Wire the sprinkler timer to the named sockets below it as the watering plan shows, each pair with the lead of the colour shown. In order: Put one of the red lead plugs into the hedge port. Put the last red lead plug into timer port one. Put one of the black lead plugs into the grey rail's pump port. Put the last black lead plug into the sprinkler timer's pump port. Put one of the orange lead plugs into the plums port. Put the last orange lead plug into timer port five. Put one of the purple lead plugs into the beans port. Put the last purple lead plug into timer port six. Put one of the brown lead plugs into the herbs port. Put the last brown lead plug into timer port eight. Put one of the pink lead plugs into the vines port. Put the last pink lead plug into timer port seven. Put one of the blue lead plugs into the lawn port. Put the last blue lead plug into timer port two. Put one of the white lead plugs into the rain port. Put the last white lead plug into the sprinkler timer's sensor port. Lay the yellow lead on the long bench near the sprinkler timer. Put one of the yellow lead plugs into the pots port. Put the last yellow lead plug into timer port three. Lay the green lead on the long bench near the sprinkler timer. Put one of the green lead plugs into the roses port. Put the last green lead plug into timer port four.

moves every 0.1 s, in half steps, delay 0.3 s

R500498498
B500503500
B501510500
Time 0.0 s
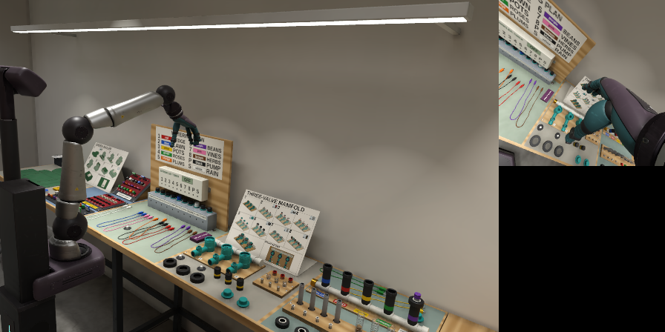C515 R431585645500600500562500579096t515488623i521606624m504606625r487607622l472604602e351566571

B503519500
R494500501 B505529499
B506539499
B507547499
B508553499
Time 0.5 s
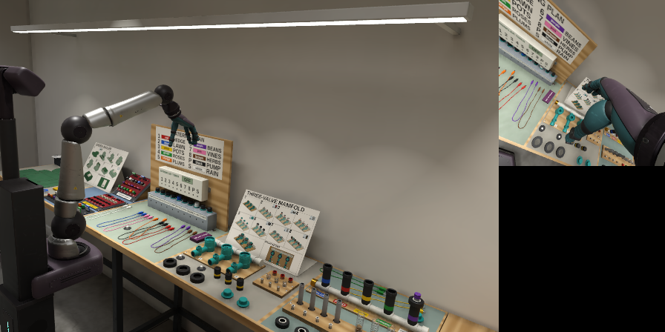C515 R427585648500600500562500579096t515488623i521606624m504606625r487607622l472604602e349566574

B508558499
B509563498
B510566498
B510568498
B510568499
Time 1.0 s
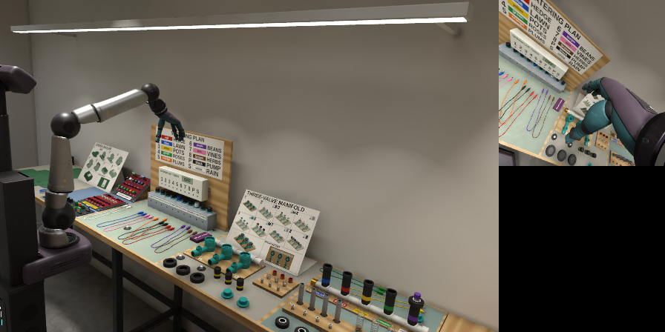C515 R408585669500600500562500578096t515488623i521606624m504606625r487607622l472604602e331566593

B510566499
B509563499
B508560499
B508555499
B507548499
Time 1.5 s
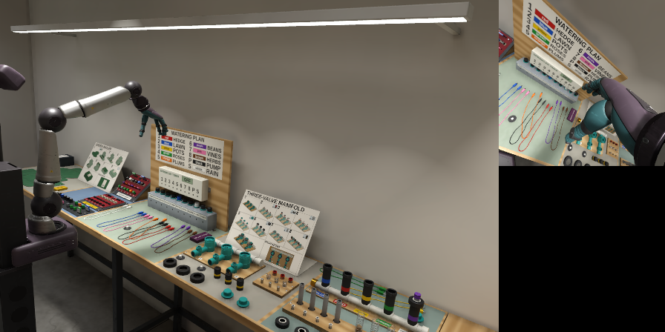C515 R383585696500600500563500578096t515488623i521606624m504606625r487607622l472604602e306566620

B506540499
B505531499
B503522499
B502512499
hold
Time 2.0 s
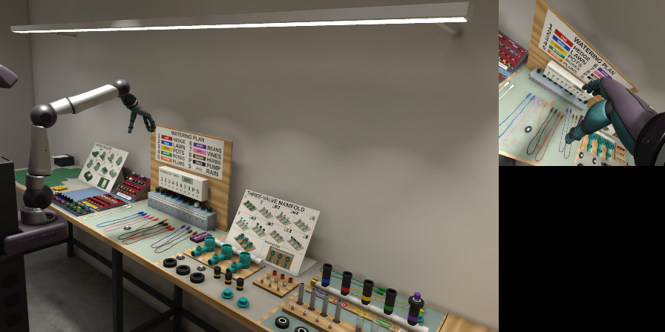C515 R365585715500600500563500578096t515488623i521606624m504606625r487607622l472604602e286566641

hold
hold
hold
hold
hold
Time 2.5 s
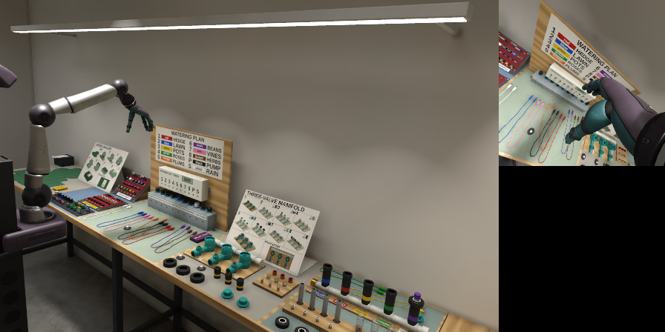C515 R363585718500600500563500577096t515488623i521606624m504606625r487607622l472604602e282566645

hold
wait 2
Ri498500500m500487500r500495501
Ri496500500m500461491r500472499l501485506
Ri495500500m501443468r501440477l505454502
Rm502453453r502441452l507437478
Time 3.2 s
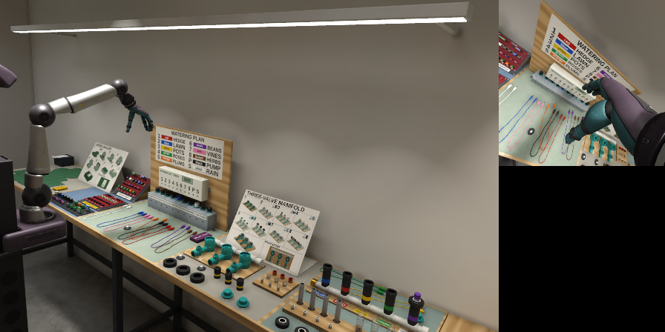C515 R362585718500600500563500577096t515488623i521606624m504606625r487607622l472604602e282566645

Ri498500500m502476459r505465447l506452454
Rr503492467l505480457
Rr500499491l501498477
Rr500500498l501500496
R501512496500504500500r499500498l500501497
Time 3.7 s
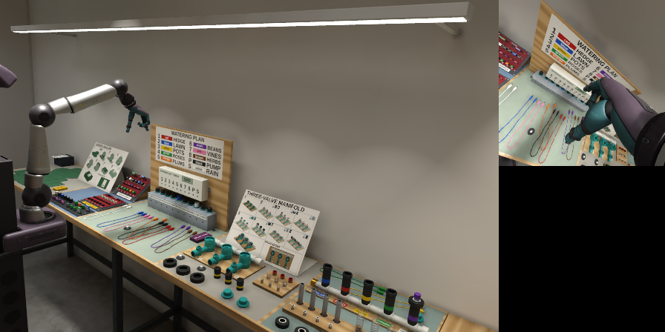C515 R362585718500600500563500577071t515488623i516604624m506544581r490540579l478540584e282566645

R507544493500516500500l500500499
R515582488500528500500
R520612483500538500500l500500499
R524628483500544500500l500501499
R526636480500546500500
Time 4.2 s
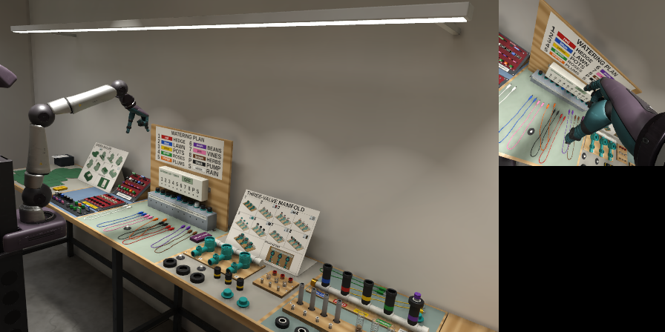C515 R363587718500600500565500576072t515488623i516605624m506543575r490540567l479539560e281566645

R526640480500548498500
R526642480500548498500
R524640483500548498500
R526640482500548500500
R524638483502548500500
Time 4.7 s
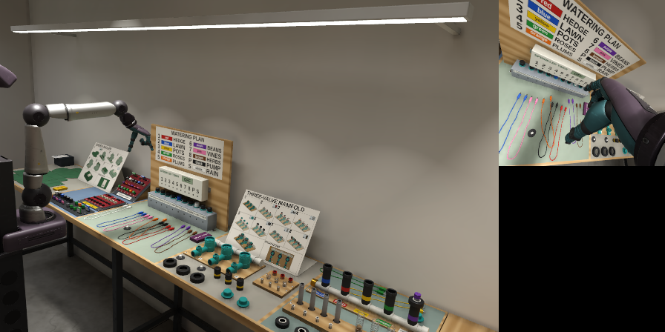C515 R368616714499600500586501550072t515488623i516605624m506543575r490540566l478539560e278566642

R524636483502546500500
R520616485500540498500
R513576490500526498500
hold
hold
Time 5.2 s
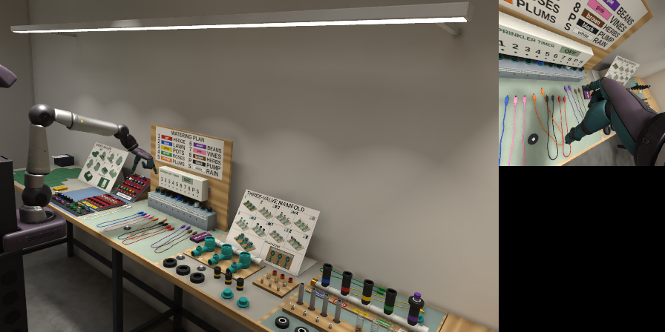C515 R374644711499600500598501519072t515488623i516605624m506543575r490540566l478539560e284567648

R499502496500502500500
hold
Rt500503501i500497501
R508516497508510499500t500512501i500489501
R518536496518522496500i500489501
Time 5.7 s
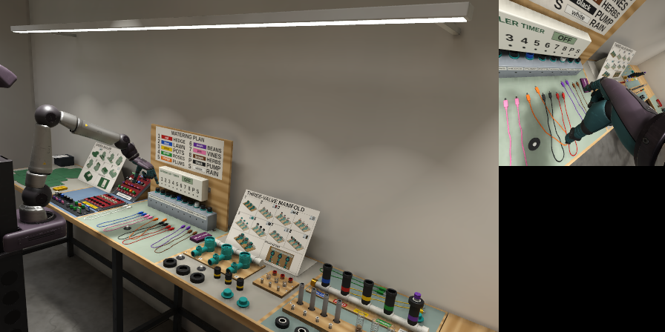C515 R375651711500600500599500511072t515488623i516605624m506543575r490540566l478539560e285567650

R525556495525532493500t500513500i500487500
R529564494529536492500t500511500i500487500
R529566494531538490500t500513500i500487500
R529568494531538490500t500514500i500487500
R529568494531538490500t500512500i500488500
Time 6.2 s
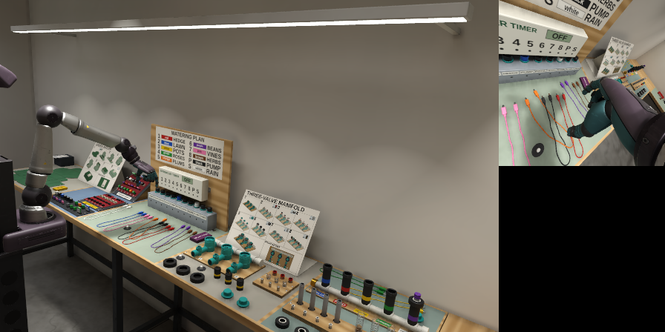C515 R377656711502600507600498501053t515500624i516593625m506543575r490540566l478539560e287567652

R529568494531538492500t500510500i500488500
R529568494531538492500t500509500i500489500
R530568496531540492500t500509500i500496500
R530568496531540490500t500508500i499496500
R530568496531540490500t500503500i499497500
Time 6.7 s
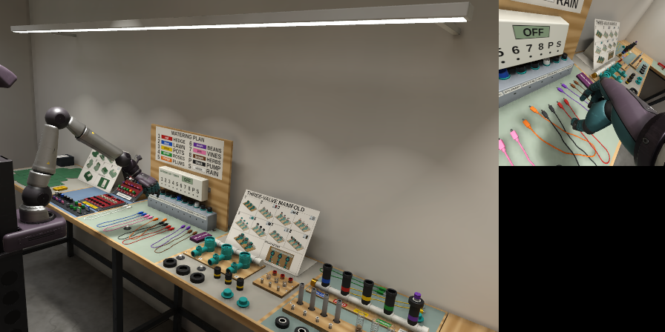C515 R384670711513596526596494474024t515519624i516573625m506543575r490540566l478539560e291570662

R528568496531540490500t500502499i500497499
R528566496531538492500t501515495i502484495m500500498r500501498l501500498
R522546497523530493500t500505499i501495499m500501500r500500499l501500500
R514524498t501515496i502486496m500500498r500500498l500500498
Rt499492503i498509503m500500501r500500501l500500501
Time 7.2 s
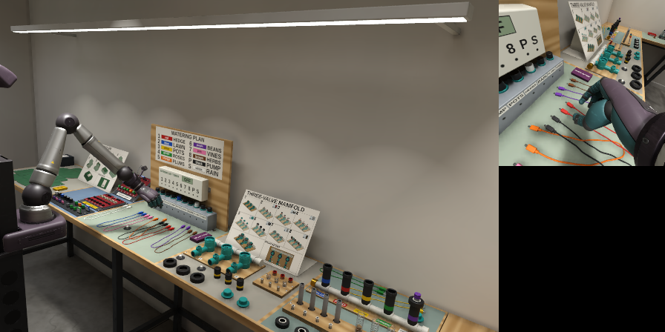C515 R391684711528587540585497448012t515528624i515565625m506543574r490540566l478539560e291580685

hold
Ri498511503
hold
Rt500499500i500501500
hold
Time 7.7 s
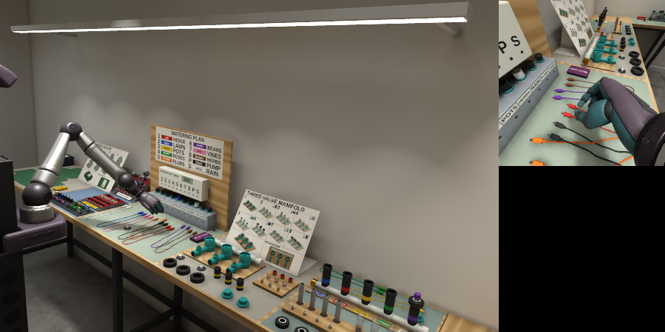C515 R394690711536582544578500437004t515533624i516561625m506543574r490540566l479539559e287590699

R499498494
hold
hold
hold
R508530501500500498500t500502500i500499500
R517560506499498496500t500505499i500496499m500500499e490596586
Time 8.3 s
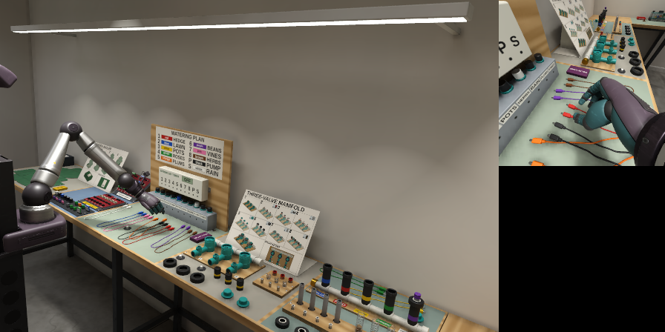C515 R394690711536582544578500437010t515529624i515564625m507543574r490540566l479539560e287590699

R524586511497498496500t500501500i500499500m499500500e492628604
R526586513497498494500e500626589
R519562505m500500501e502592558
R510534501e502550530
Re502520512
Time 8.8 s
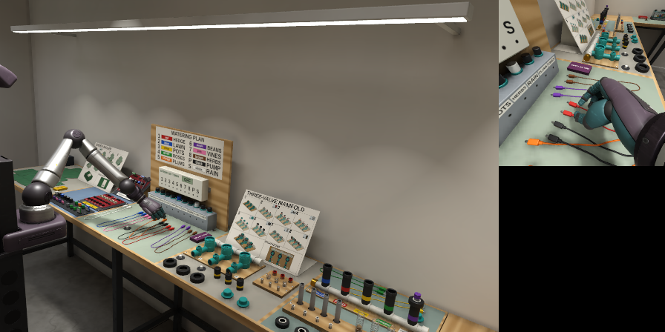C515 R397701712537582544578498437007t515531624i515563625m506543574r490540566l479539560e286606713

hold
hold
hold
R510512513
R520524526
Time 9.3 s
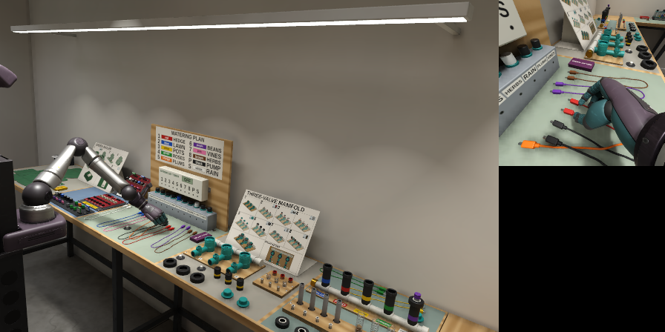C515 R398705713538582543578497438008t515530624i515563625m506543575r490540566l479539560e286613716

R522540527e528532510
R517544520e522540513
R509534509e514534512
Re507520507
hold
hold
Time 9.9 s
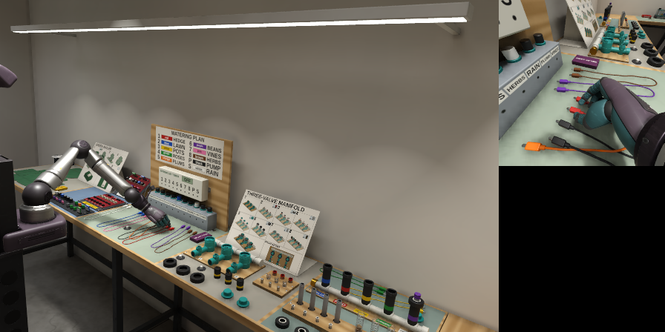C515 R402711717538582543578497438008t515530624i515563625m506543575r490540566l479539560e290617718

R500502498
hold
Rt499505500i500496500
R502500498
Rt499505500i500495500
Rt499505500i500495500
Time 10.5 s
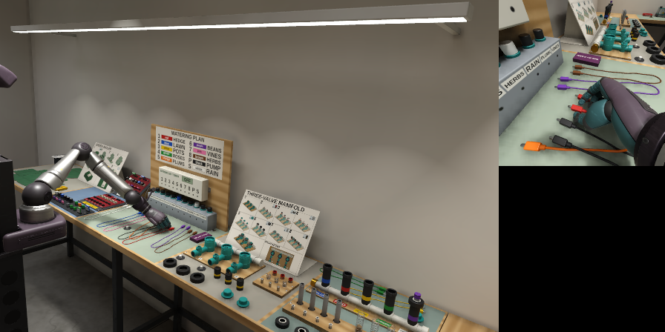C515 R402713717538582543578497438007t515531624i515563625m506543575r490540566l479539560e290619719

R499484496i500495500
R499458496t500507498i501494498m500500499r500500499
R498424500t501512495i502489495m500500497r500500497l500500497
R495396507t501510496i501491496l501500497
R488380518502502500500t501507497i501493497m500500497r500500497
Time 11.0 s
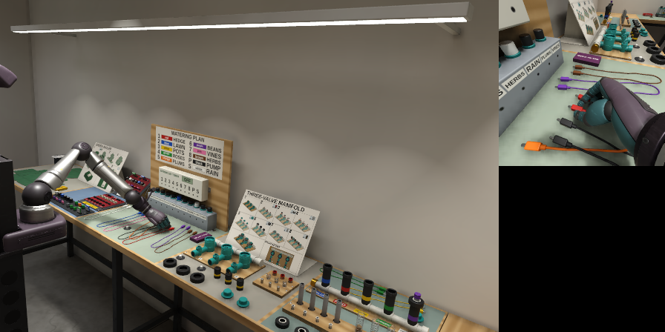C515 R402712717538582543578497438001t515535625i516559626m506543575r490540566l479539560e290616717

R481376527502504502500t501507498m500500497r500500497l501501498
R465386539502506502500m500500497l501500498
R443406554i501494498m500500497r500500497l500500498
R420436567500504502500t501509498i501493498m500500497r500500497l500500498
R405468575500504502500t501510497i501491497m500500497l500500498
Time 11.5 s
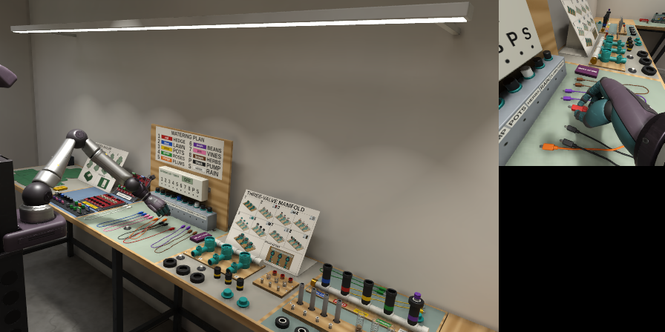C515 R400691721538582543577498436001t515535624i516558625m507544570r490540562l479540556e289594702

R404502578502506502500t501508498i501493498m500500497r500501497l500501498
R410534579502506502500t501507498m500500497l500501498
R432564578502506502500
R458586574m500501498r500502499l500501499
R490594576500504502500e513580567
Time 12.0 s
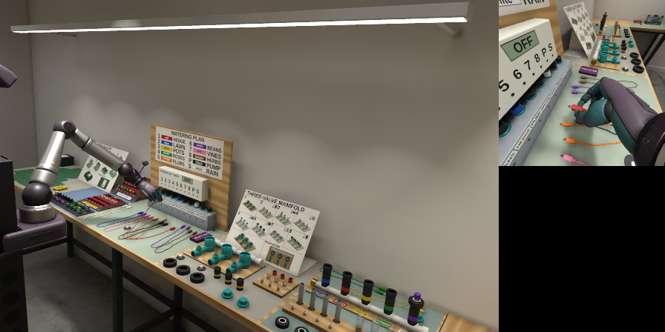C515 R384682735539582543575499434000t515536624i516558625m507544566r490541558l478540553e276590700

R521586582e541582563
R541566581e557576551
R549544576e560564538
R542526555502500500500e550546524
R526510531
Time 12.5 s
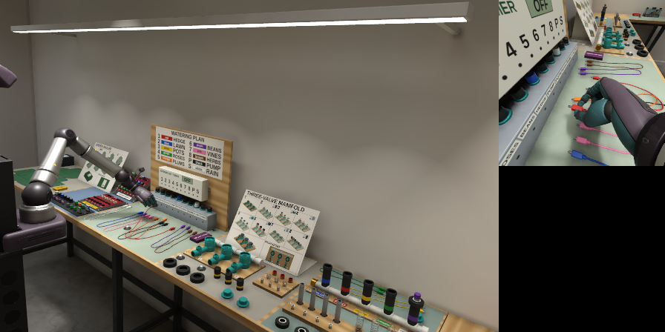C515 R378697750540582541573500431001t515536624i516558625m507545564r490542557l478541551e276602710

hold
hold
hold
hold
hold
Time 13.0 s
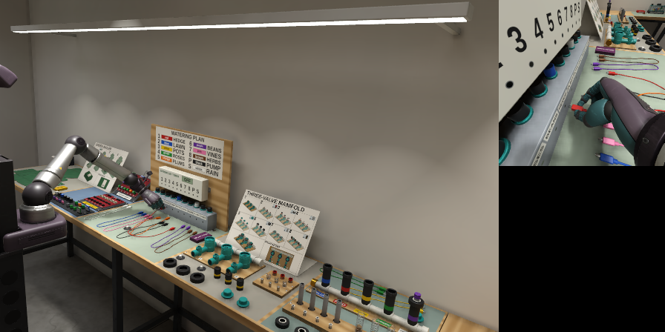C515 R385703761540582542573500431001t515536624i516558625m507545564r490543557l478542551e284610715

hold
hold
hold
hold
hold
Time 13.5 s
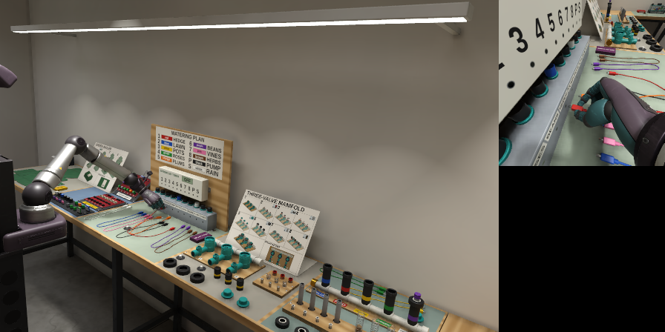C515 R385703761540582542573500431001t515536624i516558625m507545564r490543557l478542551e284610715

R500498502498504502500
R503498508496508503500
R505500509496508503500
R507498507
R507498505t502507498i501493498
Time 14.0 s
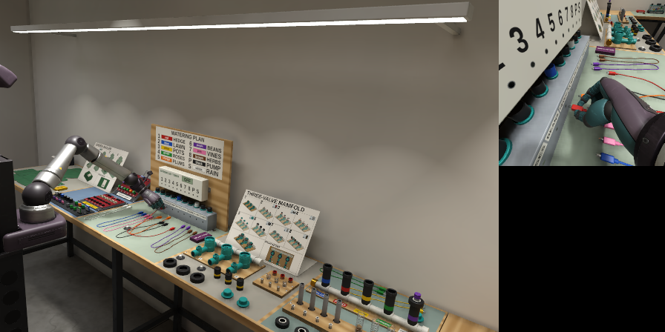C515 R385703761540582541571500430001t515536624i516558625m507545564r490543557l478542551e285611715

R505498503
hold
hold
Rt502509497i501491497
Rt503510497i502489497
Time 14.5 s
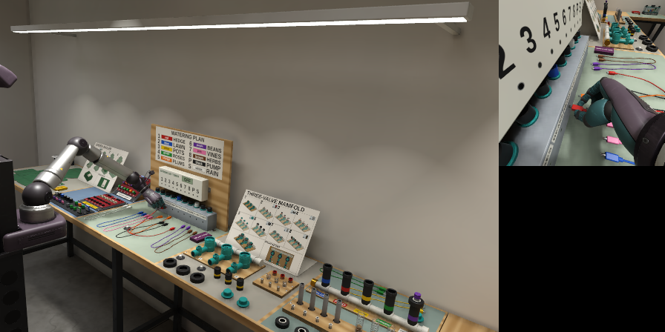C515 R386703763540583539570500428001t515536624i516559625m507545564r490543557l478542551e287612716

Rt503512496i502488496m500500499
Rt503513496i502486495r499501499
R502500502505500503500t504522491i504478490r499500500
R505498503510500511500t504528487i505473486
R507500505517500520500
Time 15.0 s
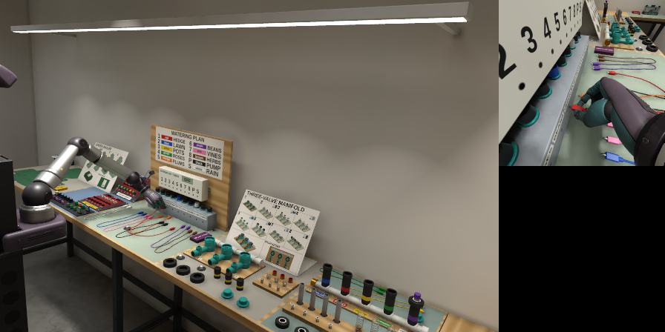C515 R386703763540583539570500428000t516536624i516558625m507545563r490543557l478542551e287612716

R509500505522500527500t504528487i505472486r500501499
R507500509
R504500514502498502500
R500500516488498484500
R498502518478498471500
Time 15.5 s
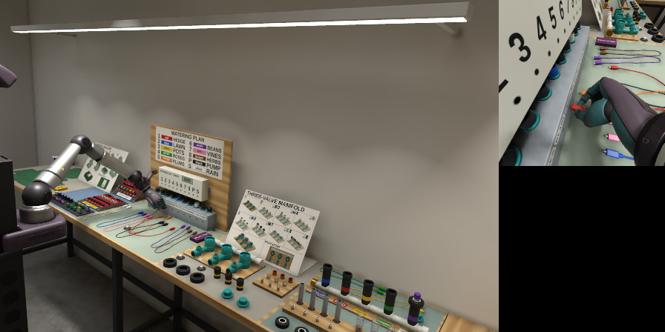C515 R387703763530583546568515429000t515537624i516558625m507545563r490543556l478542551e294607712

R499500520475498467500
R499502520473498465500
R501502520
R504502518499498496500t507526488
R508502515516498516500
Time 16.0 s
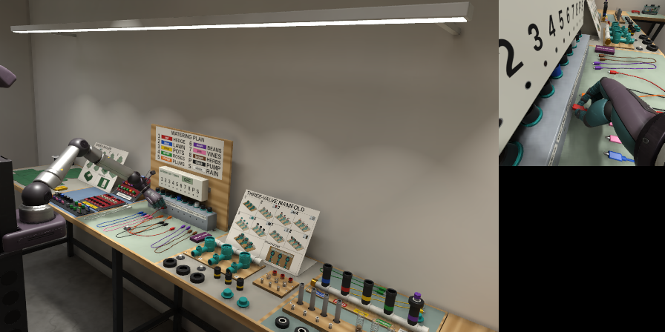C515 R387703764541583536569497428000t515538623i516559625m507545563r490543556l478542551e288613716

R512502513526498527500
R510502513521498521500
R506500515507496507500t504526488
R502502518499496496500
hold
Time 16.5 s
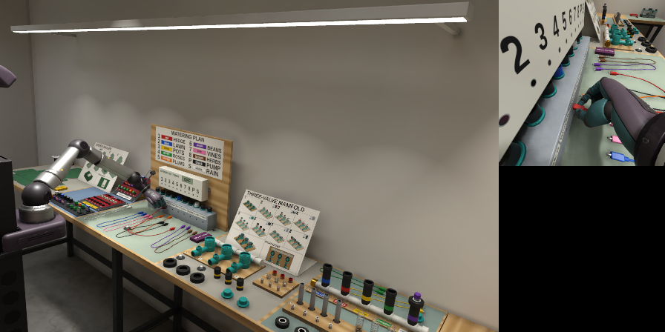C515 R388703765539583539569502428000t514539623i516559625m507545563r490543556l478542551e290614716

R500504516499498496500
hold
hold
hold
R501500504t504512495i503483494
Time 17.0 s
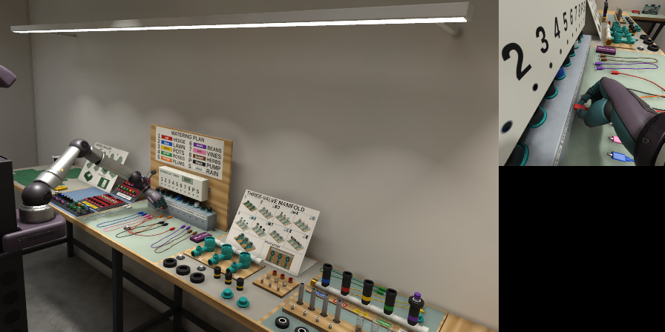C515 R388703765540583538569500428000t512541622i515561626m507545563r490543556l478542551e289614717

R500500498t500499500i500499500
R501498496t500498500i500502500
R499496494t500496500i500503499
R486478484i500502499
R472458470e477452477
R465450436500496500500
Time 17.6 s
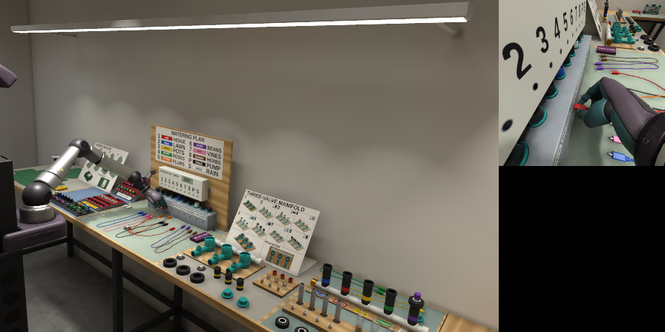C515 R388703766540583539570500428000t512539622i515563626m507545563r490543556l478542551e288614717

R473456405500494498500t501497501i500499500m500499503r500498502l500499502
R500470381500492498500t502496501m500500504r500498504l501497503
R525482371500490498500t502495502i500498500m500499508r500498507l501498505
R549492370500488498500t502497501r500500505l501499503
R561498373500488498500t502498501m499501504r500500503l500500502
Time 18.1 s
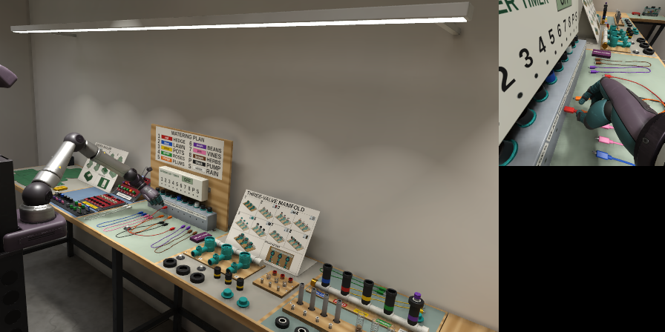C515 R383697758540583540571500430004t512536622i515565625m507545563r490543556l478541552e283605712

R568500374500488498500m499500502r500500502l500500502
R568504376500490498500m500500502r500500502
R566516378500490498500m500500502r500500502
R561534383500490498500m500500502r500500502l501500502
R550552396500490498500m500500502
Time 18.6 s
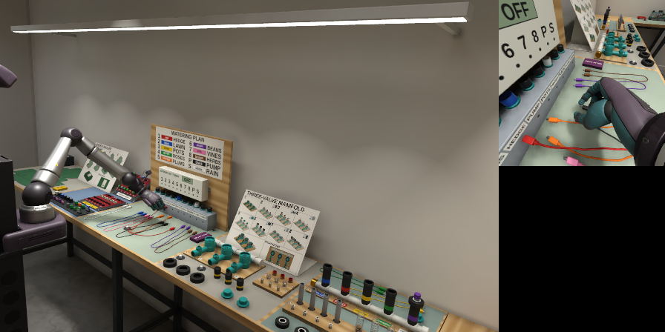C515 R392695732538582543576499436008t515531624i515563625m506544571r490541563l478539557e284599707

R539560416500490498500r500499501e537586547
R523546444
R510526470
hold
hold
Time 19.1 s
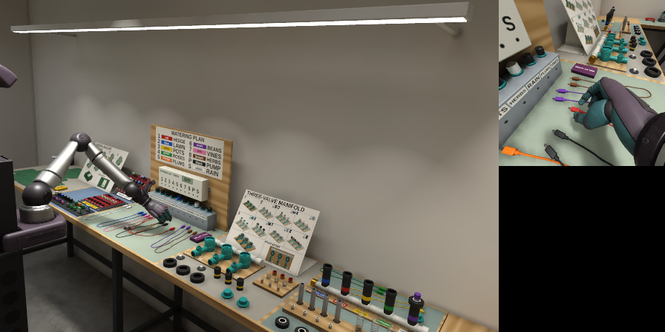C515 R404703709535582545581497442007t515531624i515563625m506544574r490541566l479539559e294610713

hold
hold
R510514513
R518526526500502500500
R520542528
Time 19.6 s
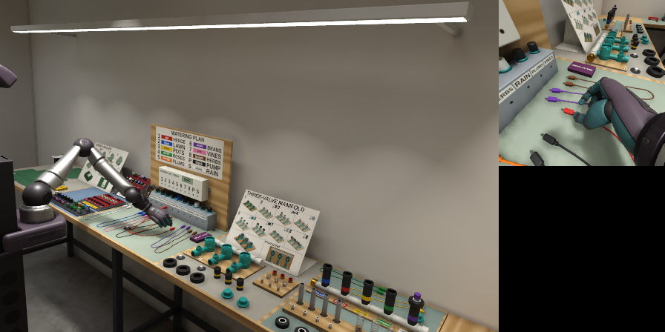C515 R405705707535582546582497443007t515531624i515563625m506544574r490540566l479539559e295612714

R515546522500502500500
R510534511
R503518504
hold
R500502498
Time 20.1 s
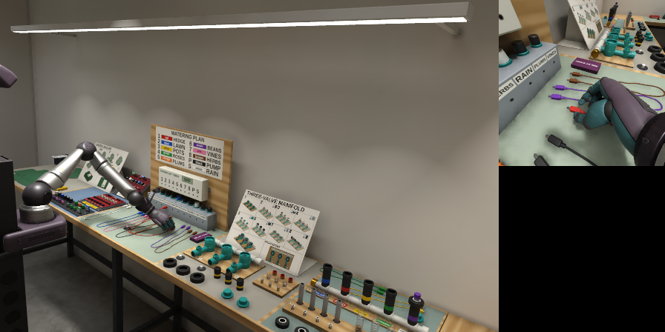C515 R408712711535582545581497442007t515531624i515563625m506544574r490540566l479539559e297617716

Rt499499500
hold
Rt499504500i501495500
hold
R500502498i500495500
Rt499505500i500495500
Rt499501500i500499500
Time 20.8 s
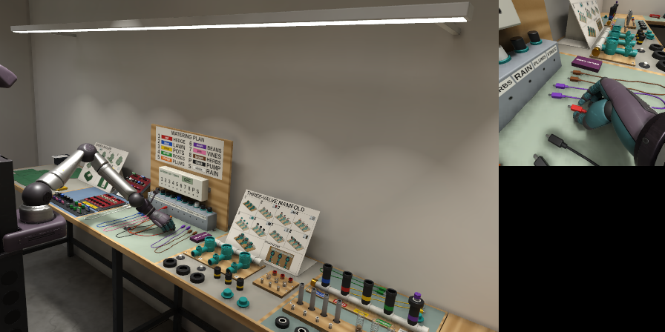C515 R408713712535582545581497442007t516531624i515562626m506544574r490540566l479539559e298620717

Rt499507498i501493498m500500499
Rt499513495i502487495m500500497r500500497l500500498
Rt500518493i503483493l501500497
R495488493m500500497r500500497
R484462484t500518494i503483493m500500497r500500497l501501497
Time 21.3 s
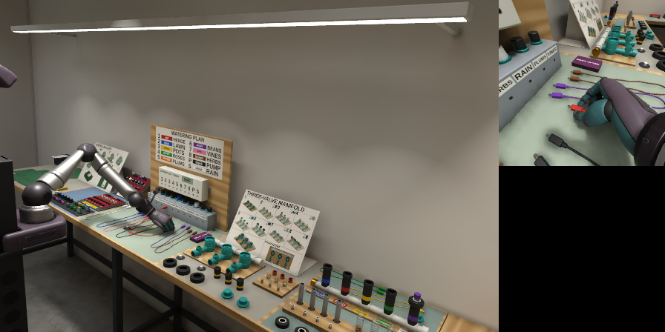C515 R408713712535582545581497442002t517534625i516558626m506544574r490540566l479539559e298620717

R470432476t500515496i502486495m500500497r500500497
R457408467t500509497i502491497m500500497l500500498
R449396465t500508498i501493498m500500497r500501497l500500498
R443394463500504500500i501492497m500500497l500500498
R435396468500506502500t500510497i501490497m500500497r500501497l500501498
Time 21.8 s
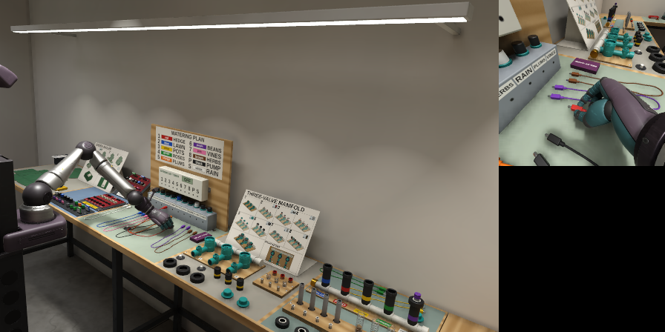C515 R406709710535582545581497442000t516535624i516557625m507544569r490540561l479540555e296615715

R429398471502508502500t501512496i502488496m500500497
R424400474502510502500t501514495i502487495r500501498l500501499
R420402477502512502500t502515495i503485494m500501498l500501499e424400383
R419404485503512504500t502516494i503484493r500501499e426408373
R419404495503512504500t502517494i503483493r499501499l500501499e433420364
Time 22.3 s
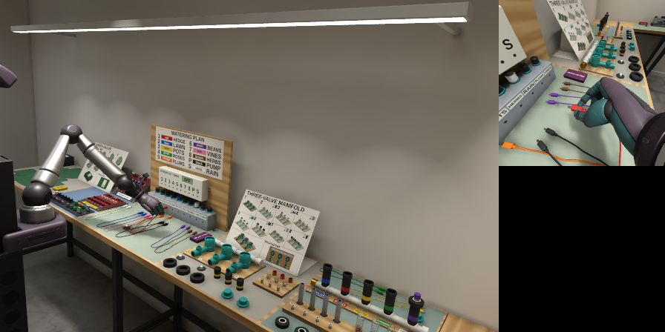C515 R395687704537582544579497439001t515535624i516557626m507544565r490541558l479540552e284592701

R421408511501512504500e442436369
R422414533e453452379
R427424556500506502500e467468408
R436434579e478484444
R447448596e482498486
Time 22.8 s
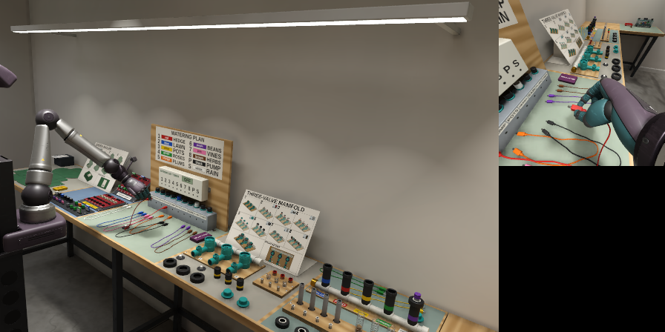C515 R378667702539582542574499433000t516536624i516557625m507545563r490542556l478542551e269574676

R454462609e483510523
R461478616t502515495i503486495r500501500e483520553
R470494621t501509497i501491497e486530575
R480512622t501507498i501492498e492540588
R492528618t501508497i501491497e497548597
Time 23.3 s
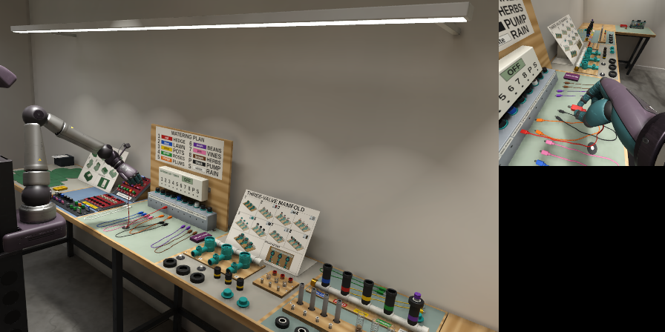C515 R365654720539582541572500431000t516536624i516557625m507545563r489542556l478542551e263571668

R500542615t502510497i502489496e506556602
R507552610t502512496i502487495e512562601
R513560607t502514496i502486495e519566598
R518562604t501516495i502485495e525570593
R526558603t501514495i502487495e534574588
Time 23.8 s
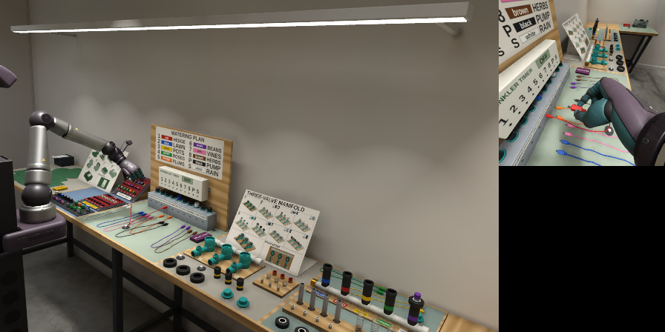C515 R362657742540582541572500431001t516535624i516557626m507545563r490543556l478542551e262579684

R538550604t502516495i503485494e546576583
R547538596t502517494i503483493e554574571
R550528584e558566559
R541516561
R525508535
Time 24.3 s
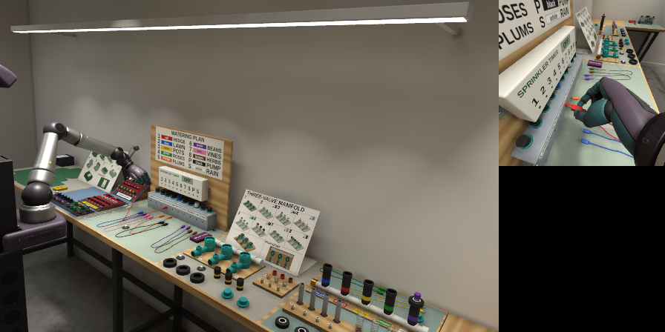C515 R366669765539582541572500431001t516536624i516557626m507545563r490543556l478542551e267593703

Rt501515495i502486495
Rt501509497i502491497
Rt501508498i501493498
R502498498i501492497
Rt501508498
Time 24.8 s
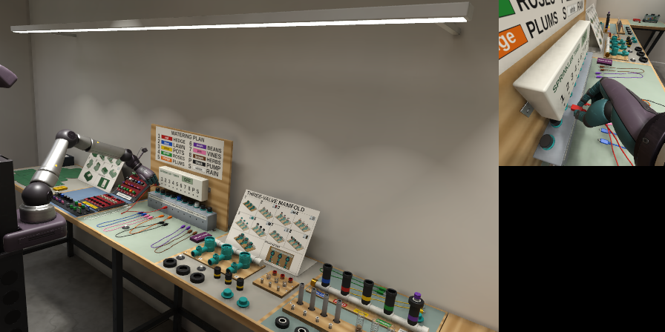C515 R373673777539582541572500431001t516536624i516557625m507545563r490543556l478542551e276602711

Rl501500501
hold
hold
hold
hold
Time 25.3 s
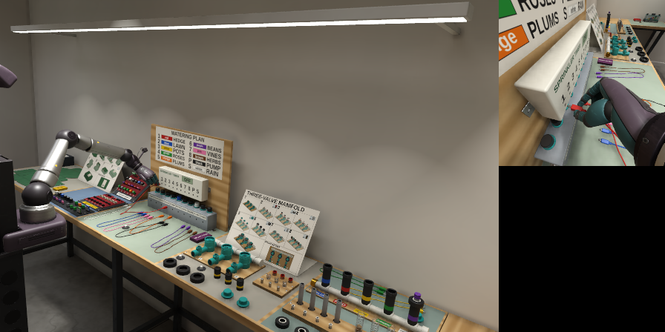C515 R373673777539582541573500431001t516535625i516557625m507545563r490543556l478542551e276602711

hold
R504494499494500503500
R508492503491500507500
R511492505
R509494505495500507500
R506496503
R505498503
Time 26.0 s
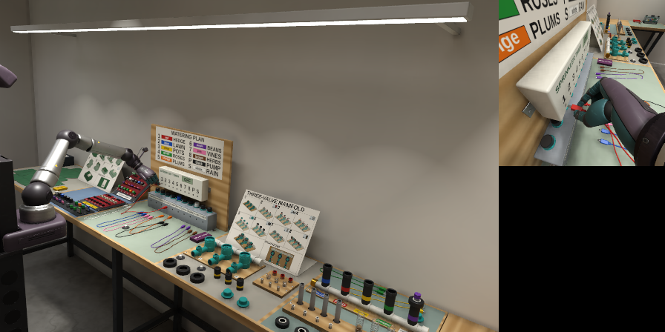C515 R374673778538584539572499431001t516535625i516557625m507545563r490543556l478542551e277603711

hold
hold
hold
Rt501510497i502491497
Rt501512496i502489496
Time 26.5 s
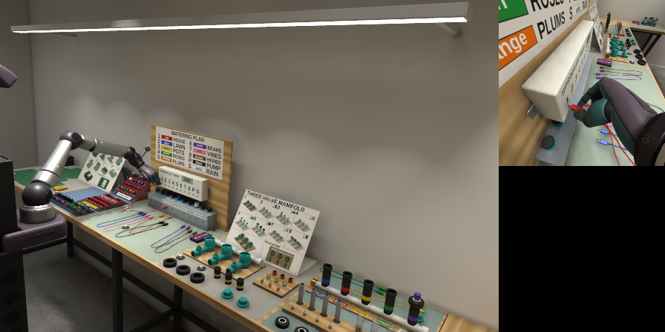C515 R375672779536586537572500431001t516535625i516557625m507545563r490543556l478542551e280604712

Rt502516494i503485494
R502500502507500505500t503524490i504477490m500500501
R505500503512500511500t503529487i505471486
R507500505517498518500m500499500
R507500505517498520500i506471485m500500499l500500499
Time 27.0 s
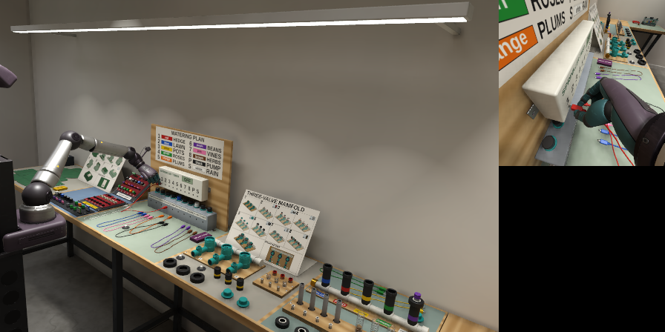C515 R375672779536586537572500431001t516536624i516557625m507545563r490543556l478542551e280604712

R505502509505498507500t504528487
R502502514490500489500
R498502516480500474500
R496502519475500467500
R496502519473498465500
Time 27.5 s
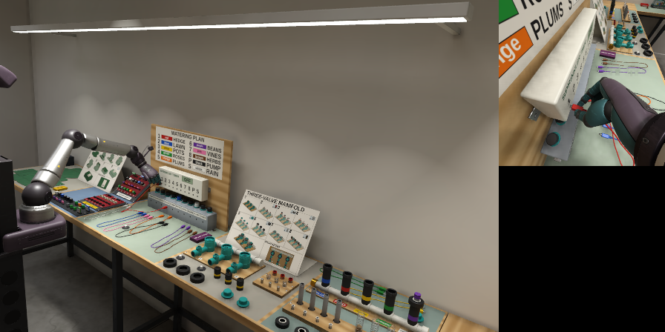C515 R375672780528585544572512432000t515537624i516557625m507545563r490543556l478542551e284602710

R496504519473498467500
R500502514490498485500
R506502511507498507500
R509502509521498523500t505525489
R509502509526498529500
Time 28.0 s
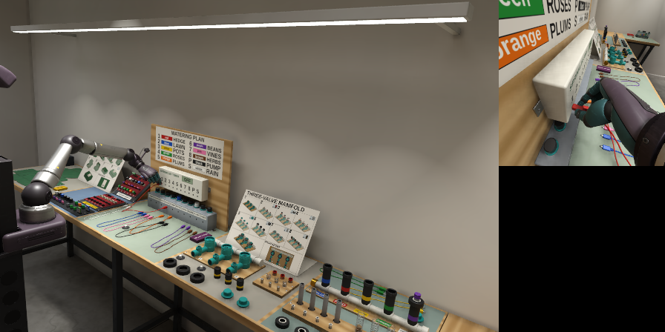C515 R376673781545584530571486431000t515538623i516558626m507545563r490543556l478542551e278611716

hold
R504502514509498509500
Rt508525489
R500504514500498498500
Rt506526488
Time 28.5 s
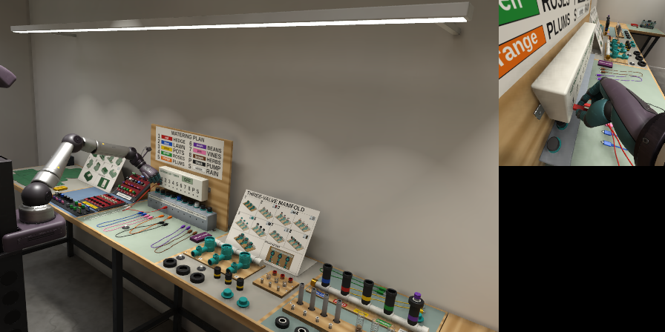C515 R376673781537585537572499430000t513538623i516559626m507545563r490543556l478542551e282607714

hold
hold
hold
hold
hold
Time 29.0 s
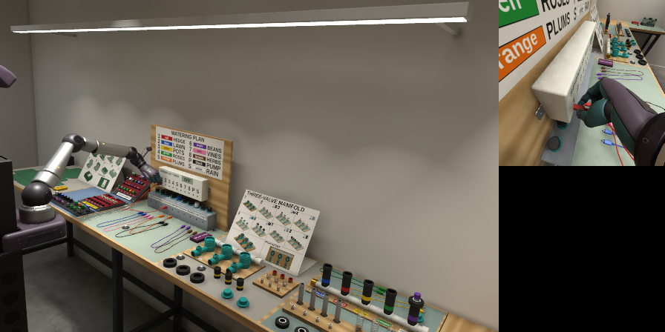C515 R376672782537585537572499430000t512539623i516559626m507545563r490543556l478542551e282608714

hold
R502500502t504514495i503482493
R501498496t500501500i500498500
R503496494t500498500i500502500
R499494494t500496500i500504500
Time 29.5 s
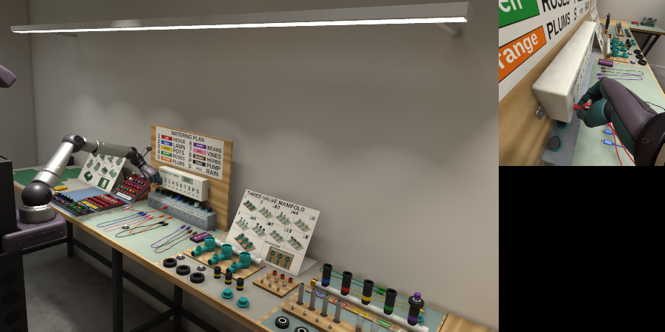C515 R376672782537585537572499430000t512539623i515560626m507545563r490543556l478542551e282608714

R486480486i500503499
R470464472t500497500
R454458444t501497501m500500502r500499502l500499501
R446466417500504500500t503497501i500499500m500499507r500498506l501498505
R441480395502506498500t503497501m500499505r500499504l500498504
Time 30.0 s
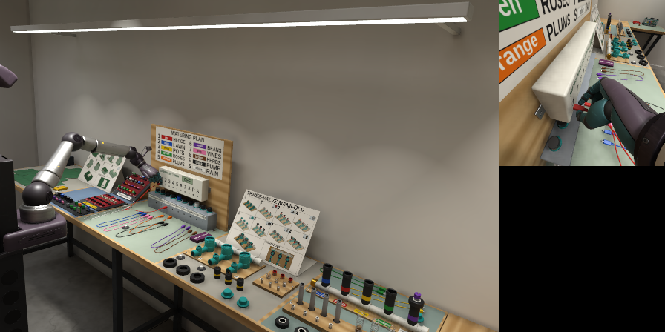C515 R376671781536585538572499431004t511535623i515564626m507545563r490543556l478542551e281606713

R442492383502508498500m499499507r500498506l501498504
R455508377502510498500m499500505r500499505l501499504e445444441
R473524377500510498500t501499500m500500505
R500542383500510498500l500500503
R524558392500510498500m500500502r500500501
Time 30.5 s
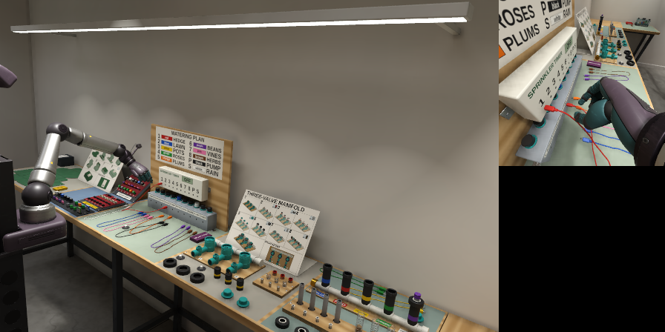C515 R365666763539584538571499429007t514531624i515563626m506544570r490541562l478539556e269593703

R545568403500510498500l500500501
R556574410501510496500
R564582419501508496500
R565588427501508496500
R565596441502508498500
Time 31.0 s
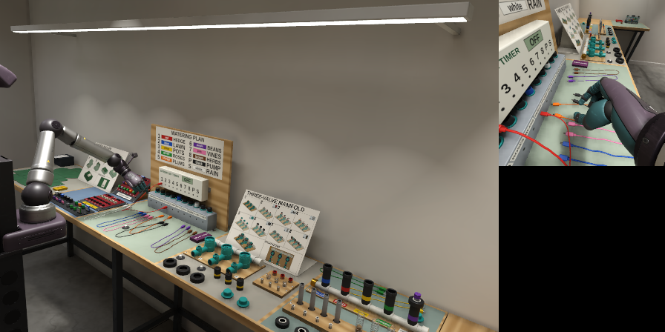C515 R367676741542584535565498424008t515531624i516563626m506544574r490540566l478539559e264588698

R561602455500510498500
R554600470500508498500e547582562
R546592484500508498500e544578553
R531564490e531554534
Re517532518
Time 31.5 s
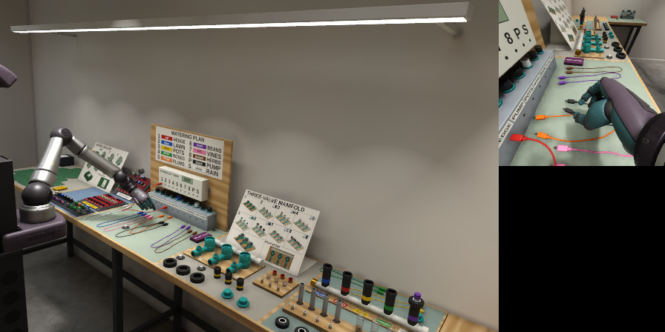C515 R380695729546582533561497421008t515531624i516563626m506544574r490540566l478539559e270599709

hold
hold
hold
hold
hold
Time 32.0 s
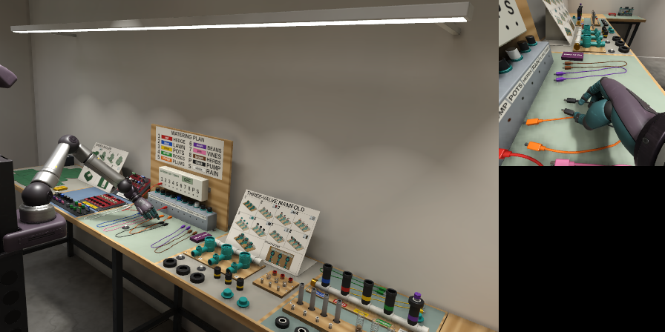C515 R385705728548582531558497419008t515531624i516563626m506544574r490540566l478539559e276610716

R513512508502502500500
R525526519
R529542520
R520546515500502500500
R511534507
R504518501
hold
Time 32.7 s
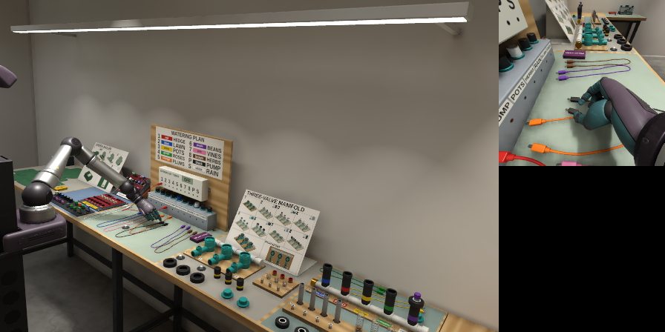C515 R388709730548582531558497418008t515531624i516563626m506544574r490540566l478539559e279614717

hold
hold
Rt499504500i500495500
R502500498
Ri500494500
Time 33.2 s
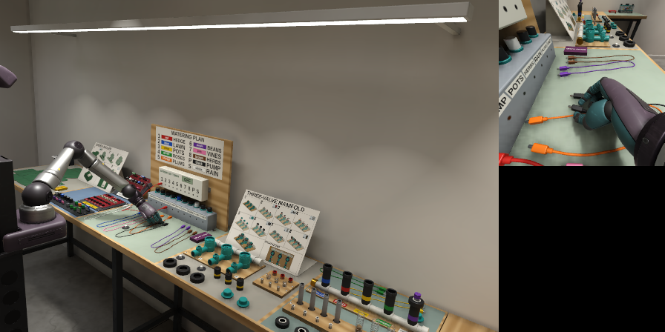C515 R389713731549582531557497418008t515531624i516563626m506544574r490540566l478539559e280618719

Rt500504500i501494500
Rt499504500i500499500
R499500496t500504499i501494498
Rt500511497i502487496m500500498r500500498l501501499
Rt501517494i503481493m500500497r500500497l501500497
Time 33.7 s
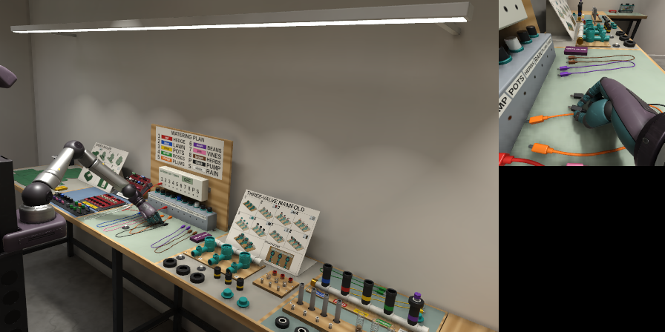C515 R390713731548582531557497418002t516533625i516558626m506544574r490540566l478539559e281618719

Rt501519493i503481492m500500497
Rm500500497r500500497l501500497
R497484492t501516495i503484494m500500497r500500497
R490456487t500511497i502489497m500500497l501501498
R478434489502494500500t500509497i502491497m500500497r500500497l500500498e478440471
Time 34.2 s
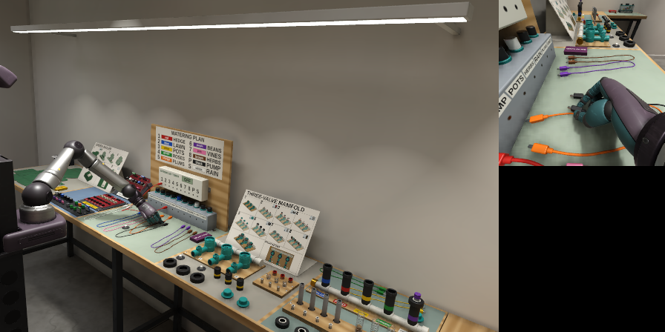C515 R389713731548582531557497418000t516534624i516555626m506544571r490540563l479539556e280618719

R466428499502482502500m500500497l500500498
R464444519504472501500m500500497r500501497l500500498
R474464544505466503500m500500497
R501486568504472501500
R538500588502482502500t501509498m500501498r500501499l500501499
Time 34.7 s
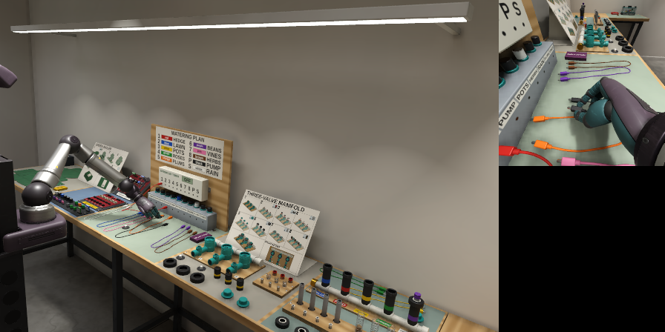C515 R386704731547582534561498421001t515534624i517556626m506544567r490540559l479540553e277610716

R561510593
R566512584
R553508561t501511497i501490497r499501499l500501500
R531504534t501510497i501491497
hold
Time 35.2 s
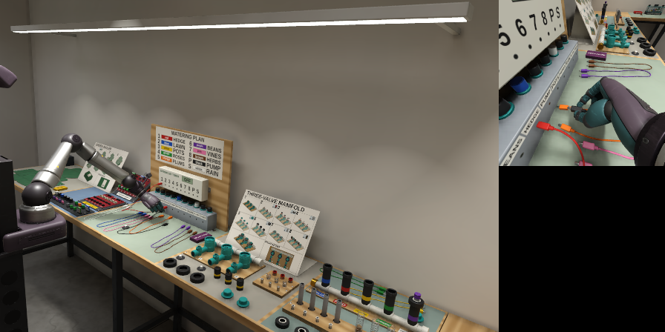C515 R391702748540582542572500431002t515534625i517556626m506545564r490542557l478541552e284609715

hold
hold
hold
R502498502498510500500
R505498505496518503500e518510502
R505498507496518503500
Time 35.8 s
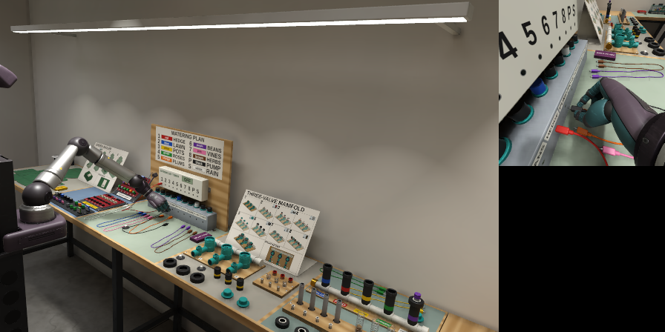C515 R395703753540582542573500431002t515534625i516556626m506545564r489542557l478541552e288612716

R507498505
R507498505
hold
R504498501
hold
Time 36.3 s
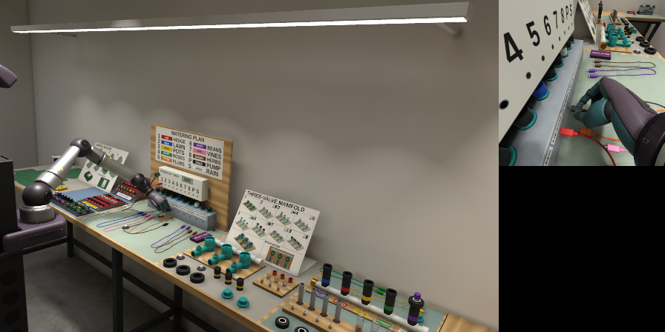C515 R396703754542583537566499425002t515534625i516556626m506545564r489542557l478541552e290613716

hold
Ri501489496
Rt502511497i502487496
Rt502513496i502486495r500501499l500500499
Rt503515495i503484494m500500499
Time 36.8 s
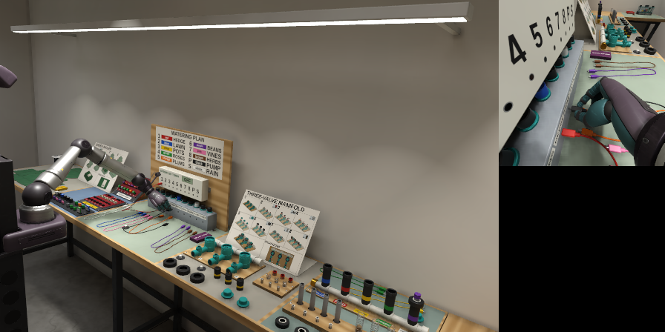C515 R396703754542583537566499425001t514534624i516556626m506545564r489542557l478541552e291614716

R502500500505500503500t504523491i505477489
R502500502510500511500t505530487i506470484l501500500
R505500503515500520500t505531486
R507500505522500527500i506470484
R507500509
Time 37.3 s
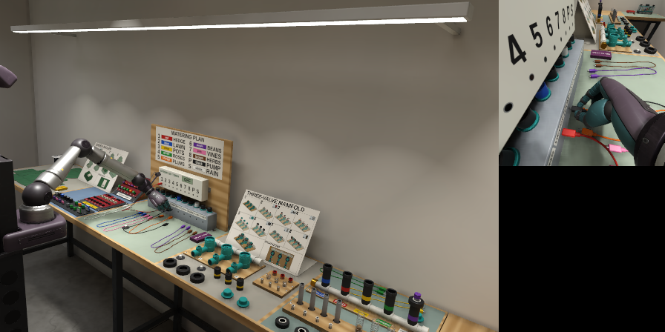C515 R396703754542583537566501425001t514535624i516555626m506545563r490543556l478542551e291614716

R504500512502500502500
R498500516488498484500
R496502519478498471500
R497502521475498467500
R497502521473498465500
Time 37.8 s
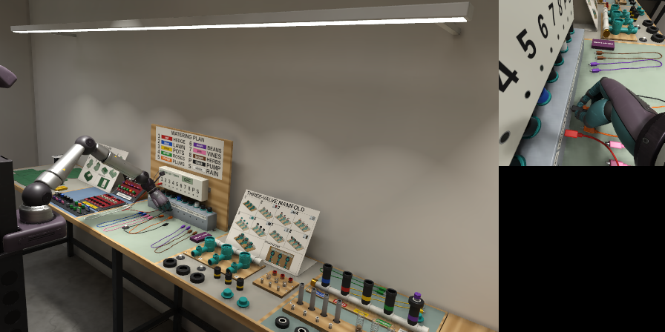C515 R397703755535584542565511425000t514536624i516556626m506545563r490543556l478542551e297610712

R498502518483498478500t506528488
R502502516499498496500
R506502513514498516500
R508502511524498527500
R508502513
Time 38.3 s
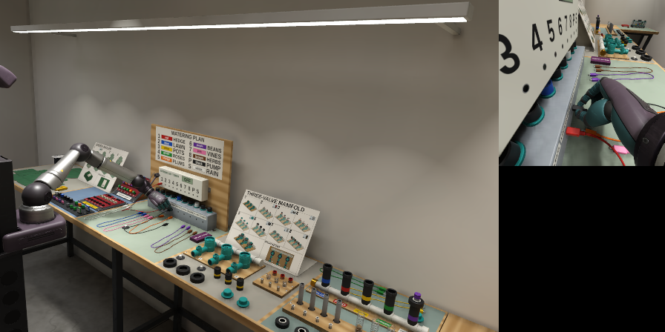C515 R397703756549582530565489425000t514537623i516557626m506545563r490543556l478542551e288620720

R504502516507498507500
R500502516499498496500
hold
Rt509525489
hold
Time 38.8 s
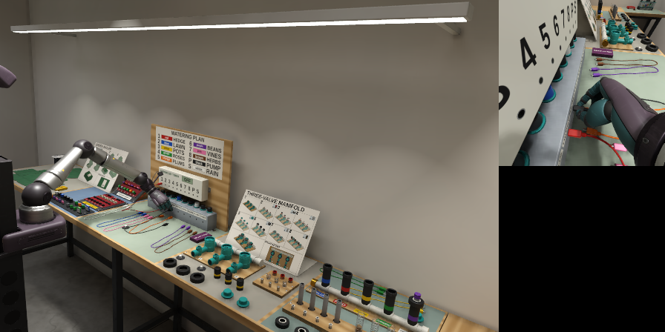C515 R398703757541583537565502424000t512538623i516558626m506545563r490543556l478542551e294615716

hold
R501500506t505513496i503482494
R500498498t499500500i500499500
R499498496t500498500i500502500
R499496494500498500500t500496500i499503499
R486482488t502493500i500505498m500500502r500499502l500499501
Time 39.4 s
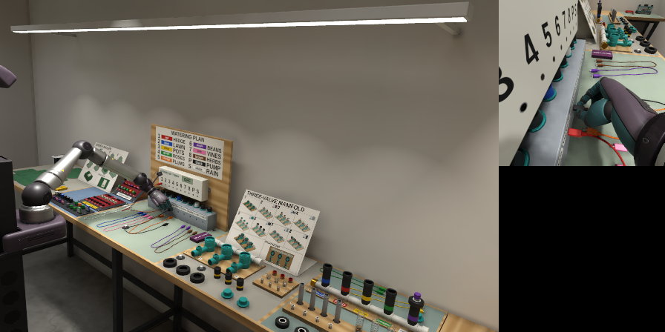C515 R398703757542583536565500424000t512538623i516560627m506545563r490543556l478542551e292616717

R471464478t503493501m500497504r500500504l501497503
R453456452500496498500t503496501i500502499m500500505r500499505l501498505e454440476
R441458425500492498500i500499500m500498505r501497505
R434470404500488498500m500500506r500497504l500500502
R437482396500486498500m500500505r500498503l500501503
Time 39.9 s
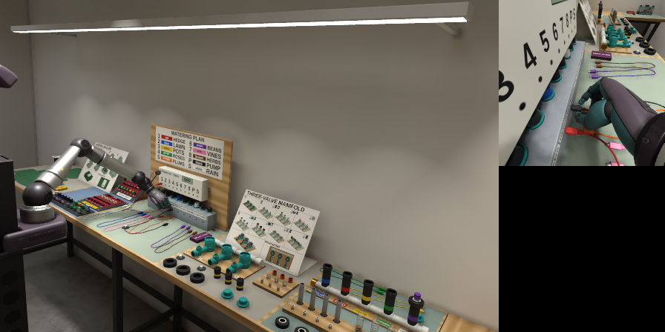C515 R395700755542583537566500425008t513531624i516565625m506543565r490543559l479540553e290613716

R461490388500486498500m500501504r500500502l500500504
R493496386500486498500m500500502r500500502
R530510393500486498500m500500502
R554528408498484498500r500500502
R555552430498486498500
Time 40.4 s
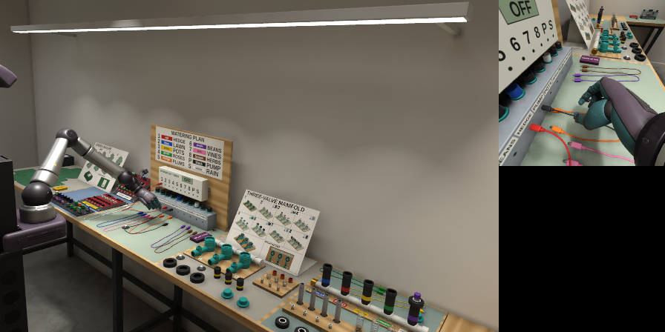C515 R384695736540582540572498431008t515530624i516564625m506543573r490540564l478539559e277601710

R542564450498486498500
R522552471
hold
hold
hold
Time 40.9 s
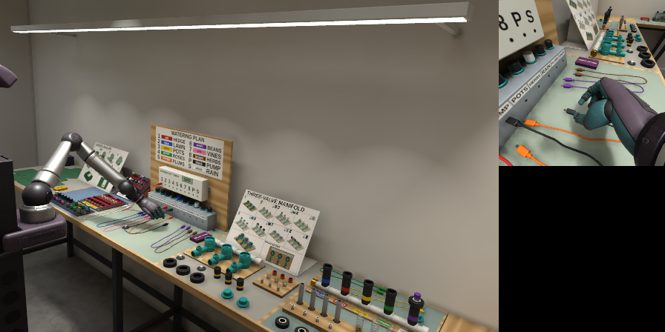C515 R393704721537582544579497439008t515530624i516564625m507543574r490540566l479539560e282609715

hold
R500500498
R507508505
R517520518502500500500
R522534525
R519546524
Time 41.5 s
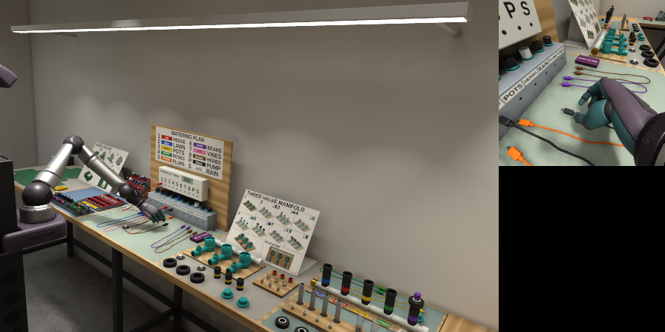C515 R393705720537582544580497440008t515530624i516564625m507543574r490540566l479539560e282610716

R512542515
R505528507
hold
hold
hold
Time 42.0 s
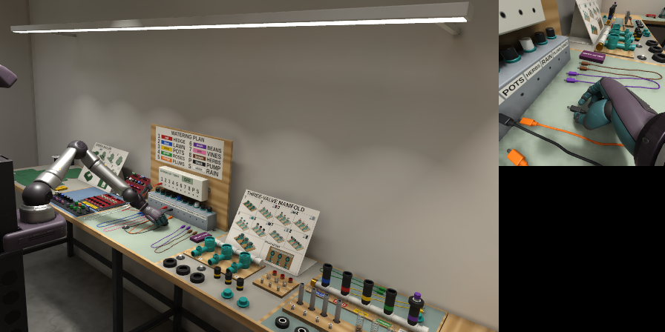C515 R396712725537582544580497440008t515530624i516564625m507543574r490540566l479539560e285617719

Rt499503500i500496500
R502502498
Rt499503500i500495500
Rt499504500i500495500
Ri500495500
Rt499502500i500498500
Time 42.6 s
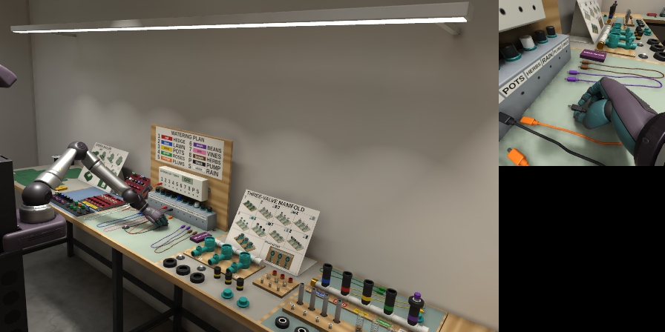C515 R396713725537582545580497440004t516533624i516560625m507543574r490540566l479539560e285618719

Rt499506498i501494498m500500499r500501499l500500499
Rt500512496i502488495m500500497r500500497l501500497
Rt501517494i503483493
R499500496i503485494m500500497r500500497
R499496494t500517494i503485494m500500497r500500497l501500497
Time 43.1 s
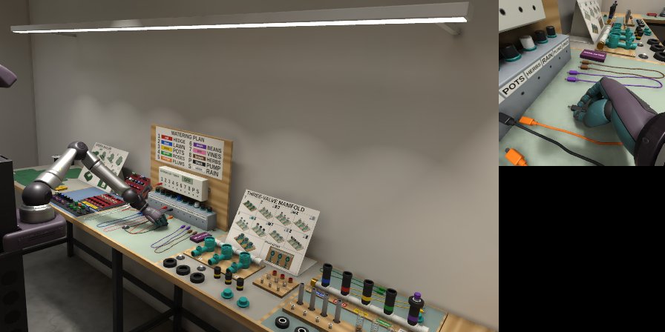C515 R397713725537582545580497440001t516534625i516557626m507543574r490540566l478539559e286618719

R490474483m500500497r500500497
R480448468t500514495i502487495m500500497r500500497
R468418456t501509497i500492497m500500497r500500497l500500498
R460402447t502507498i500493498m500500497l500500498
R458392441502504502500m500500497r500501498l500501498
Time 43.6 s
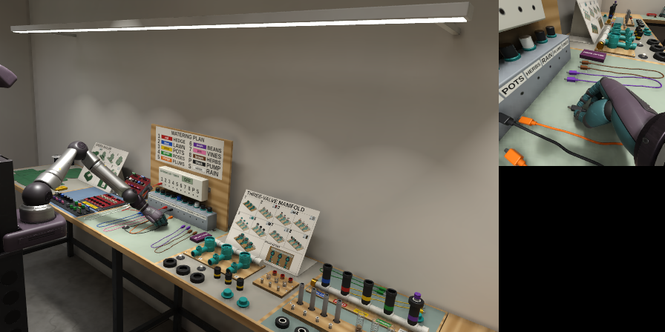C515 R396712724537582544580497440000t516535624i517556625m507544569r490540561l479539555e285618719

R455390439502506502500
R455390439503510504500t501509498i501491497m500501498r499501499l500501499
R458390441503512504500t501511497i502489496m500501498r499501499l500501499e462388386
R462388443503512504500t501513496i502487495e466392371
R471388447502512502500t501514495i502486495r500501499l500501499e474404366
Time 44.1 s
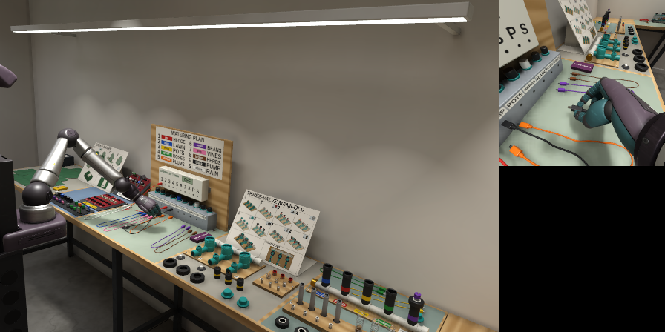C515 R389693715537581544579497439001t516535624i516557626m507544565r491540558l479540552e278598708

R502396467500510502500t502516494i503485494r500501499e498426383
R537408493500508502500t502517494i503484494
R574438524r500501499
R597468543t502511497i501488496r500501499
R607496558t501506498i500492497
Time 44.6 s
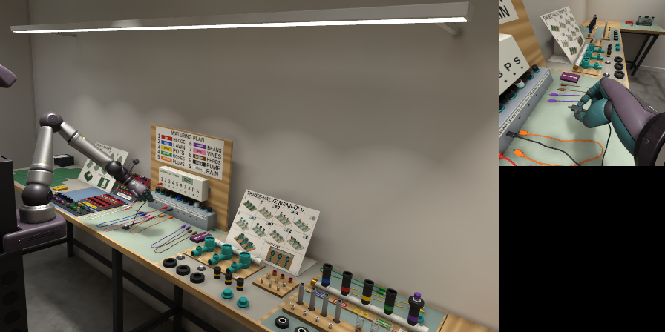C515 R382671704539582543574500432000t516535624i516557626m507545563r490541557l478542551e271577683

R609516562
R610530564t501509497i501491496
R606538564t502512496i502490496
R602540569t502513496i502488496
R595536574t502515495i502487495
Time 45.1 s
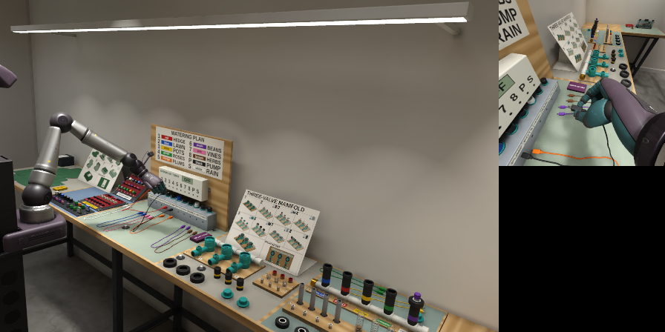C515 R400664713539582541572500431001t516534624i516557625m507545563r490542556l478542551e286579684

R583528575t502516495i503485495
R568520567i503484494e566558527
R543512547t501514496i502486495r500501500e545538516
Rt501508498i500491497
Rt501506498i500492497
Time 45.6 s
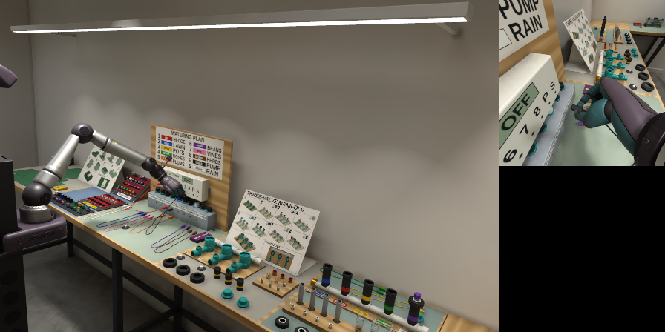C515 R421671727539582541572500431000t517535624i516557625m507545563r490542556l478542551e304592695

Rt501507498i501493498
R500498498
hold
R500496500498498502500
R503494506495496505500
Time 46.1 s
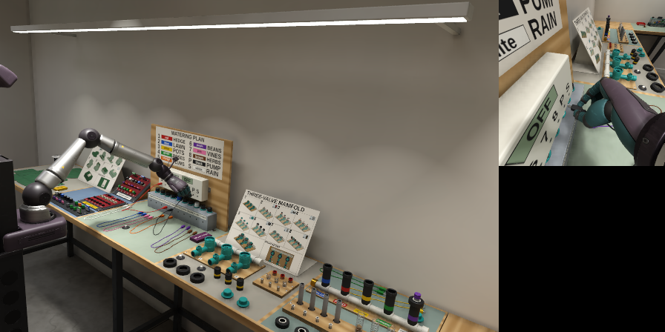C515 R426673734539582542572500431001t517534624i516557625m507545563r490543556l478542551e310597697

R505492509495496507500
R505494509495496505500
R505498507
R505498505
R505498503
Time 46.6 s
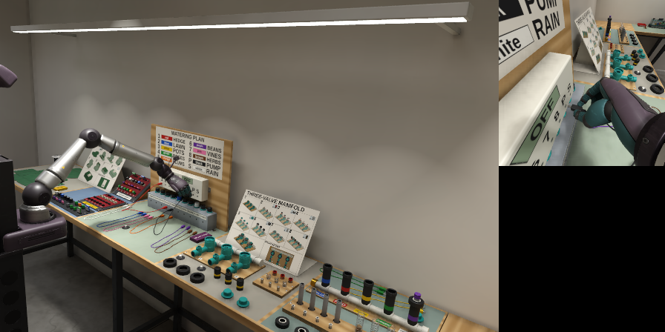C515 R427672734537583541573500432001t517535624i516557626m507545563r490543556l478542551e311597696

hold
Rt501508498i501491497
Rt502510497i502489496
Rt502511496i502488495
Rt502513496i502486495
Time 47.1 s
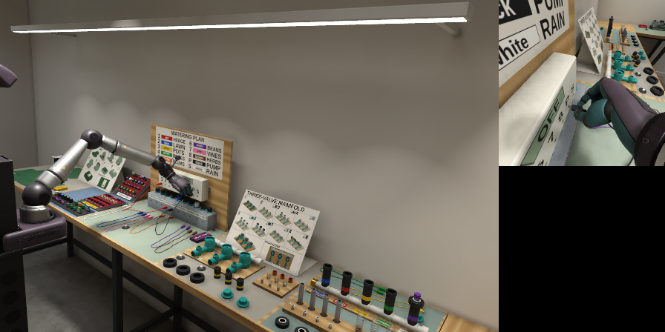C515 R428672736536585540574500433001t516535624i516558626m507545563r490543556l478542551e313598696

R500500502502500500500t503518493i503482493
R501502504507500505500t504527488i505474487
R501502506512500513500t504529487i506472486
R503502508517500520500
R505500509517500520500i506471485
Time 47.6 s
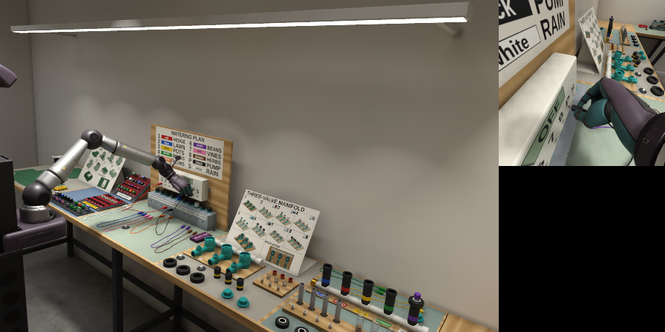C515 R428672736536585540574500433001t516535624i516557625m507545563r490543556l478542551e313598696

R504500514507500505500
R500502518492498489500
R497504521480498474500
R495502523473498467500
R495502525473498463500
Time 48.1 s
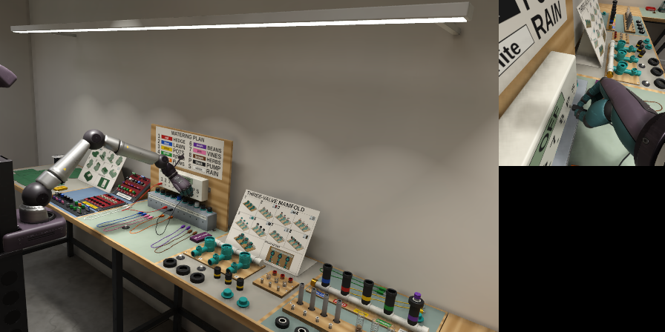C515 R428673736528584546573513433000t515536624i516557625m507545563r490543556l478542551e318597691

R495502525475498467500
R499502522490498485500
R505502520507498505500
R508502517521498523500t506526488
R510500515526498529500
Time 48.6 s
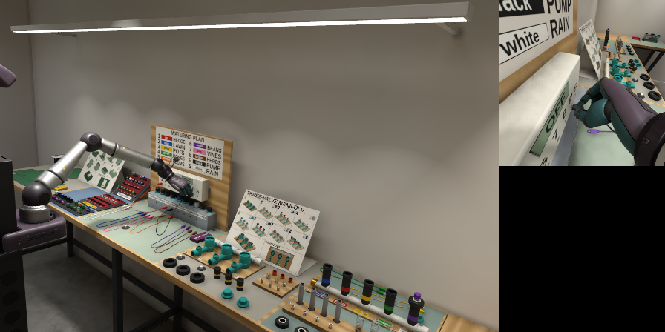C515 R428673737546583531572485433000t515537623i516558625m507545563r490543556l478542551e308604704

R508500517t504526488
R505500520509496507500
R503502520
hold
hold
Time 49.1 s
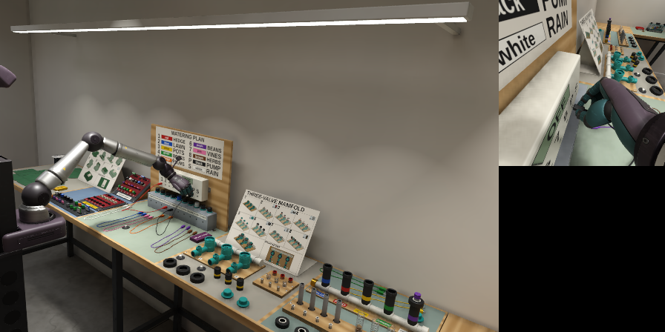C515 R428673738536585538573500431000t513538623i516558626m507545563r490543556l478542551e314601698

hold
R499500506t505519492i505476490
R500498498t501507498i501492497
R499498496t500499500i500501500
R497496494t500497500i500503500
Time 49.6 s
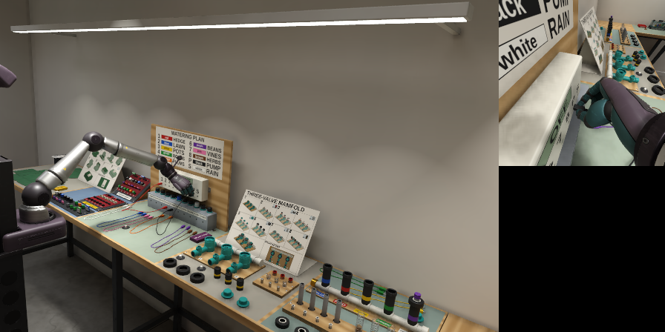C515 R429673738536585539573500432000t512538623i516559626m507545563r490543556l478542551e314601698

R482478486t500496500i500503500
R462460471
R438454444498500500500e446434463
R422464416494498503500t501499500m500500502r500499502l500499501
R413480397493498505500t502498501m500500504r500497503l500498504
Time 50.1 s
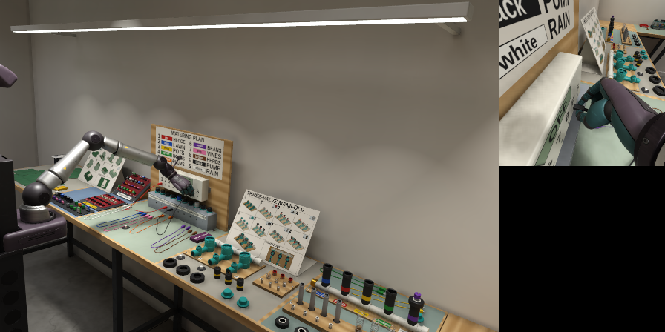C515 R428672738536584540574500433003t512535623i515562626m507545563r490543556l478542551e313599697

R408492389491498507500t502497501m500499504r500497505l500499503
R403506392491498507500m500499507r500499506l501499505
R397516399489498508500r500500505
R390536418489498508500m499501504r500499503l500500503
R385554439489498508500m499500502r500500502l500500502
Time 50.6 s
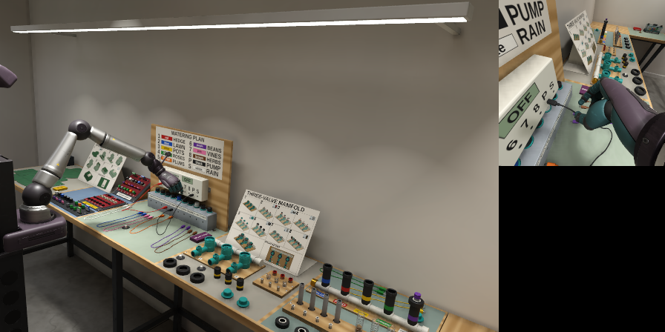C515 R412666720534587537575499434007t514532624i515563626m507544567r490540560l478540554e297582685

R384572461491498505500m500500502r500500502l500500502
R384580476491498505500m500500502
R383584484491498505500m500500502e440512530
R385584485491498507500e442516532
R389582487491498507500l500499501e442522536
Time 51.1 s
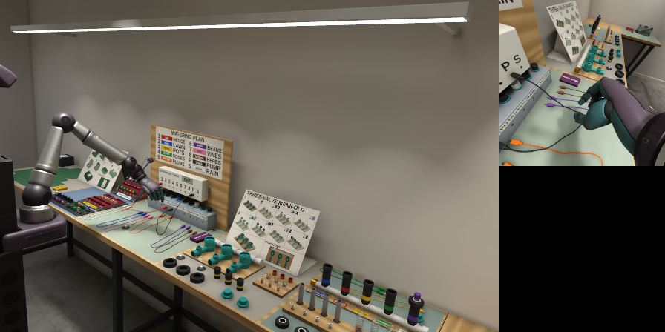C515 R391674707529590532576498435007t514531624i516563626m506543572r490540565l478540558e286577682

R401574487491498507500e447526538
R432552489e461520527
R465526493e480510515
R487510496e495504505
hold
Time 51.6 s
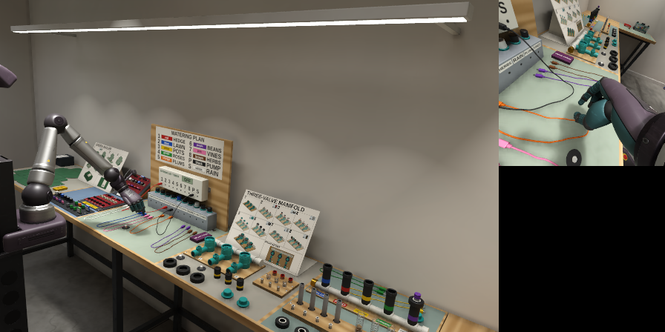C515 R368691704525593526577497436007t514531624i516563626m506543574r490540566l478539560e273581689

hold
hold
R499516496t501503501i501493500
R499536496
R499550496t500504500
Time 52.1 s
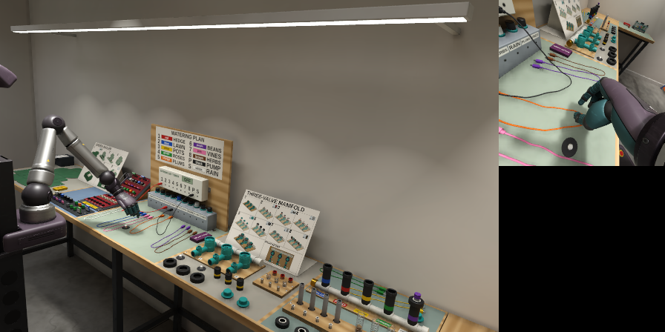C515 R364694703524594525577497436007t514531624i516563626m506543574r490540566l478539560e271583691

R500556498t500502499i500496499
R500556498t500506498i500494498m500500498r500500499l501501498
R500556498t500503500i499500500m500500501r500500501l501500500
R499554496i500502500m500500501
R497552492m500500501r500500501
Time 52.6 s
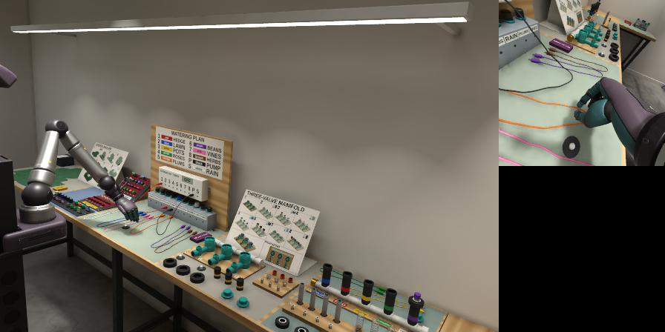C515 R364702703524594525577497436000t515535624i516556626m506543574r490540566l478539560e271588698

R487538480
R475522467
R468508456
R465500452
R465500452t499499500
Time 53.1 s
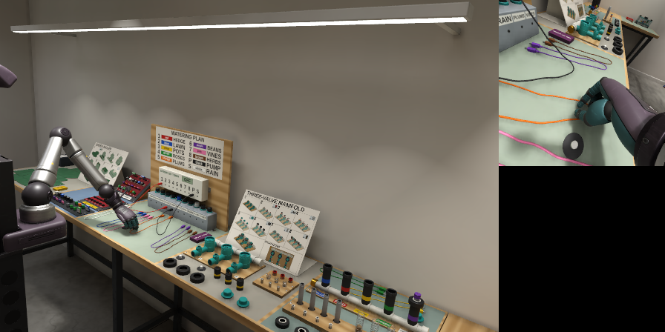C515 R363712702524594525577497436000t515538624i516556625m506544575r490540566l479539560e270599708

R465500452
R465500452
R465500452
R465502452
R465502450
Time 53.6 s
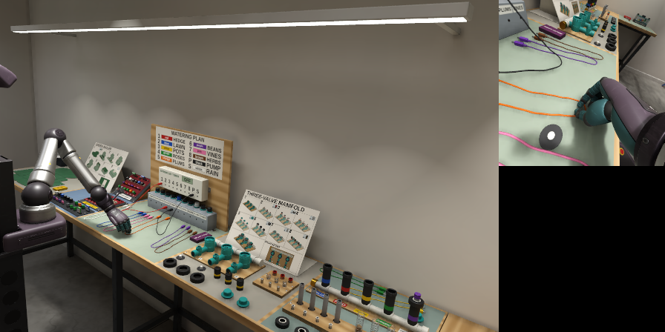C515 R356713693524594525577497436000t516538624i516556625m506544575r490540566l479539560e263602709

R465500450e459526508
R465500452t497498500e459528508
R465500452t497498501e458530506
R468500456e466522503
R480488470t497499501e480494489
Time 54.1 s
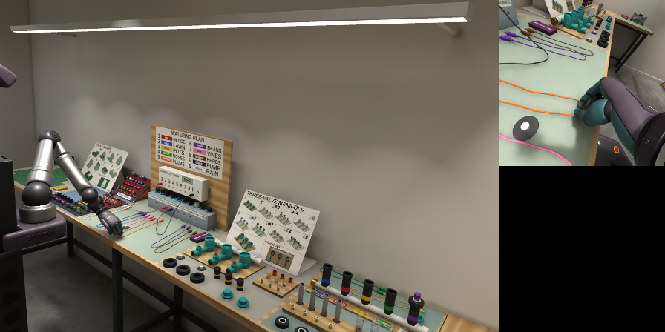C515 R348713683524594525577497436000t516538624i516556625m506544575r490540566l479539560e253606710

R495476491e496464474
R510464511e510438458
R519458520t501501499e517426449
R522456525e523424444
R524454527e525428444
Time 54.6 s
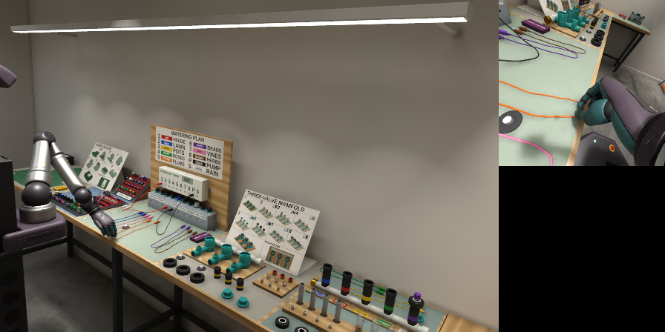C515 R344711678524594525577497436000t513536625i516556625m506544575r490540566l479539560e250606709

R524454529t501500500e524434442
R524456527e524440442
R524458527e524446442
R521460523e523452446
R516470516e517468463
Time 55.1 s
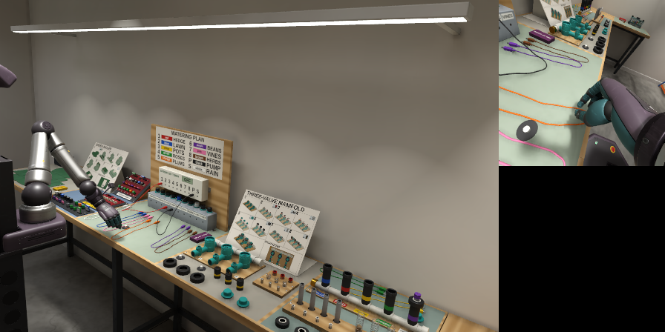C515 R348702684524594525577497436000t515537624i516556625m506544575r490540566l479539560e254591698

R509482509e507482481
Re503494495
hold
hold
hold
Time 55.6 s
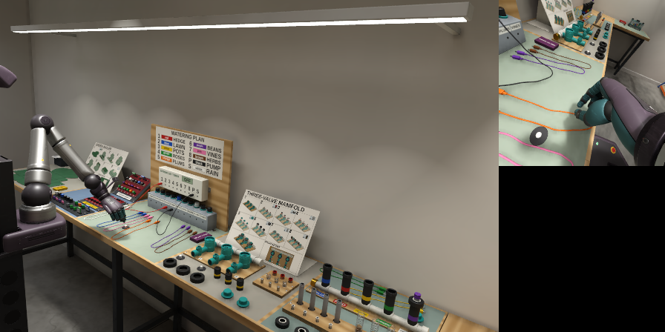C515 R352696688524594525577497436000t515537624i516556625m506544575r490540566l479539560e258583689

R519500524503498495500t500493500i499507500
R542498553507496493500
R563498580513496490500
R574498595515496490500
R581498602516496488500
R581500606516496488500
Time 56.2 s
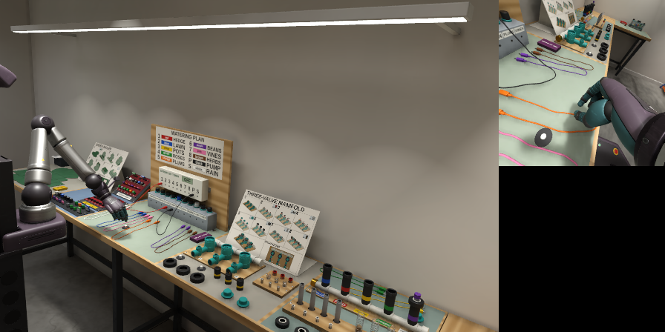C515 R354695691526593526578497437004t515533624i516561625m506544575r490540566l479539560e259584691

R581512604516496488500
R576530601516494488500
R566552584515494488500
R551564566513496490500
R531552538509498493500
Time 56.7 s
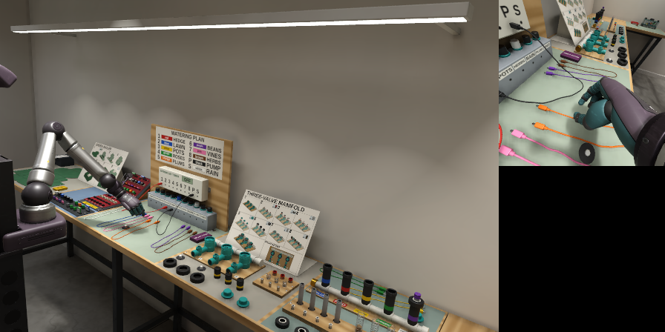C515 R372696715532587538579497439008t515530624i516563625m506544575r490540566l479539560e268596705

R515530518
hold
hold
hold
hold
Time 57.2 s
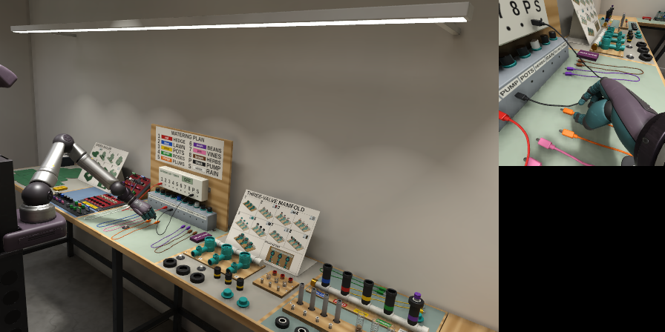C515 R380705726536582544580497440008t515530624i516563625m506544575r490540566l479539560e269610716

R499506494
R499514492502498500500
R499522490
R499526492
R499526494
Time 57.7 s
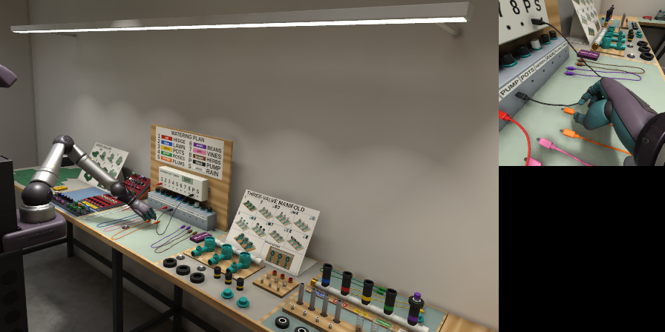C515 R380706726536582544580497440008t515530624i516563625m506544575r490540566l479539560e269611716

R502524500
R507518505
R512512513
R514506516
R515502518
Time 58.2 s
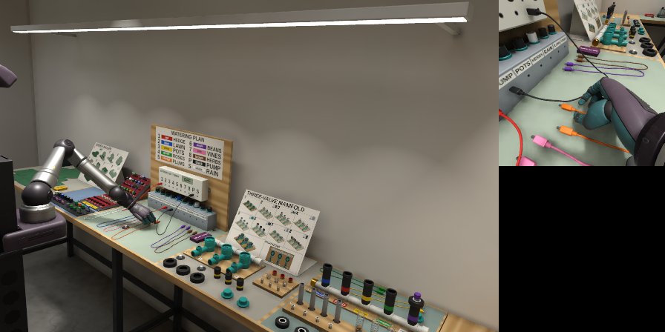C515 R380711726536582545581497441008t515530624i516563625m506544575r490540566l479539560e269617719

R515502518
R514504514
R510504511
hold
hold
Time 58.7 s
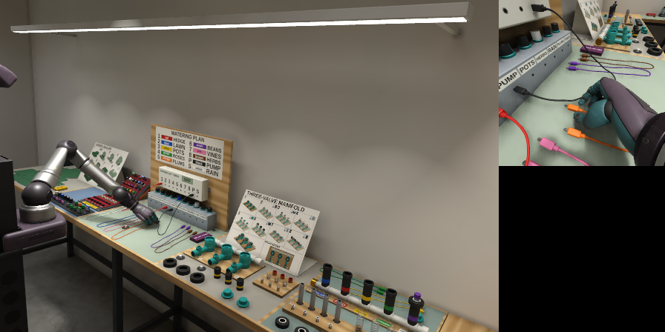C515 R383713729536582545581497441008t515530624i516563625m506544575r490540566l479539560e271618720

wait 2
Rt500504500i500496500
R500500498
Rt499504500i500496500
Rt499504500i500496500
Rt499504500i500495500
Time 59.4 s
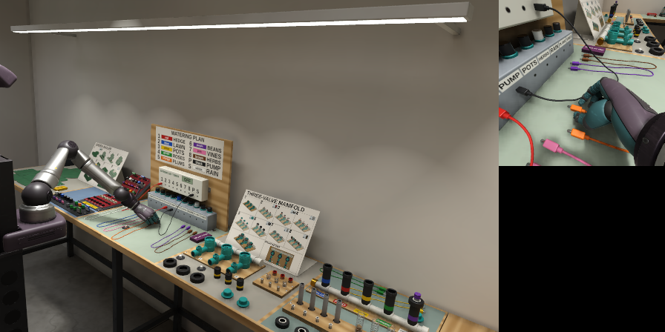C515 R384713730536582545581497441007t515531624i516562625m506544574r490540566l479539560e273618720

Rt500504499i501496499
Rt500511496i502489496m500500498r500500498l500500498
Rt501518494i503483494m500500497r500500497l500500497
Rt500514496i502487496m500500497l501500497
Rt500509498i501491498m500500497r500500497l501500497
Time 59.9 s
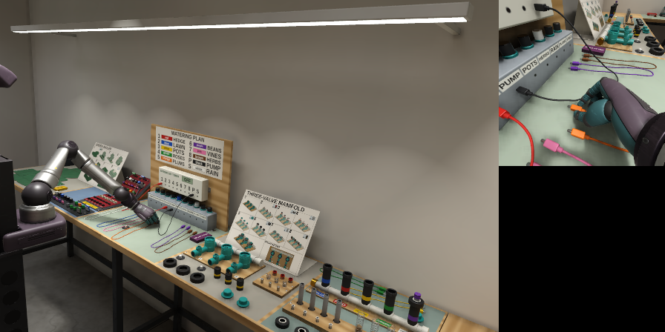C515 R384713730536582545581497441001t516534625i516558626m506543574r490540566l479539560e273618720

R497498494m500500497r500500497
R485490478t500510497i502490497m500500497l500500497
R472476459t500513496i502488496m500500497r500500497
R476440459t500511497i501490497m500500497l500500498
R488406469m500500497r499500497l500501498
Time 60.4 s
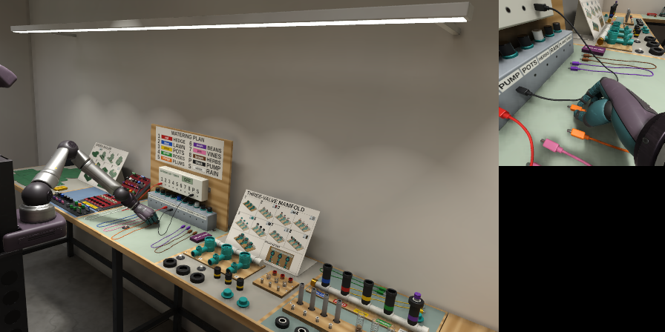C515 R383713730536582545581497441001t516535625i516557626m506544570r491540562l480539556e272618720

R505382481500502502500t501510497m500500497r499501498
R522374483500504502500l500501499e530370409
R537376473500508502500e543378401
R549384463502508502500m500501499r500502499l500501499
R565408443502508500500
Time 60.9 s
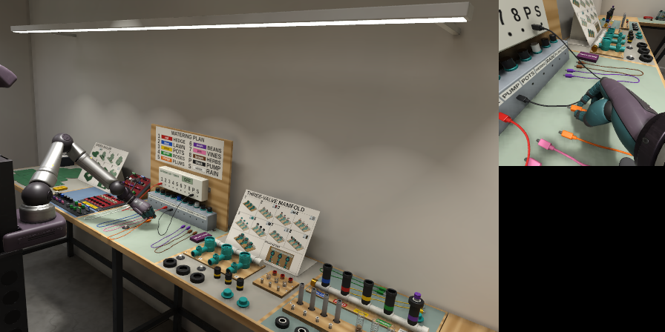C515 R380700725536582545581497441000t515535625i516558626m506544566r490540558l479540553e269606713

R579436427502506500500
R589470413500506502500
R593498411502506502500
R592530419502508502500
R586558434502508500500
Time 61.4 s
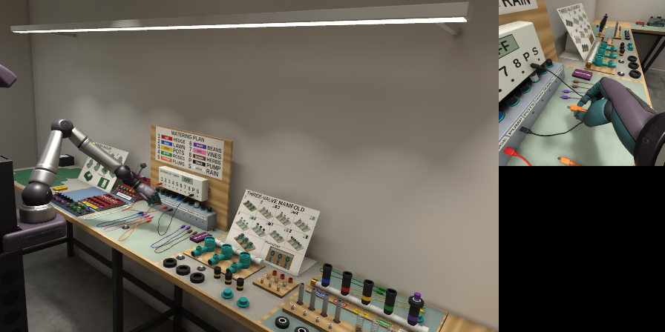C515 R392679715538582544577498437001t515535625i516558626m506545564r490542557l478541552e283585693

R579584459502508500500
R573598484500506500500t501511497i502489496r500501499l500501500
R573594516t501513496i502487495m500500499
R577582544500504500500t501515495i502486494
R582558570t502517494i503485494
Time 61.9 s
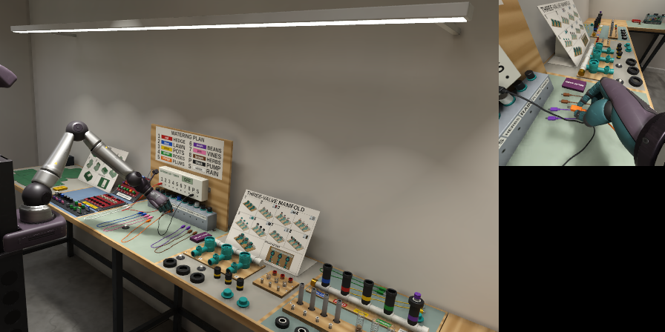C515 R409686702539582543574500433001t515535625i516558626m506545564r490542557l478541552e298590695

R582538584t502518494i503483494e574556498
R572520583t502520493i503481493e567544489
R560510569t502519493e555534486
R538504545t502516495i503483494l500500499e535526493
Rt501511497i502489496m500500499e518516498
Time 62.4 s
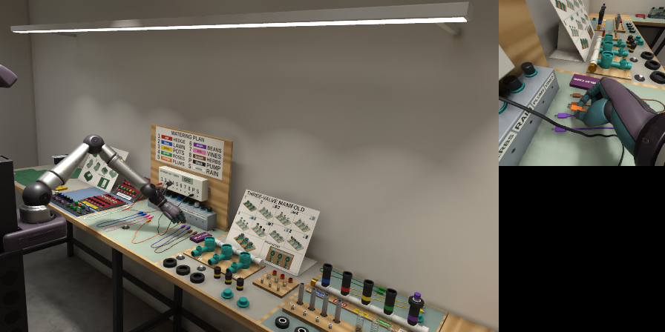C515 R425701711539582542573500431000t515536625i516557626m506545563r490543556l478542551e314606702

Rt501509497i502490496
Rt501510497m500500501l501500500
Ri501491497m500500501l501500501
hold
hold
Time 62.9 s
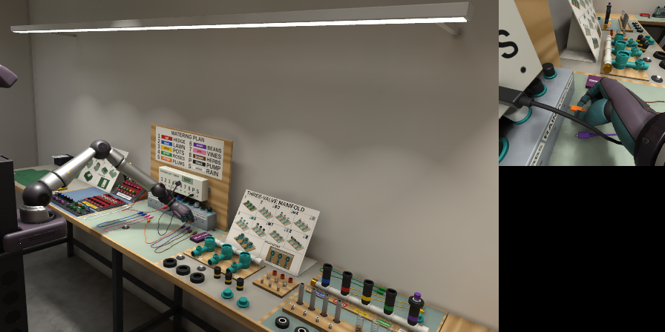C515 R433703720540582542573500431001t515535625i516557626m506545563r490543556l478542551e321611700

hold
R498498500
hold
hold
hold
hold
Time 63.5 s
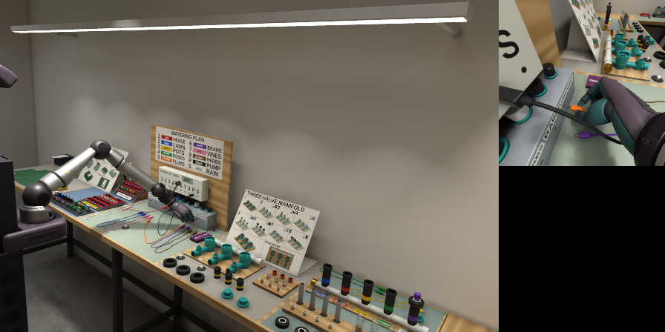C515 R433703721540582542573500431001t515536625i516558626m507545563r490543556l478542551e321611701

R500498502500508502500
R501496506498514502500
R503496508498514502500
R505498509
R505498507
R505500503
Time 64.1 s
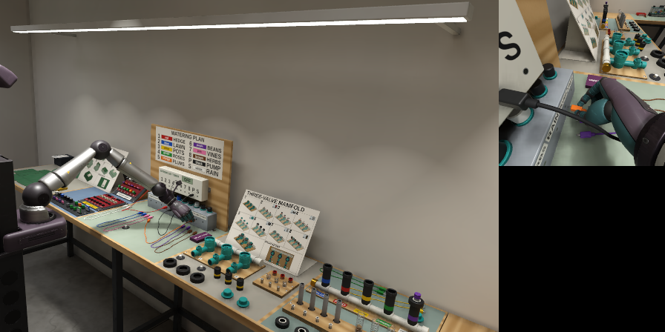C515 R433703721541582540569500428001t515536625i516558626m507545563r490543556l478542551e321611701

R502500502
hold
hold
R500498500
Rt503512496i502488496
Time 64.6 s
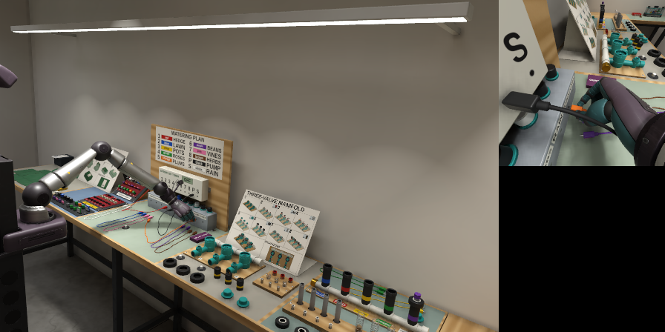C515 R434703722541583538568500426001t514536625i516558626m507545563r490543556l478542551e322612701

Rt503514496i502487496
R500498500502498502500t504516495i503484495
R502498502505496505500t503517494i503482493m500500499
R505498503507494509500t504518493i504480492
R505500505510492511500
R505498505509494509500
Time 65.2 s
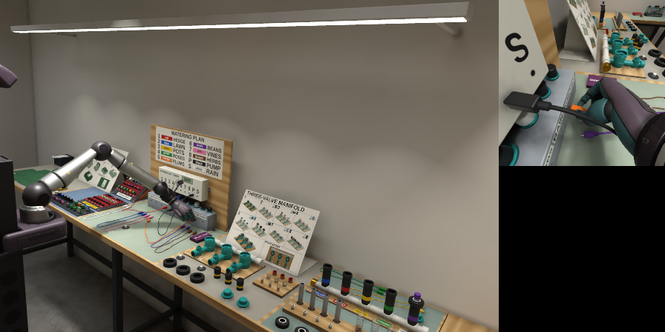C515 R434703723541583539568501427000t515537625i516558626m507545563r490543556l478542551e322612701

hold
R499498508505496503500
hold
hold
hold
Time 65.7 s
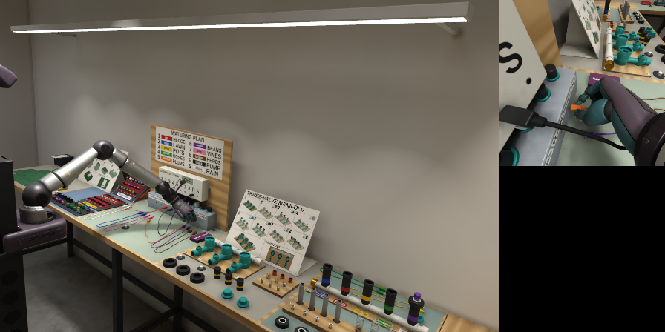C515 R435703722535583544570508429000t515538624i521558627m507545563r490543556l478542551e326609695

R497502508512498511500t505519493i499475489
R497502510516496516500t506527488i501468483
R498500514507496507500t506528487i502467483
R496500517492496489500t507529486
R495500521481498476500t507530486i506469485
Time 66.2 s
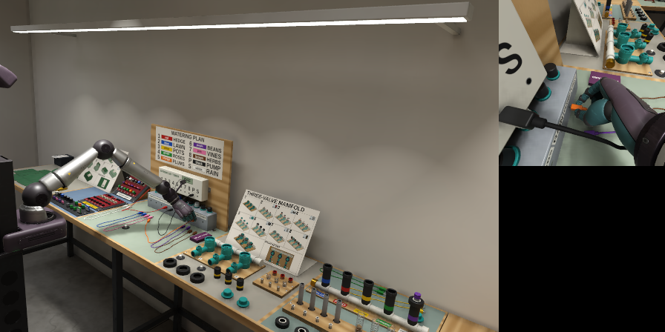C515 R435703723532583546570512430000t515538624i519558627m507545562r490543556l478542551e328609693

R495502521476498469500
R497500523475498467500
R499500522478498469500
R503500522492498485500t505528487i507468484
R507500519507498505500
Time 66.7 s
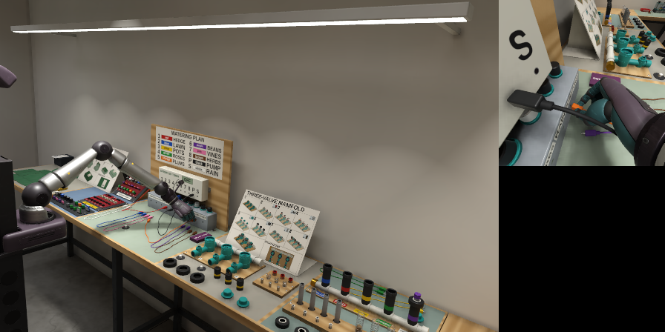C515 R434703724539583540571500430000t516538624i516559626m507545562r490543556l478542551e324611698

R510500517519498522500
R512500516524498525500t503529486i507467483
R509498519514496514500
R505498522504496499500
R501500522497496494500
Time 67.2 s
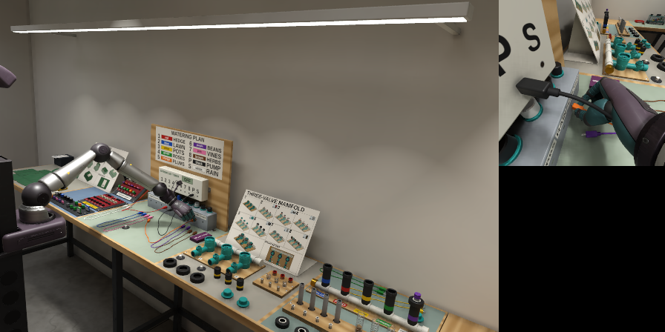C515 R434703724541583538571498429000t515539624i515559626m507545562r490543556l478542551e320615704

hold
Rt506526488
hold
hold
R499500506t503514495i503481494
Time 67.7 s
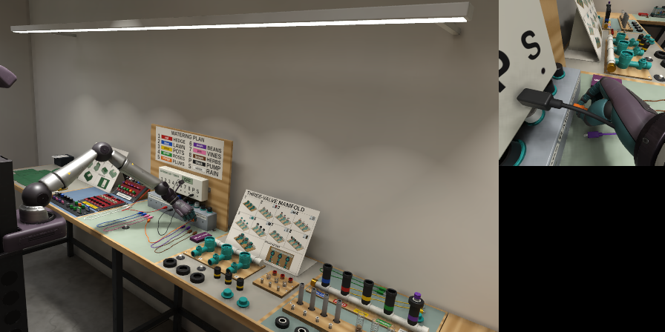C515 R435703725539583540571500429000t513540623i515561627m507545562r490543556l478542551e323613700

R499498496t500501500i500499500
Rt500498500i500502500
R497494494t500496500i500503499
R482478486t501493500i500504499m500500502r500499502l500499501
R464458475t502493500i500502498m500497504r500500504l500498504
R440450448t502495501i500500499m500500506r500499504l500499503
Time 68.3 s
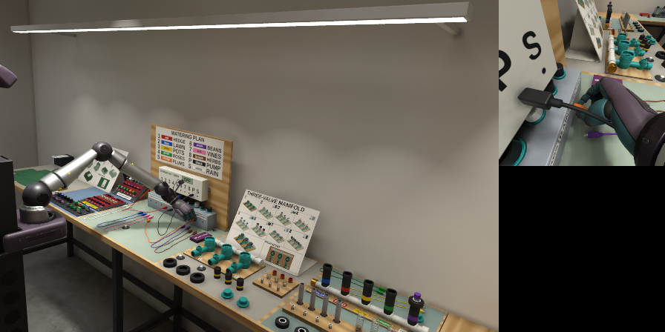C515 R435703725539583541572500430001t512538623i515564627m507545562r490543556l478542551e323613700

R423456424i500498499m500498506l501499505
R412468405m500501507r500497504l501499504
R404476404500498500500t501499500i500498500r500498504l501499504
R397482427500492500500i500498500r500499504l500500502
R392488462500482498500m499500502r500500502l500500502
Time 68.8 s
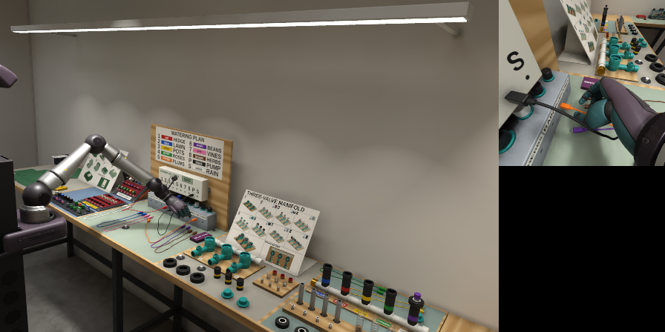C515 R424695715539582541572500431008t514531624i515565625m507543570r490541561l479540557e312601699

R396492504500470498500r500500502l500500501
R402496538500460498500e422488519
R409498557500454498500e431492515
R410500567500452500500e437498515
R410504569500450500500e441502514
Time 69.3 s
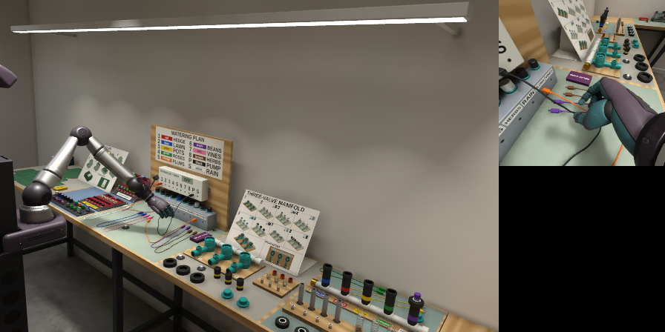C515 R405692708535582545579499439008t515531624i515563625m506543574r490540566l479539560e298595701

R410510567500450500500e446508516
R413526558502450498500e455522526
R418542550502452498500e467538537
R426558536502454498500e482556547
R438566523500458498500e494564547
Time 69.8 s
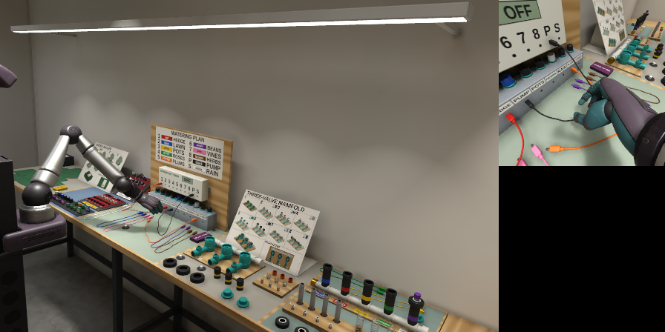C515 R384694723517582555596498473008t515531624i515563625m506543574r490540566l479539560e283596705

R459550510500470500500e503550534
Re504528518
R492508499502492500500
hold
hold
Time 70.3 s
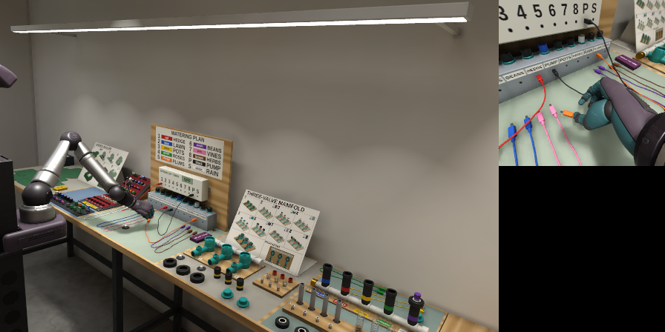C515 R373704729504582557600497497008t515531624i515563625m506543574r490540566l479539560e280605712

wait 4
R502500498
hold
hold
hold
R502512514500502500500
R502528528498504500500
R500542532498504500500
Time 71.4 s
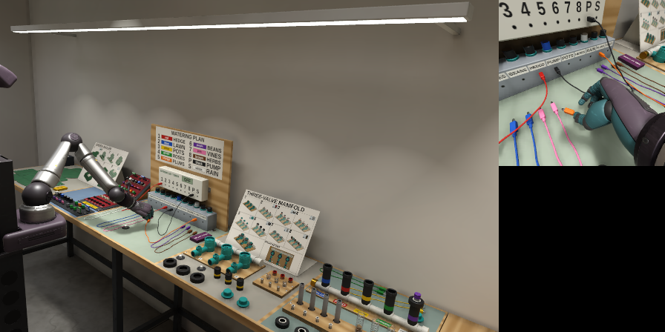C515 R372705729503582558600497499008t515531624i515563625m506543574r490540566l479539560e281607713

R499548524500504500500
R500536512
hold
hold
hold
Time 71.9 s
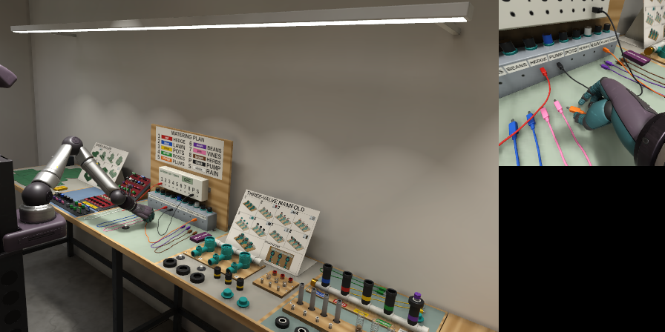C515 R373712734504582557600497497008t515531624i515563625m506543574r490540566l479539560e280611716

hold
Rt499503500i500496500
hold
Ri500496500
R502500498t499504500i501495500
hold
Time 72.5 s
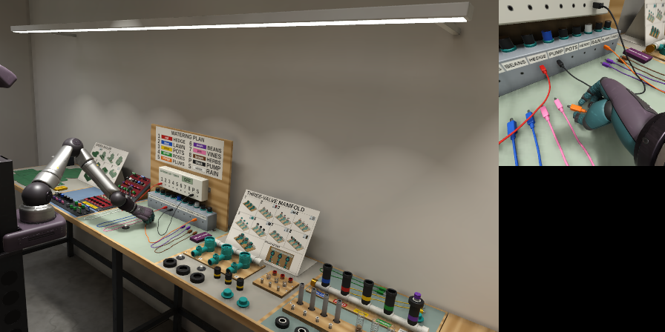C515 R373713734504582558600497497006t516531624i515561625m506543574r490540566l479539560e280614718

Rt499504500i501495500
Rt499505498i500495498r500500499
Rt500512496i502489495m501500497r500500497l500500497
R500500498t501517494i503484493l501500497
Ri503485494m500500497r500500497
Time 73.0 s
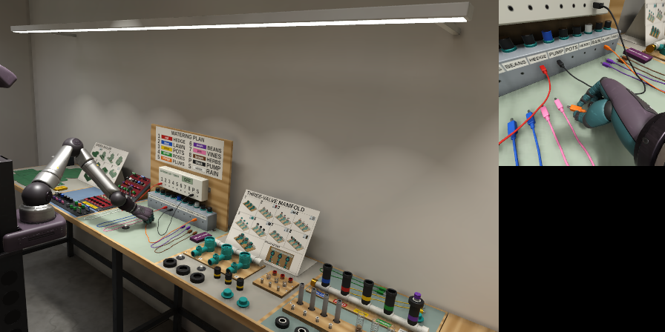C515 R373713734504582558600497497002t516533625i516558626m506543574r490540566l479539560e280614718

Rt500517494m500500497r500500497l501501497
Rt500514495i501487495m500500497r500500497
R502484498t500508497i500492497m500500497r500500497
R501458496t500506498i500494498m500500497r500500497l500500498e491462481
R502428498500504500500m500500497l500500498e485432462
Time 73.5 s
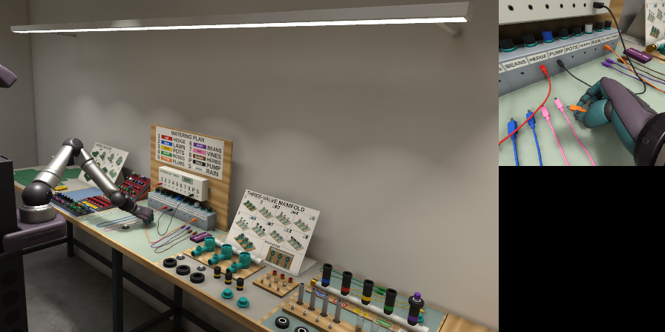C515 R372713734504582557600497497000t516535624i517556625m506543571r490540562l479539556e280614718

R499406496500510500500m500500497r500501498e476410443
R500394498500520500500m500500497l500501499e468398428
R502392498500532502500e463398420
R502396500500540502500m500501499r499501499l500501499e464406416
R502398500500544502500t501508498i501493498m500501499
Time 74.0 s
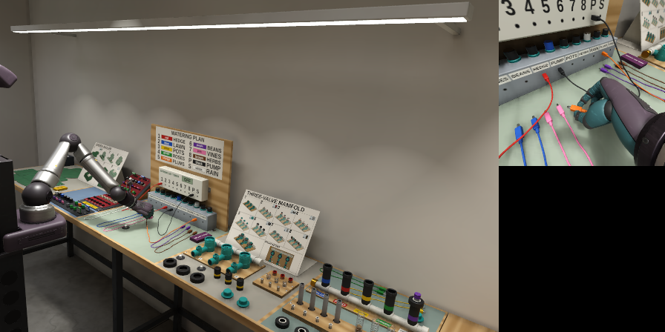C515 R373702734506582557600497494001t516534624i516557625m506544565r491540558l479540553e277601710

R506402503500544502500r499501499
R513404506500546502500t501510497i501491497r500501499
R528412514500546502500t501508498i501492497l500500499
R544428524500546502500t501507498i501493497r500501499
R559450534500546502500i501493498
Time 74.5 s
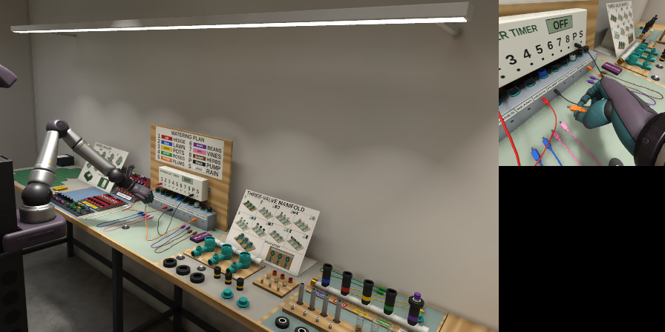C515 R374683734519582554595498469002t516534624i516557625m507545564r490541557l478541552e272586696

R570474543500546502500r500501500
R576496554500538502500
R582510566500528502500
R578516570t501509498i501491497
R568518567t502511497i502490496
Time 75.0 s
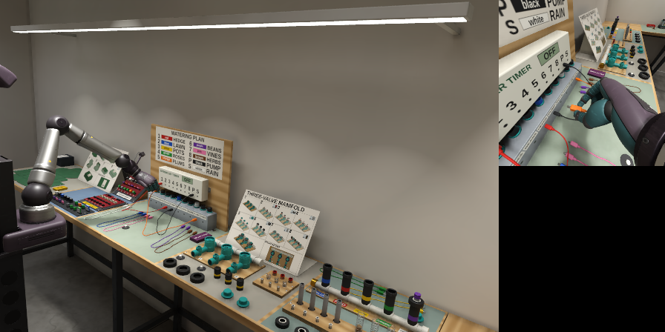C515 R383670740534582546580499441002t516534624i516557625m507545563r490542556l478541551e276584693

R549514550502502500500t502512496i502488495
R528508528t502514496i503486495
R512502511t501508497i501492497m500500499r500500499
Rt501506498i501494498
Ri500493498
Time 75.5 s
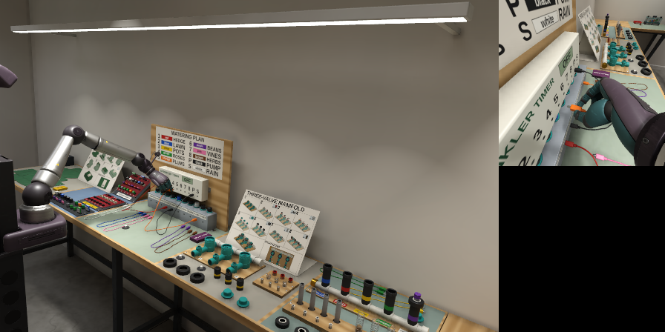C515 R398672753539582541572500431001t516535624i516557625m507545563r490543556l478541551e289596704

Rm500500501r500500501
Rl500500501
R502496502495504505500
R505492507489508510500
R505492509
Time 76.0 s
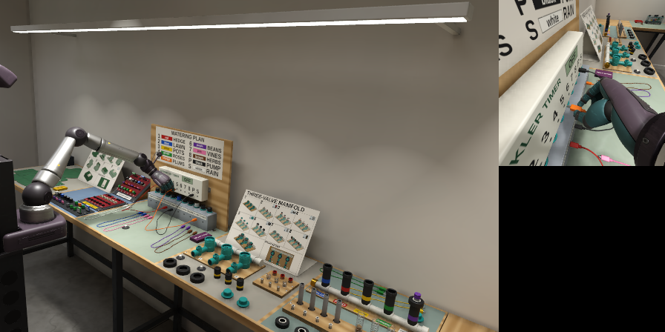C515 R400673755539582541572500431002t517534624i516557626m507545563r490543556l478541551e290598705

R507496507
R505498505498502502500
R505498503
hold
hold
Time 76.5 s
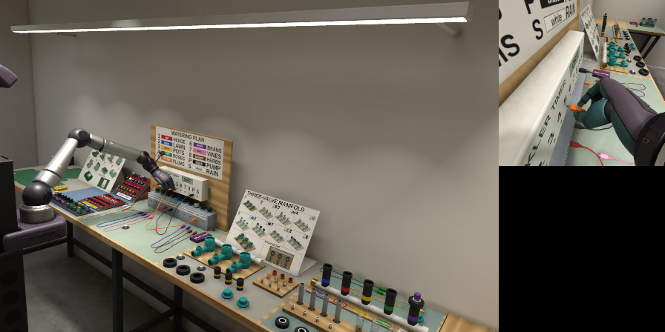C515 R400672757537585536570500429002t517534624i516557626m507545564r490543557l478541552e293599706

R502500500t501508498i502491497
Rt501510497i502489496r499500499l501500499
Rt501512496i502488495m500500499
Rt502514496i502486495
R502500500503500504500t503522492i504479491
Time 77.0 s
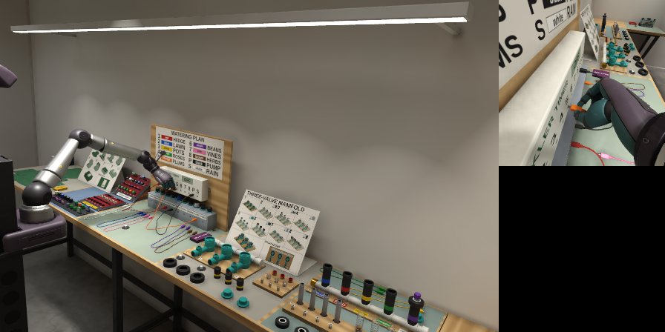C515 R401672757537586536570500428001t516534624i516557626m507545564r490543557l478541552e294600706

R503500504507500509500t504528488i506473486
R505502505512500516500i506472486
R507502507519500522500t504528487i506471485
R507502509512498515500e534492481
R504502514499498496500e507510505
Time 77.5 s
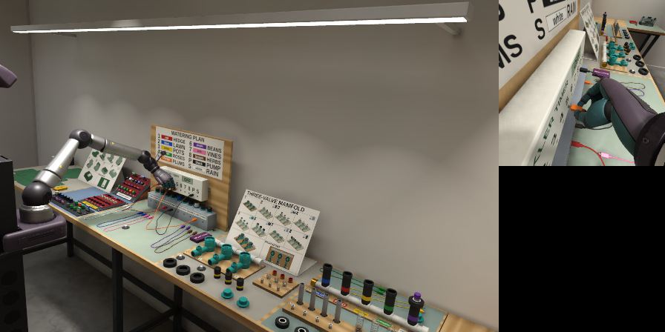C515 R401672757535586537569503428000t516536624i516556625m507545563r489543556l478541551e296599705

R500504516485498480500
R496502519476498469500
R497502521473500465500
R499504522473500463500
Rt506526488l500501500
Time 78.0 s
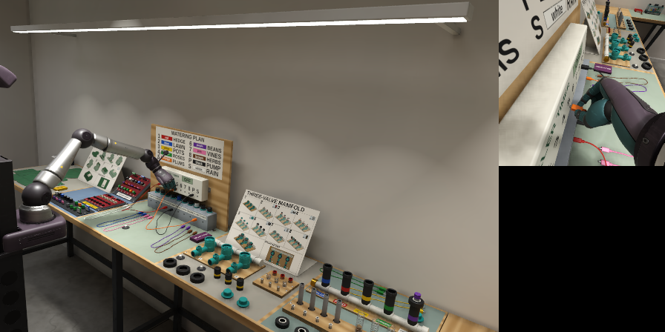C515 R401673758532586539569507428000t515537623i516557625m507545563r489543556l478541551e298600705

R504504518499498496500
R510502513516498516500
R514502512526496529500t504526489
R512502513524496525500
R508502515514496514500
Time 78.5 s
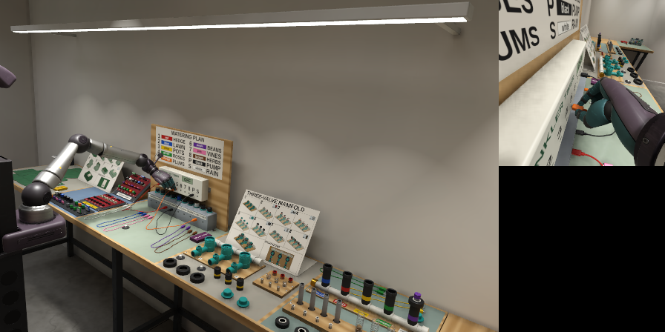C515 R401673759548584526568483428000t514538623i516558626m507545563r489543556l478542551e291607712

R504502518505498503500
R500502516
hold
hold
R501500504t506519492i505476489
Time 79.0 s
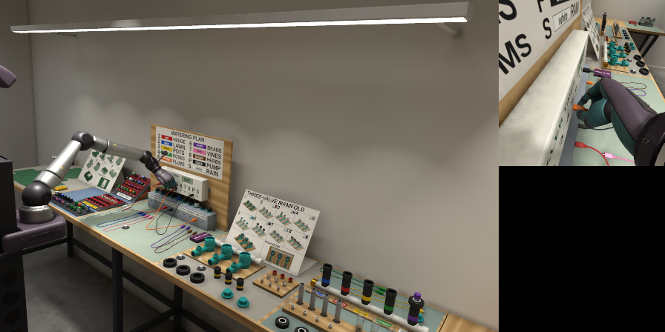C515 R402673760537586535569500427000t511538623i516558626m507545563r489543556l478542551e297603707

R501498496t502507498i502491497
Rt500499500i500501500
R499496494t500497500i500503500
R484478484500498500500t500495500i499504500
R463460469
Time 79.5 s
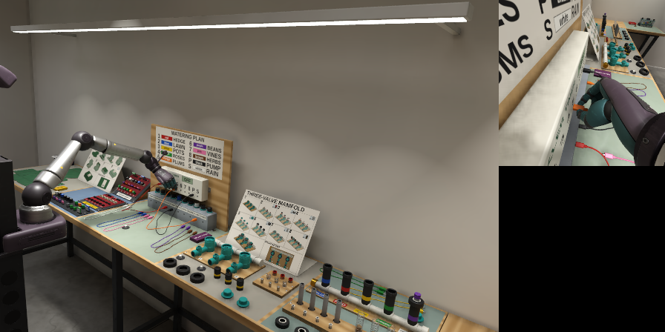C515 R402672760537586535569500428000t511538623i516560626m507545563r489543556l478542551e297603708

R439456440498496500500t500498500
R422466414494496503500t501499500m500500502r500499502l500499501
R413482395493494505500t502498501m500497504r501497503l501498505
R412492385491494507500t503497501i500499499m500499507r500498506l500498503
R419502378491494507500m500500504r500499504l501498505
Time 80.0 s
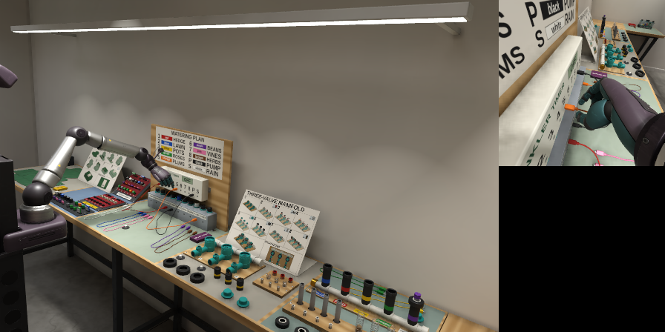C515 R395667752536586535571499429006t511534623i515564626m507545563r489542556l478542551e288593702

R432512374491492507500t502499501m500500503r500500503l501499504e457438421
R464526368491492505500m500500502r500500502l501499504e481452432
R494538366491492505500r500500502e501466449
R522548368491494507500m500500502r500500502l500500502
R539552370491494507500m499500502r500500502
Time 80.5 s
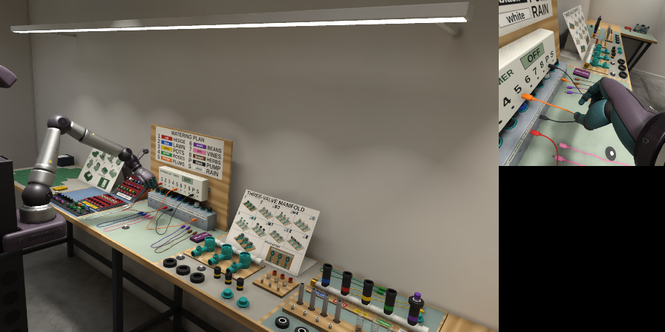C515 R380667731532589532574498432007t514531624i515563625m507543569r490540562l479539557e278581689

R547554370491494507500m499500502r500500502
R551556372493492505500m500500502
R551556372493492505500m500500502
R551556372491492505500
R551556372491492505500m500501502
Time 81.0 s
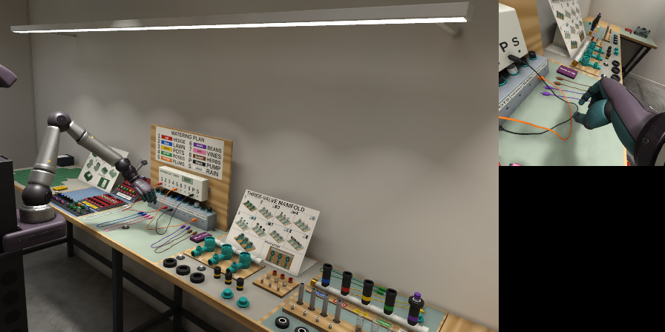C515 R386678702525593527577497437007t515531625i515564625m506543572r490540565l478539560e284577682

R551554374491494505500
R550552378493494505500
R544546391493494505500
R530532423
R514516458
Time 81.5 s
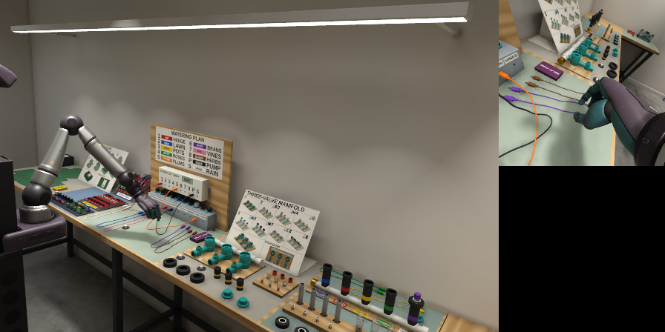C515 R396689679521595523581497441007t515531625i515564625m507543574r490540566l478539560e296580682

R504506483
hold
R500500498
hold
R500508500t500505500i500496500
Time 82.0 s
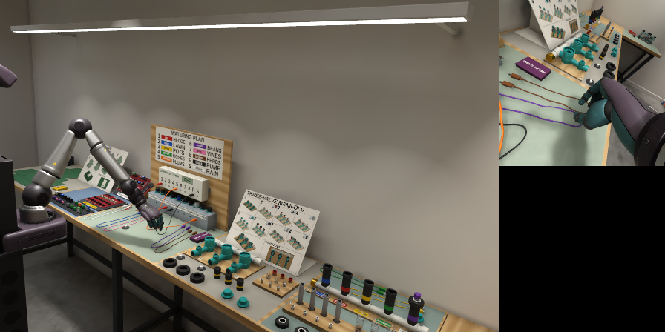C515 R401694667518596521582497443008t515531625i515564625m507544574r490540566l478539560e307582679

R500526498
R500544498t500505500i500496500
R498554498t500503500i500495500
R498558498t501504499i501496499m500500499l501500499
R498558498t500501500i500497500m499500500l501500500
R497556496t500504499i500497499m500500499l500500499
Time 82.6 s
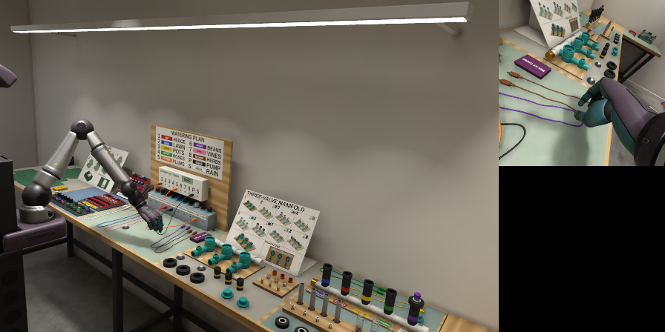C515 R401697667518596521582497443001t515535625i516560625m507544574r490540566l478539560e309585682

R495554493t500499500i500502500m500500501l500500501
R487542482i500501500e514548541
R478528471i500501501
R470512460
R465504454m500500499
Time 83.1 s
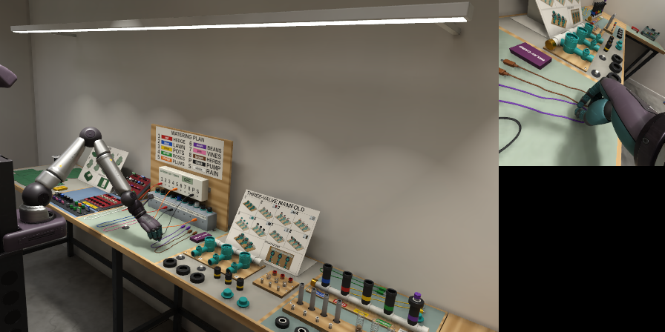C515 R401709667519596521582497443000t515539624i516555625m506544574r490540566l479539559e314595692

R463500451l500500499
R463500451
R463500451
R463500451
R463500451e506506501
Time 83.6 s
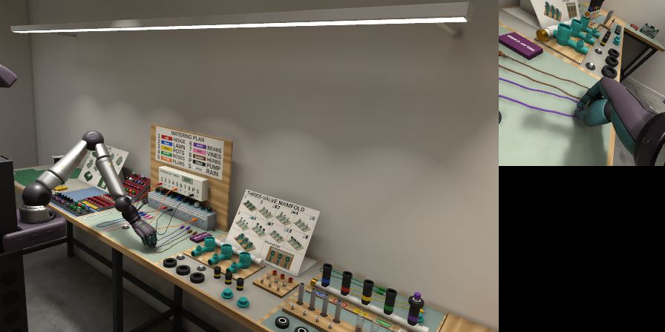C515 R395713659519596521582497443000t516537624i516556626m506544574r490540566l479539560e314599696

R463500451e508508501
R463500451t499500501e510508499
R463500451e514506496
R463500451t498500500e515506494
R463500451e517508494
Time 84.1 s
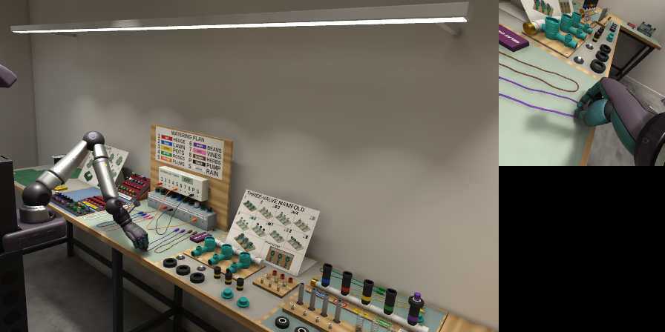C515 R388713650519596521582497443000t516537624i516556626m506544574r490540566l478539559e315600696

R465506450
R465514454t498499500
R468516456t499499500
R470510460t500499500
R480496472t501500500
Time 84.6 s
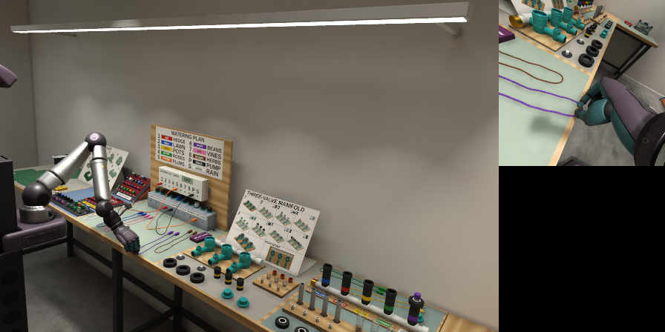C515 R380713639519596521582497443000t515538624i516556626m506544574r490540566l478539559e319602695

R495478493
R510462511
R517454522e452446486
R520450526
R520450526
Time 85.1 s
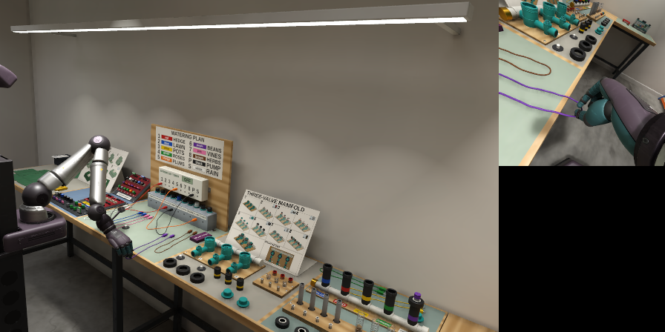C515 R376713634519596521582497443000t515537624i516556626m506544574r490540566l478539559e321601693

R520450526
R520450526
R520452526
R520452526
R517460520
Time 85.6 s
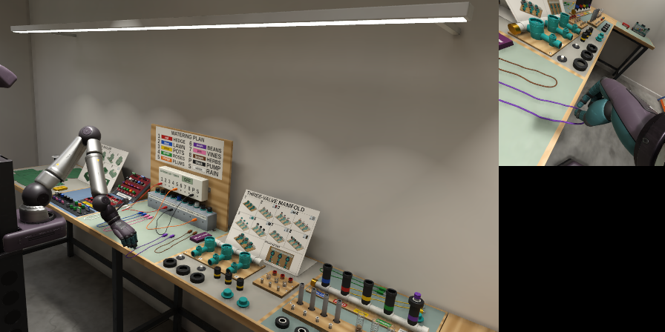C515 R380704638519596521582497443000t515537624i516556626m506544574r490540566l478539559e312591689

R510474513
hold
hold
R500498498
hold
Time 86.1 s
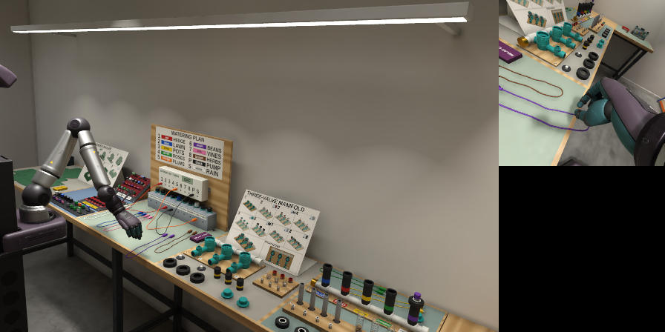C515 R383696643519596521582497443000t515537624i516556626m506544574r490540566l478539559e304582681

R500498502t500494500i499506500
R510500527506498497500t500493500i499507500
R522500558511498492500e494514527
R534498588517498490500e491520540
R541498607518498487500e488524546
R545498619520496487500e488528548
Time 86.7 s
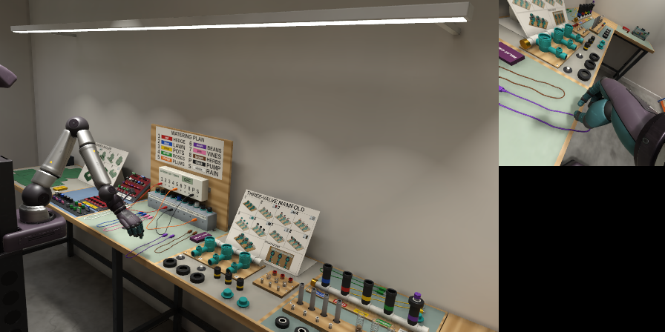C515 R384695646519596522582497443005t515532624i516561626m506544574r490540566l478539559e303581680

R545502619522496485500e493534553
R545514619522496485500e499550565
R542530613522496485500e506568576
R535552594520496487500e516588585
R526564573518498487500e519594580
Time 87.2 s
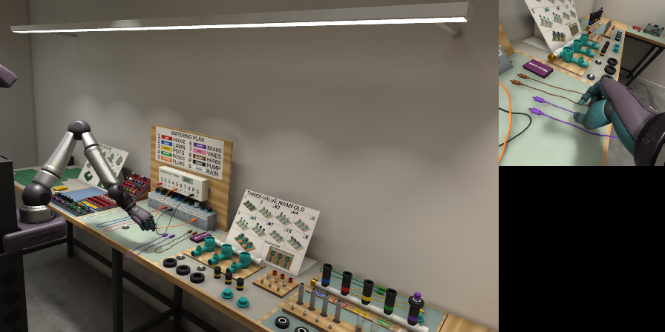C515 R393695668527590535583497444007t515531624i515563626m506544574r490540566l478539559e301586689

R516552542e516574556
Re508542531
hold
hold
hold
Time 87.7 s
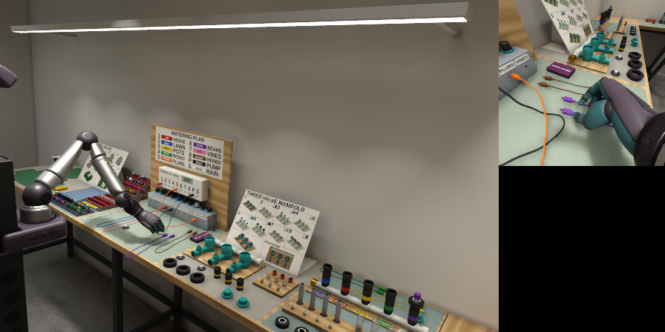C515 R400705685533582546584497445007t515531624i515563626m506544574r490540566l478539559e304601704

hold
R510512513
R518526526502498500500
R520540530
R515546522e516550526
R508534511e509540521
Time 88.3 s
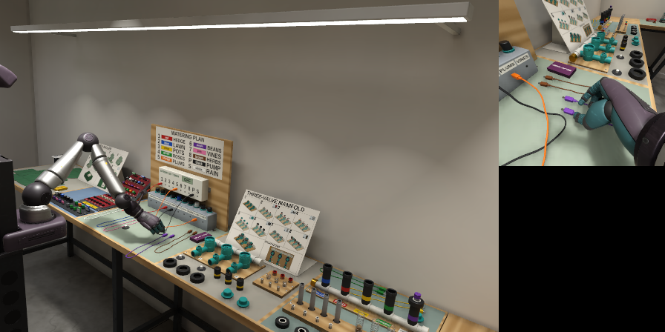C515 R400706686534582546584497445007t515531624i515563626m506544574r490540566l478539559e304604706

R503520504e504524514
Re501510506
hold
hold
Rt499504500i500495500
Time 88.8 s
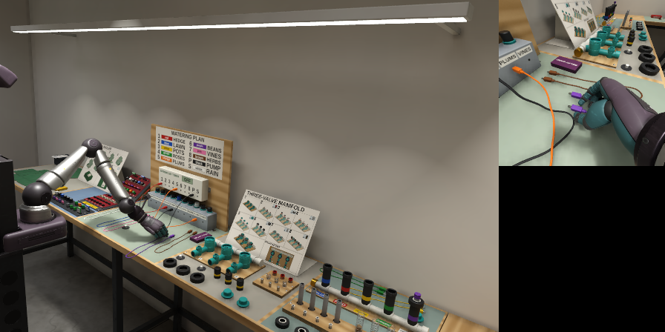C515 R403713691533582547584497446007t515531624i515563626m506544574r490540566l478539559e307611709

hold
R500500498t499504500i501494500
R500500498t499505500i501494500
Rt499502499i500496499
Rt500509497i502491496m500500498r500500499l501500499
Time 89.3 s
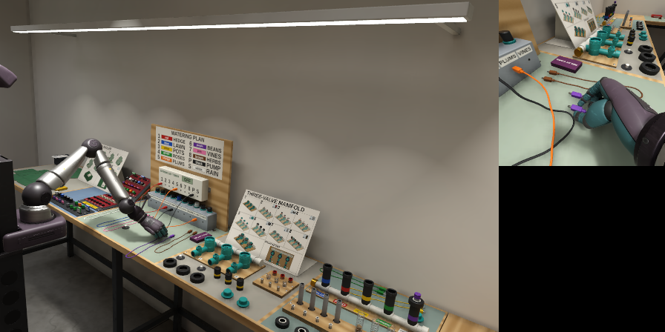C515 R403713691533582548584497446003t516533624i516559626m506544574r490540566l478539559e307612710

Rt501515494i503485493m500500497r500500497l501500497
Rt501516494m500500497
Rt500510497i501492497m500500497r500500497
Rt499507498i500494498m500500497r500500497l501501497
R500494498m500500497
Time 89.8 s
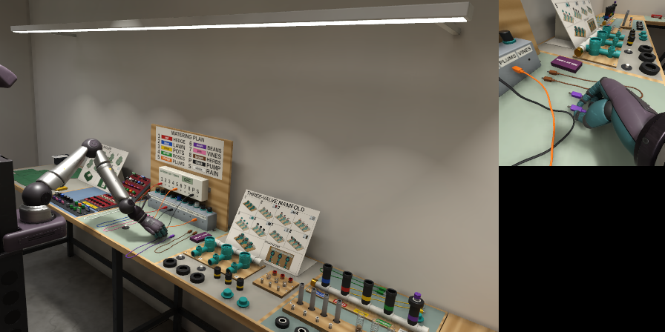C515 R403713691533582547584497446001t516534624i517556625m506544572r490540564l479539558e307612710

R500468498t500507498m500500497r500500497
R498436498m500500497r500501497l500500498
R496400503500502500500
R493376509500504502500m500500497l500501498e448384426
R488364518500506502500e436380414
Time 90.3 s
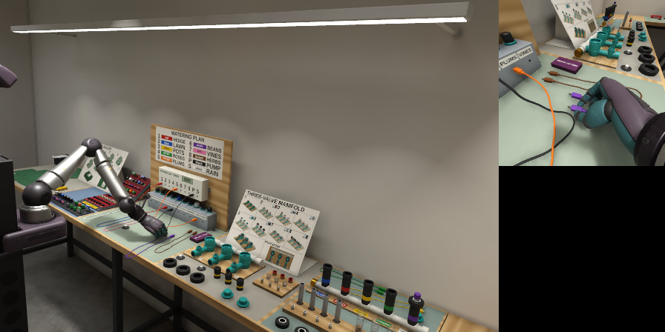C515 R403711691533582547584497446001t515534624i516557625m506544567r490540560l479540554e307611709

R485360522500508502500m500501498r500501499l500501499
R481360527500508502500
R478360529502508500500
R469366537502508500500t501508498i501492497r499501499
R454376547502508502500t501507498i501493498
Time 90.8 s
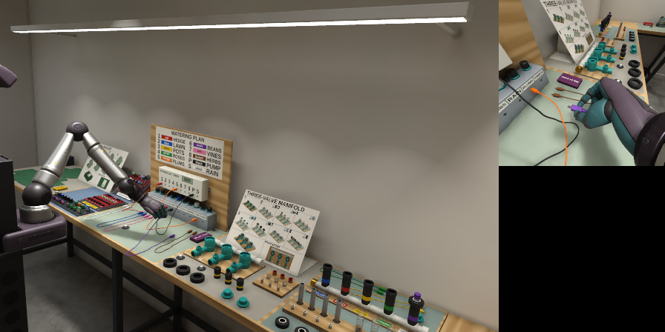C515 R401686694534582546582498443001t516534624i516557625m507545564r490541558l479541552e297589695

R437394559500510502500t502509498i502491497m500500499e418460434
R423412571500510502500t502511497i502490497r500501499l500501499e420474448
R410440579500510502500t502512496i502488495e421486470
R401462586502508502500t502514496i502486495e425496486
R395488589502508502500t501515495i502485494e432506505
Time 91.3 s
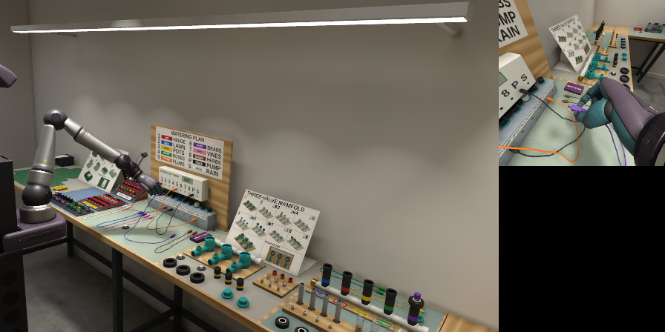C515 R393660703536582545579499438002t516534624i516557625m507545563r490542557l478541552e280574677

R393508591500508500500t502516494i503484494e436516521
R399534588500508500500t501513496i502486495
R409556585500506500500t501508497i501492497
R424580579t501506498i500493497
R439598569
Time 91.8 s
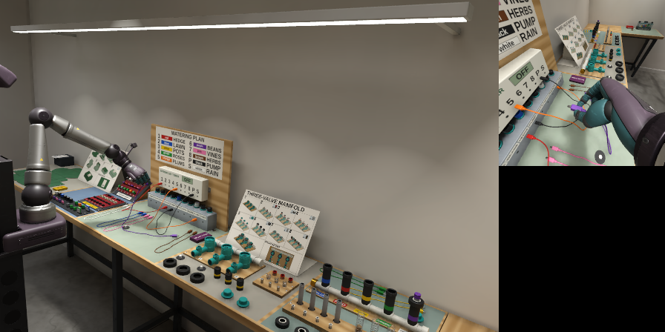C515 R373655721538582543574500433001t516535624i517557625m507545563r490543556l478542551e265573674

R456616559i501493498
R469624551m500500501l500499501
R483626553
R498622559t501508498i501491497
R522606574t501510497i502489496l501500500
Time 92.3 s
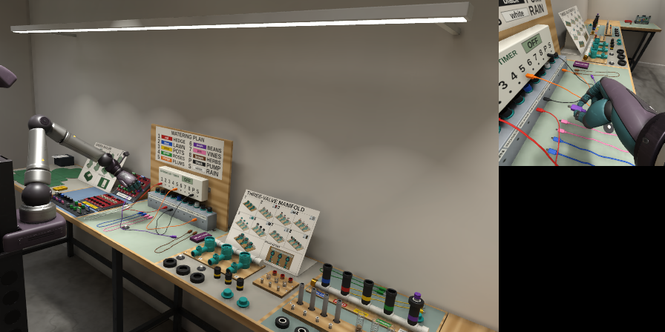C515 R359674737540582542573499432002t516534624i516557625m507545563r490543556l478542551e256583689

R546586587t501512496i502488495m500500499e557580581
R566564596t501514496i502486495
R576550599t502515495i503485495
R573536589t502516494i503485494
R563528574i503484494
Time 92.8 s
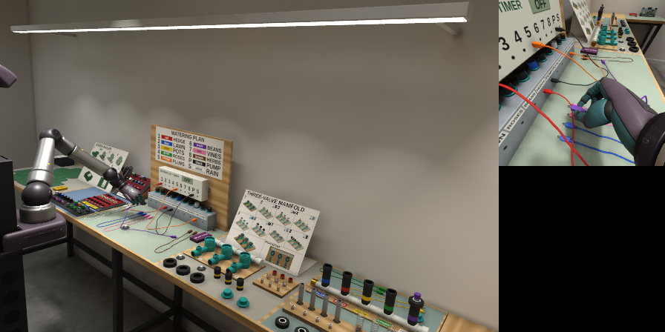C515 R362696752540582541573499432001t517535624i516556625m507545563r490543556l478541551e258602708

R541516547t500516495i502483493
R521508523t499511497i501488496
R507500507502500500500t499507498i500492497
hold
Rm500500501
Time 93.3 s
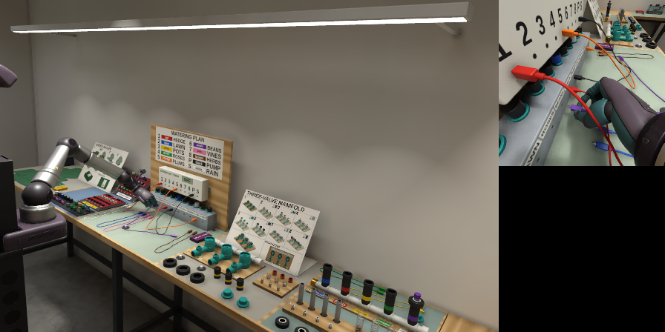C515 R374703768539582541573500432001t516535624i516556625m507545563r490543556l478541551e273614718

hold
hold
hold
hold
hold
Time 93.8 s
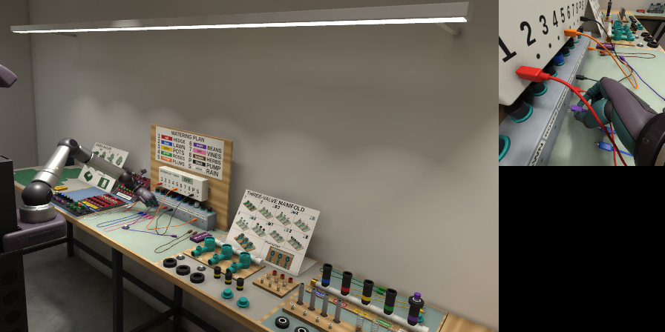C515 R375703768539582542573500432001t515534624i516557625m507545563r490543556l478541551e273615718

hold
hold
hold
hold
hold
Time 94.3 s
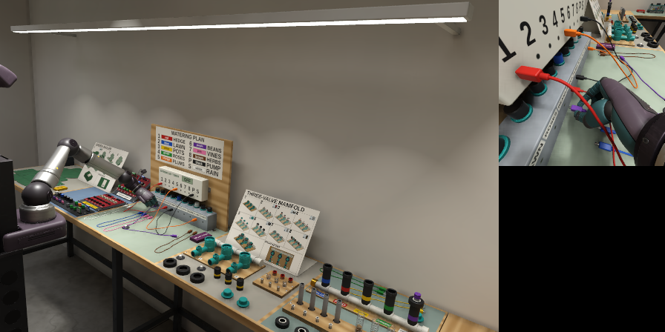C515 R375703768539582542573500432001t515534624i516557625m507545563r490543556l478541551e273615718

hold
R506498503496508503500
R509496507495514505500
R511498509495514505500
R509498509
R507498505
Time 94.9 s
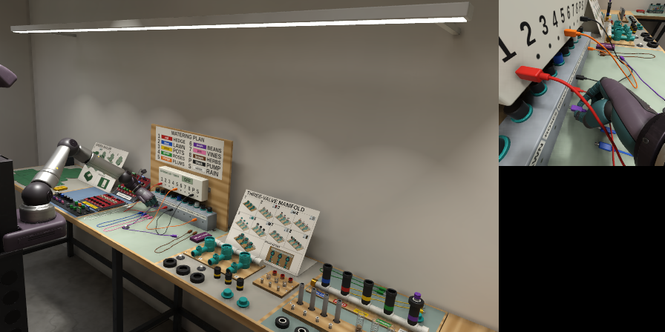C515 R375703768540582541572500431001t515534624i516557625m507545563r490543556l478541551e274615718

R507498505
hold
hold
Rt502509498i502489497
Rt502511497i502488496
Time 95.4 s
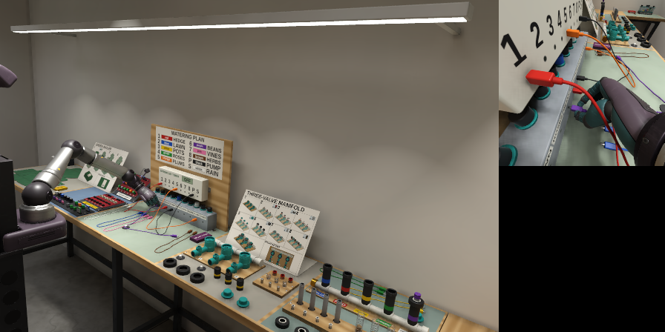C515 R377703770540584537568500427001t515535624i516557625m507545563r490543556l478541551e278617719

Rt502513496i502486495m500500499
Rt502515495i503484494
R502498502505500503500t503523491i504476489
R503498504510500511500t504529487i506471485
R505500505517500520500i505470484
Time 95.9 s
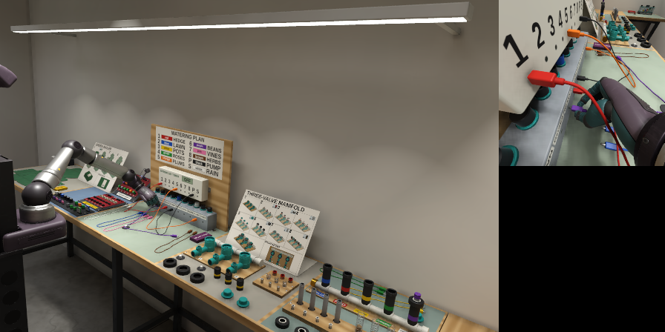C515 R377703770540584537568500427001t514535624i516557626m507545563r490543556l478541551e278617719

R505502507522498527500
R505500509
R502500514502498502500
R498500518488498484500
R497502523480498472500
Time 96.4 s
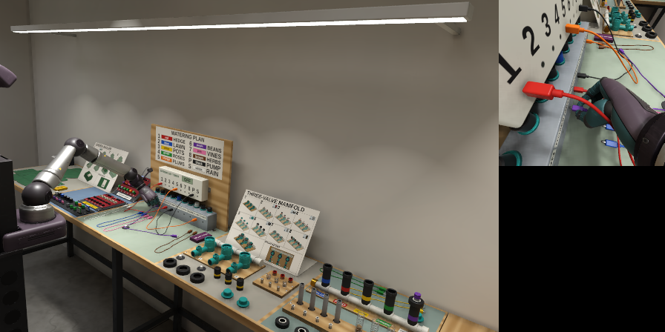C515 R377703770532584543567513427000t513537623i516557626m507545563r490543556l478541551e283613717

R497502523475498467500
R497502523475498465500
R499502520
R502502518499498496500
R506500515516498516500
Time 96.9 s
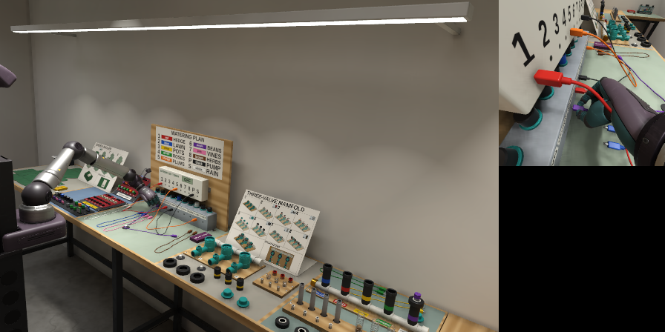C515 R378703772542584534567497426000t511538623i516558626m507545563r490543556l478541551e280619720

R510502513526496527500
R508500513521496521500
R504500516509496507500
R500500518499496496500
hold
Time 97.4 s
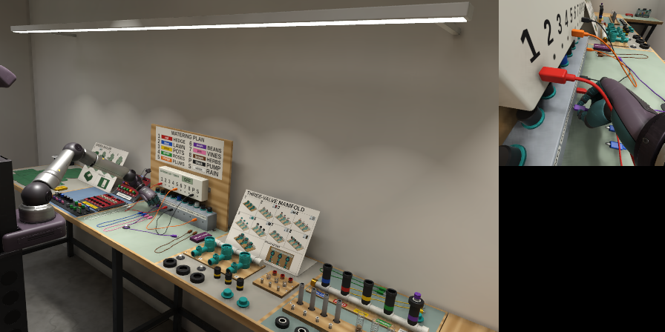C515 R378703772540584536567500426000t509539622i516558626m507545563r490543556l478541551e279621721

hold
hold
hold
R501500504t508525489i506468484
R501498496t507518493i504476489m500500502r500499502l500500501
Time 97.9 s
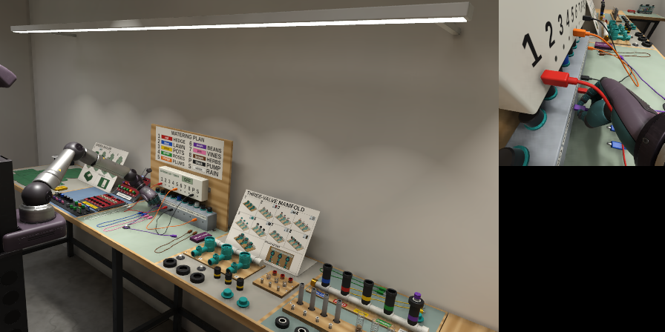C515 R378703773541584536567500426000t510539622i516559626m507545563r490543556l478541551e280620721

R501496496500498500500t506503499i501491496m500499507r500498506l501498505
R497494494t505493502i499503499m499500507r500498505
R484478488t505491502i499504499m499499509r500499507l501498506
R466458472t504492502i499505500r500499505e471452478
R446448445t501496501l500500503
R434452418t500499500i500501500
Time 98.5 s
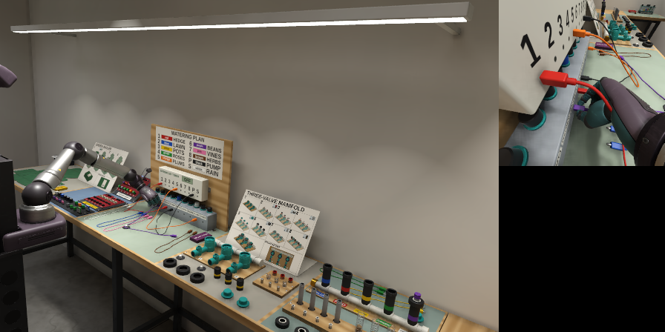C515 R378703773540584537568500426002t513535623i516560625m506544569r490541561l479539556e279618720

R428462399
R426470389i500499500
R435474382500502500500t500501500
R455480379500508500500
R500486383500520500500
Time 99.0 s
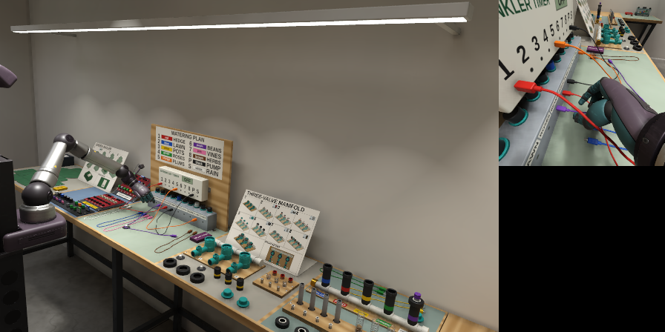C515 R368695762540584537568500427009t515530625i516563625m506543574r490540566l479539559e269607713

R546492393500532500500e522488495
R580496402498540500500e552504513
R596498408498544498500e570516523
R603498411498546498500
R603500411500546498500
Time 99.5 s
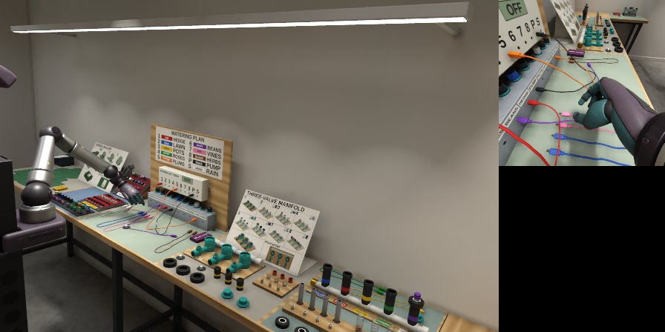C515 R363691739543583534562500421007t516531625i516563625m506543574r490540566l479539559e260597706

R605500413500546498500
R605500413500546498500
R603506411500546498500
R599516410500546498500
R589536409500546498500
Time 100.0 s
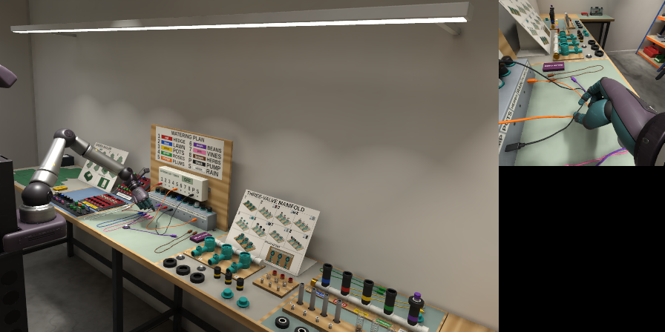C515 R383691720552583518534499406007t516531625i516563625m506543574r490540566l479539559e276602710

R577554411498546498500e603568512
R557568417498542498500e592572510
R543572428500536498500e579566505
R524554452500526498500
hold
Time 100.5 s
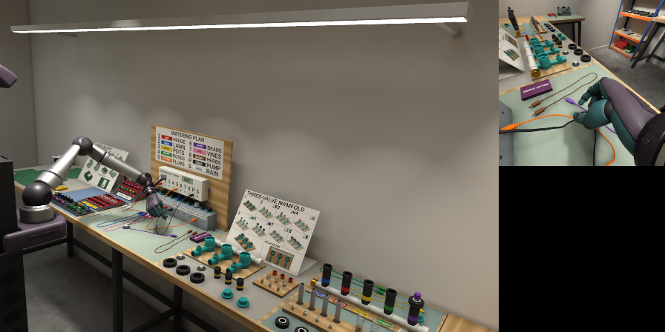C515 R403696702556583499502498400007t516531625i516563625m506543574r490540566l479539559e296612714

R503510490
hold
hold
hold
R516512496
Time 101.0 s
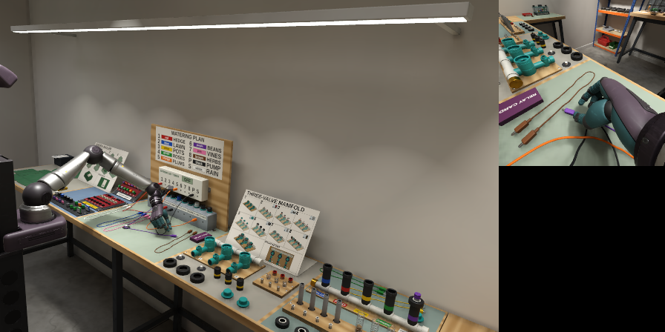C515 R409705693556582489484497401007t516531625i516563625m506543574r490540566l479539559e306621715

R531526494
R533540493
R526544496
R512534498502500498500
hold
hold
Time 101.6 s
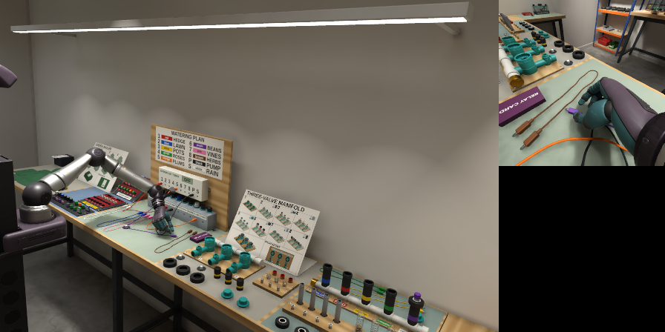C515 R413710692556582488484497401007t516531625i516563625m506543574r490540566l479539559e311626715

hold
Rt499499500
hold
R502500498t499505500i500496500
hold
Ri500495500
R499500496t499505500i501495500
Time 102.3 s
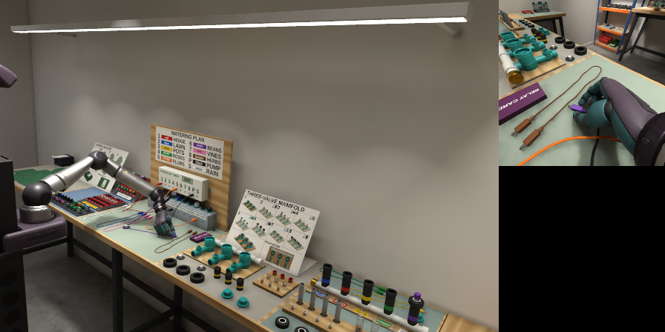C515 R414713692557582489484498401007t516531624i516563625m506543574r490540566l479539559e312628715

Rt499503499i500498499
Rt499510497i501492497m500500499r500500499l500500499
Rt500516494i502486495m500500497r500500497l500500497
Rt500512495i502489496l501500497
Rt500507498i501494498m500500497r500500497
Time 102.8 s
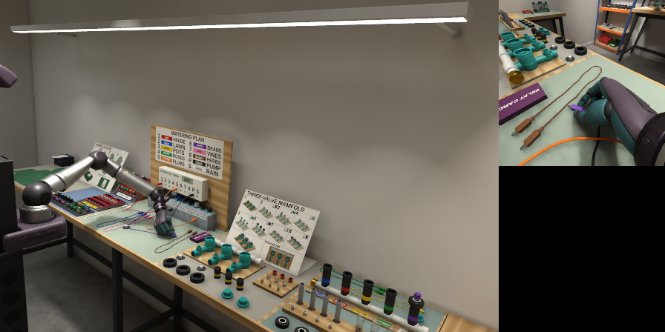C515 R414713692557582489484498401001t516535625i516559626m506543574r490540566l479539559e312628715

R500498498m500500497r500500497l501501498
R492484499m500500497l500500498
R480460499m500500497r500500497l500500498
R464434501500496500500m500500497r500500497l500500498
R452418501500490500500
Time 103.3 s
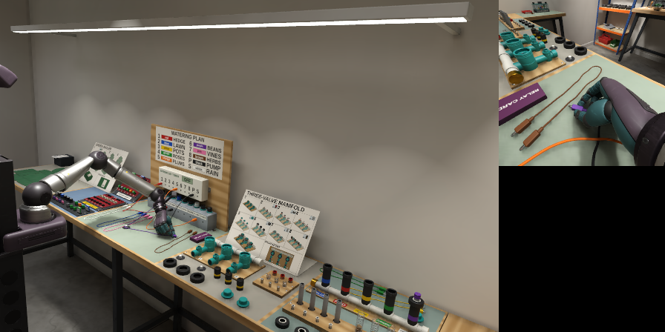C515 R414713692557582489484498401000t516536624i516559625m506544570r490540562l479539556e312628715

R444416504500480500500m500500497r500501498l500501498
R442424506500468500500
R443432508500460502500
R443440508500454502500m500501498r500501499l500501499
R443442508502454500500t500508497i501493497
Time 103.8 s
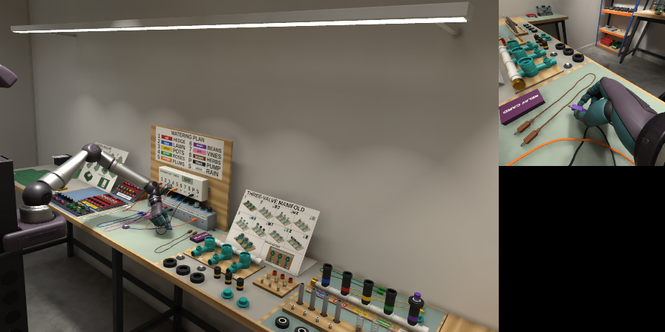C515 R407701693557582492489498401001t516536624i516559625m506544566r490540558l479540553e303617714

R443444508502452500500t500507498i501493498r499501499e421420454
R443444510502452500500r499502499
R443444510500452500500
R443446510500452500500t501507498
R443446510502452500500
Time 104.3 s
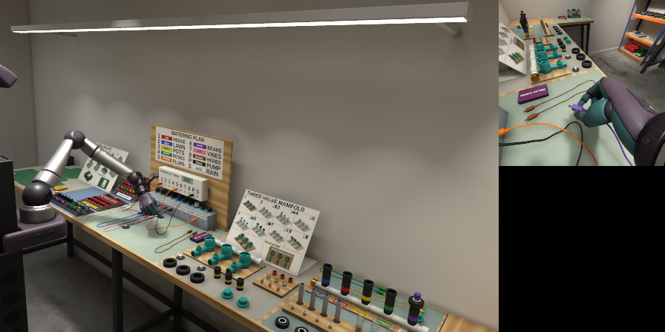C515 R395688695557582510520498402001t516536624i516559625m506545563r490541557l478541551e285600709

R443444510502452502500
R445442510502452502500
R447440511502454502500
R445436512502460500500
R444426516502468500500
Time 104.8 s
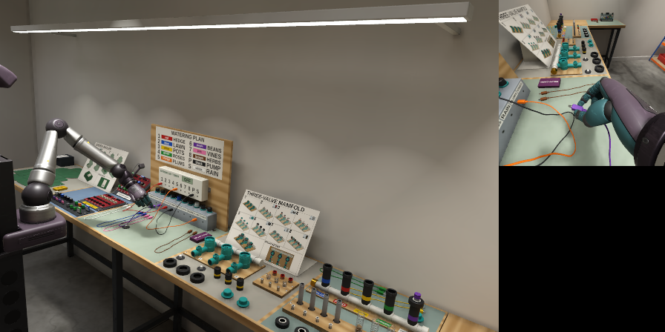C515 R384677699550582529552499414001t516536624i516559625m506545563r490543556l478541551e270586695

R438414519e458448368
R436404521t501509497i502492497
R438402521500498500500t501511496i502490496e465468380
R440402522t501513495i502487495e457486409
R445398524t501514495i502486495e445500437
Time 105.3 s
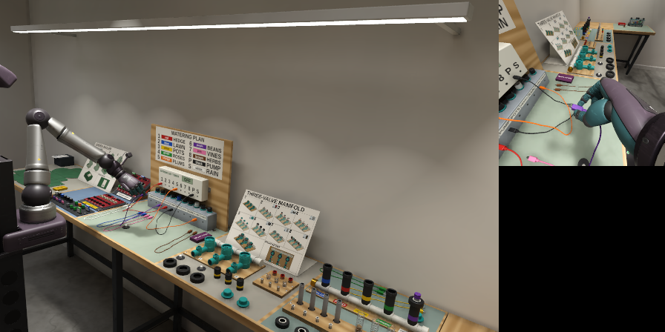C515 R370661703540582542573500431001t516536624i516559625m506545563r490543556l478541551e259572667

R463406525t501516494i502484494e451506468
R507432525m500500499e497500496
R554466523e543492520
R583498519t501512496i502488496e559496550
R591520514t501507498i501493498l500501499e549508578
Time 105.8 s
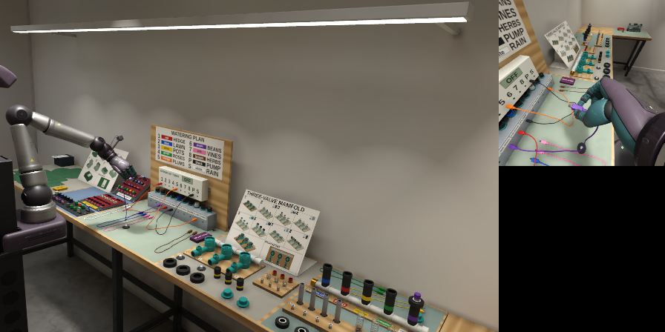C515 R360641708540582542573500431000t516537624i516558625m506545563r490543556l478541551e251570655

R591534516e542522601
R592548526t501509497i502491497e552532614
R594562540t501511497i502489496
R588574553t501512496i502487495
R573580565t501514495i502486495
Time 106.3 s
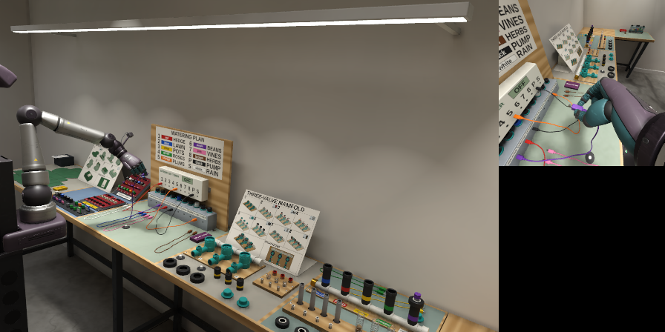C515 R373641712540582542573500431001t516536624i516559625m506545562r490543556l478542551e260571665

R559584575t502516494i503485494
R548584582i503485494
R542584587
R544578589
R551566592
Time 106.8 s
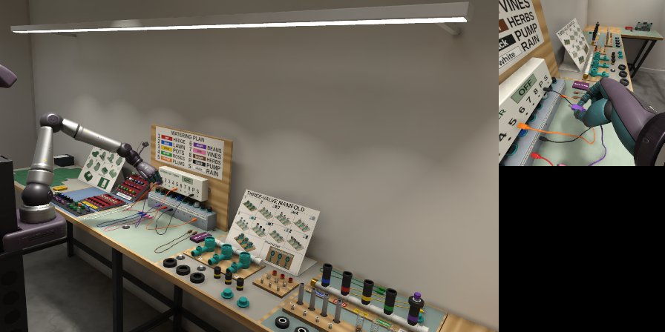C515 R390655723540582542573500431000t516537624i516558625m506545562r490543556l478542551e272580688

R556550587
R557534579t501513496i501487495
R546522558t501514495i501485495
R529510532t502515494i502484494
Ri503485494
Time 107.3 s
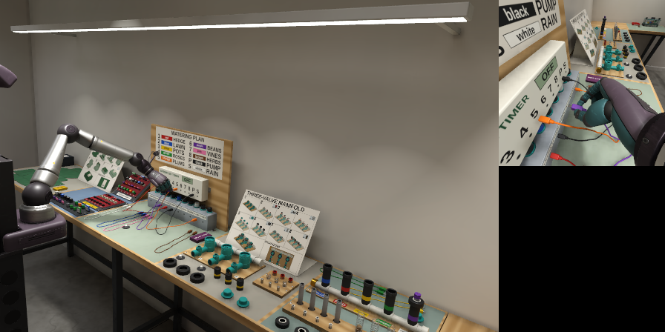C515 R400669742540582542573500431000t517537624i517558625m506545562r490543556l478542551e283595705

Rt501510496i502490496
Rt501506498i501494498
Ri500494498m500500501l501499501
R502498500
R505498505497500505500
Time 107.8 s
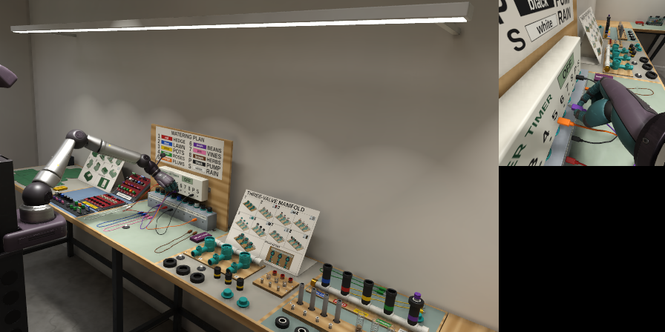C515 R406672750540582542573500431000t517536624i517558625m506545562r490543556l478542551e289601709

R508498511491500509500
R508498513
R507498509
R505498505
R505498503
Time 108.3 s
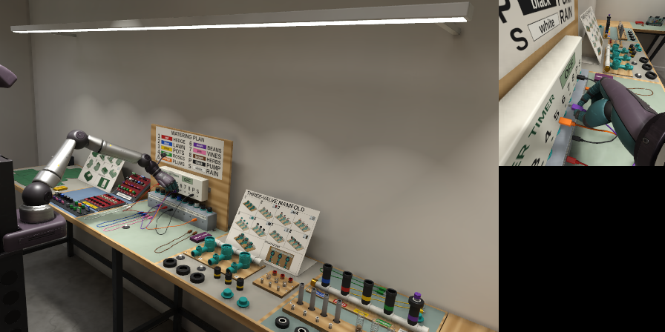C515 R406672751538583540573500431001t517536624i516559625m506545563r490543556l478541551e291602709

hold
hold
R502500500t500508498i501491497
Rt501510498i502490497
Rt501511497i502488496
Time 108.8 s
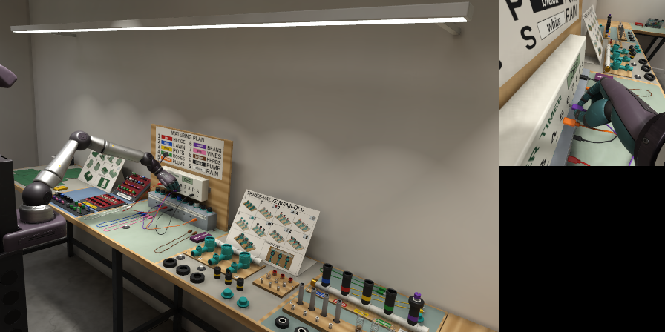C515 R407672752536585539573500431001t517536624i516559625m506545563r490543556l478541551e293603709

Rt502513496i502486495
Rt502514495i502484494
R502498502503500504500t503523491i504477490
R503498504507500509500t504527488i506473487
R505500505514500516500t504527487i506472486
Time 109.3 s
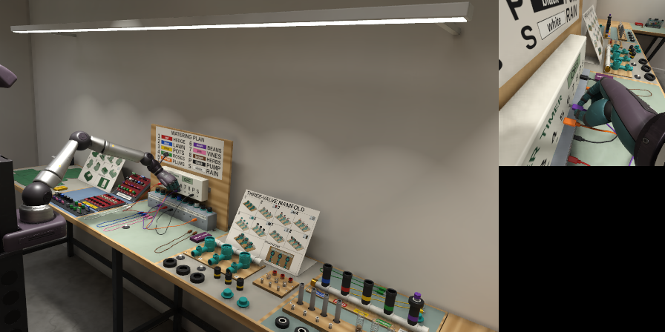C515 R408672752536585539573500431000t516537624i516559625m506545563r490543556l478541551e293603709

R507500507519500522500i505471486
R507500507512500515500
R504500512499498496500t504526488
R500502516485498480500
R497502521476498469500
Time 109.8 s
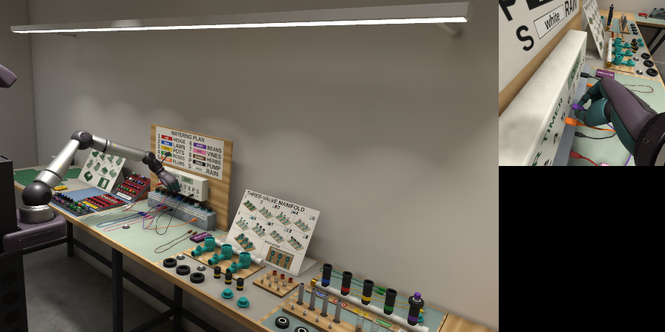C515 R408673753530585543572509431000t516538624i516558625m506545563r490543556l478541551e297601706

R497502521473498465500
R497502523473498463500
R501502522
R505502520499498496500
R508502515516498516500
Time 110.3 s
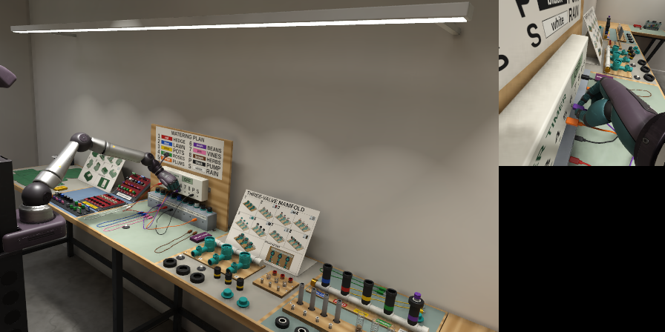C515 R408673754539585535572495431000t515538623i516559625m506545563r490543556l478541551e293606711

R512502513526498529500
R512500513524496525500t508525489
R508500515514496512500t505526488i506471486
R504500518505496503500
hold
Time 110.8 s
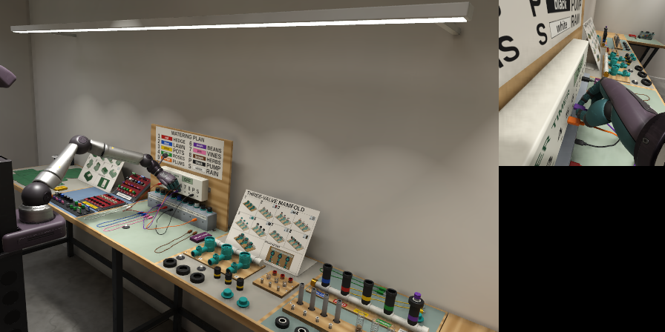C515 R408673754541585534571493430000t513539623i516560625m506545563r490543556l478541551e292608712

hold
R500502514502498498500
hold
hold
hold
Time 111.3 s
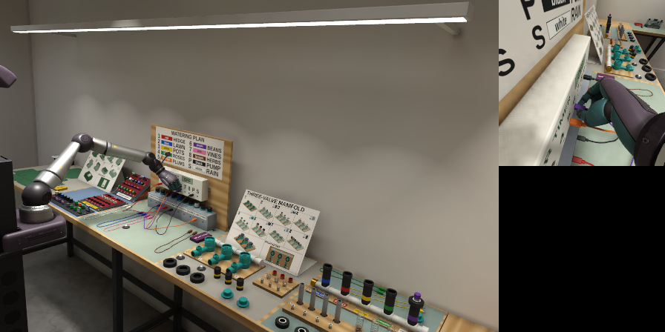C515 R409673755536585537572500431000t512540623i515560626m506545563r490543556l478541551e295606710

R501500504t505519492i504477490
R502498498t502507498i502492498
R501498496t500499500i499501500
R497494496t499496500i494503499
R484480486t500496500i497503499
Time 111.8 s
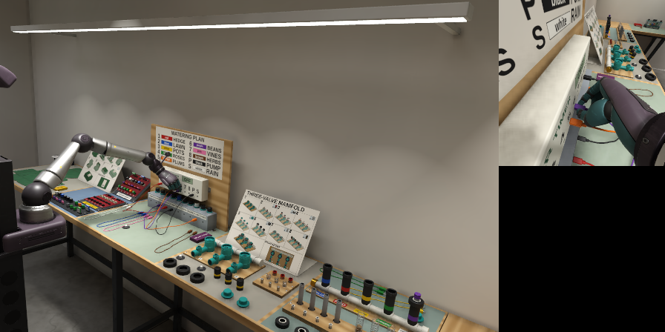C515 R409673755537585538572500431000t512540623i520560626m506545563r490543556l478541551e295606710

R468460470e470454474
R453454438500496500500
R445464405500494500500t501498500i500499500m500500501r500499501l500500501
R444482383502492500500t502496501i500498500m500498504r500498503
R446496372502490498500t502496501m500499503r500499503l500498505
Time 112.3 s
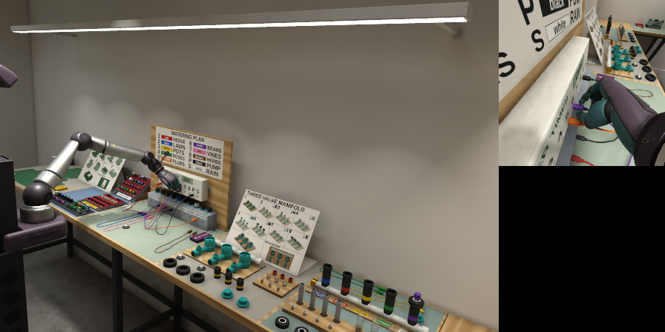C515 R406669753537585539573500431004t512536623i515565625m506545563r490543556l478541551e291599707

R466514369502490498500t502497501m500499507r500499506l500499503
R490530370500490498500r500499505l501497504
R526548381502490498500t501498501m500500504r500500504l501498503
R556560393502490498500m500500502r500500502l501499503
R576568407502488498500m500500502r500500502
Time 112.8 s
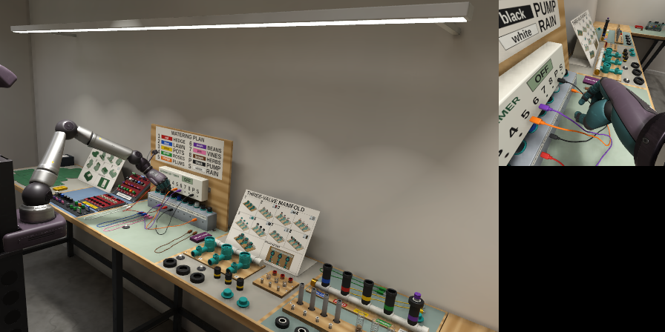C515 R397666732535584541576499436006t514532624i515564625m506543567r490541560l478540555e282587697

R583574414502488498500m500500502
R586578422502490498500m500500502l500501501
R588584432502490498500m500501502
R588594448502490498500
R586600464502490498500
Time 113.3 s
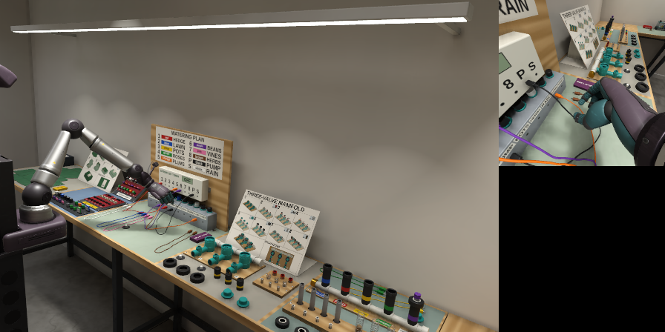C515 R407678711533583545581499442008t515530625i515563625m506543572r490541565l479538558e295586692

R576600480502490498500r500500501
R563592491502490498500
R540564497
R520534499
hold
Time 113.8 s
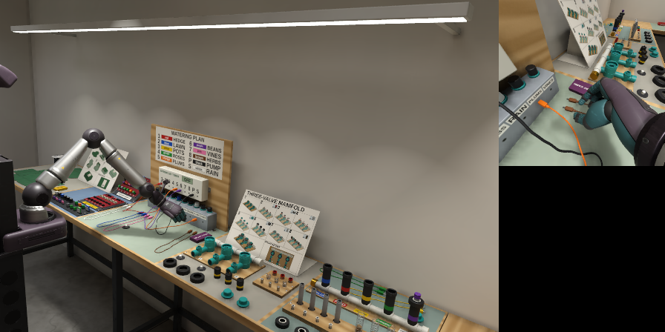C515 R425697702531582547585498448008t515530625i515563625m507544574r490541566l478539559e320597689

hold
hold
hold
hold
hold
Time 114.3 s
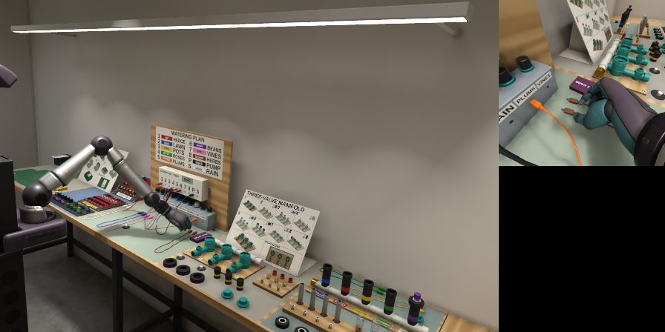C515 R430706702530582549587498450008t515530625i515563625m507544574r490541566l478539559e327603689

R498498500
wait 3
R506510513500500498500
R514524526
R516540530
R513544520500502498500
R507532509
Re499526520
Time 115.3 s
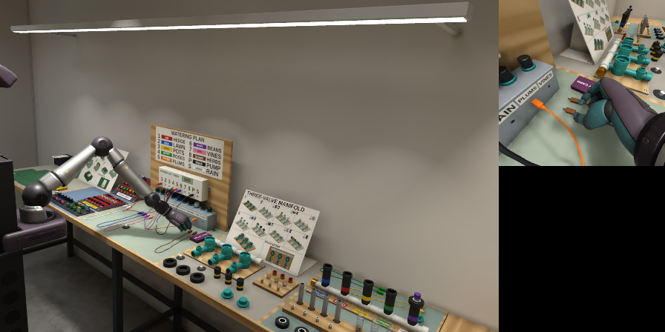C515 R431707704530582549587497450008t515530625i515563625m507544574r490541566l478539559e327605691

R500504500
hold
hold
hold
hold
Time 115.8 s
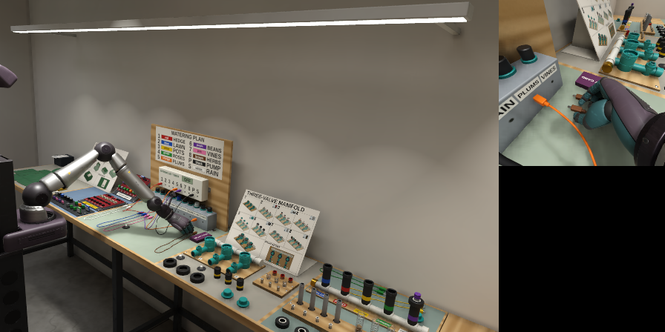C515 R433713706531582549586497450008t515530625i515563625m507544574r490541566l478539559e328612696

R498500500t500506500i501495500
R498498500
Rt500506500i501495500
R497494496t499506500i500495500
R490474485t500505498i500496498r500500499
R478450473t501511496i502489496m500500497r500500497l501500498
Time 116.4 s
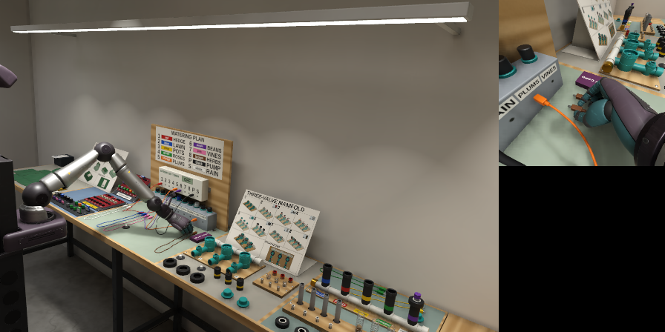C515 R432713707531582548586497450003t516534625i516559626m507544574r490541566l478539559e328612696

R463418463500502500500t501512495i502488495
R448400459500504502500t501507498i501493498m500500497r500500497l501501497
R433390465500510502500m500500497r500500497
R420396477500514502500t501509497i501491497m500500497l501500498
R401418497502518502500t501511496i502490496m500500497r500500497l500500498
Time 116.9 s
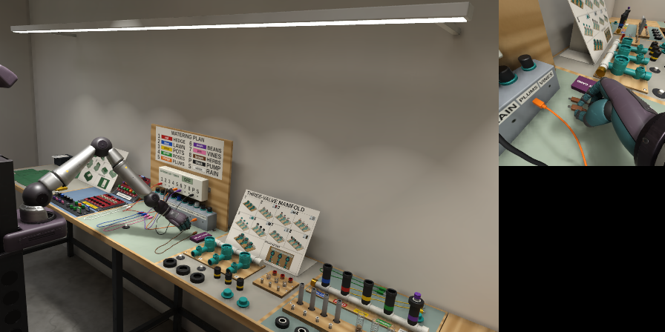C515 R429704702532582548586496449000t515536624i516558625m507544572r490541564l479539557e325606693

R385444518502518502500t501513496i502488496m500500497l500500498
R376476537502520502500t501514495i502487495m500500497r500501497l500500498
R380502551502520502500t502516494i502485494m500500497r500501497l500501498
R410532569502520502500i503484494m500500497l500501498
R449554582500518502500m500500497r500501498l500501498
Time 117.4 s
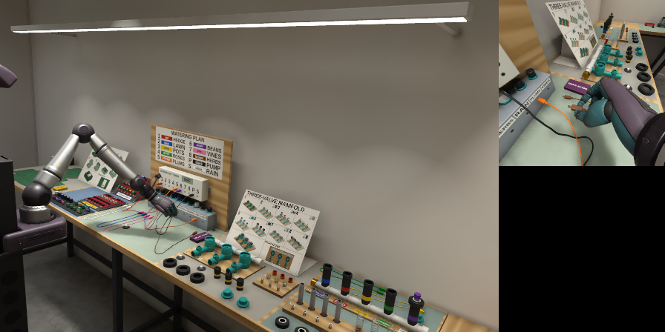C515 R411687701536582545580498441000t515536624i516558625m507544567r490541560l479540554e305590692

R501560595500512502500r500501498
R540556602t502510497i502489496m500501498l500501499e520584558
R564548602t501506499i500493498r500501499e548576542
R576540599e561572532
R572532587t501507498m500500501e560566524
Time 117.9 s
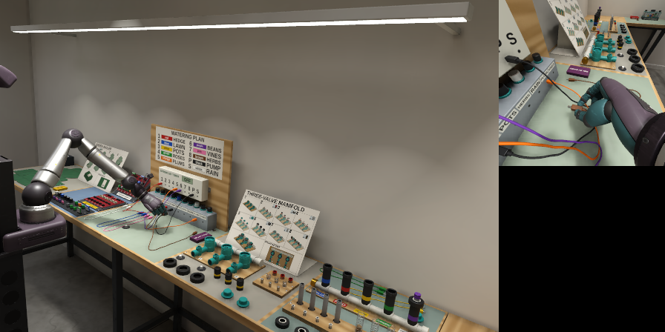C515 R398695716540582541573499432000t515537624i517558625m507544563r490542556l478541551e285601709

R560524573t502509497i502491497e551556517
R539516547t500509497i501492497
Ri501492498
Rt500508498
R502500500
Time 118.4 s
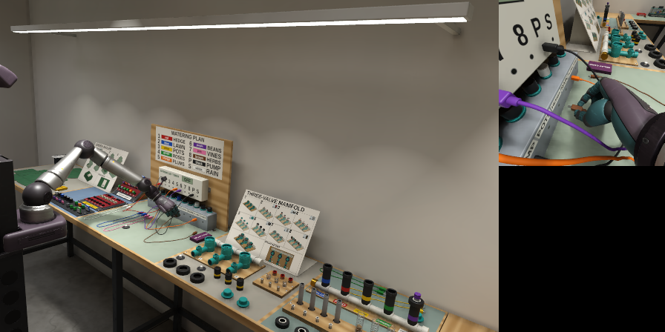C515 R413703736540582541572500431001t515536624i516558625m507545563r490543556l478542551e296616716

Rr500500501
hold
R502498500500504500500
R503496504498514502500
R503496510496516503500
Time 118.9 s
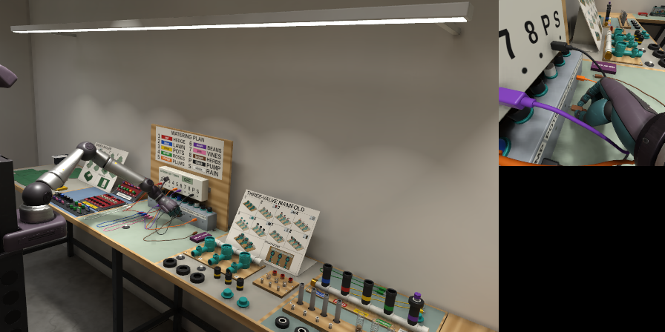C515 R414703737540582541573500431001t514536625i516558626m507545563r490543556l478542551e297617716

R505496509496514503500
R507498507
R507498505
hold
R502498502
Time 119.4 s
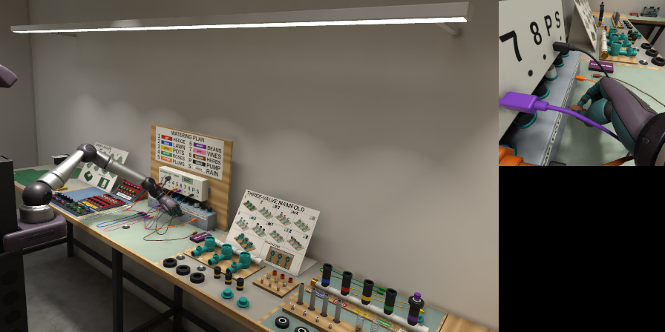C515 R415703738542583536567499426001t514536625i516558626m507545563r490543557l478542551e297621718

hold
Rt502510497i501490497
Rt503512496i502489496r499500499
Rt503513496i502487495
R502500500502500502500t503517494i503483493
R502500502507500507500t504525489i505475488
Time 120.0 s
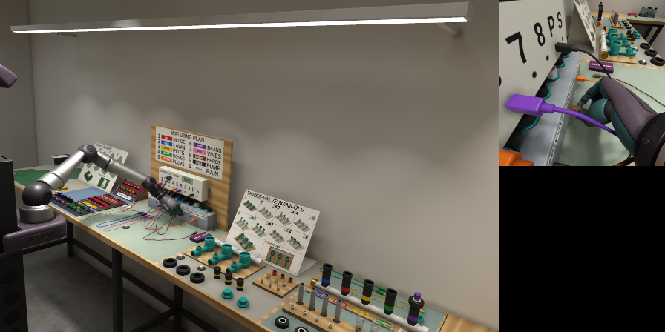C515 R415703739542583536566499425001t514536624i516559626m507545563r490543557l478542551e298621718

R505500503512500515500t505530486i506471485
R507500505519500522500
R507502507522498525500m500500499
R506500511512498511500
R502500514495498493500
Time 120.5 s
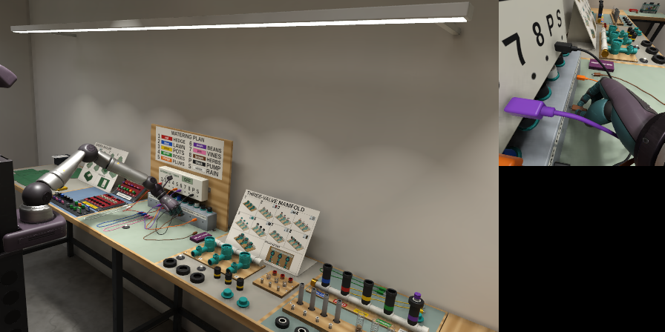C515 R415703739539584538566503425000t514537624i516558625m507545563r489543556l478542551e300619716

R498502518481498476500
R496502519476498469500
R497502521473498467500
R497502521478498469500
R500502518490498485500
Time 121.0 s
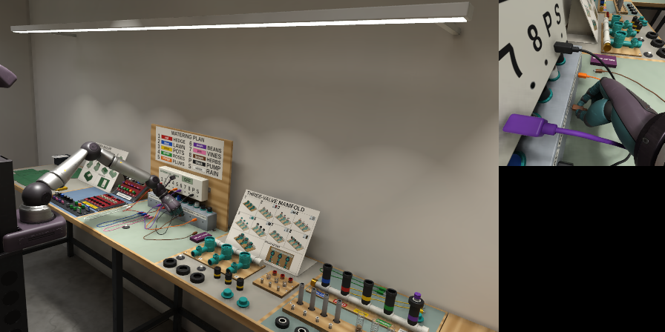C515 R416703740536584541566508425000t513538624i516558625m507545563r489543556l478542551e303618715

R504502514507498505500
R508502511519498522500
R510502511524498527500
R508500513514498516500
R504500516502498500500
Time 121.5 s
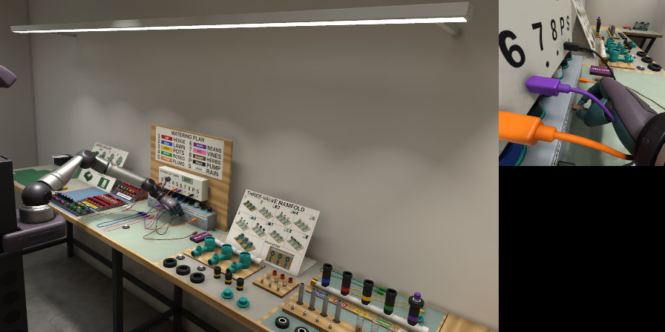C515 R416703741547583532566492425000t513539623i516559626m507545563r489543556l478542551e297626720

hold
R500504516
hold
Rt508525489i506468485
hold
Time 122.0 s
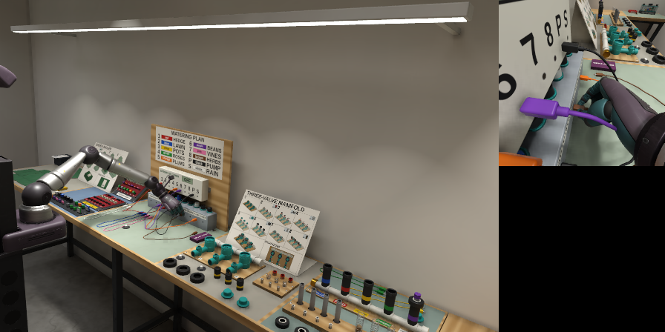C515 R417703741541584536565500424000t511540623i516560626m507545563r489543556l478542551e300623718

hold
R504504512509496507500
R504504512512496513500
R504504514505496505500
R500504516493498491500
R498504518483498478500
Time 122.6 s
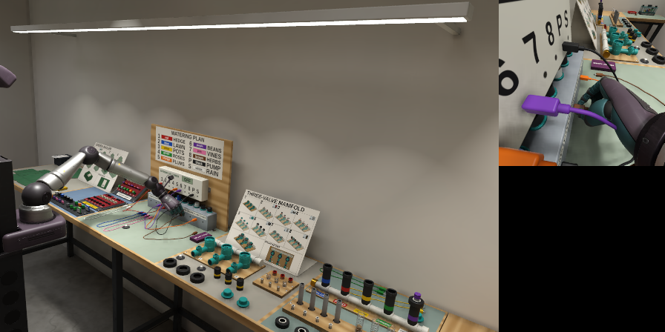C515 R417703741540584538566503425000t511541623i516561626m507545563r489543556l478542551e301622717

R499504520483498476500
R500504518495496491500
R504502514509496507500
R506502513514496512500
hold
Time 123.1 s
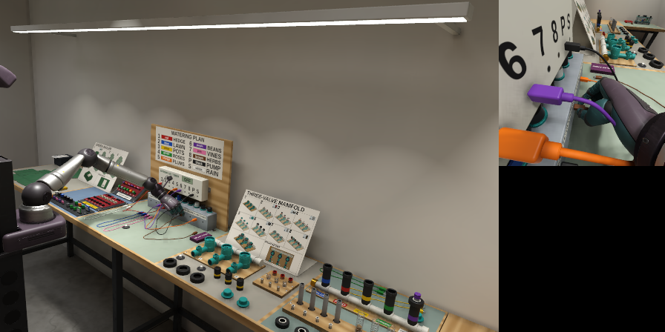C515 R416703742546583531565492425000t511542623i516561626m507545562r489543556l478542551e297627720

Rt509523490
hold
hold
R501500504t505512496i503482494
R501498496t500501500i500500501
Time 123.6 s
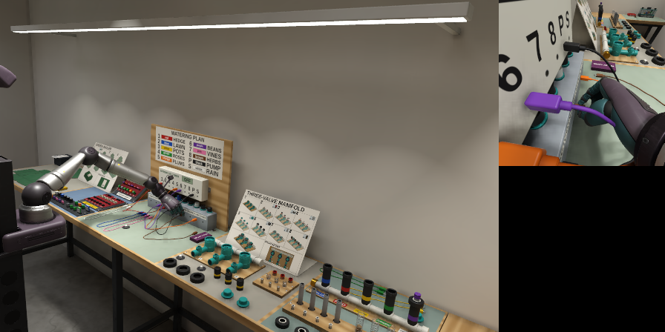C515 R417703742542583535566499425000t511542623i516561626m507545562r489543556l478542551e299624719

R501498496t500498500i500502500
R499496494t500496500i499504500
R486480486t501495500i500503499
R468460474
R449450448t502496500i500500499m500500502r500498502l500499501
R435454422t503496501i500498499m500499507r500498506l501498505
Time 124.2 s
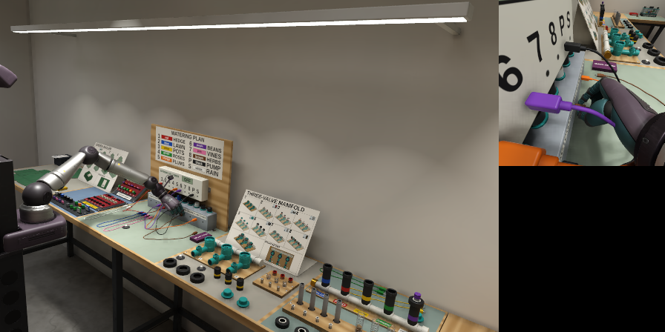C515 R417703742542583537567499426001t510539623i515564627m507545562r489543556l478542551e299623718

R426464401t503496501i500497499m500499508r500500505l500499503
R423472393t502497501m499499507r500500503l501498506
R430476386m499501503r500500502
R446480382m500500502r500500502
R492486384498496500500t501499500m500500502r500500502
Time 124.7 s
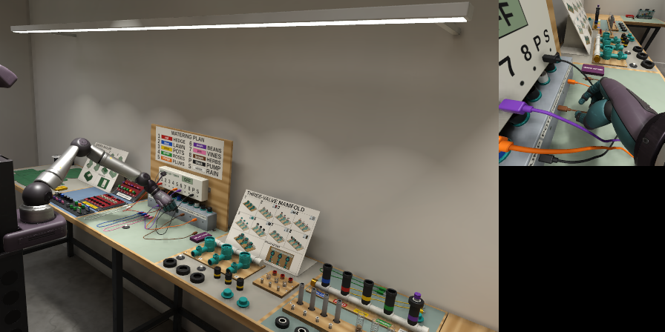C515 R407695731542583537567499426006t513533624i515565626m507544568r490541561l478540554e289611715

R537492390494490503500m500499503r500500502l500500502
R579496398494488503500m500500502r500500502
R598498406494486503500
R608506419494486503500r500500501
R612518436494486503500r500499501
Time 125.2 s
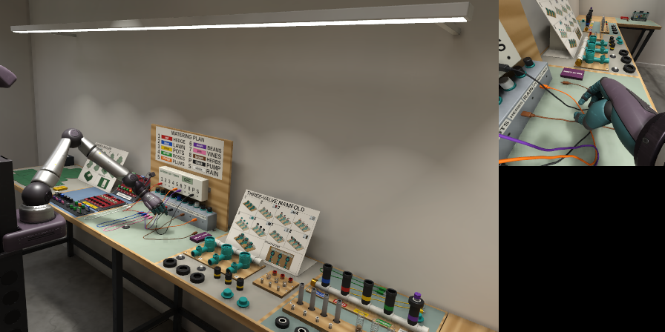C515 R400691709541583537568499427008t515531624i516564625m506544573r490541564l478539559e286599708

R614538466494486501500
R610556495494486501500
R597566517494486501500
R580564527496488503500
R551546521
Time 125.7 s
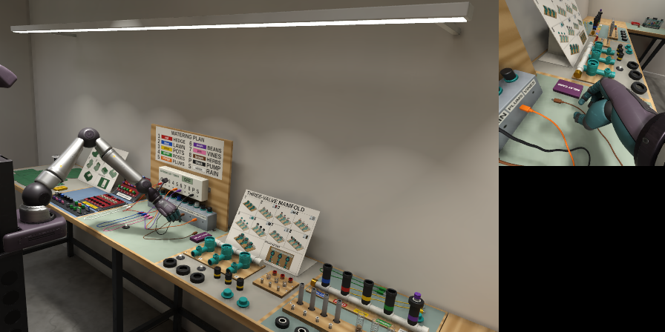C515 R421694694535586537575497434008t515531624i516564625m507544574r490540566l478539560e312597695

R526524513498496500500
hold
hold
hold
hold
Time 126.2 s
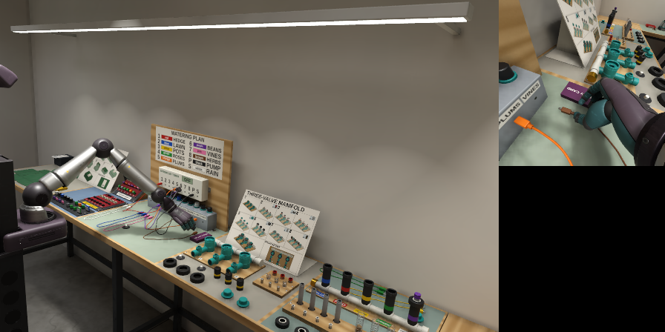C515 R436705698531588537580497440008t515531624i516564625m507544574r490540566l478539560e327607693

R508512515
R516524528500498500500
R518540532
R513544524
R506534511
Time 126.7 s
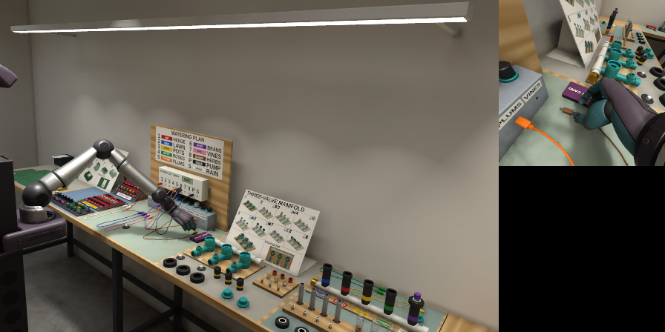C515 R438707700531588536580496441008t515531624i516564625m507544574r490540566l478539560e328610694

hold
R500506500
hold
hold
Rt500503500i500496500
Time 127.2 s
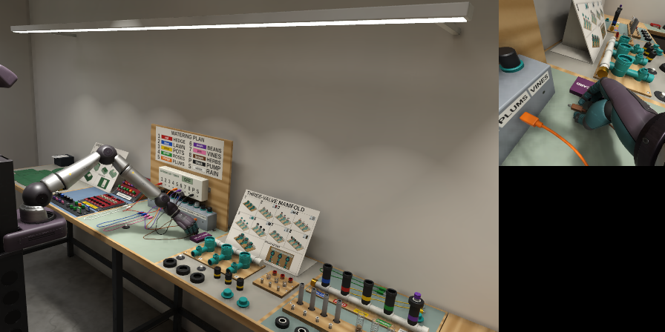C515 R439713703531588536581496441008t515531624i516564625m507544574r490540566l478539560e330616696

R500500498
Ri500495500
R500498498t499503500i500495500
Rt499503500i500495500
Rt499501500i500498500
Rt500505499i501494498l501500499
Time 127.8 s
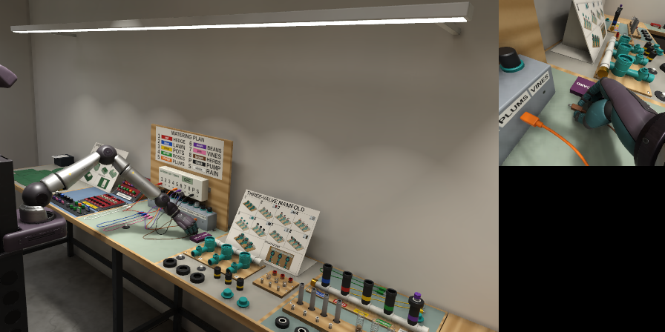C515 R440713703531588537581496441004t516533624i516560625m507544574r490540566l478539560e330616696

Rt501511496i502488495m500500497r500500497l501500497
Rt501509497i502491497
Rt500509498i501493498m500500497r500500497
R497494496t500508498m500500497r500500497l501501497
R488474485m500500497
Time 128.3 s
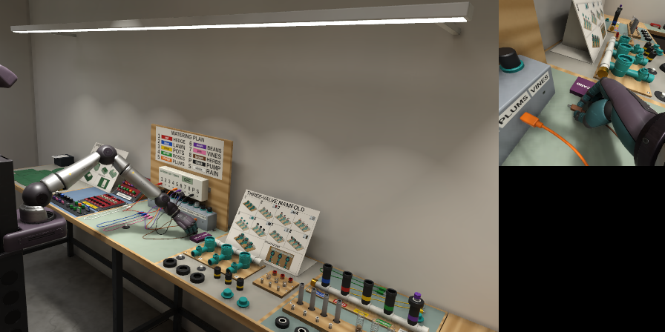C515 R440713703531588537581496441001t516534624i516556625m507544573r490540564l479539558e330616696

R476450471m500500497r500500497
R464418460m500500497r500501497l500500498
R458394457e459400451
R457376466502502500500m500500497r500501498l500501498
R460368475502504502500t501508498i501491497m500500497r500501498
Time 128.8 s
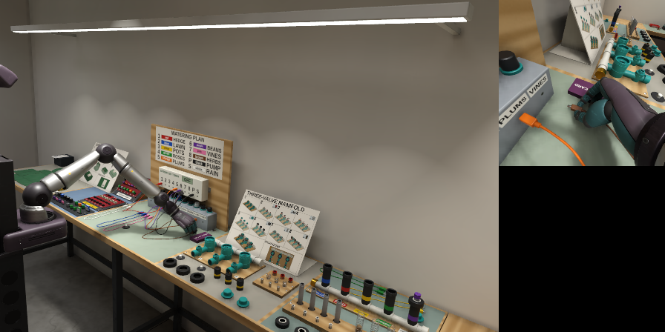C515 R438708701531588537581496441001t515534624i516557626m507544568r490540560l479540555e327609694

R461366483502506502500
R460366489500506502500t502510497i502489496m500501498r500501499l500501499
R453368492500506502500t502512496i502488496r500501499l500501499
R441374500500506502500t502514495i502487495
R423392511500506502500t502516494i503485494r500501499
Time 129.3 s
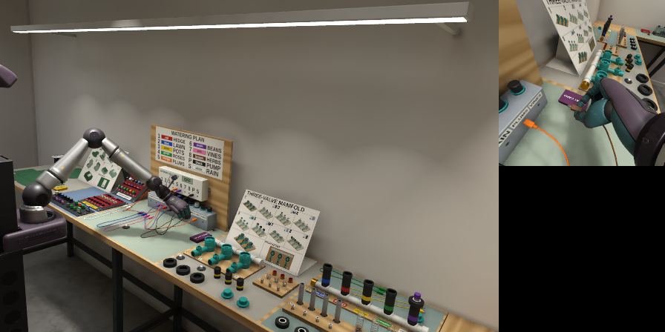C515 R430686695532587537580497440001t515534624i516557626m507544564r490541557l479541552e318592685

R403418525502506502500t502517494i503483493
R394454549502506502500e404468495
R398486568502506502500
R430514592500506502500
R468532609500506502500
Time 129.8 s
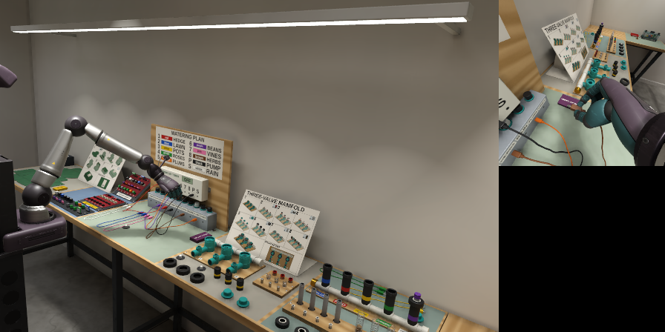C515 R418662696532588536577498436001t516535624i517556626m507545563r490543556l478542551e300579679

R506542618500506502500t501511497i502489496m500500499l500500499
R533546621502506502500t501507498i501493498
R552544616
R563540608t501510497i501491497
R565532594t502511497i502489496
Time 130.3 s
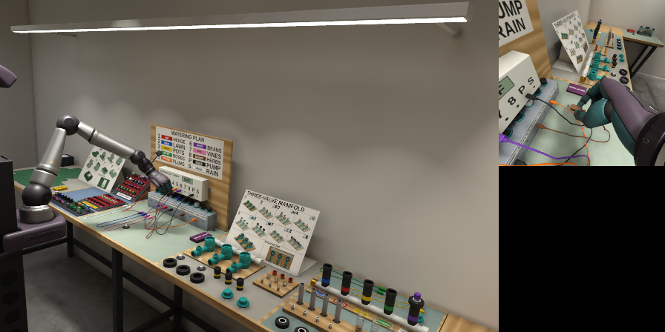C515 R406665717533588535574499433001t516535624i516556625m507545563r490543556l478542551e293584691

R559524575t502513496i502487495
R539514547t502514495i503486494
R519506524t502516494i503484494
Rt502515495i502486495
Rt501509497i500491497
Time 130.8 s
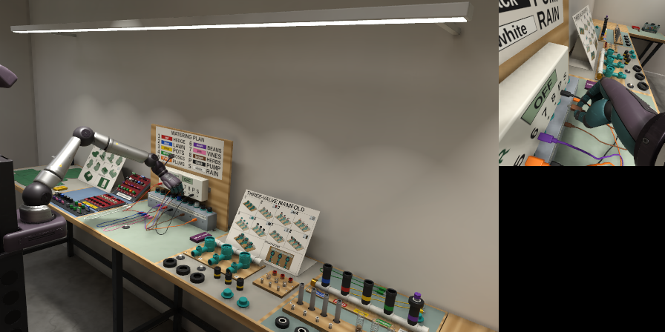C515 R417672736533588535573500431001t516535624i516556626m507545562r490543556l478542550e303596700

Rt501507498i501492497
Rm500500501l501500501
hold
hold
R501498496
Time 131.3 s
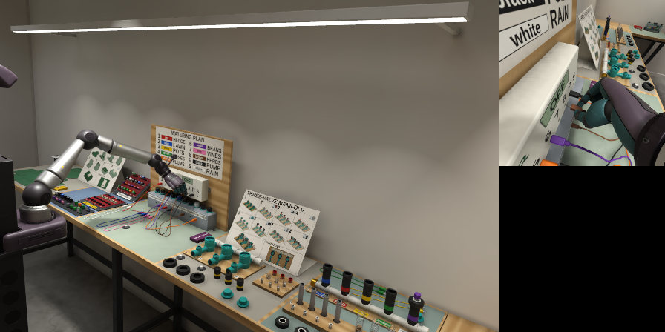C515 R419673740533588535573500432001t516535624i516557626m507545562r490543556l478542550e305599701

hold
hold
hold
hold
R500496500497500505500
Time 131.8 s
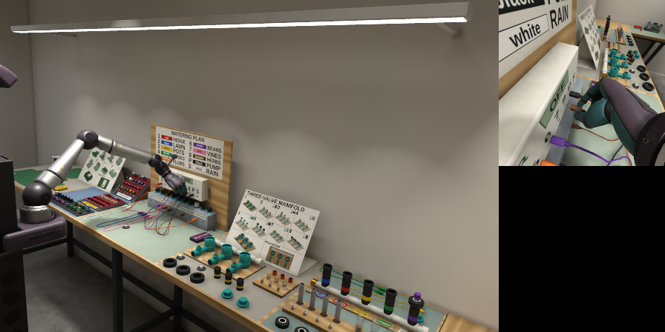C515 R420673739533588535573500432002t516534624i516557625m507545563r490543556l479542551e305599701

R503494504493498507500
R505496505
R505498507
R505498505
R505498503
hold
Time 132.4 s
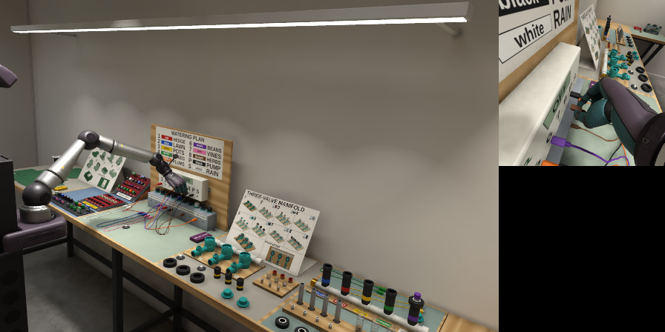C515 R420672740531589533573500432002t516534624i516557625m507545563r490543556l479542551e307600701

R502500502
Rt503508498
Rt503510497i501490497
Rt503512496i501488496
Rt503514495i502487495
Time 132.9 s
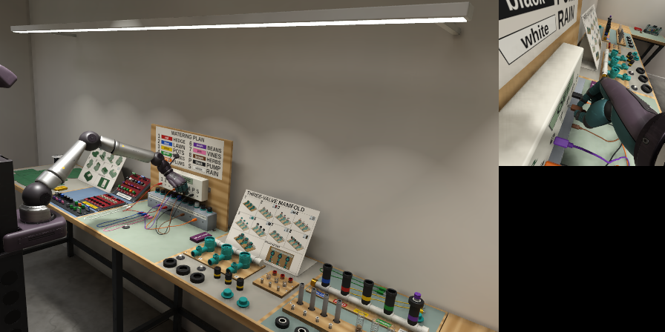C515 R421672741530590532573500432002t515535624i516557625m507545563r490543556l479542551e308601701

R500498500502500502500t504516495i503484494
R502498502505500505500i503483493
R503498504507500509500m500500499
R505500505510500511500
R503500506510500511500
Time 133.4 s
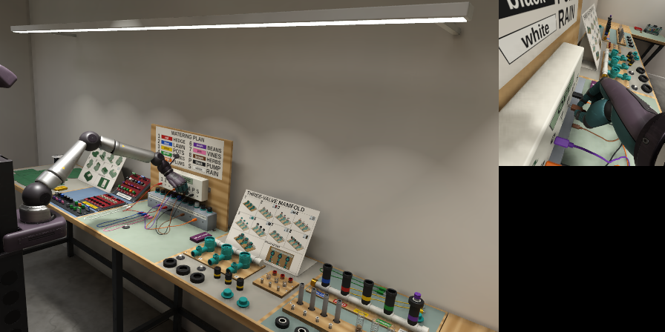C515 R421672741529590533573501432001t516535624i516557625m507545563r490543556l479542551e309601701

R503500506
hold
hold
hold
R503500506507498507500t505524490i505476489m500500501
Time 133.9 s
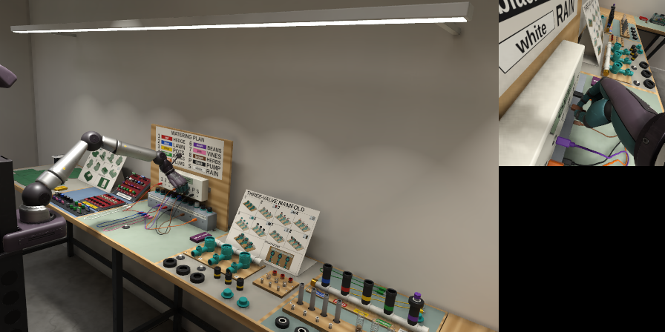C515 R421672741524590537573509432001t515535624i516557625m507545562r490543556l479542551e312600699

R503500506510498511500t506528487i506472486
R503502510502498500500t506529487
R500502514490500485500i506471485
R496502519478500473500m500500499
R497502521473500467500
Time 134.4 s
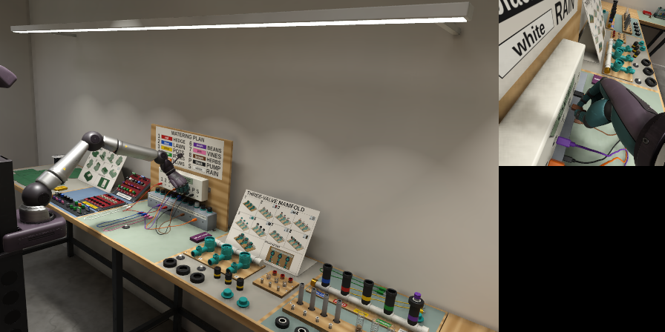C515 R421672742521590539573513432000t515536624i516557625m507545563r490543556l479542551e314600697

R497502521473498463500
R499502522475498467500
R503500520490498485500
R506500517507498507500
R510502515521498523500t504527488i506470485
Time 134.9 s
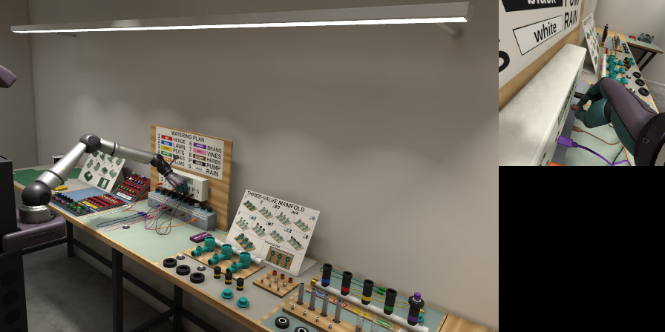C515 R421673742537589525572489432000t515536624i516557625m507545562r490543556l479542551e307605705

R512502515528496528500
R510500515521496517500
R506500517509496507500
hold
R500500518500498498500
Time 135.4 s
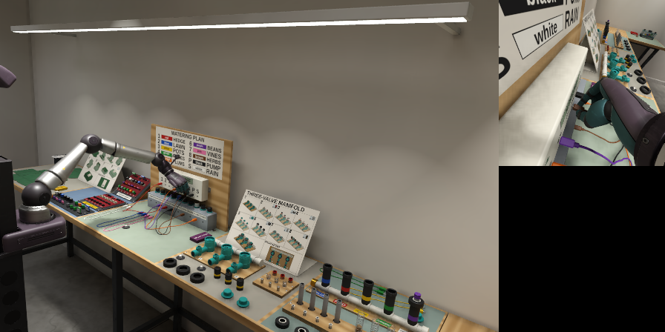C515 R422673743531590530573498431000t511537623i516558626m507545562r490543556l479542551e309605704

hold
hold
hold
R502500514507496505500
R502500514514496510500
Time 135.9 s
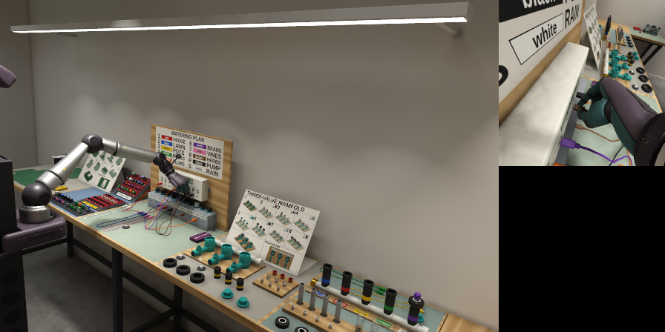C515 R422673743530590531573500431000t510538623i516558626m507545562r490543556l479542551e310604703

R504500514519498518500
R504500514519498520500
R502500516509498507500
R498500518492496489500
R493502521480496474500
R491502521475496467500
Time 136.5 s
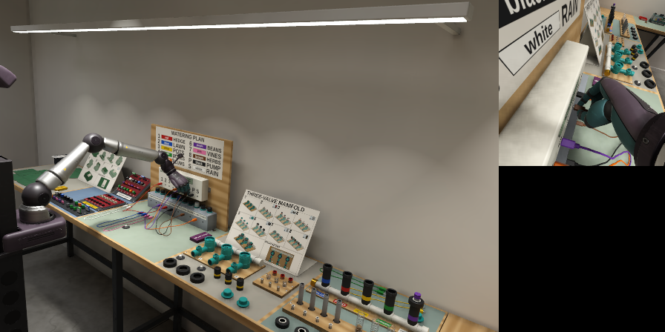C515 R423673743522590538572511431000t510538623i516558626m507545562r490543556l479542551e315603699

R491502521473498465500e451536553
R493502521475498467500
R496502519490498485500
R500502514507498507500
R506500511521498523500
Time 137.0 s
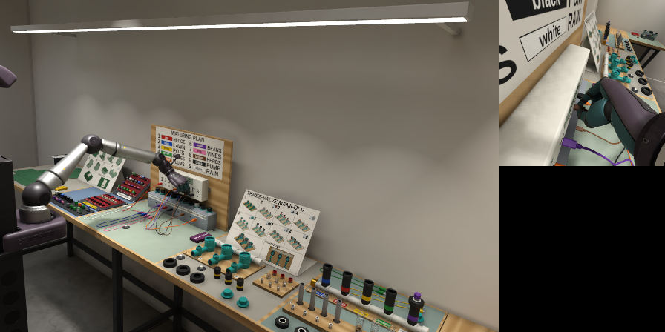C515 R423673744537589525572489432000t510538623i516559626m507545562r490543556l479542551e306608707

R506500511526496529500
hold
R502502514509496507500
R498502516
R498502516
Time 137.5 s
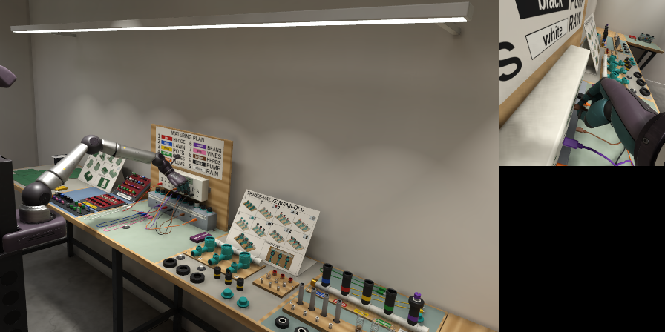C515 R423672744533590528572495431000t510539623i516559626m507545562r490543556l479542551e310606704

hold
hold
R499500506t504513496i503483494
R499498496t500501500i500499500
R499498494t500498500i500502500
R497496494t500496500i499504500
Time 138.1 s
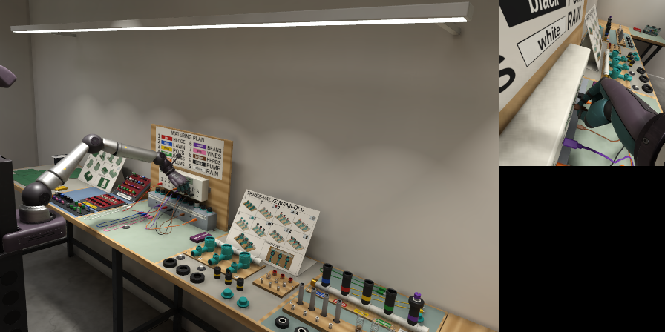C515 R423672744530590531573500431000t510539623i516559626m507545562r490543556l479542551e311604703

R482478486t502494500i499504499m500500502r500499502l500499501
R462458473t504494501i500503499m500497504r500498504l500498504
R434456448t504496501i500501499m500499505r500499503l500499503
R413470425t503498501i500499500m499499508r500499506l500499505
R401490409t502499501
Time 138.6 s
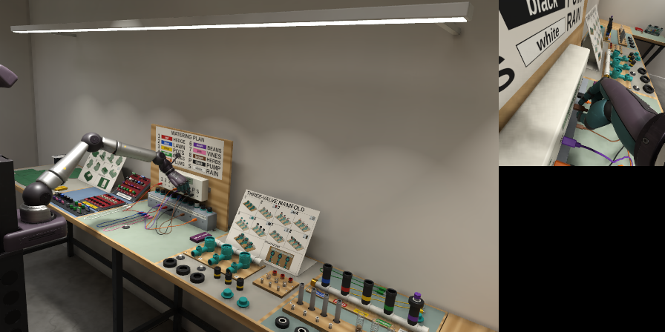C515 R421670743530590533574500432007t511532623i515564626m507545564r490542558l478541553e308600701

R394502401r500499505l501499504
R391508400m500500502
R398510405m500500502
R426508431m500500502r500500501l500500501
R458506461
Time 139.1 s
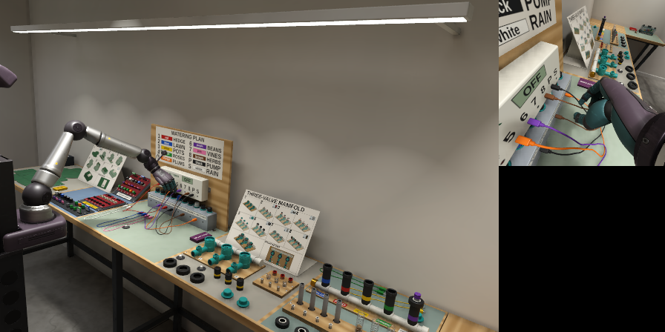C515 R404666728530590533574500432008t514530624i515564626m506543572r490540565l479539558e294588694

R486502484
hold
hold
hold
R461510493498500502500t501489500i500511500e480492489
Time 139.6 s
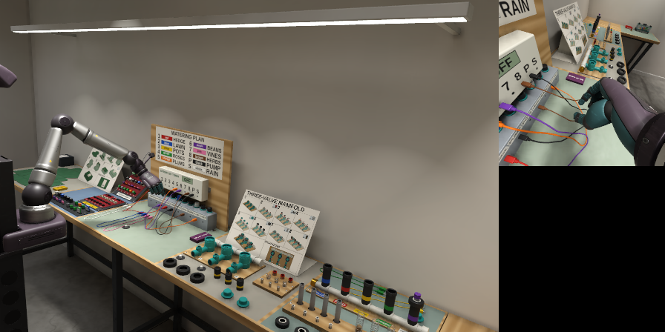C515 R392668718530590533574500432008t514530625i515564626m506543574r490540566l479539559e283580688

R420522491495498505500t501483500i500517500
R383532488493498507500
R369536484491498507500i500508499
R365538484491498509500
R365540484491498509500
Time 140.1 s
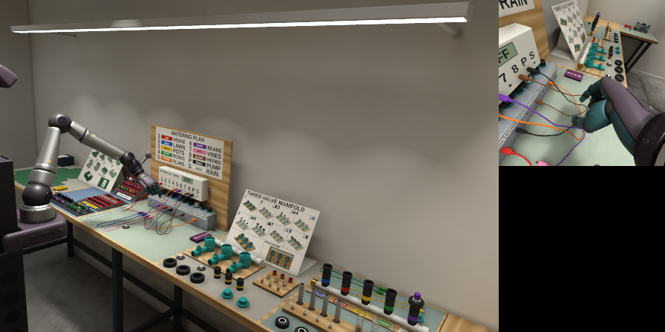C515 R385670717528591531574500433026t515519625i515576626m506543574r490540566l479539559e280579686

R364542482489498510500
R364544482489496510500
R368552482489496510500
R375562483491498509500
R383576484491498509500e461512507
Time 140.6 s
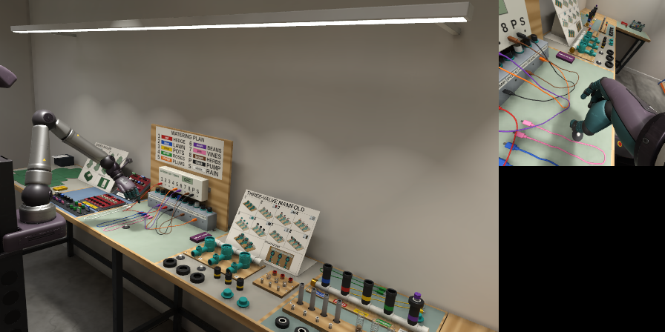C515 R357678714523594526575500434034t515513625i515580625m506543574r490540566l479539559e266576680

R391586485491498509500e463520525
R405590485491498509500e465528537
R419584485491498507500e467532541
R448558487
R473530492
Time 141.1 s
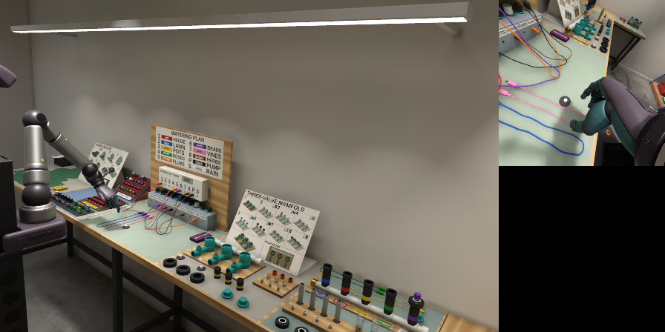C515 R332692711517597520576500435034t515513625i515580625m506543574r490540566l479539559e256577679

hold
hold
R500500498
hold
hold
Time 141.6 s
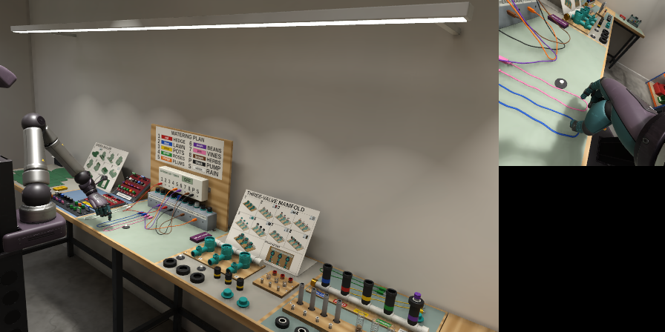C515 R323702709514598516577500436034t515513625i515580625m506543574r490540566l479539559e251582684

hold
R500500500
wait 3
R501518492500498502500
R500534486
R498550482
R494552483
R487542478
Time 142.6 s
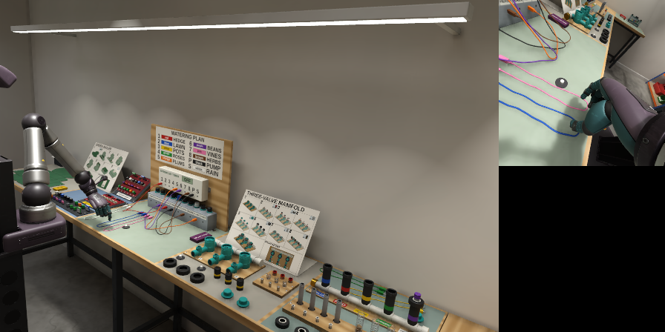C515 R323703710514598517577500436034t515513625i515580625m506543574r490540566l479539559e251582685

R478528469
R470514460
R465506454
R465502452
R463500453t499500500
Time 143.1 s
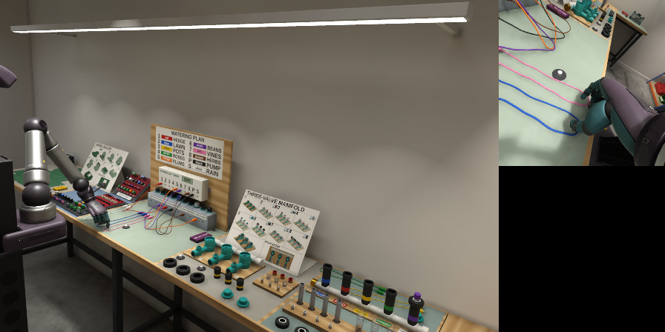C515 R321712706513598517577500436034t515513625i515580625m506543574r490540566l479539559e248588691

R463502451
R463504451
R465512452
R466518456
R468520456500500500500
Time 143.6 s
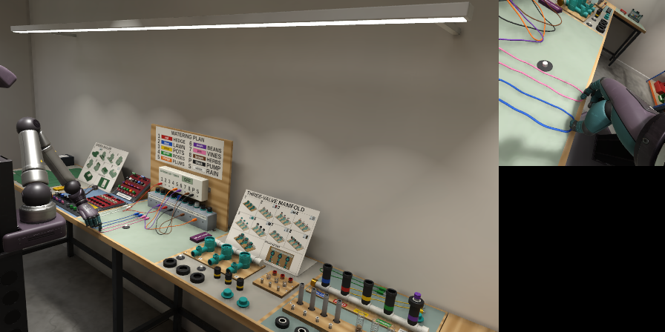C515 R314713697513598517577500436034t516513625i515580625m506543574r490540566l479539559e243587687

R468516458
R475502467e471504480
R487488480e486490472
R502472500e506474467
R514462512
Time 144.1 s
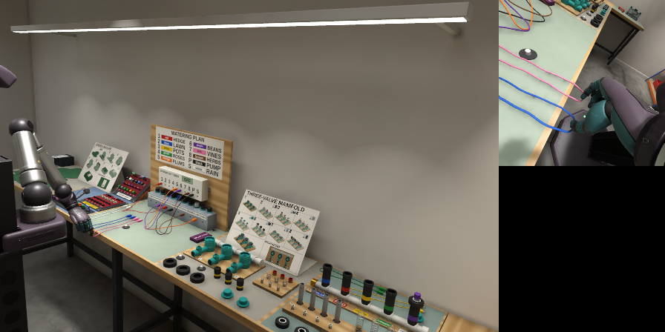C515 R306716687514598517577500437034t515513625i515580625m506543574r490540566l479539559e235589683

R521458523
R526458529
R528458530
R529458532
R529458532
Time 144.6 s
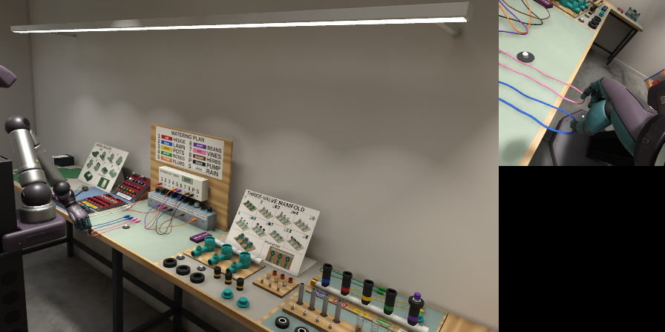C515 R307711688513598517577500437034t515513625i515580625m506543574r490540566l479539559e237584678

R529460532
R529460532
R528462530
R521472521
hold
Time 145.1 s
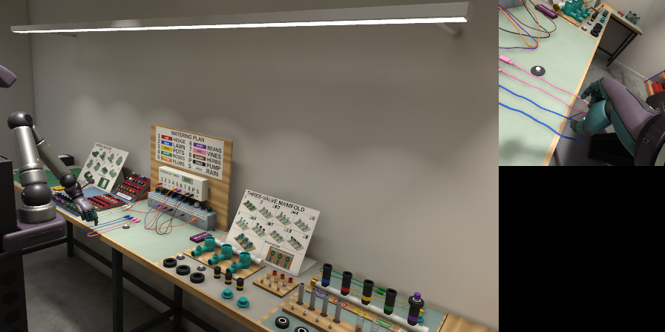C515 R312702695513598517577501437034t515513625i515580625m506543574r490540566l479539559e243579673

hold
hold
hold
R526498517505498495500t500512500i500488500
R553496535513498490500
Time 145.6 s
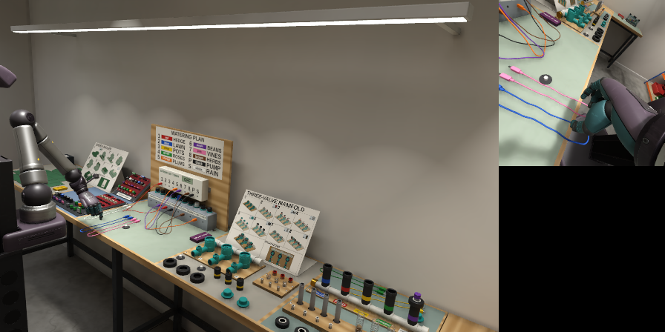C515 R316697699513598517577500437034t515513625i515580625m506543574r490540566l479539559e246577671

R580492554518500483500t500512500i500488500
R595492564520500481500t500504500i500496500
R604492569521500479500t500504499i500496499r500500499l500500499e501548583
R606494570523498479500t500503500i500496500r499500500l501500500
R606508568523498479500t500504500l500500501
R600526567523498477500t500503500r500500501l500500501
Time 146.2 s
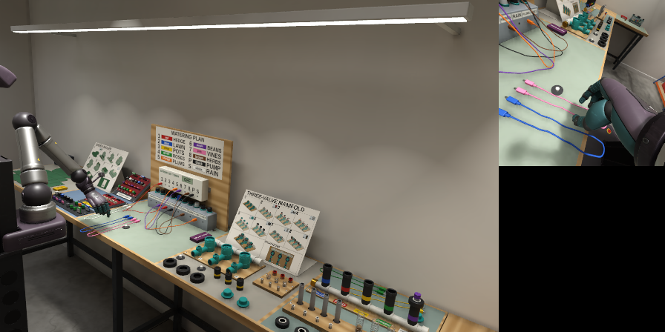C515 R327696707520595524578500437015t515525625i515568625m506543574r490540566l479539559e245581679

R584548555521498479500t500504499i500498499
R566562543520498481500t501509498i501492498m500500498r500500498l500500498
R540550525t500502500i500498500m500501500r500500499l500500499
R519530509t500505499i500494499m500500499r500500498l501500498
R506510501504500497500t499496501i499504501m500500502r500500501l501500501
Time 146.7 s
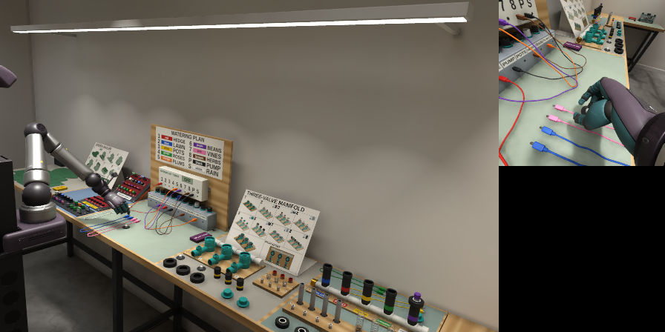C515 R349700723534585540578497438007t515531624i516563625m506543574r490540566l478539560e245602704

Rm500500501
Rl500500501
hold
R507506505
R519520518500502500500
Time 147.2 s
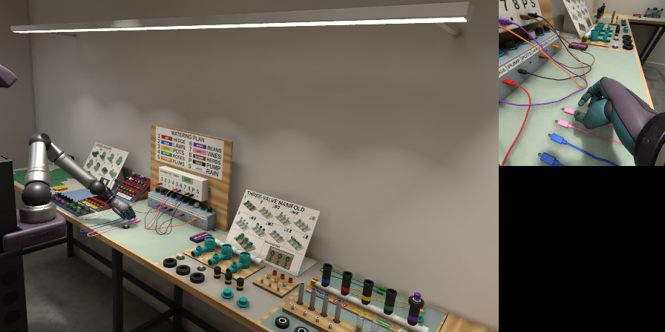C515 R353705725538582543578497438005t515533624i516561625m506544574r490540566l479539559e244609708

R523534523500504500500
R521544521
R514540512
R506526503
R502512500
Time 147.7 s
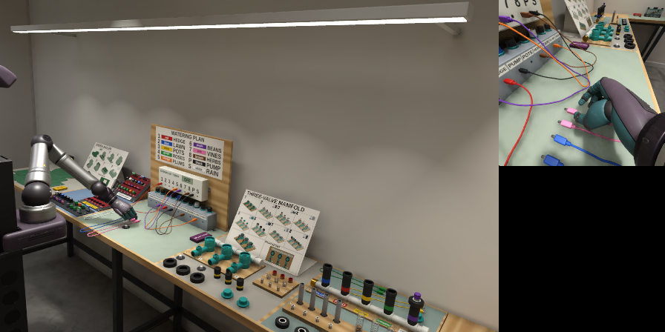C515 R355708727538582543578497437007t515531624i515563625m506544574r490540566l479539559e246611711

hold
Rt500499500
hold
Rt499504500i500497500
Rt499503500
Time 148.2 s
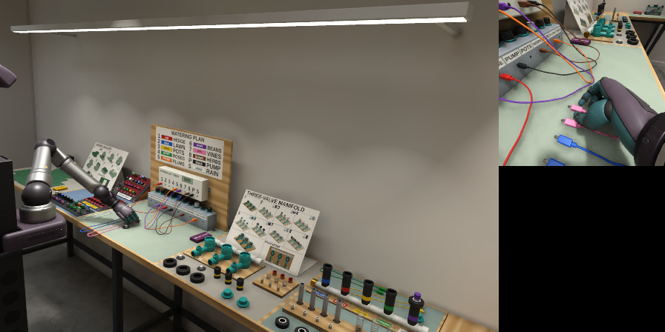C515 R357713729539582543577497436007t516531624i515563625m506544574r490540566l479539559e248616714

Rt499504500i500496500
R502500498t499504500i500496500
Rt499504500i500496500
Rt499500500i500499500
R500500498t500506498i501494498m500500499r500500499l500500499
Rt500513495i502488495m500500497r500500497l500500497
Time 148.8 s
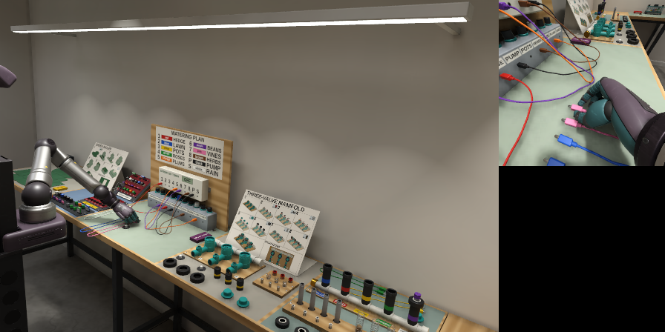C515 R357713729538582543577497436003t516534624i516559625m506544574r490540566l479539559e248616714

R500500498t501517494i503485494l501500497
Rt500514495i502488495m500500497r500500497
R499494496t499509498i501493498m500500497r500500497l501501498
R497468494t499507498i500494498m500500497l501501498
R495436493t500507498i501494498m500500497r500500497l500500498
R491400491m500500497r500500497l500500498
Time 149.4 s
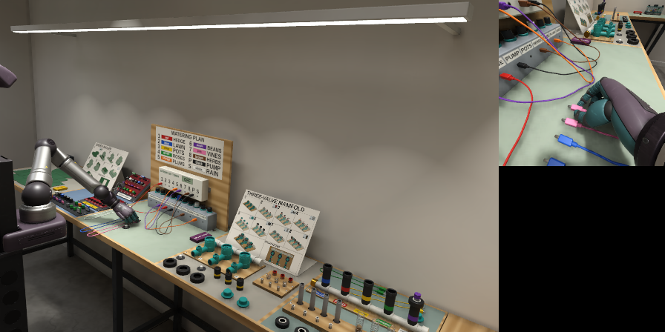C515 R357713729538582543577497436000t516536624i516557625m506544571r490540563l479539556e248616714

R490376489m500500497l500500498
R488364489500502500500
R489360491t501509497i501492497m500500497r500501498l500501499
R489358493502504502500t502511497i502490497l500501499
R489358493502504502500t502512496i502488496m500501498l500501499
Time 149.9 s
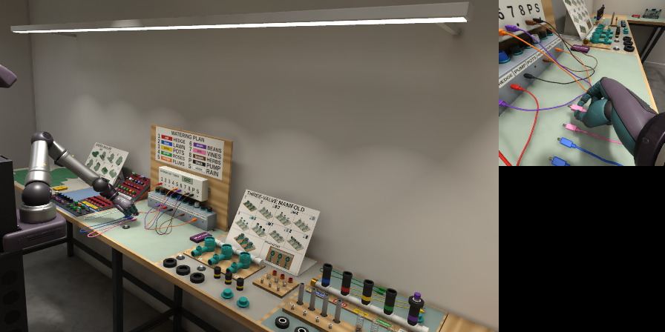C515 R356700729538582543577497436001t515535624i516558625m506544567r490540559l479540553e247604706

R489358491502504502500t502514495i502487495m500501498r500501499l500501499e508416384
R489358491t502515494i502485494e512426383
R489358491500504502500t502516494i503484494r499501499e517436387
R491356493502504500500r499501499e520448392
R491356493502504500500
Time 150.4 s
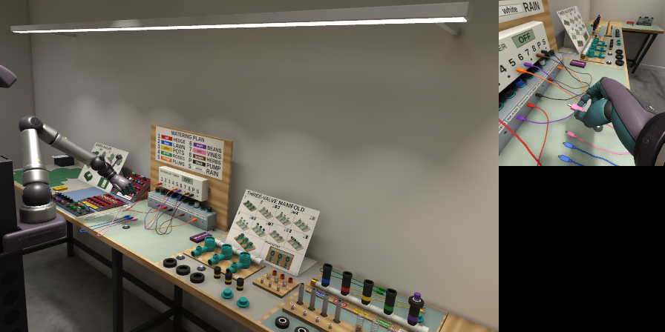C515 R353671728539582543576498435000t516536624i516558625m507545563r490541557l478541552e247583684

R491356493502504500500
R495358491500504502500
R504360485500504502500
R529374474e537480443
R557392460502504500500e546482453
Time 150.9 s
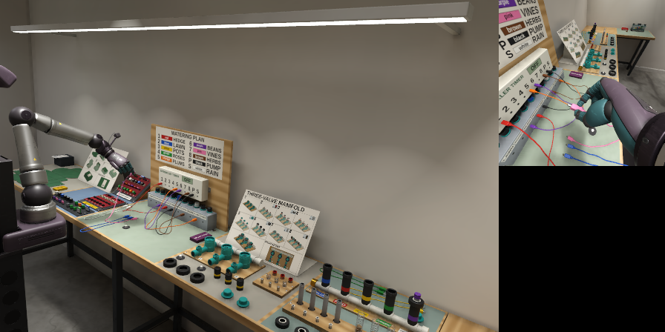C515 R351639726539582542574499433000t516536624i517558625m507545563r490542556l478542551e252571658

R587428446e556484466
R608462437e563486475
R618492431e554492495
R620508431t503510497i501490497r500501499l500500499e530500530
R620520433t503507498i500493498e515510567
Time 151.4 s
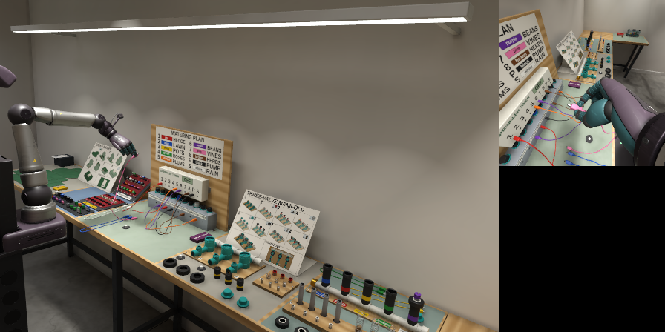C515 R358618721539582542573500431000t516536624i517558625m507545562r490542556l478542551e259568650

R620532435t502509498i500491497r500501500e519514582
R619548439t502511497i501489496e536516586
R615564442t501513496i502487495
R604584447t501514495i502486495
R593600453t501516494i503484494
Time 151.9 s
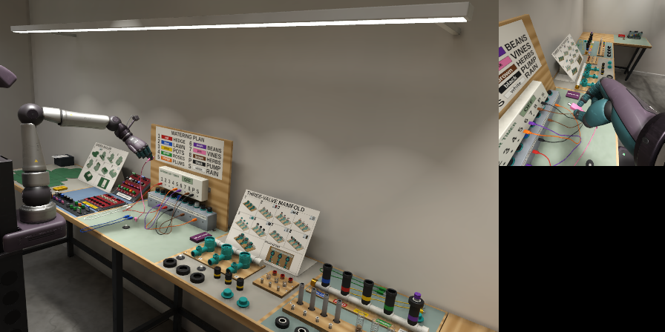C515 R384620707539582542572500431001t517536624i516558625m507545562r490543556l478542550e267568660

R578616463
R565626471
R555632476
R550634479500500500500
R548636479
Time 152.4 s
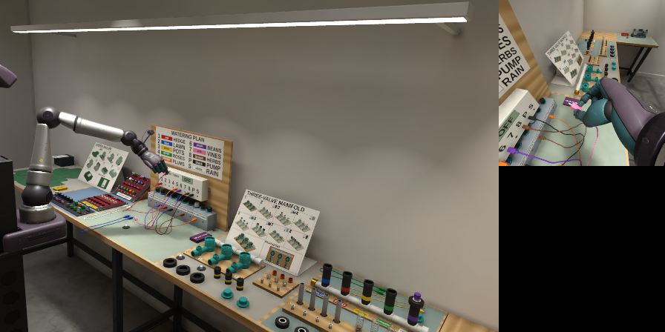C515 R404638698540582542572500431000t517537624i516558625m507545562r490543556l478542550e281573674

R548636479
R546636480
R546634482
R549632487
R554628497
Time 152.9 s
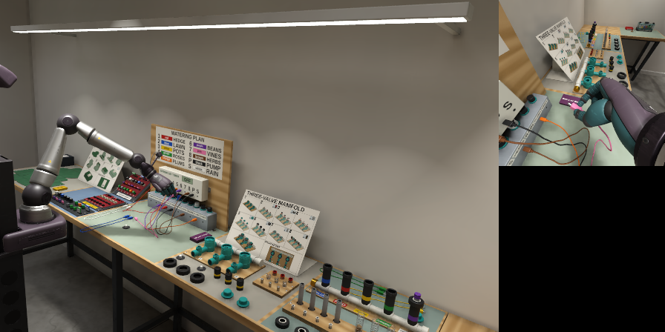C515 R414662694539582542572500431000t517537624i516558625m507545562r490543556l478542550e294580684

R563616518
R572600543
R580578570
R583558588
R575542589
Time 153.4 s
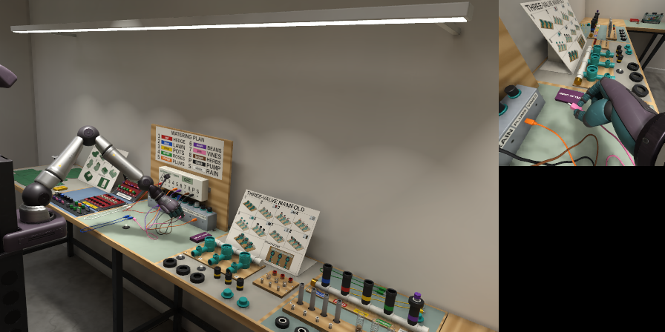C515 R424689693539582542572500431000t517537624i516558625m507545562r490543556l478542550e312595693

R561532578
R539520551
Rt500510497i501489496
R507500507t500505498i501493497
Rl501500501
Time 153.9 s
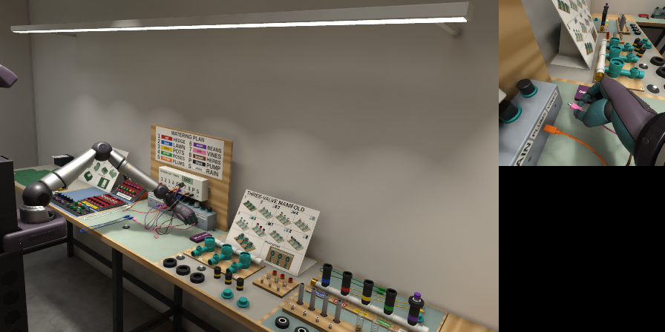C515 R440702709539582542572500431000t517537624i516558625m507545562r490543556l478542550e323614701

Ri501493498m500500501
Rt500507498
hold
hold
hold
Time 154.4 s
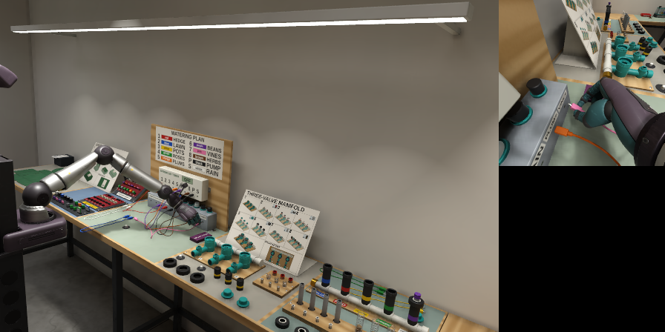C515 R443703713539582542572500431002t517535624i516558625m507545563r490543556l478542551e325618702

hold
hold
hold
R500500498500498500500
R500500498502486498500
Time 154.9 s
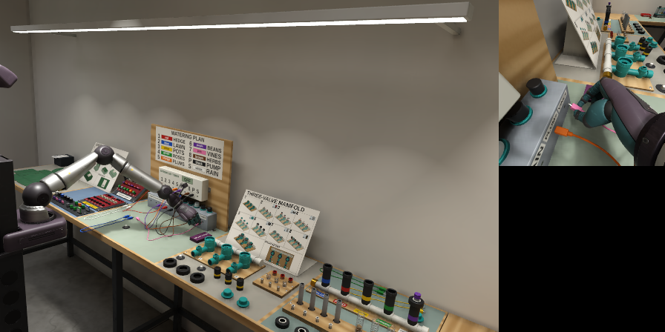C515 R443703713540582542572500431001t517535624i516558625m507545563r490543556l478542551e325618702

R501500496503472495500
R501500494505462495500
R501498496505460495500
R500496498503470495500t500509498i501491497
Rt500507498i501493498
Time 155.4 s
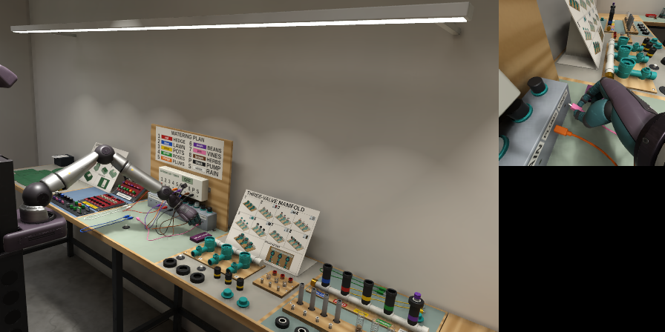C515 R443703713537581544577500436001t517535624i516558625m507545563r490543556l478542551e327615699

R498496500502492498500
R498498500
hold
hold
hold
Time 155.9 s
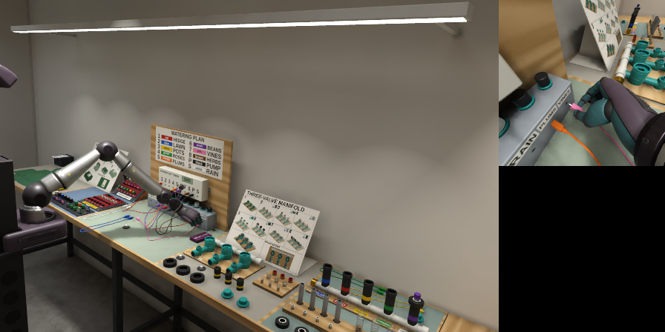C515 R443703712531580552587499451001t517535624i516558625m507545563r490543556l478542551e334609686

hold
hold
R500498502491510507500
R503500504484520514500
R501500510476526519500e471542569
R501498510474528520500e476548562
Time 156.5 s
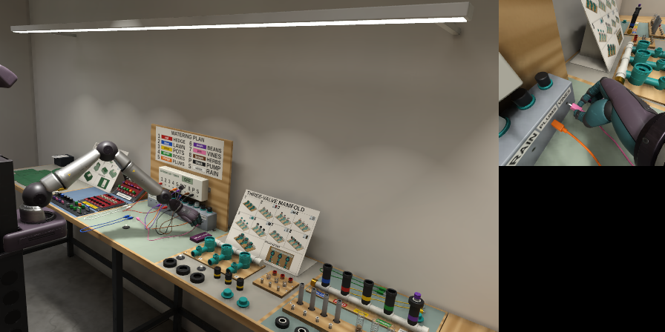C515 R443703712530579553587499451001t517535624i516558625m507545563r490543556l478542551e334609685

R501496510480522513500e486538542
R503496508e495526523
R503498508e501516510
R505498503t500506498e503512504
hold
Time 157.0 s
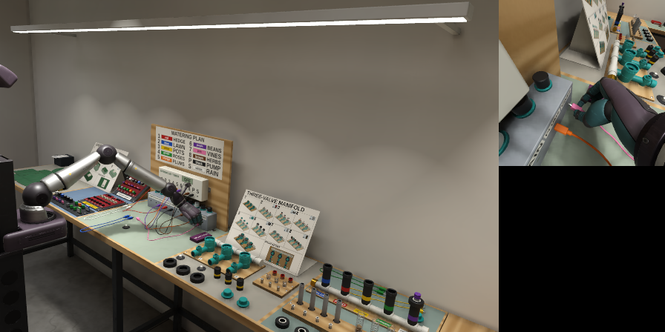C515 R444704714528589535578500437001t516535624i516558625m507545563r490543556l478542551e330616697

hold
R500498502
hold
Rt501507498i501492497
Rt502509497i502490496
Rt502512496i502488495
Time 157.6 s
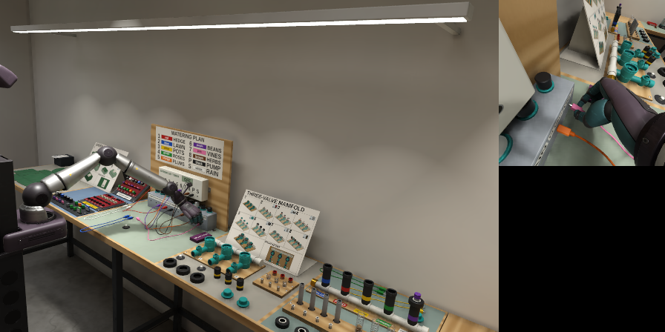C515 R444704714528590534577500437001t516535624i516558625m507545563r490543556l478542551e330617697

R498494502t502514496i502486495
R500492502502500502500t502515495i503485494m500500499
R501494504505500505500t502516495i503484494
R503496504509500509500t502515495
R505498505510498511500
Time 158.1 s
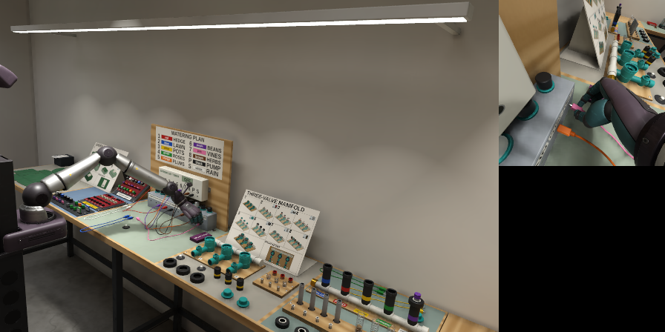C515 R444704715528590534577500437001t516536624i516558625m507545563r490543556l478542551e330617697

R503496508509498509500
hold
hold
R501496506
hold
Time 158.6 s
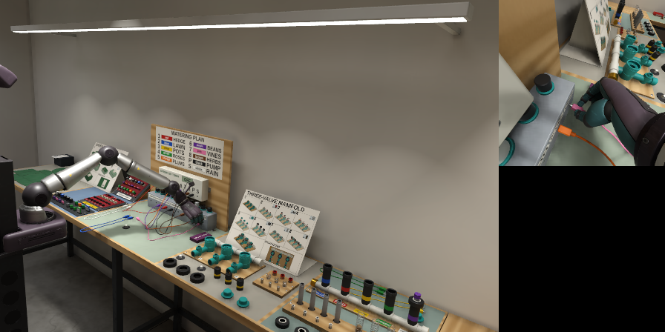C515 R445703715522590538577508437000t515536624i516558625m507545562r490543556l478542551e333616693

R501496506502500500500
Rt504515495
hold
R501498506502498502500t505518493i503481492
R501498508509498509500t506526489i505473487m500500501
R503498508514498516500t506527488i505472486
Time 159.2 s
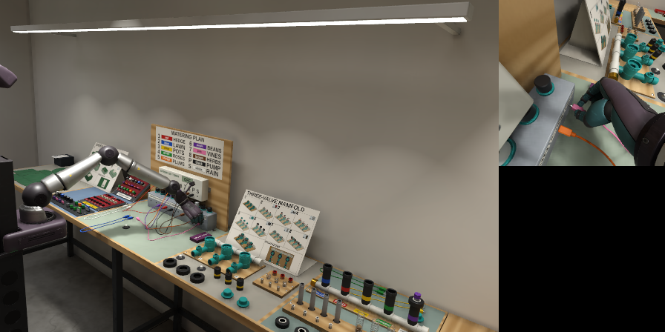C515 R445703715522589539577509437000t515536624i516558625m507545562r490543556l478542551e334616692

R501498510507500505500i506472486
R498498516492500489500
R497498521482498474500
R495498523476498469500
R497498523475498467500
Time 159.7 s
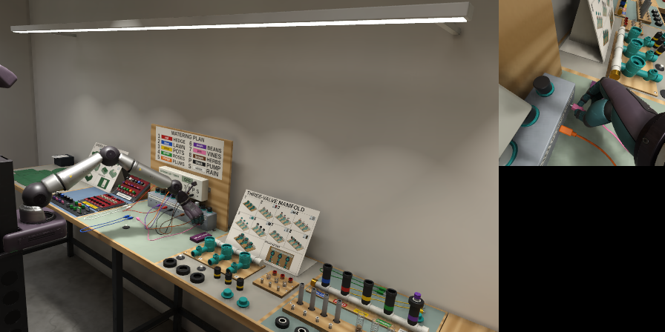C515 R445704715517589543576516437000t515537624i516558625m507545563r490543556l478542551e337615688

R497498525478498469500
R501498522492498485500
R505498520507498505500
R510498517521498519500
R510498517526498525500
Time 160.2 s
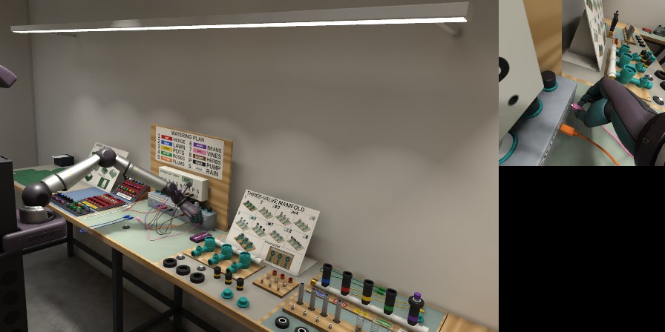C515 R445704716533590529577492436000t515538624i516558625m507545563r490543556l478542551e327622702

R509496519516496512500
R505496522502496500500t505527488m500500499
R503496524497496492500
hold
hold
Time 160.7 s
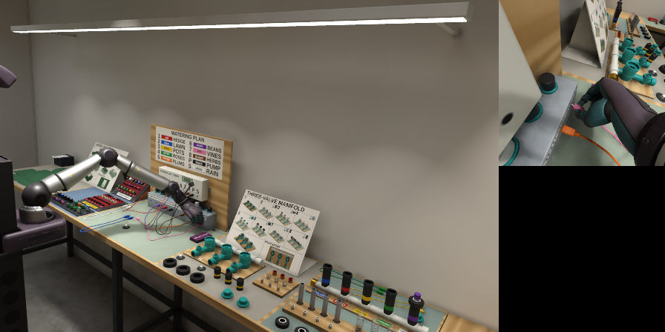C515 R445704716525590536576504436000t513538623i516558625m507545563r490543556l478542551e332619696

hold
hold
R502498516507498505500
R504496516514498512500
R506498513521496521500
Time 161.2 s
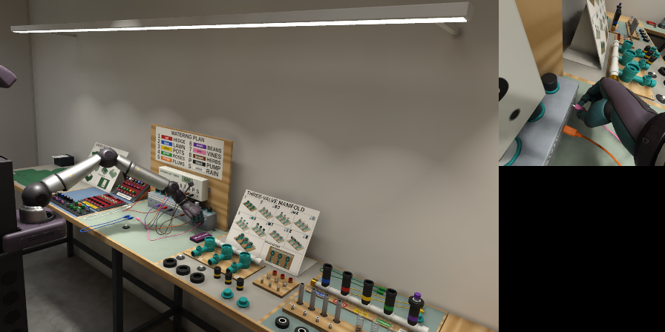C515 R446704717528590534577500436000t511538623i516559625m507545562r490543556l478542551e331620698

R506498513524496525500
R504496518512496511500
R501496520497496490500
R495496523482498474500
R493498525478498469500
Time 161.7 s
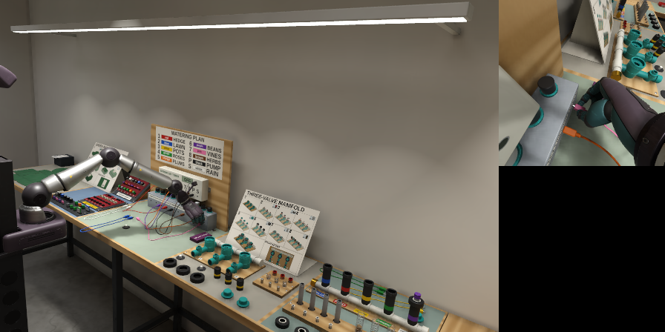C515 R446704717517589542576515436000t510539623i516559625m507545562r490543556l478542551e336618691

R493498525475498465500
R495496525478496469500
R499496522492496485500
R503496520509496505500
R506498517521496519500
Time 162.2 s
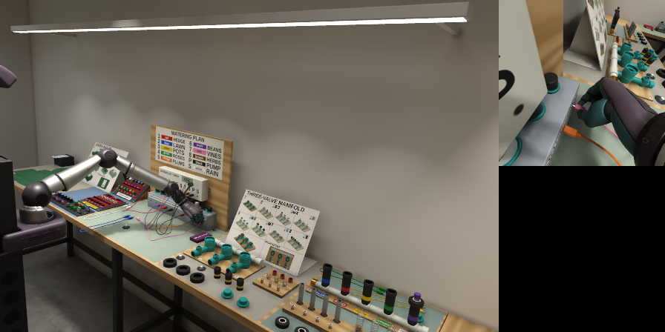C515 R446704717532590530576495436000t510539623i516559625m507545562r490543556l478542551e330621699

R508496517524496525500
R507496519514496514500
R503496522504496499500
R499498522497496492500
R499498522
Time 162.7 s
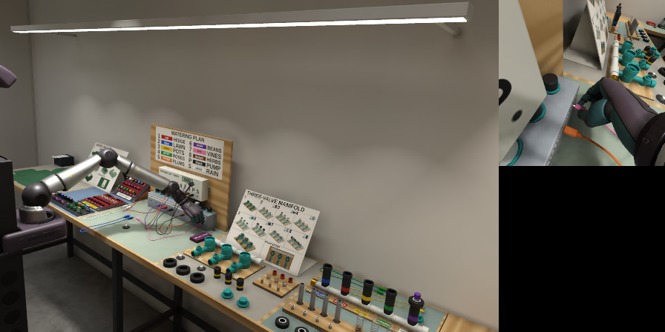C515 R446704717526590535576502436000t509540623i516560625m507545562r490543556l478542551e331620698

hold
hold
hold
R501498520509498505500
R501496520516498512500
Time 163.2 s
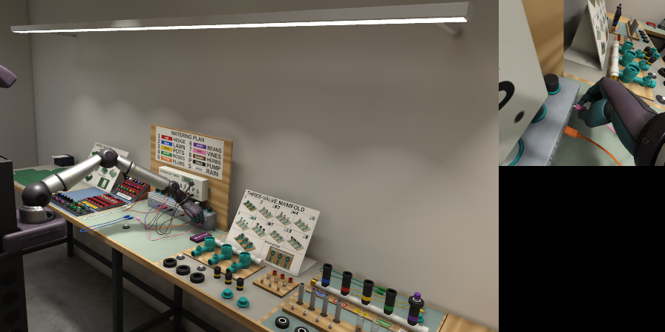C515 R446703717528590533577500436000t509540622i516560626m507545562r490543556l478542551e331620698

R503498520523496521500
R503498520524496525500
R501498522512496511500
R497498525497496490500
R494498529485496476500
R492498529478496469500
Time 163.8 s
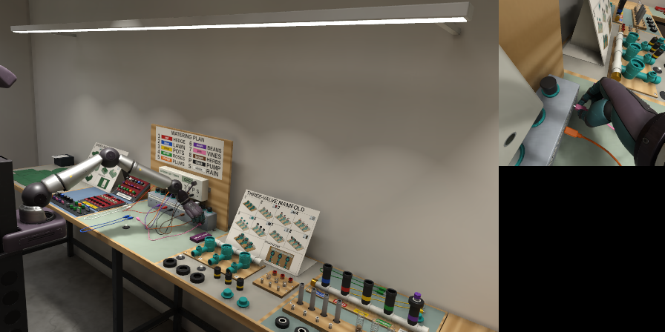C515 R446703717519589541576513436000t509540622i515560626m507545562r490543556l478542551e336618691

R492498531475496467500
R494498529478496469500
R498498527492496485500
R501498524509496505500
R505498522521496519500
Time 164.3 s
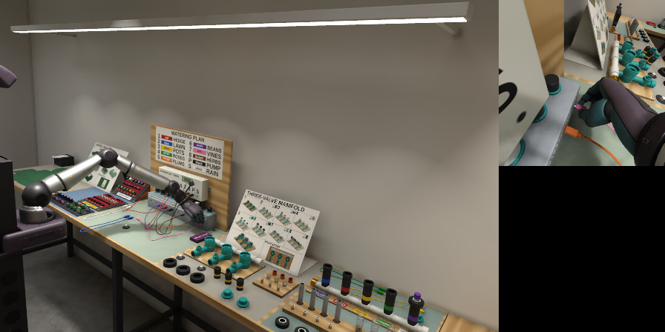C515 R446703717529590531577498436000t509541622i515561626m507545562r490543556l478542551e330621699

R507498521526496525500
R503500522516496514500
R501500524504496499500
R500500526497496492500e493506511
Re495506509
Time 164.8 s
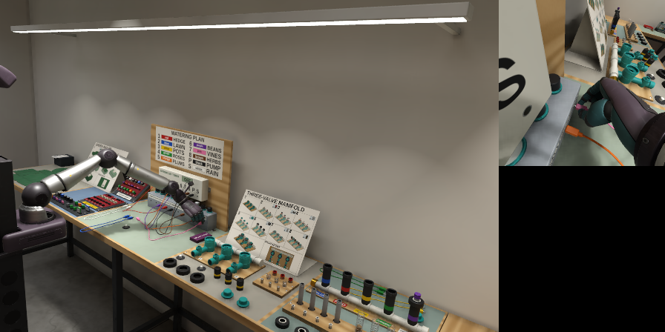C515 R446703718528590533576500435000t508541622i515561626m507545562r490543556l478542551e331620698

hold
hold
R499502520
hold
R498500514t505512495i503483494
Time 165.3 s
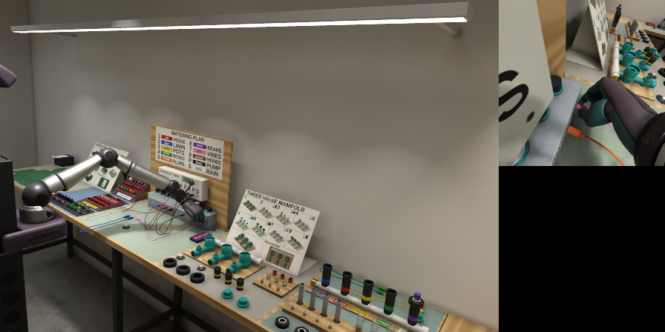C515 R446703718528590533576500435000t509541622i515562626m507545562r490543556l478542551e331620698

R498500502t499500500i500499500
R497498496t500498500i500502500
Rt501495500i500503499
R488486489t501496500i500502499
R473464481
R453448464
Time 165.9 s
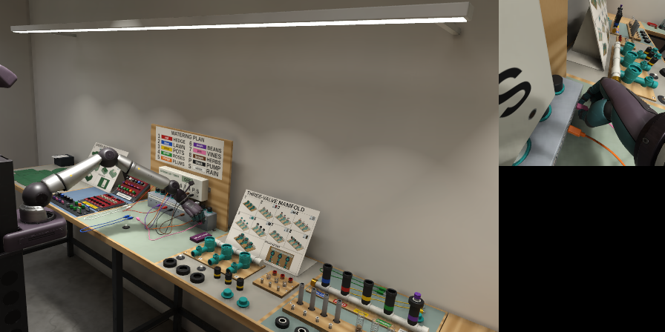C515 R446703719528590534577500437001t508539622i515565626m507545562r490543556l478542551e331619697

R431446437t501498500i500499500m500500501r500499501l500500501
R416454415t503496501i500497500m500499505r500498503l500499501
R408462402t504495502m500497505r500497504l501498505
R403468396t504496502m500499505r500498506l500499503
R403470396i500498500m500498505r500500504l500499503
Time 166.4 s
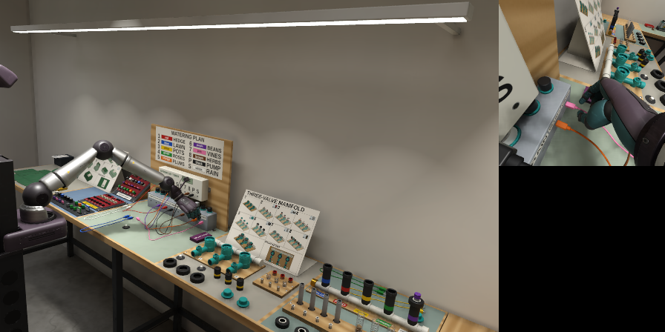C515 R439696712528590534577500437005t509536622i515566626m507545563r490543557l478542551e326610696

R399472411500496502500t502499501m499501506r500500504l501498503
R395478438502486502500
R398484476504476499500t501499500m500501503r500500502l501499503
R407490513504464499500m500500502r500500502
R415496540504456499500
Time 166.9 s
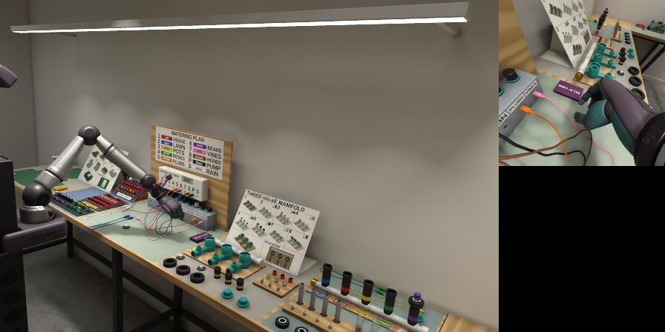C515 R419689693528589535578500438007t514531624i515563626m506543572r490540564l479539557e313592689

R420498553506452499500l500501501
R423500559506450499500
R425498559508450499500
R426496561508450499500
R426496561508450499500
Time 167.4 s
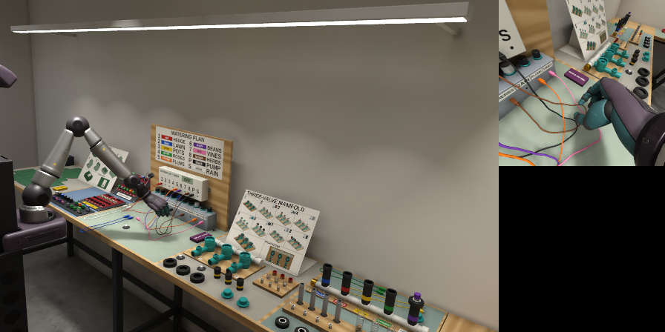C515 R399688698516588545593501464008t515530624i515563626m506543574r490540566l479539559e305578674

R424496563506450499500e512486440
R424498563506450499500e515492447
R424500563508450499500e520498455
R426506563508450499500e527504460
R428516562508450499500e537510473
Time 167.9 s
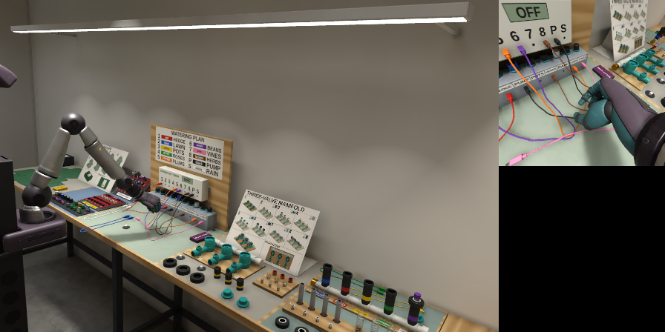C515 R385687710502586551600501494008t515530624i515563626m506543574r490540566l479539559e307575662

R434528562506450499500
R439546559506450499500
R451558553508450499500
R458570548508450499500
R466574545508452499500
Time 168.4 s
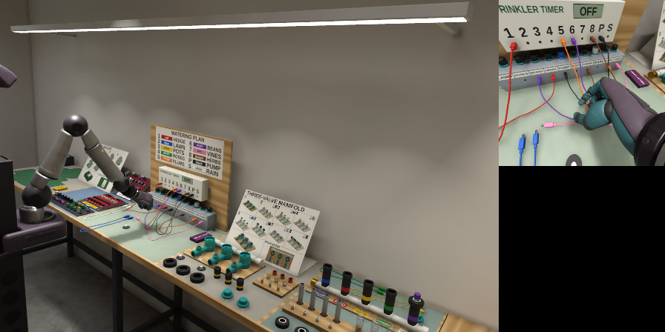C515 R370690723484584552596500529008t515530624i515563626m506543574r490540566l479539559e312576655

R472564534506462499500
R485540520504476499500
hold
R496504501
hold
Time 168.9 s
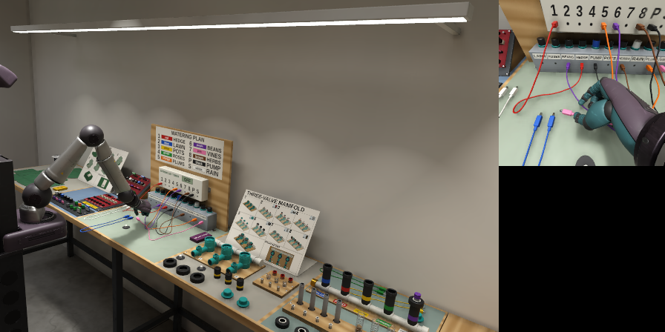C515 R362704733469582548581497558008t515530624i515563626m506543574r490540566l479539559e328586658

hold
R490512514
R481526527500498500500
R480542529
R485546520
R491536509
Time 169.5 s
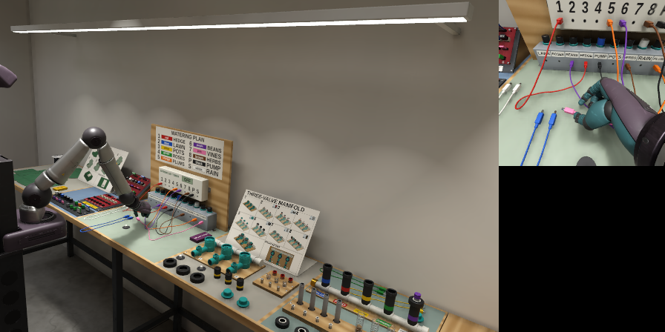C515 R361706734467582548580497560008t515530624i515563626m506543574r490540566l479539559e331589659

hold
hold
hold
hold
Rt499504501i501494500
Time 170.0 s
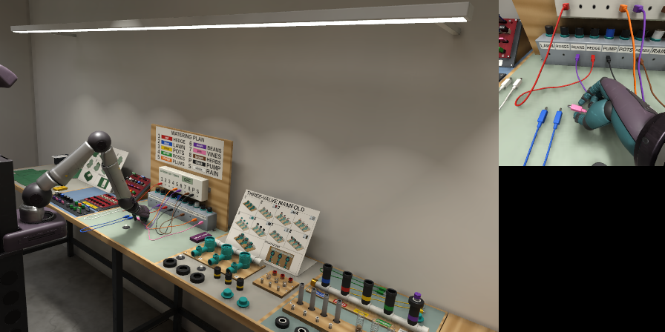C515 R358713738467582547579497561008t515530624i515563626m506543574r490540566l479539559e334594665

R498500500
Rt499504500i501493500
Rt499507500i501494500
Rt499504499i500497499
Rt499510497i501492497m500500499r500500499l500500499
Rt500516494i502486494m500500497r500500497l500500497
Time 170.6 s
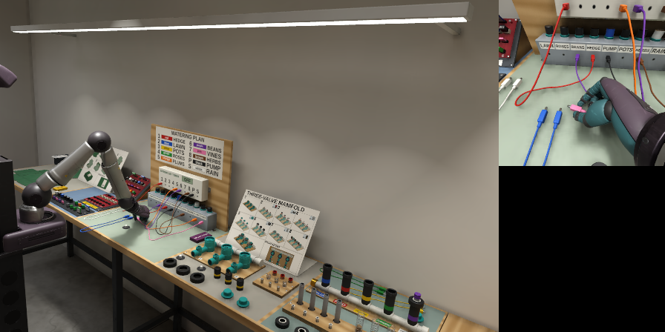C515 R358713738467582547579497561003t516533625i516558626m506543574r490540566l479539559e334594665

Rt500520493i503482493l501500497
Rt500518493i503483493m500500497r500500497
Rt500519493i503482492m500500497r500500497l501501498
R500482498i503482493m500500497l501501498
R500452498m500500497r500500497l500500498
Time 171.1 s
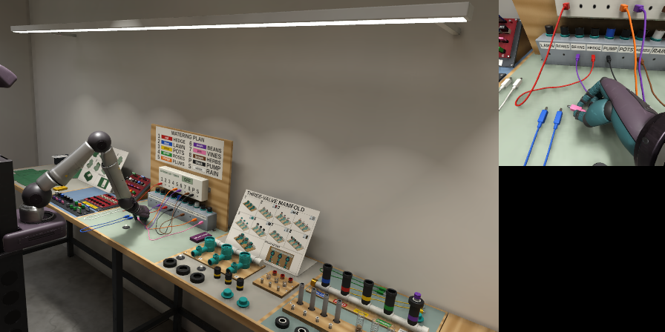C515 R358713738467582547579497561000t517535625i516556626m506543572r490540564l479539557e334594665

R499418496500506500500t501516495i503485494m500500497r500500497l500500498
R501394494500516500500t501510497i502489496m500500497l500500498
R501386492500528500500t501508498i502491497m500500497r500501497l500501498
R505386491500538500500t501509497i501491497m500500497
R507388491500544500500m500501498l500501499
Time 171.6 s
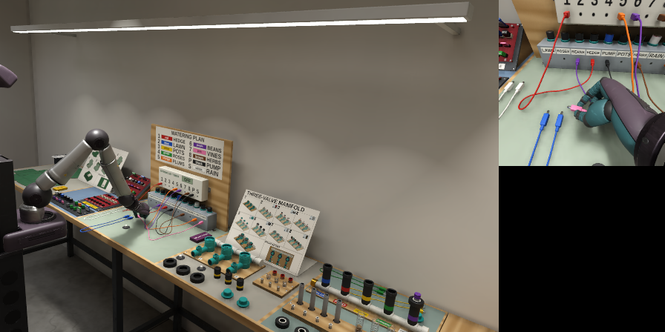C515 R358707738467582547580497561000t515535624i516557626m506544568r490540560l479540554e331590662

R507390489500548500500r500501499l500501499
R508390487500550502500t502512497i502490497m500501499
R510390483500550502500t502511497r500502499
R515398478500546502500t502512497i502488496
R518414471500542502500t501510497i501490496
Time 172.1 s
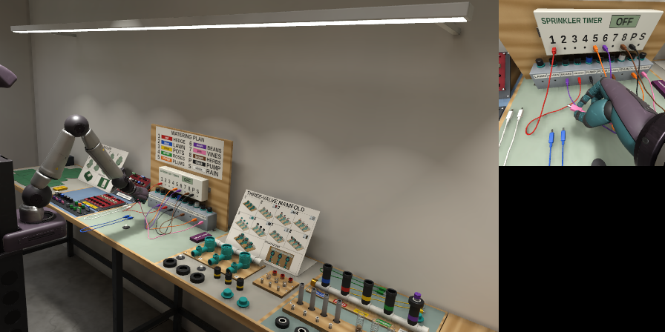C515 R360685737480582554592497539001t515534624i516556626m506544564r490541557l478541552e310575657

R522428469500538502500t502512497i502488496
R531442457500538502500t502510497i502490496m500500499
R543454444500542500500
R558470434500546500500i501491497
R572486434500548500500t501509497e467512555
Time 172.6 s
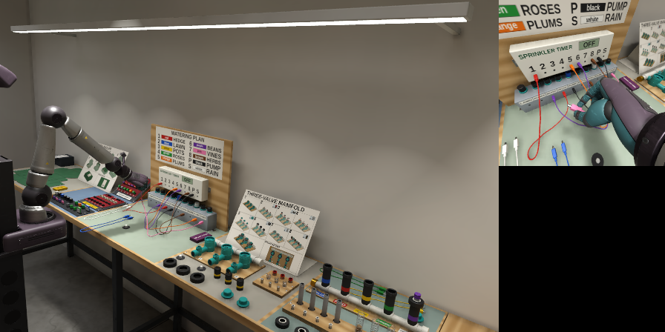C515 R364666733497582557600498507001t515535625i516557626m506545563r490543556l478541551e287568655

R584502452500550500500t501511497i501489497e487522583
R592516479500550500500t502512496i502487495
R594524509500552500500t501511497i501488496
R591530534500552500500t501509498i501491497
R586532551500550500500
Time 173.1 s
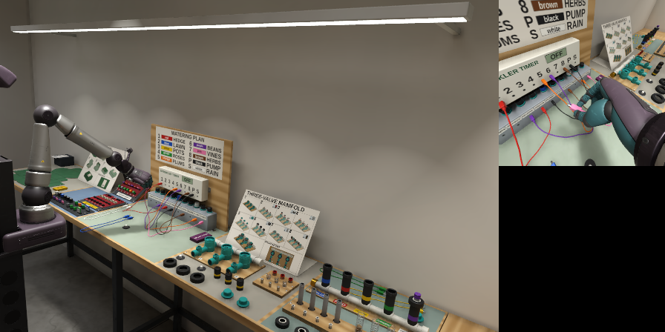C515 R378661721516582555596500473001t516535625i516557626m506545562r490543556l478541551e278570668

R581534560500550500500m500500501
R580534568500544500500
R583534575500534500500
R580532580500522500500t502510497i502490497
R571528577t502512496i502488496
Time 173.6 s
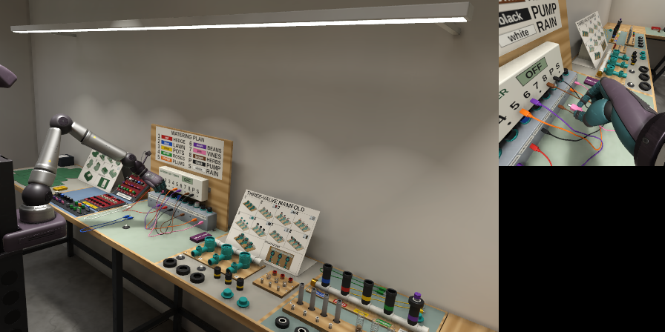C515 R397667729534582546581500441001t516535625i516557626m506545563r490543556l478541551e283587696

R555520559t502514496i502486495
Rt502515495i503484494m500500499
R514502512t501513496i502486495
Rt501508498i501490497
hold
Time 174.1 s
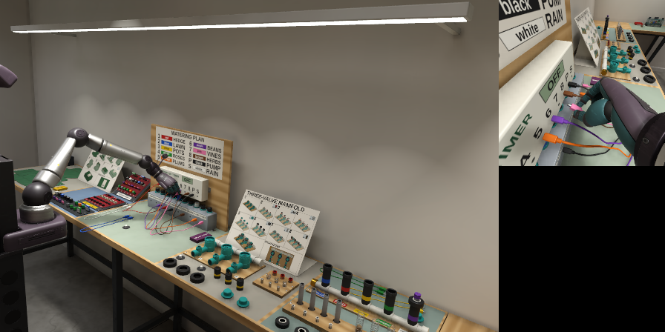C515 R411672743539582541572500431001t516535625i516557626m506545563r490543556l478541551e293600706

R500500498t501509497m500500501
hold
hold
R502496498493494507500
R504494499486488516500
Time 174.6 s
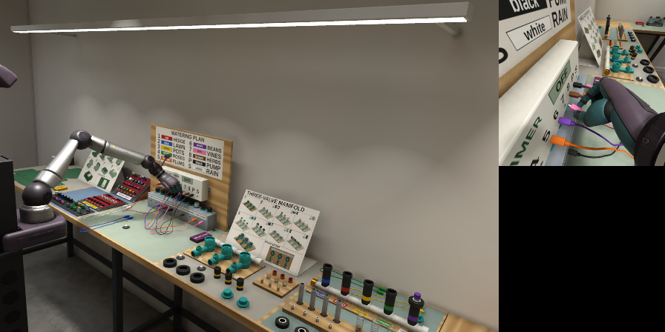C515 R413673745539582541573500431001t516534625i516557626m506545563r490543556l478541551e294601707

R508492499479484521500
R508492499477484523500
R504492499484488516500
R502494498491492511500
hold
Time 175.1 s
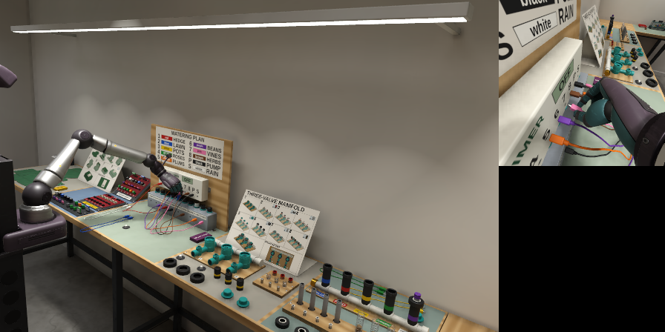C515 R413673745532587538576500435001t516534625i516557626m507545563r490543556l478541551e298600705

hold
R500498498500500500500
hold
R500500500500506500500
R502506502500516500500
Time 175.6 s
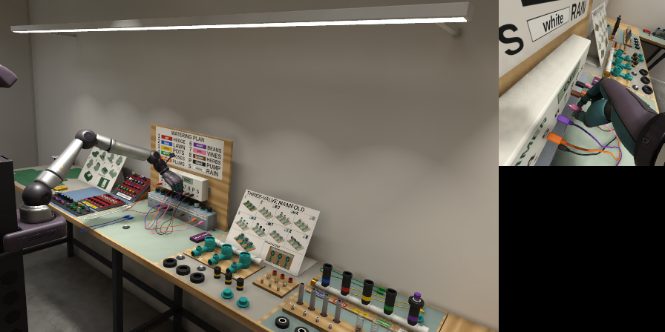C515 R413672745523592533579502439001t516534625i516557626m507545563r490543556l478541551e303599702

R503508504500520500500
R505508505
R505504505
R507500505
hold
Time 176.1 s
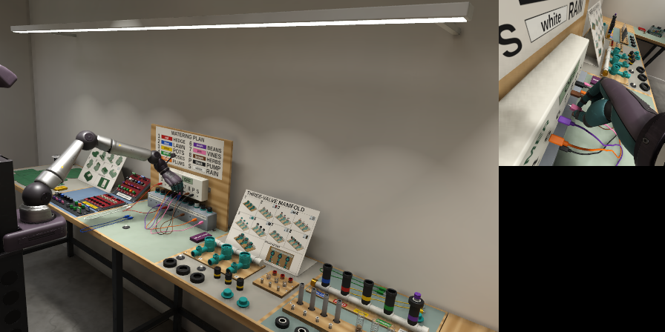C515 R414673745525592531575502434001t516534625i516557626m507545563r490543556l478541551e303602704

hold
Rt502511497i502489496
Rt503512496i502487495
Rt503514496i503485494
Rt503516495i503484494m500500499
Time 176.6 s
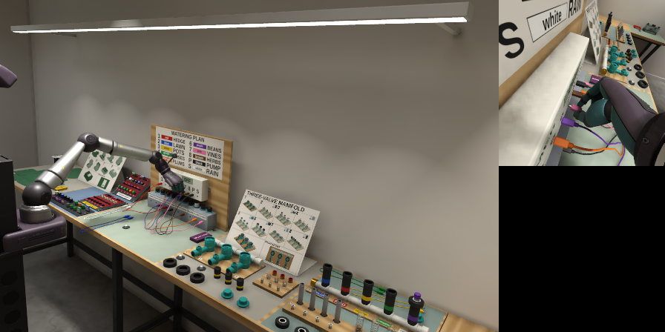C515 R414674746526592530573502432001t515535625i516557626m507545563r490543556l478541551e304604706

R500498500t503519493i503482492
R495498497
R493498491t504518494
R490500487
R492502487t502513496i502487495
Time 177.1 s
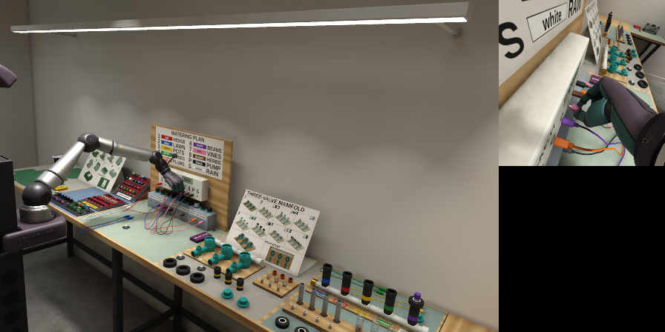C515 R414674746526592530573502432001t515535625i516556626m507545563r490543556l478541551e304604706

Rt501509498i502491497
hold
Rm500500501
Ri501491497
hold
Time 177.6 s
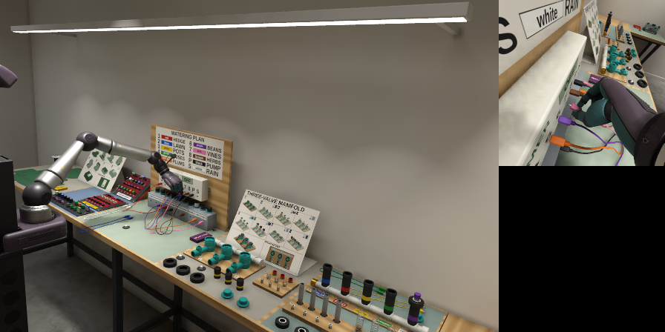C515 R413674745526592530573502432001t517534625i516556625m507545563r490543556l478541551e303602705

hold
hold
R502498498500494500500
R504498499500486498500
R506498501
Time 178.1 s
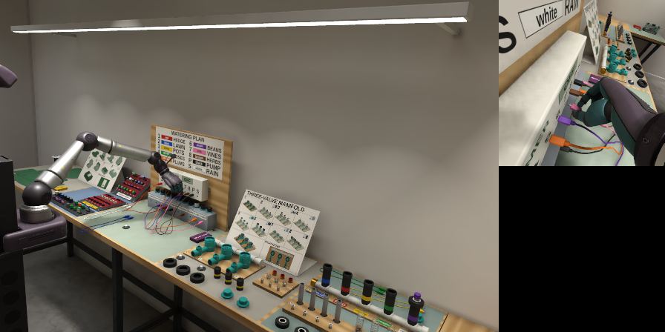C515 R413674745526592530573502432002t517534625i516556626m507545563r490543556l478541551e303602705

R506498503502492500500
R507498505
R505498505
R504500501500500500500
Rt501510497i502490497
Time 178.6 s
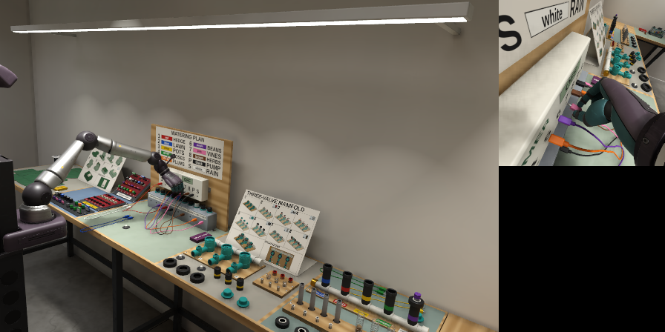C515 R414674745524592531577501436002t517534625i516556626m507545563r490543556l478541551e303602704

Rt502512496i502488496
R500498500t502514495i502486495
R500498500t503515495i503484494m500500499
Rt503516494i503482493
R497498496t503518494i503481492
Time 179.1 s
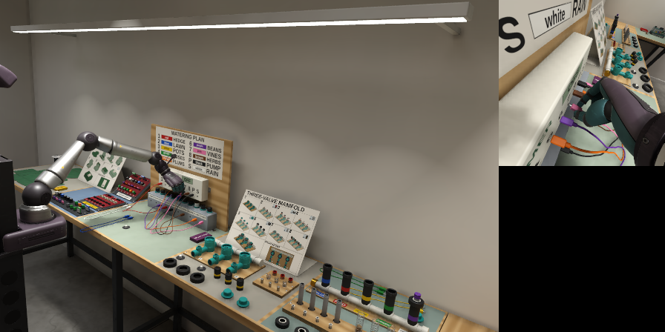C515 R415674746524592532577502437001t516535625i516557626m507545563r490543556l478541551e304602704

R493498493i503481492
R490498489
R490496487t502513496i503487495
R494494489t501509498i501491497
R497494492
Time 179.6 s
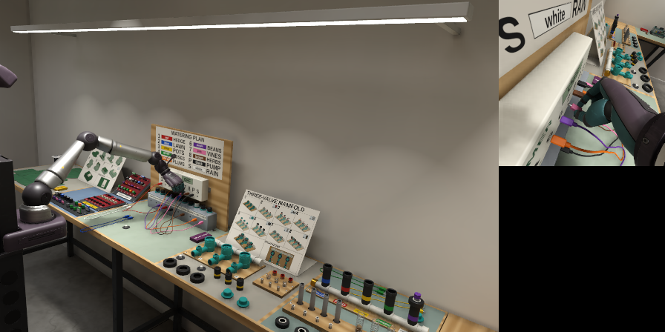C515 R414674746524592532577502437001t516535625i516556626m507545563r490543556l478541551e304602704

Ri501491497m500500501
Rt501510497
hold
hold
hold
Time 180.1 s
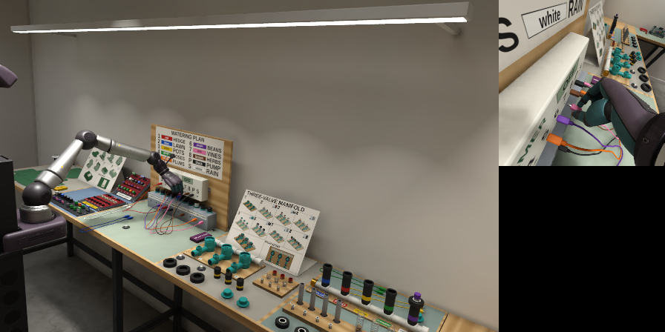C515 R413673744524592532577502437002t516534625i516556626m507545563r490543556l478541551e303600704

R500496502
R501494508
R503494510
R505496507
R505498505
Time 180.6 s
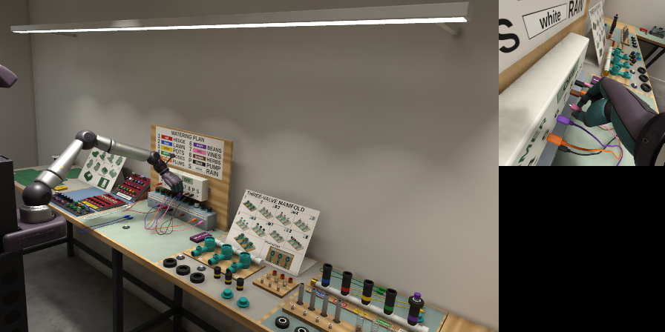C515 R413673745524592532577502437001t516534625i516557626m507545563r490543556l478541551e303600704

R505498503
hold
Rt502510497i502490497
Rt502512497i502488496
Rt502513496i502486495m500500499
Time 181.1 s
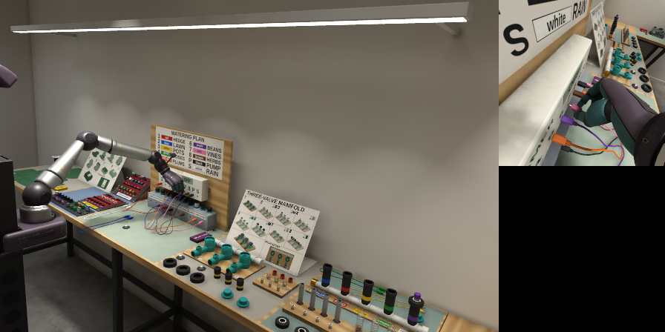C515 R414673746524592532577502437001t516534625i516557626m507545563r490543556l478541551e304602704

Rt503515495i503484494
Rt503516494i503483493
R500498498t504518493i504481492
R495498493i503481492
R493498491
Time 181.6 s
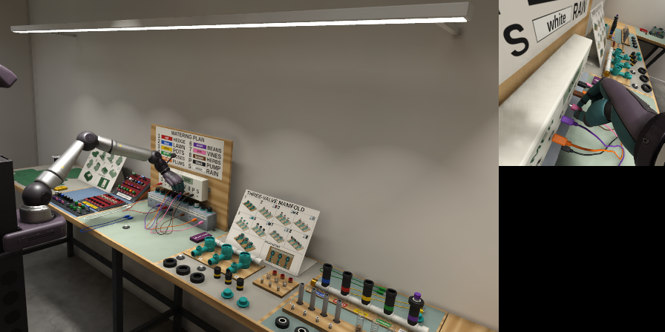C515 R414673746524592531577502437001t515535625i516557626m507545563r490543556l478541551e304602704

R489500493t502516494i499480491
R493502491t502514495i500483493
R495502493t502509498i498488496
Rt503508498i494491496
hold
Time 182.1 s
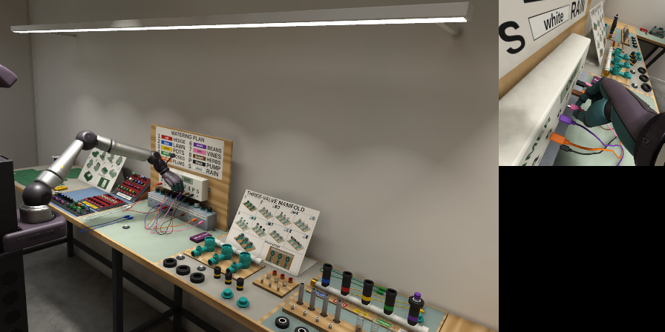C515 R413673746524592532577502437000t516535624i523556626m507545563r490543556l478541551e303601704

Ri500492497m500500501
hold
hold
hold
hold
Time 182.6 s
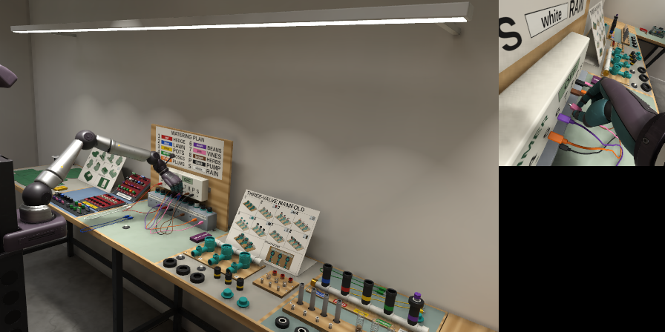C515 R413673745524592532577502437002t517534625i516556625m507545563r490543556l478541551e302600704

R499498496
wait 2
R478490471e484474484
R456480443
R432470416500500498500t500509498m500500501r499500501l500500501
R420468400
R415476393
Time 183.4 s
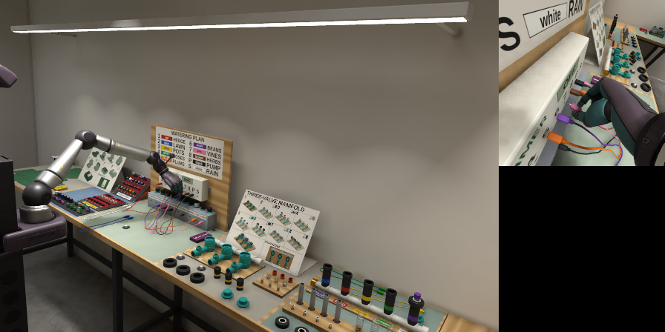C515 R411673743524592532577501437002t517534625i516556626m507545563r490543556l478541551e300597702

R414484387498502500500t501511497i502490497
R416500384t501512496i502489496m500500499r500500499l501500499
R417514382t501514495i502487495
R421528382t501515495i502485494
R424536383t501516495i502484494
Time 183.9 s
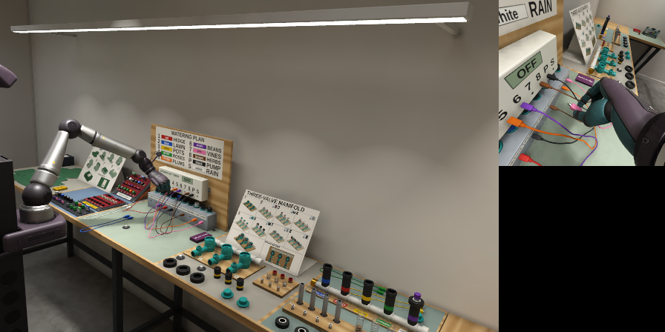C515 R395668723525591531577500436001t517534625i516557626m507545564r489543557l478541552e284582690

R424540383m500500499
R424542383i503485494
R424548387
R427558393
R431576408500500500500
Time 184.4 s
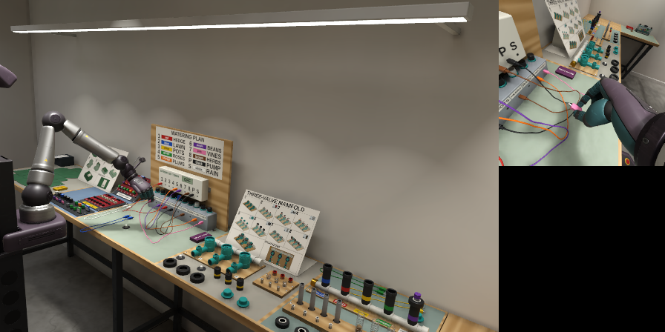C515 R381673702525592531577500436001t517535625i516556626m507545563r490543556l478541551e274577682

R439594426
R456612456
R475616483t501514495i501487495r500501499
R514590526t501512496i501488496
R549556562t502514495i502487495
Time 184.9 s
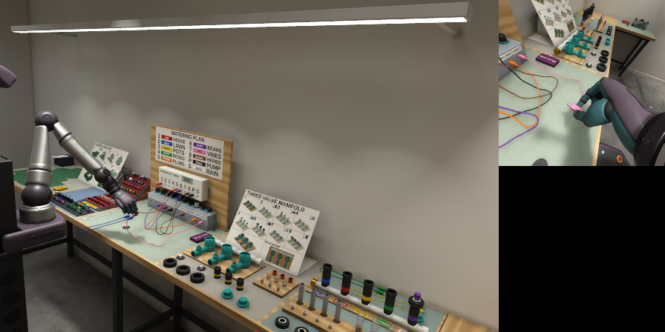C515 R366686682525592531577500436001t517535625i517556626m507545563r490543556l478541551e267578684

R568538584t502515495i503485494
R567540580t502515495
R541550549t501514496i501486495
R514556516t501513496i501487495
R497542496t501511497i501489496
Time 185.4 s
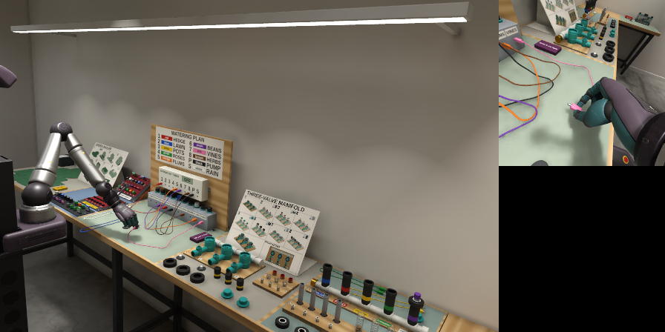C515 R371704689526592531577500436001t517535625i517556626m507545563r490543556l478541551e277594704

Rt501507498i501492498
Rm500500501r500499501l500500501
R499502496t501508498m500500502
hold
hold
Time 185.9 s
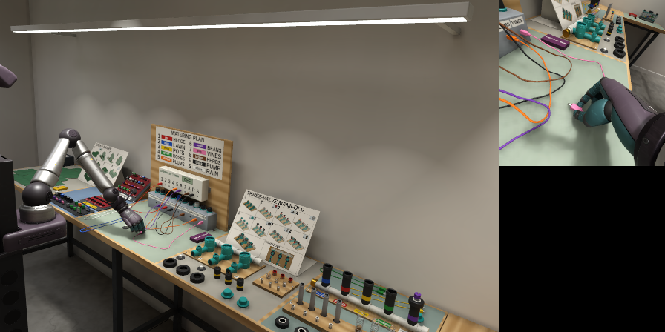C515 R374712693525592531577500436001t517534625i516557626m507545563r490543556l478541551e280601710

Rt500504499i500496499
Rt500501500i500501500m500500499
Rt500498500i500502500
Rt500496500i499504500
Rt500493499i499509499m500500502r500500502l500500501
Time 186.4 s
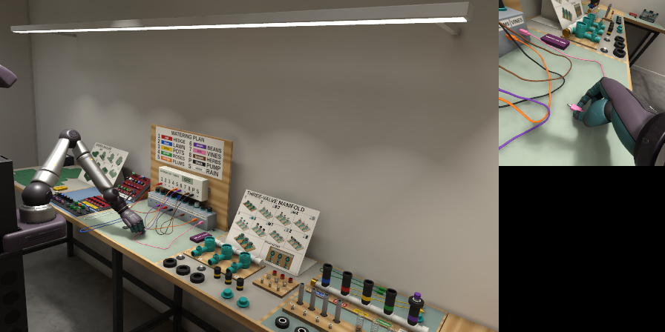C515 R374712693525592531577500436002t517534625i516556626m507545564r490542557l478541552e280601710

Rt499495499i499507499m500498504l500499504
Rt499499499i500504499m500499503r500498506
Rm500498505l501498505
R499490496t499502500r500500504
R497474494m499498504r500500502l501499503
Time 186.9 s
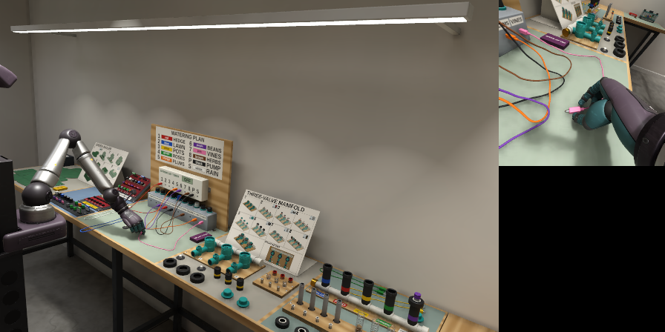C515 R374712693525592531577500436012t517528625i515564625m507544566r490542558l478541553e281601710

R494464489503500495500m499500502r500500502
R487466482511500488500m500500502e462502503
R481476476518500481500r500500502l500500501
R476484473523500477500m500501502
R479488477521498477500
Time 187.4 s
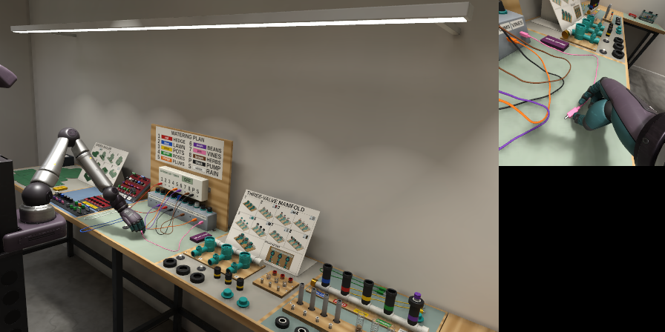C515 R374709693526591531577500436009t515529624i515565625m506542571r490541564l479539559e279599708

R487492482
Rm500501501
Rm500501501
hold
hold
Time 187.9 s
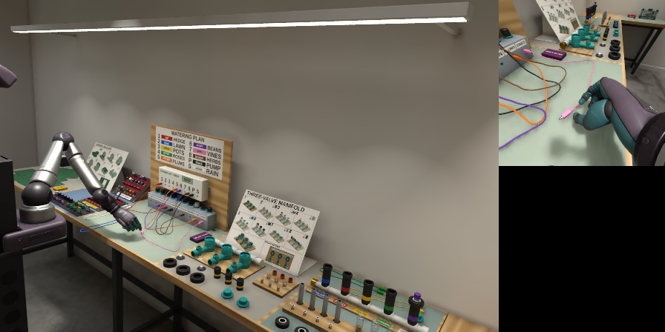C515 R370705689537583542577497437010t515529624i515565625m506543573r490541566l478539560e270607714

R502488498500486500500
R503476495500472500500t500504499i500497499r500500499l501500499
R505466493500460500500t500501500i500498500r500499500l501500500e549458473
R505464493502456500500t500504499i500497499r500500499l500500499
R507462495502456500500t501508498i501493498m500500497r500500497l500500498
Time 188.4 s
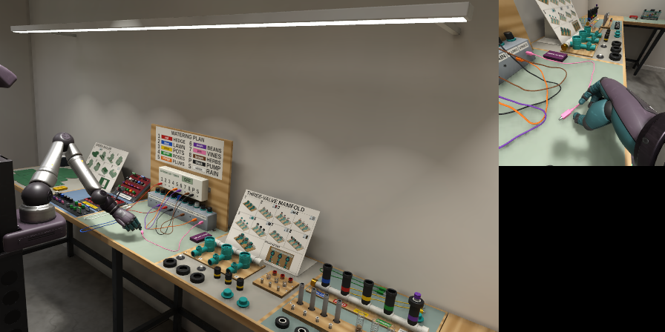C515 R370704689537582544580497440010t515529624i515565625m506544574r490541566l478539560e270607714

R510464497502454500500t500499501i500500501m500500501r500500501l500500501
R516466496500454500500t500501500i500499500m499500500r500500501l500500501
R522474499500454500500t500505499i500495499m500500498r500500499l500501499e574476466
R526490500500454500500t499497500i499502500m500500501r500500501l501500500e582498479
R526506500500454500500r500500501e589518490
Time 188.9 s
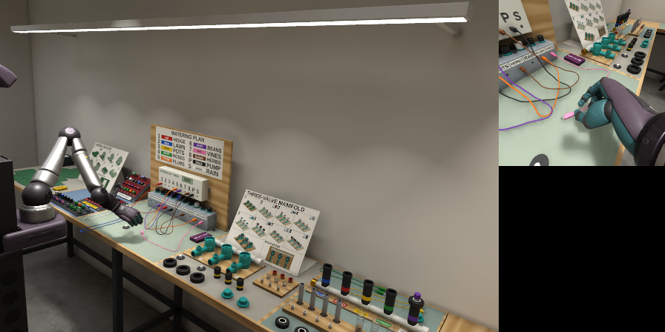C515 R371697689522582553594497466003t516534624i516561625m506543573r490540565l479539559e281598707

R522520499500454500500i499505502m500500502l500500501e596532495
R516528500502454500500e596540497
R512532498502454500500e592544495
R510534499502456500500e588548492
R508536497500456500500e582548491
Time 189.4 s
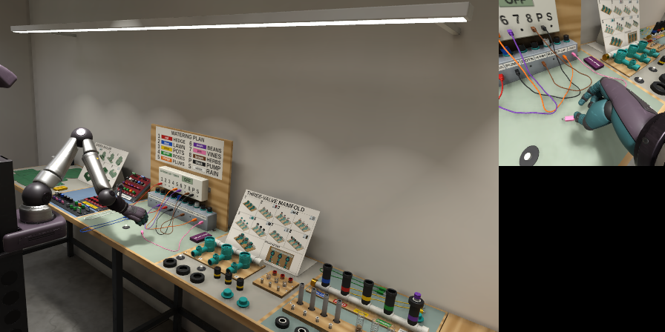C515 R375697689504582557600497498007t515531624i515563625m506544574r490540566l479539559e298597703

R508534497500458500500e573546490
R504524497500468500500e553534491
Re529520494
hold
hold
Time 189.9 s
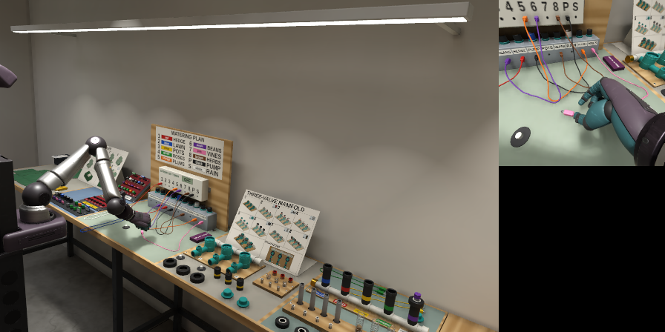C515 R377704689486582555596497529008t515530624i515563626m506543574r490540566l478539559e315607702

hold
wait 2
R494512515
R490526528500500502500
R488542532
R491546523
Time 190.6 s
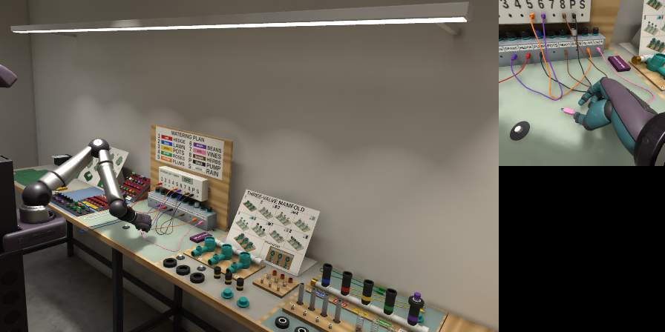C515 R377705689483582555594497534008t515530624i515563626m506543574r490540566l478539559e319609701

R493534511
R497518505
R498506500
hold
Rt500500501
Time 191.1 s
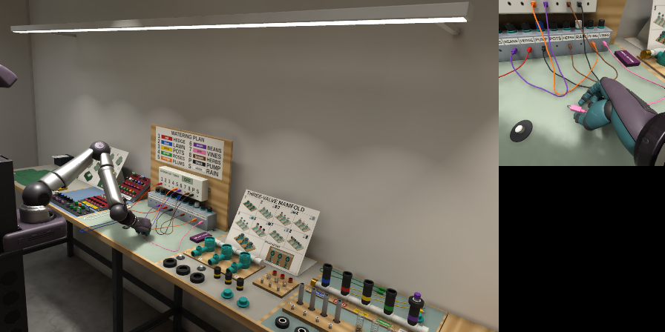C515 R375713694482582555594498534008t515530624i515563626m506543574r490540566l478539559e319613703

hold
Re505494491
Re514470468
Rt499499500e523450444
Re528440427
Re529438419
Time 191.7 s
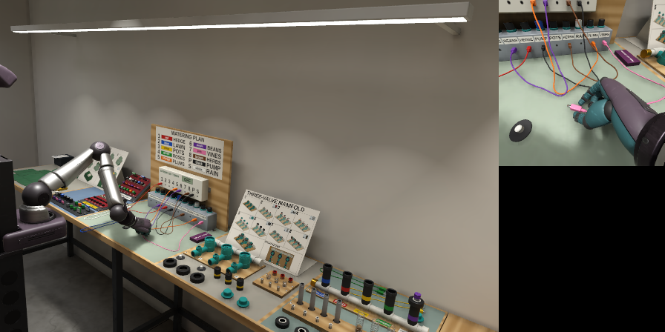C515 R375713694482582555594498534007t516531625i515563626m506543574r490540566l478539559e319613703

Rt498503500i500495500e529444417
Rt499504500i501494500e521458435
Rt499505500i501493500
Rt499506500i501493500
Rt499504499i501496499
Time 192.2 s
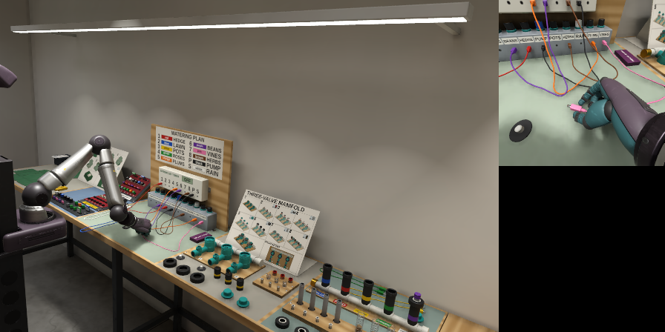C515 R375713694482582555594498534007t516531624i515562626m506543574r490540566l478539559e325602690

Rt499511496i502489495m500500498r500500498l501500499
R498500500t500518493i503482492m500500497r500500497l501500497
Rt501522491i504481490m500500497
Rt501522492i504480491m500500497r500500497
Rt500516494i499483493m500500497r500500497l500500498
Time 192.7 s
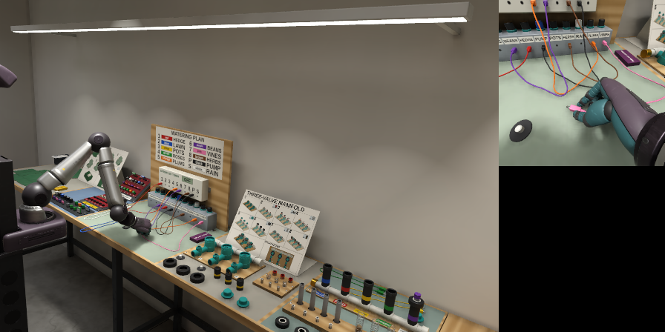C515 R375713694482582555594498534002t517533625i516556627m506544574r490540566l479539559e326599685

R499498496t503512497i493487495m500500497l500500498
R499476496t505514496m500500497r500500497l500501498
R500444498t504509498i502488496m500500497r500500497l501501498
R500412502502508500500i502489496m500500497l500501498
R503394504502518500500t501510497m500500497r500501497l500501498
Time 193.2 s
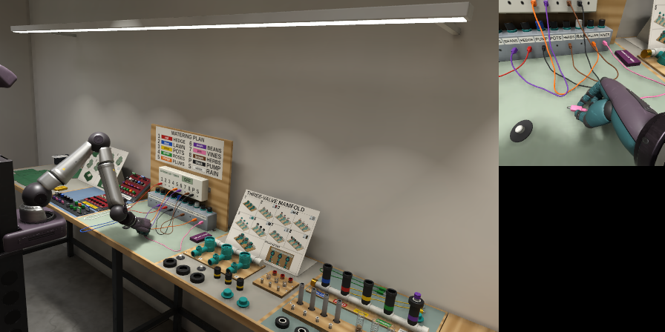C515 R375713695482582555594498534000t515536624i516557626m506544569r490540561l479540555e326598685

R505390507500530500500m500500497l500500498
R506390513500538502500e381416456
R508394517500544502500m500501498r499501499l500501499
R511398521500548502500
R518406530500550500500
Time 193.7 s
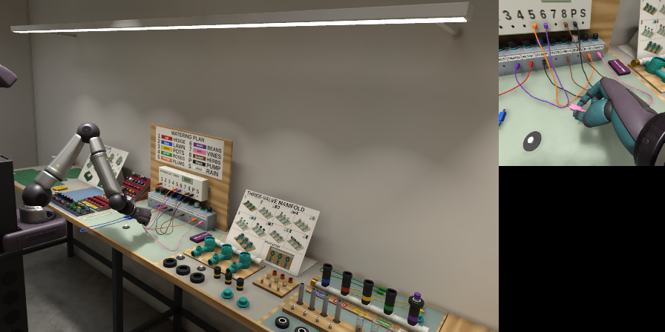C515 R376697695487582556596497526001t517534625i516556626m506544564r490541557l479541552e313585679

R528414541500550500500r500502499
R538428555500550502500t501512496
R545444566500550502500
R550462574500550502500t500511497
R553476580500550502500t500510497
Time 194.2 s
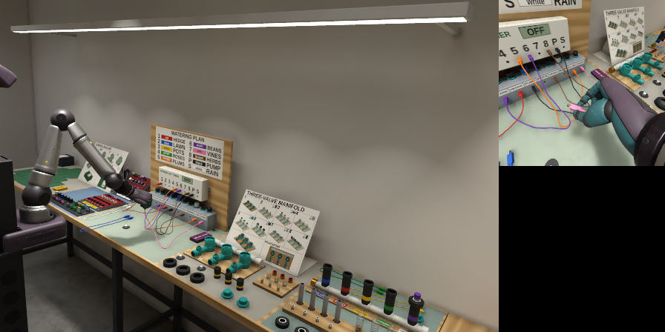C515 R380677701505582558600498494001t517534625i516556626m507545563r490542556l478542551e291572668

R556488583500550502500
R558494585500550500500e514544589
R558498585500548500500e524552588
R558500585500548500500
R563506588500540500500
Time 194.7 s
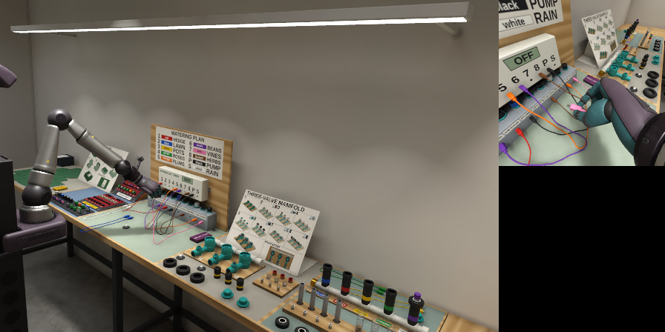C515 R391669715523582553592500460001t517535625i516557626m507545563r490543556l478542551e287574675

R567512592500530500500
R566518588500518500500t501512496i502487495
R561520576t501514496i502485495
R543514551t502516495i503483494
Rt501518494i503482493
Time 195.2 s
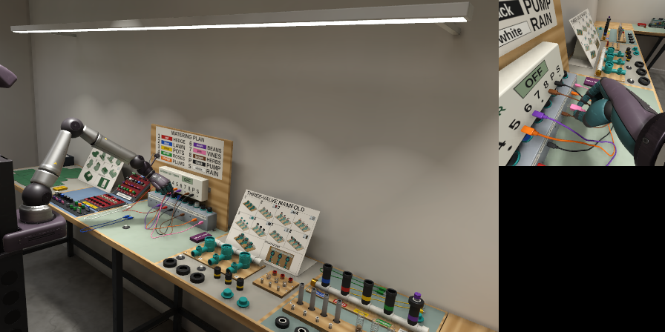C515 R404670733538582543575500434001t517535625i516557626m507545563r490543556l478542551e294586692

R509500507502500500500t501513496i502486495
Rt501510497i502490496
hold
hold
R503500504498496502500
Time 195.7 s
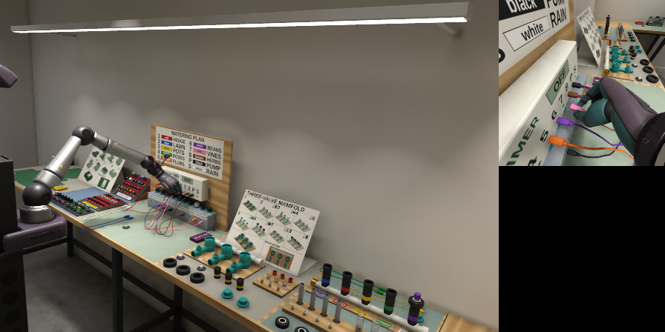C515 R412673744539582541572500431001t517535625i516556626m507545562r490543556l478542551e301594698

R505498507497492505500
R507498509
R509498507496496503500
R507500505
R505500505
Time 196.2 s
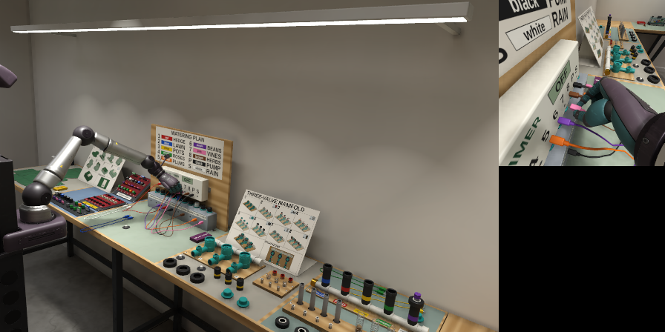C515 R413673745538583542574500432001t517535625i516557626m507545562r490543556l478542551e303594698

hold
R502498502t501512496i502487495
Rt501514496i502485495
Rt502516495i503483494
Rt503518494i504481493
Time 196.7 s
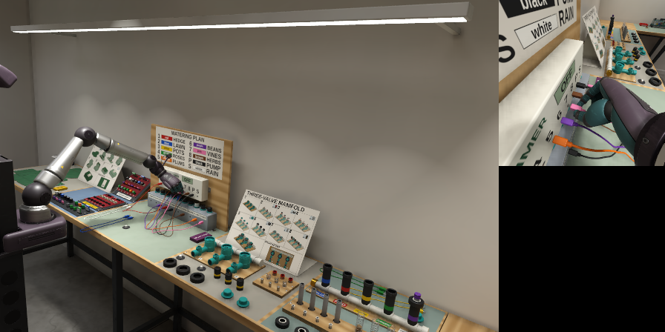C515 R414673746536584541575500434001t517535625i516557626m507545562r490543556l478542551e304595698

Rt503519492i504479491
Rt503520492i502477490
R501496504
R500494502502500502500i504479491
R502494502505500505500
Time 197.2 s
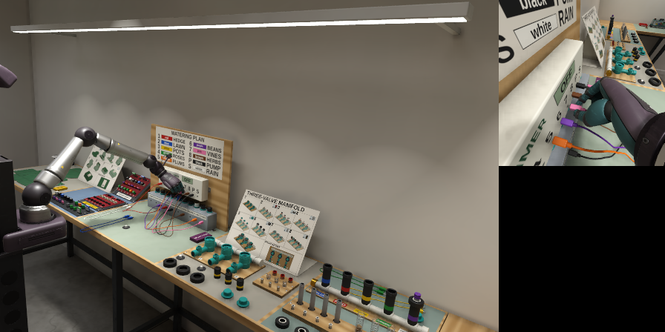C515 R414673746536584541575500433000t516536624i518557626m507545562r490543556l478542551e305595698

R503496504509500509500
R505498505512500511500
R505498505510498511500
R503498506507498507500
hold
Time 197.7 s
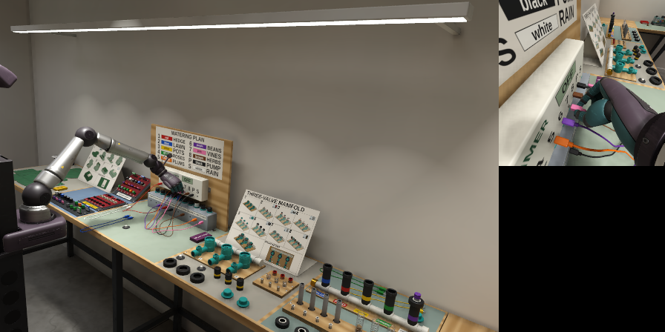C515 R414672746534584542575503433000t516536624i516557626m507545562r490543556l478542551e306595697

hold
Rt505519493
hold
R501500506502500502500t506523491i505475489
R501500506507500507500t506528488i506470485
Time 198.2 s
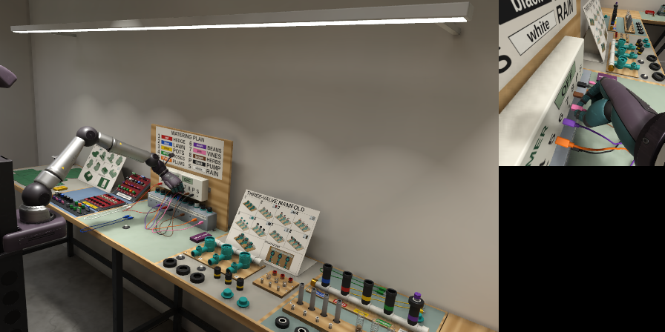C515 R414672747530584546574509434000t515536624i516557626m507545562r490543556l478542551e308594695

R503500508510500511500t505529487i506469484
R503500510502500500500
R500502514490498485500
R498502518480498472500
R497502523475498465500e454536561
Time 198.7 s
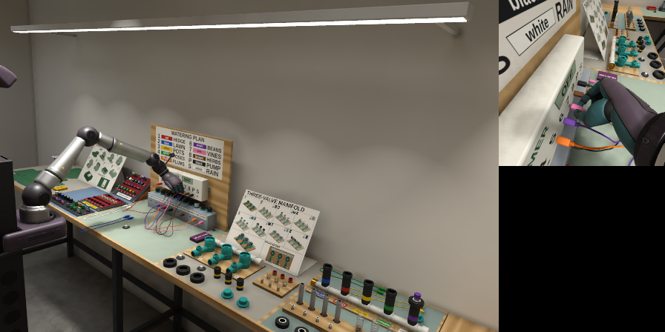C515 R414672747528584547574513434000t517536624i516557626m507545562r490543556l478542551e310594693

R499500522473498463500
R499502522475498467500
R503500522490498485500
R507500519509498505500t503529487
R512500516521498523500
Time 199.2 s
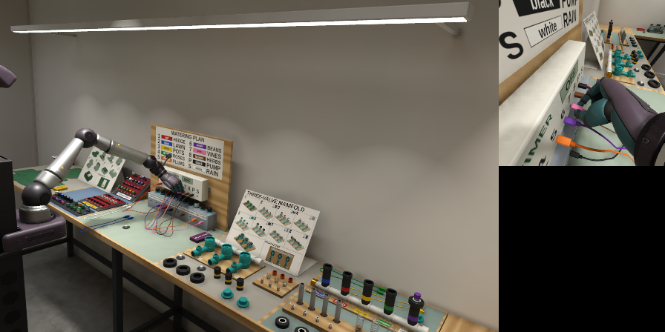C515 R414673747541584536574493433000t516537624i516557626m507545562r490543556l478542551e303598701

R512500515526498529500
hold
R504500518509496507500
hold
hold
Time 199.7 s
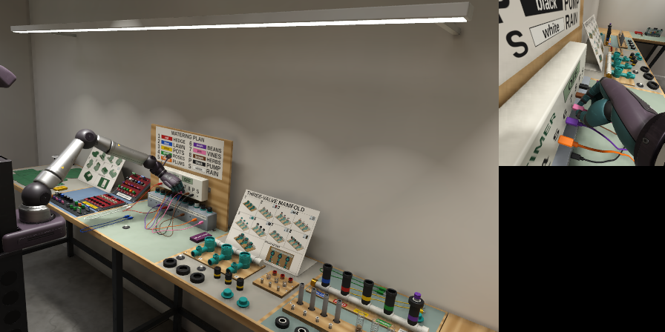C515 R415673748539584538574496433000t512538623i516558626m507545562r490543556l478542551e305598701

hold
R501500506t505521492i505474489
R502500498t502507498i502491497
R501500496t500499500i500501500
R497496496t500497500i500503500
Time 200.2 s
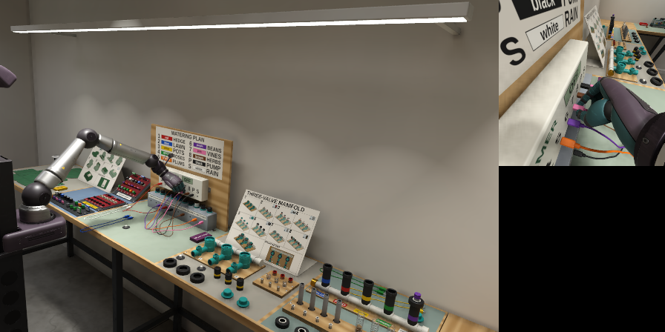C515 R416673749536584541574501433000t512538623i516558626m507545562r490543556l478542551e307597699

R484478488t500495500i499504500
R462458475t502493500i499504499m500499505r500498504l501498503
R433452453500500498500t503496500m500499504r500499503l500499503
R410462434t503498501i500501499m500499508r500498507l501498505
R393480426i500499500m500500505r500499504l500499503
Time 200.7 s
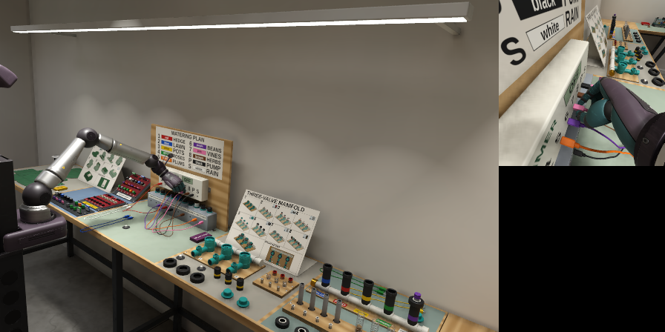C515 R415672749536584542575501434004t512535624i515562627m507545562r490543556l478542551e306596698

R386494423m500500504r500500504
R380508432500498500500m500500502r500500502l500500502e411450452
R375520442500498498500m500500502r500500502e411460458
R372534461m500500502r500500502
R370544479m499500502r500500502l500500502
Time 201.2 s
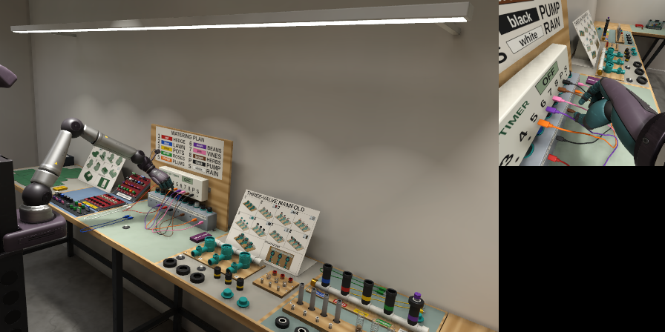C515 R398665737537583542575500434008t515531625i515564626m507544571r490541563l478540556e290583690

R372552491m499500502
R373556499500500498500r500499501
R373558501m500500501
R373560503l501499500
R378564507e402536523
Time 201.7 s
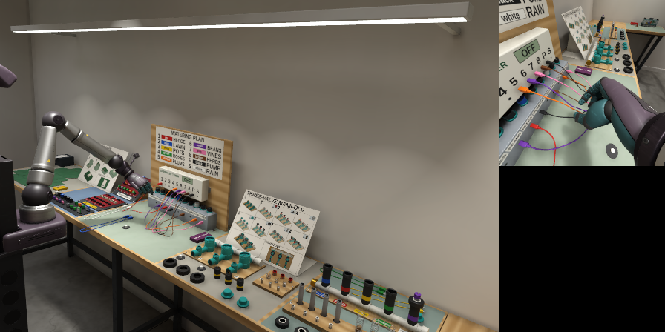C515 R372672730537583542576499435008t515531625i515564626m506543573r490541566l478540559e273578684

R385572514500498500500e386558538
R400584524500498498500e379586557
R418594533500498498500e388604566
R443598542e408614569
R464592543e434608564
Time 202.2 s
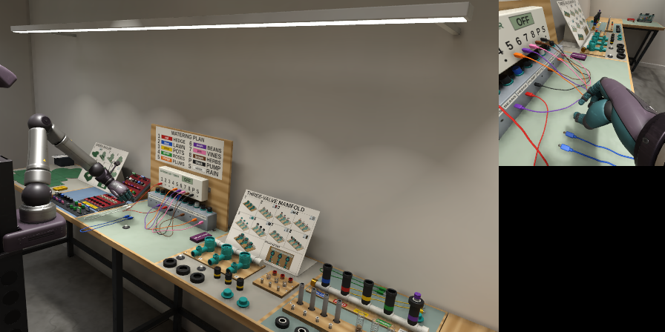C515 R347685732538582542576498435008t515531625i515564626m506543574r490540566l479539559e254584688

R480566531500498500500
hold
hold
R500502498
hold
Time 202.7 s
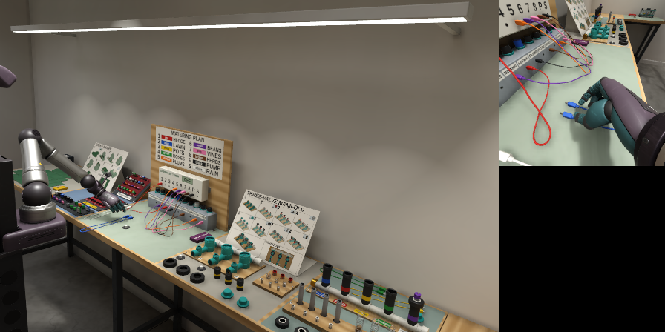C515 R335704740539582542577497436008t515531625i515564626m506543574r490540566l479539559e235606702

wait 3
R502498498
hold
hold
R512510513
R521526523e504540530
R524540525
R519546518
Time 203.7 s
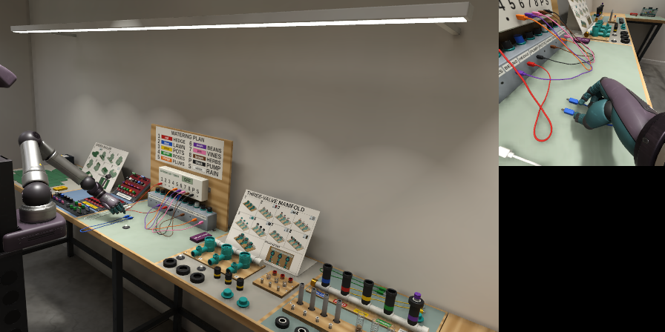C515 R335705740538582542577497436008t515531625i515564626m506543574r490540566l479539559e236606702

R509534509
hold
hold
hold
hold
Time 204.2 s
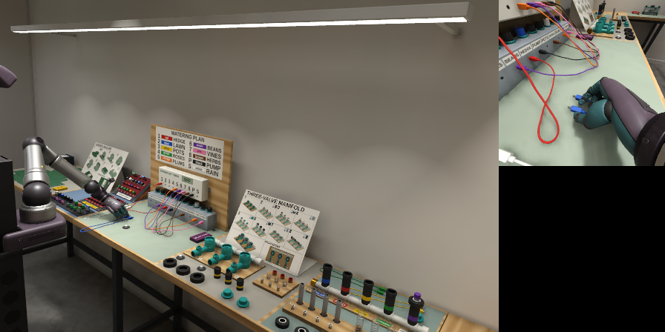C515 R338713745538582542577497436008t515531625i515564626m506543574r490540566l479539559e237615708

Rt500505500i501493500
R500498498
R500498498500502498500t499505500i501493500
R500494498i500496500
R502474498t500508497i501491497m500500499r500500499
R503450504t501514495i502485494m500500497r500500497l500500498
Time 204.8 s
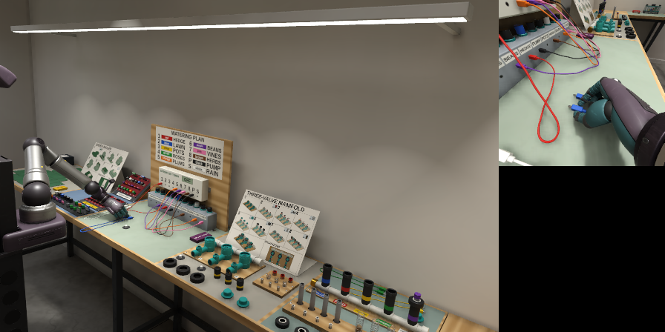C515 R338713745538582542577497436003t516534625i516559626m506543574r490540566l479539559e237615708

R506434529502502502500t501511496i502488495l501500497
R508432559502504502500t501509497i501491497m500500497r500500497
R514448591503506504500m500500497r500500497l501501497
R519466608503508504500m500500497r500500497
R534484614505508503500m500500497r500500497l500500498
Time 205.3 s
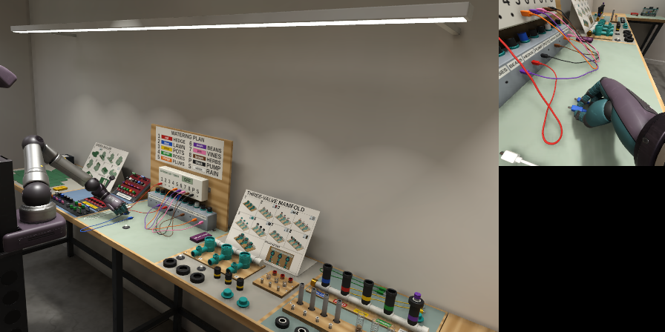C515 R338707746539582542576497435000t515535624i516557626m506543572r490540564l479539558e237611706

R545496611m500500497r500500497l500500498
R561506605t502511497i502489496m500500497l500500498
R570510595t501513496i502486495m500500497r500501498l500501498
R568512582t501515495i503485494m500500497
R557510565t501517494i503483493r499501498l500501499
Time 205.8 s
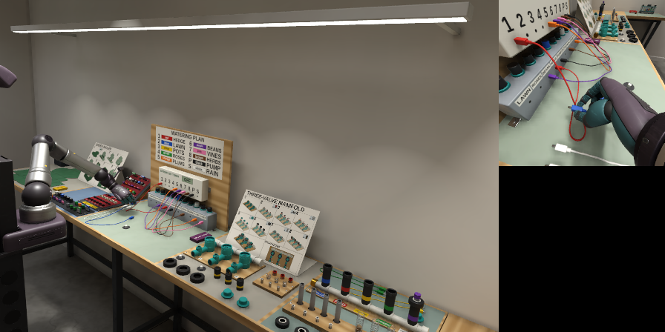C515 R344700769540582541573500431001t515535624i516557626m506544567r490540559l479539554e251614714

R536506540500500500500t502518494i503482493m500501498r499501499l500501499
Rt502517495i503484494
Rt501511497i502489496m500501498r500501499l500501499
Rt501509498i502491497r500501499
Rr500502499
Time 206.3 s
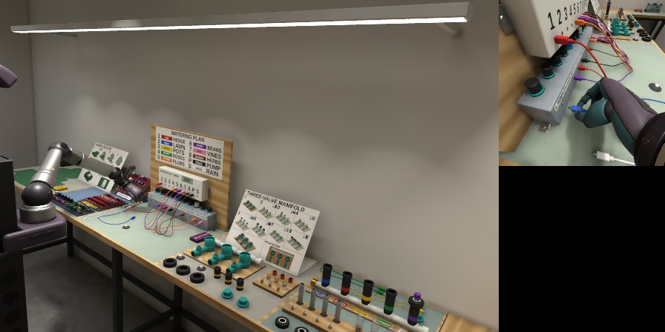C515 R356703784540582541573500431000t515535624i516556626m506544564r490541557l478541552e262622720

Rt501509497
Rm500500501
R500498498
hold
hold
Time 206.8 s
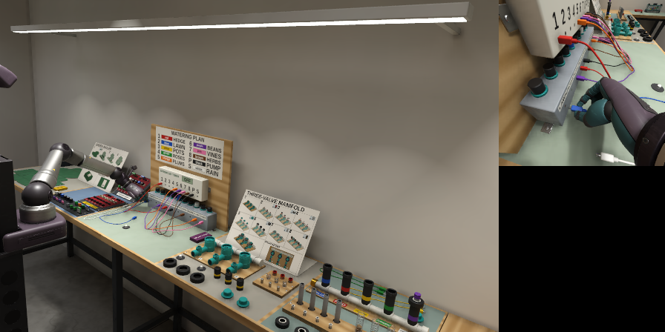C515 R356703784540582541573500431001t515535625i517557626m506545562r490543556l478542551e262622720

hold
hold
hold
hold
hold
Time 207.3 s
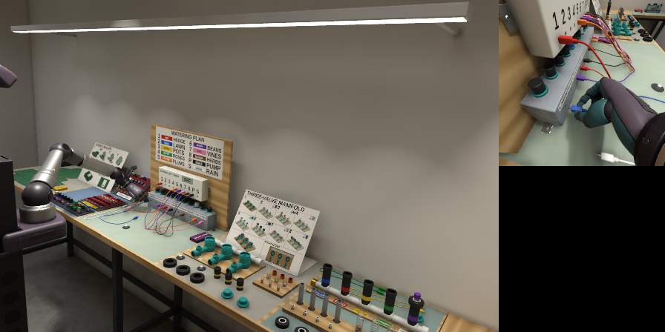C515 R356703784540582541573500431001t515535624i517557626m506545563r490543556l478542551e262622720

hold
hold
hold
Rt502509498
hold
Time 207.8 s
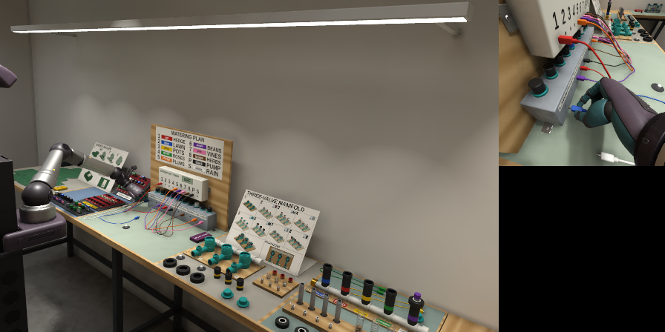C515 R356703784540582541573500431001t515535624i517557626m506545563r490543556l478542551e262622720

R502498502500508502500
R505498505496520503500
R507500507497524505500
R507500507496518503500
R505500505
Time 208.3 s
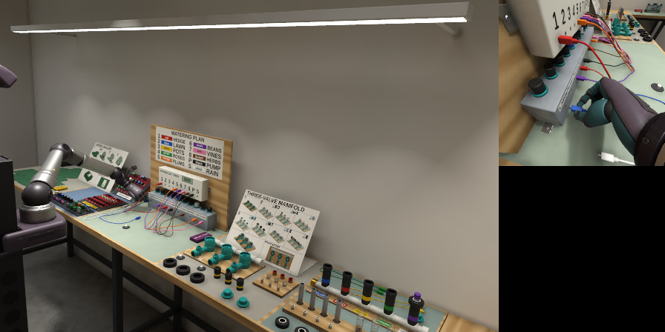C515 R356703785540582541572500431001t515534625i517557626m506545563r490543556l478542551e263622721

R505498505
R505498503
hold
Rt503511496i501489496
Rt503513496i501487495
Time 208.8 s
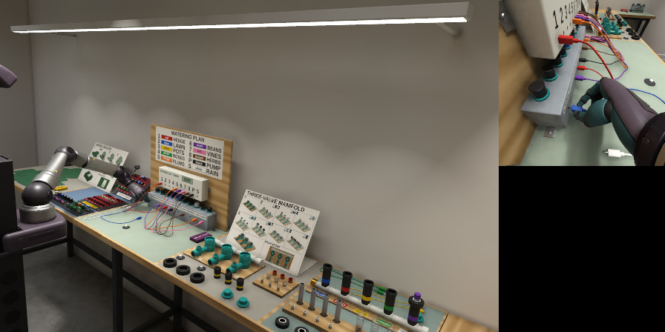C515 R357703786543583535564499423001t515534625i517557626m506545563r490543556l478542551e267627723

Rt503515495i502485494
Rt504517494i503483493
Rt504518494i504482493
Rt504519493i504481492
Ri502481492
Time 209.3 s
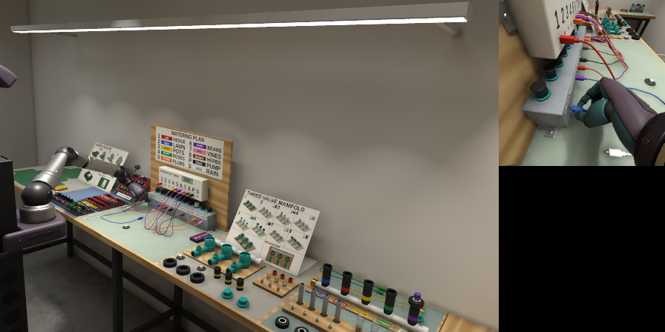C515 R357703786543584535564499423001t515535624i516557626m506545563r490543556l478542551e268627723

Ri497480491
hold
Rt508515495i498482492
Rt508515494i493480490
Rt512511497i494484493m500500499
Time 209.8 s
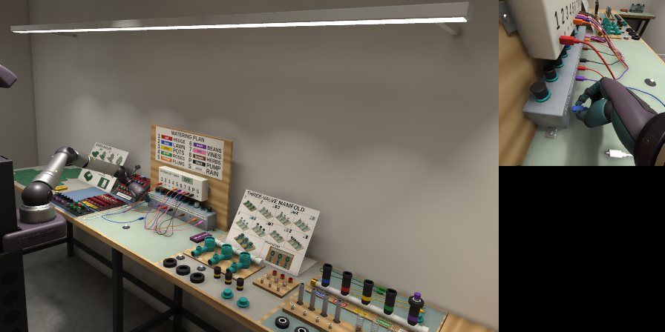C515 R358703786543583535564499423000t512537624i521556626m506545563r490543556l478542551e268627723

Rt509509498i500491497
Rt505510497i500492497
R497498494
R494498489t499510497
R492496487t499509498m500500501
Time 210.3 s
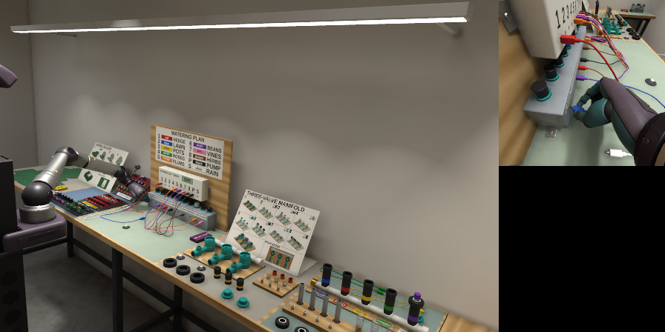C515 R358703787543583535564499423001t518534625i517556626m506545562r490543556l478542551e268627723

R492494487
R493492491
hold
hold
hold
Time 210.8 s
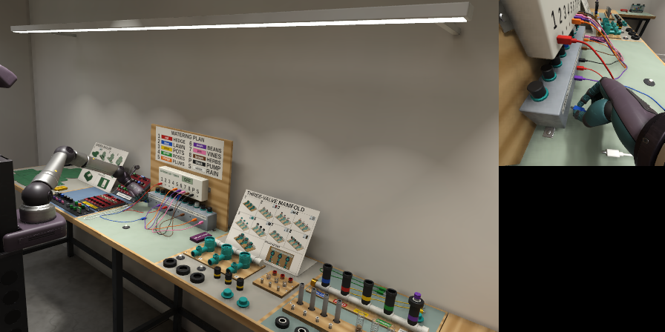C515 R357703785543583535564499423001t517535625i516557626m506545563r490543556l478542551e266626722

hold
Rt499509497i502490497
R501500496505492495500
R501500496509484491500
R501502496514478486500
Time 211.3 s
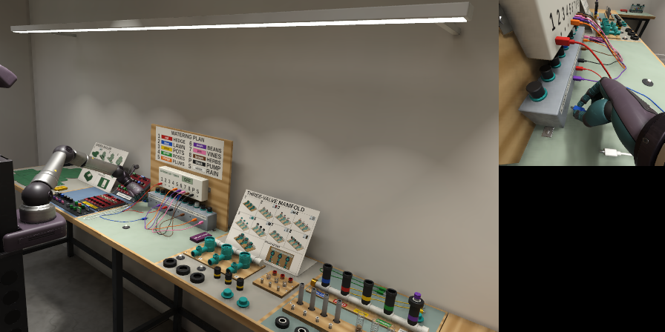C515 R356702785543583535564499423001t517535625i516557626m506545563r490543556l478542551e266625722

R501502496516476484500
R503502495516474482500
R504502497514476484500
R504500497511482488500
hold
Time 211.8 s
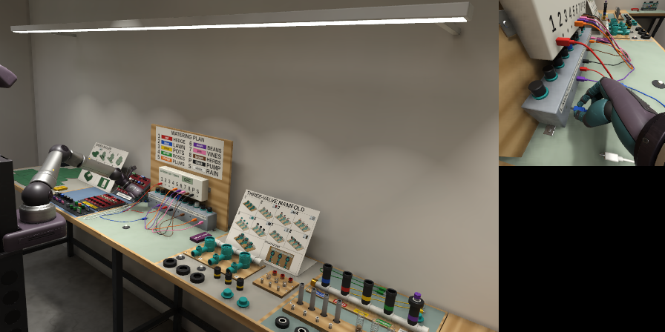C515 R356703785544578544572499430001t516535625i516557626m506545563r490543556l478542551e260624721

R501498496
hold
hold
hold
R500498502500512500500
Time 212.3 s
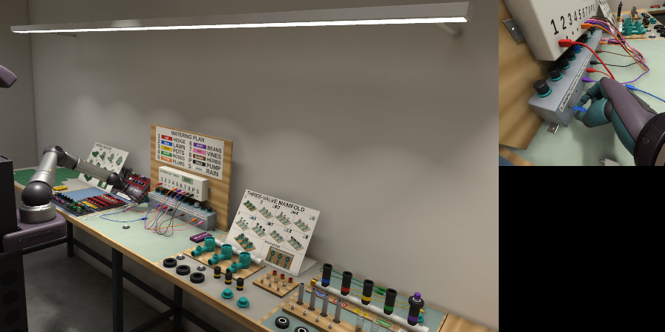C515 R357703785544572554579498439001t516535625i516557626m506545563r490543556l478542551e254626720

R501498506500524500500
R503498510500524500500
R505498507
R507498505
R505498503
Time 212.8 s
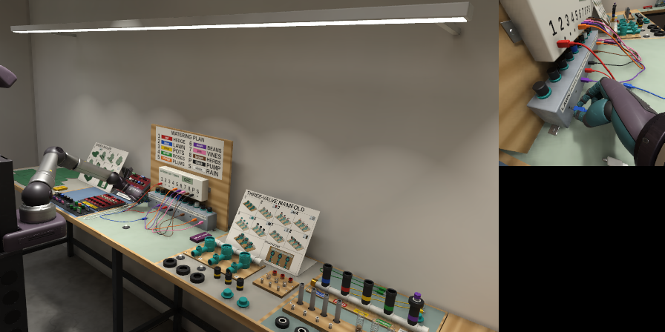C515 R357703786549572550573498432001t516535625i516557626m506545563r490543556l478542551e255629721

hold
Rt501510497i501489496
Rt501511496i501487495
Rt501513496i502485495
Rt502515495i503484494
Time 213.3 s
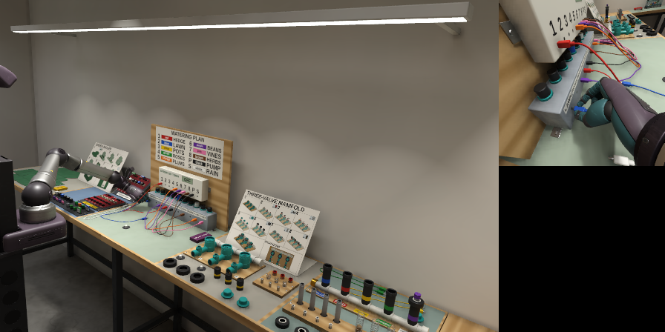C515 R358703787550572549571498430001t515535624i516557626m506545563r490543556l478542551e257630722

Rt502517494i503482493
Rt503519493i504480491
Ri504480492
R497498496
R495500491i503481492
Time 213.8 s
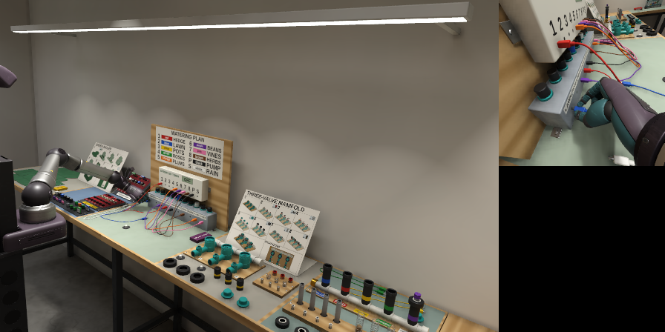C515 R358703787550572549571498430001t514535624i516557626m506545563r490543556l478542551e257630722

R490500487
R488500485
R492498487t506513496i499486494m500500499
Rt506508498i499491497
hold
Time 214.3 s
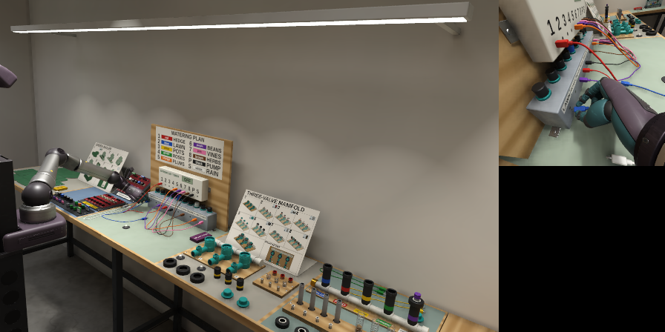C515 R357703786550572549571498430000t512536624i519556626m506545563r490543556l478542551e255629721

Ri501491497
hold
hold
hold
R478498475t500509498m500500501
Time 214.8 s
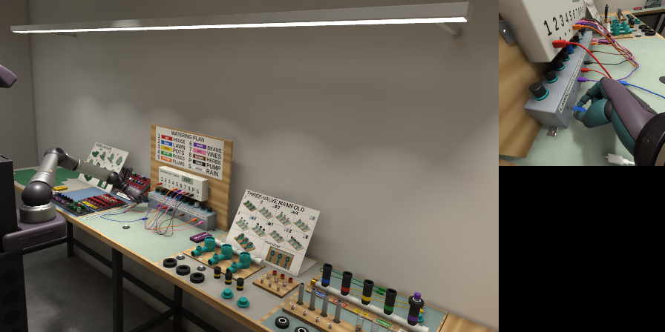C515 R357703785550572549571498430001t517535624i516557626m506545562r490543556l478542551e255629721

R456502456500496500500
R439516454502488502500t500508498i502492497l500500501
R437534466503482504500i501492497m500500501r500500501e444490477
R450548475503484504500e458508488
R465554479e465526495
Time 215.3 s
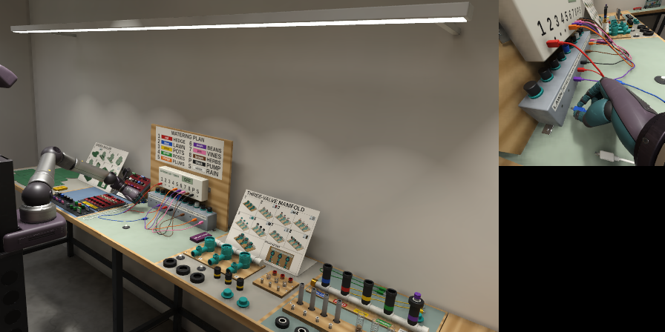C515 R353703781549572549572498431002t516534625i516557626m506545563r490543556l478542551e251628720

R481540482t500508498m500499501r500499501
hold
Rl501499501
hold
hold
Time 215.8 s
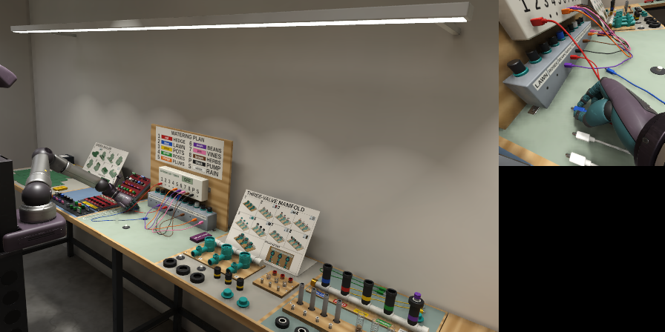C515 R344712777544572554577500437001t516534625i516557626m507544564r490542557l478542552e242629717

Rt500508498i501492498m500500501
Rt500505498i501496498m500500502r500500502l500500502
Rt500499499i500502499m500498504r500500504l500500503
Rt499495499i499507499m500501505r500499504l500499503
Rt499495500i499507500m500500504l501498504
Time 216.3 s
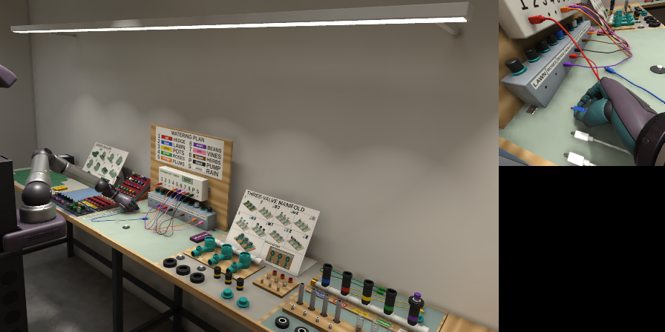C515 R344713777544572554577500437001t516534625i516557626m507544565r490542558l478541553e241630717

Ri499506500m500500503r500500502
R499496496i500502500m500500502r500500502l501499503
R499484496m500500502r500500502
R497470494m500500502r500500502
R492462489494500503500m499500502r500500502
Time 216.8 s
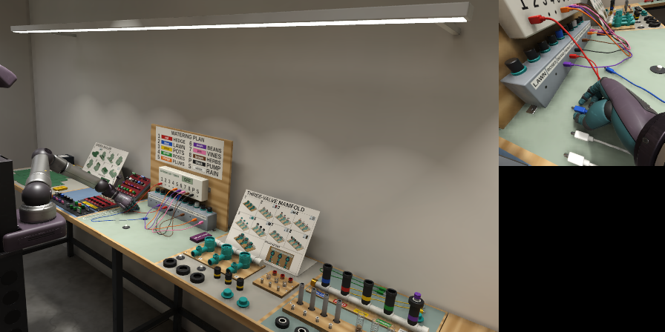C515 R344713777544572554577500437010t515529624i515564625m507543571r490541563l479539558e241630717

R488462484487500508500r500499501
R483470480479500511500m500500501r500499501
R483476478476500513500m500500501
R488484484481500511500
R492492489
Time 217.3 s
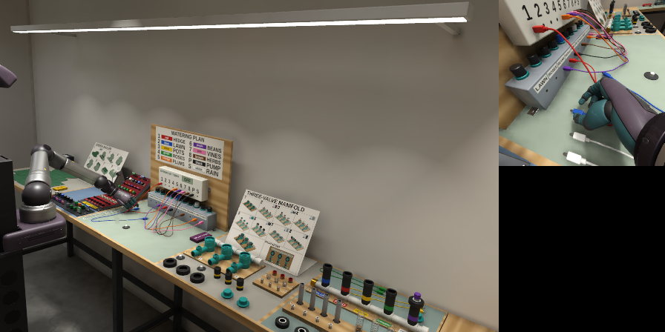C515 R342707775542575551577499437010t515529624i516564625m506544573r490541566l479539559e242625715

R497496494
hold
hold
R509514507500504500500
R516530516500508500500
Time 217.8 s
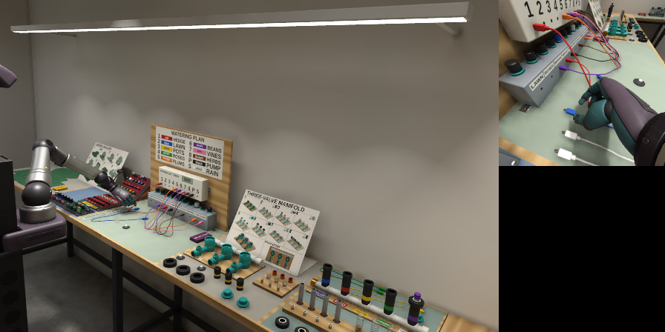C515 R340705772538582543578497437010t515529624i516564625m506543574r490540566l479539559e245617714

R519542518500508500500
R514544512
R507532505
hold
hold
hold
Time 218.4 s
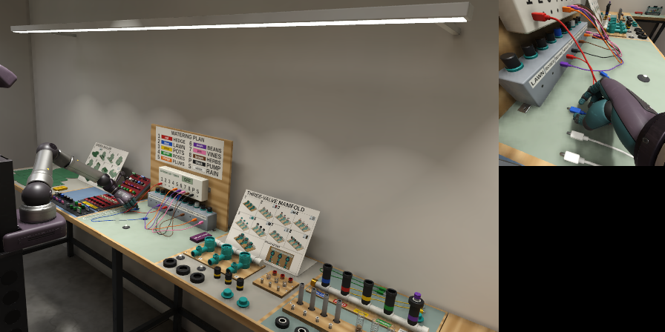C515 R343712775540582541575497434010t515529624i516564625m506543574r490540566l479539559e248624718

R502500498t500505500i500497500
hold
Ri500497500
R501494496t499505500i500496501
R501470496t499505500
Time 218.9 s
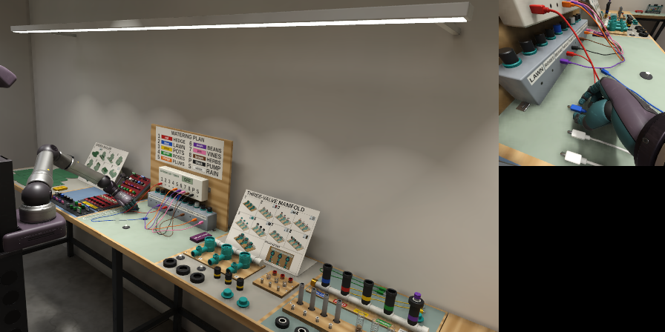C515 R343713776540582542575497434009t516530624i516564625m506543574r490540566l479539559e248625718

R508442499t499505500i500495500
R534428512502504502500t500502499
R560436524505508503500t501508497i502490497m500500499r500500499l500501499
R572464541505508505500t502515494i503484494m500500497r500500497l500500498
R565492546t502519493i503481492l501500497
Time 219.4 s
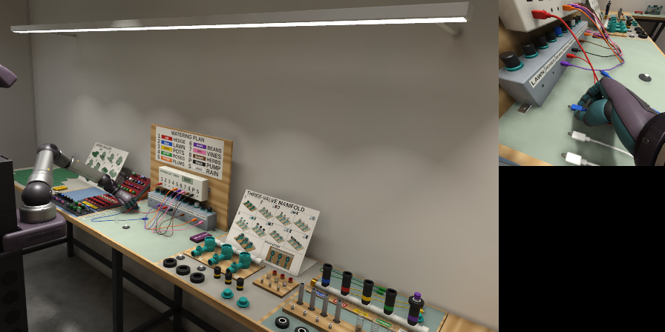C515 R343709776540582541575497434001t515536625i515560626m506543574r490540566l479539559e248622717

R543504536m500500497r500500497l501500497
Rt502519493m500500497r500500497
Rm500500497r500500497l500500498
Rm500500497r500500497l500500498
hold
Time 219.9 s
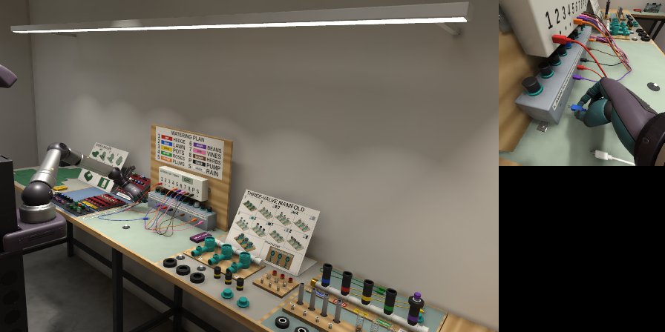C515 R355703783539582541572500431000t515536624i516557625m506544571r490540563l479539556e260622720

Rm500500497r500501497l500501498
R502498502500504500500
R505498507496510503500
R508498511496510503500m500500497r499501498l500501499
R507498509496508503500
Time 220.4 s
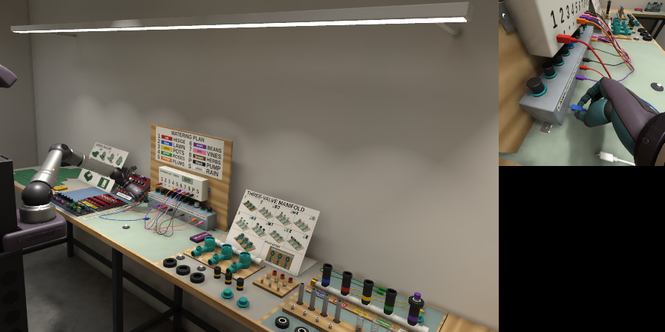C515 R356703784539582542572500431000t515536624i516557625m506544567r491541558l479540553e261623721

R507498505
R506498503m500501498r500502499l500501499
R505498503
R504498501
hold
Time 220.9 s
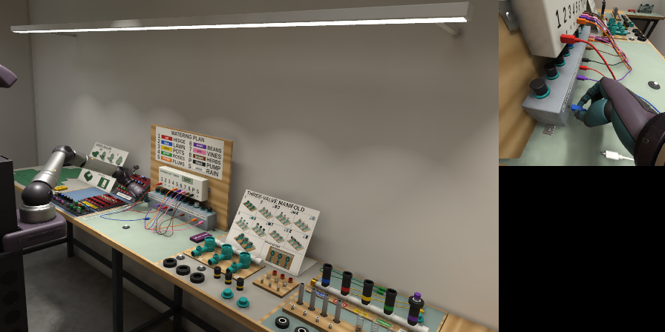C515 R357703786540583538569500427000t515536624i516558625m506544564r490542556l478541552e265625722

hold
R504496501505498503500
R505496503507496507500
R507496505510494511500t504519493
R505498505510494511500
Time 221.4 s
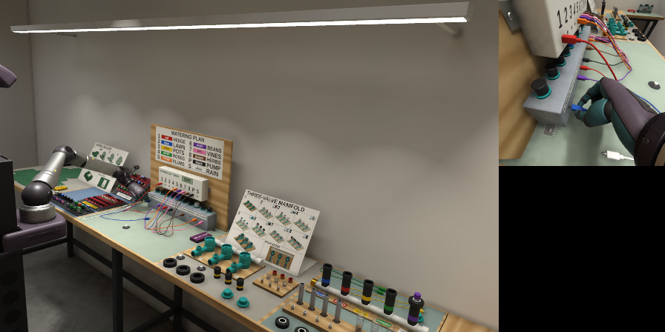C515 R357703786540584538569500427000t514537624i516558625m506545562r490543556l478542551e266625722

R505498505509494509500
hold
R503500506
Rt506517494
hold
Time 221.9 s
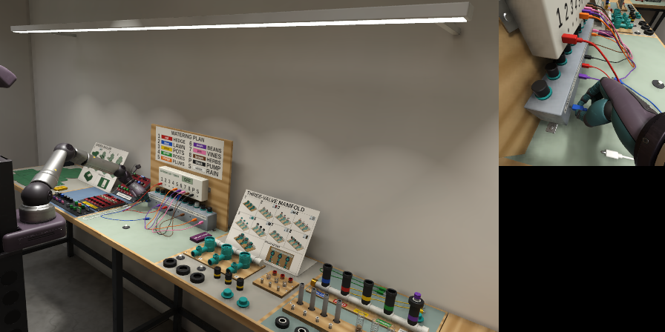C515 R357703787534584543570508429000t514538624i516559626m506545562r490543556l478542551e268622721

hold
R505500505510498511500t506525489i505473488m500500501
R507502505514498516500t506528487i506471486
R507500507507498507500i506470486
R504500512492498489500i506470485
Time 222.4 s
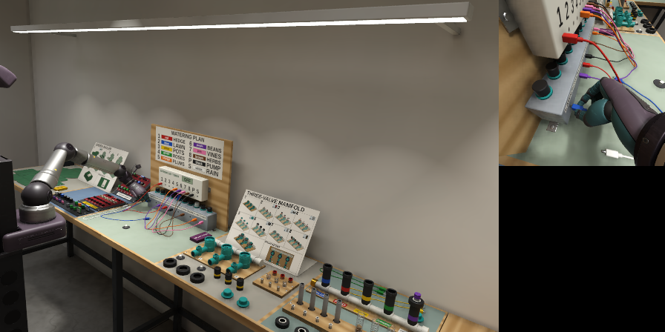C515 R357703787533584544571509430000t515537624i516559626m506545562r490543556l478542551e268621721

R500500518483498476500t506528487
R501500520478498469500m500500499
R501500520475498467500
R501500520478498469500
R504502518492498485500t504527487
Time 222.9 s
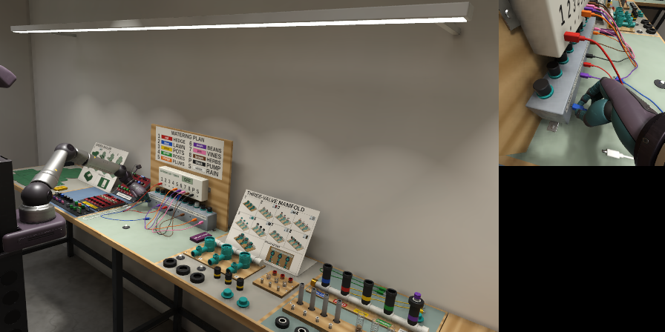C515 R358703788535584542571506430000t515538624i516559626m506545563r490543556l478542551e269622721

R508502515507496507500
R510500511521496521500
R510500511524496527500
R506500511514498514500
R502502514502498502500
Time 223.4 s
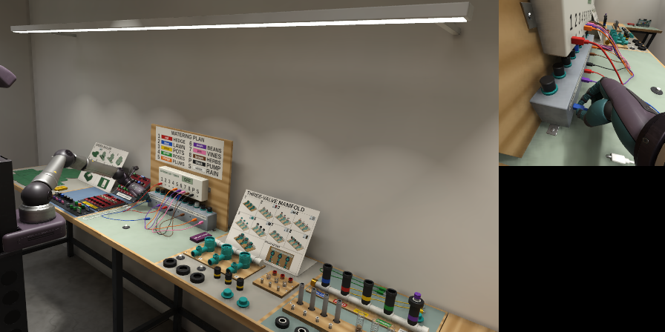C515 R358703789543583534571492430000t513540623i515560626m506545562r490543556l478542551e265631724

R500502514497498494500t508525489
hold
hold
hold
R501500504t507519493i505475490
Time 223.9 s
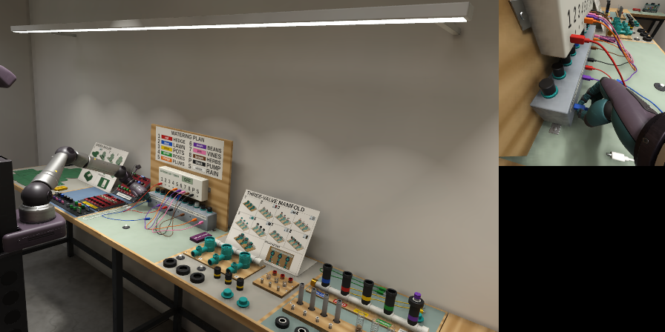C515 R359703789539584539571500429000t511541623i515561626m506545562r490543556l478542551e268627723

R501498496t502506498i501491498
R501498496t500499500i500501500
R499496494t500497500i500503500
R486480488t500496500i500504500e488474489
R472462476500500500500
R453452448500506500500
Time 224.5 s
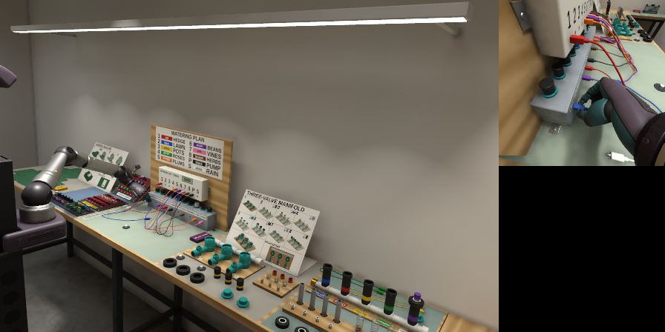C515 R359703789539584539571500430000t511540623i515562626m506545562r490543556l478542551e267626723

R441458421500512498500t501497500i500499499m500500502r500499502l500499501
R434470402500520498500t502496501i500498499m500499507r500496503l501497503
R441482391500524498500t503496501m500499505r500499505l501498505
R466490386500526498500m500499507r500499503
R500494383500528498500t502498501i500499500m500500505r500501505l500500502
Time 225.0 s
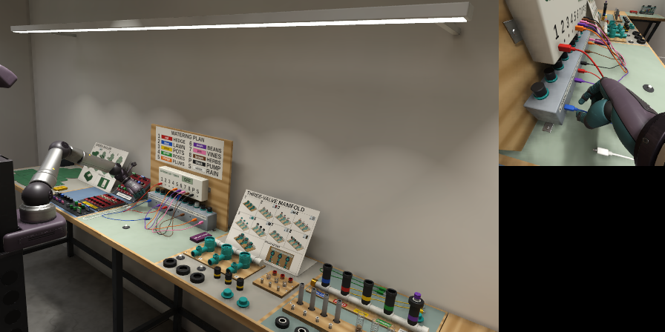C515 R353697783540583539570500428005t511535623i515565626m506545562r490543556l478541551e260618719

R539496390498528498500m500500505r500499505l500501503
R567502398498528498500r500499505
R578516405497528496500m500500502r500500502l500500503
R574532409499526496500r500500501
R556552420499524496500
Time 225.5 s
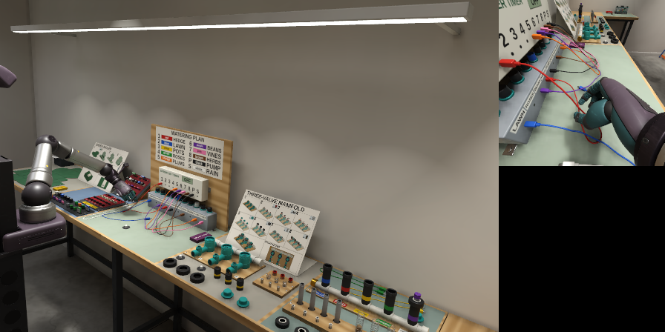C515 R349695758548583530555499416008t515531625i515564626m507544572r490540564l478540557e252611713

R535560433500522498500
R518548455l501500501
R509528475500508500500
R503510490
hold
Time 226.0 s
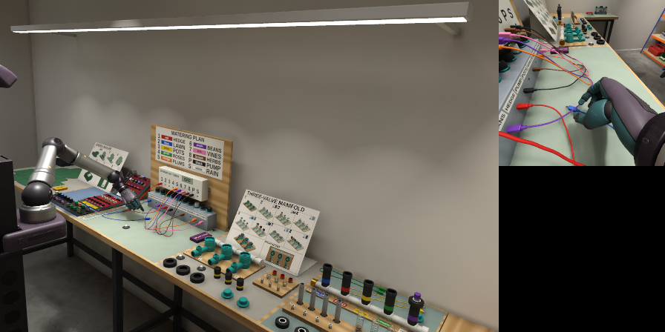C515 R361702743554582521540497409008t515531625i515564626m507544574r490540566l478539559e256616716

hold
hold
R498506498
R495516497
R495522495
R495524495
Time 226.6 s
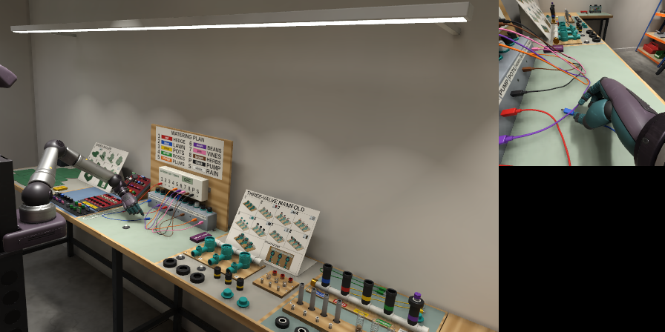C515 R362705740554582519537497407008t515531625i515564626m507544574r490540566l479539560e257618718

R499526496
R502526498e509512507
R510520503e515512508
R517512506
R523506507
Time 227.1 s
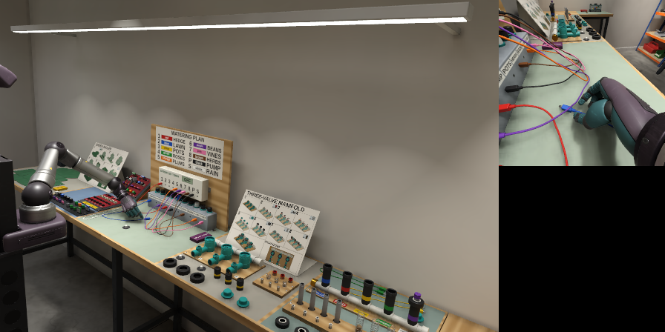C515 R361710739554582519537497407008t515531625i515564626m507544574r490540566l479539560e257620719

R525502507
R523502507
R521504505
hold
R508502501
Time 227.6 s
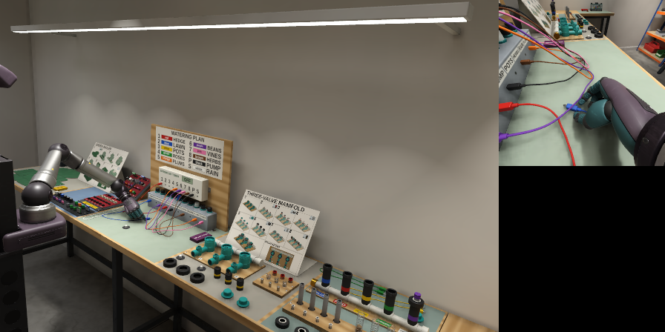C515 R365713741554582519537497407008t515531625i515564626m507544574r490540566l479539560e261623720

hold
hold
hold
Rt499498500
Rt499505500i500494500
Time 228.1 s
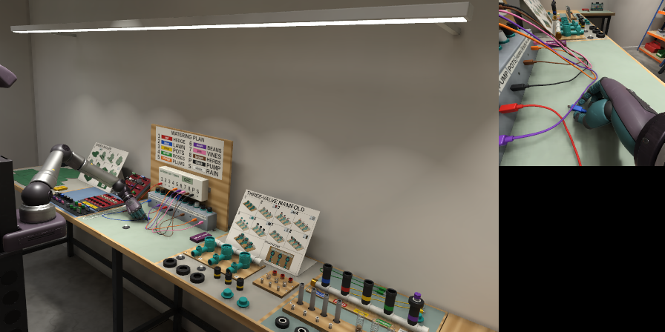C515 R367713742554582519537497407007t516532624i515564626m507544574r490540566l479539560e263624721

R499500496
Ri501494500
Rt499506500i501493500
R501500496t499506498i501493498l500500499
Rt500515495i502485495m500500498r500500498l500500498
Rt501523492i504478491m500500497r500500497l500500497
Rt501523492i504478491m500500497
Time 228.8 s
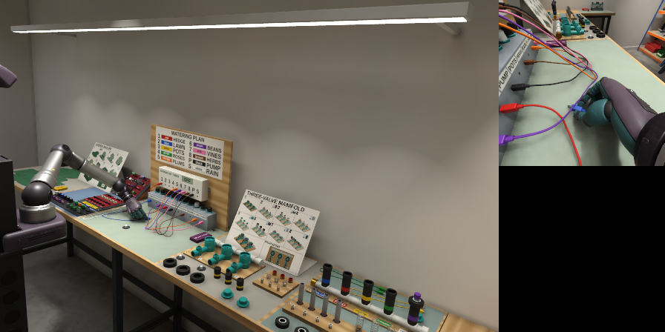C515 R367713742554582519537497407002t516534625i516559627m507544574r490540566l479539560e263624721

Rm500500497r500500497l501500497
Rm500500497r500500497
R486498490m500500497l501501498
R461496481m500500497r500500497l500500498
R442478476
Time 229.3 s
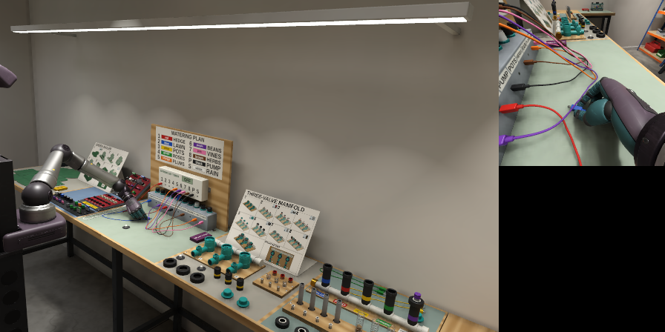C515 R367713742554582519537497407000t516536625i516557626m507544570r490540563l479539557e263624721

R436450476t500517495i502483494m500500497r500501497l500500498
R453422484500494500500t500512496i501488496m500500497l500501498
R475404497500486502500
R499398510500476502500m500501498r499501499l500501499
R515396522502466502500r499501499l500501499
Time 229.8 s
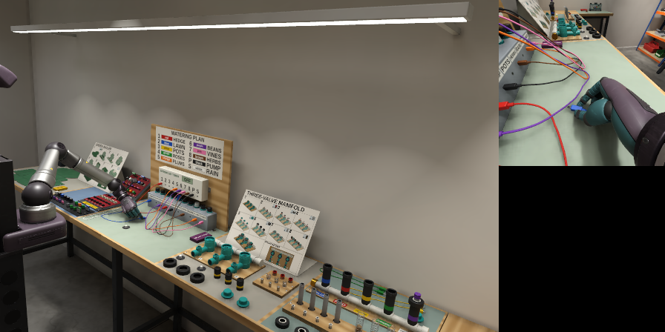C515 R360710739554582519537497407000t515536625i516557626m507544566r491540559l479540553e256620718

R524398527502458502500
R528398530502454502500
R533402536502456500500r500502499e527426448
R538408545504462499500e539438458
R546422558502474500500
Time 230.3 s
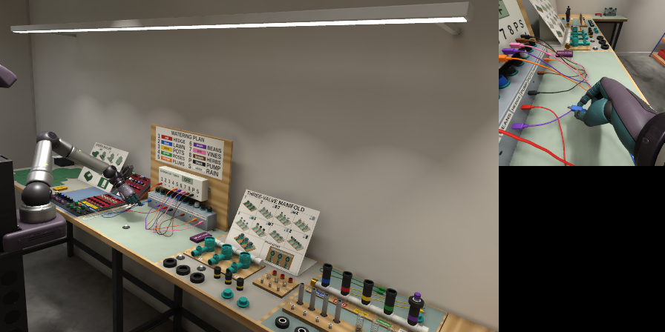C515 R359690742549582529553498415001t514536625i516557626m507545563r490542557l478541551e253604709

R554440571502484500500
R560462583
R565482588
R564498584t502513496i502487495
R559508577t502515496i503485495
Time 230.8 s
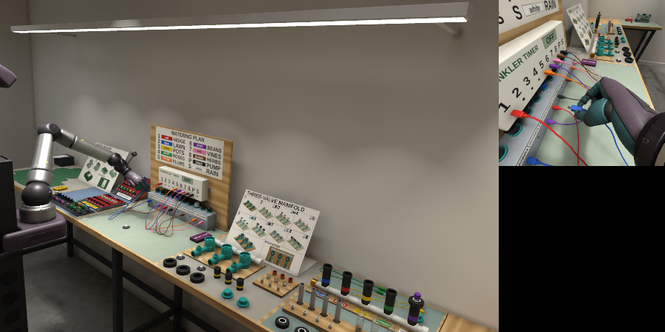C515 R366673753540582541572500430001t514536625i516557626m507545563r490543556l478542551e260594702

R544512557t502517495i503483494
R527508533t502519494i503481493
Rt502520493i503479492
Rt502515495i503485495m500500499
Rt501512496i502488496
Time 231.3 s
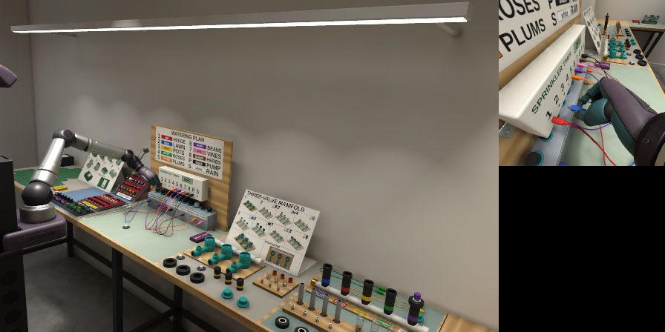C515 R379672771540582541572500431000t515536625i516557627m507545563r490543556l478542551e274603712

hold
hold
hold
R502496502496510503500
R503494506495518505500
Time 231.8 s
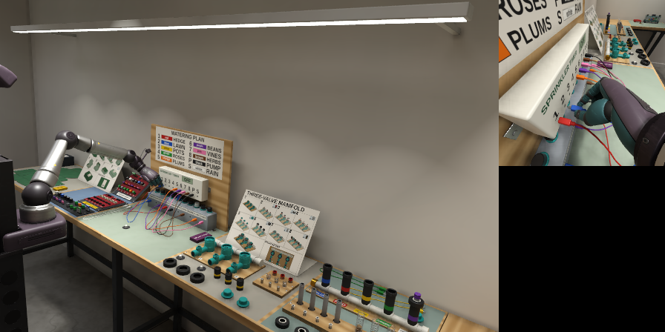C515 R380673772540582541572500431001t515536625i516557627m507545562r490543556l478542551e275604712

R505494509495518505500
R505496507497512505500
R505498505
R505498503
hold
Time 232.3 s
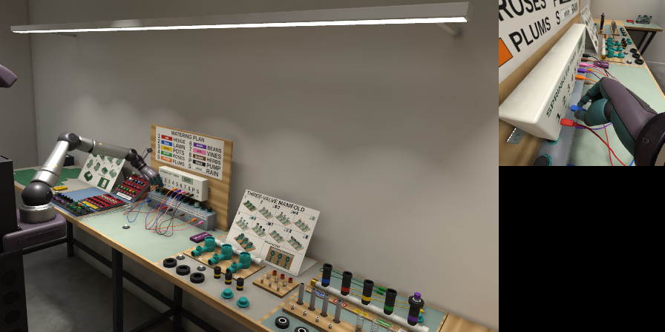C515 R380672773541583537567499426001t515536625i516557627m507545562r490543556l478542551e277607714

hold
hold
R502498502505500505500t503514496i503485495m500500501
R505500503512500513500t504520493i504479492r500500501
R507500505517500520500t504526489i505473488
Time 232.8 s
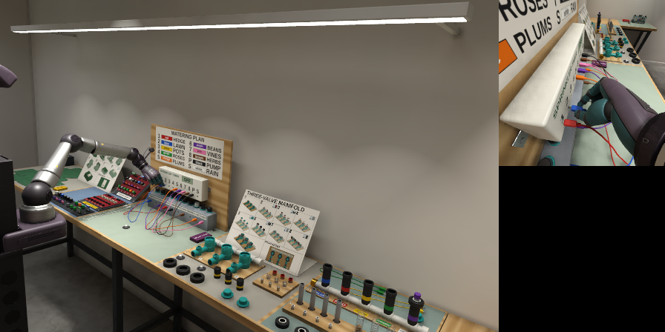C515 R381672774541584535566499425000t514536625i516558627m507545562r490543556l478542551e279608715

R507500507519498520500t505528488i504470485r500499500
R504500512507498507500t507530487i502467483r500500499
R500500512490498489500t508531486i505466482
R496502515478500475500i507467483m500500499
R496504515473500467500
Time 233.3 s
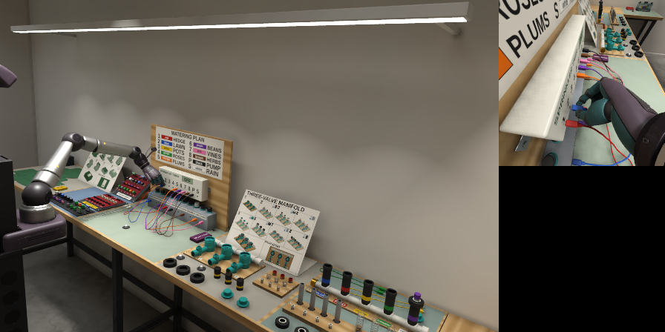C515 R382672774534585541565510425000t512538624i517558627m507545563r490543557l478542551e283606713

R496504517473500463500t509531486
R496504515475498467500
R500504514490498485500
R505504509507498507500
R509502509522498525500
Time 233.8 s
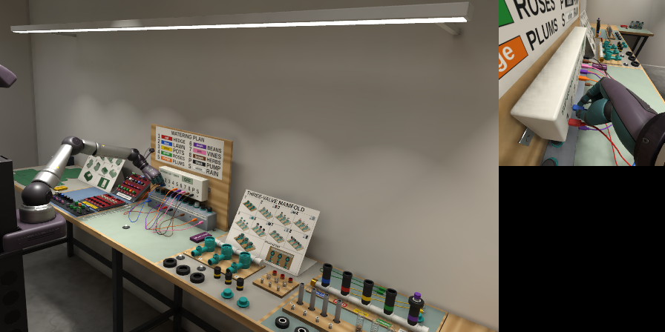C515 R382672776546583530565492424000t512538624i516558627m507545563r490543556l478542551e279613717

R509502509526498531500
hold
R504504512509498507500
R502504514502498500500t511529487
hold
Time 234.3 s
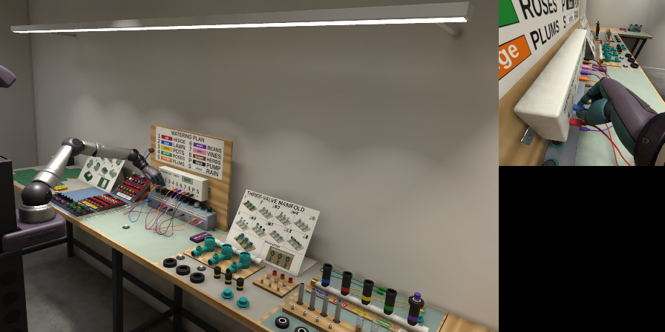C515 R382672776544584532565495424000t511539624i515559627m507545562r490543556l478542551e281613717

R502504512
hold
hold
R501502504t509522491i505473489
R499498496t503508498i501490497
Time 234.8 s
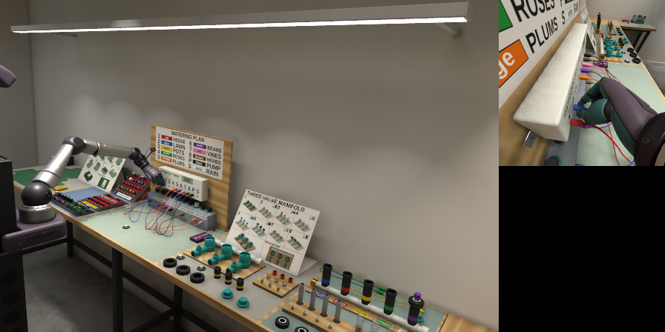C515 R383672776541584534565499424000t512539624i515559627m507545562r490543556l478542551e282611716

Rt500499500i500501500
R497496494t500497500i500503500
R486482488t500495500i499504500
R470464474t502491500i499505498m500499505r500498503l500499501
R445458453500498500500t503494500i500502498m500499504r500497504l500498505
R424462434500496498500i500500498m499499508r500499505l500499504
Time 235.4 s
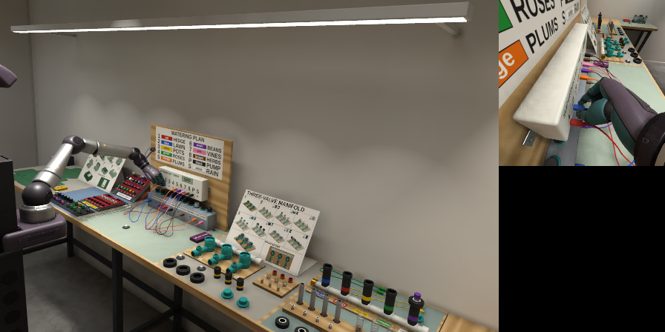C515 R382672776541584535566500425002t511537624i515563627m507545562r490543556l478542551e280610715

R411478421500494498500i500498500m499500505r500499503l500499503
R402492418500492498500t501500500r500500502l501500502
R395508428500492500500m500500502r500500502e412444435
R389524444500490500500m500500502r500500502l501500502e417462443
R389542471500490498500m500500502r500500502e424486462
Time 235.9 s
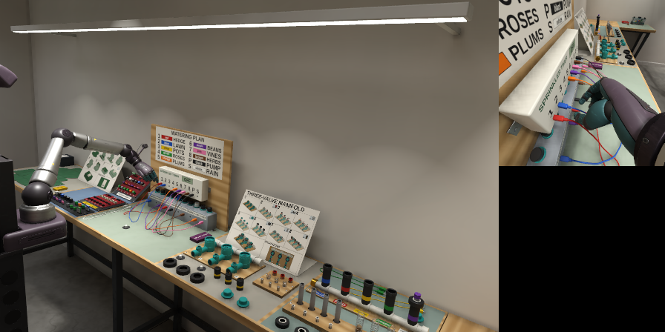C515 R369665766541584537568499426008t514531624i515565625m506544570r490541561l478540555e265597706

R393558498500492498500m500500502r500500502l500500502
R398570520500492498500m500500502r500500502l500500502
R404578533500492498500r500500502
R413584540502492498500
R421588545502490498500
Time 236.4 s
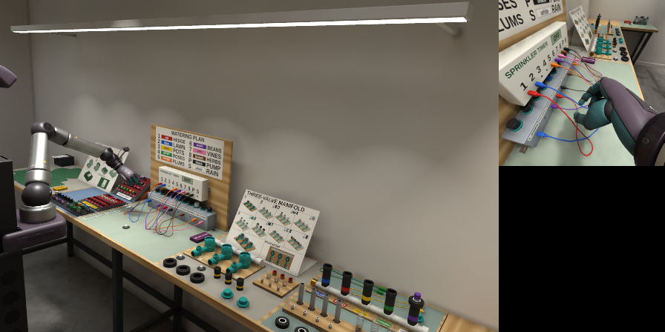C515 R349671758540583539572499431008t515531624i515564626m506543573r490541564l479539558e252593698

R434596547502490500500
R448604547500490500500
R466602545500492500500
R479592541500492500500
R490562528
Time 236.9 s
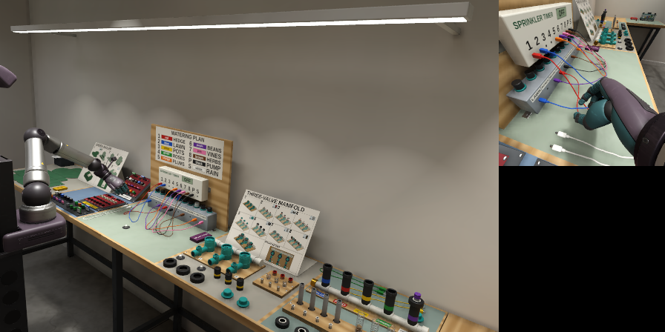C515 R332688767538582542576498435008t515531624i515564626m506543574r490541566l479539559e241603703

hold
R498510502
R500502498
hold
hold
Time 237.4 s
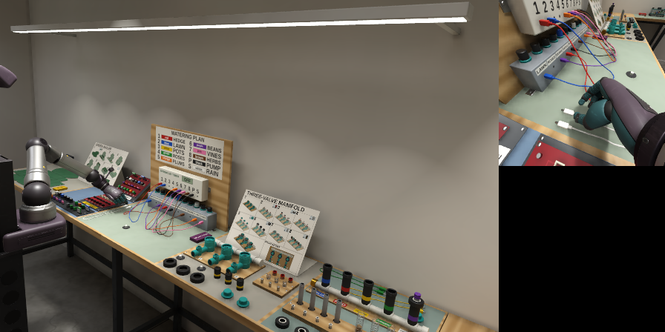C515 R327705775537582544579497439008t515531624i515564626m506543574r490541566l479539559e239615710

R512512511502502498500
R519524524
R522540525
R517544518500502500500
R509534507
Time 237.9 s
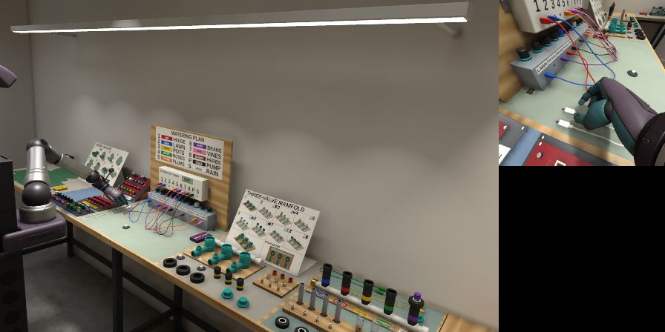C515 R328706776537582544579497439008t515531624i515564626m506543574r490541566l479539559e239616711

R504518501
hold
hold
hold
Rt500504500i501494500
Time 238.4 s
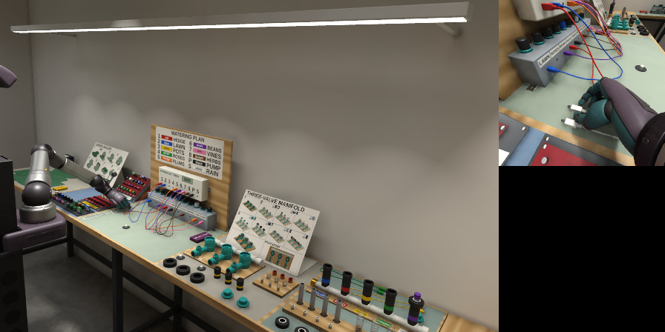C515 R330713779538582543578497438008t515531624i515564626m506543574r490541566l479539559e242623715

R502498498
Ri501494499
R502498498t499504500i501494500
Rt499503499i500495499
Rt500510497i501489496m500500498r500500498l500500498
Rt501516494i503484493m500500497r500500497
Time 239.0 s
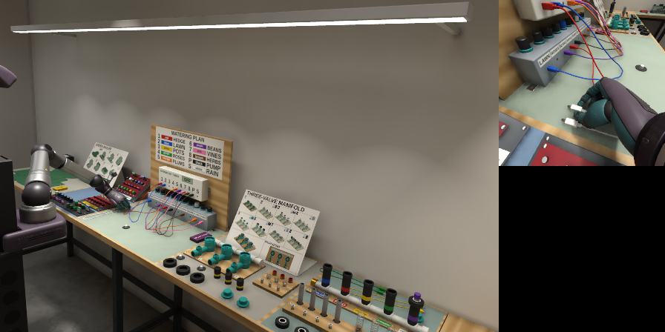C515 R330713779538582544578497438003t516533624i516559626m506543574r490541566l479539559e242624715

Rt501510497i502491497m500500497l501500497
Rt500508498i501494498m500500497r500500497
Rm500500497r500500497l501501498
R499482494m500500497l500500498
R498452488i501492497m500500497r500500497l500500498e500462484
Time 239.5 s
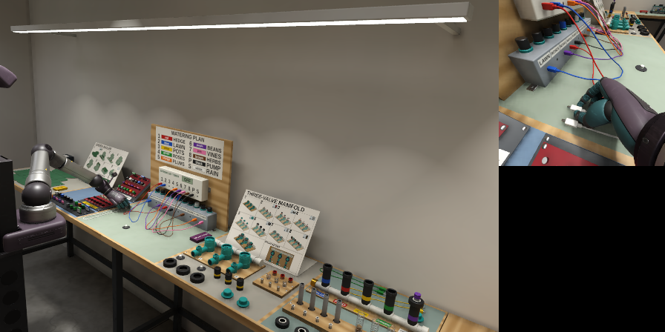C515 R330713779538582543578497438001t516534624i517557626m506544571r490541563l479540557e242624715

R499418478e498436470
R501392464502502500500m500500497r500501497l500501498e496416456
R507378449502504500500
R513374436502506502500
R516374427500506502500t501508498i501493498m500501498r499501498l500501498
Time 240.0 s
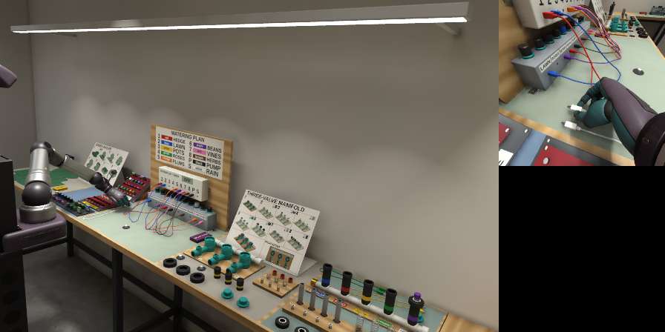C515 R330707778538582544578497438001t515534624i516557625m506544567r490540559l479540554e242619713

R518376423500508502500
R521380420500508502500t501509497i501492497m500501498
R529386417502508502500t502510496i502489496r500501499
R540396412502508502500t502512496i502488496
R554406406t502514495i502486495r500501500
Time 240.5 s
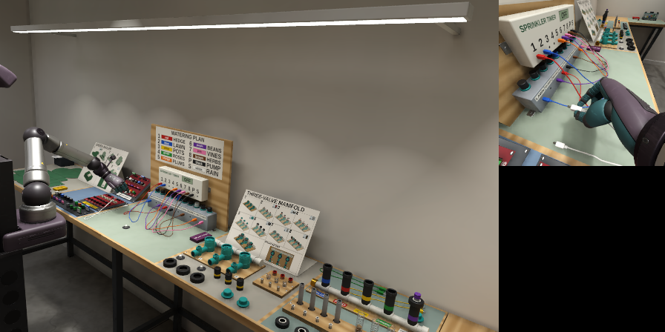C515 R332682766539582543576498435001t515535624i516557626m506545564r490542556l478541551e242599700

R569424402t501508498i501492497
R581442398500502500500t501507498i501493498e540448440
R591460397e546458453
R599476398500502500500e548466467
R606490401e550476481
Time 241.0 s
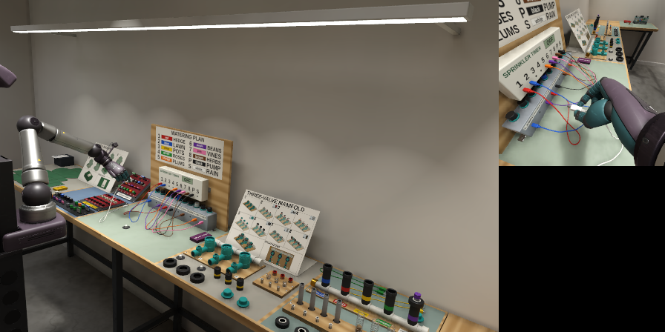C515 R341661749539582542573500432001t516535624i516557625m506545563r490543556l478542551e245584684

R608498403
R610502404
R610506404
R609520408
R606540417t501508498i502492497
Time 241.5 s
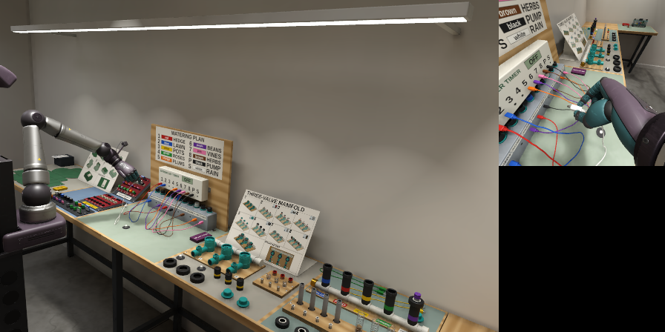C515 R361656729539582542573500431002t516534624i516557626m506545563r490543556l478542551e255577677

R600564432t501510497i502490496
R590588449t501512496i502488495
R574604468t502514495i502487495
R558608484t502516494i502485494
R544596498t502517494i503483494
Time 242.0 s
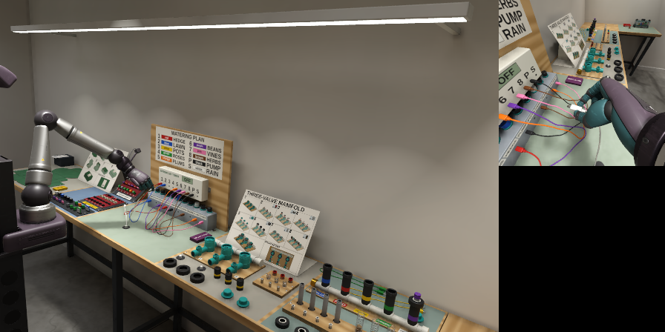C515 R383662712539582542573500431002t516534624i517557625m506545563r490543556l478542551e269577682

R536572511i503483493
R531552522
R530540530t501514495i501486494
R528538530t501509498i500492497
R529538532t501507498i500493498
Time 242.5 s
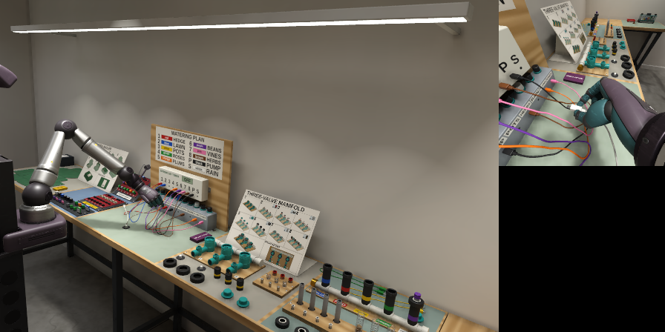C515 R395682709540582542573500431001t516535624i517557626m506545563r490543556l478542551e283589698

R529536532
R531536532
R530534530
R532534528
R537532523t499508498i501490497
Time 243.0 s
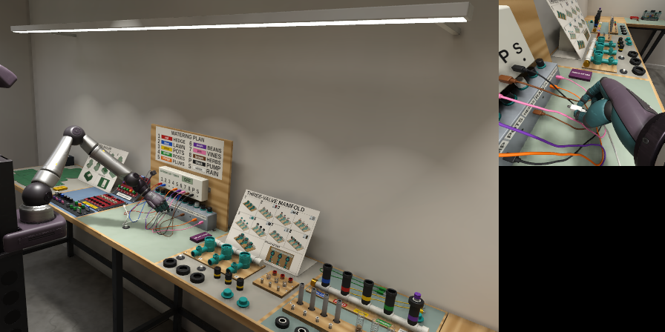C515 R402690716540582542573500431001t516535624i516557626m506545563r490543556l478542551e289597705

R545528516
R549524507e553526501
R553520503
R553518503
R552516511
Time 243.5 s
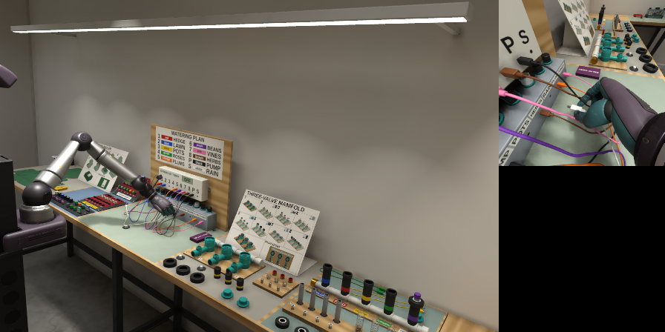C515 R409697722540582542573500431002t515534624i516557626m506545563r490543556l478542551e296604709

R545516522
R541514531
R530510530
R519504520
hold
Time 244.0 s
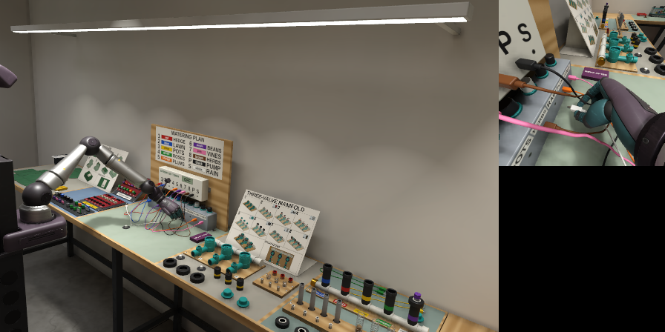C515 R420702725540582542573500431002t515534624i516557626m506545563r490543556l478542551e308610708

hold
hold
R500500498
hold
hold
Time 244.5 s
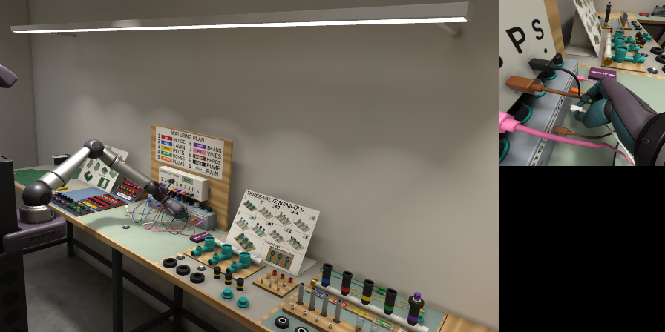C515 R423703728540582542573500431002t515534624i516557626m506545563r490543556l478542551e310612709

hold
R498500498
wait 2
R503500504496506503500
R507500507495510505500
R508500511495510505500
R507500509
R507498507
hold
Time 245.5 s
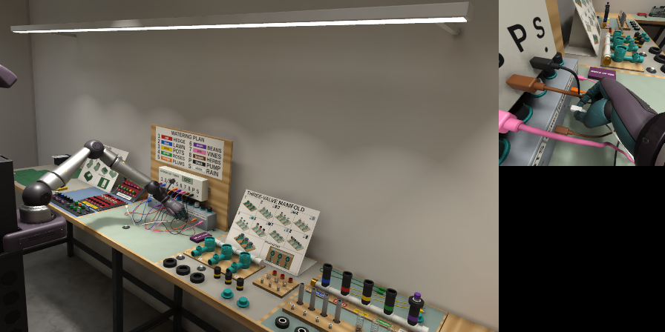C515 R424703729540583540571500430002t515534624i516557626m506545563r490543556l478542551e310613709

R504498501
Rt502510497i502489496
Rt502512497i502488496
Rt502514496i502486495
Rt503515495i503484494
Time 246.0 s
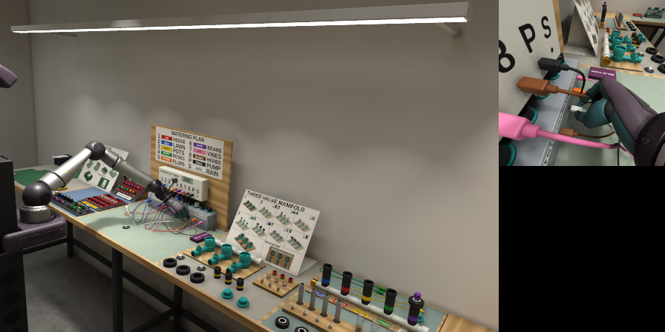C515 R425703730540584537569499428002t514534624i516557626m506545563r490543556l478542551e311614709

Rt503517494i503482493
R500500502502498502500t503519493i504480492
R503498504505496505500
R503498506509496509500
R503498508512494511500
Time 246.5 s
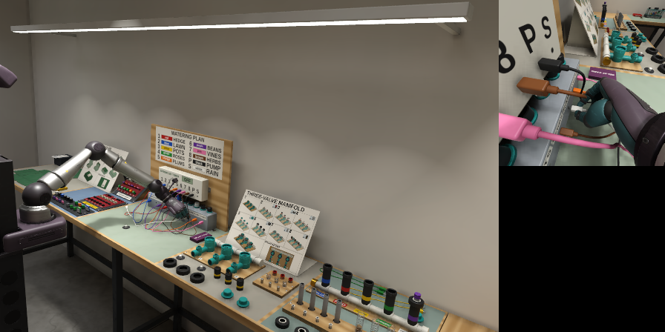C515 R425703730540584537569499428000t514535624i516557626m506545563r490543556l478542551e312614709

R501498508510494511500
hold
Rt507511497i494486494
Rt508505499i493492496
Rt508504500i494492497
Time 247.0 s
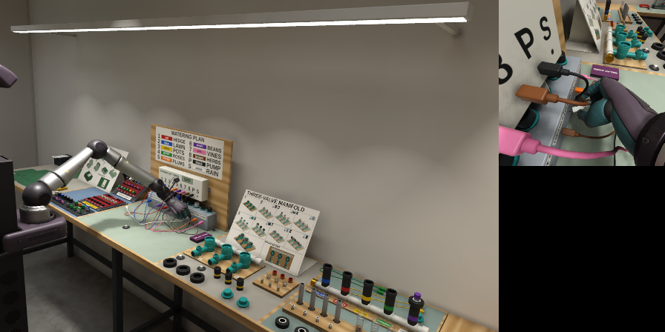C515 R425703731534584542571507430000t509540622i525554626m506545563r490543556l478542551e316611704

hold
hold
hold
hold
hold
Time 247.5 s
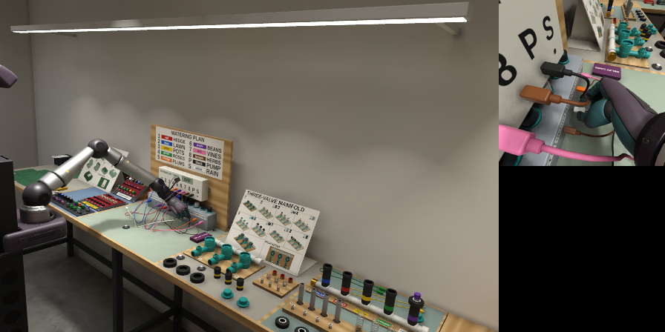C515 R425703732532584544571509430001t511535624i516556626m506545563r490543556l478542551e317610703

hold
hold
hold
hold
hold
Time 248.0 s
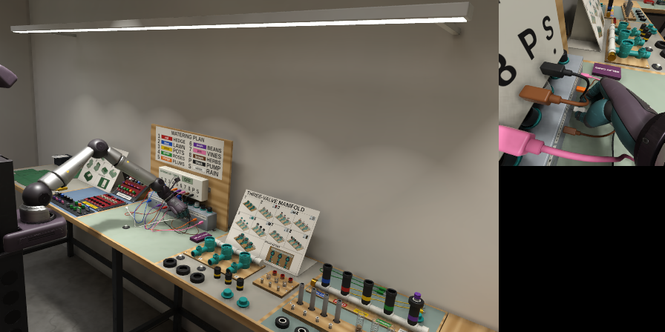C515 R425703732532584543571509430001t512534625i516556626m506545563r490543556l478542551e317610703

R499498496495500493500
R497496492490498485500
R494496489490498485500
R490496487
R488498484
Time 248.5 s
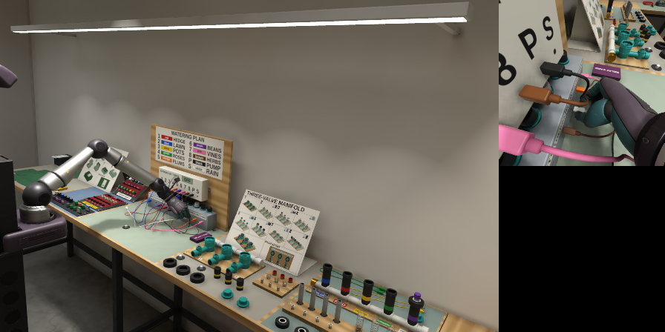C515 R425703731534584542571506430002t513534625i516556626m506545563r490543556l478542551e316610704

R487500482
R490500485
hold
hold
hold
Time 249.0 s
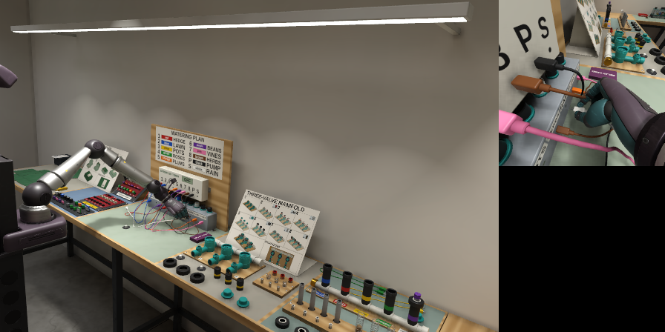C515 R423703729538584540572500431002t513534625i516556626m506545563r490543556l478542551e311612708

hold
hold
hold
hold
hold
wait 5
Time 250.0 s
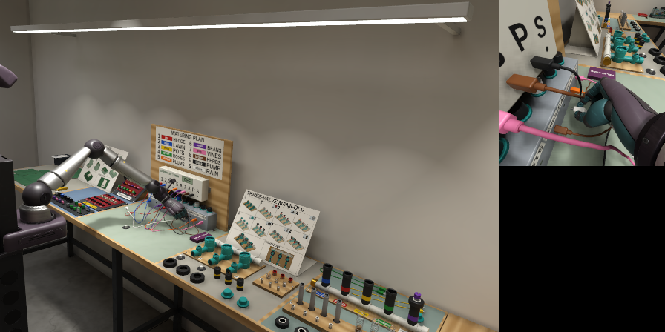C515 R423703728538584540572500431002t513534625i516556626m506545563r490543556l478542551e311612708

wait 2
R481484478
R462468457500502500500
R447454437500508500500
R440452427500514500500i502490497m500500501r500500501l500500501e446444485
R443456425500526500500t503509498
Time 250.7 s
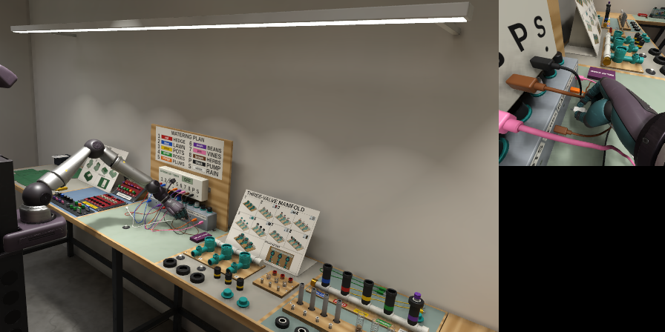C515 R423703728538584540572500431002t513534625i516556626m506545563r490543556l478542551e310611708

R447462424498536500500t503511497i502489496
R455468425498542500500t503512497i502488496l501500500
R463476422500544502500t502514496i502486495m500500499r500500499
R479488420500546502500t502515495i502485494
R497504418500546502500t502516495i502484494l500500499
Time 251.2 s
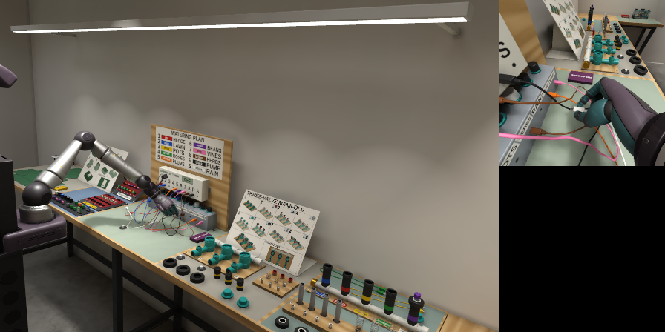C515 R412694714543584535563500423002t514534625i517556626m506545564r490543557l478542552e299602706

R518520423498546500500t503512497i502488496
R533534429498546500500t503510497i502490497
R542542436500546500500t503509498i501491497m500500501
R544548441500544500500r500500501l501500501e574560508
R535562447500538500500m500499502
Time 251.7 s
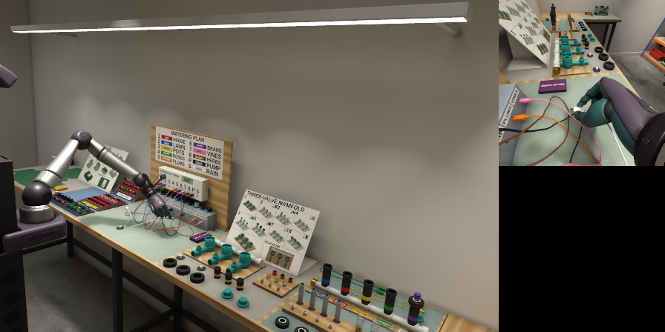C515 R409692698551584519536500407001t513534625i516556626m506545563r490543556l478542551e297602707

R520574455500532500500
R500576468
R485566482500510500500
R483544492
hold
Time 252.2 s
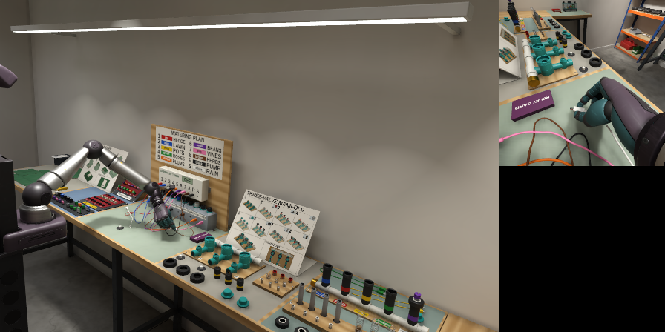C515 R417703686554584504507499400002t514534625i516556626m507544565r490543557l479542552e309615710

hold
hold
hold
Rt500505499i501496499
Rt499500500i500499500
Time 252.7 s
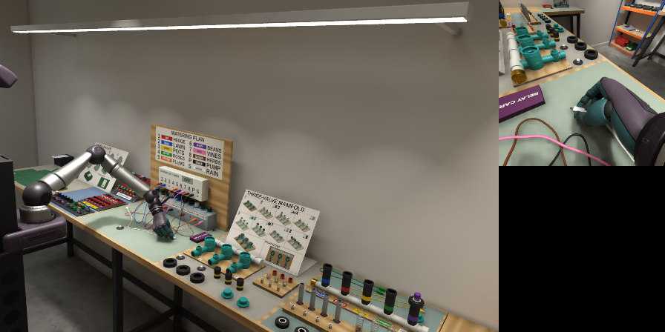C515 R415712684554584501503499400001t514533625i516556626m507544565r490543557l479542552e311621712

Rt500498500i500502500
Rt500496500i499504500
Rt501493499i499509499m500500502r500500502l500499501
Rm500501504r500498503l500498503
Rt501499499i500505499m500500504r500497504l500499502
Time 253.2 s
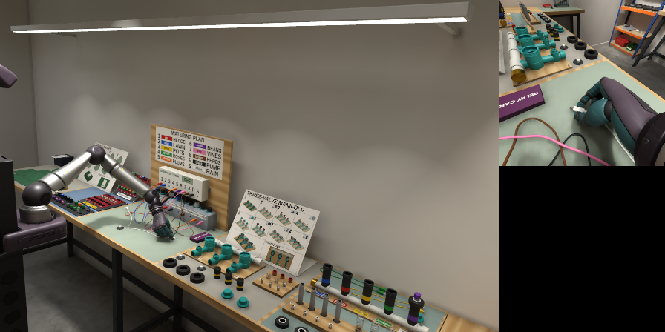C515 R415712684554584501503499400004t514532625i516557626m507544565r490543557l479542552e311621712

Rt500502500i500501500m500500504r500499503l501498503
R497488496r500500502l501499505
R492468497m500500502r500500502
R482458498498500498500m500500502r500500502
R466460499495500493500m500500502r500500502
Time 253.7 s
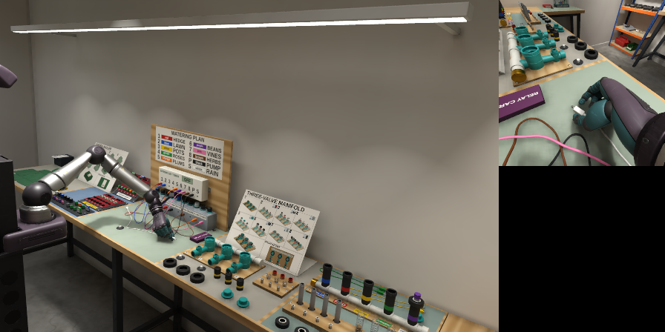C515 R415712684554584501503499400012t515527624i515565625m507544569r490540561l478540555e311621712

R461472497495500493500m500500502r500500502l500500501
R471484498r500500502
Rm499500502r500500502
hold
hold
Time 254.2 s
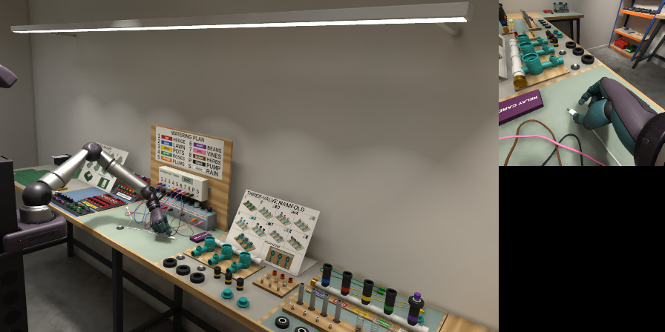C515 R410706684556583500503497400011t515529625i515565626m507544572r490540564l479539559e305617713

R504504501500512498500
R511510505500524498500
R515514508500534498500
R517518508500538500500
R515520506500538500500
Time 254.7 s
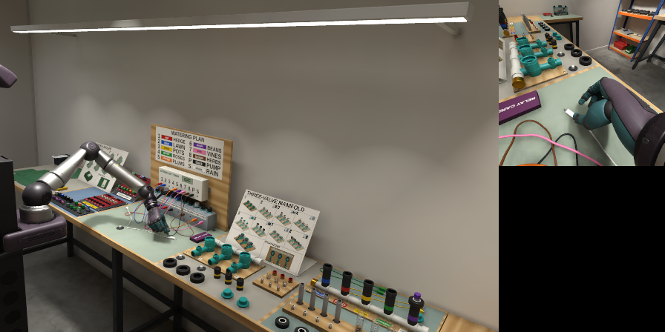C515 R409705683557582498502497400011t515529625i515565626m506544574r490540566l479539560e303617714

R513522506500534500500
R510528503502524500500
R508532501
R504524499
R502514500500502500500
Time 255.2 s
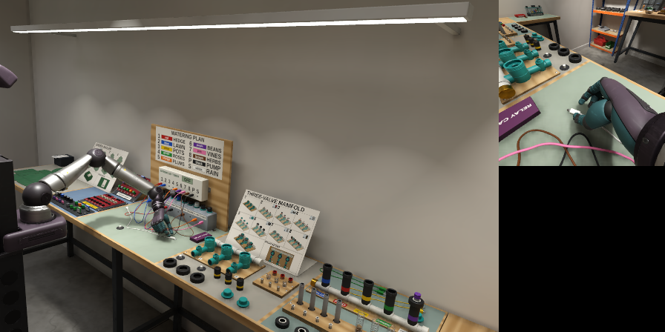C515 R412709685556582484477496403011t515529625i515565626m506544574r490540566l479539560e311626715

hold
hold
hold
Rt499506500i500494500
R499500496
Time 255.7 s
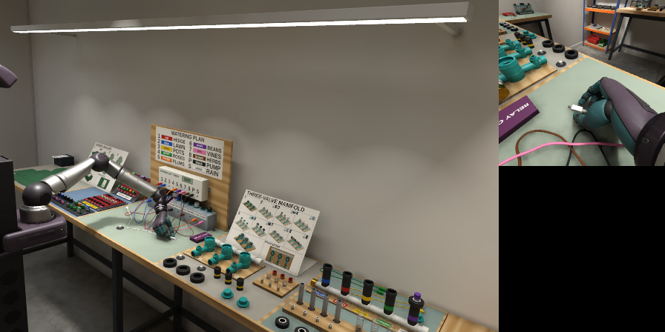C515 R413713685555582481471497404010t515529625i515565626m506544574r490540566l479539560e314630714

Rt500506500i501494500
R499496496t499506500i501493500
R496472499i501494500
R494446501500498500500t500506498i501494498
R487428506500492500500t501511495i501489495m501500497r500500497l500500498
R483428510500482500500t501510496i501491496l501500497
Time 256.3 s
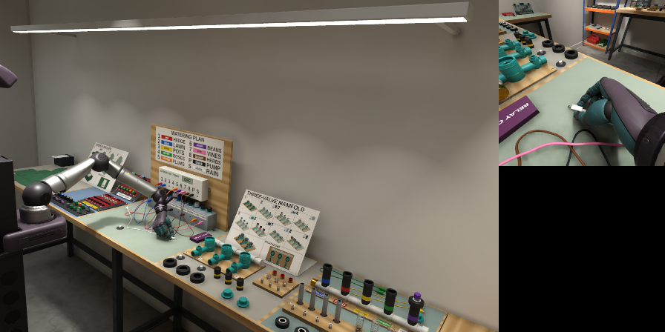C515 R413713685555582481471497404002t516534625i516559626m506544574r490540566l479539560e314630714

R482442513500470500500i501492497m500500497e451434495
R482456513502462500500m500500497r500500497l501501497e449438495
R482468513502458500500m500500497e449442493
R482474513500454500500
R482478515500454500500t502509497m500500497r500500497l500500498
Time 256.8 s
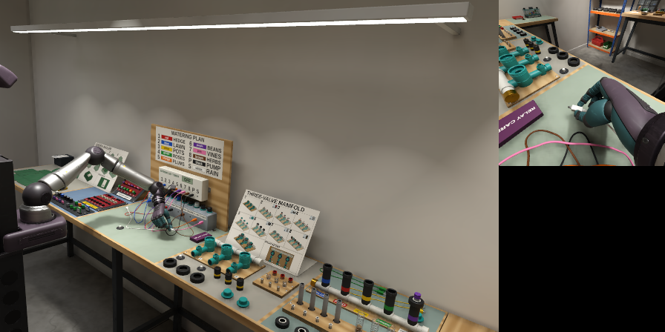C515 R411701687556582486479497402001t515535624i516557626m507544572r490540563l479539557e308621714

R482480515500454500500
R482480515502454502500
R482480515502454502500t501509498m500500497r499501498l500501498
R482480515502454500500
R482482517502454500500
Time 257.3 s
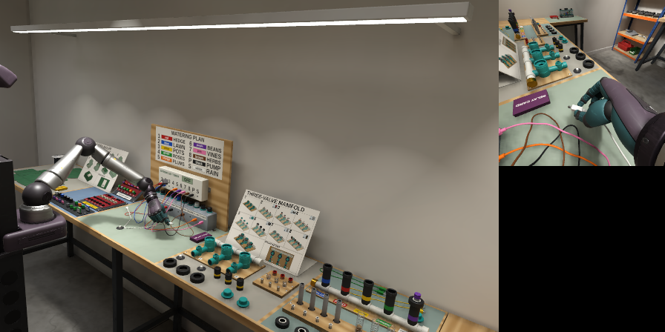C515 R407696691557582504511497401001t516535624i516557626m506544567r491540559l479540554e297610712

R482482517500454500500m500500498r500501499l500501499
R484482516500454500500
R486482516502454500500
R485482520502454500500r500501499
R483482526502456502500
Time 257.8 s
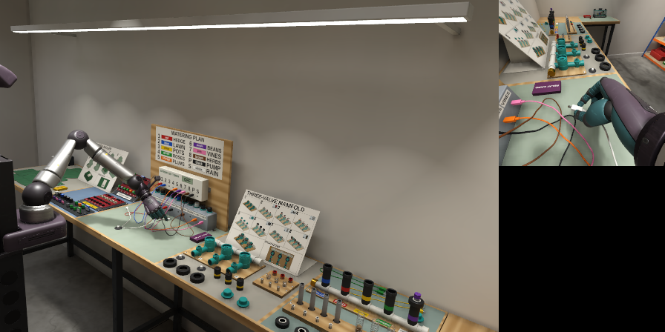C515 R404692695552582523542498409001t516535625i516557626m507545564r490541557l478541552e291601708

R483482537502462502500
R484484557502474500500
R486488573500486500500
R498502573
R512514561
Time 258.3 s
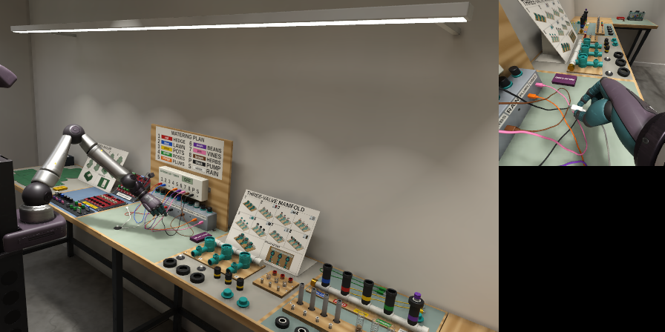C515 R400689701542582539568499427001t516535625i516558626m507545563r490542556l478542551e289593702

R525524547
R532526540
R534528540
R534526540
R533526538
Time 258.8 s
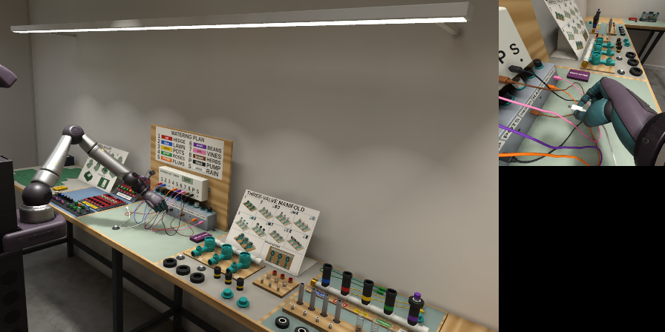C515 R401690715540582541572499431001t516535625i516558626m507545563r490542556l478542551e289597705

R535524538t500510497i502491497e538530511
R535524538
R539520537
R543520531
R545518522
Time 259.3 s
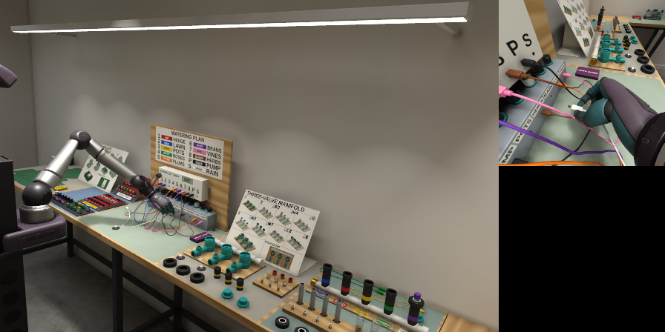C515 R408695724540582541572499431001t515535625i516558626m507545563r490542556l478542551e296603708

R547516504
R549510487
R549508473
R547508473
R531514492
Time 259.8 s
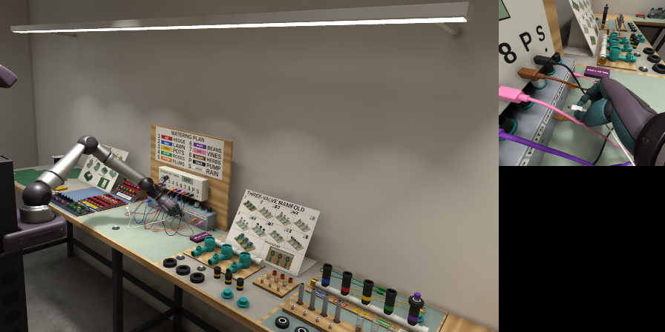C515 R416699729540582541572499431001t515535625i517558626m507545563r490542556l478542551e303608709

R512518513
R501514520
hold
hold
R498500498
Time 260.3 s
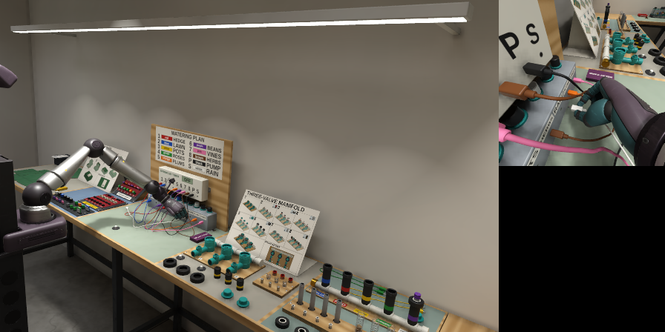C515 R424702727540582541572500431001t515535625i517558626m507545563r490542556l478542551e310611708

hold
hold
R501498504500508500500
R501498510498514502500
R504498514498514502500
R506498511
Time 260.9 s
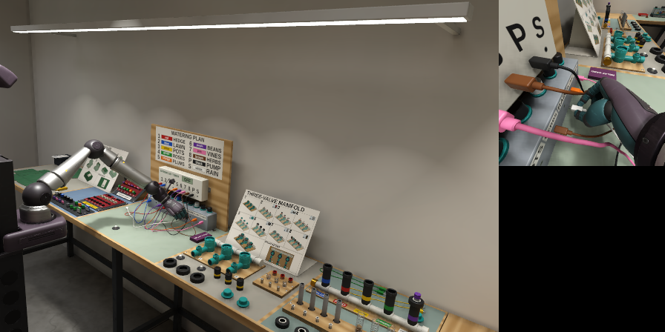C515 R423703728540582541572499431001t515535625i517558626m507545563r490542556l478542551e310613709

R507498507
hold
R502500502
hold
hold
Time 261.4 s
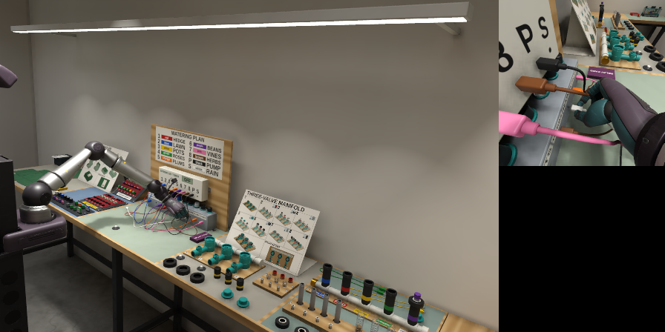C515 R424703730542583537567499426001t515535625i517558626m507545563r490542556l478542551e310615710

Rt501511496i501489496
Rt502513496i502487495
Rt502515495i502485494
R499498496t501510497i501490497m500501499r500501499l500500499
R495498493t502512496i502488496
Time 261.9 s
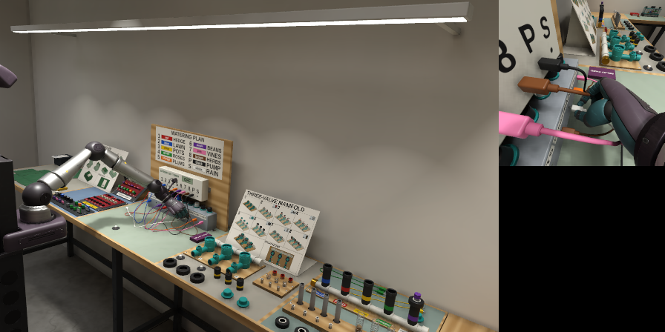C515 R425703731542583537567499426000t514536624i516558626m507545563r490542556l478542551e311615710

R495498491t502509497i502491497
R496496488
R499496494
R502496500
R505498503
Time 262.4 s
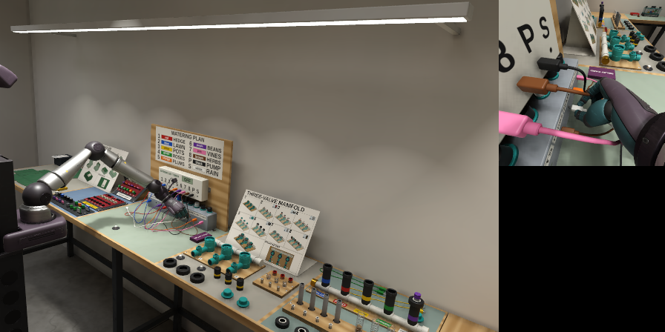C515 R424703730542583537567500426001t515536624i517558626m507546563r490543555l478542551e310615710

R505500503
R504500501
hold
hold
Rt501510497i501490496
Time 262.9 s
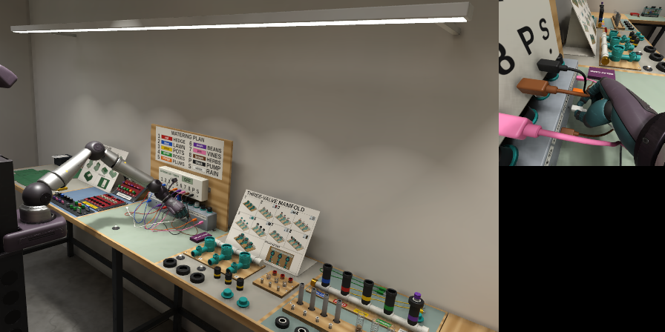C515 R425703730542583537567499426001t515535624i517557626m507546562r490543555l478542551e311615709

Rt501512497i501488496
Rt502514496i502486495
Rt502512496i502488496
R502500502505500507500t502514495i502486495
R503500504512500515500t503517494i503482493
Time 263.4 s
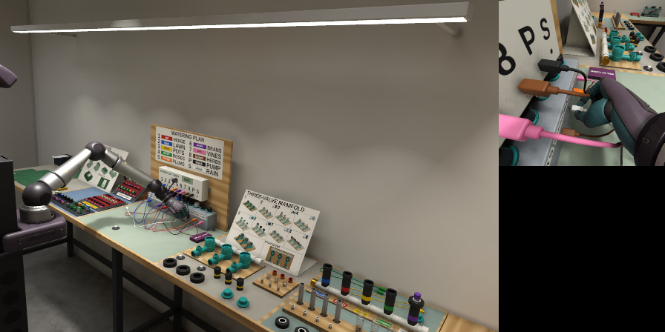C515 R425703731542583537567500426001t514535624i516557625m507546562r490543555l478542551e311615709

R505500505519500524500t503516495i503484494
R507500507522500525500t503519493i503481492
R506500511510500511500t503521492i502478491
R502500516495498493500t504524490i504475489e490516517
R496500519481498476500t506526489i505472487e455542557
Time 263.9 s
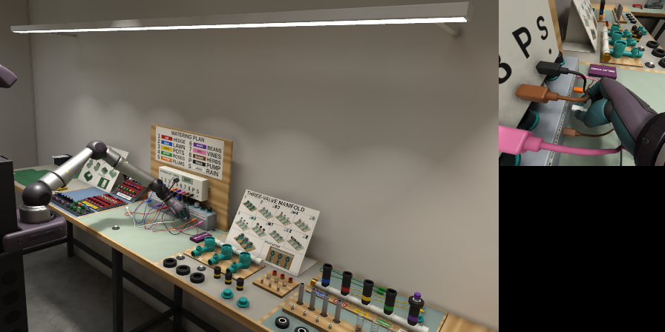C515 R425703731537583541567507426000t514537624i518558626m507546562r490543555l478542551e315612705

R495500521476498469500t506528487i504469484
R495500521473498467500
R497500521478498469500
R501500520492498485500
R504500518507498505500
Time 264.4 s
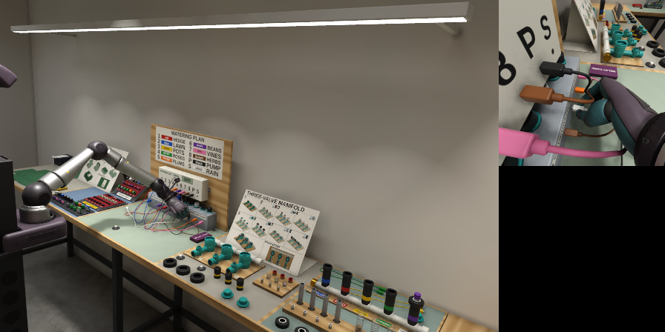C515 R426703732540584538566502425000t512538623i516558626m507546562r490543555l478542551e314614708

R508500515519498522500
R508500513524496527500
R506498515514496514500
R502498518502496500500
hold
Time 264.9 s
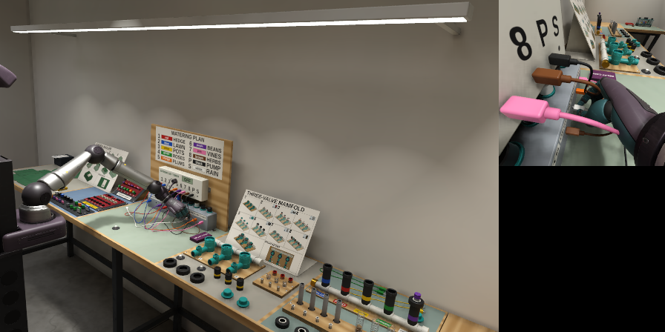C515 R426704732545583533566494425000t511539623i516559626m507546562r490543555l478542551e310619712

hold
hold
hold
hold
R502502514509498507500
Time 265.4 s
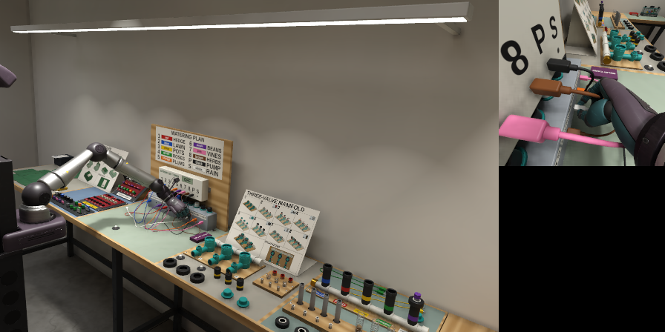C515 R426703733542583536566500425000t510540623i516559626m507546562r490543555l478542551e313616709

R502502512514498516500
R504500512521498523500
R504500512521496523500
R502500514509496507500
R498500518492496489500
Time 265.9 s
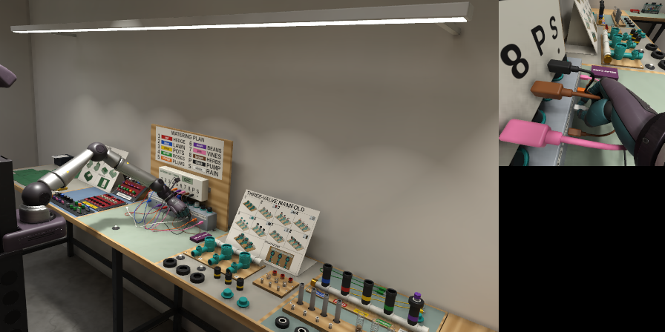C515 R427703733539584538566504425000t510540623i516559626m507546562r490543555l478542551e315615707

R495502521480498474500
R493502523475498467500
R495500523475498467500
R495500521480496472500
R498500516495496491500
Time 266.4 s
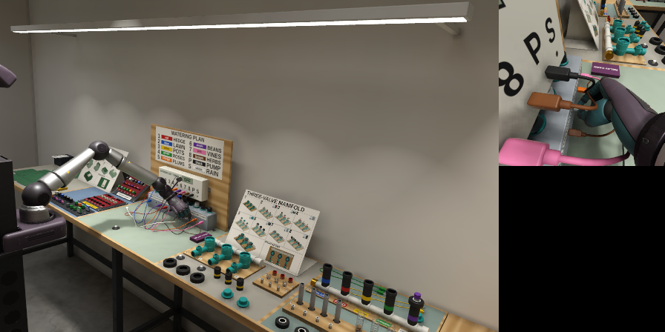C515 R427703733537584540566507425000t510540623i516559626m507546562r490543555l478542551e317614706

R502500514509496509500
R504500512514498514500
hold
hold
R500502514504496501500
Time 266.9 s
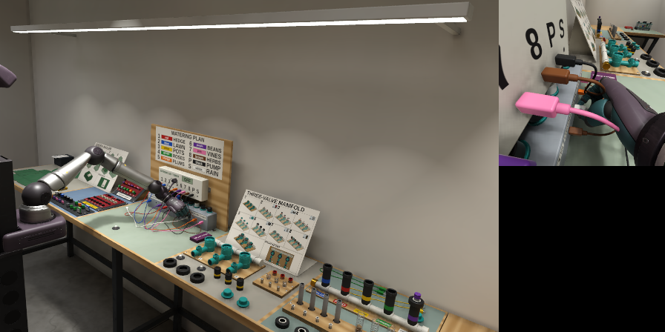C515 R427703734546583532566493425000t510540623i515560626m507546562r490543555l478542551e311619712

hold
hold
hold
R499500504t508523490i506470486m500499501r500500501l500500501
R497498496t506511496i503483493m500500502r500498504
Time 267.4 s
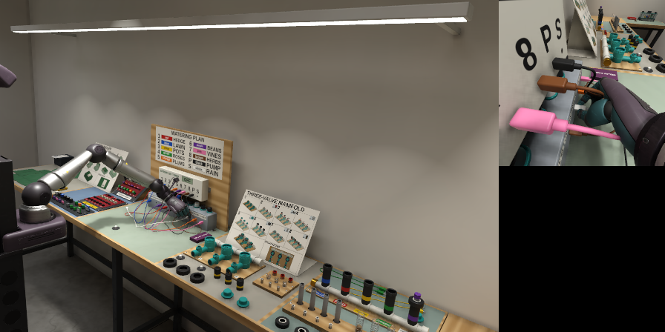C515 R427703734544583535566497425000t510540623i515560626m507546562r490543555l478542551e312618711

R497498494t505496500i500498498m500497507r500497508l501498505
R495496495t505491501i500503499m500499510r500498505l501498508
R485478490t505491502i500504500r500499503e489474491
R469458478t502493502r500500502e474452485
R447446453t500498501m499500502
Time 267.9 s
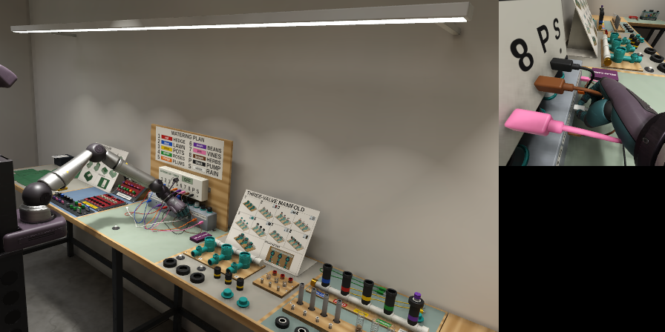C515 R427703733543583536567497426001t514536623i515561625m507543569r490540562l478540555e311617711

R428448429r500500502
R415456411i499500500r500500502
R408464402r500500502
R408470400i500499500
R406472402
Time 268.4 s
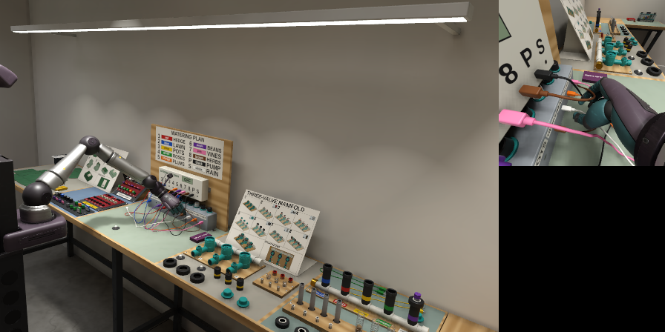C515 R418695726543583536567497426009t515530625i516564626m506543574r490540564l478540559e305608708

R399476423500494500500
R389478453500486500500
R387486497500474500500
R392492537500464500500
R398498562500458500500
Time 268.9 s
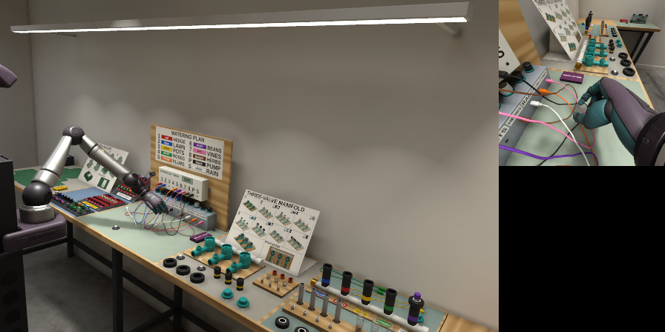C515 R396688707542582538569497428008t515530625i516563626m506543574r490540566l479540559e283594704

R399500574500454500500
R400500578500452500500
R400498580502452500500e433492479
R400498580502452500500e436494478
R400500580502452500500e441494480
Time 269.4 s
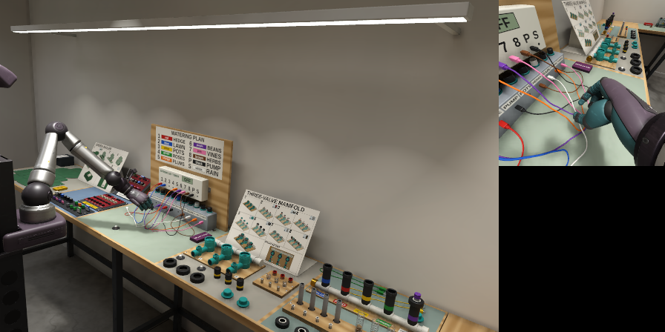C515 R376688717532582547585497447008t515530625i516563626m506543574r490540566l479540559e269592702

R400500580500452500500e447494479
R402500580500452500500e455496478
R402500582500452502500e461498481
R406506583502452502500e468502488
R415520588502452500500e479516509
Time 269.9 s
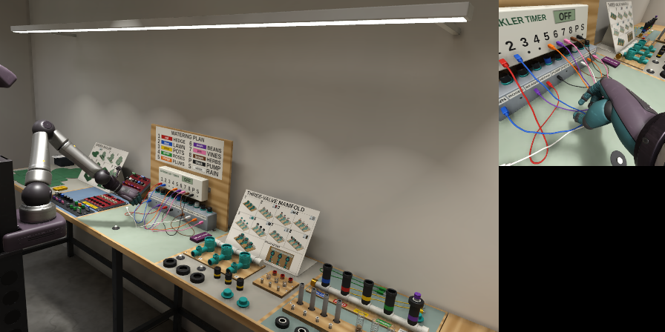C515 R355688734515582555598497479008t515530625i516563626m506543574r490540566l479540559e255590697

R430538594502452500500e492534533
R451556598500452500500e508556559
R469570597500452500500
R482576589500454500500
R488572576502460502500
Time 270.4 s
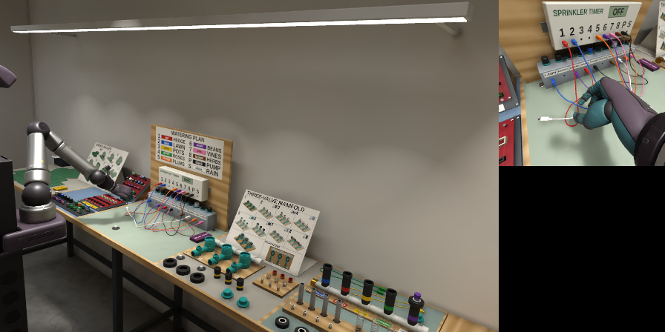C515 R337691753496582557599497512008t515530625i516563626m506543574r490540566l479540559e249592697

R495550551502472502500
hold
hold
hold
hold
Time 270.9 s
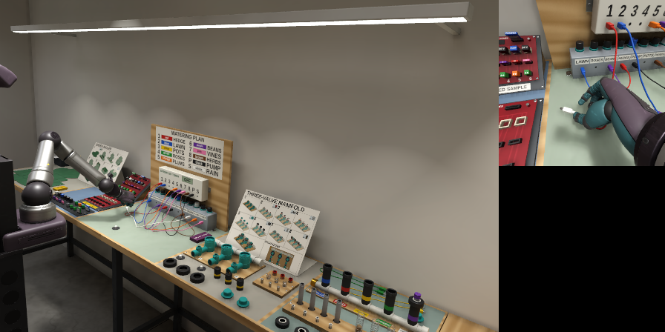C515 R333705769480582554592497539008t515530625i516563626m506543574r490540566l479540559e255606711

hold
hold
hold
R502496498
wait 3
R494512515500502500500e487520508
R488526528
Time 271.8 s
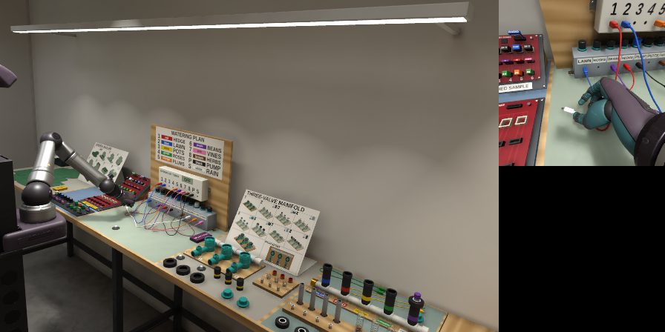C515 R333705770479582554592497540008t515530625i516563626m506543574r490540566l479540559e256607712

R486540532
R491544523500502500500
R497534510
R498520502
hold
hold
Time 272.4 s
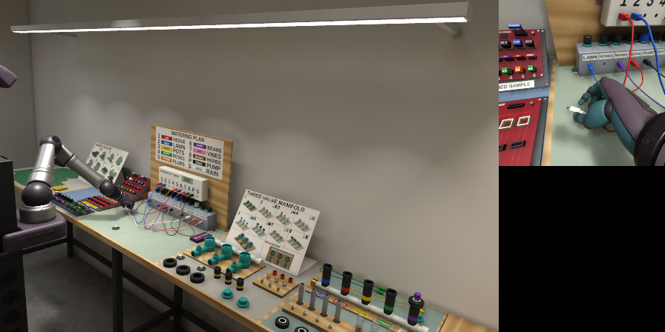C515 R331711775480582554592497539008t515530625i516563626m506543574r490540566l479540559e254614715

hold
hold
Rt499506500i500494500
R500500498
Ri500494500
R502498498t499504500i501495500
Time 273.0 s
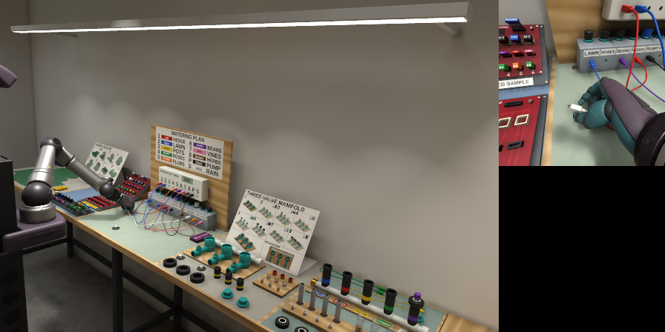C515 R331713775480582554592497539007t516531625i516563626m506543574r490540566l479540559e254615715

Rt499508497i501492497
Rt500515494i502485494m500500497r500500497l500500498
Rt501521492i503481492
Rt501514495i502487495l501500497
Rt500509497i501492497m501500497r500500497
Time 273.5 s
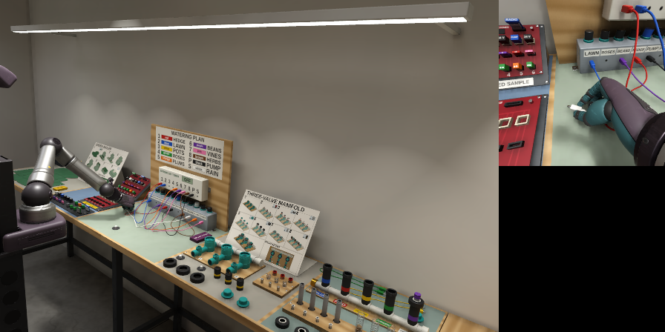C515 R331713775480582554592497539000t516535625i516557626m506543573r490540565l479540559e254615715

Rm501500497l501501498
R499482496t501509497m500500497r500500497l500500498
R497452494m500500497r500500497l500500498e497460478
R496418486502504500500
R499392476502510500500m500500497r500501497l500501498
R507384461504520501500
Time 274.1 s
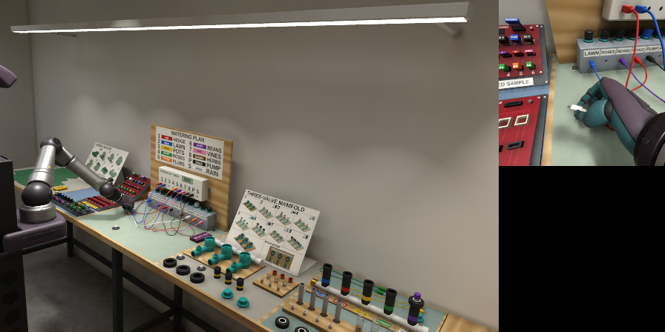C515 R331713775480582554592497539000t515535624i516558626m507544569r490540561l479540555e254614715

R517388449504532501500m500500497l500501498e492402414
R526396440506542503500m500501498r499501499
R528400436506548503500t501510497i501490497m500501498l500501499
R531402433508550503500t502512496i502489496r499501499
R535406431508550503500t502514496i502487495r500502499
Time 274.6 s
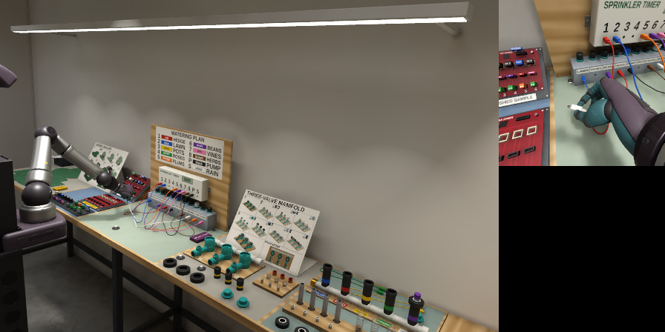C515 R332693770485581557595497530000t516535624i516558626m507544565r491541557l479541552e253596703

R541414428508550503500t502515495i503485494
R547420427506550503500t502517494i503484493
R560428423505546503500t502519493i503482493
R573436417503542504500
R589448411499536504500e546466455
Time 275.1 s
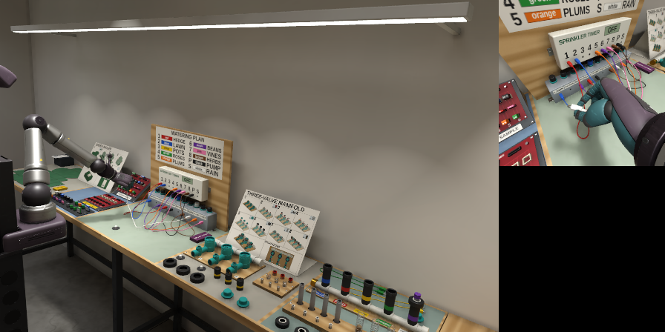C515 R339673758504577563600498496001t516536624i516557625m507545563r490543556l478542551e251582685

R601460410496534503500t501513496i502487496e556472470
R609472410496532503500t501508498i501492498l500500499
R611482412496530503500i501492497
R613488412494530503500
R615490412494530503500
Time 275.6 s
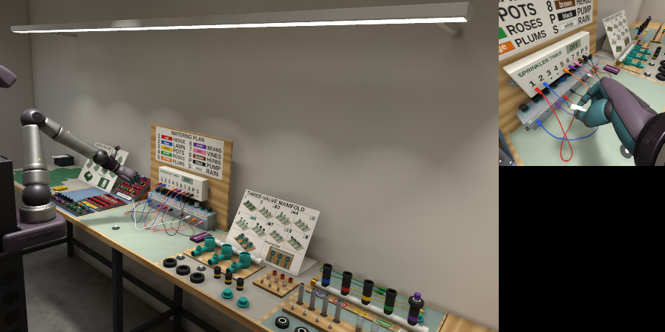C515 R355661741521577560594500467000t516536624i516557626m507545563r490543556l478542551e257575674

R615490414494532503500
R615492414494532503500
R618496419494532503500
R622502429494530503500
R628514446496526501500
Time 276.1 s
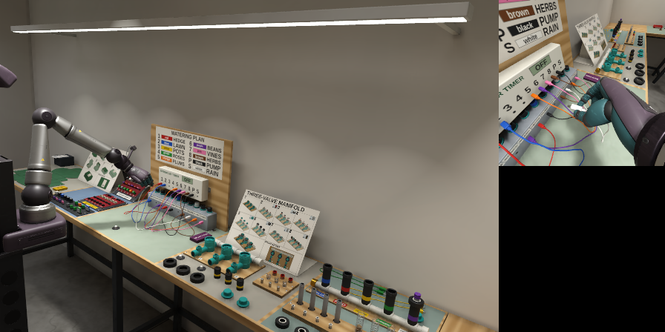C515 R379658723531580552585501448001t516535625i516558625m507545563r490543556l478542550e270573675

R631528470498516500500
R626542495
R618552518t502511497i502490497
R600550535t502513496i502488496e596560539
R577540548t502515495i503486495e577556534
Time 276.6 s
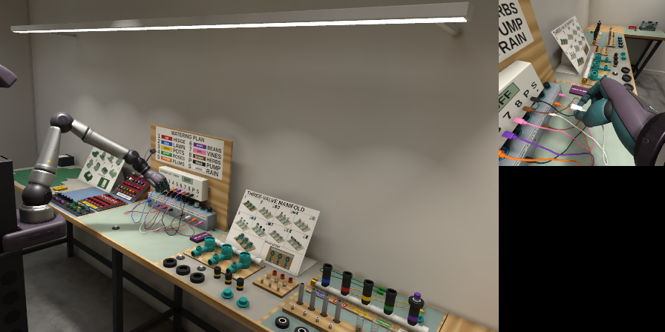C515 R404660711539582542573500432001t516535625i516558625m507545563r490543556l478542550e287579684

R560528554t502516495i503484494
R550520558t501514495i502485494
R546518556t501508498i500491497
R544516553
R534514542
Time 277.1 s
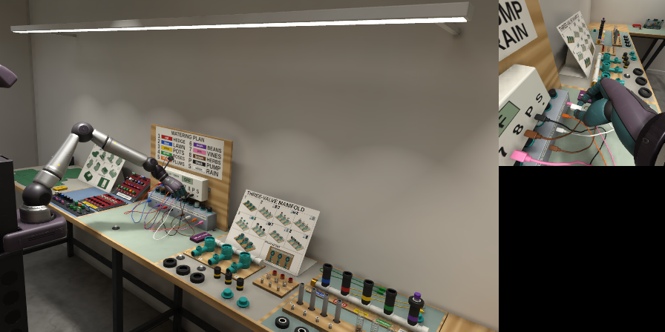C515 R424669718539582542573500431000t517536624i517558626m507545563r490543556l478542550e305590691

R522508525t501509497
hold
hold
hold
hold
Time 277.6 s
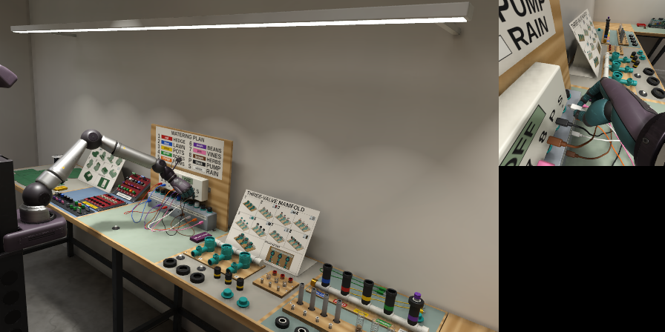C515 R433672728539582542573500431001t517536625i516558626m507545563r490543556l478542550e313598696

hold
R498498498
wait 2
R498498502498496502500
R499498506496494503500
R501496508
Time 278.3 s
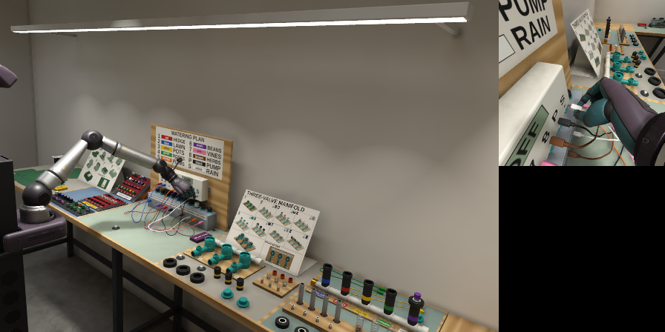C515 R433672728540582542573500431001t517536625i516558626m507545563r490543556l478542550e313598696

R503498508498496502500
R505498505
R505500503
hold
R502498502
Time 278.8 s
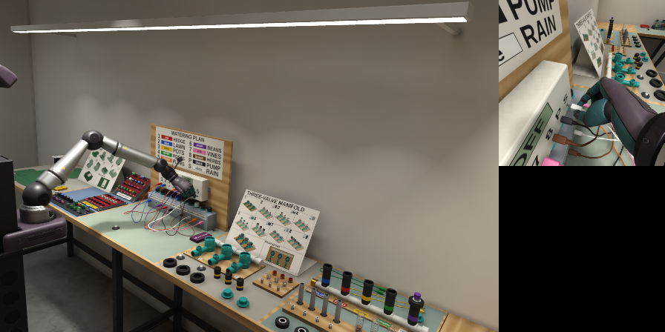C515 R433672730537583542575500434001t517536625i516558626m507545563r490543556l478542550e314599695

hold
hold
Rt501510497i502489497
Rt501512496i502487496
R500500502502500502500t502519493i503480492l501500501
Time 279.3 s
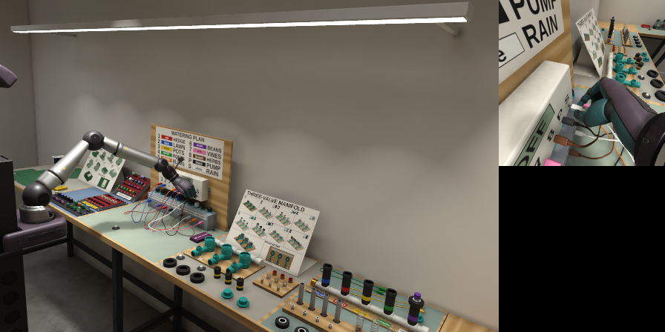C515 R433672730537583542575500434001t516536624i516558626m507545563r490543556l478542550e315599695

R503500504507500507500t503526489i505473487
R503500506514500514500t504529487i506471485
R505500505519500522500
R505500509514500514500i506471485
R502500514500498498500
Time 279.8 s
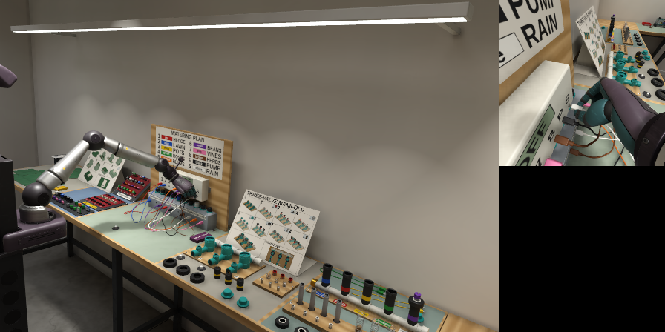C515 R433673730535583543575503434000t516536624i516557626m507545563r490543556l478542551e316599695

R499500520485498480500
R497500523476498469500
R495500523473498465500
R495500523471498464500
R499500522
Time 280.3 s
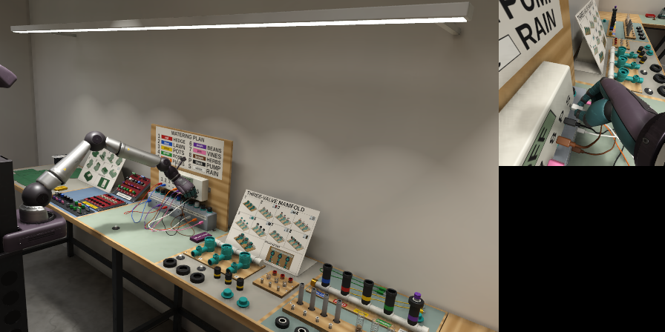C515 R434673731536583542574502433000t516537624i516557626m507545563r490544556l478542551e316600695

R503500520499498496500
R508500517516498516500
R510500515526498529500
R510498515524496525500
R506498517514496512500
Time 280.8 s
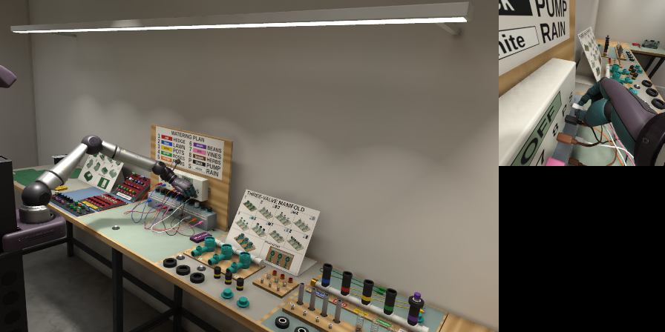C515 R434673732546582533573485434000t515538624i516558626m507545563r490544556l478542551e310606705

R505498520504496501500t508527488
Rt505527487
hold
hold
hold
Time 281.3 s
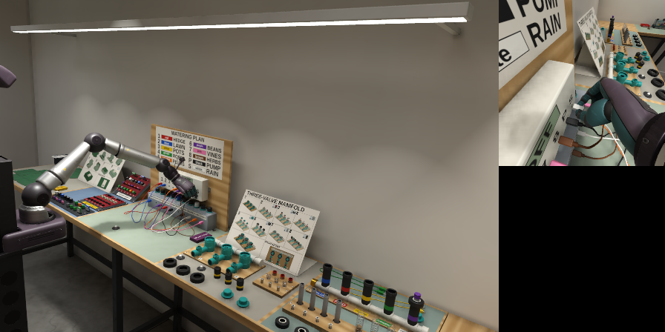C515 R435673732537583541574500433000t513538623i516558626m507545563r490544556l478542551e317602697

hold
hold
hold
hold
R497500505t503513495i503483494
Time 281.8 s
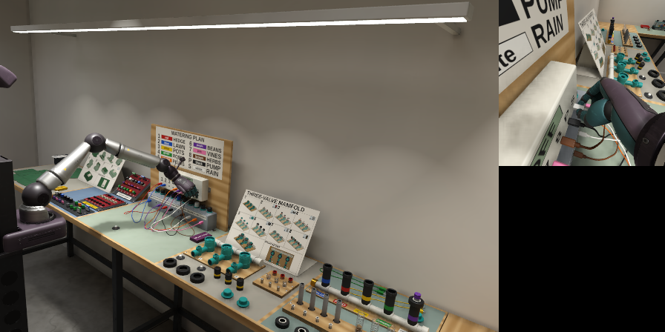C515 R435673733537583541574500433000t512540623i515560626m507545563r490544556l478542551e317602697

R498498498t500499500i500499500
R497498496t500498500i500502500
R495494495t500496500i500503500
R482476486t500496500i500503499e488474484
R468458476500498500500
R461454465496488499500
R460462459492476499500t501498501m500500502r500499502l500499501
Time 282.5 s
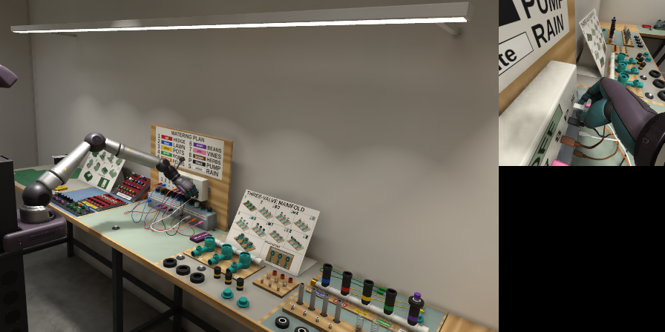C515 R435673733537583542575500434003t512537623i515564626m507545563r490544556l478542551e316601697

R466476458488466498500t502498501i500499500m500500504r500498506l500500503
R470486460484460498500t502497501m500499504r500499504l500499504
R473492461483456496500t502498501i500498500m500499507r500497504
R473494461483454496500r500498504l501498505
R471494464483454496500m500501504r500499504
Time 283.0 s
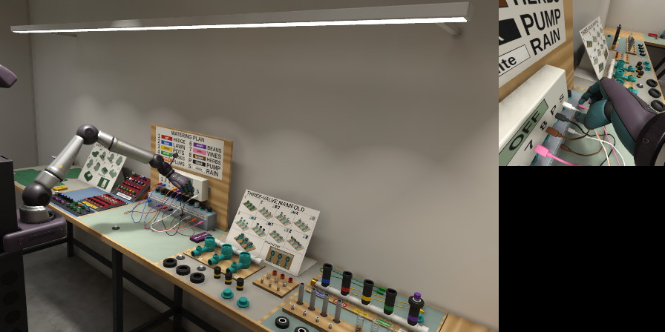C515 R428665726532585542583496444007t513533624i515565626m507545565r490542560l478541553e311591689

R471492464483454496500m500500502r500501503
R471492464483454496500m499500502r500500502l500500502
R473492463483454496500
R473490463483454496500m500500502r500500501
R475488463483456496500
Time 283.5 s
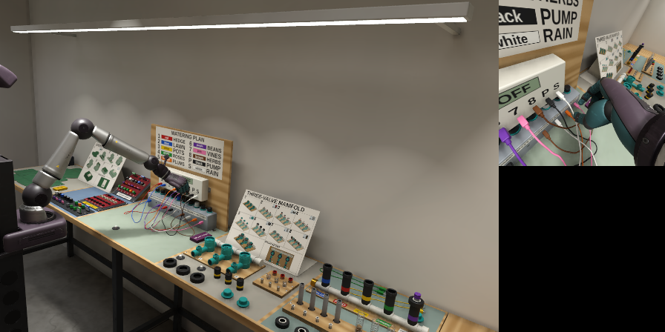C515 R422665719521589540596489474008t515531625i515563626m507544572r490540565l479539559e311582674

R475486463483456496500m500500501
R477484465483454496500
R477484465484454498500
R479480463484454498500
R481478462483454496500
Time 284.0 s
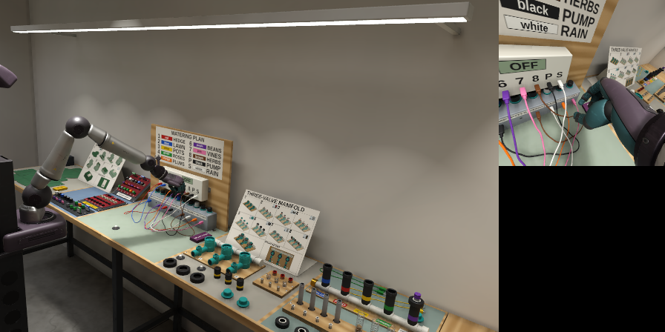C515 R416663711511593534599486506008t515531625i515563626m506544574r490540566l479539560e315577654

R483476464483454496500
R483476464483454496500
R485474464483454496500
R487474463483454496500e521530418
R489472465486454498500e522532426
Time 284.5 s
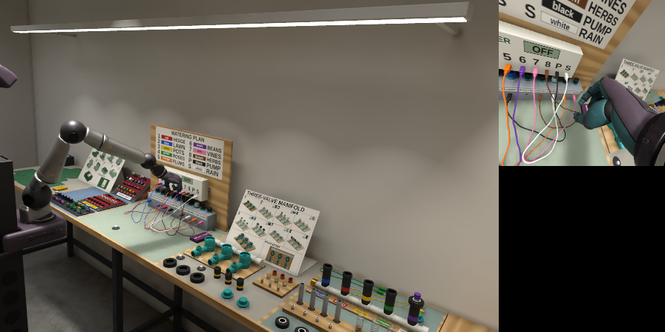C515 R412660704504597524591486539007t515531625i515563626m506544574r490540566l479539560e320579632

R491470465486454498500e522534436
R491468465484454498500e519532449
R491468465483454496500
R491468467483454496500
R491468467483454496500
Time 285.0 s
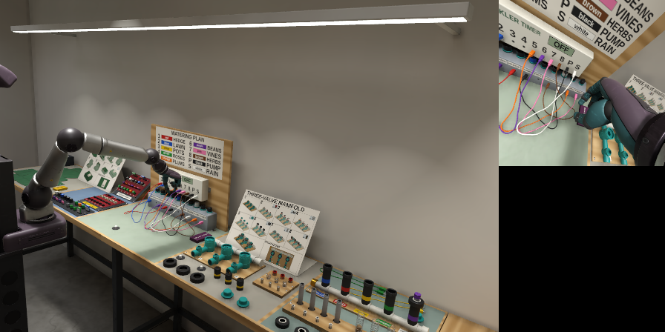C515 R410654695500599513571492570007t515531625i515563626m506544574r490540566l479539560e324585615

R494470469484458498500
R495478476488470498500
R496488486494482499500
hold
hold
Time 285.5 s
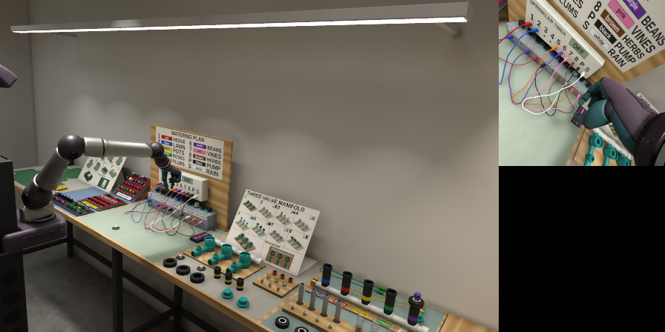C515 R409649689500600502549499587007t515531625i515563626m506544574r490540566l479539560e327590610

hold
hold
hold
hold
R496498503
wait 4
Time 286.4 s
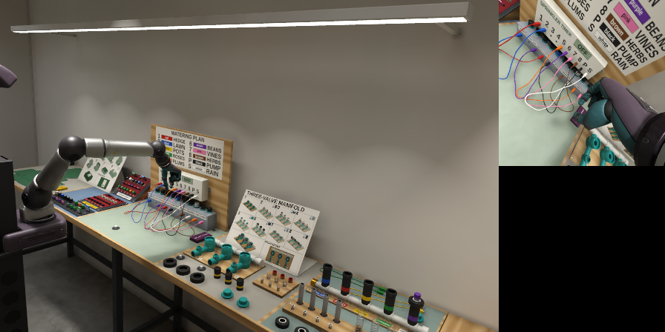C515 R409648688500600500544500590007t515531625i515563626m506544574r490540566l479539560e328591610

B500499500
B500495500
B500489500
B500483500
B499478500
B499473501
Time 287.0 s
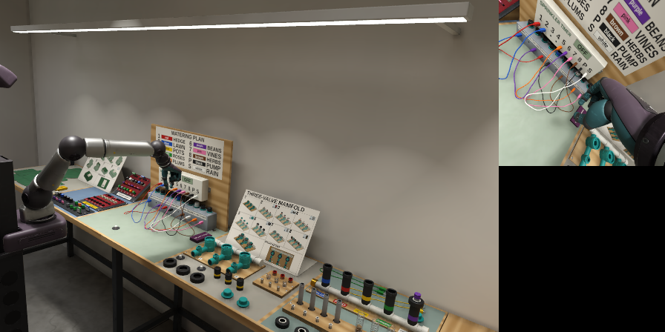C515 R409648688500600500544500590007t515531625i515563626m506544574r490540566l479539560e329591610

B499468501
B499463501
B499458500
B499453500
B499449501
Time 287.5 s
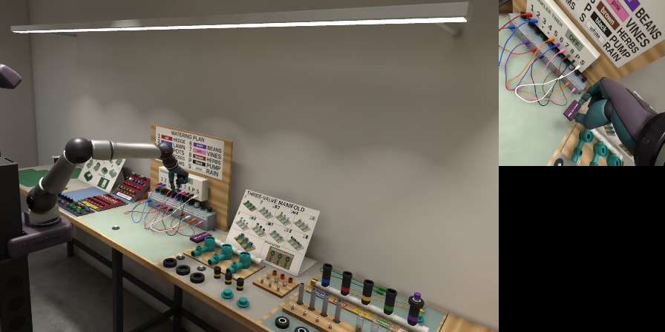C515 R420648679500600500544500590007t515531625i515563626m506544574r490540566l479539560e339591601

B499445501
R498498498 B499442501
B498439501
B498436501
B498433501
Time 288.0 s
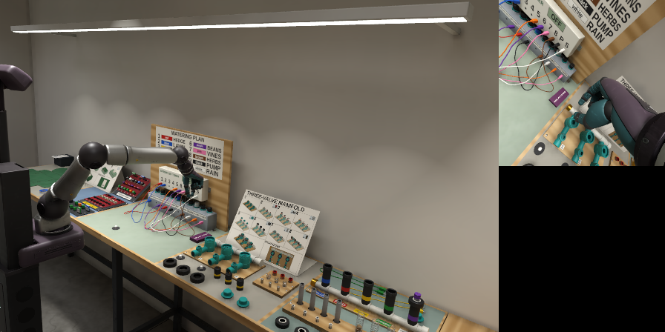C515 R441648661500600500544500590007t515531625i515563626m506544574r490540566l479539560e359591585

B499430501
B499428501
B499427501
B498427501
B498427501
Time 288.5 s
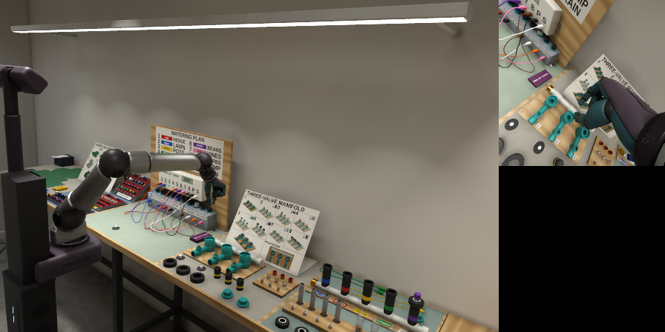C515 R468648638500600500544500590007t515531625i515563626m506544574r490540566l479539560e386591562

B498426501
B498426501
B498427501
B498429501
B498430501
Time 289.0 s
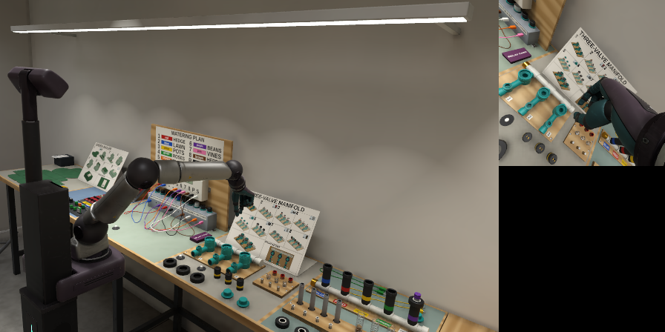C515 R499648613500600500543500590007t515531625i515563626m506544574r490540566l479539560e416591536

B499432501
B499434501
B499437501
B498440501
B498444501
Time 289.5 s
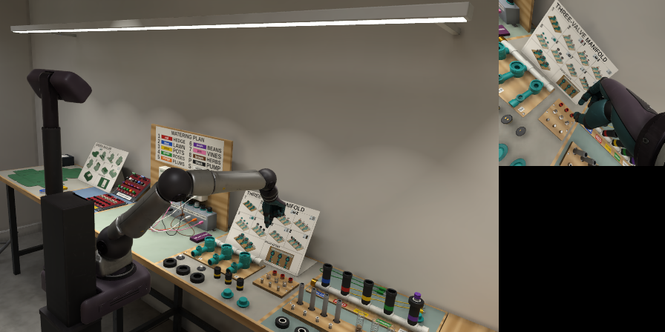C515 R528648589500600500543500590007t515531625i515563626m506544574r490540566l479539560e446591512

B499447500
B499451500
B499456501
B499461501
B499466500
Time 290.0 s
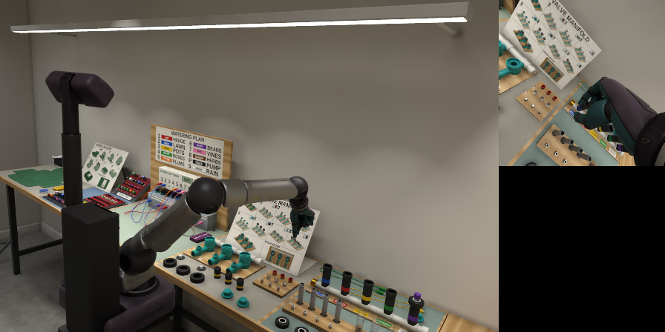C515 R552648569500600500543500590007t515531625i515563626m506544574r490540566l479539560e471591491

B499471500
B500476501
B500481501
B500486500
B499492500
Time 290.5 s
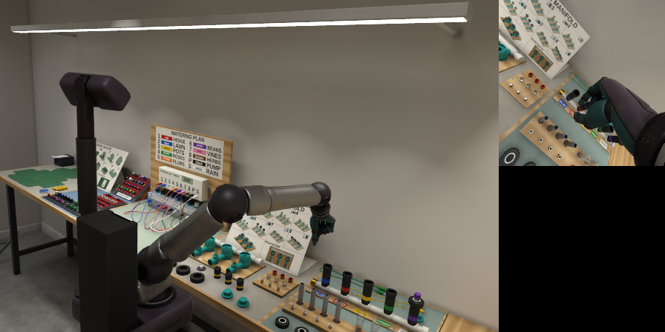C515 R567648557500600500542500591007t515531625i515563626m506544574r490540566l479539560e487590478

B500496500
B503493500
B507484499
B512472499
B516462499
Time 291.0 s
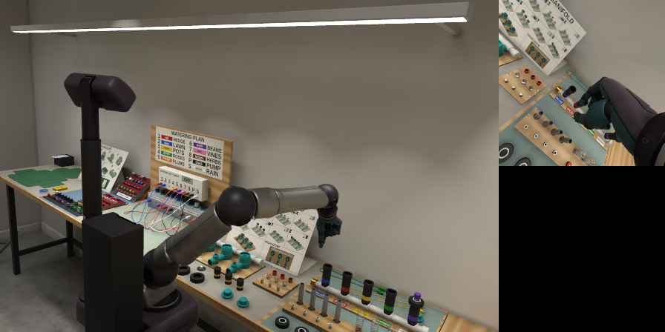C515 R571648554500600500542500591007t515531625i515563626m506544574r490540566l479539560e492591474

B519454499
B521448499
B523443499
B525440498
B526439498
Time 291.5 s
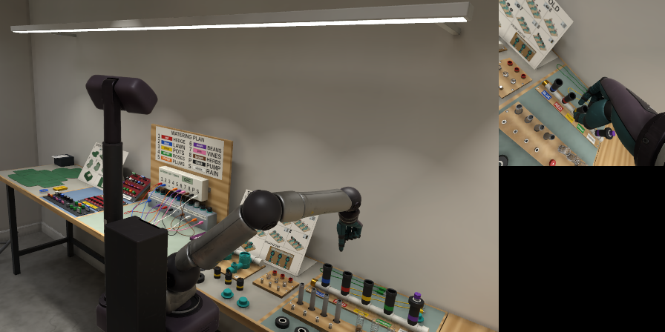C515 R591648548500600500543500590007t515531625i515563626m506544574r490540566l479539560e509591470

B525440498
B524442499
B522447499
B520453499
B516460499
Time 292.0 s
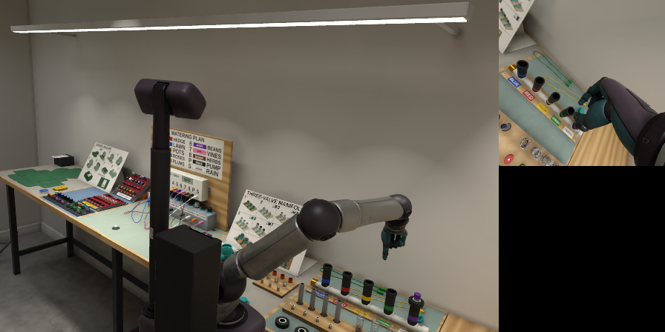C515 R629648537500600500543500590007t515531625i515563626m506544574r490540566l479539560e549591458

B513469499
B509479499
B504490500
hold
hold
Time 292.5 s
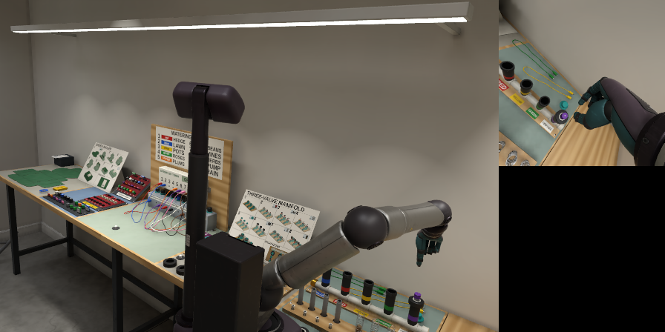C515 R649648531500600500544500590007t515531625i515563626m506544574r490540566l479539560e567590452

hold
hold
hold
hold
hold
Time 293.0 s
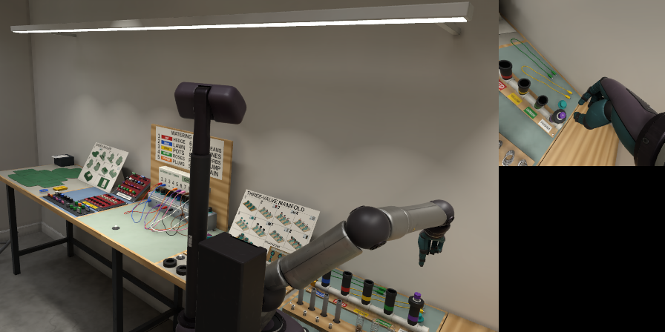C515 R650648530500600500544500590007t515531625i515563626m506544574r490540566l479539560e570590451

R519508520503498506500
R544520540508498511500
R569532565510496517500
R583540575511496519500
R590544583513496520500
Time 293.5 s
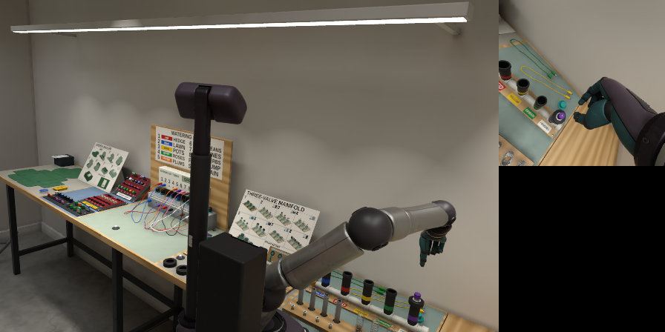C515 R652649533498600502543500590007t515531625i515563626m506544574r490540566l479539560e574593453

R588546583513496520500
R579554576513496520500
R567560565510496517500
R553576551508498513500
R540596539
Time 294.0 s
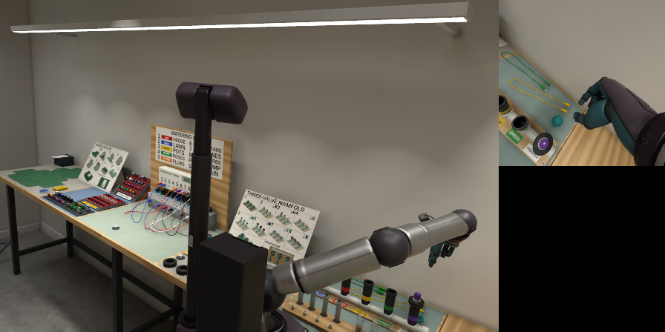C515 R668657548484598509541498591007t515531625i515563626m506544574r490540566l479539560e591609468

R526614527
R514626514
R505630505
R500632500
R498624498
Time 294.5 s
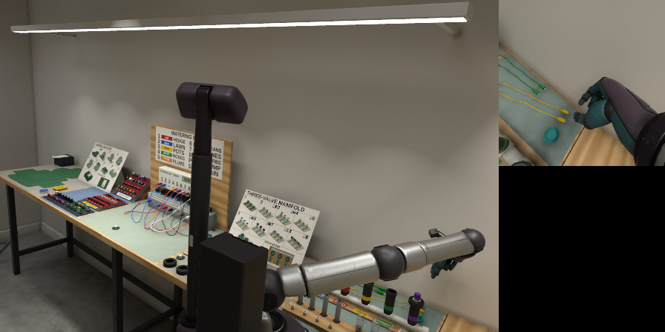C515 R678678558476596513539497592007t515531625i515563626m506544574r490540566l479539560e601634489

R498612498e511562490
R498584500e506550497
R496550501
hold
hold
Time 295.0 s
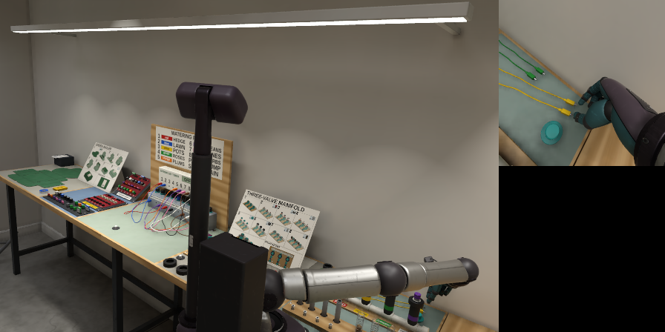C515 R679701558476596513539497592007t515531625i515563626m506544574r490540566l479539560e603642487

hold
hold
R481510507
R467524513500502500500
R463538511
R471542508
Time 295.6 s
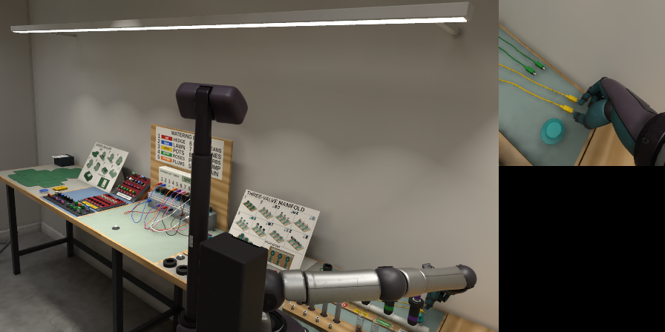C515 R678705558477596513540497592007t515531625i515563626m506544574r490540566l479539560e603646486

R480532505
R490518503
hold
hold
hold
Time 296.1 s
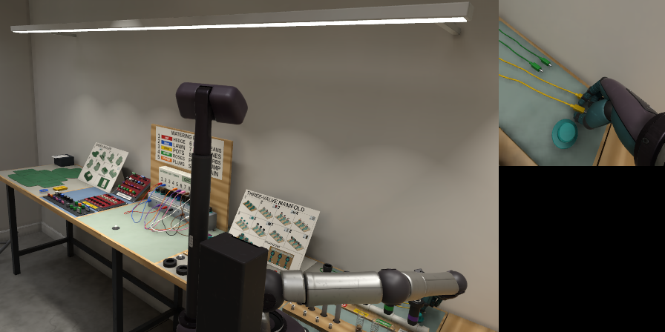C515 R673712560477596513540497591007t515531625i515563626m506544574r490540566l479539560e604645481

Rt500506500i500494500
R496498501
Ri501494500
Rt500502499i501496499
Rt501509497i502491497m500500499r500500499l500500499
Rt502516494i503484494m500500497r500500497l500500497
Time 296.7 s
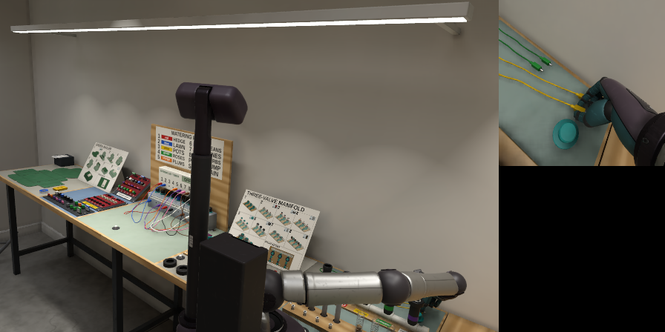C515 R673713560477596513540497591002t515534625i516559626m506544574r490540566l479539560e604645481

Rt502522492i503480492l501500497
Rt502515495i502486495m500500497r500500497
Rt502509497i501491497m500500497r500500497l501501498
Rm500500497l501500498
R498482498m500500497r500500497l500500498
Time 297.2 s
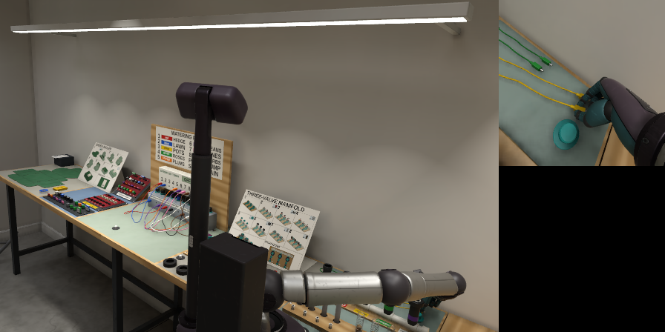C515 R673713560477596513540497591000t515536624i516557626m506544571r490540563l479540557e604645481

R498456498i501491497m500500497r500500497l500500498
R498422498
R496394501m500500497r500501497l500501498
R492378503499498490500
R487370506493494477500m500500497l500501498
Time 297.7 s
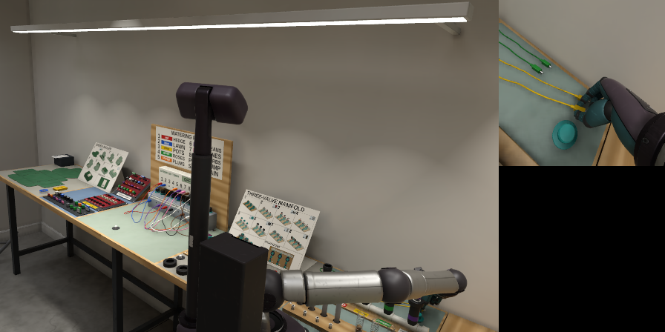C515 R673707560477596513540497591000t515535624i516557626m506544567r490540559l479540554e603642481

R481368509489490465500m500501498r499501499e471396478
R477368511486488457500e463392481
R476368513484486456500e458396488
R473368512484486454500m500500499r500501499l500501499
R474370514484486454500
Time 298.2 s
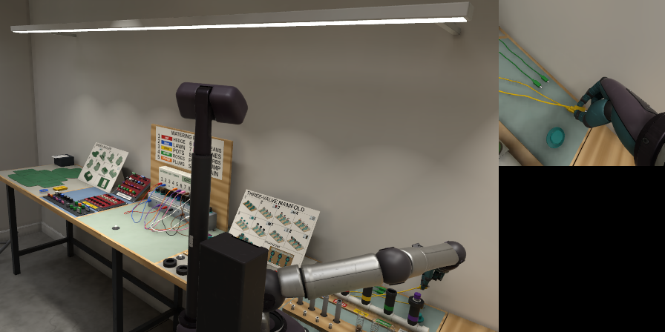C515 R672685561489599509537496593001t516535624i516557626m506545563r490541557l478541552e600628478

R473372512486486454500
R473372512486486454500
R475372511486486454500
R475372511486486454500
R475372509486486456500
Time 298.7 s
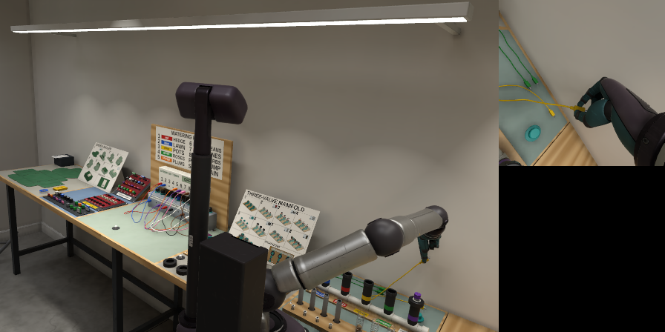C515 R669659563521598498526496596001t516535624i516557626m506545563r490542556l478542551e590606476

R475372507488486457500e445444499
R476370503492484459500e451452493
R478370501495484460500e456460486
R480370499497484462500
R480370499499482464500
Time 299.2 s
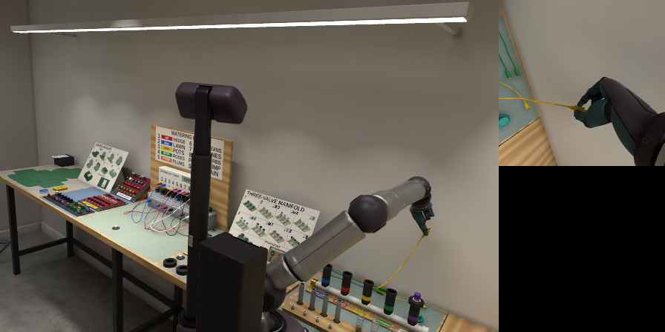C515 R665630565553584493514499599001t516535624i516557626m506545563r490542556l478542551e576589476

R479370497501482464500
R479370497501482464500
R479370495499482464500
R479370497499484464500
R481370495499484464500
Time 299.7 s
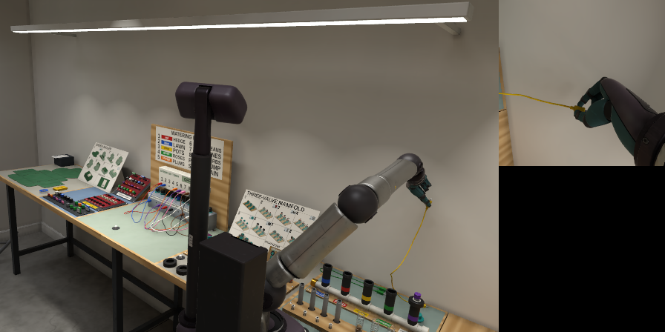C515 R662605565572569500503498600001t516535624i516557626m506545563r490542556l478542551e569584474

R477372495501484464500e486494488
R475372493501482466500e490496489
R470372490500484474500e494496497
R466372486502486482500e495496511
R460372485500488488500e497496523
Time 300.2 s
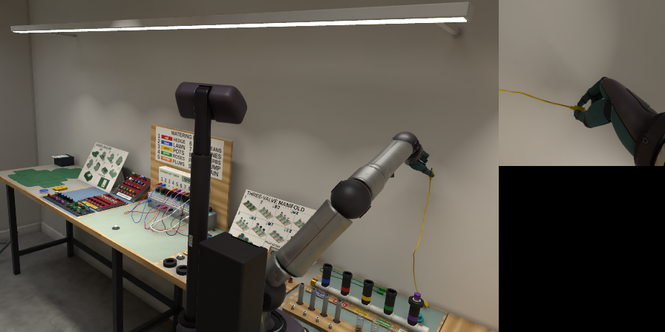C515 R659578565587549509490499600001t516535624i516557626m506545563r490542556l478542551e564580471

R455374484501488492500
R447378481501490494500
R436384476501490494500
R419400469501492496500
R404422461
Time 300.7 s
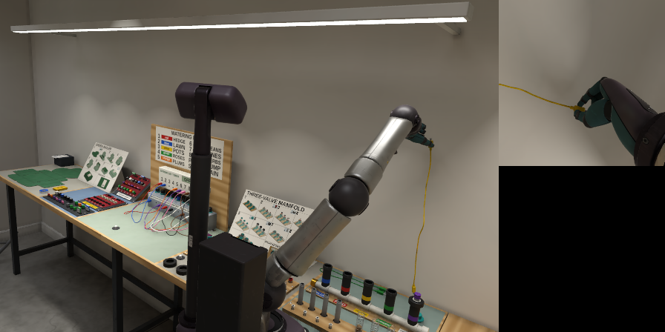C515 R652552563591539518481500598001t516535624i516557626m506545562r490542556l478542551e563579473

R391446454
R385470453e415472427
R381488454t500510497i501490496r500501500e419480412
R379498454500498500500e429492409
R374502453t501512496i502488495e431498410
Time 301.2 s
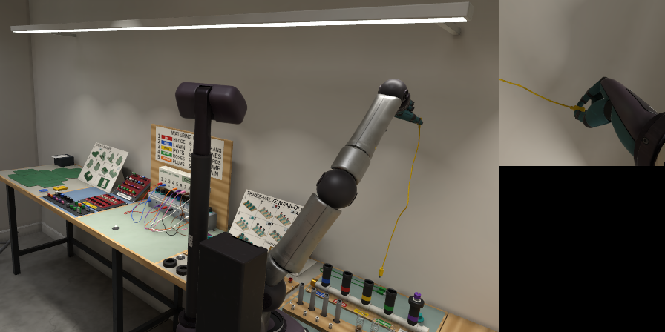C515 R632534555591536522477500597001t516535624i516557626m506545562r490542556l478542551e551573470

R372502451t501514496i502486495e450510414
R379500454t502516495i503484494e479520422
R395500458t502518494i503482493e505526435
R422498464t502520493i504480492e516522453
R454498476e515514474
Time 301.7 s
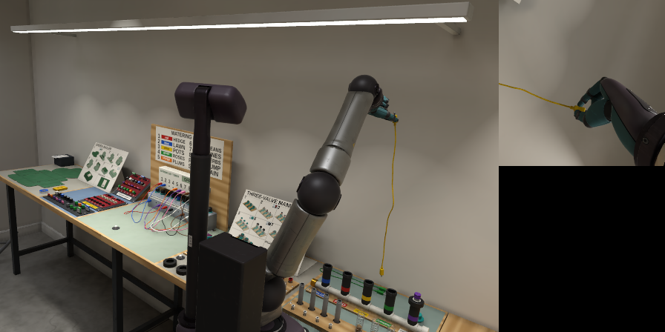C515 R610535547590536523476500597001t515536624i516557625m506545562r490543556l478542551e540573455

Rt502519493e509506491
Rt504513496i494486494
Rt503507498i495496498
Rt504508497i496493497
Rt504498503i497503503m500499512r500497510l501497509
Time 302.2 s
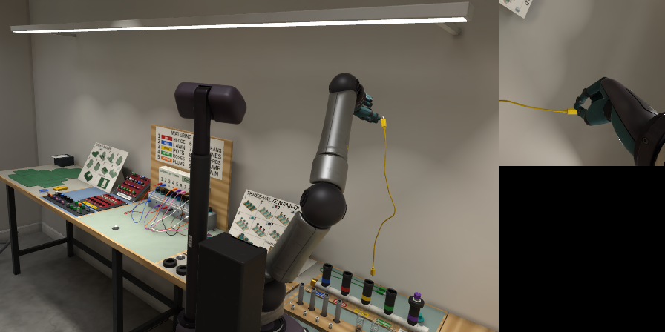C515 R597534542590536523476500597000t513546621i524547622m506545562r490543556l478542551e541576446

hold
Ri500501501
R502500498t506508498i502491497m500500502r500500502l500500502
Rt504504499i500496499m500500497r500501498l500500498
Rt504502500i499501500m500500498l500500498
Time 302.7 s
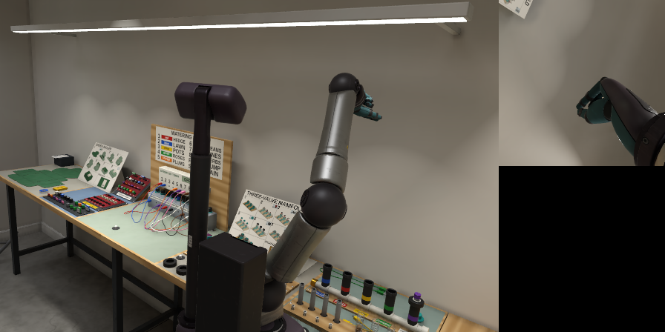C515 R597534542590536523476500597000t511542624i516552626m506543573r490540565l479539558e541577446

Rr500500499l500500499
Ri500501500m500500502r500500501l500500501
Ri500502500r500499502
Rt503502499
Rm500500501r500500501l500500501
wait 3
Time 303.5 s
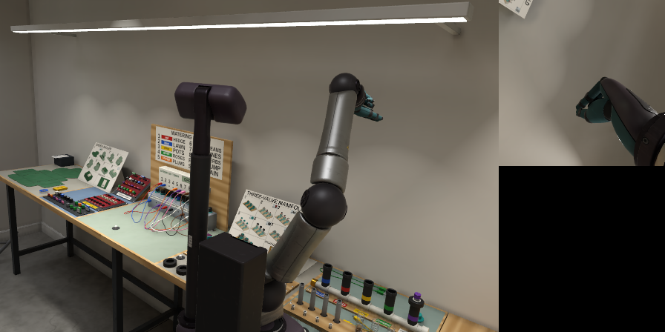C515 R598534542590536523476500597000t511540625i517550625m506544574r490540565l478539559e541577446

hold
Ri500503501
hold
Ri500502500
Rt503506498i501497498m500500499r500500499l501500499
R500502500m500500497r500500498l501500498
R506524497503506508500t503503499i500501500m500500498e511508490
R516556496504514518500t503496500i499509501m499500500r499500500l500500501e526518480
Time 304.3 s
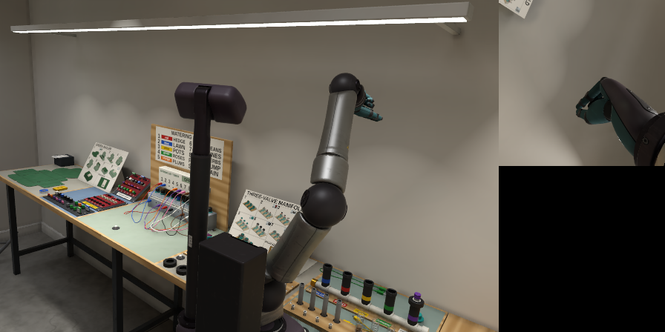C515 R598534542590536523476500597000t512540624i517551625m506544574r490540566l478539559e541577446

R525586495508520527500t502490500i498515501m500500502r500500502e545530474
R531606494509524533500t502490500i499516501m500500502r500500502e559538472
R533614493511526535500i499510499e559542472
R533618493511528535500e543536472
R535618493511528535500i499501500e539534476
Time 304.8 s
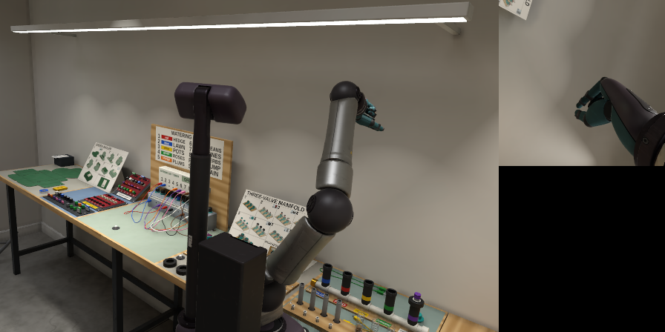C515 R600544541588544517483495598001t514534624i517557627m506544573r490540565l479539559e544579444

R535618493511528537500t500501500e531530478
R535618493511528537500i499500500e521526479
R535620491509528537500
R535620491509528537500
R535620491509528537500
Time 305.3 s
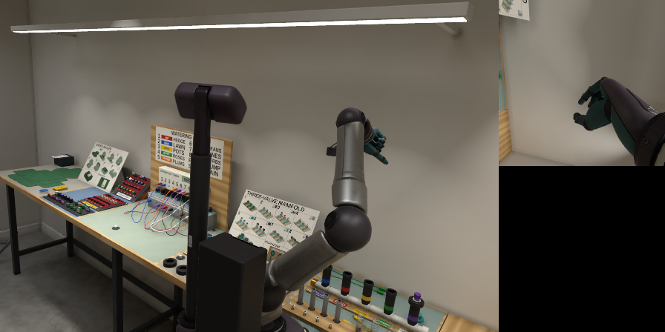C515 R607569539576564505505486599010t514529624i516564626m506544574r490540566l479539559e554587438

R537620491511528537500
R537620491511528537500
R537620491511528537500t501500500
R537620491511528535500e513512494
R537620491511526535500
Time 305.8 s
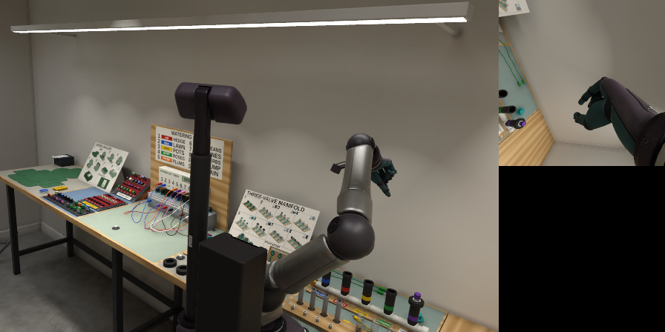C515 R615597537555583497531483594009t514530624i515564626m506544574r490540566l479539559e555590434

R537620491511526535500
R537620489511528537500
R537622489511528537500e529518502
R537622489511528537500e535522503
R537622489511528535500e539526505
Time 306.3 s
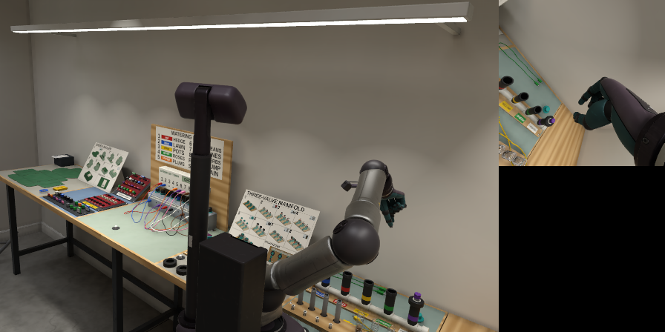C515 R621619536534594495550487586009t515530624i515564626m506544574r490540566l479539559e558592434

R535618489509526533500e532518510
R531608490508524531500
R521578493507518523500
R512544496
R504516497
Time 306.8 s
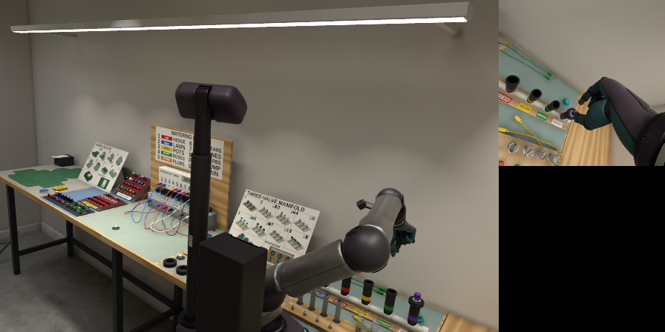C515 R628645534508600498568496573009t515530624i515564626m506544574r490540566l479539559e564596435

hold
hold
hold
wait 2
R496496501
hold
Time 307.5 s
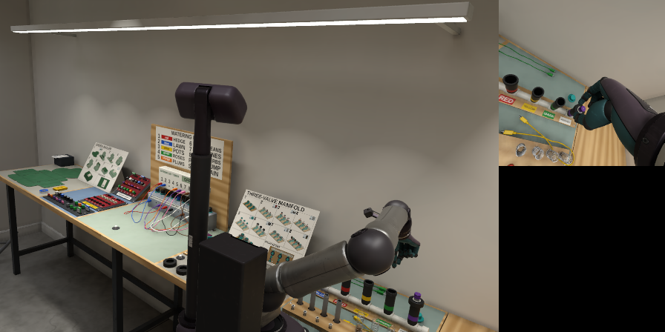C515 R630652533500600500572500569009t515530624i515564626m506544574r490540566l479539559e567598436

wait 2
R504506483506514501500
R508514467510528501500
R510520452514540502500
R509522448518544502500
R511522446518544502500e449474485
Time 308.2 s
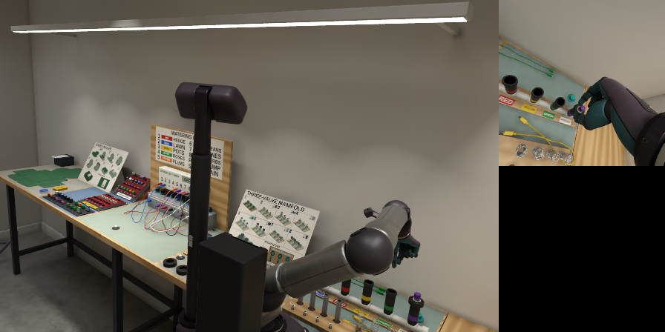C515 R631653532500600502575499566009t515530624i515564626m506544574r490540566l479539559e566597435

R511522446518544502500e450474491
R511524446518546502500e451470499
R511524448518546502500e450466507
R511524448518546502500e452464515
R511522448518544502500e454464520
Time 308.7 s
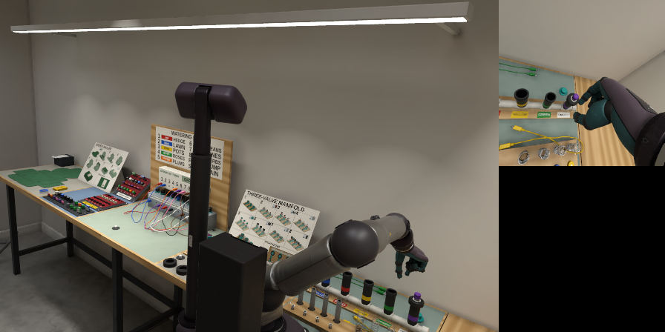C515 R633657522501599514591494540009t515530624i515564626m506544574r490540566l479539559e557592432

R509522448518544500500e457462526
R509522448518546500500
R509524448516546502500
R511524448516546502500e467456557
R511524450518544502500e470454573
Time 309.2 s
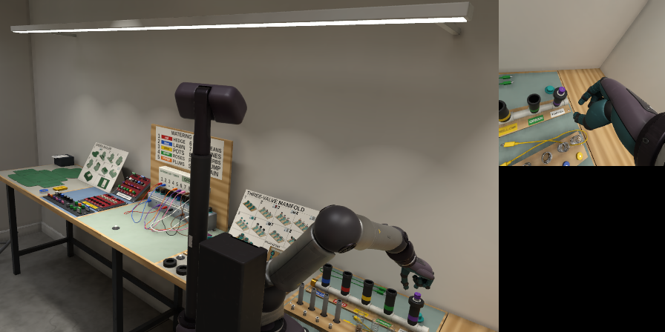C515 R636662512506596526599491509009t515530624i515564626m506544574r490540566l479539559e547585435

R509524450518544502500e473452584
R507526451518546502500e480456588
R507526451518546502500e489466584
R506528453518546502500e498476571
R506534453518544500500
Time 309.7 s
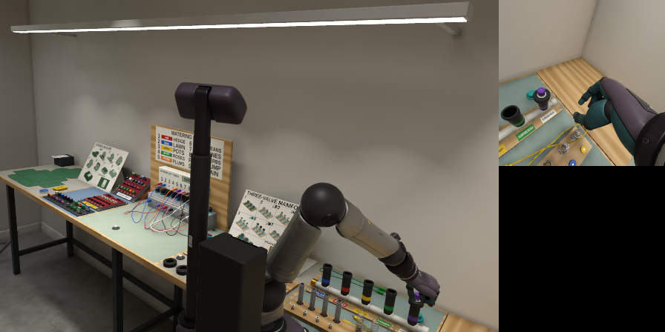C515 R638667502515593534597494476009t515530624i515564626m506544574r490540566l479539559e541576446

R503550445516540500500
R500570437512534498500
R495594436510526499500e559552415
R492608439508520497500e570580377
R489606447507516495500e567594370
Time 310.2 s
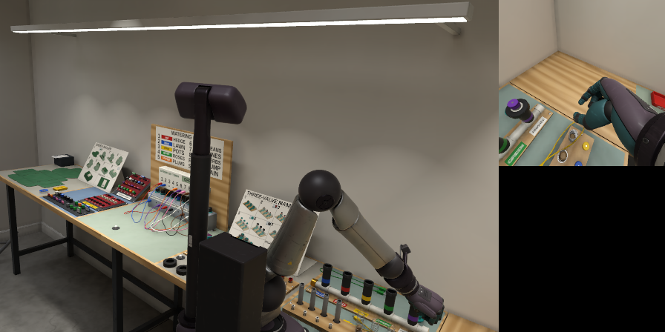C515 R640675492525588539585499448009t515530624i515564626m506544574r490540566l479539559e541572458

R488592459505512493500e556590389
R491562475
R494532489501504496500
hold
hold
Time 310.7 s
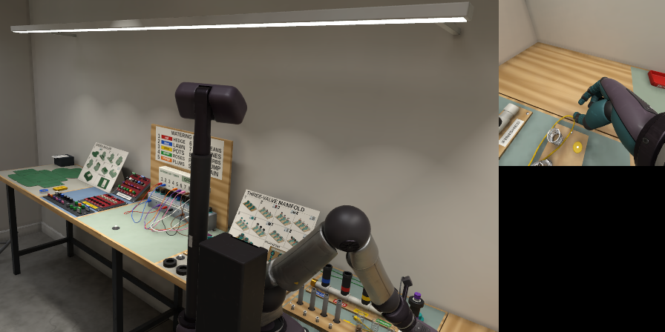C515 R639695481532586540578500437009t515530624i515564626m506544574r490540566l479539559e553586438

hold
hold
R505512509498500500500
R513526518
R518538526496500501500
R520544526494500501500
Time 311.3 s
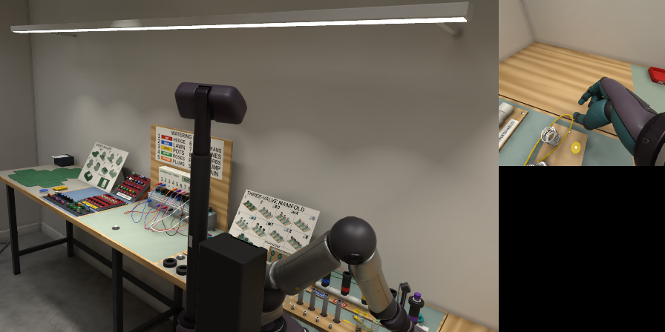C515 R639698480534585540577499436009t515530624i515564626m506544574r490540566l479539559e555591433

R517546524
R513548520e551558487
R506550513e540568470
R503546508e532564469
R501532504
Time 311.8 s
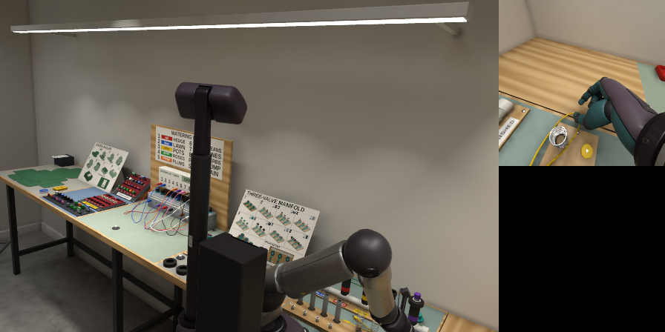C515 R642706484533587538577498436009t515530624i515564626m506544574r490540566l479539559e565598433

hold
hold
R498502500
Rt499500500
hold
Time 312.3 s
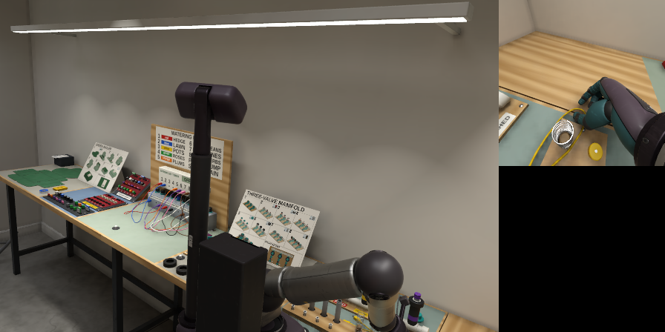C515 R643713486533587537577498436008t516531624i515564626m506544574r490540566l479539559e571608429

Rt499504500i500496500
hold
R500500500i500496500
Rt499504500i501495500
Rt499504500
Rt499504500i501495500
Rt498505500i500495500
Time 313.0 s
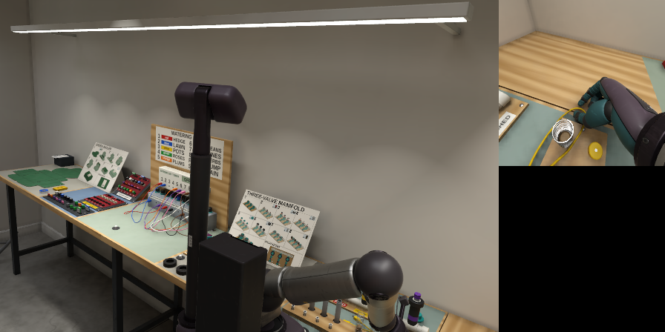C515 R643713486533587537577498436003t516534624i516559626m506544574r490540566l479539559e571608429

Rt498505500i500495500
Rt498506500i500494499
Rt498507499i501494498
Rt498509499i501494498
hold
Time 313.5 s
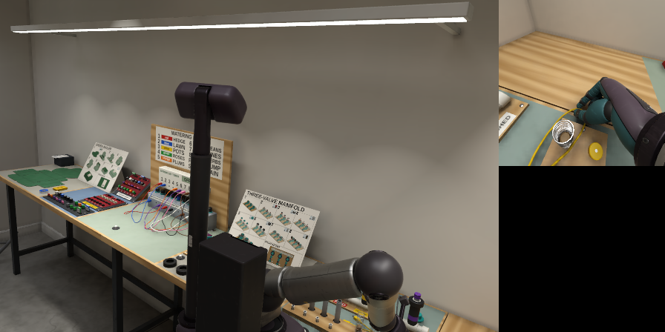C515 R643713486533587537577498436000t516537626i516553626m506544574r490540566l479539559e571608429

Rt499507497
Rt499511495i502487496m500500498r500500498l500500498
Rt500516493i503482494m500500497r500500497
Rm500500497l501500497
Rm500500497r500500497
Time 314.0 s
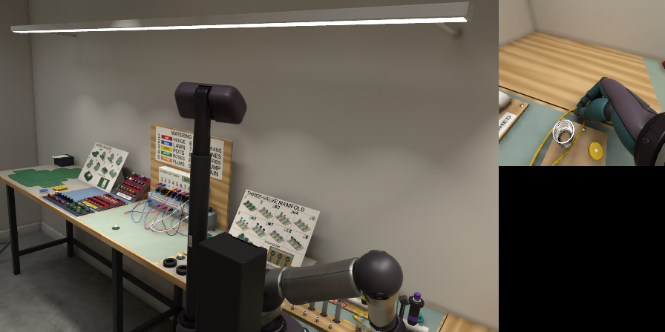C515 R643713486533587537577498436000t516539626i516554626m506544574r490540566l479539559e571608429

Rm500500497r500500497l501501498
Rm500500497l501500498
Rm500500497r500500497l500500498
Rm500500497l500500498
Rm500500497r500501497l500500498
Rm500500497l500501498
Rr500501498l500501498
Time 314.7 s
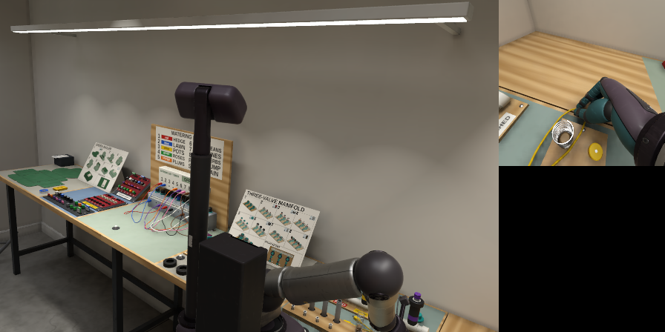C515 R643713486533587537577498436000t517538625i516552626m506544567r490540560l479540554e571608429

R498498500m500501498
R498482500r499501499l500501499
R498462500
R496442501t499516495i502487495r499501499l500501499
R496432503t499512496i501491497r500502499
R496430503t499510497i501492498m500500501r500501500l500500501
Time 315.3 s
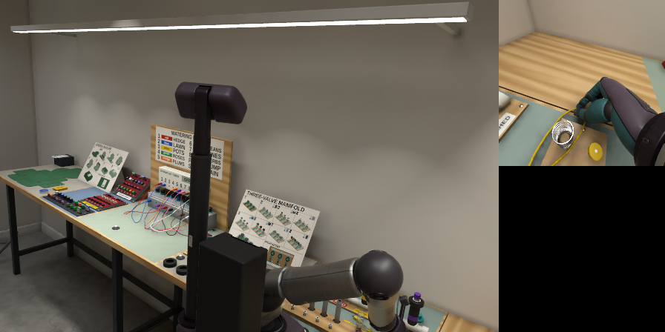C515 R643712486533587537577498436000t517538625i516552626m506545563r490541557l479541552e571608429

R497428505m500500502r500500501
R497428506r500499502l501499502
R495428511
R494430515498498500500m500500501
R493432519
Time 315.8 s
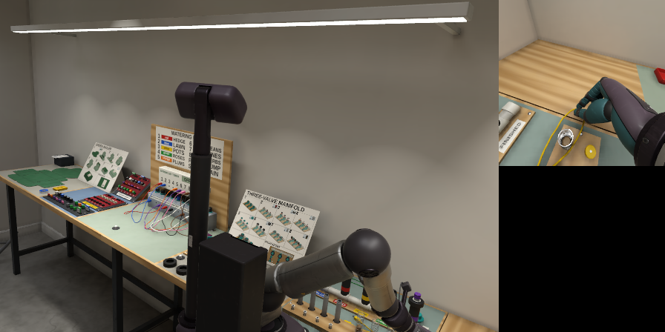C515 R643700486533587537577498436000t516538626i516552626m506545564r490543557l478542552e563596433

R491432523
R491434523498500502500
R491434525
R493438525
R495456519
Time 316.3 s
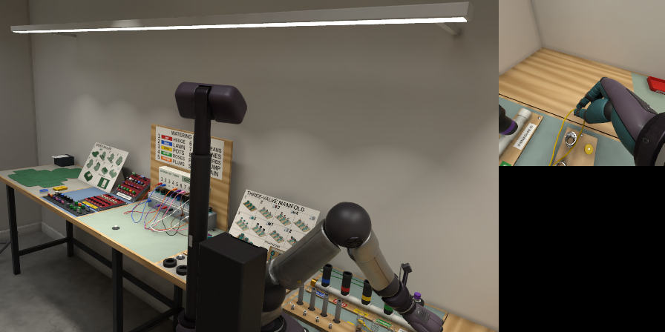C515 R642686489533587537577497437000t516538626i516552626m506545565r490542558l479541553e553584442

hold
hold
Rr500500501
hold
hold
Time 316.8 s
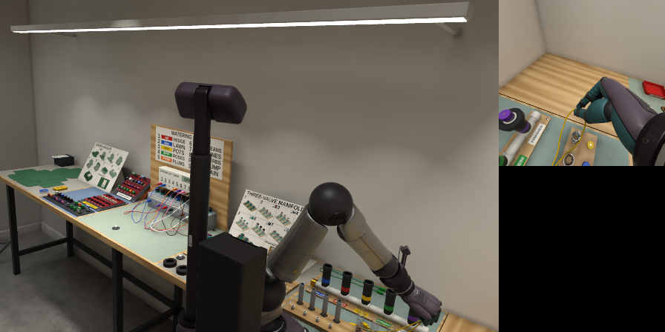C515 R641675493532588536577498437000t516538626i516552626m506545566r490542558l479541553e546577450

hold
R496476513
R492452527500500502500e461470552
R488424544e441460571
R483410555500500502500e428458582
R476406562500502502500e421462585
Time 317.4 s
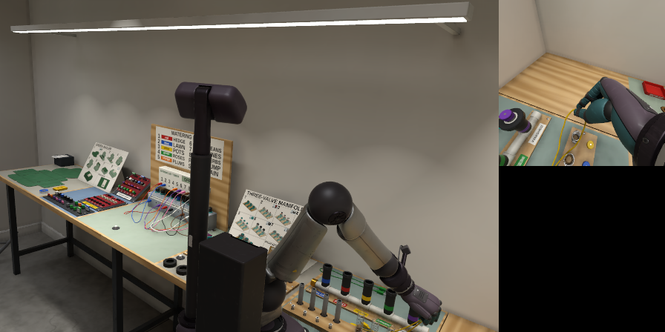C515 R641675493532588536577498437000t516538626i516552626m506545566r490542559l479541553e545576450

R470406565e416466592
R463410566502504502500e412474593
R455414569502506502500
R447418570502508502500
R443422570502510500500
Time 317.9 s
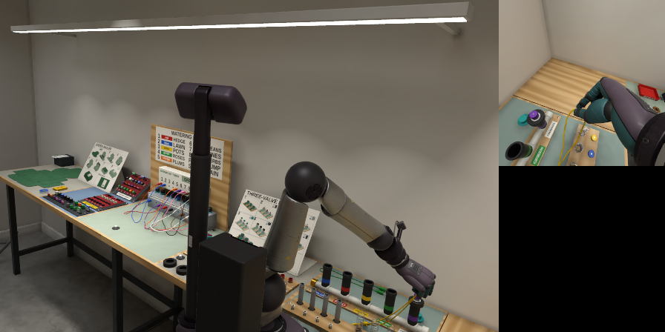C515 R637658504531588536577499436000t516538626i516552626m506545566r490542559l479541553e531568466

R443422568500510500500
R443422568500510500500e421508557
R444416564500512502500e438508535
R448412560502514502500e457506512
R449408555502518502500t499511496i501492497e475502497
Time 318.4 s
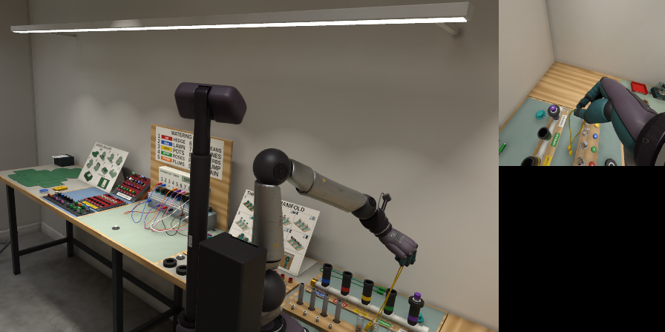C515 R626639519534588534572499431000t516538626i516552626m506545566r490542559l479541553e509566487

R451406553500520500500t500513496i502490497r500500499e496500482
R453406553500520500500t500515495i502489496m500500499r500501498l500501499e509498481
R451410553500520500500t499517495i502487495m500500498
R446420560500522500500t499518494i502485494r500501498l500501498
R438432565500522500500t500519494i503483494m500500498
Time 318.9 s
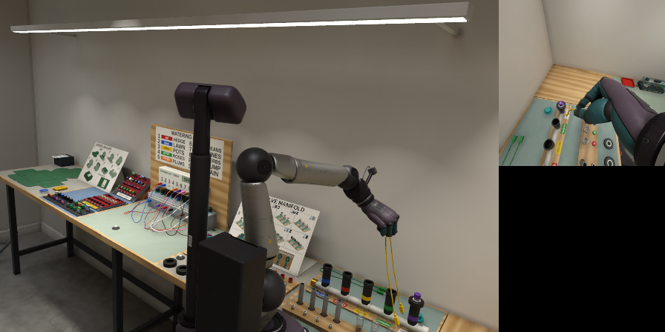C515 R616623530536588531565500424000t516537626i517551625m506545566r490542559l479541553e503567488

R435448567500522500500e649496437
R435464567502520500500e675506450
R433480572502520500500e674516486
R430492580500520500500e650524534
R430500580500520500500e610526564
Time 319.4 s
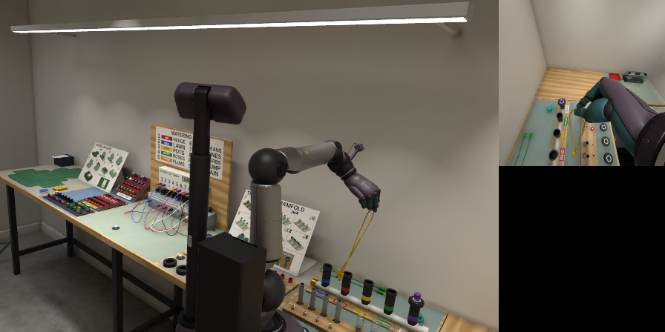C515 R605608543540588524553499415000t516539626i516553626m506545563r490543556l478542551e514566482

R435502571498518498500e567520574
R450502549e528512561
R469500526t499514495i502487495e509506535
R487500508500502500500t499510497i501490497m500500501l500500501e500502516
Ri502490497m500500502r500500501l500499501
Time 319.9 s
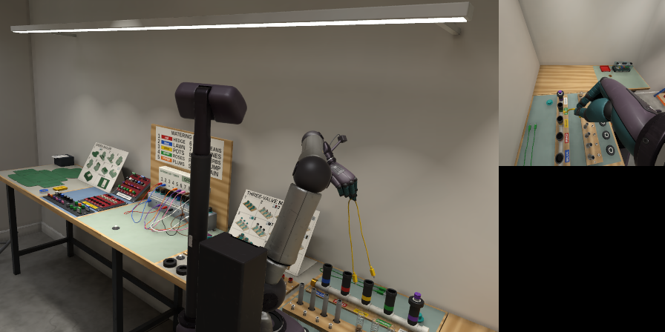C515 R591605558544588519541500409000t516540626i516553626m506545563r490543556l478542551e542570486

Rl501499502
Rm500500502r500499502
hold
hold
hold
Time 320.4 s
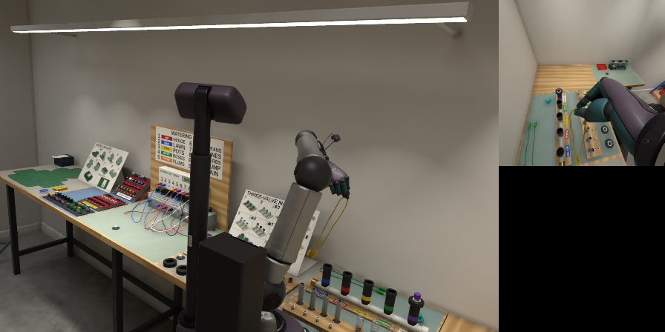C515 R588605561544588517538499408000t517539626i517553626m506545565r490543557l478541552e542570490

hold
hold
hold
hold
hold
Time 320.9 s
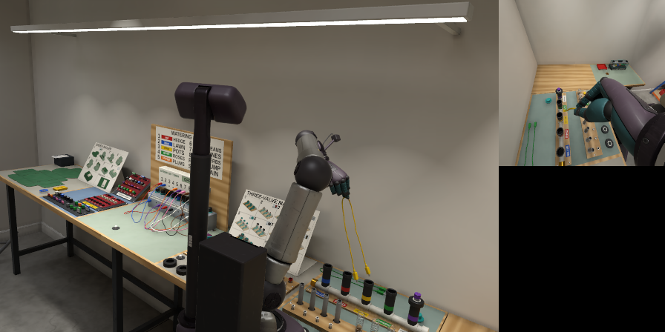C515 R588605561544588517538499408000t517539626i517553626m506545566r490542559l479541553e542570490

hold
hold
hold
hold
hold
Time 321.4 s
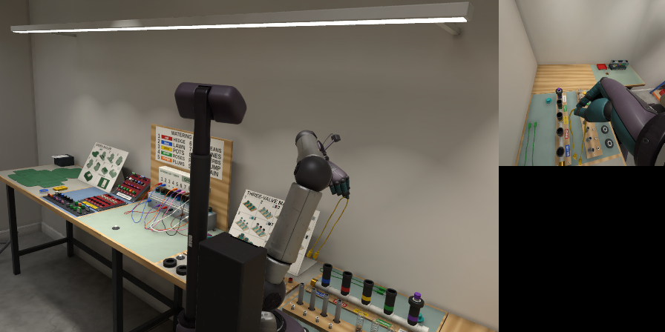C515 R588605561544588517538499408000t517539626i517553626m506545566r490542559l479541553e542570490

hold
hold
hold
hold
hold
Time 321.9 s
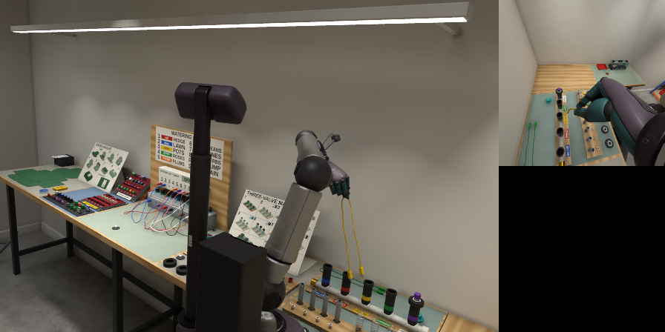C515 R588605561544588517538499408000t517539626i517553626m506545566r490542559l479541553e542570490

hold
hold
hold
hold
hold
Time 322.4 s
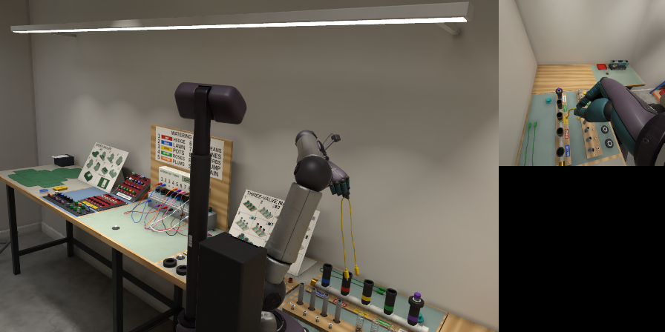C515 R588605561544588517538499408000t517539626i517553626m506545566r490542559l479541553e542570490

hold
hold
hold
hold
hold
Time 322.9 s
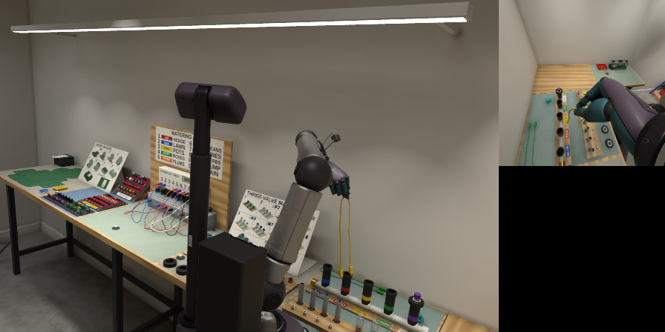C515 R588605561544588517538499408000t517539626i517553626m506545566r490542559l479541553e542570490

hold
hold
hold
hold
hold
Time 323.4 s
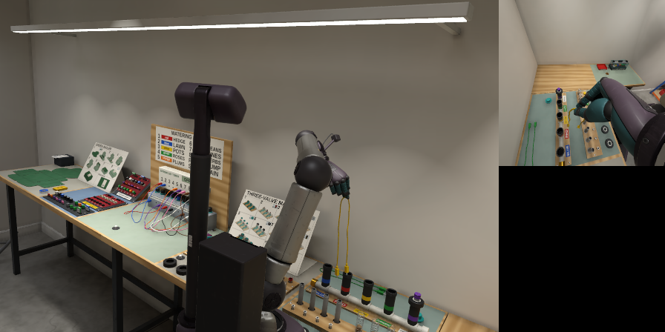C515 R588605561544588517538499408000t517539626i517553626m506545566r490542559l479541553e542570490

hold
hold
hold
hold
hold
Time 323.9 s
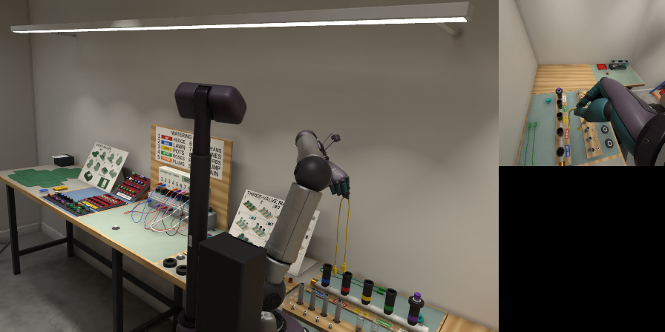C515 R588605561544588517538499408000t517539626i517553626m506545566r490542559l479541553e542570490

hold
hold
B500501500
B497506500
B493515500
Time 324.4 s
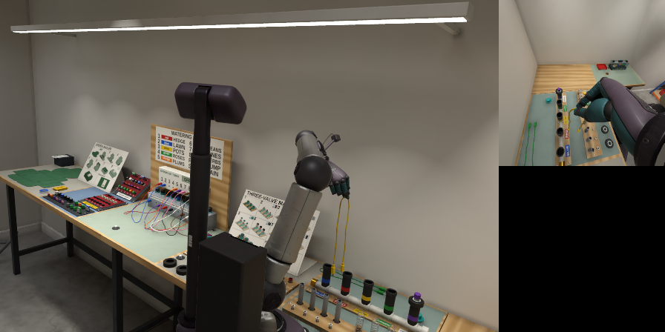C515 R588605561544588517538499408000t517539626i517553626m506545566r490542559l479541553e542570490

B489526500
B485537500
B481545500
B478551500
B476556500
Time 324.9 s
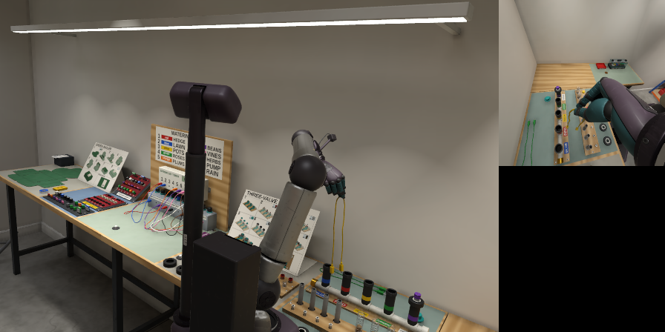C515 R580605563544588518538499408000t517539626i517553626m506545566r490542559l479541553e531570493

B474559500
B474561501
B474560501
B475558500
B477554500
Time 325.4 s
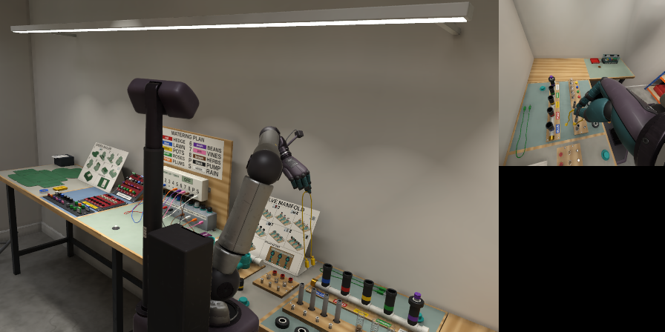C515 R552605571544588518538499408000t517539626i517553626m506545566r490542559l479541553e506570500

B479548500
B482541500
B486533500
B490523500
B495512500
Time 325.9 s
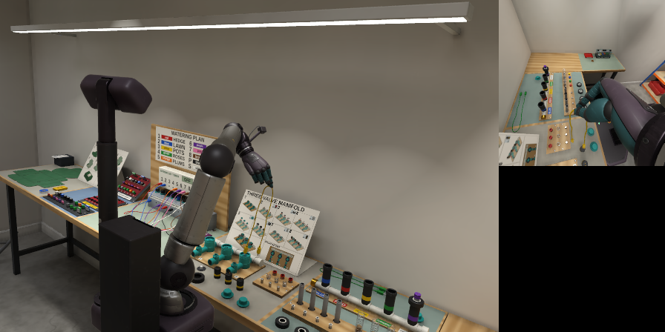C515 R519605581545588518539499408000t517539626i517553626m506545566r490542559l479541553e474570509

B498505500
B500505500
B500511500
B501519500
B501527499
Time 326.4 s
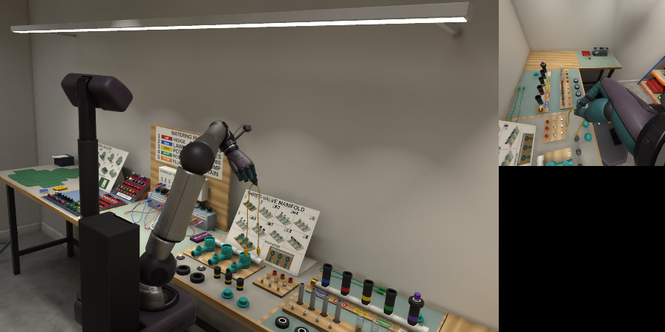C515 R508605583544588518539499408000t517539626i517553626m506545566r490542559l479541553e463570512

B501533499
B500538499
B500543499
B501548499
B501553499
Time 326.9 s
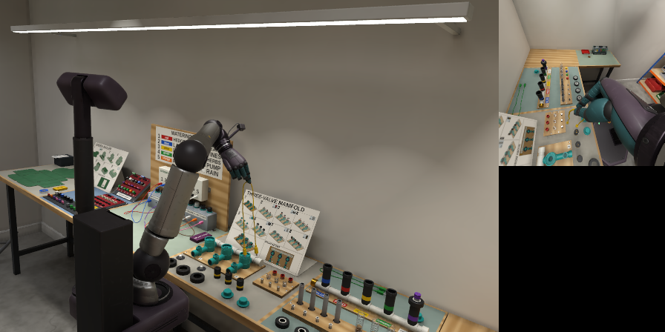C515 R500605590544588518538499408000t517539626i517553626m506545566r490542559l479541553e455570519

B501558499
B501562499
B501565499
B501567499
B501569498
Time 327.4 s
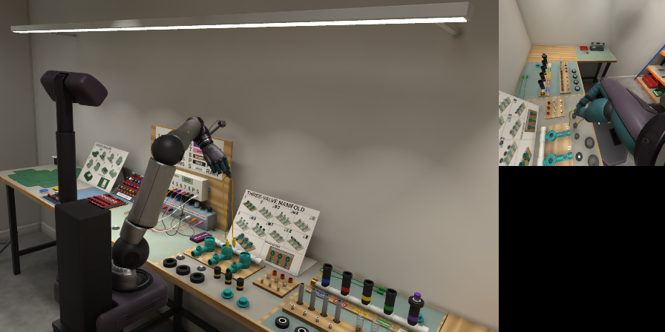C515 R480605607544588517538499408000t517539626i517553626m506545566r490542559l479541553e434570536

B502571498
B502572499
B501573499
B501572498
B501571498
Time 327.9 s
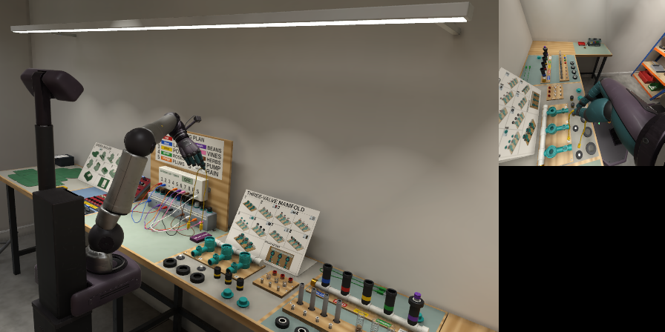C515 R451605631545588517537499407000t517539626i517553626m506545566r490542559l479541553e406570560

B501569499
B501567499
B502564499
B502560499
B501556499
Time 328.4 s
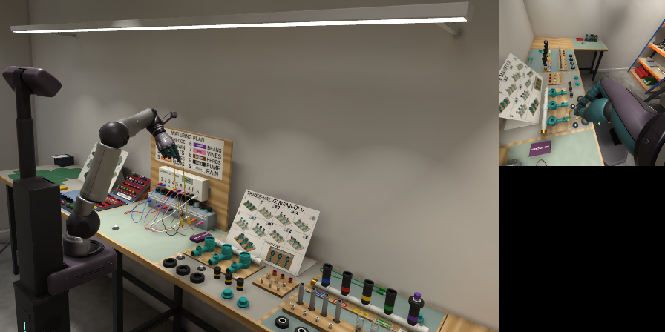C515 R419605658545588517537499407000t517539626i517553626m506545566r490542559l479541553e370570590

B501552498
B501548499
B501542499
B500536499
B500530499
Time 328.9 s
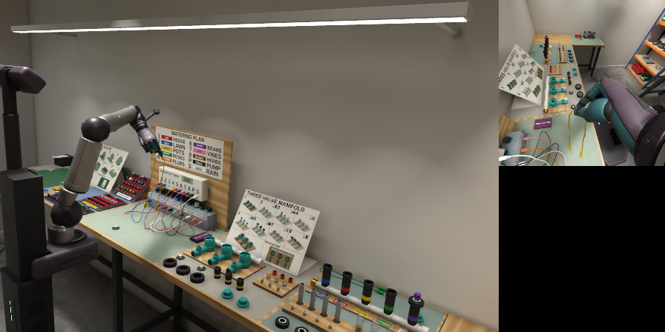C515 R398605677545588517537499407000t517539626i517553626m506545566r490542559l479541553e351570606

B500524500
B500518500
B500511500
hold
hold
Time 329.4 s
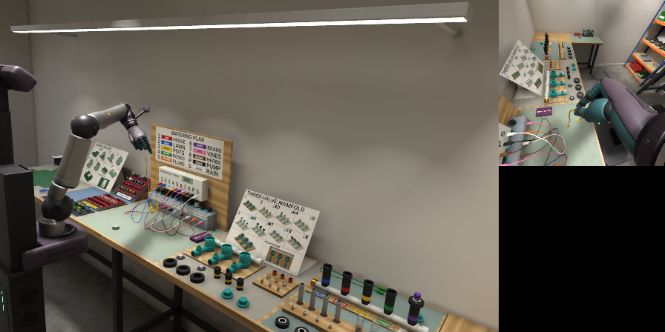C515 R384605689545588516536499407000t517539626i517553626m506545566r490542559l479541553e337570618

hold
hold
hold
hold
hold
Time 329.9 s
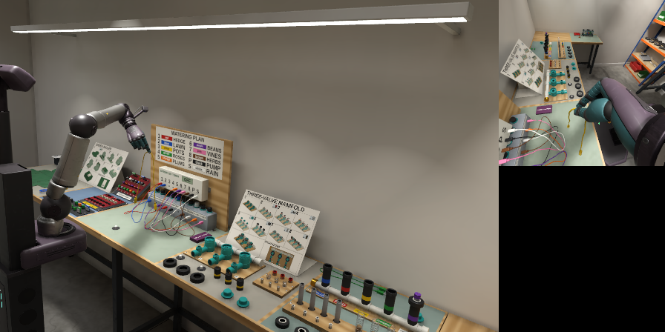C515 R382605690545588517536499407000t517539626i517553626m506545566r490542559l479541553e335570620

hold
hold
hold
hold
hold
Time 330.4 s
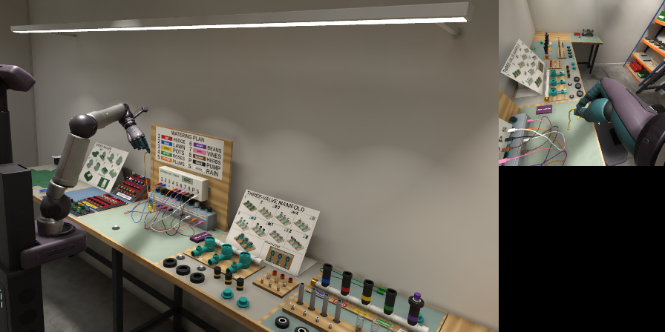C515 R382605690545588516536499407000t517539626i517553626m506545566r490542559l479541553e335570620

hold
hold
hold
hold
hold
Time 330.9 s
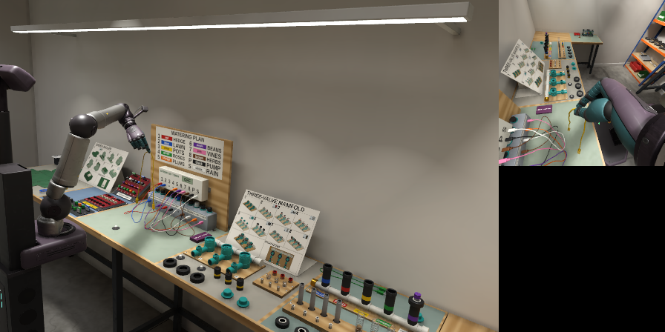C515 R382605690545588516536499407000t517539626i517553626m506545566r490542559l479541553e335570620

hold
hold
hold
hold
hold
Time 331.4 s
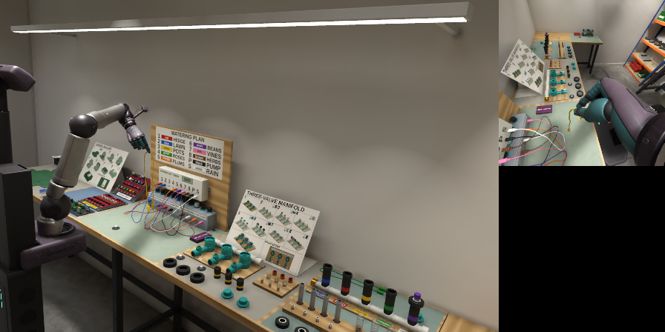C515 R382605690545588516536499407000t517539626i517553626m506545566r490542559l479541553e335570620

hold
hold
hold
hold
hold
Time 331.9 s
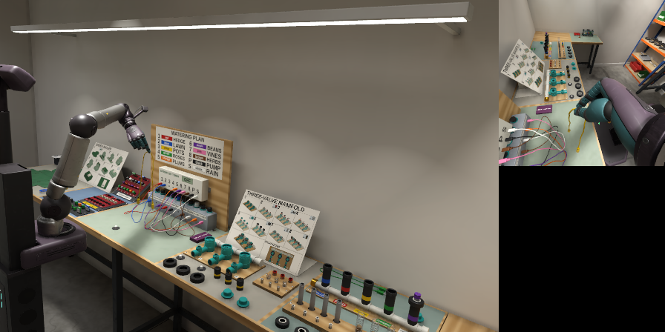C515 R382605690545588516536499407000t517539626i517553626m506545566r490542559l479541553e335570620

hold
hold
hold
hold
hold
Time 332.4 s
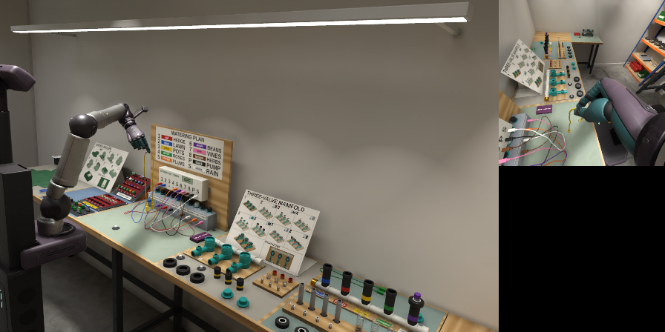C515 R382605690545588516536499407000t517539626i517553626m506545566r490542559l479541553e335570620

hold
hold
hold
hold
hold
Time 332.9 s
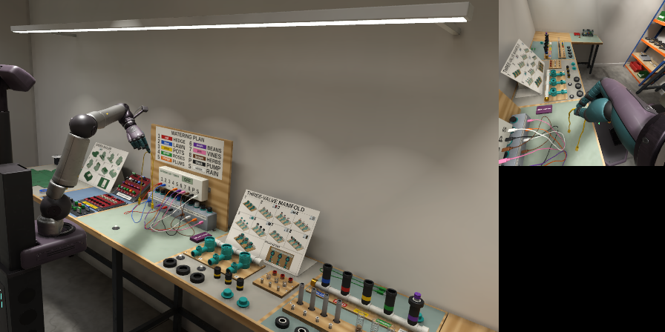C515 R382605690545588516536499407000t517539626i517553626m506545566r490542559l479541553e335570620

hold
hold
hold
hold
hold
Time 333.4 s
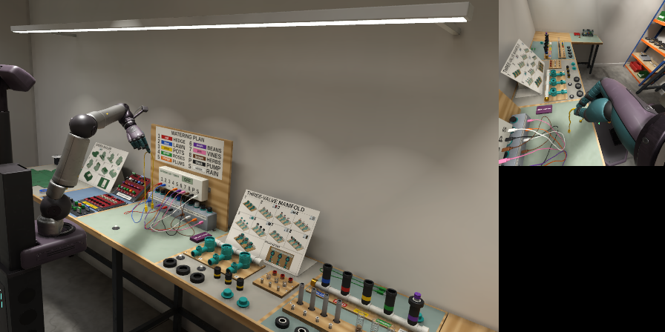C515 R382605690545588516536499407000t517539626i517553626m506545566r490542559l479541553e335570620

hold
hold
R489520506e489498506
R476542515e480496513
R465562525e475496522
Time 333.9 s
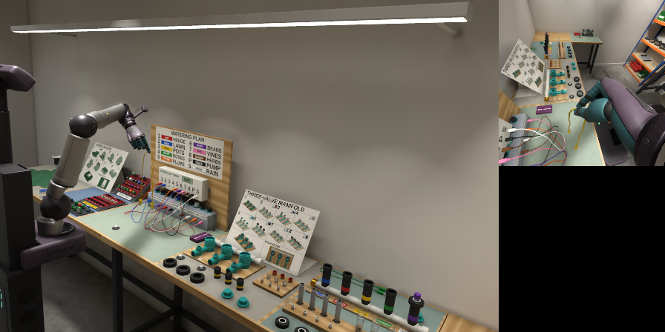C515 R382605690545588516536499407000t517539626i517553626m506545566r490542559l479541553e335570620

R458572530502498500500e477496525
R456576530e480498529
R456578530t499511496i501489496e482500533
R457580528t499513496i501488496e485502534
R461584525502498502500t499511496i501489496m500500499r500501499l500500499e486504534
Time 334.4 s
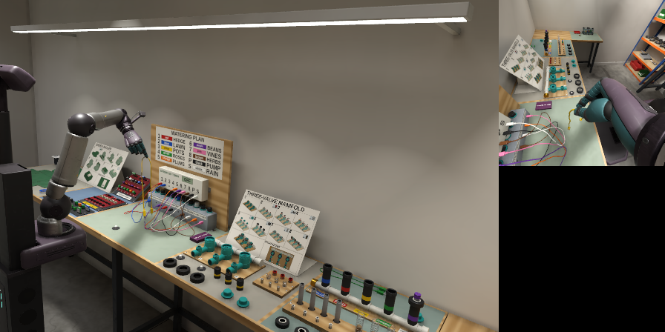C515 R378614694545588517537499407000t517539626i517553626m506545566r490542559l479541553e332570623

R470588514i502490497r500500499e494506529
R480590503t499511497m500499500l500500501
R494592487l500500501
R504590473m500500501r499500501
R512584458
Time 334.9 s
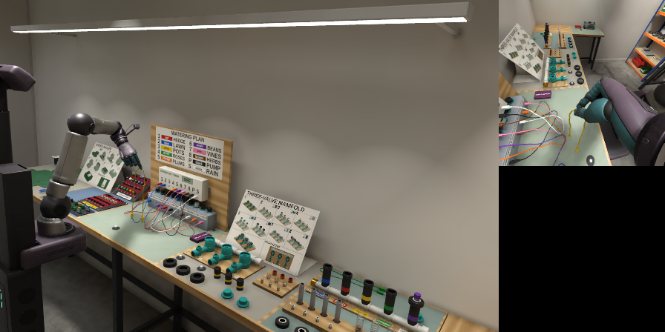C515 R369633701545588518538500407000t516538626i517552626m506545565r490542558l479541552e329570631

R519578445498500502500
R524572436t499512496i501489496
R527568432t499511497i501490497m500500499r500500499
R527564430500500502500t499511496
R528562427500500502500e479490481
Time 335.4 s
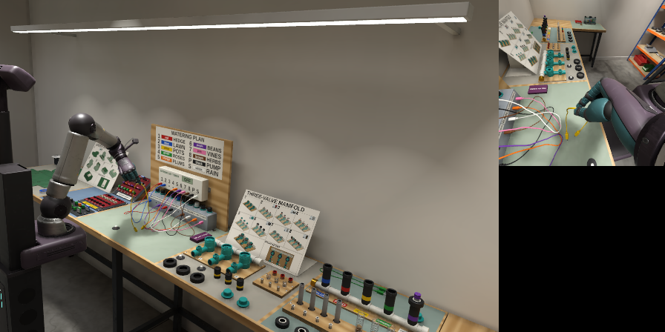C515 R370649696545588518538500407000t517539626i517553626m506544566r490542559l478541553e330571630

R528562427499500504500t500511496i502488496e474492487
R528564427i502489496e473492494
R526564428t499513496i502488496l501500499e476496499
R526564428500500502500t500514495i503487495m500500499r500501499e476496505
R527562430500500502500t500515495i503485495l500501498e477498511
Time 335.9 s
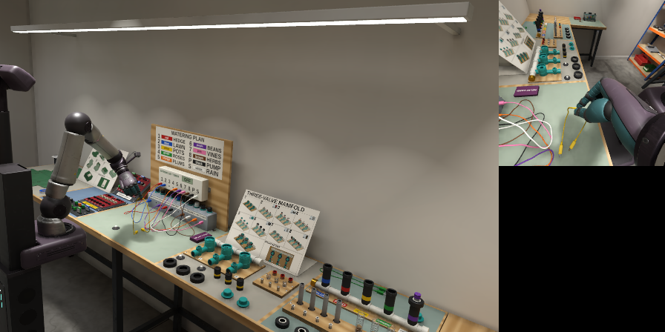C515 R376663682543588518538500407000t516539626i516553626m506544565r490542558l478541553e327569626

R529562429499500504500t500517494i503484494m500501498r500501498e480500519
R529562429t499518494i501482493e481504527
R527564430499500504500e481506537
R527564430i497486494e480510549
R527564430498500502500t503513496e482514559
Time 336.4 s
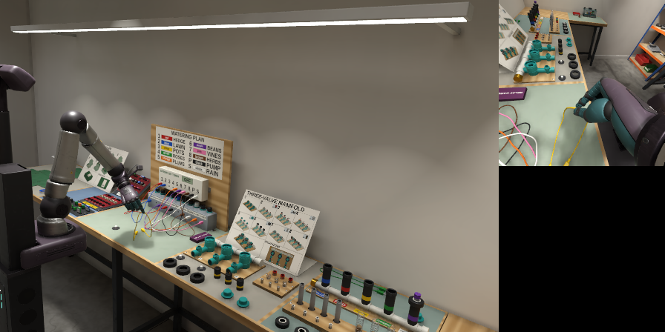C515 R381676668542589517538500408000t518539626i519553626m506545564r490543557l478542551e322568628

R528564427498500502500t504510497e483520571
R528564427499500504500i502490496e483528585
R527566430t508496502i499506502m500498504r500499503l501499503e483538599
R527566432498502502500m500498507r500498506l501498505e485554615
R525568434498502502500t508496501m500498508r500498507l501498506e489570627
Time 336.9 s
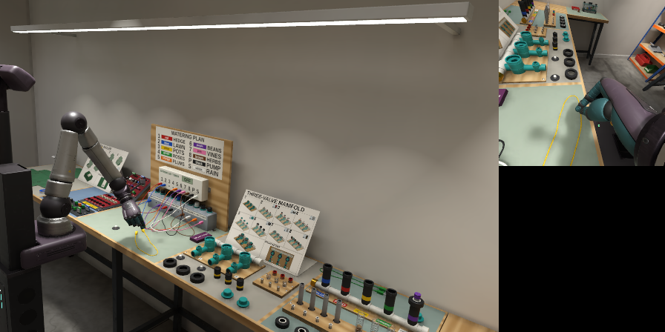C515 R388691653539591516538500408000t507548623i518545624m506546563r490543556l478542551e318572641

R526568436m500500507r500499506l501499505e496586632
R522564442498500502500t507497501i500504501e501594625
R519556449m500500503r500500502l500500502e507594608
R514538466t506497501r500500501e506568572
R507520479i500506502e505538536
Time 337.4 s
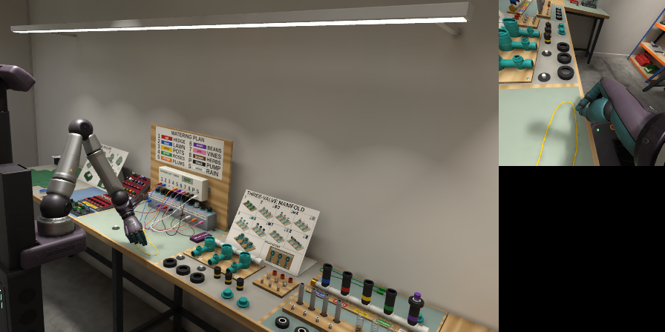C515 R393706640537592515538500407000t508545623i517547624m506544572r490541564l479539558e317586666

Rr500500501e502514512
hold
Rt505497501i500505502
hold
Rt505498500i501503501
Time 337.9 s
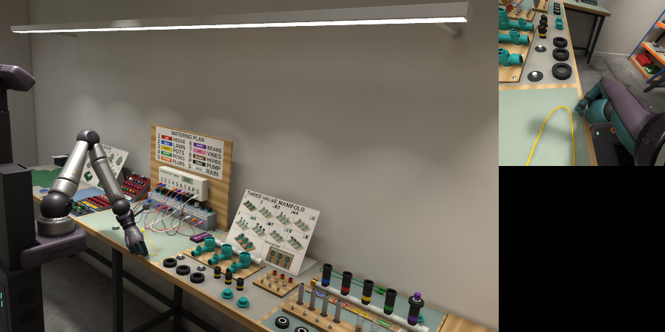C515 R395712634536592515538500408000t508545623i518547624m506543574r490541565l478539559e317594675

Rt505501500i501501501m500500498r500500498l501500499
R501500496m500500497r500500497l500500498
Rm500500497l500500497
Rt503498501i500504502m500500498r500500498
R502500498i500505502m500500499l501500500
Rt503497501m500500501r500500501
Rt504500500i501502501m501500500r500501500
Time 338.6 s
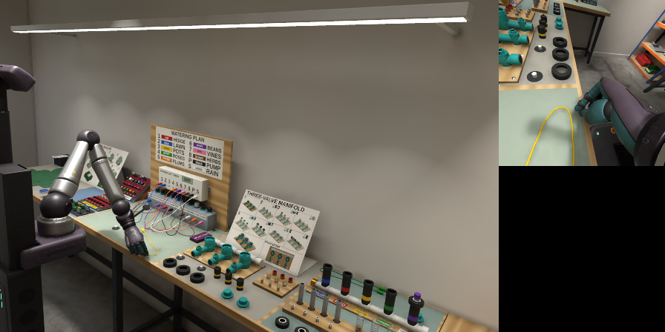C515 R395712634536592515538500407000t509545622i520546624m506543571r490541563l478540557e317595675

Rt503500500m500500499r500500499l500500499
R498488498502492500500t503499500i501501500m500500499
R492466501502478500500t502492501i500506502m500500501r500500501l500500501
R487446506504466499500t502485501i499514502m500500504r500500502
R483436510506458497500t502485502i499519503m500500504l500499503e409494496
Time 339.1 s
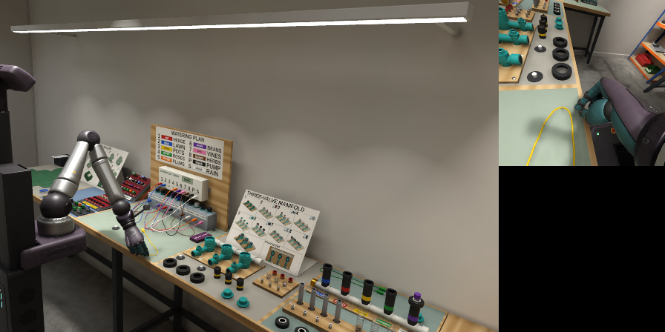C515 R395712634536592515538500408000t510545622i521549625m507543570r490541562l479540557e318595676

R482434517508456497500t502490501i499513500r500500502l500500502e410492490
R483436526507454495500i499508499r500500502e418486479
R483446539507452495500t502499500i499503498
R482460549506452497500
R482474559506452497500t501501501i498500500
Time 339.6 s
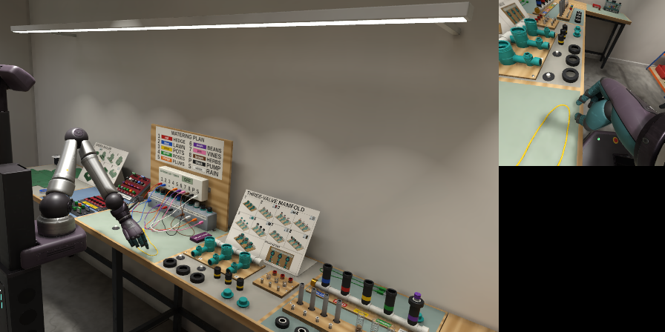C515 R392700638531591528562502422009t512529623i519563627m506543574r490541565l478539559e301592673

R483486565506454497500
R485494567508454497500i498499499e466542531
R487498568508454497500t501501500i498499499e475546536
R487500568508454497500e486542534
R487500568508452497500t501501500
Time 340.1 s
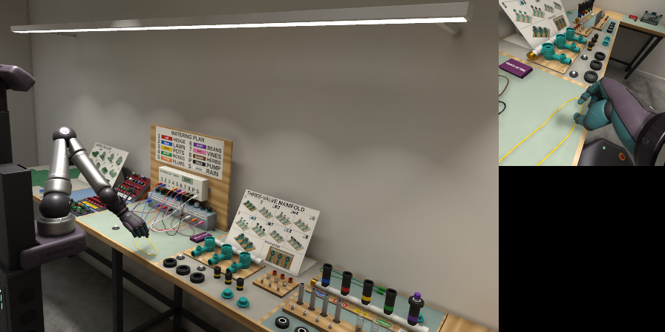C515 R388695649523589539583503444009t514529624i517564626m506543574r490541566l479539559e292592672

R485500569508452497500
R487500568506452497500
R487500568506454497500e511520519
R487500568508454497500e515520518
R485500569508454497500e519520520
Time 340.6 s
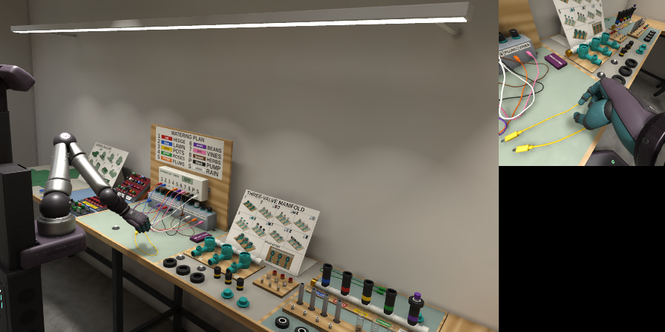C515 R385695665508587549597503477008t515531624i516563625m506543574r490541566l479539559e290601678

R487502568508452497500e525518519
R487508568508452497500e531520522
R487516568508454497500e537526523
R487524564508454497500e542532529
R486532560506454497500e548540530
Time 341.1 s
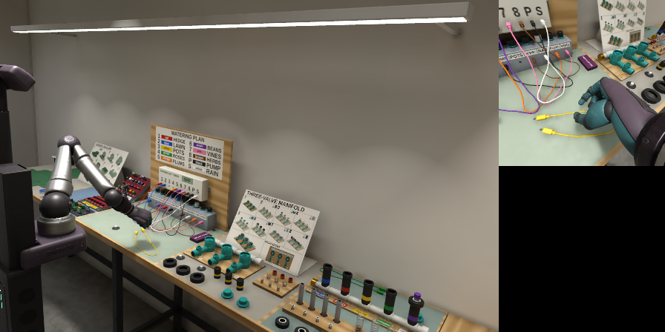C515 R382695678495585553600502507008t515531624i516563625m506543574r490541566l479539559e292604681

R487540556506454497500e555546533
R489546552506454497500e559554532
R491542540506462499500e550548527
R495526523504476499500
hold
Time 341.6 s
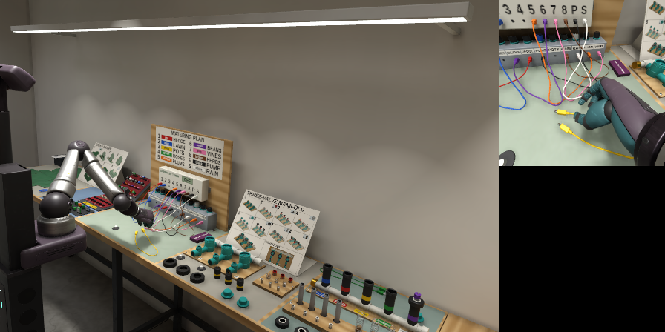C515 R378701692479583552592499539008t515531624i516563625m506543574r490541566l479539559e301611687

R500502500502496500500
R500500498
hold
R498500500
R491512511
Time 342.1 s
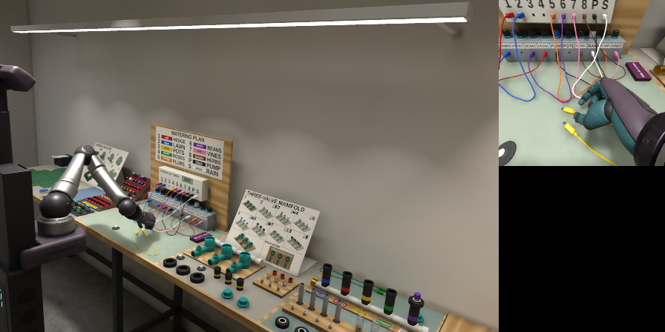C515 R377705696472582550586497551008t515531624i516563625m506543574r490541566l479539559e307617690

R485526524
R483538526500502500500
R487544520
R491534509e494530513
Re497522508
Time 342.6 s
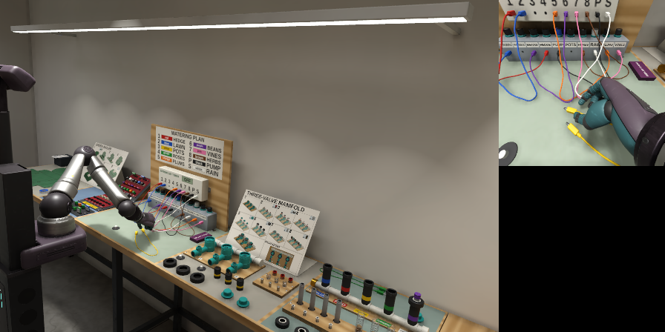C515 R376708699472582551586497551008t515531624i516563625m506543574r490541566l479539559e306617691

hold
hold
hold
Rt499504500i500496500
R500500500
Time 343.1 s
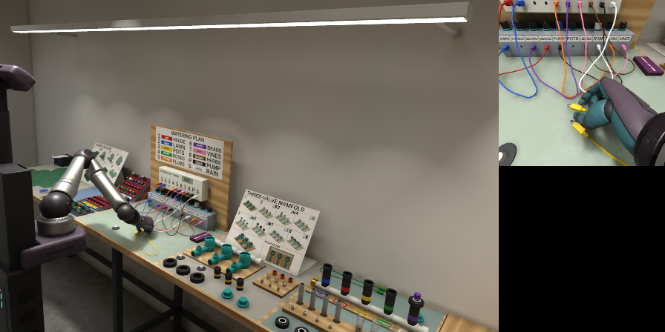C515 R374713701473582551586497551007t515531624i516563625m506543574r490541566l479539559e305622693

Rt499504500i500495500
Rt499505500i500495500
Rt499505500i501495500
Rt499504499i500496499
Rt500511496i502490496m500500498r500500498l500500498
Rt501517493i503484493m500500497r500500497
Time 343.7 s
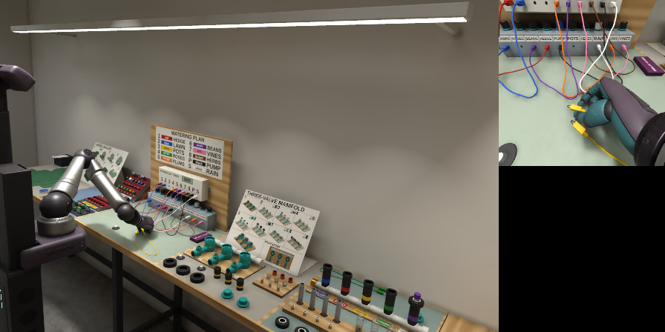C515 R374713701473582551586498551002t516534625i516559626m506543574r490541566l479539559e305622693

Rt501519493i503483493m500500497l501500497
Rt501519493i503482493m500500497r500500497
R500482500t500513496i502488496m500500497r500500497l501501498
R495454505t500511496i502489496m500500497l501501498
R489430512502504498500t500508497i501492497m500500497r500500497l500500498e455438468
R486420518502510500500m500500497l500500498e434428459
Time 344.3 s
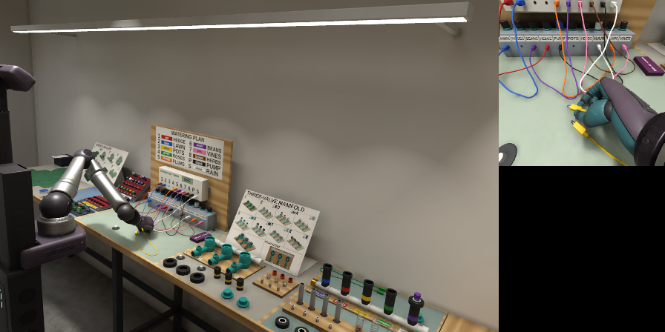C515 R374713701473582551586497551000t516536624i516557625m506544570r490541562l479540556e304622693

R487428520500522500500m500500497r500501497l500500498
R489446520500534500500m500500497l500501498
R490462515500542502500
R490472514500548502500t501509498m500501498r499501498l500501499e412466447
R490478514500548502500
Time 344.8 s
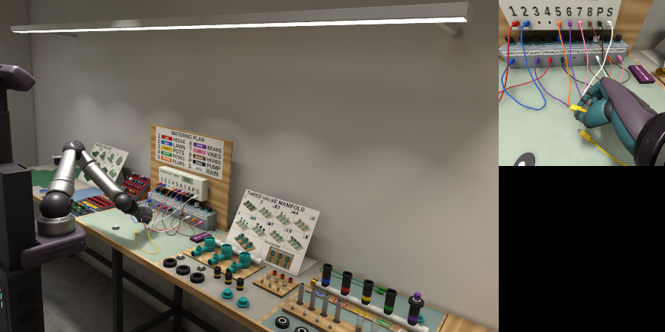C515 R373700704477582553590497544001t515535624i516557625m507544566r490541558l479540553e295611686

R490480515500550500500t501510497i501491497r499501499l500501499
R490480515500550500500t502512496i502489496m500500499r500501499
R490480515500550500500t501510497i501491497
R490480515500548502500t501512497i502489497
R490480517500548502500t501509498i501492498
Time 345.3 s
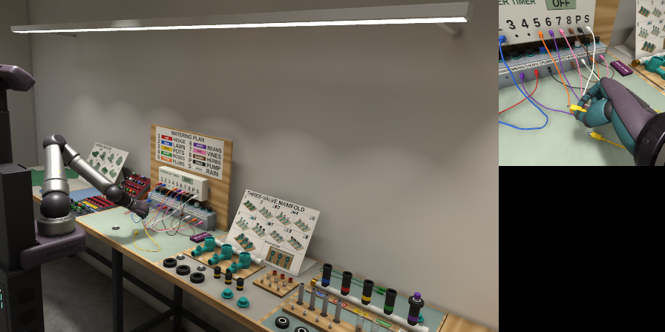C515 R371695709496582558600498509001t516535624i516557625m507545563r490542556l478542551e276601673

R490480517500548502500
R491480519500550500500i501491497
R491482519500550500500
R491482519500550500500e504486487
R493482519500550502500e512490496
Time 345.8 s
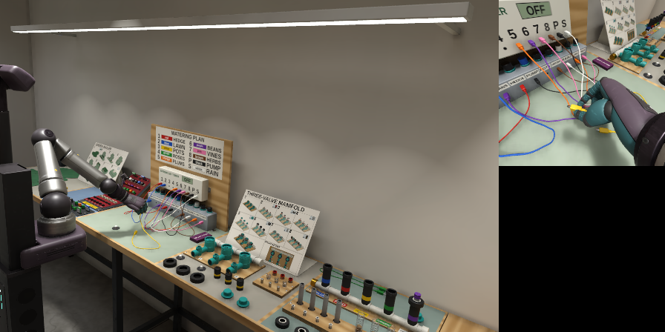C515 R370691713515581556597499475001t516536625i516558626m507545563r490543556l478542551e272594664

R495482521500550502500e515496506
R497482525500548502500e514506516
R498484533500544502500e516514526
R506486548500534500500e523520537
R520488570500522500500e533528548
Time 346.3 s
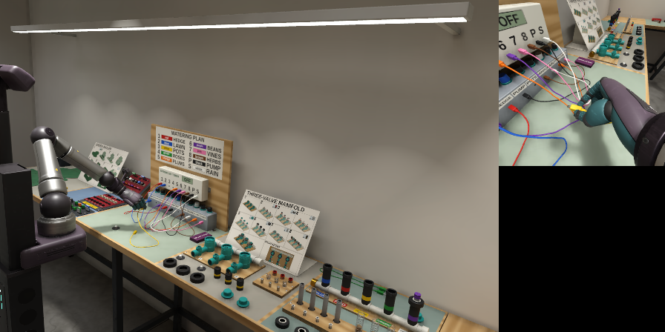C515 R369687717533581548582500443001t516536625i516558626m507545563r490543556l478542551e273593663

R531498577
R535510566
R537522549
R536526540
R535530538
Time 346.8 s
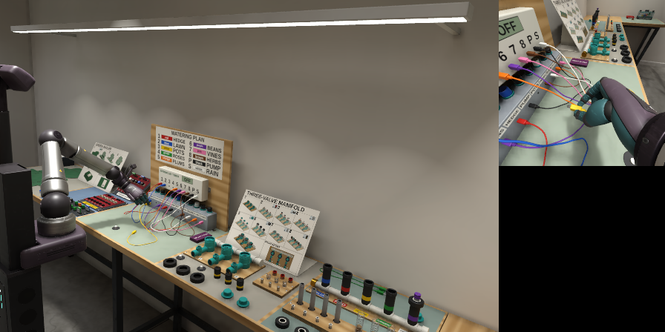C515 R373686729540582542572500431001t516536625i516558626m507545563r490543556l478542551e278597670

R535530538
R537528537
R537528537
R539526537
R541524535
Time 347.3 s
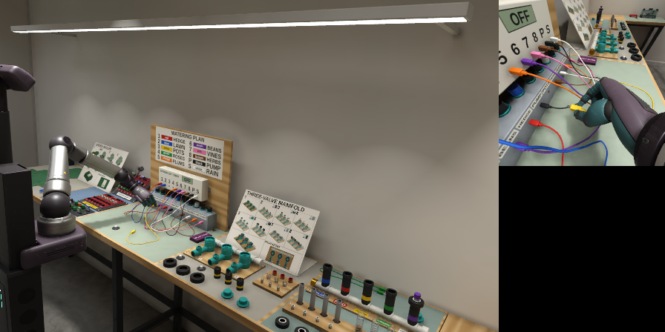C515 R381692738540582542572500431001t516536625i516558626m507545563r490543556l478542551e285606681

R543522533
R546520526
R550516511
R554512493
R553508477
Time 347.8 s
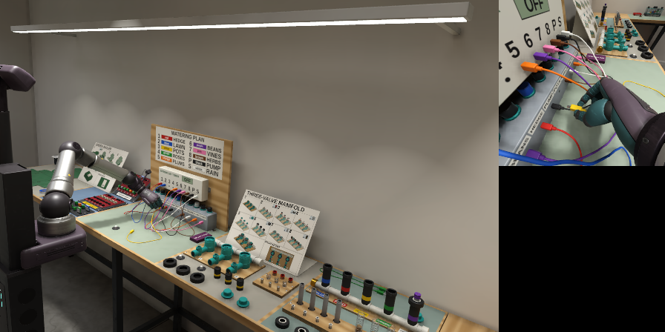C515 R388697745540582542572500431001t516536625i516558626m507545563r490543556l478542551e291612686

R552506469
R552506467
R552506469
R540510482
R519516505
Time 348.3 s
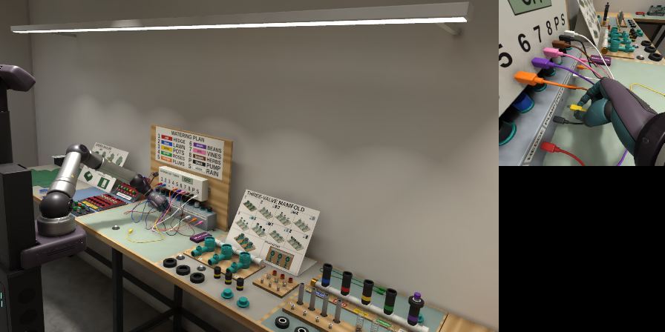C515 R398700744540582542572500431001t516536625i516558626m507545563r490543556l478542551e298615689

R503518520
hold
hold
hold
hold
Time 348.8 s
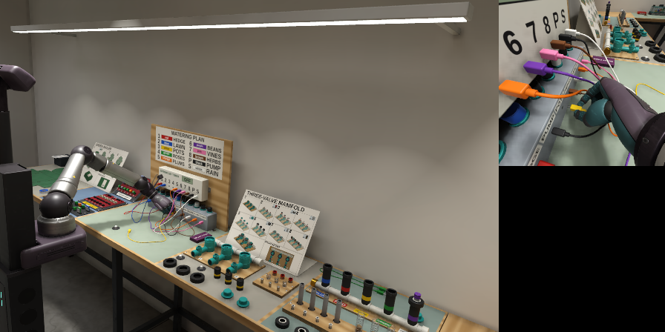C515 R404703744540582542572500431001t516536625i516558626m507545563r490543556l478542551e303618691

hold
hold
hold
hold
hold
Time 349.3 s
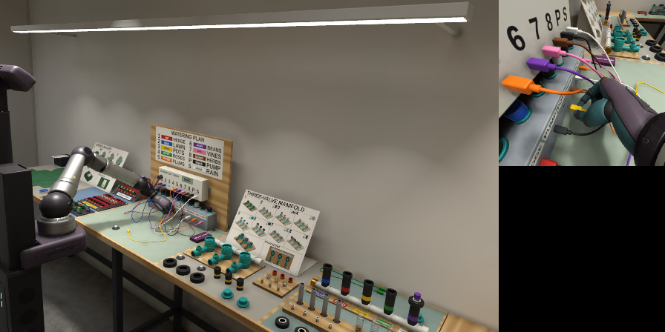C515 R404703744540582542572500431001t516536625i516558626m507545563r490543556l478542551e303618691

hold
R503498504496506503500
R505496509495510505500
R506496511495510507500
R507498509
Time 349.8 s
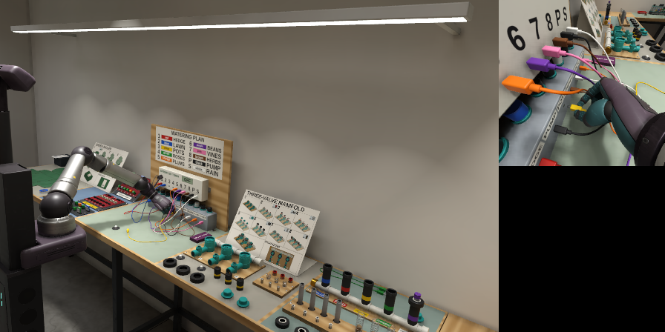C515 R404703744540582542572500431001t516536625i516558626m507545563r490543556l478542551e303618691

R507498505
R506498503
hold
Rt501510497i502489497
Rt501512496i502487496
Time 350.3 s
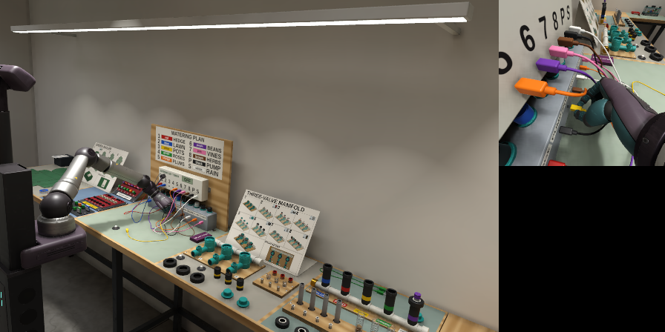C515 R405703746539584537569500427001t516536625i516558626m507545563r490543556l478542551e307619692

Rt501514495i502485494
Rt502516495i503483494
Rt502518494i503481493
R500500502503500504500t503526489i505473488
R503500504509500509500t504530486i506469484
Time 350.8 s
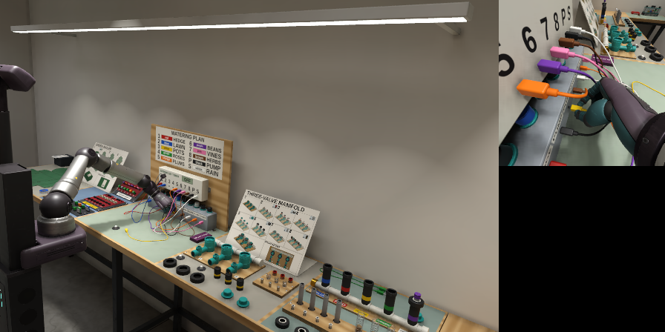C515 R405703746539584537569500427000t515536624i516557626m507545563r490543556l478542551e307620692

R505500505517500518500t504531486
R507500505522500525500
R507500509
R504500516502498502500
R501502520488498484500
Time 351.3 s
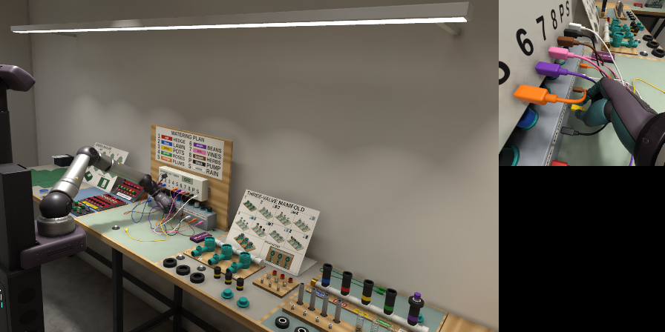C515 R405703746535584541568508427000t514537624i516558626m507545563r490543556l478542551e309618691

R499502522480498472500
R497504523476498469500
R499504522475498467500
R498502516
R500498512499498496500
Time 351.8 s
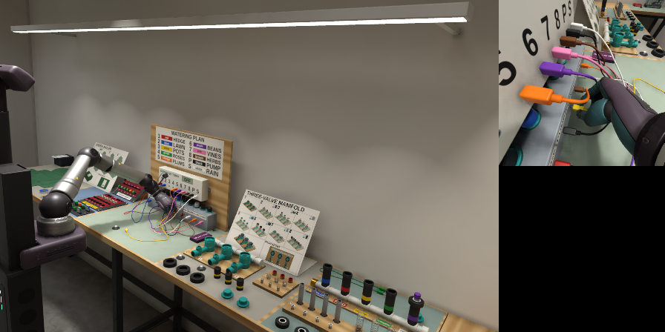C515 R406703748538584538568503427000t510539623i516559626m507545563r490543556l478542551e310619691

R503498510514498514500
R510498501524498525500e546446482
R508496497519498522500t514524490i504474487e538454483
R504494497507498507500t515516496i502484493m500501499l500500499
R498496500497500496500t516510499i500491497
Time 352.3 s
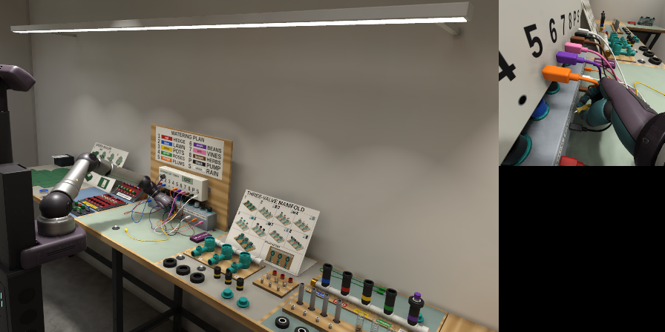C515 R406704751543584534568495427000t502541622i518554625m507545563r490543556l478542551e307626694

R498498500495500493500i500498499
Ri499500500
Rt518505501i500499500m500499501
hold
hold
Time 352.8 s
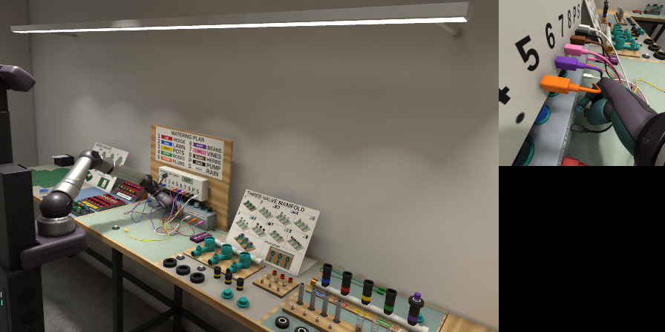C515 R407703751540584538569500427000t498548619i519541620m507546562r490543556l478542550e311622693

hold
R487490482
R473482465
R459472449
R452468444
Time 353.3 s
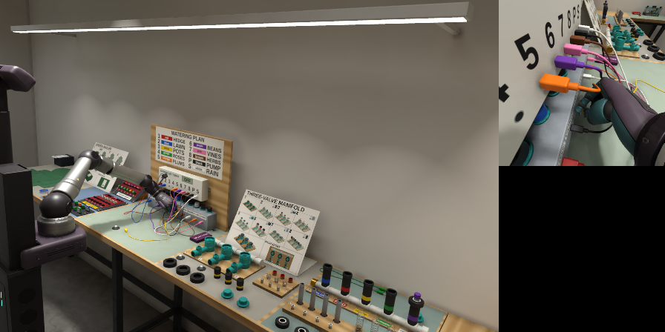C515 R407703751540584537569500427000t498548619i519540621m507545563r490543556l478542550e310623693

R448464443498500502500
R448462443
R448462443t508504499i500501501l500500501
R448464443t508507498i500498499
R447470441499504504500t508510496i501495497
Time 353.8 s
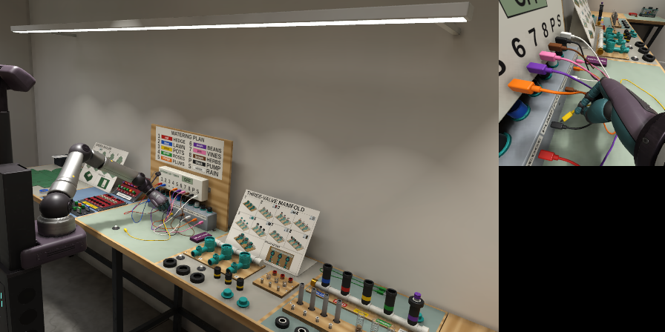C515 R398698741540584537569500427000t509551620i519538619m507545563r490543556l478542550e301614689

R451476434497510506500t508512494i501492495l501500500
R454484430493518511500t509514493i502491494
R460492427490526514500t509516492i502489493
R466500426486530518500t508513494i501493495m500500499r500501499l500500499
R468506426487532520500t507504500i500501500m500501498r500501498l500501498
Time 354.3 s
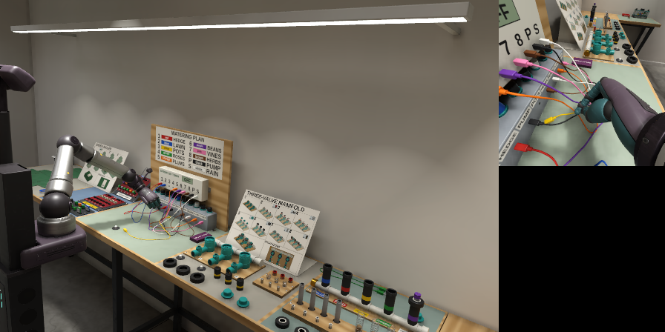C515 R387692729539585535567501425000t509553619i520536618m507545563r490543556l478542551e292603681

R472512425487534520500t506496504i500509503
R476520425487534520500t505491506i499514505
R480530426487532520500m500498502r500499502l501499502e531494504
R486538429489528522500t505493503i500510504m500498504r500499504l501498504
R493546434491526523500m500498504r500498505l501498504
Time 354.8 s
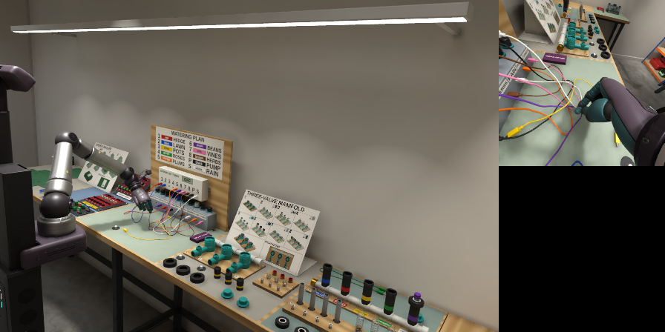C515 R380693714534592520549501413000t508551621i519538618m507547562r490544554l478543549e292598677

R500552439491524523500t505494502m500498504l501499503
R503558451494518517500t504494503i501508504m500499504r500499502
R503558463495512511500l500499501
R501542478t503494502r500500501l500499501
R500522486i501507503m500499502
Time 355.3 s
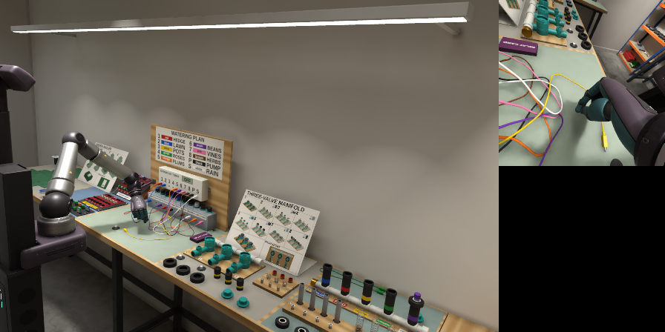C515 R378702701522597507531500405000t508550622i520541619m507545565r490542559l479541553e299598678

Rt502497501i501505502
hold
Ri501504502
Ri501504502
R504486497502492500500t502496501i502505502m500500501r500500501l500500501
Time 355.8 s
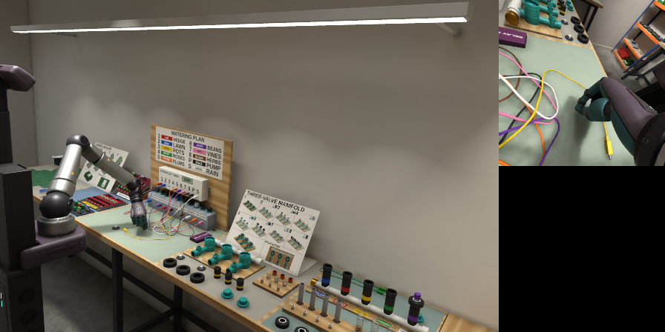C515 R378709697519598505528500404000t509547623i521545621m507544567r490541560l478540554e302602681

R507466495502478498500t501492502i501508503m500499503r500500502l500500502
R513444492503466495500t501487502i500513503m500499504r500499505l500499504
R519434489503458494500t501487502i499513502m500500506l501499504
R521438491503454494500t502492501r500499503
R521450493503452495500t502496500i498504501r500500502
R520466495503452495500t502499499
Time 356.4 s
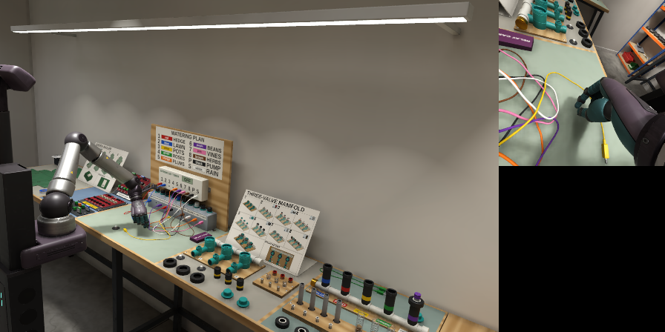C515 R379705697519598508537500407000t510540625i522553624m507543570r490541562l478539557e301598678

R520476495504452497500t502500499i498500500
R518482496504452497500
R518484496502452500500i499500500
R520486495502452500500t501500500i498500501
R520488495502452498500
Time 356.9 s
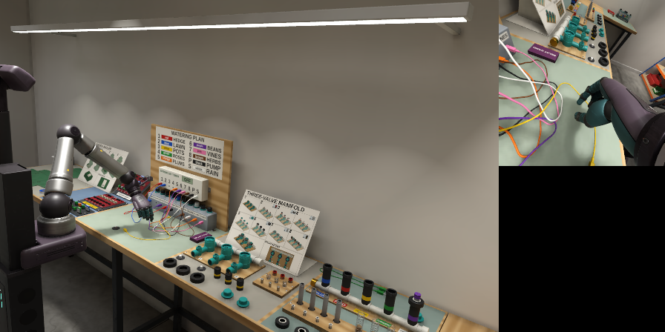C515 R383695696518597517565501424005t512532625i519562625m507544574r490540566l479539559e298588669

R522488495504452497500i498499500
R520488497504452497500t501500500i498499500
R520490497502452500500
R520490497502452500500i499500500
R522490497502454500500
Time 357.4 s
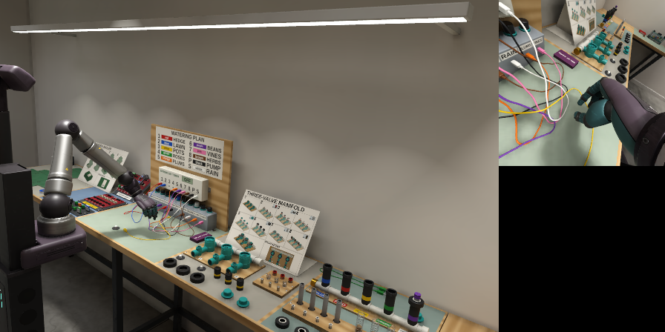C515 R387692696512597523587501450005t514532625i517561626m507544574r490540566l479539559e300583662

R522490497504454499500
R522492497504452499500
R522492497504452499500
R524494497502452500500
R524494499502452498500
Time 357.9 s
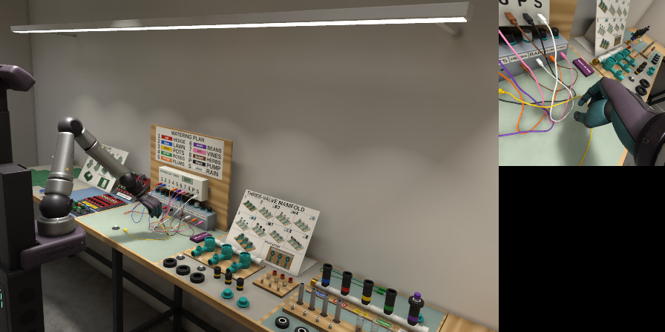C515 R391691696504596527598501482005t514532625i515561626m507544574r490540566l479539559e307578656

R524494499504454497500
R522496501504456499500
R520498501504460499500
R523504505502462500500
R523510507502462500500
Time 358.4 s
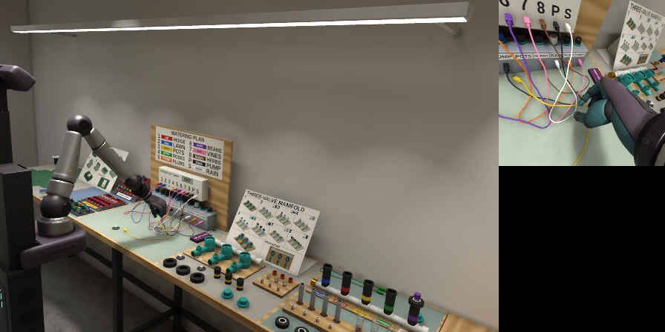C515 R395690696495596528599501515005t514532625i515561626m507544574r490540566l479539559e322574645

R523518509500460500500
R521524509500460500500
R519518509502464500500e628552390
R515508506504476499500e593544413
Re551528445
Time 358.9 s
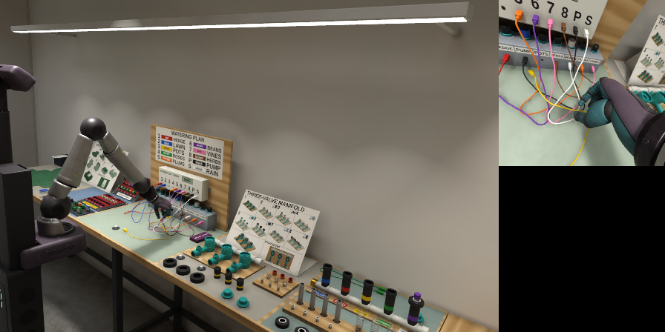C515 R399692698487596526590501543005t514532625i515561626m507544574r490540566l479539559e343575630

hold
R498498500502498500500
hold
hold
hold
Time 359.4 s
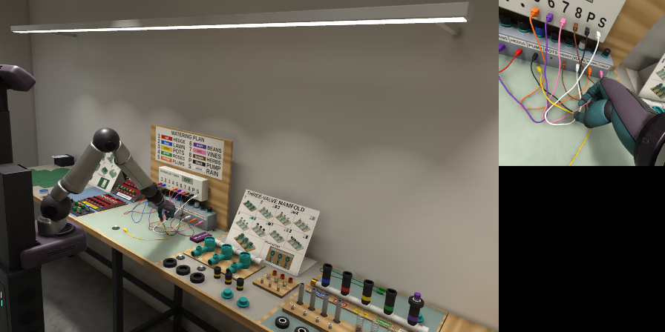C515 R402694699483596524582500557005t514532625i515561626m507544574r490540566l479539559e359582615

hold
hold
R496498501
hold
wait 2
R500500498
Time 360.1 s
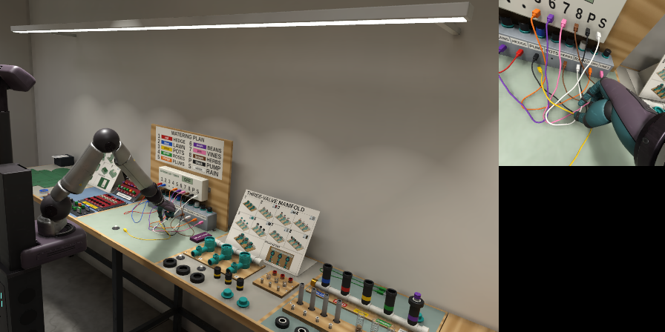C515 R402694699483595524582500557005t514532625i515561626m507544574r490540566l479539559e360582615

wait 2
R497510505500498500500
R492526513502496498500
R487538520502492498500
R485542526503492495500
R487542524503492495500
R491544519501494496500
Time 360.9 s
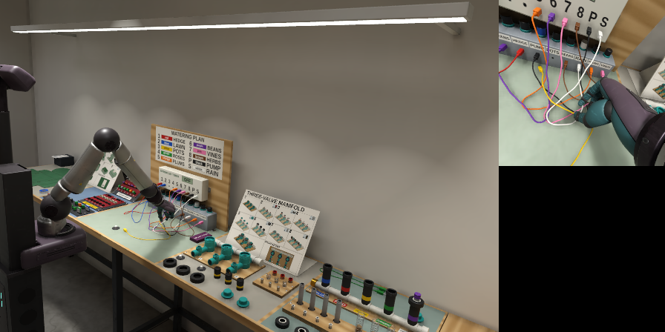C515 R401696700482595524582500558005t514532625i515561626m507544574r490540566l479539559e358582620

R490546517
R492546513
R493536509500500498500
hold
R498508500
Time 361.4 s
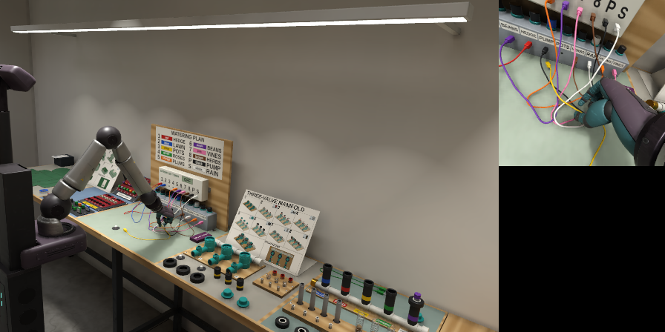C515 R399706705483595525579498562005t514532625i515561626m507544574r490540566l479539559e354584640

hold
hold
hold
Rt501507500i501494500
hold
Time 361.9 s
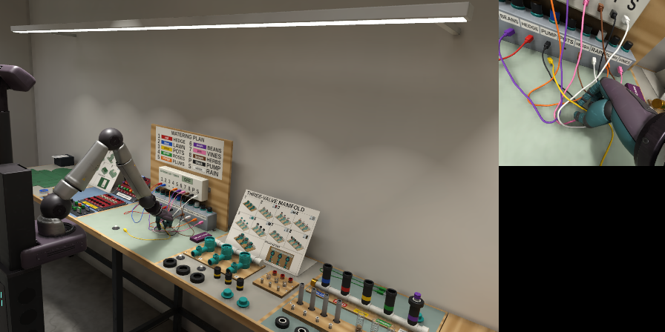C515 R398710706484596525578497562005t514532625i515561626m507544574r490540566l479539559e353586646

Rt501507500i501494500
Rt500506499i501494499
Rt500506498r500500499
Rt500509497i501492497m500500498r500500498l500501498
Rt501512496i502489496m500500497r500500497l500500497
Rt501512496m500500497r500500497l501500497
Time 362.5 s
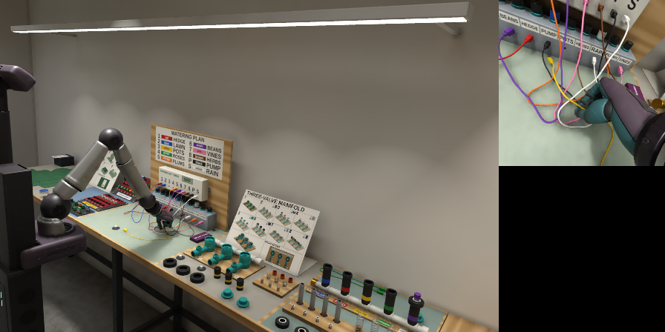C515 R398711706484596525579497562000t515540625i517554626m507544574r490540566l479539559e353586646

Rm500500497r500500497l501500497
Rm500500497r500500497
Ri501489496m500500497r500500497l500500498
R496480499m500500497r500500497l500500498
R494456501500500502500m500500497l500500498
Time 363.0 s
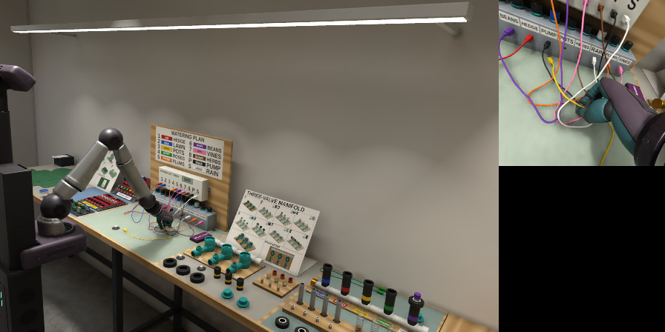C515 R398711706484596525579497562000t515543624i517553625m507544570r491540562l479539556e353586646

R488434502498500502500m500500497r499501497l500501498
R486422502499500504500m500500497
R483420506m500500497l500501499
R484420512498502502500m500501498r500501499l500501499
R478420519m500501498r500501499
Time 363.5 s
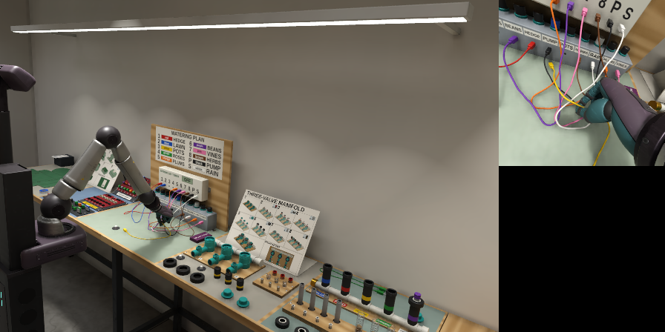C515 R396702707482595524579499562000t515543624i517553625m507544565r490541558l479540552e353582637

R472420528500504500500l500501499e516498423
R462422535r500501499
R459424538500504500500
R457426538500504500500r500501499
R458424534500506500500
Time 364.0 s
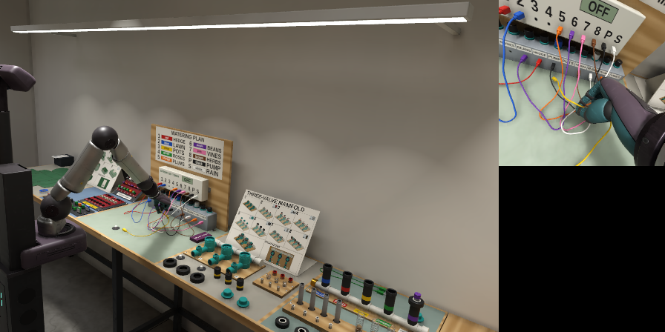C515 R393688710482596523580500560000t515543624i517553626m507545563r490542557l478541551e357580619

R458422530
R461420524500506500500
R463418513500506500500
R466414503500506502500e458480471
R468414490500506502500e453480464
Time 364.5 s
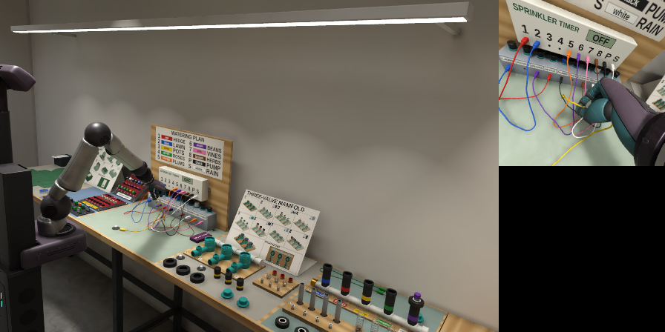C515 R384671718483596524582500557000t515543624i517553626m507545562r490543556l478542551e349576615

R472418474500506500500e446478457
R480430454500506500500
R489452435500508500500
R498474424500508500500
R501490421500508500500
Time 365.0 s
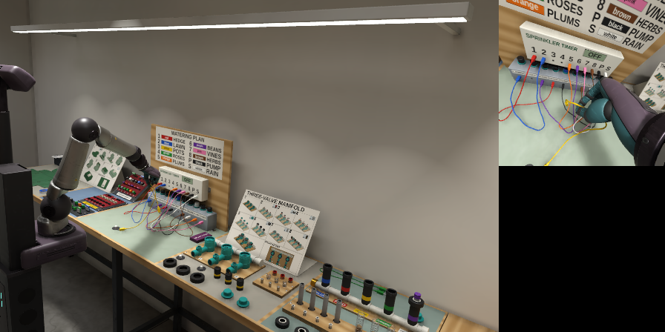C515 R378656717484596525584500554000t515543624i517553626m507545562r490543556l478542551e341572610

R503498433500506500500
R502500455
hold
hold
hold
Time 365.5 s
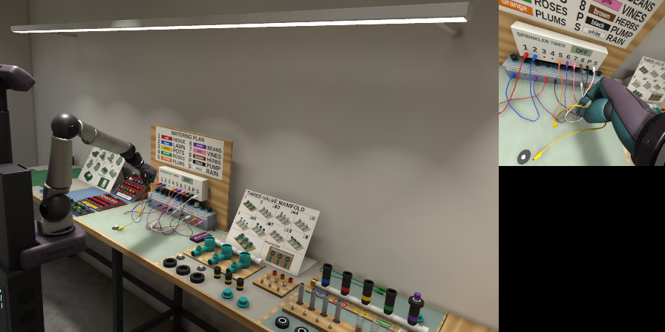C515 R378651703486596526587499549000t515543624i517553626m507545562r490543556l478542551e327568601

hold
hold
hold
R502498498
hold
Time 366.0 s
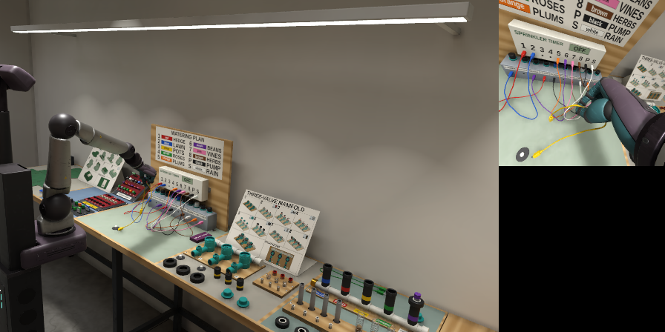C515 R378651701486596526587500549000t515543624i517553626m507545562r490543556l478542551e326568599

R502496498
hold
hold
hold
hold
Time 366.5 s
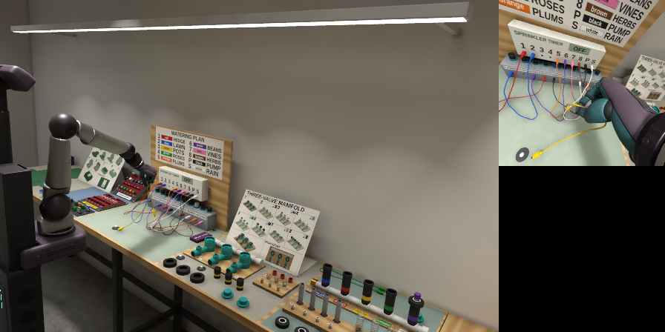C515 R378651701486596526587500549000t515543624i517553626m507545562r490543556l478542551e326568599

hold
hold
R500500498
hold
hold
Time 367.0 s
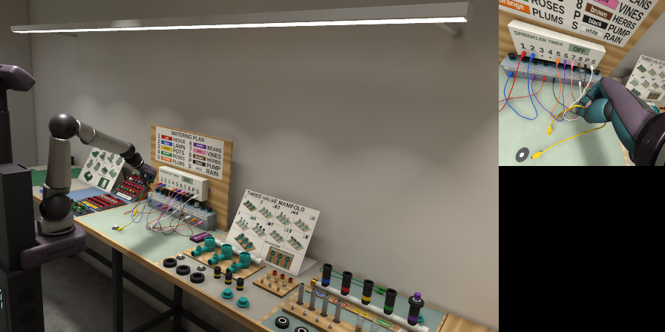C515 R378651701486596526587500549000t515543624i517553626m507545562r490543556l478542551e326568599

hold
hold
hold
hold
hold
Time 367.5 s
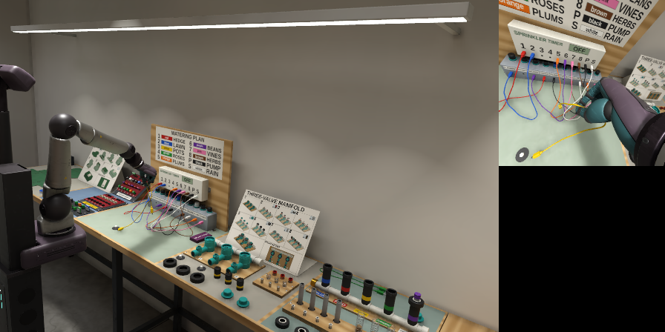C515 R378651701486596526587500549000t515543624i517553626m507545562r490543556l478542551e326568599

hold
hold
hold
hold
hold
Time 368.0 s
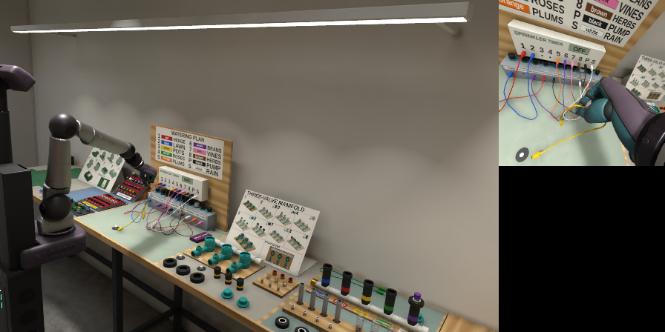C515 R378651701486596526587500549000t515543624i517553626m507545562r490543556l478542551e326568599

hold
hold
hold
hold
hold
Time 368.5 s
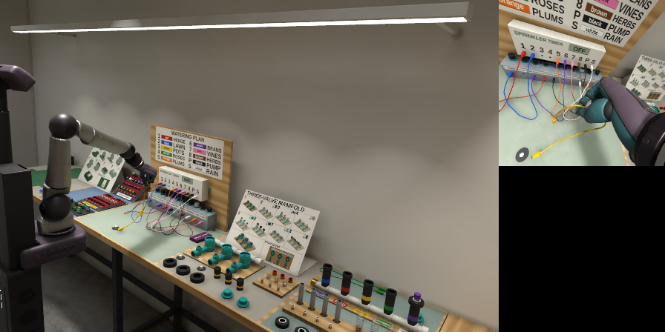C515 R378651701486596526587500549000t515543624i517553626m507545562r490543556l478542551e326568599

hold
hold
hold
hold
hold
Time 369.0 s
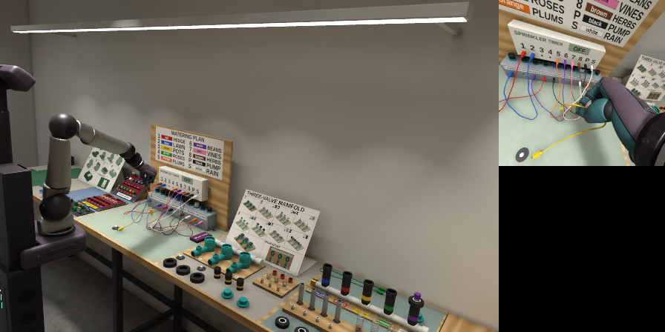C515 R378651701486596526587500549000t515543624i517553626m507545562r490543556l478542551e326568599

hold
hold
hold
hold
hold
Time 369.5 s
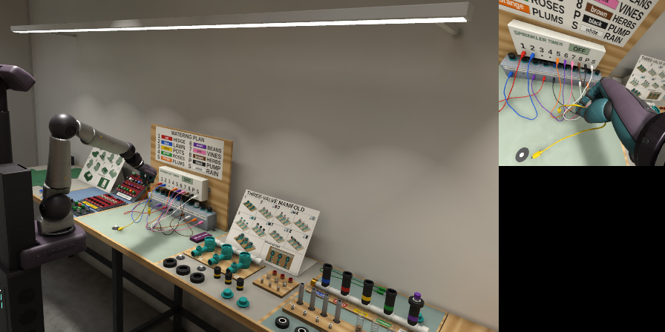C515 R378651701486596526587500549000t515543624i517553626m507545562r490543556l478542551e326568599

hold
hold
hold
hold
hold
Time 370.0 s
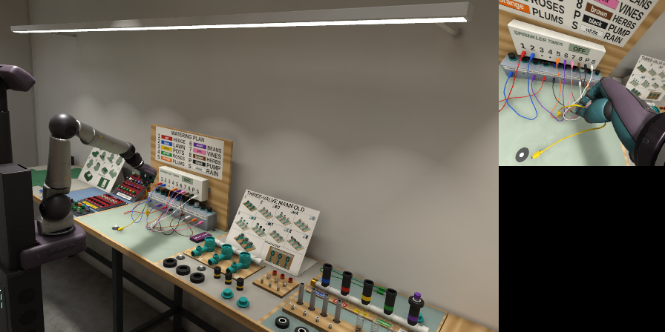C515 R378651701486596526587500549000t515543624i517553626m507545562r490543556l478542551e326568599

hold
hold
hold
hold
R498520486
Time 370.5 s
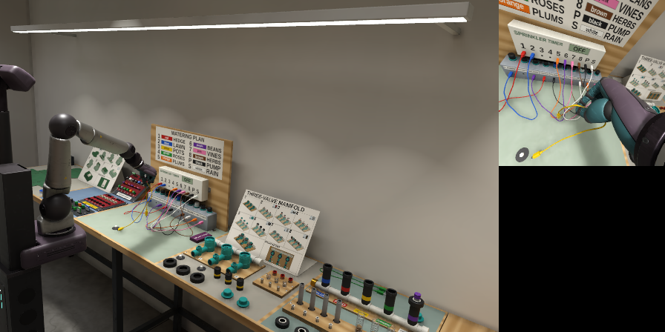C515 R378651701486596526587500549000t515543624i517553626m507545562r490543556l478542551e326568599

R496540474
R495560462
R498570458
R504574455
R510576456
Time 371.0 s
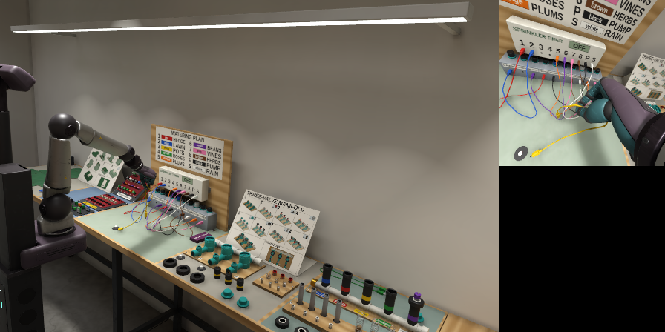C515 R378655699486596526587500549000t515543624i517553626m507545562r490543556l478542551e326568599

R518572451500502502500
R523568448502500502500
R527564444
R528562442502500502500
R528560440502500502500
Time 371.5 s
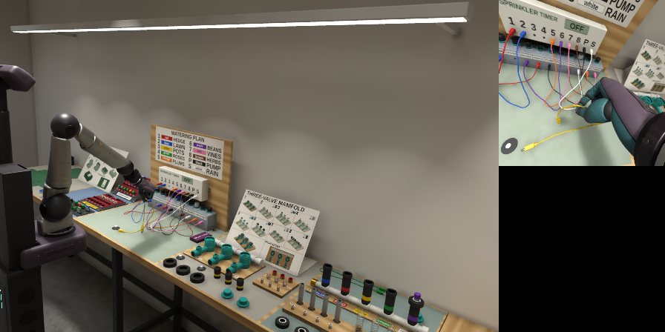C515 R380670691485595526587500549000t515543624i517553626m507545562r490543556l478542551e327568601

R528560440504500501500
R530560439504500501500
R530560439
R530560439502502502500
R530558439502502502500
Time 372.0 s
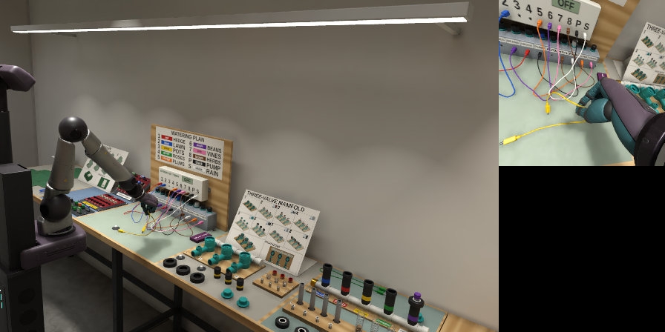C515 R386682679484595528587500549000t515543624i517553626m507545562r490543556l478542551e334570599

R530558439504500501500e555530472
R530556439504500501500e557536462
R532556437505500503500e558542452
R532556437505500503500e557548442
R532556437504500501500e554554436
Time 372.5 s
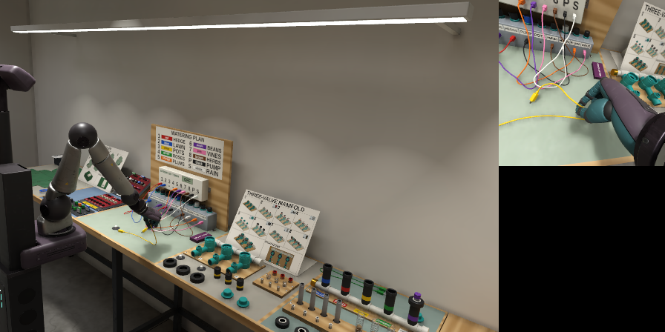C515 R392695667483594531587500549000t515543624i517553626m507545562r490543556l478542551e345575596

R530558439504500501500e549558431
R529556444e543556442
R524552452
R514538470
R506520485
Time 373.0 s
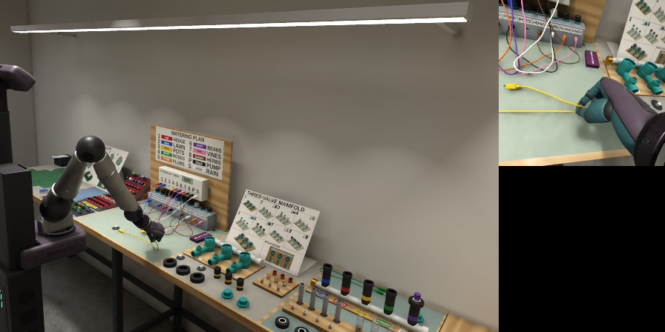C515 R399706655481592534587500549000t515543624i517553626m507545562r490543556l478542551e357585584

hold
R500500498
hold
hold
hold
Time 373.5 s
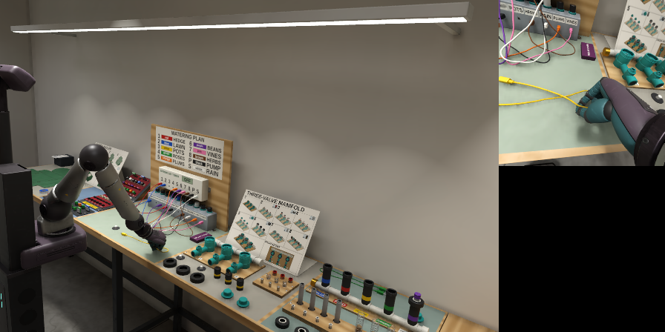C515 R401712650481592534587500549000t515543624i517553626m507545562r490543556l478542551e362591579

hold
hold
hold
hold
hold
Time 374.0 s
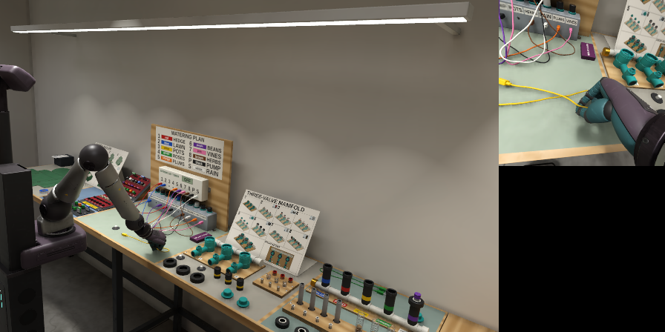C515 R401712650481592534587500549000t515543624i517553626m507545562r490543556l478542551e361591579

hold
hold
hold
hold
hold
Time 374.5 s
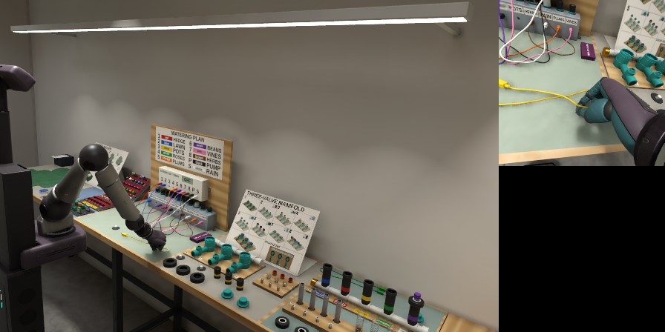C515 R401712650481592534587500549000t515543624i517553626m507545562r490543556l478542551e361591579

hold
hold
hold
hold
hold
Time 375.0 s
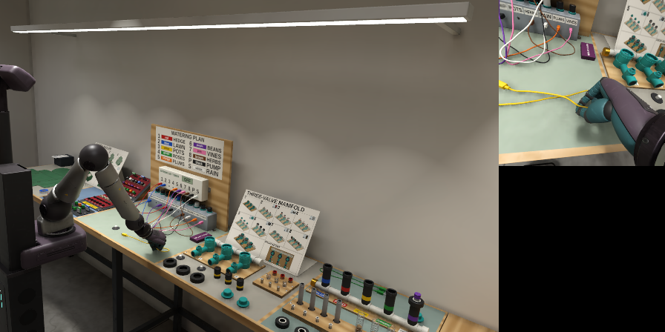C515 R401712650481592534587500549000t515543624i517553625m507545562r490543556l478542551e361591579

hold
hold
hold
hold
Rt501504498i501495498m500500502r500499502l500499501
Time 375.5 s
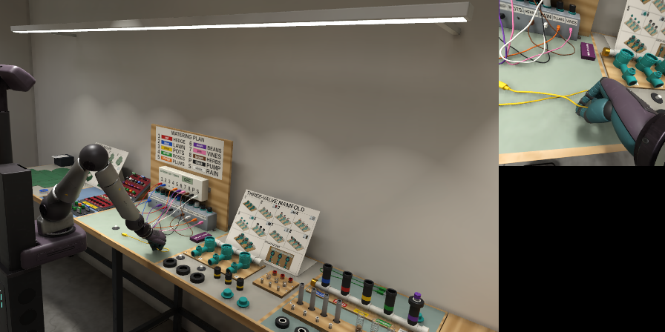C515 R401712650481592534587500549000t515543624i517553625m507545562r490543556l478542551e361591579

Rt500494500i499504499m500499504r500499504l501499503
Rt500488500i498510500m500499510r500498508l501498507
Ri498510500
Rm500500504r500500504
Rm499500502r500500502l500500502
Ri500501500m499500502r500500502l500500502
R498492500
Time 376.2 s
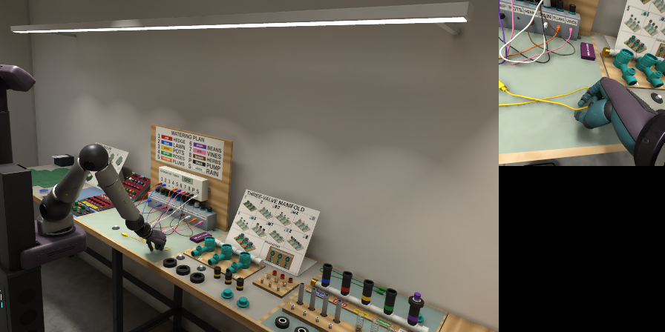C515 R401712650481592534587500549005t515533624i515561625m507544572r490541563l479539557e361591579

R498468500
R495442505502500502500
R484426518504500501500
R473430536508502503500
R457450558511502507500
R446472576515500508500
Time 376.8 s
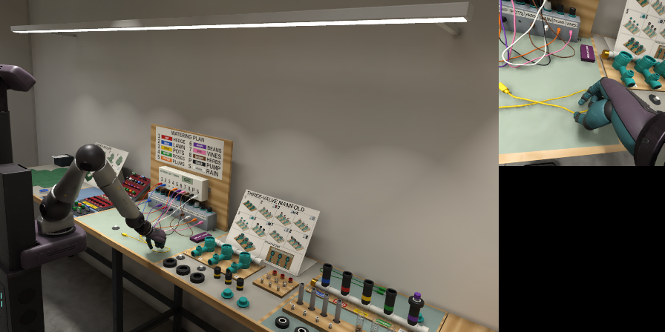C515 R401709650480592534587501549007t515531624i516563625m506544574r490541566l479539559e358591574

R439486585517500510500
R437494587519502509500
R437506587517502508500
R441518585517502504500
R448534578512500500500
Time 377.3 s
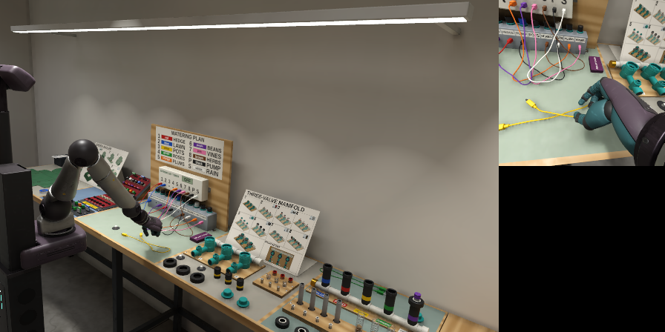C515 R393699662477588541587500548007t515531624i516563625m506544574r490541566l479539559e354586578

R456540565510500499500
R471532540
hold
R495506505
hold
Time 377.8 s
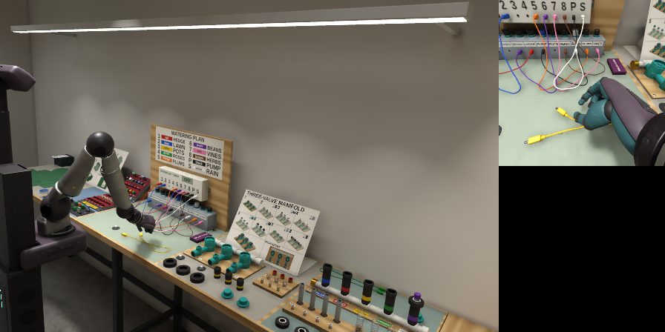C515 R380704680474582551588498548007t515531624i516563625m506544574r490541566l479539559e363585604

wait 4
R498500500
hold
hold
hold
R489506508500514500500
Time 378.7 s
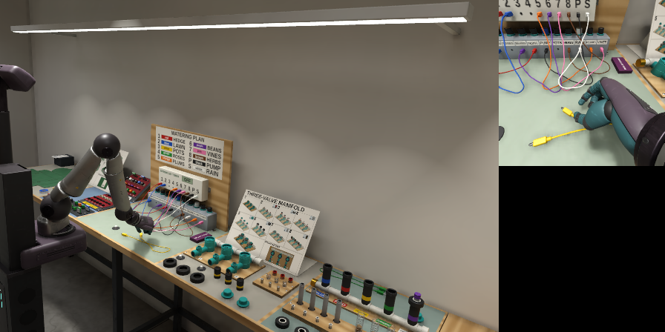C515 R379705682474582551588497548007t515531624i516563625m506544574r490541566l479539559e364585605

R480512517502530500500
R475518522500542500500
R477524521500544498500
R480532513498534498500
R487538508
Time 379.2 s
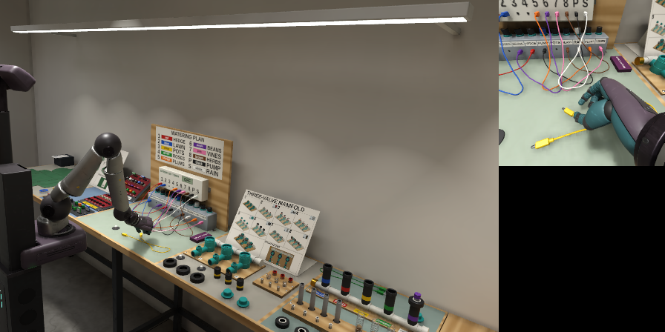C515 R378706684479581554592497540007t515531624i516563625m506544574r490541566l479539559e364585615

R492530501498510498500
hold
R498506498
hold
hold
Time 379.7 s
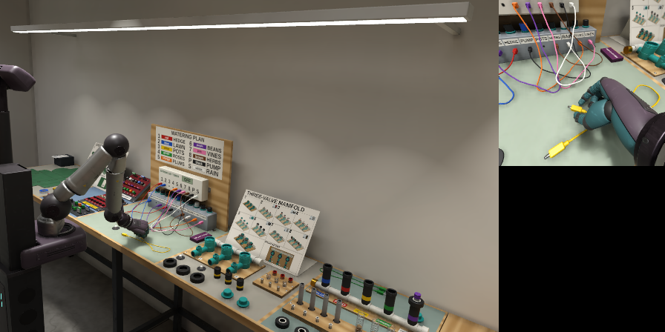C515 R375713687490582556597497522007t515531624i516563625m506544574r490541566l479539559e367590627

Rt499503500i500496500
hold
R500500500i500496500
Rt499504500i500495500
hold
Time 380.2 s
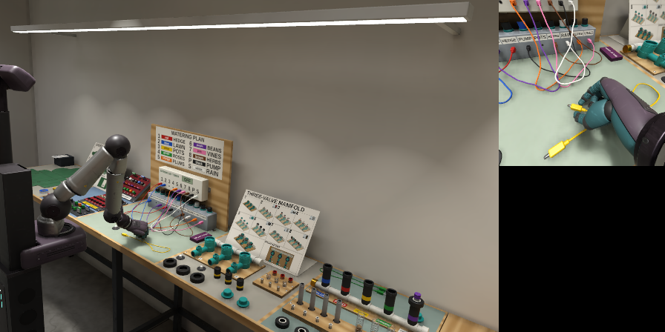C515 R375713687490582556598497522005t516532624i516561625m506544574r490541566l479539559e367590627

Rt499500500i500499500
R500500500t500507498i501493497m500500499r500500499l500500499
Rt500514495i502487494m501500497r500500497l500500497
Rt501519493i503483493l501500497
Rm500500497r500500497
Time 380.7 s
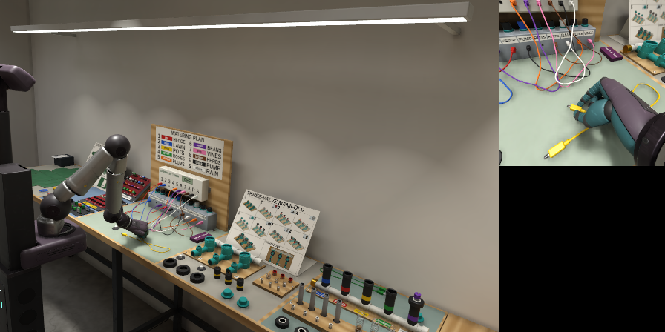C515 R375713687490582556598497522003t516533625i516558626m506544574r490541566l479539559e367590627

R498494500t500512496i502489496m500500497r500500497l501501498
R496472503t500507498i501493498m500500497l500500498
R493444507m500500497r500500497l500500498
R490416517502502500500m500500497r500500497l500500498
R487404526500508500500m500500497l500501498
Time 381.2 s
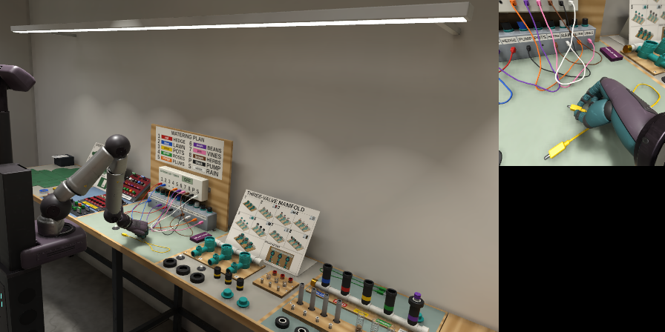C515 R375713687490582556598497522000t516535624i516557625m506544570r490541561l479540556e367590627

R486416530500520502500
R486436530500532502500m500500497r500501498l500501498
R486454530502540502500
R486462532502544502500
R485466534500546502500t501507498m500501499r499501499l500501499
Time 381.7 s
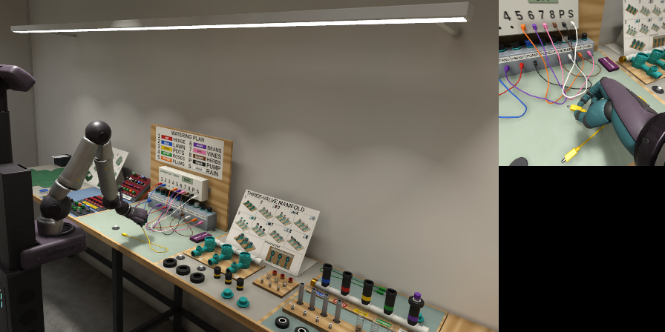C515 R373697691494582557599497515001t516535624i516557625m507544566r490541558l479540553e348576625

R485468534500546502500
R485470534500548502500
R485472534500548502500
R485472534500548502500
R485474534500546502500
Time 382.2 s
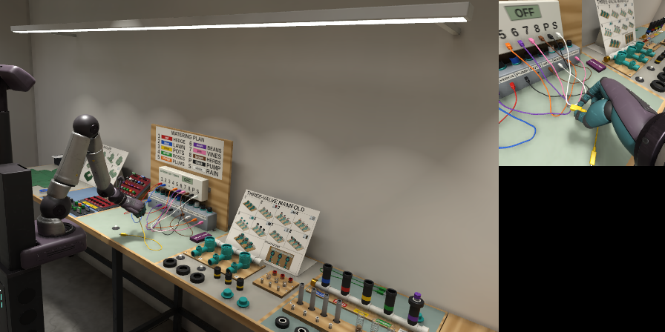C515 R371689699512581557598498482002t516535624i516557625m507545563r490542556l478542551e332572632

R487474536500546502500
R489478538500546502500
R492480542500548502500
R496484545500546502500
R504490562500536502500
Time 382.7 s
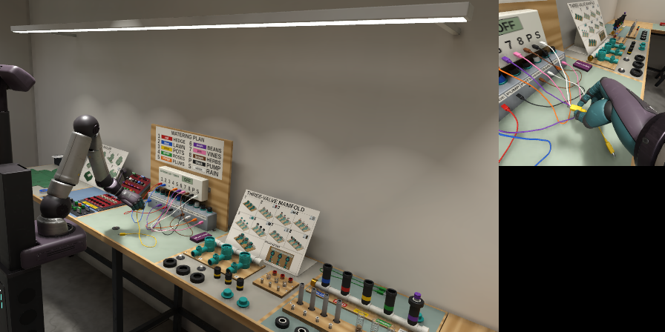C515 R369684706528581551589499454002t516535624i516557625m507545563r490542556l478542551e331573638

R515500579500524502500
R528514587500514502500
R536526586
R540530571t501509497i501491497r500501500
R540532555t501508497i501492497
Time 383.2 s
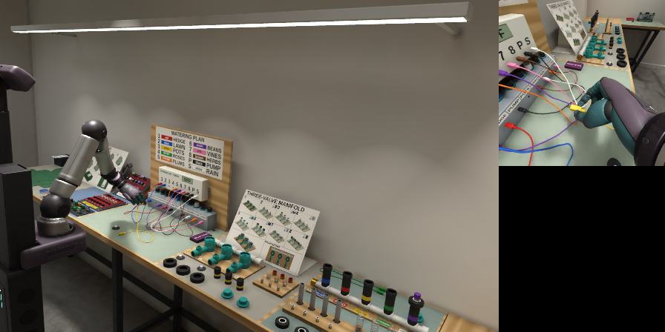C515 R370682719539582542574500432002t516535624i516557625m507545563r490542556l478542551e335579650

R538532545t501507498i501493498
R538532541
R538530539
R538530539
R538528539
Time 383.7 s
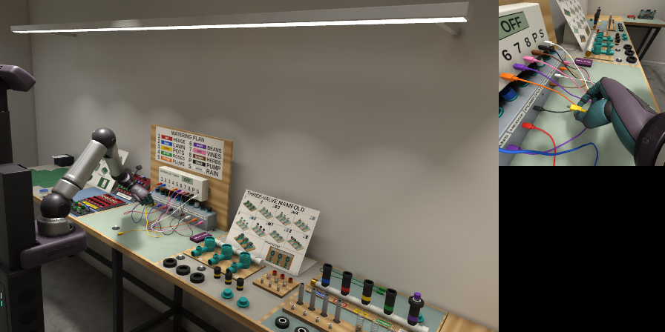C515 R378688732540582541572500431002t516535624i516557625m507545563r490543556l478542551e340589662

R540528539
R541526537
R543524534
R548520526
R552518513
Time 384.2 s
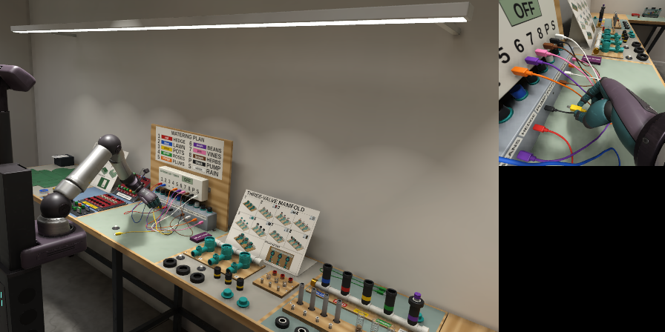C515 R387695742539582541572500431002t516535624i516557625m507545563r490543556l478542551e345599670

R556514494t500507498i501491497
R558510478
R556508470
R553508471
R535514491
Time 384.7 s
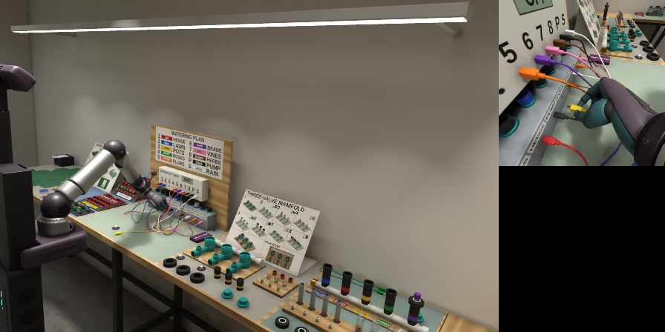C515 R396699745539582541572500431002t516535624i516557625m507545563r490543556l478542551e348604672

R518520514
R505516520
R500510514
hold
hold
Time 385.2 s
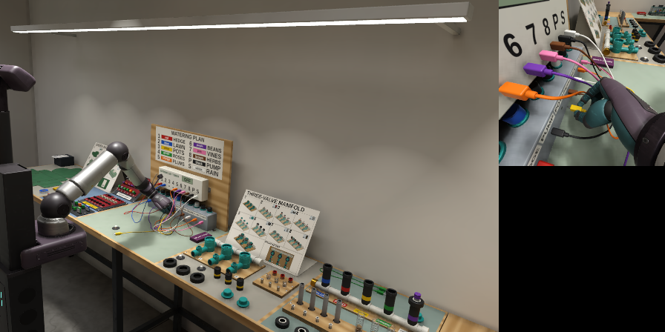C515 R404702744539582541572500431002t515535624i516557625m507545563r490543556l478542551e352607672

hold
R502498502498508502500
R503498506496514503500
R505498507
R505498507
R507498505
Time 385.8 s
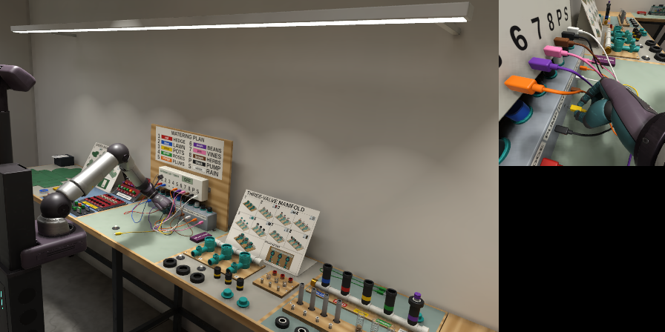C515 R404703745540582541572500430002t515535624i516557625m507545563r490543556l478542551e352608672

R506498503
hold
Rt501509498
Rt501510497i502489496
Rt502512496i502487495
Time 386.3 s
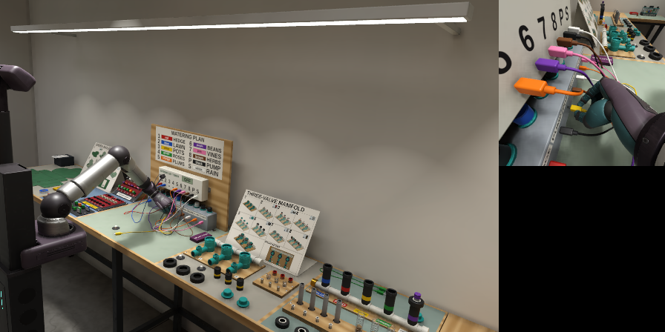C515 R405703746541583537568499427002t515535624i516557625m507545563r490543556l478542551e352611674

Rt502514495i503485494m500500499
Rt502516495i503484494
R499500496t502518494i503482493
R497500492
R497498490
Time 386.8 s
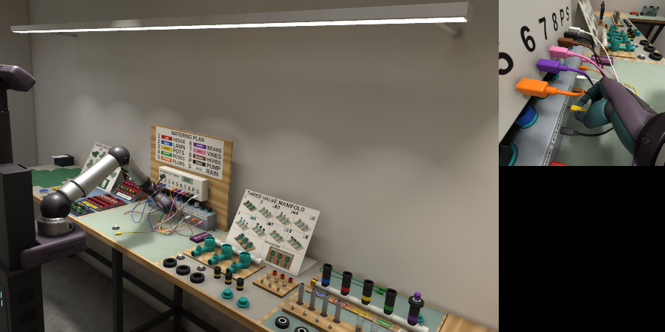C515 R405703746541583537568499427001t514535624i516557625m507545563r490543556l478542551e352611674

R497498490t502512496i502487495r500500499
R501496494t501508498i501491497
R504498497
R506498501
R505500503
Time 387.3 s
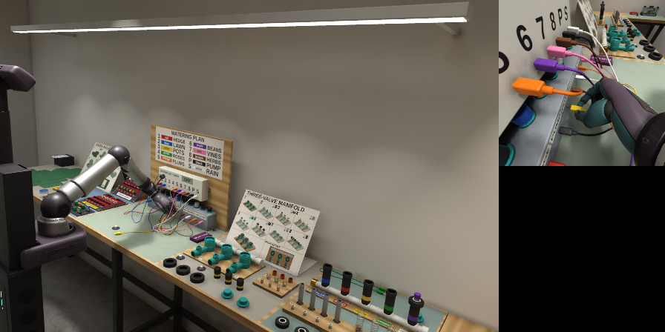C515 R405703746541583538568499427001t514535624i516557625m507545562r490543556l478542551e352610674

R505498503
R502498502
Rt502510497i502490497
Rt502512497i502488496
Rt502513496i502486495
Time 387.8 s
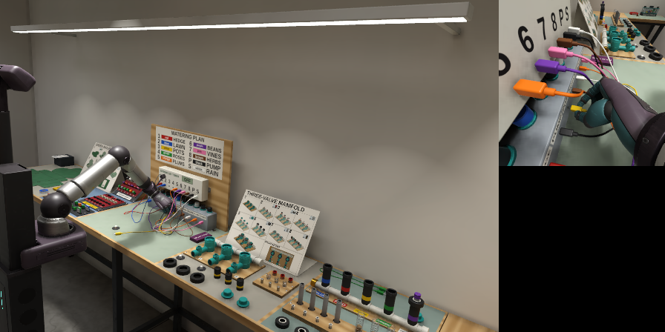C515 R405703746541583537568499427001t514535624i516557625m507545562r490543556l478542551e352611674

Rt503515495i503484494
Rt503518494i503481493
R499500494t503519493i504480492
R495498491
hold
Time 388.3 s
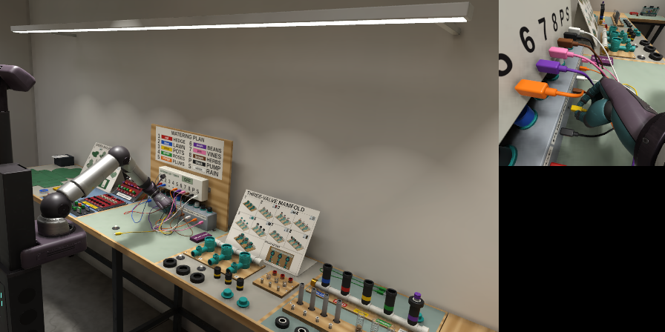C515 R406703746541583537568499427001t514536624i516557626m507545562r490543556l478542551e352611674

R495496495t504514495i494485493
R500496498t506507498i491493497
R504496499t507504500i492494498
R506498501i499491497
R506500503t506509498
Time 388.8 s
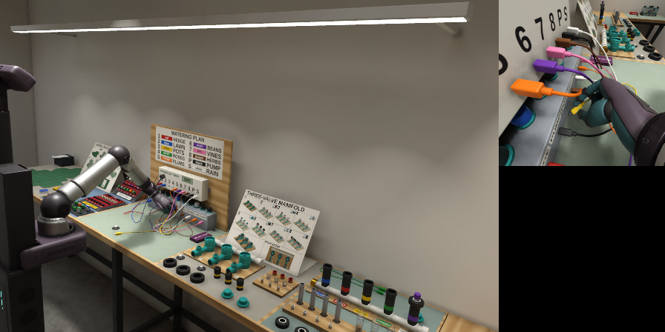C515 R405703745541583538568499427000t508540622i525553625m507545562r490543556l478542551e352610674

Ri502489496
R502498500
hold
hold
hold
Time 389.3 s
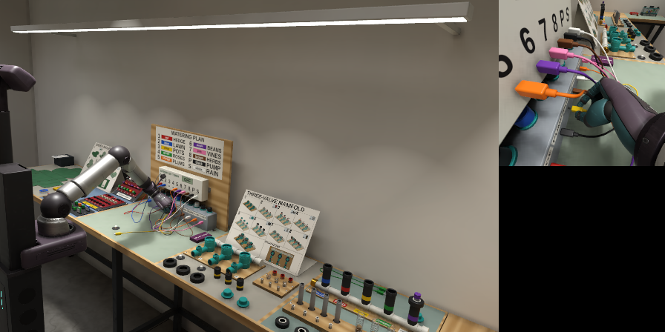C515 R406703746541583537568499427001t512535624i516557626m507545562r490543556l478542551e352611674

hold
R501498496
hold
hold
hold
R497498492
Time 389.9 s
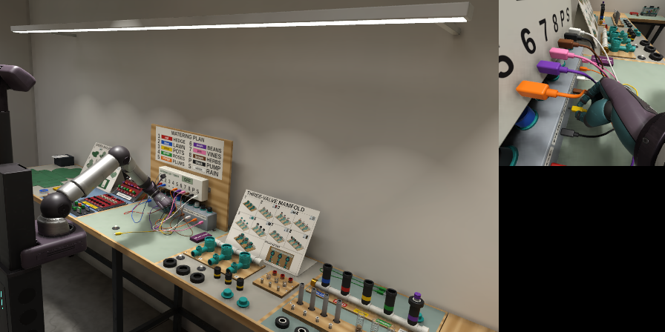C515 R406703746541583537568499427001t512535624i516557626m507545562r490543556l478542551e352611674

R495498491
R495500491
hold
R502502498
R504500501
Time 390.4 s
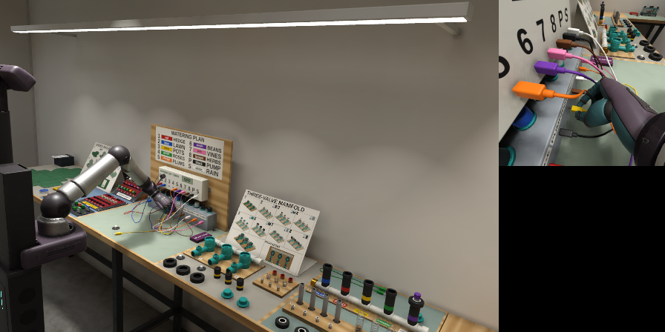C515 R405702745541583538568499427001t512535624i516557626m507545562r490543556l478542551e352610674

R506500503
R506498503
R504498501
R502498500
hold
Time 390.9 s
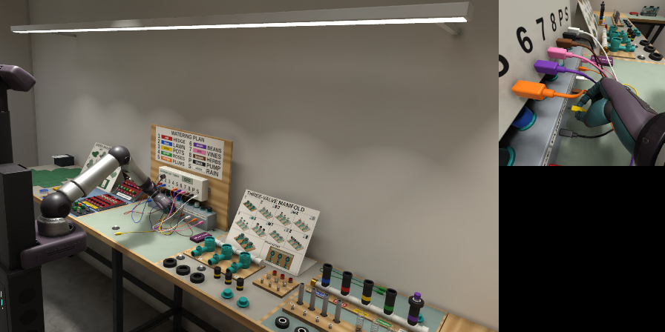C515 R406703746541583537568499427001t512535625i516557626m507545562r490543556l478542551e352611674

hold
R497498496t504512497i502488496
R495498495t504514496i502486495
Rt504512497i502488496
R495496497t503511497i501489496
R498496498
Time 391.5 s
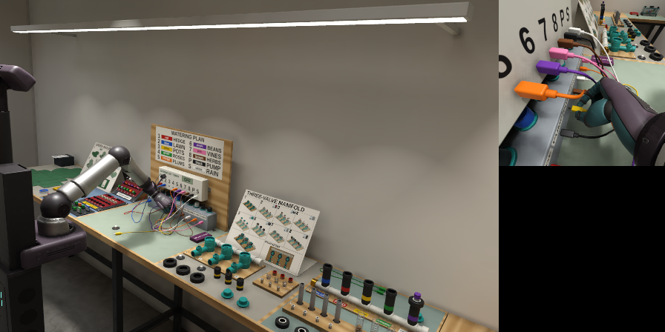C515 R406703746541583537568499427001t512535625i517557626m507545562r490543556l478542551e352611674

R500498500
R502498500
hold
R502498500
hold
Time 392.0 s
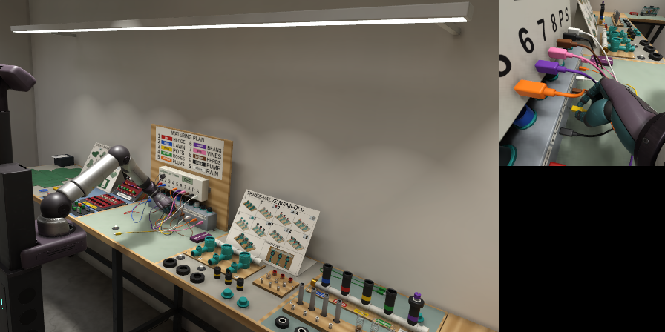C515 R405703746541583538568499427001t512535625i516557626m507545562r490543556l478542551e352611674

hold
hold
R502498498
R504498499
hold
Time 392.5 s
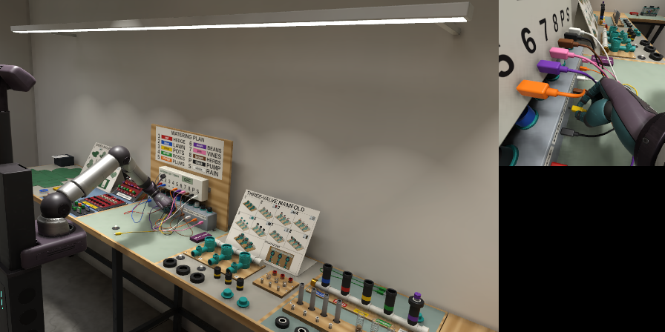C515 R406703746541583538568499427001t512535625i516557626m507545562r490543556l478542551e352611674

hold
R502500500t504512497i502487496
Rt504514496i502485495
Rt505516495i503483494
Rt505518494i503481493
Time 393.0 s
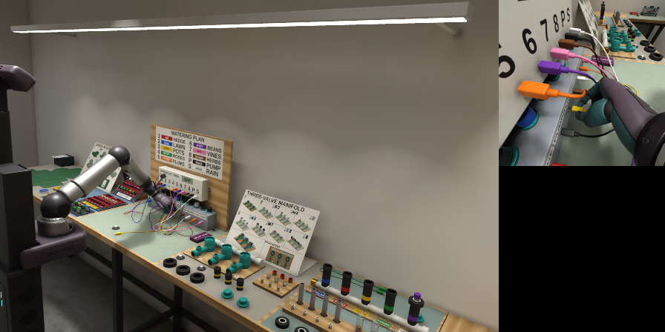C515 R406702746541583537568499427001t512535625i516557626m507545562r490543556l478542551e352611674

R500498498t505521492i504479491
R497498494
R495498493504500497500
R495500493507500495500t505518494i503482493
R497498494509500493500t505512497i502487496
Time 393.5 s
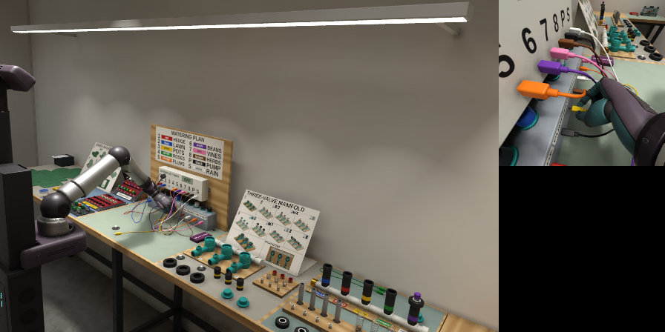C515 R406703746541583537568499427000t511536624i516556626m507545562r490543556l478542551e352611674

R502498500t505511497i502489496
R504500501i502489496
R506500503
hold
R504498499502500500500t504512497i502488496
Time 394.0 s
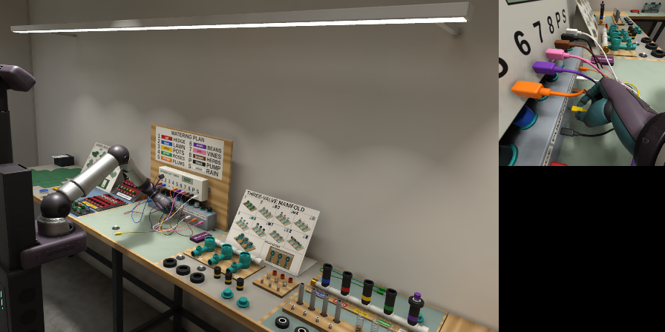C515 R405702746544580541568500427001t512535625i516556626m507545562r490543556l478542551e352610674

Rt504514496i502486495
Rt505516495i503484494
Rt505517494i503482493
Rt505519493i503480492
Rt506520493i503478491
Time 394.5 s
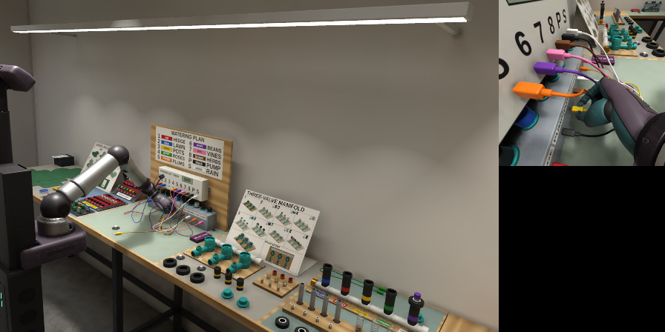C515 R406702747544580541568501427001t511535624i516557626m507545562r490543556l478542551e352610674

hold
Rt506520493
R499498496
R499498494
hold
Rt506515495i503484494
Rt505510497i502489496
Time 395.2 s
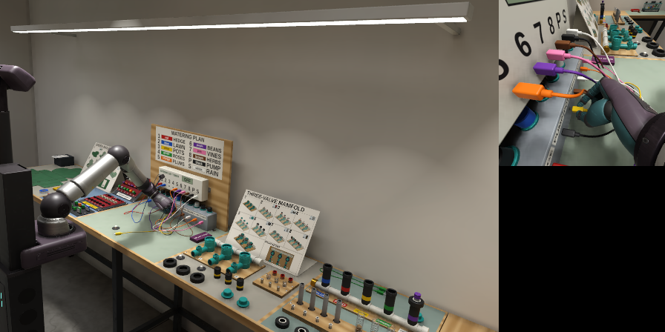C515 R406702746544580541568501426000t511536624i516556626m507545562r490543556l478542551e352610674

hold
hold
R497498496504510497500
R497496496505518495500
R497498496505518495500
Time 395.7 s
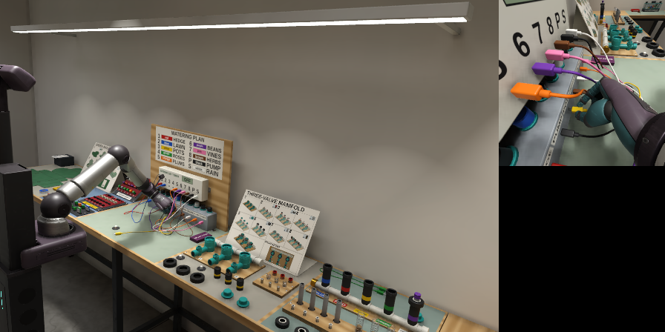C515 R406702746544580541568501427001t512535624i516556626m507545562r490543556l478542551e352610674

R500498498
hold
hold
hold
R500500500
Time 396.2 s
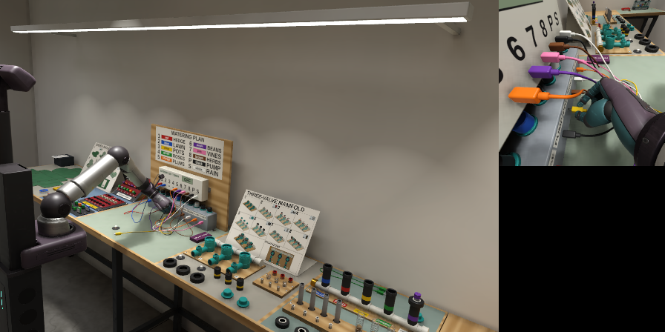C515 R406702746549578539562501421001t512535624i516556626m507545562r490543556l478542551e351612676

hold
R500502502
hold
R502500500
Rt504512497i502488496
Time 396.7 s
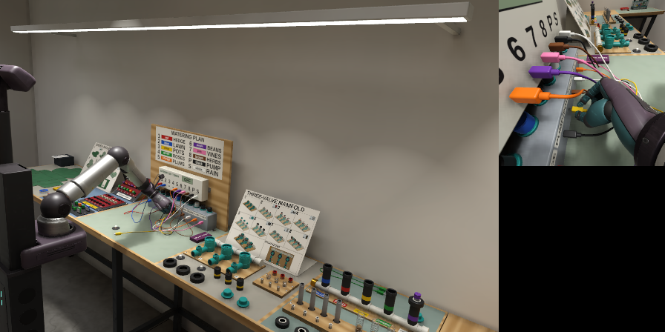C515 R406702746550577539561501421001t512535624i516556626m507545562r490543556l478542551e351612676

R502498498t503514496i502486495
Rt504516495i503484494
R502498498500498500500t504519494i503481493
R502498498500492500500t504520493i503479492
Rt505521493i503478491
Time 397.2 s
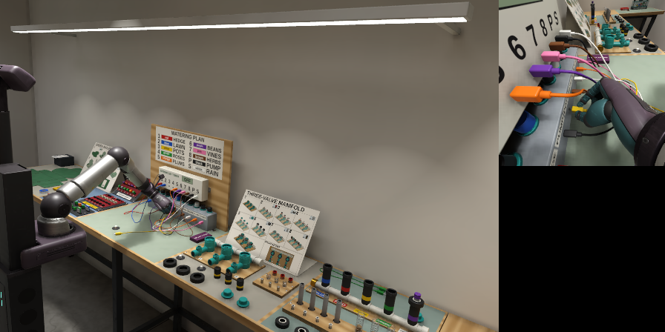C515 R406702746550578539561501421001t512535624i516556626m507545562r490543556l478542551e351612676

R502500500500492500500
Rt505520493
Rt505516495i503484494
Rt505518494i503482493
Rt505520493i503480492
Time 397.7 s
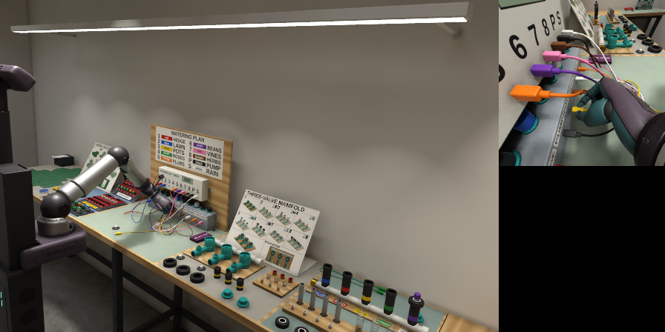C515 R406703746548578541564501423000t511536625i516556626m507545562r490543556l478542551e351612676

Rt506521492i504478491
hold
R502498498
R499498496
R499498494
R499500494
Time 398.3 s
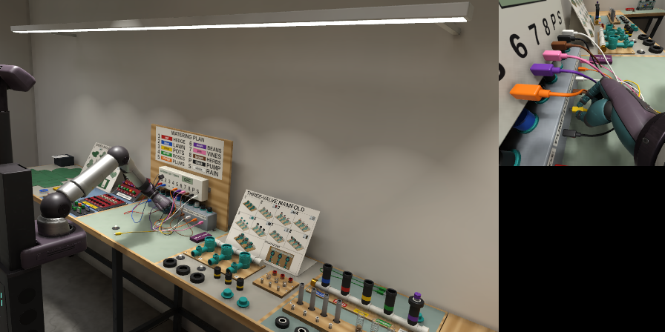C515 R406703746548578541564501424000t511536624i517556626m507545562r490543556l478542551e351611675

R501500494t504515496i502484494
Rt504511497i501489496
R504498497
hold
hold
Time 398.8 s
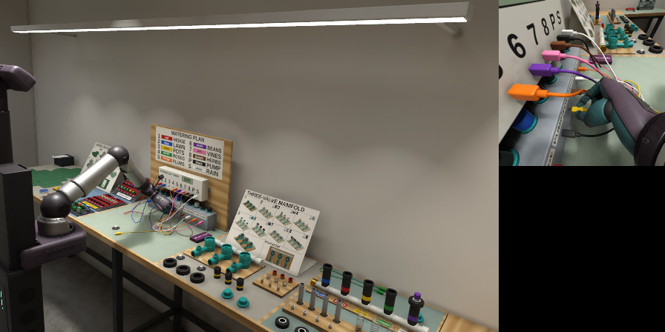C515 R406703746548578541565501424000t512536624i517556626m507545562r490543556l478542551e351611675

hold
hold
R499498496
hold
R500496498
R502496498
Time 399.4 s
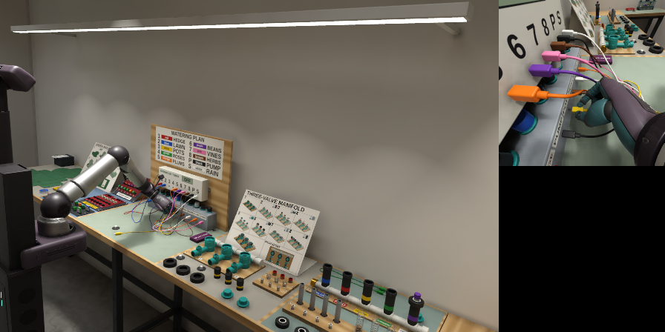C515 R406703746548578541565501424001t512535625i516556626m507545562r490543556l478542551e351611675

R502496500
R502498500
hold
hold
Rt504514496i502485495
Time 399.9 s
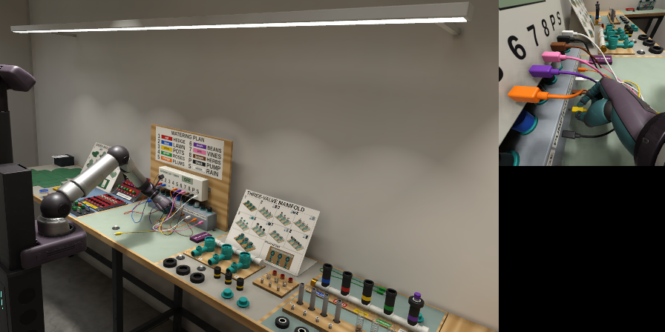C515 R406702746548578541565501424001t512535625i516556626m507545562r490543556l478542551e351611675

R502498498502500502500t505516495i503483494
R502498498507500507500t505518494i503482493
R504498499510500511500t505520493i504480492
R502498500500500500500t505522492i504478491
R500498502490500487500
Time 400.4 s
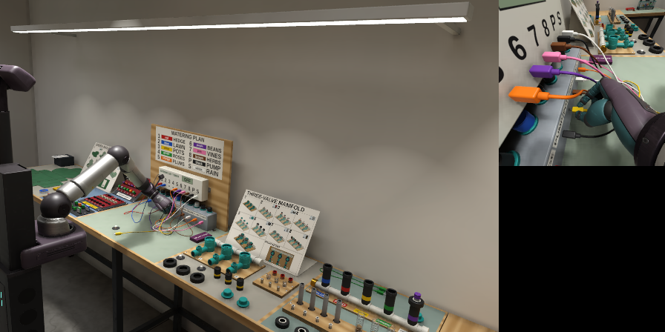C515 R406702746547578541565501424001t512535625i516556626m507545562r490543556l478542551e351611675

R499500504490500489500
R500500502497500496500
R502498500503500504500
hold
hold
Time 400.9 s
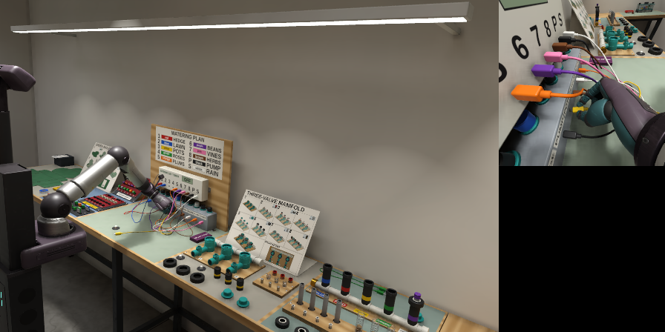C515 R406702746549577540564499423000t509537624i517556627m507545562r490543556l478542551e351612676

hold
R498500500
R496500503
R496502503
R494502503
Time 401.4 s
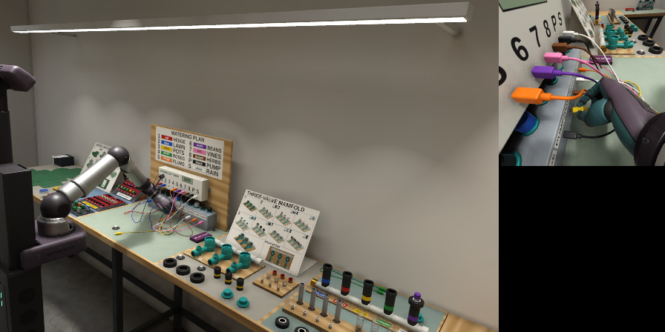C515 R406702746548578541564501423000t509537624i517556627m507545562r490543556l478542551e351611675

R496502503
hold
hold
R490496485
R478492471500496500500
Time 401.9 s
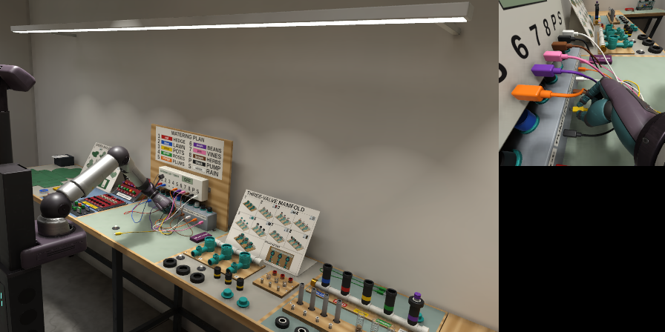C515 R406702747548578541564501423000t510537624i517557627m507545562r490543556l478542551e351612676

R460482461496492503500
R450474456495488505500t506514496i502484494
R442468457493486507500t505510498i501488496
R441468456
R443470451495494505500m500500501
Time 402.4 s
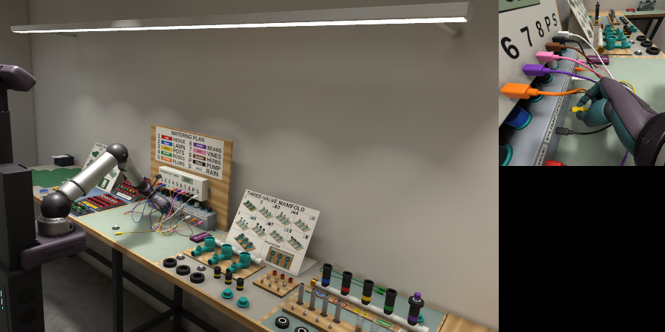C515 R402701743546578541566500425000t511537624i517556627m507545562r490543556l478542551e350608674

R446472447r500500501
R448476443
R451480438498500502500
R459486433
R468490428
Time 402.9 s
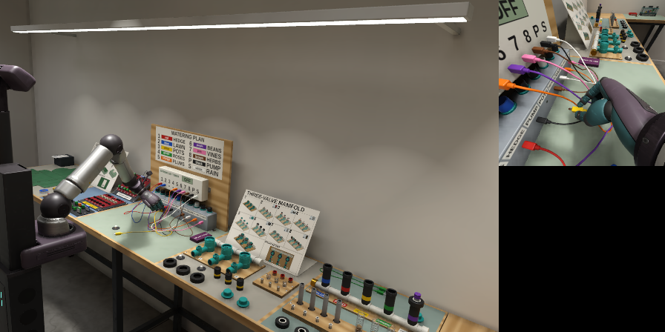C515 R389695733541581541570500429001t512535625i516556626m507545563r490543556l478542551e346595665

R476494425
R483498422
R495502420
R509504420
R526506426
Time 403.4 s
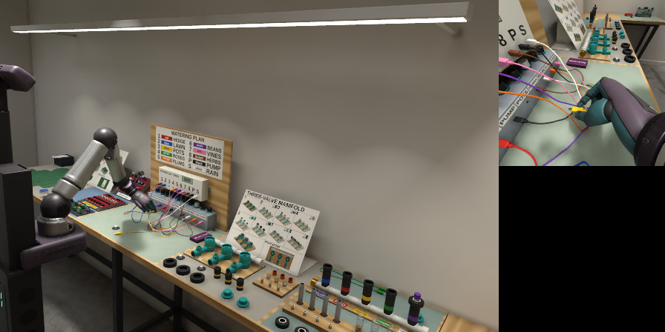C515 R382693720541582541570500429001t512535625i516556626m507545563r490543557l478542551e343588659

R537508432
R548508437
R552510440
R553510444
R550508449
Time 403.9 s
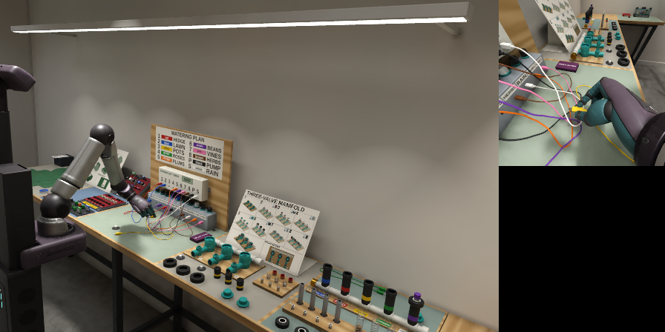C515 R386694706541582541570500429001t512535625i516556626m507545563r490543557l478542551e342583652

R536504465
R519502479
hold
hold
hold
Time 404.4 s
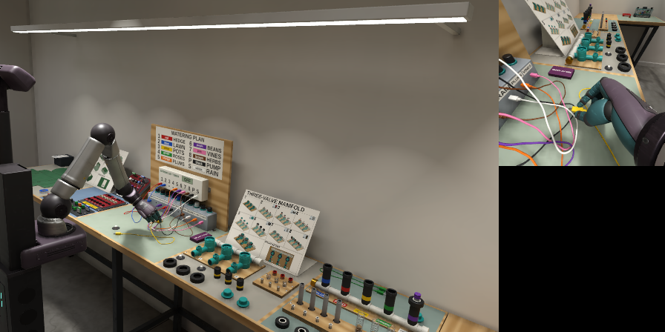C515 R395696696541582541570500429001t512535625i516556626m507545563r490543557l478542551e345582647

R493512477500488500500
R486524457500474498500
R479534438500464498500t503511497i502489497m500499501l501499501
R477538433500460500500
R475544435498464502500r500500501
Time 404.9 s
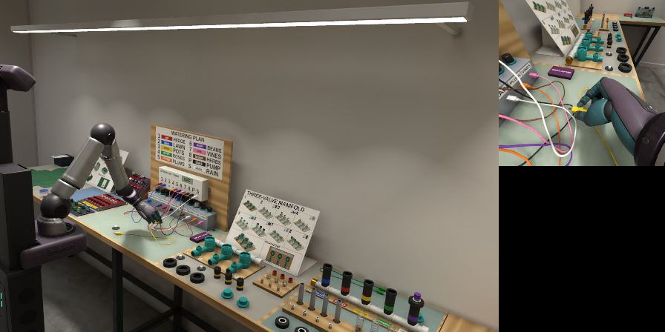C515 R395697694540582542573500431001t512535625i516556626m507545563r490543557l478542551e345582646

R476552443498470502500l500500501
R478556455
R484554468
R489538479502496500500
hold
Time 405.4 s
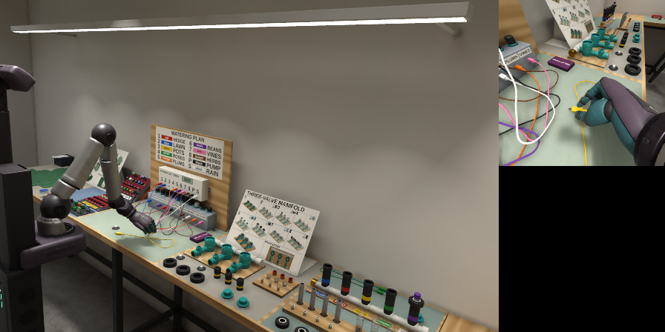C515 R391706682528582549587499451001t513535625i516556627m507544564r490543557l478541552e347581643

hold
R500502498500500500500t502512497i501488496
Rt503514496i502486495r500500499l500500499
R500500500t502515495i502485494m500500499
Rt501508498i501492498
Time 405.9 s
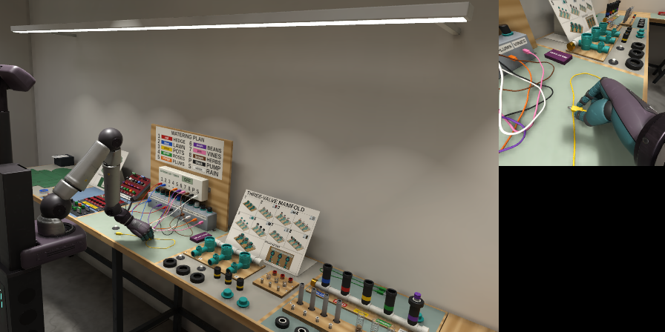C515 R389712679527582551588500453001t513535625i516556627m507544564r490543558l478541552e353586646

Rt499500500i500501500m500500501r500500501l500500501
Rt500497500i500502500m500500501r500500501
Rt500495500i500504500
Rt501491499i498514499m500500502r500500502l500500502
Rt502493499i498516499m500499505r500498503l501498503
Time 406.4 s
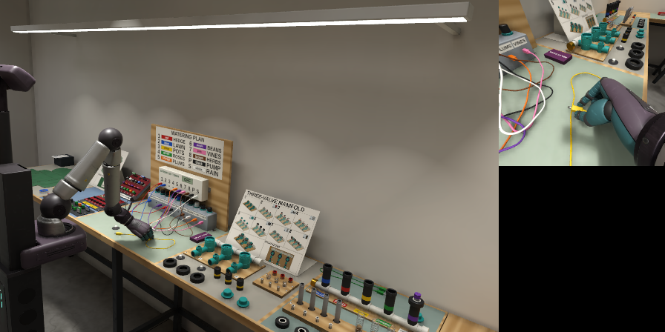C515 R389712679527582550588500453003t513533626i516557627m507544564r490542558l478541552e353586646

Rt502498499i499508497m500499504r500499503l501499502
Rt501502500i500499499m500500502l501498503
R499488496t501503500m500500502r500500502l501499503
R497468490r500500502
R489458481500500498500i500498500r500500502
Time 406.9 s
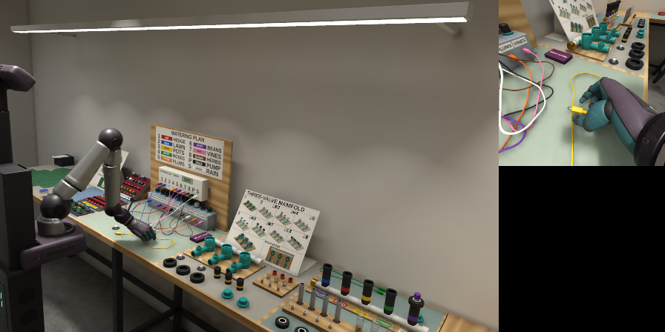C515 R389712679527582550588500453015t514526624i515569625m507543569r490541561l478540555e353586646

R481460466497500496500t500501500m499500502r500500502l500500502
R479474465497500494500m499500502r500500502
R486486474m500500502
Rm500500502r500499501
Rm500500502r500499501
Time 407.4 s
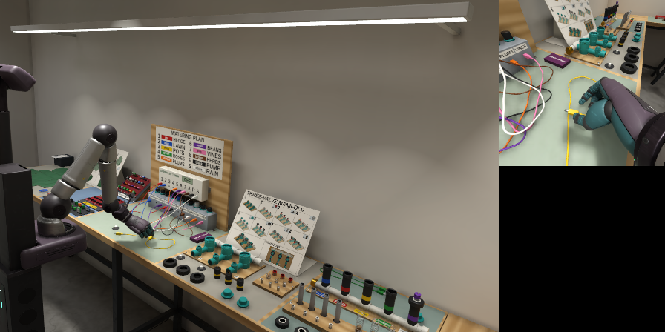C515 R387706676528582550588498453010t515529625i515565626m506543571r490541564l479539558e348582642

hold
hold
R508512511509490495500
R513526524517482492500
R514542526519482493500
R509546521516486496500
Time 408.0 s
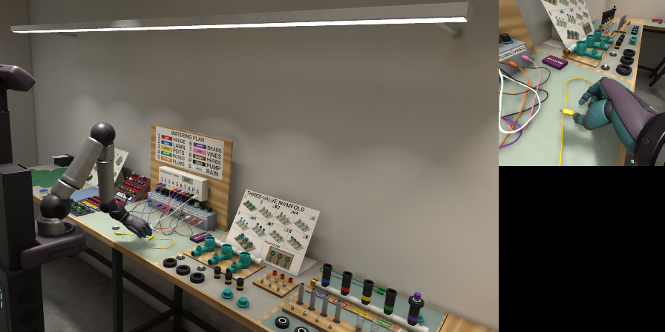C515 R386705674529582549588497453010t515529625i515565626m506543574r490540566l479539559e347580641

R502536512
hold
hold
hold
hold
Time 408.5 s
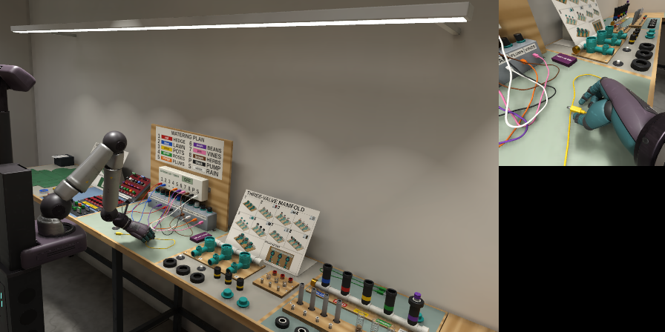C515 R388712679527576560592497462010t515529625i515565626m506543574r490540566l479539559e358590646

Rt499505500i501494500
hold
Rt499505500i501493500
R502498498t499505500i501494500
Rt499505500i501494500
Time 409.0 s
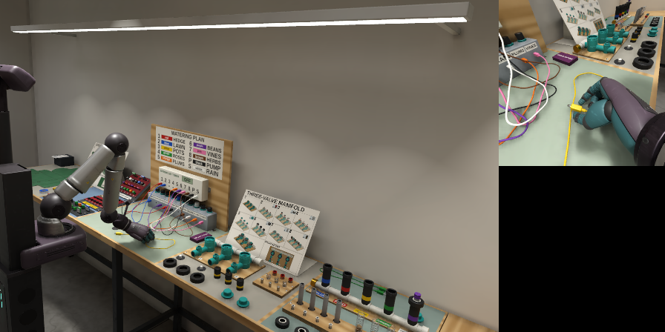C515 R388713679527575560592498462007t516531625i515562626m506543574r490540566l479539559e359591647

Rt499505498i500495498
R500500498t500511495i501489495m500500498r500500498l500501498
Rt501515494i502486494m500500497r500500497l501500497
Rt500509497i501492497m500500497l501501497
Rm500500497r500500497l501501497
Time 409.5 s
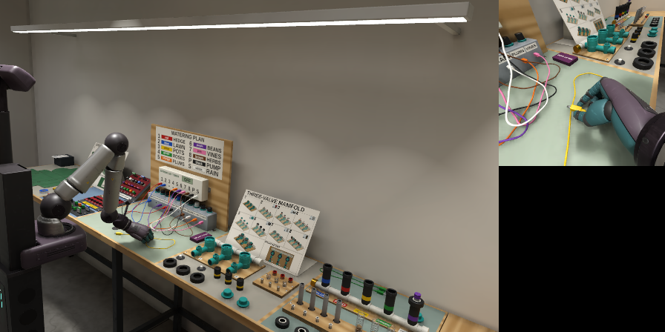C515 R388713679527575560592497462001t516534625i516557626m506543574r490540566l479539559e359591646

R498494500m500500497r500500497
R495470509t501508498m500500497l500500498
R491442523m500500497r500500497l500500498
R480420547498508500500
R466414573496518503500m500500497r500501497l500501498
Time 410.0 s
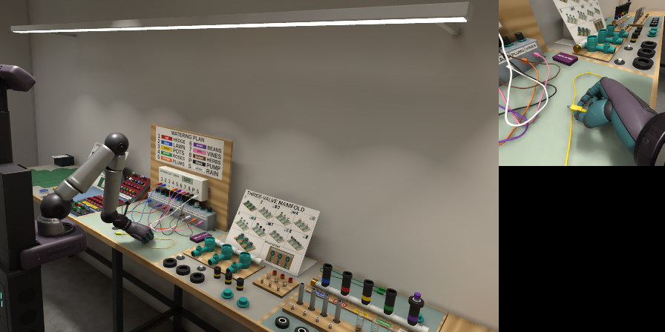C515 R388713679527575560592497462001t515535624i516557625m506544569r490540561l479540555e359591647

R449424600493528507500e406454505
R437440616493536509500e433480525
R432454624491542511500t501510497i501491497m500501498r499501499l500501499
R432464626492542513500t501511496i502489496m500501498
R441472629492536513500t501513496i502487496r499501499
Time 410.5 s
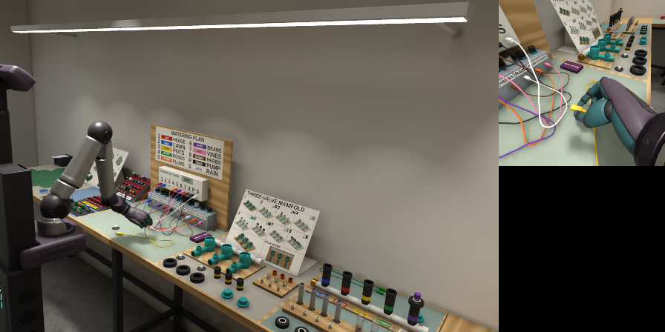C515 R383698692532577555588497453001t516535624i516557625m506544565r491541557l479541552e343580644

R455480631493526511500t502515495i503486494r500501499
R475488625495516507500t502516495i503484494
R493496614t502518494i503482493r500501499
R510502589m500500499
R525506567
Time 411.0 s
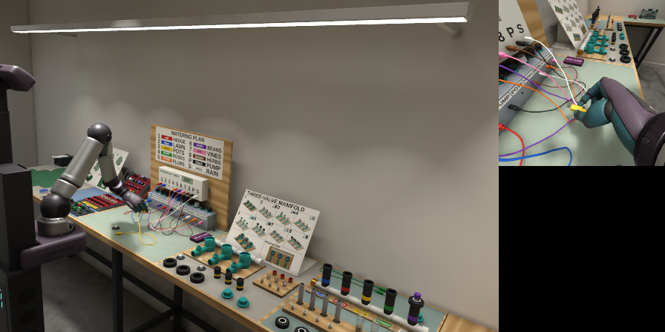C515 R372691718539582542574500433001t516535624i517557625m506545563r490542556l478542551e338583655

R535508552i503482492
R538510545t502512496i502487495
R538510543t501507498i501492497
R538512541
R538514541
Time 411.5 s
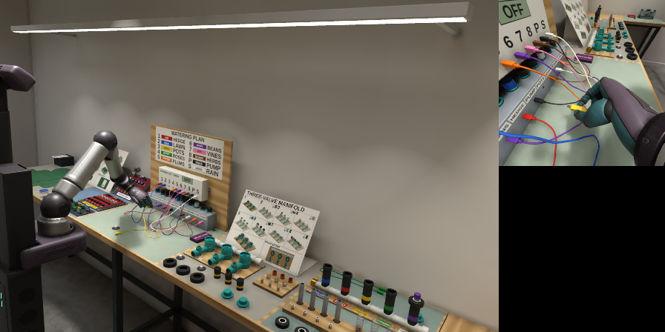C515 R375692735539583540572500431000t516535624i516557625m506545563r490543556l478542551e340593666

R538516539
R540516539
R539518535
R544518524
R548516510
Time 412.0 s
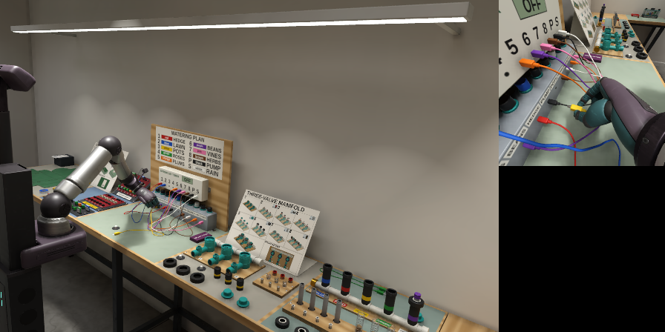C515 R383696744539583540572500431001t516535624i516557625m506545563r490543556l478542551e343600671

R551512491
R551508477
R552504469
R550502467
R552504465t500509497
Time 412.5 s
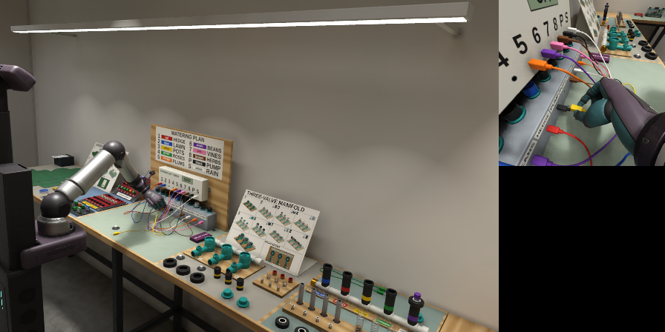C515 R393699747539583540572500431001t516535624i516557625m506545563r490543556l478542551e348605673

R548506469
R537514487
R521520507
R508518515
hold
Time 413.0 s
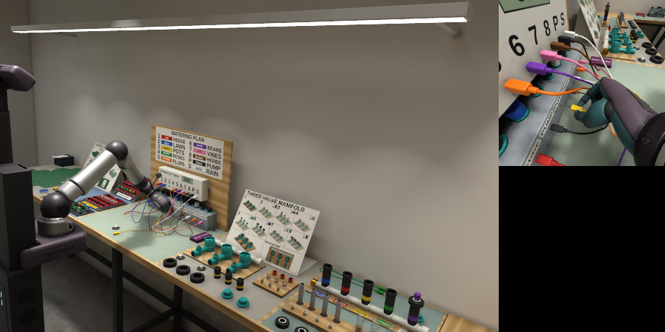C515 R402700742539583541572500431001t515535624i516557625m506545563r490543556l478542551e351604670

R500502502
hold
hold
R505496505496506503500
R506494511495512507500
R506496511495510507500
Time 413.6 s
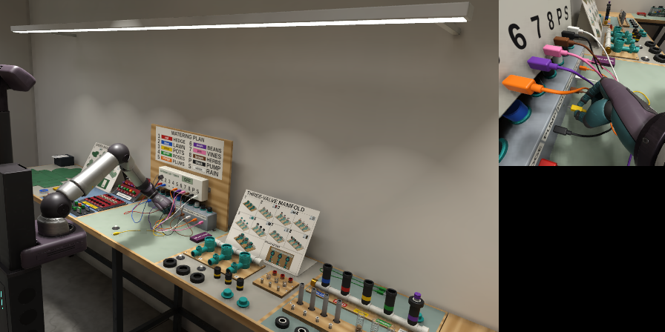C515 R404703744539583540572500431001t515535624i516557625m506545563r490543556l478542551e352608672

R505496507497506505500
R505498503
hold
R502498502
hold
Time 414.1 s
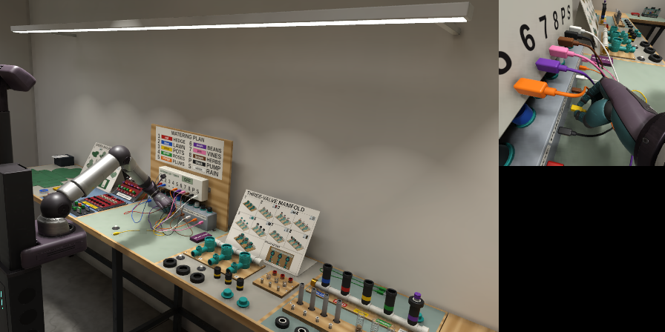C515 R405703746538585536569500428001t515535624i516557625m506545563r490543556l478542551e353611674

hold
hold
R499498496
R499498494
R499500494498500502500
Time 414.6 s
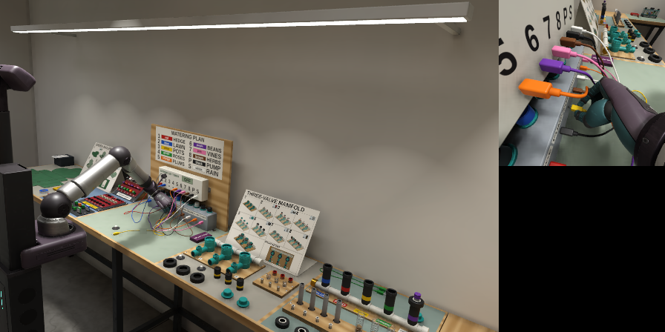C515 R405703746538585536569500427001t515535624i516557626m506545563r490543556l478542551e353611674

R501500496495500505500
R502500500
hold
R502500500
hold
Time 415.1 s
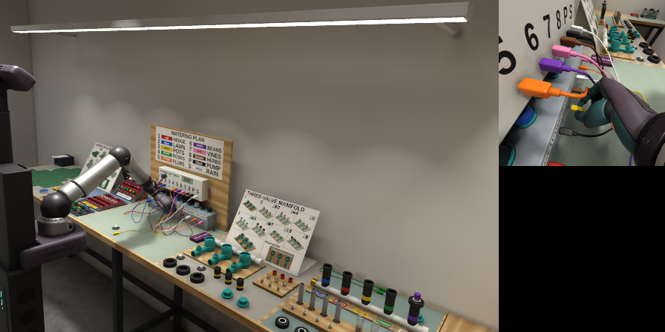C515 R405703746537586534569499427001t515535624i516557626m506545563r490543556l478542551e353611674

hold
R502498500
hold
R502498500
Rt501510497i502489496
Rt501512496i502487495
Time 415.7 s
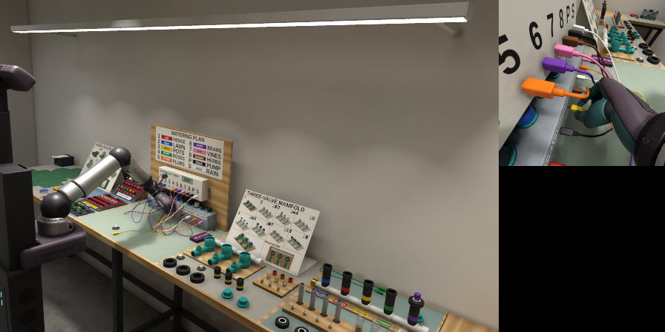C515 R406703746537587534569499427001t515535624i516557626m506545563r490543556l478542551e354612674

Rt502514496i503485495
Rt502516495i503484494
Rt502517494i503482493
Rt503518493i503481492
R502498500502498502500
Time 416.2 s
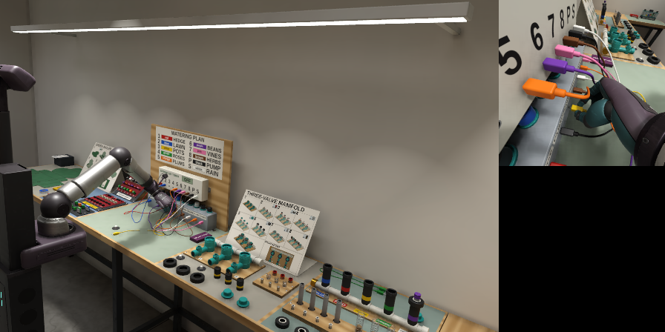C515 R406703746537587534569499427001t514535624i516557625m506545563r490543556l478542551e354612674

R504496501505498505500t502516494i503483493
R505496505507496509500t502517494i501480492
R505498507510494511500
R505500505509494509500
hold
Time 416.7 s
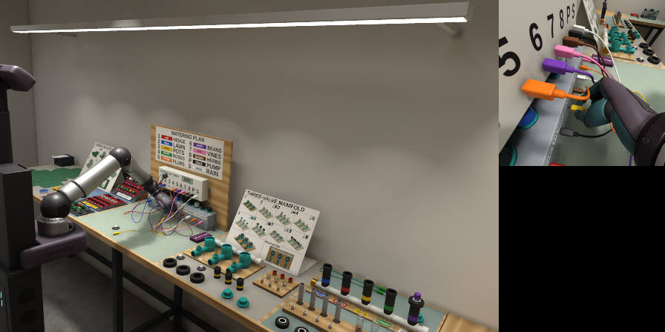C515 R406703746535587535569501428000t514537624i518557626m506545562r490543556l478542551e355612673

R503500506505496503500
hold
hold
hold
R503500504512498511500t505525490i505472487
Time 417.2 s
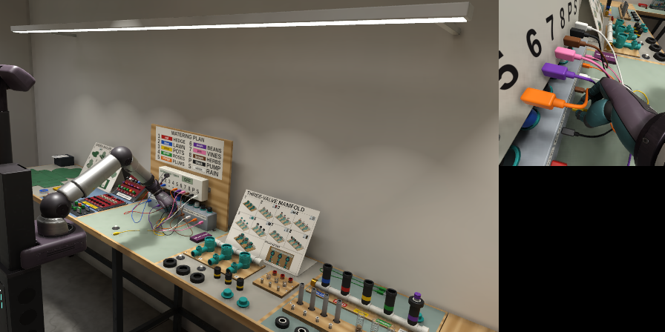C515 R406703747530587539570507429000t513537623i516558626m506545562r490543556l478542551e356611671

R503502506517498518500t506527488i506469485
R503502510509498507500t506527488i506468484
R500502516493498491500t506527488
R499502520481498476500
R497502523476498469500
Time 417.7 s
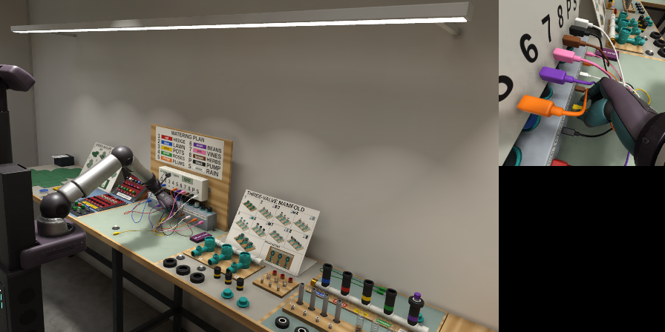C515 R406703747525587543570514430000t512538623i516558626m506545562r490543556l478542551e358610669

R497502523475498467500
R496504519478498471500
R498500514492498487500
R503500510507498507500
R507500509519498522500
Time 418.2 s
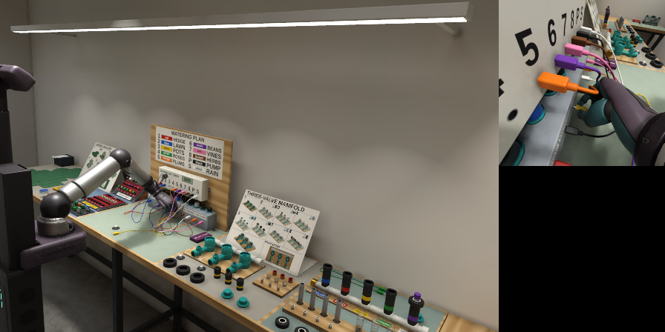C515 R407703749539587531571493430000t510539623i516559626m506545562r490543556l478542551e353615676

R507500509524496527500
R504500512514496516500
R500500514504496501500
R498502514497498494500
hold
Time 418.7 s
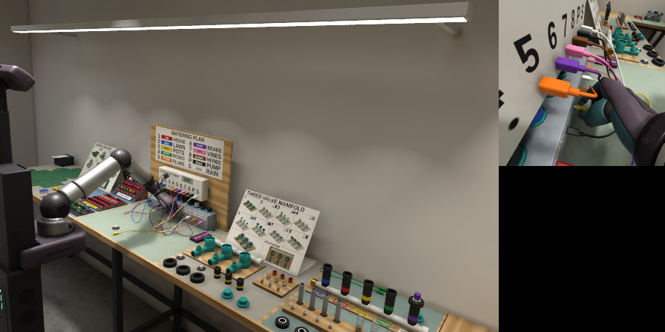C515 R407703749533587536571502430000t509540623i516560626m506545562r490543556l478542551e355614674

hold
hold
hold
R500500512507496507500
R499500510514496514500
R503500510521496523500
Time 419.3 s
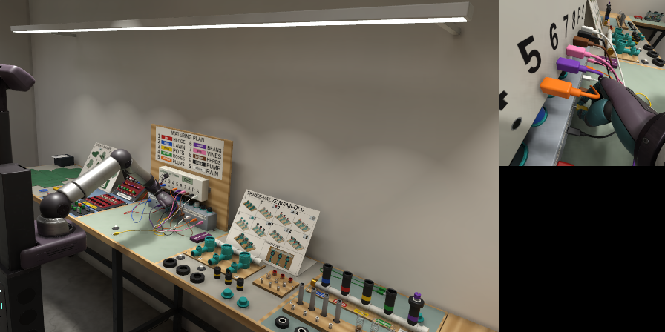C515 R407703749536587534571499429000t509540622i516560627m506545562r490543556l478542551e354615676

R503502508524498527500
R502502512512498513500
R496502515495498493500
R495502519483496476500
R493502519478496469500
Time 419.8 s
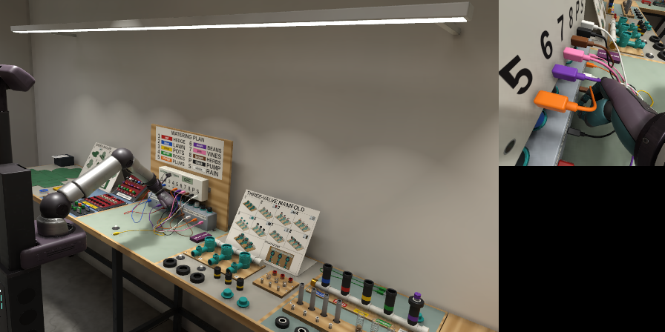C515 R408703749527587541570511430000t509541622i516560627m506545562r490543556l478542551e358613671

R493500519475496467500
R493500519478498471500
R496500517492498487500
R502500514509498507500
R506500511521496523500t509524489i507464483
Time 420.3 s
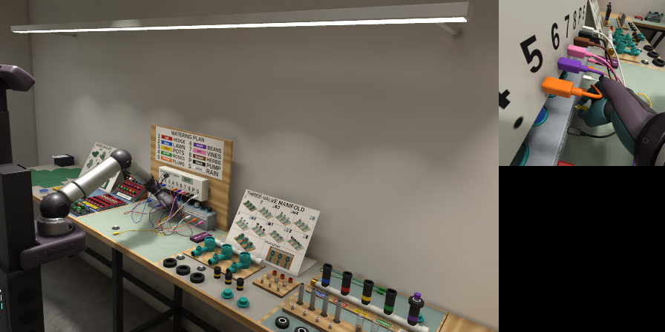C515 R407703750537587533571496430000t509541622i516560627m506545562r490543556l478542551e354616677

R505500509524496527500
R502502512514496516500
R500502514502498502500
R498502514497498494500
hold
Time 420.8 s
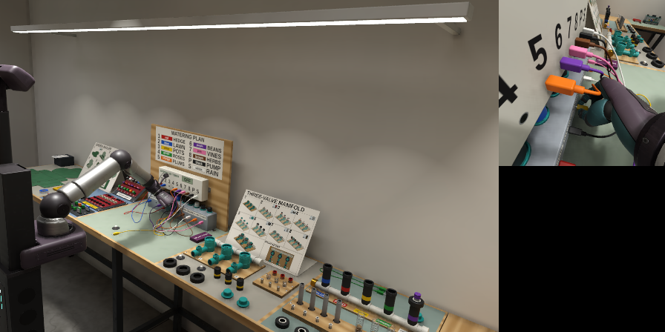C515 R408703750535587534571499429000t508542622i515561627m506545562r490543556l478542551e354616676

hold
hold
R501500504
R501498496
R501498494
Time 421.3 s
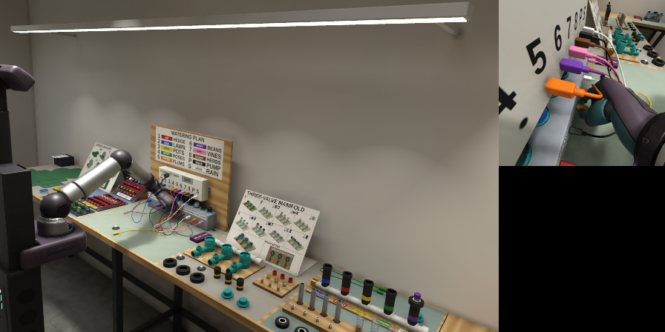C515 R408703750536587534571499429000t508542622i515562627m506545562r490543556l478542551e354616676

hold
hold
hold
hold
Rt508522490i506468485m500500501r500500501
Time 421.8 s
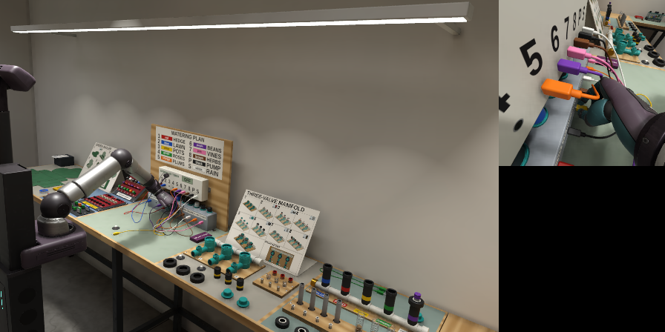C515 R408703750535587535571499430000t509541622i515560627m506545562r490543556l478542551e355614675

Rt507509496i503482492m500500502r500499504l500500502
Rt506494501i500498498m500499507r500498508l501497505
Rt505489502i499505499m500499510r500499506l501498504
Rt506489502i500506499l500499503
Ri500506499r500500502l500500502
Rt501497500m500500502r500500502
Rt499500500i499503500r500500502l500500502
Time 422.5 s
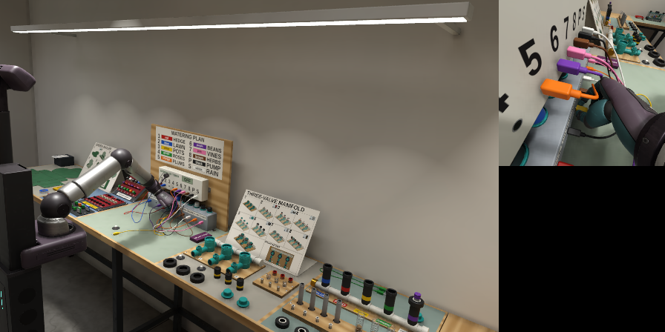C515 R408703750535587535571499430002t514535623i515561626m507543569r490541562l479539555e355614675

Ri499501501r500500502
Rr500499501l500500502
Rr500499501
Ri500499500
Ri500498500
Ri500498500
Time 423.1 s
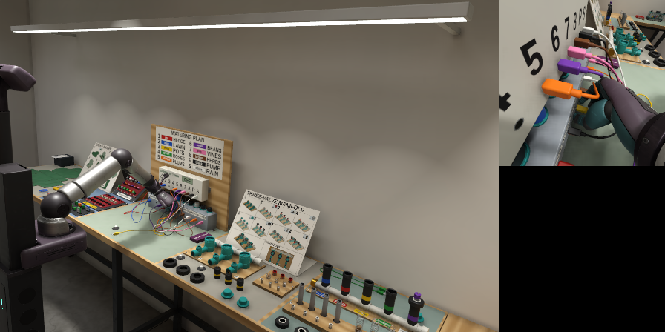C515 R408703750535587535572499430011t515528625i515566626m507543574r490540566l478539559e355614675

Rt500502500
R497500492502498500500t501506499i501494499r500500499
R494502487502496500500t500501500i500498500r500501500
R491504481502494502500r500501500
R491504479r500500501e497482490
R492504485502496502500
R495502491
hold
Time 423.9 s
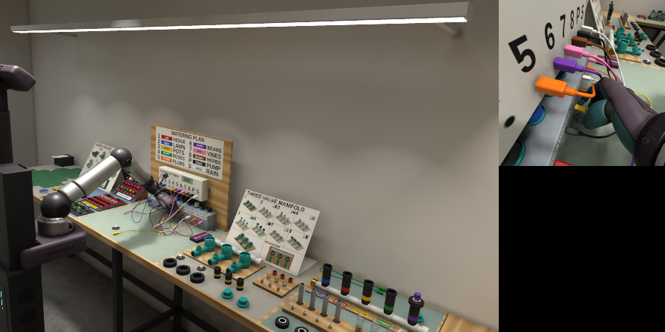C515 R407703749535586536573500431007t515531624i515563625m507543574r490541566l478539559e355613674

hold
hold
Rt500506500i501494500
hold
Rt500506500i501494500
Rt500506500
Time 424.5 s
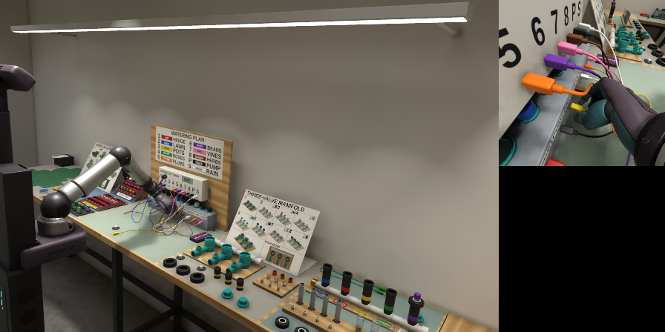C515 R406704747534586538574501433008t515530625i515563626m507543574r490540567l478539559e354611673

Rt500507498i501493498r500500499
Rt501513495i502486495m500500497r500500497l501500498
Rt502518493i503480493
Rm500500497r500500497l501501497
R502498498m500500497r500500497
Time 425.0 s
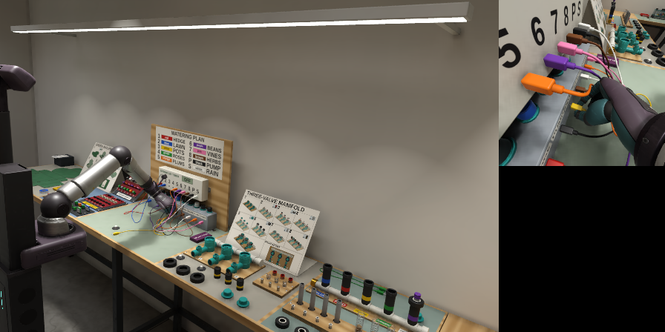C515 R406704747534586538574501433000t515536625i516558626m507543573r490540566l478539559e354611673

R502498500m500500497r500500497l501500498
Rm500500497r500500497l500500498
R504496501
Rm500500497r500500497l500500498
hold
R502498502m500500497r500501497l500501498
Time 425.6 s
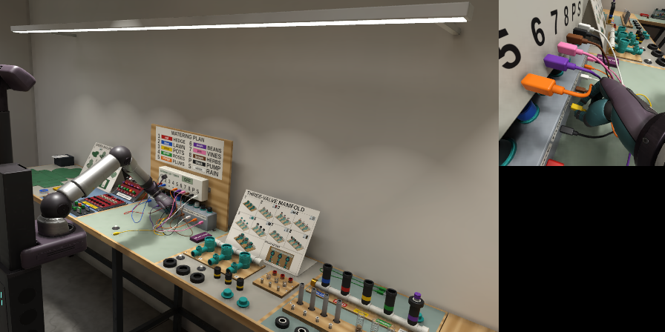C515 R406704747534586537574501433000t515536624i516557626m507544568r490540561l479540555e354611673

hold
R502498502
Rm500501498r499501499l500501498
Rt503521493i504478491l500501499
Rt504530487i506470485m500501499r500502499
Rt505531486i507469484
R505496503507500505500i506468484
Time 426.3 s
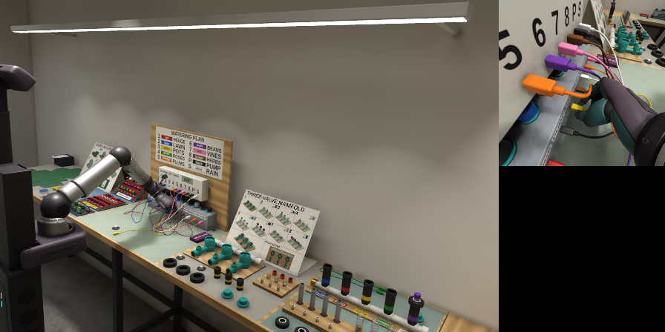C515 R406704747533587537574501432000t514536624i516557626m507544564r490541557l478541552e354611673

R505496503512500515500
R507496505519498524500
R507496505522498525500
R505498507512498511500
R501496510495498491500
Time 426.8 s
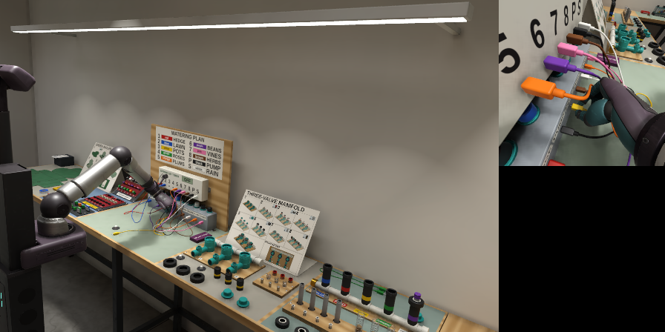C515 R406704747531587539573504432000t513537624i516558626m507545563r490543556l478542551e355611672

R498498514483498476500
R498496514478500469500
R498496514475500467500
R498496514478498469500
R500496512492498487500
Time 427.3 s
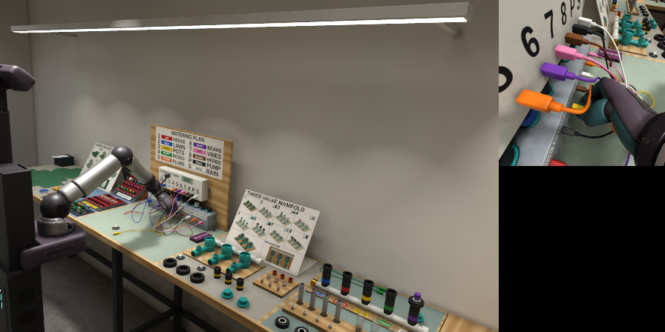C515 R406704747528587541573509433000t513538624i516558626m507545563r490543556l478542551e357610670

R505496509509498505500
R509496505521498521500
R509496505524498527500
R505496507514498514500
R501496510502498500500
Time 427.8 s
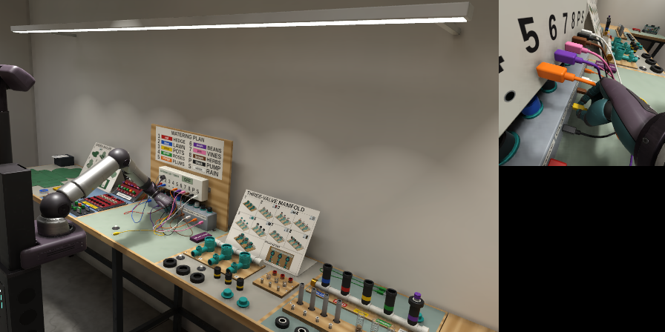C515 R406704748540586531573491432000t512539624i515559627m507545563r490543556l478542551e352614677

hold
R500496512497498494500
R501496510
hold
hold
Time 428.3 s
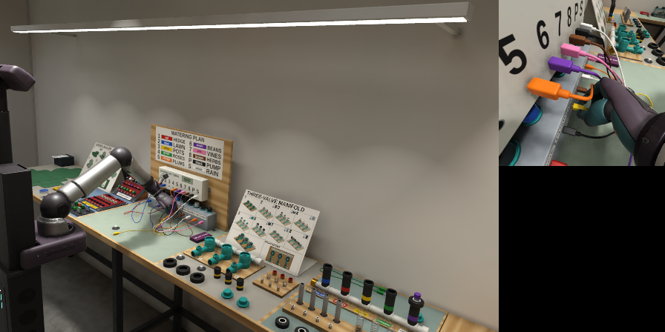C515 R407704748533587537573501432000t511539623i515559627m507545563r490543556l478542551e355612673

R503496510509498505500
R503496510514498514500
R505496507521498523500i507465483
R505496507524496525500
R503496510512496511500
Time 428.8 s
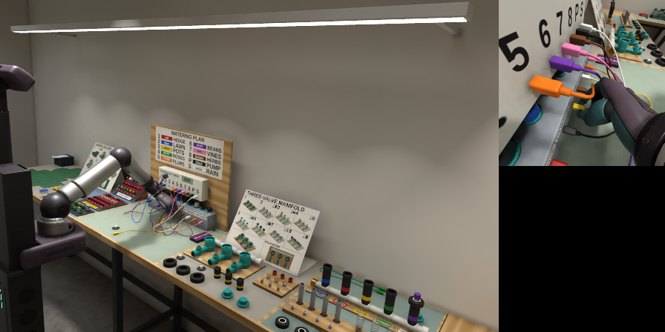C515 R407704748531587538573504432000t511539623i515559627m507545563r490543556l478542551e356612673

R500496512497498490500
R496498515483498476500
R494498515478498469500
R496496515475498467500
R496496515478498471500
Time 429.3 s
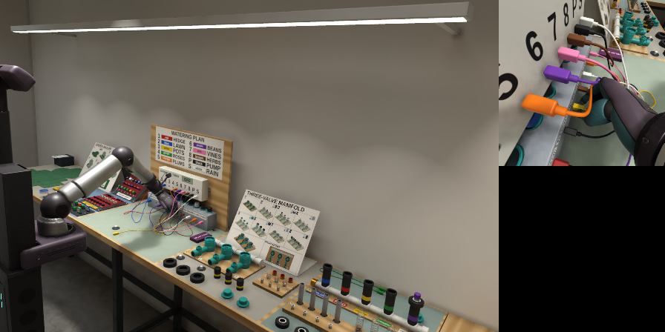C515 R407704748526587543573511432000t511540623i515560627m507545563r490543556l478542551e358610669

R498496512492498487500
R501496508507498505500
R505496505521498521500
R507496505524498527500
R503496508514498514500
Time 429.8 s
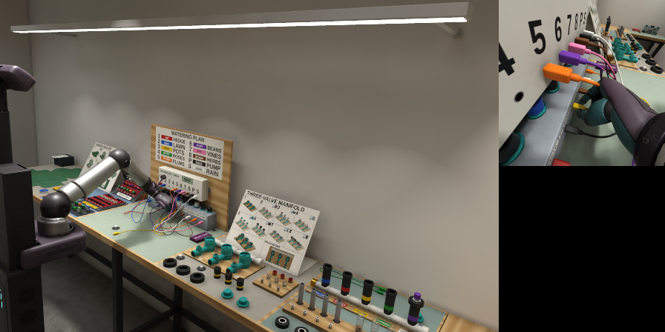C515 R407704749541586531573490432000t512540623i515560627m507545563r490543556l478542551e352616678

R501498510502498500500
R499498510
hold
hold
hold
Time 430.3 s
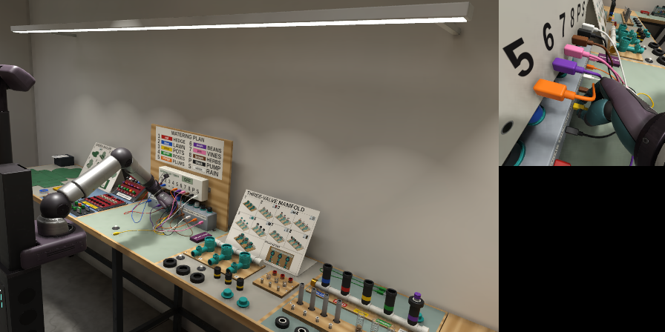C515 R407703749533587537573501432000t511540623i515560627m507545563r490543556l478542551e355613674

R500498502t507525489i507467484m500500501
R501498496t505512495i503480492m500498503r500499504l500499501
R501498494t504496500i501497497m499500506r500497508l500499504
R497494494t503491501i500503498m499499506r500499506l501498505
R484474484t503491501r500499503l500499504
R463452469t502492501i500503499m500500502r500500502
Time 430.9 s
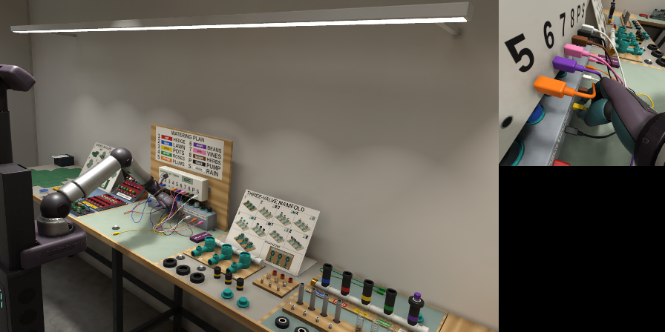C515 R407704749534587537573501432000t512538623i515560626m507544566r490541560l478541553e355613673

R442442441t501497501m500500502l500500502
R424446418t499500500m500500502r500500502e465412448
R414458401t499501500i499500501m500500502r500500502
R411468395500498500500i500499501m500500502l500500501
R418478402500492500500m500500502
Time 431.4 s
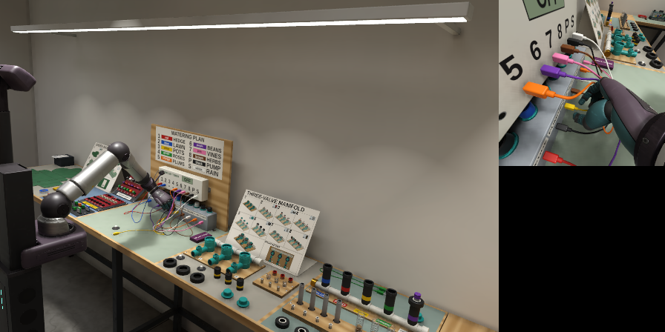C515 R401697743534586538574501433010t516529625i516564625m506544571r490541564l478540557e353605670

R428484415500484500500i500499500m500500502
R444490433500472500500l501499501
R459494449500460500500
R468498460500454500500
R471498464502450500500
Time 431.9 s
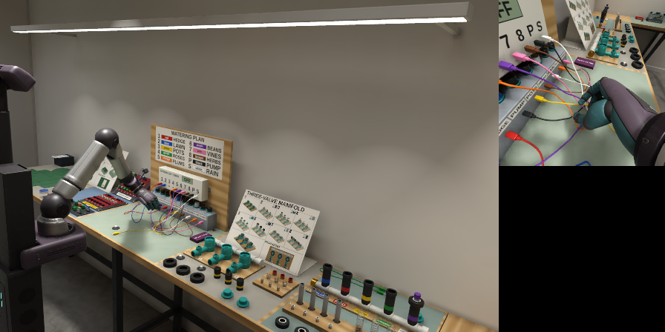C515 R384691725532586540578501437008t515530624i515563626m506544574r490541566l478540558e345589657

R471498466502450500500
R471498466502450500500
R471498466502450500500
R471500468502450500500
R469500468502450500500
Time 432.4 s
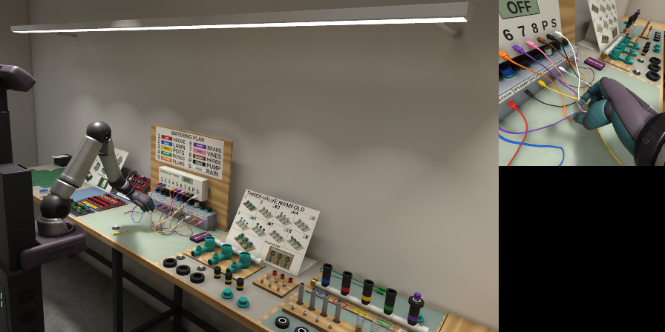C515 R377691718518585549594501465008t515530624i515563626m506544574r490540566l479539559e341580646

R469500468502450500500
R471500468502450500500
R471500468502450500500
R471500468502450500500
R472502470502450500500
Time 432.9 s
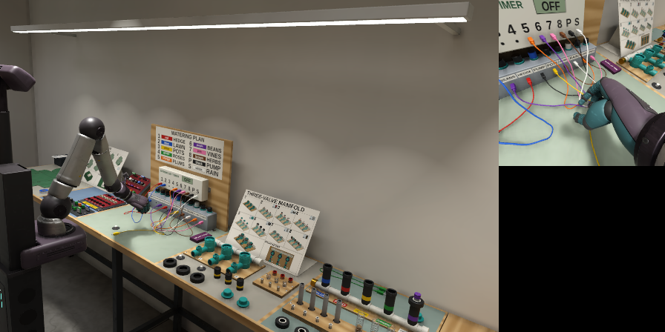C515 R370691712500585553600500500008t515530624i515563626m506544574r490540566l479539559e337575636

R476502475502450500500
R481502480502450500500
R486502484502450502500
R488502485500448502500
R490502487502448500500
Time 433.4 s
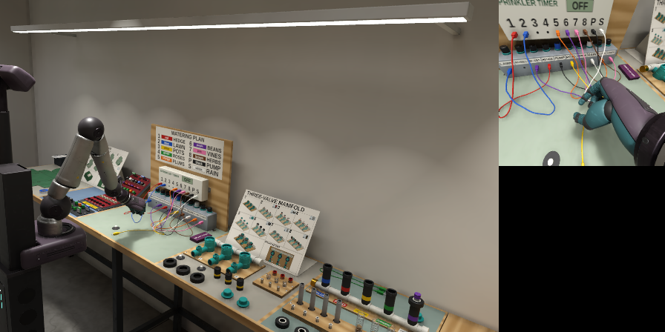C515 R364691706482584551594500534008t515530624i515563626m506544574r490540566l479539559e341573626

R490502487502448500500
R490502487502450500500
R492500489502450500500
R490500487502450500500
R490500489502450500500
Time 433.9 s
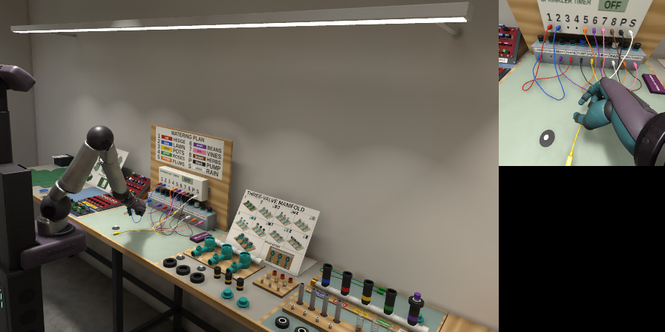C515 R361692704464584541576500565008t515530624i515563626m506544574r490540566l479539559e355579611

R490502489502450500500
R490502489502450502500
R490502489502450502500e563612443
R488502489502450502500e555606460
R486502490500450500500e547596477
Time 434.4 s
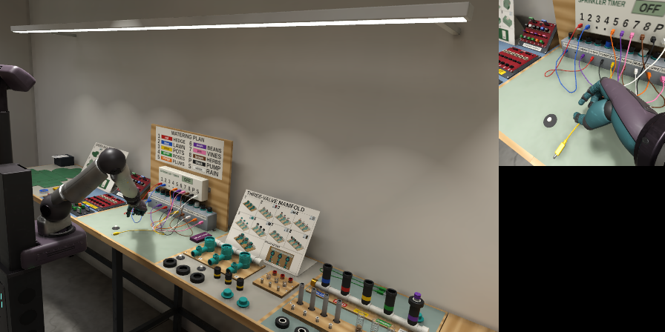C515 R359693701452583527549500587008t515530624i515563626m506544574r490540566l479539559e373597592

R486502490500450500500e543592490
R486504490500450500500
R487504492500450502500
R485502492500450502500
R485502492500450502500
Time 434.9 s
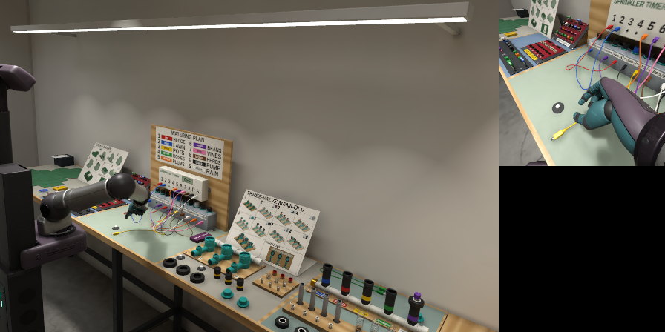C515 R356693698445583509516500599008t515530624i515563626m506544574r490540566l479539559e384618584

R485502492500450500500
R485502492500452500500
R489502493500466500500
hold
hold
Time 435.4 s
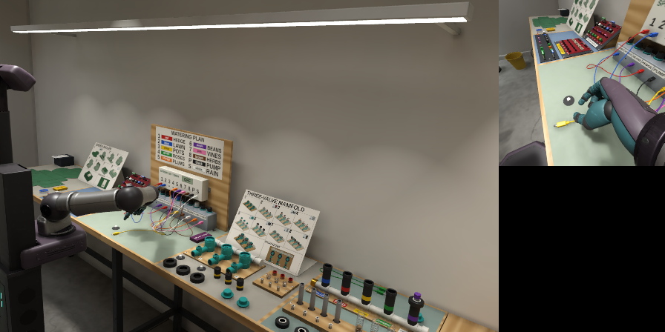C515 R354694696445583490481500598008t515530624i515563626m506544574r490540566l479539559e391631588

hold
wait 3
R496500501
hold
hold
hold
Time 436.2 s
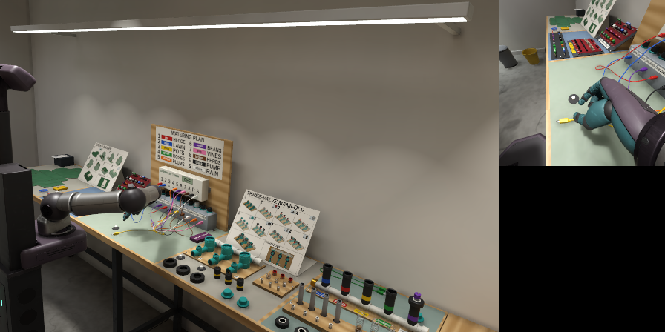C515 R353695695446583483470499595008t515530624i515563626m506544574r490540566l479539559e392634592

hold
R494500497500484500500
R489502495500468500500
R485504494500456500500
R485508492498452500500
R485512490500452502500e512532561
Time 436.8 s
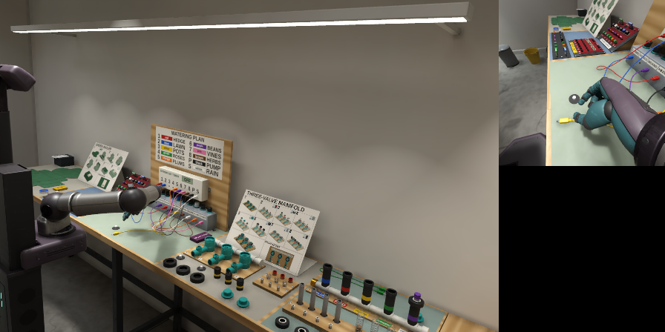C515 R352695695447583480463500593008t515530624i515563626m506544574r490540566l479539559e393635595

R485520490500454502500e511536553
R486544490503466504500e509544539
R489562491505482503500e507550521
R491556493e505544505
R495534497e502526502
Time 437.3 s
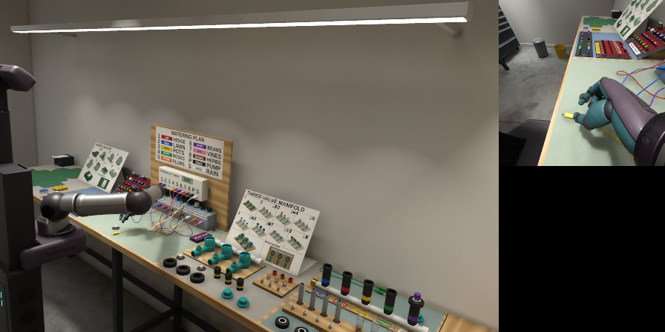C515 R350697693455582465438499578008t515530624i515563626m506544574r490540566l479539559e395640604

hold
hold
hold
hold
R488512487500502500500
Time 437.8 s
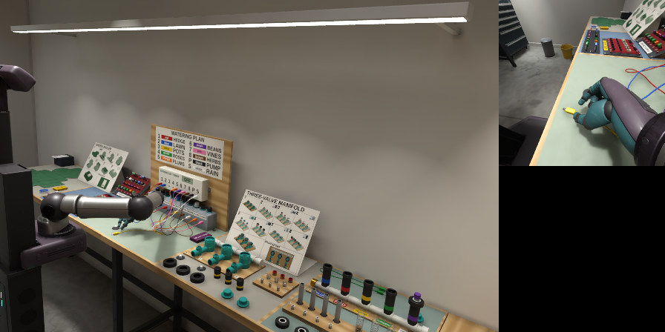C515 R349706692455582464434497575008t515530624i515563626m506544574r490540566l479539559e396647606

R479526479
R477538477498504500500
R482542484
R489530491
R493518495500500500500
hold
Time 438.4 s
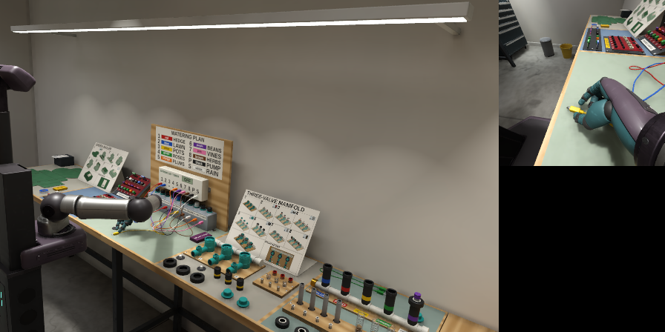C515 R346710690455582465435497576008t515530624i515563626m506544574r490540566l479539559e396648604

R498502498
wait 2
Rt499505500i500495500
R498500498
Ri501494500
R498494500t499505500i501494500
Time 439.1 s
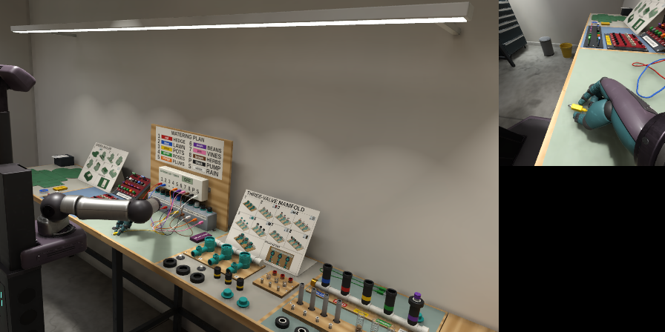C515 R345713689455582464435497576007t516531625i515563626m506544574r490540566l479539559e396649604

R503468504500506498500t499502500i500498500
R505440509498512498500t500508497i501493497m500500499r500500499e496462488
R510424515497524496500t502513495i502487495m500500497r500500497l500500497e493452481
R511426519496534499500t501509497i501491497l501500497
R513438518498542498500m500500497r500500497
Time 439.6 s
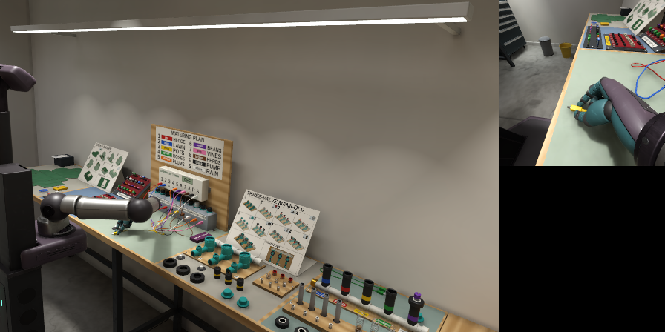C515 R346711690455582465436498577002t515534625i516558626m506544574r490540566l479539559e396649604

R513448518498546500500m500500497r499500497l501501498
R514456516500550500500m500500497l500500498
R514458516500550500500m500500497r500500497l500500498
R512460516500550500500m500500497r500500497l500500498
R513460518500550500500
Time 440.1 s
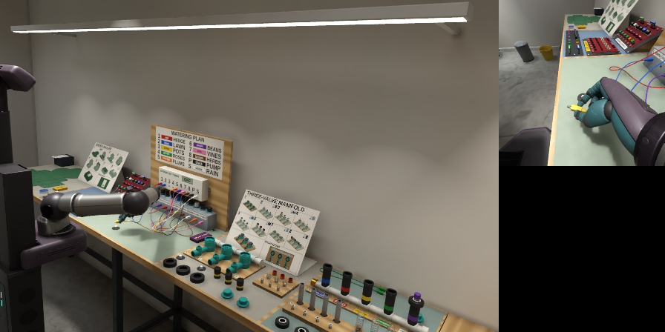C515 R348697694448582476458500591001t515535624i516557626m506544570r490540562l479540556e394638598

R513460518500552500500t501508498m500500497r500501497l500501498e473442463
R513460518502552500500e467434468
R511462519502550500500e464428475
R511462519500550500500t502508497m500501498r500501499l500501499e460418485
R509466519500550500500e453410496
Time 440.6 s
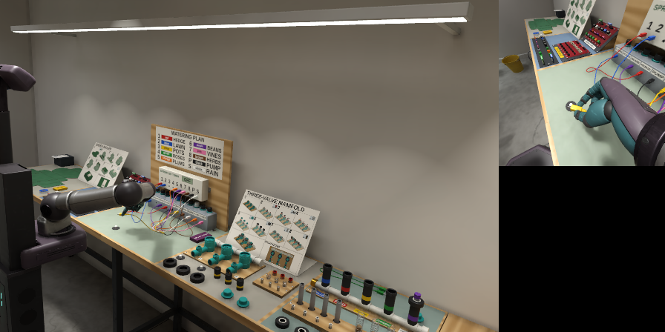C515 R351688699443582497496500600001t515535624i516557626m506544565r490541557l479540552e388624588

R507468519500550500500
R507470519502550500500i501492497m500500499r499501499
R505472520502550500500
R504476518500552500500
R502478518500552500500
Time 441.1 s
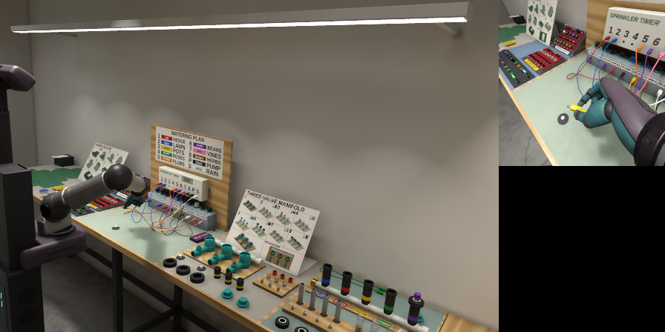C515 R353682703445582515527500596001t516535624i516557626m506545564r490542557l478541551e381610586

R502478518500550500500
R503478520500550500500
R503478520500550500500
R503480520500550498500
R503480520500548498500
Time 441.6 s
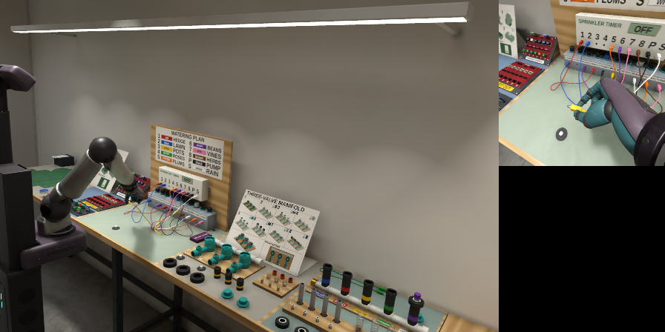C515 R355678708453582534559501580001t516535624i516557625m507545563r490542556l478541551e364587594

R502480518502544498500
R502480516502540498500
R504482514502534500500
R504484514502530500500e423486539
R504486512500528500500e438492531
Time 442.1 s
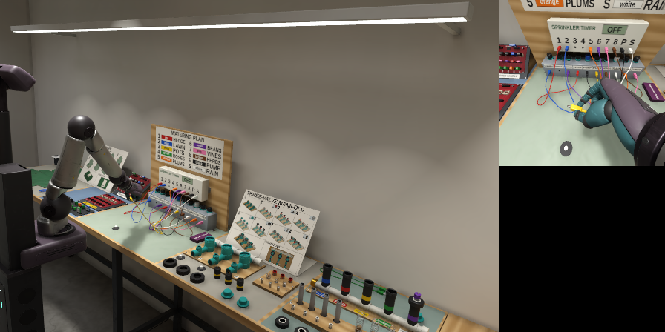C515 R356675713467582547583501556001t516535624i516557625m507545563r490542556l478541551e337570612

R504486512500528498500e447494527
R504486514500530498500e455496524
R504488514500530500500e465500523
R504492518500534500500
R505492522500540500500
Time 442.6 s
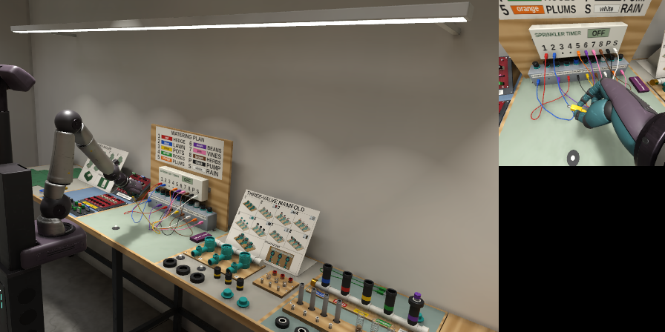C515 R357671717480582554593500536001t516535624i516557625m507545563r490542556l478541551e319567621

R506492527500546500500
R506494529498550502500
R508494529498552502500
R508494529498552502500
R508494531500550500500
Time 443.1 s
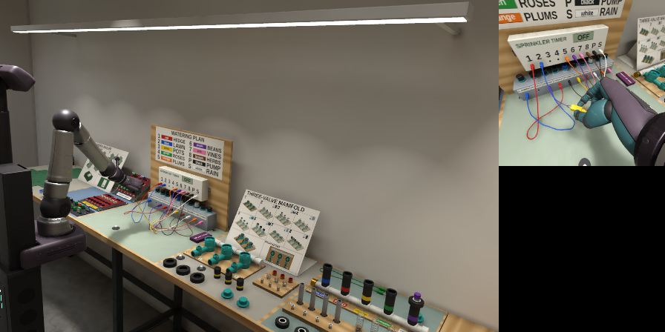C515 R359669722494582557599499512001t516535624i516557625m507545563r490542556l478541551e316567625

R509494533500550500500
R509496533500550500500
R509494533500550500500
R509494533500550500500
R511494533500550500500
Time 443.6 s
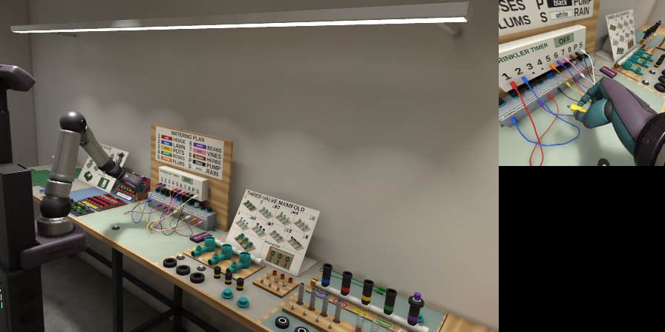C515 R361668729514582556597500476001t516535624i516557625m507545563r490542556l478541551e318570636

R511494535500552500500
R511494535500552500500
R508494529500544500500
R504496518
hold
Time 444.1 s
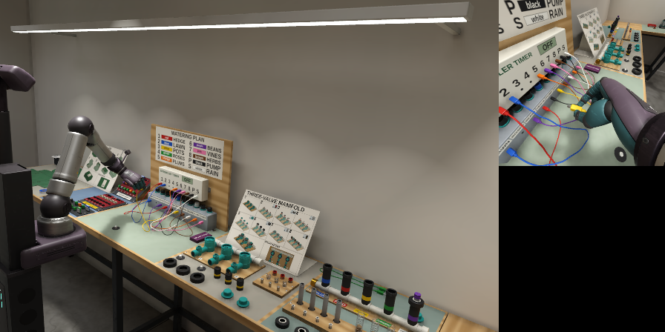C515 R364667736532582547583500444001t516535624i516557625m507545563r490542556l478541551e320576651

R502498500502504500500
hold
hold
R514500516
R529504532
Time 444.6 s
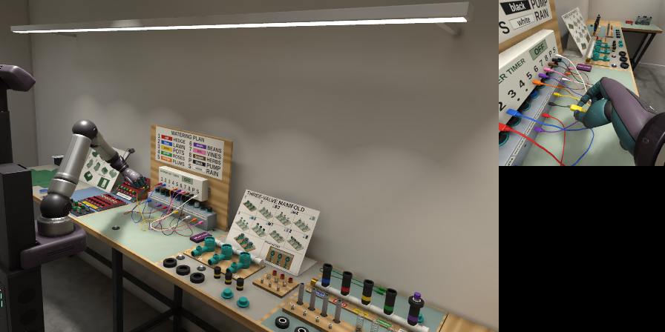C515 R365667739539582541573500431001t516535624i516557625m507545563r490542556l478541551e321581659

R539506547
R544508553
R544508555
R544508555
R544508555
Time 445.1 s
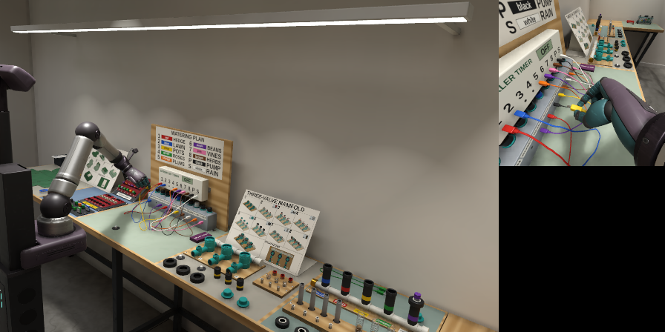C515 R370668745539582542572500431001t516535624i516557625m507545563r490542556l478541551e322584663

R544510553
R544512553
R543512551
R543512549
R538510543e509550539
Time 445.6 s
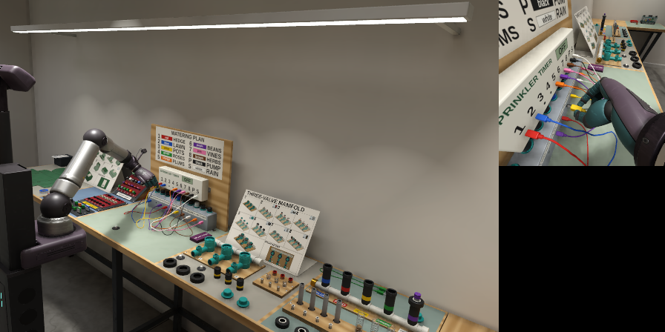C515 R379670756539582541572500431001t516535624i516557625m507545563r490542556l478541551e326592671

R526508531
hold
hold
R502498498
hold
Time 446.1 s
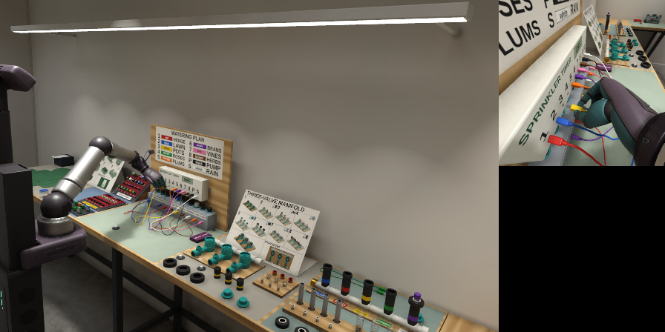C515 R386673766539582541572500431001t516535624i516557625m507545563r490542556l478541551e330602679

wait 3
R501496496
hold
hold
R501498496
hold
hold
R502496502496502503500
R505494505493504507500
R505496507
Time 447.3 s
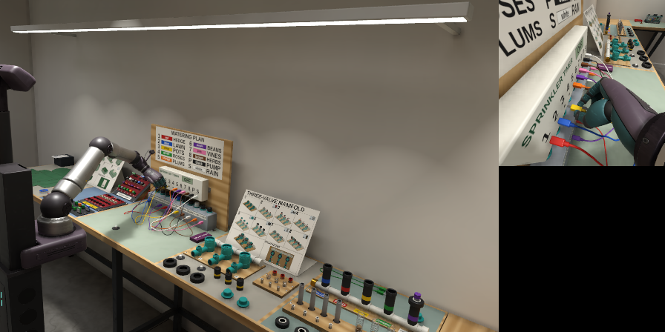C515 R387673766539582542573500431001t516535624i516557625m507545563r490542556l478541551e330603680

R507496505495502505500
R505498503
R504498501
hold
hold
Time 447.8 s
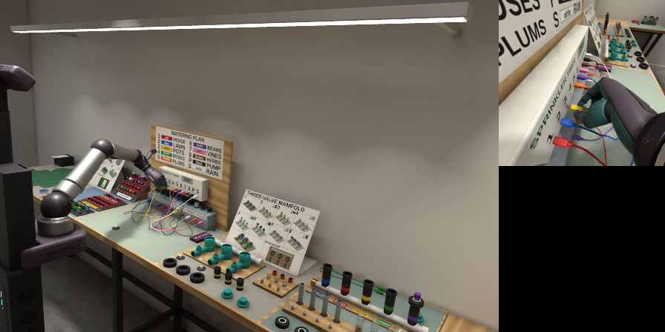C515 R387672767537585538571500430001t516535624i516557625m507545563r490542556l478541551e331607682

R502498498
hold
hold
R502498500
hold
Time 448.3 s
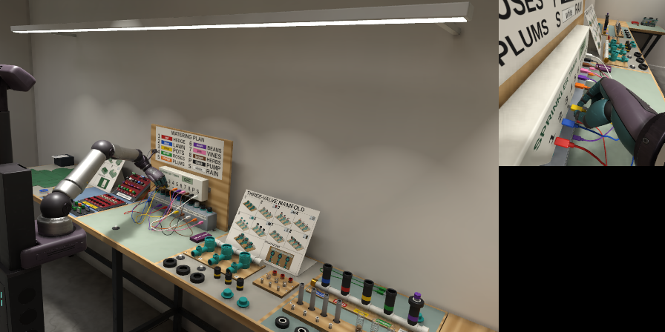C515 R388672768537585537571500430001t516535624i516557625m507545563r490542556l478541551e331607682

Rt502509498i502489496r500501500
Rt502511497i502488495
Rt502513496i502486494
Rt502515495i502485494
Rt503517494i503484493
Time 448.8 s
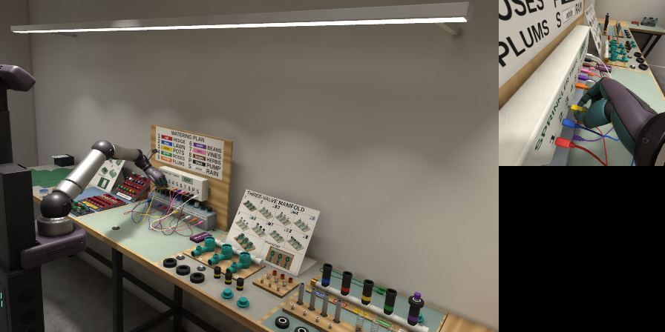C515 R388672768537585537571500430001t516535624i516557625m507545563r490543556l478541551e331607682

Rt503518494i503483493
R502500500502500502500
R504500501505500505500
R505500503509498509500
R506500503512498511500
R506500503510498511500
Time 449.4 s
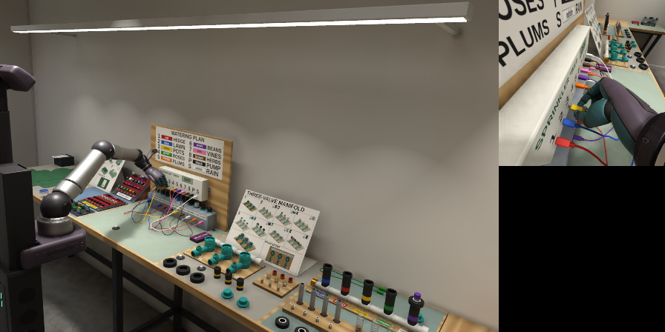C515 R388672768537585538571500430001t516535624i516556625m507545563r490543556l478541551e331607682

hold
hold
hold
R504500501507500507500t504521492i504479491
R506500503512500511500t504527488i505473487
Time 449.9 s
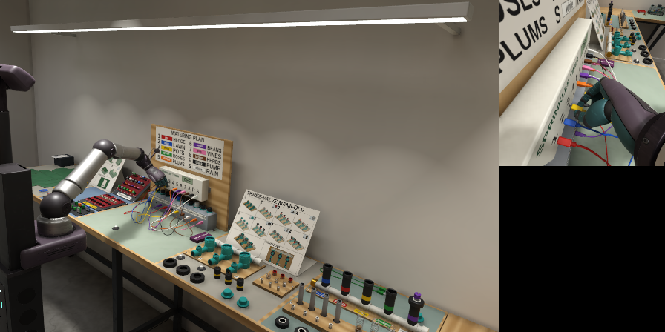C515 R388672769531585542572508431001t516535624i516556625m507545563r490543556l478541551e333606681

R505500505502500502500t505528488i506472486
R504502512490498485500
R500502516478498473500
R500504518473498467500
R500504518473500465500
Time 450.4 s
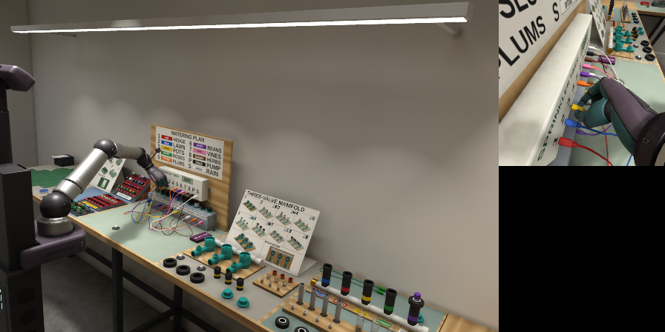C515 R388672769529585544571512431000t515536624i516557625m507545563r490543556l478541551e335605679

R502504518475500467500t503528487
R506504513490500485500
R510504511507498507500
R513502508521498523500
R515502506526498529500
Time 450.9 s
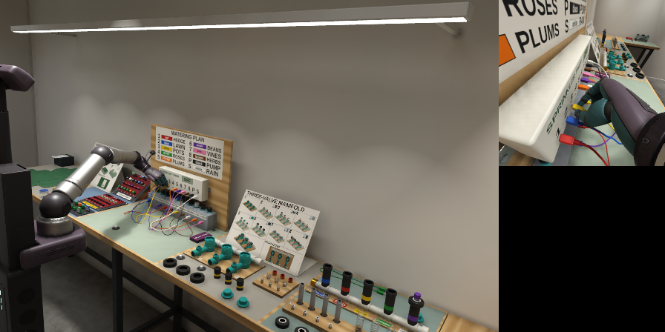C515 R388673770548583528570483431000t514538623i516558626m507545563r490543556l478541551e328617688

hold
R510504511509498509500
R506504511502498500500
hold
hold
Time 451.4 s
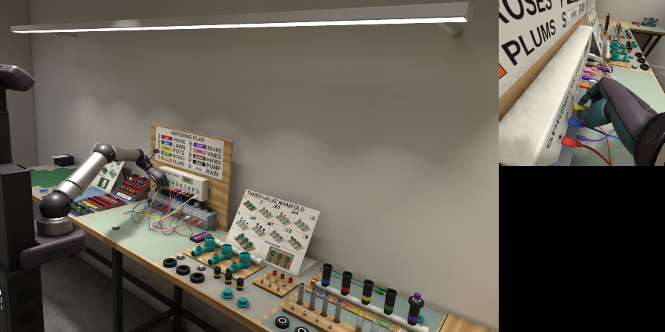C515 R389672770537585538571500430000t511538623i516559626m507545563r490543556l478541551e332612685

hold
R503504508507498509500
R505504507512498515500
R503504510505498507500
R502504512493496491500
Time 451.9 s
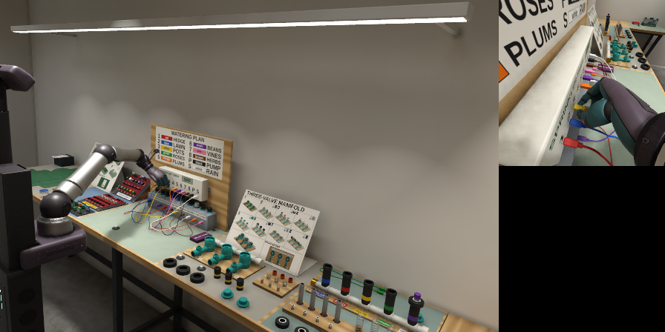C515 R389672771538585538571499430000t511539622i516559626m507545563r490543556l478541551e332612685

R496504515483496478500
R496504515483498476500t508524489
R500504512495498493500
R503504508509498509500
hold
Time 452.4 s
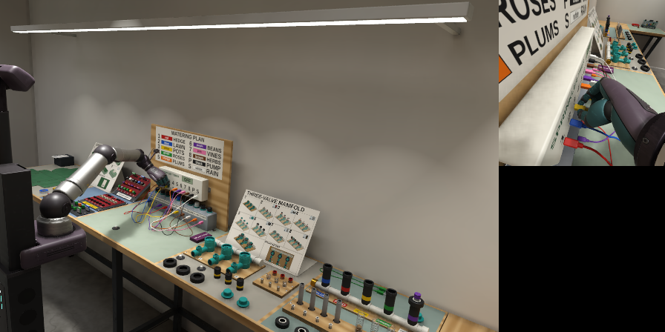C515 R389672771541585534571494430000t510540622i515560626m507545563r490543556l478541551e331615687

R505504507509498509500
R503504508
hold
hold
R502500502t506518493i505475490e495494497
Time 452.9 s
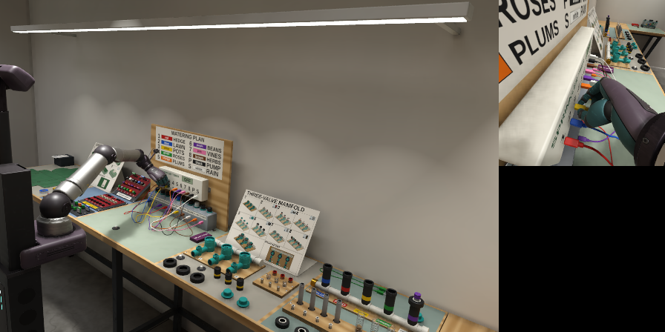C515 R390672771538585537571498430000t510541622i515561626m507545563r490543556l478541551e332614686

R501498494t502506498i501491497e495484493
R501498494502498502500t500499500i500501500
R499494490t500497500i500503500
R485474476t500496500i499504500
R467450454
R448436426
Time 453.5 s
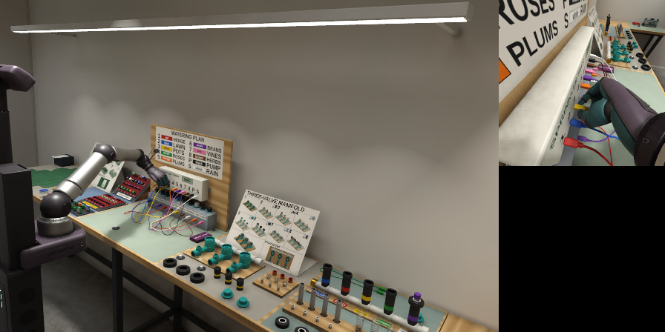C515 R389672771538585538572499430000t510539622i515562626m507545563r490543556l478541551e332612685

R435438406t502498501i500500499m500501503r500500503l500499503
R427446391t503497501i500498499m500498507r500498506
R424452385t504496502m500499504r500499504l501497504
R425454381m500499507r500497504l501499505e458410403
R434452386500498500500t502498501m500500505r500498504
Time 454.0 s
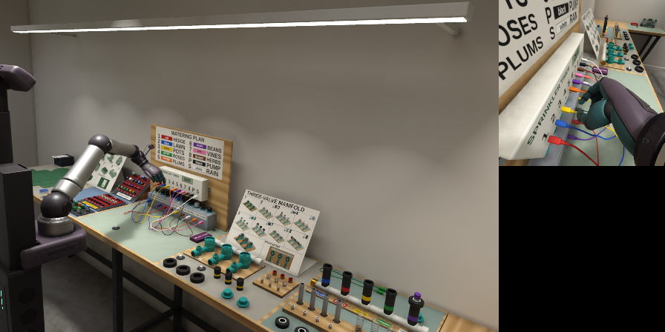C515 R381663760537584539572500431005t511535623i515565626m507545564r490543558l478541553e328593672

R474442413505492495500i500499500m500500505
R521434447511482488500t501499500l500500502
R564434483518474483500r500501502
R588438508521468479500
R598440521521464479500
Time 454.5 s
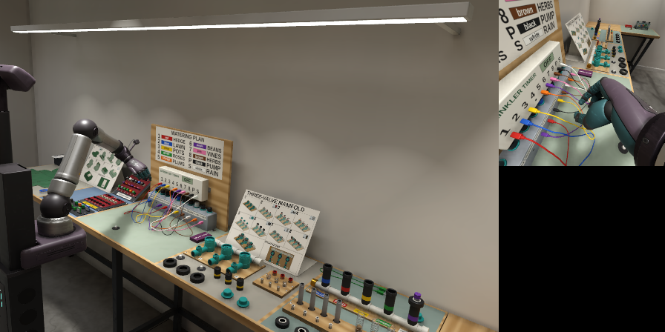C515 R369653739537583541574500433007t514531624i515564625m507543573r490540565l479539558e321577652

R600438523519462477500
R595434519517460475500
R590434512513460474500
R583434505508458473500
R575436500506458473500
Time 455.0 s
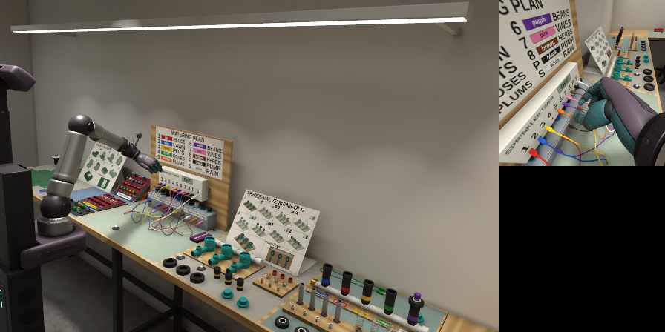C515 R385641742537572559586497449008t515531624i515563625m507544574r490540566l478539560e323573644

R565440491502456473500
R556446484498456474500
R547454475493456475500
R538464469489458477500
R531472461485458480500
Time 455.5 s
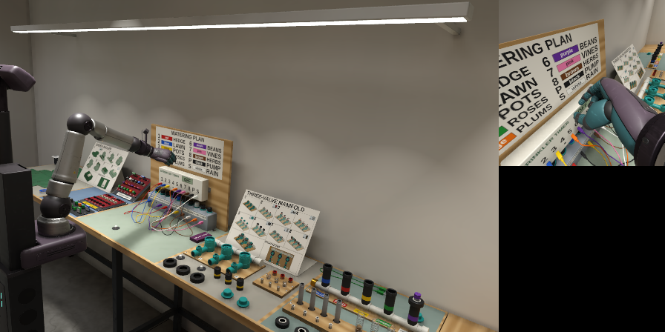C515 R402628744530562572595483476008t515531624i515563625m507544574r490540566l478539560e324571637

R524480454483458480500
R517490447479460483500
R511498444478464485500e516494451
R504506439476464487500e517494447
R501512431474464489500
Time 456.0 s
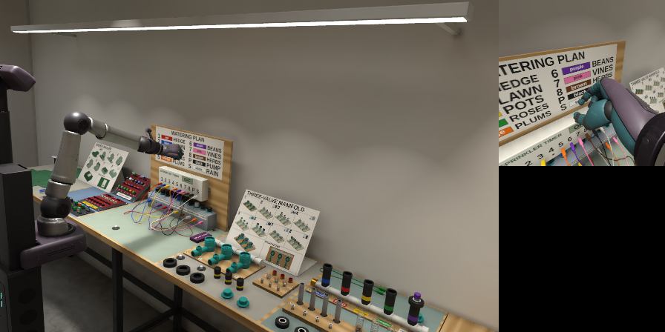C515 R409621739517564575594467507008t515531624i515563625m507544574r490540566l478539560e325569630

R497518422470462490500
R493524416469462492500
R487530407467464494500
R484536399466466499500
R479540392462468501500
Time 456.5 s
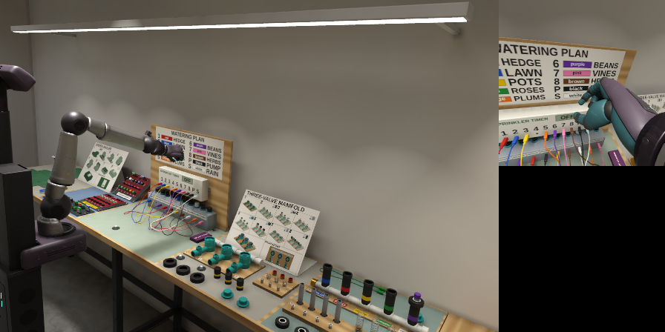C515 R410623726505576565585463537008t515531624i515563625m507544574r490540566l478539560e326568621

R476542384460468505500
R473542378461470507500
R469542375461472511500
R467540377463476513500
R466536386465478513500
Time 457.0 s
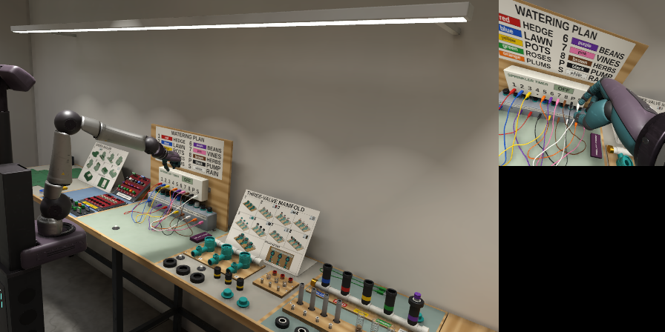C515 R406631705493589544572474564008t515530624i515563625m507544574r490540566l478539560e322567616

R474524413473484510500
R485514448
hold
hold
hold
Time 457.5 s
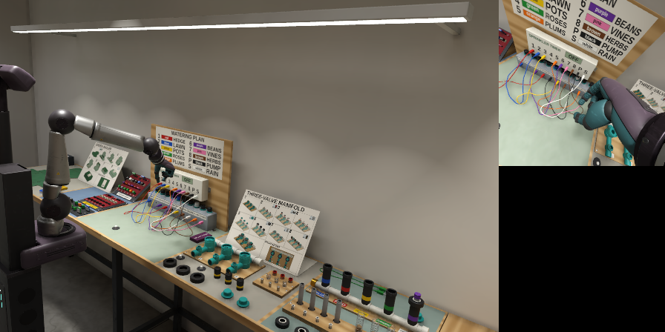C515 R400639681481596519561497579008t515530624i515563625m507544574r490540566l478539560e318566614

hold
hold
hold
R498498500
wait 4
B500498500
B500493500
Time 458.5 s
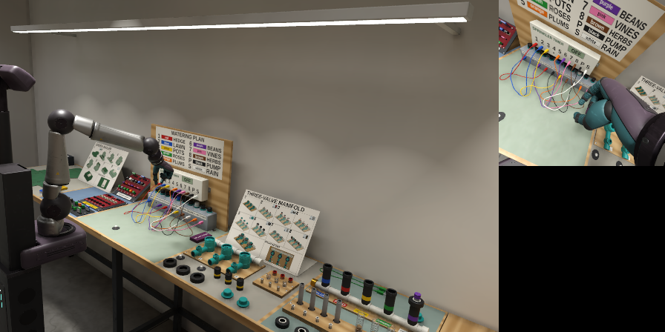C515 R399640678479597516560500580008t515530624i515563625m507544574r490540566l478539560e317566614

R500500498 B500486500
B500479500
B500472500
B500466500
B500461500
B500456500
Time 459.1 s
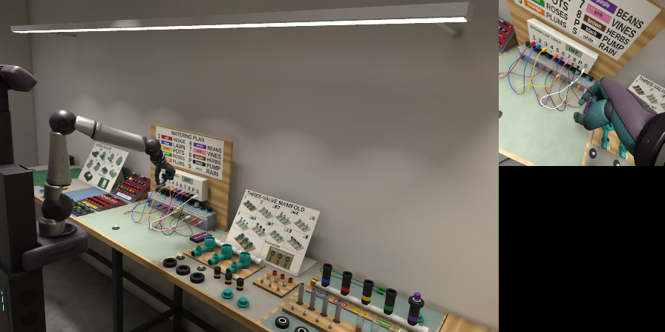C515 R403640675479597516560500580008t515530624i515563625m507544574r490540566l478539560e322566610

B500450500
B500445500
B500441501
B500438501
B500435500
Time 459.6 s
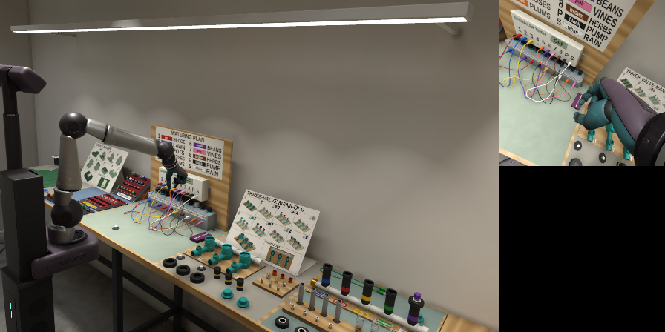C515 R420640661479597516560500580008t515530624i515563625m507544574r490540566l478539560e339566596

B500432500
B500430500
B500428500
B500428500
B500427501
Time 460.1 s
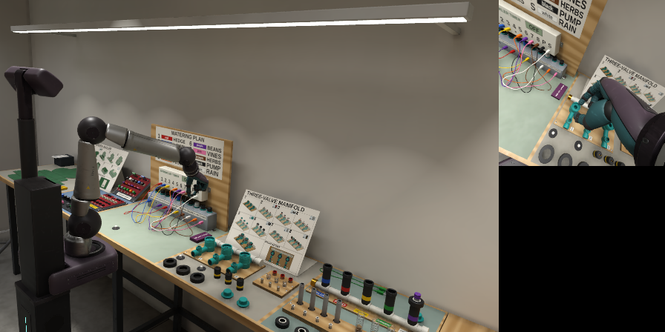C515 R449640636479597516560500580008t515530624i515563625m507544574r490540566l478539560e371566569

B500428501
B500429500
B500430500
B500432500
B500435500
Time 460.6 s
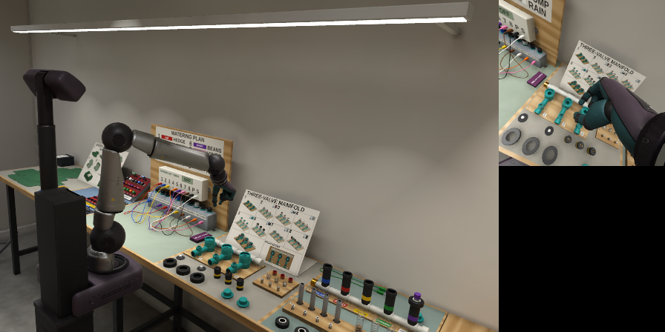C515 R476640614479597516560500580008t515530624i515563625m507544574r490540566l478539560e395566548

B500439500
B500443500
B499447500
B499451500
B500457500
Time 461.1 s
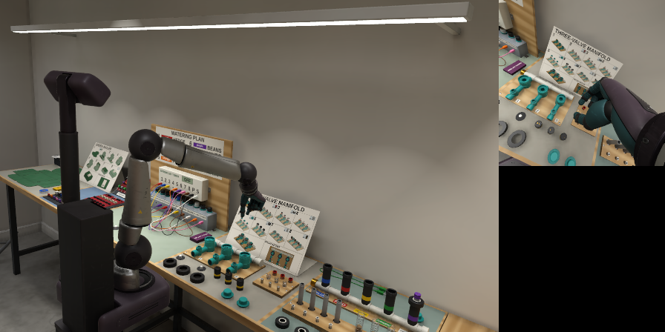C515 R504640590479596516560500580008t515530624i515563625m507544574r490540566l478539560e423566525

B500463500
B500468501
B500474501
B500481500
B500488499
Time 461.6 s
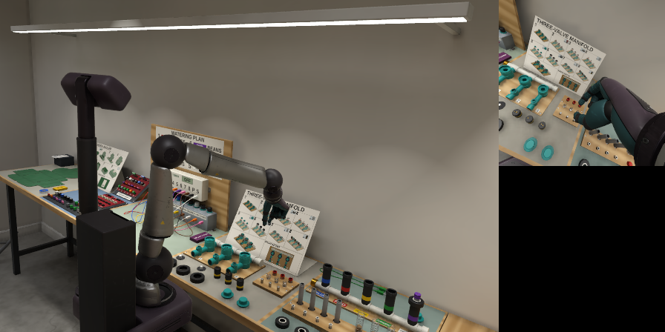C515 R524640574479596516560500580008t515530624i515563625m507544574r490540566l478539560e443566509

B500494500
B502495500
B505489500
B510478500
B515468501
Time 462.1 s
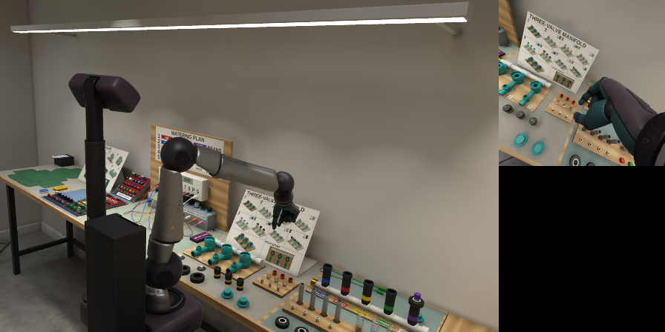C515 R531640568479596516560500580008t515530624i515563625m507544574r490540566l478539560e450566503

B519459500
B521452500
B524446500
B526442501
B527440500
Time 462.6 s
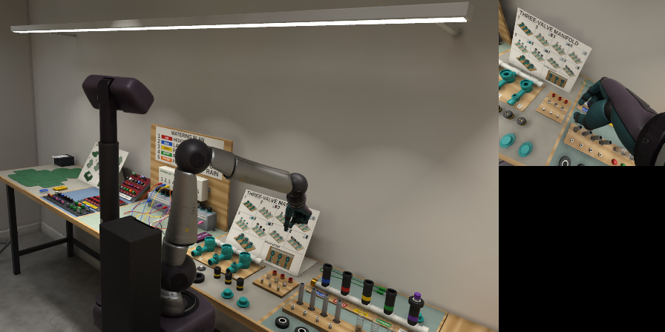C515 R547640564479597516560500580008t515530624i515563625m507544574r490540566l478539560e469566498

B527440500
B526441500
B525445501
B522450501
B519457500
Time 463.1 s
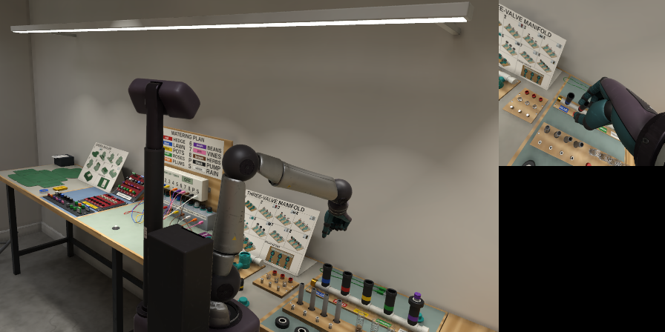C515 R578640555479597516560500580008t515530624i515563625m507544574r490540566l478539560e497566490

B516464500
B512473500
B508483500
hold
hold
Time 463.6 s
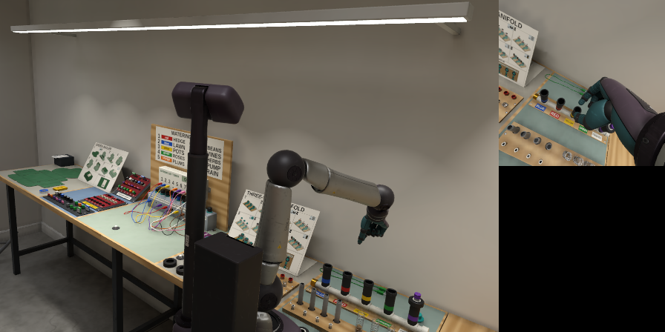C515 R605640547479596516559500580008t515530624i515563625m507544574r490540566l478539560e524566482

hold
hold
R504500497
hold
hold
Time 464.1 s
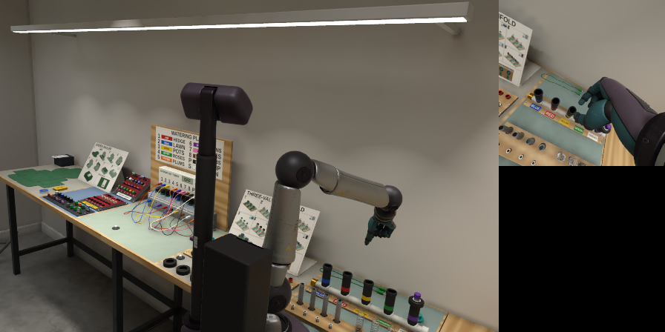C515 R609640547479597516559500580008t515530624i515563625m507544574r490540566l478539560e528566481

hold
R521514519
R544530540
R569548563502500498500
R581558574
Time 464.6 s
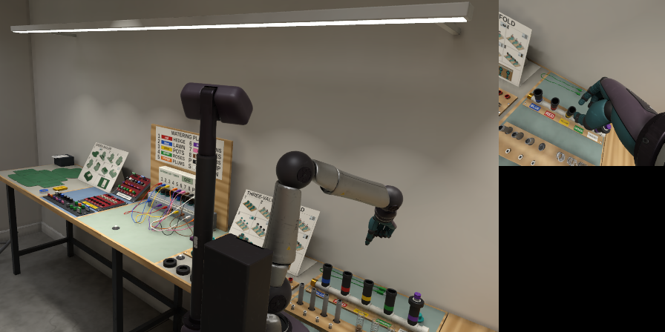C515 R610640547479597516559500580008t515530624i515563625m507544574r490540566l478539560e529566481

R587562579
R588564583503500495500
R588564583
R588564583
R586564581
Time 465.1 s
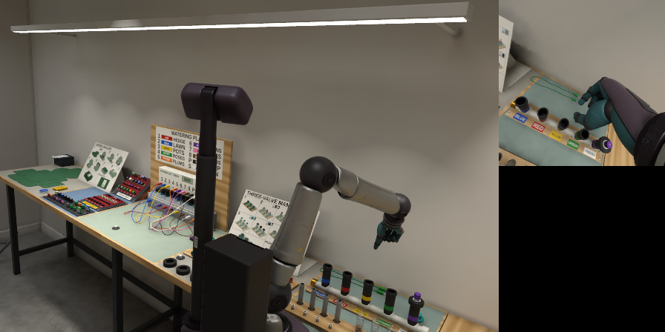C515 R626651562480597516559499580008t515530624i515563625m507544574r490540566l478539560e550572490

R585570579503502495500
R576584570
R562598558
R544614540
R526626525
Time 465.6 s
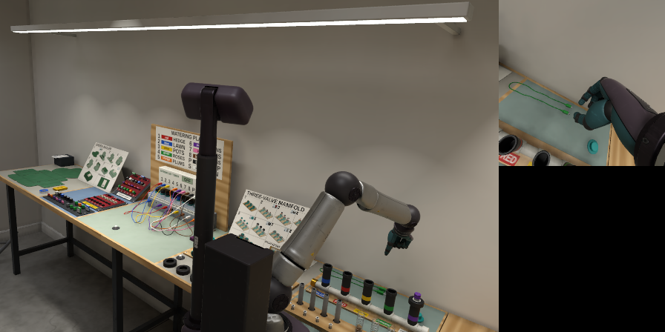C515 R642664577481597517559497580008t515530624i515563625m507544574r490540566l478539560e566582499

R514634510
R505634503
R500624500
R498606498
R498570498
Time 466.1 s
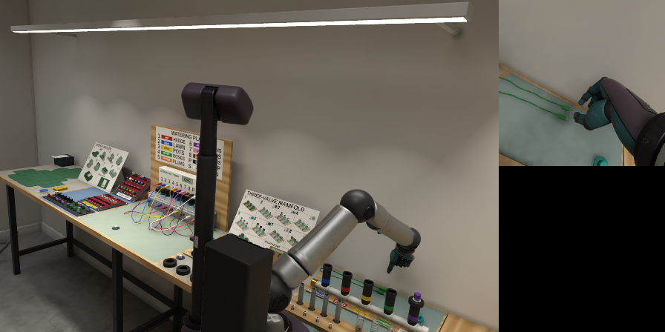C515 R650688584482597518560496580008t515530624i515563625m507544574r490540566l478539560e580596506

R498536498
hold
hold
hold
hold
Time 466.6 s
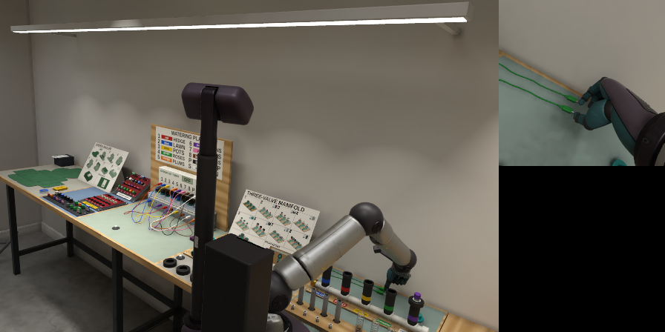C515 R650705584482597518560496580008t515530624i515563625m507544574r490540566l478539560e588606506

R483512510
R472526520
R469540522500498498500
R476544515
R485534508
hold
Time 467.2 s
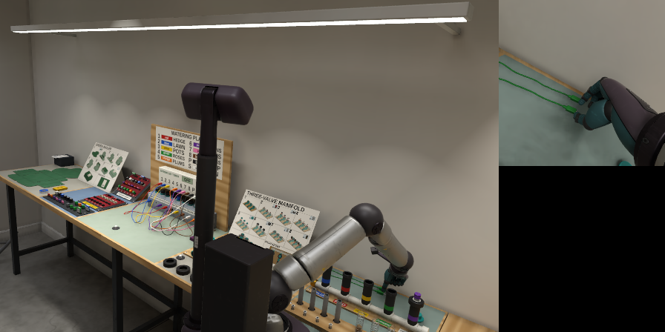C515 R648708586482597518560496580008t515530624i515563625m507544574r490540566l478539560e588606507

hold
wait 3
Rt500504500i500495500
Ri501495500
Ri501494500
Rt500504500i501494500
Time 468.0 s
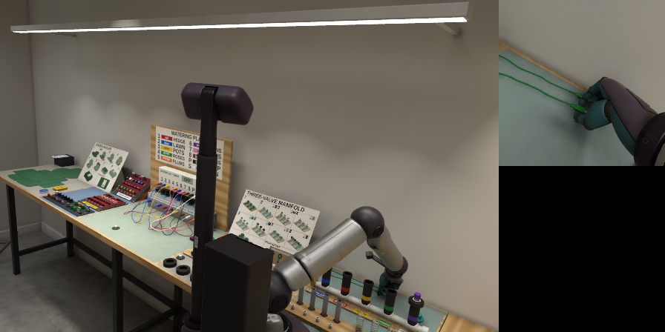C515 R646713588483597518559495581008t515531624i515563625m507544574r490540566l478539560e590609508

Rt500504500i501494500
Rt500504499i500496498
Rt501511496i502490495m500500498r500500497l501500498
Rt502517493i503484492m500500497
Rt502518493i503483493m500500497r500500497l501500497
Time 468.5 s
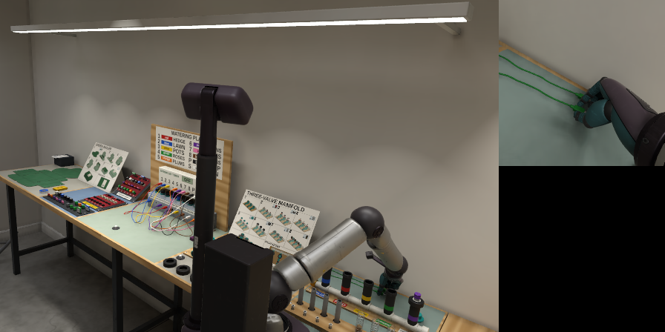C515 R645713588483597518559495581002t515533625i516557626m507544574r490540566l478539560e590609508

Rm500500497r500500497l501500497
R496484501t501512496i501489496m500500497r500500497
R492460501t500506498i501493498m500500497r500500497l500500498
R482430504500500498500m500500497r500500497l500500498e461452511
R475408509497498496500t501507498m500500497l500500498
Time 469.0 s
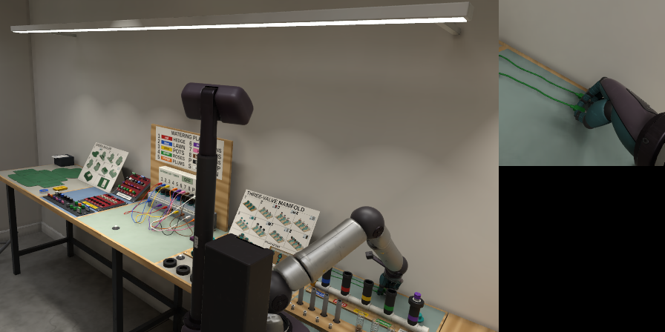C515 R645713588483597518559495581000t515535624i516556625m507544570r490540563l479539557e590609508

R464396517490496489500m500500497r500501497l500501498
R457394522483494482500
R449392527479492477500m500501497l500501498
R445394528476492473500t502510498i502491497r500501499l500501499
R445392528476492473500t502512497i502489496l500501499
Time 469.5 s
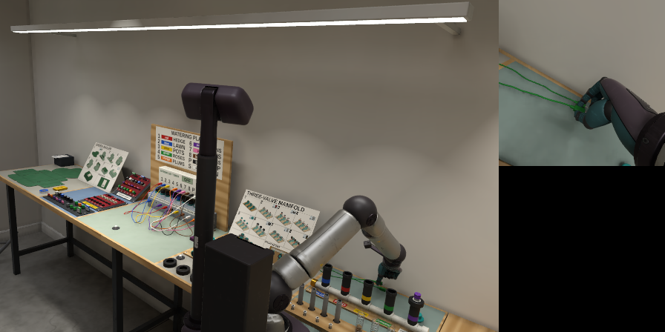C515 R642700589485598516558495581001t515534624i516557625m507544566r490540559l479540553e582600510

R449392527476490471500t501510497i501491497r499501499l500501499
R453390525478490469500t501511496i501489496r499501499
R459390522479486465500t501509497i501491497
R462390517481484462500t502511497i502489496r500501499
R465390513480482460500t501507498i501493497
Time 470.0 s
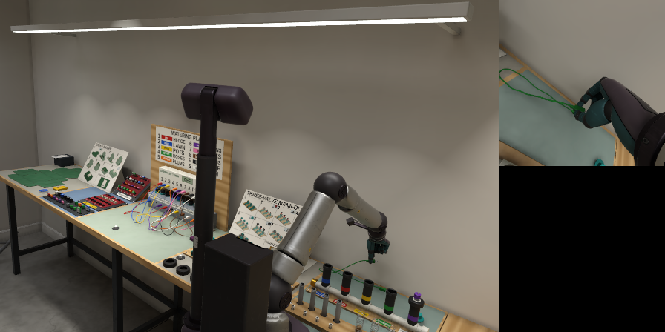C515 R633679594502600500553498585001t515535624i516557625m507545563r490542557l478541551e560586518

R469390512480482460500
R473390510480482458500i501493498
R479388507482482458500
R480390505482482458500
R486388502484482460500
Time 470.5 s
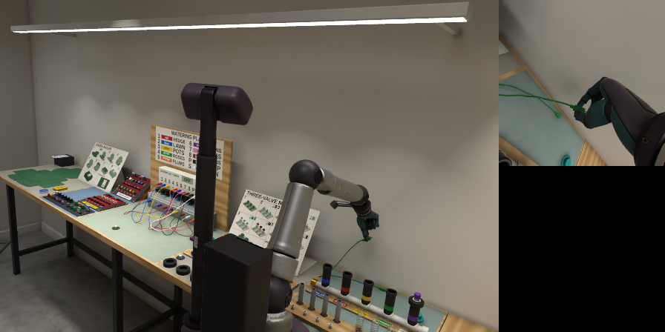C515 R625654598532594487542498591002t515534624i516557625m507545563r490543556l478542551e538578519

R492388497487482463500
R499386492489482467500
R504386487492482471500
R508386485494482473500
R514388482496482472500
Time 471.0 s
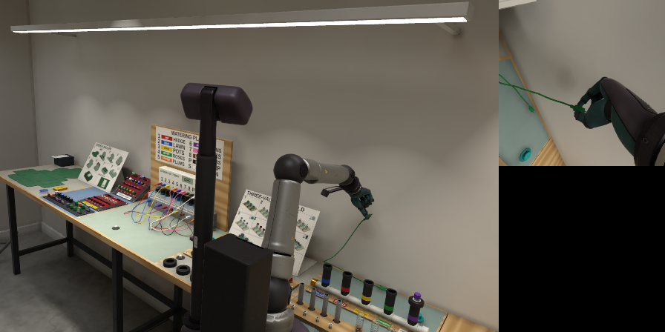C515 R623634599556581483530499595002t515534624i516557626m507545563r490543556l478542551e530575516

R517386479496482472500
R519388479496482472500
R519388479496482472500
R519390477498480472500
R519388477498480472500
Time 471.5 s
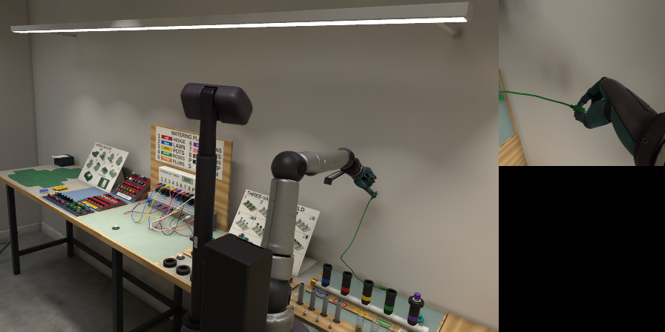C515 R626610597573567488518498598002t515534624i516557625m507545563r490543556l478542551e528571508

R521388477498480472500
R521394477496482474500
R519404479497484476500
R514426484497488480500
R507456489
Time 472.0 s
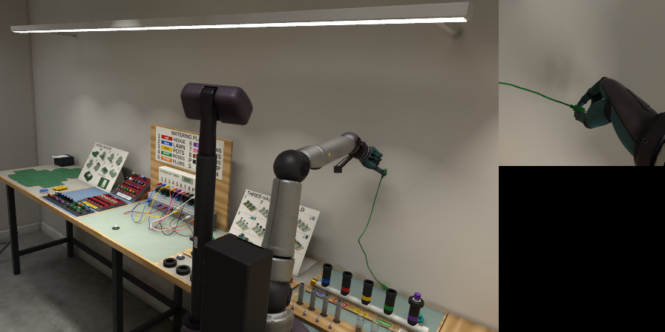C515 R630587594586551498504498600002t515534624i516557625m507545563r490543556l478542551e529569501

hold
R499492496
hold
hold
hold
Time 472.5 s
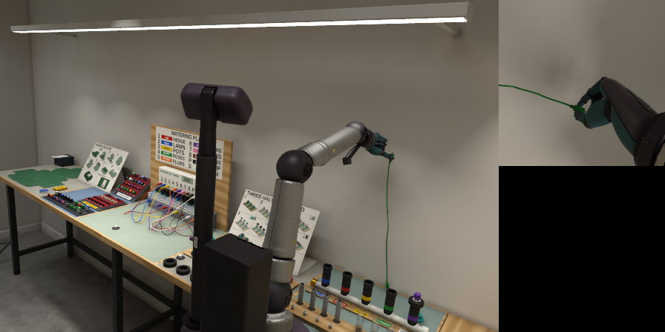C515 R633574592591540504496500600002t515534624i516557625m507545563r490543556l478542551e530569498

hold
hold
hold
hold
hold
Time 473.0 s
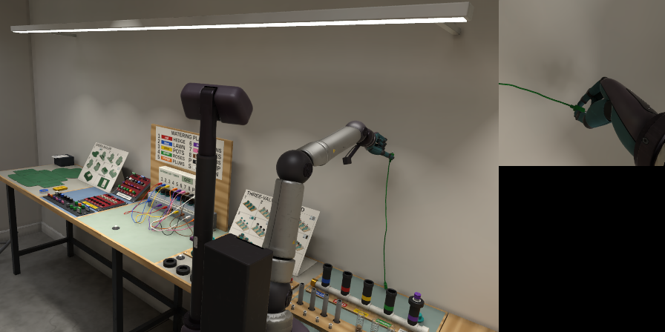C515 R633573592591540504496500600002t515534624i516557625m507545563r490543556l478542551e530569498

hold
hold
hold
hold
R499474492
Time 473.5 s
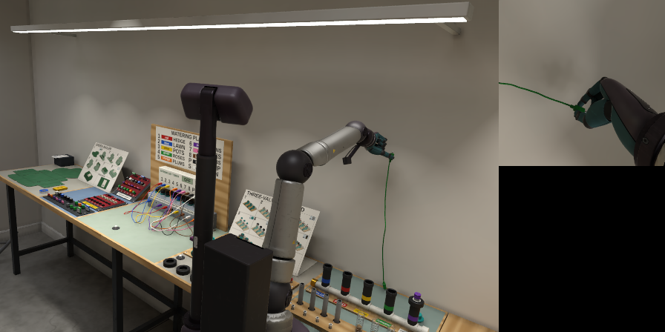C515 R633573592591540504496500600002t515534624i516557625m507545563r490543556l478542551e530569498

R499448490500498498500
R498422486502496498500
R498412486502496498500e512504516
R498406484502496498500
R498402486499496496500
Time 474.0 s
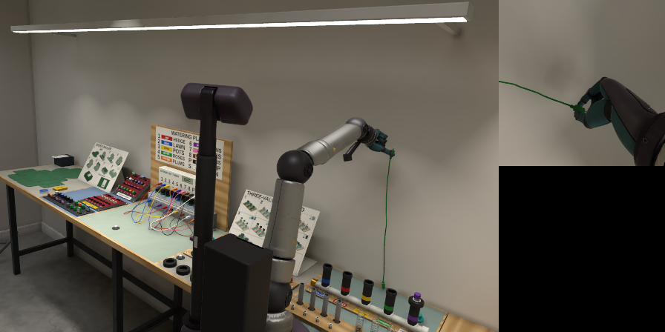C515 R633567591592540505495500600002t515534624i516557625m507545563r490543556l478542551e531569499

R496400484499496496500
R494404483499496496500
R483408478
R470416470501498496500
R450432462502498498500
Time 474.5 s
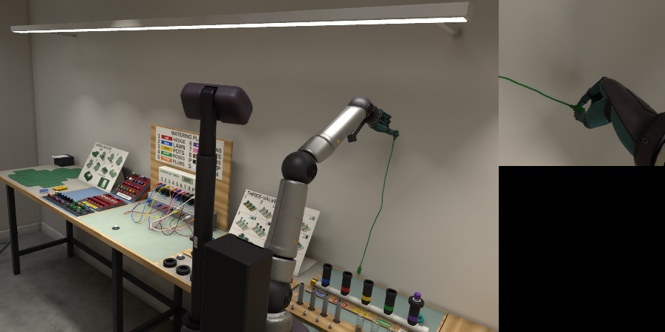C515 R633549589592538507492500600002t515534624i516557625m507545563r490543556l478542551e535570502

R433450455
R421468450
R416482449
R416490449
R416494449
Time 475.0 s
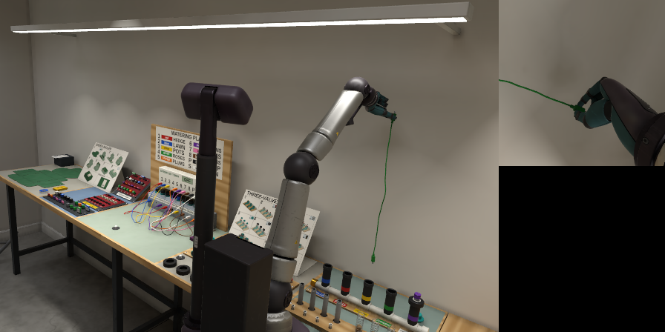C515 R624535583593536509491500600002t515534624i516557625m507545563r490543556l478542551e536571503

R416496449
R414496449
R414494447
R414494449t501508498i502491497
R414494449t501507498i501492497
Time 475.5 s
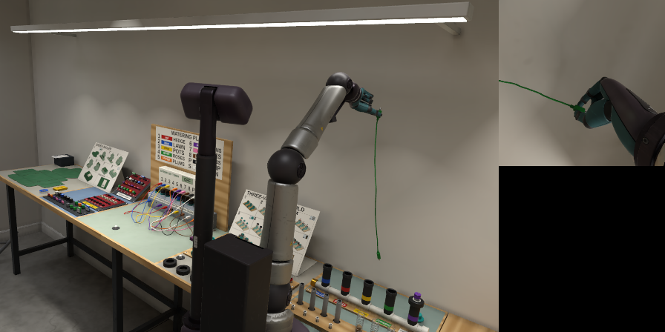C515 R607533573593536509491500600002t515534624i516557625m507545563r490543556l478542551e524566487

R416496449
R421496452
R432496457
R454496470
R475498483
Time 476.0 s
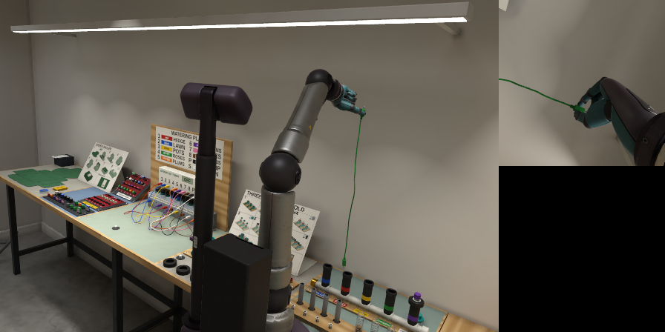C515 R590532563593536509491500600002t515534624i516557625m507545563r490543556l478542551e518566471

hold
hold
hold
hold
hold
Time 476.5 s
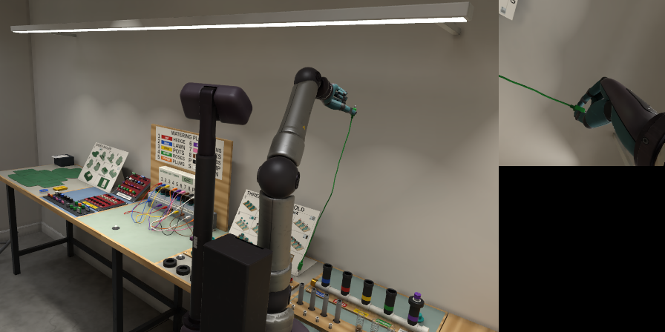C515 R582532559593536509491500600002t515534624i516557625m507545563r490543556l478542551e517567464

R502500498
R504500499
hold
hold
hold
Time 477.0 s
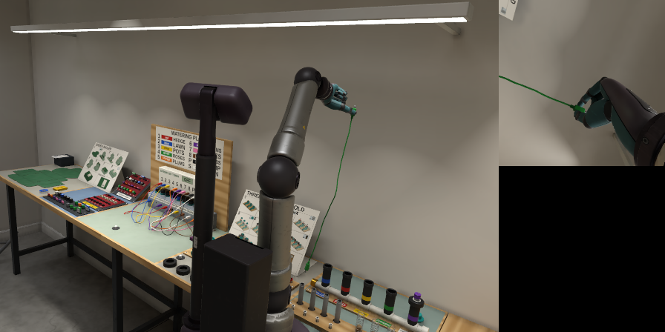C515 R582532559593536509491500600002t515534624i516557625m507545563r490543556l478542551e517567464

hold
hold
hold
hold
hold
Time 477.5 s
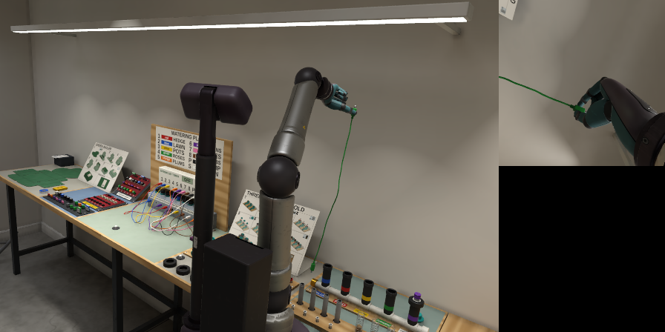C515 R582532559593536509491500600002t515534624i516557625m507545563r490543556l478542551e517567464

hold
hold
hold
hold
hold
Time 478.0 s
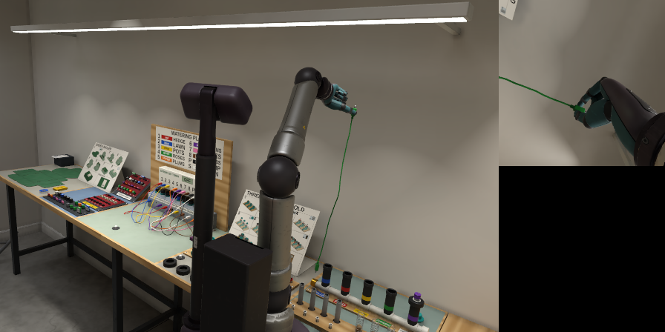C515 R582532559593536509491500600002t515534624i516557625m507545563r490543556l478542551e517567464

B498505500
B493513500
B488524500
R490498499 B483534501
B480542501
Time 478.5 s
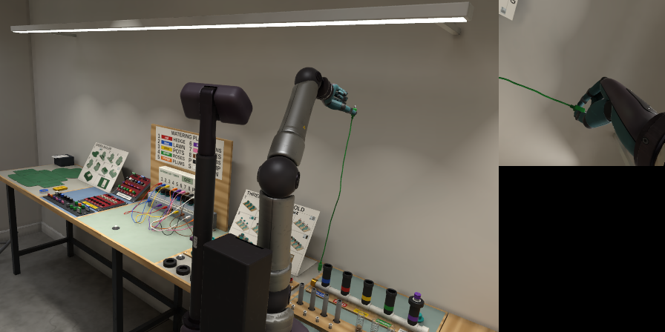C515 R582532559593537509491500600002t515534624i516557625m507545563r490543556l478542551e516567464

B476549501
B474554500
B472557501
B471559501
B471559501
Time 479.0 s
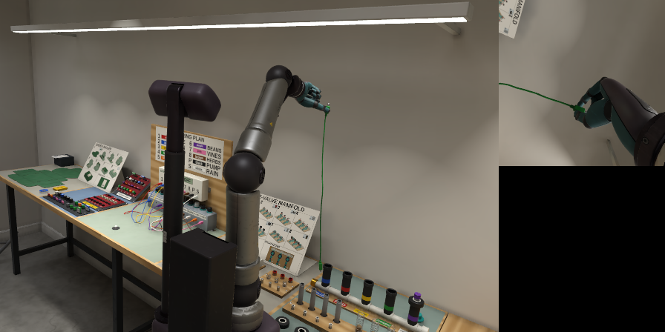C515 R554532566593537509490500600002t515534624i516557625m507545563r490543556l478542551e489567471

B472557501
B474553501
B477548500
B480541500
B484533501
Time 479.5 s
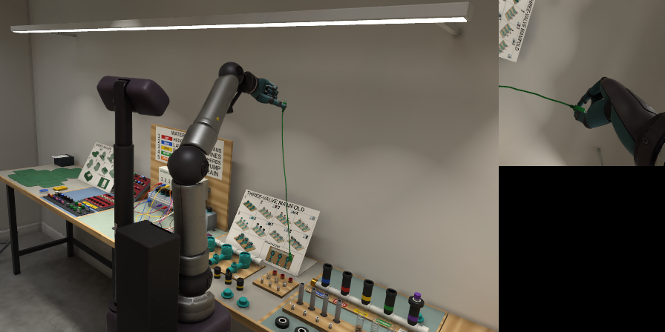C515 R522532574593536509490500600002t515534624i516557625m507545563r490543556l478542551e461567477

B489523501
B494513500
B498505500
B500504500
B500508500
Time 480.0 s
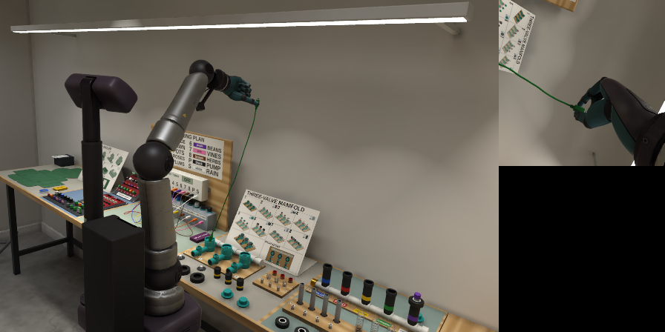C515 R502532579593536510490500599002t515534624i516557625m507545563r490543556l478542551e439567482

B500514500
B500520500
B500525500
B499530500
B499534500
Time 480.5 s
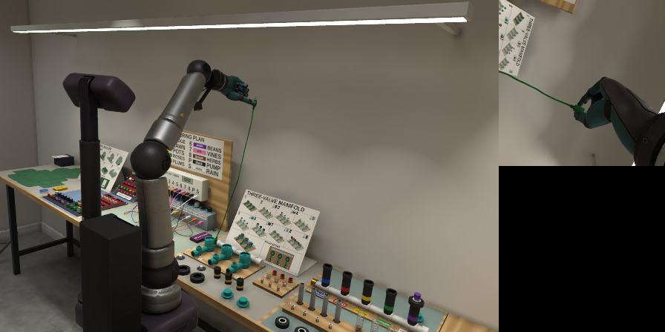C515 R499532581593537510490500599002t515534624i516557625m507545563r490543556l478542551e435567485

B500539500
B500543500
B500547501
B500551501
B500555500
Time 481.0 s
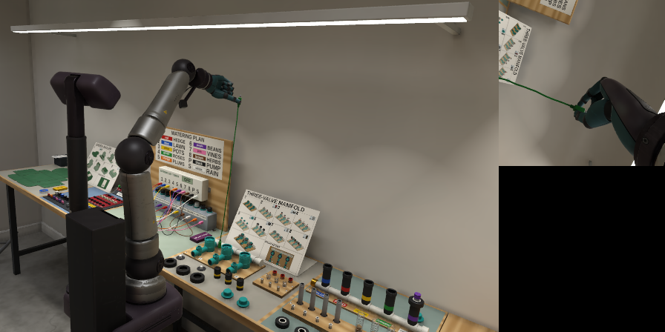C515 R485532592593537510490499599002t515534624i516557625m507545563r490543556l478542551e422567495

B500558500
B499561500
B499563500
B499566500
B500568501
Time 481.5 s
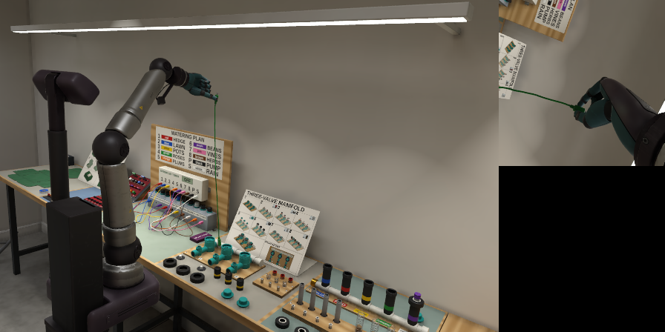C515 R459532614593537510490500599002t515534624i516557625m507545563r490543556l478542551e394567518

B500570501
B500572500
B500573500
B500573500
B499573501
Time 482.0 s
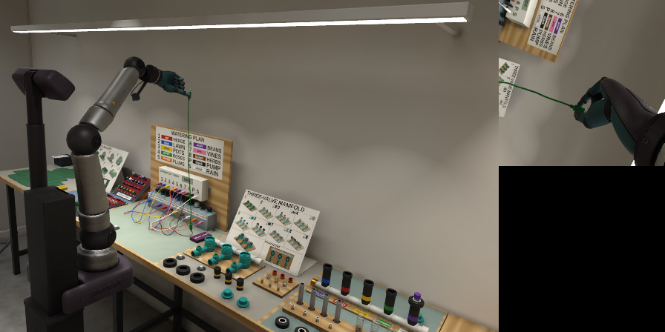C515 R433532635593537510490500599002t515534624i516557625m507545563r490543556l478542551e371567536

B499573501
B500573500
B500572500
B500571500
B500570501
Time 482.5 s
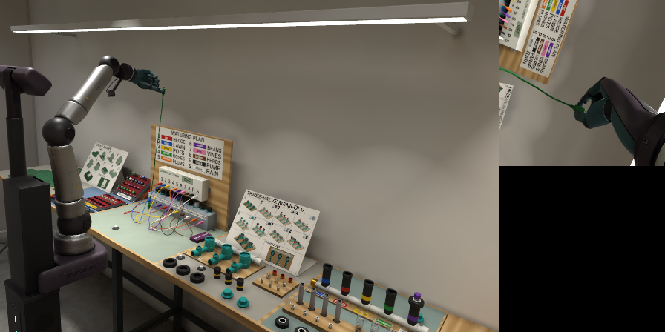C515 R401532660593536510489500599002t515534624i516557625m507545563r490543556l478542551e340567561

B499568501
B499565500
B500562500
B500560500
Rt501508498i501493498 B500557500
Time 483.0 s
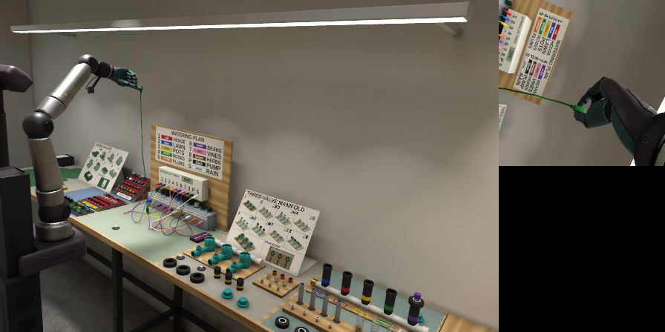C515 R371532684593536510489500599002t515534624i516557625m507545563r490543556l478542551e310567585

B500553500
B500549501
B499545501
B499541500
B500537500
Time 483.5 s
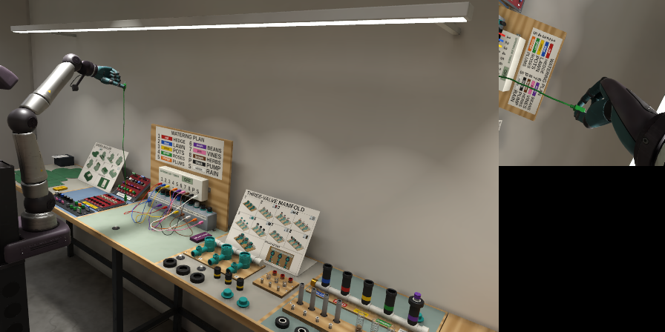C515 R347532703593536510489500599001t515535624i516557625m507545563r490543556l478542551e285567605

B500532500
B500527500
B500522500
B500517500
B500512500
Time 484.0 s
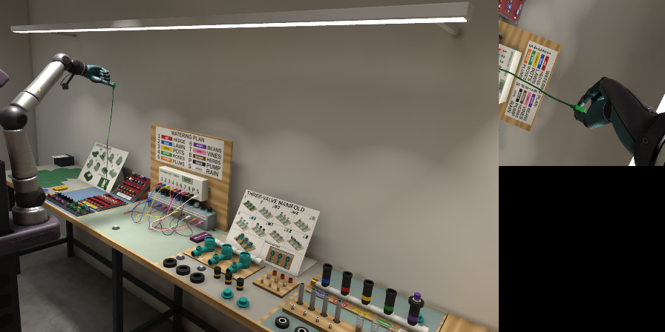C515 R331532716593536510489500599001t515535624i516557626m507545563r490543556l478542551e268567618

B500507500
hold
hold
hold
hold
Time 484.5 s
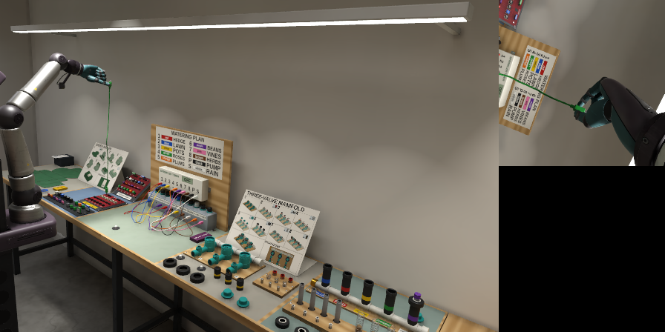C515 R325532720593536510489500599001t515535624i516557626m507545563r490543556l478542551e261567624

hold
hold
hold
hold
hold
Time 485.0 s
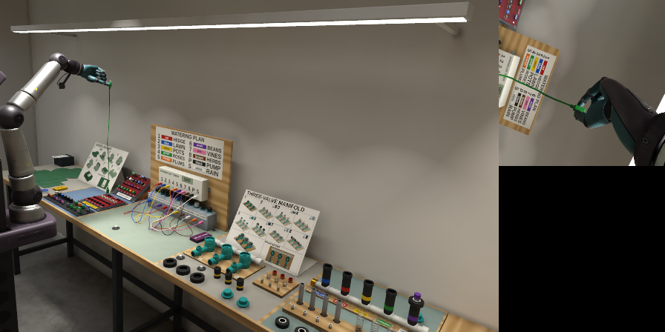C515 R325532720593536510489500599001t515535624i516557626m507545563r490543556l478542551e261567624

hold
hold
hold
hold
hold
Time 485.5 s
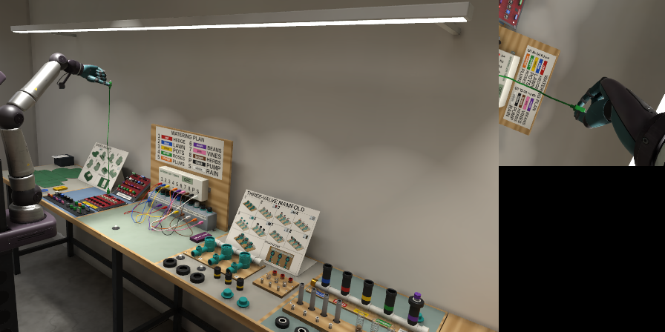C515 R325532720593536510489500599001t515535624i516557626m507545563r490543556l478542551e261567624

hold
hold
hold
hold
hold
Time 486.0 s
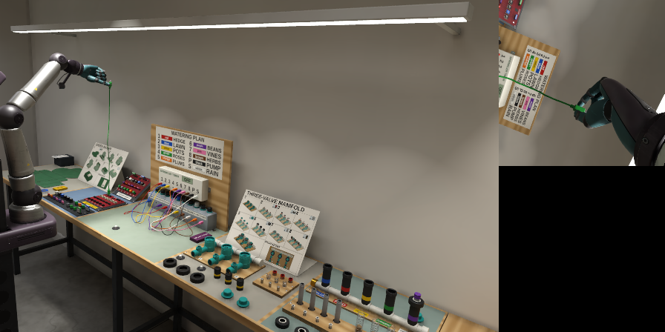C515 R325532720593536510489500599001t515535624i516557626m507545563r490543556l478542551e261567624

hold
hold
hold
hold
hold
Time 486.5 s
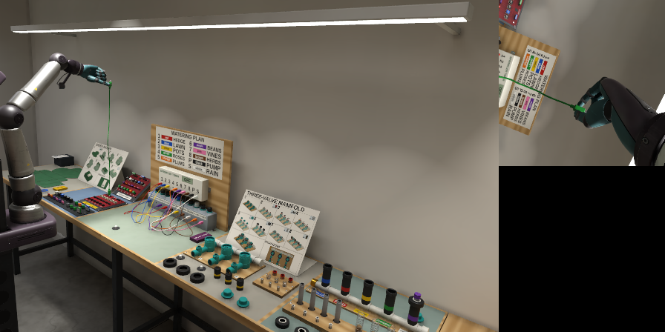C515 R325532720593536510489500599001t515535624i516557626m507545563r490543556l478542551e261567624

hold
hold
hold
hold
hold
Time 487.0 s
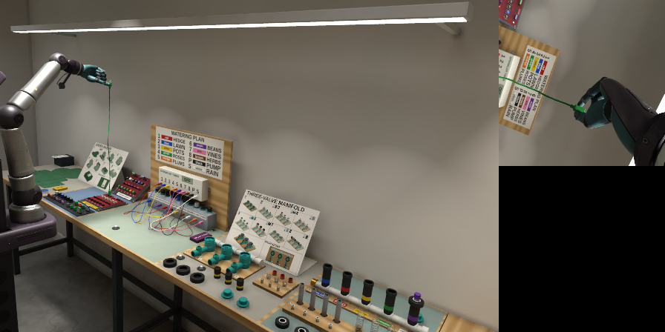C515 R325532720593536510489500599001t515535624i516557626m507545563r490543556l478542551e261567624

hold
hold
hold
Rt500507498
hold
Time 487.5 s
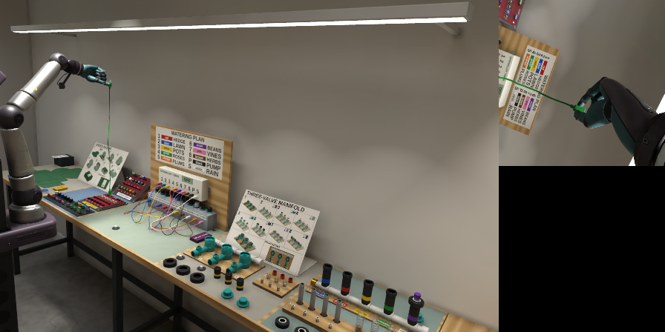C515 R325532720593536510489500599001t515535624i516557626m507545563r490543556l478542551e261567624

hold
hold
hold
hold
hold
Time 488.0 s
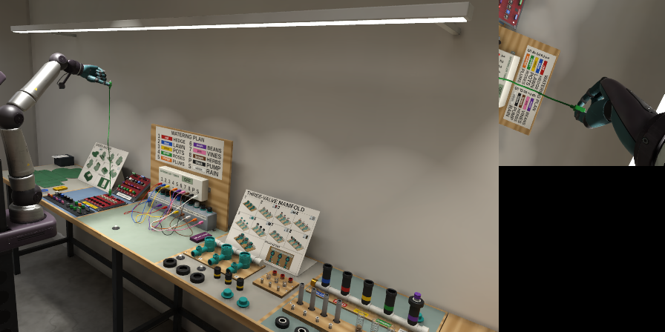C515 R325532720593536510489500599001t515535624i516557626m507545563r490543556l478542551e261567624

hold
hold
hold
hold
R502508518
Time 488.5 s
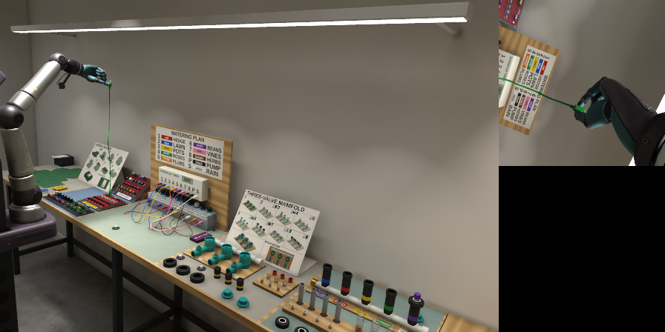C515 R325532720593536510489500599001t515535624i516557626m507545563r490543556l478542551e261567624

R505518540
R508526559
R509530569500500502500
R510532573
R510532573500502502500
R510532573
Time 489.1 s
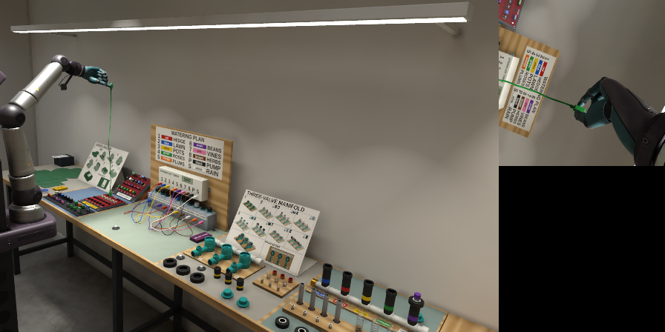C515 R326534725593536510489500599001t515535624i516557626m507545563r490543556l478542551e262567627

R508532574
R508532574500500502500
R508532574
R510532573
R510532573500500502500
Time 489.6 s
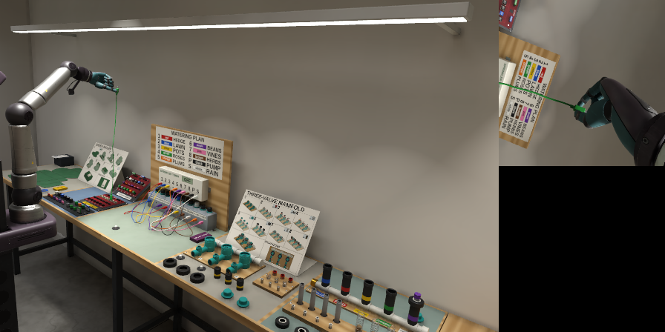C515 R328541741592538509490500600001t515535624i516557626m507545563r490543556l478542551e264566637

R510532573
R508532574
R508532574
R508532574500500502500
R508530574
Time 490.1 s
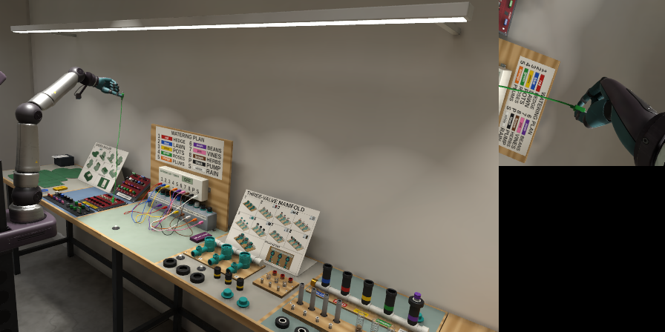C515 R329548757592539509490500600001t515535624i516557626m507545563r490543556l478542551e267566649

R510530571
R509530567500500502500
R508530559
R503542538501500504500
R500558514499500508500
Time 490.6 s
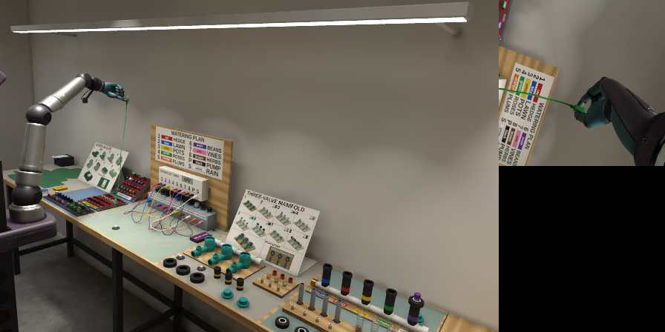C515 R331554772591540509491500600001t515535624i516557626m507545563r490543556l478542551e270569663

R495576495500500512500
R492588483500500514500
R484594474498500516500
R477592463498502516500
R467584450498502516500
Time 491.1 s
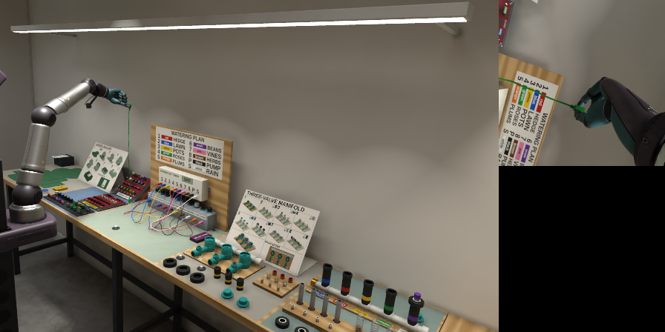C515 R331565780590544508491500600001t515535624i516557626m507545563r490543556l478542551e271571668

R462578441500502516500t501507498
R457572435500502516500t502509497i502491497
R456570431498504516500t501507498i501492498
R456570431498504516500t501509497i501491497
R457570433498504516500t501511497i501488496
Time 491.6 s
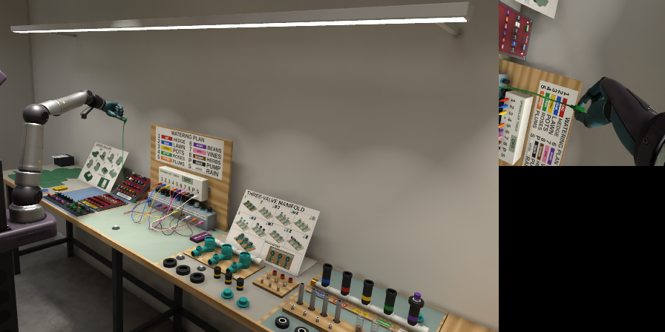C515 R326583773584553507492500600001t515535624i516557626m507545563r490543556l478542551e268568657

R459570433498504516500t501513496i502487495
R461572433498504516500t502514495i503485494
R466574432498504516500t501512496i502487495
R476576431498502516500t501507498i501493498
R493578432498504516500
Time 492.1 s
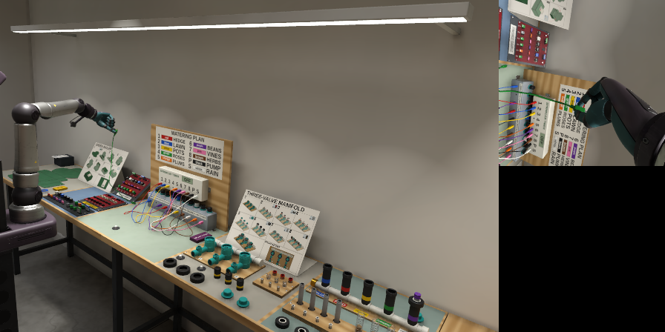C515 R317598760578562505494500600001t515535624i516557626m507545563r490543556l478542551e265566643

R509580434500504518500
R526580438501504520500
R540580440501504520500
R551576443501504522500
R557576446499506522500
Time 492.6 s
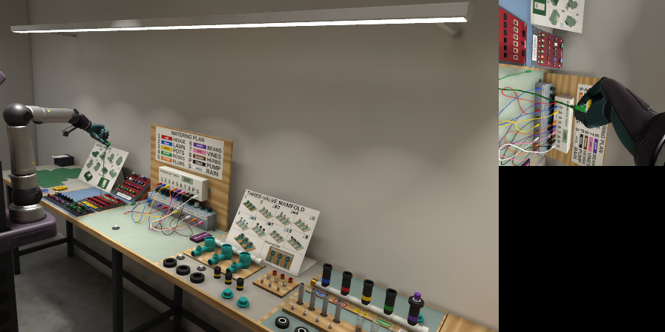C515 R313614747571571503496500600001t515535624i516558626m507545563r490543556l478542551e264566632

R562572449499506520500
R562572449501506520500
R562572449501504520500
R562572449501504520500
R564574449501504520500
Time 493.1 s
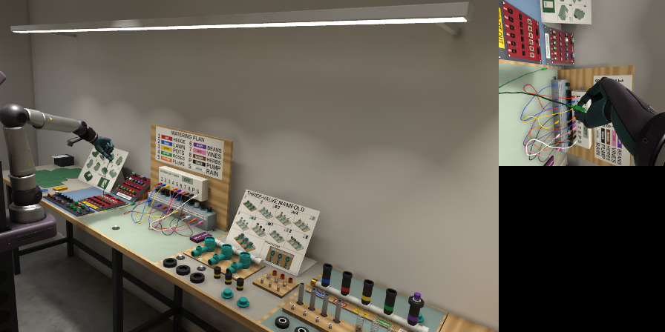C515 R322631736560580500500500600001t515535624i516557626m507545563r490543556l478542551e263566628

R560570453501504520500
R544548466500504514500
R526526480
R509508491
hold
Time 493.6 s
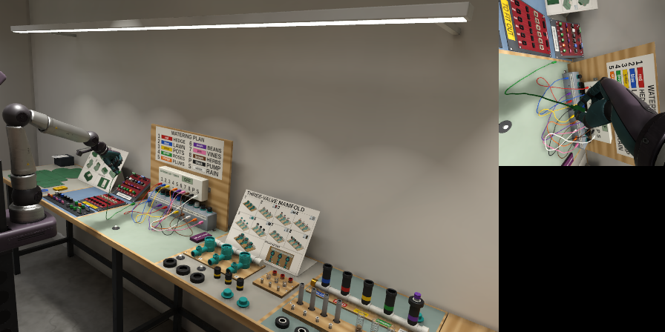C515 R334646726547588499503500600001t515535624i516557626m507545563r490543556l478542551e264566633

hold
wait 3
R498498500
hold
hold
hold
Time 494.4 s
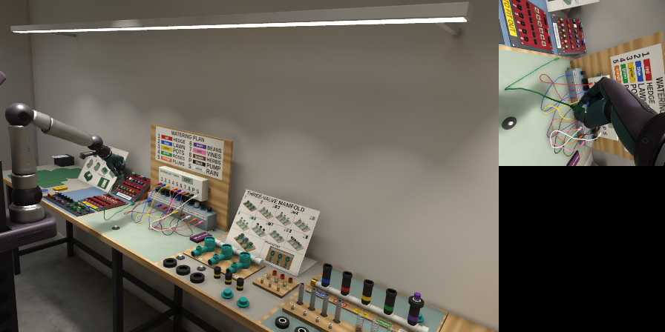C515 R337650724544590498504500600001t515535624i516557626m507545563r490543556l478542551e264566635

hold
R520524481501502508500
R538546467502502514500
R555562456500504518500
R555560458502504516500
R540542470
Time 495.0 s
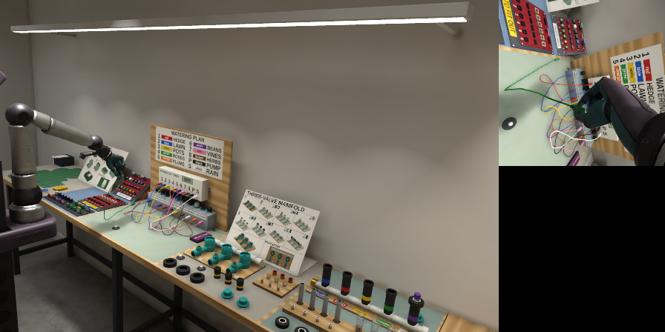C515 R337650724544590498504500600001t515535624i516557626m507545563r490543556l478542551e264566636

R522522483501502506500
hold
hold
hold
hold
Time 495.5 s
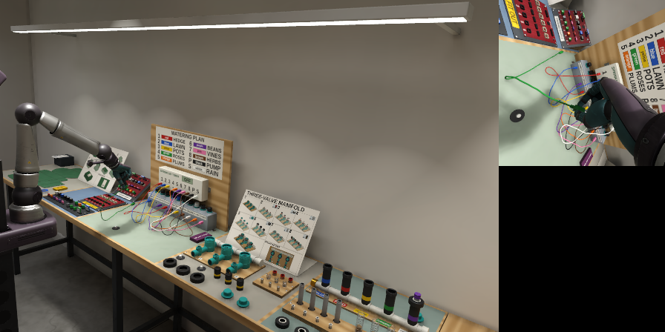C515 R346661717535594498506500600001t515535624i516557626m507545563r490543556l478542551e267566647

R512520486501498508500t501506498
R527542476500494516500m500500501r500500501
R544564466501492522500t501505498l501500501e551520590
R551574463500492526500i501493498
R555578460500492528500i501494498r500500501
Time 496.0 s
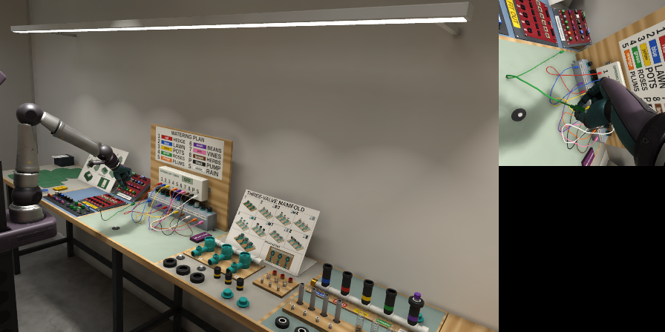C515 R347662716532595498506500600001t515535624i516557626m507545563r490543556l478542551e268566648

R555580458500492530500m500500501
R557582456502490530500
R555582456502490530500
R555582456502492530500
R555584456500492530500
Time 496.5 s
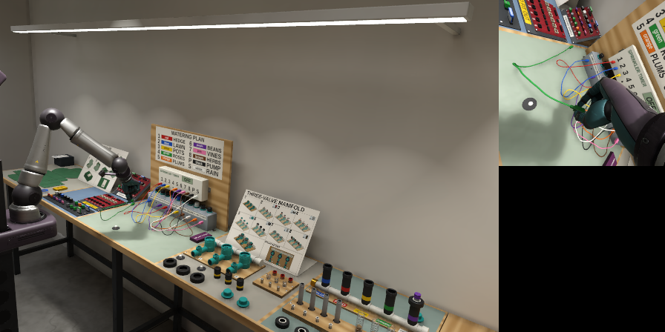C515 R356678708514599499500502600002t515534624i516557626m507545564r490543557l479542552e282572667

R555584458500492530500
R555584460500492528500e618594524
R555584462500494526500
R554584466499496524500
R549578471499498520500
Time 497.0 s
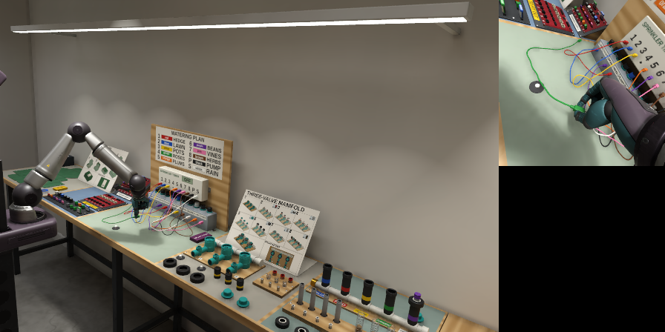C515 R367695700493600499493500600002t515534624i516557626m507545564r490543557l479542552e306586677

R541566476498500518500m500499501l500499501
R528544484r500500501
hold
hold
hold
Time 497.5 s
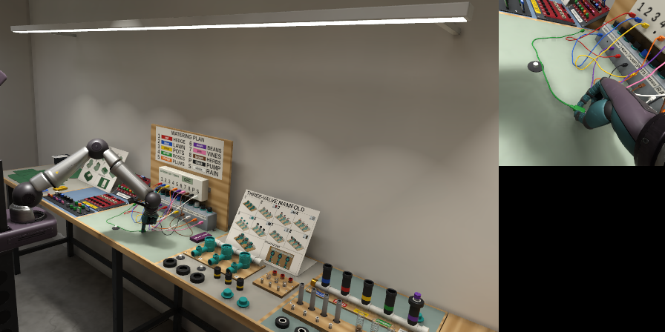C515 R377712694476597498491500600001t515534624i516557626m507544565r490543558l478541552e328607678

hold
Rt501504499i501496498
Rt500501500i500499500
Rt500499500i500501500
Rt500497500i500503500
Rt500496500i500504500
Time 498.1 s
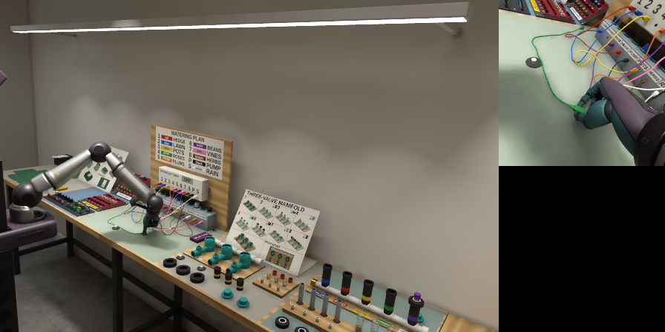C515 R378713694475597498491500600001t515534624i516557625m507544565r490543558l478541553e329609678

Ri499504500
Ri499505500m500500502r500500502l500500502
Rt500500501i499503500m500498504l500499504
R498494500m500498504r500497504
R498470500m499498504r500498504l500500503
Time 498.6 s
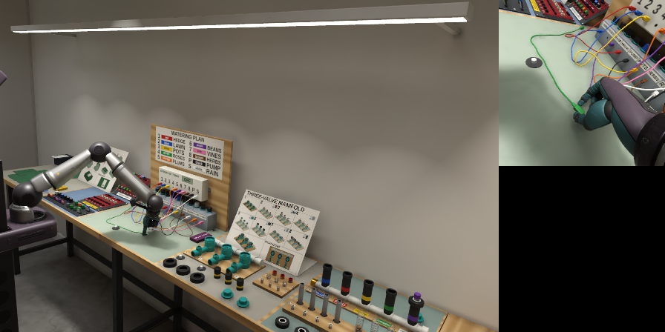C515 R378713694475597498491500600008t515530624i516561626m507544565r490543558l478541553e329608678

R498442500m499500502r500499504l501500502e480474501
R495428505501510504500m500500502r500500502
R490428514501520508500m500501502r500500502l500500501
R487438520504532512500r500500502l500500501
R485446524504538514500m500501502
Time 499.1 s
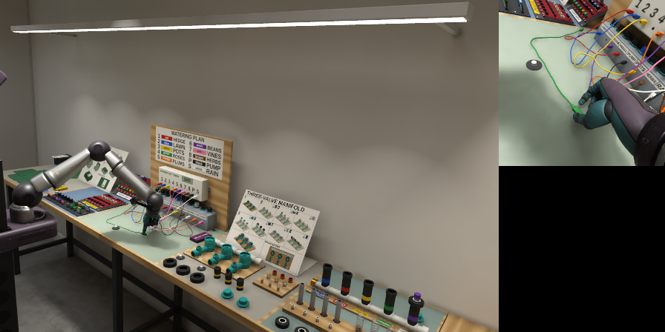C515 R378709694476597498491500600008t515530625i515564626m506542571r490540563l478540557e328606677

R481452527504542514500r500500501
R482454529504544514500m500501502l501499501
R482454529502546514500
R479454527502546516500e454464504
R479454527504544516500e452464505
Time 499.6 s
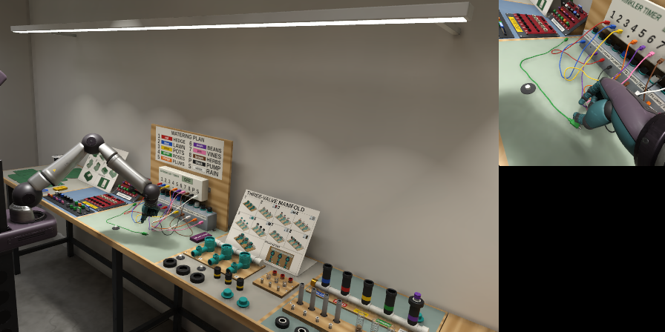C515 R375695699468595506515498599009t515530625i515564626m507543573r490540566l478540559e319596676

R481458525504542514500
R486470518503530510500
hold
hold
hold
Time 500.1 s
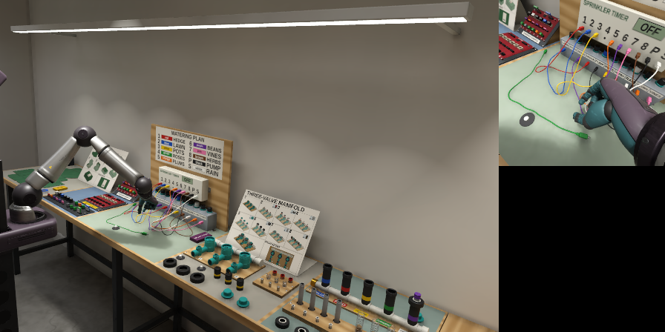C515 R372687704463591518542499591009t515530625i515564626m507543574r490540566l479539560e312590677

hold
R477498521502514500500i500499500
R453496543502526502500
R432496564504538501500
R421496573506542501500
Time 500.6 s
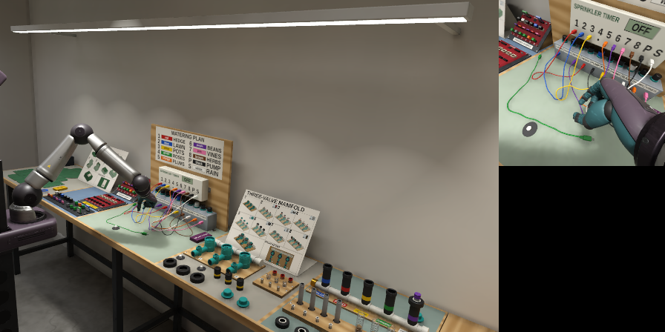C515 R371685706462590521549500587009t515530625i515564626m507543574r490540566l479539560e309588677

R418498576506546501500e409456496
R416498578506546501500e408460494
R414498578506548501500
R414498578506548503500
R418500578506548503500
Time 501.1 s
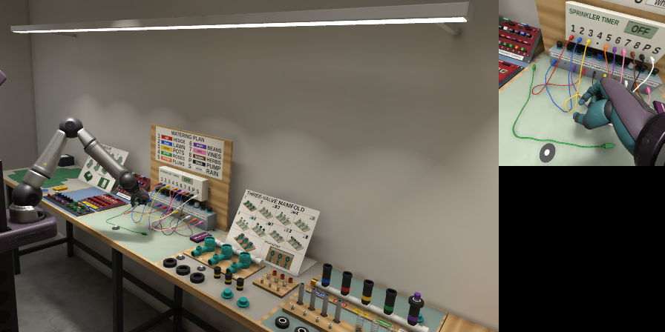C515 R359685719468589533568497573009t515530625i515564626m507543574r490540566l479539560e296581676

R420502582506548503500
R429506586505548503500
R434510592505548503500
R444516594505548503500e375546590
R453516601506548501500e357570604
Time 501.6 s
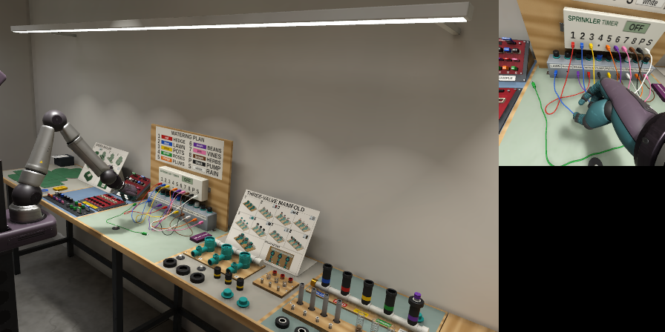C515 R343684736480586546588496546009t515530625i515564626m507543574r490540566l479539560e279575675

R464518606508546501500e357588604
R473518611508546501500e379594593
R483524609508546501500e410594581
R491532608508546499500e447588574
R498550605506538499500e487584570
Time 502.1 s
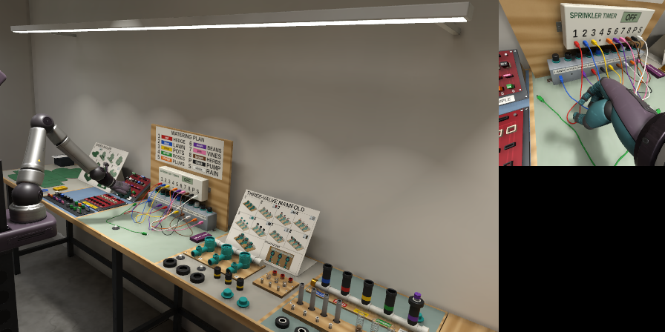C515 R333688756495585553599497515009t515530625i515564626m507543574r490540566l479539560e256584691

R506564602504526499500e517580568
R516570587e539572563
R519568568e545562552
R514548543502502500500e535542534
Re519524518
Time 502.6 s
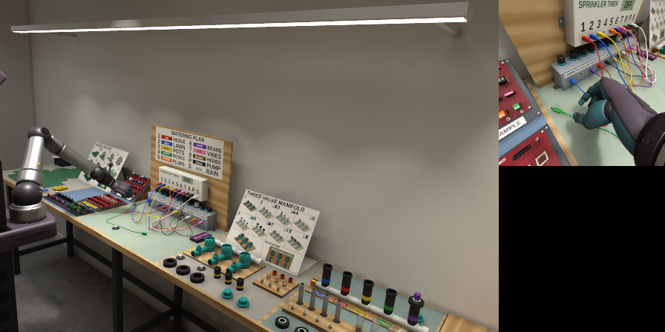C515 R332696779510583555599497486009t515530625i515564626m507543574r490540566l479539560e246601706

hold
R500500500
hold
hold
R504512514
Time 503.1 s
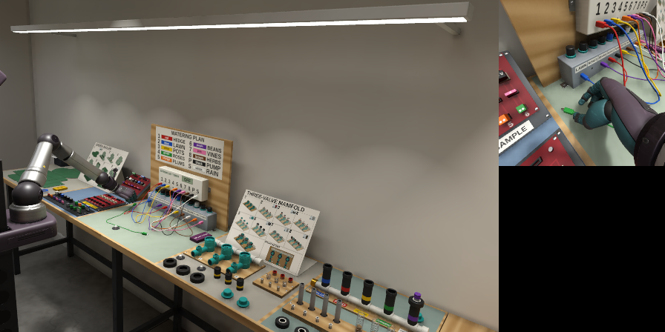C515 R334705788512582556599497483009t515530625i515564626m507543574r490540566l479539560e252609713

R508526527
R508540531
R507544523e517542524
R502534512e510530517
R501518504e507516509
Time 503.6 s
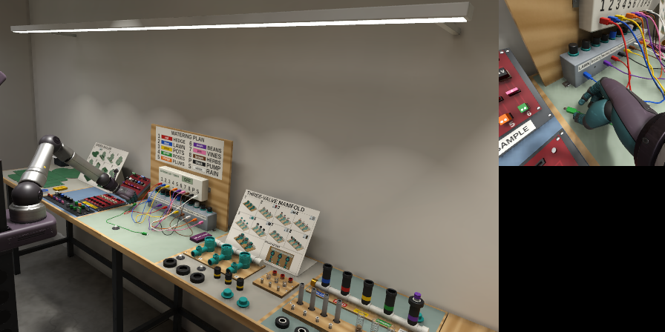C515 R335708791512582556599497484009t515530625i515564626m507543574r490540566l479539560e253611714

hold
hold
hold
Rt499506500i501494500
R502500500
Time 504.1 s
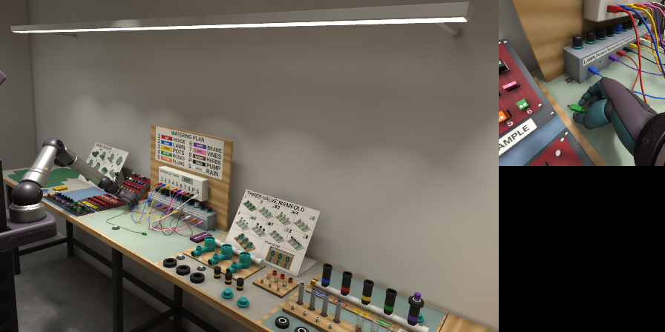C515 R335713793512582556599497484008t516530625i515564626m507543574r490540566l479539560e256616717

R502500498t499507500i501494500
R501496496t498507499i500494500
R500476486t499506498i501495498
R499452476500502500500t499512495i502488495m500500497r500500498l500501498
R501434466502510500500t501517493i503483492r500500497l500500497
R507432461502518500500t501511496i502489496m500500497l501500497
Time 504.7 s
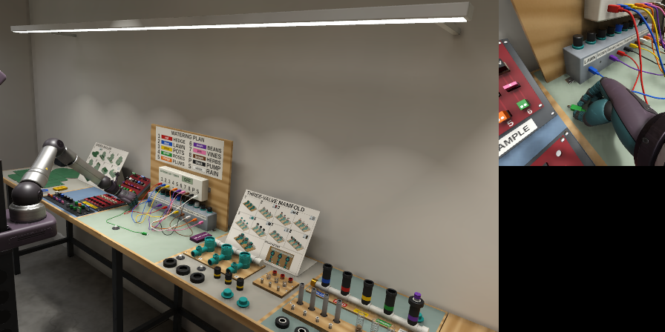C515 R335713794512582556599497484001t516535626i516558627m507543574r490540566l479539560e256615717

R513446464500528502500t501509497i501492497m500500497r500500497l501500497
R516462472500536502500m500500497r500500497
R519474475500542502500m500500497l500500498
R519478477500546502500m500500497r500500497l500500498
R519480475502546502500e527502502
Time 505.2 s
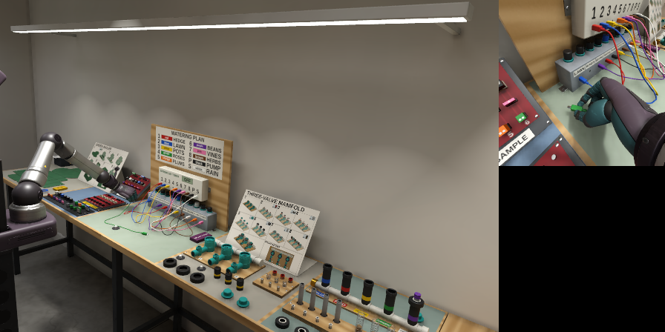C515 R336702788516582555597497476000t515535624i516557625m507544571r490540563l479539556e256607712

R519482475502546502500t502509498m500500497r500501497l500501498e535504503
R521482477500546502500e541506504
R523484479500544502500m500500497e547508506
R532492480500532502500m500501498r499501498l500501499e551506505
R542500482
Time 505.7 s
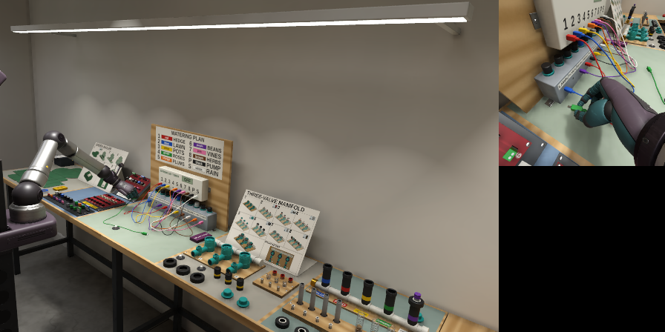C515 R341698783533582548583499445001t516535624i516558625m507544566r490540558l479540553e262605712

R552504483
R554506483m500500499r500502499l500501499
R554508483
R554508479
R553510477
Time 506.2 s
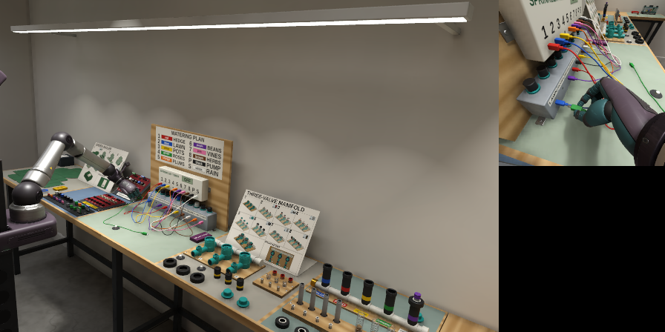C515 R349697779540582541572500431001t516535625i516558625m507545564r490542557l478541552e271606712

R553510473
R551510473t499509497
R547512477e523512503
R536518495e517524510
R520522513
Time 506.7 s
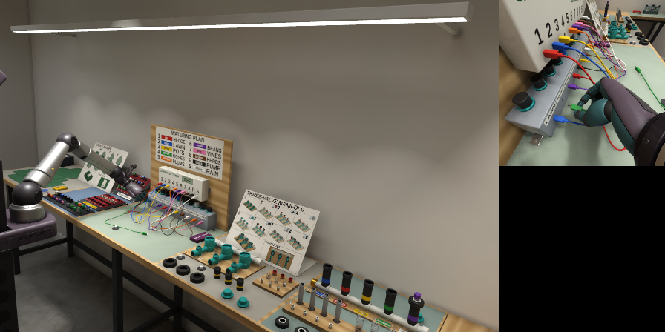C515 R360699775540582541572500431001t516535625i516558625m507545563r490543556l478542551e277607712

R506518517
hold
hold
hold
hold
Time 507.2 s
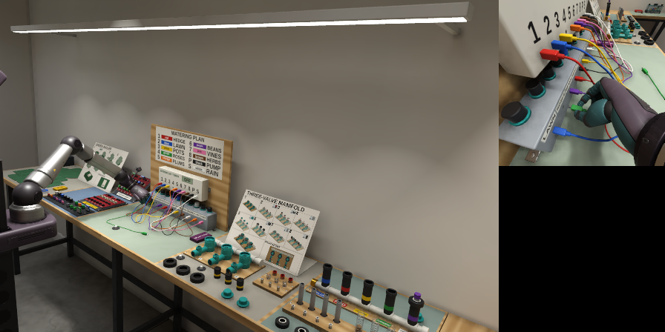C515 R365703776540582541572500431001t515535624i516558625m507545563r490543556l478542551e280611714

R505498503498506502500
R505496507498512502500
R507496509498512502500
R505498507
R505498505
R504498501
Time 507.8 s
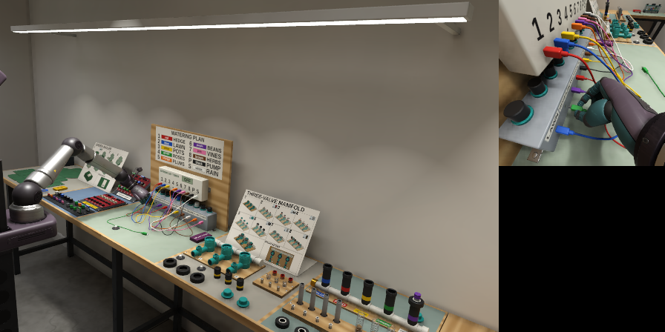C515 R366703777540582540570500429001t515535624i516558625m507545563r490543556l478542551e281613715

hold
hold
hold
R502498500t502512496i502488496
R502498502t502514495i502487495
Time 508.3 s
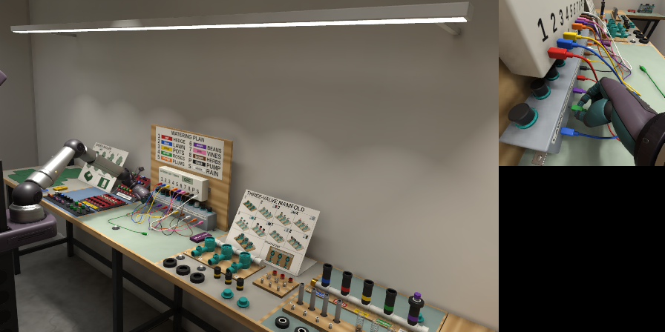C515 R367703778541583538568500427001t514535624i516558625m507545563r490543556l478542551e282615715

Rt502515495i503485495
Rt502517494i503483494
Rt502518493i503481493
R502498500
Rt503518493
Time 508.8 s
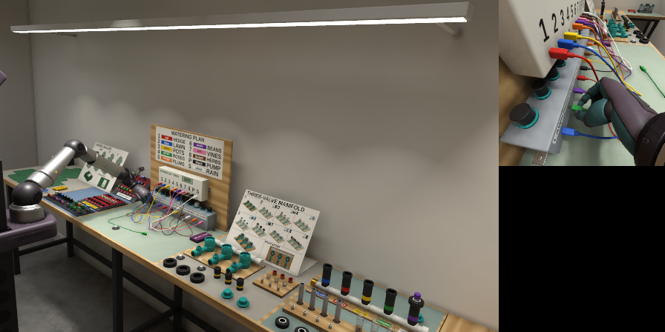C515 R367703778541583538568500427000t514536624i516558626m507545563r490543556l478542551e283615715

hold
R502498500502498502500
R502498502505496505500
R505498503507494509500
R505498505510494513500
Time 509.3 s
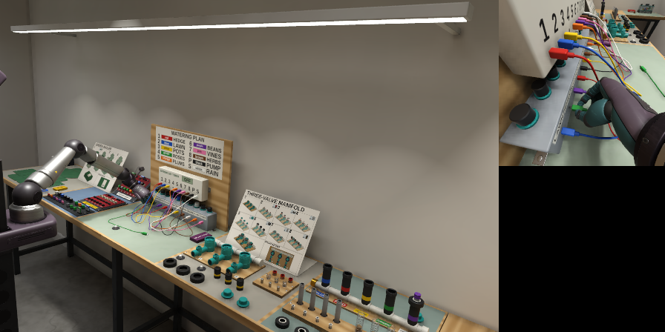C515 R367703778541583538568500427000t514537624i516558626m507545563r490543556l478542551e283615715

R503500506510494511500
hold
hold
hold
hold
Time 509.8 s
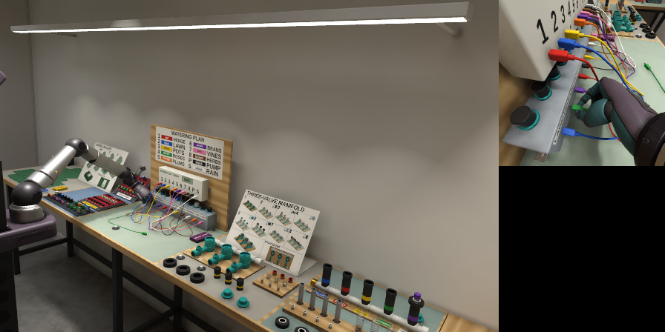C515 R367703779535584543570507429000t513537624i516558626m507545563r490543556l478542551e285613713

R503500506512498511500t504525489i505473487e532488484
R505502507517496518500t505528487i506470485
R503500510509496509500
R500500516493498491500
R496500519481498476500i506470485
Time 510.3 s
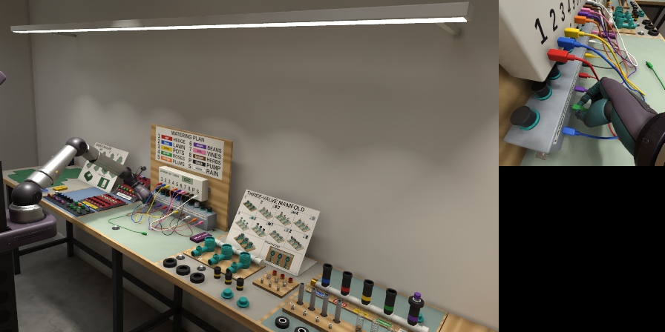C515 R367703779532583545570511430000t513538623i516559626m507545563r490543556l478542551e287612712

R495500521476498469500
R497500521475498467500
R497500521478498469500
R501500520492498487500
R504500516509498507500
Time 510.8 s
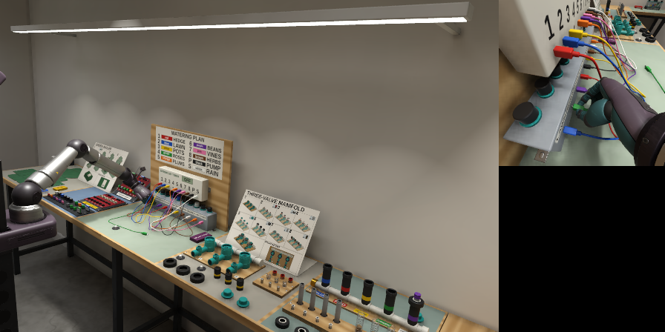C515 R368703780539584539571500429000t513539623i516559626m507545563r490543556l478542551e287615714

R508500513521496521500
R510500511526496527500
R508498513516496514500
R504498516502498502500
R500500516497498494500
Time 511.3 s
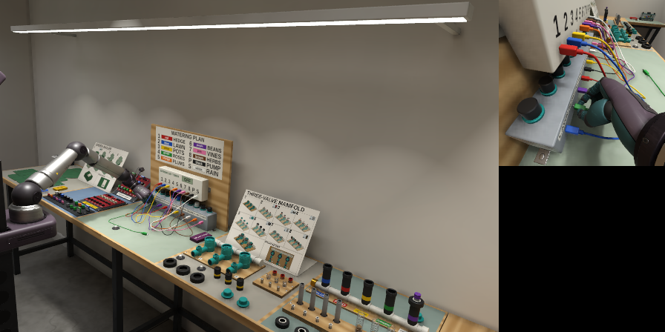C515 R368703781539583539571500429000t510540622i515560626m507545563r490543556l478542551e287616715

R498500514497498494500
hold
hold
hold
R501500510509496509500
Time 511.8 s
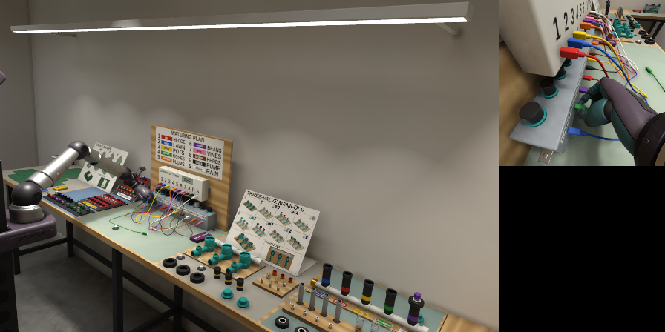C515 R369703781539583539570500429000t510541622i515561626m507545563r490543556l478542551e288617715

R503500510514496514500
R502500512507496505500
R498500514493498491500
R496502517483498478500
R495500519483498476500
R498502514495496491500
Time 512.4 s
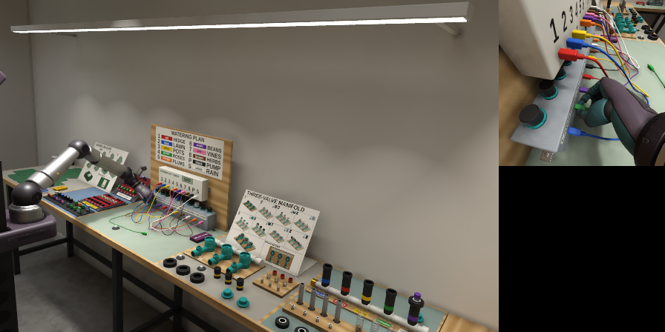C515 R369703781536583542571505429000t510541622i515561626m507545563r490543556l478542551e289615713

R502500512509496507500
R503500510514496512500
hold
hold
hold
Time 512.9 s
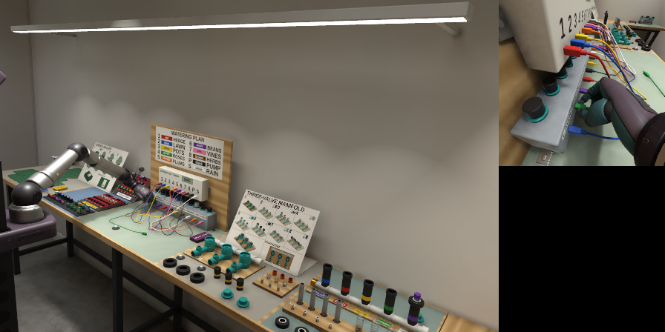C515 R368703782543583536571494429000t511542622i515562627m507545563r490543556l478542551e287619716

R502500512502498502500
hold
hold
hold
R501500504t507520491i506468486m500500501r500500501l500500501
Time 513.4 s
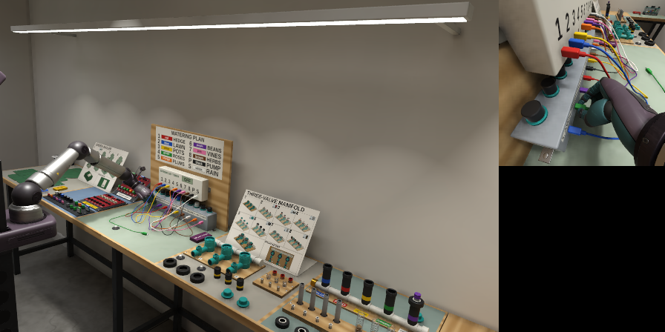C515 R368703782540583539571499429000t510542622i515562626m507545563r490543556l478542551e288617715

R499498496t506508497i503481493m500498503r500499502
R501498494t505494502i501496498m500499506r500499505l501498505
R497494494t504489502i500501499m499499510r500498505l501497507
R484478488t504489502i500502499r500499504e481474493
R464458473l500499504e465448483
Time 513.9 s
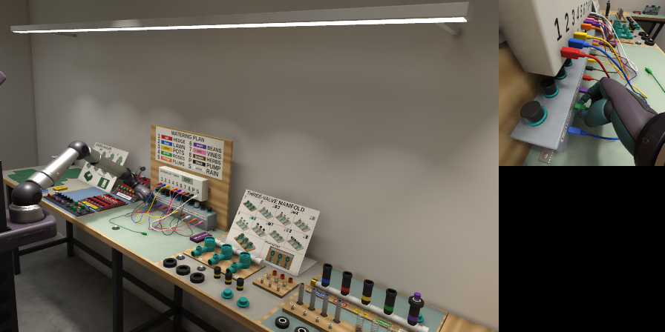C515 R368703781539583539571499430000t511541622i515561626m507543565r490542557l478542552e288617714

R440446448t501497500r500500502e449422469
R425446423t500501500r500500502e439408456
R413454409t500501500r500500502e434408446
R410462401r500500502e431412441
R413466395
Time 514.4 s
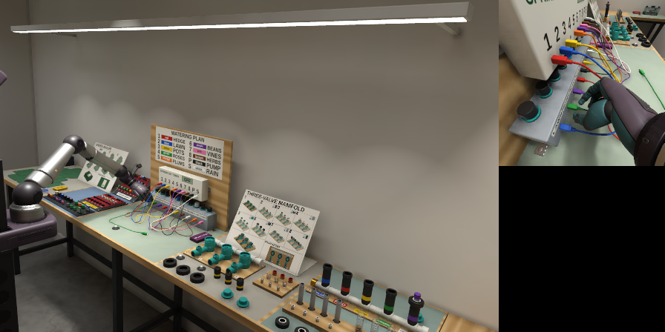C515 R361696775539583540572500430009t515530624i515564625m506543574r490541563l478539559e281605710

R422472389500502500500
R445478392500516500500r500499501
R466486400498530500500
R490492409498542500500
R503496415498546500500
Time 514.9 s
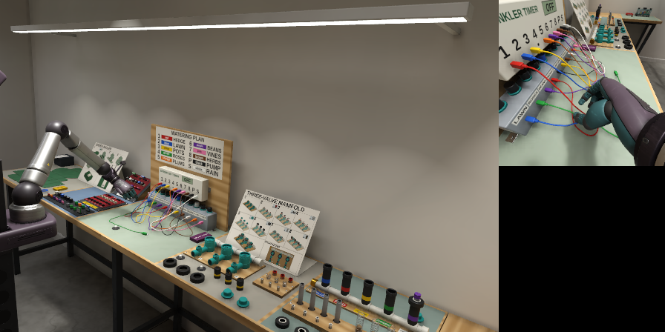C515 R345690757539583540571500430008t515530624i515564625m506543574r490541565l478539559e270591699

R513498416498548500500e502502502
R517498415498548500500
R519498417498550498500
R521500416498550498500
R525502418500550498500
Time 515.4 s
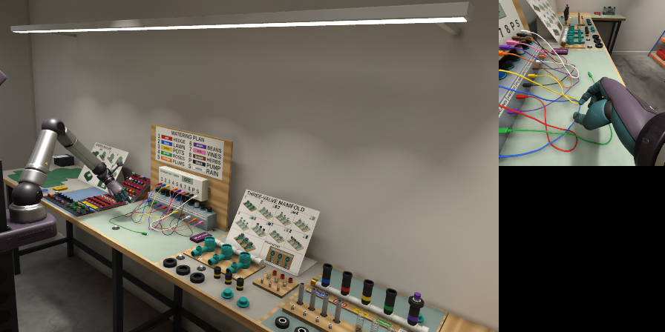C515 R344688738549583527549499413008t515530624i515564625m506543574r490540566l478539559e268586695

R527506420500548500500
R532510421500548500500
R536512424500548500500
R541516428498548500500e560522512
R545520431498548500500e576524508
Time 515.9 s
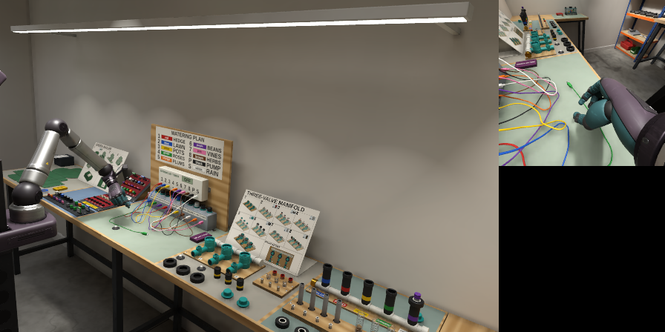C515 R349689721556583508516498401008t515530624i515564625m506543574r490540566l478539559e271587696

R550526435498548500500e591528502
R554528438500548498500e600532496
R559536442500546498500e608538491
R561546445500540498500e604546492
R560558453500528500500e598548491
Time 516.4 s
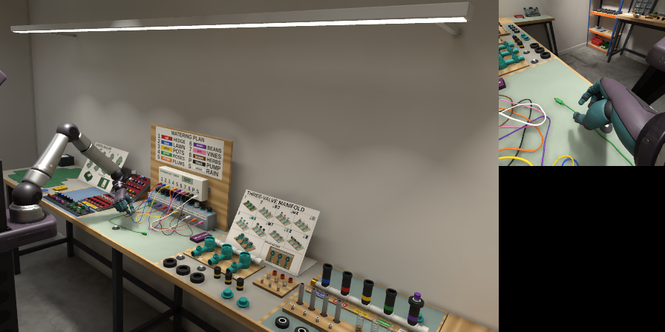C515 R359694705555582486479497402008t515530624i515564625m506543574r490540566l478539559e288593697

R553564462e580548493
R537548475
hold
hold
hold
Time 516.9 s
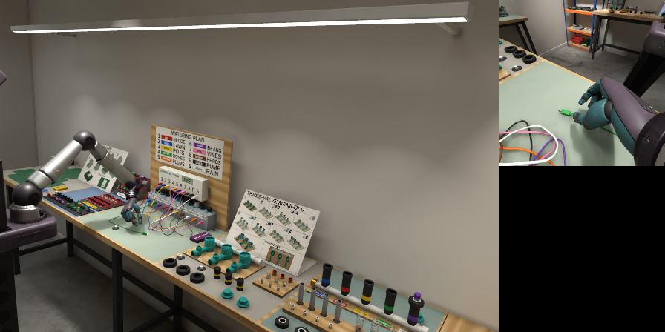C515 R369703696551582475461497408008t515530624i515564625m506543574r490540566l478539559e304600696

hold
R517512492500498500500
R531526488500496498500
R535540487
R525544491
R513532494
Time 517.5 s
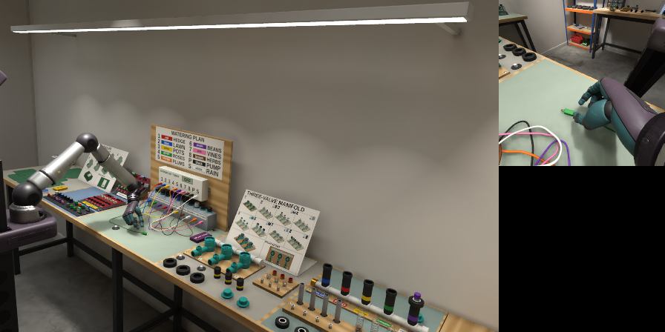C515 R371706696552582476461497408008t515530624i515564625m506543574r490540566l478539559e307603696

R505518495500498500500
hold
Rt499500500
hold
hold
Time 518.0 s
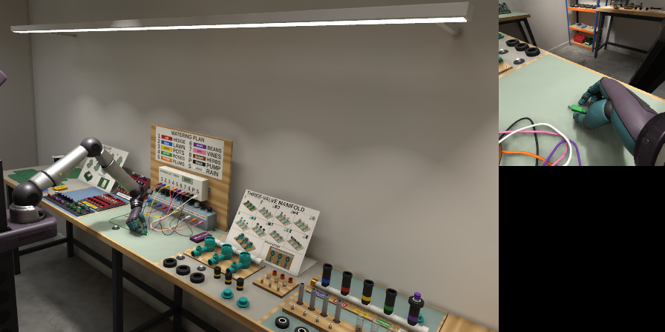C515 R376713694553582476462497407008t516530624i515564625m506543574r490540566l478539559e311608697

Rt499504500i500496500
hold
R499500496i500496500
Rt499504500i501496500
Rt499504500i501496500
Rt499505500i501495500
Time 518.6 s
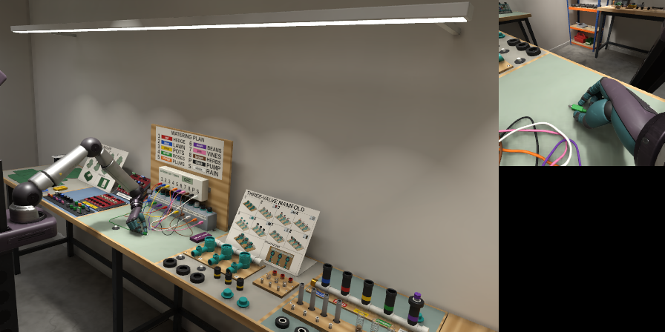C515 R376713694553582477463497407004t516533624i516560625m506543574r490540566l478539559e311608697

Rt499506498i500494498
Rt500513495i502488495m500500497r500500497l501501498
Rt501519492i503483492
Rt500513496i502489496m500500497r500500497l501501497
Rt499507498i500494498m500500497r500500497
Rm500500497r500500497l500500498
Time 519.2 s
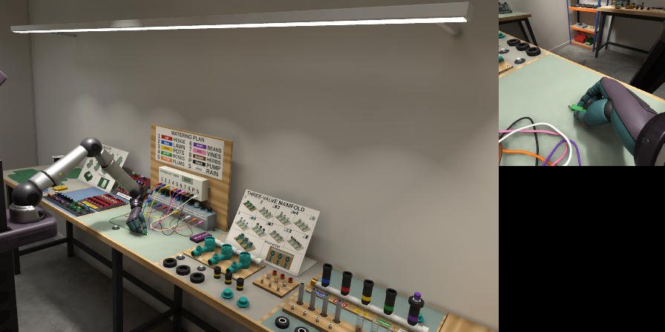C515 R376713694553582477463497407000t516535625i516557625m506543573r490540565l479539559e311608697

R502484500t500507498m500500497r500500497l500500498
R506456503m500500497r500500497l500500498
R508424511502496500500
R505404520502486500500m500500497r500501497l500501498
R500398528502474500500
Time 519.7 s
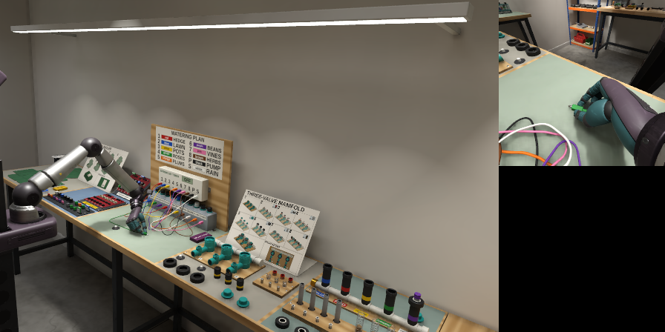C515 R376713694553582476463497407000t516535624i516558625m506544568r490540561l479540555e311608697

R493402537502464500500m500500497l500501498e446434473
R488408544502458500500
R486412546502454500500m500501498r499501499
R484416549502452498500
R485420554502450498500
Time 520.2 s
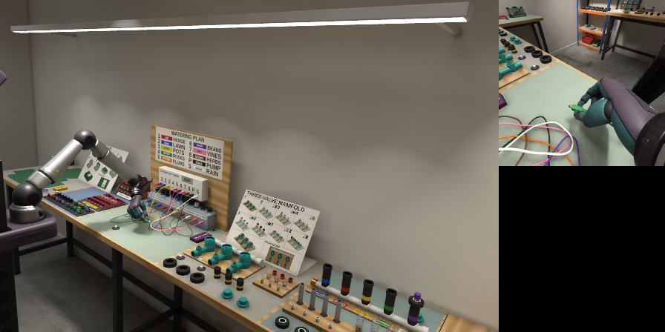C515 R377695699555582484474498403000t516535624i516558625m506544565r490541557l478541552e305596692

R487430556502450500500r500502499
R491442554502452500500
R495454549502452500500
R496464547500452500500
R496470547500450500500
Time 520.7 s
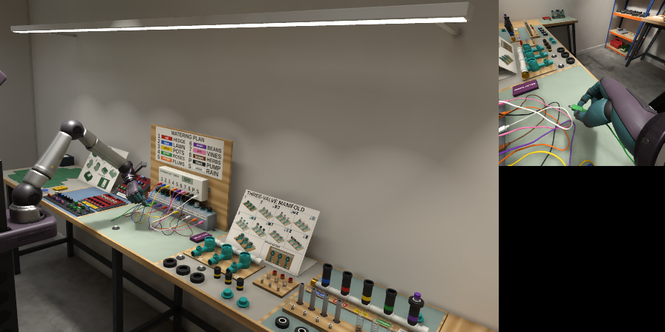C515 R374678712557582506511500401001t516535624i516558625m506545563r490542556l478541551e293583683

R499476549500450500500
R499478549500450500500
R499478551502452498500
R499480551502452498500
R499480551500452500500
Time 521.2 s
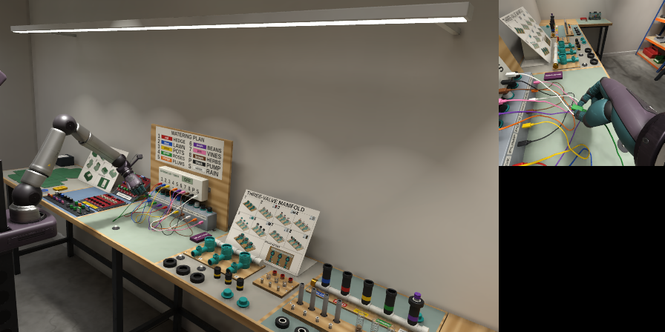C515 R373671723551582525544500410001t516535624i516558625m506545563r490543556l478541551e289578677

R509486553500460500500
R524492557500474500500
R539500561
R547506564e533534548
R549510564e535540552
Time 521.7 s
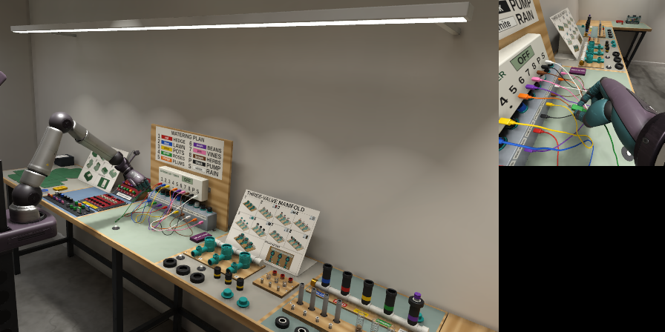C515 R373668733542582539568500427001t516535624i516558625m506545563r490543556l478541551e288577673

R549510564e535544552
R549512562
R551514562
R549516560
R548516558
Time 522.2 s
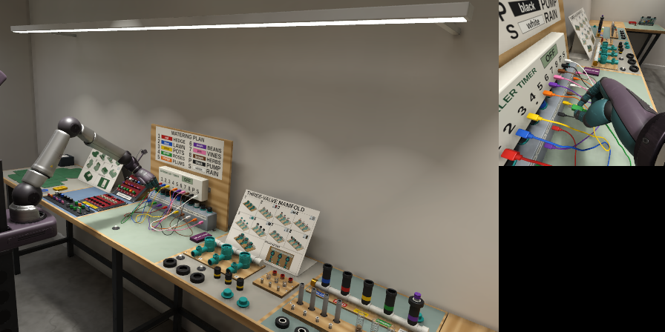C515 R382669747540582541572500431001t516535624i516558625m506545563r490543556l478541551e294583682

R538512545
R524508527
R510502511
hold
hold
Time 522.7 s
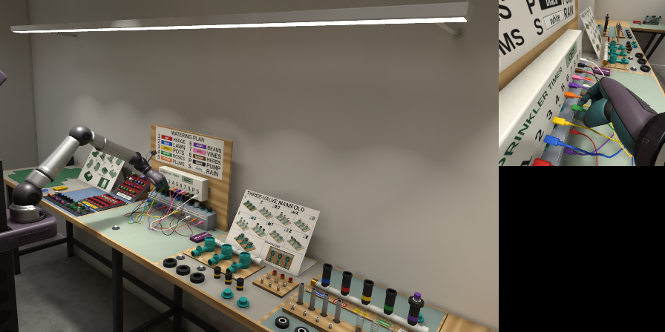C515 R392672759540582541572500431001t516535624i516558625m506545563r490543556l478541551e303594690

hold
R503496504498500502500
R505494509495500505500
R506494511495500507500
R505498507t502507498
R505498505
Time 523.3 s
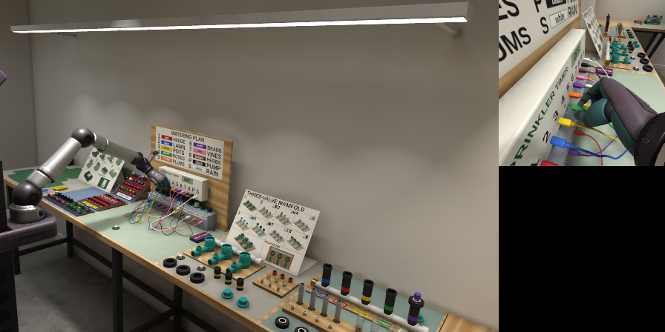C515 R393673761540582541572500431001t516535624i516558625m506545563r490543556l478541551e304596692

hold
R502498502
hold
hold
hold
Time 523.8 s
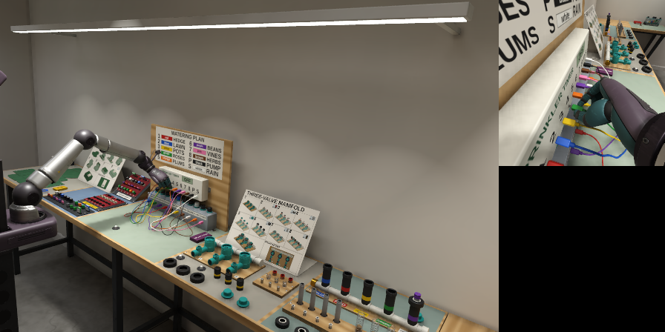C515 R394672763537584539572500431001t517535624i516558625m506545563r490543556l478541551e306598693

R502500500t501510497i502490497
Rt501512496i502489496
R502500500t501514495i502487495
Rt502515494i502485494
Rt502517493i503484493
Rt503516494
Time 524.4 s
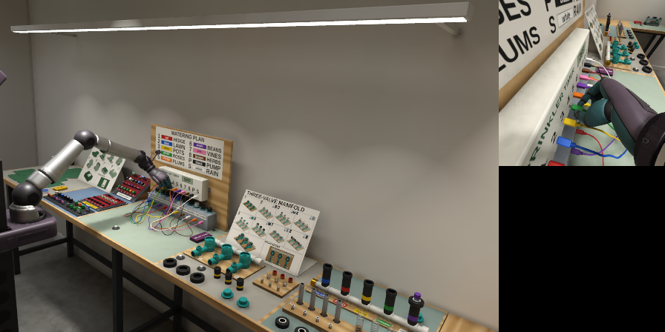C515 R394672763537584539572500431001t516536624i516558625m506545563r490543556l478541551e306598693

hold
hold
R502500502503500504500
R505500503505500505500
R505500503509500509500
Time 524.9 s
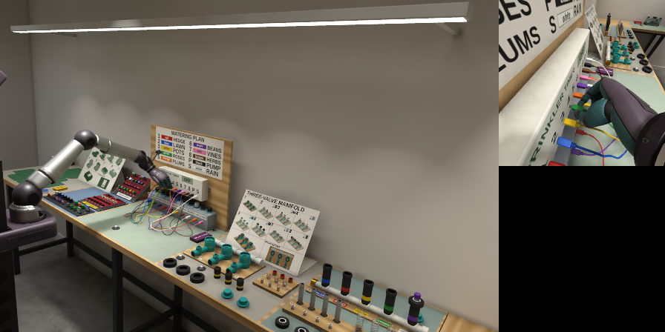C515 R395672763537584539572500431000t516536624i516558625m506545563r490543556l478541551e306598693

R505500503510500511500
R505500503509498509500
hold
hold
hold
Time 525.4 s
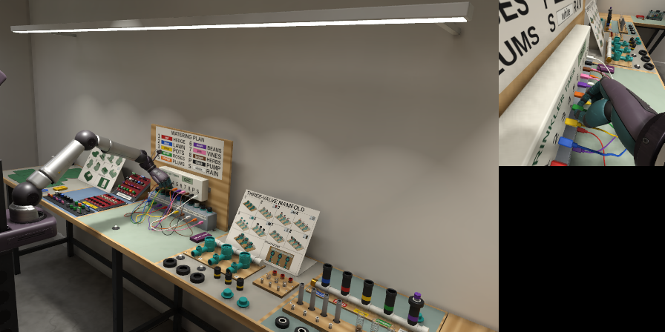C515 R395672764534584542572505431000t516536624i516558625m506545563r490543556l478541551e308599692

hold
R503502504505500507500t504524490i505476489
R505502503510500511500t504526488i505474487
R503502508502500502500t504527488i505473487
R500502512490500487500
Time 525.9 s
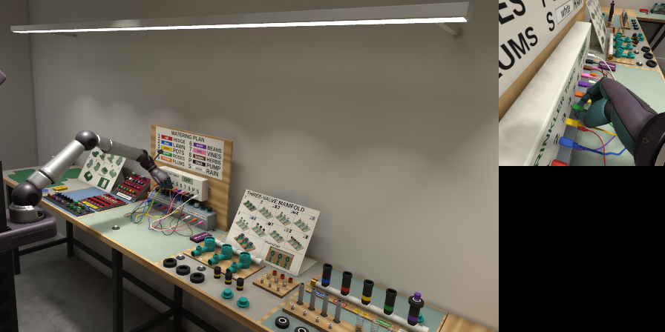C515 R395672764532584544572509431000t516536624i516558625m506545563r490543556l478541551e309598691

R498504516478500473500
R496504519473498467500t505526488
R496504519471498464500e459534558
R496504519473498467500
R500502516490500485500
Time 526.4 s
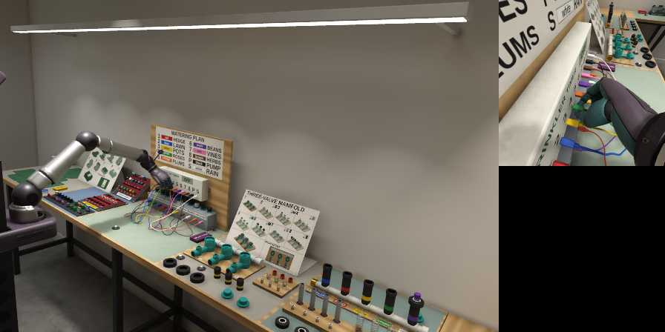C515 R395673764534584541572505431000t515538623i516558625m506545563r490543556l478541551e308600693

R504502514507500507500
R507502509522498525500t505523490
R509502509526498531500
R508502511
R504502514509498507500t508523490i505471486
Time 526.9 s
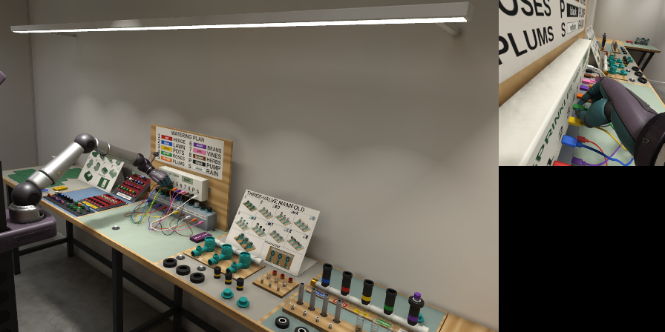C515 R396673766547583530571485431000t515539623i516560625m506545563r490543556l478541551e304604700

hold
R500504514
Rt505524489
hold
hold
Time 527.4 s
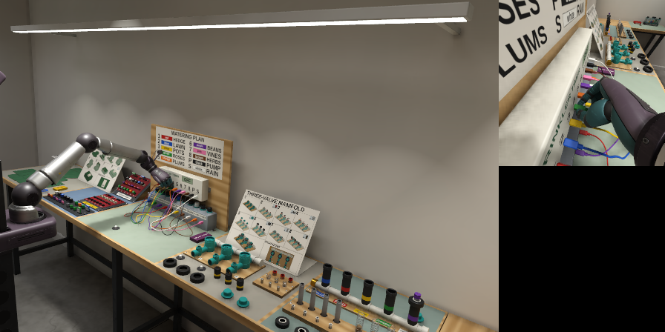C515 R396673766538584538572500430000t513539623i516559625m506545563r490543556l478541551e308602695

R502504512507496507500
R502504512510496511500
R500504514500496500500
R496504517490498487500
R496504517490498487500
R498504514500498498500
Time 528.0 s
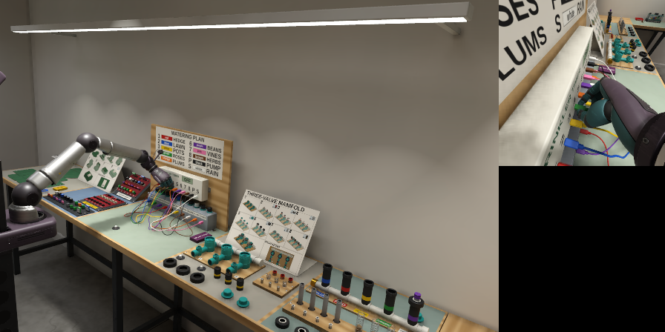C515 R396673766536584540572503430000t511539622i516560625m506545563r490543556l478541551e309602694

R502504512
hold
R500504512505498503500
hold
R500504512
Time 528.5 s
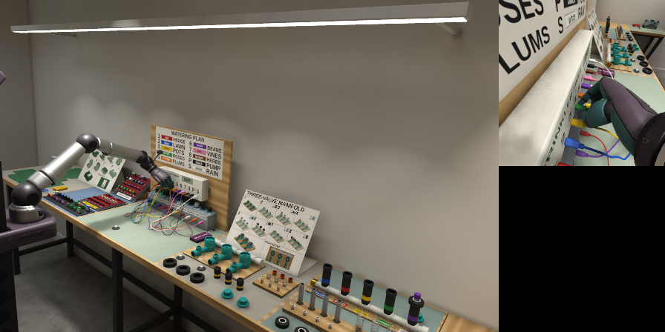C515 R396673766539584538572498430000t511540622i516560625m506545563r490543556l478541551e308603696

hold
R499502508t504512496i503484495
R500498500t501500500i500499500
R499498496t500498500i500502500
R499498496500498500500t500496500i499503499
R492486487t502492501i500504499m500500502r500499502l500499502
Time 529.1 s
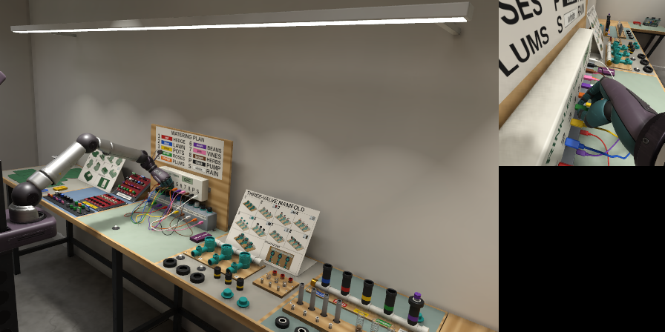C515 R396672766538584538572500430000t510540622i516561626m506545563r490543556l478541551e308603695

R478466473t503491501m500497504r500496503l500499504
R459454451t504493502i500502500m500499507r500499505l500499503e463438465
R438458428i500499500m500500504r500499503l501499505e447420449
R421470410t502498501m500500503r500501505l501499504e435412438
R410486399m500500502l501499504
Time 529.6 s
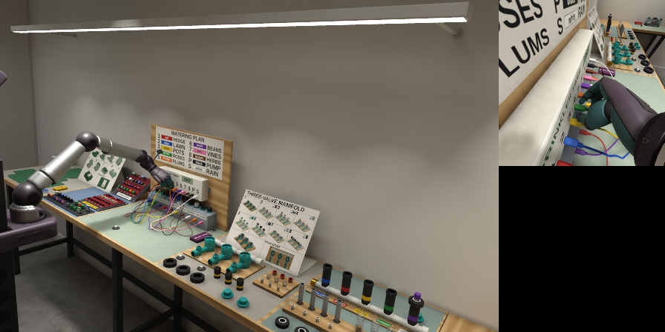C515 R395671765537584539572500431007t512533623i515566625m506544565r490542558l478541553e307600694

R405498394r500501503l500500502
R403508394m500500502r500500502
R403518396m500500502
R403528398496500503500m500500502
R404538400494500503500m500500502r500499501
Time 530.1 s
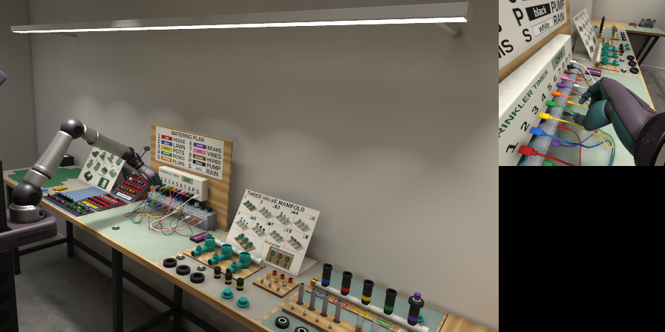C515 R380665749538584539572500431010t515529624i515566625m506543570r490541564l479539559e294583681

R406546402494500503500m500500502
R406552406494500503500m500501502
R407556408494500503500
R409560408492500503500
R411564409493500505500
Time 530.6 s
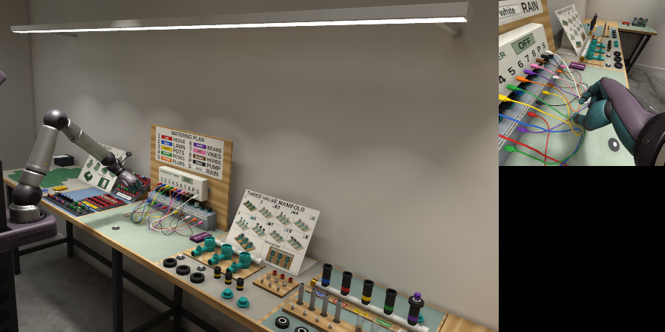C515 R360671728537585538573499431010t515529624i515566625m506542573r490540566l478539559e283573669

R416576417
R425590425496500503500
R439600440
R454600456e513536581
R470580472
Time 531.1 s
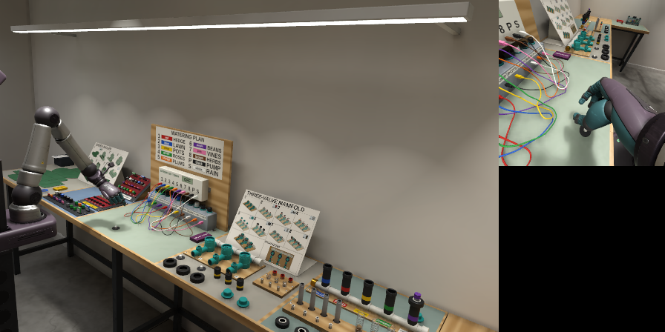C515 R342684710535587534573498431011t515529624i515565625m506543574r490540566l478539559e277570664

R484550484
R493522491
hold
hold
hold
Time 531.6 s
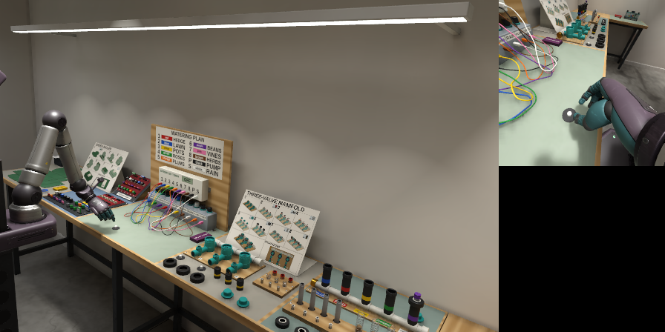C515 R333702702535587533573497431011t515529624i515565625m506543574r490540566l478539559e280576677

R509508509
R517518518500502500500
R521528523
R521534523
R514538516
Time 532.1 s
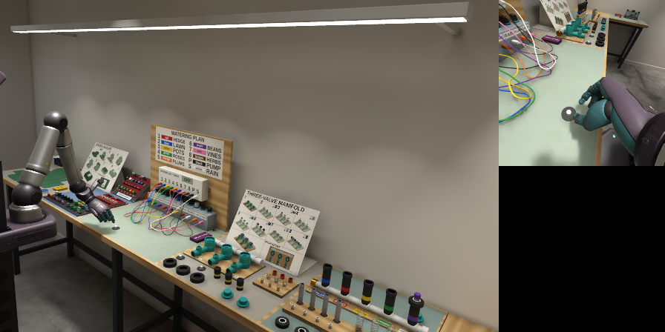C515 R333703702535588533573497431011t515529624i515565625m506543574r490540566l478539559e280577678

R509538509
R504528501
hold
hold
hold
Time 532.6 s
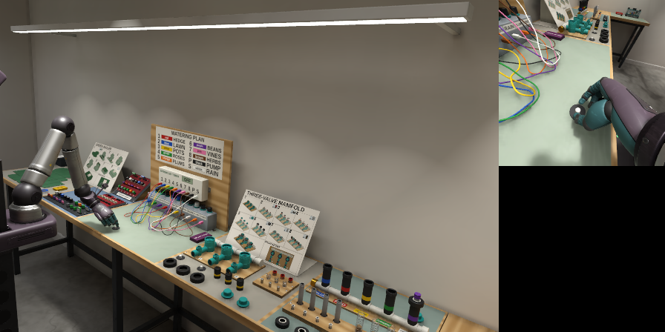C515 R336711706535588533572497431011t515529624i515565625m506543574r490540566l478539559e284582686

hold
Rt500504500i500496500
hold
Rt500504500i500496500
Rt500504500i500495500
Rt500504500
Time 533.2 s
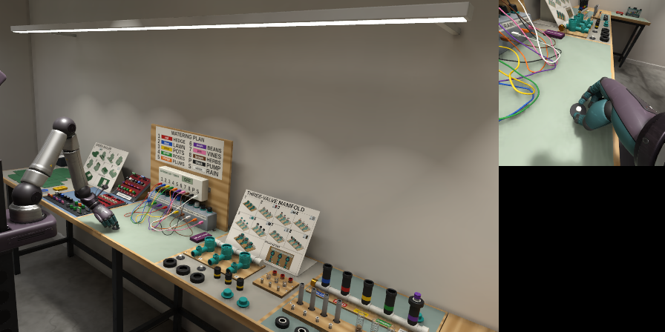C515 R336712706535588533572497431008t515530624i515564625m506543574r490540566l478539559e284584688

Rt500504500i501495500
Rt500502500i500498500
Rt500503499i501495499
R500500498t500507497i501492497m500500497r500500498l501500498
Rt501511496i502488495r500500497
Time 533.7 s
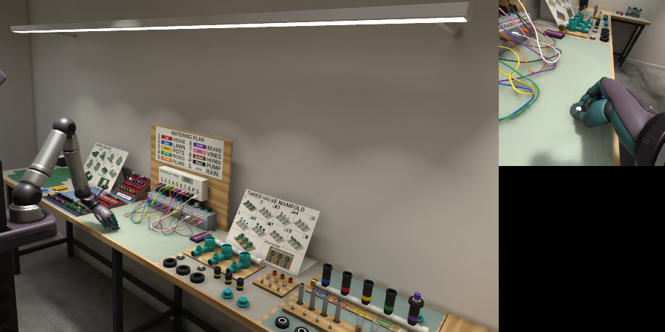C515 R336712706535588533572497431001t515535625i516559626m506543574r490540566l478539559e284584688

R506498499i502490496m500500497l501500497
R518494500t501511497i502490497m500500497r500500497
R533492502m500500497r500500497l501500498
R543496502t500505499i500497499m500500497l500500498
R549498501i500498499m500500497r500501497l500500498
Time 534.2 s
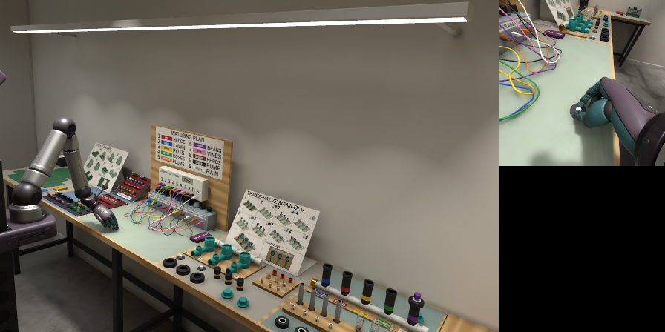C515 R337711707535588533572497431000t516538623i517554624m506544571r490540563l479539556e285584688

R553500503t500503499i500497499m500500497l500501498
R551502503t500505498i501494498
R545506504t500503499i500497499m500501497r499501498l500501498
R534508501t500504499i501496499
R522508499t500505498i501495498m500501498r500501498
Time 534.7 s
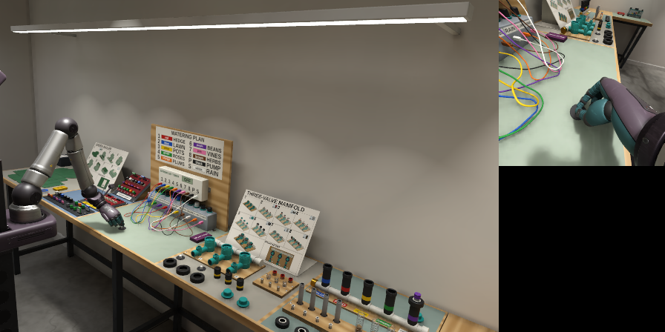C515 R346711707535588533572497431000t516541623i517552624m507544566r490541559l479540554e287584687

Rt500507498i501494498l500501499
Rm500500499r500501499
R500506498l500501499
Rr499501499
hold
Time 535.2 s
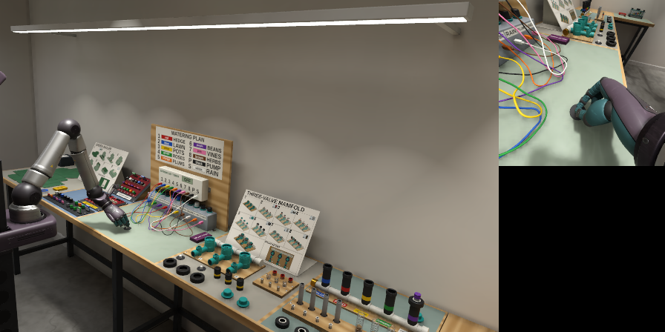C515 R351711708535587533572497431000t517540623i517552624m507545564r490542557l478541552e290585688

Rt499501499i500499499m500500502r500500502l500499501
Rt499491501i499510501m500497505r500499504l501499503
Rt498485501i498516501m500499509r500498508l501498507
Rt498483502i498518502m500499508r500498507l500498504
Rt499487501i499511501l500499502
Rt500495500i500504500l500500502
Rt500499500m500500502r500500502
R499494496t500501500i500499500
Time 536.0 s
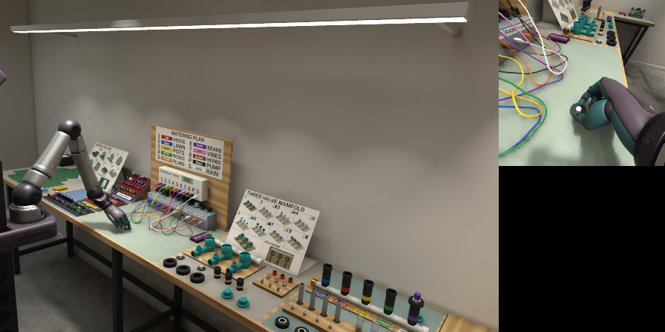C515 R351712708535588533572497431011t515528624i516566625m507543571r490541563l479540557e291586688

R497468494l501500501
R494438487
R492416473l500500501
R492406455
R494406440
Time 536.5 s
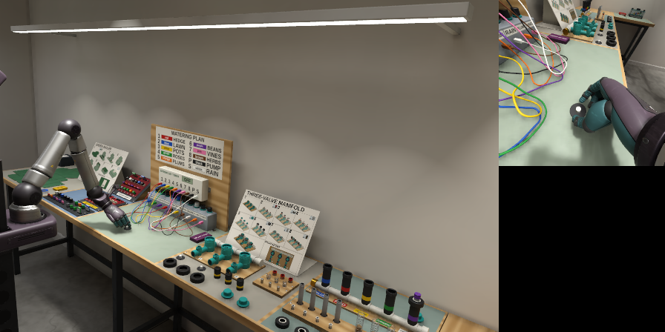C515 R351711708535588533572497431017t515524624i516570625m507543574r490540566l478540559e290585687

R493408432
R494410428
R492412426l501499500
R493418430
R493426436
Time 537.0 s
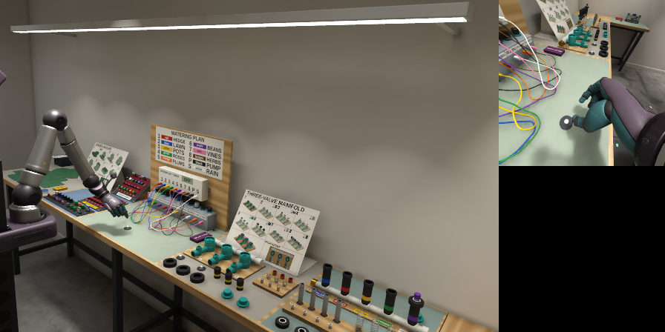C515 R350693700535588533572497431017t515524624i515569626m507543574r490540566l478540559e282573668

R496450456
hold
hold
hold
R500498498
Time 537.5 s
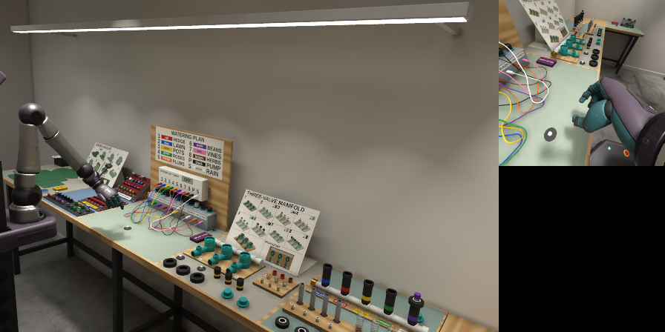C515 R348677686535587533572497431017t515524624i515569626m507543574r490540566l479539559e270566646

hold
hold
hold
hold
hold
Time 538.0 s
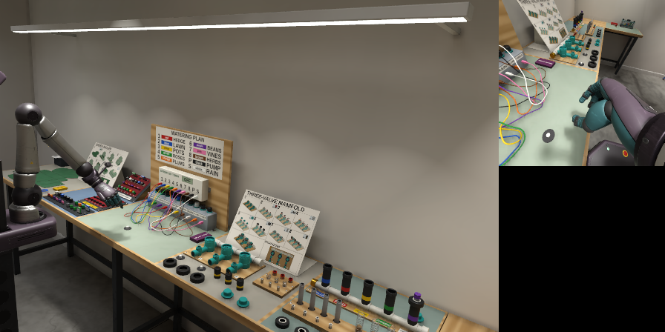C515 R348675686535588533572497431017t515524624i515569626m507543574r490540566l479539559e269566644

hold
hold
hold
hold
hold
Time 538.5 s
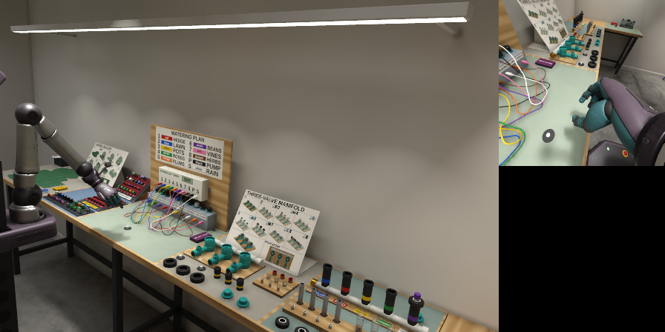C515 R348675686535588533572497431017t515524624i515569626m507543574r490540566l479539559e269566644

hold
R500500498
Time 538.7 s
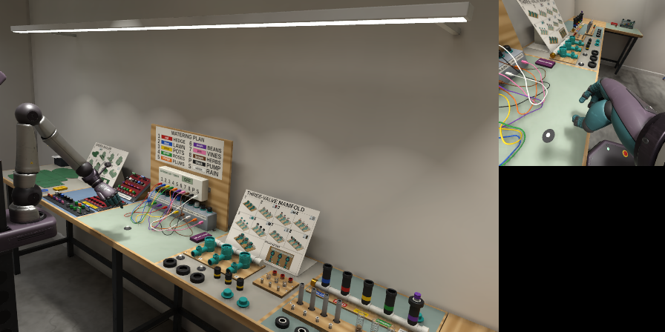C515 R348675686535588533572497431017t515524624i515569626m507543574r490540566l479539559e269566644

done
